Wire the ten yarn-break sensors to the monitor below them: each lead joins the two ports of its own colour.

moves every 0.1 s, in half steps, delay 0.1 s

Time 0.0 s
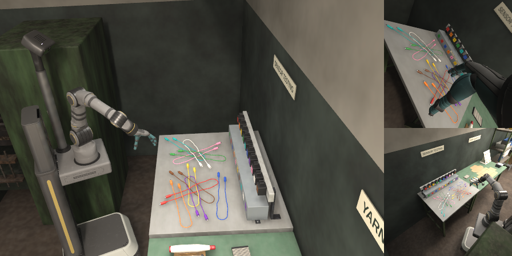C532 R434739598500600500592500540081t513490603i518589604m503590605e350685633

hold
R501494502
R501480502e500482500
R501462502e500464500
R502446499e500448500
R502442499e500444500
R502446499e500444500
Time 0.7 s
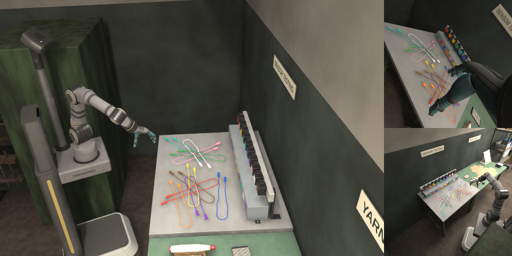C532 R434733598500600500592500540081t513490603i518589604m503590605e349679633

R501460502e500454500
hold
hold
hold
hold
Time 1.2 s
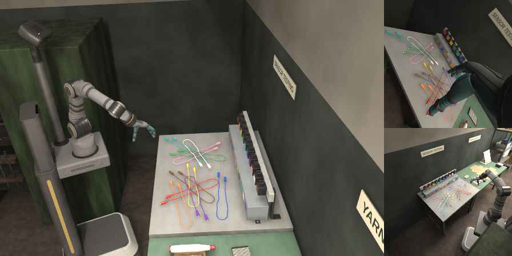C532 R434727598500600500592500540081t513490603i518589604m503590605e349673633

hold
hold
Ri501500500m501500500
Ri502500500m502500500
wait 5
B503499498
B511497489
B524494476
B538490463
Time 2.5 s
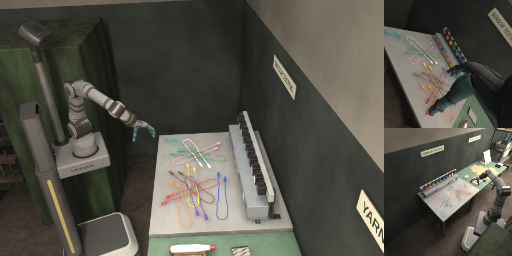C532 R435727596500600500592500538081t513490603i520589604m505590605e354673633

B550487452
B558484444
B563482439
B564481438
B562482440
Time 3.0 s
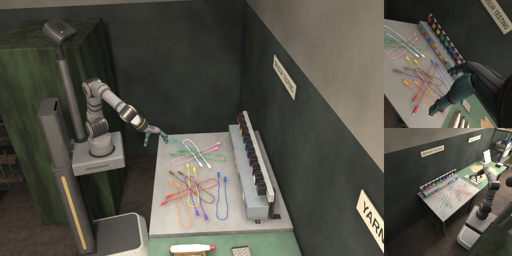C532 R454727580500600500598500521081t513490603i520589604m505590605e382673630

B556484445
B547487453
B536491465
B523495478
R496498501 B511498491
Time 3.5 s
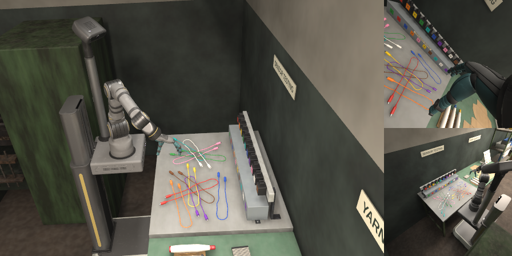C532 R469727562500600500600500505081t513490603i520589604m505590605e403673624

B512499498
B526500501
B543500500
B554500500
B558500499
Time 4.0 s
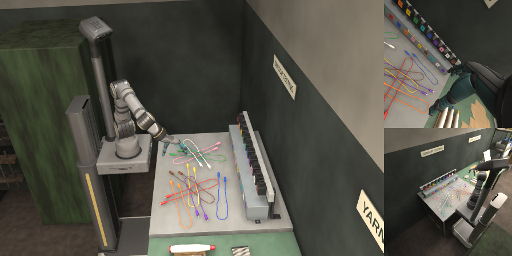C532 R481727561500600500600500504081t513490603i520589604m505590605e418673624

B554500499
B544500499
B528500500
hold
hold
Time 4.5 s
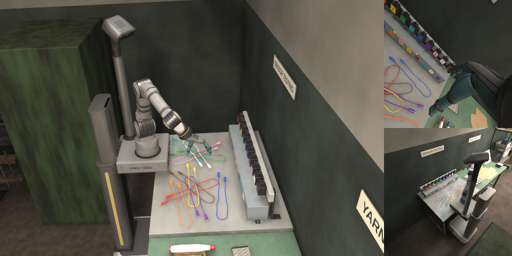C532 R503727562500600500600500504081t513490603i520589604m505590605e437673625

hold
hold
hold
hold
hold
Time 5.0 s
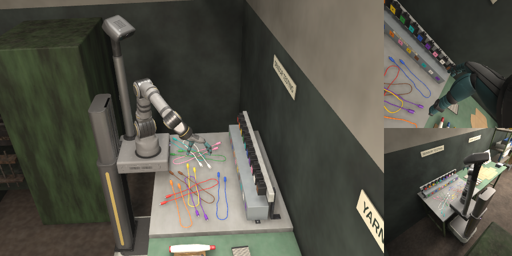C532 R502727562500600500600500504081t513490603i520589604m505590605e436673625

R510516512t500503501i500494501m500496500
R523534527t500509501i500488501m500491500
R542562549503502500500t500511501i500486501m500488500
R556582565503504500500t500512500i500488500m500488500
R565600579506504500500t500511500i500489500m500488500
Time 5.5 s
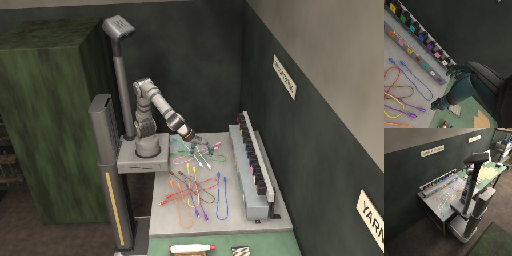C532 R507735568500600501600500503063t513501605i520574606m505578605e437673626

R570610585506504500500t500511500i500489500m500488500
R571612589506504500500t500513500i500489500m500488500
R573614588504504499500t500512500i500495500m500488500
R571614589504504499500t500510500i500494500m500495500
R573614588504504499500t500503500m500495500
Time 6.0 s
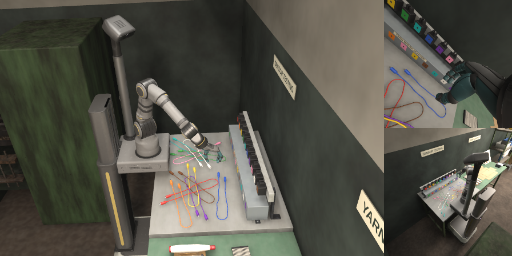C532 R523761588500600505600500500030t513518605i520561606m505561605e442674624

R570612588503504500500t500503500
R569612583503504500500t500504499i500497499m500496499
R557610572503504500500t500502500i501500500m500499500
R547604557
R530584535t500499500i500501500
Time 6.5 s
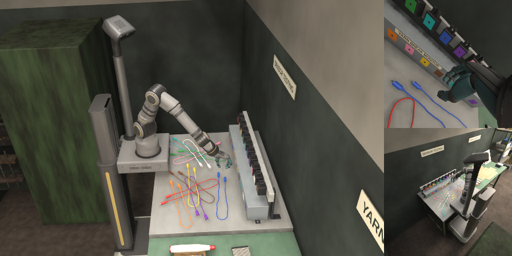C532 R534782603500600507600501497025t513521604i520558605m505558605e455681615

R516564518502500499500
R507536508
hold
hold
hold
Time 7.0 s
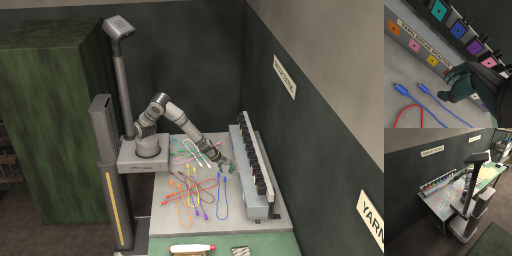C532 R536790605500600508600500497026t513520604i520558605m505558605e457686608

R501512502500502500500
R500526506
R499548511
R499562514500504500500
R502568514
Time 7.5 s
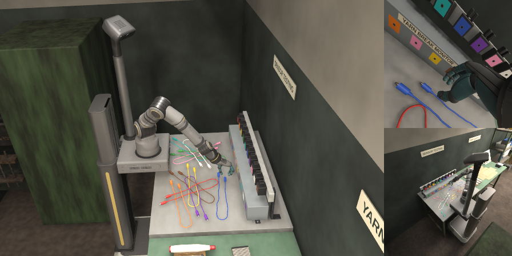C532 R536798607500600508600500495026t513520604i520558605m505558605e457692600

R502562511502504499500
R502552509
R501540504
R501528502
R501520502
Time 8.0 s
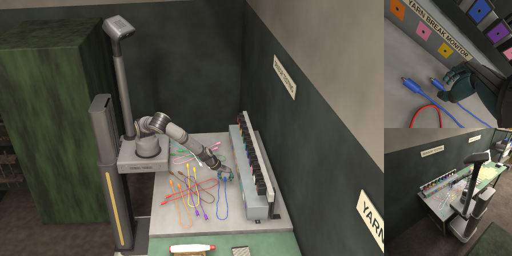C532 R536807608501600508600500494026t513520604i520558605m505558605e457704589

hold
hold
hold
Rt500502500i500498500m500498500
Rt500505500i500496500m500496500
Ri500496500
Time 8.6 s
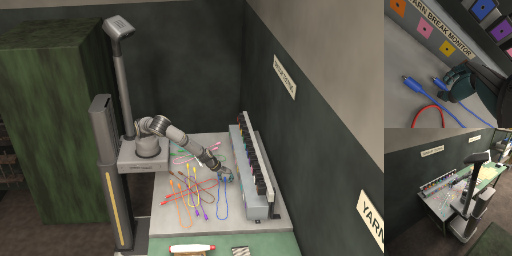C532 R537808608501600508600499494022t513522604i520557605m505557605e457705588

Rt500504500i500496500m500496500
Rt500504500i500495500m500496501
hold
Rt500504500i500495500m500496500
R497504500t500504500i500495500m500495500
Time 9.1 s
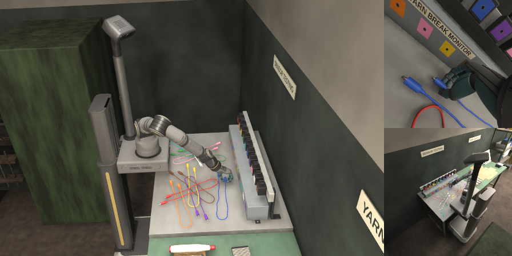C532 R537808608501600508600499494012t513527604i520551605m505551605e457705588

Rt500499500i500499500
Ri500501500m500496501
Rt500505499i499496499m500499500
Rt501515495i499492497m500497498
Rt502522492i498488496m500494496
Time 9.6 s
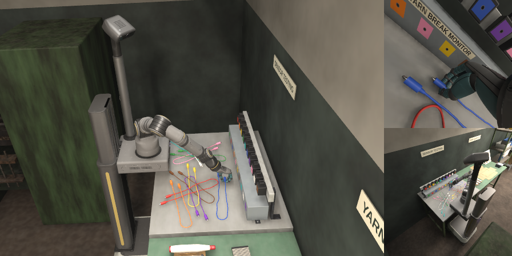C532 R536808608501600508600499494007t512528604i520549605m505547604e457705588

Rt502522491i498488495m499492495
R500502500m499492496
R500496500
R500486500
R500464503500504503500
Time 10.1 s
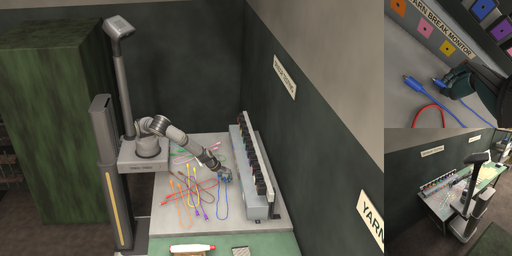C532 R536807608501600508600500494006t512529604i521549605m505547604e457705589

R499440508500510503500
R497412524500524506500
R493394541501542510500e498384633
R491384566502564514500e490388651
R486388588503580516500
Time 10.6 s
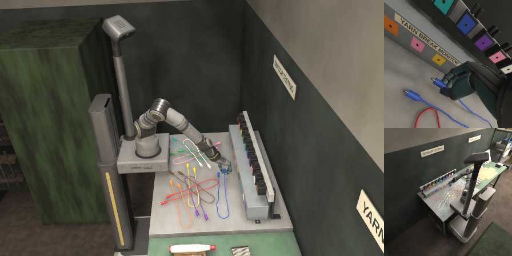C532 R535791614498600509596504474006t512529604i521549605m505548604e457686608

R479408613507590518500
R472436630511592519500
R469462642513592518500
R467484649514592517500
R466506651516590515500
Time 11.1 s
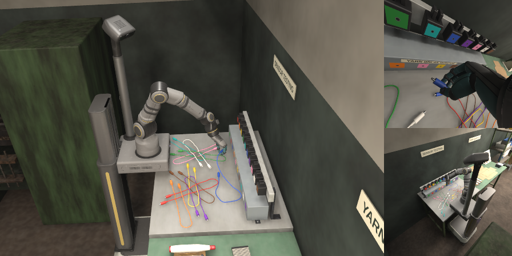C532 R530777640495598518560518422006t512529604i521549605m505548604e457679625

R467524649516590513500
R470548640516586510500
R475566624516582507500
R486584597515568505500
R499588569513552502500
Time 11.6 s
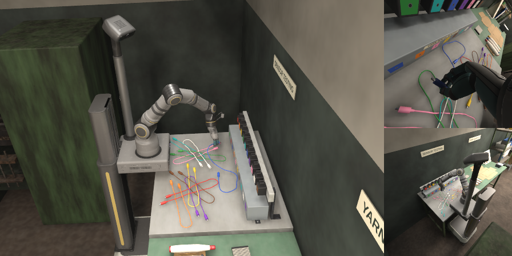C532 R524787668503595531505531405006t512529604i521549605m505548604e474689633

R510578539507532502500
R513560518
R511536504
hold
hold
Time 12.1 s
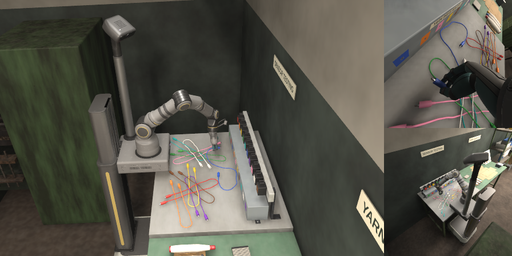C532 R526799674506594533491533406006t512529604i521549605m505548604e482698637

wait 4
R500498497
hold
hold
R500498500
hold
hold
R520498499500502497500
R540498500
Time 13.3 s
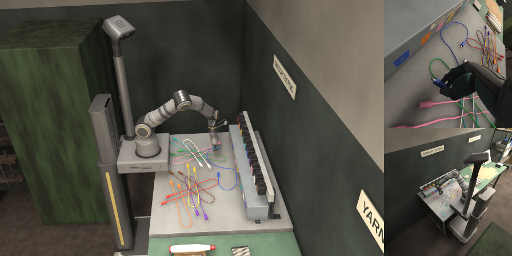C532 R527799673507594533491534406006t512529604i521549605m505548604e482698637

R559500502499502498500
R566500504
R562500505500502500500
R552500503
R537500500
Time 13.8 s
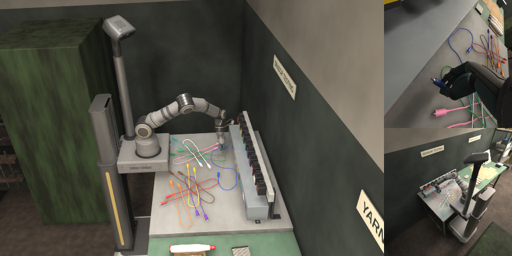C532 R539799674508594533490533406006t512529604i521549605m505548604e486704639

R528498499
R520498499
R517498498
R514498501
R514498501
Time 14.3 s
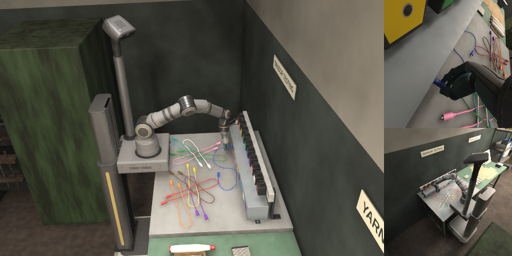C532 R544799674508594533490533406006t511529604i521549605m505548604e488707640

hold
R508498501
hold
hold
R511498501
R517498501
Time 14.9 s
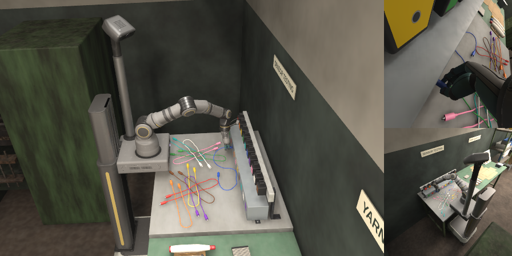C532 R544798675508594533490533406006t511529604i521549605m505548604e488708640

R521498500
R524496503
R525496502
R521496503
R521496503500500497500
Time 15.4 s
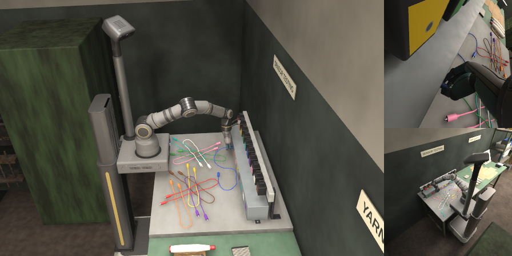C532 R547798675507594532489533406006t509530603i521550605m504549605e489710641

R518496503
R508496501
R500496500
R496498498
R493498498
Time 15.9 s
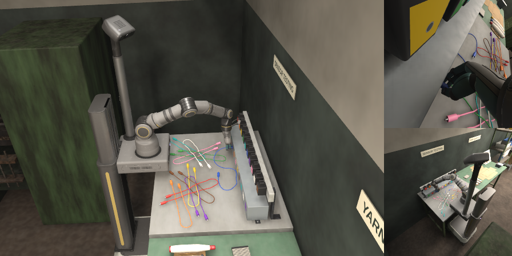C532 R546799675508594532489533406006t509530603i521550605m505549605e489709641

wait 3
Ri497488496
Rt504513495i497493497m500495497
Rt503500499i499502499m500504499
Rt502491501i500508500m500509501
Rt502490501i500508500m500510501
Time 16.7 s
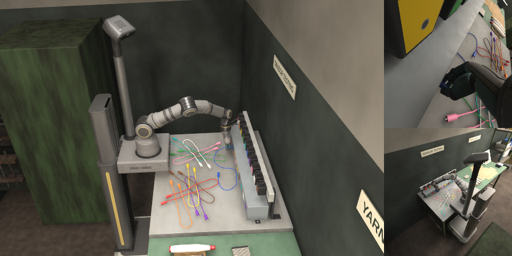C532 R546799675508594532490533406012t512528603i520553605m505552604e488709641

R499498498t502490501i499507500
Rt501495500i499503500m500503500
Rt500499500
hold
R497496500
R493492498
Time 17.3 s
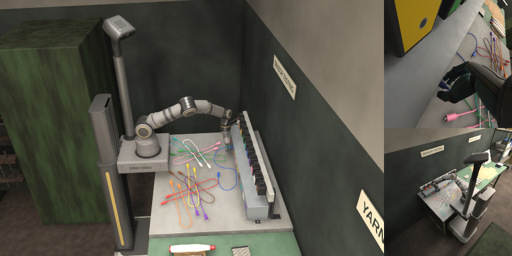C532 R546798675508594532490533406026t513520604i520559605m505559605e488708640

R485484497
R473476497
R456462498
R441454496
R429446488498492501500
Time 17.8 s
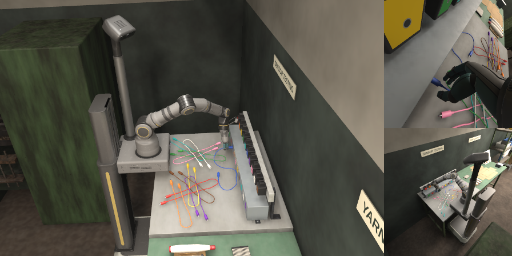C532 R539793675509594533490533406026t513520604i520559605m505559605e485701638

R425444475496482501500
R440454449492462499500
R459466422486442499500
R481480398483422496500
R493488385482410494500
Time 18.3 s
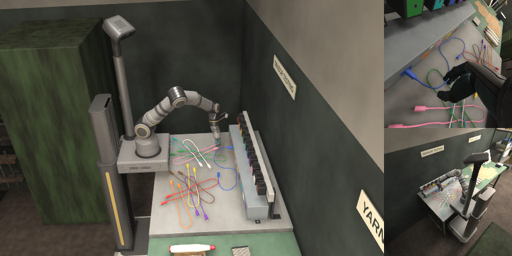C532 R528785666503596529512528405026t513520604i520559605m505559605e472688632

R497492376481404490500
R498494375482404489500
R498494375483404486500
R498494375484404485500
R498494375487402482500
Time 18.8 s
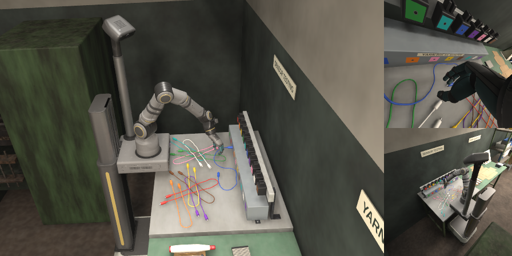C532 R528783640495599515571514431026t513520604i520559605m505559605e456678625

R495498380492406481500
R492514396494416484500e465512422
R492530417498434489500e473536383
R496540446499456493500e482550375
R502538469499476493500e491550400
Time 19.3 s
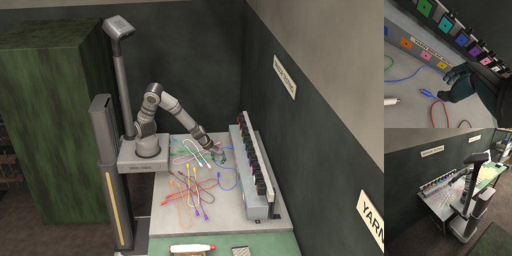C532 R527787617500600508599501486026t513520604i520559605m505559605e449681610

R504526489
R503514497500498497500
hold
hold
hold
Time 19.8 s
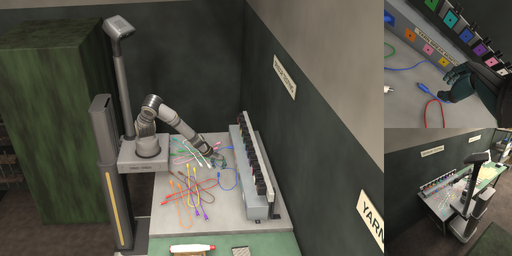C532 R527790615501600508600499490026t513520604i520559605m505559605e448686602

hold
hold
hold
R500502500
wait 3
R501510504
R502524509500498500500
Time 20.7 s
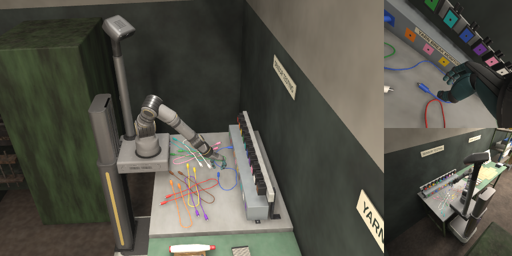C532 R527790615501600508600499490026t513520604i520559605m505559605e448686602

R505546515
R504560517500496503500
R504566517
R503562516498496501500e525564455
R502552511
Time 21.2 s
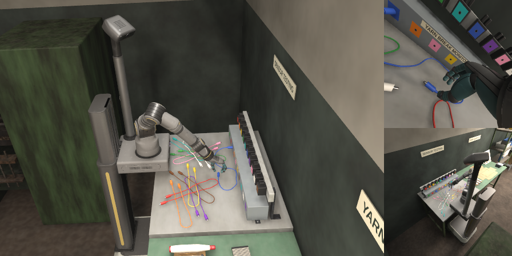C532 R527801619500600508600500492026t513520604i520559605m505559605e454696593

R501540504
R501528502
R500520500
hold
hold
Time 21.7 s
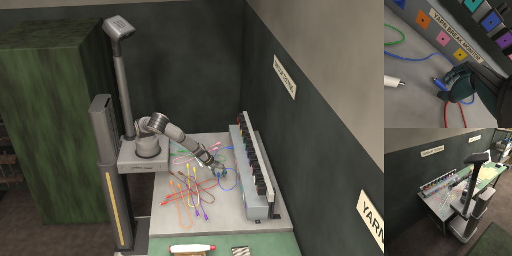C532 R528808619500600507600500493026t513520604i520559605m505559605e455703589

hold
Rt500503500i500497500m500498500
Rt500505500i500495500m500496500
Ri500495500
Rt500504500i500495500m500496500
Rt500504500i500495500m500496501
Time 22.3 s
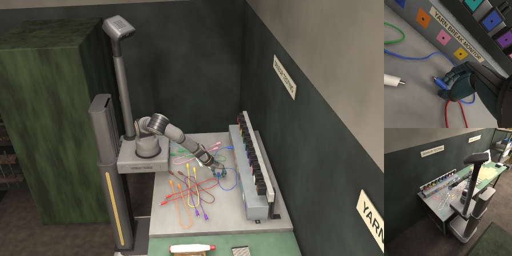C532 R528808619501600507600500493017t513525604i520554605m505555605e455703589

Ri500495500m500496501
Rt500504500i500494500m500496500
Rt500499500i500499500m500495500
Rm500495500
Rm500496500
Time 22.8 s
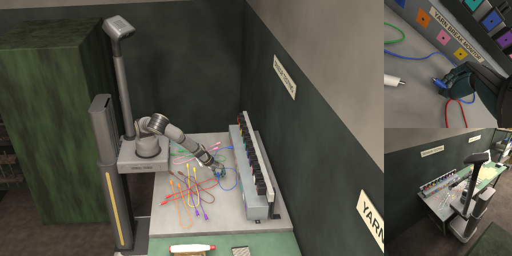C532 R528808619501600507600500493011t513526605i520550606m505548605e455703589

Rm500496500
Rm500495500
Rt500505499i500497499m500499500
Rt501514496i499493498m500497498
Rt502522492i498490496m500494496
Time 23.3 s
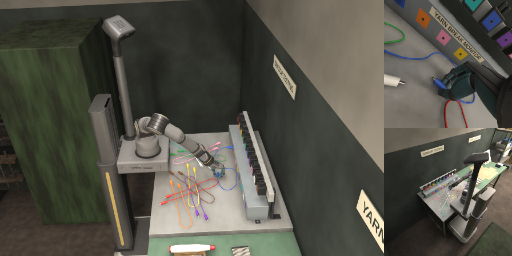C532 R528808619501600507600500493009t513525605i520549605m505545605e455703589

Rt502522491i498490496m499492495
Rt502521492i498489496
R501494502
R502484499
R503464500501504502500t502521492m500491496
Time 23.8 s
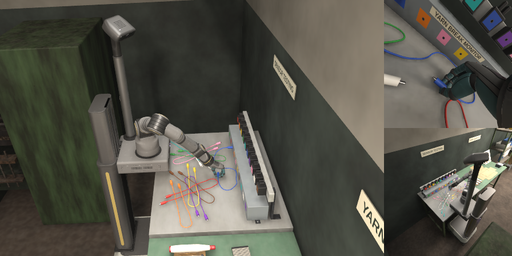C532 R528807619500600507600500493007t513528604i520549605m504545604e455703589

R503448500500510503500
R506436500501528507500e499426564
R508434501501548510500
R513436500503570516500
R518440500504586517500e519448584
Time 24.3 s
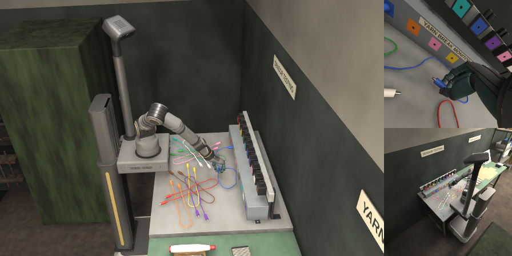C532 R528797619498600508597504476006t512528604i520549605m504546605e456689602

R521438500507594518500e515470561
R521436500511596519500
R520432501516596518500
R521428503517596517500
R521426503519598513500
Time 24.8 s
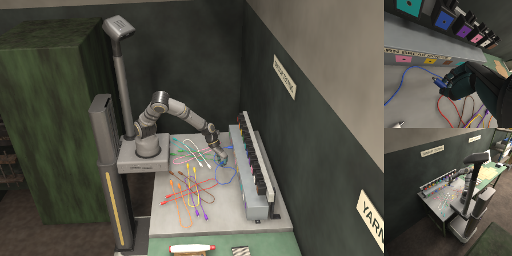C532 R533783619494598518560518422006t512528604i520549605m504546605e458685611

R521428503519596510500
R523442502518588508500
R524458500516576507500
R527480501511554504500
R527496501507534502500
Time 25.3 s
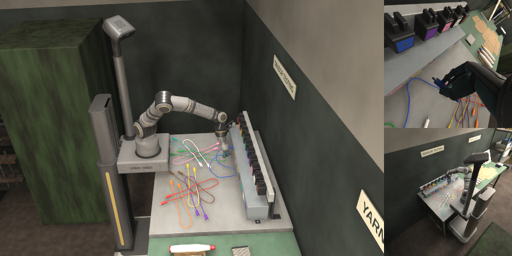C532 R538771620503595532502532405006t512528604i520549605m504546605e464688612

R518504500503516500500
hold
hold
hold
R520500499500496497500
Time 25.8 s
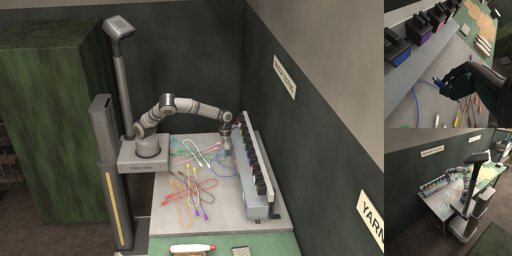C532 R541771620507594533492534406006t512528604i520549605m504546605e466689612

R541502499499492493500
R562502499501486489500
R570502498501484489500
R564500498501488492500
R554500498
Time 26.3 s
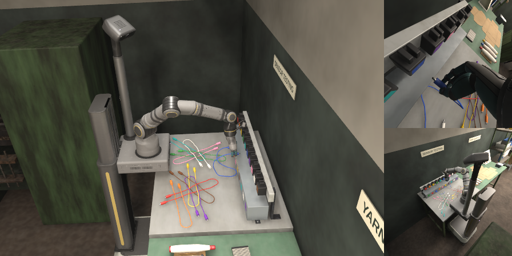C532 R553771620509594534502534406006t512528604i520549605m504546605e472695612

R540500500
R528500502
R520498501
R516498500
R516498500
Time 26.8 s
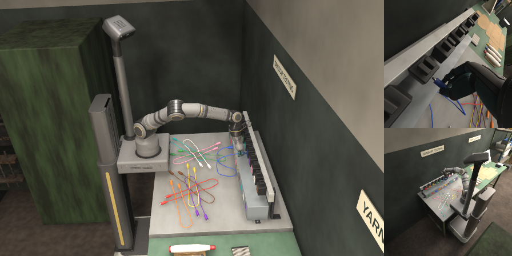C532 R558771620509593534502534406006t512528604i520549605m504546605e476699613

R514498501
R511498501
hold
hold
hold
R513498502
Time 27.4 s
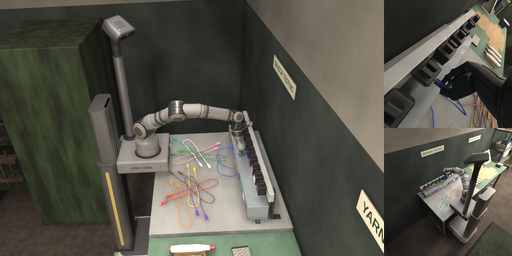C532 R559771620509594534502534406006t511528604i520549605m503546605e477700613

R518498503
R522498505
R524500503
R525498505
R526498506
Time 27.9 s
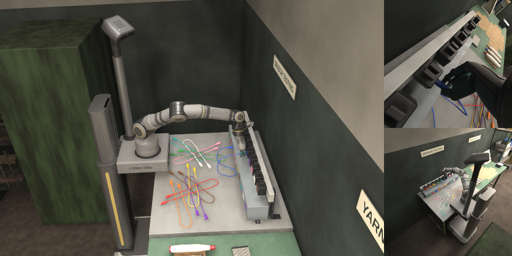C532 R561771620509594534501534406006t508529603i519549605m503548606e479702614

R525498508
R518500506i498488496m502488494
R508498503
R500500503
R497500503
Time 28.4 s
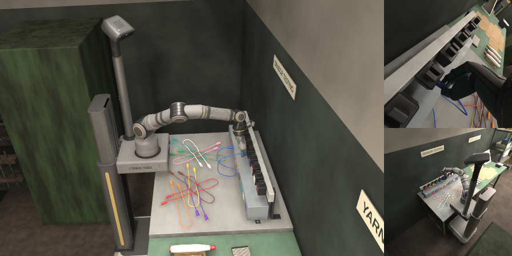C532 R561771620509594534501534406007t510529604i520549606m506548606e479702614

R495500504
hold
hold
hold
Rt502516494i498490496m498492496
Rt500506499i500497499m499497499
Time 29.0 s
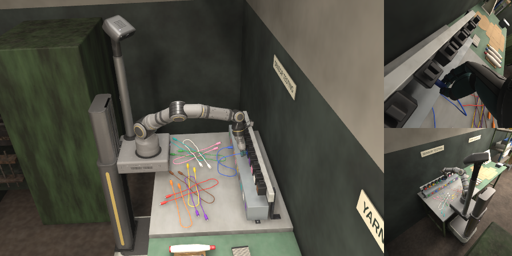C532 R560771620510594534502534406007t512529604i520549606m506547606e478700614

Rt500499500i500501500m500501500
Rt500499500i500501500m501501500
Rt500498500i499502500m501502500
R500500500t500498500i499502500m501502500
Rt500494500i499506499m500507499
Rt501492500i500508499m500512499
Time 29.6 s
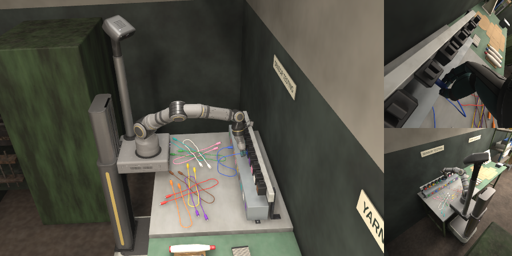C532 R560771621510593534502534406014t511525604i519553606m507551606e478700614

Rt501495500i500506499m500512498
Rm498505500
Rm498500500
R496496498
R492492499i500499500m500498500
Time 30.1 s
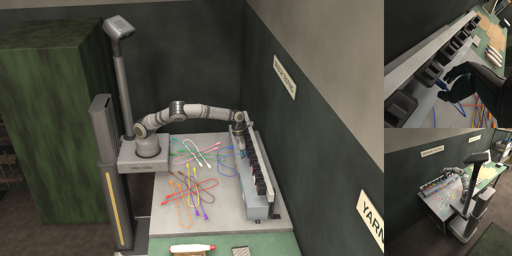C532 R560771621510593534502534406027t512520604i519559605m505560605e478700614

R479482500
R465474499
R442470497
R424472494
R420478495
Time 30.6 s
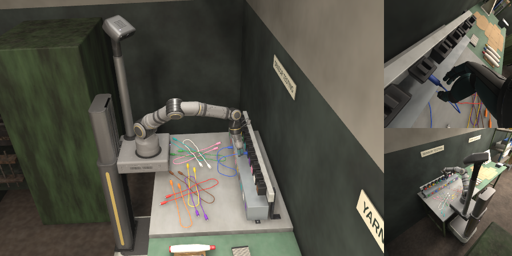C532 R554767621510593534502534406026t512520604i519558605m506559605e470693612

R428484496
R452492499
hold
hold
hold
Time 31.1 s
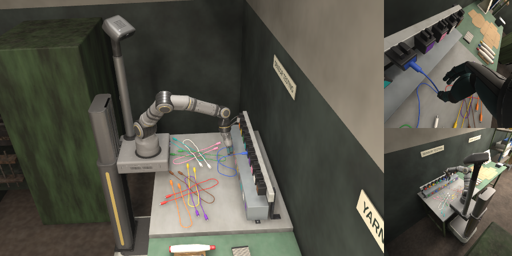C532 R542765620510593534502534406026t512520604i519558605m506559605e462686613

hold
Rt500499501i500502501
Rt500493502i499509502m499493497
Rt500482501i497520501m498484482
Rt501475499i495526498m499479466
Rt501476497i495522497m501486464
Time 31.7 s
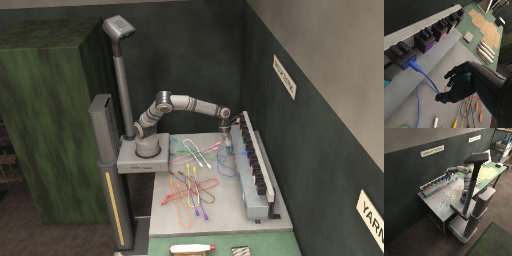C532 R542765620510593534502534406042t512505606i517577607m504542588e462686613

Ri496512497m501496478
Rm500498491
Rm500499496
Rm500499497
hold
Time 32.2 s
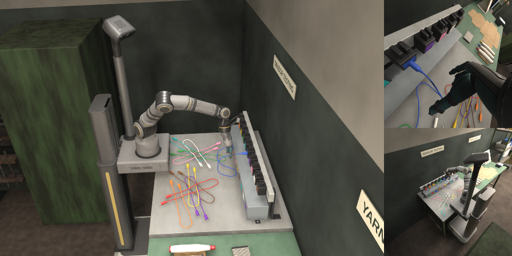C532 R542765620510593534502534406060t513489603i513589604m505536563e462686613

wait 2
R493502514498486501500t500506501i500495501
R484506530496470501500t500513502i500487502
R469512556493444501500t500516501i500483501
R459516578489424499500t500514500i500486500
R449520591487410498500t500511500i500488500
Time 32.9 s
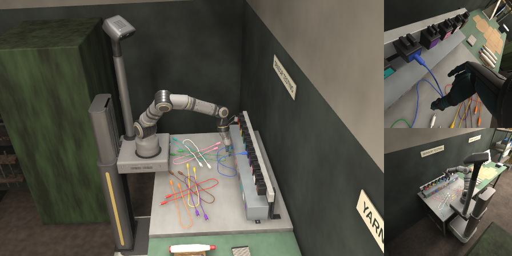C532 R538766627501595532526531408037t513505605i513572605m505536563e459684614

R446522599487404498500t500512500i500488500e463474518
R443524599488402495500t500508500i500489500e465476517
R443524602488400495500t500508500i500495500
R441524601488400492500t500503500i500496500
R441524603489400491500t500503500
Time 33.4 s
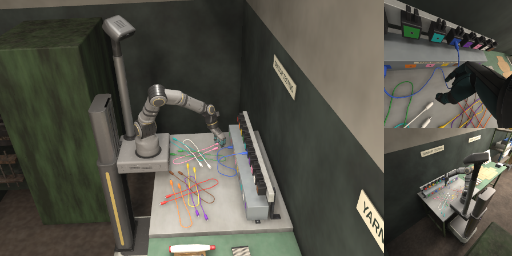C532 R526771648487598517581521445019t513517605i513560605m505536563e452678618

R440524602492402491500t500501500i499500500
R440522602494402490500t500506499i500495499m500500499
R440522602495402488500t500502500i500499500
R440522599497400487500t500506499i501494499
R440524599500400487500t499500500i500502500
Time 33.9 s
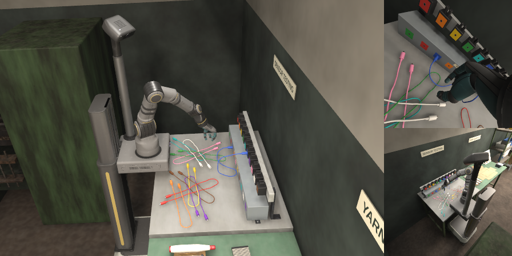C532 R513776668488599502599512511013t513521604i513557605m505536562e449677621

R440524599502402487500m500500501
R440524599504402486500
R440526596505406488500
R448536581505418490500e571542476
R458548565505434493500e590564460
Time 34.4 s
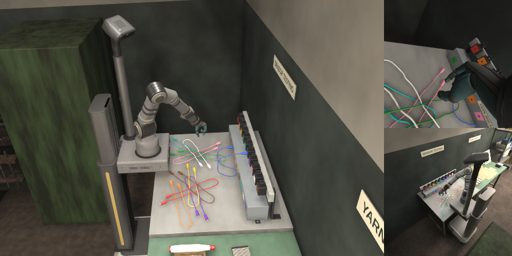C532 R502781687497600498574503567014t513521604i513559605m505536563e456680620

R474554541505458496500
R487550522503476497500
R497534508
hold
R500504500
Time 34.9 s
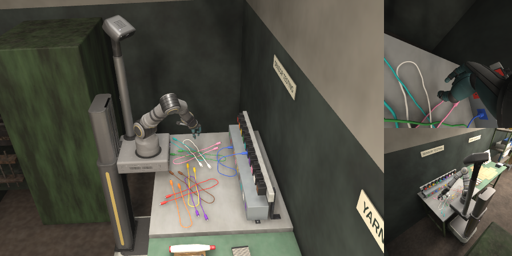C532 R498791694500600500554500584014t513521604i513559605m505536563e470692614

hold
hold
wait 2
R502498496
hold
hold
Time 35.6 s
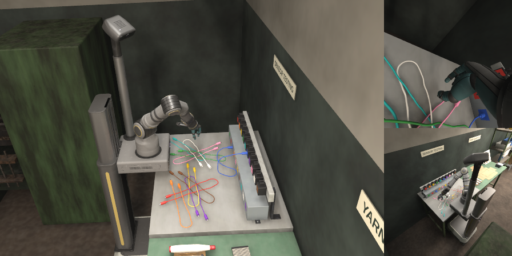C532 R497790694500600500555500584014t513521604i513559605m505536563e469692613

hold
R495510510500506500500t500502500i499499500
R489522520500514500500t500504500i499497500
R480540538501526502500
R474552549501534502500t500503500i500496500
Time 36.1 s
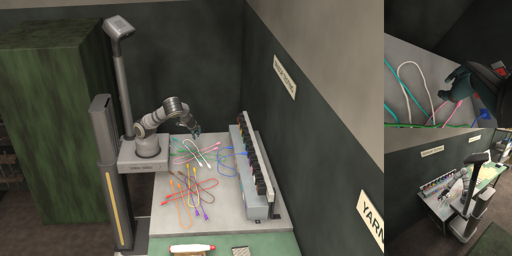C532 R496793696500600500560500580010t513523604i512557605m505536563e475697613

R470560554500536500500t500501500i500499500e587600543
R471560549502534499500t501507498i502492498m500500498
R479552534502524499500t500499500i500499500m500501500
R487544519502514499500t501507498i501492498m500500499
R495532507500506500500t499498501i499502501m500500501
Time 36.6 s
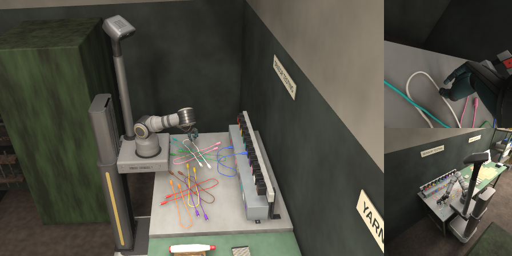C532 R491805705500600501575500566005t513527603i513552604m505537562e489715622

R498524501t500502500i500498500
Rt500509498i501492498m500500498
R502506499t500498501i500502501m500501500
Ri499504501m500500501
hold
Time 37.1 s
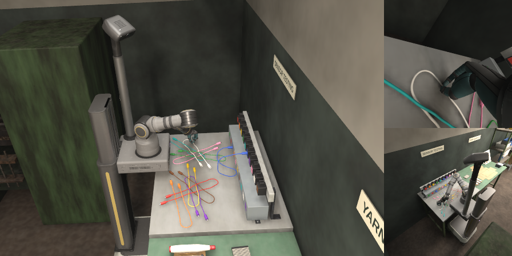C532 R491808706500600500576500565001t513529604i514550605m505537562e490717623

Rt500495501i499504501
Ri499503501
Rt499504501i500497501
Rt500505500
Rt500506500i501495500
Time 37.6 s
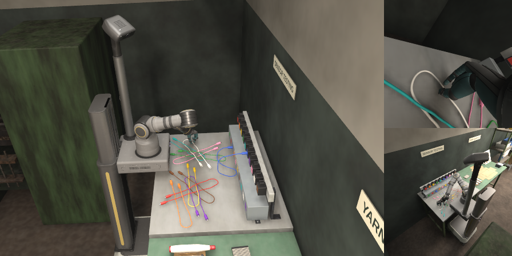C532 R491808706500600501576500565001t513530605i513551606m505536563e490717623

Rt500507499i501492499
Rt500505500i501492499
Rt500505500i501493499
R499500498t500505500i501493498
R499494498t500507500i501492498
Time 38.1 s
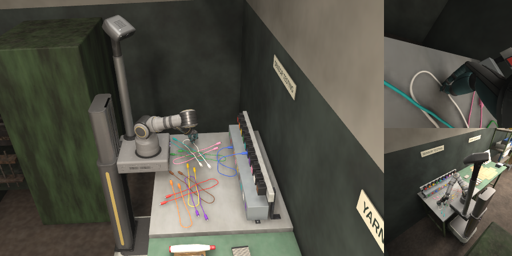C532 R491808706500600501576500565000t513534605i513547606m505536563e490717623

R499482498t500505498i501493498m500500499
R500466497t501509496i502489496m500500498e488474489
R502442499t501515495i503485494m500500497e480458486
R502418499t501516495i503485494e467440481
R500410500m500500497e460434479
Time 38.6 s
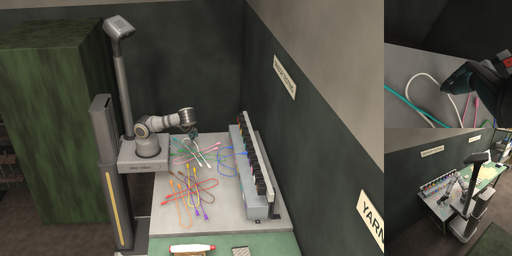C532 R491798706500600501576500565000t512536605i514542605m505536560e487711621

R499418498m500500497e460440481
R499442498e470460486
R500466497m500500497
R502486499
Rt503501499i500501500m500500499
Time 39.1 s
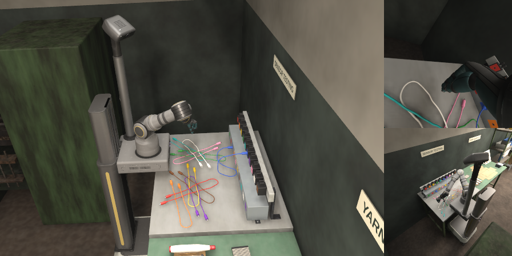C532 R491788705500600500576500565000t510536605i514542605m505537556e481702618

Ri500501500m500500503
Rt503506498i501495499
hold
R502502499t502506498
R500512500500504500500t502502499i500499500
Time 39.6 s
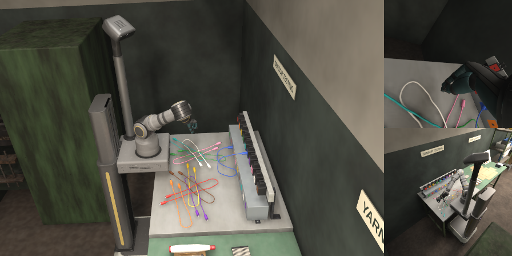C532 R491788706500600500576500565000t511535605i514543605m505537559e481702618

R500526500500508500500t502495499i499505500m500500502
R498550501500516500500t502491499i499510500m500500503
R498566501500520500500t501491500m500500503e538550541
R497574503499520498500e542560543
R496570501499518498500t500498500i499503499
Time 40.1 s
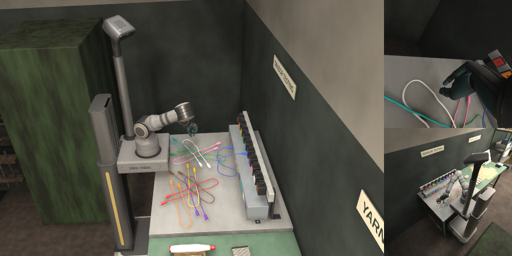C532 R490798706500600500582500557005t512527604i514552606m505537562e487709624

R497558500
R499546498500506500500
R500532500
R502520499500502500500
R502510499
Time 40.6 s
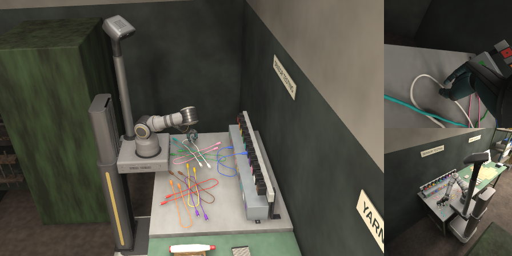C532 R490808706500600500585500553005t513527604i513552605m505537562e491716629

hold
hold
Rt500501501i500499501
Rt500504501i500497501
Rt500504500i500496500
Rt500506500i501494500
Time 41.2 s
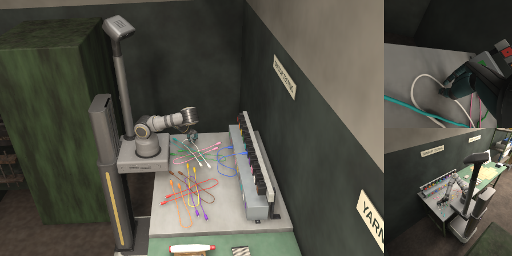C532 R490808706500600500585500552003t513528605i513550606m505537562e491716629

Rt500507499i501493499
Ri501494500
Rt500505499i501495499
Rt500505498i501494498
Rt501509497i502489496m500500497
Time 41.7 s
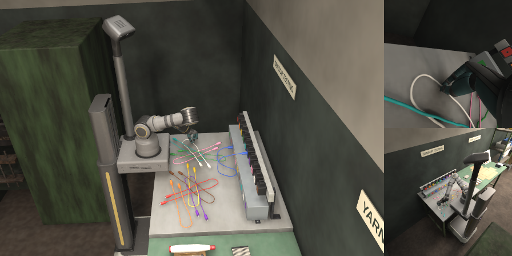C532 R490808706501600500585499552000t513533604i514546606m505537562e491716629

Rt501512496i502486495
hold
R499498498m500500497
R499490498
R499474498m500500497
R500454500m500500497e487470485
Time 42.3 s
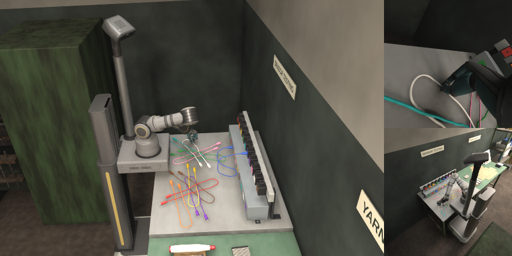C532 R490807706500600500585500552000t513533605i514545606m505537558e490715629

R500430500e478454477
R502412499m500500498e468444469
R499412498m500500498e467444471
R499426498
R499454498m500501498
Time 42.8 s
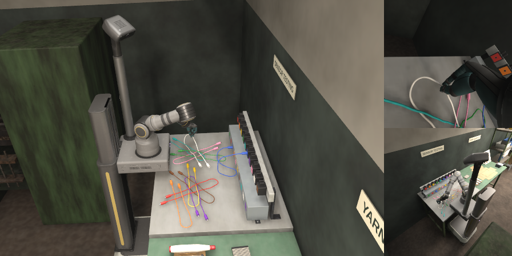C532 R490792706500600500585500552000t513533605i514545606m505537554e485705624

hold
hold
hold
hold
R502482496t501513496
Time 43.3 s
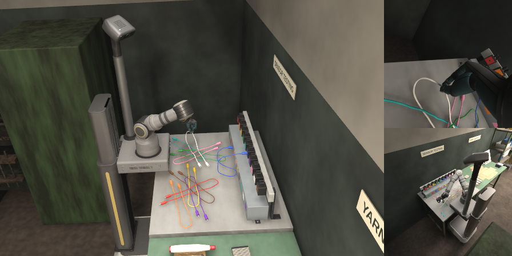C532 R490788706500600500585500552000t513533605i514545606m505538553e484704623

R502464493
R501434489e467472465
R503412485t501513495e458470451
R501386480i502485494e451474440
R503368476e450482432
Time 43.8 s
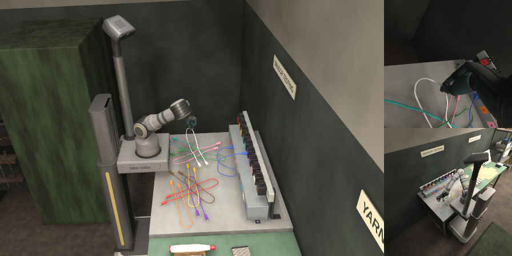C532 R490775704500600500585500552000t513534605i513546606m505538553e477699615

R502356475e454492434
R502350472e463504442
R502348472
R502348472
R502350469
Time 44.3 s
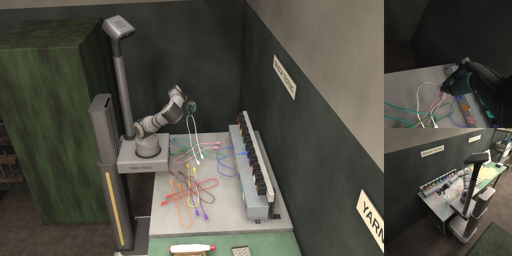C532 R491745699500600500585500552000t513534605i513546606m505538553e470699604

R503350466
R504352459
R503352455
R504354449
R503356445
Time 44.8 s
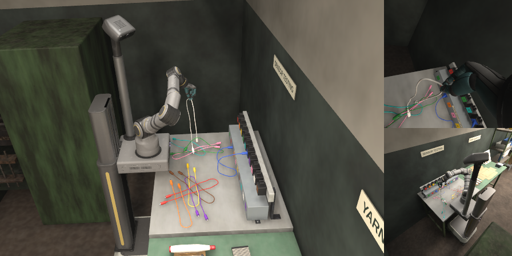C532 R491714690500600500585500552000t513534605i513546606m505538553e467698602

R504358444
R504358444e476466515
R504360444e439442515
R504362444e402424518
R503374448e399426526
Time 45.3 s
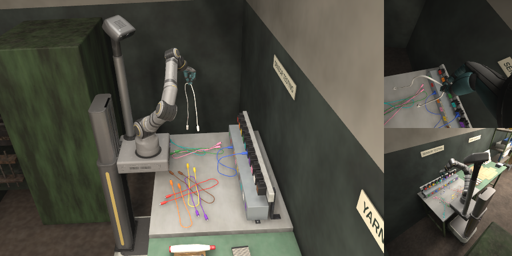C532 R492688680500600500585500553000t513534605i513546606m505538553e458689604

R502388456e426442537
R503414466e456462538
R505436475e475474532
R504462483
hold
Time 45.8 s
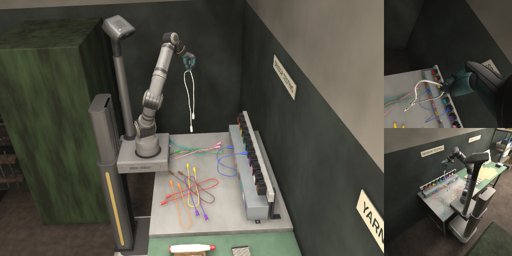C532 R492668672500600500585500553000t513534605i513546606m505538553e448680611

hold
R502500499
hold
hold
hold
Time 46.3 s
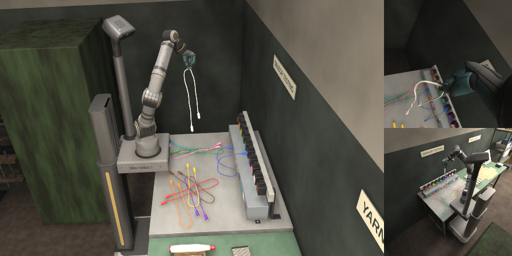C532 R492666672500600500585500552000t513534605i513546606m505538553e447680611

hold
R503500500
hold
hold
R502500499
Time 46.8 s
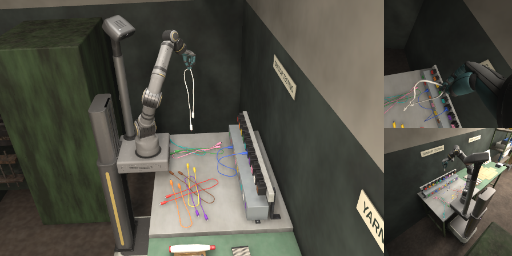C532 R492666672500600500585500552000t513534605i513546606m505538553e448680611

hold
hold
hold
hold
hold
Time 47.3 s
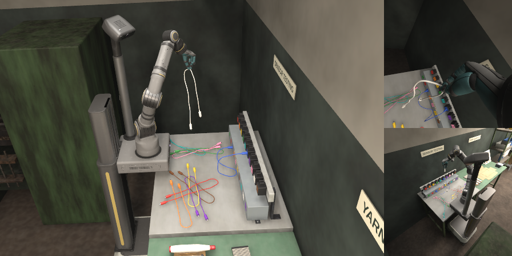C532 R492667672500600500585500552000t513534605i514546606m505538553e448680611

hold
hold
hold
hold
hold
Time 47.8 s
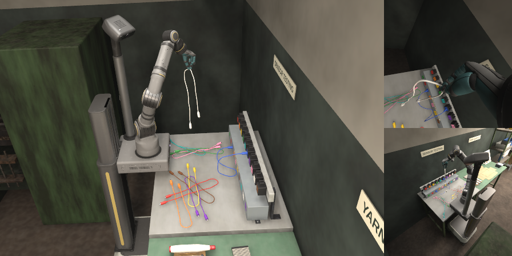C532 R492667672500600500585500552000t513534605i514546606m505538553e448680611

hold
hold
hold
hold
hold
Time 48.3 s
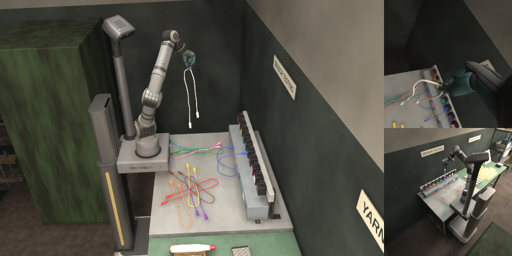C532 R492667672500600500585500552000t513534605i514546606m505538553e448680611

hold
hold
hold
hold
hold
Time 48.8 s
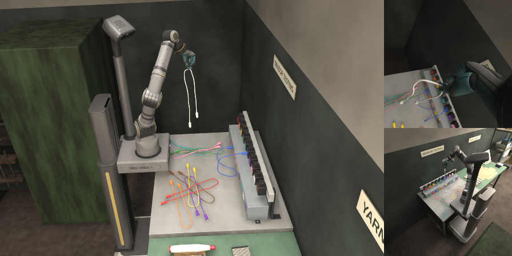C532 R492667672500600500585500552000t513534605i514546606m505538553e448680611

hold
hold
hold
hold
hold
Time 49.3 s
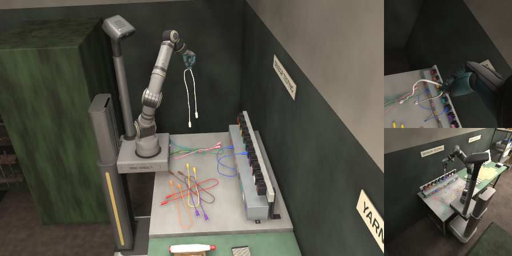C532 R492667672500600500585500552000t513534605i514546606m505538553e448680611

hold
hold
hold
hold
B499499500
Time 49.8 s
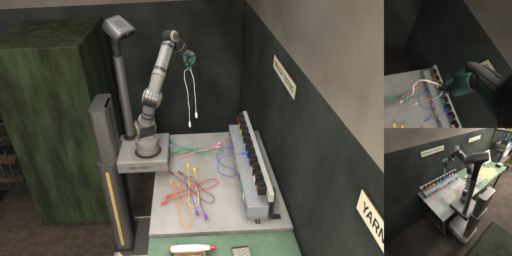C532 R492667672500600500585500552000t513534605i514546606m505538553e448680611

B495492500
B487479501
B480468501
B478466501
B483474501
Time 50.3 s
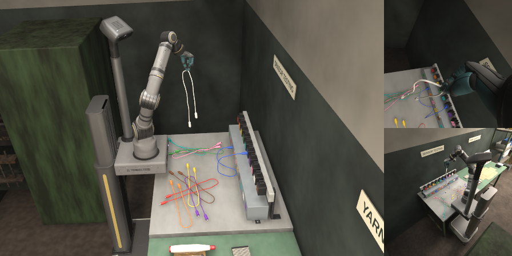C532 R487667662500600500585500553000t513534605i514546606m505538553e441680601

B491487501
hold
hold
hold
hold
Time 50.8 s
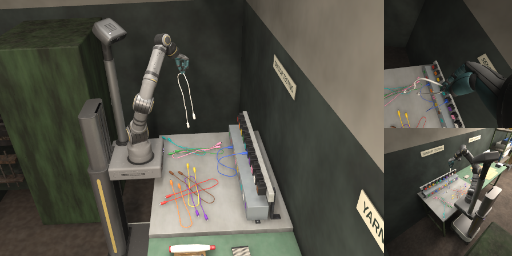C532 R484667658500600500585500553000t513534605i514546606m505538553e439680597

hold
hold
hold
hold
R509500492500508500500
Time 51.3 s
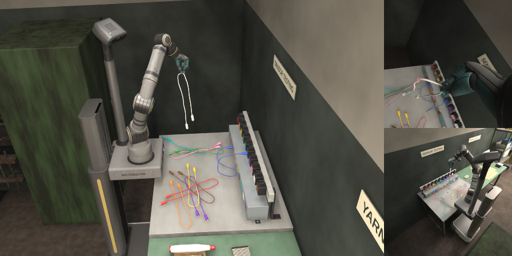C532 R484667658500600500585500553000t513534605i514546606m505538553e439680597

R518502487500518500500
R530506480500530500500
R537508476500538500500
R545508469500546500500
R552510463500554500500
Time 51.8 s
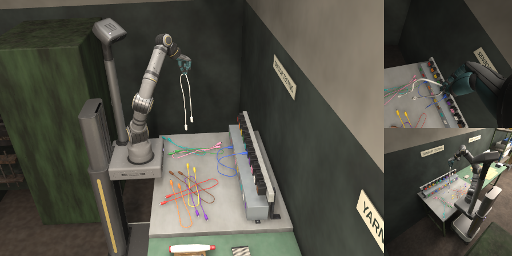C532 R488668655500600500593500538000t513534605i514546606m505538553e438679598

R563512457500564500500e480484523
R570514450500574500500e481482533
R581516444500584500500e482478550
R587518441500590500500e491478566
R587520441499588498500
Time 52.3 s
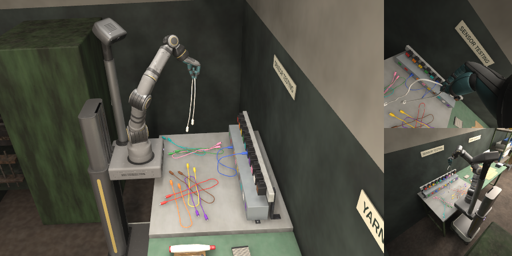C532 R502670646499600500599501489000t513534605i514546606m505538553e435675606

R579520445499582498500
R572522446499578498500e538500560
R571530447500576497500
R570544450499574498500
R567558455499568498500
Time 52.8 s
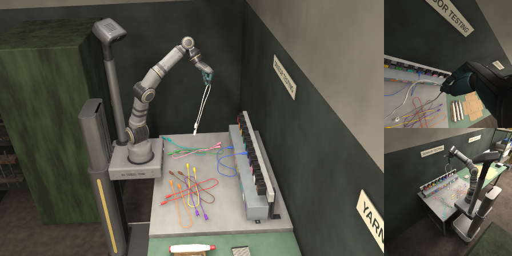C532 R518676634499600501577501436000t513534605i514546606m505538553e443675617

R557570465497560500500
R542578475499552498500
R527586485499542498500
R510594497499532498500
R494600511500522500500
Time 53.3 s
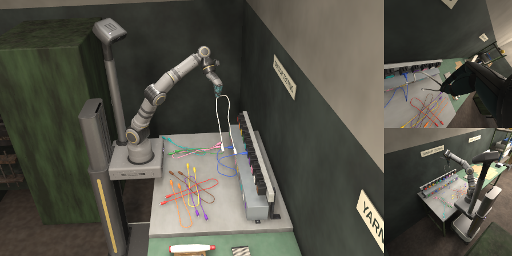C532 R528691628500600500546500411000t513534605i514546606m505538553e451679617

R476608524500514500500
R462612535e449478505
R450614546
R439612555
R431610564
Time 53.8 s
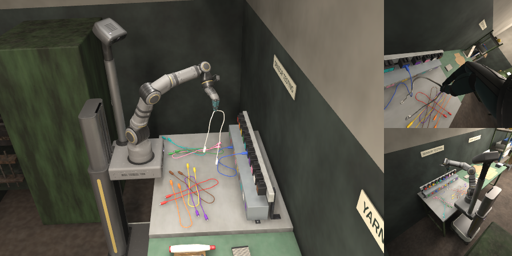C532 R521714635500600499538499408000t513534605i514546606m505538553e441675618

R425608570
R419606575
R416604577
R415602579
R416602580
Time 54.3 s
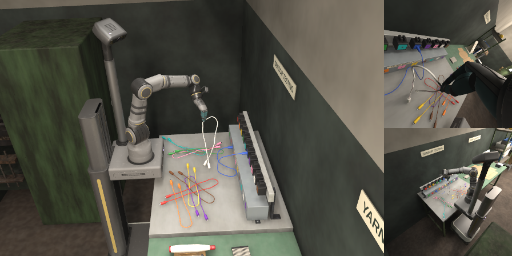C532 R503738651501600499538499408000t513534605i514546606m505538553e434672624

R416602580
R414602581
R413602580501502502500
R413602580
R414602581
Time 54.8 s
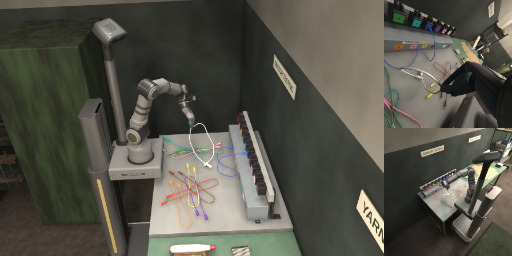C532 R487758666500600499538499407000t513534605i514546606m505538553e448677627

R414602581
R414602581
R413602580
R415600579
R419596575
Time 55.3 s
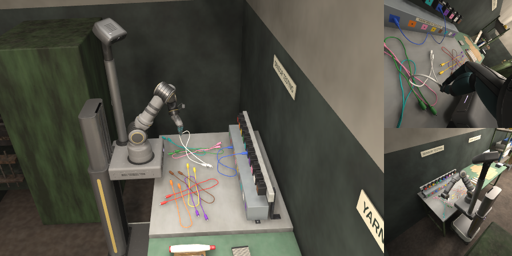C532 R469779683500600499537499407000t513534605i514546606m505538553e463690644

R425588570
R432580561
R439570555
R448562547
R457552539
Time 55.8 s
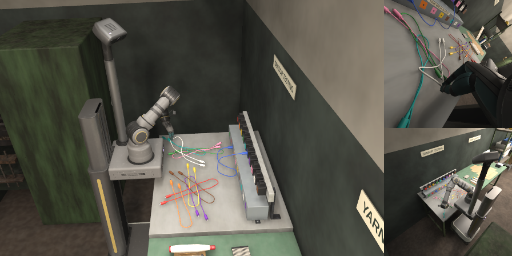C532 R454797697500600499537499407000t513534605i514546606m505538553e464705663

R465542533
R470534526
R479524518
R488514510
hold
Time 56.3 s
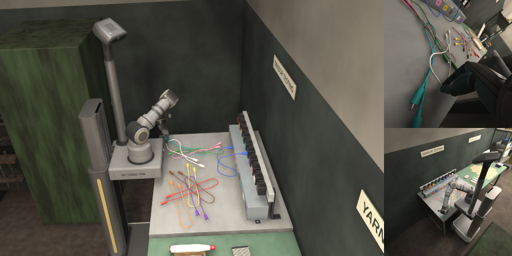C532 R447805704500600500537500407000t513534605i514546606m505538553e461712670

hold
hold
hold
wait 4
Rt501512496i502487496
Rt500502500i501500500m500498508
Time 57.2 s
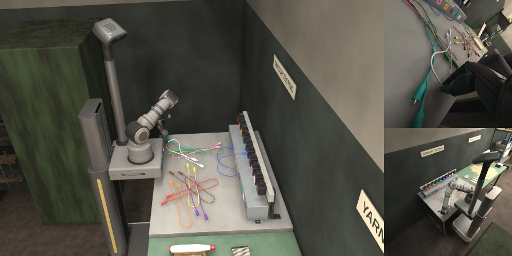C532 R447805704500600500537500407000t513534605i514546606m505538553e461712670

Rt500482502i501519502m499502529
Rt501467501i503536500m499529548
Rt501460499i504535499m500550544
Rt500470497i504523498m501551524
Rt500482497i504514497m501526506
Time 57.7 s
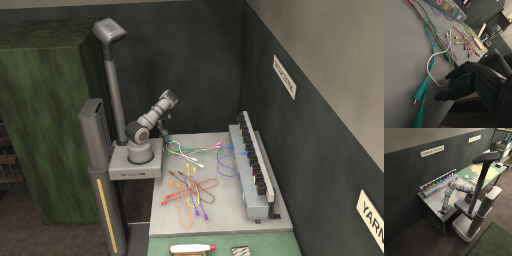C532 R447805704500600500537500407060t513502606i517579607m504569604e461712670

Rm501512499
hold
hold
Rm500502500
hold
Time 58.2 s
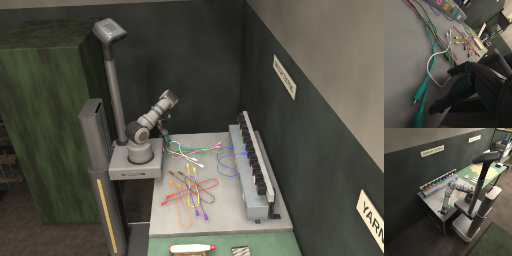C532 R447805704500600500537500407081t513490603i520588605m505590605e461712670

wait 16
R502482499t500508502i500496501m500497500
R500466497t500514501i500491500m500491500
R506444492500502500500t499516501i500489500m500488500
R514434480500508500500t499512500m500488500
R539434456502520499500t500511500i501492499m500488500
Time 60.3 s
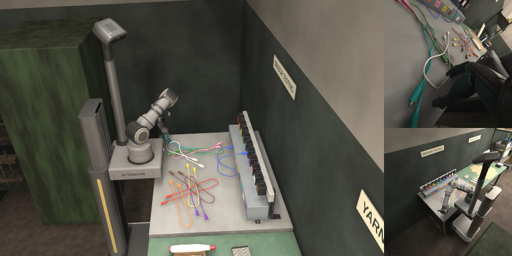C532 R448797702500600500535500406057t512506605i520576605m505577605e461707667

R562444431500534497500t500513500i501488500m500488500
R587458402500546497500t500513500i500488500m500488500e533448403
R602468386499556496500t500504500i500488500m500488500e531452392
R612474375499560496500t500503500i500495500m500495500
R613476371499562496500t500502500i500495500m500495500
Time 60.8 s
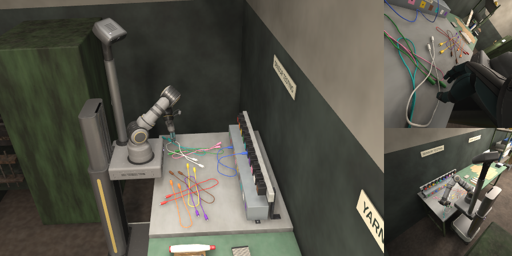C532 R467789682503600500501500400031t513517605i520561605m505561605e467696648

R613476371499562496500t500505499i500499500m500498499
R613476371498562494500t500501500i500498500m500498500
R613476374498560494500t500505499i500497499m500497499
R610480376498558494500t501512497i499493498m500494498
R595496392499552496500t500499500i500500501m500499500
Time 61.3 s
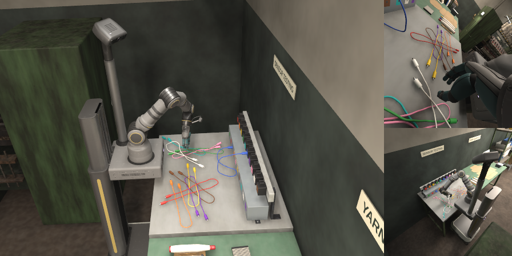C532 R491784656506600498459500409017t513526603i520555604m505556604e467690629

R578514412499542496500t500496501i500502501m500502501
R550532444497526497500
R526538469499514498500
R511530488
hold
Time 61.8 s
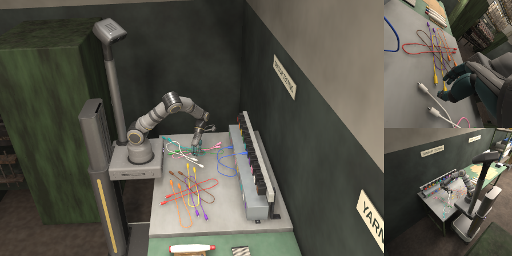C532 R499790647506600496444500417026t513520605i520558605m505559605e471694624

hold
hold
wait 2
R503510497500502500500
R506524495500504500500
R509546492499506498500
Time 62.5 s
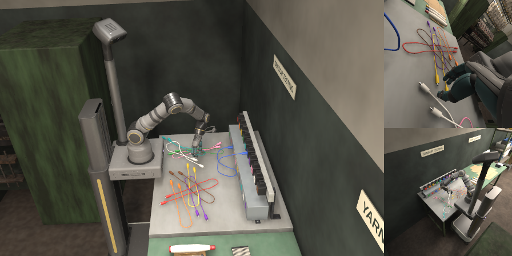C532 R499791647506600496444500417026t513520605i520558605m505559605e472695624

R512560490499508498500
R511566491500510500500
R509564489500508500500
R506552492500506500500
R503542495
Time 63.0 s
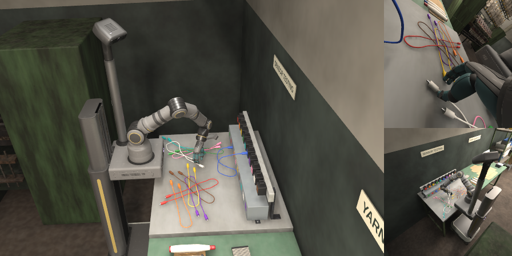C532 R501804645506600495439500421026t513520605i520558605m505559605e478704625

R502528499
R502520499
hold
hold
R500502500
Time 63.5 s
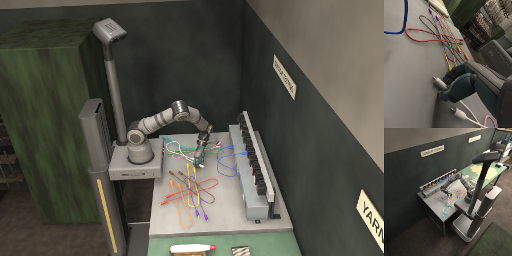C532 R502808645506600495439500421026t513520605i520558605m505559605e479706626

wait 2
Rt500506500i500495500m500496501
hold
Rt500506500i500494500m500496500
Rt500505500i500494500m500495500
Rt500505500i500494500m500495500
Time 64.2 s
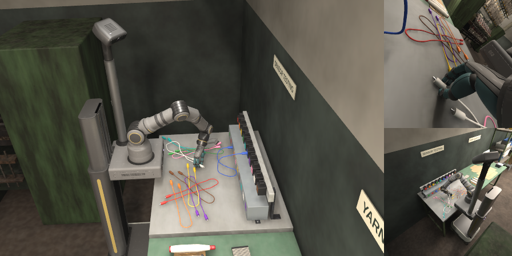C532 R502808645506600495439500421015t513526605i520552606m505555605e479707626

Rt500505500i500494500
Rt500500499i500499499m500496500
Rt500500499m500495500
hold
Rm500496501
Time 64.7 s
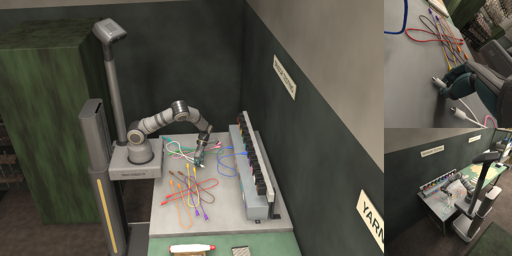C532 R502808645506600495439500421010t513526605i520550605m505548605e479706626

Rm500500501
Rt501509498i499497499m500498499
Rt501517495i498493498m499495497
Rt502522491i498490496m499492495
R500496500t502520492
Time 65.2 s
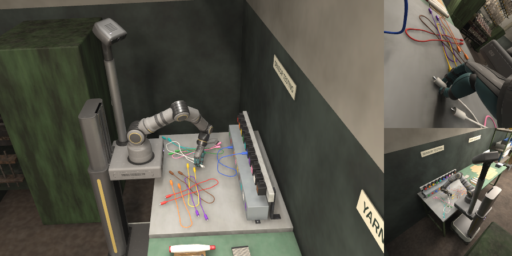C532 R502808645506600495439500421007t513529604i520550605m505547604e479707626

R500490500t502520492i498489496m500491496
R500470497
R501448492502498499500
R502420475503494497500
R505398451507486496500
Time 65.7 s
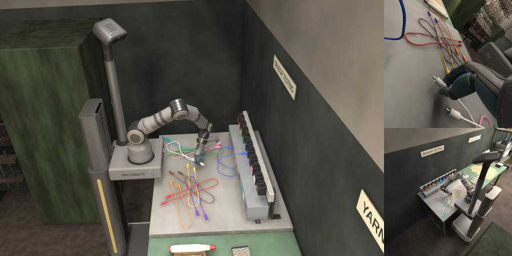C532 R502799643507600496440501420007t513529604i519550605m506547605e476701624

R509386424512478495500
R511390396515472493500
R514408372515470493500
R517432351516470494500
R519454338516470494500
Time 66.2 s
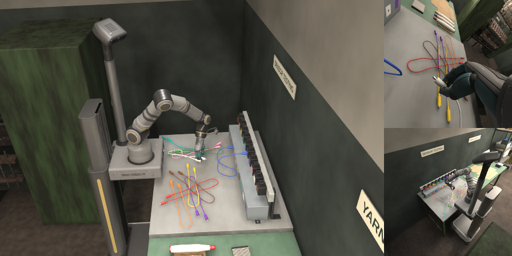C532 R505781623512599508455512411007t513529604i519550605m506547605e456682613

R521470331517468496500
R521482329516468497500
R522488326516470497500e462498446
R523490327516470497500
R521484331516470497500
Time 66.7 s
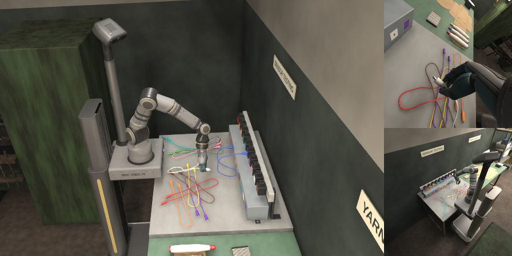C532 R510776585510597524478526406007t513529604i519550605m506547605e444679603

R518480350516470497500
R515476379514474498500
R511480417509482498500
R506488458504490499500
hold
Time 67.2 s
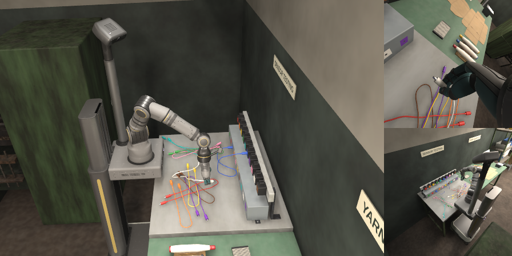C532 R512772565507594533491533406007t513529604i519550605m506547605e441683593

hold
hold
hold
hold
hold
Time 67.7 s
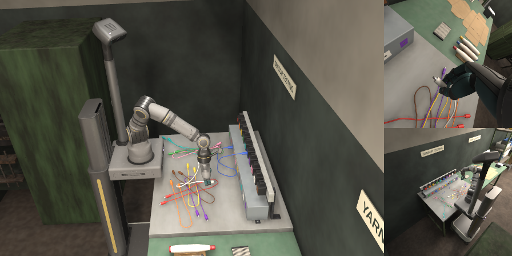C532 R512772565507594533492533406007t513529604i519550605m506547605e441683593

R501500502
hold
hold
B504500500
R500500500 B514501500
B523502499
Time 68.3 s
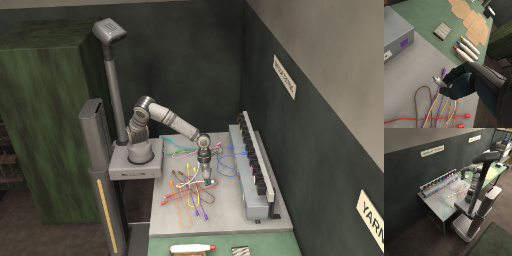C532 R515772566508594533492533406007t513529604i519550605m506547605e443683593

B523502499
B513501500
hold
hold
hold
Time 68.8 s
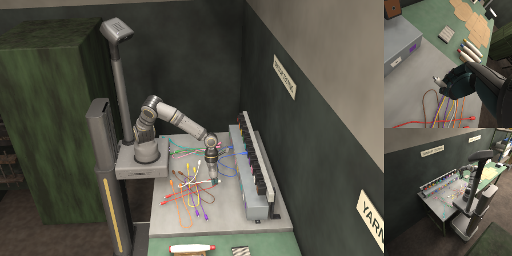C532 R520772566508594533492533406007t513529604i519550605m506547605e449683594

hold
hold
hold
R507518499
R516540500
R528574499
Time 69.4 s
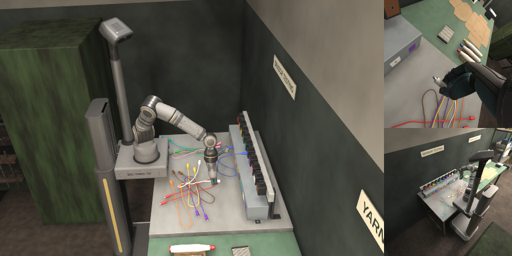C532 R521774566508594533492533406007t513529604i519550605m506547605e450684593

R537596497
R541608499
R540604497
R533582501
R524558500
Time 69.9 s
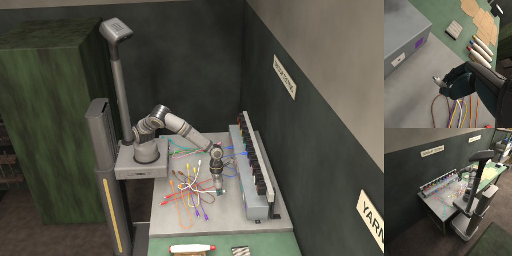C532 R529795566507594533492534406007t513529604i519550605m506547605e462696586

R514532501
hold
hold
hold
hold
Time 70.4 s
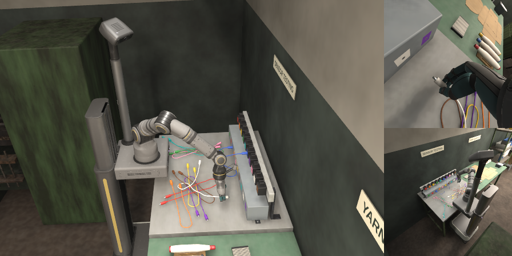C532 R530799566507594533492533406007t513529604i519550605m506547605e464699585

hold
hold
R499498498
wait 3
R520500499503494500500
R543500500506490500500
R564502501507484502500
R572502501508482501500
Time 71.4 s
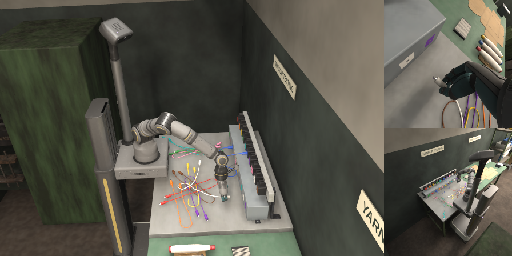C532 R537799566505593536497536407007t513529604i519550605m506547605e466702584

R564502501506486500500
R554500501
R538500501
R528500502
R521500500
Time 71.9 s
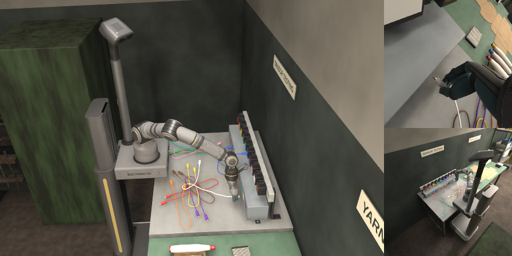C532 R546799566503593538501538407007t513529604i519550605m506547605e472710584

R517498501
R517498501
R514498501
R511498501
hold
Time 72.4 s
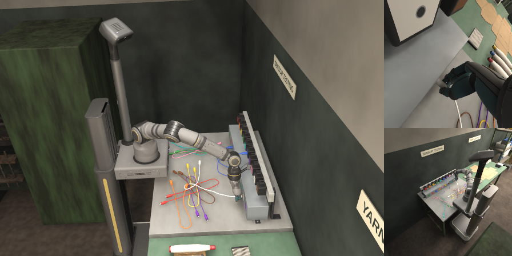C532 R549799566503593538501538407007t512529604i519550605m506547605e474712585

hold
hold
R510498502
R515498503
R521498503
R524498503
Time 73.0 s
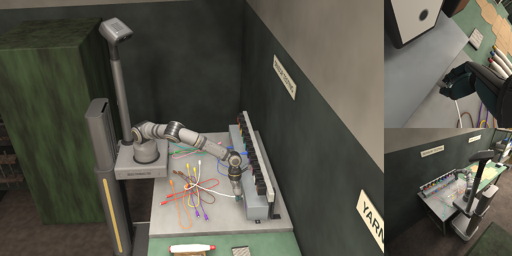C532 R550799566503593538501538407007t512529604i519550605m506547605e475713585

R524498503
R522498505
R522498505
R521498503
R513498502
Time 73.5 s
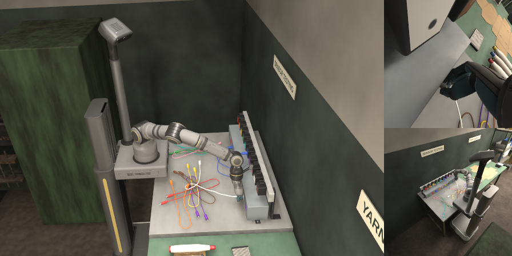C532 R551799566502593538500538407007t511529604i519549605m506547605e476715586

R501498502
R496498501
R494498502
R496498501
hold
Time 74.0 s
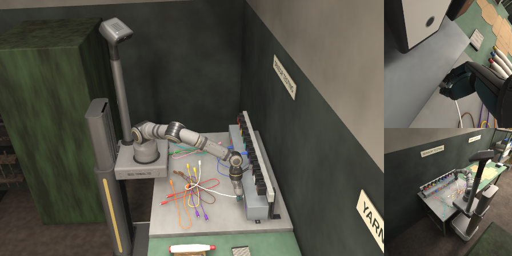C532 R550799566503593538501538407007t512529604i519550605m506547605e475713585

hold
Rt501514496i500493498m499494498
Rt500505499i500498499m500498499
Rt500499500i500501500m500501500
Rt500499500i499501500
Rt500498500i499501500m500502500
Rt500498500i499502500m500502500
Rt500494500i500506500m500508500
Rt500494500i501507500m500509500
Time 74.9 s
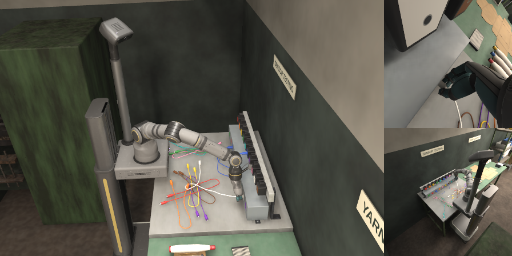C532 R550799566503593538501538407015t513525605i519554605m506551605e475713585

Ri501505500m499508500
hold
hold
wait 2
R497498500
R492494499
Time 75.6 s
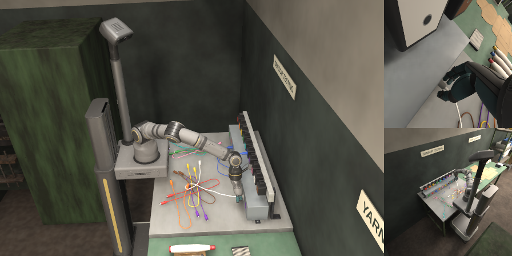C532 R550799566503593538501538407026t513520605i520558605m505559605e475713585

R482484500
R470474499
R452460499
R436448499500498500500
R425440511497490500500
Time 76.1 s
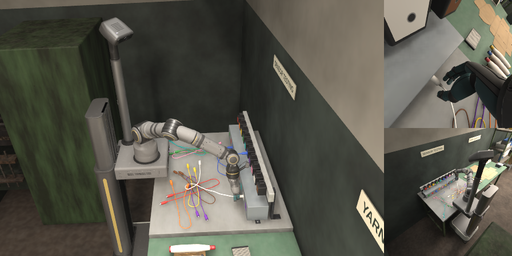C532 R544794566503593538502538407026t513520605i520558605m505559605e468705584

R423436530494478500500
R433442563490458498500
R447448595486436496500
R461456623482418494500
R467460639481408490500
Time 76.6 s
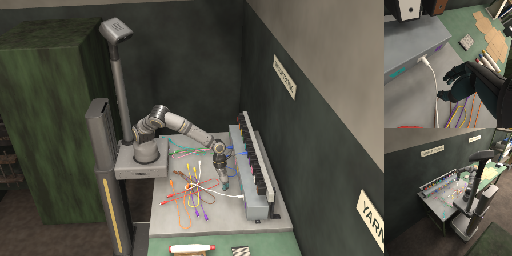C532 R529781579495595530532530410026t513520605i520558605m505559605e454687591

R470462647481402487500
R470462647484400485500
R472462648487400482500
R471464644490402479500
R472470630494412481500e443468581
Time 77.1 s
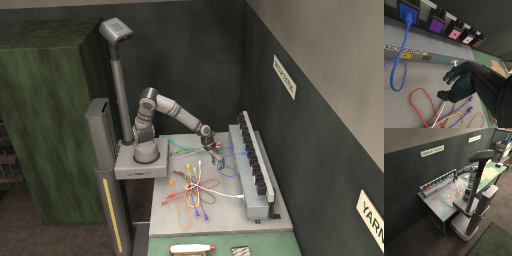C532 R523774606491599514582515445026t513520605i520558605m505559605e442674609

R476476610496424483500e452484539
R481478595498434486500e458498488
R487476583501442486500e465506453
R489474570501450486500e469510445
R494480548502466490500
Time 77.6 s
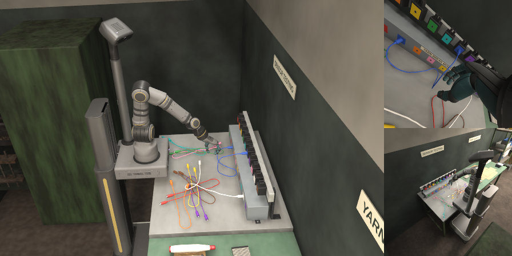C532 R518769629498600507600502496026t513520605i520558605m505559605e433673611

hold
hold
hold
hold
hold
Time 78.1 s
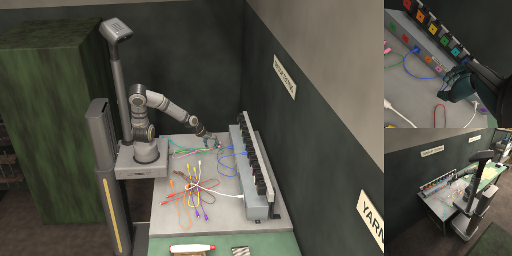C532 R518768632500600508600500504026t513520605i520558605m505559605e432674607

hold
R502502499
hold
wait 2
B499501500
B492506500
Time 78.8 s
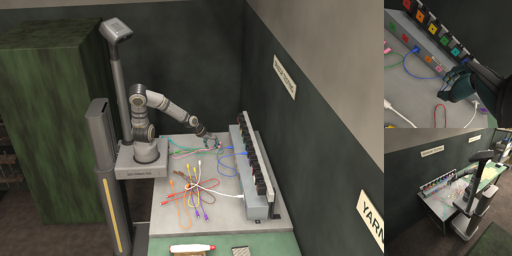C532 R518768632499600508600500504026t513520605i520558605m505559605e432674607

B481515500
B470525500
B465529499
B468526499
B479517500
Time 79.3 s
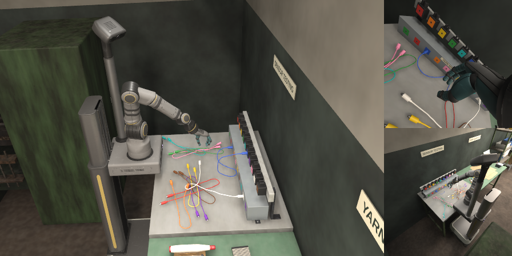C532 R502768644500600508600500504026t513520605i520558605m505559605e418674618

hold
hold
hold
hold
hold
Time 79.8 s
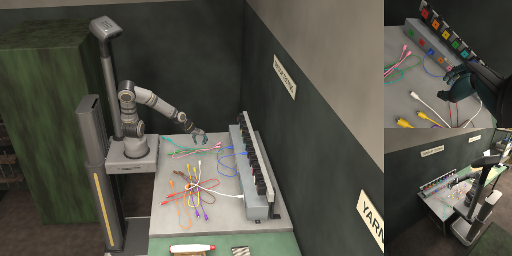C532 R502768644500600508600500504026t513520605i520558605m505559605e417674619

hold
hold
R514514501
R525526502
R527532501
R518528500
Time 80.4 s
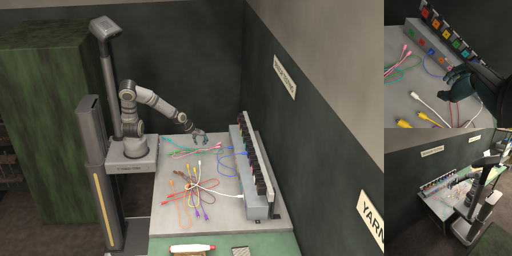C532 R505771644499600508600501504026t513520605i520558605m505559605e422673623

R507526499
R502526499
R500526500
R500526500
R500524500
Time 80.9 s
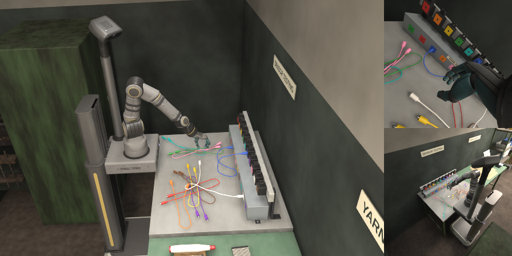C532 R505776644499600508600500504026t513520605i520558605m505559605e427673630

R494532500
R486540499
R480550499e532508534
R480550496e536510530
R485548497e540512529
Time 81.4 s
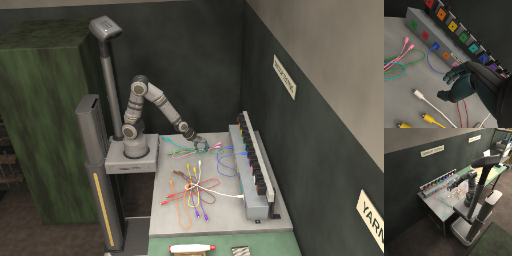C532 R503785645499600509600500504026t513520605i520558605m505559605e433674637

R492538497e534512521
hold
hold
hold
hold
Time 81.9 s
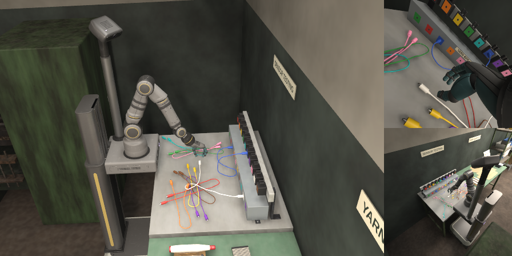C532 R502790644500600508600500504026t513520605i520558605m505559605e437676639

R500512503
R501526507500502500500
R500548513500504500500e546524542
R500562516499506498500e559536560
R500566516e561544568
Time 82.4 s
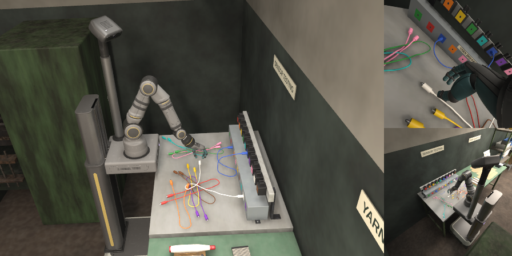C532 R501797646500600508600500502026t513520605i520558605m505559605e443679644

R502562511499504498500e555546564
R501552507e544542552
R500542503e534536539
R500528500e523526527
R502518499e515518521
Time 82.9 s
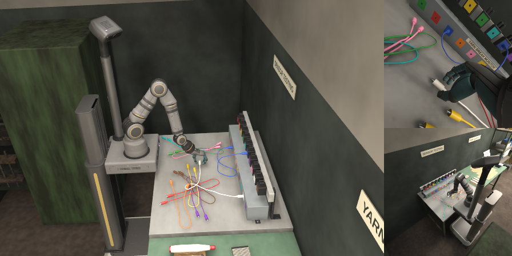C532 R502808648500600508600500500026t513520605i520558605m505559605e452687654

R500510500
hold
hold
hold
Rt500506500i500495500m500496501
hold
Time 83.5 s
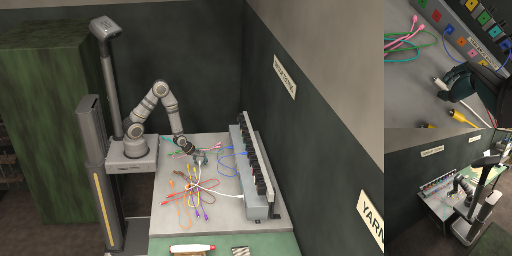C532 R502808648501600508600499500025t513521605i520558605m505558605e453688656

Rt500506500i500495500m500496500
Rt500505500i500495500m500495500
Rt500505500i500495500m500495500
Rt500505500i500494500
Rt500502500i500499500m500495500
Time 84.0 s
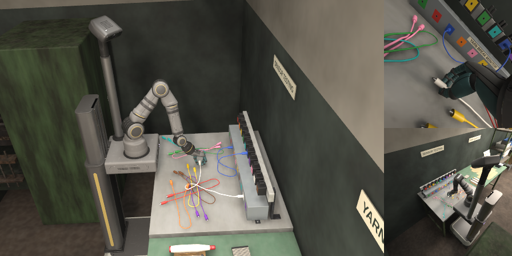C532 R502808648501600508600499500011t513527605i520550606m505551605e453688656

Rt500500499m500495500
Rm500495500
Rt500504499i500497499m500501500
Rt501513497i499493498m500498499
Rt502520493i498490496m499495497
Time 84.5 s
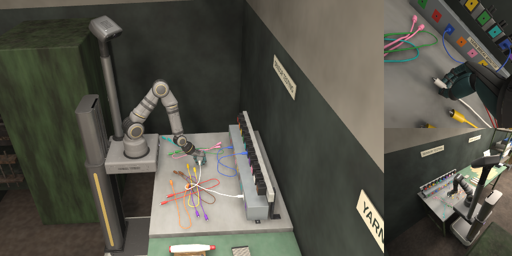C532 R502808648501600508600499500009t513528605i520550606m505548605e453688656

Rt502524491i498488496m499491496
hold
R500498497
R500492497
R500476497500502500500t503522491e476484502
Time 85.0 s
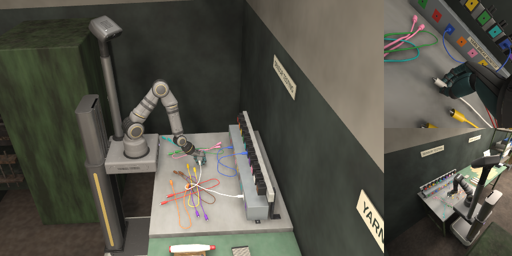C532 R502808648500600508600499500006t512530604i521550606m505549605e453688656

R500452494500506500500e454468505
R504422483499518498500e426452503
R508396464500536497500e401440495
R510386444500554494500e391446499
R511390427500568494500e399464518
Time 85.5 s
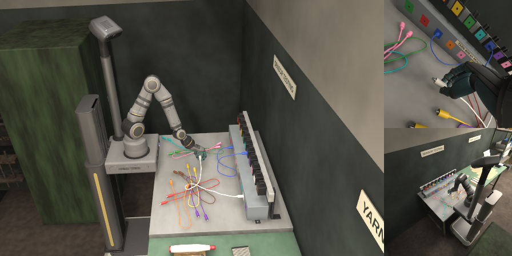C532 R503790642504600507598497479006t512530604i521550606m505549605e438679656

R514402412499578493500e420486539
R521420390498586491500
R527436369497592490500
R530452350494596490500
R532460341492596491500e564532522
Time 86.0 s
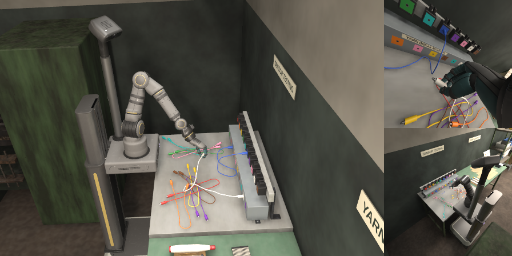C532 R507776620512599502572493431006t512530604i521550606m505549605e430679663

R533466339491594492500e581530493
R533466339489592494500e588526464
R533462348488590495500e588526448
R529460365489586496500e581526441
R522464394490572498500e565524444
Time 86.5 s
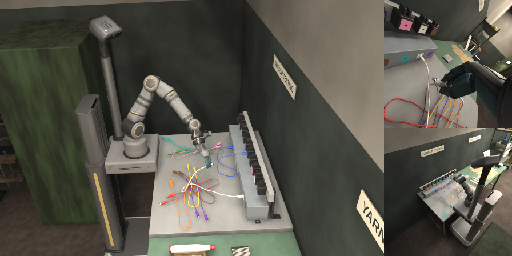C532 R514768586512598486510485402006t512530604i521550606m505549605e447684657

R514472424493552498500e547520457
R507482459497530500500
R503490482
R500498494500504500500
hold
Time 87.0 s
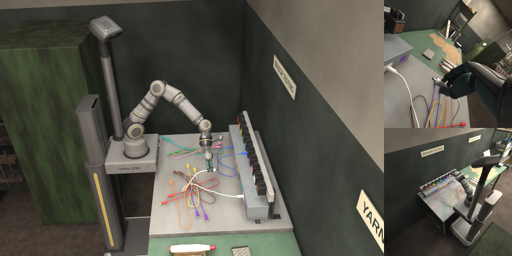C532 R515765579509598482491483402006t512530604i521550606m505549605e453686651

hold
hold
B505496500
B515487500
B527477500
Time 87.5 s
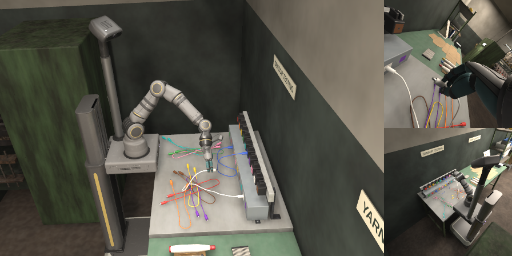C532 R518764577510598482491482402006t512530604i521550606m505549605e455686650

B534471499
B534472499
R501498502 B525479500
hold
hold
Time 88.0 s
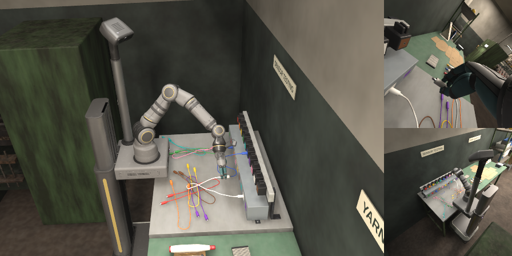C532 R532765566509598482491483402006t512530604i521550606m505549605e469686639

hold
hold
hold
hold
hold
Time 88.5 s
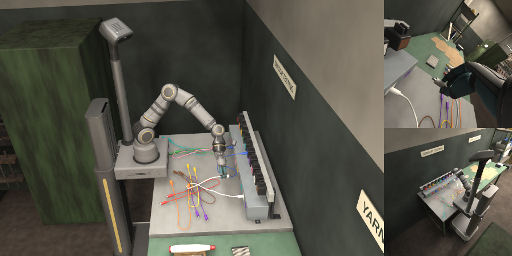C532 R531765567509598482491483402006t512530604i521550606m505549605e469686639

R523512499e516512488
R548524498e534524476
R566534496e546534468
R564536498e545536469
R544526499e531526478
hold
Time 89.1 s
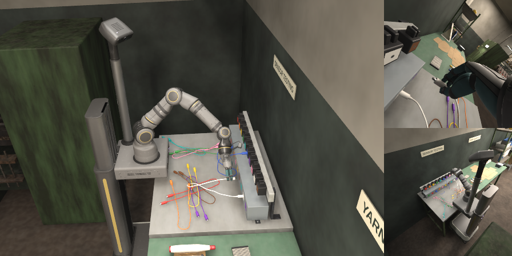C532 R541770567509598482491483402006t512530604i521550606m505549605e476692634

hold
hold
hold
hold
hold
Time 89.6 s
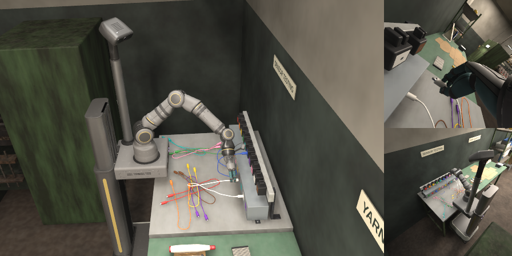C532 R542771567509598482491483402006t512530604i521550606m505549605e477693634

hold
R497500500
hold
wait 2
R502498499
hold
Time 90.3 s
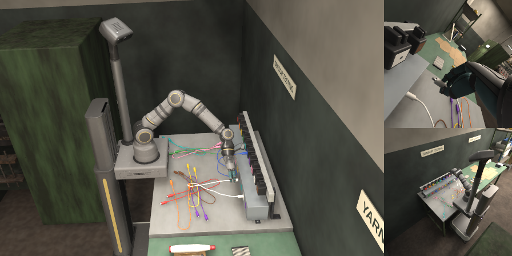C532 R542771567509598482491483402006t512530604i521550606m505549605e477693634

R513498500
R533500501500500503500e516516481
R554500504e526528469
R569500504501502504500e534538457
R571500503e533542456
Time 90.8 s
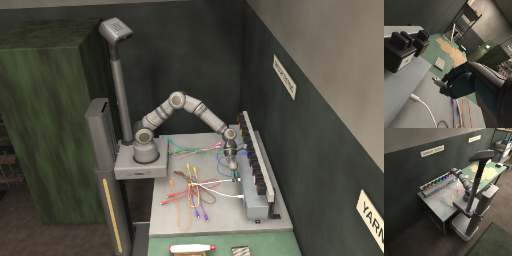C532 R548771567508598482492482402006t512530604i521550606m505549605e480696630

R562500502e530540458
R548500501e521532466
R533498501e513522475
R521498500
R516500500
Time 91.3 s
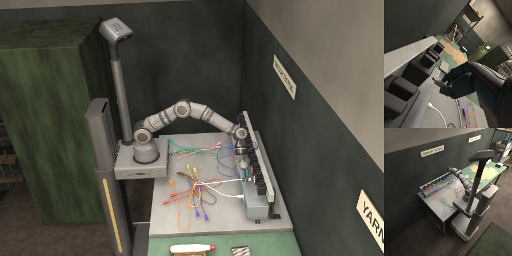C532 R559771568507598482491483402006t512530604i521550606m505549605e485703623

R516500500
R517498501
R513498502
hold
hold
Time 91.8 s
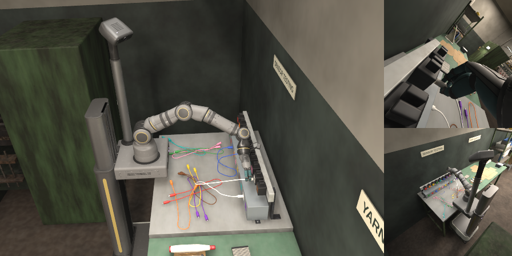C532 R561771568507598482491483402006t511530604i521550606m505549605e486705622

R506500500
hold
hold
R510500502
R515500503
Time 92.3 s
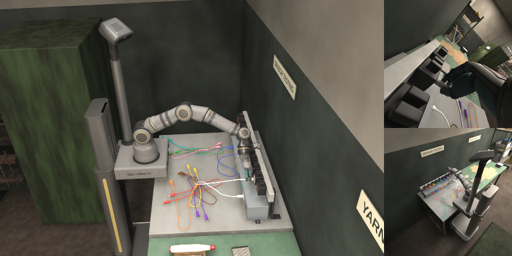C532 R561771568507598482490483402006t511530604i521550606m505549605e486706622

R521500503
R524500503
R525500505
R521500506
R521500506
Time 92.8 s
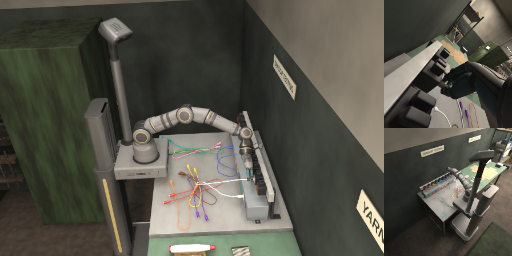C532 R563771568506598482490483402006t509530604i520550606m504549605e488709621

R518500506e502506490
R508500503
R498500501
R493500501
R492500499
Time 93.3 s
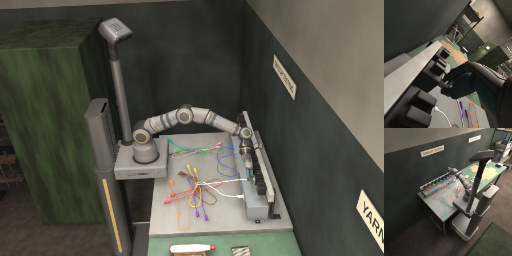C532 R563771568507598482490483402006t511531604i521550606m505549605e487707620

R493498501
hold
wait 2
Rt503519492i497489495
Rt502508497i498496498m500499498
Rt501494500i500505499m500507500
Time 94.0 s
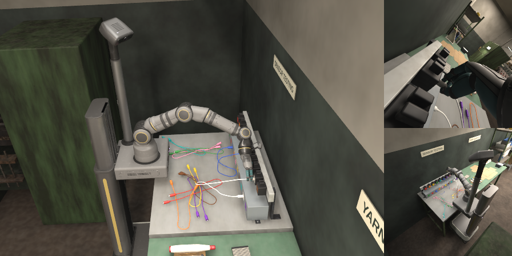C532 R563771568507598482491483402007t512530604i521551606m505549605e486706621

Rt501490500i500508499m500509500
Rt501489500i500508499m501509500
R499500498i499505500m500505500
Rt500497500m500502500
hold
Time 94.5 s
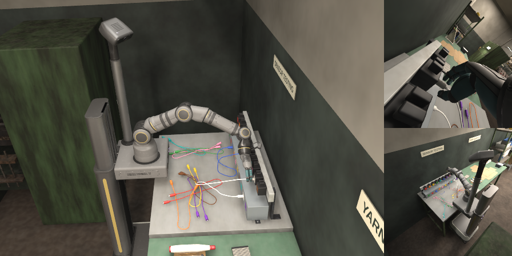C532 R562771568507598482491483402027t513520604i520559605m505559605e486705621

R497498500i500499500
R494494500
R486488499
R472478498
R453472498
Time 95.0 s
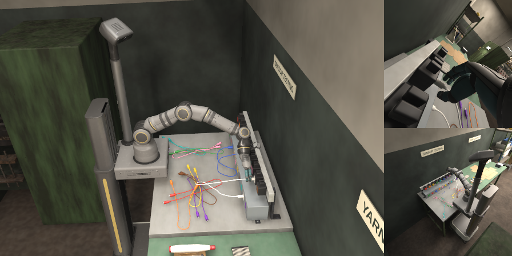C532 R559769568507598482491483402026t513520604i520558605m505559605e485703621

R432470498
R419474498
R421480497
R439488497
R465494499
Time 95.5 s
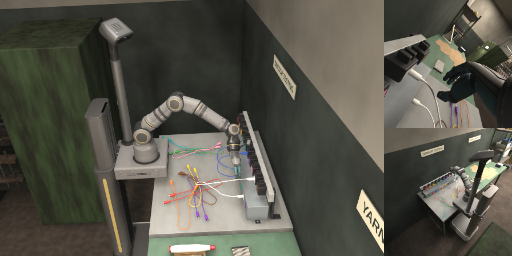C532 R545765567507598482491483402026t513520604i520558605m505559605e474690623

hold
R497500500
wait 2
Ri500502501m500499500
Rt500493501i499509502m500493497
Rt500483502i497520502m499480481
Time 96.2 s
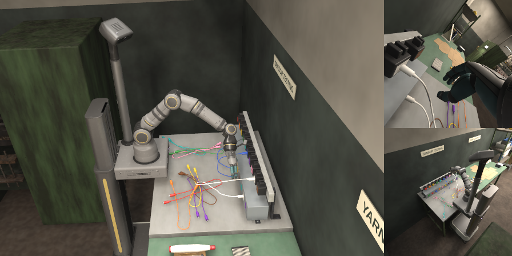C532 R544765567507598482491483402030t513517605i520564607m505555603e473689623

Rt500474500i496526499m500480468
Rt500476498i495521497m500487467
Ri495511497m501497478
Ri497505498m501498490
Rm500499494
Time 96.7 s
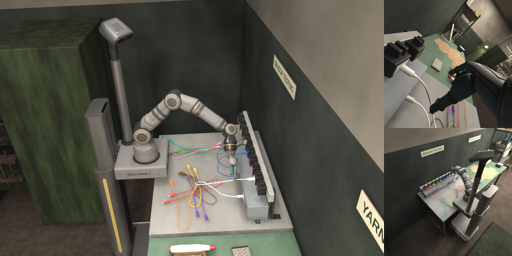C532 R544765567507598482491483402059t513490603i513588604m505537566e473689623

hold
hold
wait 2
R493502522501490502500t500507501i499497501
R485506550501478502500t500513501i499491501
R472514593504462502500t500515501i500488501
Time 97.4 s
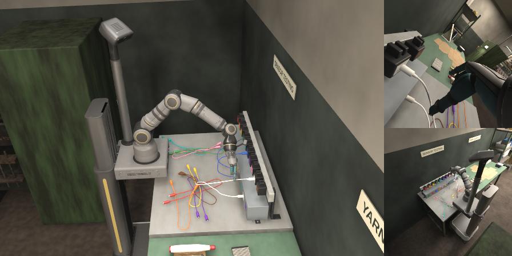C532 R544765569507598483493483402056t513493604i513587605m505536563e471687624

R461520623505448503500t500513500i500488500
R452524647507438505500t500512500i500490500
R447526656508434506500t500514500i500489500
R448526661508432506500t500512500i500488500
R448526661507432508500t500505500i500489500
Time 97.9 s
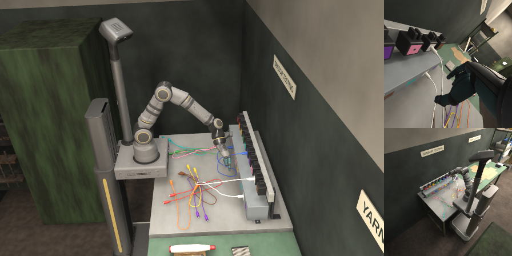C532 R535769596510599489532487406026t513514605i513568606m505536563e456677629

R448526661505432509500t500502500i500495500
R449526662505432509500t500502500i500496500
R449526662505432509500t500501500i500496500
R451528661505432509500t501508499i501489498m500500498
R451526661502432509500t500502499i500497499m500501500
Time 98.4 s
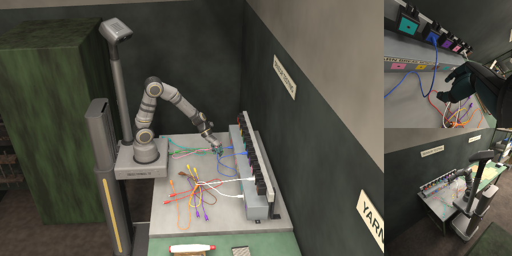C532 R523775633507600498576493436014t513519604i513557605m505536562e446674632

R451528661502432509500t500501500i500502500
R451526661502432509500m500500501
R451530655501434510500
R459538636499442508500t500499500e517512541
R466548611501452507500
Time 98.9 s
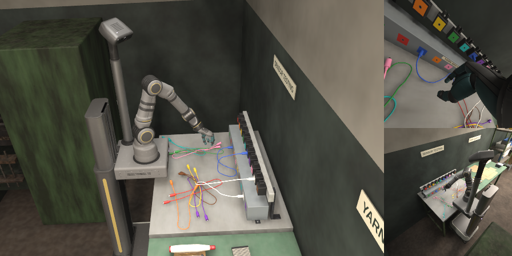C532 R512781666502600500597498478014t513520604i513558605m505537563e446675637

R479554571501468504500
R489550539
R495534512
hold
hold
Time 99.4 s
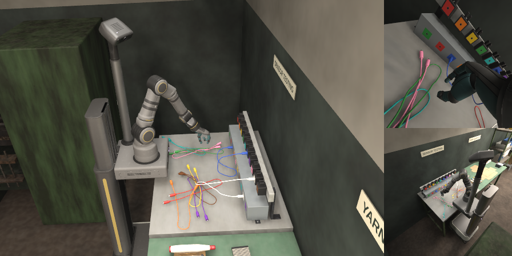C532 R509790675500600500600500492015t513520604i513558605m505536563e452678644

hold
R502500499
hold
R503506500500498500500t500505500i500495500
R503516503500496500500
R504534507500494500500
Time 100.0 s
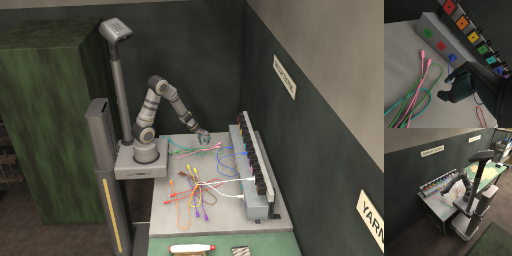C532 R509792676500600500600500493009t513524604i513554605m505536562e452679645

R505554512500494500500t500503499i500496499
R505564515500492500500t501509498i501490497m500500498
R505566515t500501500i500498500m500501500
R503558510500494500500t500506498i501493498m500500499
R502548506t499496501i499506501m500500501
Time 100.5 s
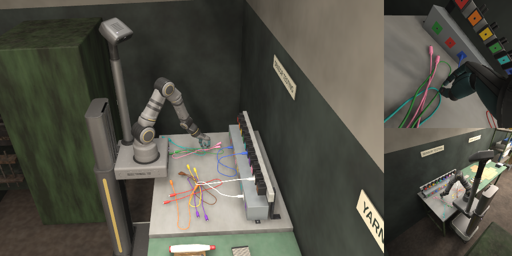C532 R510803678500600500600500497001t513529603i514548604m505537562e460686651

R501534502i499505501
R502524499
R500514497t500498501
hold
hold
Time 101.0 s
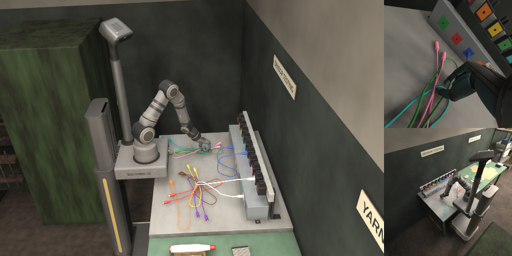C532 R510808679500600500600500498006t513525604i513552605m505537562e464689653

hold
Rt500503500i500498500
Rt500505500i500496500
hold
Rt500506500i500495500
Rt500506500i500495500
Rt500506500
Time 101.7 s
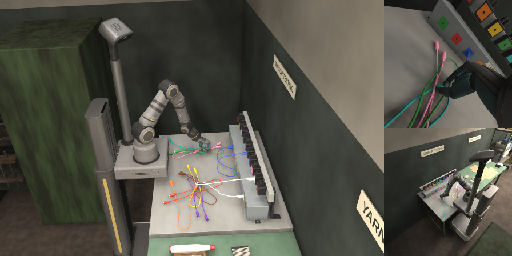C532 R510808679500600500600500498000t512530605i513548606m505537562e464689653

Rt500507500i501495500
Rt500507499i501495499
Rt500508499i501494499
Rt500508499i501493498
Rt500505499
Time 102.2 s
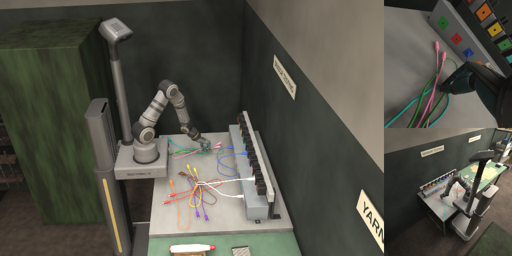C532 R510808679500600500600500498000t513533606i514546606m505537562e464689653

Rt500508498
Rt501513496i502490496m500500499
Rt501517495i502486495m500500497
Rt501518494i502485494
R502498499m500500497
R502492499m500500497
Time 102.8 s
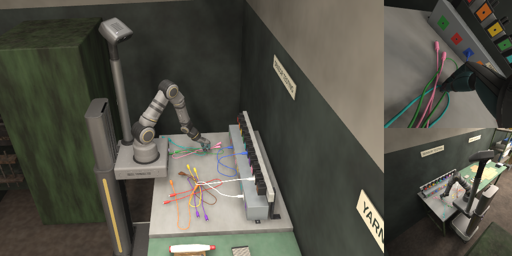C532 R510808679500600500600500498000t512534606i514545606m505537559e464689653

R502474499
R502454499m500500497
R500430497
R500412497m500500498
R500412497m500500498
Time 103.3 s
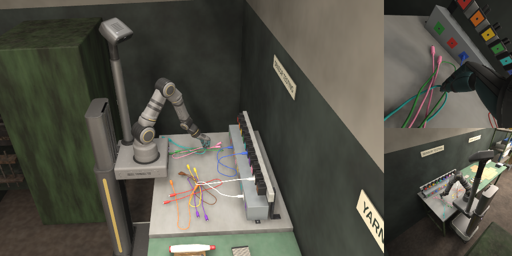C532 R510798679500600500600500498000t512534606i514545606m505537556e457683649

R500426497m500500498
R502454499m500500498
Rm500501498
hold
hold
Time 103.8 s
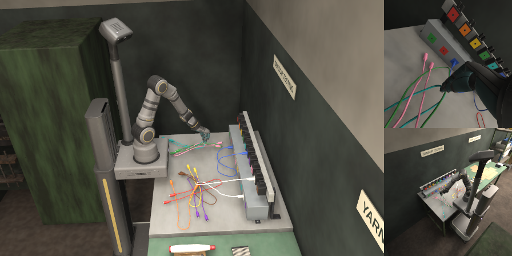C532 R510789679500600500600500498000t512534606i514545606m505538553e451678644

hold
hold
hold
R503500497
hold
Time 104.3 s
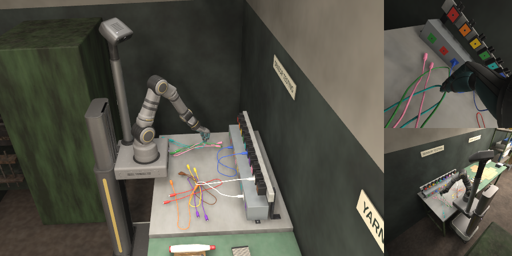C532 R510789679500600500600500498000t512534606i514545606m505538553e451678644

hold
R502498499
R499488498
R497472497
R495446497
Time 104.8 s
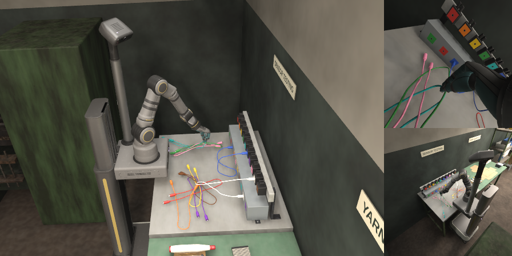C532 R510786679500600500600500498000t512534606i514545606m505538553e450677643

R493418495
R489388494
R488362492
R485346492
R484340493
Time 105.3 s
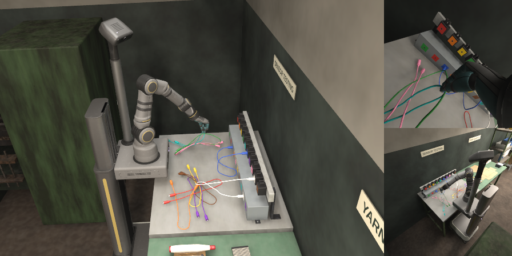C532 R508764678500600500600500498000t513534606i514545606m505538553e435672632

R481340493
R479338491
R477338488
R473338487
R470340486500500500500
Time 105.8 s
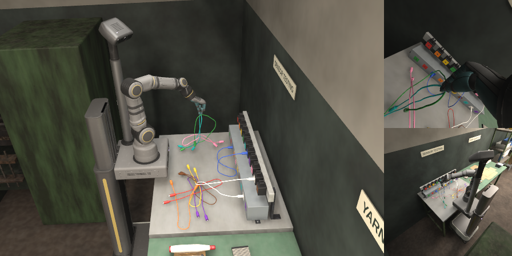C532 R503728676500600500600500498000t512534606i514545606m505538553e420672621

R467340486
R466342485
R464342483
R466350485
R469364485
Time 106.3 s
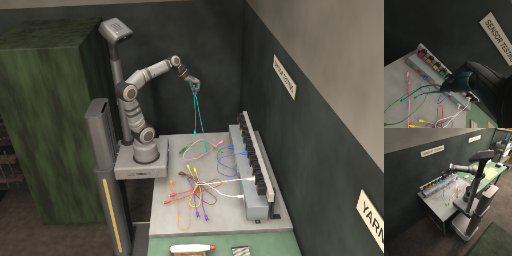C532 R495695673501600500600499498000t512534606i514545606m505538553e417673617

R475388487
R481412490
R489442494
hold
R500488497
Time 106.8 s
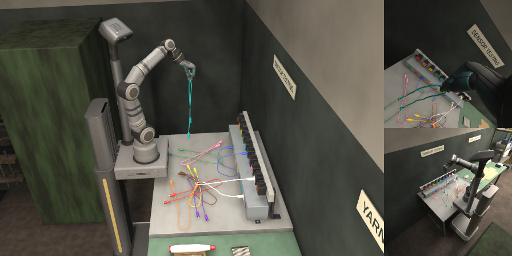C532 R492681671500600500600500498000t512534606i514545606m505538553e419672619

hold
hold
hold
hold
hold
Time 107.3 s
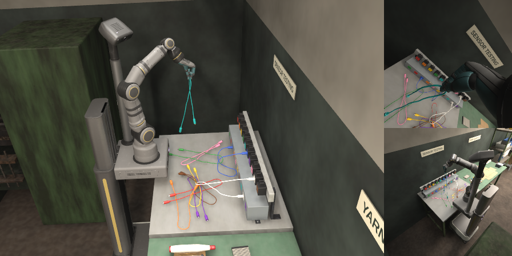C532 R492680671500600500600500498000t512534606i514545606m505538553e419672619

hold
hold
hold
hold
hold
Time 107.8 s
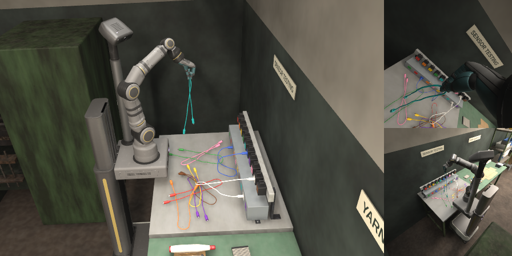C532 R492680671500600500600500498000t512534606i514545606m505538553e419672619

hold
hold
hold
hold
hold
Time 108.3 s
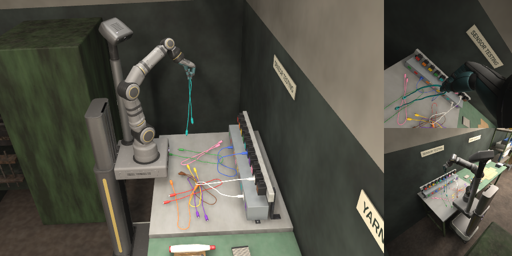C532 R492680671500600500600500498000t512534606i514545606m505538553e419672619

hold
hold
hold
hold
hold
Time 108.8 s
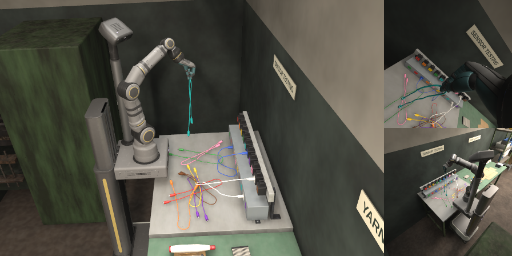C532 R492680671500600500600500498000t512534606i514545606m505538553e419672619

hold
hold
hold
hold
hold
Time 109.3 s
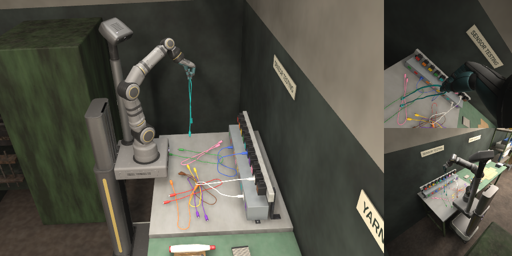C532 R492680671500600500600500498000t512534606i514545606m505538553e419672619

hold
hold
hold
hold
hold
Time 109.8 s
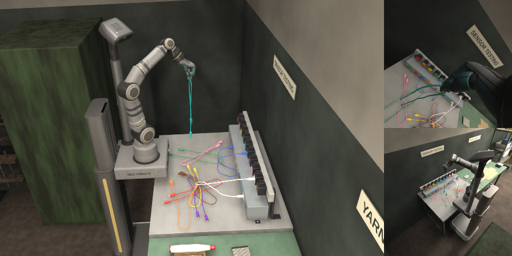C532 R492680671500600500600500498000t512534606i514545606m505538553e419672619

hold
hold
hold
hold
hold
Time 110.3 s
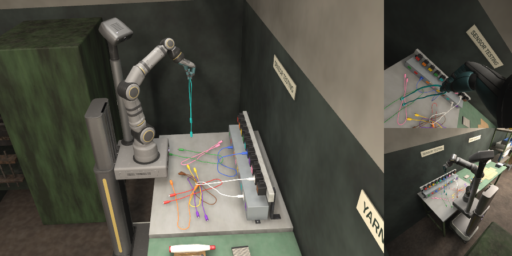C532 R492680671500600500600500498000t512534606i514545606m505538553e419672619

hold
hold
hold
hold
hold
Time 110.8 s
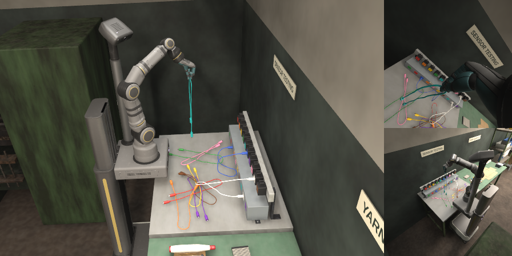C532 R492680671500600500600500498000t512534606i514545606m505538553e419672619

hold
hold
R506502513500504500500
R509506529500508500500
R514508546500512500500
R518512558501514502500
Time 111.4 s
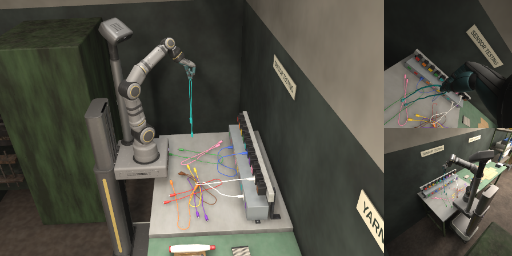C532 R493681676500600500600500493000t512534606i514545606m505538553e422671621

R522514571501516502500
R525516584500520500500
R527522596500524500500
R529528604502526499500
R529538610502528499500
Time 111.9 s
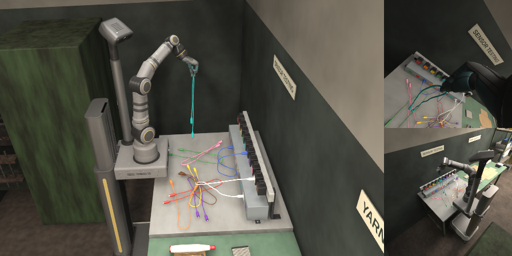C532 R497685693500600500598500480000t512534606i514545606m505538553e435672635

R530548611502528499500
R529560607500526500500
R527568598500524500500
R524578580500524500500
R520584560502522499500
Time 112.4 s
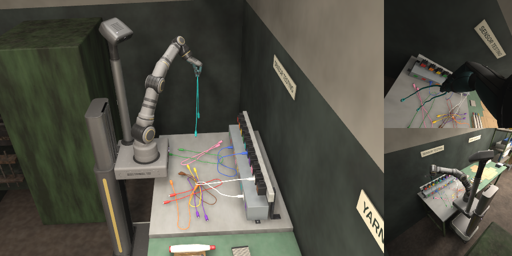C532 R503697715500600500592500462000t512534606i514545606m505538553e448682657

R516590534502522499500
R513594512502520499500
R511602485501520502500
R508606464501520502500
R506610442501522502500
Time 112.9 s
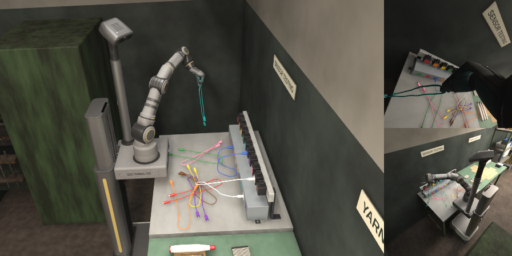C532 R505717717500600500586500448000t512534606i514545606m505538553e450684657

R503608426500522500500
R502608414500526500500e479472457
R503604402500528500500
R504602394500532500500
R504600388500534500500
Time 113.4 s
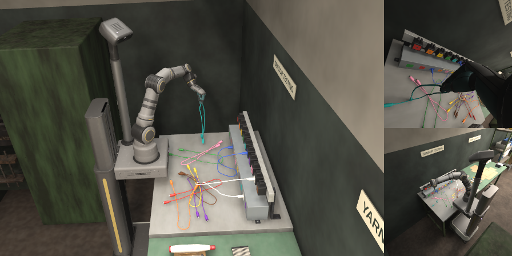C532 R506742698501600500573500431000t512534606i514545606m505538553e447678648

R505600383498534501500
R503598381500534503500
R505598380500534503500
R503598381500536500500
R503598381500536500500
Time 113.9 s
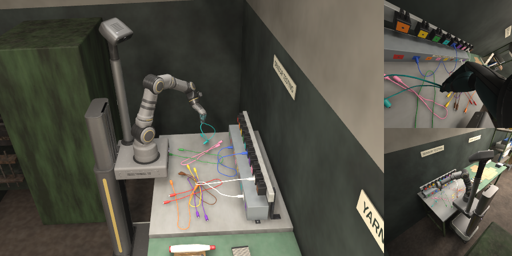C532 R507761676500600500556500417000t512534606i514545606m505538553e447676643

R505598383500536500500
R505598383500534500500
R505598383500534500500
R503596384500534500500
R504592388500534500500
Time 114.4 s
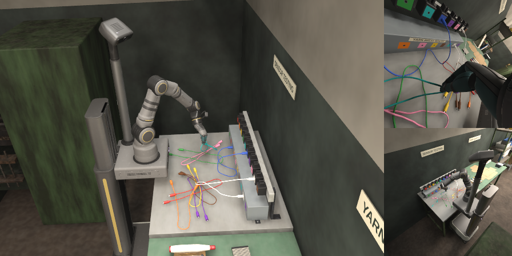C532 R508781652500600500533500406000t512534606i514545606m505538553e453678642

R504586397500532500500
R503578405500528500500e549528511
R502568416500524500500
R501560425500522500500
R503552436500518500500
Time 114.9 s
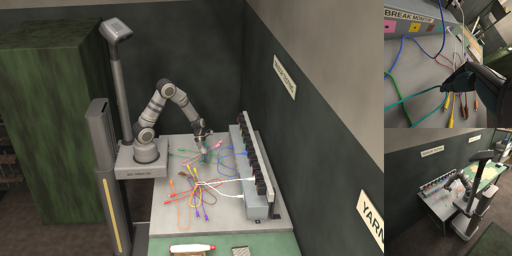C532 R508798633500600500514500401000t512534606i514545606m505538553e463684644

R503544445500516500500
R502536456500512500500
R501528465500510500500
R502518477
hold
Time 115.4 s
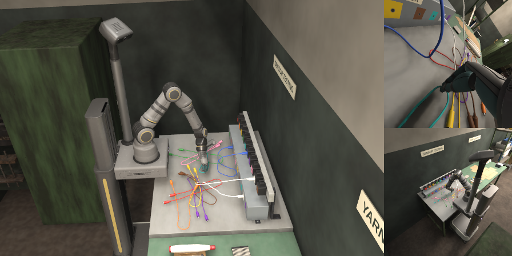C532 R509805624500600500504500400000t512534606i514545606m505538553e470689644

hold
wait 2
Rt501511497i501493498m500499503
Rt500493501i501512502m500498518
Rt500472501i502530502m499513542
Rt501459499i503542499m500540548
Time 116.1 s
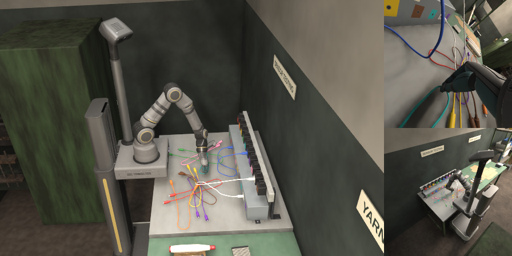C532 R509805624500600500504500400000t512532606i514548607m505535563e470689644

Ri505531498m500550534
Rt501479496
Rt500488497i503509497m501519501
Rm501510500
hold
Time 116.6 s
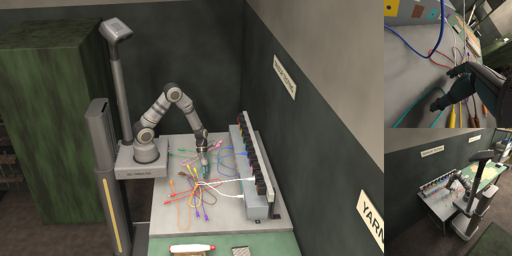C532 R509805624500600500504500400080t513492604i519584606m505585605e470689644

Rm500504500
Rt500501501i501501500m500499500
R500488497t500507502i501495500m500493500
R500472497t500512502i501490500m500489500
R499446498t500512501m500489500
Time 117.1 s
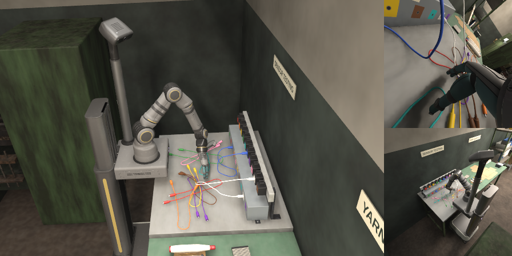C532 R509803624500600500504500400069t513498605i520578606m505581606e469688643

R499426498t500510499i500491499m500489499
R499410498t500508499i500490500m500489500
R500402500t500509500i500489500m500488500
R501404504500498500500t500512500i500488500m500488500
R502408514500492500500t500511500i500495500m500489500
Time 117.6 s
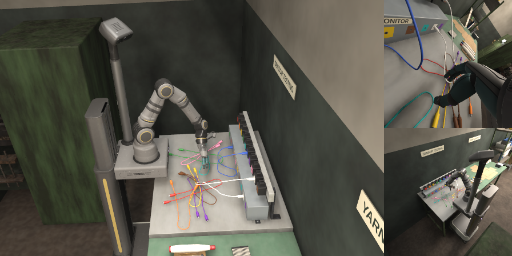C532 R509785624500600501505500400038t513513605i520562606m505564605e457679637

R504430544500474500500t500510500i500494500m500495500
R505452580499452498500t500503500i500497500m500497500
R508480620500430497500t500503500
R510498647502414496500t500504499i499497499m500496499
R509510664502404496500t500502500i500499500m500499500
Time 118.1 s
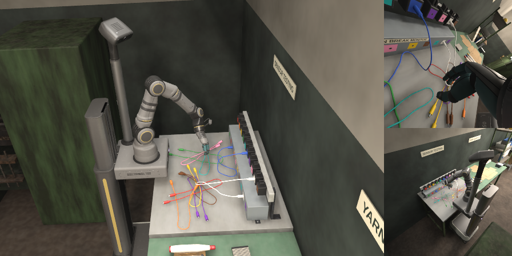C532 R510777645502600501544500410025t513520604i520558605m505558605e449675636

R510514671505400496500
R511516672505398496500i500501500
R511516672506398498500e507512536
R511516670506398498500
R510518668506398498500
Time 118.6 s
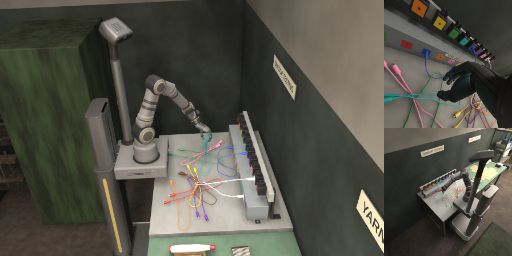C532 R512780680502600504593500462025t513520605i520558605m505558605e450677643

R510526650506410498500
R508538625506424500500
R506548584506450500500
R506550547503470500500
R504538517
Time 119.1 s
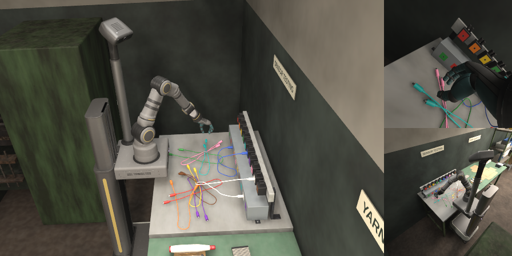C532 R513789701500600507600500505025t513520605i520558605m505558605e456683651

hold
hold
R502500499
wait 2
R500516503497502500500
R499534508494504500500
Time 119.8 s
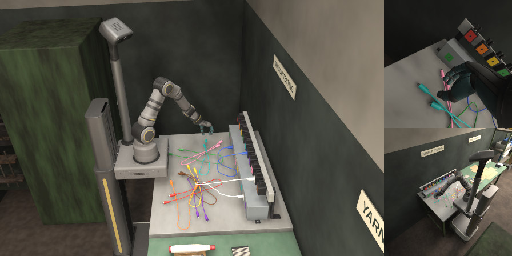C532 R513791702500600507600500506025t513520605i520558605m505558605e457684653

R499558517489506499500
R498572523487508500500
R497570518487508500500
R498560513
R498542504
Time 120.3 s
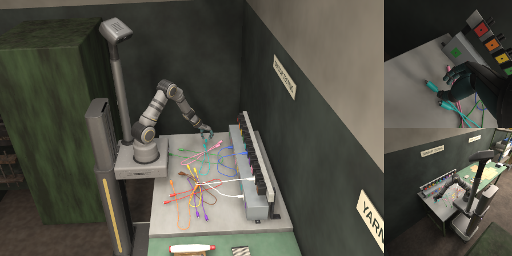C532 R513804706500600499600500501025t513520605i520558605m505558605e462694662

R500528500
R502514499
hold
hold
hold
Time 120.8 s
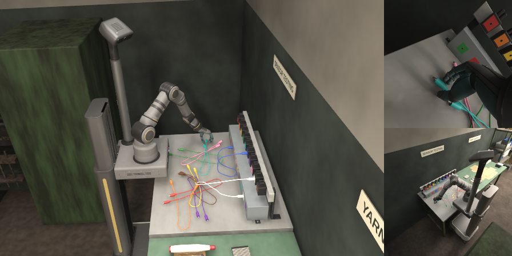C532 R513808706500600499600500501025t513520605i520558605m505558605e463697664

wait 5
Rt500506500i500496500m500495500
hold
Rt500506500i500496500m500495500
Rt500505500i500495500m500495500
Rt500505500m500495500
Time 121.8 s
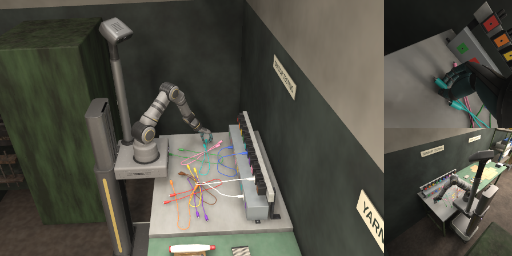C532 R513807706500600499600500501014t513527605i520554605m505553605e463697664

Rt500505500i500495500m500495500
Rt500501500i501500500m500494500
Rt500505498i500498499m500498499
Rt501514495i499494498m500495497
Rt502522491i498490496m499493495
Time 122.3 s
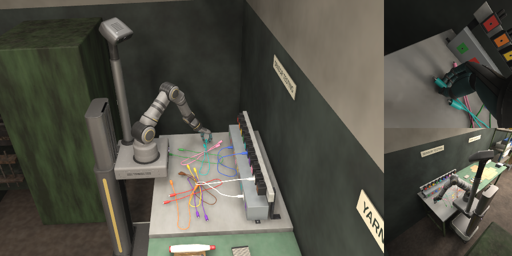C532 R513807706500600499600500501008t513529605i520551605m506549606e463697664

R500494497t502522491i498489496m499490495
R500486497
R500470494500502500500
R501446489500506500500
R502422472500514503500
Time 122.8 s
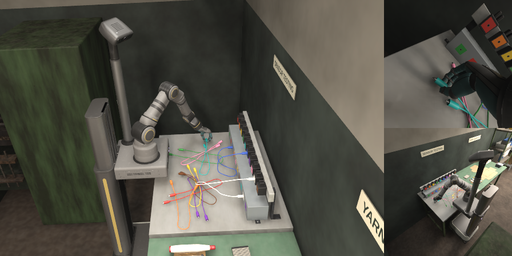C532 R512804705500600498600500500007t513530604i520551605m505548605e462694662

R504398449502528506500
R506384421503544510500
R506376400505556512500
R508384380505564515500
R507402364506564513500
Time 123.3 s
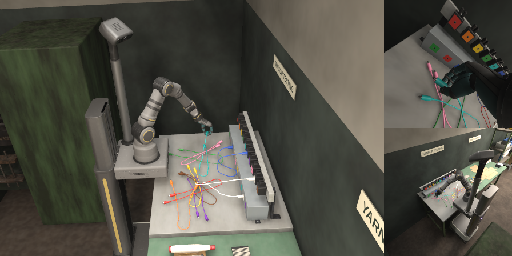C532 R514781690494600502595506470006t513531604i520551605m505548605e455681647

R508426350506564513500
R508450338508562512500
R509468329509562511500
R509478323508562509500
R509488323509560508500
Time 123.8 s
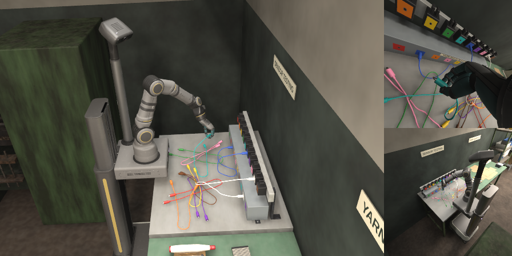C532 R515770658490599512572516433006t513531604i520551605m505548605e446674633

R508496322509558508500
R508506325510556505500
R508514325510554505500
R508518325511554504500
R506520323511556504500
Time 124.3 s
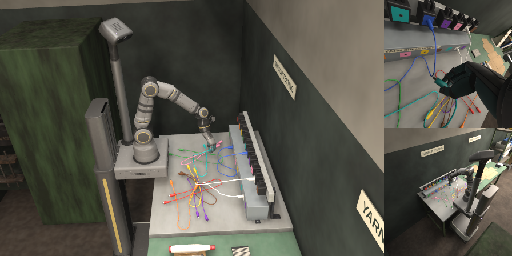C532 R517771622492597524540525412006t513531604i520551605m505548605e445673627

R508516325511560501500
R507514328511564501500e550518473
R510518346510560499500e558522469
R517532375507552499500e561528463
R522554415504536499500e563534457
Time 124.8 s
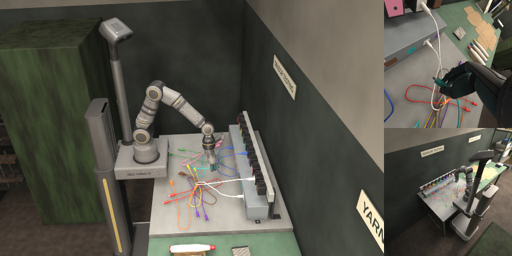C532 R520776587505594533497533406006t513531604i520551605m505548605e455677620

R532578454e566542454
R537592482502508499500e566548457
R540600497e566554457
R535592501e555552460
R528576502e544546465
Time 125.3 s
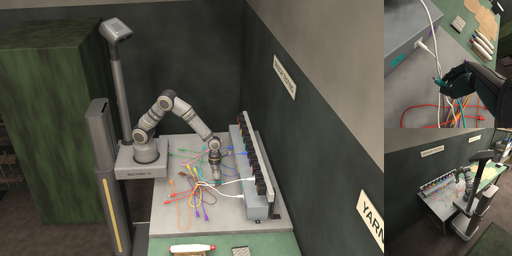C532 R527794583507594534491534406006t513531604i520551605m505548605e469687611

R520550501e529532475
R511526501e515518487
hold
hold
hold
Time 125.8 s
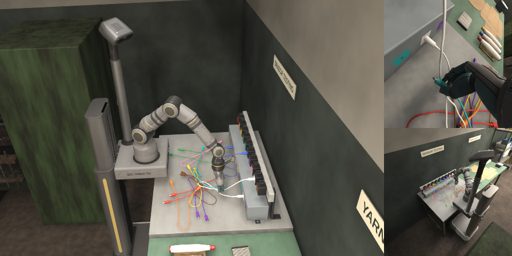C532 R529799584507594534492534406006t513531604i520551605m505548605e472691608

hold
hold
R498500501
hold
hold
hold
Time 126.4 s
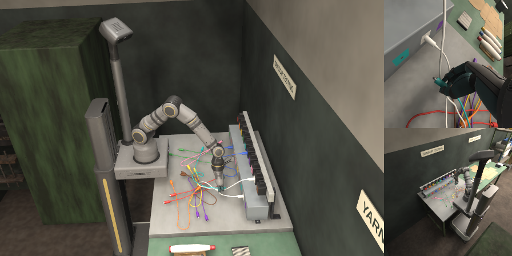C532 R529799584507594534492534406006t513531604i520551605m505548605e472691608

R523500502500498497500
R542498503502496493500e507516484
R565498505502494487500e514522480
R571496503502494487500
R565496502502494490500
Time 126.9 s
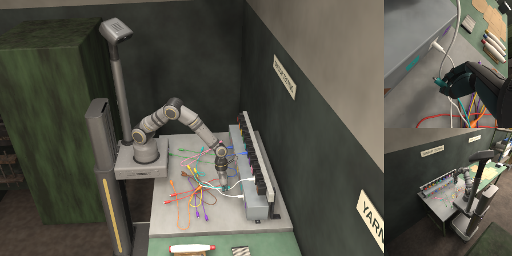C532 R538799585511593535496535407006t513531604i520551605m505548605e474694606

R554498501500496494500e516528481
R541500502
R528500499
R521498500
R517498501
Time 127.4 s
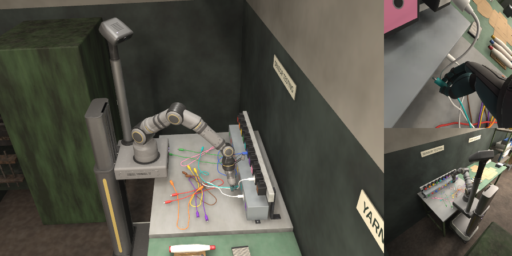C532 R547799585513593535498536407006t513531604i520551605m505548605e477698603

R515498503
R514498501
R511498501
hold
hold
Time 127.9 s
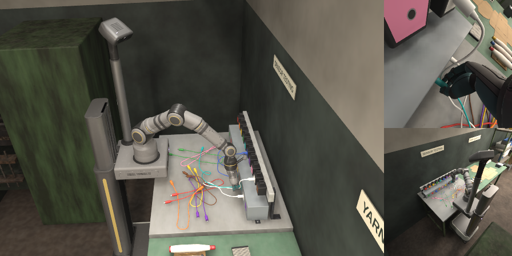C532 R548799585512593535498536407006t512531604i520551605m505548605e478699603

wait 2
R511498501
R515498503
R522498505
R525498505500500497500
R528498505
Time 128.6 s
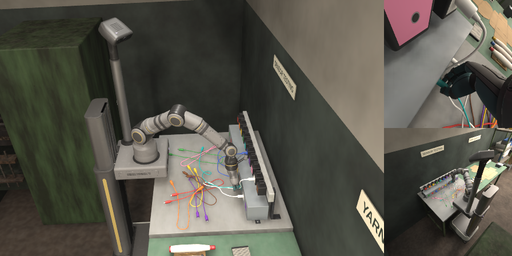C532 R550799585512593535498536407006t511531604i520551605m505549605e479701603

R524498503
hold
hold
R511498504
R500498503
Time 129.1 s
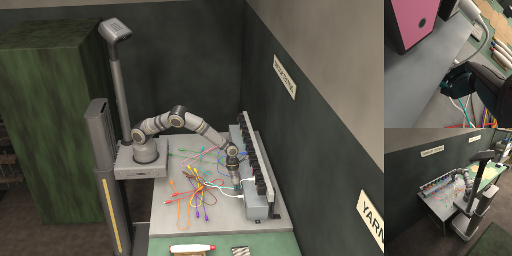C532 R550799585512593535497536407006t511531604i520551605m505549605e479702603

R496498501
R493498501
hold
hold
hold
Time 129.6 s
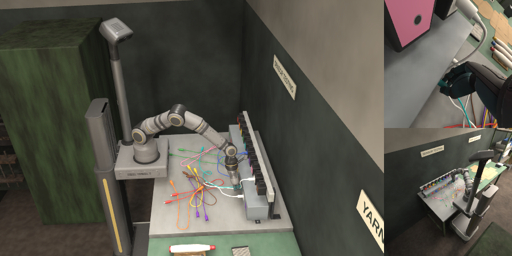C532 R549799585513593535498536407006t513531604i520551605m505549605e478700603

hold
Rt502513495i498493498m500495497
Rt501500499i499501500m500503499
Rt500490500i500506500m500509500
Rt500489500i500507500m500509500
Rt499489501i500506500m500508501
Rt500495500i500505500m500503500
hold
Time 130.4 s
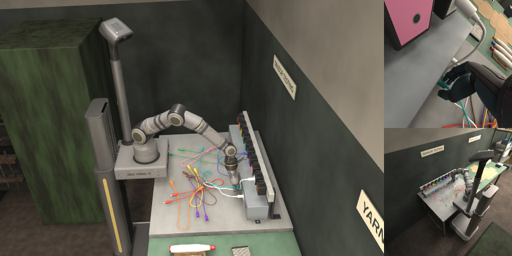C532 R549799585513593535498536407027t512520604i520559605m506559605e478700603

hold
R497496500
R492492499i500499500
R483484499
R472474498
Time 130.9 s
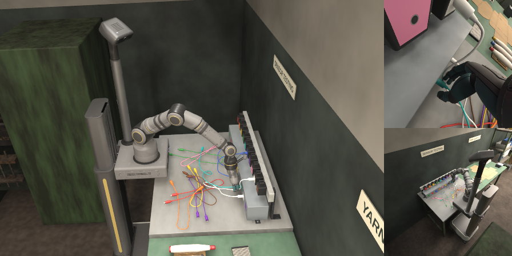C532 R547797585513593535498536407027t513520604i520560605m505559605e477698603

R456456498i500499500
R441438498i500499500
R428420499
R421410500
R420414514498494501500
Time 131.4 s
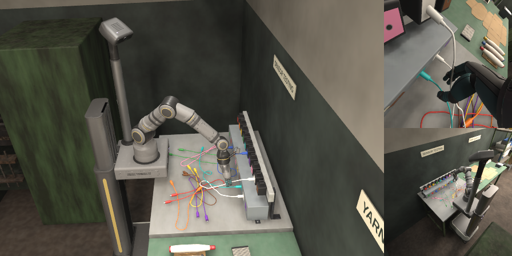C532 R534783585514593535498536407027t513520604i520559605m505559605e465686605

R424426534497484503500
R436450576493466504500
R449476612489452502500
R458496647484438500500
R464508663483432499500i500499500
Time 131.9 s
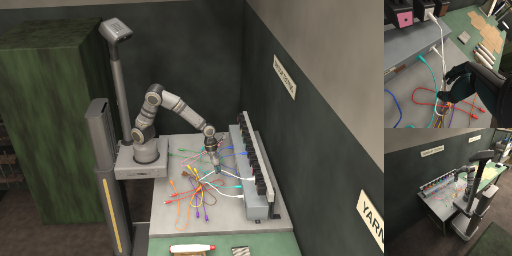C532 R522775604504595530525528408027t513520604i520560605m505559605e450675615

R464514670482428497500
R464516673483428496500
R464516673484428493500
R464514673487428490500
R464514673487428488500
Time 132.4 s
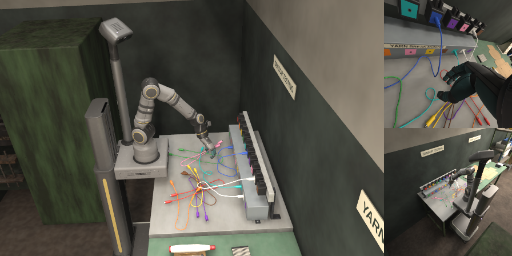C532 R515778636496598519566517426026t513520604i520558605m505559605e445673625

R464514673488428486500
R463516672488428486500
R465518668491430487500
R468528646494438487500
R474540620497450490500
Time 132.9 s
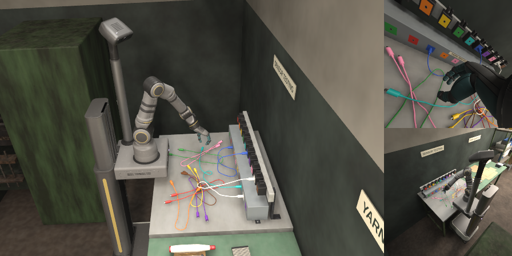C532 R506783673500600508595503470026t513520604i520558605m505559605e451675631

R484550577499468493500
R493548541499482496500
R499534514
hold
hold
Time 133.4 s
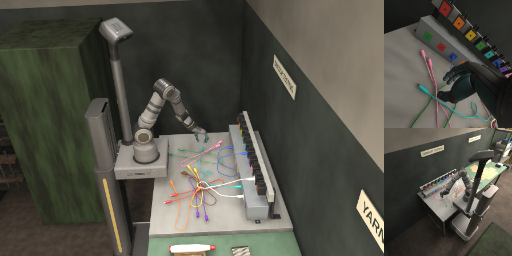C532 R505790681501600507598500481026t513520604i520558605m505559605e461680636

R500500497
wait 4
R502498496
hold
hold
hold
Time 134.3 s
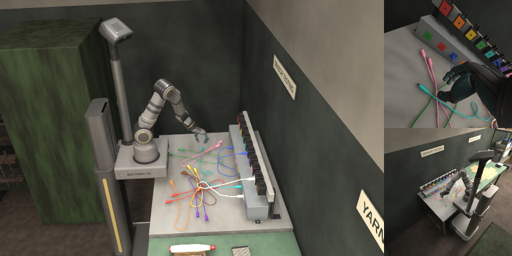C532 R505790680501600507598500481026t513520604i520558605m505559605e460680636

hold
R501512502
R501526507
R502546511501502502500
R503560516
R503566516
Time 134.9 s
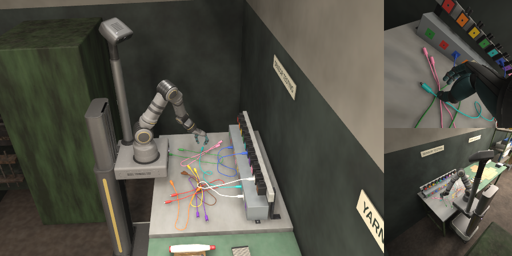C532 R505796682501600508598501481026t513520604i520558605m505559605e466684638

R500564513502502499500
R499552508
R500540503
R501528502
R502520499
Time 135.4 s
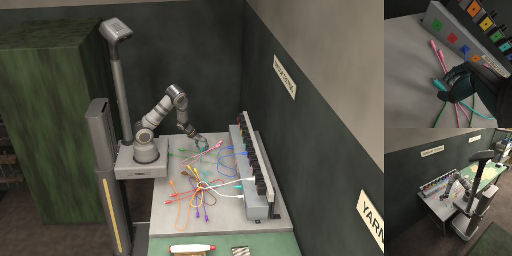C532 R505807684501600508598500480026t513520604i520558605m505559605e474693643

hold
hold
hold
Rt500502501i500497500m500498501
Rt500504501i500495500m500496501
Rt500504500i500495500
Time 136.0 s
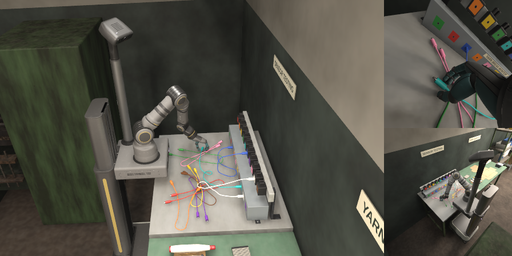C532 R505808684502600508598500480025t513520605i520557605m505558605e475694644

Rt500506500i500495500m500495500
Rt500505500i500495500m500495500
Rt500505500i500495500m500495500
Rt500505500i500495500m500496501
Rt500501500i500499500m500496501
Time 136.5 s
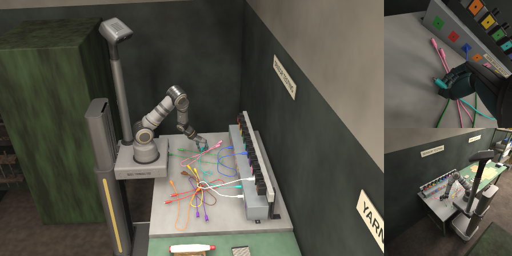C532 R505808684502600508598500480012t513526605i520550606m506551605e475694644

Rm500495500
Rm500495500
Rm500497500
Rt501511497i499494498m500498499
Rt501520493i498491497m499495497
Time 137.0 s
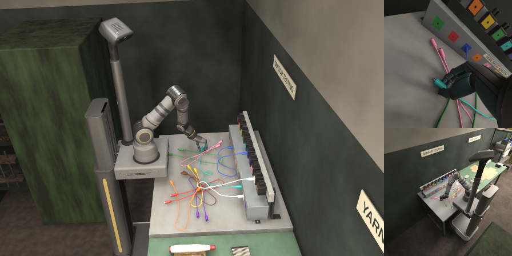C532 R505808684502600508598500480010t513525605i520550606m506546605e475694644

Rt502525490i498488496m499492495
hold
R499494498m499491496
R500482497498502501500
R503456495500506503500
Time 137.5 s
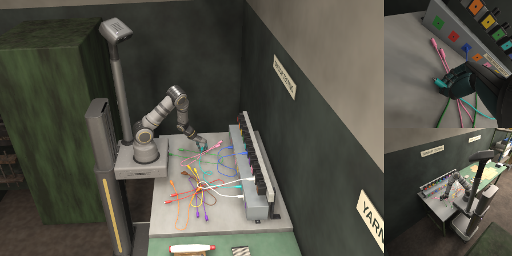C532 R505808684502600508598500480006t512529604i521549606m505547605e474693643

R508428488501516504500
R521400469502536509500
R534386450503558513500
R550390426507580518500
R562406407510592521500
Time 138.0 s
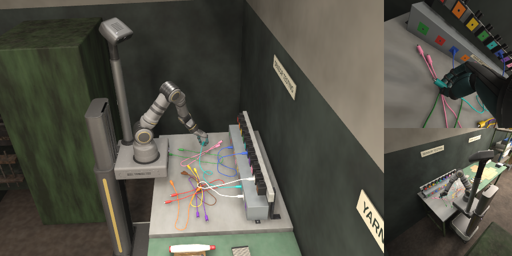C532 R509791679499600509591505459006t512529604i521549606m504547605e463682636

R574428386514600522500
R583444373517602520500
R587450365520602517500
R587452365522602513500
R583454376522596510500
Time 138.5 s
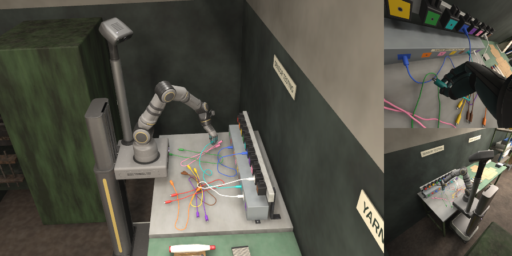C532 R525777656496597523540523411006t512529604i521549606m504547605e463681626

R576462395519584507500
R562478425514562504500
R547494457508540501500
R529502478
hold
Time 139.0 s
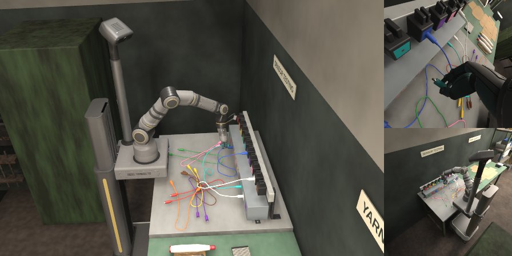C532 R539771638507594534492534406006t512529604i521549606m504547605e470686620

hold
hold
R500500500
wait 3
R500500500
hold
hold
R520500501
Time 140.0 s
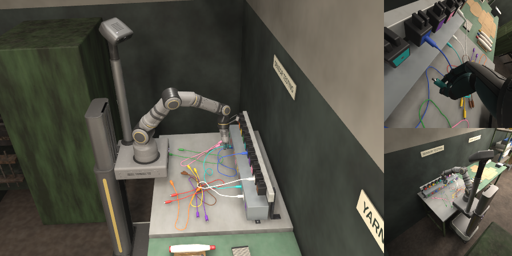C532 R540772638507594534492534406006t512529604i521549606m504547605e470686620

R541498502500500497500
R564498501499498496500
R571498500
R564498501499498496500
R554500501
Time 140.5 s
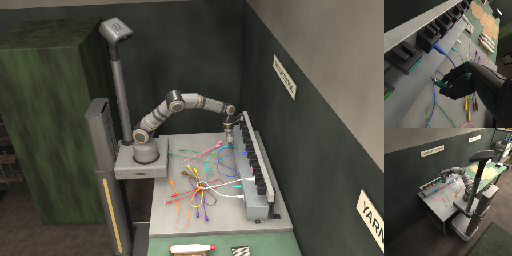C532 R550771639508594533493534406006t512529604i521549606m504547605e477693621

R538500501
R528500499
R520498499
R516498500
R514498501
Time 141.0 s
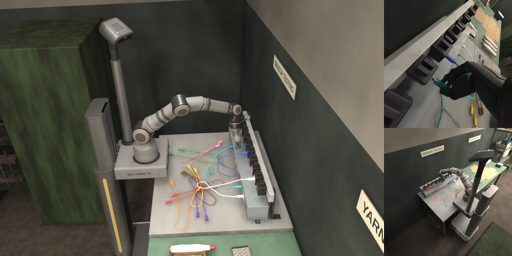C532 R557771639509594533493534406006t512529604i521549606m504547605e481697622

R514498501
hold
hold
R506498500
hold
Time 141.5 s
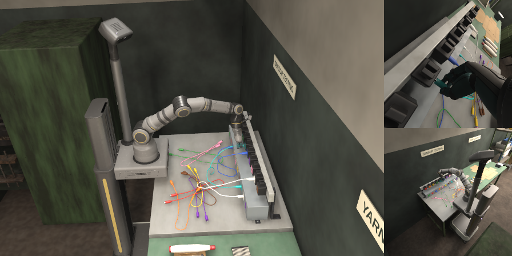C532 R558771639509594533493534406006t511529604i520549606m504547605e482699623

hold
hold
R511500501
R515498503
R521498503
R524498503
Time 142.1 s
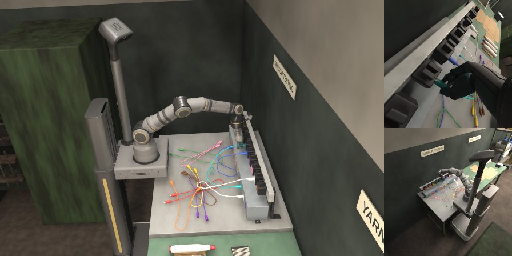C532 R559771639509594533493534406006t511529604i520549606m504547605e483700623

R527498503
R524500503
R520498504
R517498504
R507498502
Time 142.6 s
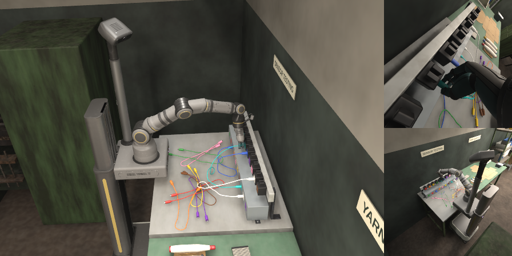C532 R561771639508594533493533406006t509530604i520550606m504549606e484702624

R496498501
R492500499
R490500501
R492500499
hold
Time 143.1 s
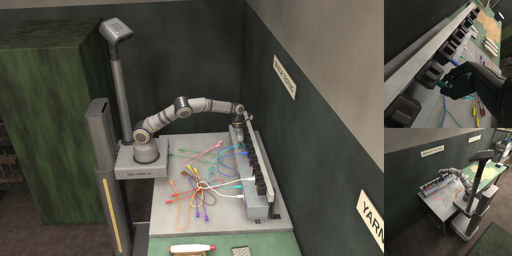C532 R560771639510594533493534406006t511530604i521550606m504548605e483699623

hold
hold
R499498498500500500500
hold
hold
hold
R499498498
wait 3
Rt503521492
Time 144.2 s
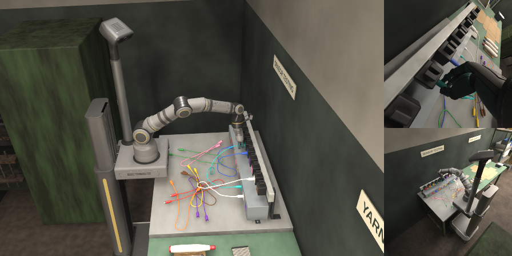C532 R560771639510594533493534406006t512530604i521550606m504548605e482699623

R494498500t503513495i498493497m500495497
R493498501501500502500t502500499i499503499m501505499
Rt501491500i500508499m501510500
Rt500490500i500508499m501511500
Rt499490501i499507500
Rt500496500i499503500m500503500
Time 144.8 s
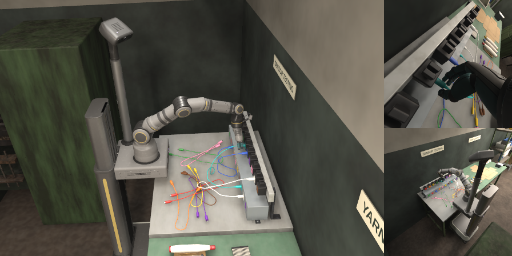C532 R559771639509594533493534406025t512521604i521558605m506559605e482699623

Rt500499500
Rm500499500
R496496498
R490492498
R477482498
R463476497
R439470497
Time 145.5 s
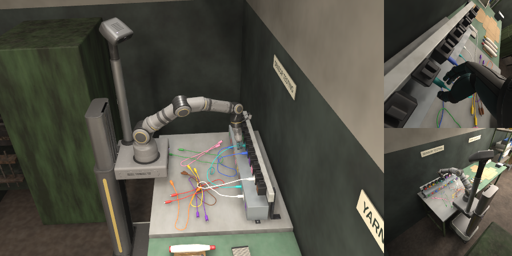C532 R556769639509594534493534406026t512520604i520559605m506559605e480696622

R422472496
R420478495
R429486497
R456492498
R477496498
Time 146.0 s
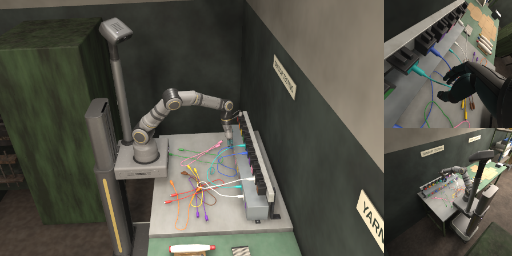C532 R543765639510594534493534406026t512520604i520559605m506559605e468685620

hold
hold
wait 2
Rt500496501i500505501m499496498
Rt500487502i498515502m499486488
Rt500477500i495524500m499480473
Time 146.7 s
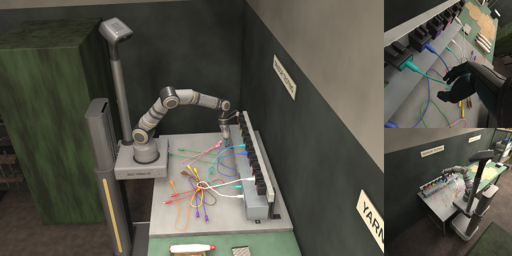C532 R541765639509594534493534406030t512516605i519564606m505553602e468684620

Rt500474498i494524498m500483465
Ri495516497m501492471
Rm501498483
hold
hold
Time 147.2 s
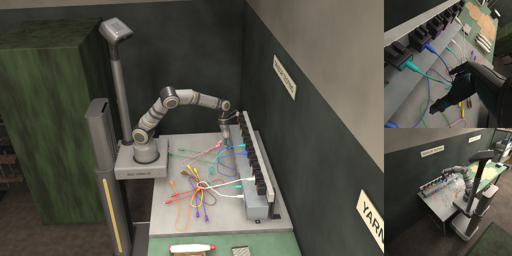C532 R541765639509594534493534406060t512490603i513588604m505537563e468684620

R501500504497486500500t500507501i499497501
R499502508493468501500t500513501i499492501
R497504518489444502500t501515501i500488501
R495508522484424500500t500512500i500488500
R495508528482410497500t500511500i500489500
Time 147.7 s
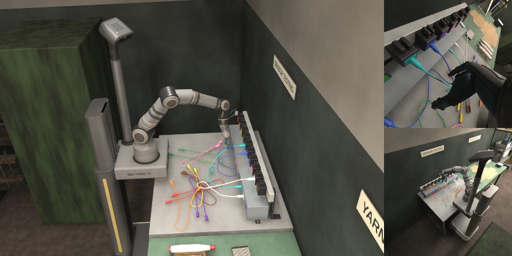C532 R540765641500596530517529406039t513505605i513576605m505536563e467684620

R492510531480404496500t500513500i500488500
R490510532481402493500t500513500i500488500
R490510532482400492500t500509500i500489500
R490510532482400489500t500503499i500495499m500500499
R490512532485402486500t500498500i500498500
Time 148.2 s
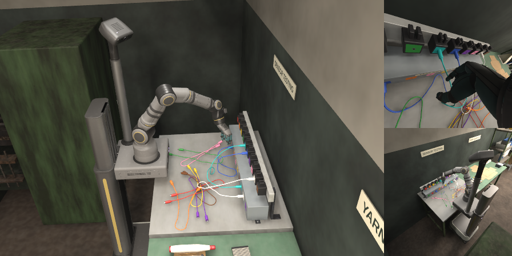C532 R538768647490599512576515437017t513519605i513561605m505536562e461680621

R488512532488404484500t500500499i500498500
R489516530490406482500t501509498i501490498m500500499
R490530525493420485500t500501500i500499500m500500501
R493550519495436488500t500504500i500496500m500500501
R495574510499462493500t500509498i501491498m500500498
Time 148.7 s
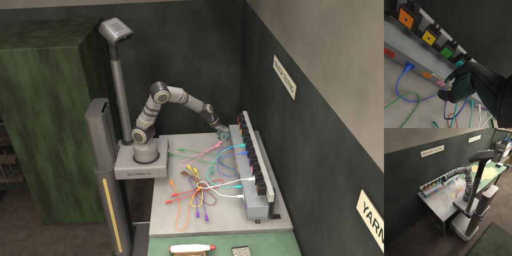C532 R536771652497600501599503490012t513522604i513556605m505536562e457678620

R497590505500480497500t500498501i500502501m500501500
R497586503m500500501
R498568501i499507501
R500540500
R502518499t500499500
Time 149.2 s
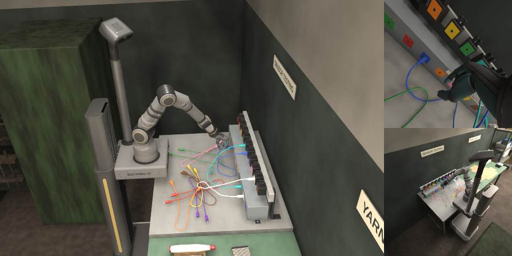C532 R536787653499600500600501503014t513520605i513558605m505536563e466683620

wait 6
R500500497
hold
hold
hold
R501510502t500503500i500498500
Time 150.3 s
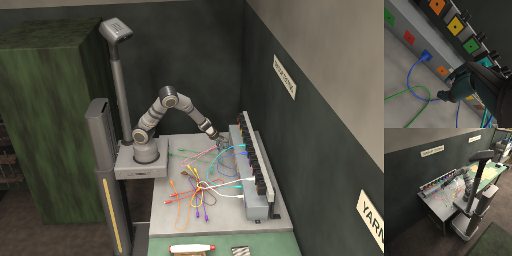C532 R536789653499600500600501502014t513520605i513558605m505536563e467683620

R502524506499502498500t500505500i500496500
R502544511500504497500t500505500
R500558516500506497500t500504500i500496500
R500564516502506499500t500505499i500496499m500500499
R500562513500506500500t500501500i500499500
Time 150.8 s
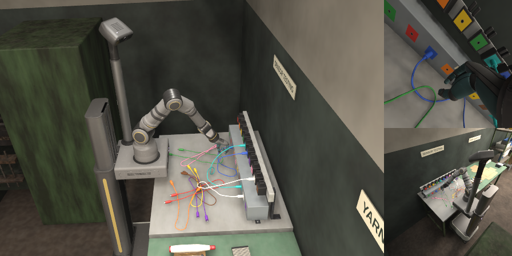C532 R536799656500600500600500499005t513527604i513553605m505536562e474689620

R501552507t500505499i501496499
R500540506t501511497i502489497m500500498
R500526500t500502500i500499500m500500501
R500518500t499496501i499504501m500500501
hold
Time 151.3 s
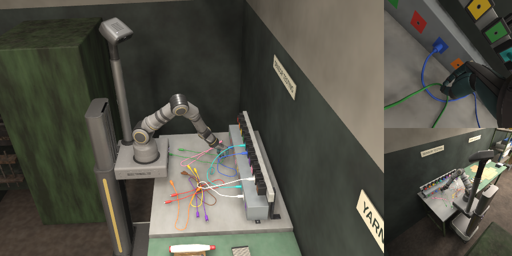C532 R536806657500600500600500498001t513530604i513551605m505536562e479695620

hold
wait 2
Rt500506500i500497501
Rt500505500
Rt500505500i500496500
Rt500505500i501493500
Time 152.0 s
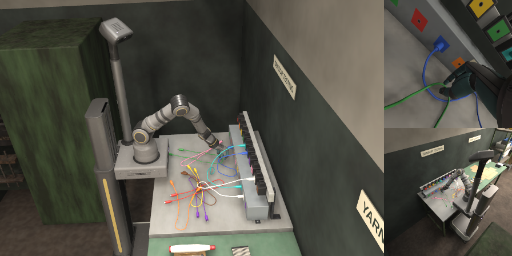C532 R536806657500600500600500498000t512531605i513550606m505536562e480696620

Rt500505500i501494500
Rt500505500i501493499
R500498497t500506500i501492498
R500492497t500507499
R500480500t500506498
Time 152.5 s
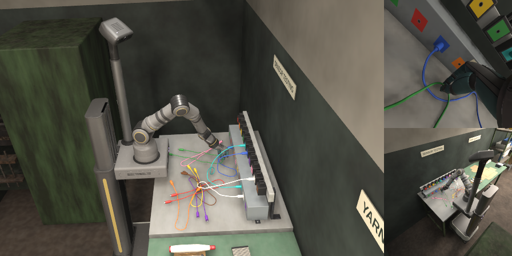C532 R536806656500600500600500498000t512534606i513546606m505536562e479696620

R500464500t501512497i502487496m500500498
R500442500t502516495i503483494m500500497
R500420500
R499410498m500500497
R500418500m500500497
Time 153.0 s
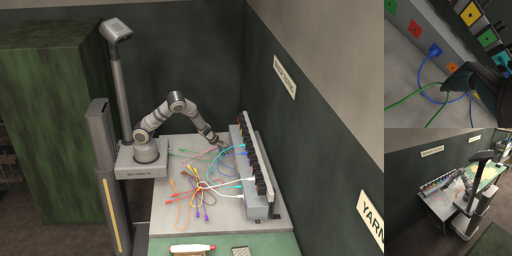C532 R536794656500600500600500498000t512535606i514545606m505537559e471687622

R500440500
R500466500m500500497
hold
Rm500500497
hold
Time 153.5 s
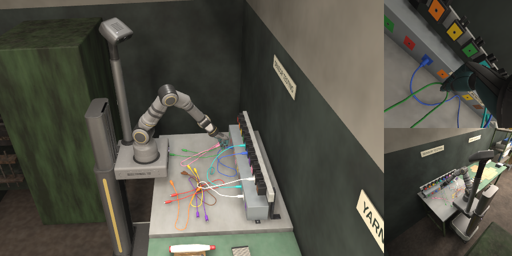C532 R536786657500600500600500498000t513535606i514546606m505537555e466683623

Rm500500498
R500498500m500501498
R497484500
R491464502
R484436503
R477412504
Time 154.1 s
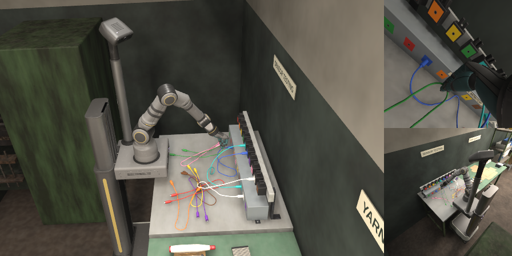C532 R535783657500600500600500498000t513535606i514546606m505538553e462680623

R471386506
R465368509
R462356509
R461354510
R462362511
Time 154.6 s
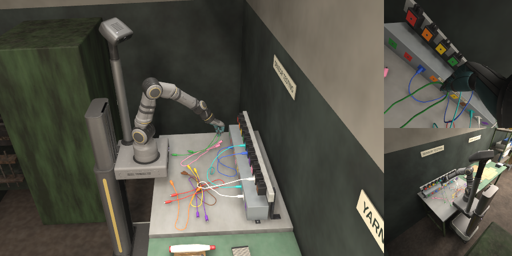C532 R528755658501600500600499498000t513535606i514546606m505538553e438672628

R462370514
R459372514
R454366514
R446362514
R438360517e453504451
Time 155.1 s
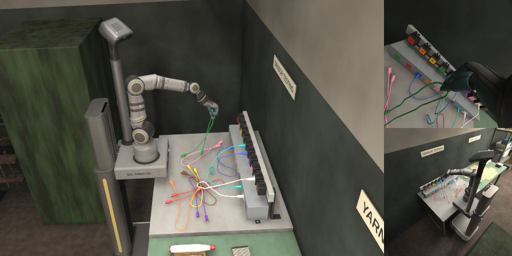C532 R520731661501600500600499498000t513535606i514546606m505538553e421671629

R429362519e463506448
R425366520e476506444
R423368518e490506448
R422368520e505504454
R422368520e511500470
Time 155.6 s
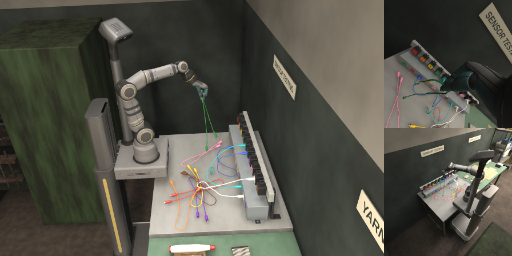C532 R505703666501600500600499499000t513535606i514546606m505538553e416673618

R423368521
R428376520500502500500
R435388519
R446408514
R459430511
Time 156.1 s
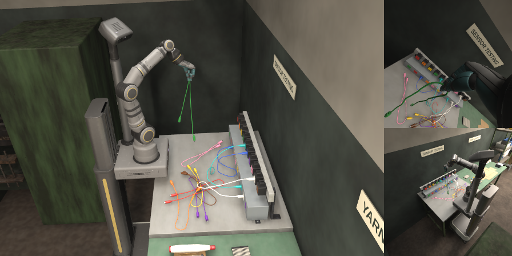C532 R489677670501600500600499498000t513535606i514546606m505538553e418672618

R474454507
R487474503
hold
hold
R502500499
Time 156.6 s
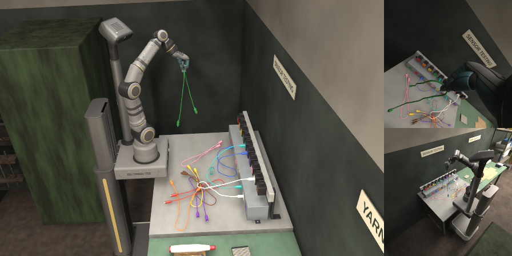C532 R484669671501600500600499498000t513535606i514546606m505538553e420671620

hold
hold
hold
hold
hold
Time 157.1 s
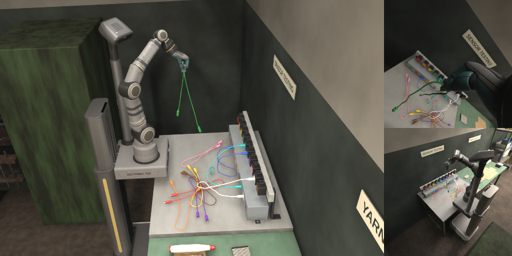C532 R484670671501600500600499498000t513535606i514546606m505538553e420671620

hold
hold
hold
hold
hold
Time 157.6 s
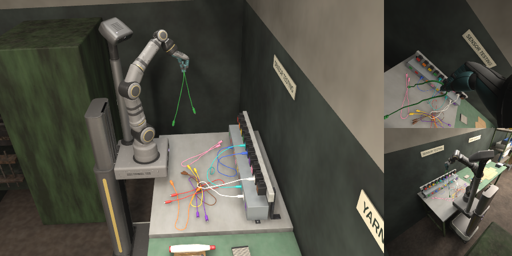C532 R484670671501600500600499498000t513535606i514546606m505538553e420671620

hold
hold
hold
hold
hold
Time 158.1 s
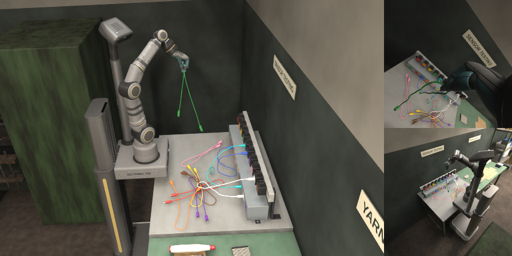C532 R484670671501600500600499498000t513535606i514546606m505538553e420671620

hold
hold
hold
hold
hold
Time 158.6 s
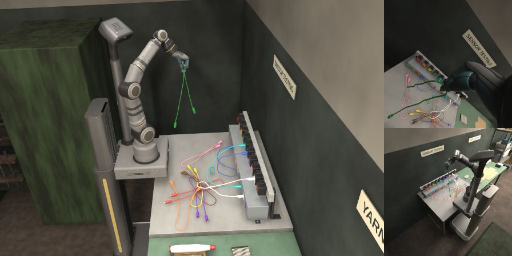C532 R484670671501600500600499498000t513535606i514546606m505538553e420671620

hold
hold
hold
hold
hold
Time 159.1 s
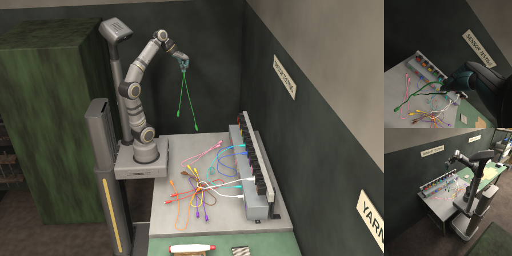C532 R484670671501600500600499498000t513535606i514546606m505538553e420671620

hold
hold
hold
hold
hold
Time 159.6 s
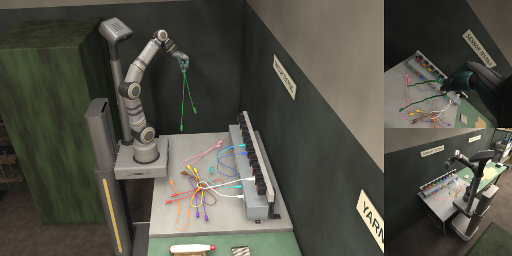C532 R484670671501600500600499498000t513535606i514546606m505538553e420671620

hold
hold
hold
hold
hold
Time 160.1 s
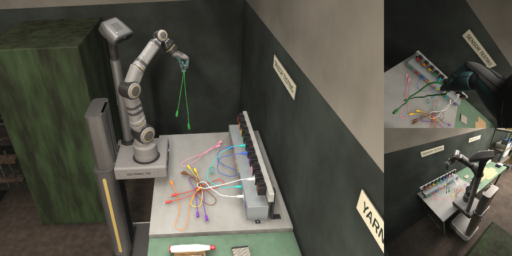C532 R484670671501600500600499498000t513535606i514546606m505538553e420671620

hold
hold
hold
hold
hold
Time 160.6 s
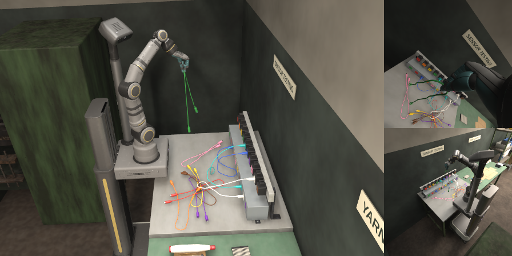C532 R484670671501600500600499498000t513535606i514546606m505538553e420671620

hold
hold
hold
hold
hold
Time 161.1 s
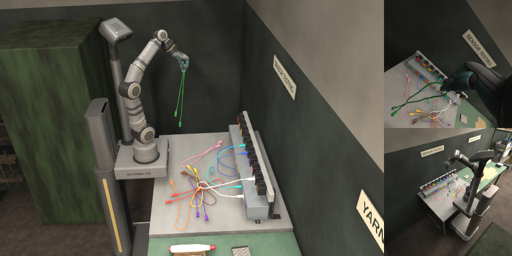C532 R484670671501600500600499498000t513535606i514546606m505538553e420671620

hold
hold
hold
hold
hold
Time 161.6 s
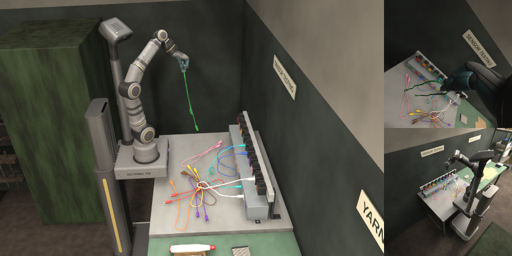C532 R484670671501600500600499498000t513535606i514546606m505538553e420671620

hold
hold
hold
hold
hold
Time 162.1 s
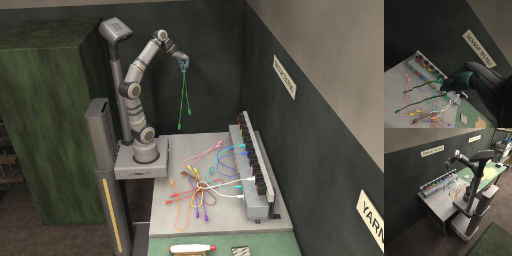C532 R484670671501600500600499498000t513535606i514546606m505538553e420671620

hold
hold
hold
hold
hold
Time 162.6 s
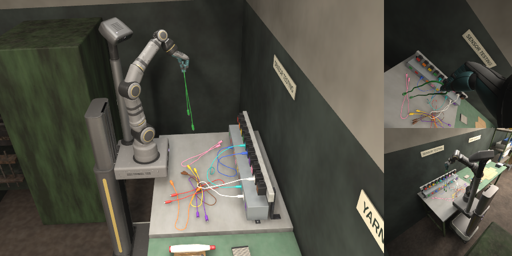C532 R484670671501600500600499498000t513535606i514546606m505538553e420671620

hold
hold
hold
hold
hold
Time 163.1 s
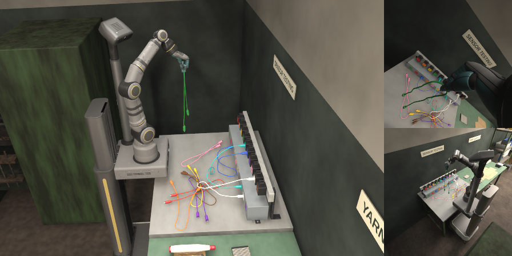C532 R484670671501600500600499498000t513535606i514546606m505538553e420671620

hold
hold
hold
hold
hold
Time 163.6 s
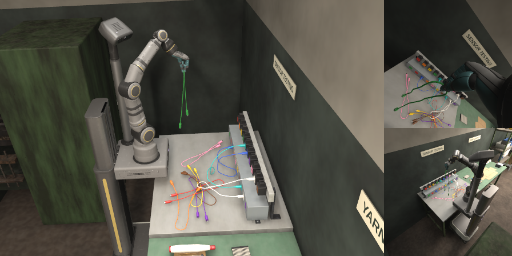C532 R484670671501600500600499498000t513535606i514546606m505538553e420671620

hold
hold
hold
hold
hold
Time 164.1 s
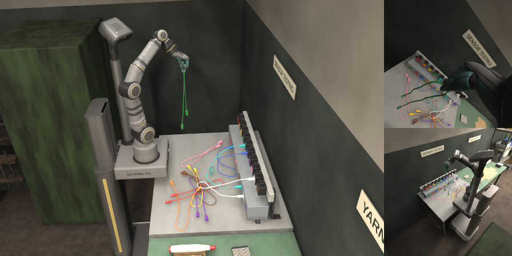C532 R484670671501600500600499498000t513535606i514546606m505538553e420671620

hold
hold
hold
hold
hold
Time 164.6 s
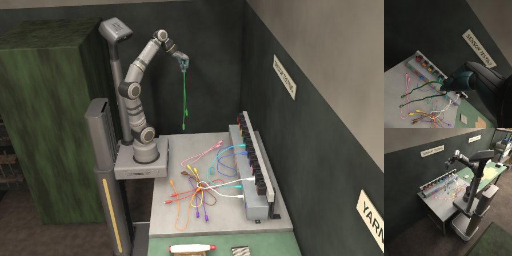C532 R484670671501600500600499498000t513535606i514546606m505538553e420671620

hold
hold
hold
hold
hold
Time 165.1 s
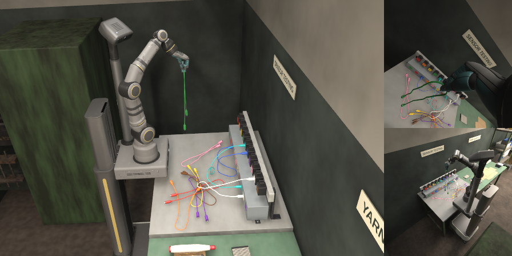C532 R484670671501600500600499498000t513535606i514546606m505538553e420671620

hold
hold
hold
hold
hold
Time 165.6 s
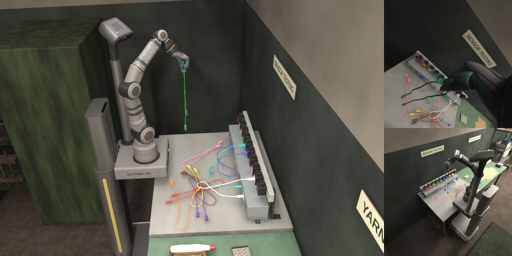C532 R484670671501600500600499498000t513535606i514546606m505538553e420671620

hold
hold
hold
hold
hold
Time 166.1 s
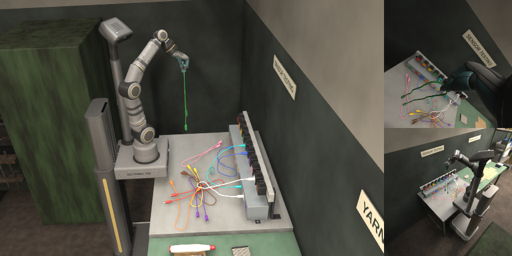C532 R484670671501600500600499498000t513535606i514546606m505538553e420671620

hold
hold
hold
hold
R499502511500502500500
R498504528500506500500
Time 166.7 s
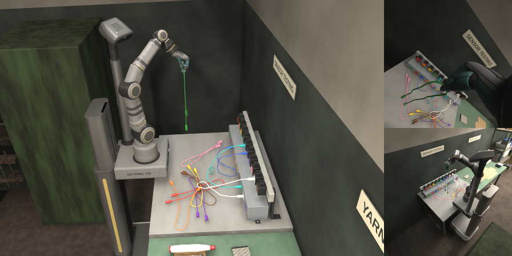C532 R484670672501600500600499497000t513535606i514546606m505538553e420671620

R494508548500508500500
R492510562501512502500
R489512576501514502500
R485516590500516500500
R482520605500520500500
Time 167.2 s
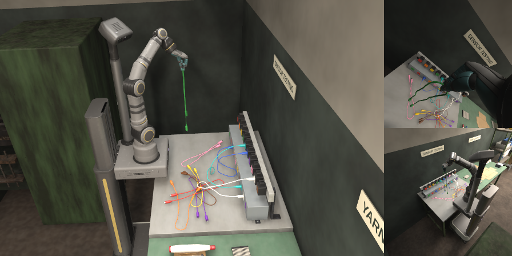C532 R481672687500600500599500488000t513535606i514546606m505538553e427671628

R482524613500520500500
R483526607501520502500
R486528591501516502500
R489528576501514502500
R489532573500514500500e504532584
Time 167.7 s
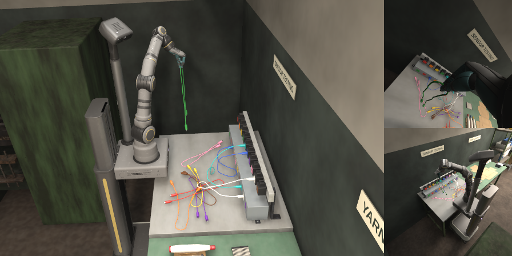C532 R478678707500600500597500475000t513535606i514546606m505538553e438675646

R489542576500516500500e486540591
R485554581500516500500e471546596
R483564578502516499500
R486574567500516497500
R494584545500516497500
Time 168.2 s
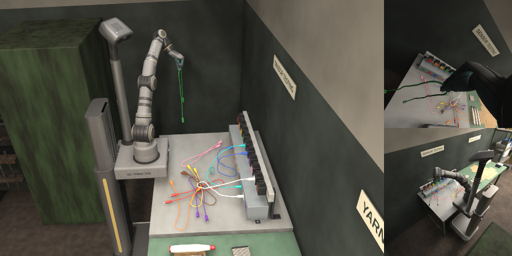C532 R475689722500600500594500465000t513535606i514546606m505538553e435683663

R503596521500516500500
R508602493503514500500
R512608468503514500500
R517612446501516502500
R522614431500518500500
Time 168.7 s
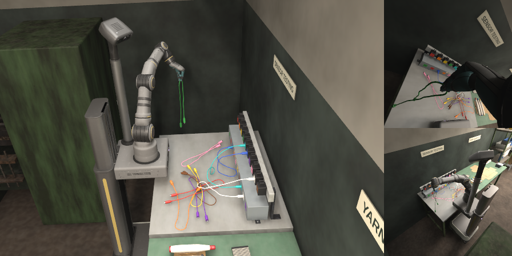C532 R476710721501600500589500455000t513535606i514546606m505538553e434678655

R525612418500520500500
R528610407500520500500
R530606397500522500500
R534604389498524501500
R536602385498526501500
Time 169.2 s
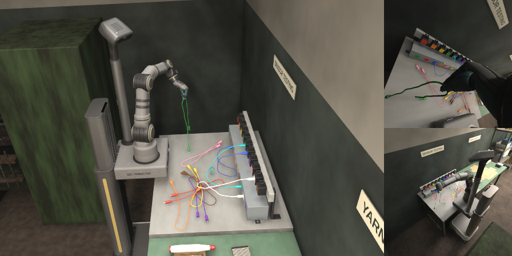C532 R482735701501600500581500441000t512535606i514546606m505538553e433673642

R534602383498528501500
R534602383500528500500
R534602383500528500500
R534602383500526500500
R534600383500526503500
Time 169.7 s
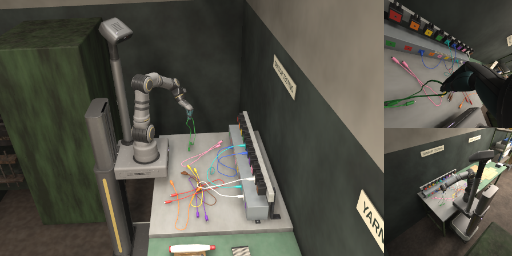C532 R490757677500600500567500426000t512535606i514546606m505538553e434672636

R536600385498526501500
R536600385500528500500
R536602385500528500500e525510532
R534602383500526500500e532514544
R534600386500526500500e540520553
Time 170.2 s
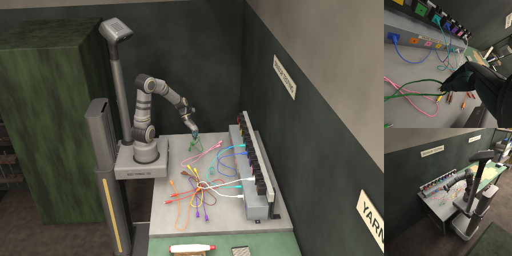C532 R496776656500600500554500416000t512535606i514546606m505538553e438673640

R532596390500524500500e551528559
R530590397500524500500
R529582404500522500500
R525572415500520500500
R523564425500516500500
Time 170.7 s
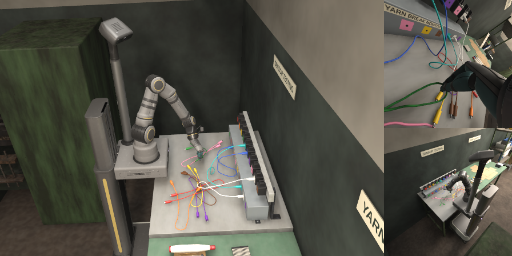C532 R502795635499600500538500408000t512535606i514546606m505538553e450680652

R519554436500514497500
R517546446500512497500
R512538456500510500500
R511530464500508500500
R507518478
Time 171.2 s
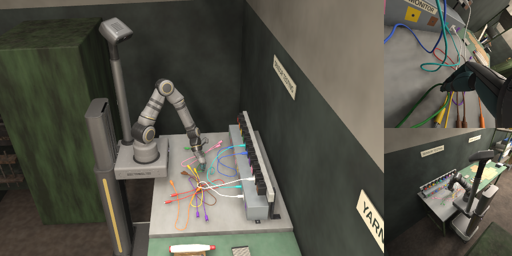C532 R506804624499600500530500405000t512535606i514546606m505538553e460688656

R504508489
hold
hold
Rt501515495i503484494
Rt501510497i501492497m500499503
Rt500492501i501510502m499498519
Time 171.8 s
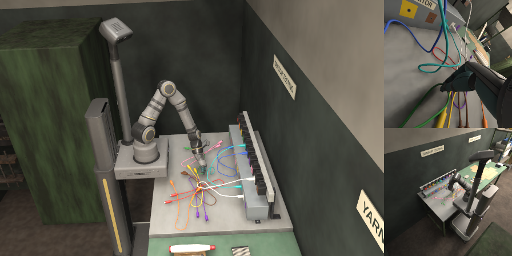C532 R506805623500600500530500404000t512535606i513546606m505538553e461689657

R502500499t500471501i503527502m499513542
Rt501457498i505540498m500540547
Ri505530498m501554533
Rt500477496
Ri503510497m501520501
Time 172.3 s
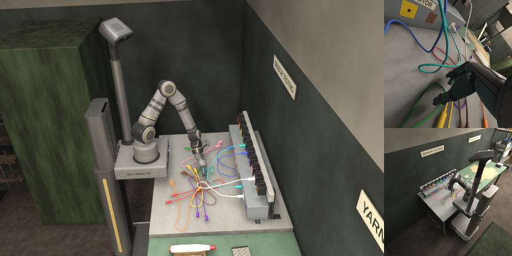C532 R506805623500600500530500404069t513497605i518581607m505577606e461689657

Rm500507500
Rm500503500
hold
Ri500501500
Rt500501500i500497501m500499500
R500488497t500506501i500489501m500493500
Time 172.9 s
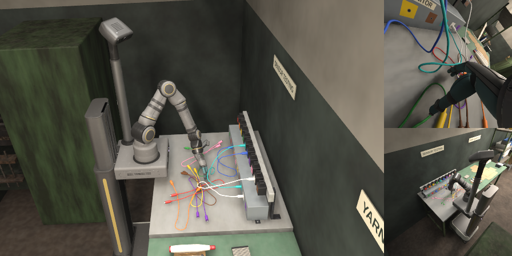C532 R506805623500600500530500404081t512490603i520589604m505590605e461689657

R500474500t500512501i500486501m500488500
R500454503t500515501i500488500m500488500
R500436513500498500500t500512500i500489500m500488500e456456464
R499430538500492500500t500511500i500489500m500488500
R499432569502486499500t500512500i500488500m500488500
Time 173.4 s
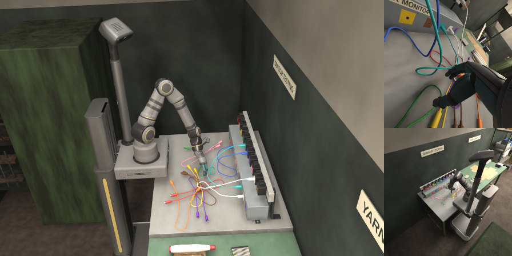C532 R506798624500600500530500405054t512506605i520571606m505574605e455682651

R498442605500480497500t500512500i500490500m500488500
R497450632502474496500t500509500i500494500m500495500
R502458649502472496500t500503500i500496500m500495500
R507462652503470497500i500499500m500498500
R526470649503472497500t501504499i499496499m500496499e492512536
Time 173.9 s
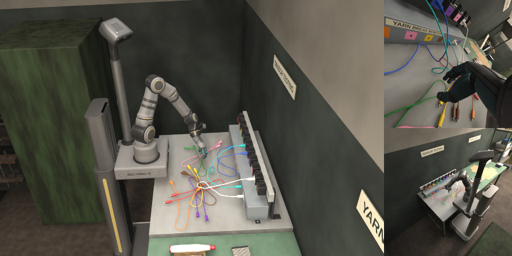C532 R506786648503600501545500411030t512518605i520559606m505562605e446678650

R546478645503472497500t500501500i500499500m500498500e505524549
R566486641505474496500t501505499i500498499m500497499
R579492638505474496500t500500501i500502500m500499500
R588496633505474496500t500500501
R590500629503474497500t500499500
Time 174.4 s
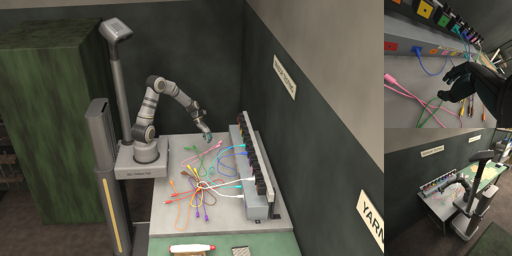C532 R517782678504600503561500421024t513521605i520558605m505558605e450686661

R581514612503478497500
R565528591503482497500
R544540557503488497500
R526542530
R513532510
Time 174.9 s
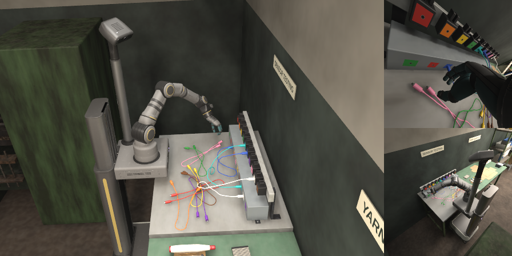C532 R530788699505600505571500430026t513520604i520559605m505558605e459698669

R506518500
hold
hold
hold
R503510500
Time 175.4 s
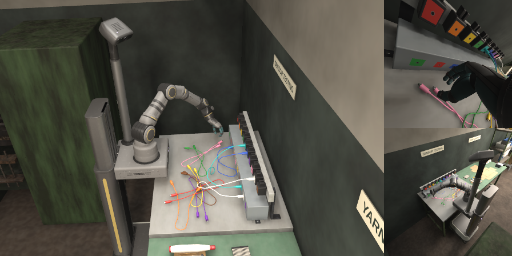C532 R531790700505600505572500430026t513520604i520559605m505558605e460700670

R505524503
R508546506
R512560508
R512566508502498499500
R509562508
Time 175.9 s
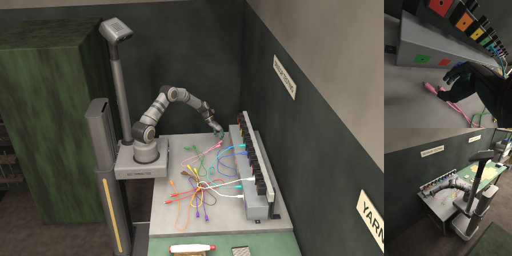C532 R533801701505600506572500430026t513520604i520559605m505558605e462706672

R505552503
R503540503
R502528499
R502518499
hold
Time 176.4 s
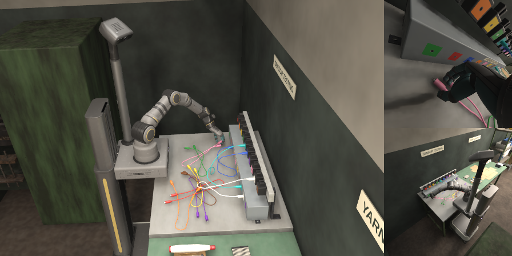C532 R533808702506600506572500431025t513520604i520559605m505558605e464712674

hold
Rm500501501
hold
hold
Rt500505500i500496500m500496500
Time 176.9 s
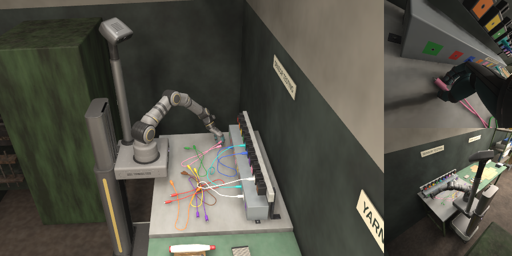C532 R533808702506600506572500431025t513520604i520559605m505558605e464712674

hold
Ri500496500m500495500
Rt500504500i500496500m500496500
Rt500504500i500496500m500496500
Ri500496500m500496500
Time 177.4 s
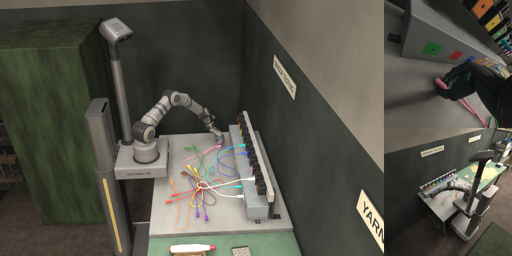C532 R533808702506600506572500431012t513527604i520552605m505551605e464712674

Rt500504500i500496500m500496500
Rt500499500i500501500m500496501
Ri500501500m500496501
Rt500505498i500497499m500499499
Rt501515495i499493498m500497497
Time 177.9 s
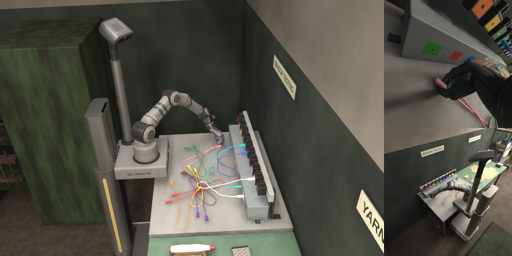C532 R534808702506600506572500431009t513527604i520551605m505548605e464712674

Rt502522492i498489497m499494496
R499496498t502521492i498490497m499492496
R500488497i498489496m499491496
R500470497500502500500
R499446493501504502500t502520492
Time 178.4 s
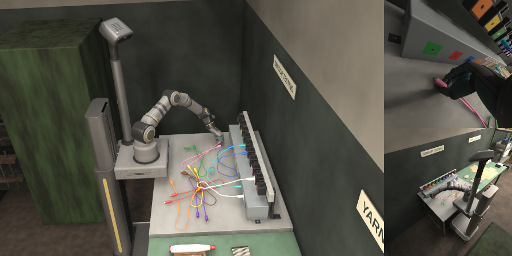C532 R533806702506600506572500431007t513530604i519551605m505548604e464711674

R497416481503512503500
R491388462505522506500
R485376439509536511500
R476376417513546512500e492408420
R469396390517554514500e490412406
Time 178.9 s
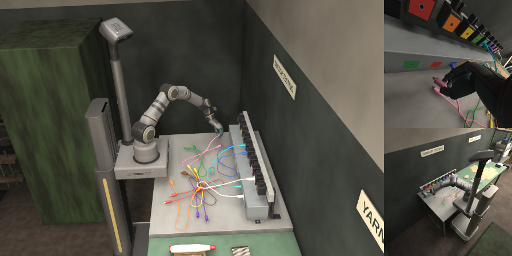C532 R531783692502599511556508417007t512530604i519551605m505548605e462696664

R462422367517558514500e483418404
R458452346520562514500e473428407
R454478336520562511500
R454494336522562510500
R456500345522560507500
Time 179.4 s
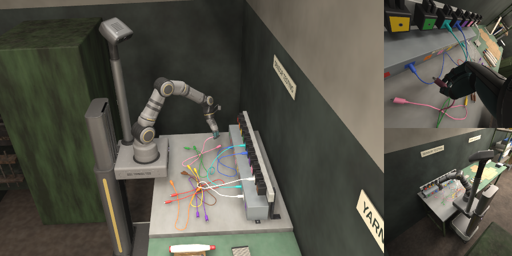C532 R522775661502597526516525404007t512530604i519551605m505548605e457681645

R469508369521554506500
R486526401517542504500
R506552439510528502500
R524578469e558530500
R534590487e572542498
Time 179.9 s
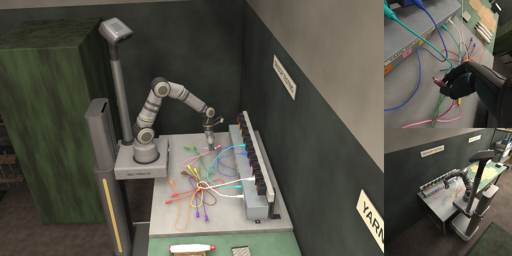C532 R521784645507594533492534406006t512530604i519551605m505548605e458680638

R535590488e576546490
R530576480e564542482
R522556468e549532474
R517538462e532522470
R513522463e521512472
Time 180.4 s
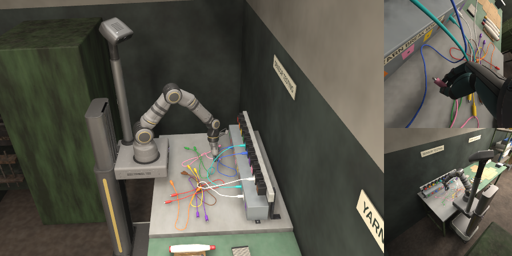C532 R527797641507594533492534406006t512530604i519551605m505548605e471687635

R508512472
hold
R501502492
R500500497
hold
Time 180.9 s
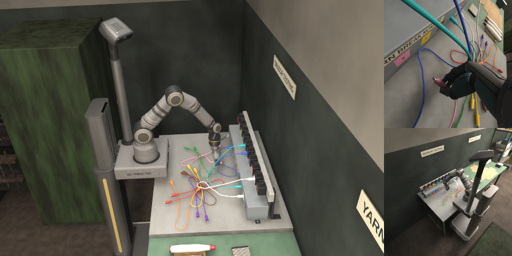C532 R528799638508594533492534406006t512530604i519551605m505548605e473688632

hold
R521498500502496499500
R541498502503492497500e517516483
R562498502505490493500e526524478
R569498501505488493500e527526479
R564498501
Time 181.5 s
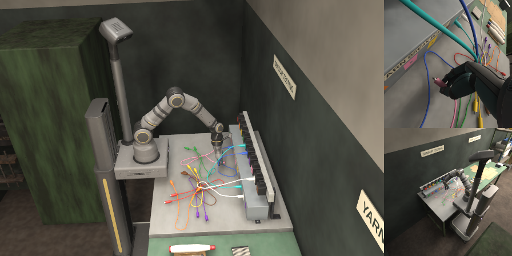C532 R536799638508593535497536407006t512530604i519551605m505548605e476691630

R554500501
R538500499e519522489
R528498499e514518485
R520498499
R516498500
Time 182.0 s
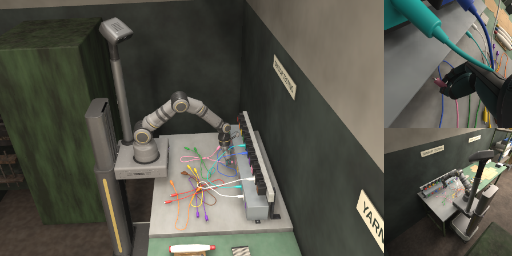C532 R544799639508593536499536407006t512530604i519551605m505548605e480696627

R516498500
R514498501
R511498501
hold
hold
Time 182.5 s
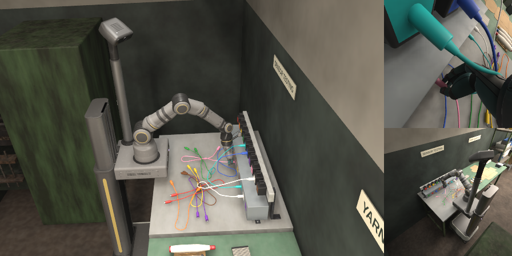C532 R546798639508593536499536407006t512530604i519551605m505548605e481697627

hold
hold
R511498501
R517498501
R521498503
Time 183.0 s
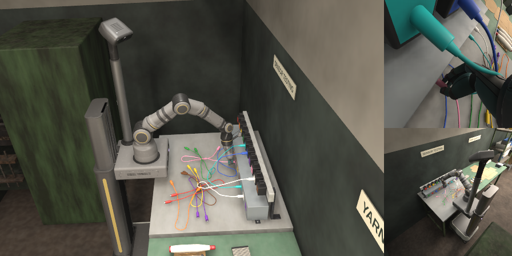C532 R547798639508593536499536407006t511530604i519551605m505548605e481698627

R524498503
R527498503
R524498503
hold
R520498504502498496500
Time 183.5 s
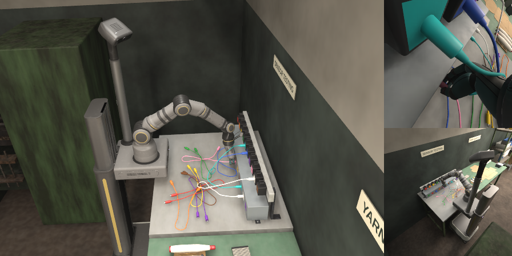C532 R548798639507593536498536407006t510531604i519551605m504549605e483700627

R510498502
R500498500
R496498501
R493500501
hold
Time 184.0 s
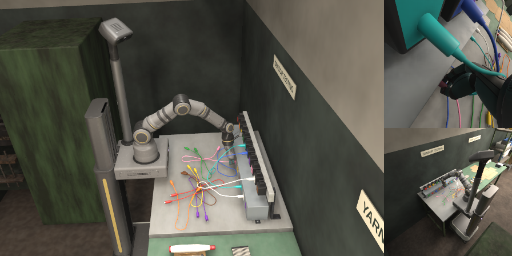C532 R547798639509593536500536407006t511531604i519551605m505549605e481698627

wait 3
Rt502513495i499493497m500495497
R497498500t501500499i500501499m500504499
Rt501491500i500507500m500509500
Rt500489501i500507500m500510501
Rt500489501i500506500
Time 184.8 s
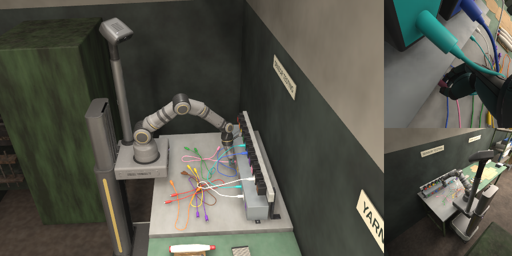C532 R547798639509593536500537407019t513525604i520557605m505556605e481697627

Rt500495500i500502500m500503500
Rt500499500
hold
R497498500
R494496500
R487488498
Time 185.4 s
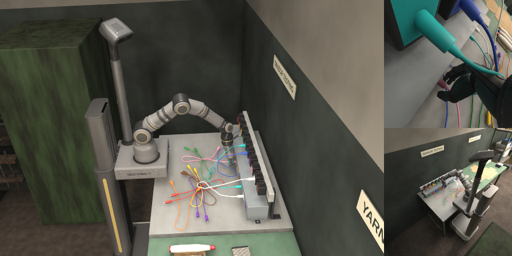C532 R547798639509593536500537407026t513520604i520559605m505559605e481697627

R479480497
R466464497
R453452498
R441434498
R431424496
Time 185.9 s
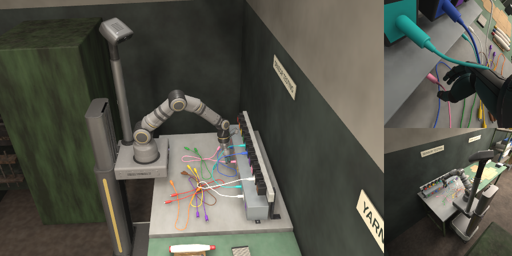C532 R538789639509593536500537407026t513520604i520559605m505559605e474689626

R425416496
R427416494
R438428495
R453446498
R472468498500500503500
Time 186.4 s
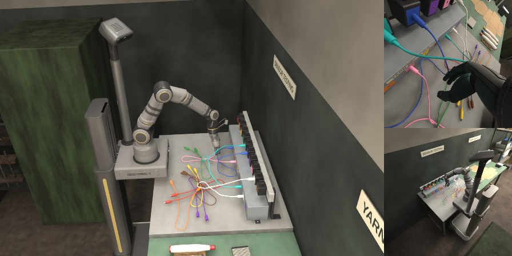C532 R525774638509593536500537407026t513520604i520559605m505559605e457678625

hold
hold
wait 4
Rt500499500i500501500m500499500
Rt500493501i499509502m500492495
Rt500482502i497520502m499482482
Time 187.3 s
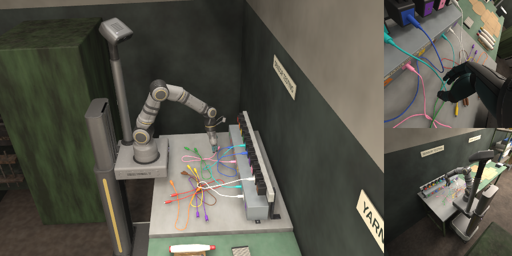C532 R524773638508593536500536407026t513520604i520559605m505558605e455677625

R500500500t500474499i495525499m499481469
Rt500476498i495521497m501486466
Ri495512497m501494478
Rm501499489
Rm500500495
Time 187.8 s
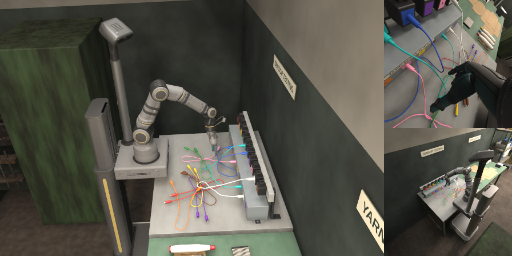C532 R524773638508593536500536407059t513491604i513589604m505536566e455677625

Ri500501500
hold
hold
R481502511496498501500t500505501i500499500
R457508527490496501500t500511501i500493501
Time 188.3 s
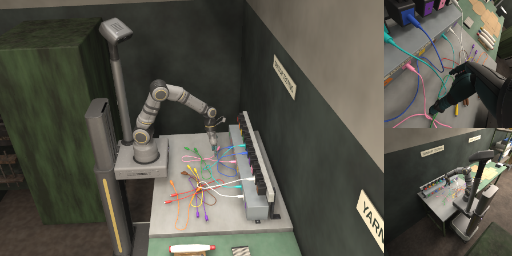C532 R524773638508593536500536407060t513490603i513589604m505537563e455677625

R420514551481492503500t500515501i500488501
R393520568475490505500t500513500i500485501
R372522581471488506500t500512500i500486500
R363526586468488506500t500513500i500487500
R359526587467488507500t500513500i500488500
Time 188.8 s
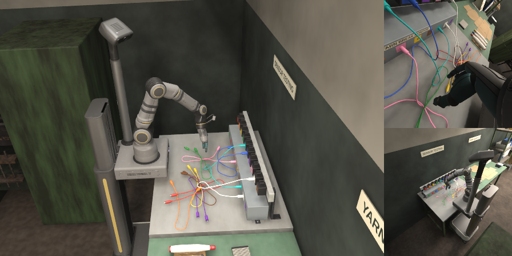C532 R505777649504597523505522403032t513508604i513570605m505537563e449675631

R362530585468488506500t500503500i500498500
R379538575471490506500t501508499i501493499m500500498
R403550559477492504500t500501500i500496500m500500499
R438554538484494503500t500503500
R467550520t500503500i500497500
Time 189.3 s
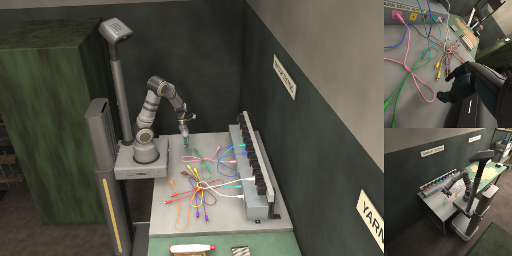C532 R478786665501600501512501401017t513519604i513560605m505537562e455679642

R488534508t501512497i501489497m500500499
Rt500501500i500498500m500500501
Rt500508498i500492498m500500499
Rt499495501i499505501m500500501
Ri499504501
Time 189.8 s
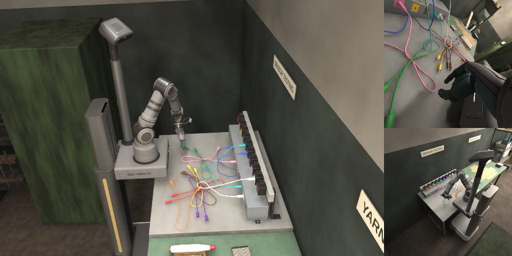C532 R476791666500600500513500401006t513526603i513553604m505536561e459682645

hold
R503508497t500503501i500498501e501502507
R509522498i500496500
R514544498i500495500
R520564499t500505499i500494499
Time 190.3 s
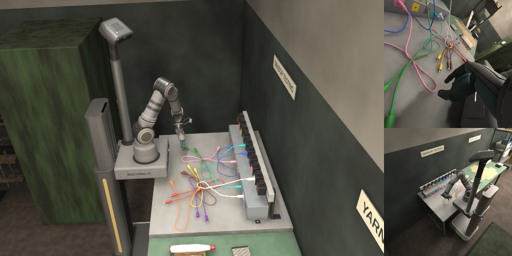C532 R477792666500600500513500401008t513525605i513555605m505536562e460683647

R518570500503500500500t500501500i500498500
R514564498
R508548501
R504534499
R502520499500500500500
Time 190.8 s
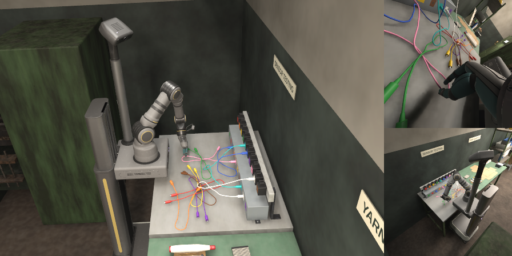C532 R480806666500600500513501401005t513526605i513552605m505536562e468691652

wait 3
R502500499
hold
Rt500503500i500498500
Rt500505500i500495500
Rt500505500
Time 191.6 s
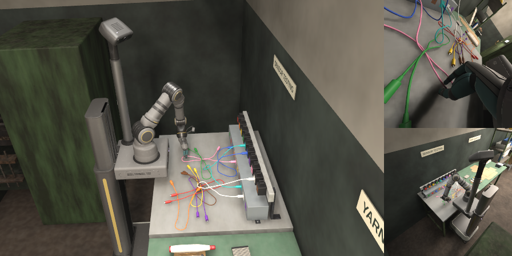C532 R480807666500600500513500401003t513528605i513551605m505536562e468692653

Rt500505500i501495500
Rt500505500i501495500
Rt500505500i501495500
Rt500506500i501494499
R500494497t500507499i501493498
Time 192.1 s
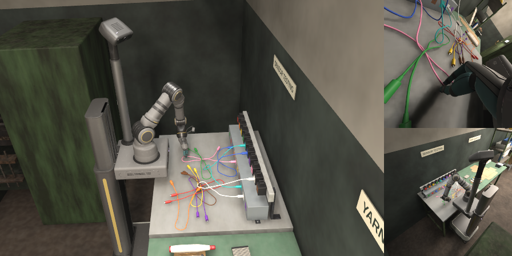C532 R480807666500600500513500401000t513533606i514546606m505536562e468692653

R500486497t500508499i500496499
R500472497t501508497i501492497
R500454500t501512495i502487495m500500498
R502430499t502515495i503483494m500500497
R500412500
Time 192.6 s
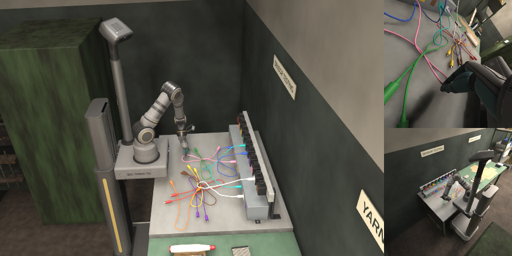C532 R480802666500600500513500401000t512536605i514544606m505537561e465688650

R500412497m500500497
R500426497m500500497
R500454497
Rm500500497
hold
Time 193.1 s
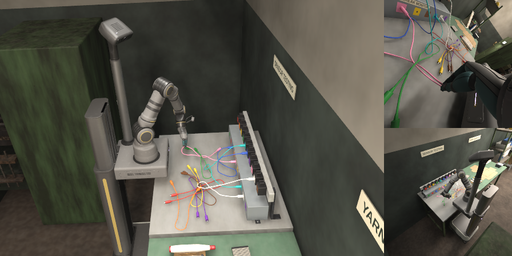C532 R480787666500600501513501401000t512536605i514544606m505537557e457681644

Rm500500498
Rm500500498
hold
R503492500m500501498
R507476502
R514454504
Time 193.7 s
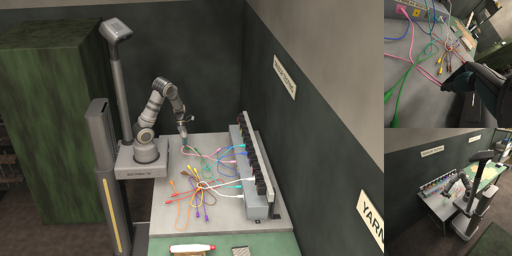C532 R480787666500600500513500401000t512536605i514544606m505537553e457680643

R521430506
R528406508
R533384511
R539370514
R547364518
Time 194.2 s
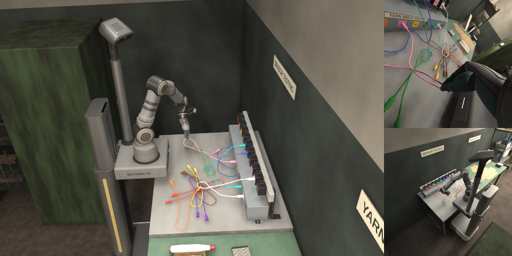C532 R486767669500600501513501401000t512536605i514544606m505538553e448675638

R554364520
R562368523
R568372524
R573376527
R570384527
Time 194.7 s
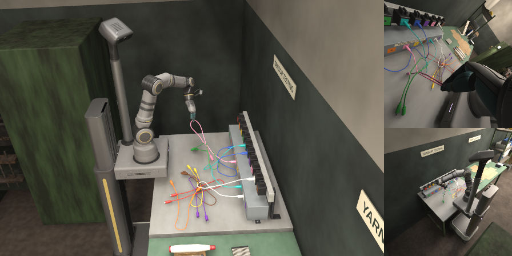C532 R497742673500600501513501401000t513536605i514544606m505538553e448675637

R566396525
R554414520
R543434516
R528456511t501514495
R515474505499500498500
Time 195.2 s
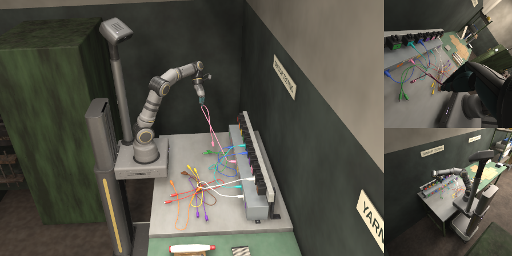C532 R509723678499600500513500401000t513536605i514544606m505538553e456679641

hold
hold
hold
R494492502
hold
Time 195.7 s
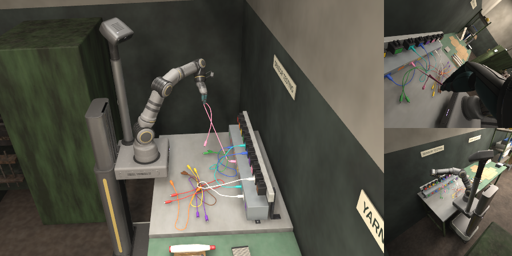C532 R510722678500600500512500401000t513536605i514544606m505538553e456680642

hold
hold
hold
hold
hold
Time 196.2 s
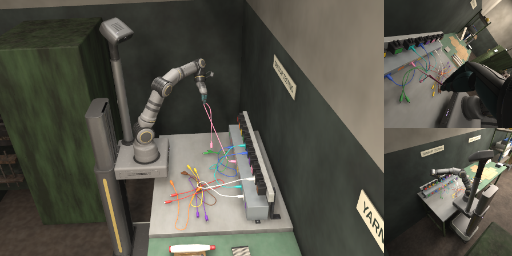C532 R510722678500600500513500401000t513536605i514544606m505538553e456679642

hold
hold
hold
hold
hold
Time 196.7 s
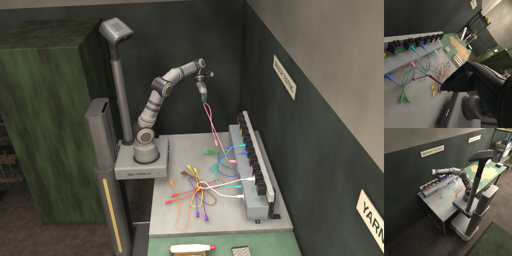C532 R510722678500600500513500401000t513536605i514544606m505538553e456679642

hold
hold
hold
hold
hold
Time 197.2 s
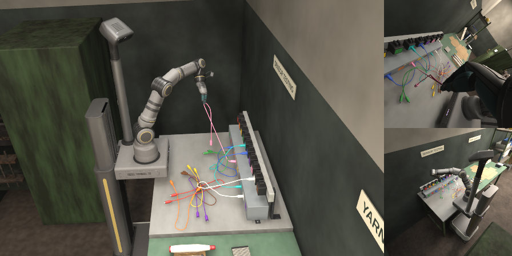C532 R510722678500600500513500401000t513536605i514544606m505538553e456679642

hold
hold
hold
hold
hold
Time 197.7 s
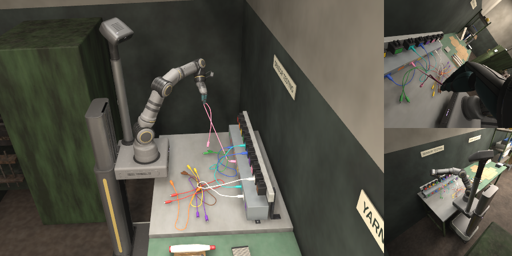C532 R510722678500600500513500401000t513536605i514544606m505538553e456679642

hold
hold
hold
hold
hold
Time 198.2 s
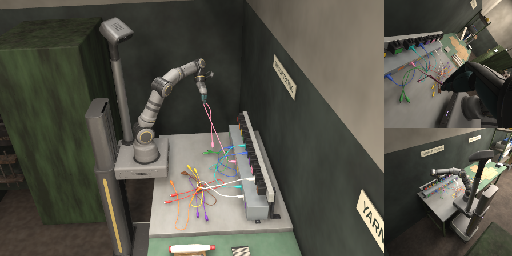C532 R510722678500600500513500401000t513536605i514544606m505538553e456679642

hold
hold
hold
hold
hold
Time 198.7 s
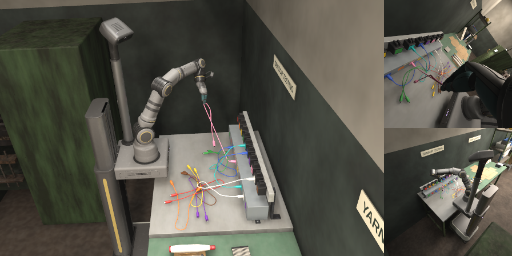C532 R510722678500600500513500401000t512536605i514544606m505538553e456679642

hold
hold
hold
hold
hold
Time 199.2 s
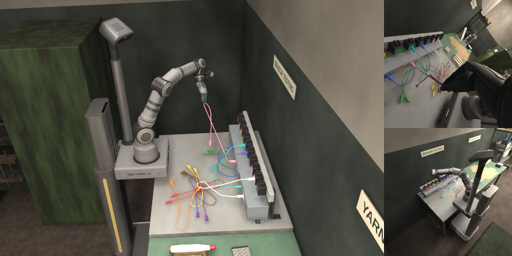C532 R510722678500600500513500401000t512536605i514544606m505538553e456679642

hold
hold
hold
hold
hold
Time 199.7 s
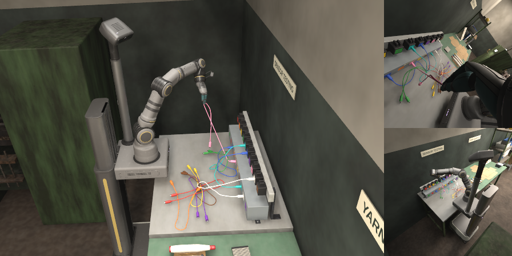C532 R510722678500600500513500401000t512536605i514544606m505538553e456679642

hold
hold
hold
hold
hold
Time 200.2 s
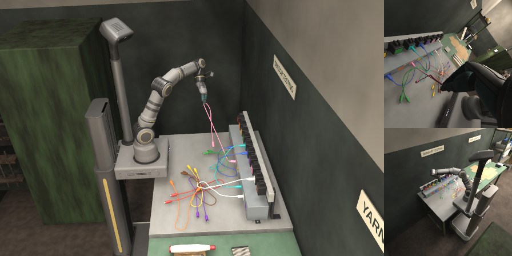C532 R510722678500600500513500401000t512536605i514544606m505538553e456679642

hold
hold
hold
hold
hold
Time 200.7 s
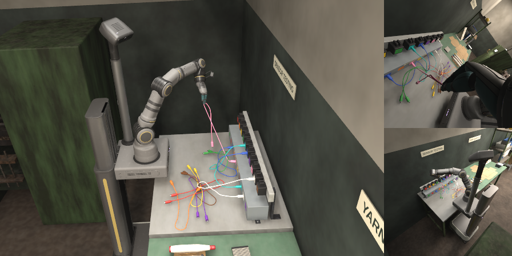C532 R510722678500600500513500401000t512536605i514544606m505538553e456679642

hold
hold
hold
hold
R492492488500496500500
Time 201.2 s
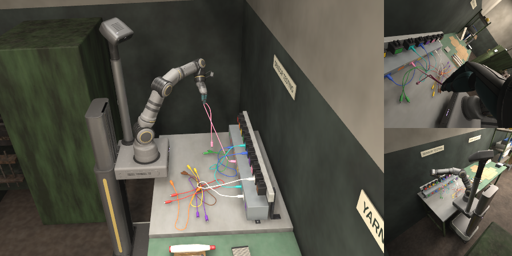C532 R510722678500600500513500401000t512536605i514544606m505538553e456679642

R489492472500490500500
R486494454500486500500
R487496442500484500500
R488502434500482500500
R490512430500480500500
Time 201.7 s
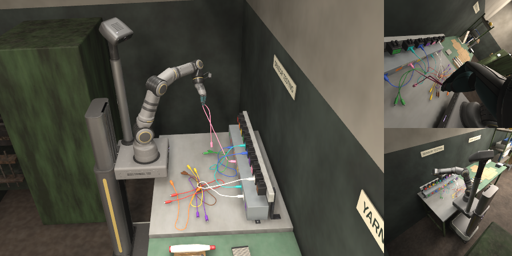C532 R508722670500600500522500402000t511536605i514543606m505538553e448675636

R488524428500478500500
R485534431500478500500
R482546436500478500500
R477556443500478500500
R472566453500480500500
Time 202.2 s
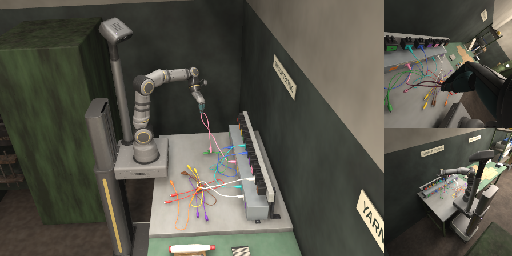C532 R505729656500600500537500407000t511536605i514543606m505538553e433671630

R468574466500480500500
R466584485500484500500
R463594503500486500500
R460604524
R457612542500494500500
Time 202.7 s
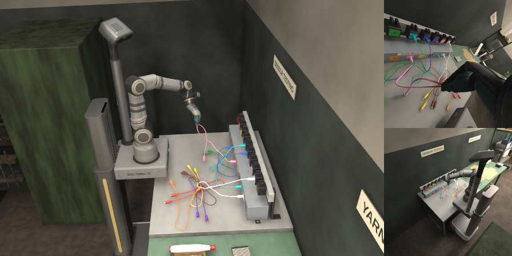C532 R497749654500600500547499412000t511536605i514543606m505538553e426671629

R452616557501496502500
R448618566501496502500
R445618568501496502500
R443616572502496499500
R444614569502496499500
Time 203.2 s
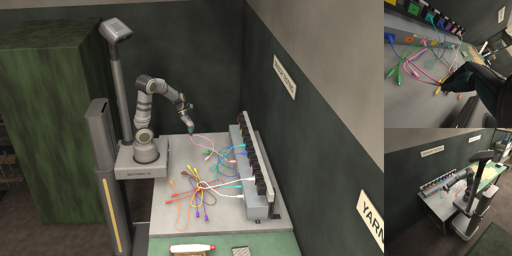C532 R486774668500600500550499413000t511536605i514543606m505538553e443674636

R445608568503496500500
R450600561501496502500
R455592558501496502500
R459582551
R464572544
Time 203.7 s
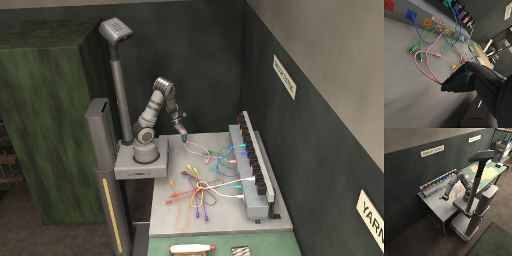C532 R476794681500600500552500415000t511536605i514543606m505538553e460685651

R469560537502498499500
R475550529
R480542525
R483534520501498502500
R490520513
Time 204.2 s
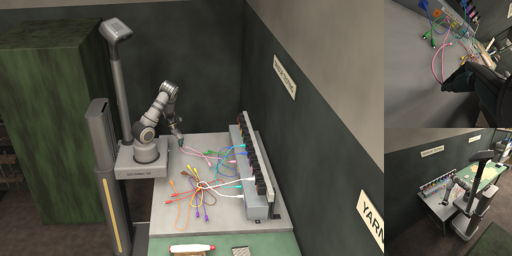C532 R471803687501600500553500415000t511536605i514543606m505538553e464694661

hold
hold
hold
Ri502489496
Rt502508497i501495498m500499503
Rt501490502i499514503m500499520
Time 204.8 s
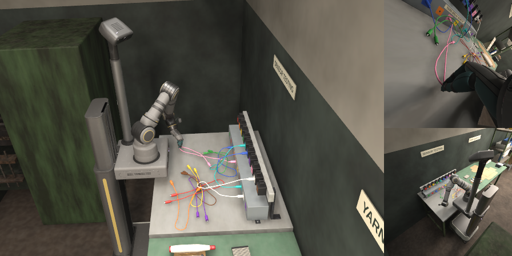C532 R470804688500600500553500415000t512536605i515543606m505537553e464695662

Rt499473502i500533502m499513542
Rt501460499i504539500m500540547
R500500497t501466498i506531497m500549533
Rm501538513
Rt500486497i503509497m501519501
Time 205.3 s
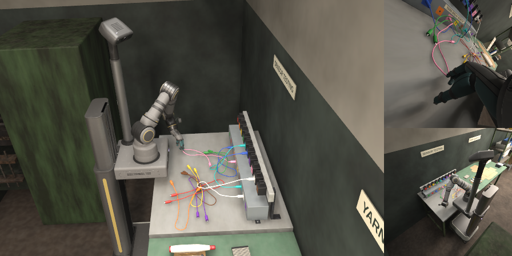C532 R470804688500600500553500415066t513500606i518583606m505574605e464695662

Rm501510500
hold
Rm500504500
R502496499t500503501i500499500m500497500
R502488499t500509501i500494500m500491499
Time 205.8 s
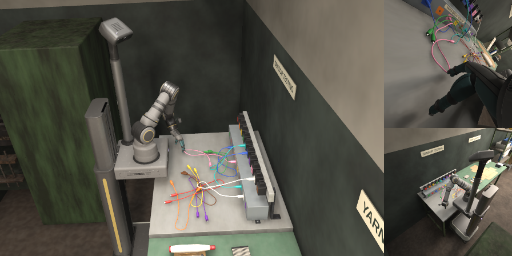C532 R470805688500600500553500415081t512490603i520585606m505589606e464695662

R502474499t500514501i500491500m500489500
R500458497t500513500m500488500
R500446497t500511500i501492499m500488500
R500446497t500512500i501491500m500488500
R500454497t500514500i500490500m500488500
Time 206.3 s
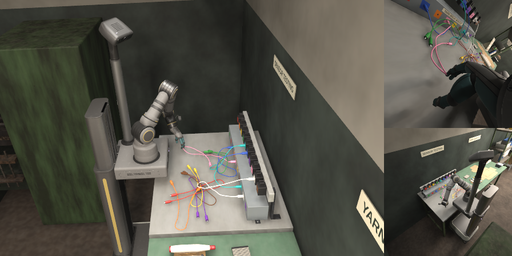C532 R470798688500600500553500415054t512506604i520573606m505572605e462690658

R500470500t500512500i500489500m500488500
Rt500503500i500490500m500495500
Rt500503500i500494500m500495500
Rt500501500i500498500m500499500
Rt501506499i500498499m500496499
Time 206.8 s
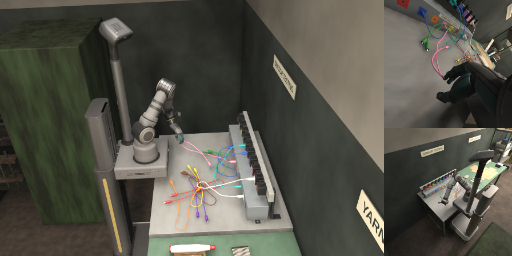C532 R470793688500600500553500415030t512518605i520560606m505560605e460688656

Rt501500500m500499500
Rt500498500i500499500m500499500
Rt500491501i499508502m499494497
Rt500484502i498516502m499482481
Rt500477500i495523500m499480468
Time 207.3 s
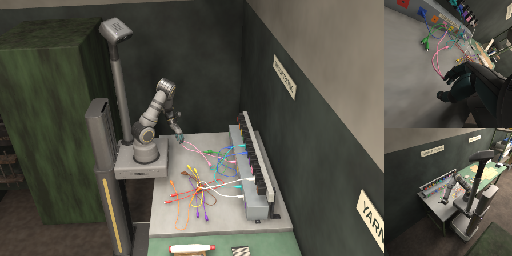C532 R470793688500600500553500415031t513515605i520563607m505555603e460688656

Rt500481499i496522497m499487467
Rt500485497i497513497m500495478
Ri498507498
Ri497504498m501499494
hold
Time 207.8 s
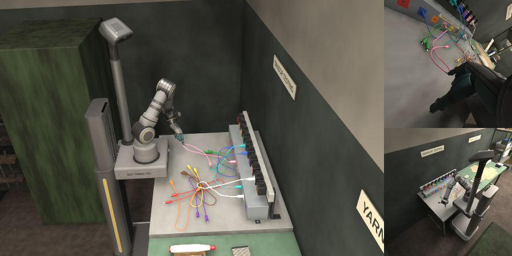C532 R470793688500600500553500415057t513491604i515585605m505537566e460688656

hold
R505492496
R506484495
R509468492
R512456490
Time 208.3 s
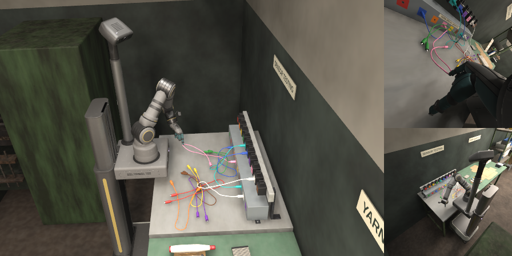C532 R471792687500600500553500415058t513490603i513585605m505536563e460687655

R514442488
R515434487
R512440490
R511452491
R506470495
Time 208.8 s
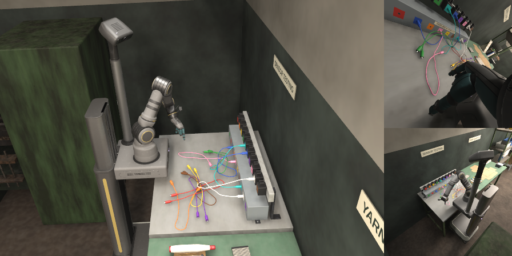C532 R473779685500600500553500415058t513490603i513585605m505536563e454680647

hold
hold
hold
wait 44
Ri501504499m500500503
Ri504504499m499503517
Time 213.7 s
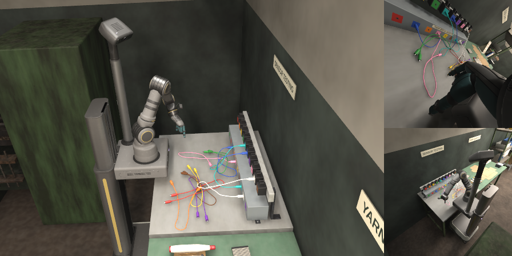C532 R473777685500600500553500415059t513490603i513587605m505536565e453680646

Ri506504499m499520535
Ri506502500m500546538
Rm501545525
Rm501532508
Rm501516500
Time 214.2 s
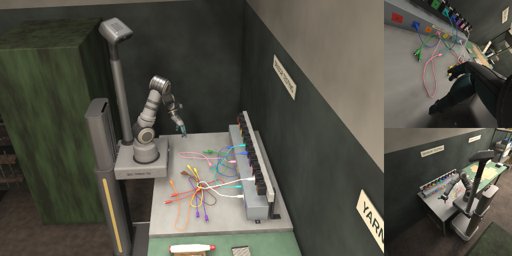C532 R473777685500600500553500415081t513490603i520589604m505583606e453680646

Rm500509499
hold
hold
R514498488502514499500t500509501i500493501m500495500
R529496475502532496500t500514501i500488501m500489500
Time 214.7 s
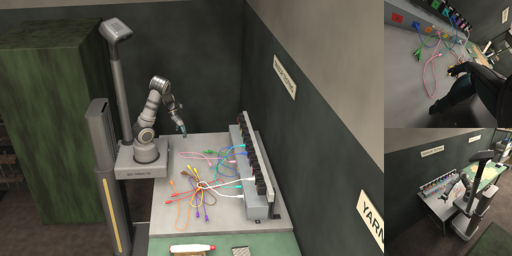C532 R474777685500600500550500414079t513494604i520585605m505587605e453680646

R550492457502558493500t500515501i500487501m500487501
R564490445503578492500t500513500i500489500m500488500
R576488435502592490500t500513500i500489500m500488500
R580486431502600490500t500513500i500489500m500488500
R582486430499602490500t500506500i500489500m500488500
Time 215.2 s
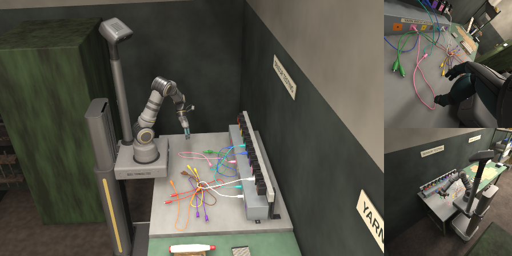C532 R487776675506600500502500400043t513513605i520568606m505569605e458681643

R582486430497602490500t500504500i500493500m500489500
R583488428495602491500t500503500i500494500m500495500
R585488430495602491500m500496500
R583488431495600491500t500504500e547530484
R580492434493596492500t500504499i500497499m500496499e551536480
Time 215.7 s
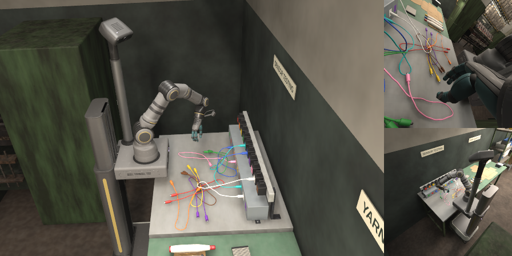C532 R506773659510599490429500430027t513519605i520559606m505559605e468686639

R570510443492584494500t500501500i500499500m501500500e557544472
R555534453493566495500m500501500e562552462
R535564470496542498500e561558463
R520584483499522498500e554558467
R508584493t500501500e546554474
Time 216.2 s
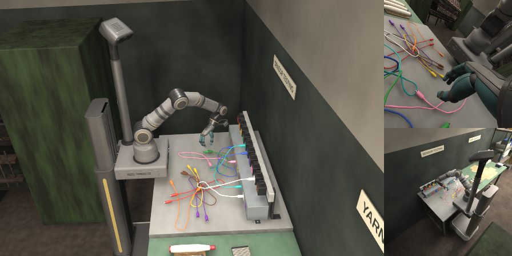C532 R515783651507598483408500462027t513519605i520558606m505559605e480696633

R503570497e534546478
R500542500e521530485
hold
hold
hold
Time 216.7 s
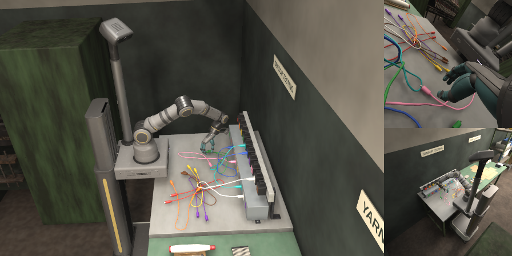C532 R515790651507598483408500462026t513520605i520558606m505559605e484702630

hold
R502512496501502502500e506510492
R503526492504504502500e514522480
R507546486507508502500
R508560482508510503500
R506566482508510503500
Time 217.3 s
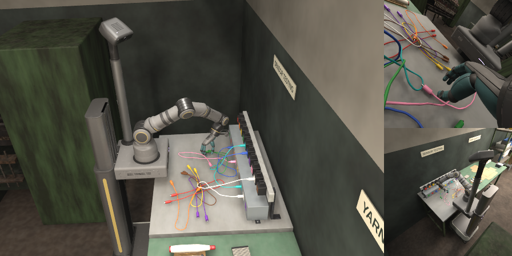C532 R516796650505599486406500465026t513520605i520558606m505559605e487707627

R505564485508508503500e520544480
R502552490e517540483
R502540493e513534484
R500528497e508524491
R502518499
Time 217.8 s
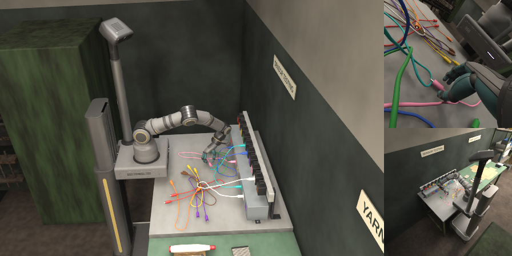C532 R516807648503599489405500469026t513520605i520558606m505559605e490715624

R500510500
hold
hold
Rt500503500i500496500m500498501
Rt500505500i500494500m500496501
Rt500505500i500494500
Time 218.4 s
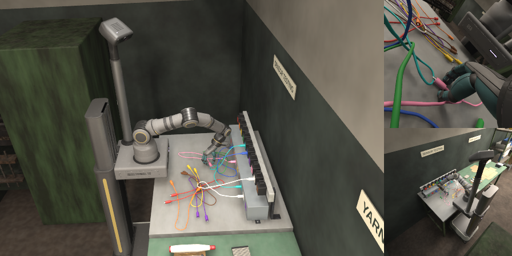C532 R516808648503599489405500469022t513522605i520555606m505558605e491716624

Rt500504500i500494500m500495500
Rt500504500i500494500m500495500
Rt500504500i500494500m500495500
Rt499500500i500498499m500496500
Rt500499500m500496500
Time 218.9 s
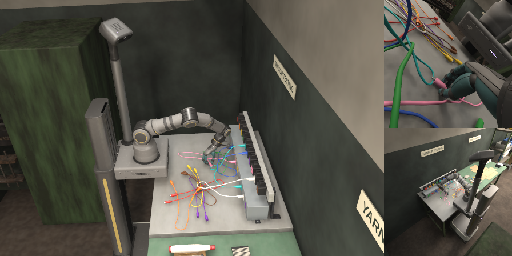C532 R516808648503599489405500469011t513526605i520549606m505551605e491716624

Rm500496500
Rm500496501
Rm500496501
Rm500496501
Rm500495500
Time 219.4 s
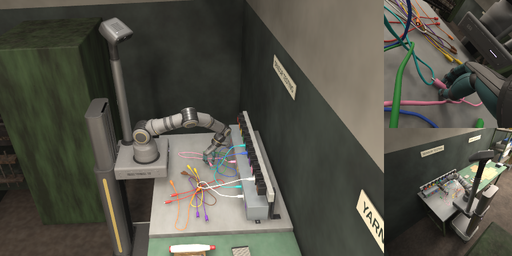C532 R516808648503599489405500469010t513524605i520549605m505546605e491716624

Rt501510497i499497499m500498498
Rt501519494i499493498m500496497
Rt502525490i498490496m499493495
Rt502522492
R500494497m499491496
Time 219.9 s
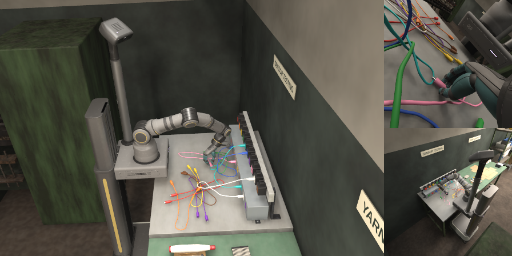C532 R516808648503599489405500469007t513528604i520549605m505545604e491716624

R500484497t502521492
R500460494502498499500
R502436490502492499500
R506406474503480495500
R512386456506466492500
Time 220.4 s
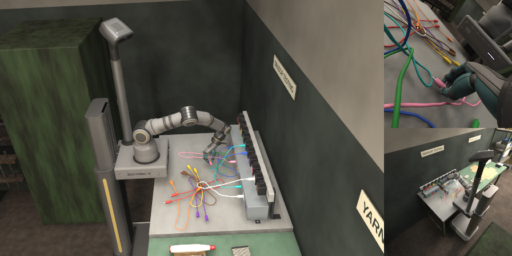C532 R517801647504599490406501466006t513528604i520548605m505545605e488709622

R521378426509452489500
R527384406511442488500
R536406382512434487500
R543430363515432487500
R548454348516430488500t502519493i499491497m499492496
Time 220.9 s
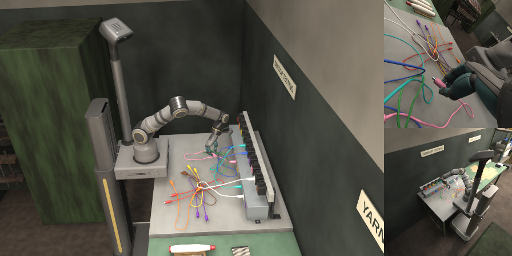C532 R522779631515599501425512435006t513528604i520548605m505545605e474691612

R550470341519430492500t501516495i499492498m500493497
R553478338518428493500
R555480340519428494500t502518494i498491497m500492496
R555478352519432494500t502521492i498489496m499490495
R554480372519438497500t502523491i497488495m498489494
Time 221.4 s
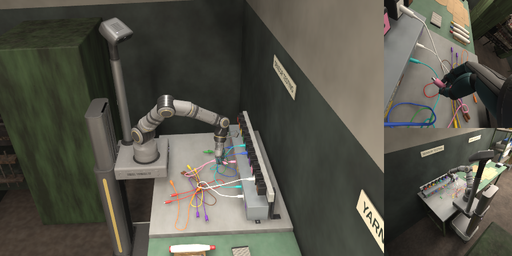C532 R534772596513596525470528409007t513528605i521548606m506546605e463687599

R548490409514454498500
R540500445507470499500
R526504475503484500500
hold
hold
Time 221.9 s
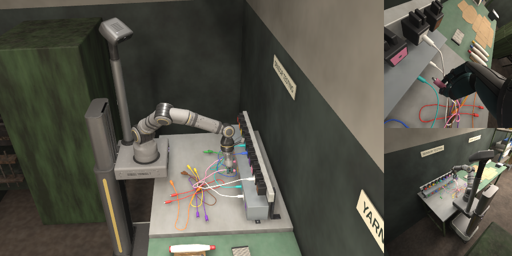C532 R542771584507594533491534406006t512528605i519548606m504545605e464692592

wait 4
R501500502
hold
hold
hold
R521498500500496497500
R543498500501492492500
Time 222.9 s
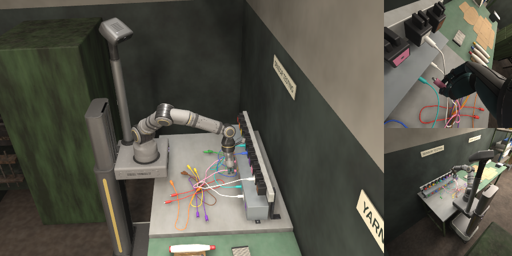C532 R542771584507594533492534406006t512528605i519548606m504545605e464693592

R562498499501486489500
R571500500501484489500
R565500499501488492500
R554500501
R538500501
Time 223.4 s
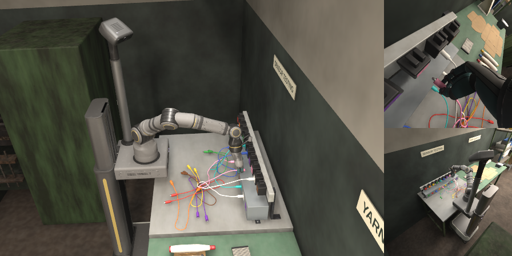C532 R556771585510593535502535406006t512528605i519548606m504545605e471699592

R527498501
R520498499
R517498501499500498500
R514498501
R514498501
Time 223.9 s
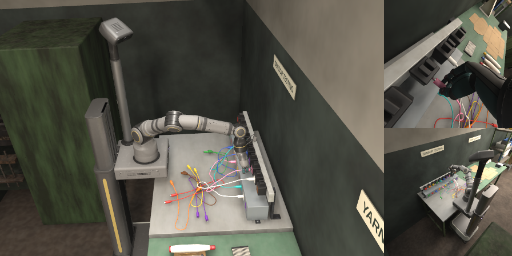C532 R560771585510593534502534406006t512528605i519548606m504545605e475703593

R511498501
hold
hold
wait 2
R511498504
R517498504
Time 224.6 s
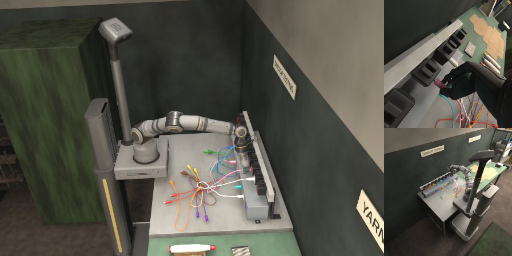C532 R560771584510593534502534406006t511528604i519548606m504545605e475704594

R522498505
R525498505
R526498506
R526500506
R521500506
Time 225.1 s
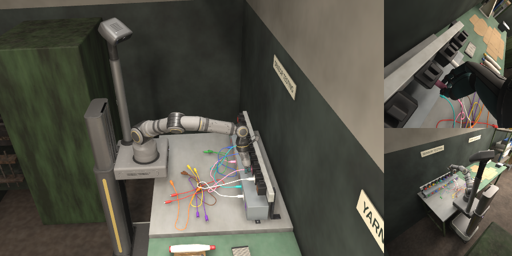C532 R563771584510594534502534406006t509528604i519548605m504546605e478706595

R518498506
R510498505
R498498504
R493498504
R491500502
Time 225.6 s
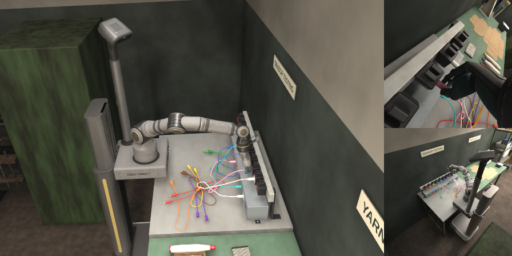C532 R562771585510594534502534406006t511528604i519548606m504546605e477705594

R493500501
hold
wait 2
R500498500
R500498500500500500500
hold
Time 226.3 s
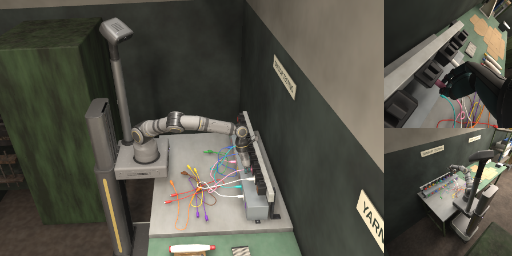C532 R562771585511593534502534406006t512528605i520549606m504545605e476704594

hold
R497498500t503522492i498489496m500490495
R496498501t502512496i499496498m501497498
R494498500t501499499i500505499m501508499
Rt501492500i500509500m501513500
R496500498t500491500i500509500m501513500
Rt500492500m501508500
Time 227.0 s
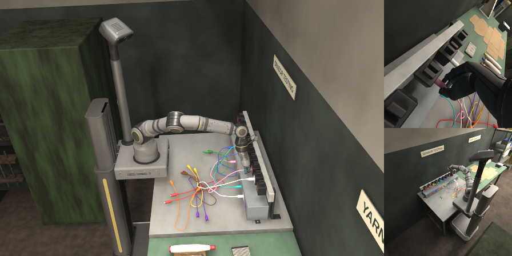C532 R561771585511593534502534406017t513525604i520555605m505554605e475704594

R500500500t500497500i500502500m500502500
hold
R498498501
R496496501
R490490501
R480482499
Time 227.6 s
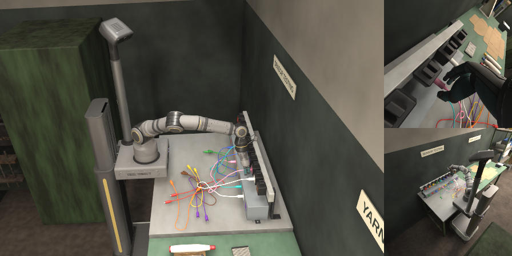C532 R561771585511593534502534406026t513520604i520559605m505559605e475703593

R465476499
R442472497
R425474501501506502500
R415478515500518503500
R419486535497538505500
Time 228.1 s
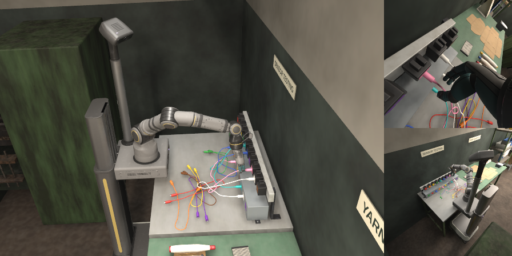C532 R551766585511593534501534406026t513520604i520559605m505559605e465693592

R436494558495560507500
R453500577494580508500
R466504590494592511500
R471504596495598512500
R474506596496600514500
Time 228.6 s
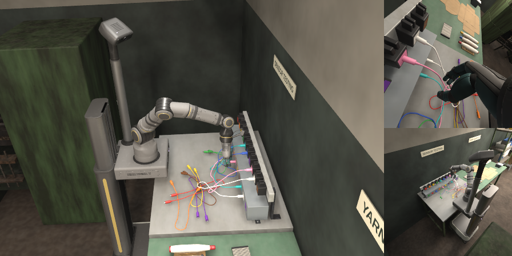C532 R539765600522595521449529419026t513520604i520559605m505559605e466689601

R476504595498600513500
R476506595499600514500
R476504595500600513500
R476506595503600513500
R476506595505600512500e526530496
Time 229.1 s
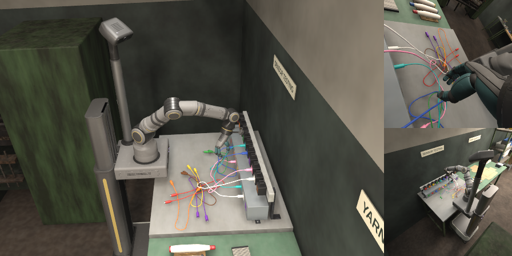C532 R533766619522598504406522473026t513520604i520559605m505559605e475693607

R477506593508600512500e519536473
R476506592509600511500e511540451
R478504590511602509500e503538442
R476504592511602506500e492534436
R476504592512602505500e485534431
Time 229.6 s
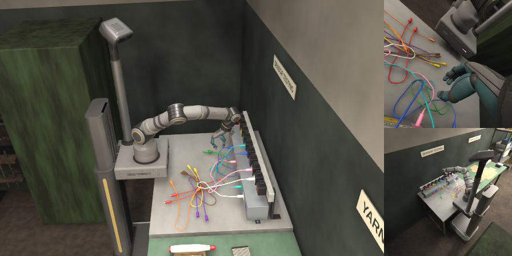C532 R528768638514599496411515542026t513520604i520559605m505559605e477701600

R476504592515602503500e477534427
R476504592516602500500e473534428
R478504590514602498500e468532432
R476502592515602495500e469526442
R476502592515602495500e464496465
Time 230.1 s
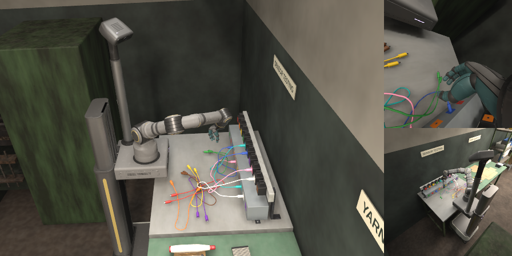C532 R523769655510599495455509589026t513520604i520559605m505559605e472707587

R476502592515602493500
R478512588513594491500
R480530575511580491500
R484552556508558493500
R492576531506536495500
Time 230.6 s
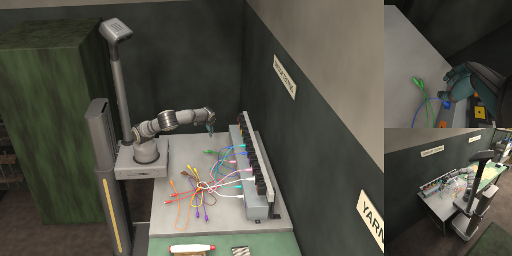C532 R518772673511599496520502598026t513520604i520559605m505559605e466693594

R498586513
R500582500
R500562497
hold
R500514500
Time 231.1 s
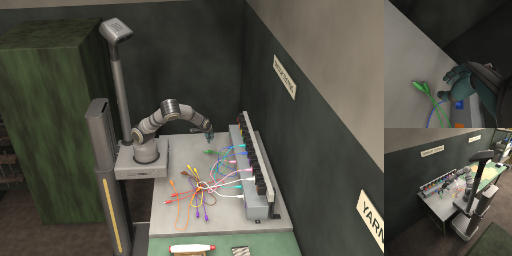C532 R518788675512599496531500595026t513520604i520559605m505559605e471692602

hold
hold
hold
R493510501t500501500i500499500
R483524504500498503500t500507499i500497499m500497499
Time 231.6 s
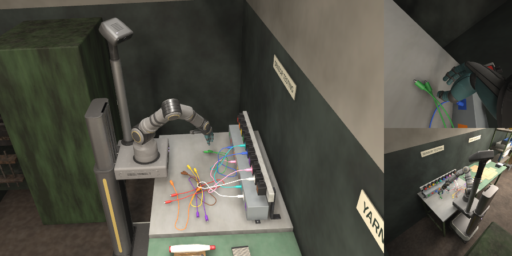C532 R518789676513599496531500595026t513520604i520558605m505559605e471692603

R468546509501496504500t500502500i500498500m500498500
R459560511500494506500t500506499i500497499m500498499
R457568511500494506500t501512497i500494499m500495499
R461566510501496504500t500502500i500499500m500499500
R471556506501498504500t500507498i500497499m500496499
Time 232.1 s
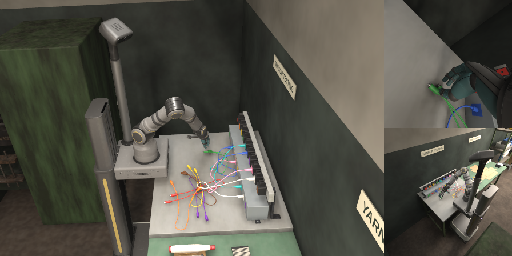C532 R510801678509600497528500596010t513530603i520553604m505554604e475693610

R484546503t499492502i500503501m500502501
R493532501
R499522498
R507510496
R516502494
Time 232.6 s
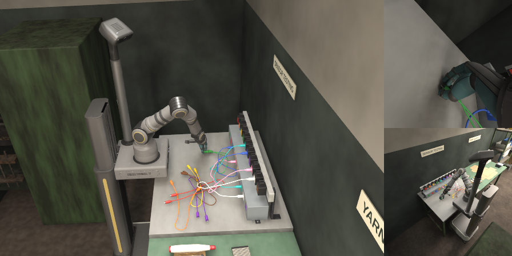C532 R508808678508600497527500596020t512523605i520556605m505556605e479696615

R525498492
R531496490
R532496491
R528496492
R518496493
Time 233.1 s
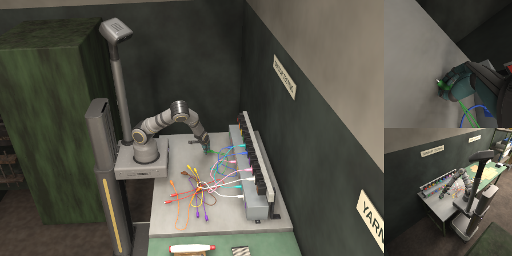C532 R514807677508600497527501596020t512523605i520556605m505556605e480700609

hold
R503498497
hold
hold
hold
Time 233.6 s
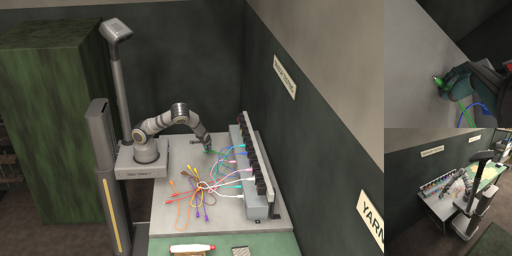C532 R515807676508600497527501596020t512523605i520556605m505556605e480700608

Rt500503500i500498500m500499500
Rt500506500i500495500m500496500
hold
Rt500505500i500495500m500495500
Rt500505500i500495500m500495500
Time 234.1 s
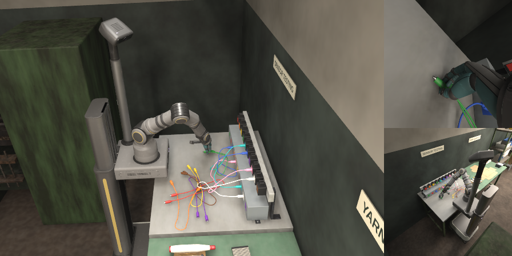C532 R515807676508600497527501596012t512527605i520552606m505552605e480700608

Rt501500500i500499500m500495500
Ri500500499m500495500
Rt501502499i500498499m500499500
Rt501511497i499494499m500499499
Rt501520493i499490497m500496497
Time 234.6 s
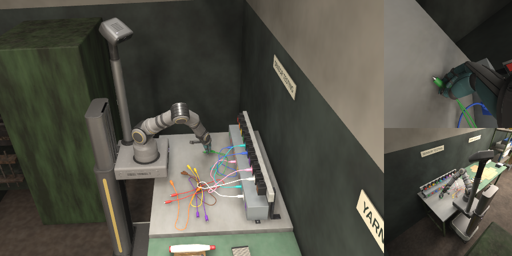C532 R515807676508600497527501596008t513529605i520550606m505548605e480700608

Rt502525490i498487495m500491495
R500494500
R500488500t503522491
R500478500
R500468500
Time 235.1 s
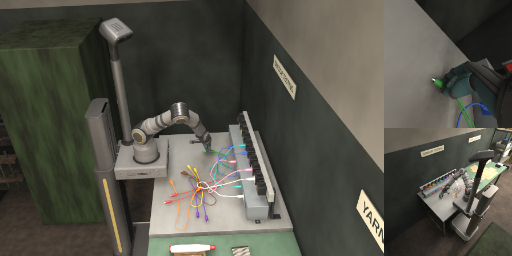C532 R515806677508600497527500596006t512530604i521549605m507548605e480700608

R500464497
R502466499
R500476497
R500486500
hold
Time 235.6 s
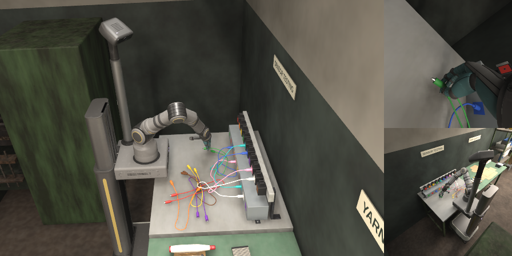C532 R515800676508600497528501596006t512530604i521549605m507548605e477697605

hold
hold
R500490503497486500500
R498478507494470502500
R498460513489446502500
R499444517484426503500
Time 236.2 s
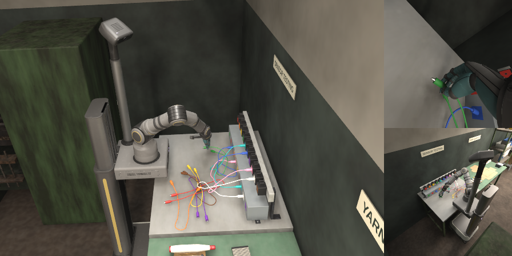C532 R514797678508600495514504599006t512530604i521549605m507548605e478702599

R497432521479412500500
R495428522477406498500
R491434523478404495500
R490442525479404494500
R489454528481402490500
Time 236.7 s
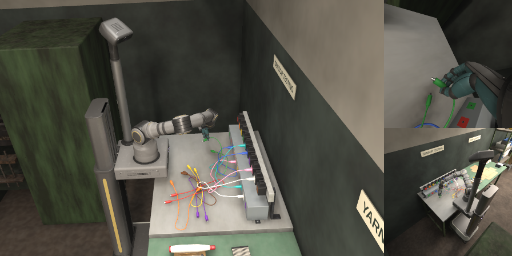C532 R513782683518598487446520582006t512530604i521549605m507548605e484712601

R488466532481402487500
R489476533483402483500
R487482535486404480500
R487486535490404479500
R487488535492404478500
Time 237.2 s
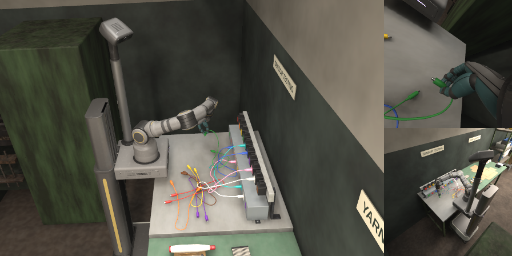C532 R511778689535594495412534533006t512530604i521549605m507548605e488712615

R487490535495404478500
R489494536496404477500
R490496535502404477500
R490500535505404478500
R492500533509404479500e504506507
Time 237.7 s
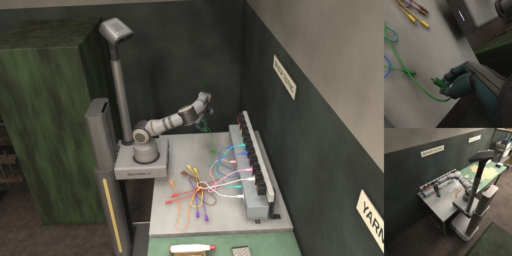C532 R509777698544586525421550465006t512530604i521549605m507548605e489712623

R493498532511404480500e504510499
R495494531513404481500
R495490528517404483500
R497484524517406486500
R498480523519410489500
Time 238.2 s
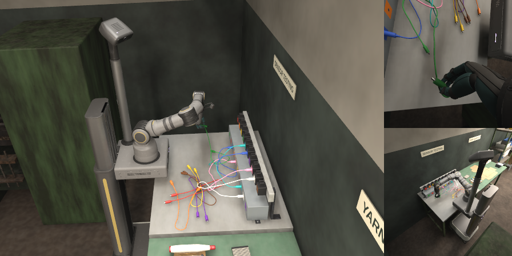C532 R508775706525577559465563431006t512530604i521549605m507548605e490713622

R500482518516424491500
R500486516515442495500
R499492508509466498500
R501494504504484499500
hold
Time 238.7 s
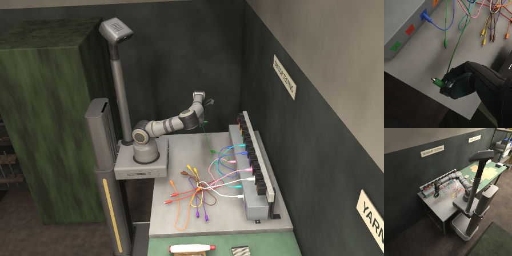C532 R507773709506572569491569429006t512530604i521549605m507548605e490715619

hold
hold
B501500500
B508500500
B519500500
B524499500
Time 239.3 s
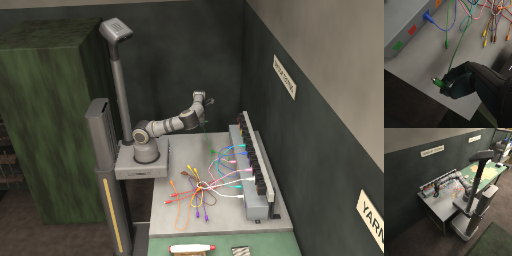C532 R511772709506572569491569429006t512530604i521549605m507548605e493715619

B517499500
hold
hold
hold
hold
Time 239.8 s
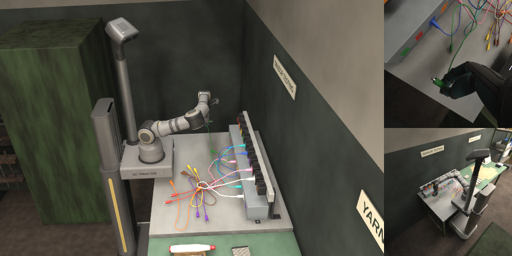C532 R514773709506572569491569429006t512530604i521549605m507548605e498715619

hold
hold
R507518499
R516540500
R528572499
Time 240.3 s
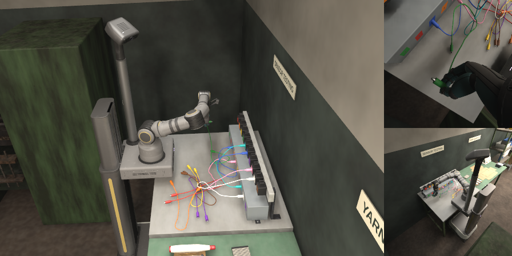C532 R516776709506572569491569429006t512530604i521549605m507548605e498716619

R537594500
R541604499
R538602499
R533580498
R524558498
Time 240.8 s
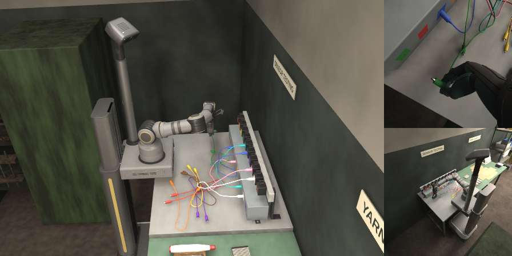C532 R523796709506572569491569429006t512530604i521549605m507548605e500725622

R514532498
hold
hold
hold
R499498498
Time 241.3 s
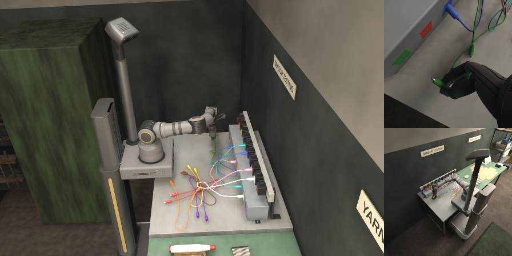C532 R525799709506572569491569429006t512530604i521549605m507548605e501727623

hold
R510498499500500503500
R531498500500500506500
R552498500499500511500
R567498501499500514500
R567498501500500513500
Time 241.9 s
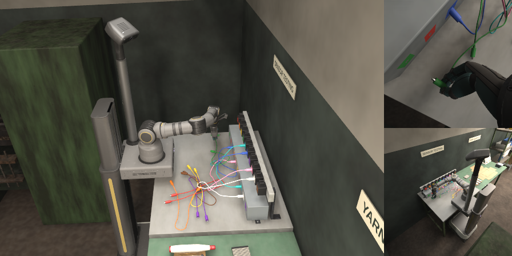C532 R531799709502573569487568428006t512530604i521549605m507548605e501730626

R558498500
R545498501
R534498500
R524498500
R518498500
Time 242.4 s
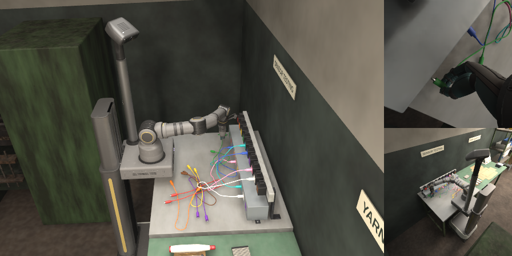C532 R540799710499572569485568428006t512530604i521549605m507548605e501733631

R516498500
R514496501
R513496500
hold
hold
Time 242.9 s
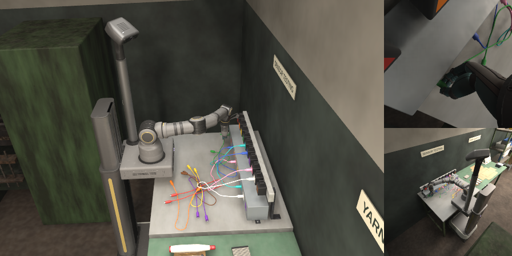C532 R543798710499572569485568428006t511530604i521549605m507548605e501733633

hold
R510498499
R516498500
R521498500
R524496500
R526496499
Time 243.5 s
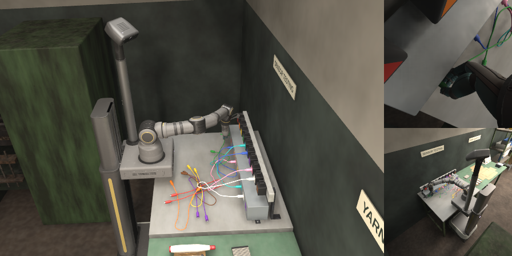C532 R544798710499573569485568428006t511530604i521550606m506548605e501734635

R523496502
R521496500500502497500
R518496500
R509496498
R497498497
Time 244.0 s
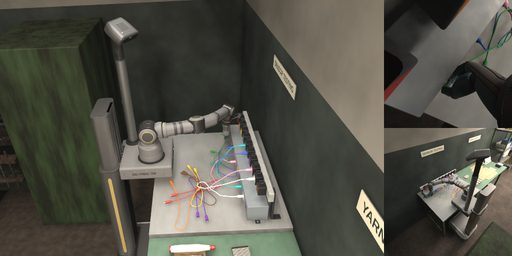C532 R545799710499573568484567428006t509532604i521551606m506550606e500734636

R492498497
R492498497
R492498497
hold
hold
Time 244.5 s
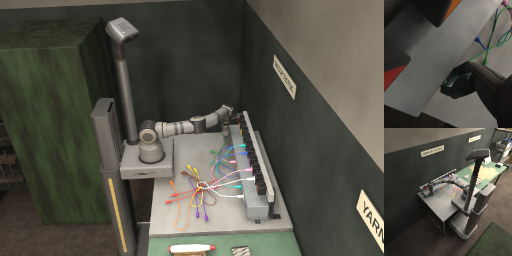C532 R544799710500573569485568428006t511531604i521550606m507550605e501733634

hold
R499498498
R499498498500500500500
hold
hold
R499498498
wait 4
Rt503517493i497489496m498491496
R496498498t502505497i498497498m499499498
Rt502493500i499505500m499506500
R493498498t501490500i500508500m499509500
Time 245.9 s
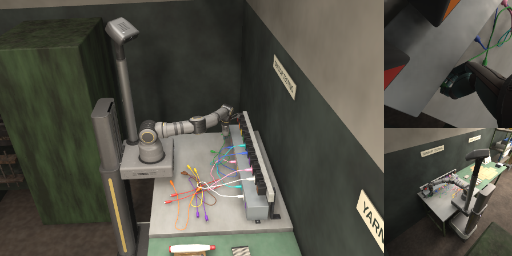C532 R544799710500573569485568428012t512528604i520553605m506552605e501733634

Rt501489501i500508500m500509501
Rt500493501i499505500m499505501
Rt500497500i499502500m500502500
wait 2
R497494497m500501500
R490488498i500499500
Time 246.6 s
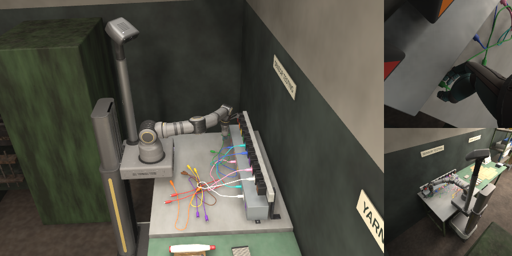C532 R543798710500573569485568428026t513520604i520559605m506558605e501733633

R479480497
R463468497
R448456497
R435446495498496501500
R427440492497490503500
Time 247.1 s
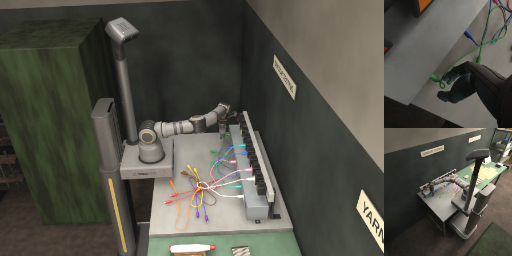C532 R537793710501573569485568428026t513520604i520558605m505559605e501728628

R436444484493472504500
R454452477487452503500
R477464467482430500500
R493472464477416498500
R502476459475408495500
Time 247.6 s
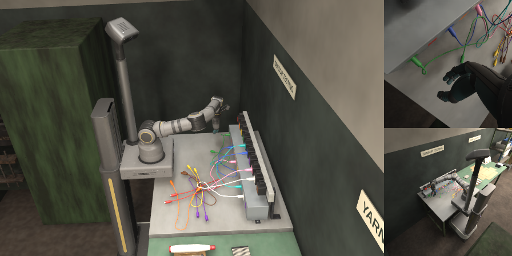C532 R526783705478579558511561421026t513520604i520558605m505559605e500722626

R504478459474406491500
R504478459475406487500
R502478459476406484500e493478495
R502480459479404481500
R500480457482404479500
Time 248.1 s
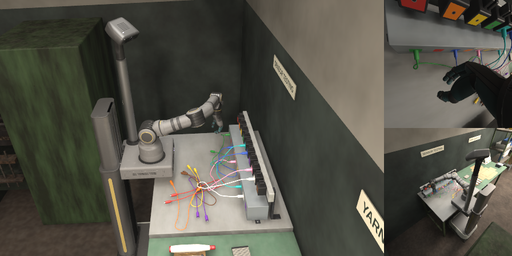C532 R526779695459589520566544439026t513520604i520558605m505559605e498717627

R500478457486404478500
R498478457489404475500
R496478456493404474500
R495480454496404471500e473472413
R495480454501406473500e468482398
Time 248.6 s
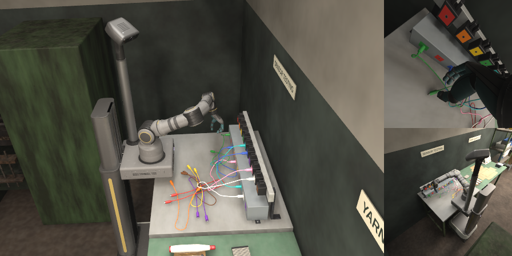C532 R526775687471595490595527488026t513520604i520558605m505559605e494709614

R494480453505406472500e460494389
R494482453508406475500e452504380
R494484453510408475500e444518377
R496498456511418480500e446532388
R498520464513434484500e456542412
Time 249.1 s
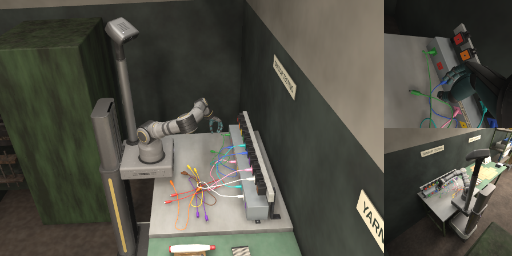C532 R526772676502599486582506557026t513520604i520558605m505559605e485711591

R499550474509454489500e475546443
R500578487e496546471
R500586494502490499500e511542491
R499576498
R500552500
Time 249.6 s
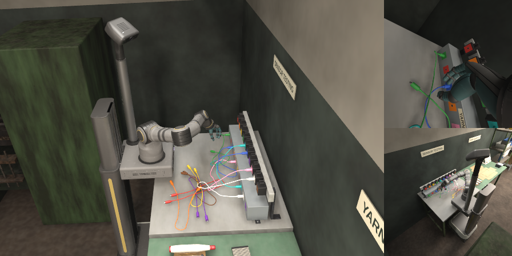C532 R526784673509599491569500573026t513520604i520558605m505559605e483719583

hold
R500510500
hold
hold
R498510501
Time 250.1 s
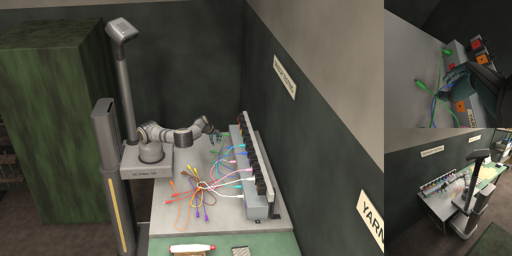C532 R526789673509599491569500573026t513520604i520558605m505559605e484721584

R495524504499498498500
R491546508497498497500
R488560510496498495500e520536514
R488566510496500495500
R489562509496500495500
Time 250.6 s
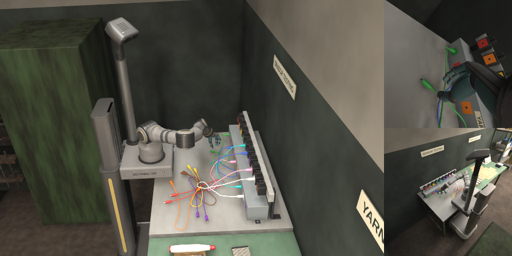C532 R524798675511599489568500573026t513520604i520558605m505559605e487726586

R492550507
R495540504
R498528501
R502520499e503518500
R502510499
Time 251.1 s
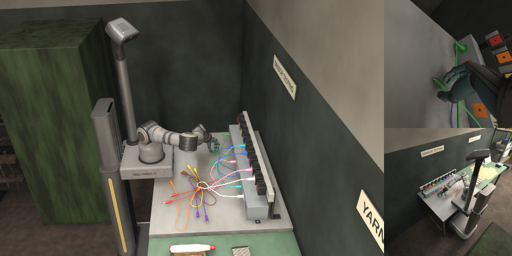C532 R523806676513598488568500573026t513520604i520558605m505559605e489730588

hold
hold
hold
Rt500504500i500495500m500495500
hold
Rt500504500i500495500m500495500
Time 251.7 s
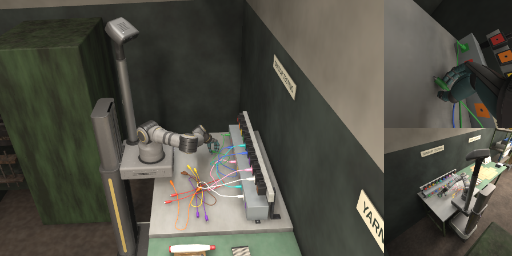C532 R524807676513598488568500573021t513522604i520555606m505556605e489731588

Rt500504500i500494500m500495500
Ri500495500m500495500
Rt500503500i500494500m500495500
Rt500503500i500494500m500495500
Rt500499500i500499499m500495500
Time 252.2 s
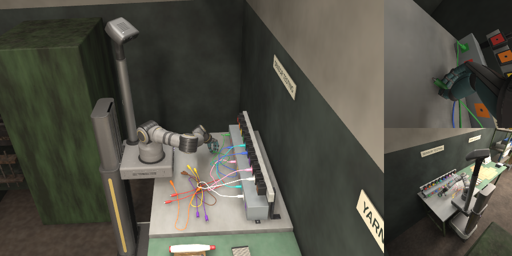C532 R524807676513598488568500573011t513525604i520549606m505549605e489731588

Ri500500499m500495500
Rm500495500
Rt501507499i499495499m500499499
Rt501514496i499492498m499497497
Rt501513497
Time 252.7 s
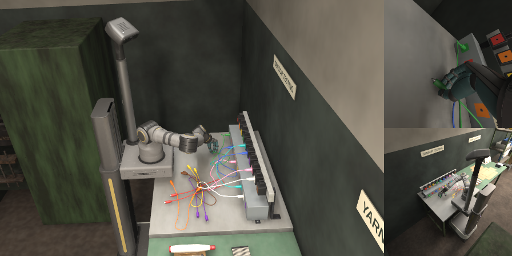C532 R524807676513598488568500573008t513525604i520547605m505545605e489731588

Rt501513496m499496497
R500496500t502514495i498492497m500494497
R500492500t502515495i497491497
R500482500t502515495
R502470499i498491497
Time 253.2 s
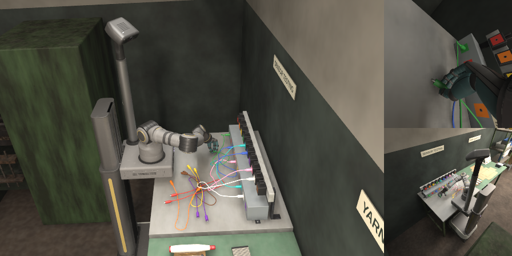C532 R524806676513598488568500573007t512527604i520547606m506545605e489730588

R502464499
R502464499e493480495
R499472498
hold
hold
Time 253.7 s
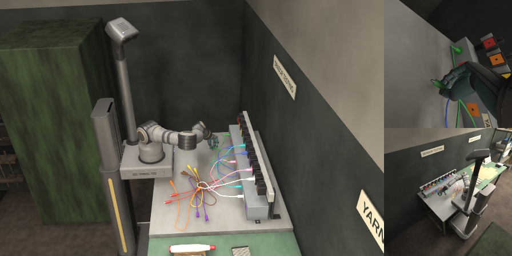C532 R523799676513598488568500573007t512526604i521547606m506545605e488726587

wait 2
R500506500
R500514500
R502526499
R502532499
R500532500
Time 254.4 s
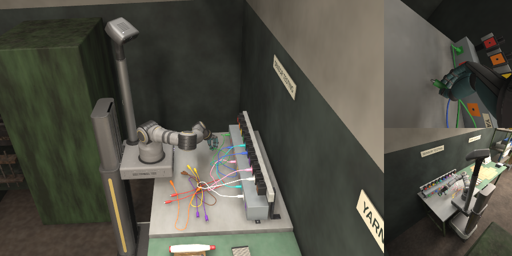C532 R524802675512598488568500573007t512526604i521547606m506545605e489728588

R500526500e504522502
R500516500
hold
hold
hold
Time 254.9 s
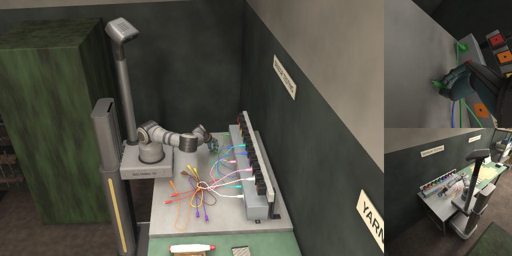C532 R524806676513598488568500573007t512526604i521547606m506545605e489731588

hold
Rt502510497i498496498m499498498
Rt501501499i499505499m500507500
Rt501494501i501511500m500512501
Rt501493501i500511500m500512501
Rt500493501i500509500
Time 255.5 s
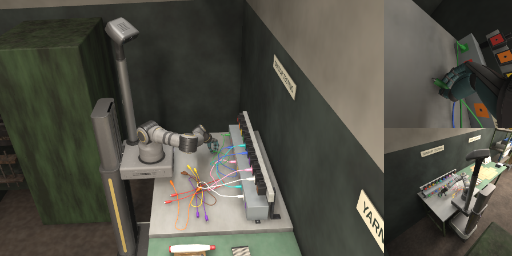C532 R524806676513598488568500573020t513523605i521556606m505556605e489731588

Rt500497500i499503500m500503500
hold
R502498499i500499500
R503490497
R505476496
R506458495
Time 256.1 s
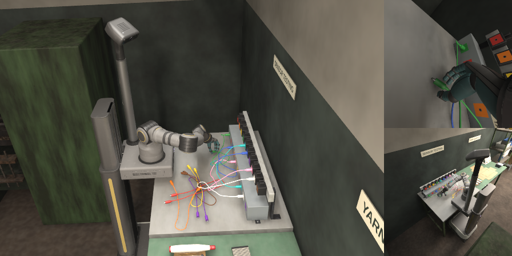C532 R524805675513598488568500573026t513520605i520559605m505559605e489730588

R509442492e487464490
R511430491e482458489
R511428491e480460486
R509438492
R508454493
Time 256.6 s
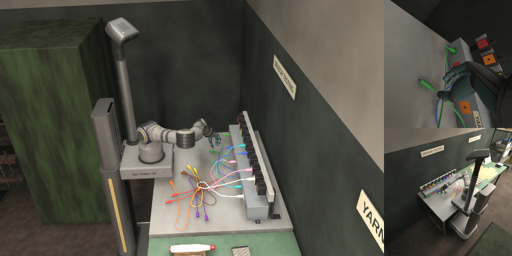C532 R526792674513598488568500573026t513520605i520559605m505559605e486722586

R505472496
hold
hold
hold
R500512500503496500500
R497526503504492502500
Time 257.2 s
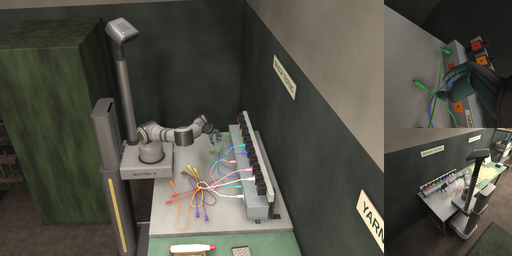C532 R526789673513598488568500573026t513520605i520559605m505559605e485720585

R494546505505486506500
R491560508507482508500e509540498
R491568508507480508500
R491566508505484506500
R494554505504488505500
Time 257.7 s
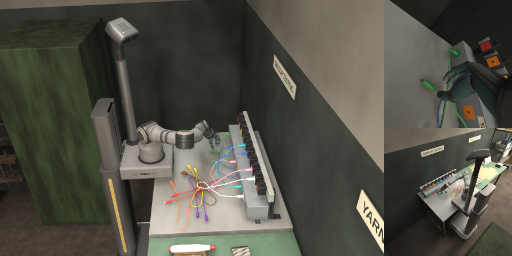C532 R525800675509599494559500581026t513520605i520559605m505559605e486726585

R497542503
R500528500
R500518500
R500510500
hold
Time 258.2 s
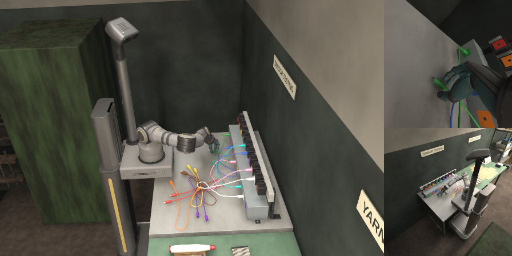C532 R524807676508600495557500582026t513520605i520559605m505559605e487730585

hold
hold
Rt500503500i500497500m500497500
Rt500505500i500495500m500495500
Rt500505500i500495500m500495500
Rt500505500i500494500m500495500
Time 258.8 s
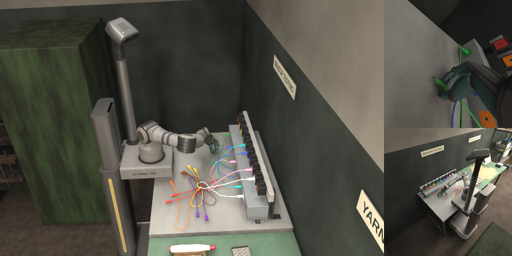C532 R524807676508600495557500582017t513524605i520554605m505554605e487730585

Rt500504500i500494500m500495500
Rt500504500i500494500m500495500
Rt500505500i500494500m500494500
Rt500499500i500499500m500494500
Rt500499500m500494500
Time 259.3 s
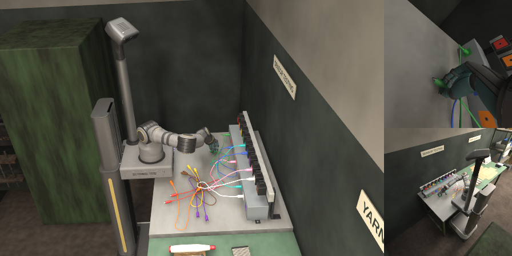C532 R524807676508600495557500582009t513526605i521550606m505546606e487730585

Rt500504499i499496499m500499499
Rt501513497i498492498m500497498
Rt502519494i498489496m499495496
Rm499493496
R502494499i498489496e499502498
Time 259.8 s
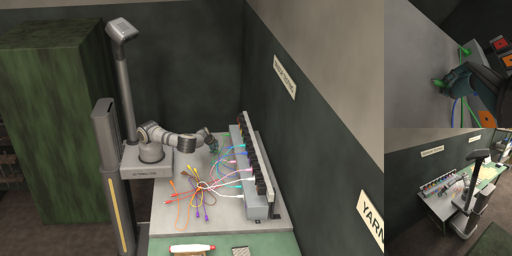C532 R524807676508600495557500582000t512532604i521547606m505542603e487730585

R502486499t503515495e496498495
R500474500t503511496i497490496m500498499
R500466500t503512496i497489496
R499464498m500497499
R499468498t503513495
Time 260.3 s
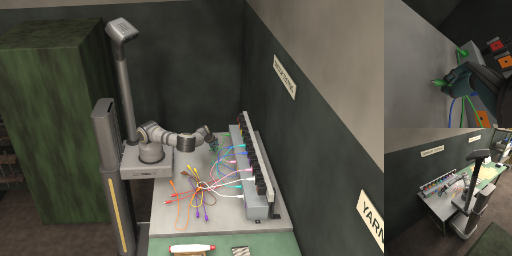C532 R524802676508600495557500582000t512533603i520546606m505541603e487727585

R499478498i497488495
Rt503514494m500496498
Ri497487495
Rt504515494
hold
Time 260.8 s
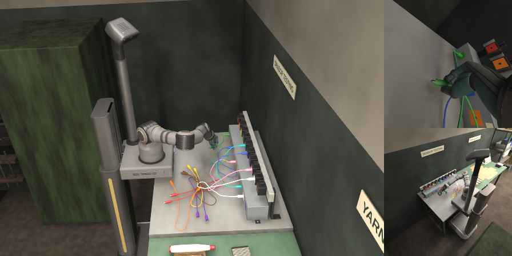C532 R524800676508600495557500582000t512533603i519546606m506540603e486725585

hold
R502506499
R502514499
R502526499e504524499
R500532500
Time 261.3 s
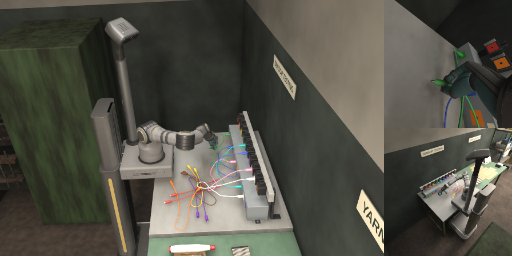C532 R524802676508600495557500582000t512533603i519546606m506540603e486726585

R500532500
R500528500
hold
hold
hold
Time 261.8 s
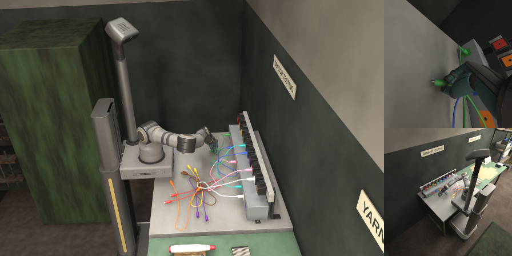C532 R524807676508600495557500582000t512533603i519546606m506540603e487730585

hold
Rt501508497i499493497m499498499
Rt500501500i500499500m500499500
Rt500499500i500501500m500501500
Rt500499500i499502500m501502500
Rt500498500m500503500
Rt500498500i499502500m500503500
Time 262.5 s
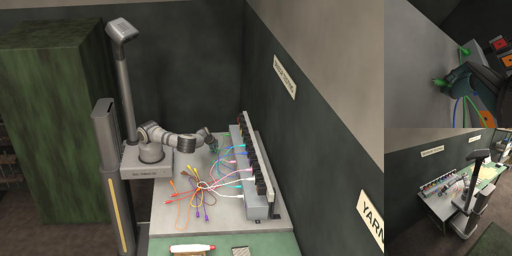C532 R524807676508600495557500582002t512530604i518549606m506542603e487730585

Rt500491500i500509499m501512501
Rt501489500i501511499m501515502
Rt501491500i501508499
Rt501496500i501504500m500507501
Rm499503500
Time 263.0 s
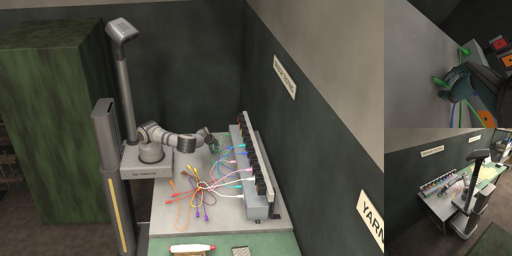C532 R524807676508600495557500582025t513520604i519559605m507557605e487730585

Rm499502500
R502494499m499501501
R503484497
R506468495
R508450493e488464492
R509436492e486458496
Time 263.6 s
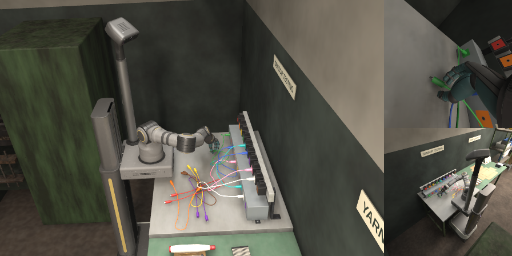C532 R525802675508600495557500582026t513520604i520559605m505559606e486726585

R512428492e483454496
R512432492e483458496
R510446494
R506462495
hold
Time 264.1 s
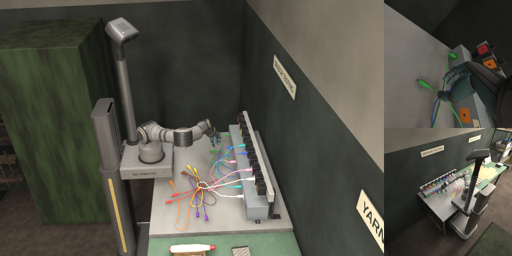C532 R527791674508600495557500582026t513520604i520559605m505559606e483719584

hold
R502498499
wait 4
R500500497
hold
hold
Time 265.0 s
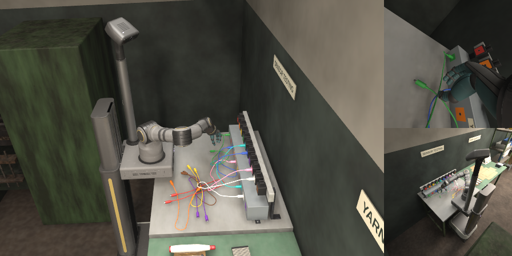C532 R527789674508600495557500582026t513520604i520559605m505559606e483718583

hold
hold
R495514504496498495500
R491532511491494489500
R483558517486490480500e527526519
R480572520485486476500e533542527
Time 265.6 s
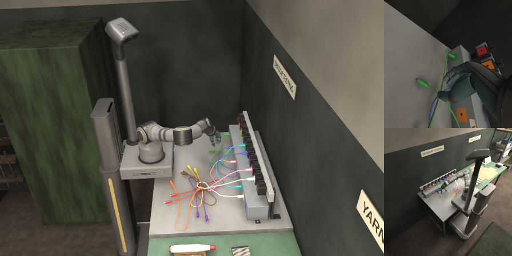C532 R526795675515598490554500584026t513520604i520559605m505559606e485719585

R480570517487488479500e528548518
R486558512491492487500e522542513
R494542505496496493500
R497528503
R500516500
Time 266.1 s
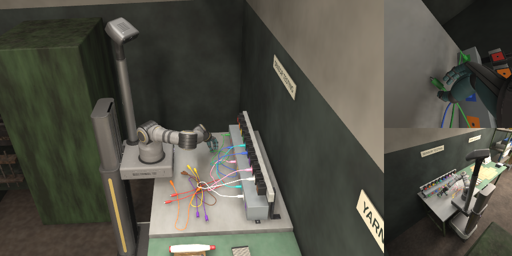C532 R524805677524596486550500587026t513520604i520559605m505559606e489727588

hold
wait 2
Rt500502501i500497500m500497500
Rt500504501i500495500m500494500
Ri500495500
Rt500505500i500495500m500494500
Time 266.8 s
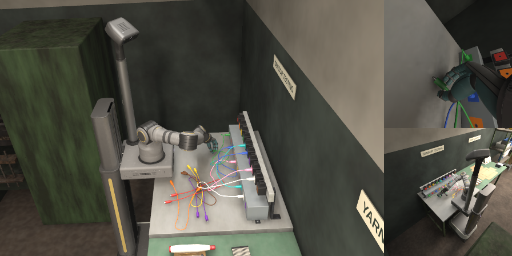C532 R524806677524596486550500587019t513523605i520555605m505554606e489728588

Rt500506500i500495500m500494500
Rt500506500i500495500m500494500
Rt500506500i500494500m500494500
Rt500501499i500499499m500494499
Rt500506498i500497499m500497499
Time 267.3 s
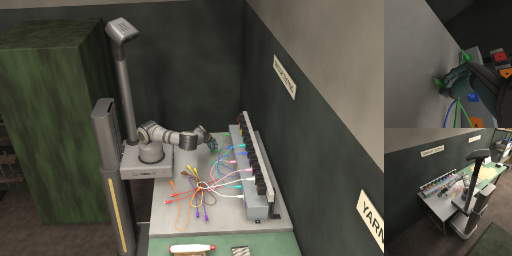C532 R524806677524596486550500587009t513527606i520550606m505547606e489728588

Rt501515495i499494498m499495497
Rt502523491i498490496m499492495
Rt502524490i498488495m499490494
hold
R502494499
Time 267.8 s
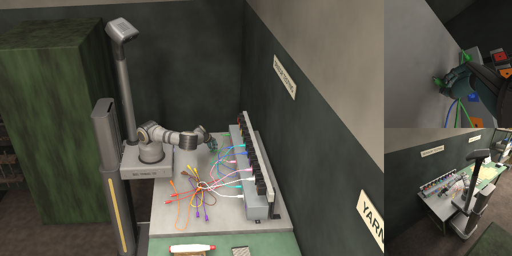C532 R524806677524596486550500587006t513529604i520550605m505546605e489728588

R502488499i498489496
R500474497
R499466498
R500462500
R500468500e493478498
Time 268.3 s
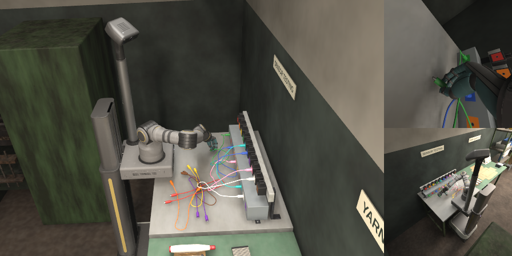C532 R524801677524596486550500587006t512530604i521550605m505546605e488724588

R500478500e496490498
hold
hold
hold
hold
R503484497500514503500
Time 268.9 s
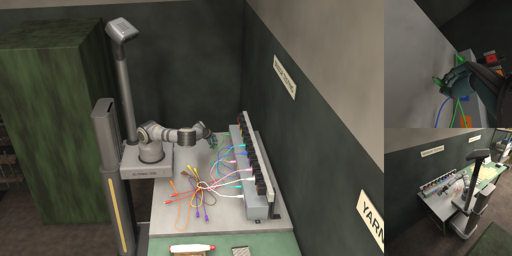C532 R524799677524596486550500587006t512530604i521550605m505546605e488723588

R506468495500532506500
R509444492498558510500e508478522
R512426487498578513500e512472532
R515416484500592516500e513468536
R516414481503598516500e512464542
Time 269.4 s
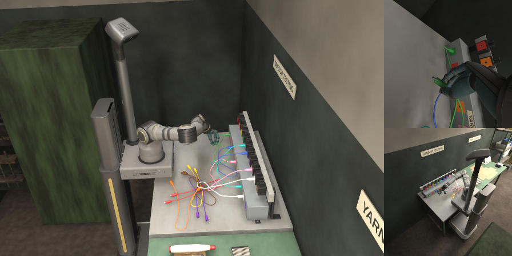C532 R525788675510597479579505561006t512530604i521550605m505547605e489718592

R516426479506602516500e513472539
R518442474506602516500e514480541
R519458470509602513500e513490534
R521470466510602512500
R521478463512604511500
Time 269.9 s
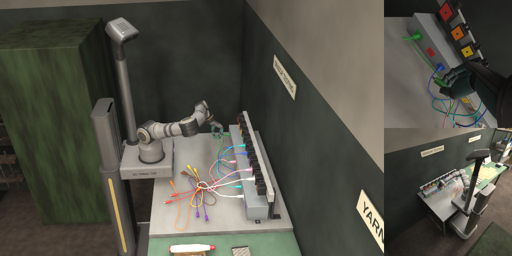C532 R528776670485598487599514493006t512530604i521550605m505547605e492714599

R521482463513604510500
R520488462516604507500e505506506
R520490462517604504500e506514500
R517492462517604501500e500504497
R517490462517604498500e493482501
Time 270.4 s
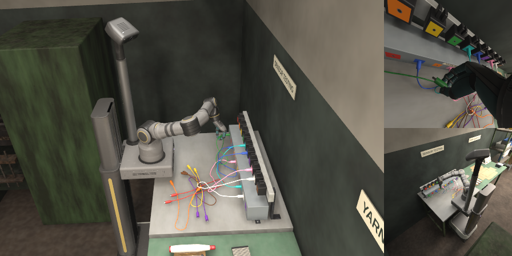C532 R532773663480597515562525426006t512530604i521550605m505547605e493715601

R514486464516604497500e490478498
R513482465516602494500
R515480471512596492500
R519484476511584491500
R524494485508562493500
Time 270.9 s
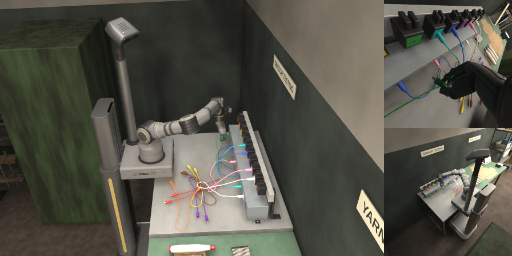C532 R536770657502595532503532405006t512530604i521550605m505547605e491712600

R523504490505540496500
R517508496
hold
hold
hold
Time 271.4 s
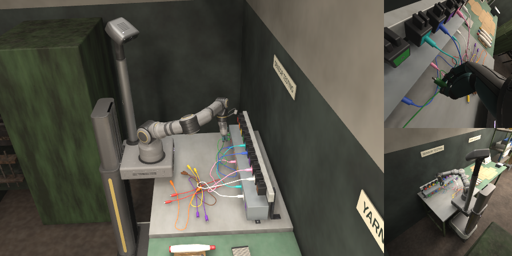C532 R539771656507594533491533406006t512530604i521550605m505547605e492712601

R521498500500498497500
R543500500500496494500
R562500502501494492500
R568500502502494490500e517520523
R564498501e515518524
R554498501
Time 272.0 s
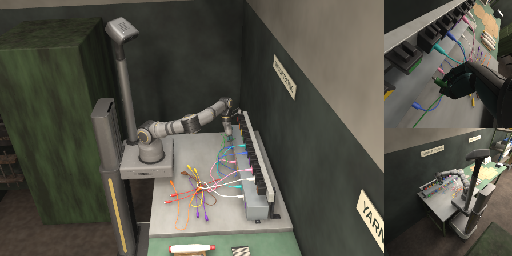C532 R550771657510594534496534406006t512530604i521550605m505547605e494715605

R538500501
R527500501
R520500499
R517498498
R516498500
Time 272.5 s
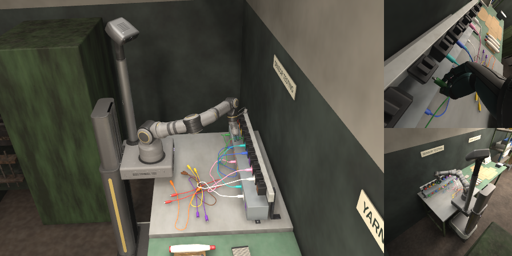C532 R557771657511593534496534406006t512530604i521550605m505546605e496716609

R514496501
hold
hold
R506500500
hold
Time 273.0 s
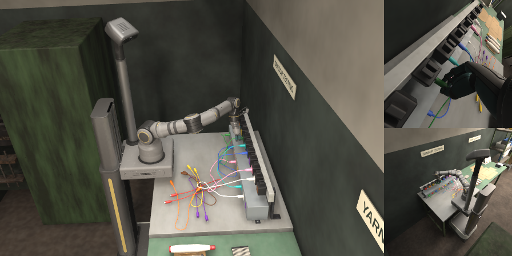C532 R558771657511594534496534406005t511530604i521550605m505547605e496717610

hold
R510500502
R515498503
R521498503
R524498503
R527498503
R525498502
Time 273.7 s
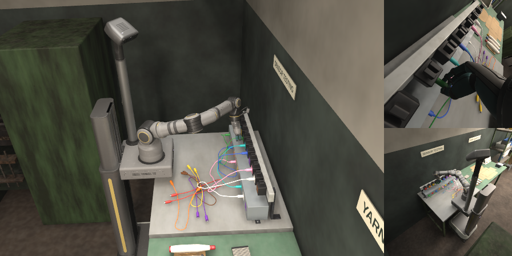C532 R559771658510594534496534406005t510531604i521551606m505547606e497717612

R523496502
hold
R510496499
R499496498
R495496497
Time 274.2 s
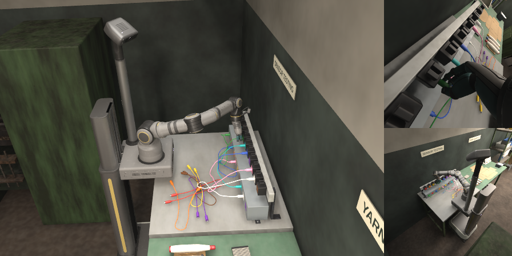C532 R559771658510594534496534406005t510532603i521552606m504548606e497717613

R492496497
hold
hold
hold
hold
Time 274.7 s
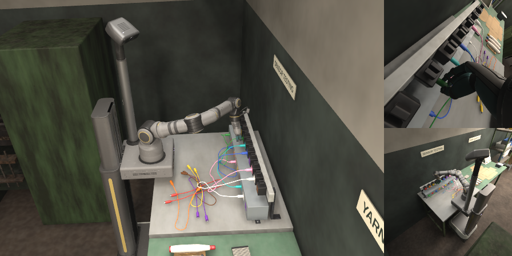C532 R559771658511593534496535406005t512532604i521551606m505548606e497716611

Rt503517493i497489496m500490495
Rt502506497i498496498m500499497
Rt501493500i499504499m500508499
Rt501489501i500507500m500511500
Rt501488501i500507500m500510500
Rt500492501m500505500
Rt500497500i499501500
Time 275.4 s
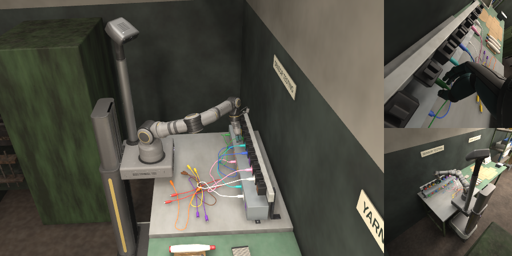C532 R559771657511593534496535406027t513519605i520559605m506559605e496716611

hold
R497498500
R494496500
R486488499
R473480497
R452472496
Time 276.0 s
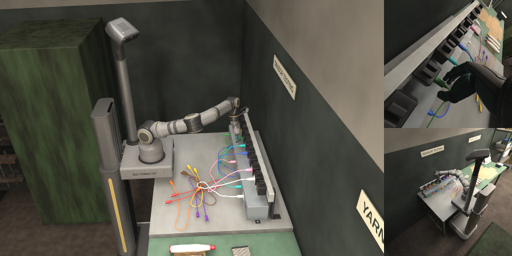C532 R556769657511593534497535406026t513520604i520558605m506559605e496715609

R431470496
R418474497e474476454
R422480496
R441488496
R466494497
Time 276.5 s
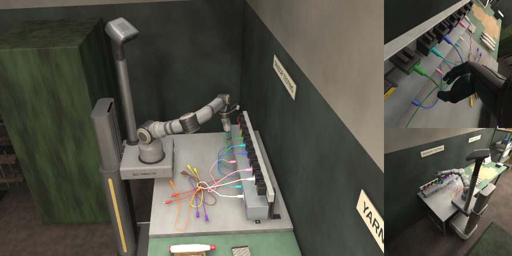C532 R542765657511593534497535406026t513520604i520558605m506559605e491710601

hold
hold
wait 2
Rt500497501i500505501m499497498
Rt500488502i498515502m499486489
Rt500478501i497524500m499479474
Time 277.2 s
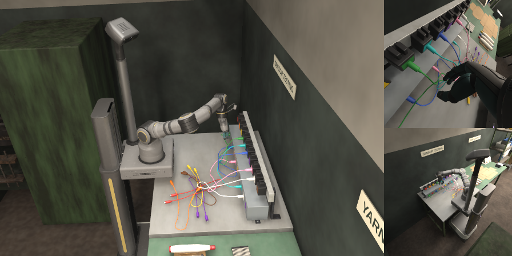C532 R540765657511593534496535406028t513518605i520561606m505557604e490710600

Rt500474498i496525497m500481466
Ri495517497m501491473
Rt500489497m501498483
Ri497502499
Rm500500496
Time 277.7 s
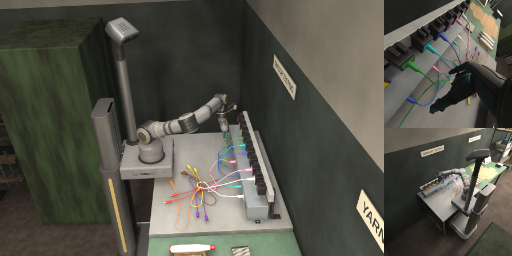C532 R540765657511593534496535406059t513490603i513588604m505536565e490710600

Rm500500498
hold
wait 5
R499500490498514501500t500509502i500496501e495488504
R496502480497530503500t500514502i500491501e492478507
R494504466494554502500t500516501i500488500
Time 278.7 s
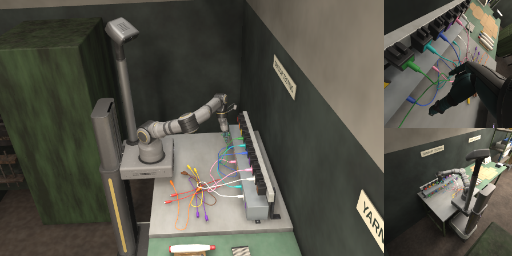C532 R540765656512594533493534406054t513493604i513583606m505536563e490708601

R492504454493574504500t500512500e491474511
R491506444492590507500t500510499e491476511
R490506440492596509500t500512500i500495499e494484508
R492506438492598509500t500513500i500490500e499498498
R492506438494598511500i500488500
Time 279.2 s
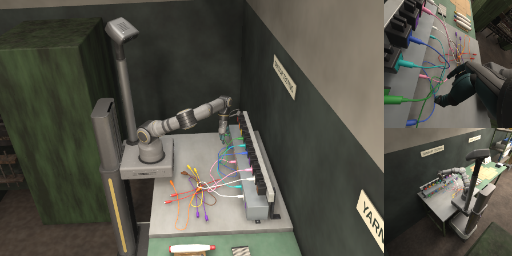C532 R539766644523596517437528427025t513515605i513569605m505536563e488705602

R493506440496600511500t500502500i500490500
R492508438498600513500t500502500i500495500
R495508439498600513500i500497500
R493508437500598513500t501510498i501491498m500500498
R495508439502598511500t500502500i500497500m500501500
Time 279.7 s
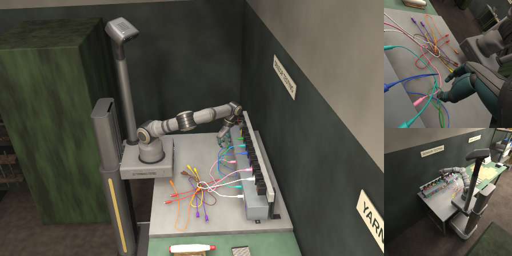C532 R538768631520598498403520487013t513521604i513558605m505536562e488707598

R495506436505598512500t500499500i500501500e480518452
R495506436505598512500m500500501e474522446
R495506436506600510500e468520441
R495508436508600509500
R494508434509600508500
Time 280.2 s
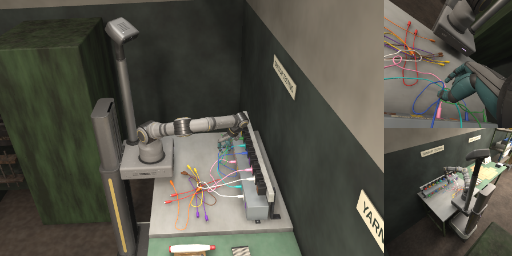C532 R536769619510599492413512548015t513520604i513558605m505537563e482710587

R494508434511598506500e439520429
R494508434512598505500e429534421
R495510436513598502500e421542420
R493514437511594501500e415542428
R494528447510580499500e422538443
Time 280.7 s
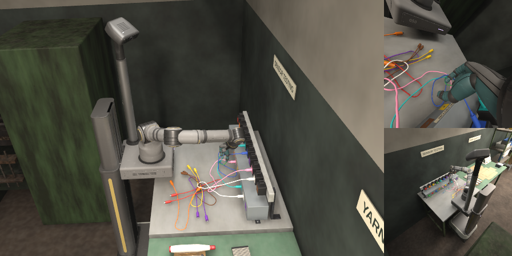C532 R535771606501600496466504594015t513520604i513559605m505536563e468716572

R495546460508562501500
R498570476506540500500
R501588489
R500584497
R500568500
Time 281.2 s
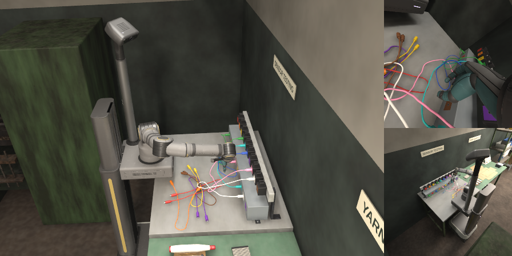C532 R534785599500600501501499600015t513520604i513559605m505536563e461723566

R500542500
hold
hold
hold
hold
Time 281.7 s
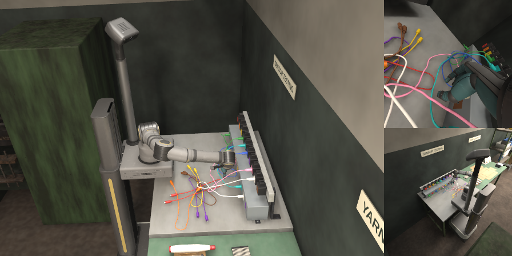C532 R534791599500600501501499600015t513520604i513559605m505536563e461726566

hold
hold
R500498503
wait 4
R501512502500490500500t500504500i500496500
R498526504500476500500
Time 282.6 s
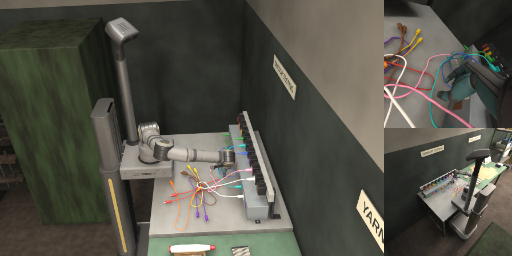C532 R534791600500600500500500600014t513521604i513558605m505536563e462726566

R498546507500456500500t500504500
R498560510499444498500t500505499i500496499m500500499
R496566511500442500500t500501500i500499500m500501500
R498562510497452500500t500505499i500494499m500500499
R498552507498468501500t500499501i500500501m500500501
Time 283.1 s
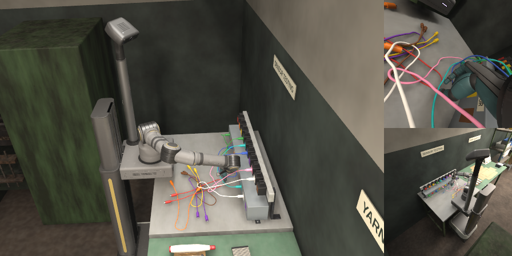C532 R534803602500600500464500593005t513527604i513552605m505537562e471733570

R500540503t500505499i500495499m500500499
R500528500500494500500t500498501i500503501m500500501
R500518500t500498500
R500510500
hold
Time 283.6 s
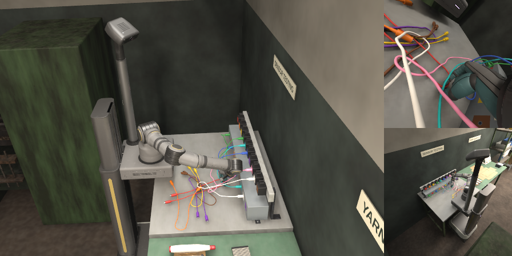C532 R533808602500600500459500591007t513525604i513553605m505537563e473736572

Ri499501500
hold
Ri499502500
hold
Rt500504500i500496500
hold
Rt500504500
Rt500504500i501494500
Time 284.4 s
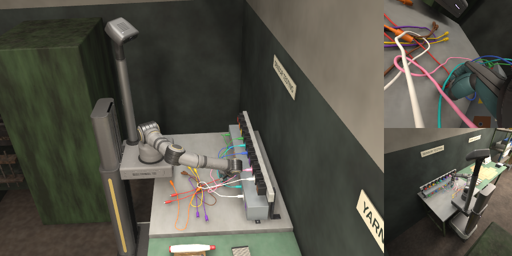C532 R533808602500600500459500591003t513528604i513551606m505537563e473736572

Rt500504500
Ri501494500
Rt500504500i501493499
Rt500504500i501492498
R502502499t500504500i501492498
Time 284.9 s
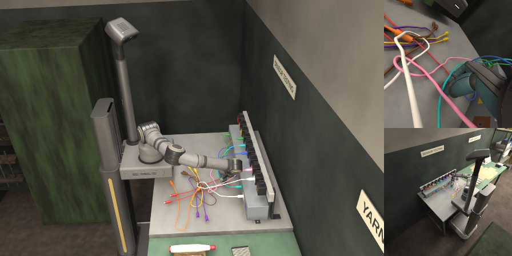C532 R533808602500600500459500591000t513533605i514544606m505537563e473736572

R502496499t500504500
R502482499t500505500
R502466499t500506500i501495499
R500442500t500507499i500498499
R500420500t501508497i501494498m500500499e490466495
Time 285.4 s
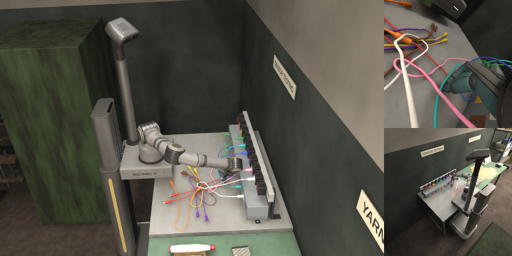C532 R534802602500600500460500592000t512535606i514544606m505537563e473734571

R498410501t501513496i502488496m500500497e488464495
R500416500t502514495i503485494
R500440500t501507497i501493497m500500497
R500466500t501505498i501495498m500500497
Ri501495498m500500498
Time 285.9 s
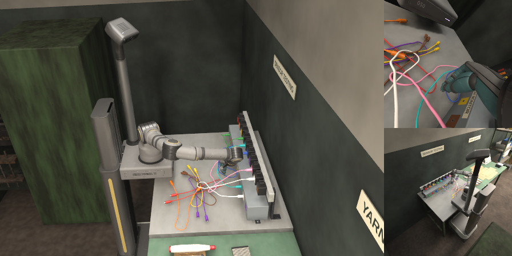C532 R533789602500600500460500591000t512535605i514544605m505537558e471727570

Rt501505498
hold
hold
R495512497500510500500t501504498i501497499
R488526492500524500500t501497499i500503500m500500502
R476550484500544500500t500490499i499510500m500500504
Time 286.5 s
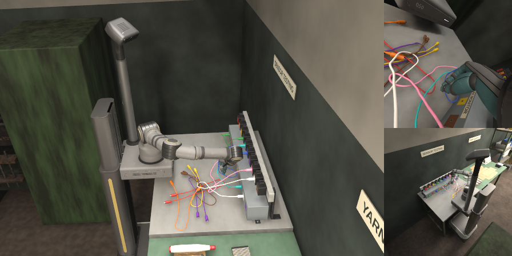C532 R533790601500600500464500593000t512534604i514544605m505537558e469727569

R468564478500558500500t500489500i498511500m500500504
R464572476500562500500i499509500
R468568478500556500500
R477558485500540500500
R488548492500524500500
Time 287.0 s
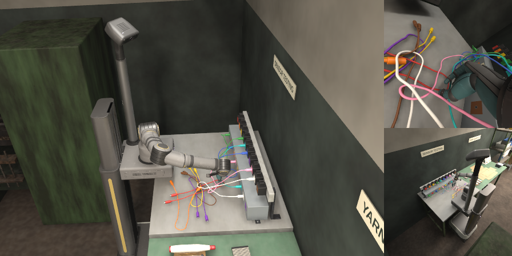C532 R526803597500600500502500600009t512524604i513555605m505537562e456730563

R495534497
R500524500
Rt500501500i499499500
hold
hold
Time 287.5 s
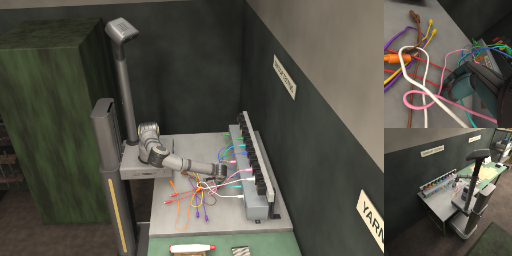C532 R526808597500600500506500600008t512524604i513554605m505537562e455732563

Rt501501500
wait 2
Rt500505500i500495500
hold
Rt500505500i501495500
Rt500505500i501493500
R500504497t500504500
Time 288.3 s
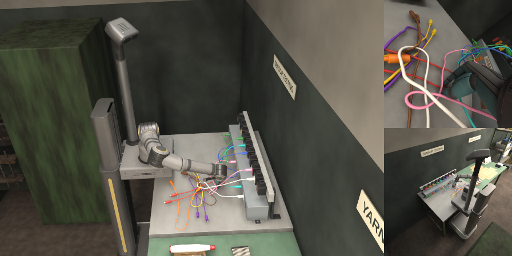C532 R526808597500600500506500600002t513529605i513551606m505537562e455732563

Rt500505500i501492499
Rt500505500i501491498
Rt500505500
R502502499t500505500i501494499
R500496500t500506499i501495498
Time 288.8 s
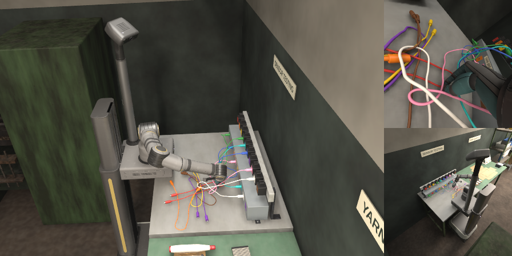C532 R526808597500600500506500600000t513535605i514544606m505537562e455732563

R500484500t500506499i501494498
R500466500t500507498
R500442500t501513496i501491497m500500498
R501420502t502519494i502487494m500500497
R501410502
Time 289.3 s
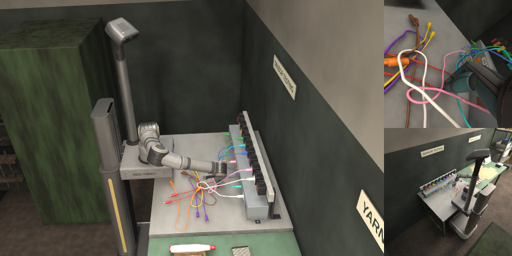C532 R526802597500600500506500600000t511534606i514541605m505537561e454727563

R501418502m500500497e486468502
R500440500m500500497
Rt502500499i497501500
R500486500m500499500
Rm500499502
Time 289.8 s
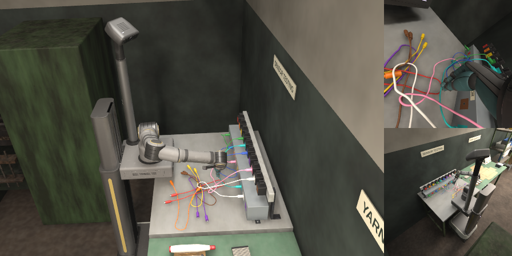C532 R526789597500600500506500600000t509537605i516543605m505537558e452723563

Rt503504498i500495498
Rt503505498m500500501
R500498500500498500500m500500499
R488490505500484500500t503500499i500501500m500500499
R472478511500468500500t502491500i499511501m500500502
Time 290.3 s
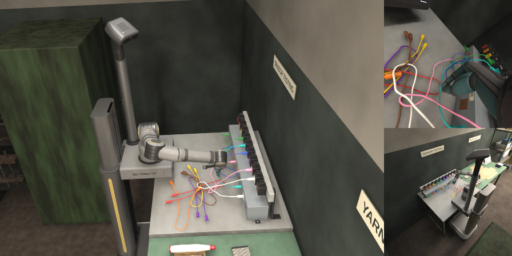C532 R525788597500600500502500600000t510535604i515543605m505537559e452722563

R453464522500444500500t503484500i499517501m500500503
R443458528500428500500m500500503
R462482538501428502500i499509500
R490514543501440502500
R520542541501462502500t500499500i499500499
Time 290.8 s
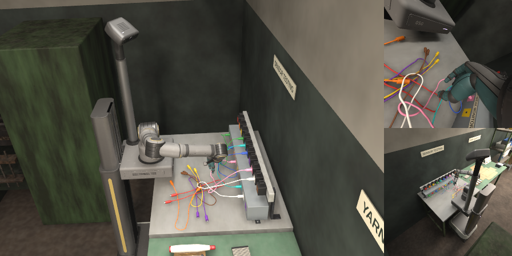C532 R517783603500600500462500592015t512520604i513559606m505537562e455721565

R533552535
R527540522
R516522513500498500500
hold
hold
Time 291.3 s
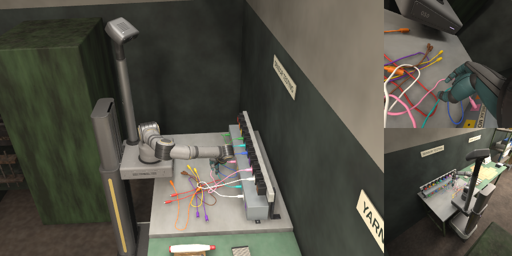C532 R522790607500600501454499589015t512519604i513558605m505537562e463725567

hold
R496510498t500505500i500496500
R493524495
R489546494
R485560492497500500500t500499500i500501500
R485564492t501505499i501495499m500500499e498532494
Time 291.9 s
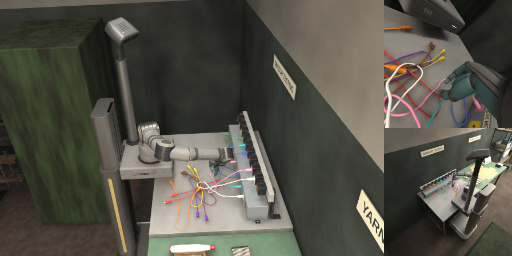C532 R520798606500600500454500589010t512523604i513555605m505537562e463727566

R486562493t500501500i500499500m500500501
R492552497t500503499i500497499m499500500
R496540498t501510497i501491497m500500498
R500528500t500500501i500501500m499500500
R502518499t501506499i501495499m500500499
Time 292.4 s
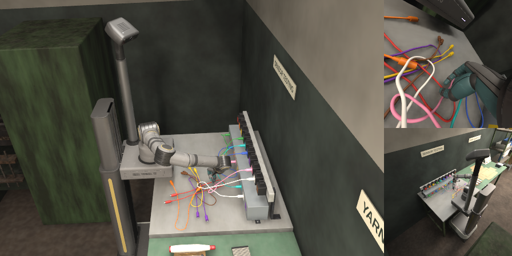C532 R518807606500600499454501589001t513530603i514550604m505537561e462732566

R502510499t501511496i502490496m500500497
R500504500t500499500i499503501m500500501
Rt500504499i500498500m501500500
Rt501509497i501493498m500500498
Rt499494502i499504502m500500501
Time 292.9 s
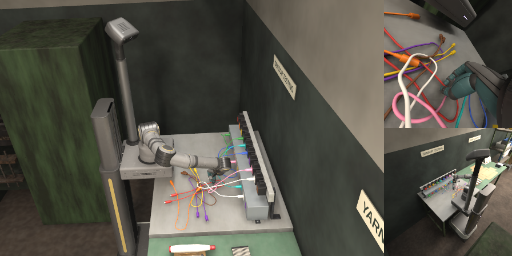C532 R518808606500600499454501589000t514533602i514547604m505537559e463733566

Rt499492502i499506502
Rt498490502i498507502m500500502
Rt499496501i498506501m500500501
Ri499505501m500500501
R501504502t500501500i499505501
hold
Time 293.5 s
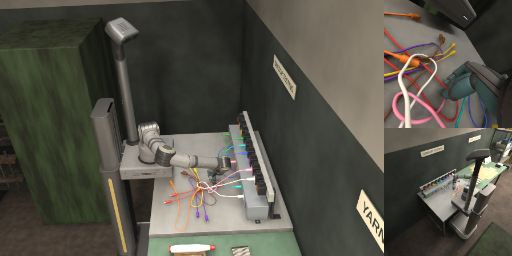C532 R518808606500600499454500589006t512526605i513553605m505536563e463733566

R501506502
R500500500
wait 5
Rt500505500i500495500
R501500502i501494500
Rt500505500i501493500
Rt500505500i501492499
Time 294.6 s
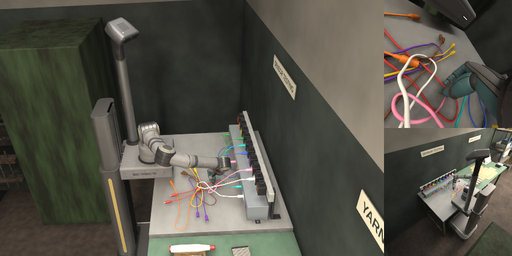C532 R518808606500600499454500589000t513530605i513549606m505536563e463733566

Rt500505500i501493499
Rt500505500i501493499
R502498499t500506500
R500494500t500507499i501493498
R500482500t500505498i501494498
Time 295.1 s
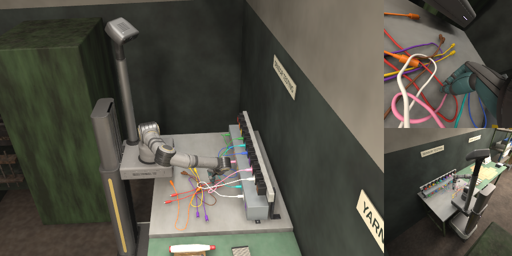C532 R518808606500600499454501589000t513534606i514546606m505536563e463733566

R500466500t501509497i502489497m500500499
R500444500t501513495i503485495m500500497
R500422500t501515495i503484494
R501412502m500500497
R500416500m500500497
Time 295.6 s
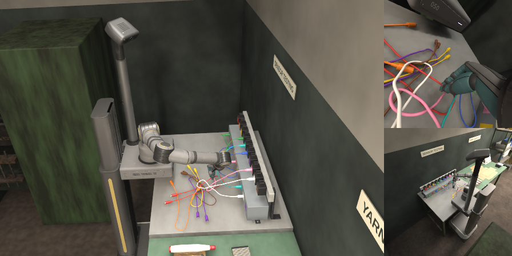C532 R518796606500600499454501589000t513535605i514544606m505537560e461726565

R502438499
R500464500i502486495m500500497
R501484502
Rm500500497
hold
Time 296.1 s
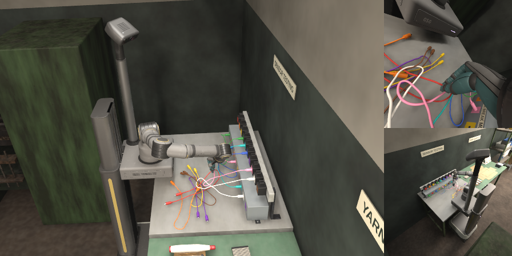C532 R518788606500600499454501589000t512535605i514543605m505537555e459722566

Rm500500498
Rm500501498
R500498500500502500500
R497484497501504502500
R496462495503508500500
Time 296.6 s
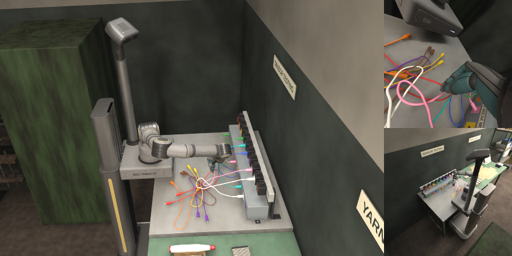C532 R518787606500600500455500589000t513535605i514543605m505538553e459722566

R491432492504514502500e469478495
R487404488507520502500e456468495
R481374484508526503500e448460497
R480354483510530505500e441468496
R477342483511532504500e442478494
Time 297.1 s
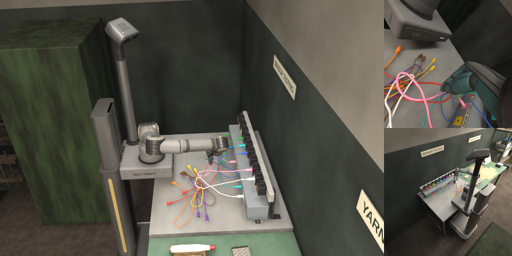C532 R515764603499600505470495595000t513535605i514543605m505538553e450716565

R476338481511534504500e448488495
R475336480511534504500e451488498
R470336478513536502500e459492498
R468338475513538502500e462488501
R462340472514540501500e464490502
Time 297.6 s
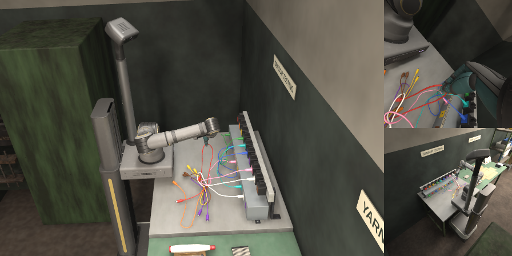C532 R509730599500599513496487599000t512535605i514543605m505538553e440713564

R457342466514542501500e460480508
R452344465516544500500e456468514
R449346462517546498500e456466517
R446346462516546497500e466470516
R445348460516548497500e476472515
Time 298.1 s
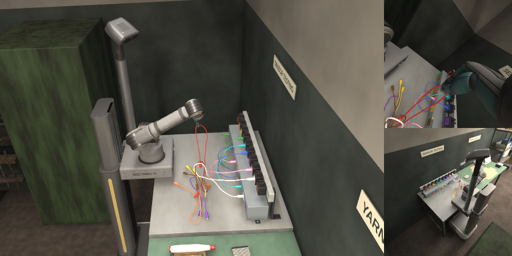C532 R500701592506597522524477595000t512535605i514543605m505538553e432707567

R445348460515546495500e486466520
R449360465515544495500e490460525
R454374468513538494500t502515495i502487495e496456530
R464400476510532497500
R474424482507524496500
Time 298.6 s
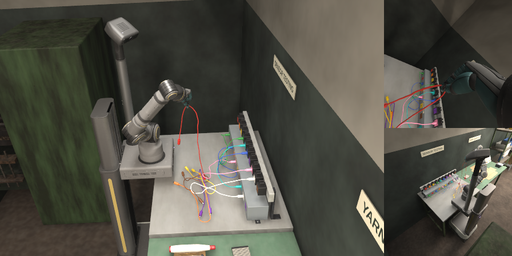C532 R489671584518594528551467579000t514535605i518542605m505538553e430699572

R487454490
hold
hold
R503500500
hold
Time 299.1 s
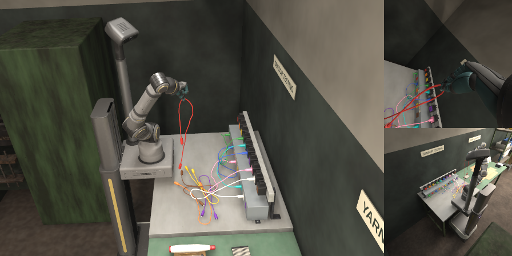C532 R488667583520594528554466577000t515535605i518542605m505538553e430696574

hold
hold
hold
R503502500
hold
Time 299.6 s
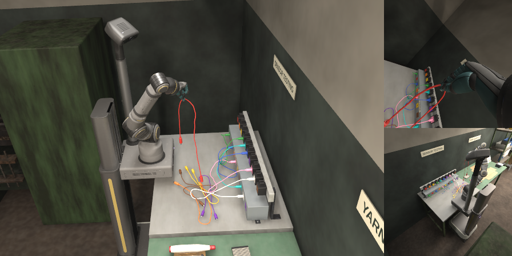C532 R488667583520594528554466577000t515535605i518542605m505538553e430696574

hold
hold
hold
hold
hold
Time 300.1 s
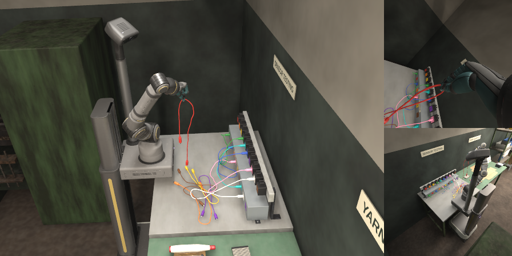C532 R488668583520594528554466577000t515535605i518542605m505538553e430696574

hold
hold
hold
hold
hold
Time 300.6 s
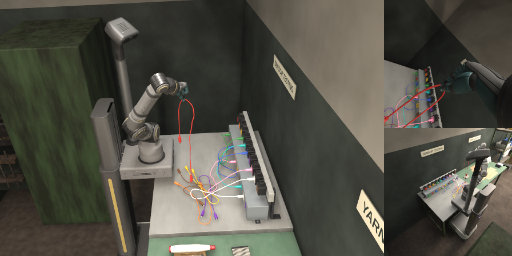C532 R488668583520594528554466577000t515535605i518542605m505538553e430696574

hold
hold
hold
hold
hold
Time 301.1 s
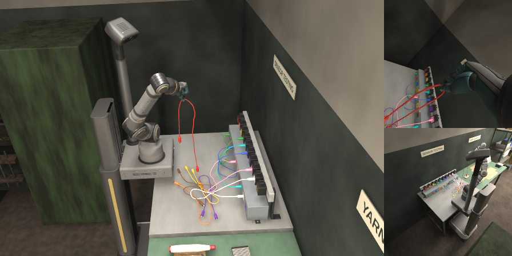C532 R488668583520594528554466577000t515535605i518542605m505538553e430696574

hold
hold
hold
hold
hold
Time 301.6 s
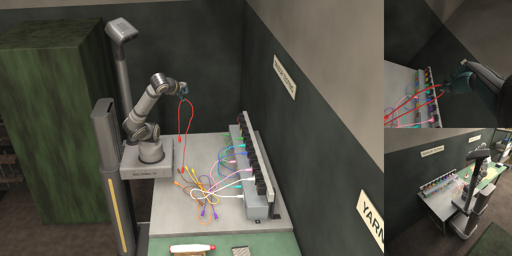C532 R488668583520594528554466577000t515535605i518542605m505538553e430696574

hold
hold
hold
hold
hold
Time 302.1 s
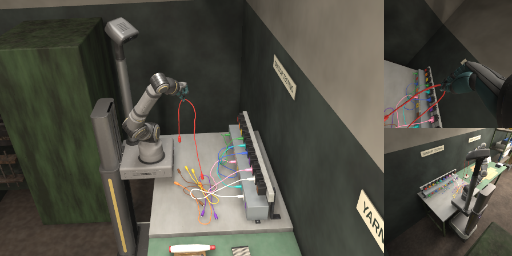C532 R488668583520594528554466577000t515535605i518542605m505538553e430696574

hold
hold
hold
hold
hold
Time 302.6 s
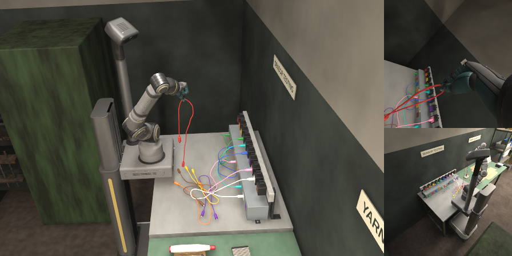C532 R488668583520594528554466577000t515535605i518542605m505538553e430696574

hold
hold
hold
hold
hold
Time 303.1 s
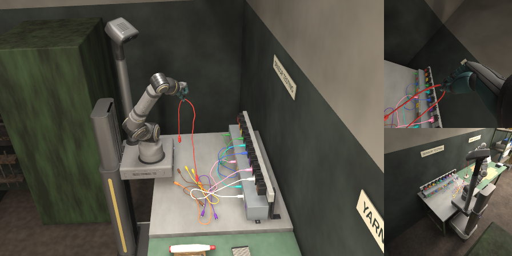C532 R488668583520594528554466577000t515535605i518542605m505538553e430696574

hold
hold
hold
hold
hold
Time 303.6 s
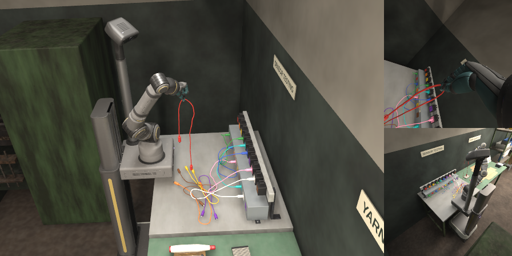C532 R488668583520594528554466577000t515535605i518542605m505538553e430696574

hold
hold
hold
hold
hold
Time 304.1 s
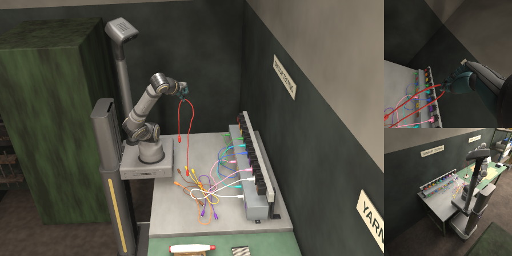C532 R488668583520594528554466577000t515535605i518542605m505538553e430696574

hold
hold
hold
hold
hold
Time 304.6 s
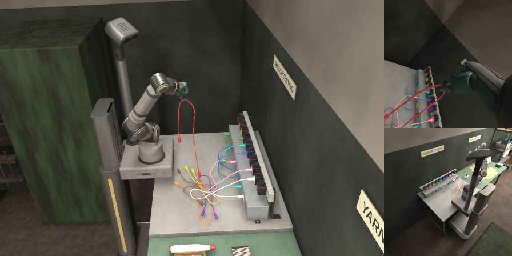C532 R488668583520594528554466577000t515535605i518542605m505538553e430696574

hold
hold
hold
hold
hold
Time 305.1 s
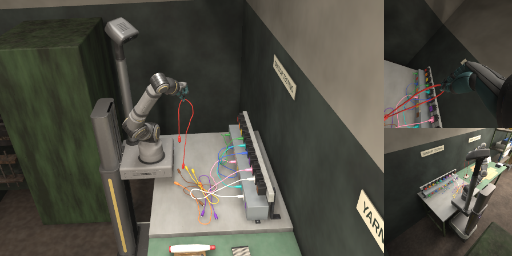C532 R488668583520594528554466577000t515535605i518542605m505538553e430696574

hold
hold
hold
hold
hold
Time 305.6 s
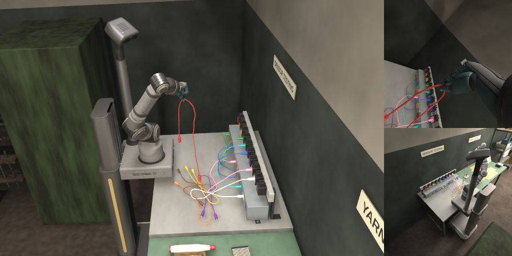C532 R488668583520594528554466577000t515535605i518542605m505538553e430696574

hold
hold
hold
hold
hold
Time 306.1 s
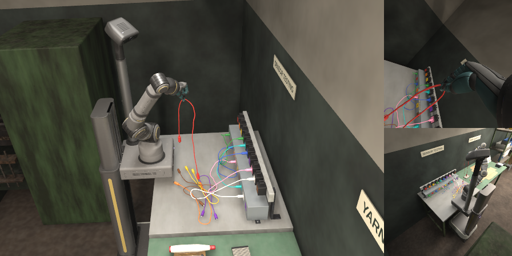C532 R488668583520594528554466577000t515535605i518542605m505538553e430696574

hold
hold
hold
hold
hold
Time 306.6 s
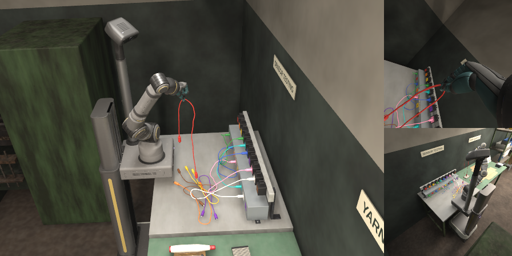C532 R488668583520594528554466577000t515535605i518542605m505538553e430696574

hold
hold
hold
hold
hold
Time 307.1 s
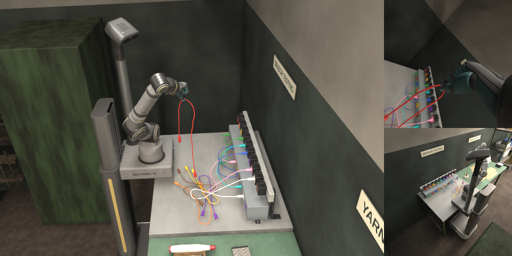C532 R488668583520594528554466577000t515535605i518542605m505538553e430696574

hold
hold
hold
hold
hold
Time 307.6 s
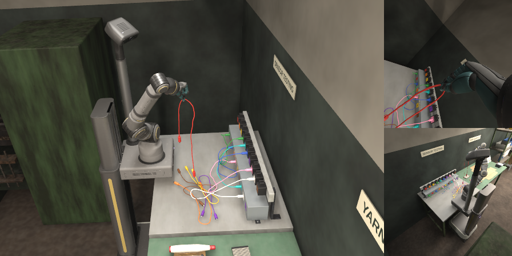C532 R488668583520594528554466577000t515535605i518542605m505538553e430696574

hold
hold
hold
hold
hold
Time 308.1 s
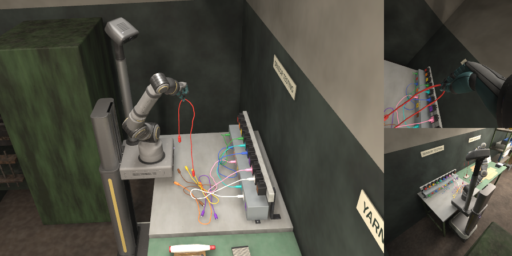C532 R488668583520594528554466577000t515535605i518542605m505538553e430696574

hold
hold
hold
hold
hold
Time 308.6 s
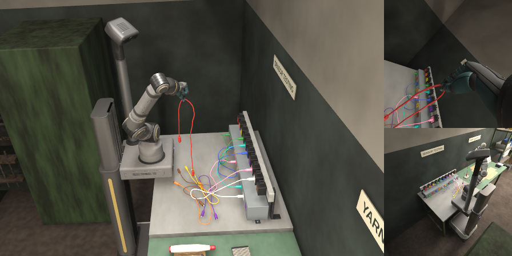C532 R488668583520594528554466577000t515535605i518542605m505538553e430696574

hold
hold
hold
hold
hold
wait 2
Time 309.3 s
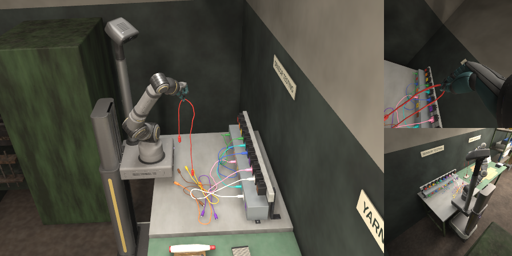C532 R488668583520594528554466577000t515535605i518542605m505538553e430696574

R507498515
R510498531498498501500
R513500549
R515500561498496501500
R520500575498496501500
R524500590498494501500
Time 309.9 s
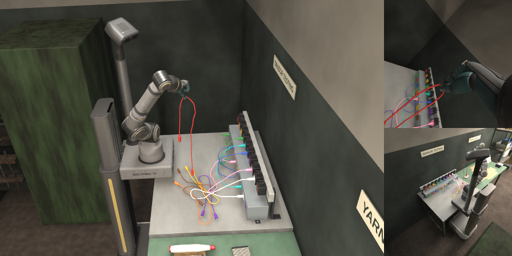C532 R490668591519594528553467578000t515535605i518542605m505538553e429696574

R527500608497492503500
R531500621497492503500
R534498637497490503500
R537498650497490503500
R540498663496490501500
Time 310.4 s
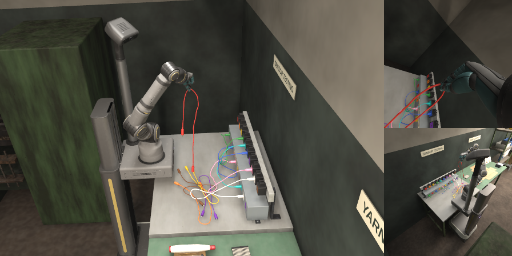C532 R496668618515595526549470582000t515535605i518542605m505538553e433693576

R541500670494490502500
R541500673494490502500
R542500675495488504500
R542500675497488503500
R544500673497488503500
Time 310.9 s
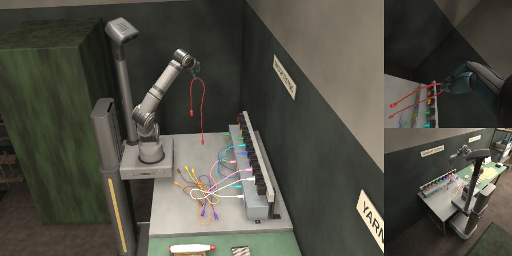C532 R504668653510597523543475587000t515535605i518542605m505538553e445684587

R544500673496490501500
R542500672496490501500e578468612
R540502666496490501500e585484614
R538508657497490500500e589500616
R534518644497490500500e585514609
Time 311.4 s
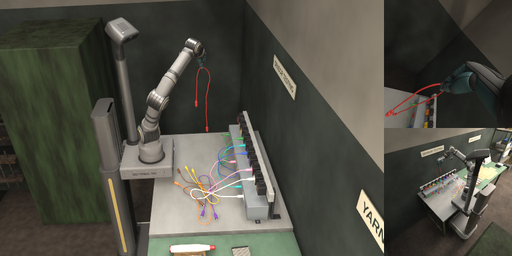C532 R512668688507598520536479591000t514535605i518542605m505538553e461678610

R533532633497492500500e572520602
R530546614497494500500
R525556597497494500500
R520566572497496500500
R515576548497496500500
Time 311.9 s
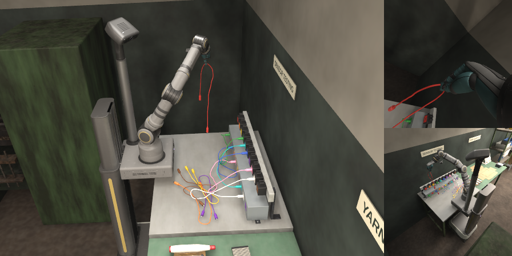C532 R516678712505598517531482593000t514535605i518542605m505538553e473682626

R508586522497496500500
R502594496
R496602471498498501500
R491606450498498501500
R487610432
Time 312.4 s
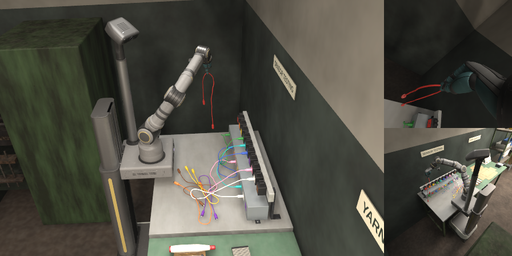C532 R517695713505599516529484594000t514535605i518542605m505538553e473684615

R481610419496498501500
R477606409496498501500
R475604400494498502500
R476602392
R474602387494498502500
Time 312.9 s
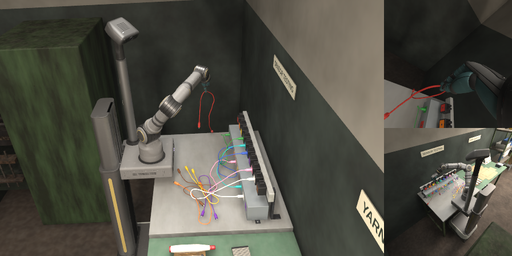C532 R513720693504599514528486595000t514535605i518542605m505538553e468689594

R473600386494496502500
R473600386494496502500
R473598386494496502500
R473600386494498502500
R473598386494498502500
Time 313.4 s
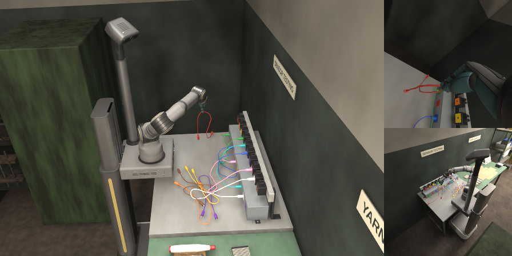C532 R508739672503599511527489596000t514535606i518542605m505538553e457701575

R473600386494498502500
R474600387494498502500
R474600387494498502500
R473598389494498502500
R473598389494498502500
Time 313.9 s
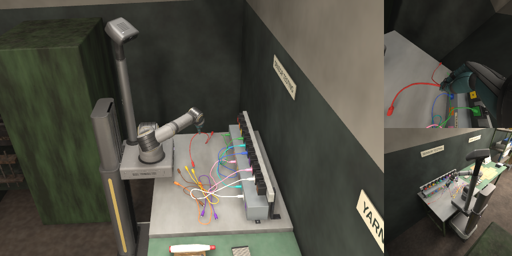C532 R502760648502600508526492596000t514535606i518541605m505538553e440715563

R473598389494498502500
R474598387494498502500
R474596390493498501500
R476594392493498501500
R476588399493498501500
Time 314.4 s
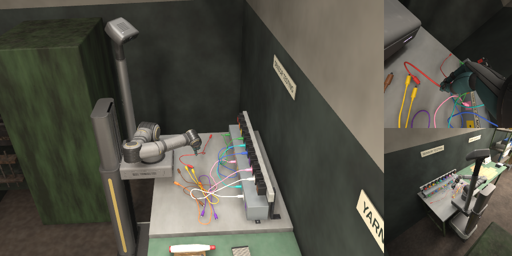C532 R497780625501600505524495597000t514535605i518541605m505538553e422726562

R479580408494498502500
R481572419
R484562429494498502500
R488554439e484520503
R491544450e489520502
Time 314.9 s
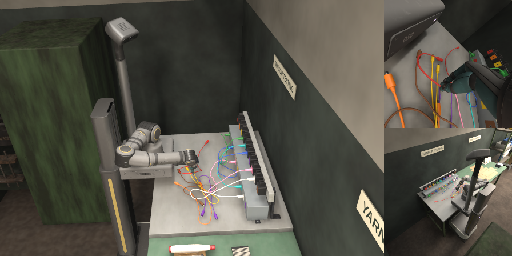C532 R492797606500600501523499597000t513535605i518541605m505538553e415731563

R492536460
R493528467
R496518480
hold
hold
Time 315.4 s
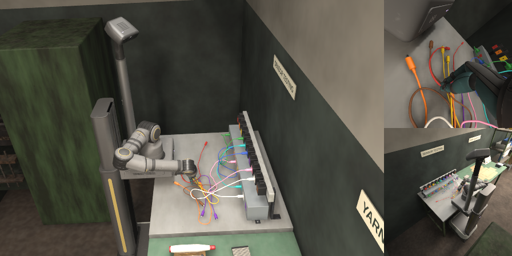C532 R491803600500600501523499597000t513535605i518541605m505538553e413734564

hold
hold
hold
Rt500508497i497494497m500500502
R502498499t499495499i496505500m500500505
Rt500486499i496516500m500498507
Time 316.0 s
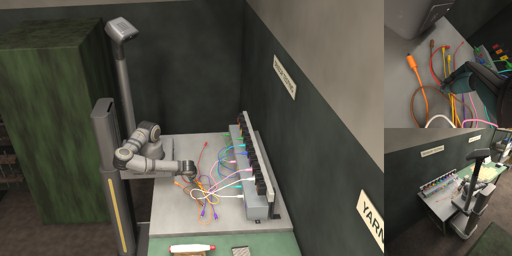C532 R491803600500600500523500597000t511534605i515541605m505537555e414734564

Rt502485499i497521501m500499507
Rt502487499i498518498m500500505
Rt501494500i499508499m500500502
R501500502t500499500i500501500m500500501
hold
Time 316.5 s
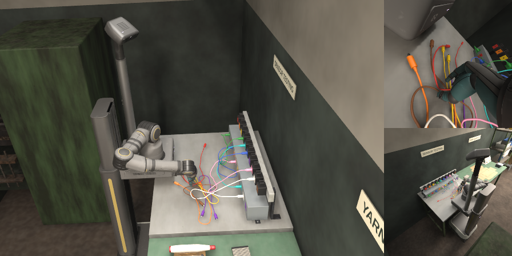C532 R491802599500600500523500597016t513519604i513560605m505536562e413734564

R501494502
R501486502i500499500
R503468500
R502450499
R502430499
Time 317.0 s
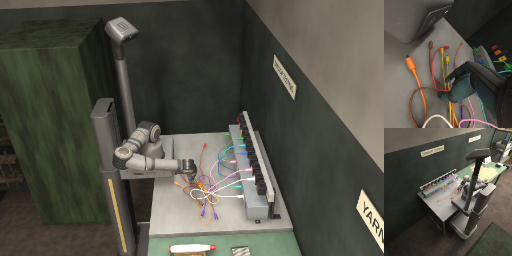C532 R491797599500600500523500597015t513520604i513559605m505536562e413732564

R500420500e487472509
R501424502e491478508
R501440502e494488505
R503462500
hold
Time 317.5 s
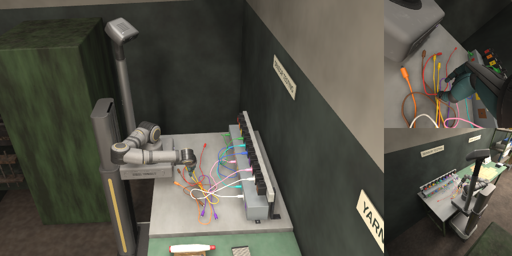C532 R491784600500600500523500597015t513520604i513559605m505536562e411727565

hold
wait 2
Rt500499500i500501500m500500501
R500500500t500493501i501508501m499501510
Rt500482502i503519502m499511529
Rt500474500i506526499m499537540
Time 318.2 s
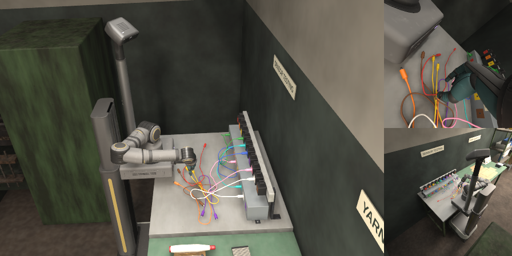C532 R491784599500600500523500597035t512509606i515573608m504540581e411727565

Rt500477498i504520498m500549533
Rt500485497i504511497m501539515
Rm501524502
Ri502503499
hold
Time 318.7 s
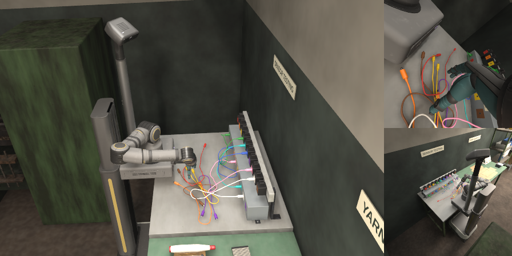C532 R491784599500600500523500597081t512490603i520589604m505588605e411727565

R502500506498492501500t500506501i500492501m500493500
R505498515498476501500t500512501i500485501m500488500
R509496529498454501500t500513501i500486501m500488500
R512494545501430502500t500513500i500489500m500488500
R514492559501414502500t500512500i500489500m500488500e614512473
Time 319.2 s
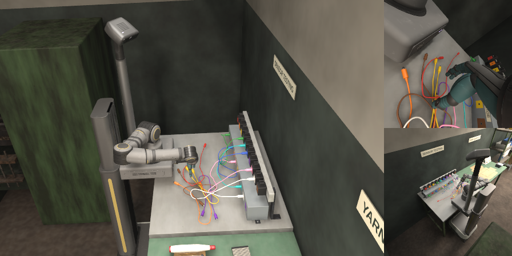C532 R492783604500600500496500600055t513505604i520572606m505573605e418727563

R515492566500402503500t500513500i500489500m500488500e632510479
R515490569500398503500t500512500i500489500m500488500e641510489
R515490569500396503500t500510500i500495500m500495500
R515490569500398503500t500503500i500495500m500495500
R515490569498398501500t500503500
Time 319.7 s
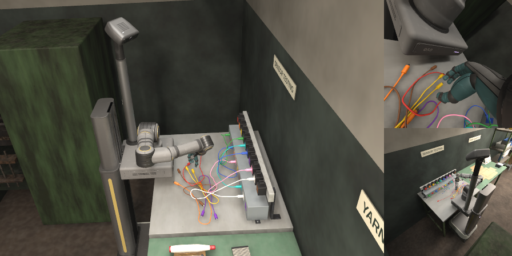C532 R494781618498600499430500571030t512518605i520560606m505561606e447729561

R515490569498398501500i500497499m500497499e637498543
R515490569498396501500t501510498i500494499m500494498
R515492569498396501500t500501500i501500500m500499500e625474572
R515490569500396500500i500502500e614448587
R515490569500398500500e599426600
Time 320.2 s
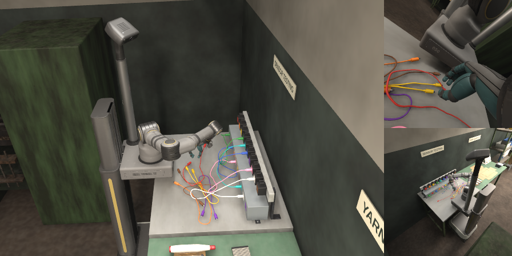C532 R497780633499600497400499505024t513521604i520558605m505558605e474725573

R513490570500398500500i500501500e582416611
R513490570499398498500e568416619
R513490568499396498500e551424617
R513490568499396498500e533424622
R513490568500396500500e519430618
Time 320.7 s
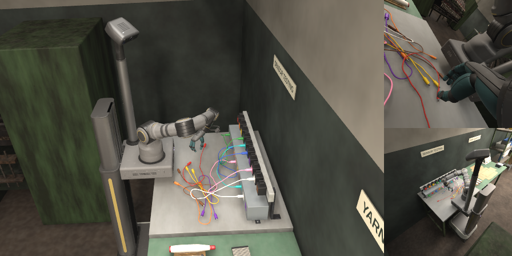C532 R500778645502600496419499442026t512520605i520558605m505558605e488709597

R513490568500398500500e509440608
R513488568500398500500e497446598
R512490566500396497500e494460582
R513488568500396497500e492470565
R513490568502396499500e484470556
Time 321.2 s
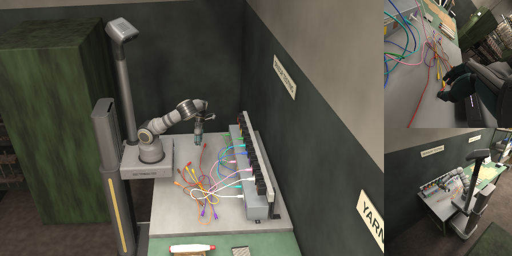C532 R503776661505600499487499401026t512520605i520558605m505558605e488698617

R515490566502398499500e482472544
R514490565502396499500e484476530
R514488565502396499500e489484515
R514490565502396499500e491490502
R513490568502396499500e492492494
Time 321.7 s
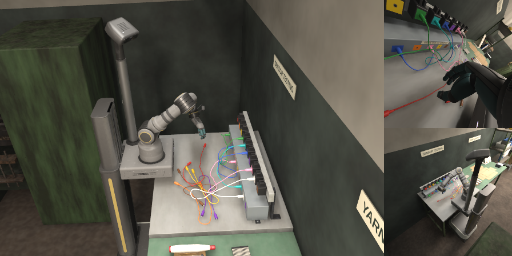C532 R505774674505600503551500414026t512520605i520558605m505558605e486694623

R515490566502398499500e494494484
R515490566503398500500
R514502559503406500500
R510522549503420500500
R507550533502444499500
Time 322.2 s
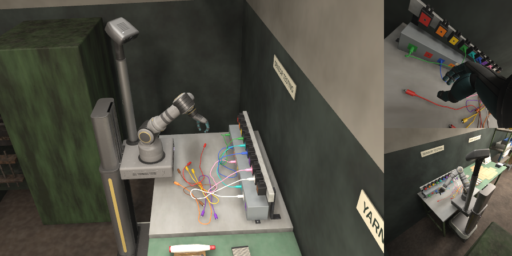C532 R508775688502600506596500472026t512520605i520558605m505558605e485693620

R504578517502468499500e529534512
R501588507e534542524
R501580502
R500556500
R500530497501500502500
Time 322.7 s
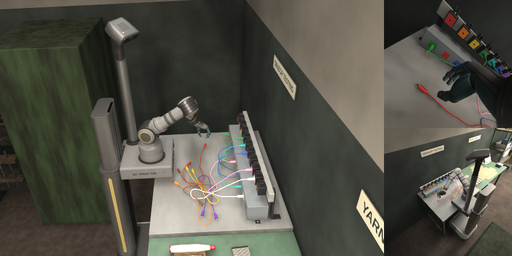C532 R508789690502600507598500481026t512520605i520558605m505558605e491701623

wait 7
R500498497
hold
hold
hold
R500510503
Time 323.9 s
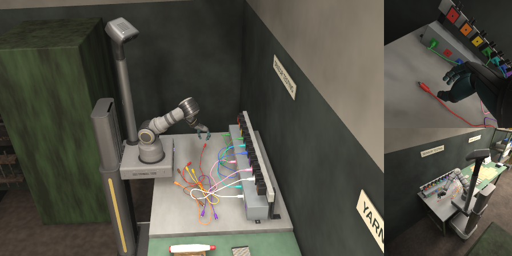C532 R508791690501600507598500481026t512520605i520558605m505558605e491701623

R502524506500502500500
R505544512502504499500
R506558516
R506564516502504499500
R503562513
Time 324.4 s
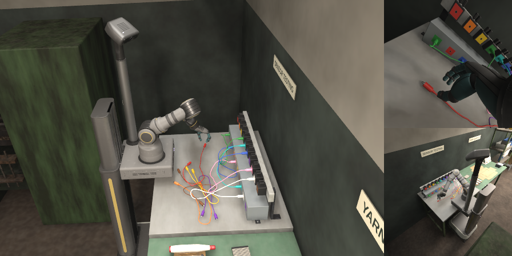C532 R509798692502600508598500479026t512520605i520558605m505558605e494707629

R504550507e517540523
R500538503
R500526500
R502518499
R502510499
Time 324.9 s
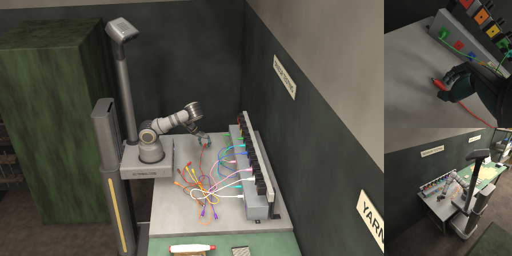C532 R509808693502600508598500478026t512520605i520558605m505558605e497713632

hold
hold
Rt500503500i500498500m501498500
Rt500506500i500496500m500495500
Ri500495500
Rt500505500i500495500m500495500
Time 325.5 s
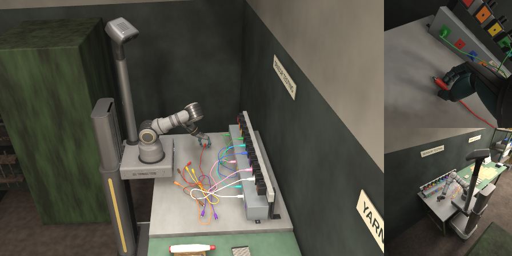C532 R509808693502600508598500479016t513525605i520554605m505554605e497713633

Rt500505500i500495500m500496500
Rt500505500i500495500m500496500
Rt500505500i500495500m500496500
Rt500500499i499500500m500496501
Rt500499499m500496500
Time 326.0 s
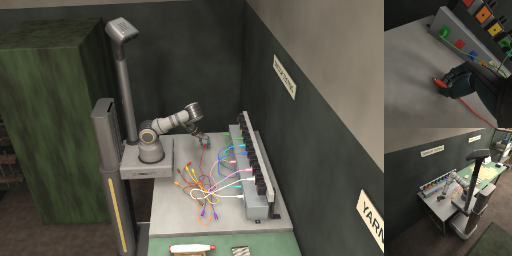C532 R509808693502600508598500479010t512527605i520551606m505549606e497713633

Rt501508498i499496499m500499499
Rt502517495i499491497m500496497
Rt503524491i498488496m500493496
Rt502523491i498488496m499491496
R500492500
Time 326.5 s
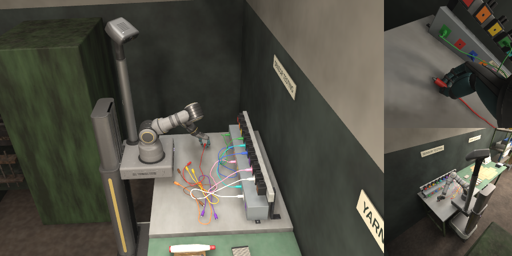C532 R509808694502600508598500479007t512530604i520550606m505548605e497713633

R500484500500502500500t503522491
R502464499500506500500i498487495
R500448497500512503500
R505436496502528506500
R505434496503548510500e493484492
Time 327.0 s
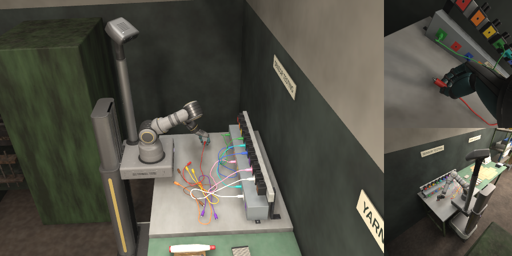C532 R509801693501600508596501472006t512530604i521550606m505549605e495709631

R509438495506570516500
R512442495508584519500
R515440493513594521500
R516436491516596518500
R515430490517596517500e499498490
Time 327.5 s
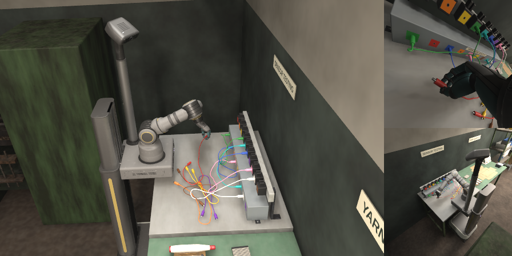C532 R512788693495599516564515425006t512530604i521550606m505549605e495708631

R515430490519596513500e498496486
R513434491520594511500e498496483
R515446493519588507500
R518476493517572504500
R525510495513554502500
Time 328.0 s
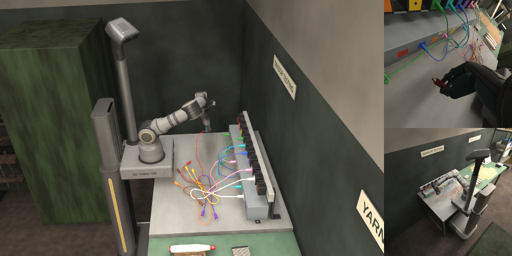C532 R515776692505595531501531405006t512530604i521550606m505549605e494707627

R531550497507532502500
R536576498504516502500
R537592500
R537594500
R531580500
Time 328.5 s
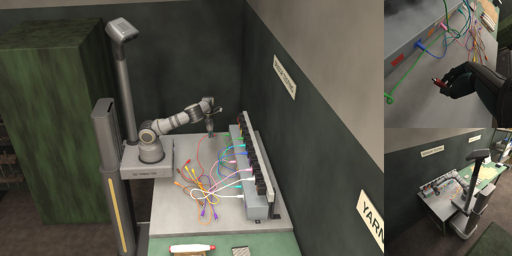C532 R523792692507594533491533406006t512530604i521550606m505549605e497714629

R523562499
R514536498
hold
hold
hold
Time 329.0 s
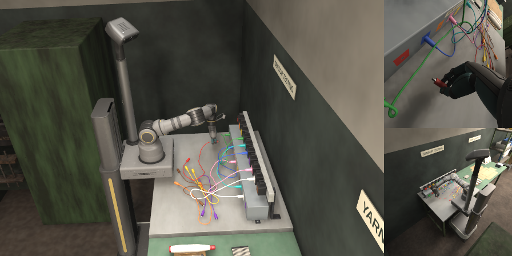C532 R525798692507594533491533406006t512530604i521550606m505549605e499719631

hold
hold
hold
R504496499
R523484499499504498500
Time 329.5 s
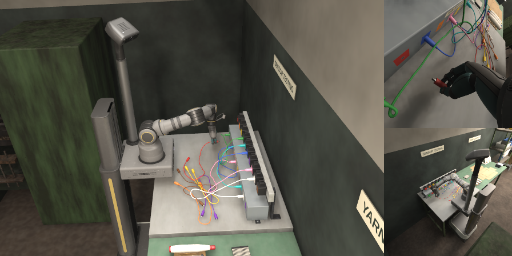C532 R525798692507594533491534406006t512530604i521550606m505549605e499719631

R545472501497506500500
R561472500497506500500
R564482501
R555500500
R545514501
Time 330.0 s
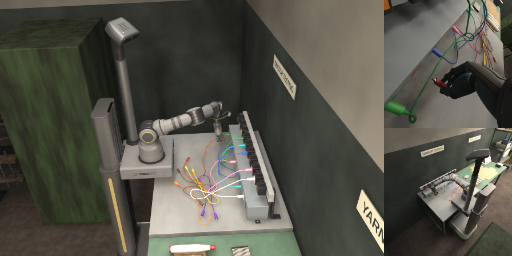C532 R536795692508595531489532406006t512530604i521550606m505549605e499721635

R534520500
R523522499
R517514498
R516506500
R516500500
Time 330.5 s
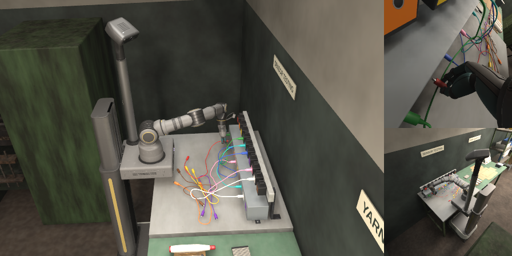C532 R542798693508595531489532406006t512530604i521550606m505549605e499724638

R516498500
R516498500
R516498500
hold
hold
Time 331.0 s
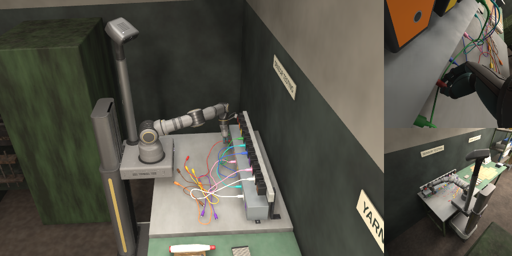C532 R544798693508595531489532406006t511530604i521550606m504549605e499726640

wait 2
R510498499
R516498500
R521498500
R524498500
R525496502
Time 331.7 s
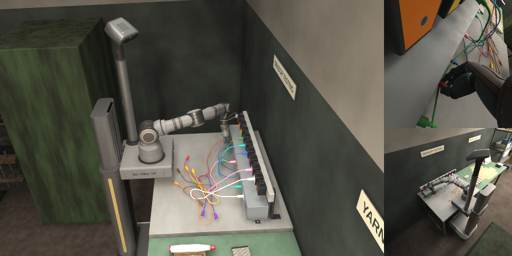C532 R545798693508595531488532406006t511531604i521550606m504549605e499727641

R523498502
hold
hold
R507498499
R496498498
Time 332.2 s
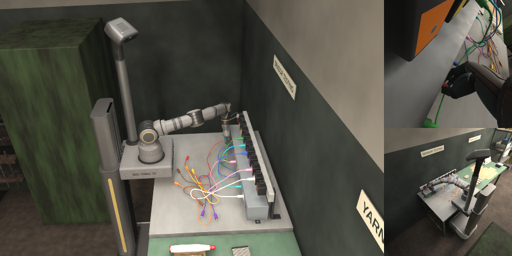C532 R546798693507595531488532406006t509532604i521551606m504551606e498727642

R490498498
R490498498
R490498498
R493498498
hold
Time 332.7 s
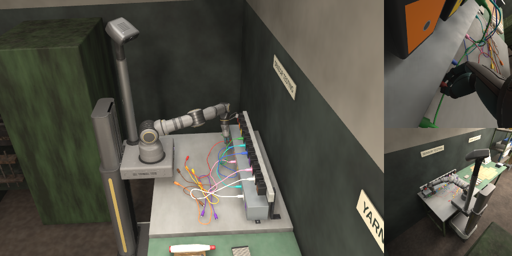C532 R545798693509595531489532406006t512532604i522551606m505550606e499726640

hold
R499498498500500500500
hold
hold
hold
R499498498
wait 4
R496498498t503512495i497492497m500494496
R493498498t502498499i498501499m501503499
Rt501490500i500507499m501508499
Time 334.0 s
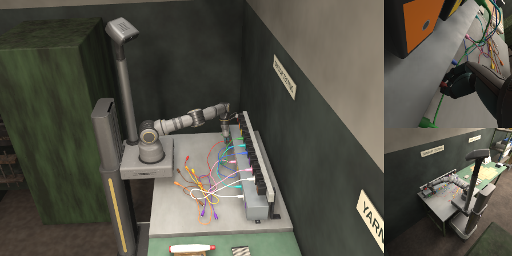C532 R545798693509595531489532406008t512530604i521551606m505550605e499726640

Rt501489500i500508499m501509500
Rt500490501i499507500
Rt500495500i499503500
Rt500499500m500501500
hold
R496496498
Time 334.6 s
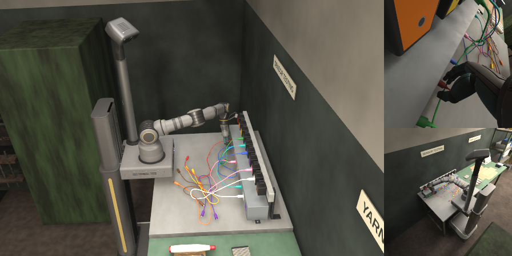C532 R544798693509595531489532406026t513520604i520559605m506559605e499725640

R490492498
R480482499
R469468498
R453450498
R438434495
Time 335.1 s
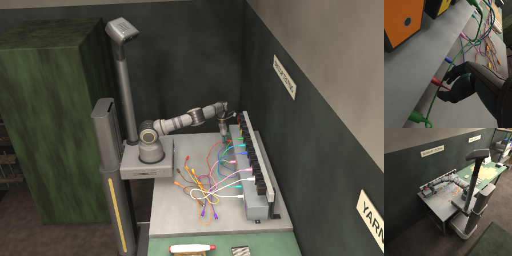C532 R539792693509594531489532406026t513520604i520559605m506559605e498721637

R425418496
R418408491498498501500
R421406478496490501500
R428412459489476502500
R440424427479452500500
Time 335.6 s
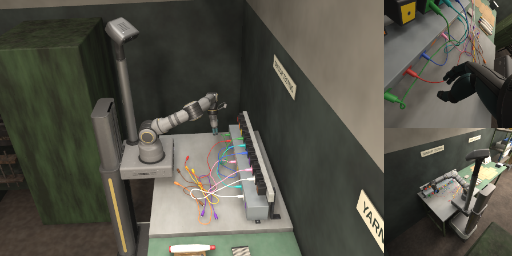C532 R524776690508595530493531405026t513520604i520559605m506559605e494707629

R452436399469432498500e457432429
R464446378464418492500e444432414
R470452373461416489500e433434407
R476462389467426486500e431442417
R479472415474444488500e441458435
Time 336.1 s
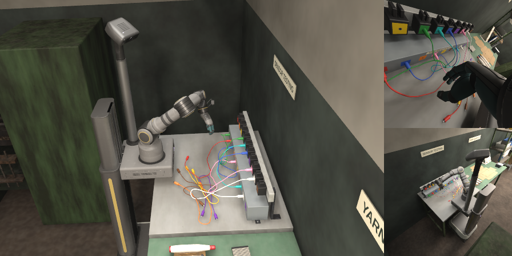C532 R516764665504600508548505413026t513520604i520559605m506559605e483693612

R488484449484466493500e462476462
hold
R499498493497496500500
R502500499
hold
hold
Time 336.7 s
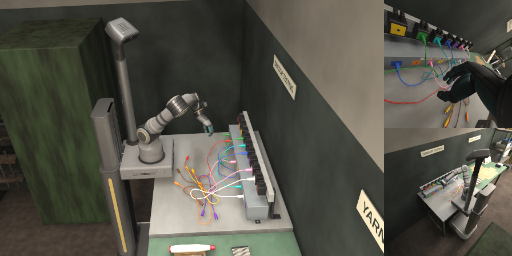C532 R515763660506600504557500418026t513520604i520559605m506559605e478690607

B496498500
B485493500
B470486500
B456480500
B449477499
B447477499
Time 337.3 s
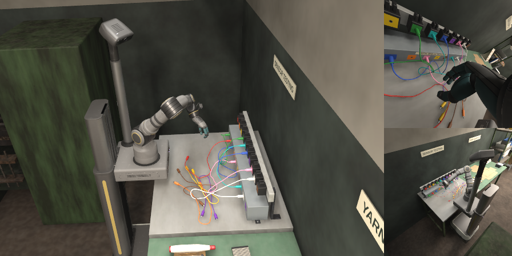C532 R499763652506600504557500418026t513520604i520559605m506559605e462690599

B452479499
B462483500
B477489500
hold
hold
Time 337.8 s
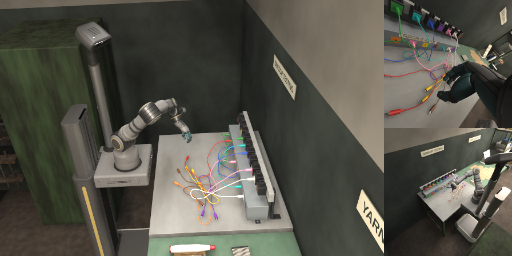C532 R483763644506600504557500418026t513520604i520559605m506559605e446690591

hold
hold
hold
hold
hold
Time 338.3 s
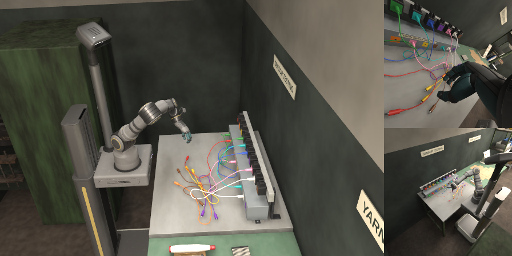C532 R484763645506600504557500418026t513520604i520559605m506559605e447690591

R500510506500488500500
R496524514500474500500
R494544526500450500500
R492562536500432500500
R492574543502420499500
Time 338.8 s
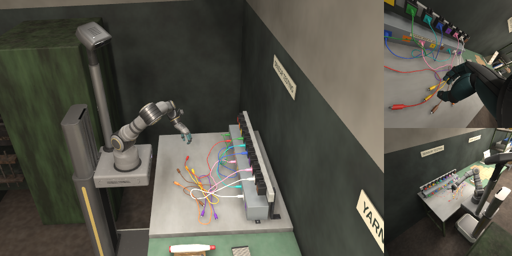C532 R483769648505600505574499432026t513520604i520559605m506559605e448691591

R491580545503418500500e524528488
R491584539503428500500e528534492
R492584531503442500500e531536500
R496574520501464502500
R496556511
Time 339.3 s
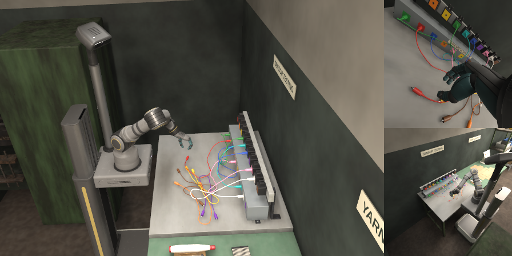C532 R481786656502600507597500474026t513520604i520559605m506559605e454697590

R498534504500494500500
hold
hold
hold
hold
R503510500
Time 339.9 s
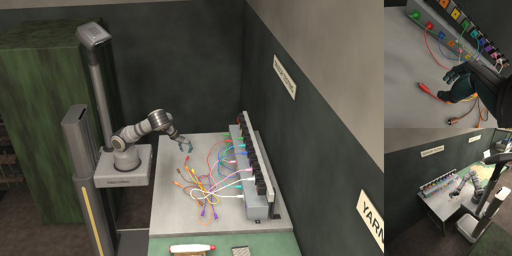C532 R481790657502600507597500477026t513520604i520559605m506559605e456699592

R504524505501502502500
R503546510
R503560516501504502500
R503566516502504499500e538550536
R505562515e535550531
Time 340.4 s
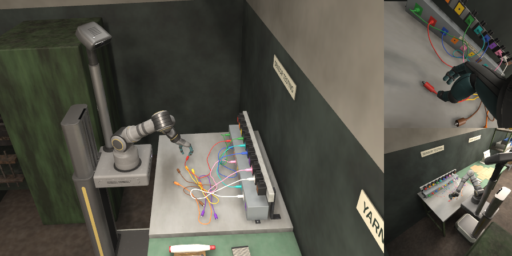C532 R482801659502600508597501475026t513520604i520559605m506559605e461705597

R502550509e525542523
R501538504e517530517
R501526502e511520509
R502518499
R500510500
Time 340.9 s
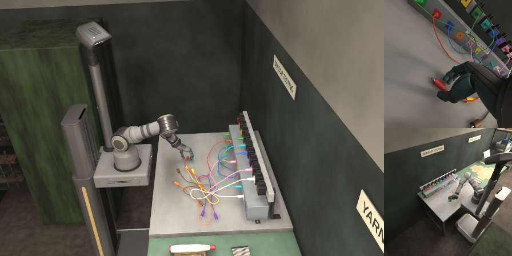C532 R482808660502600508597500475026t513520604i520559605m506559605e465712600

hold
hold
hold
Rt500504500i500496500m500496500
hold
Rt500504500
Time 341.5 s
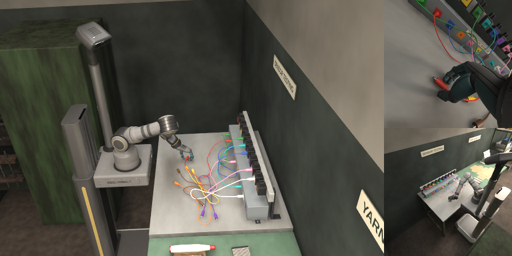C532 R482808661502600508597500475020t513523604i520556605m506556605e465712601

Rt500504500i500496500m500496500
hold
Rt500503500i500496500m500496500
Rt500503500i500496500m500496500
Rt500504500i500496500
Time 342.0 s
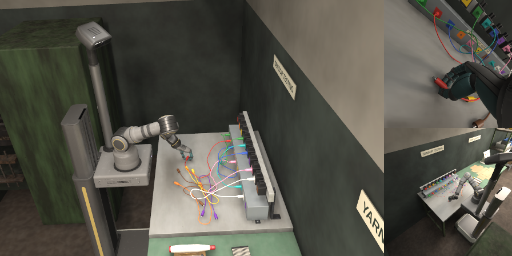C532 R482808661502600508597500475011t513527604i520551605m506551605e465712601

Rt499500500i500499500m500496501
Rt500499500i500501500m500496501
Rm500496501
Rt500504499i500498499m500499499
Rt501513496i499494498m499497498
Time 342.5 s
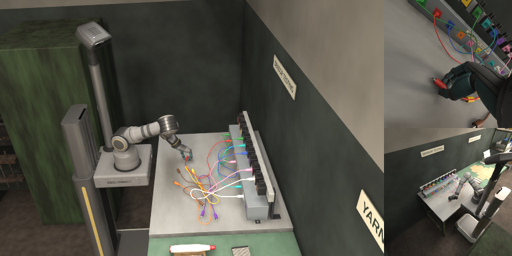C532 R482808661502600508597500475010t513527604i520551605m506548605e465712601

Rt502521493i498490497m499493496
R500498497t502521492i498490497m499491496
R500490497
R502476499500502503500t502520492i499489496
R503456500500504503500
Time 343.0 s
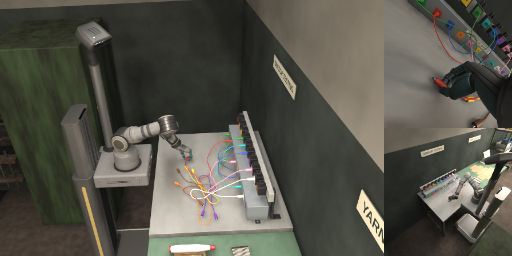C532 R482807660502600508597500474007t513530604i520550605m505548605e464711600

R505440503501514507500i498489496m499491495
R509430508503530516500e483472486
R515426514507548526500e490486488
R520430520512564535500e499502493
R524434524518574540500e506512498
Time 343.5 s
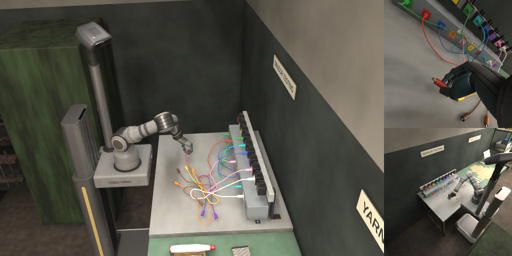C532 R484792663490599513584516449006t512529604i520550605m505547605e461706598

R526440530524578540500e511520501
R530440535528580539500
R530438538533580535500
R531434539537580531500
R531430539541578526500
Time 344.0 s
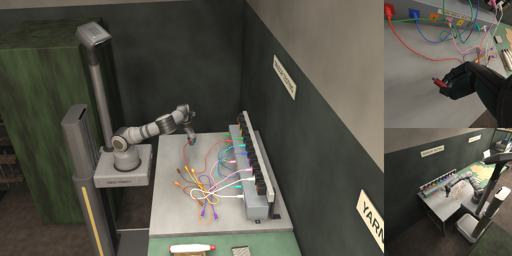C532 R490779672481588544536548420006t512529604i520550605m505547605e463710598

R530428538543576519500
R526432536543574513500
R520442530539566509500
R514456522532554507500
R510470512522536505500e496504480
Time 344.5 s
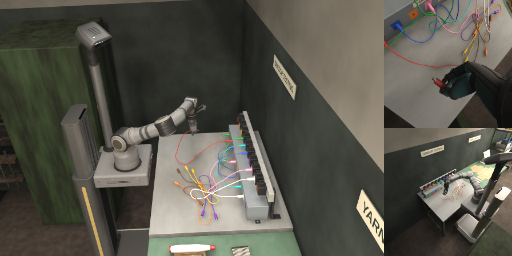C532 R495767679500572569497569428006t512529604i520550605m505547605e462710594

R505484506513520502500
hold
R500498500502502499500
hold
hold
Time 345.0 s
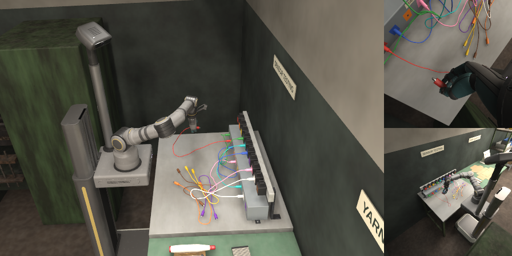C532 R495765680506568573490573432006t512529604i520550605m505547605e462710592

B501501500
B506505500
B516514500
B529524501
B539533501
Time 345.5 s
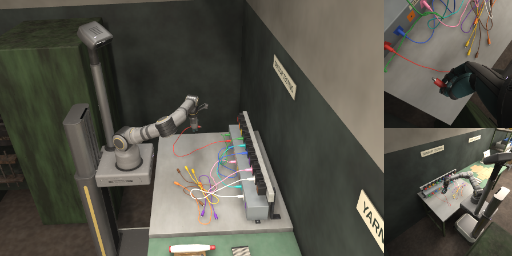C532 R502764687506568573490573432006t512529604i520550605m505547605e468710597

B545539501
B546541500
B545539501
B539534501
B531526501
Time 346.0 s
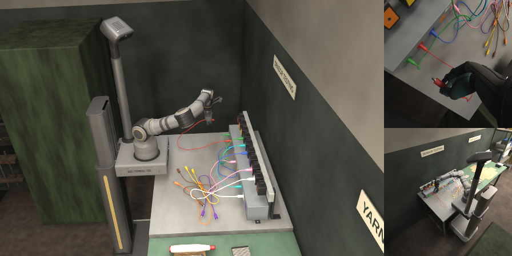C532 R522765706505569573490573432006t512529604i520550605m505547605e489710617

B520517500
hold
hold
hold
hold
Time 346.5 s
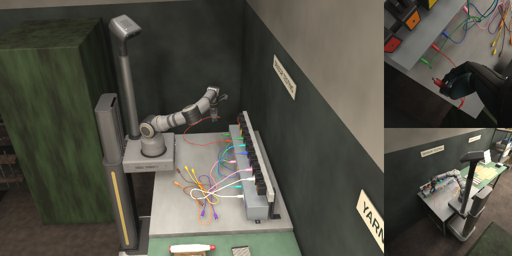C532 R527765710506568573490573432006t512529604i520550605m505547605e494710622

hold
hold
R523512499
R544524499
R562536499
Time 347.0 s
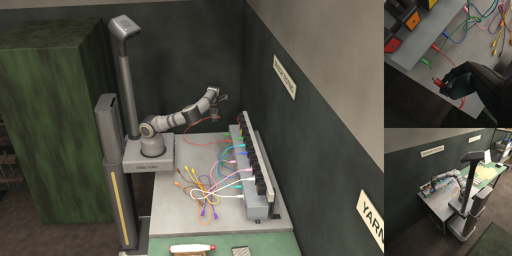C532 R530766710505568573490573432006t512529604i520550605m505547605e495711623

R561538500
R543528500
R523514499
hold
hold
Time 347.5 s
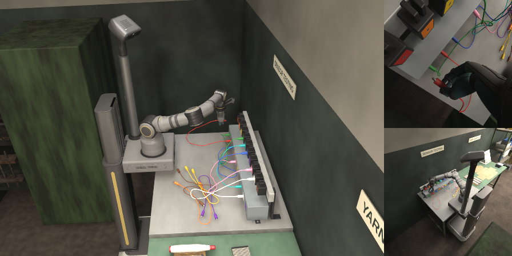C532 R538772710505568573490573432006t512529604i520550605m505547605e497715626

hold
hold
hold
hold
R519498497499500496500
R538498499499500493500
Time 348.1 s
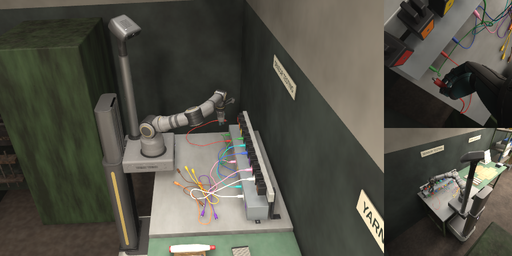C532 R538772710506568573490573432006t512529604i520550605m505547605e497715626

R558498497499498490500
R564498498499498490500
R561498498
R550498499499500496500
R537498500
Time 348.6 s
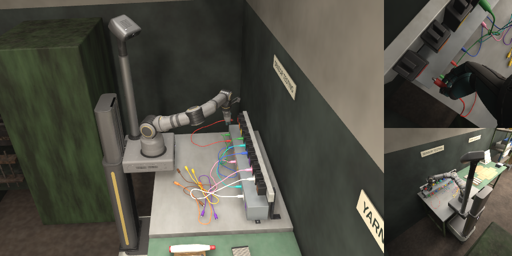C532 R551771710509569572495573432006t512529604i520550605m505547605e499717631

R526500499
R520498499
R517498498
R517496498
R513498500
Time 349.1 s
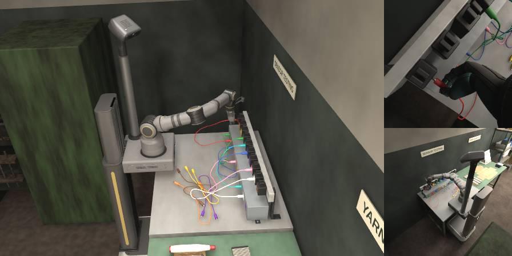C532 R555771710509569572495573431006t512529604i520550605m505547605e499718634

R510498499
hold
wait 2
R510498499
R516498500
R521498500
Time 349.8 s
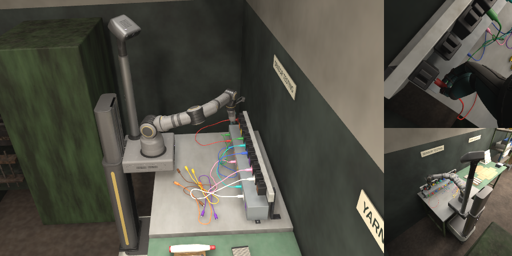C532 R556771710509569572495572431006t512530604i519550605m504547605e500719636

R524498500
R526498499
R521498500
R520496501
R517496501
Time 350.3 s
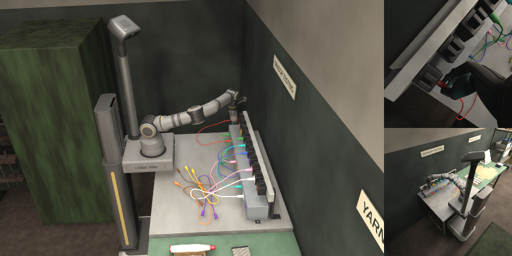C532 R558771711508569572495572431006t510531604i519551605m504549605e500720638

R507498499
R496498498
R493500498
R490500498
hold
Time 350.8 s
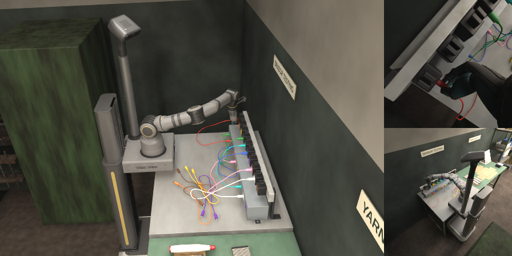C532 R557771710509569572495572431006t511531604i520551605m504549605e500719636

hold
hold
hold
R499498498500500500500
hold
hold
hold
R499498498
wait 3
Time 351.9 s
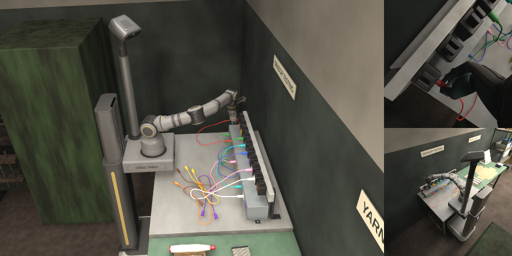C532 R557771710510569572495572431007t512530604i520551605m505548605e500719636

hold
R496498498t502512495i499494497m500495497
R494498500t501499499i500502499m501504499
Rt500491500i500507500m501510500
R496498498t500489501i500508501m501510501
Ri500507500
Rt500495501i500503500
Rt500499500
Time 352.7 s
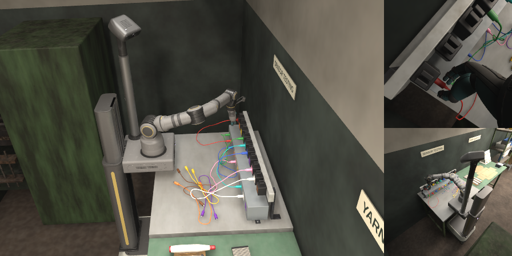C532 R556771710509569572495573431027t513519605i520559605m506559605e499719635

R499498498i500499500
R496496498
R490492498m500499500
R477482498
R463474497
R439470497
R422472496
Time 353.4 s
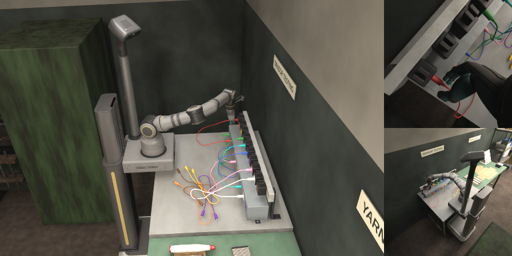C532 R551768710510569572495573431026t513520604i520559605m506558605e498715632

R418478497
R431486496
R455492497
hold
hold
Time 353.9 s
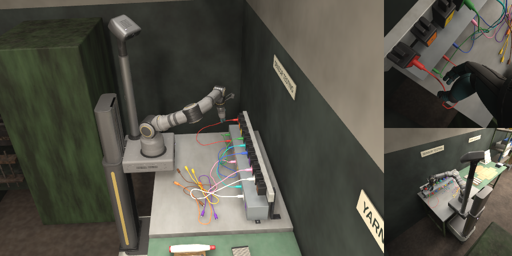C532 R539765710510569572496573431026t513520604i520559605m506558605e495710625

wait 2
Rt500499501i500502501m499500499
Rt500492502i499510502m499491493
Rt500481501i497521501m499481480
Rt500474499i496526499m500481468
Rt500477497i495521497m501489468
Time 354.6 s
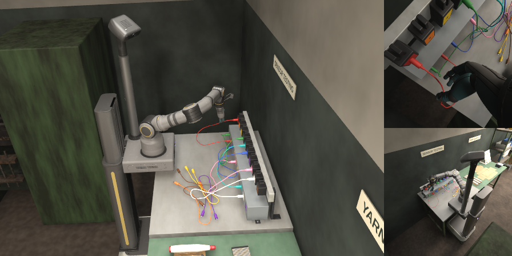C532 R538765710510569572495573431043t513504606i518578607m504540586e495710625

Ri495511497m501496477
Rm500499490
Rm500499495
hold
hold
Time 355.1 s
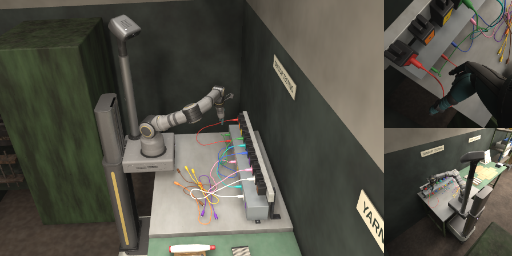C532 R538765710510569572495573431059t512490603i513587605m505537563e495710625

hold
R496500474497498500500t500507501i500498500
R490500445493498501500t500512501i500492501
R483500401484496500500t500516501i500488501
R477502366479496503500t500513500
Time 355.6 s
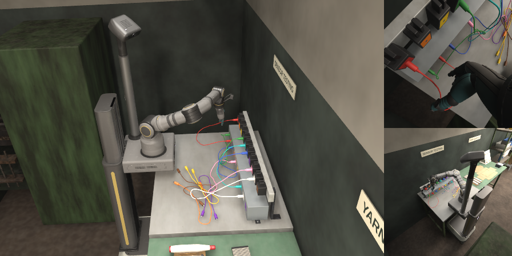C532 R537765703509571570496570429044t513500604i513578607m505536562e493709621

R474504341473496502500t500512500e447478411
R472506329471494504500t500514500i500495499
R470506328471494504500t500512500i500492499
R471506325470494505500i500491499
R469506326470494505500t500502500i500489500
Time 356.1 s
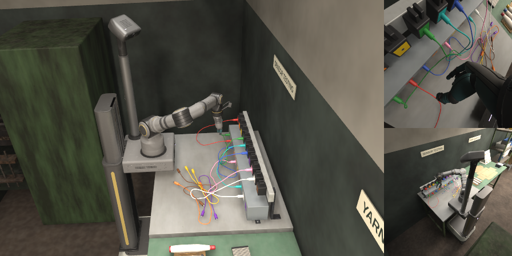C532 R531767665505584553498554416020t513519604i513566605m505536562e480704602

R469506326470494505500t500502500i500495500
R469506326470494502500i500495500e412488444
R469506326470494502500t500502499e412490449
R470506328470496502500t501509498i501490498m500500498e411492458
R470506328470496502500t500501500i500498500m500501500e413490466
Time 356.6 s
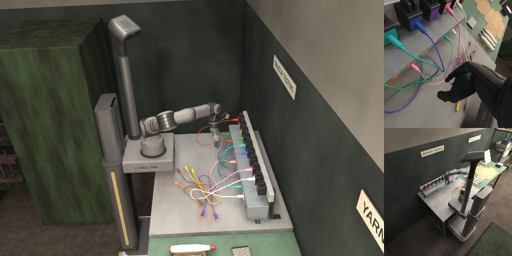C532 R526768632502593537501537407013t513522604i513558605m505536562e461701590

R470506328470496502500t501508498i501492498m500500499e417492474
R470506328470494502500t499496501i499503501m500500501e419492480
R470506328470494502500e424494486
R470508328470494502500e428496490
R472508329470496502500e438500492
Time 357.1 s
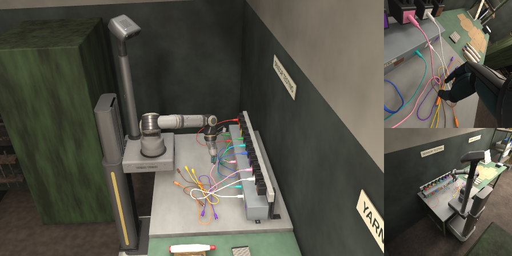C532 R519770596500598518504518402013t513521604i513558605m505536562e445700586

R473510333472496501500t500499500i500501500e445502494
R477524354473496499500e462508493
R481544382479496500500e478516490
R489572425486498499500e498528483
R495590460e516536479
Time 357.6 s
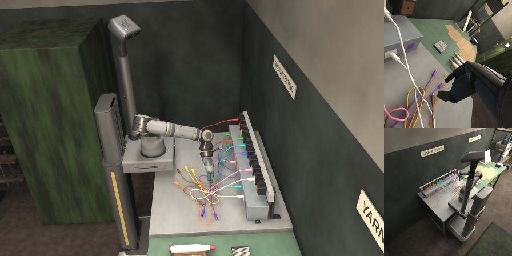C532 R514778566500600501507501400015t512520604i513559605m505537562e437702584

R500590487e521538479
R502574499
R501544502
R501520502
hold
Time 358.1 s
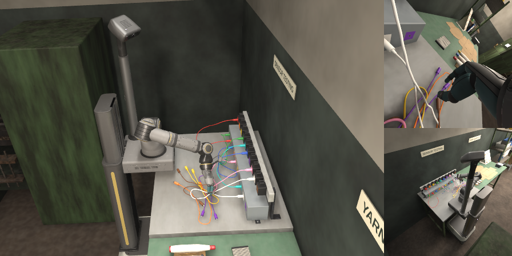C532 R514790565500600500507500400015t512520604i513559605m505536562e440708581

hold
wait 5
R506512500t500505500i500495500
R510526502
R517548501498502501500i500495500
R520562501498504501500i500497499
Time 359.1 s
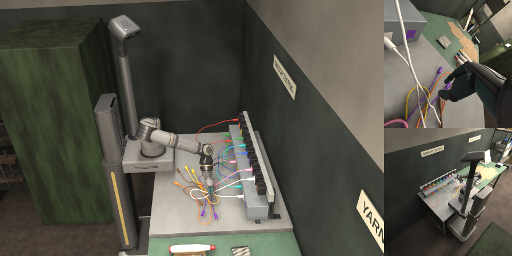C532 R516795565500600500506500400008t513525604i513554605m505536562e443709580

R521568500t501508498i501491497m500500499e541548486
R518566503500504500500t501500500i500499500m500500501
R513554502t501507498i501493498m500500499
R507542502t501512496i502488496m500500497
R503530500t500501500i499500500m500501500
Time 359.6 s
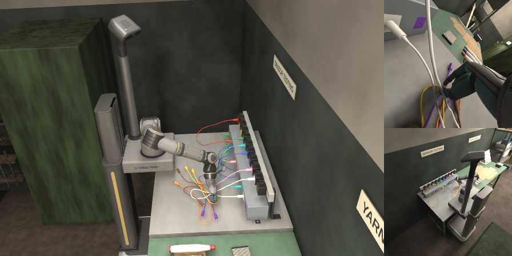C532 R519806565500600500504500400000t514532602i514545603m505537561e450718578

R502520499t499494502i499508502m500500501
R500512500
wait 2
Rt499496501i499502501
hold
Rt499495501
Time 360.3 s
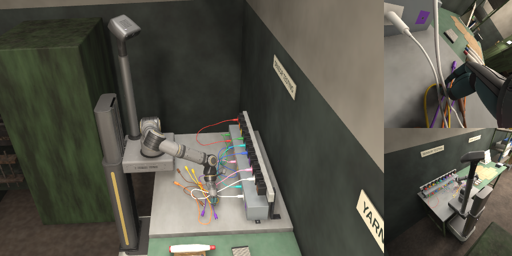C532 R519808565500600499504499400004t513528604i513552605m505537562e451719578

Rt500503501i500497501
hold
Rt500504500i500495500
Rt500507499i501493499
Ri501492499
Rt500505500
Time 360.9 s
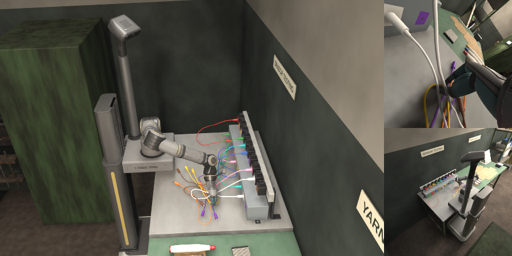C532 R519808565500600499504499400000t513533604i513547606m505537562e451719578

Rt500504500i501493498
Rt500505500i501492498
Ri501494498
Rt501507498i502490497
Rt501511496i503485495m500500497
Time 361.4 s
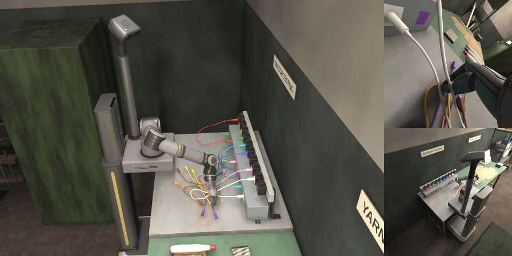C532 R519808565500600499504499400000t512535605i513548607m505537562e451719578

Rt501513495i503482494
R501502502t501513495
R503496500m500500497
R503484500
R501466502m500500497
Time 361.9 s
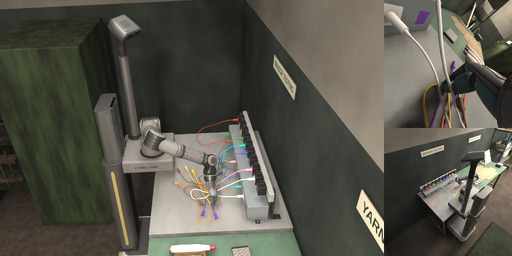C532 R519807565500600500504500400000t514533606i516545606m505537558e450718578

R501442502m500500497e481472506
R501420502e477460510
R500410500m500500498e474456512
R500418500m500501498e478458514
R500440500
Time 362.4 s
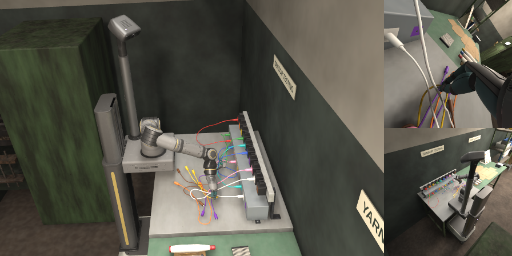C532 R519794565500600499504499400000t514533606i516545606m505537554e446711580

hold
hold
R501496502
hold
hold
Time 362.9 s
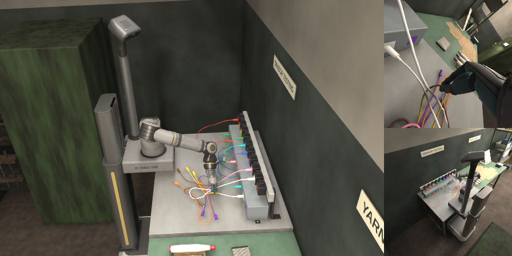C532 R519788565500600500504500400000t514533606i516545606m505538553e445708581

R498484501
R495464504
R490436506
R485412510e466460519
R481388511e456452525
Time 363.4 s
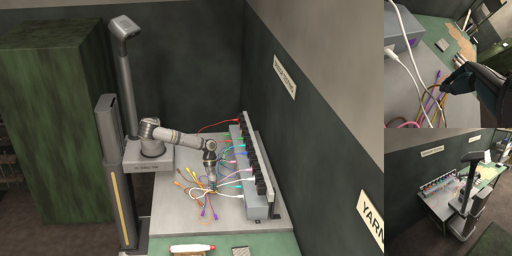C532 R518780566500600499504499400000t514533606i516545606m505538553e442704583

R479368513e451450532
R476356515e450448537
R476350515e452452539
R473350518e456460538
R472350519
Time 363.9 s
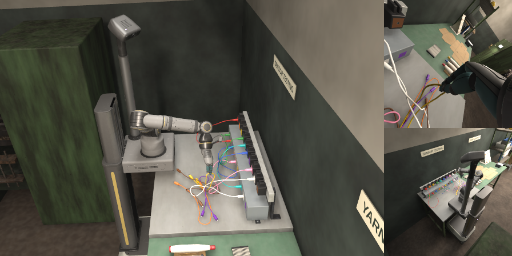C532 R513751569500600499504499400000t514533606i516545606m505538553e431694590

R466352522
R463352524
R457356527
R452358530e470470545
R448360532e470464554
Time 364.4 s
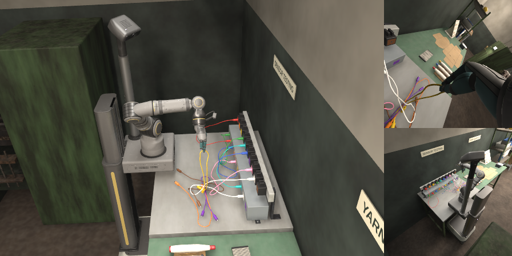C532 R504721574500600499504499400000t514533606i516545606m505538553e423688597

R448360534501502502500e475458563
R448360534e484462561
R449364533e491464560
R454376529e498472549
R460392527e506480537
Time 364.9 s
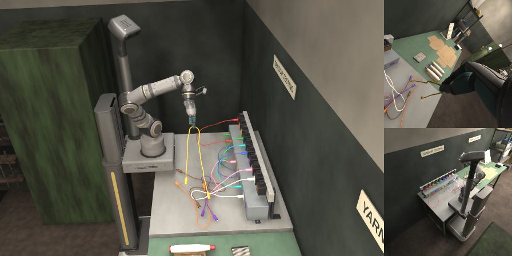C532 R494695580500600500504500400000t514533606i516545606m505538553e420681609

R469416522e510486523
R478438514e509490516
R488464508e506494510
R495482504
hold
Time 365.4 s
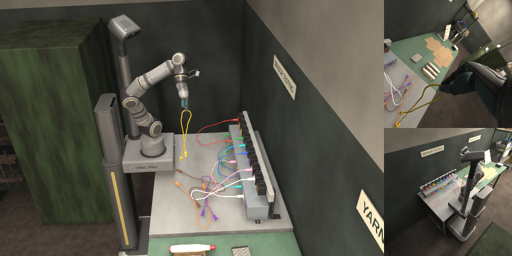C532 R488680584500600500504500400000t514533606i516545606m505538553e421679613

hold
hold
hold
hold
R503502497
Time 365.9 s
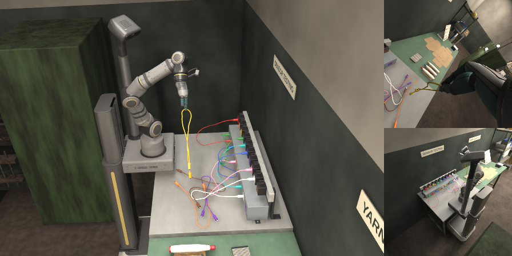C532 R488679584500600500503500400000t514533606i516545606m505538553e421678613

hold
hold
hold
hold
hold
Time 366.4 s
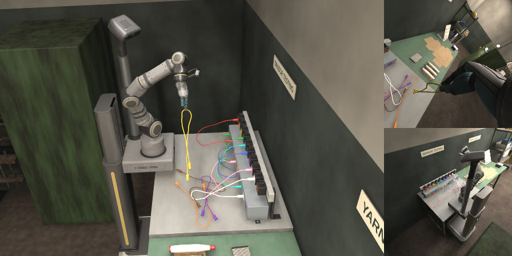C532 R488680584500600500503500400000t514533606i516545606m505538553e421679613

hold
hold
hold
hold
hold
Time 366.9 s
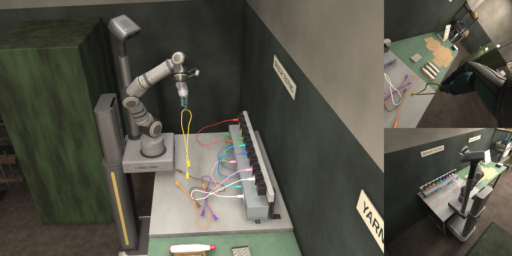C532 R488680584500600500503500400000t514533606i516545606m505538553e421679613

hold
hold
hold
hold
hold
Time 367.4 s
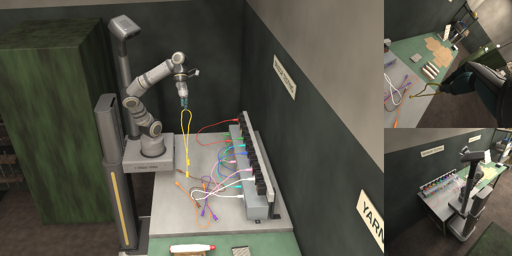C532 R488680584500600500503500400000t514533606i516545606m505538553e421679613

hold
hold
hold
hold
hold
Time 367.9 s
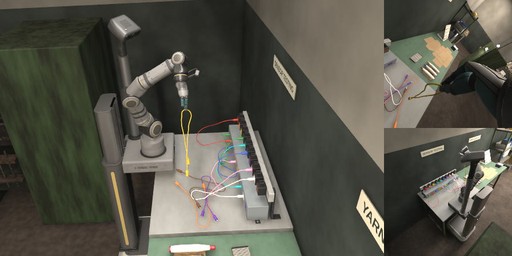C532 R488680584500600500503500400000t514533606i516545606m505538553e421679613

hold
hold
hold
hold
hold
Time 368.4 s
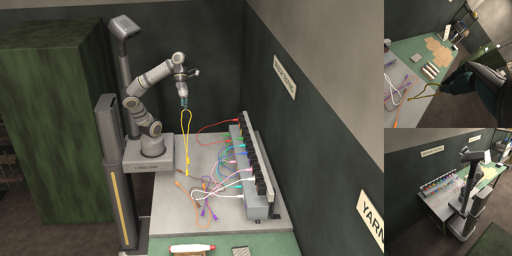C532 R488680584500600500503500400000t514533606i516545606m505538553e421679613

hold
hold
hold
hold
hold
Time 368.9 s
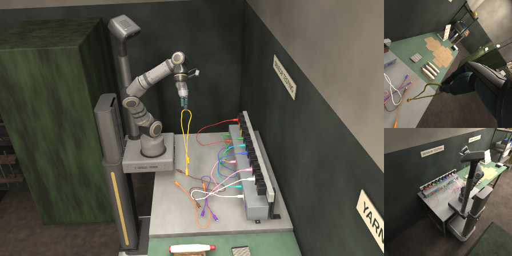C532 R488680584500600500503500400000t514533606i516545606m505538553e421679613

hold
hold
hold
hold
hold
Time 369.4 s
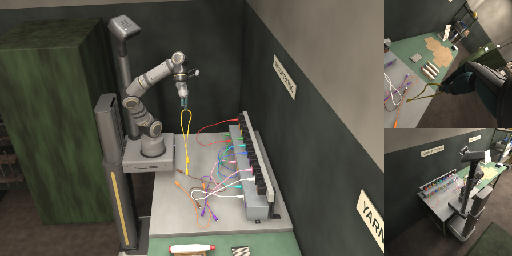C532 R488680584500600500503500400000t514533606i516545606m505538553e421679613

hold
hold
R504500502
R506506513504500502500
R508512528507500502500
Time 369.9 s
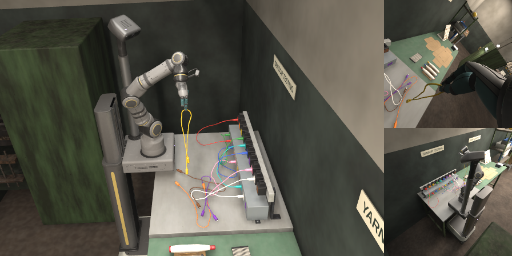C532 R488680584500600500503500400000t514533606i516545606m505538553e421679613

R512518545513500502500
R514522556515500503500e506494513
R517530569520500504500e507488523
R519538581522502507500e506486529
R522548590522502507500e507490520
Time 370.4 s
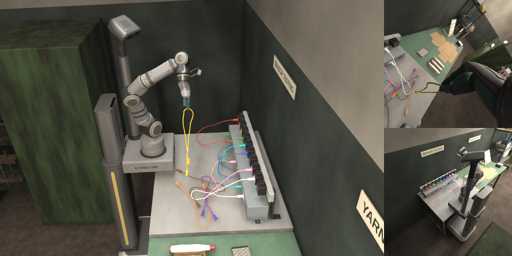C532 R491686598497599513503513401000t514533606i516545606m505538553e422677616

R521556595522502507500e506494510
R521568595522502505500e504498505
R519578599520504504500
R517590599517510504500e506504489
R514596599513516502500e513506478
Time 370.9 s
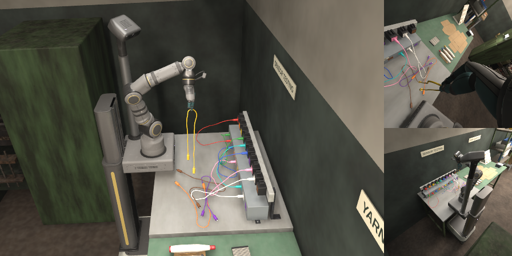C532 R495701619494596526499526403000t514533606i516545606m505538553e423676617

R508600596508524501500e522508470
R503602592506530500500e531508468
R496606590500540500500e539504475
R491608587494548500500e547500484
R486610588492556499500e554494501
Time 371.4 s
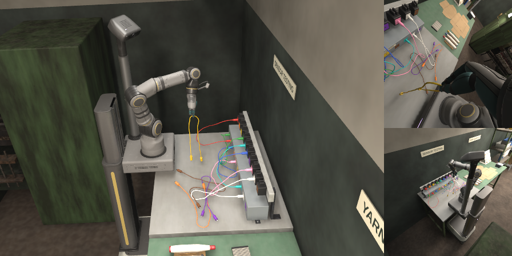C532 R494723639501596527474527407000t514533606i516545606m505538553e430677612

R482610589490562501500e561488519
R480608596490572503500e568484539
R478604600490576503500e569482559
R480590594493572504500e567488556
R484574582494562502500e574502528
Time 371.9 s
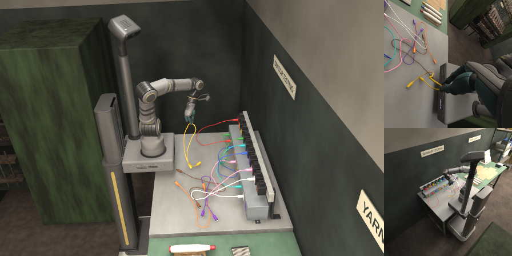C532 R491743656509598518436520426000t514533606i516545606m505538553e443674620

R486562573497556503500e585516501
R486564576495558504500e607532487
R482580592495568507500e624546494
R478594609494578508500e633558507
R476602616495586510500e630568520
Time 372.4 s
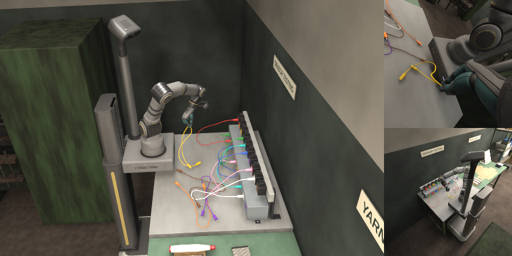C532 R487759674512599509409515461000t514533606i516545606m505538553e465681621

R475604619497588508500e625580519
R475604619498588510500e618596517
R477602617501586510500e605606518
R478600616502586509500e589606521
R479594610504582507500e572600522
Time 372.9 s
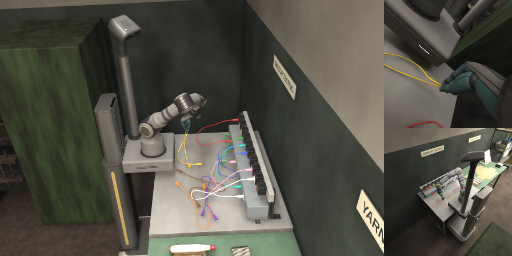C532 R482781698508600499403508521000t514533606i516545606m505538553e489700626

R481586604504578507500e556588526
R483578594505570506500e540568531
R485568581505562506500e525544539
R488558571507552505500e514520544
R491548560505544503500e507508544
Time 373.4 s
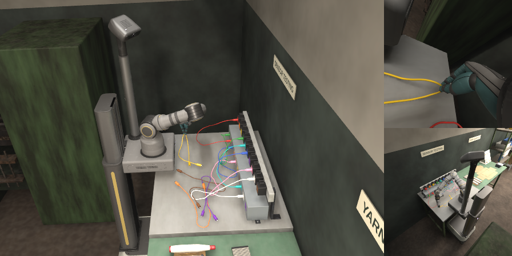C532 R477797716501600497424503565000t514533606i516545606m505538553e497713634

R495540549506538500500
R497532539506530500500
R498522528504522502500
R497512515503512500500
R500504506
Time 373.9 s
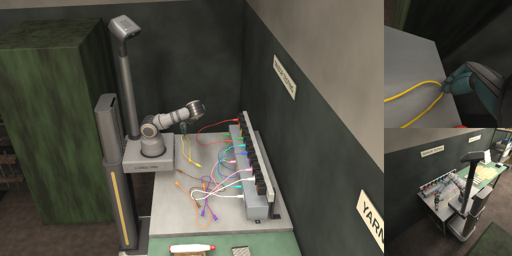C532 R476804725500600500439500579000t514533606i516545606m505538553e498714641

hold
hold
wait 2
R499498498
hold
hold
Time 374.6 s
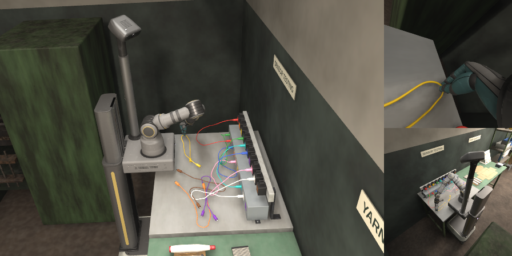C532 R476804725500600500439500579000t514533606i516545606m505538553e498713641

hold
hold
R502496499t499508497i499492497m500500502
Rt499496498i498504499m500499506
Rt499488499i497515500
Rt500487499i499515499m500500505
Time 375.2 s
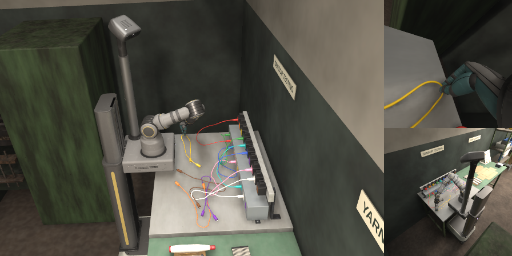C532 R476804725500600500439500579000t513530604i514548606m505537558e498713641

Rm500500502
Rt500495500i500504500m500500502
R499498498t500499500m500500502
hold
R499494498m500500502
R500486497
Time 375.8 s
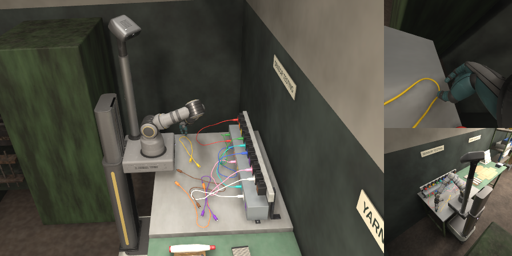C532 R475804725500600500439500579015t513520604i513559606m505537562e497713641

R500468497e497490484
R502448499e496490477
R500428500
R500418500
R499424498
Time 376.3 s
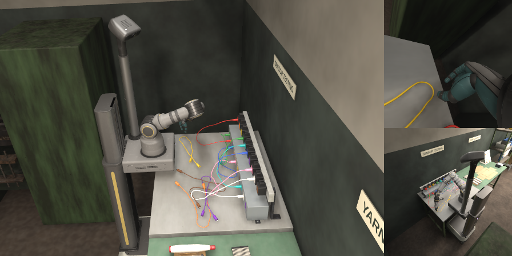C532 R475793725500600500439500579015t513520604i513559606m505537562e496709637

R500440497e490482479
R500464497e497496484
R502482499
hold
hold
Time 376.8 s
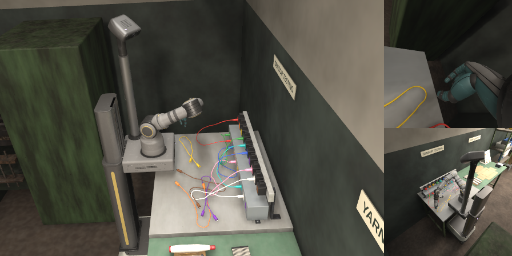C532 R475785725500600500439500579015t513520604i513559606m505537563e495707634

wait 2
Rt500497501i500504501m500500504
Rt499488501i500514501m499502517
Rt500477500i503523500m498520535
Rt500474499i505522499m498546538
Rt500480498i504516498m500546525
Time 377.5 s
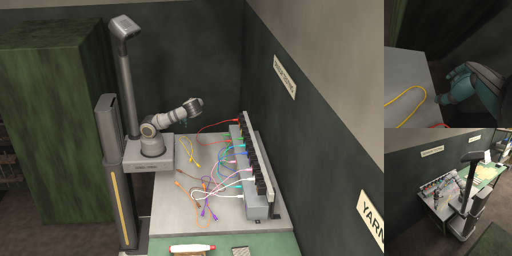C532 R475785725500600500439500579064t513497605i516583606m503564603e495707634

Rt500489498i505509498m502535508
Rm502517500
hold
R500498494t500502501i500497501m500497500
R506498476500490500500t500508501i500491501m500489500
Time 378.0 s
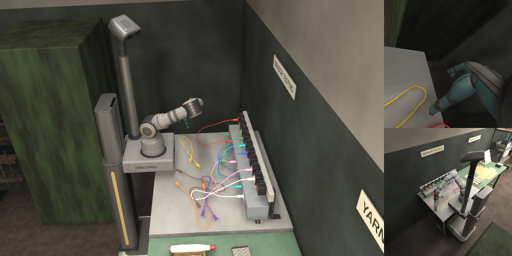C532 R475785725500600500439500579081t512491604i520587605m505586605e495707634

R514496451498476501500t500511501i500488501m500489500
R525496415498456504500t500511501i500490500m500489500
R533494385498438504500t500509500i500491499m500488499
R538494360497426503500t500506499i500490500m500488500
R538492348497418503500t500503498i500489500m500488500
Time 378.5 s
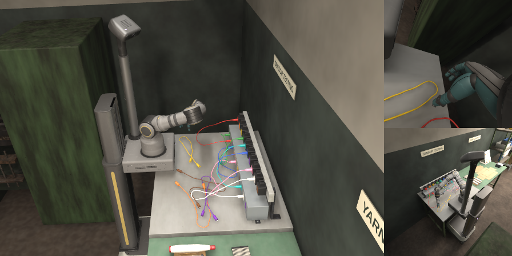C532 R480785708499600499418500557053t513505605i520571605m505569605e496714622

R540492344494416502500t500507499i500488500m500489500
R542492343494414502500t500511500i500495500m500495500
R543492342493416501500t500512500i500494500m500496500
R543494342493416501500t500501500i500498500m500499500e473498450
R540494344492416499500t501506499i500493499m500494499e470494452
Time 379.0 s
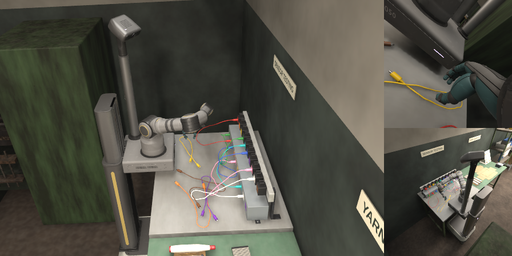C532 R489783676500600496400500501031t513516605i520560606m505559605e491716609

R540498350492418499500t500503500i500499500m500499500e468494454
R534512371493430498500t500505500
R526526398494444500500t500504500i500499500m500499500e476486476
R516538436497466500500t500502500i500501500m500501500e488482495
R510540465497480500500
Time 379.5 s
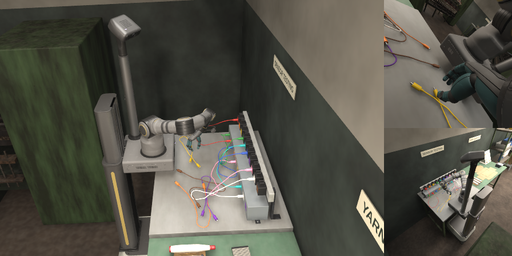C532 R496787650503600494411500455025t513520604i520558605m505557605e485714601

R504530486i500501500
hold
R502504499
hold
hold
hold
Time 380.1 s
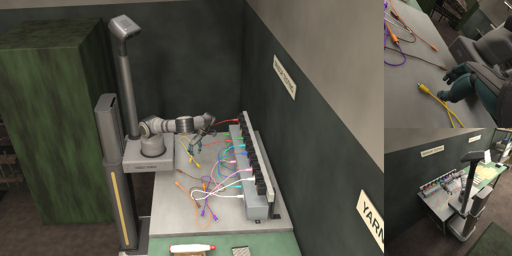C532 R496790649503600493412500453026t513520604i520559605m505558605e486714602

R502512496
R503526495
R506546489500498500500
R508560488
R507564486499496498500
R505562488
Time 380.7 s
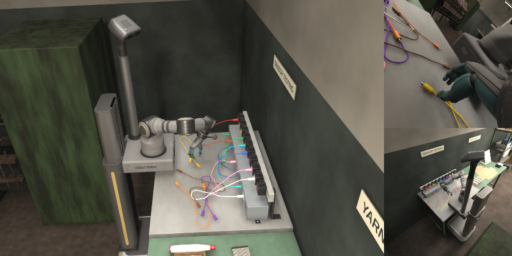C532 R497798648503600493412500452026t513520604i520559605m505558605e488718603

R503550492
R503540495
R502528499
R502520499e504518499
hold
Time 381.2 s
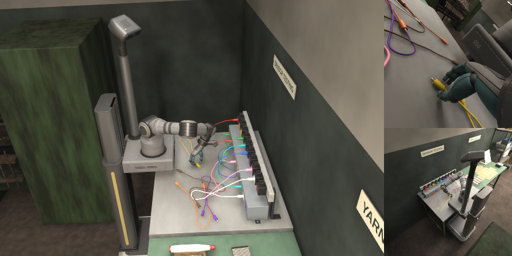C532 R498807647504600493413500451026t513520604i520559605m505558605e490722604

hold
hold
Rt500503500i500497500m500499501
Rt500505500i500495500m500496501
Ri500495500
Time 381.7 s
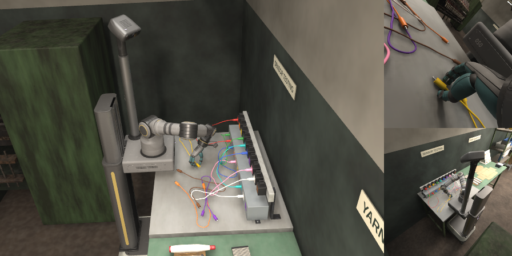C532 R498808646504600493413500451020t513523604i520555605m505557605e490723604

Rt500504500i500495500m500496500
Rt500504500i500495500m500495500
Rt500504500i500495500
Rt500504500i500494500m500496500
Rt500499500i500499500m500496501
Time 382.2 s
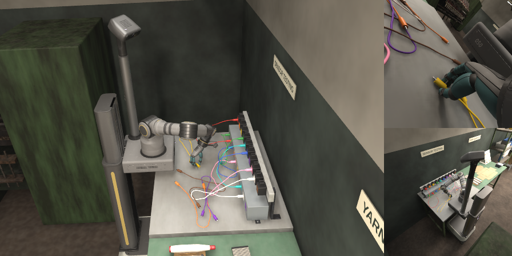C532 R498808646504600493413500451011t513527605i520550606m505551605e490723604

Rm500496501
Rm500496500
Rm500495500
Rm500495500
Rt500506499i499496499m500499500
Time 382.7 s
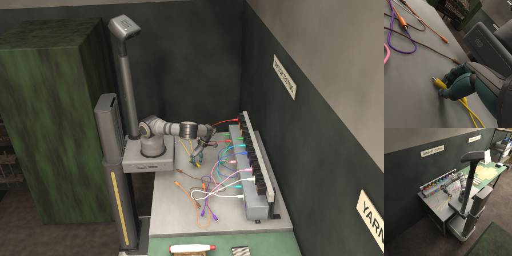C532 R498808646504600493413500451010t513524605i520550606m505545605e490723603

Rt501515496i499493498m500497498
Rt502522492i498490496m500494496
Rt502522491i498489495m499492495
Rt502522492i498488496m499491496
R500494500t502521492i498488496
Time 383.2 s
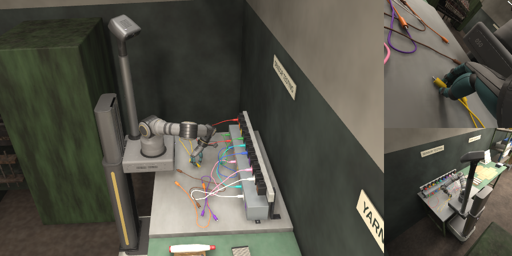C532 R498808646504600493413500451006t513528604i520549605m505545604e490723604

R500484500
R502462496502496499500t502522491i497488495m500490495
R505440490503490497500
R513416473508472493500
R525404452511454488500e436434460
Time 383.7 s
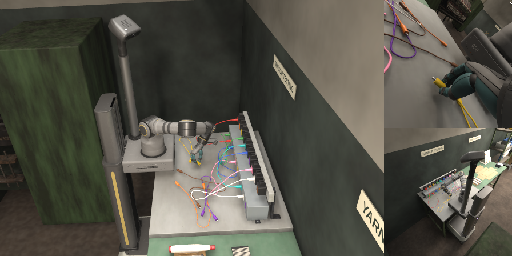C532 R499798644507600496417504444006t513528604i520548606m506545605e486717602

R540406424517434486500e409434441
R551416400521422485500e385448427
R563424383524416485500e365464423
R568430376525414486500e358484427
R569438380525420489500
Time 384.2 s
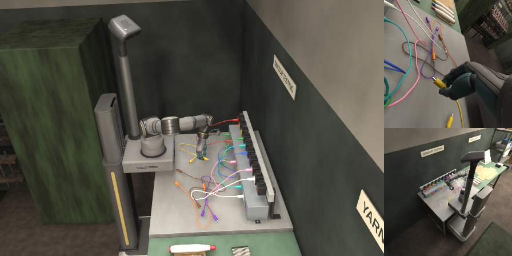C532 R510782627514598516455521413006t513528604i520548606m506545605e463707587

R565452394523428493500
R557488422517444496500
R550528451511462498500
R544566478
R542586493503492500500e543542495
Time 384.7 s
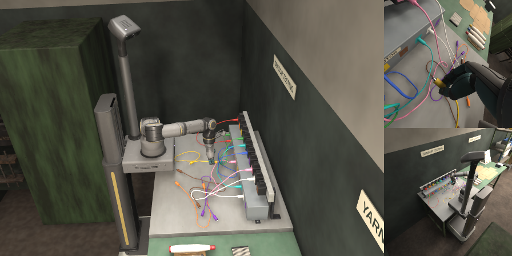C532 R522783612507594533490533406006t513528604i520548606m506545605e453711581

R536590506e548542498
R530582516e549542502
R523562530e545530506
R517544538e543524510
R511526541
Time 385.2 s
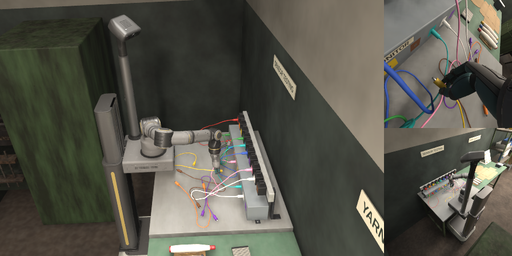C532 R527797616507594533491534406006t513528604i520548606m506545605e463719582

R507516533
R504508520
hold
R500500503
hold
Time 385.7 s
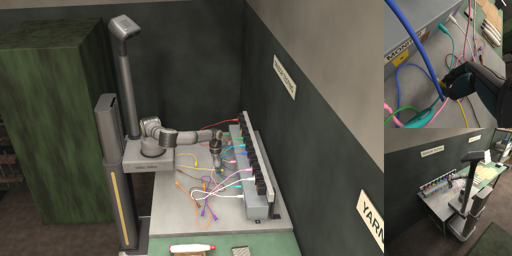C532 R528799620507594533491534406006t513528604i520548606m506545605e466720583

hold
hold
hold
hold
R523500499501496502500
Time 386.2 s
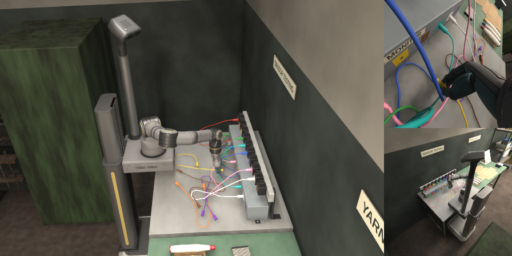C532 R528799620507594533491534406006t513528604i520548606m506545605e466720583

R545500501503494503500
R567500501502492506500
R572500501502490506500
R567500501e545524525
R555500500e533518519
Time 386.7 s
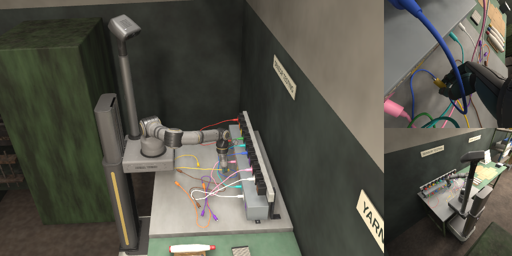C532 R540799620502594535495535406006t513528604i520548606m506545605e474723587

R540500500e523514515
R527500501
R520498501
R517498501
R517498501
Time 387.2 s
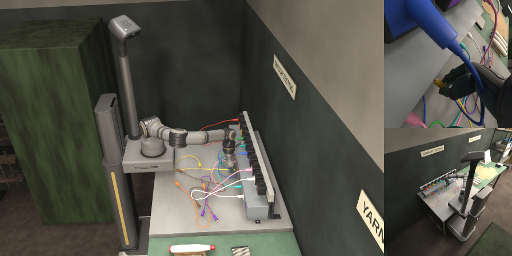C532 R546799620502594535495535406006t513528604i520548606m506545605e478725590

R514498501
R511498501
hold
hold
hold
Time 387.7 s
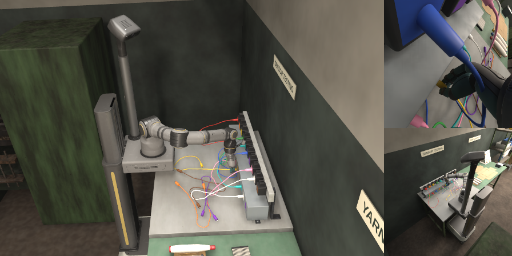C532 R546799620502594535495535406006t512528604i519548605m506545605e479725591

hold
R513498502
R518498503
R524498503
R527498503
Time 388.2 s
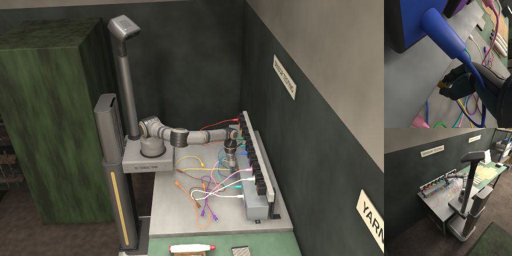C532 R547798620501594535495535406006t512528604i519548605m506546605e480725591

R528498505
R526500506
R524498506
R521496506
R511498504
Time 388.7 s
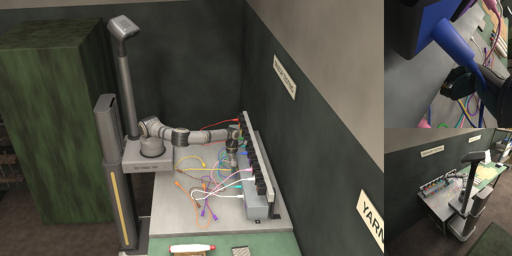C532 R549799620501594534494534406006t510528604i519548606m506546605e481726593

R501498502
R496498501
R494498502
hold
hold
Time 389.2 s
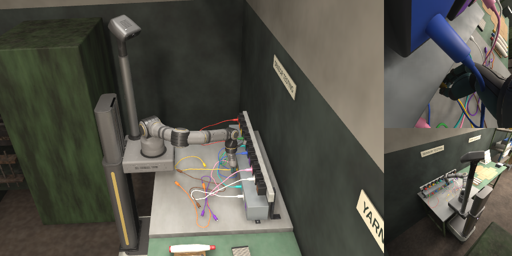C532 R548799620502594535495535406006t512528604i520548606m507546605e480725591

R498498501
hold
hold
hold
hold
hold
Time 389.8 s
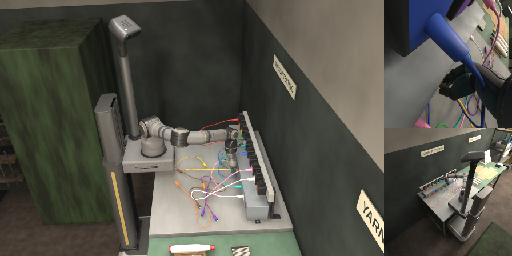C532 R548799620502594535495535406006t513528604i520548606m507546605e480725591

Rt502516494i499492497m498494496
Rt501503498i500501499m499503499
Rt500493500i500509500m499511500
Rt500491500i500510499m500512500
Rt500491501i500509500m500510501
Rt500495500i500504500m500504500
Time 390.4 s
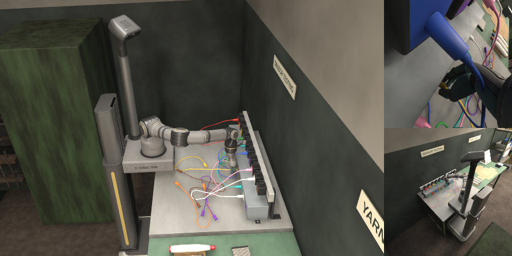C532 R548798620502594535495535406024t513521604i520558605m506558605e479725591

Rt500499500i500501500
Ri500499500
R497498500
R494494500
R486486499
R476478500
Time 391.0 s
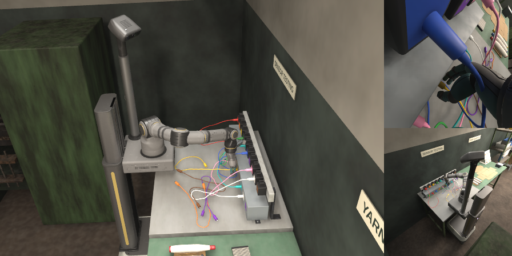C532 R547798620502594535495535406026t513520604i520559605m506559605e479724591

R462462499e470482481
R449448499
R436430497
R426418497
R422414501498504501500
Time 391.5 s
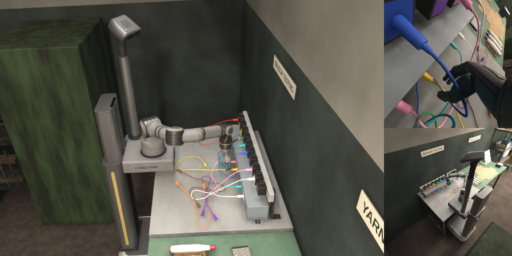C532 R538788620503594535495535406026t513520604i520558605m506559605e470717586

R420416508496512501500
R426432527493530501500e464456502
R431450546486552502500e497460518
R441470566480572504500
R447484580474586507500e559446568
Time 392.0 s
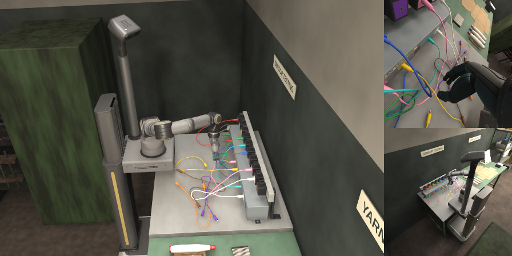C532 R522774624509595529478530407026t513520604i520558605m506559605e463707587

R451492587474592509500e572448583
R453494590474596512500e574462586
R456494590476596515500e572484578
R458498586477594520500e567502566
R463516574482580518500e557516551
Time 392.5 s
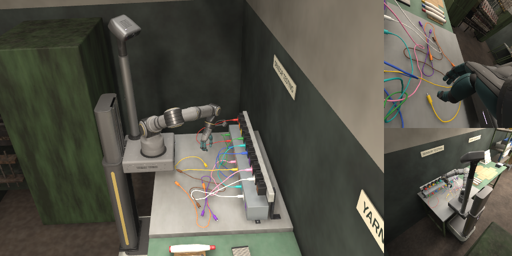C532 R511772643511599501419509442026t513520604i520558605m506559605e478701603

R472538556487562516500
R483566536492538509500
R492584518497520505500
R498584507
R500568500
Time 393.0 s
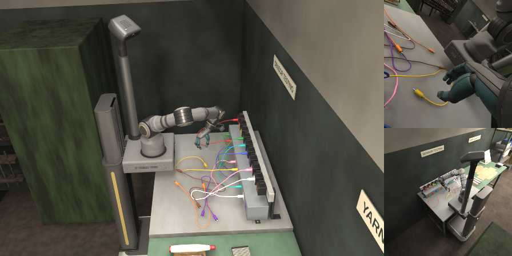C532 R507783650502600492405500468026t513520604i520558605m506559605e486707608

R502542499502500499500
hold
hold
hold
R500500500
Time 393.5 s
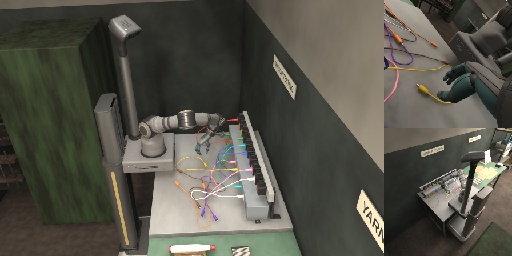C532 R507790650503600492405500468026t513520604i520558605m506559605e488710609

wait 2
R502510496
R503524492500498500500
R507544486
R508560485500496500500e516536497
R508566485500496500500e517542498
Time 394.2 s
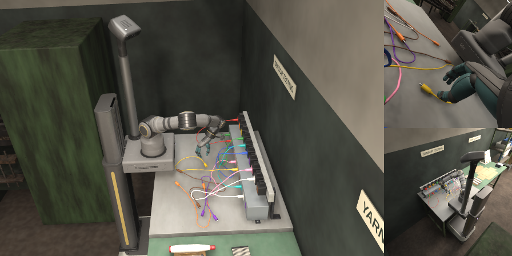C532 R508798648503600492406500467026t513520604i520558605m506559605e489713609

R507562486500496500500
R505552490
R502540493500498500500
R500528497
R502518499
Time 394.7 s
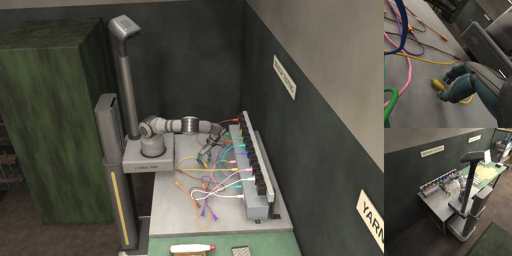C532 R509807647502600492406500465026t513520604i520558605m506559605e492719609

hold
R500504500
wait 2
Rt500504500i500496500m500496501
hold
Ri500495500
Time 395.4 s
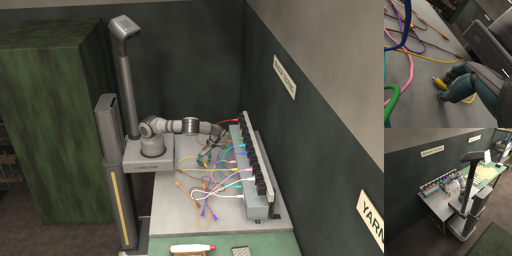C532 R509808647502600492406500465021t513522604i520556605m506557605e492720609

Rt500503500i500495500m500495500
Rt500503500i500495500m500495500
Rt500503500i500495500m500495500
Rt500503500i500495500m500496500
Rt500499500i500495500m500496500
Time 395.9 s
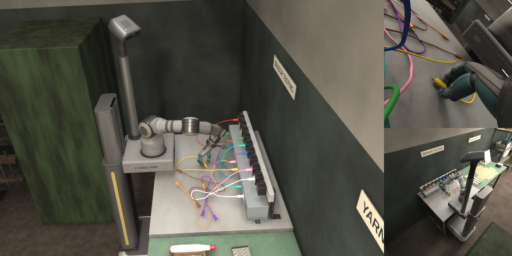C532 R509808647503600492406500465012t513526604i520550606m506550605e492720609

Ri500500499m500496500
Ri500501499m500496500
Rm500496501
Rm500496501
Rt500502500m500501500
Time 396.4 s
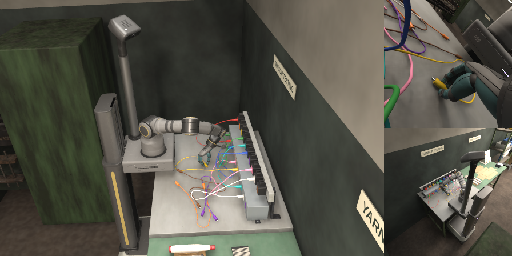C532 R509808647503600492406500465011t513524604i520550605m506545605e492720609

Rt500510498i499497499m499498498
Rt501518494i498493497m499495496
Rt502521492i498491496m499491495
R500498500t502519493i498491497
R500490500t502519493
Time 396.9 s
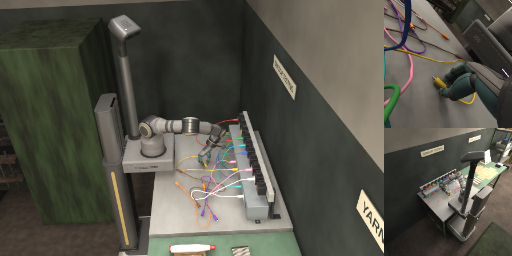C532 R509808647503600492406500465007t513528604i520549604m506545604e492720609

R502474499m499491496
R503450500502496499500t502520493i499490497
R507422505502488496500
R512394514505474493500e476442500
R524378524508458491500t502521492i498489496m498489495e474436507
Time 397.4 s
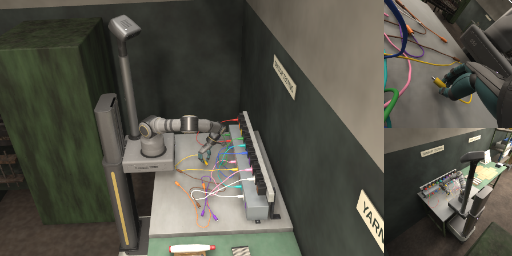C532 R510799647504600493408501462007t513528604i521549605m506545605e489713609

R534376537511442488500e478440514
R549390550514428485500e487452525
R563414564518420484500e499470530
R577438574523412483500e509490532
R585456583525410486500e516502531
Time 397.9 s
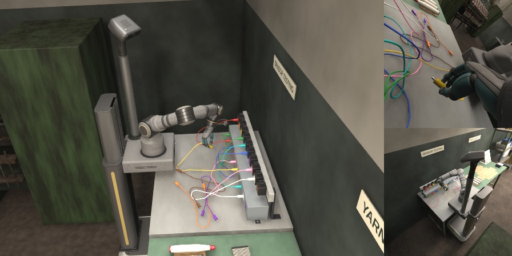C532 R520776659514598510439517422006t513528604i521548605m505545605e487704613

R586468579525412489500e521512527
R581474570523420493500e521516524
R571484552519438494500
R556494534513458497500
R538502517509476498500
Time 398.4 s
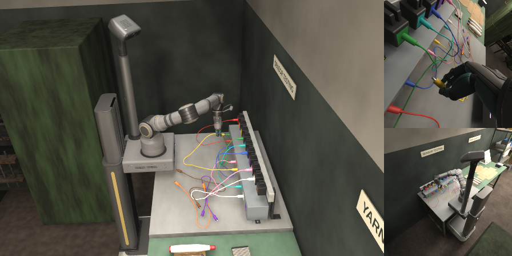C532 R536771673508595531487532406006t513528604i521548605m505545605e491707618

hold
R508502501
hold
hold
R520498499500496497500
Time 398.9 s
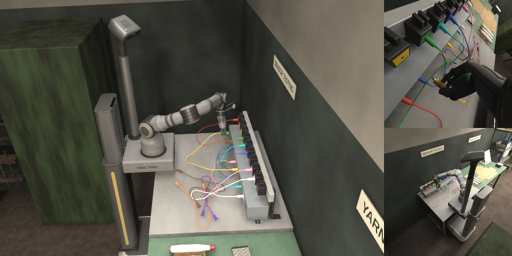C532 R538771674507594533492534406006t513528604i521548605m505545605e492708619

R541498499500490494500
R564498498500484494500
R571500497502482493500
R565500499500486494500
R554500498
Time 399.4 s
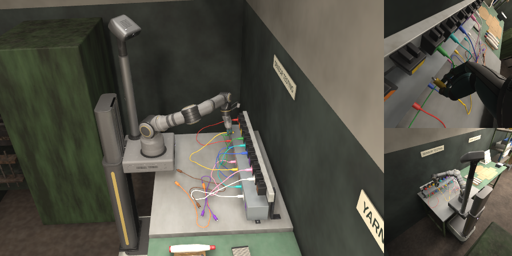C532 R551771674507594534502534406006t513528604i521548605m505545605e494710622

R537498500
R527498498
R520498499
R517498498
R514498501
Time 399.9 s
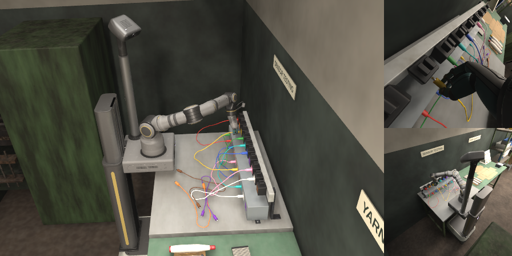C532 R556771674507594534503534406006t513528604i521548605m505545605e496712626

R514498501
R511498501
hold
hold
hold
R511498501
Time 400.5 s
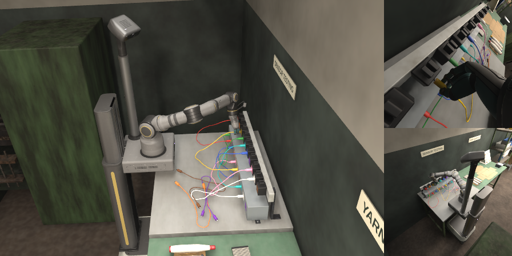C532 R557771674507594534503534406006t512528604i521548605m505545605e496712627

R517498501
R523498502
R525500502
R528500502
R525500502
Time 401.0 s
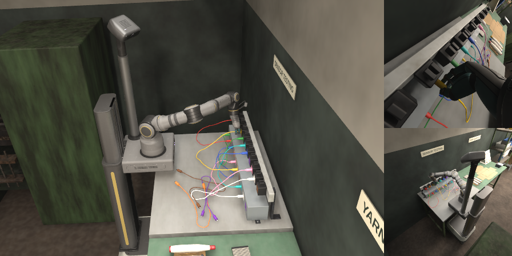C532 R559771675506594534503534406006t511528604i521548605m505545606e497714629

hold
hold
R508498501
R497498500
R494498500
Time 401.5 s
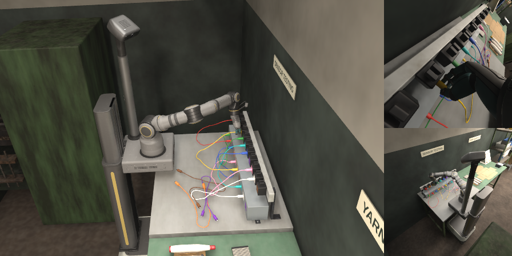C532 R559771675507594534503534406006t511528604i521548605m505545606e497713629

R492498499
hold
hold
hold
Ri497489496m499488494
Rt502515495i498494498m500494496
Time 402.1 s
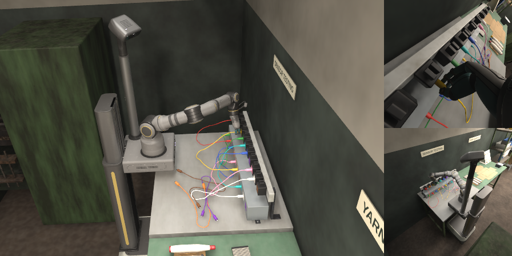C532 R558771674508594534503534406006t512528604i521548605m504545606e496712627

Rt501502499i499502500m501505499
Rt500494500i500509500m502512500
R496498498t500492501i500510500m501513500
Rt500491500i499509499m501510500
R499500498t500496500i499504500
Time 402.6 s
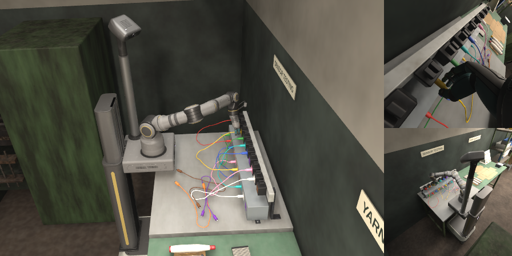C532 R558771675508594534503534406022t512522605i521557606m505556605e496712627

Ri499501500m500501500
Ri500499500
R496496498
R490492498
R479482497e494494484
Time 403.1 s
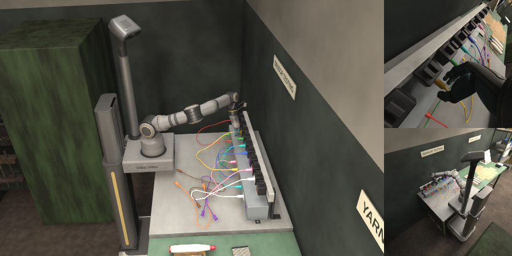C532 R557770674507594534503534406026t513520604i520559605m505559605e496712627

R466476497
R442472497
R424472497
R418476497
R428484496
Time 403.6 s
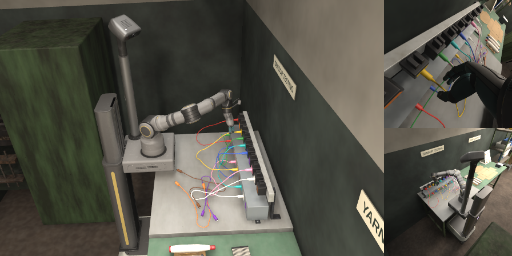C532 R546766674508594534503534406026t513520604i520559605m505559605e492707620

R453490498
R477496498
hold
R499500498
hold
hold
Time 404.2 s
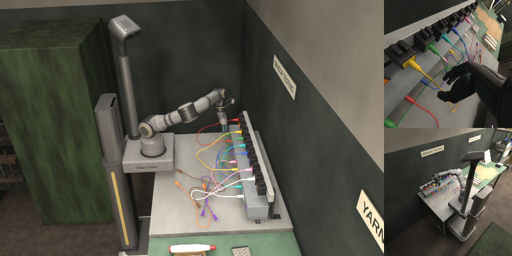C532 R540764674508594534503534406027t513520604i520559605m505559605e489705617

Rt500499501i500501501
Rt500493502i499509502m500493497
Rt500482501i497520501m499484482
Rt500475499i494526498m500479466
Rt500476497i494521497m501486464
Ri495512497m501495478
Rm500498491
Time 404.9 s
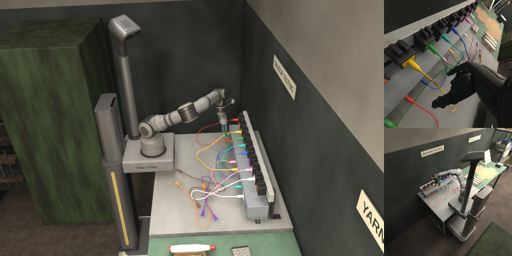C532 R540765674507594534503534406058t512492604i514588604m505537567e489705617

Rm500499495
hold
hold
hold
hold
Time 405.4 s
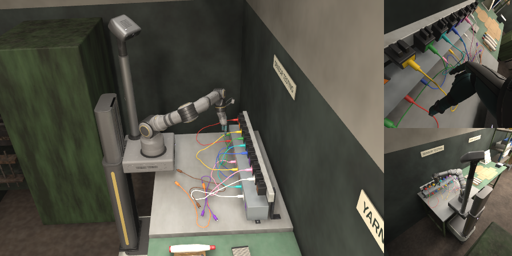C532 R540765674507594534503534406061t512489603i513589604m505536562e489705617

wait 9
R496500483500514500500t500508502i500492502
R490504464498530501500t500513502i500486502
R478506435497556503500t500516501i500484501
R471510414495576504500t500512500i500488500
R465512398494590505500t500509500i500490500e471492457
R464514391494598505500t500511500i500488500e468496454
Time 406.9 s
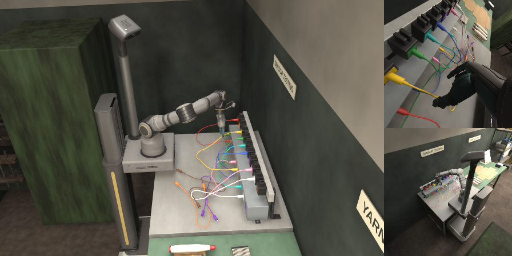C532 R536766661518594527466532411034t512506605i513570605m505536562e485703612

R464514388492600507500t500512500i500489500e465496451
R464514388494600508500i500495500e461496452
R464514388495600510500t500499500i500497500e460496453
R466514390498600510500t501506499i501489498m500501499e457498453
R466512390498600510500t500503500i500498500m500501500e454500453
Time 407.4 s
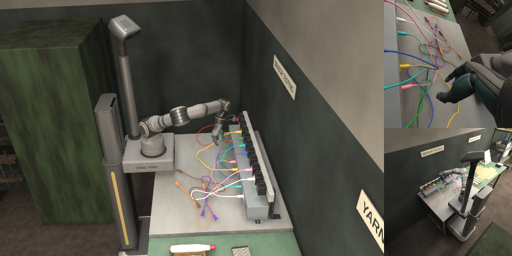C532 R529769637526596507415526455019t513516605i513558605m505536562e477702601

R467514388499600508500t501507499i501494499
R467514388501600510500t500501500i500504501m500500501
R469514387502602509500
R469514387502602509500i499503500
R469514387504600507500
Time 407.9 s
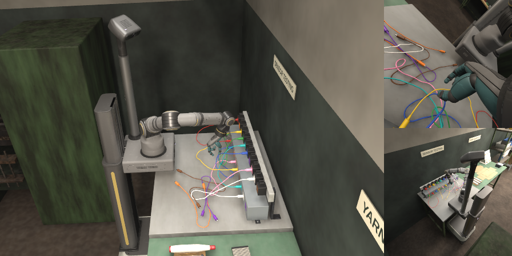C532 R523772616520598492404521517014t513520604i513558606m505537562e467702592

R468514386505600506500e442514460
R469514387507600505500e441518461
R468514386507600505500e440520464
R468514386507600505500
R468514386508600503500e443526467
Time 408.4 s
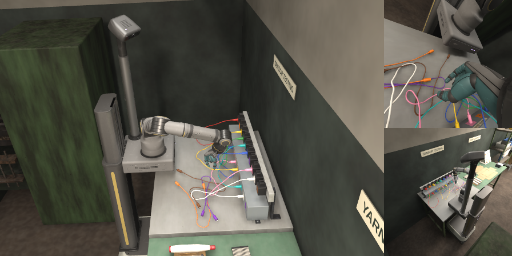C532 R515775590506599487445514582015t513520604i513558605m505537562e455706585

R468514386510600502500e435540464
R469514384508600501500e428554462
R466514384507600499500e425562465
R466514384506600498500e427554473
R466516384507600496500e428554480
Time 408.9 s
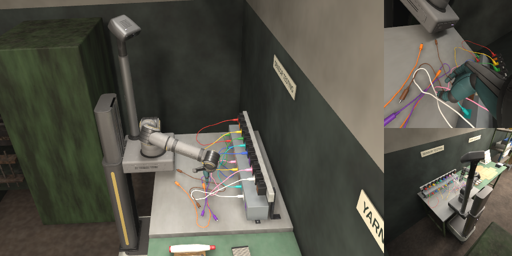C532 R509778568498600491506509599015t513520604i513558605m505537562e440716577

R468514386506600495500e434542488
R468514386506600495500e438540492
R466516387505600493500e439534497
R467518388505598493500e446526502
R470528404502586493500e456520501
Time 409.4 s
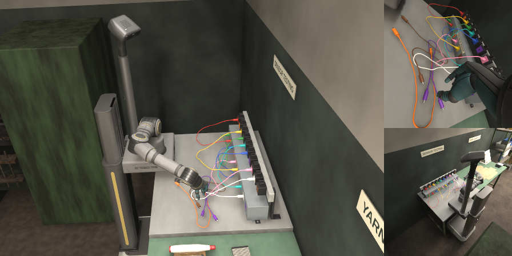C532 R501781542498600499575502566015t513520604i513558605m505537562e428724576

R476540423502570496500e469522500
R485546452500544497500
R493546474499524498500
R499534490
hold
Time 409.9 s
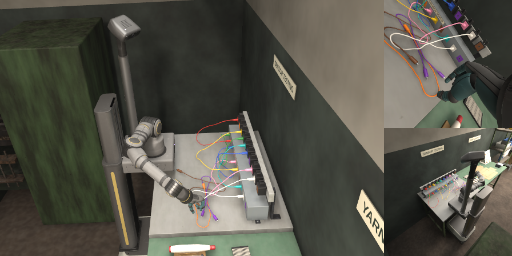C532 R498790531500600500593500538015t513520604i513558605m505537562e423728576

hold
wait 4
R503498503
hold
hold
R501500502
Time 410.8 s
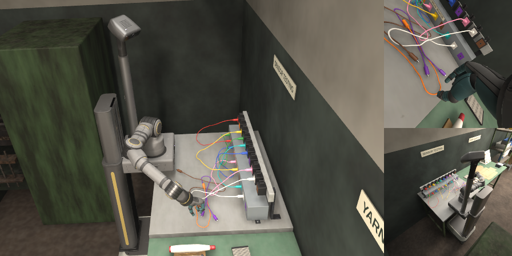C532 R498791532500600500593500538015t513520604i513558605m505537562e423728576

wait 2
R500516503500502500500t500505500i500496500
R500536506500506500500
R498560510500510500500t500505500
R498574510500510500500t500502500
R498574510500508500500t500508498i501492498m500500499
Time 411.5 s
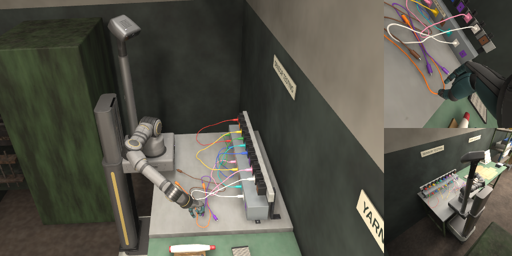C532 R498800533500600500594500533008t513525604i513554605m505537562e422731576

R500562506500506500500t500501500i500499500m500500501
R500544503t500508498i501493498m500500499
R501530502t499497501i499502501m500500501
Rt500504499i500496499m500500499
Rt499496501i499503501m500500501
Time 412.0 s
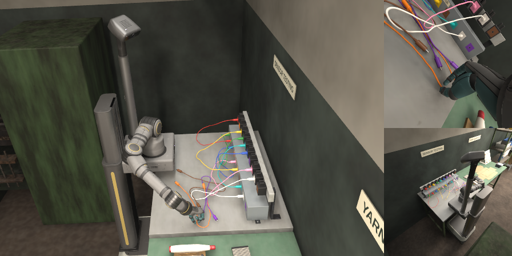C532 R497808533500600500595500531002t513529604i513550604m505537562e422736575

Rt500497501
Rt500496501
Rt500495501i500503501
R500502500
Rt500503501i500498501
Ri500497501
Ri500496500
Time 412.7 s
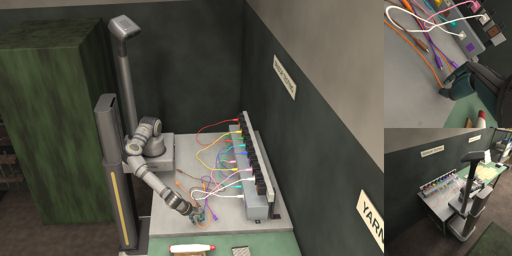C532 R497808534500600500595499531003t513528605i513551606m505537563e422736575

Rt500507500i501493500
Rt500506499i501493499
Rt500506499i501493499
Rt500506498i501492497m500500499
Rt501509497i502489496m500500497
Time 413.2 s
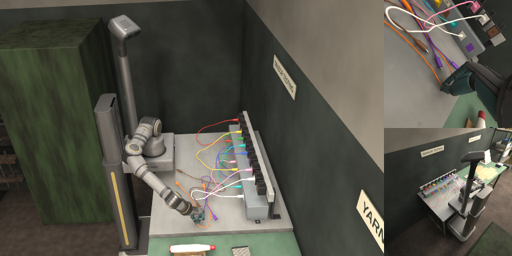C532 R498808534501600500595499531000t513535605i513546606m505537563e422736575

Rt501512496i502487495
Rm500500497
R500500500m500500497
R500496500
R500484500m500500497
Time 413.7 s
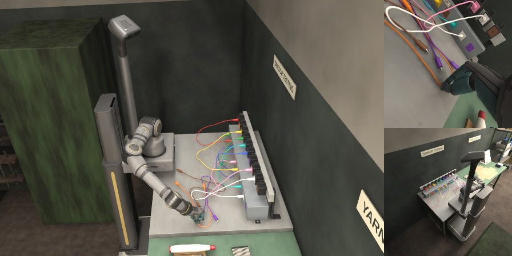C532 R497808533500600500595499531000t513536605i514545606m505537558e422736575

R500466500
R501442502i502487495m500500497
R501418502
R501410502m500500498
R502416499m500501498
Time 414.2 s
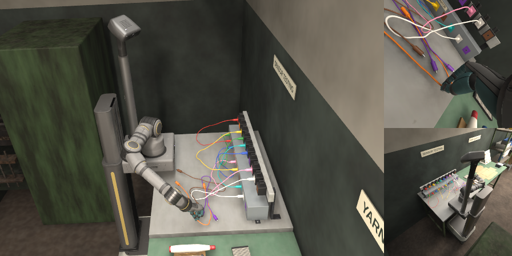C532 R497798533500600500595500531000t513536605i514545606m505537555e420729576

R501440502
R503466500
Rt502510496
hold
hold
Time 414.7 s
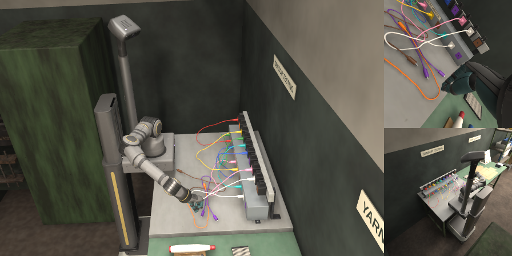C532 R497788533500600500595500531000t511536604i514543605m505538553e420725577

R501486504
R499470508
R497446515t502504499i501496499m500500499
R497428521t502503499i501497499m500500501
R497408527m500499502e476468515
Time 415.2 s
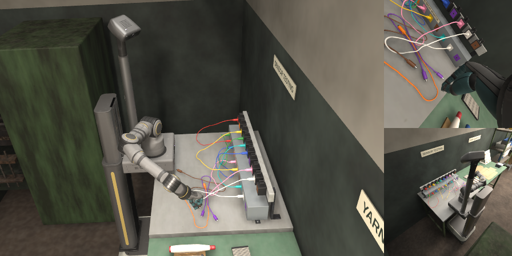C532 R497780536500600500595500531000t512536604i514544606m505538553e418721578

R496394530m500499503e476466518
R496386532m500499503e477464520
R496382532m500500502e483454523
R497382534e486464520
R497382534t501503498e490466519
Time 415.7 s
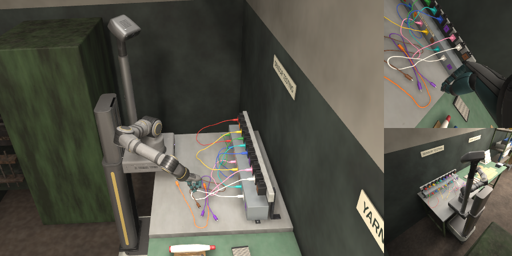C532 R496756542500600500595500531000t512535604i514544606m505537557e414713583

R496382535e493466519
R494382536e495474515
R494384539e496472517
R494388545i501497499e496472517
R493390551e496476514
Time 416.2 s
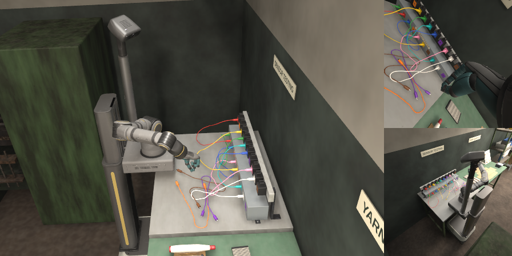C532 R494734549500600500595500531000t512535604i515544605m505537557e412707586

R493392556e496476517
R491394560i500497499e496472520
R491396563
R491398566
R491398566
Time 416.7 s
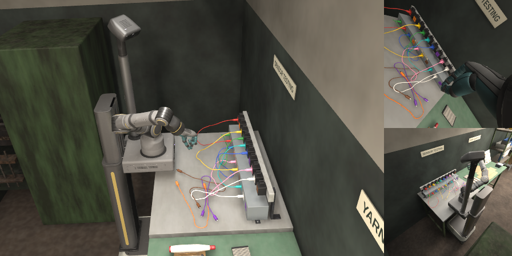C532 R492710563500600500595500531000t512535604i515544606m505537557e411700591

R492398567
R491398566
R491398566t501503499
R491398566
R491406560
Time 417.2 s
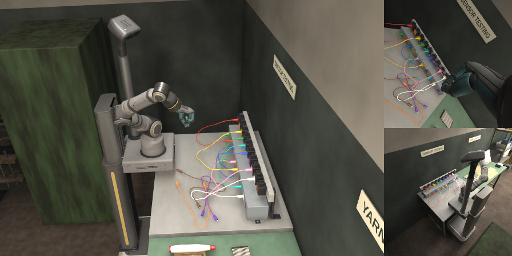C532 R490691575500600500595500531000t512535604i515544606m505537557e413692597

R492416555
R495434544
R498452531
R500472518
hold
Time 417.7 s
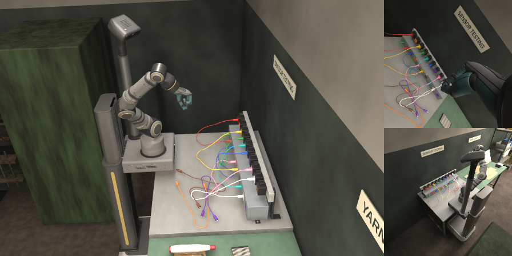C532 R488677584500600500595500531000t512535604i515544606m505537557e418686602

hold
Ri500498499
R503500500
hold
hold
Ri501497499
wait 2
Rt500501499i500499500m500500501
Rt500491502i499510503m500499510
Rt499475503i501526503m499508531
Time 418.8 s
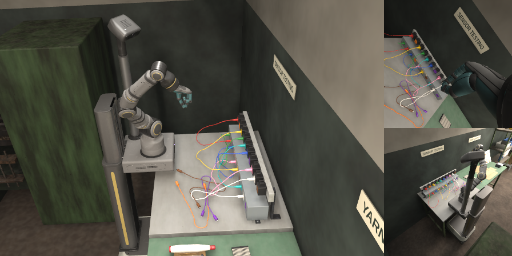C532 R488677584500600500595500531000t512531604i515550607m505536562e418686602

Rt500459501i504540499m499531545
Rt501464498m500551537
Rt501476497i504519497m501546519
Rt501487497i503510497m501528503
Rm501511499
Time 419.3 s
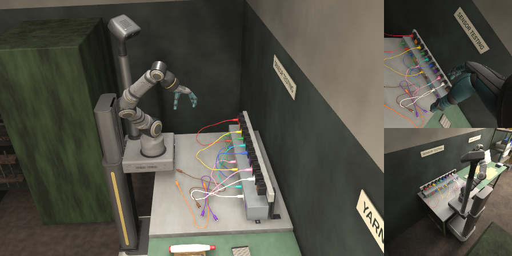C532 R488677584500600500595500531081t512491604i520586605m505586606e418686602

Rt500498499
Ri500502499
R506512500t500506501i500494500m500494500
R508534503t500511501i500489500m500488500
R513568510501500502500t500516501i500489500m500488500
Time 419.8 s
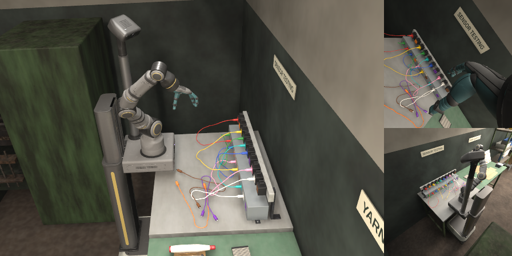C532 R489680584500600500595500531071t513497604i520579605m506581605e417687601

R519604516t500515501i500489500m500488500
R524634522503498500500t500514500i500488500m500488500
R526650525503498500500t500513500i500488500m500488500
R528658526504498502500t500511500i500488500m500488500e448566473
R528660526504498502500t500501500i500499500m500499500e460566471
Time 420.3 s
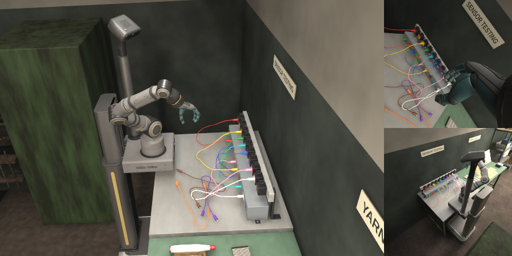C532 R493708588499600502595500532034t513516604i520562605m506564605e405696598

R529660528t500507499i499496499m500497499
R529660528503498500500t500502500i500497500m500496500
R529660528503498500500t500503500m500495500
R528660526504498502500t500502500m500496500
R528660526t500506499i500497499
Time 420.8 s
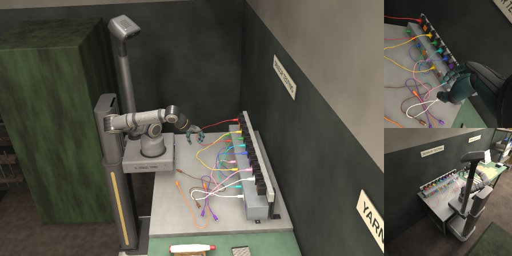C532 R499742594498600505594500533028t513519604i520559605m505560605e400706594

R528660526504498502500t501514497i499493498m500494498e511508485
R528660526t500501500i500499500m500499500e523504480
R526660525t500505499i500497500m500496499
R525654523503500500500t499493502i500504501m500502501
R520644520
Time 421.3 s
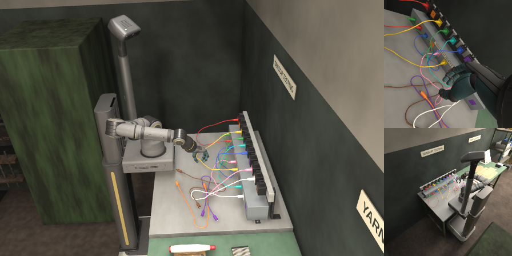C532 R504775599497600507594500534020t513524604i520557605m506557604e405708589

R515622514
R508592509t500497500
R504558505
R501530502
hold
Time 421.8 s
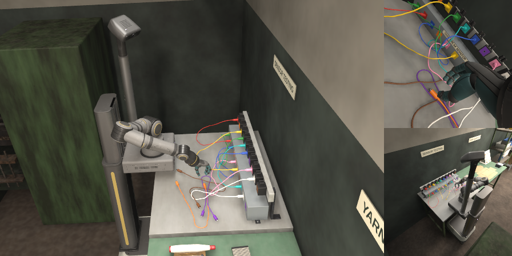C532 R505790601497600507594500534026t512520604i520559605m506558605e412710585

R502502499
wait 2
R503500500500498500500
B499500500
B491500500
B477499500
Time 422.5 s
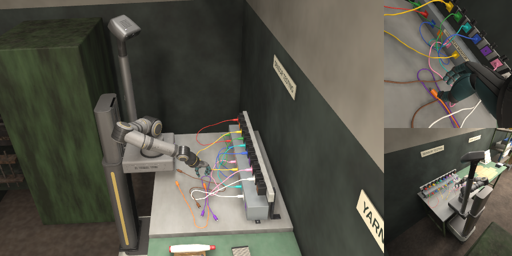C532 R504791601497600507594500535026t512520604i520559605m506558605e411711584

B460499501
R493496498 B448499501
B443499502
B445498501
B453498501
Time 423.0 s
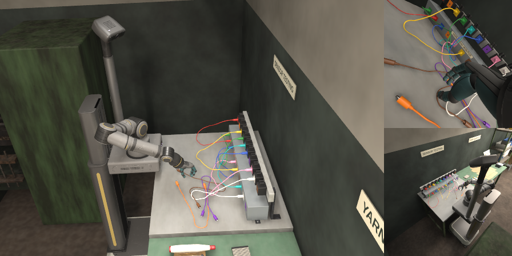C532 R480790599498600507594500535026t512520604i520559605m506558605e387711583

B466499501
B484500501
hold
hold
hold
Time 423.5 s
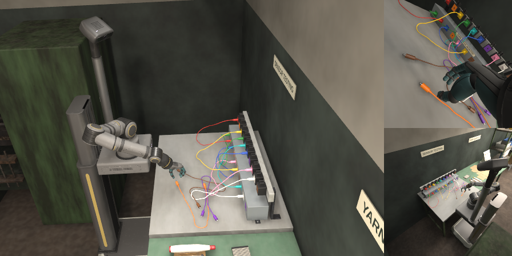C532 R472791599497600507594500535026t512520604i520559605m506558605e379711582

hold
hold
hold
R501512504
R501524507
R499546511500502500500
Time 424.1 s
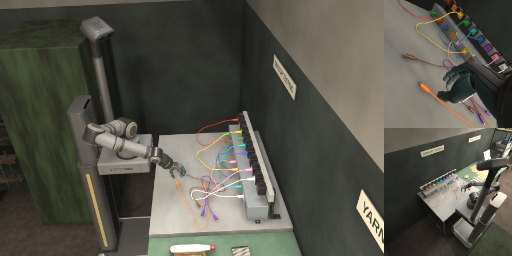C532 R471792599497600507594500535026t512520604i520559605m506558605e379711582

R499560514
R499566517500502500500
R499562514
R501550510e542492490
R501540504e537490494
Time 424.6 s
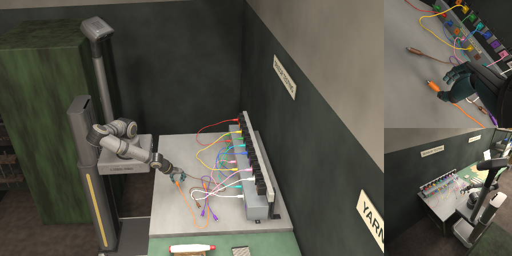C532 R471804602497600508594500534026t512520604i520559605m506558605e386711579

R501528502
R500518500
R500510500
hold
hold
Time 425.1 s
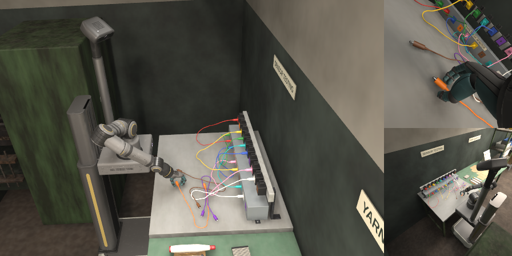C532 R471808602498600507594500534026t512520604i520559605m506558605e390710579

hold
Rt500505500i500496500m500496501
hold
Ri500496500
Rt500504500i500495500m500495500
Rt500503500m500495500
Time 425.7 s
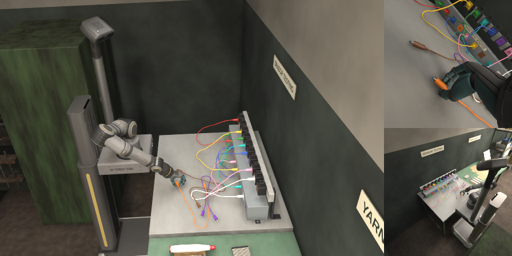C532 R471808602498600507594500534015t512525604i520553605m506553605e390710579

Rt500504500i500495500m500495500
Rt500504500i500495500m500496500
Rt501500500i500498500m500496500
Rt500499500i500501500m500496501
R502502499m500498501
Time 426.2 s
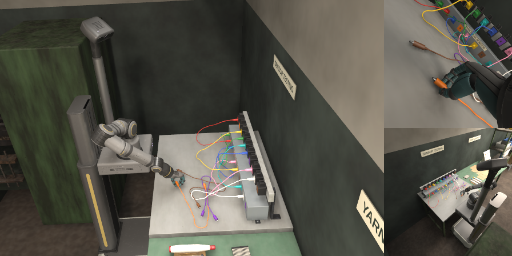C532 R471808602498600507594500534011t513526605i520551606m506547605e390710579

Rt501510497i499494498m500499499
Rt502519494i499490497m499496497
Rt502523491i498488496m499493495
Rm499492496
R501498502
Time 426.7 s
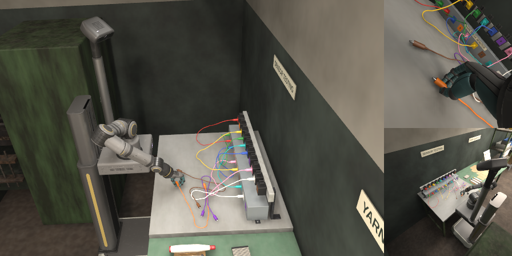C532 R471808602497600507594500534007t512529604i520550605m505548604e390710579

R503490500
R503476500500502500500i498488496
R504454499
R509428495500502497500
R516402488502502493500
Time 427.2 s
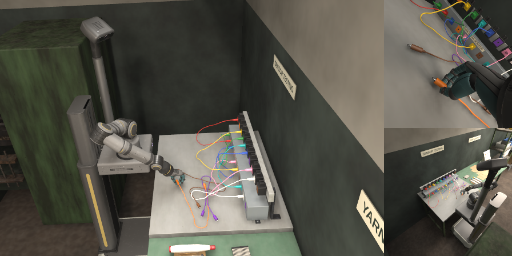C532 R472800602498600507594499533006t512530604i520550606m505548604e387708580

R524380479504502486500
R529362470503504479500
R526348462503504473500
R518340456501504470500
R509336455500504466500
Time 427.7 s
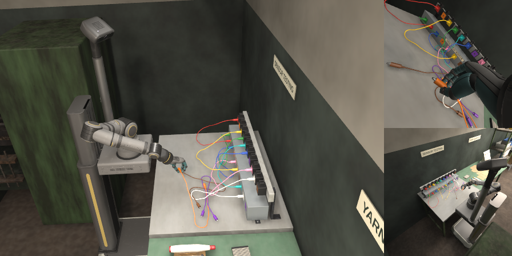C532 R477774596512599509594486531006t512530604i520550606m505548604e373709586

R502336456497504463500
R504338459496502459500
R514340461495502454500
R527342461494502447500
R536344459494502441500
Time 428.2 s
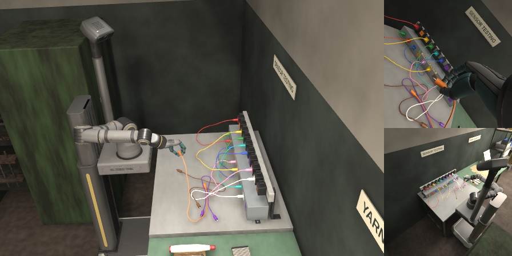C532 R479740588540591506587460530006t512530604i520550606m505548605e363717589

R535344454496504437500
R529342451498506436500
R517342446501508436500
R504344441503510436500
R493350437505510438500
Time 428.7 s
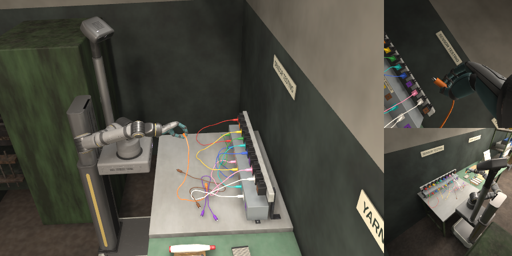C532 R485707578575566502563427528006t512530604i520550606m505548605e365727584

R488356437504512441500
R488366439501512446500
R491378447498512452500
R499386456495510457500
R506392464493510461500
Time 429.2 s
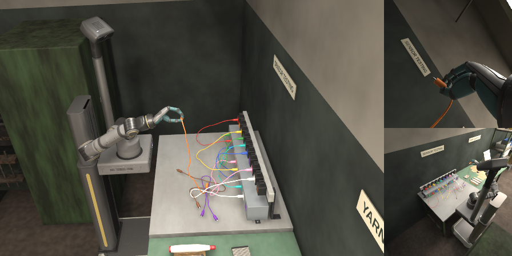C532 R483676565595531495531408524006t512530604i520550606m505548604e372733579

R508394467493510464500
R506396471494510466500
R504396470496512464500
R501396470497512463500
R500400469498512464500
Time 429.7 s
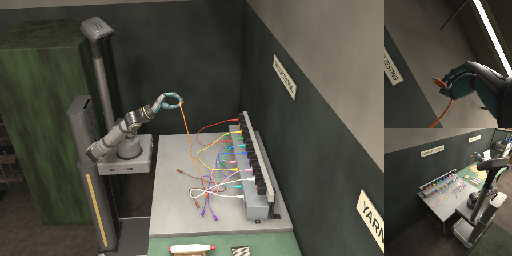C532 R484654558599506487509404526006t512530604i520550606m505548604e383731575

R497406469500512466500
R495420470504510470500
R495438475503508476500
R497460484504506483500
R499478493
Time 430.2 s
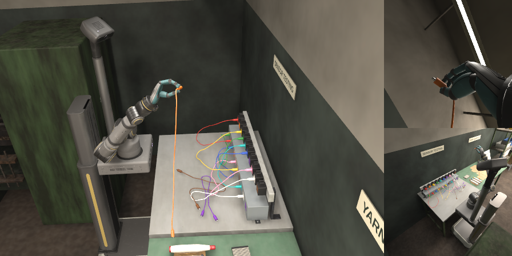C532 R483639553598489481494403524006t512530604i520550606m505548604e392729573

hold
hold
hold
hold
hold
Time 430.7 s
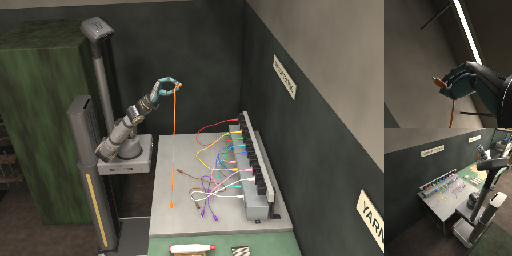C532 R483639552597488481493403523006t512530604i520550606m505548604e393729573

hold
hold
hold
hold
hold
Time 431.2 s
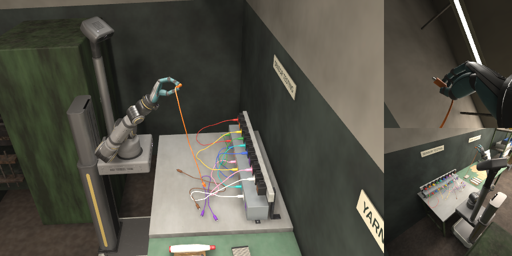C532 R483639552597488481493403523006t512530604i520550606m505548604e393729573

hold
hold
hold
hold
hold
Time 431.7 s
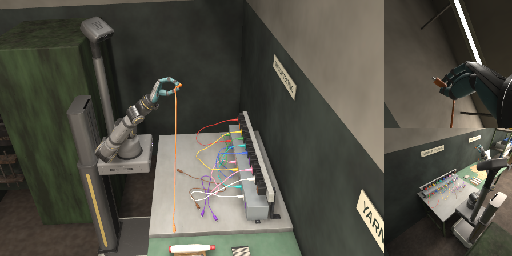C532 R483639552597488481493403523006t512530604i520550606m505548604e393729573

hold
hold
hold
hold
hold
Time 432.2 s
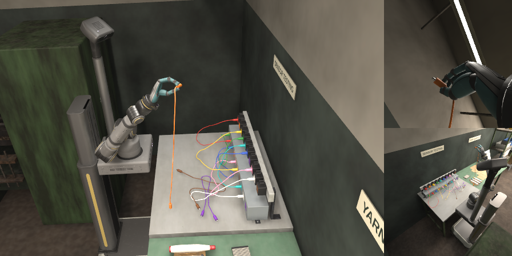C532 R483639552597488481493403523006t512530604i520550606m505548604e393729573

hold
hold
hold
hold
hold
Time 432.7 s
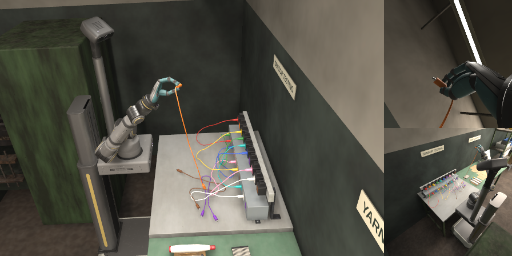C532 R483639552597488481493403523006t512530604i520550606m505548604e393729573

hold
hold
hold
hold
hold
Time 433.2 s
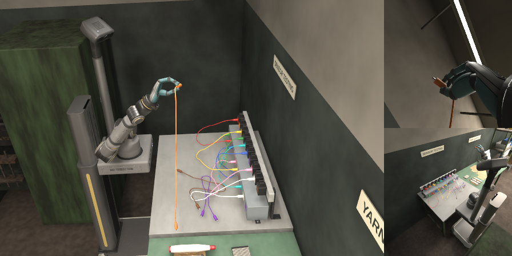C532 R483639552597488481493403523006t512530604i520550606m505548604e393729573

hold
hold
hold
hold
hold
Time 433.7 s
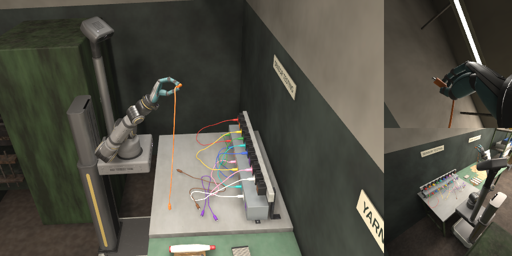C532 R483639552597488481493403523006t512530604i520550606m505548604e393729573

hold
hold
hold
hold
hold
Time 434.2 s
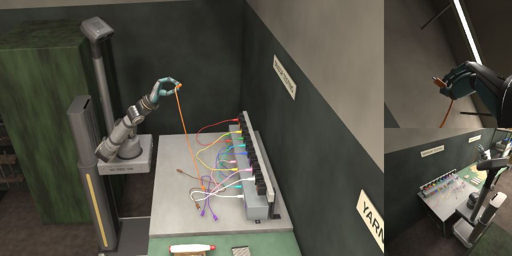C532 R483639552597488481493403523006t512530604i520550606m505548604e393729573

hold
hold
hold
hold
hold
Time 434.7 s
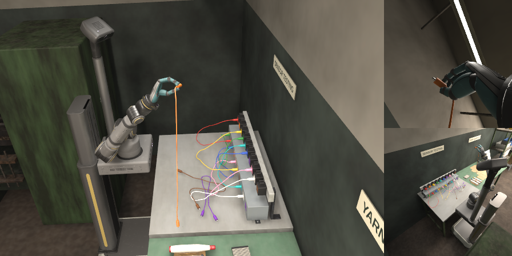C532 R483639552597488481493403523006t512530604i520550606m505548604e393729573

hold
hold
hold
hold
hold
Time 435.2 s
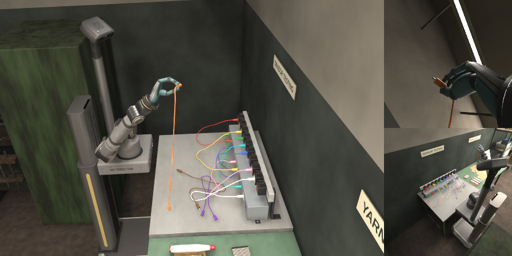C532 R483639552597488481493403523006t512530604i520550606m505548604e393729573

hold
hold
hold
hold
hold
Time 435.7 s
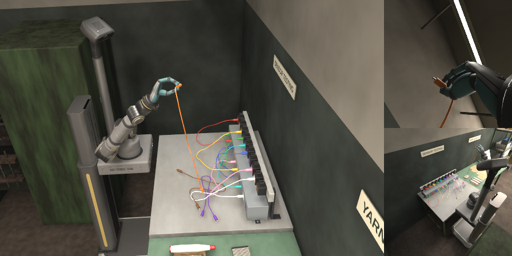C532 R483639552597488481493403523006t512530604i520550606m505548604e393729573

hold
hold
hold
hold
hold
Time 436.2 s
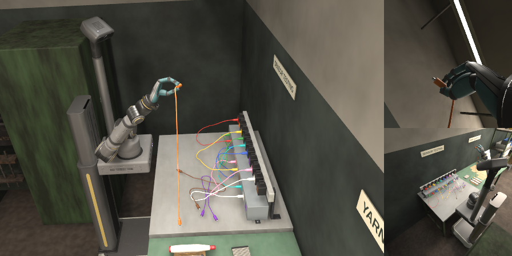C532 R483639552597488481493403523006t512530604i520550606m505548604e393729573

hold
hold
hold
hold
hold
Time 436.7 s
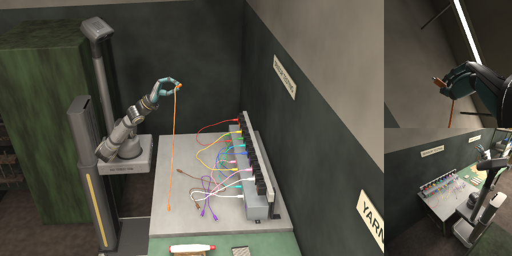C532 R483639552597488481493403523006t512530604i520550606m505548604e393729573

hold
hold
hold
hold
hold
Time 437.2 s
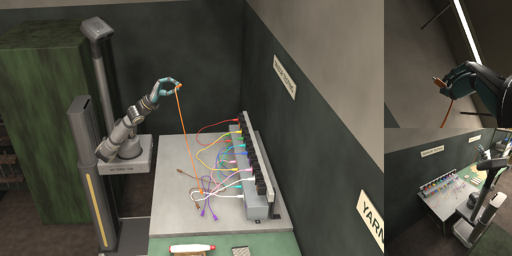C532 R483639552597488481493403523006t512530604i520550606m505548604e393729573

hold
hold
hold
hold
hold
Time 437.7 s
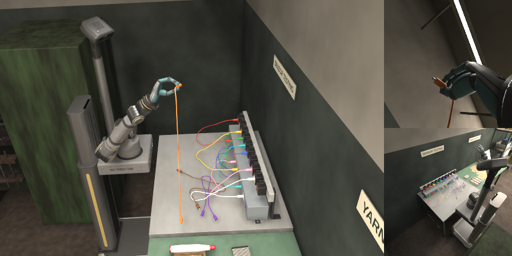C532 R483639552597488481493403523006t512530604i520550606m505548604e393729573

hold
hold
hold
hold
hold
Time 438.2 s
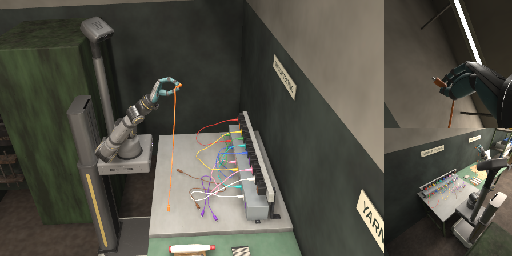C532 R483639552597488481493403523006t512530604i520550606m505548604e393729573

hold
hold
hold
hold
hold
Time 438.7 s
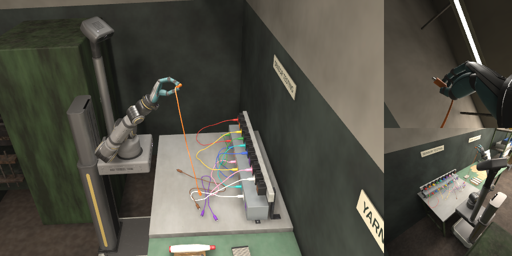C532 R483639552597488481493403523006t512530604i520550606m505548604e393729573

hold
hold
hold
hold
hold
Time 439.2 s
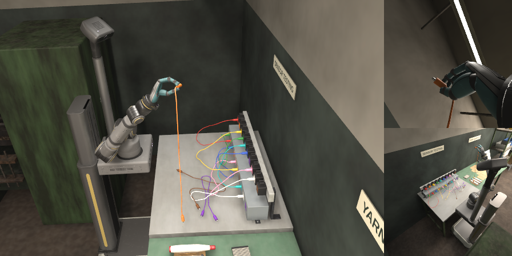C532 R483639552597488481493403523006t512530604i520550606m505548604e393729573

hold
hold
hold
hold
hold
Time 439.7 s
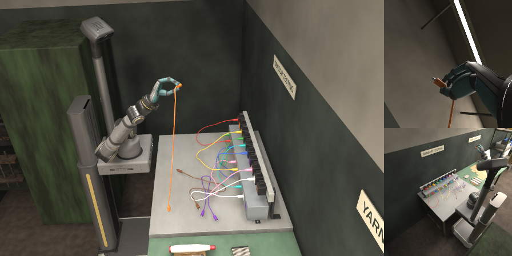C532 R483639552597488481493403523006t512530604i520550606m505548604e393729573

hold
hold
hold
hold
hold
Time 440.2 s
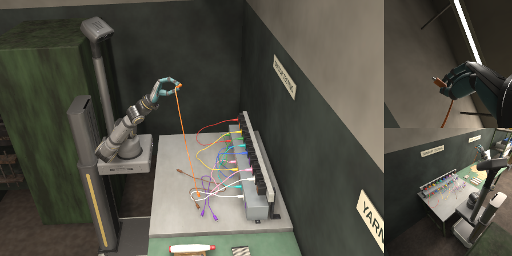C532 R483639552597488481493403523006t512530604i520550606m505548604e393729573

hold
hold
hold
hold
hold
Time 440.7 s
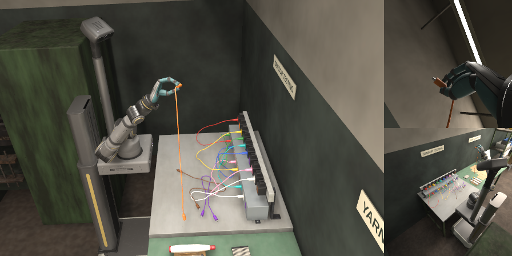C532 R483639552597488481493403523006t512530604i520550606m505548604e393729573

hold
hold
hold
hold
hold
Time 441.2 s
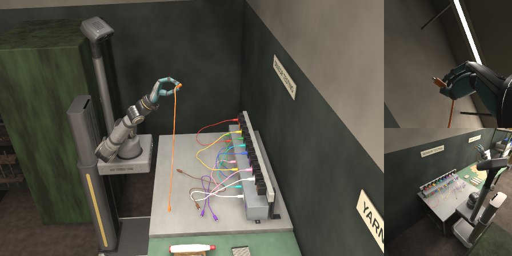C532 R483639552597488481493403523006t512530604i520550606m505548604e393729573

hold
hold
R501508504498496501500
R501518507500492503500
R498534513501486507500
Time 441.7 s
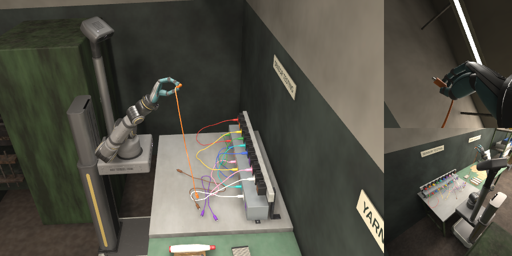C532 R483640553598489483493403523006t512530604i520550606m505548604e393730573

R494546518502482509500
R488554523502476509500
R486558530502474509500
R483558533502472509500
R480558535501472510500
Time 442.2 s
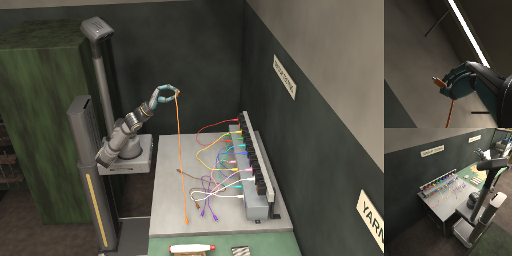C532 R480651558600494498495402521006t512530604i520550606m505548604e391739573

R477556538499472508500
R476552539500472506500
R474548541498474504500
R474542538498476504500
R476532531497480503500
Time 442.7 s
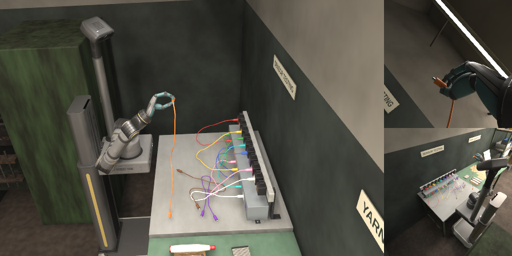C532 R474662566599499516495402520006t512530604i520550606m505548604e389749574

R483524523498484501500
R492514515
R497506508500494500500
hold
R501500502
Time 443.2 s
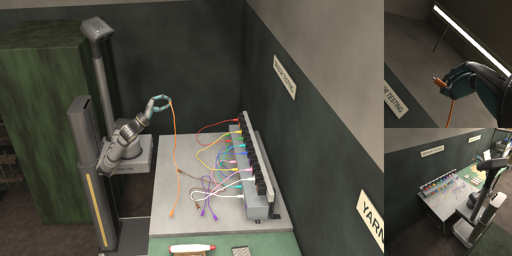C532 R472665570597499524494402520006t512530604i520550606m505548604e389753575

hold
hold
hold
hold
R512502516489502502500
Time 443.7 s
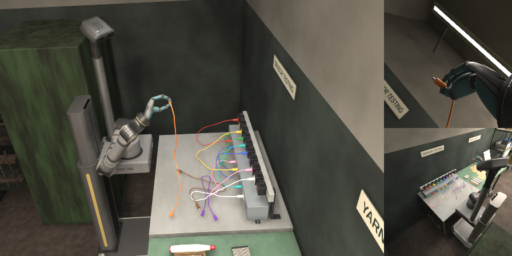C532 R472665570597499524494402521006t512530604i520550606m505548604e389753575

R522508534475504505500
R534516561454506508500
R541526581437506509500
R544536594421506510500
R546544600410504509500
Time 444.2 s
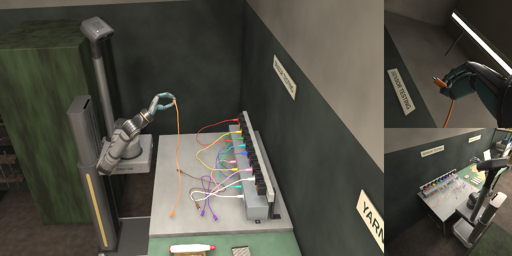C532 R478670583598512517500417556006t512530604i520550606m505548604e390748574

R544550597406502507500
R540556592405500506500
R532560583405496506500
R527562577406494504500
R523564570406490504500
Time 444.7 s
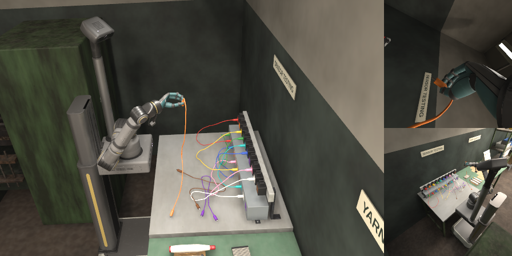C532 R485682601597523506501471596006t512530604i520550606m505548604e394739572

R519566562406488504500
R516566555406484504500
R511564546406482504500
R507562539407478506500
R505562533407476506500
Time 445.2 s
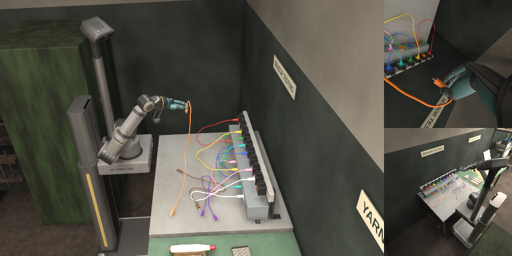C532 R488695611596527501491531595006t512530604i520550606m505548604e396730572

R502558527409474507500
R497556521410472509500
R495552515411470510500
R495550512414466513500
R502556514418460515500
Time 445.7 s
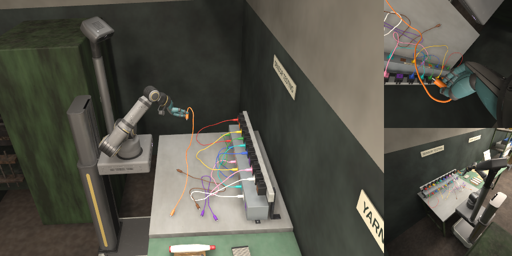C532 R487706615595532501472580553006t512530604i520550606m505548604e399719574

R510564521425454520500
R522582534435444522500
R532598549441436527500
R535610562448428529500
R533616572454424529500
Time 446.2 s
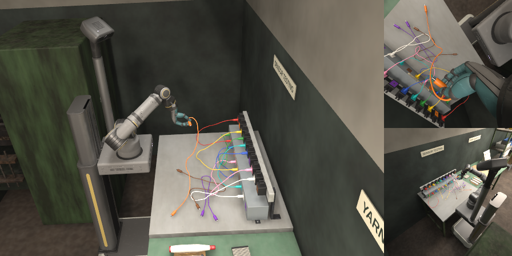C532 R491724623584550519449586495006t512530604i520550606m505548604e409714576

R522618578458422531500
R515618579459420530500
R504614578459420530500
R496612578459420530500e590500534
R484608574462420530500e588502541
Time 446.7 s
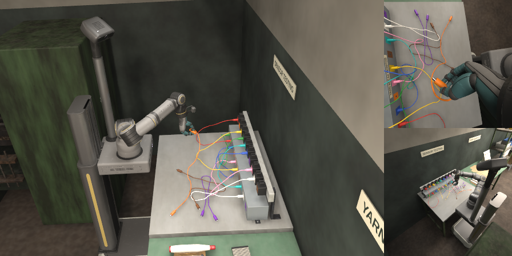C532 R492749640553575540452565441006t512530604i520550606m505548604e427712582

R478604569462420530500e586506545
R473596563464422528500
R470584554467428526500
R473566542473440521500e550490546
R478548530480456517500e531478539
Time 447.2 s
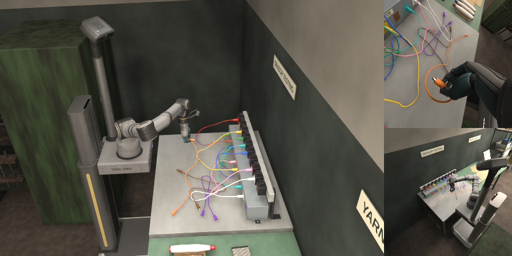C532 R485771653512593536485537408006t512530604i520550606m505548604e443712591

R486528515488474510500e515478527
hold
hold
hold
hold
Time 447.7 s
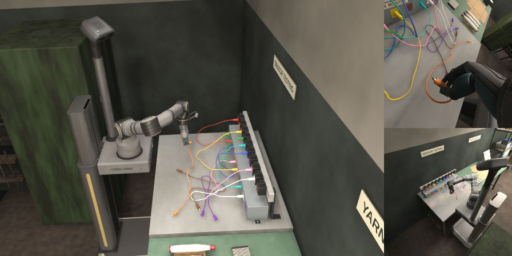C532 R484773654506594533492533406006t512530604i520550606m505548604e445710595

hold
hold
R500498500
hold
hold
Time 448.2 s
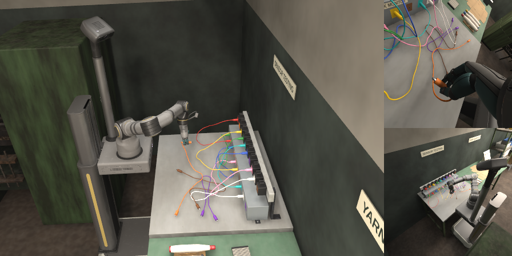C532 R484773654507594533492533406006t512530604i520550606m505548604e445710595

hold
B504500500
B516500499
B532500498
B547500497
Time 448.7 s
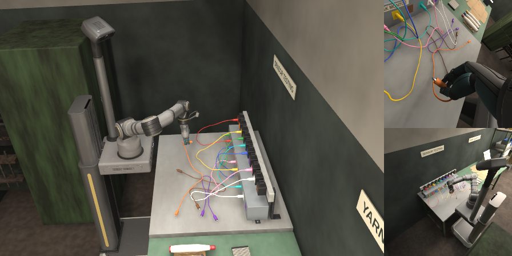C532 R489773654507594533491533406006t512530604i520550606m505548604e451710595

B555500497
R502500499 B557500497
B550500497
B538500498
B521500499
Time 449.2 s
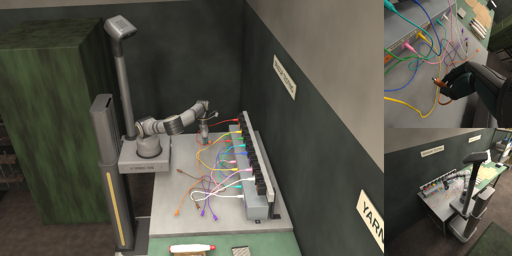C532 R516773655507594533490533406006t512530604i520550606m505548604e476710595

hold
hold
hold
hold
hold
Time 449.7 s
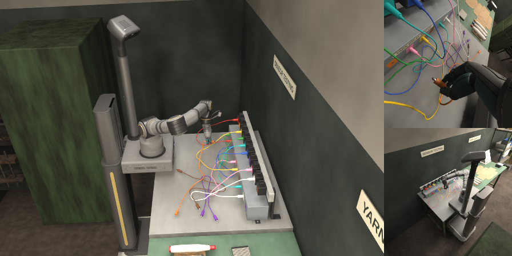C532 R517773655507594533490533406006t512530604i520550606m505548604e477710596

hold
R500500497
R504502483
R510510468
R517530459
R524552461502498499500
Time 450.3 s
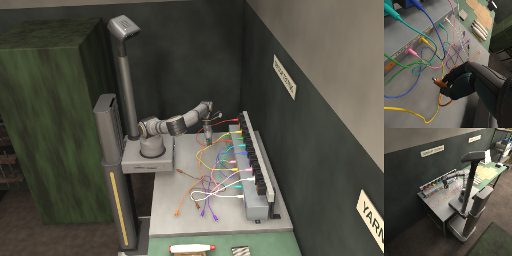C532 R518775651507594533490533406006t512530604i520550606m505548604e476710593

R532576473
R535590486e524542500
R535592501
R531584515
R525564529
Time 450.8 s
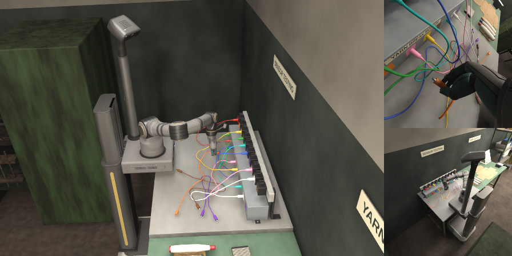C532 R525793649507594533491534406006t512530604i520550606m505548604e480718594

R517546538
R511528538
R507518533
R504508520
hold
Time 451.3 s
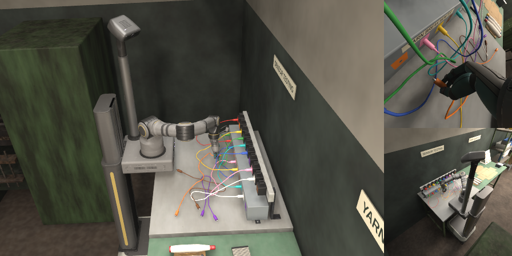C532 R527799655507594533491534406006t512530604i520550606m505548604e487721600

hold
hold
R521498500
R541498502500498497500
R562498502500496497500e517512520
R568498502502494496500e518514521
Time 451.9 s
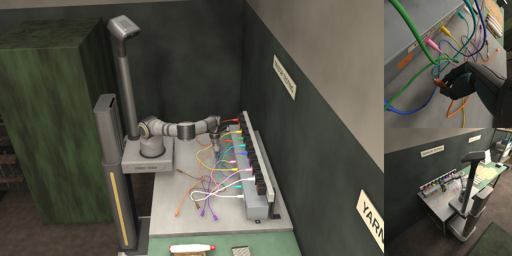C532 R532798656508594533492534406006t512530604i520550606m505548604e488722602

R562500502e517516520
R552498500e514514517
R540500500e512512514
R528498499e510504515
R520498501e506502510
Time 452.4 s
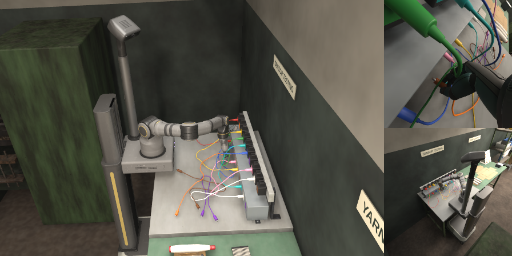C532 R542798656508594534494535406006t512530604i520550606m505548604e491725606

R516498500
R514498501
R514498501
R511498501
hold
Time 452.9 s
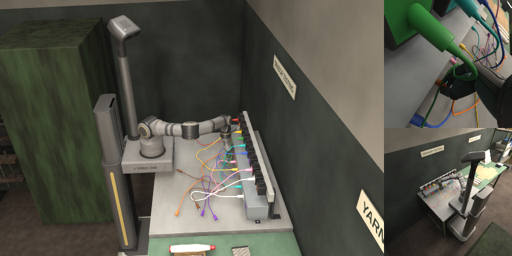C532 R545798657508594534494535406006t511530604i519550606m505548605e492725607

hold
hold
R511498501
R517498501
R521498503
R524498503
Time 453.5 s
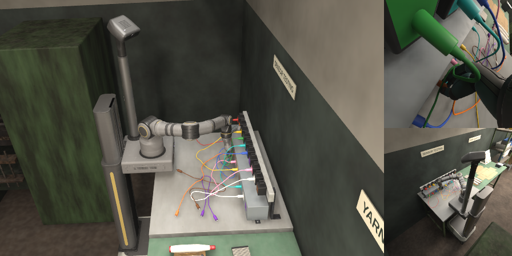C532 R546798657508594534494535406006t510530604i519550606m505548605e493725608

R524498503
R524498503
hold
R520496501
R508496501
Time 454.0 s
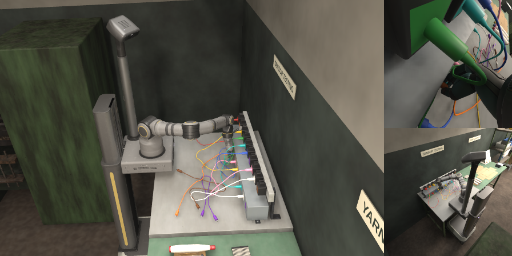C532 R548798657507594534494534406006t509531603i519550606m504549605e493726609

R497498500
R492498499
R492498499
hold
R494498500
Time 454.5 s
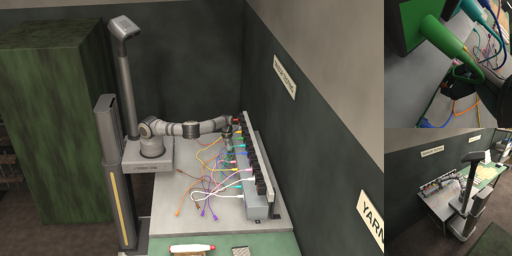C532 R547798657508594534494535406006t511530604i520550606m505548605e493725608

hold
hold
hold
R499498498500500500500
hold
hold
hold
R499498498
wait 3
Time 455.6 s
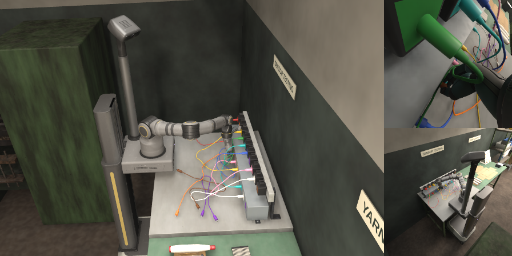C532 R547798657508594534494535406007t512530604i520550606m506549605e492725608

Rm500491496
R497498500t503512496i499493497m500496498
R494498500t502499500i500502499m500505500
Rt501491501i500508500m500510501
Rt501490501i500508500m500510501
Rt500489501i500508500
Rt500492500i500505499m500502500
hold
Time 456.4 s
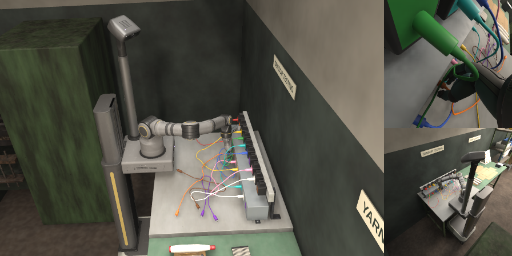C532 R546798657508594534494535406028t513519605i520560605m506559606e492725607

Rt500499500
R497496500t500502500
R492492499t501508499i500499500m500497499
R480482499t501516497i499494500m500493498
R470470499t502521493i499491498m499490496
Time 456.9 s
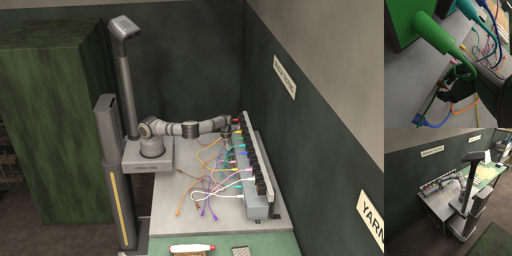C532 R545797657508594534495535406021t513524604i520559605m506556605e492724607

R456454498t501516495i499492498m499492497
R442438497t499489503i501503501m500506502
R428422496
R420412493500500503500e453450464
R416414482498506501500e448456461
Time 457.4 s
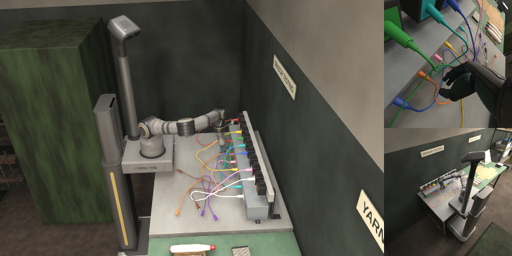C532 R531782656509594534494535406024t512521605i520558605m505558605e485715601

R413426464497516503500t500498500
R414450431493536504500
R416474396490554503500
R418496370487568506500e405482439
R419506353485574507500e397488441
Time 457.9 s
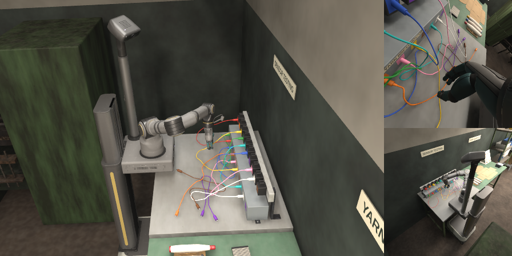C532 R516774641516595526470530409025t513520605i520559605m505558605e470708590

R421512349487578509500e393494447
R421512347485580510500e388474467
R421514347486580512500e391466483
R421514347486582512500
R422514345488582513500
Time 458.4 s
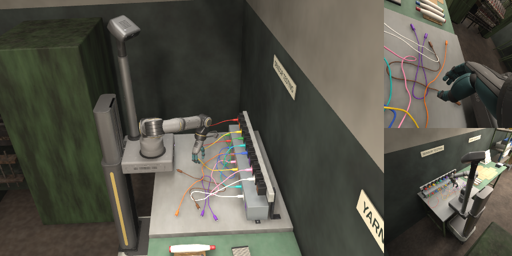C532 R500777609519598507425519437025t513520605i520559605m505558605e447704583

R422514345490580513500
R424514344492580515500e431504493
R422514345493580516500e450498501
R425514345496580517500e470498502
R426516350496576517500e482506497
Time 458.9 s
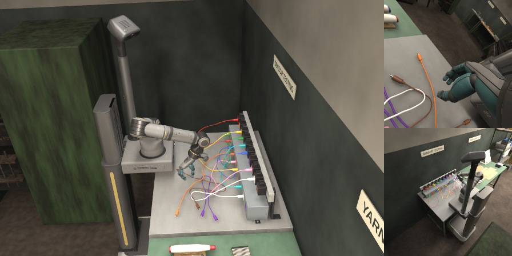C532 R482780574507600494400507494025t513520605i520559605m505558605e433703582

R436528368499566514500
R448540394499552511500
R468550432499534508500
R484546463498518504500
R495532485
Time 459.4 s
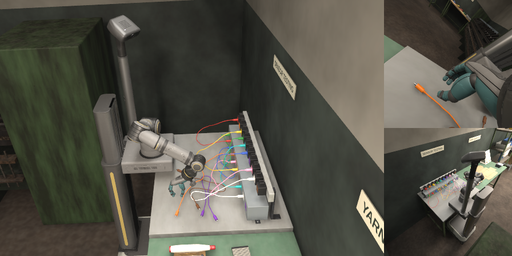C532 R474788557498600493403500523025t513520605i520559605m505558605e433709579

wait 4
R501500502
hold
R503500503
hold
hold
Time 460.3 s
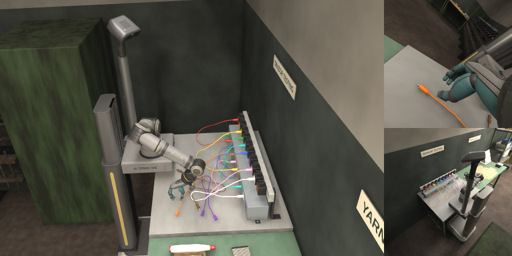C532 R473790556498600492403500524025t513520605i520559605m505558605e434710579

R501500502
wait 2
R500512497
R499526493
R500546487
R498560483e510540484
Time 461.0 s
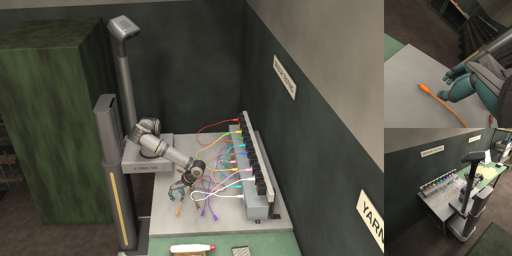C532 R473794555498600492403500524025t513520605i520559605m505558605e434712578

R498566483e514546483
R498564486e511544485
R501552492498500501500
R500540494
R502528499
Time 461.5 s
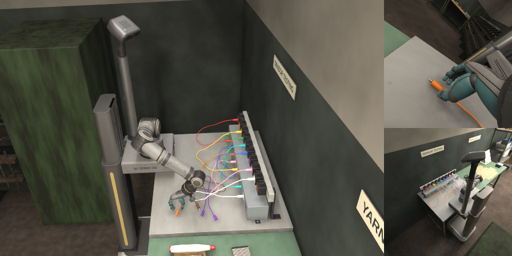C532 R473806552498600492403500524025t513520605i520559605m505558605e437720575

R500518500500500500500
R500510500
hold
hold
Rm500501500
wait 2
Rt500506500i500495500m500496501
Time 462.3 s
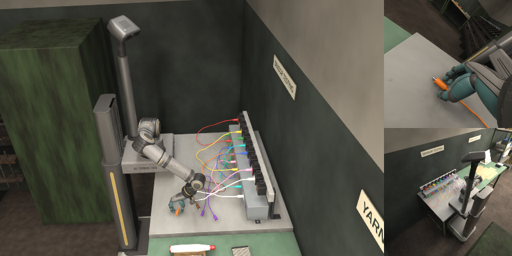C532 R473808552498600492403500524025t513520605i520558605m505558605e437721575

hold
Ri500494500
Rt500505500i500494500m500495500
Rt500505500i500494500m500495500
Rt500505500i500494500m500495500
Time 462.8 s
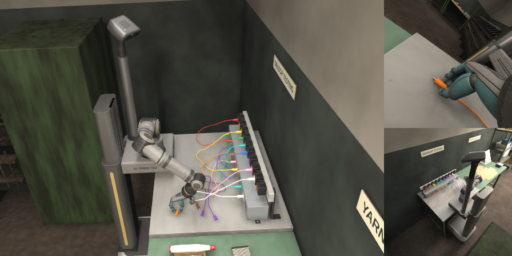C532 R473808552498600492403500524012t513527605i520551606m505552605e437721575

Rt500500499i500499499m500495500
Ri499500499m500495500
Rm500495500
Rt501510498i499494499m500499499
Rt502519494i498490497m500496497
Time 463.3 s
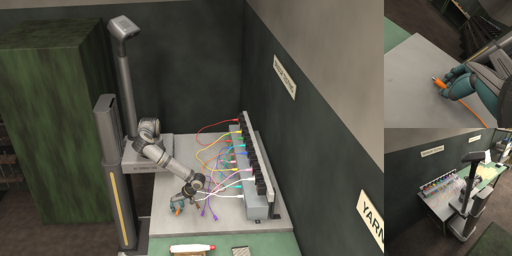C532 R473808552498600492403500524008t513527604i520550606m505547605e437721575

Rt503525491i498487496m499493496
R501498502m499492496
R501490502
R503474503
R504450507500498500500t503522491i497487495
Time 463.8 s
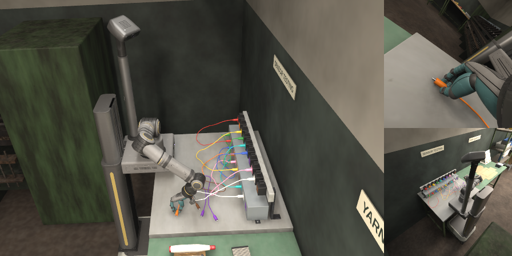C532 R473806553498600492403500524006t512530604i521550606m505548605e437720575

R511426522499488496500
R521406546499476493500e474432525
R532394570500462487500e468422533
R540388592503452485500e466420540
R546392608503446482500e470424545
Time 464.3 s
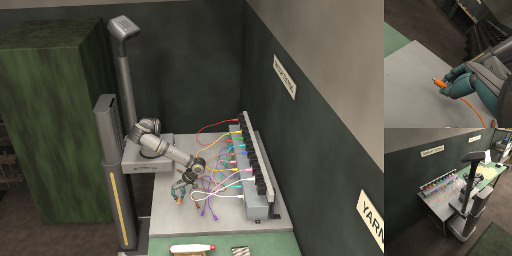C532 R478786564507599493400508502006t512530604i520550606m505548605e432707580

R551400617506444482500e474434543
R556418626506444482500e487450535
R559440634507446484500e504468523
R564460642508448485500e525482510
R567474648511450485500
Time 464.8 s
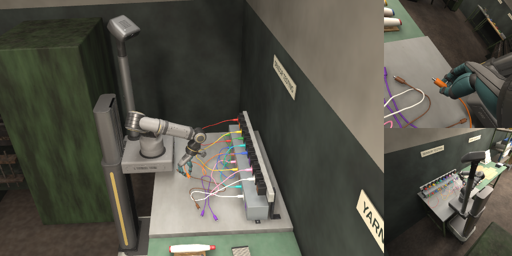C532 R490772591521598501409520465006t512530604i520550606m505548605e430697587

R569480651511452485500
R569484651512454487500
R571488653512454487500
R572494652514454488500
R572502652514454488500
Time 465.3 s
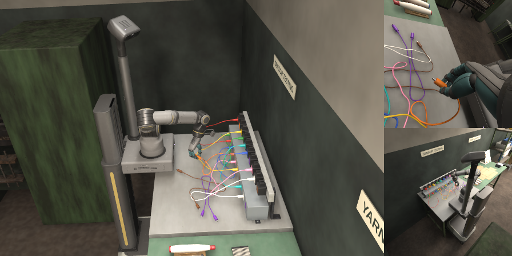C532 R504769623526595517427531439006t512530604i520550606m505548605e446695589

R572508652515454490500e617512532
R572514654515456490500e620518542
R572516654516456491500e619524553
R572516654516456491500e616528564
R574514653516454494500e608532573
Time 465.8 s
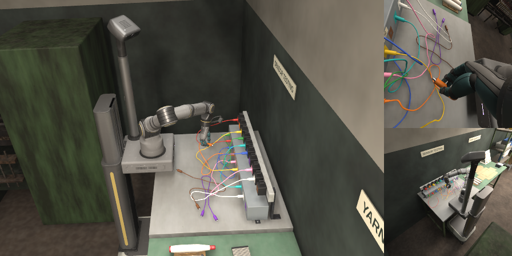C532 R518771655524591534452541423006t512530604i520550606m505548605e470698599

R572506652518452493500e600536580
R572498652519450494500e589540582
R571490644519448494500
R572490630519450497500
R567496603516458497500
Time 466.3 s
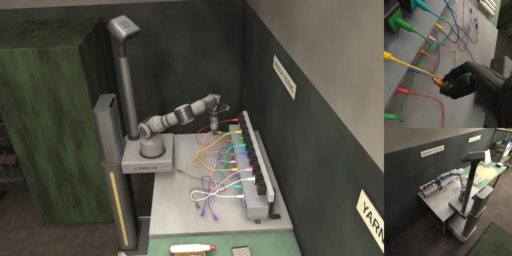C532 R532770685511586551482552416006t512530604i520550606m505548605e488705615

R557504570511472498500
R540510540
R523508517504494499500
hold
hold
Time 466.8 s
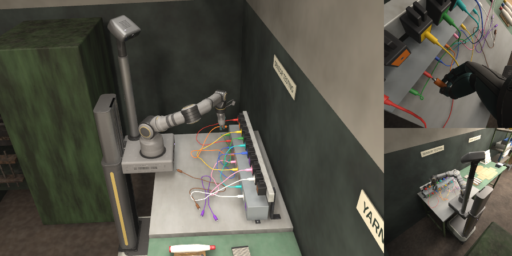C532 R538772692506583555490555417006t512530604i520550606m505548605e493710623

hold
hold
hold
R500498497
R499498496
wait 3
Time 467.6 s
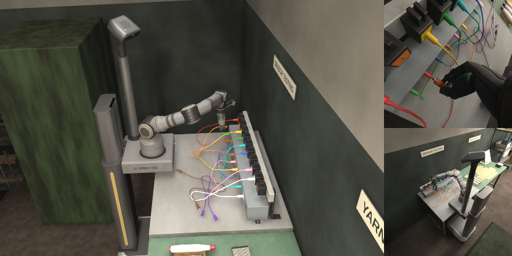C532 R538772692506583555490555417006t512530604i520550606m505548605e493710622

R521498500499500498500
R541498502500500497500
R561498503
R568498502500500497500
R564498501
R552498500
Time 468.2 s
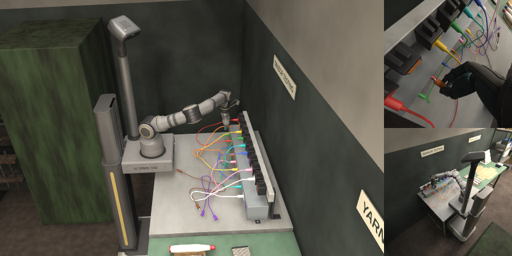C532 R549771692507583555491555417006t512530604i520550606m505548605e496713628

R538498501500500497500
R527498501
R520498499
R516498500
R516498500
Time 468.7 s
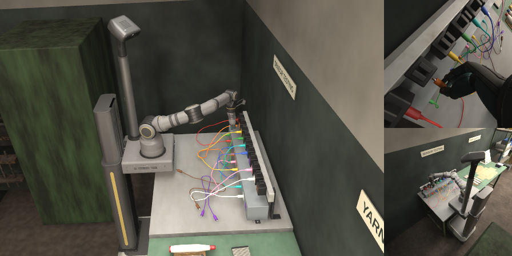C532 R555771693508583555492555417006t512530604i520550606m505548605e497715632

R516498500
hold
R507498499
R504498499
hold
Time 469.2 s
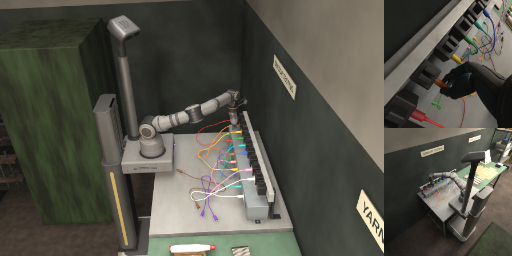C532 R557771693508583555492555417006t511530604i520550606m505548605e497716634

hold
R510498499
R516498500
R520498501
R523498502
R523498502
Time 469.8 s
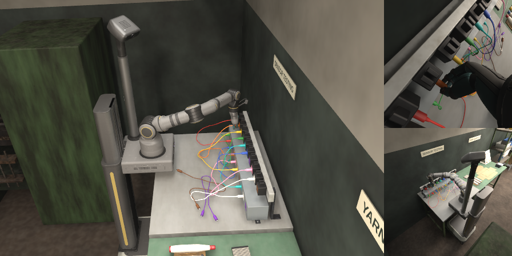C532 R558771693507583555491555417006t511530604i520550606m505549605e498716636

R523498502
hold
hold
R508498501
R497500500
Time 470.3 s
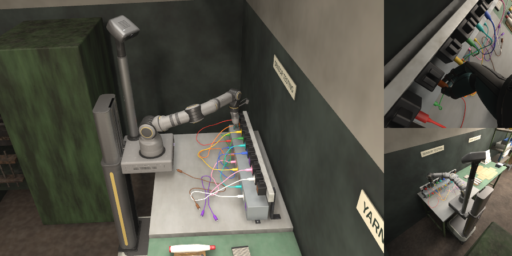C532 R558771693507584555491555417006t510532604i520551606m504550605e498717637

R493500498
R490500498
hold
hold
hold
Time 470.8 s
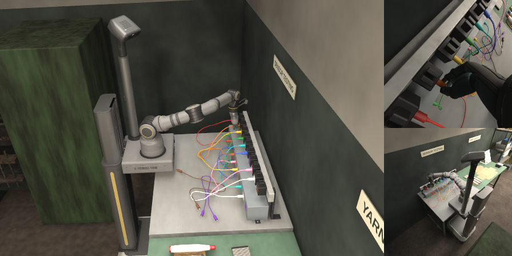C532 R558771693508583555492555417006t512531604i521551606m505549605e498716634

hold
Rt503518493i498487496m500491496
Rt502507497i499495498m500498498
Rt501494500i500504499m500506500
Rt500490500i499508499m500509500
Rt500489500i500508499m500510500
R499498498m500505500
Rt500497500i500502500
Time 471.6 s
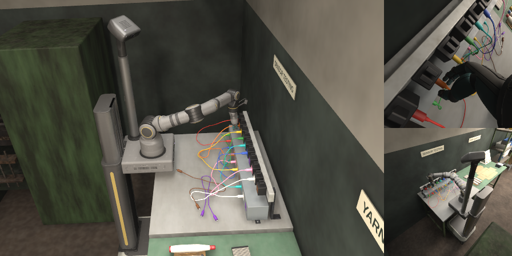C532 R557771693508583555492555417026t513520604i520559605m505559605e497716634

hold
R499498498
R496494498i500499500
R487488498
R476480497
R458474497
R436472497
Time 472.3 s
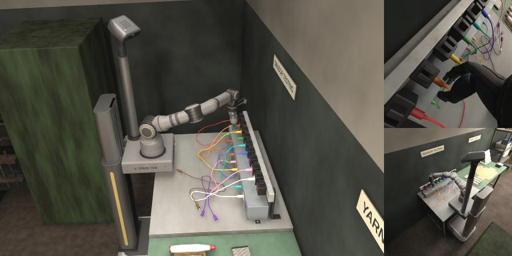C532 R555769693508583555492555417026t513520604i520558605m505559605e496713632

R418474491498508501500e477466451
R406480483496522501500
R404486471494544502500
R411494461490568503500
R419498451487586506500
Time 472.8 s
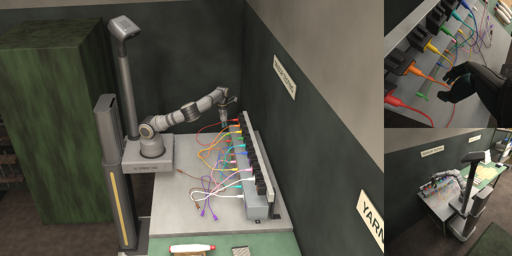C532 R536765689519585550475553419026t513520604i520558605m505559605e490705622

R426502445487598509500
R431502444488602510500
R432502442489604512500
R433502444488604513500e468472475
R435502445490604516500
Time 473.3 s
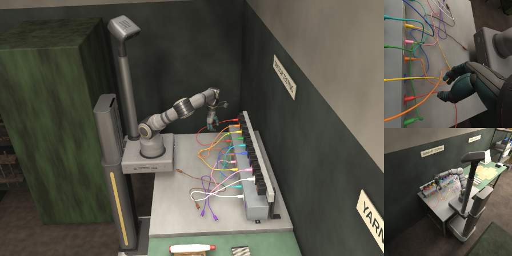C532 R522765677539590521424544452026t513520604i520558605m505559605e482697617

R436502444493604516500
R438502443496602517500
R440502443499602517500
R446502443500602518500e449494444
R459502443503602519500e456518427
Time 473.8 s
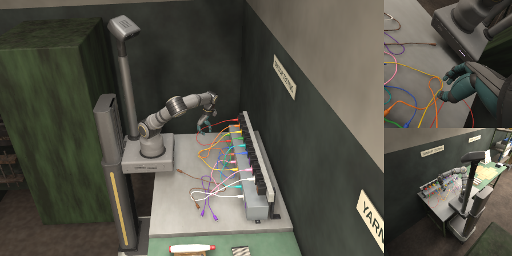C532 R509766664532594490407533516026t513520604i520558605m505559605e473692609

R477502443504602517500e462538416
R494502441507602515500e458542417
R506502442509602513500e453546421
R512502440510602512500e443544428
R514502440513602512500e434544430
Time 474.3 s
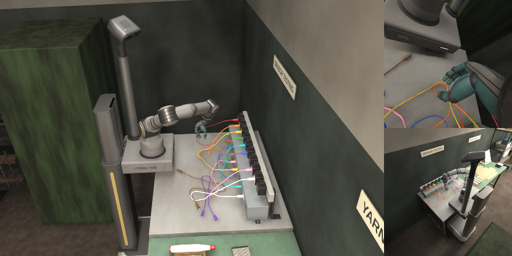C532 R506767653512597480434523572026t513520604i520558605m505559605e464700592

R514502440515602508500e422532443
R514502440515602505500e413534445
R513502439515600503500e404524459
R512504437515600503500e397516470
R512504437516600500500e394516478
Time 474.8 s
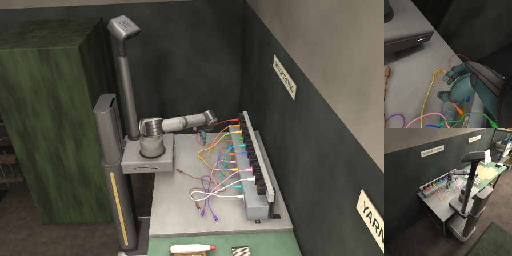C532 R509767640493599490506510599026t513520604i520558605m505559605e446706581

R512502440516598497500e393510489
R510502447515588495500
R508500457512572495500
R506502471507550496500
R504500483
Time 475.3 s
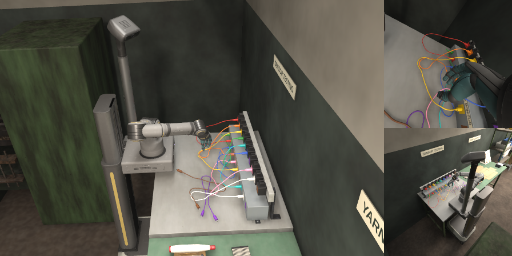C532 R510768630493600504558501581026t513520604i520558605m505559605e427706581

hold
R502500499
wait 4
R501500502
hold
hold
B496500500
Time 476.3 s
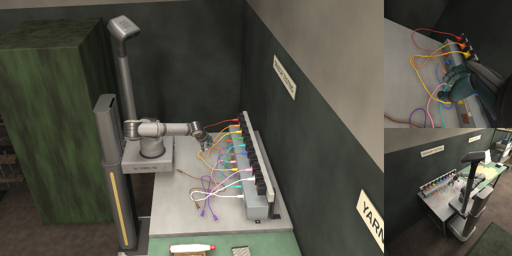C532 R511768629494600505564500577026t513520604i520558605m505559605e426705582

R503500500 B485500500
B468500501
B453500501
B445500501
B443500501
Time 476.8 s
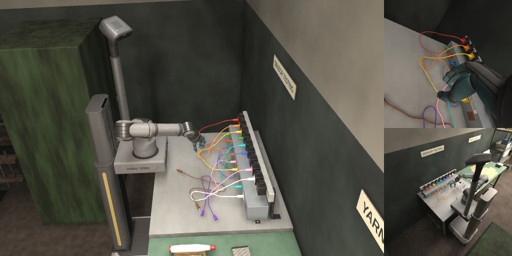C532 R494768629494600505564500577026t513520604i520558605m505559605e410705581

B448500501
B459500501
B476500501
hold
hold
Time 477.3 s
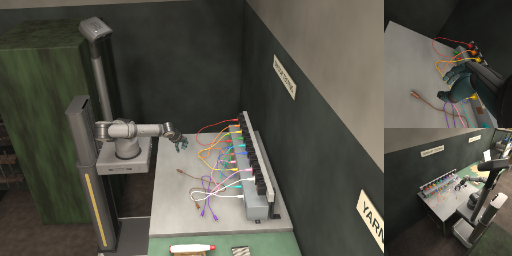C532 R477768629495600505564500577026t513520604i520558605m505559605e393705581

hold
hold
hold
hold
hold
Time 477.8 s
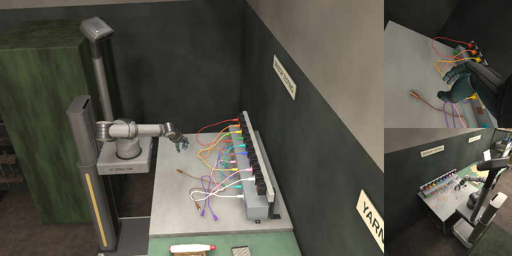C532 R477768629494600505564500577026t513520604i520558605m505559605e393705581

R502524499
R502552499
R503590500
R503608500
R503602500
R502580499
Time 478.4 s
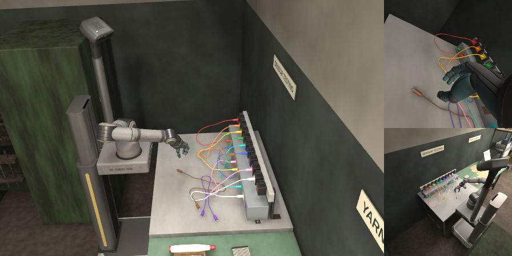C532 R478784628494600505564500577026t513520604i520558605m505559605e398708578

R502548499
hold
hold
hold
hold
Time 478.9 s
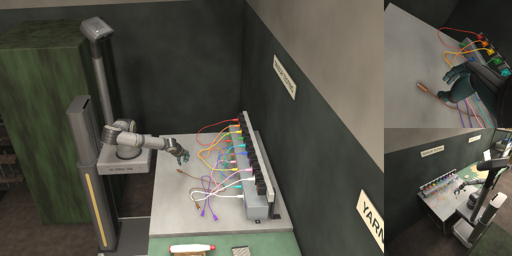C532 R478790628494600505564500577026t513520604i520558605m505559605e401710578

R498510501
R494524505501498502500
R489546509501494502500
R485560513501490502500
R485566513500490500500
R486562512498492501500
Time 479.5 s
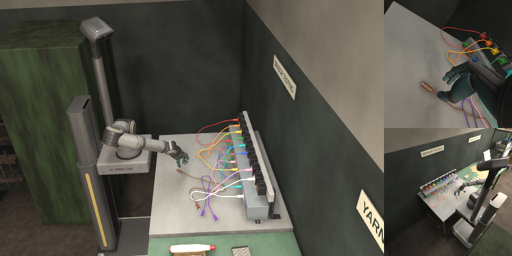C532 R475799630493600505561500580026t513520604i520558605m505559605e404713576

R491550508
R495540504
R498528501
R500520500
hold
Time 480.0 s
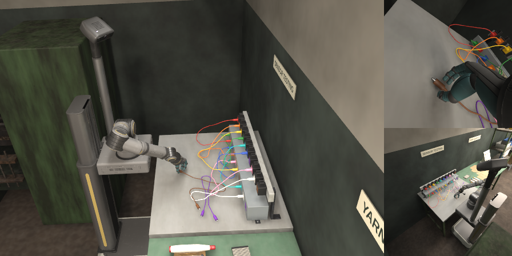C532 R474807631493600505559500581026t513520604i520558605m505559605e408716575

hold
Rm500500501
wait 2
R502502499t500504500i500495500m500496500
Rm500495500
Rt500504500i500495500
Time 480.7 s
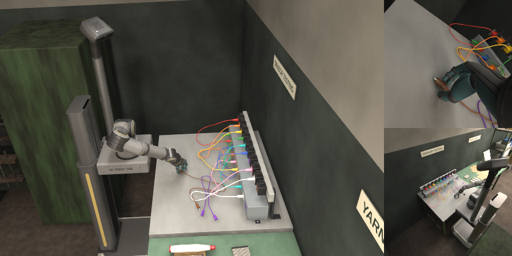C532 R474808631493600505559500581019t513523604i520554605m505555605e408716575

Rt500504500i500495500m500496500
Ri500495500m500496500
Rt500503500i500495500m500496500
Rt500504500i500494500m500496501
Rt500499500i500499500m500496501
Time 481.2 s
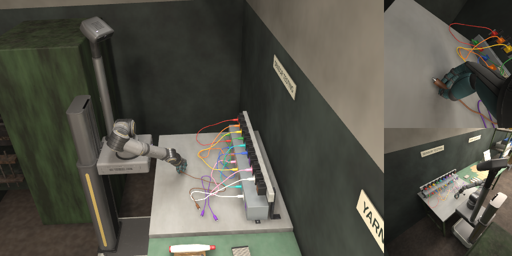C532 R474808631493600505559500581011t513526604i521549606m505550605e408716575

Rm500496500
Rm500495500
Rm500495500
Rt500502499i499498499m500501500
Rt501511497i499494498m500499498
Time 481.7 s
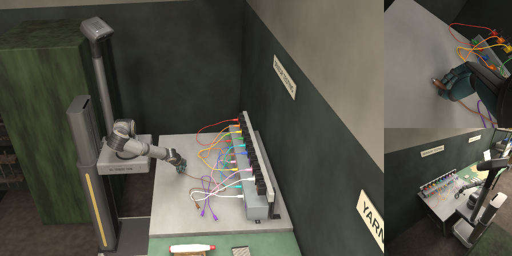C532 R474808631493600505559500581010t513524604i520548605m505545605e408716575

Rt502519494i498491497m499495497
Rt502522492i498490496m499492496
Ri498489496
R501496502
R501488502m500491496
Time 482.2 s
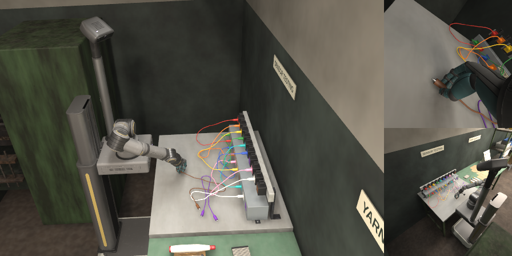C532 R474808631493600505559500581007t512527604i521547605m505546604e408716575

R503472500500496500500t503521493i497489496
R502452499500492500500
R503438500498476501500e475504495
R504432499497454503500t503522492i497488495m498489495e491516492
R506434500494432502500e520528493
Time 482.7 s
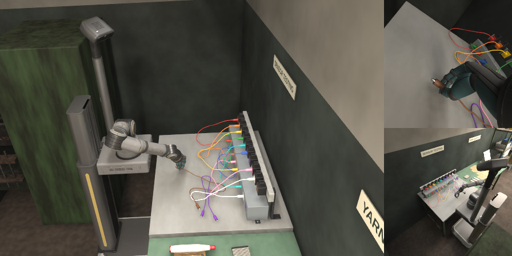C532 R474797631492600502545502589006t513527604i521547606m507546605e405716575

R507440499493414501500
R508446501493402501500
R508448501492398499500
R508454501492396499500
R506460500490396498500
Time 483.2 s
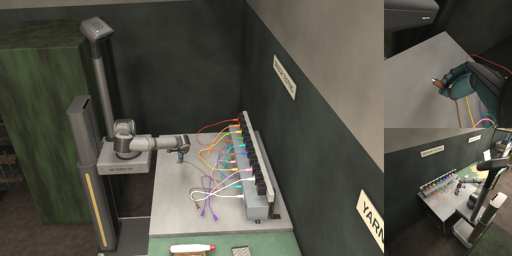C532 R476787630495600492485507599006t513527604i521547605m507546605e417720576

R507470499492396497500e580504526
R509476498490396495500e573506527
R507484496492396494500
R507486496493396492500
R509488495496396493500
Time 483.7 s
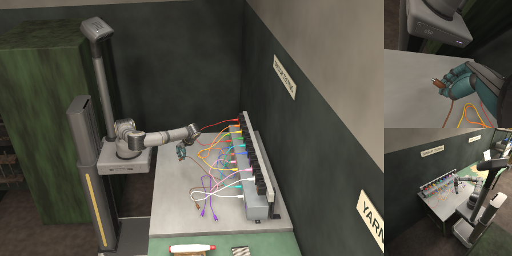C532 R478782630507599487423514562006t513527604i521547605m507546605e431720581

R509486495496396493500
R509486495498396491500
R509484495499396490500e515470521
R510486494501396489500e504452523
R511484491502396490500e496448520
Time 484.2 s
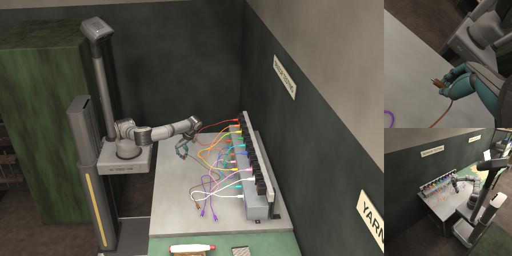C532 R480779629522598498403521485006t513527604i521547605m507546605e437716586

R511484491503396492500
R511484491506396492500
R512484492508398493500
R512482492508398493500e469498482
R512480492509398495500e466506479
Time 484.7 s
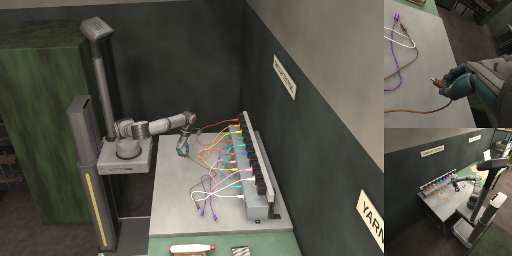C532 R483776628521596519439528426006t513527604i521547605m507546605e433710586

R512478492509398495500e464512476
R512480492507408496500
R509484495506424498500
R506490498504448499500
R504494499
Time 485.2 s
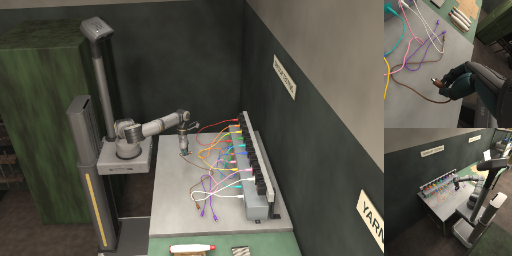C532 R484772627508594532489533406006t513527604i521547605m507546605e426712582

hold
hold
hold
B501499500
B507495500
B517487500
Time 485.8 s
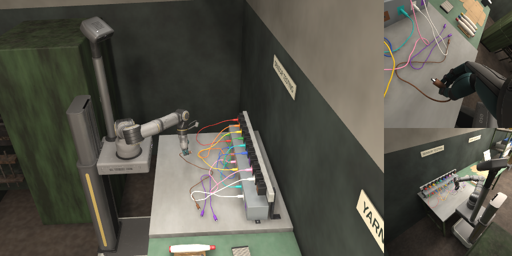C532 R484772627507594533491533406006t513527604i521547605m507546605e427712581

B530477500
B540468500
B547463499
B549462499
B546464500
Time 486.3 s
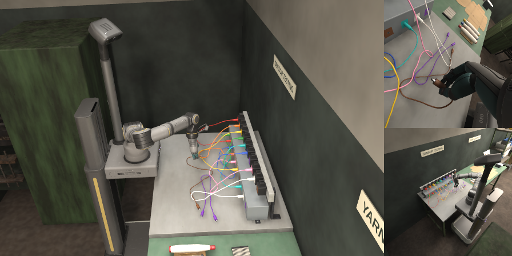C532 R505772612507594533490533406006t513527604i521547605m507546605e447712566

B540469500
B530476500
B518486500
R497498503500498500500
hold
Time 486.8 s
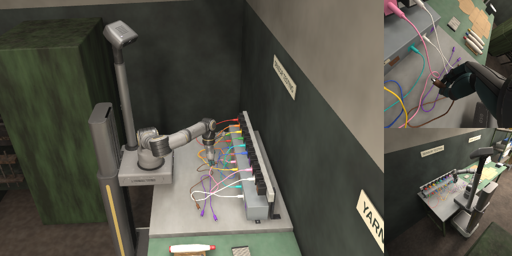C532 R519773602507594533490534406006t513527604i521547605m507546605e460712556

hold
R500500500500500500500
hold
hold
hold
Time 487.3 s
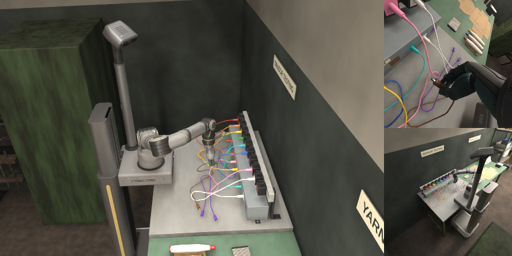C532 R518772602507594533491533406006t513527604i521547605m507546605e460712557

R507514496
R515532493
R526562493
R533584495
R540600497e545542506
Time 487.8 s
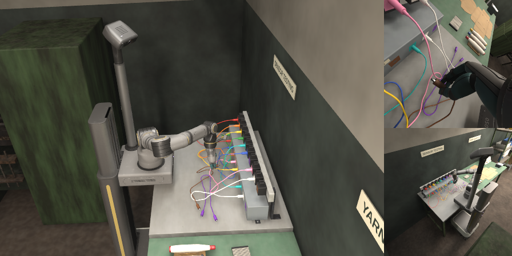C532 R522781601507594533491534406006t513527604i521547605m507546605e463715557

R541604499e546548508
R534590500e542548509
R527572501e531534508
R516542500
hold
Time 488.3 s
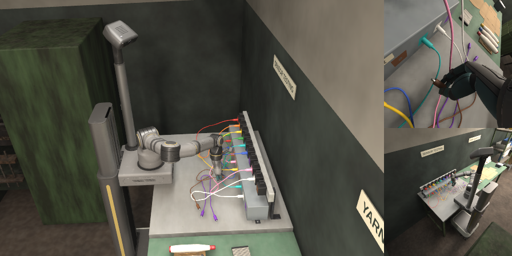C532 R528798601506594533491533406006t513527604i521547605m507546605e471723559

R503504500
hold
hold
R521498500
R543498500
R565500502500500503500
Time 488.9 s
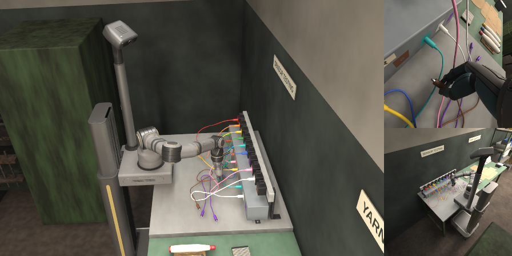C532 R532799601507594533491533406006t513527604i521547605m507546605e473723560

R571500503
R565500502500498503500
R554498501e531514524
R538498501e523514517
R528498502500500500500
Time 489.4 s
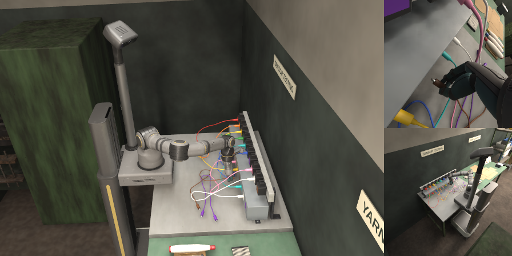C532 R544799602505594533491533406006t513527604i521547605m507546605e481726565

R520498501
R517498501
R516498500
R514498501
R511498501
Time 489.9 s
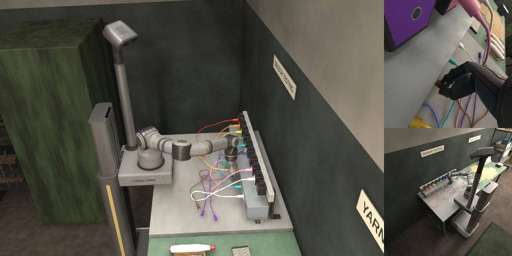C532 R547798602504594533491533406006t513527604i521547606m507545605e483727567

hold
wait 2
R513498502
R517498504
R521498503
R525498505
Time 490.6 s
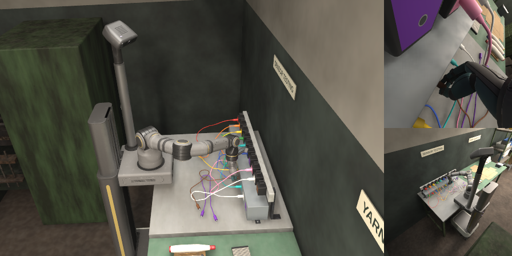C532 R548798602504594533490533406006t512527604i521547606m507546605e484727568

R525498505t503523491i496487495
R524498506
hold
R520498504
R510498502
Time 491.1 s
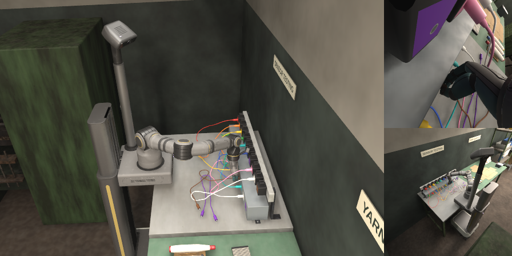C532 R549798602503595532490533406006t510528604i519548606m506547606e485728570

R498498501
R493498501
R493498501
R493498501
hold
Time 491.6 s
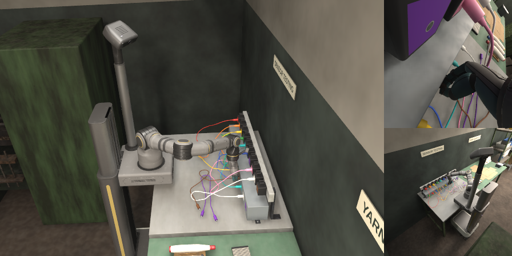C532 R549798602505594533491533406006t512528604i519548606m507546606e484727568

hold
hold
R500498500
R500498500500500500500t501522491
hold
hold
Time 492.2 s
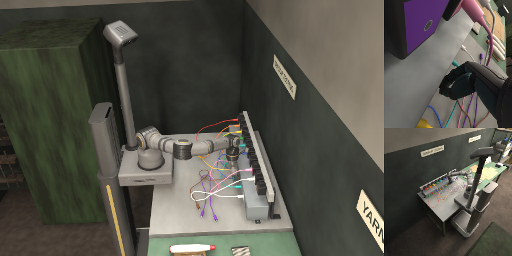C532 R548798602505594533491533406006t512528604i519548606m507546606e483727568

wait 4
Rt501516495i499490497m498492497
R497500500t500505499i500497499m499498499
R496500501t500499500i500501500m500501500
Rt500499500i499502500
Rt500499500i499502500m501502500
Rt500498499i499502499m500502499
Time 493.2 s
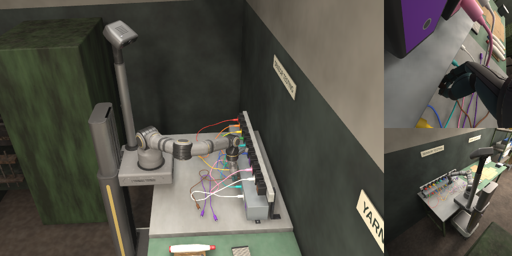C532 R548798602505594533491533406011t512526605i519551606m507548606e483726568

Rt500494499i500507499m500508499
Rt500492499i500509499m500511499
Rt500495500i501507500m499509500
hold
R499498498t500500501
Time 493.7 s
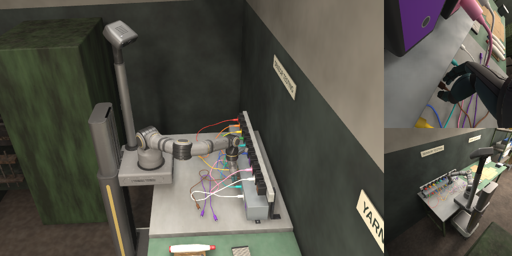C532 R548798602505594533491533406027t512519604i520559606m506559605e483726568

R496496498m499500500
R492492499
R483484499
R473474499
R459458498
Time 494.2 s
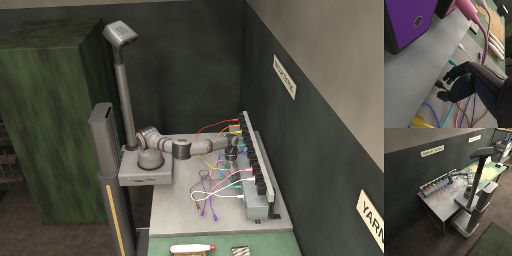C532 R545796602505594533491533406027t512519605i520559606m505559605e482725567

R446442499
R432426498
R424416494e440456470
R420414487498506501500
R426420472496518501500
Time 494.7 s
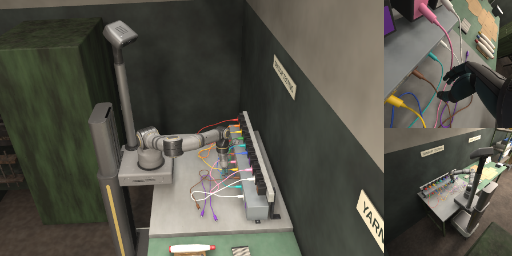C532 R531780601506594532490533406027t512519605i520559606m505559605e471716561

R438438443491538502500
R451456413484558503500
R466474384480578507500e459454504
R476486368475590508500e475452514
R481492358475596511500e491452523
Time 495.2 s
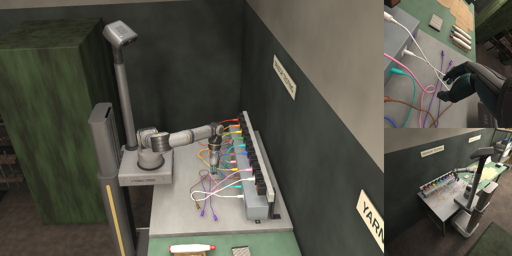C532 R522773580515598516446521418027t512519605i520559606m505559605e460707559

R481494355476596515500e508460528
R482494357479596518500e522474529
R485500363482590518500e536492524
R487518384485576516500e543512516
R491540410489558512500e545526509
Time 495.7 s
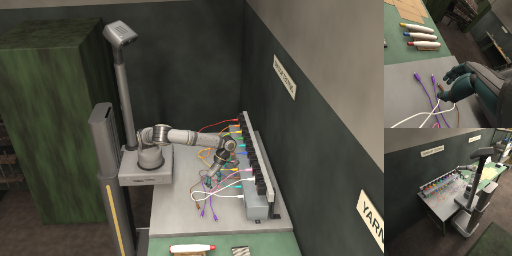C532 R519773554507600496408505461027t512519605i520559606m505559605e464703564

R496568446494536508500e537536500
R499584474495518504500e532542494
R499582493
R500566500
R500540500
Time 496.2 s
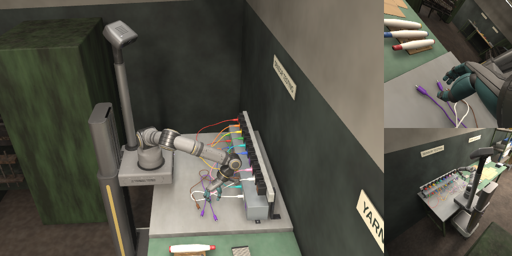C532 R518789547502600492403500477027t512519605i520559606m505559605e470710563

hold
hold
hold
R501500502
R502510499
R503524495500498500500
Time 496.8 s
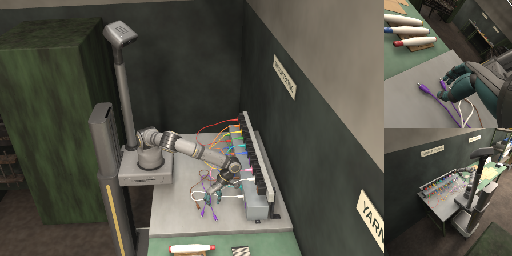C532 R518791547502600492403500477027t512519605i520559606m505559605e471712563

R504546489500496500500
R505560485
R503566485500496500500
R504562486
R502552490
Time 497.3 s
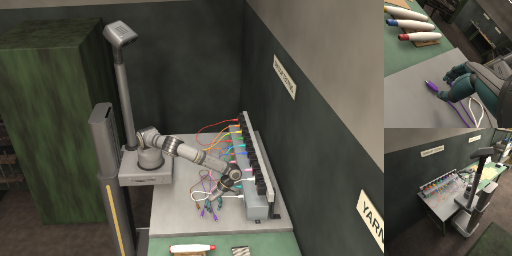C532 R519803544502600493403500474027t512519605i520559606m505559605e474718562

R502540496500498500500
R500528500
R500518500
hold
R500504500
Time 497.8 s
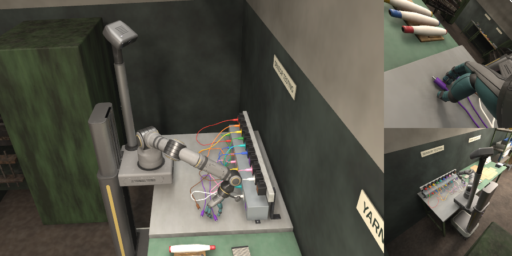C532 R519808543502600493404500474027t512519605i520559606m505559605e475722562

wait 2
Rt500506500i500494500m500496501
hold
Rt500506499i500494499m500495500
Rt500506500i500494500m500494500
Ri500494500m500494500
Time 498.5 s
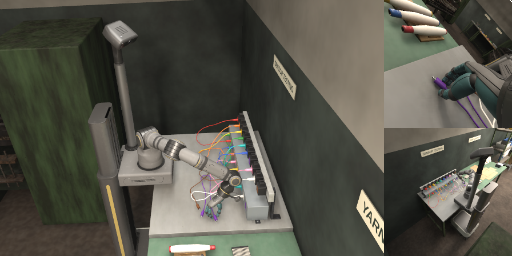C532 R519808543502600492404500473014t512526604i520552605m505554605e475722562

Rt500504500m500495500
Rt500499500i500500499m500495500
Rm500495500
Rm500495500
Rt501507498i499497499m500499499
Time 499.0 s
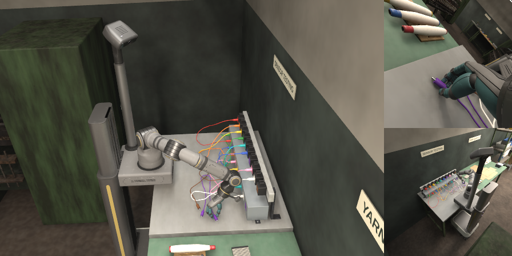C532 R519808543502600492404500474011t512525605i520551605m506546605e475722562

Rt502516495i499493498m499497498
Rt502523491i498490497m499494496
R501498502t502523491i498489497m499492496
R500490500i498489496
R501474502500498500500
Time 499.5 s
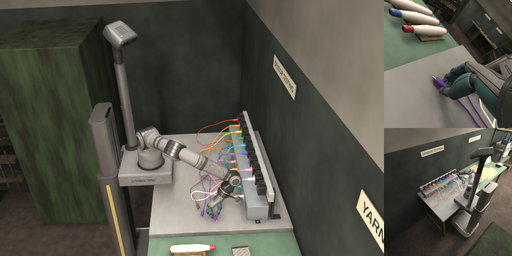C532 R519808543502600493404500474007t512529604i520550605m505547605e475722562

R500452500502494499500i498488496
R504438502503480495500m500491495
R506434500505460490500e459442496
R510440505508436485500
R514452507514418483500
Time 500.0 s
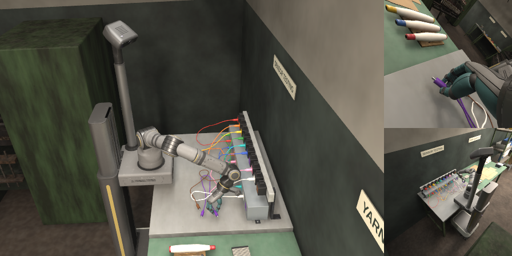C532 R520798544507600495408504461006t512529604i520550606m506547605e469712562

R518464508518408482500
R523476509523404483500
R526484509524404485500e437478485
R528492511525404489500e443494480
R529502509522414492500e458510478
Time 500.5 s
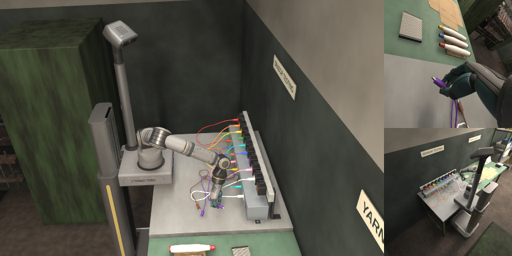C532 R524792546515597517452522415006t512529604i520550606m506547605e457704559

R531520508519428494500
R531534505513450497500
R528542502
R520536501503488500500
R511524501
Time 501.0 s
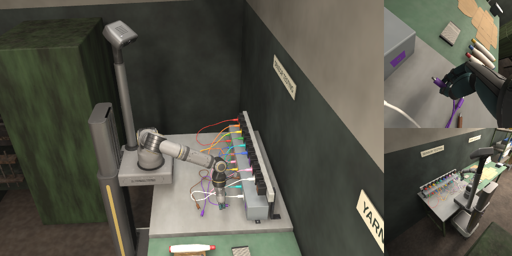C532 R530797548507594533491533406006t512529604i520550606m506547605e456710556

hold
hold
hold
R521500500502498496500
R543498500503494495500
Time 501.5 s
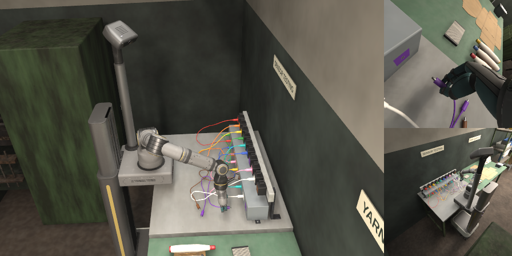C532 R531799548507594533492533406006t512529604i520550606m506547605e457711556

R562500502505492490500
R569500501505490490500
R564500501503492492500
R554498501
R540498500
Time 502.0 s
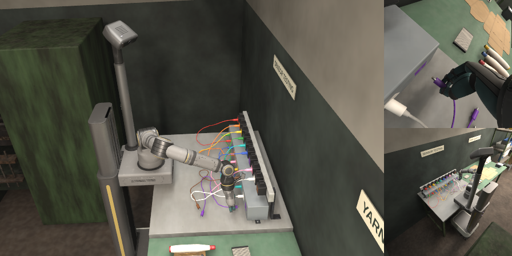C532 R544799548510593536499537407006t512529604i520550606m506547605e464716557

R527500501
R521500500
R517498501
R517498501
R514498501
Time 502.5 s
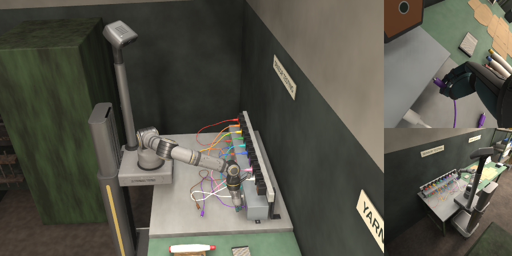C532 R549799548510593536499536407006t512529604i520550606m506547605e468718558

hold
hold
hold
R511498504
R517498504
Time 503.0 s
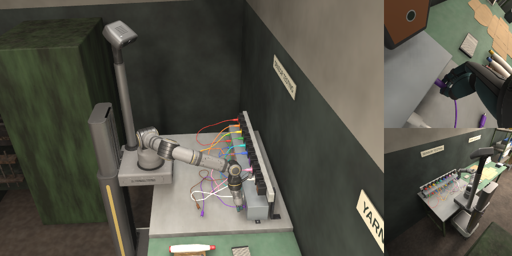C532 R549798548510593536499536407006t511529604i520550606m506547605e469719558

R521498503
R524498503
R524498506
R524498506
hold
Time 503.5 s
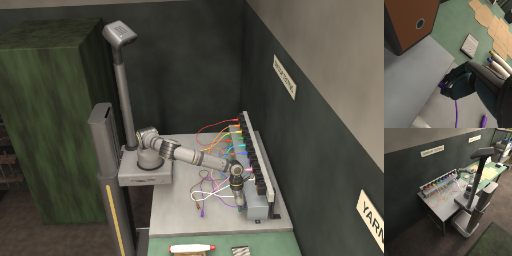C532 R551798548509593536498536407006t509529604i519549606m505547605e471720559

hold
R510498505
R500498503
R494498502
R491500502
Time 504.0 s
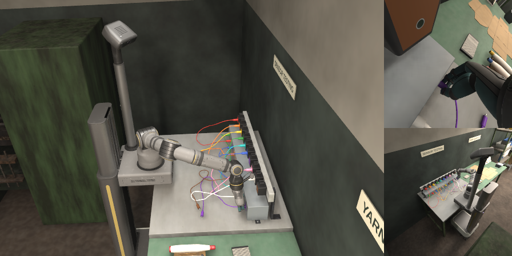C532 R551798548510593536499536407006t511529604i519550606m506547604e470719559

hold
hold
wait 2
Rt503515495i499493497m499495498
R497498500t501501499i500502499m500504500
Rt501492500i500508499m500511500
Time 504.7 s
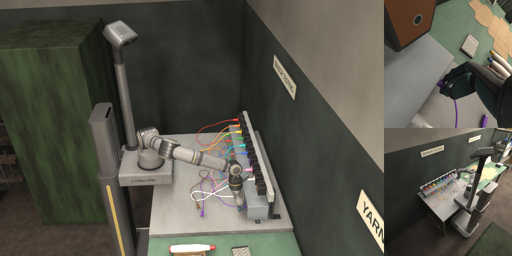C532 R550798549511593536500536407009t512529604i520552605m506549605e469719559

Rt500490500i500508499m500511500
Rt500490500i500507500
Rt500495500i500503500
R500500500t500499500
hold
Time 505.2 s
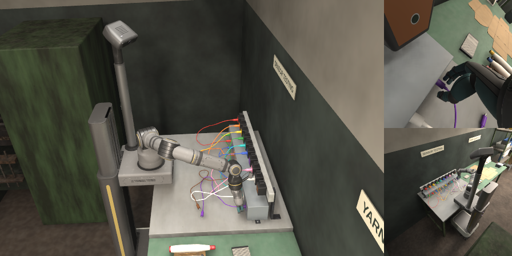C532 R550798548510593536500536407027t512520604i520559605m506559605e469718559

R497498500
R494494500m500499500
R486486499e485496492
R477478501e474484491
R463462500
R449448499
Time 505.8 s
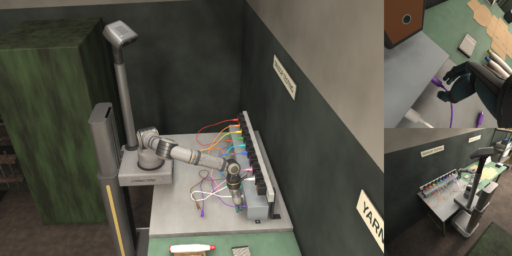C532 R546795548511593536500536407026t513520604i520559605m506558605e465716557

R435430498
R425418499
R422414501498504501500
R419420507497512503500
R419440519493528504500
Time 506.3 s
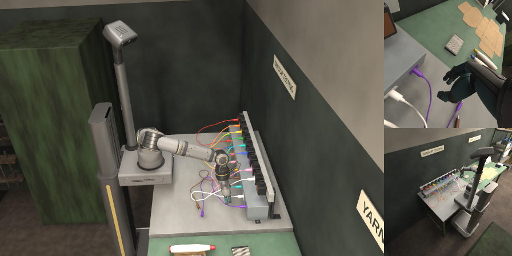C532 R530778548512593534496535406026t512520604i520559605m506558605e450702558

R417464532487548503500e454438539
R417490548481568508500e482444544
R418508558478582511500
R419518562476590515500
R422522562476594518500
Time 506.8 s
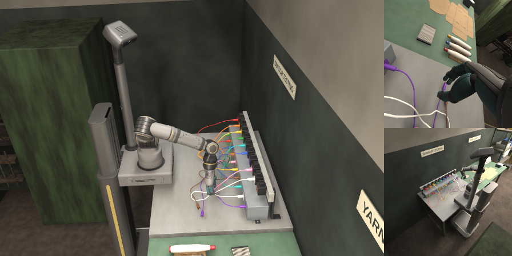C532 R515777557519597516454523414026t512520604i520559605m506558605e446691567

R423522561477594522500
R427524560481590524500
R438536553485578523500
R450546543490564519500e548534485
R468552527493542514500
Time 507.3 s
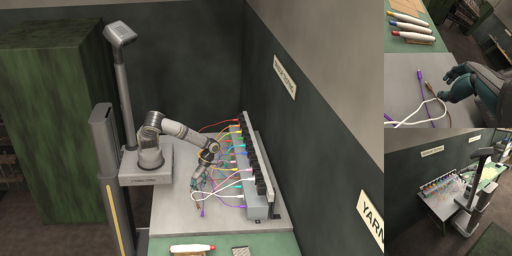C532 R499784568506600494410503457026t512520604i520559605m506558605e456691570

R485548513
R494532505500508503500
hold
R500506500
hold
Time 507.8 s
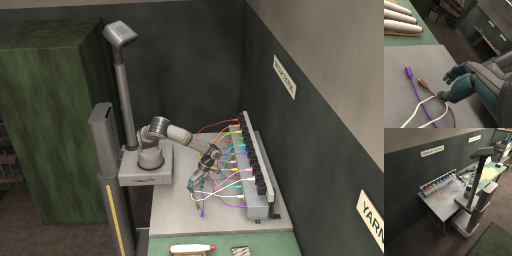C532 R497790569503600493407500463026t512520604i520559605m506558605e460696567

hold
hold
R502510496500502500500
R501524489500504500500
R503544479500506500500
R503560473498508501500
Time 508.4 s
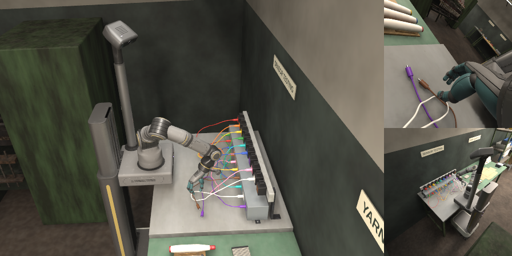C532 R497792568503600493407500464026t512520604i520559605m506558605e461698566

R504566470498508501500
R502566475498508501500
R501554483
R501542492
R500528497
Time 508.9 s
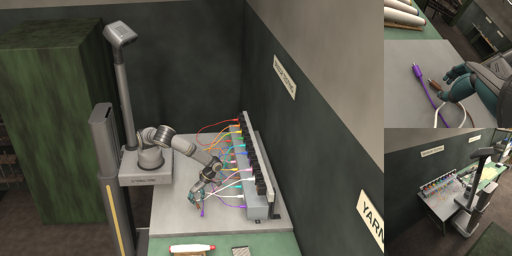C532 R498806563502600492405499469026t512520604i520559605m506558605e466706563

R500520500
hold
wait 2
Rt500502500i500499500m500498500
Rt500504500i500497500m500496500
Rt500504500
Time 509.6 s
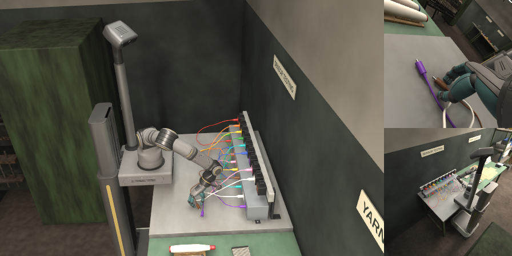C532 R498808563502600492405499469023t513521604i520558605m506557605e467708562

Rt500504500i500497500m500496500
Rt500504500i500497500m500496500
Ri500497500m500496500
Rt500503500i500497500m500496500
Rt500504500i500496500m500496500
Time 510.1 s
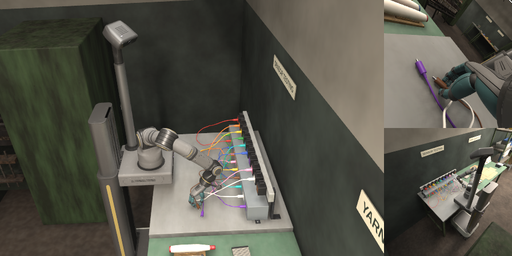C532 R498808563502600492405499469014t513526604i520554605m506551605e467708562

Rm500496500
Rt500502500i500496500m500496500
Rt500503499i500499500m499499500
Rt501512496i499496498m499497498
Rt502520492i498493497m499493496
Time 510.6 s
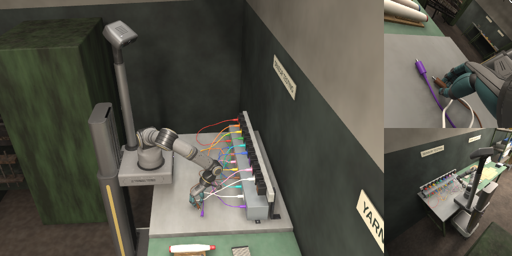C532 R498808563502600492405499469009t513528604i520551605m505548605e467708562

Rt502521492i498491497m499492496
Rm499491496
R500494500t502519492i499490497e493500495
R502484499t502519492
R503466500502498499500i499489496
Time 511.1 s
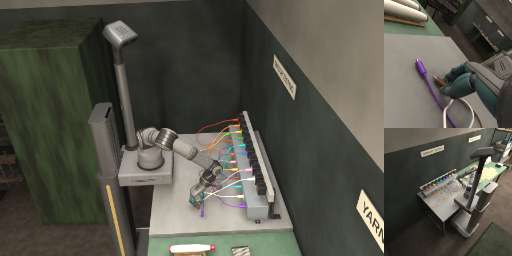C532 R498807563502600492405500469007t513531604i520552605m504548605e466708562

R507444496502492499500
R520420493502476499500
R538406486500458497500
R563406478502438496500
R585414470503422495500e481462521
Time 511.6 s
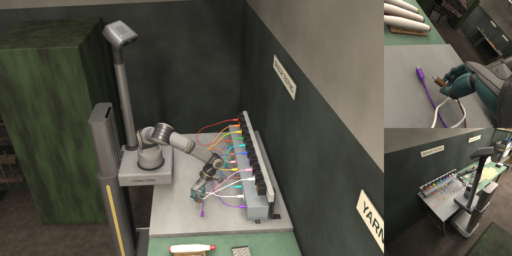C532 R503792561505600494413502451006t513530604i520551605m504548605e462698566

R606424461506412495500e489480512
R618432456506410495500e495494504
R624430454507412496500
R623428455506416498500
R615434462506422498500
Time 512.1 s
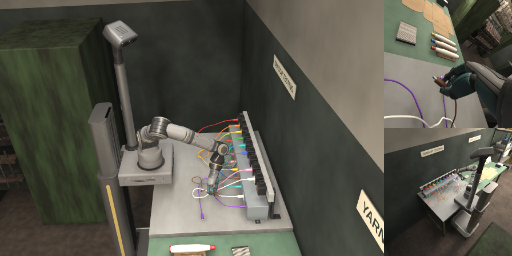C532 R524779554509600503453507412006t513530604i520551605m504548605e461696568

R605450468505432496500
R581472478503450497500
R559492486503470497500
R534502494502484499500
hold
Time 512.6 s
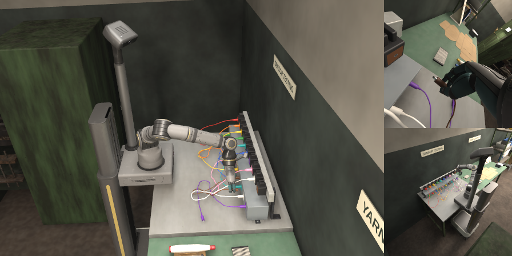C532 R542771549508599510490510401006t513530604i520551605m504548605e464699567

hold
hold
hold
R520500501500496500500
R539500503499492498500
R561500503500486497500
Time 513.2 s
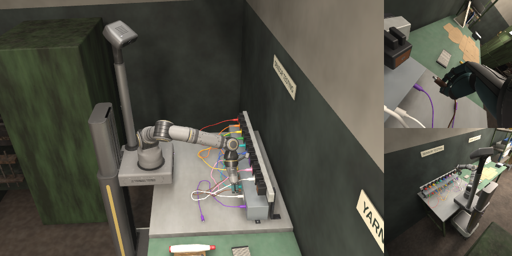C532 R545771549508599510493510401006t513530604i520551605m504548605e466700567

R569500504500486497500
R564500503500488497500
R552500503
R538500501
R527500501
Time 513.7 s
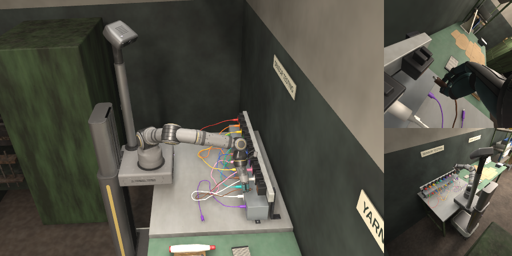C532 R557771550508599511501511401006t513530604i520551605m504548605e474706569

R521500500
R517500501
R516498500
R514498501
hold
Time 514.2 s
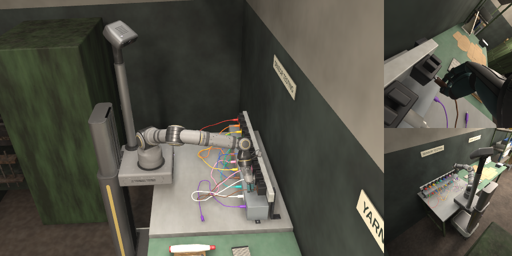C532 R561771550508599510501510401006t512531604i520551605m504548605e477708570

hold
hold
R505498503
hold
R510498502
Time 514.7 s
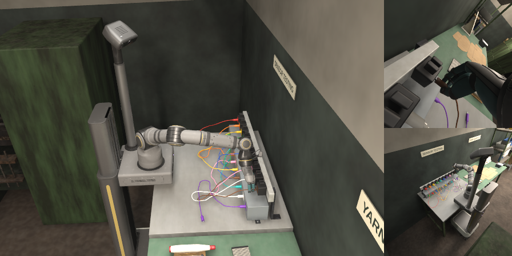C532 R562771550508599510501510401006t512531604i520551605m504548605e478708570

R514500504
R520500504
R522500505
R524498506
R526498506
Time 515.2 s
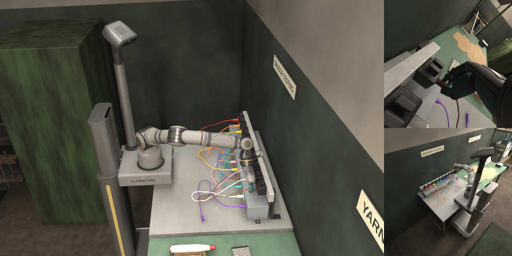C532 R563771549508599510500510401006t509531603i520551605m504549605e480710571

hold
hold
R510500505
R498500504
R491500502
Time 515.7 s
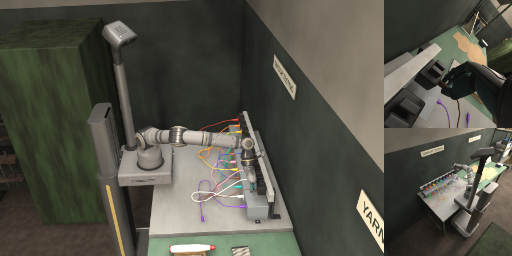C532 R564771550508599510500510401006t510531603i520551605m504549605e480710572

R489500502
hold
R493500501
hold
hold
R498498501500500500500
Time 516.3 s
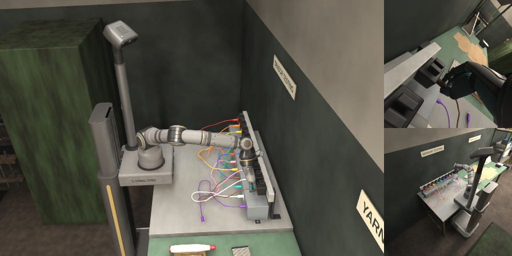C532 R563771550509599510501510401007t513531604i521551605m504548605e478709571

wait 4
R500498500
hold
hold
hold
R497500500t503518493i498490497
R494500500t502509497i499496499m500497498
R492500499500500503500t501496500i499503500m501506500
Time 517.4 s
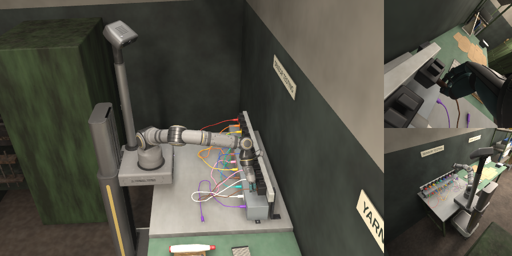C532 R563771550509599510501510401007t513530604i521552605m504548605e478709571

Rt500490501i500507500m501510500
Rt499489501m501510501
Ri500505500
Rt500496500i500502500m500502500
Rt500499500
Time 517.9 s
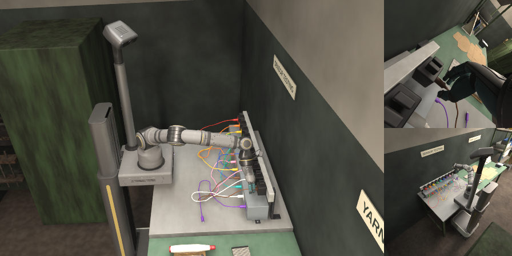C532 R562771550508599510501510401027t512520605i520559605m505559605e478708571

hold
R497496500
R492492499
R482484500
R466478500
R445472497
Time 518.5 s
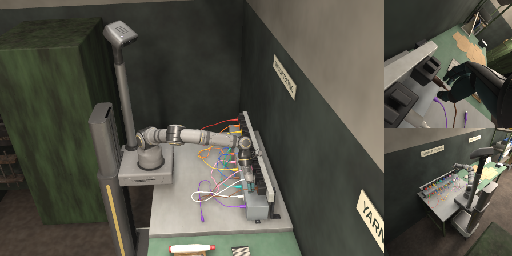C532 R560769550508599510501510401027t512519605i520559605m505558605e476706570

R424474497500506500500
R404484496500516500500
R394500496498534501500
R390516495496558501500
R393530495494578502500
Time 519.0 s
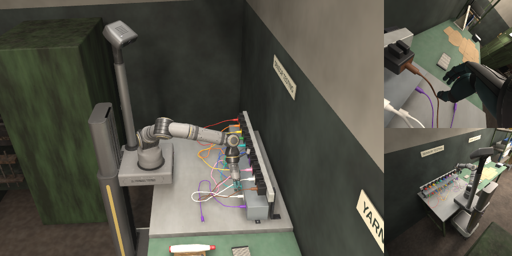C532 R541767549510599508486509401027t512519605i520559605m505558605e462695569

R395538495494592502500e493496501
R397542494494600505500e500506494
R398544492495602507500e504514489
R398544492495602507500e503516485
R400546494495602507500
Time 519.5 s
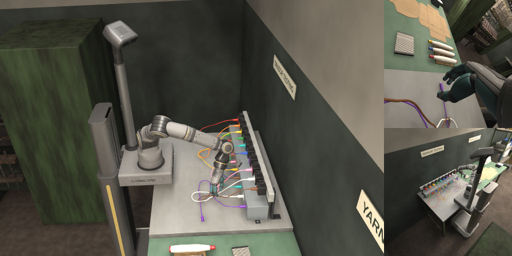C532 R517776547509600496422504438027t512519605i520559605m505558605e461695568

R405548494497596508500
R420556493498582507500
R441560496500562506500
R463558497500538503500
R482548500500518503500
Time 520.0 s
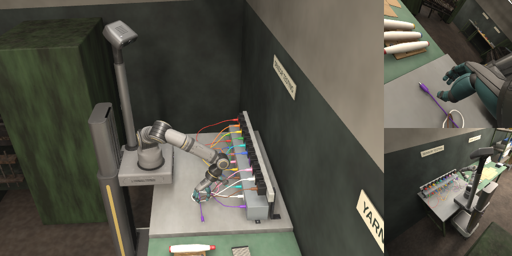C532 R503788545502600492402501482027t512519605i520559605m505558605e461700564

R494530500
hold
hold
hold
R500512497
R502524493500502500500
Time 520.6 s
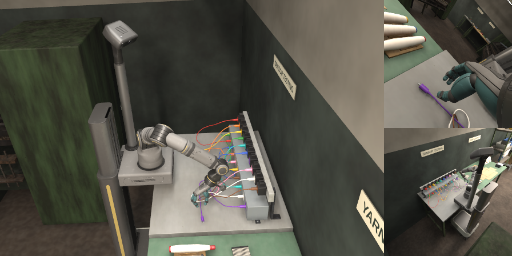C532 R503791545501600492401500483027t512519605i520559605m505558605e462703563

R504546489500504500500
R505558485500506500500
R505566485
R504562486
R502552490500502500500
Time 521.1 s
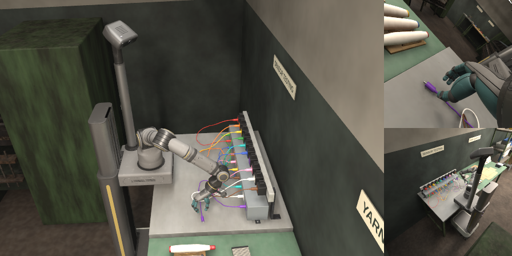C532 R503801543501600492401500486027t512519605i520559605m505558605e466710560

R502540496
R502528499
R500518500
hold
R500504500
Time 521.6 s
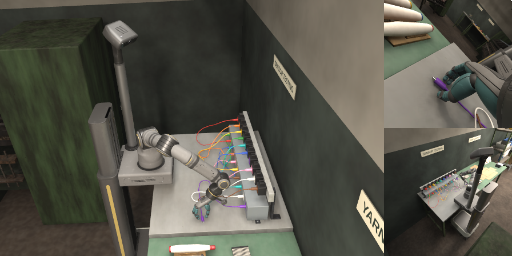C532 R504808542501600492401500487027t512519605i520559605m505558605e467714559

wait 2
Rt500504500i500497500m500498501
Rt500506500i500495500m500496501
Rt500506500i500495500
Rt500505500i500495500m500495500
Rt500505500i500495500m500495500
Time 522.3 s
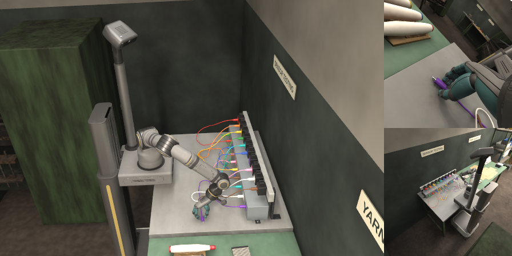C532 R503808542501600492401500487016t513525605i520554605m505555605e467714559

Rt500505500i500494500m500495500
Rt500506500i500494500m500495500
Rt500501499i500499499m500495500
Ri499500499m500495500
Rt500505499i499496499m500500499
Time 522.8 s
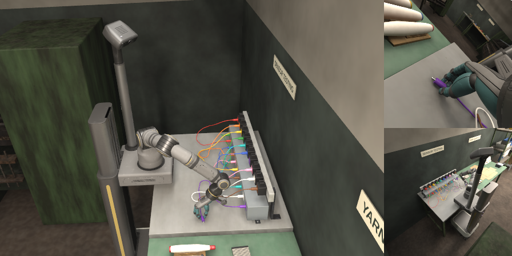C532 R503808542501600492401500487010t513527605i521551605m505548605e467714559

Rt501514497i499492499m500498499
Rt502522493i498489497m500495497
Rt503525490i497487495m499491496
R500496500t503524490i497486495
R501490502e492498497
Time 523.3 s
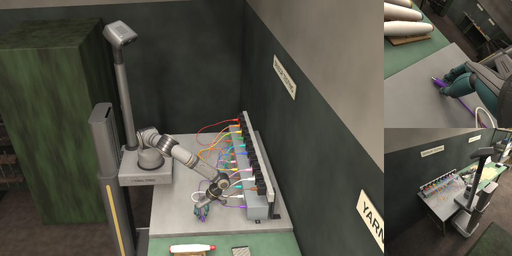C532 R504808542501600492401500487006t512530605i520550606m505548605e467714559

R501476502
R500466500
R500462500
R500466500
hold
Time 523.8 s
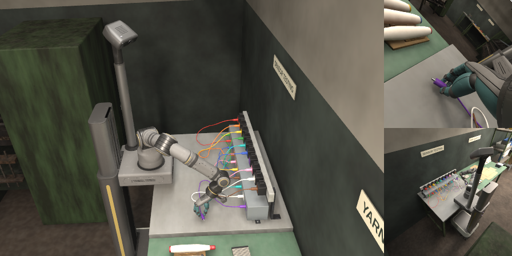C532 R504802542501600492401500487006t512530605i521549606m505548605e465711560

R500488500
hold
hold
hold
R506480510500490497500
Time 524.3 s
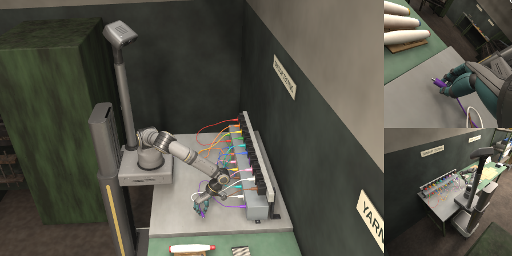C532 R504801542501600492401500487006t512530605i521549606m505548605e465710560

R511458522500480494500
R521422540503462492500
R528398555505450488500
R541392573508438485500
R550402589511432485500e468430546
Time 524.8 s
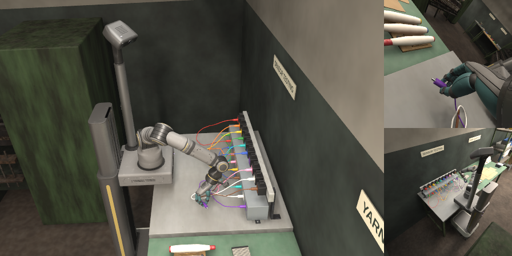C532 R508786550510599496408507462006t511530605i521549606m505548605e460697566

R561426608512428487500e481450540
R570448622512426487500e498470531
R577466632514424488500
R579478635516424488500
R580480637519424492500
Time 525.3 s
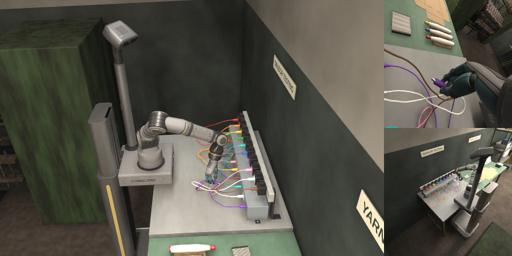C532 R524774578516598514445521419006t511530605i521549606m505549605e460691573

R581482634520424493500
R580480621519428494500
R575480602517436496500
R561490571513452497500
R548498543509470498500
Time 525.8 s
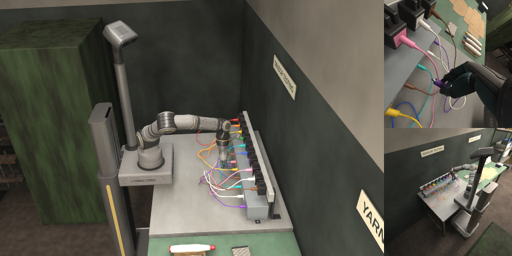C532 R538771600509595531485532406006t511530605i521549606m505549605e469694575

R528504521504486499500
hold
R504500502
hold
hold
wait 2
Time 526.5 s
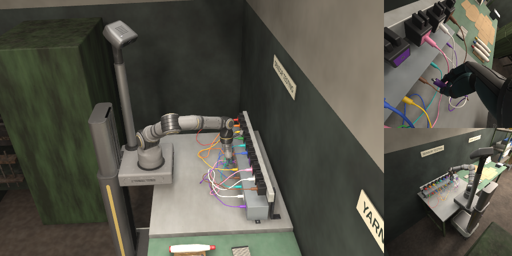C532 R541771603507594533491534406006t511530605i521549606m505548605e472696576

hold
R499500498
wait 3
R523498499501502502500
R544498499500504503500
R565498502500506506500
R572498501500508506500
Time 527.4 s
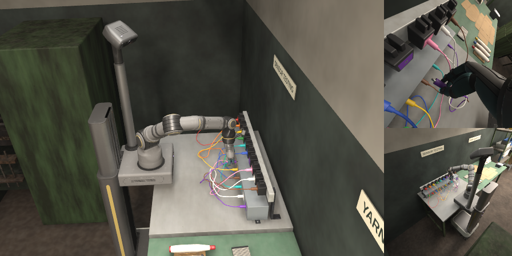C532 R548771603506594533488534407006t511530605i521549606m505549605e476699577

R565498502
R554498501
R538500501
R527500501500500500500
R521498500
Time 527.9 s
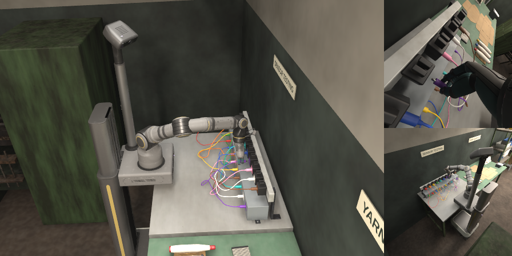C532 R557771603505594533486534407006t511530605i521549606m505548605e484704582

R517498498
R516498500
R514498501
hold
hold
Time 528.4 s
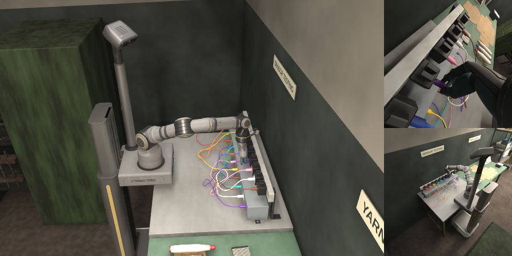C532 R560771603505594533485533407006t510530605i521549606m505549605e486706584

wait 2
R511500504
R517498504
R521498503
R524498503
R525498505
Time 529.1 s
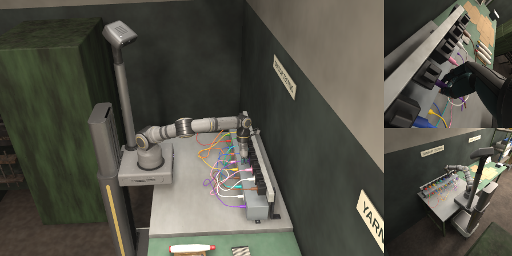C532 R561770603505594533485533407006t509531604i521549606m504549605e488707585

R524500506
R520498504
hold
R507498502
R496498501
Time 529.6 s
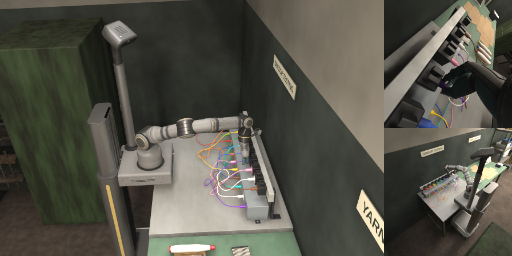C532 R562771603504594533485533407006t508531604i521550607m504550606e489708586

R492498499
R490498501
R492498499
hold
hold
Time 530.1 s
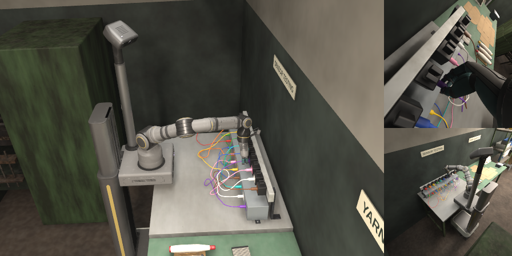C532 R561771603506594533486534407006t511531605i522550607m505549605e487706584

hold
R499498498500500500500t504523490m500489495
hold
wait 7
R497498500t503512495i498495497m499497497
R494498500t502493499i500508499m500510499
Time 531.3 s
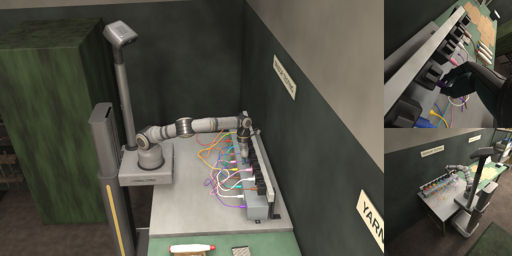C532 R561771603506594533486534407007t511530604i521550606m506550605e487707584

Rt502482500i499517499m500517500
Rt502479500i499517499m500518500
Rt501484500m499511500
R500500500t500493500i499505500m499504500
hold
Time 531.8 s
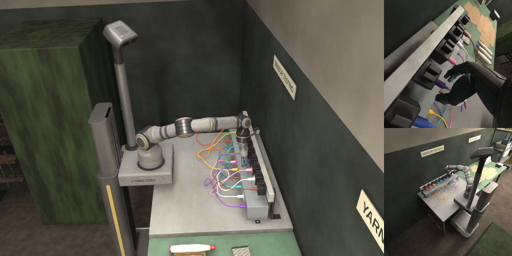C532 R560771603506594533486534407045t513510604i520568605m505568605e487706584

hold
R500500500t500501500i500499500
hold
R497496500
R492492499
R480484499
R465476499
R442470497
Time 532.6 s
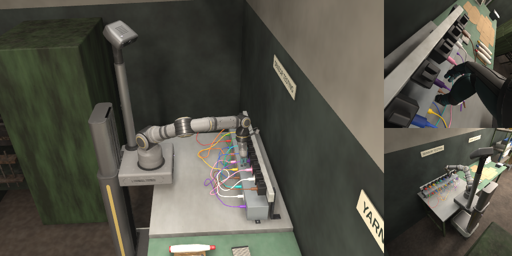C532 R559769603506594533486534407044t513511604i520568605m505568605e484704583

R416470498498498501500
R389468503493490501500
R367466508486480499500
R350460518475468495500e373410506
R338456526466460495500e361412519
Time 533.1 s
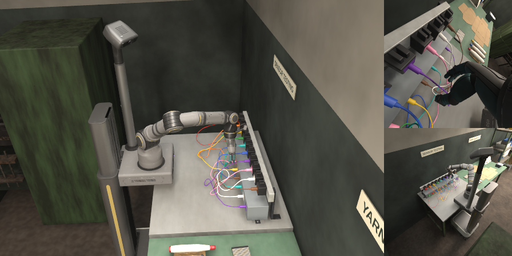C532 R539762604505596529492529405044t513511604i520568605m505568605e466689579

R332458531462454493500e359436513
R339460530462452493500e372468489
R365468524467458492500
R400472515475468492500
R443482507485482495500
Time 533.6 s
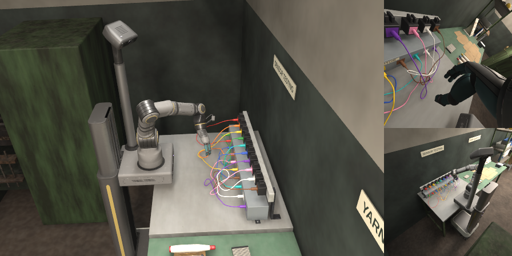C532 R505754609507600505525503403044t513511604i520568605m505568605e442682577

hold
hold
hold
hold
hold
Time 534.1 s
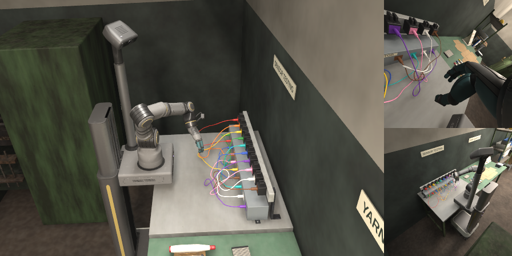C532 R502753609508600502529500404044t513511604i520568605m505568605e440683575

hold
hold
hold
hold
hold
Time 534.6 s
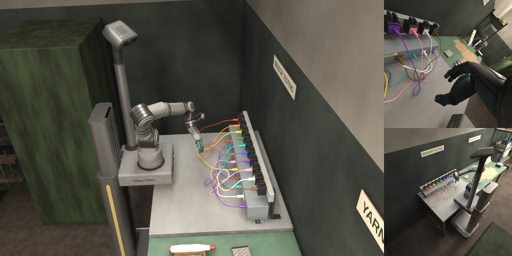C532 R502753609508600502529500404044t513511604i520568605m505568605e440683575

hold
hold
R500500500
done
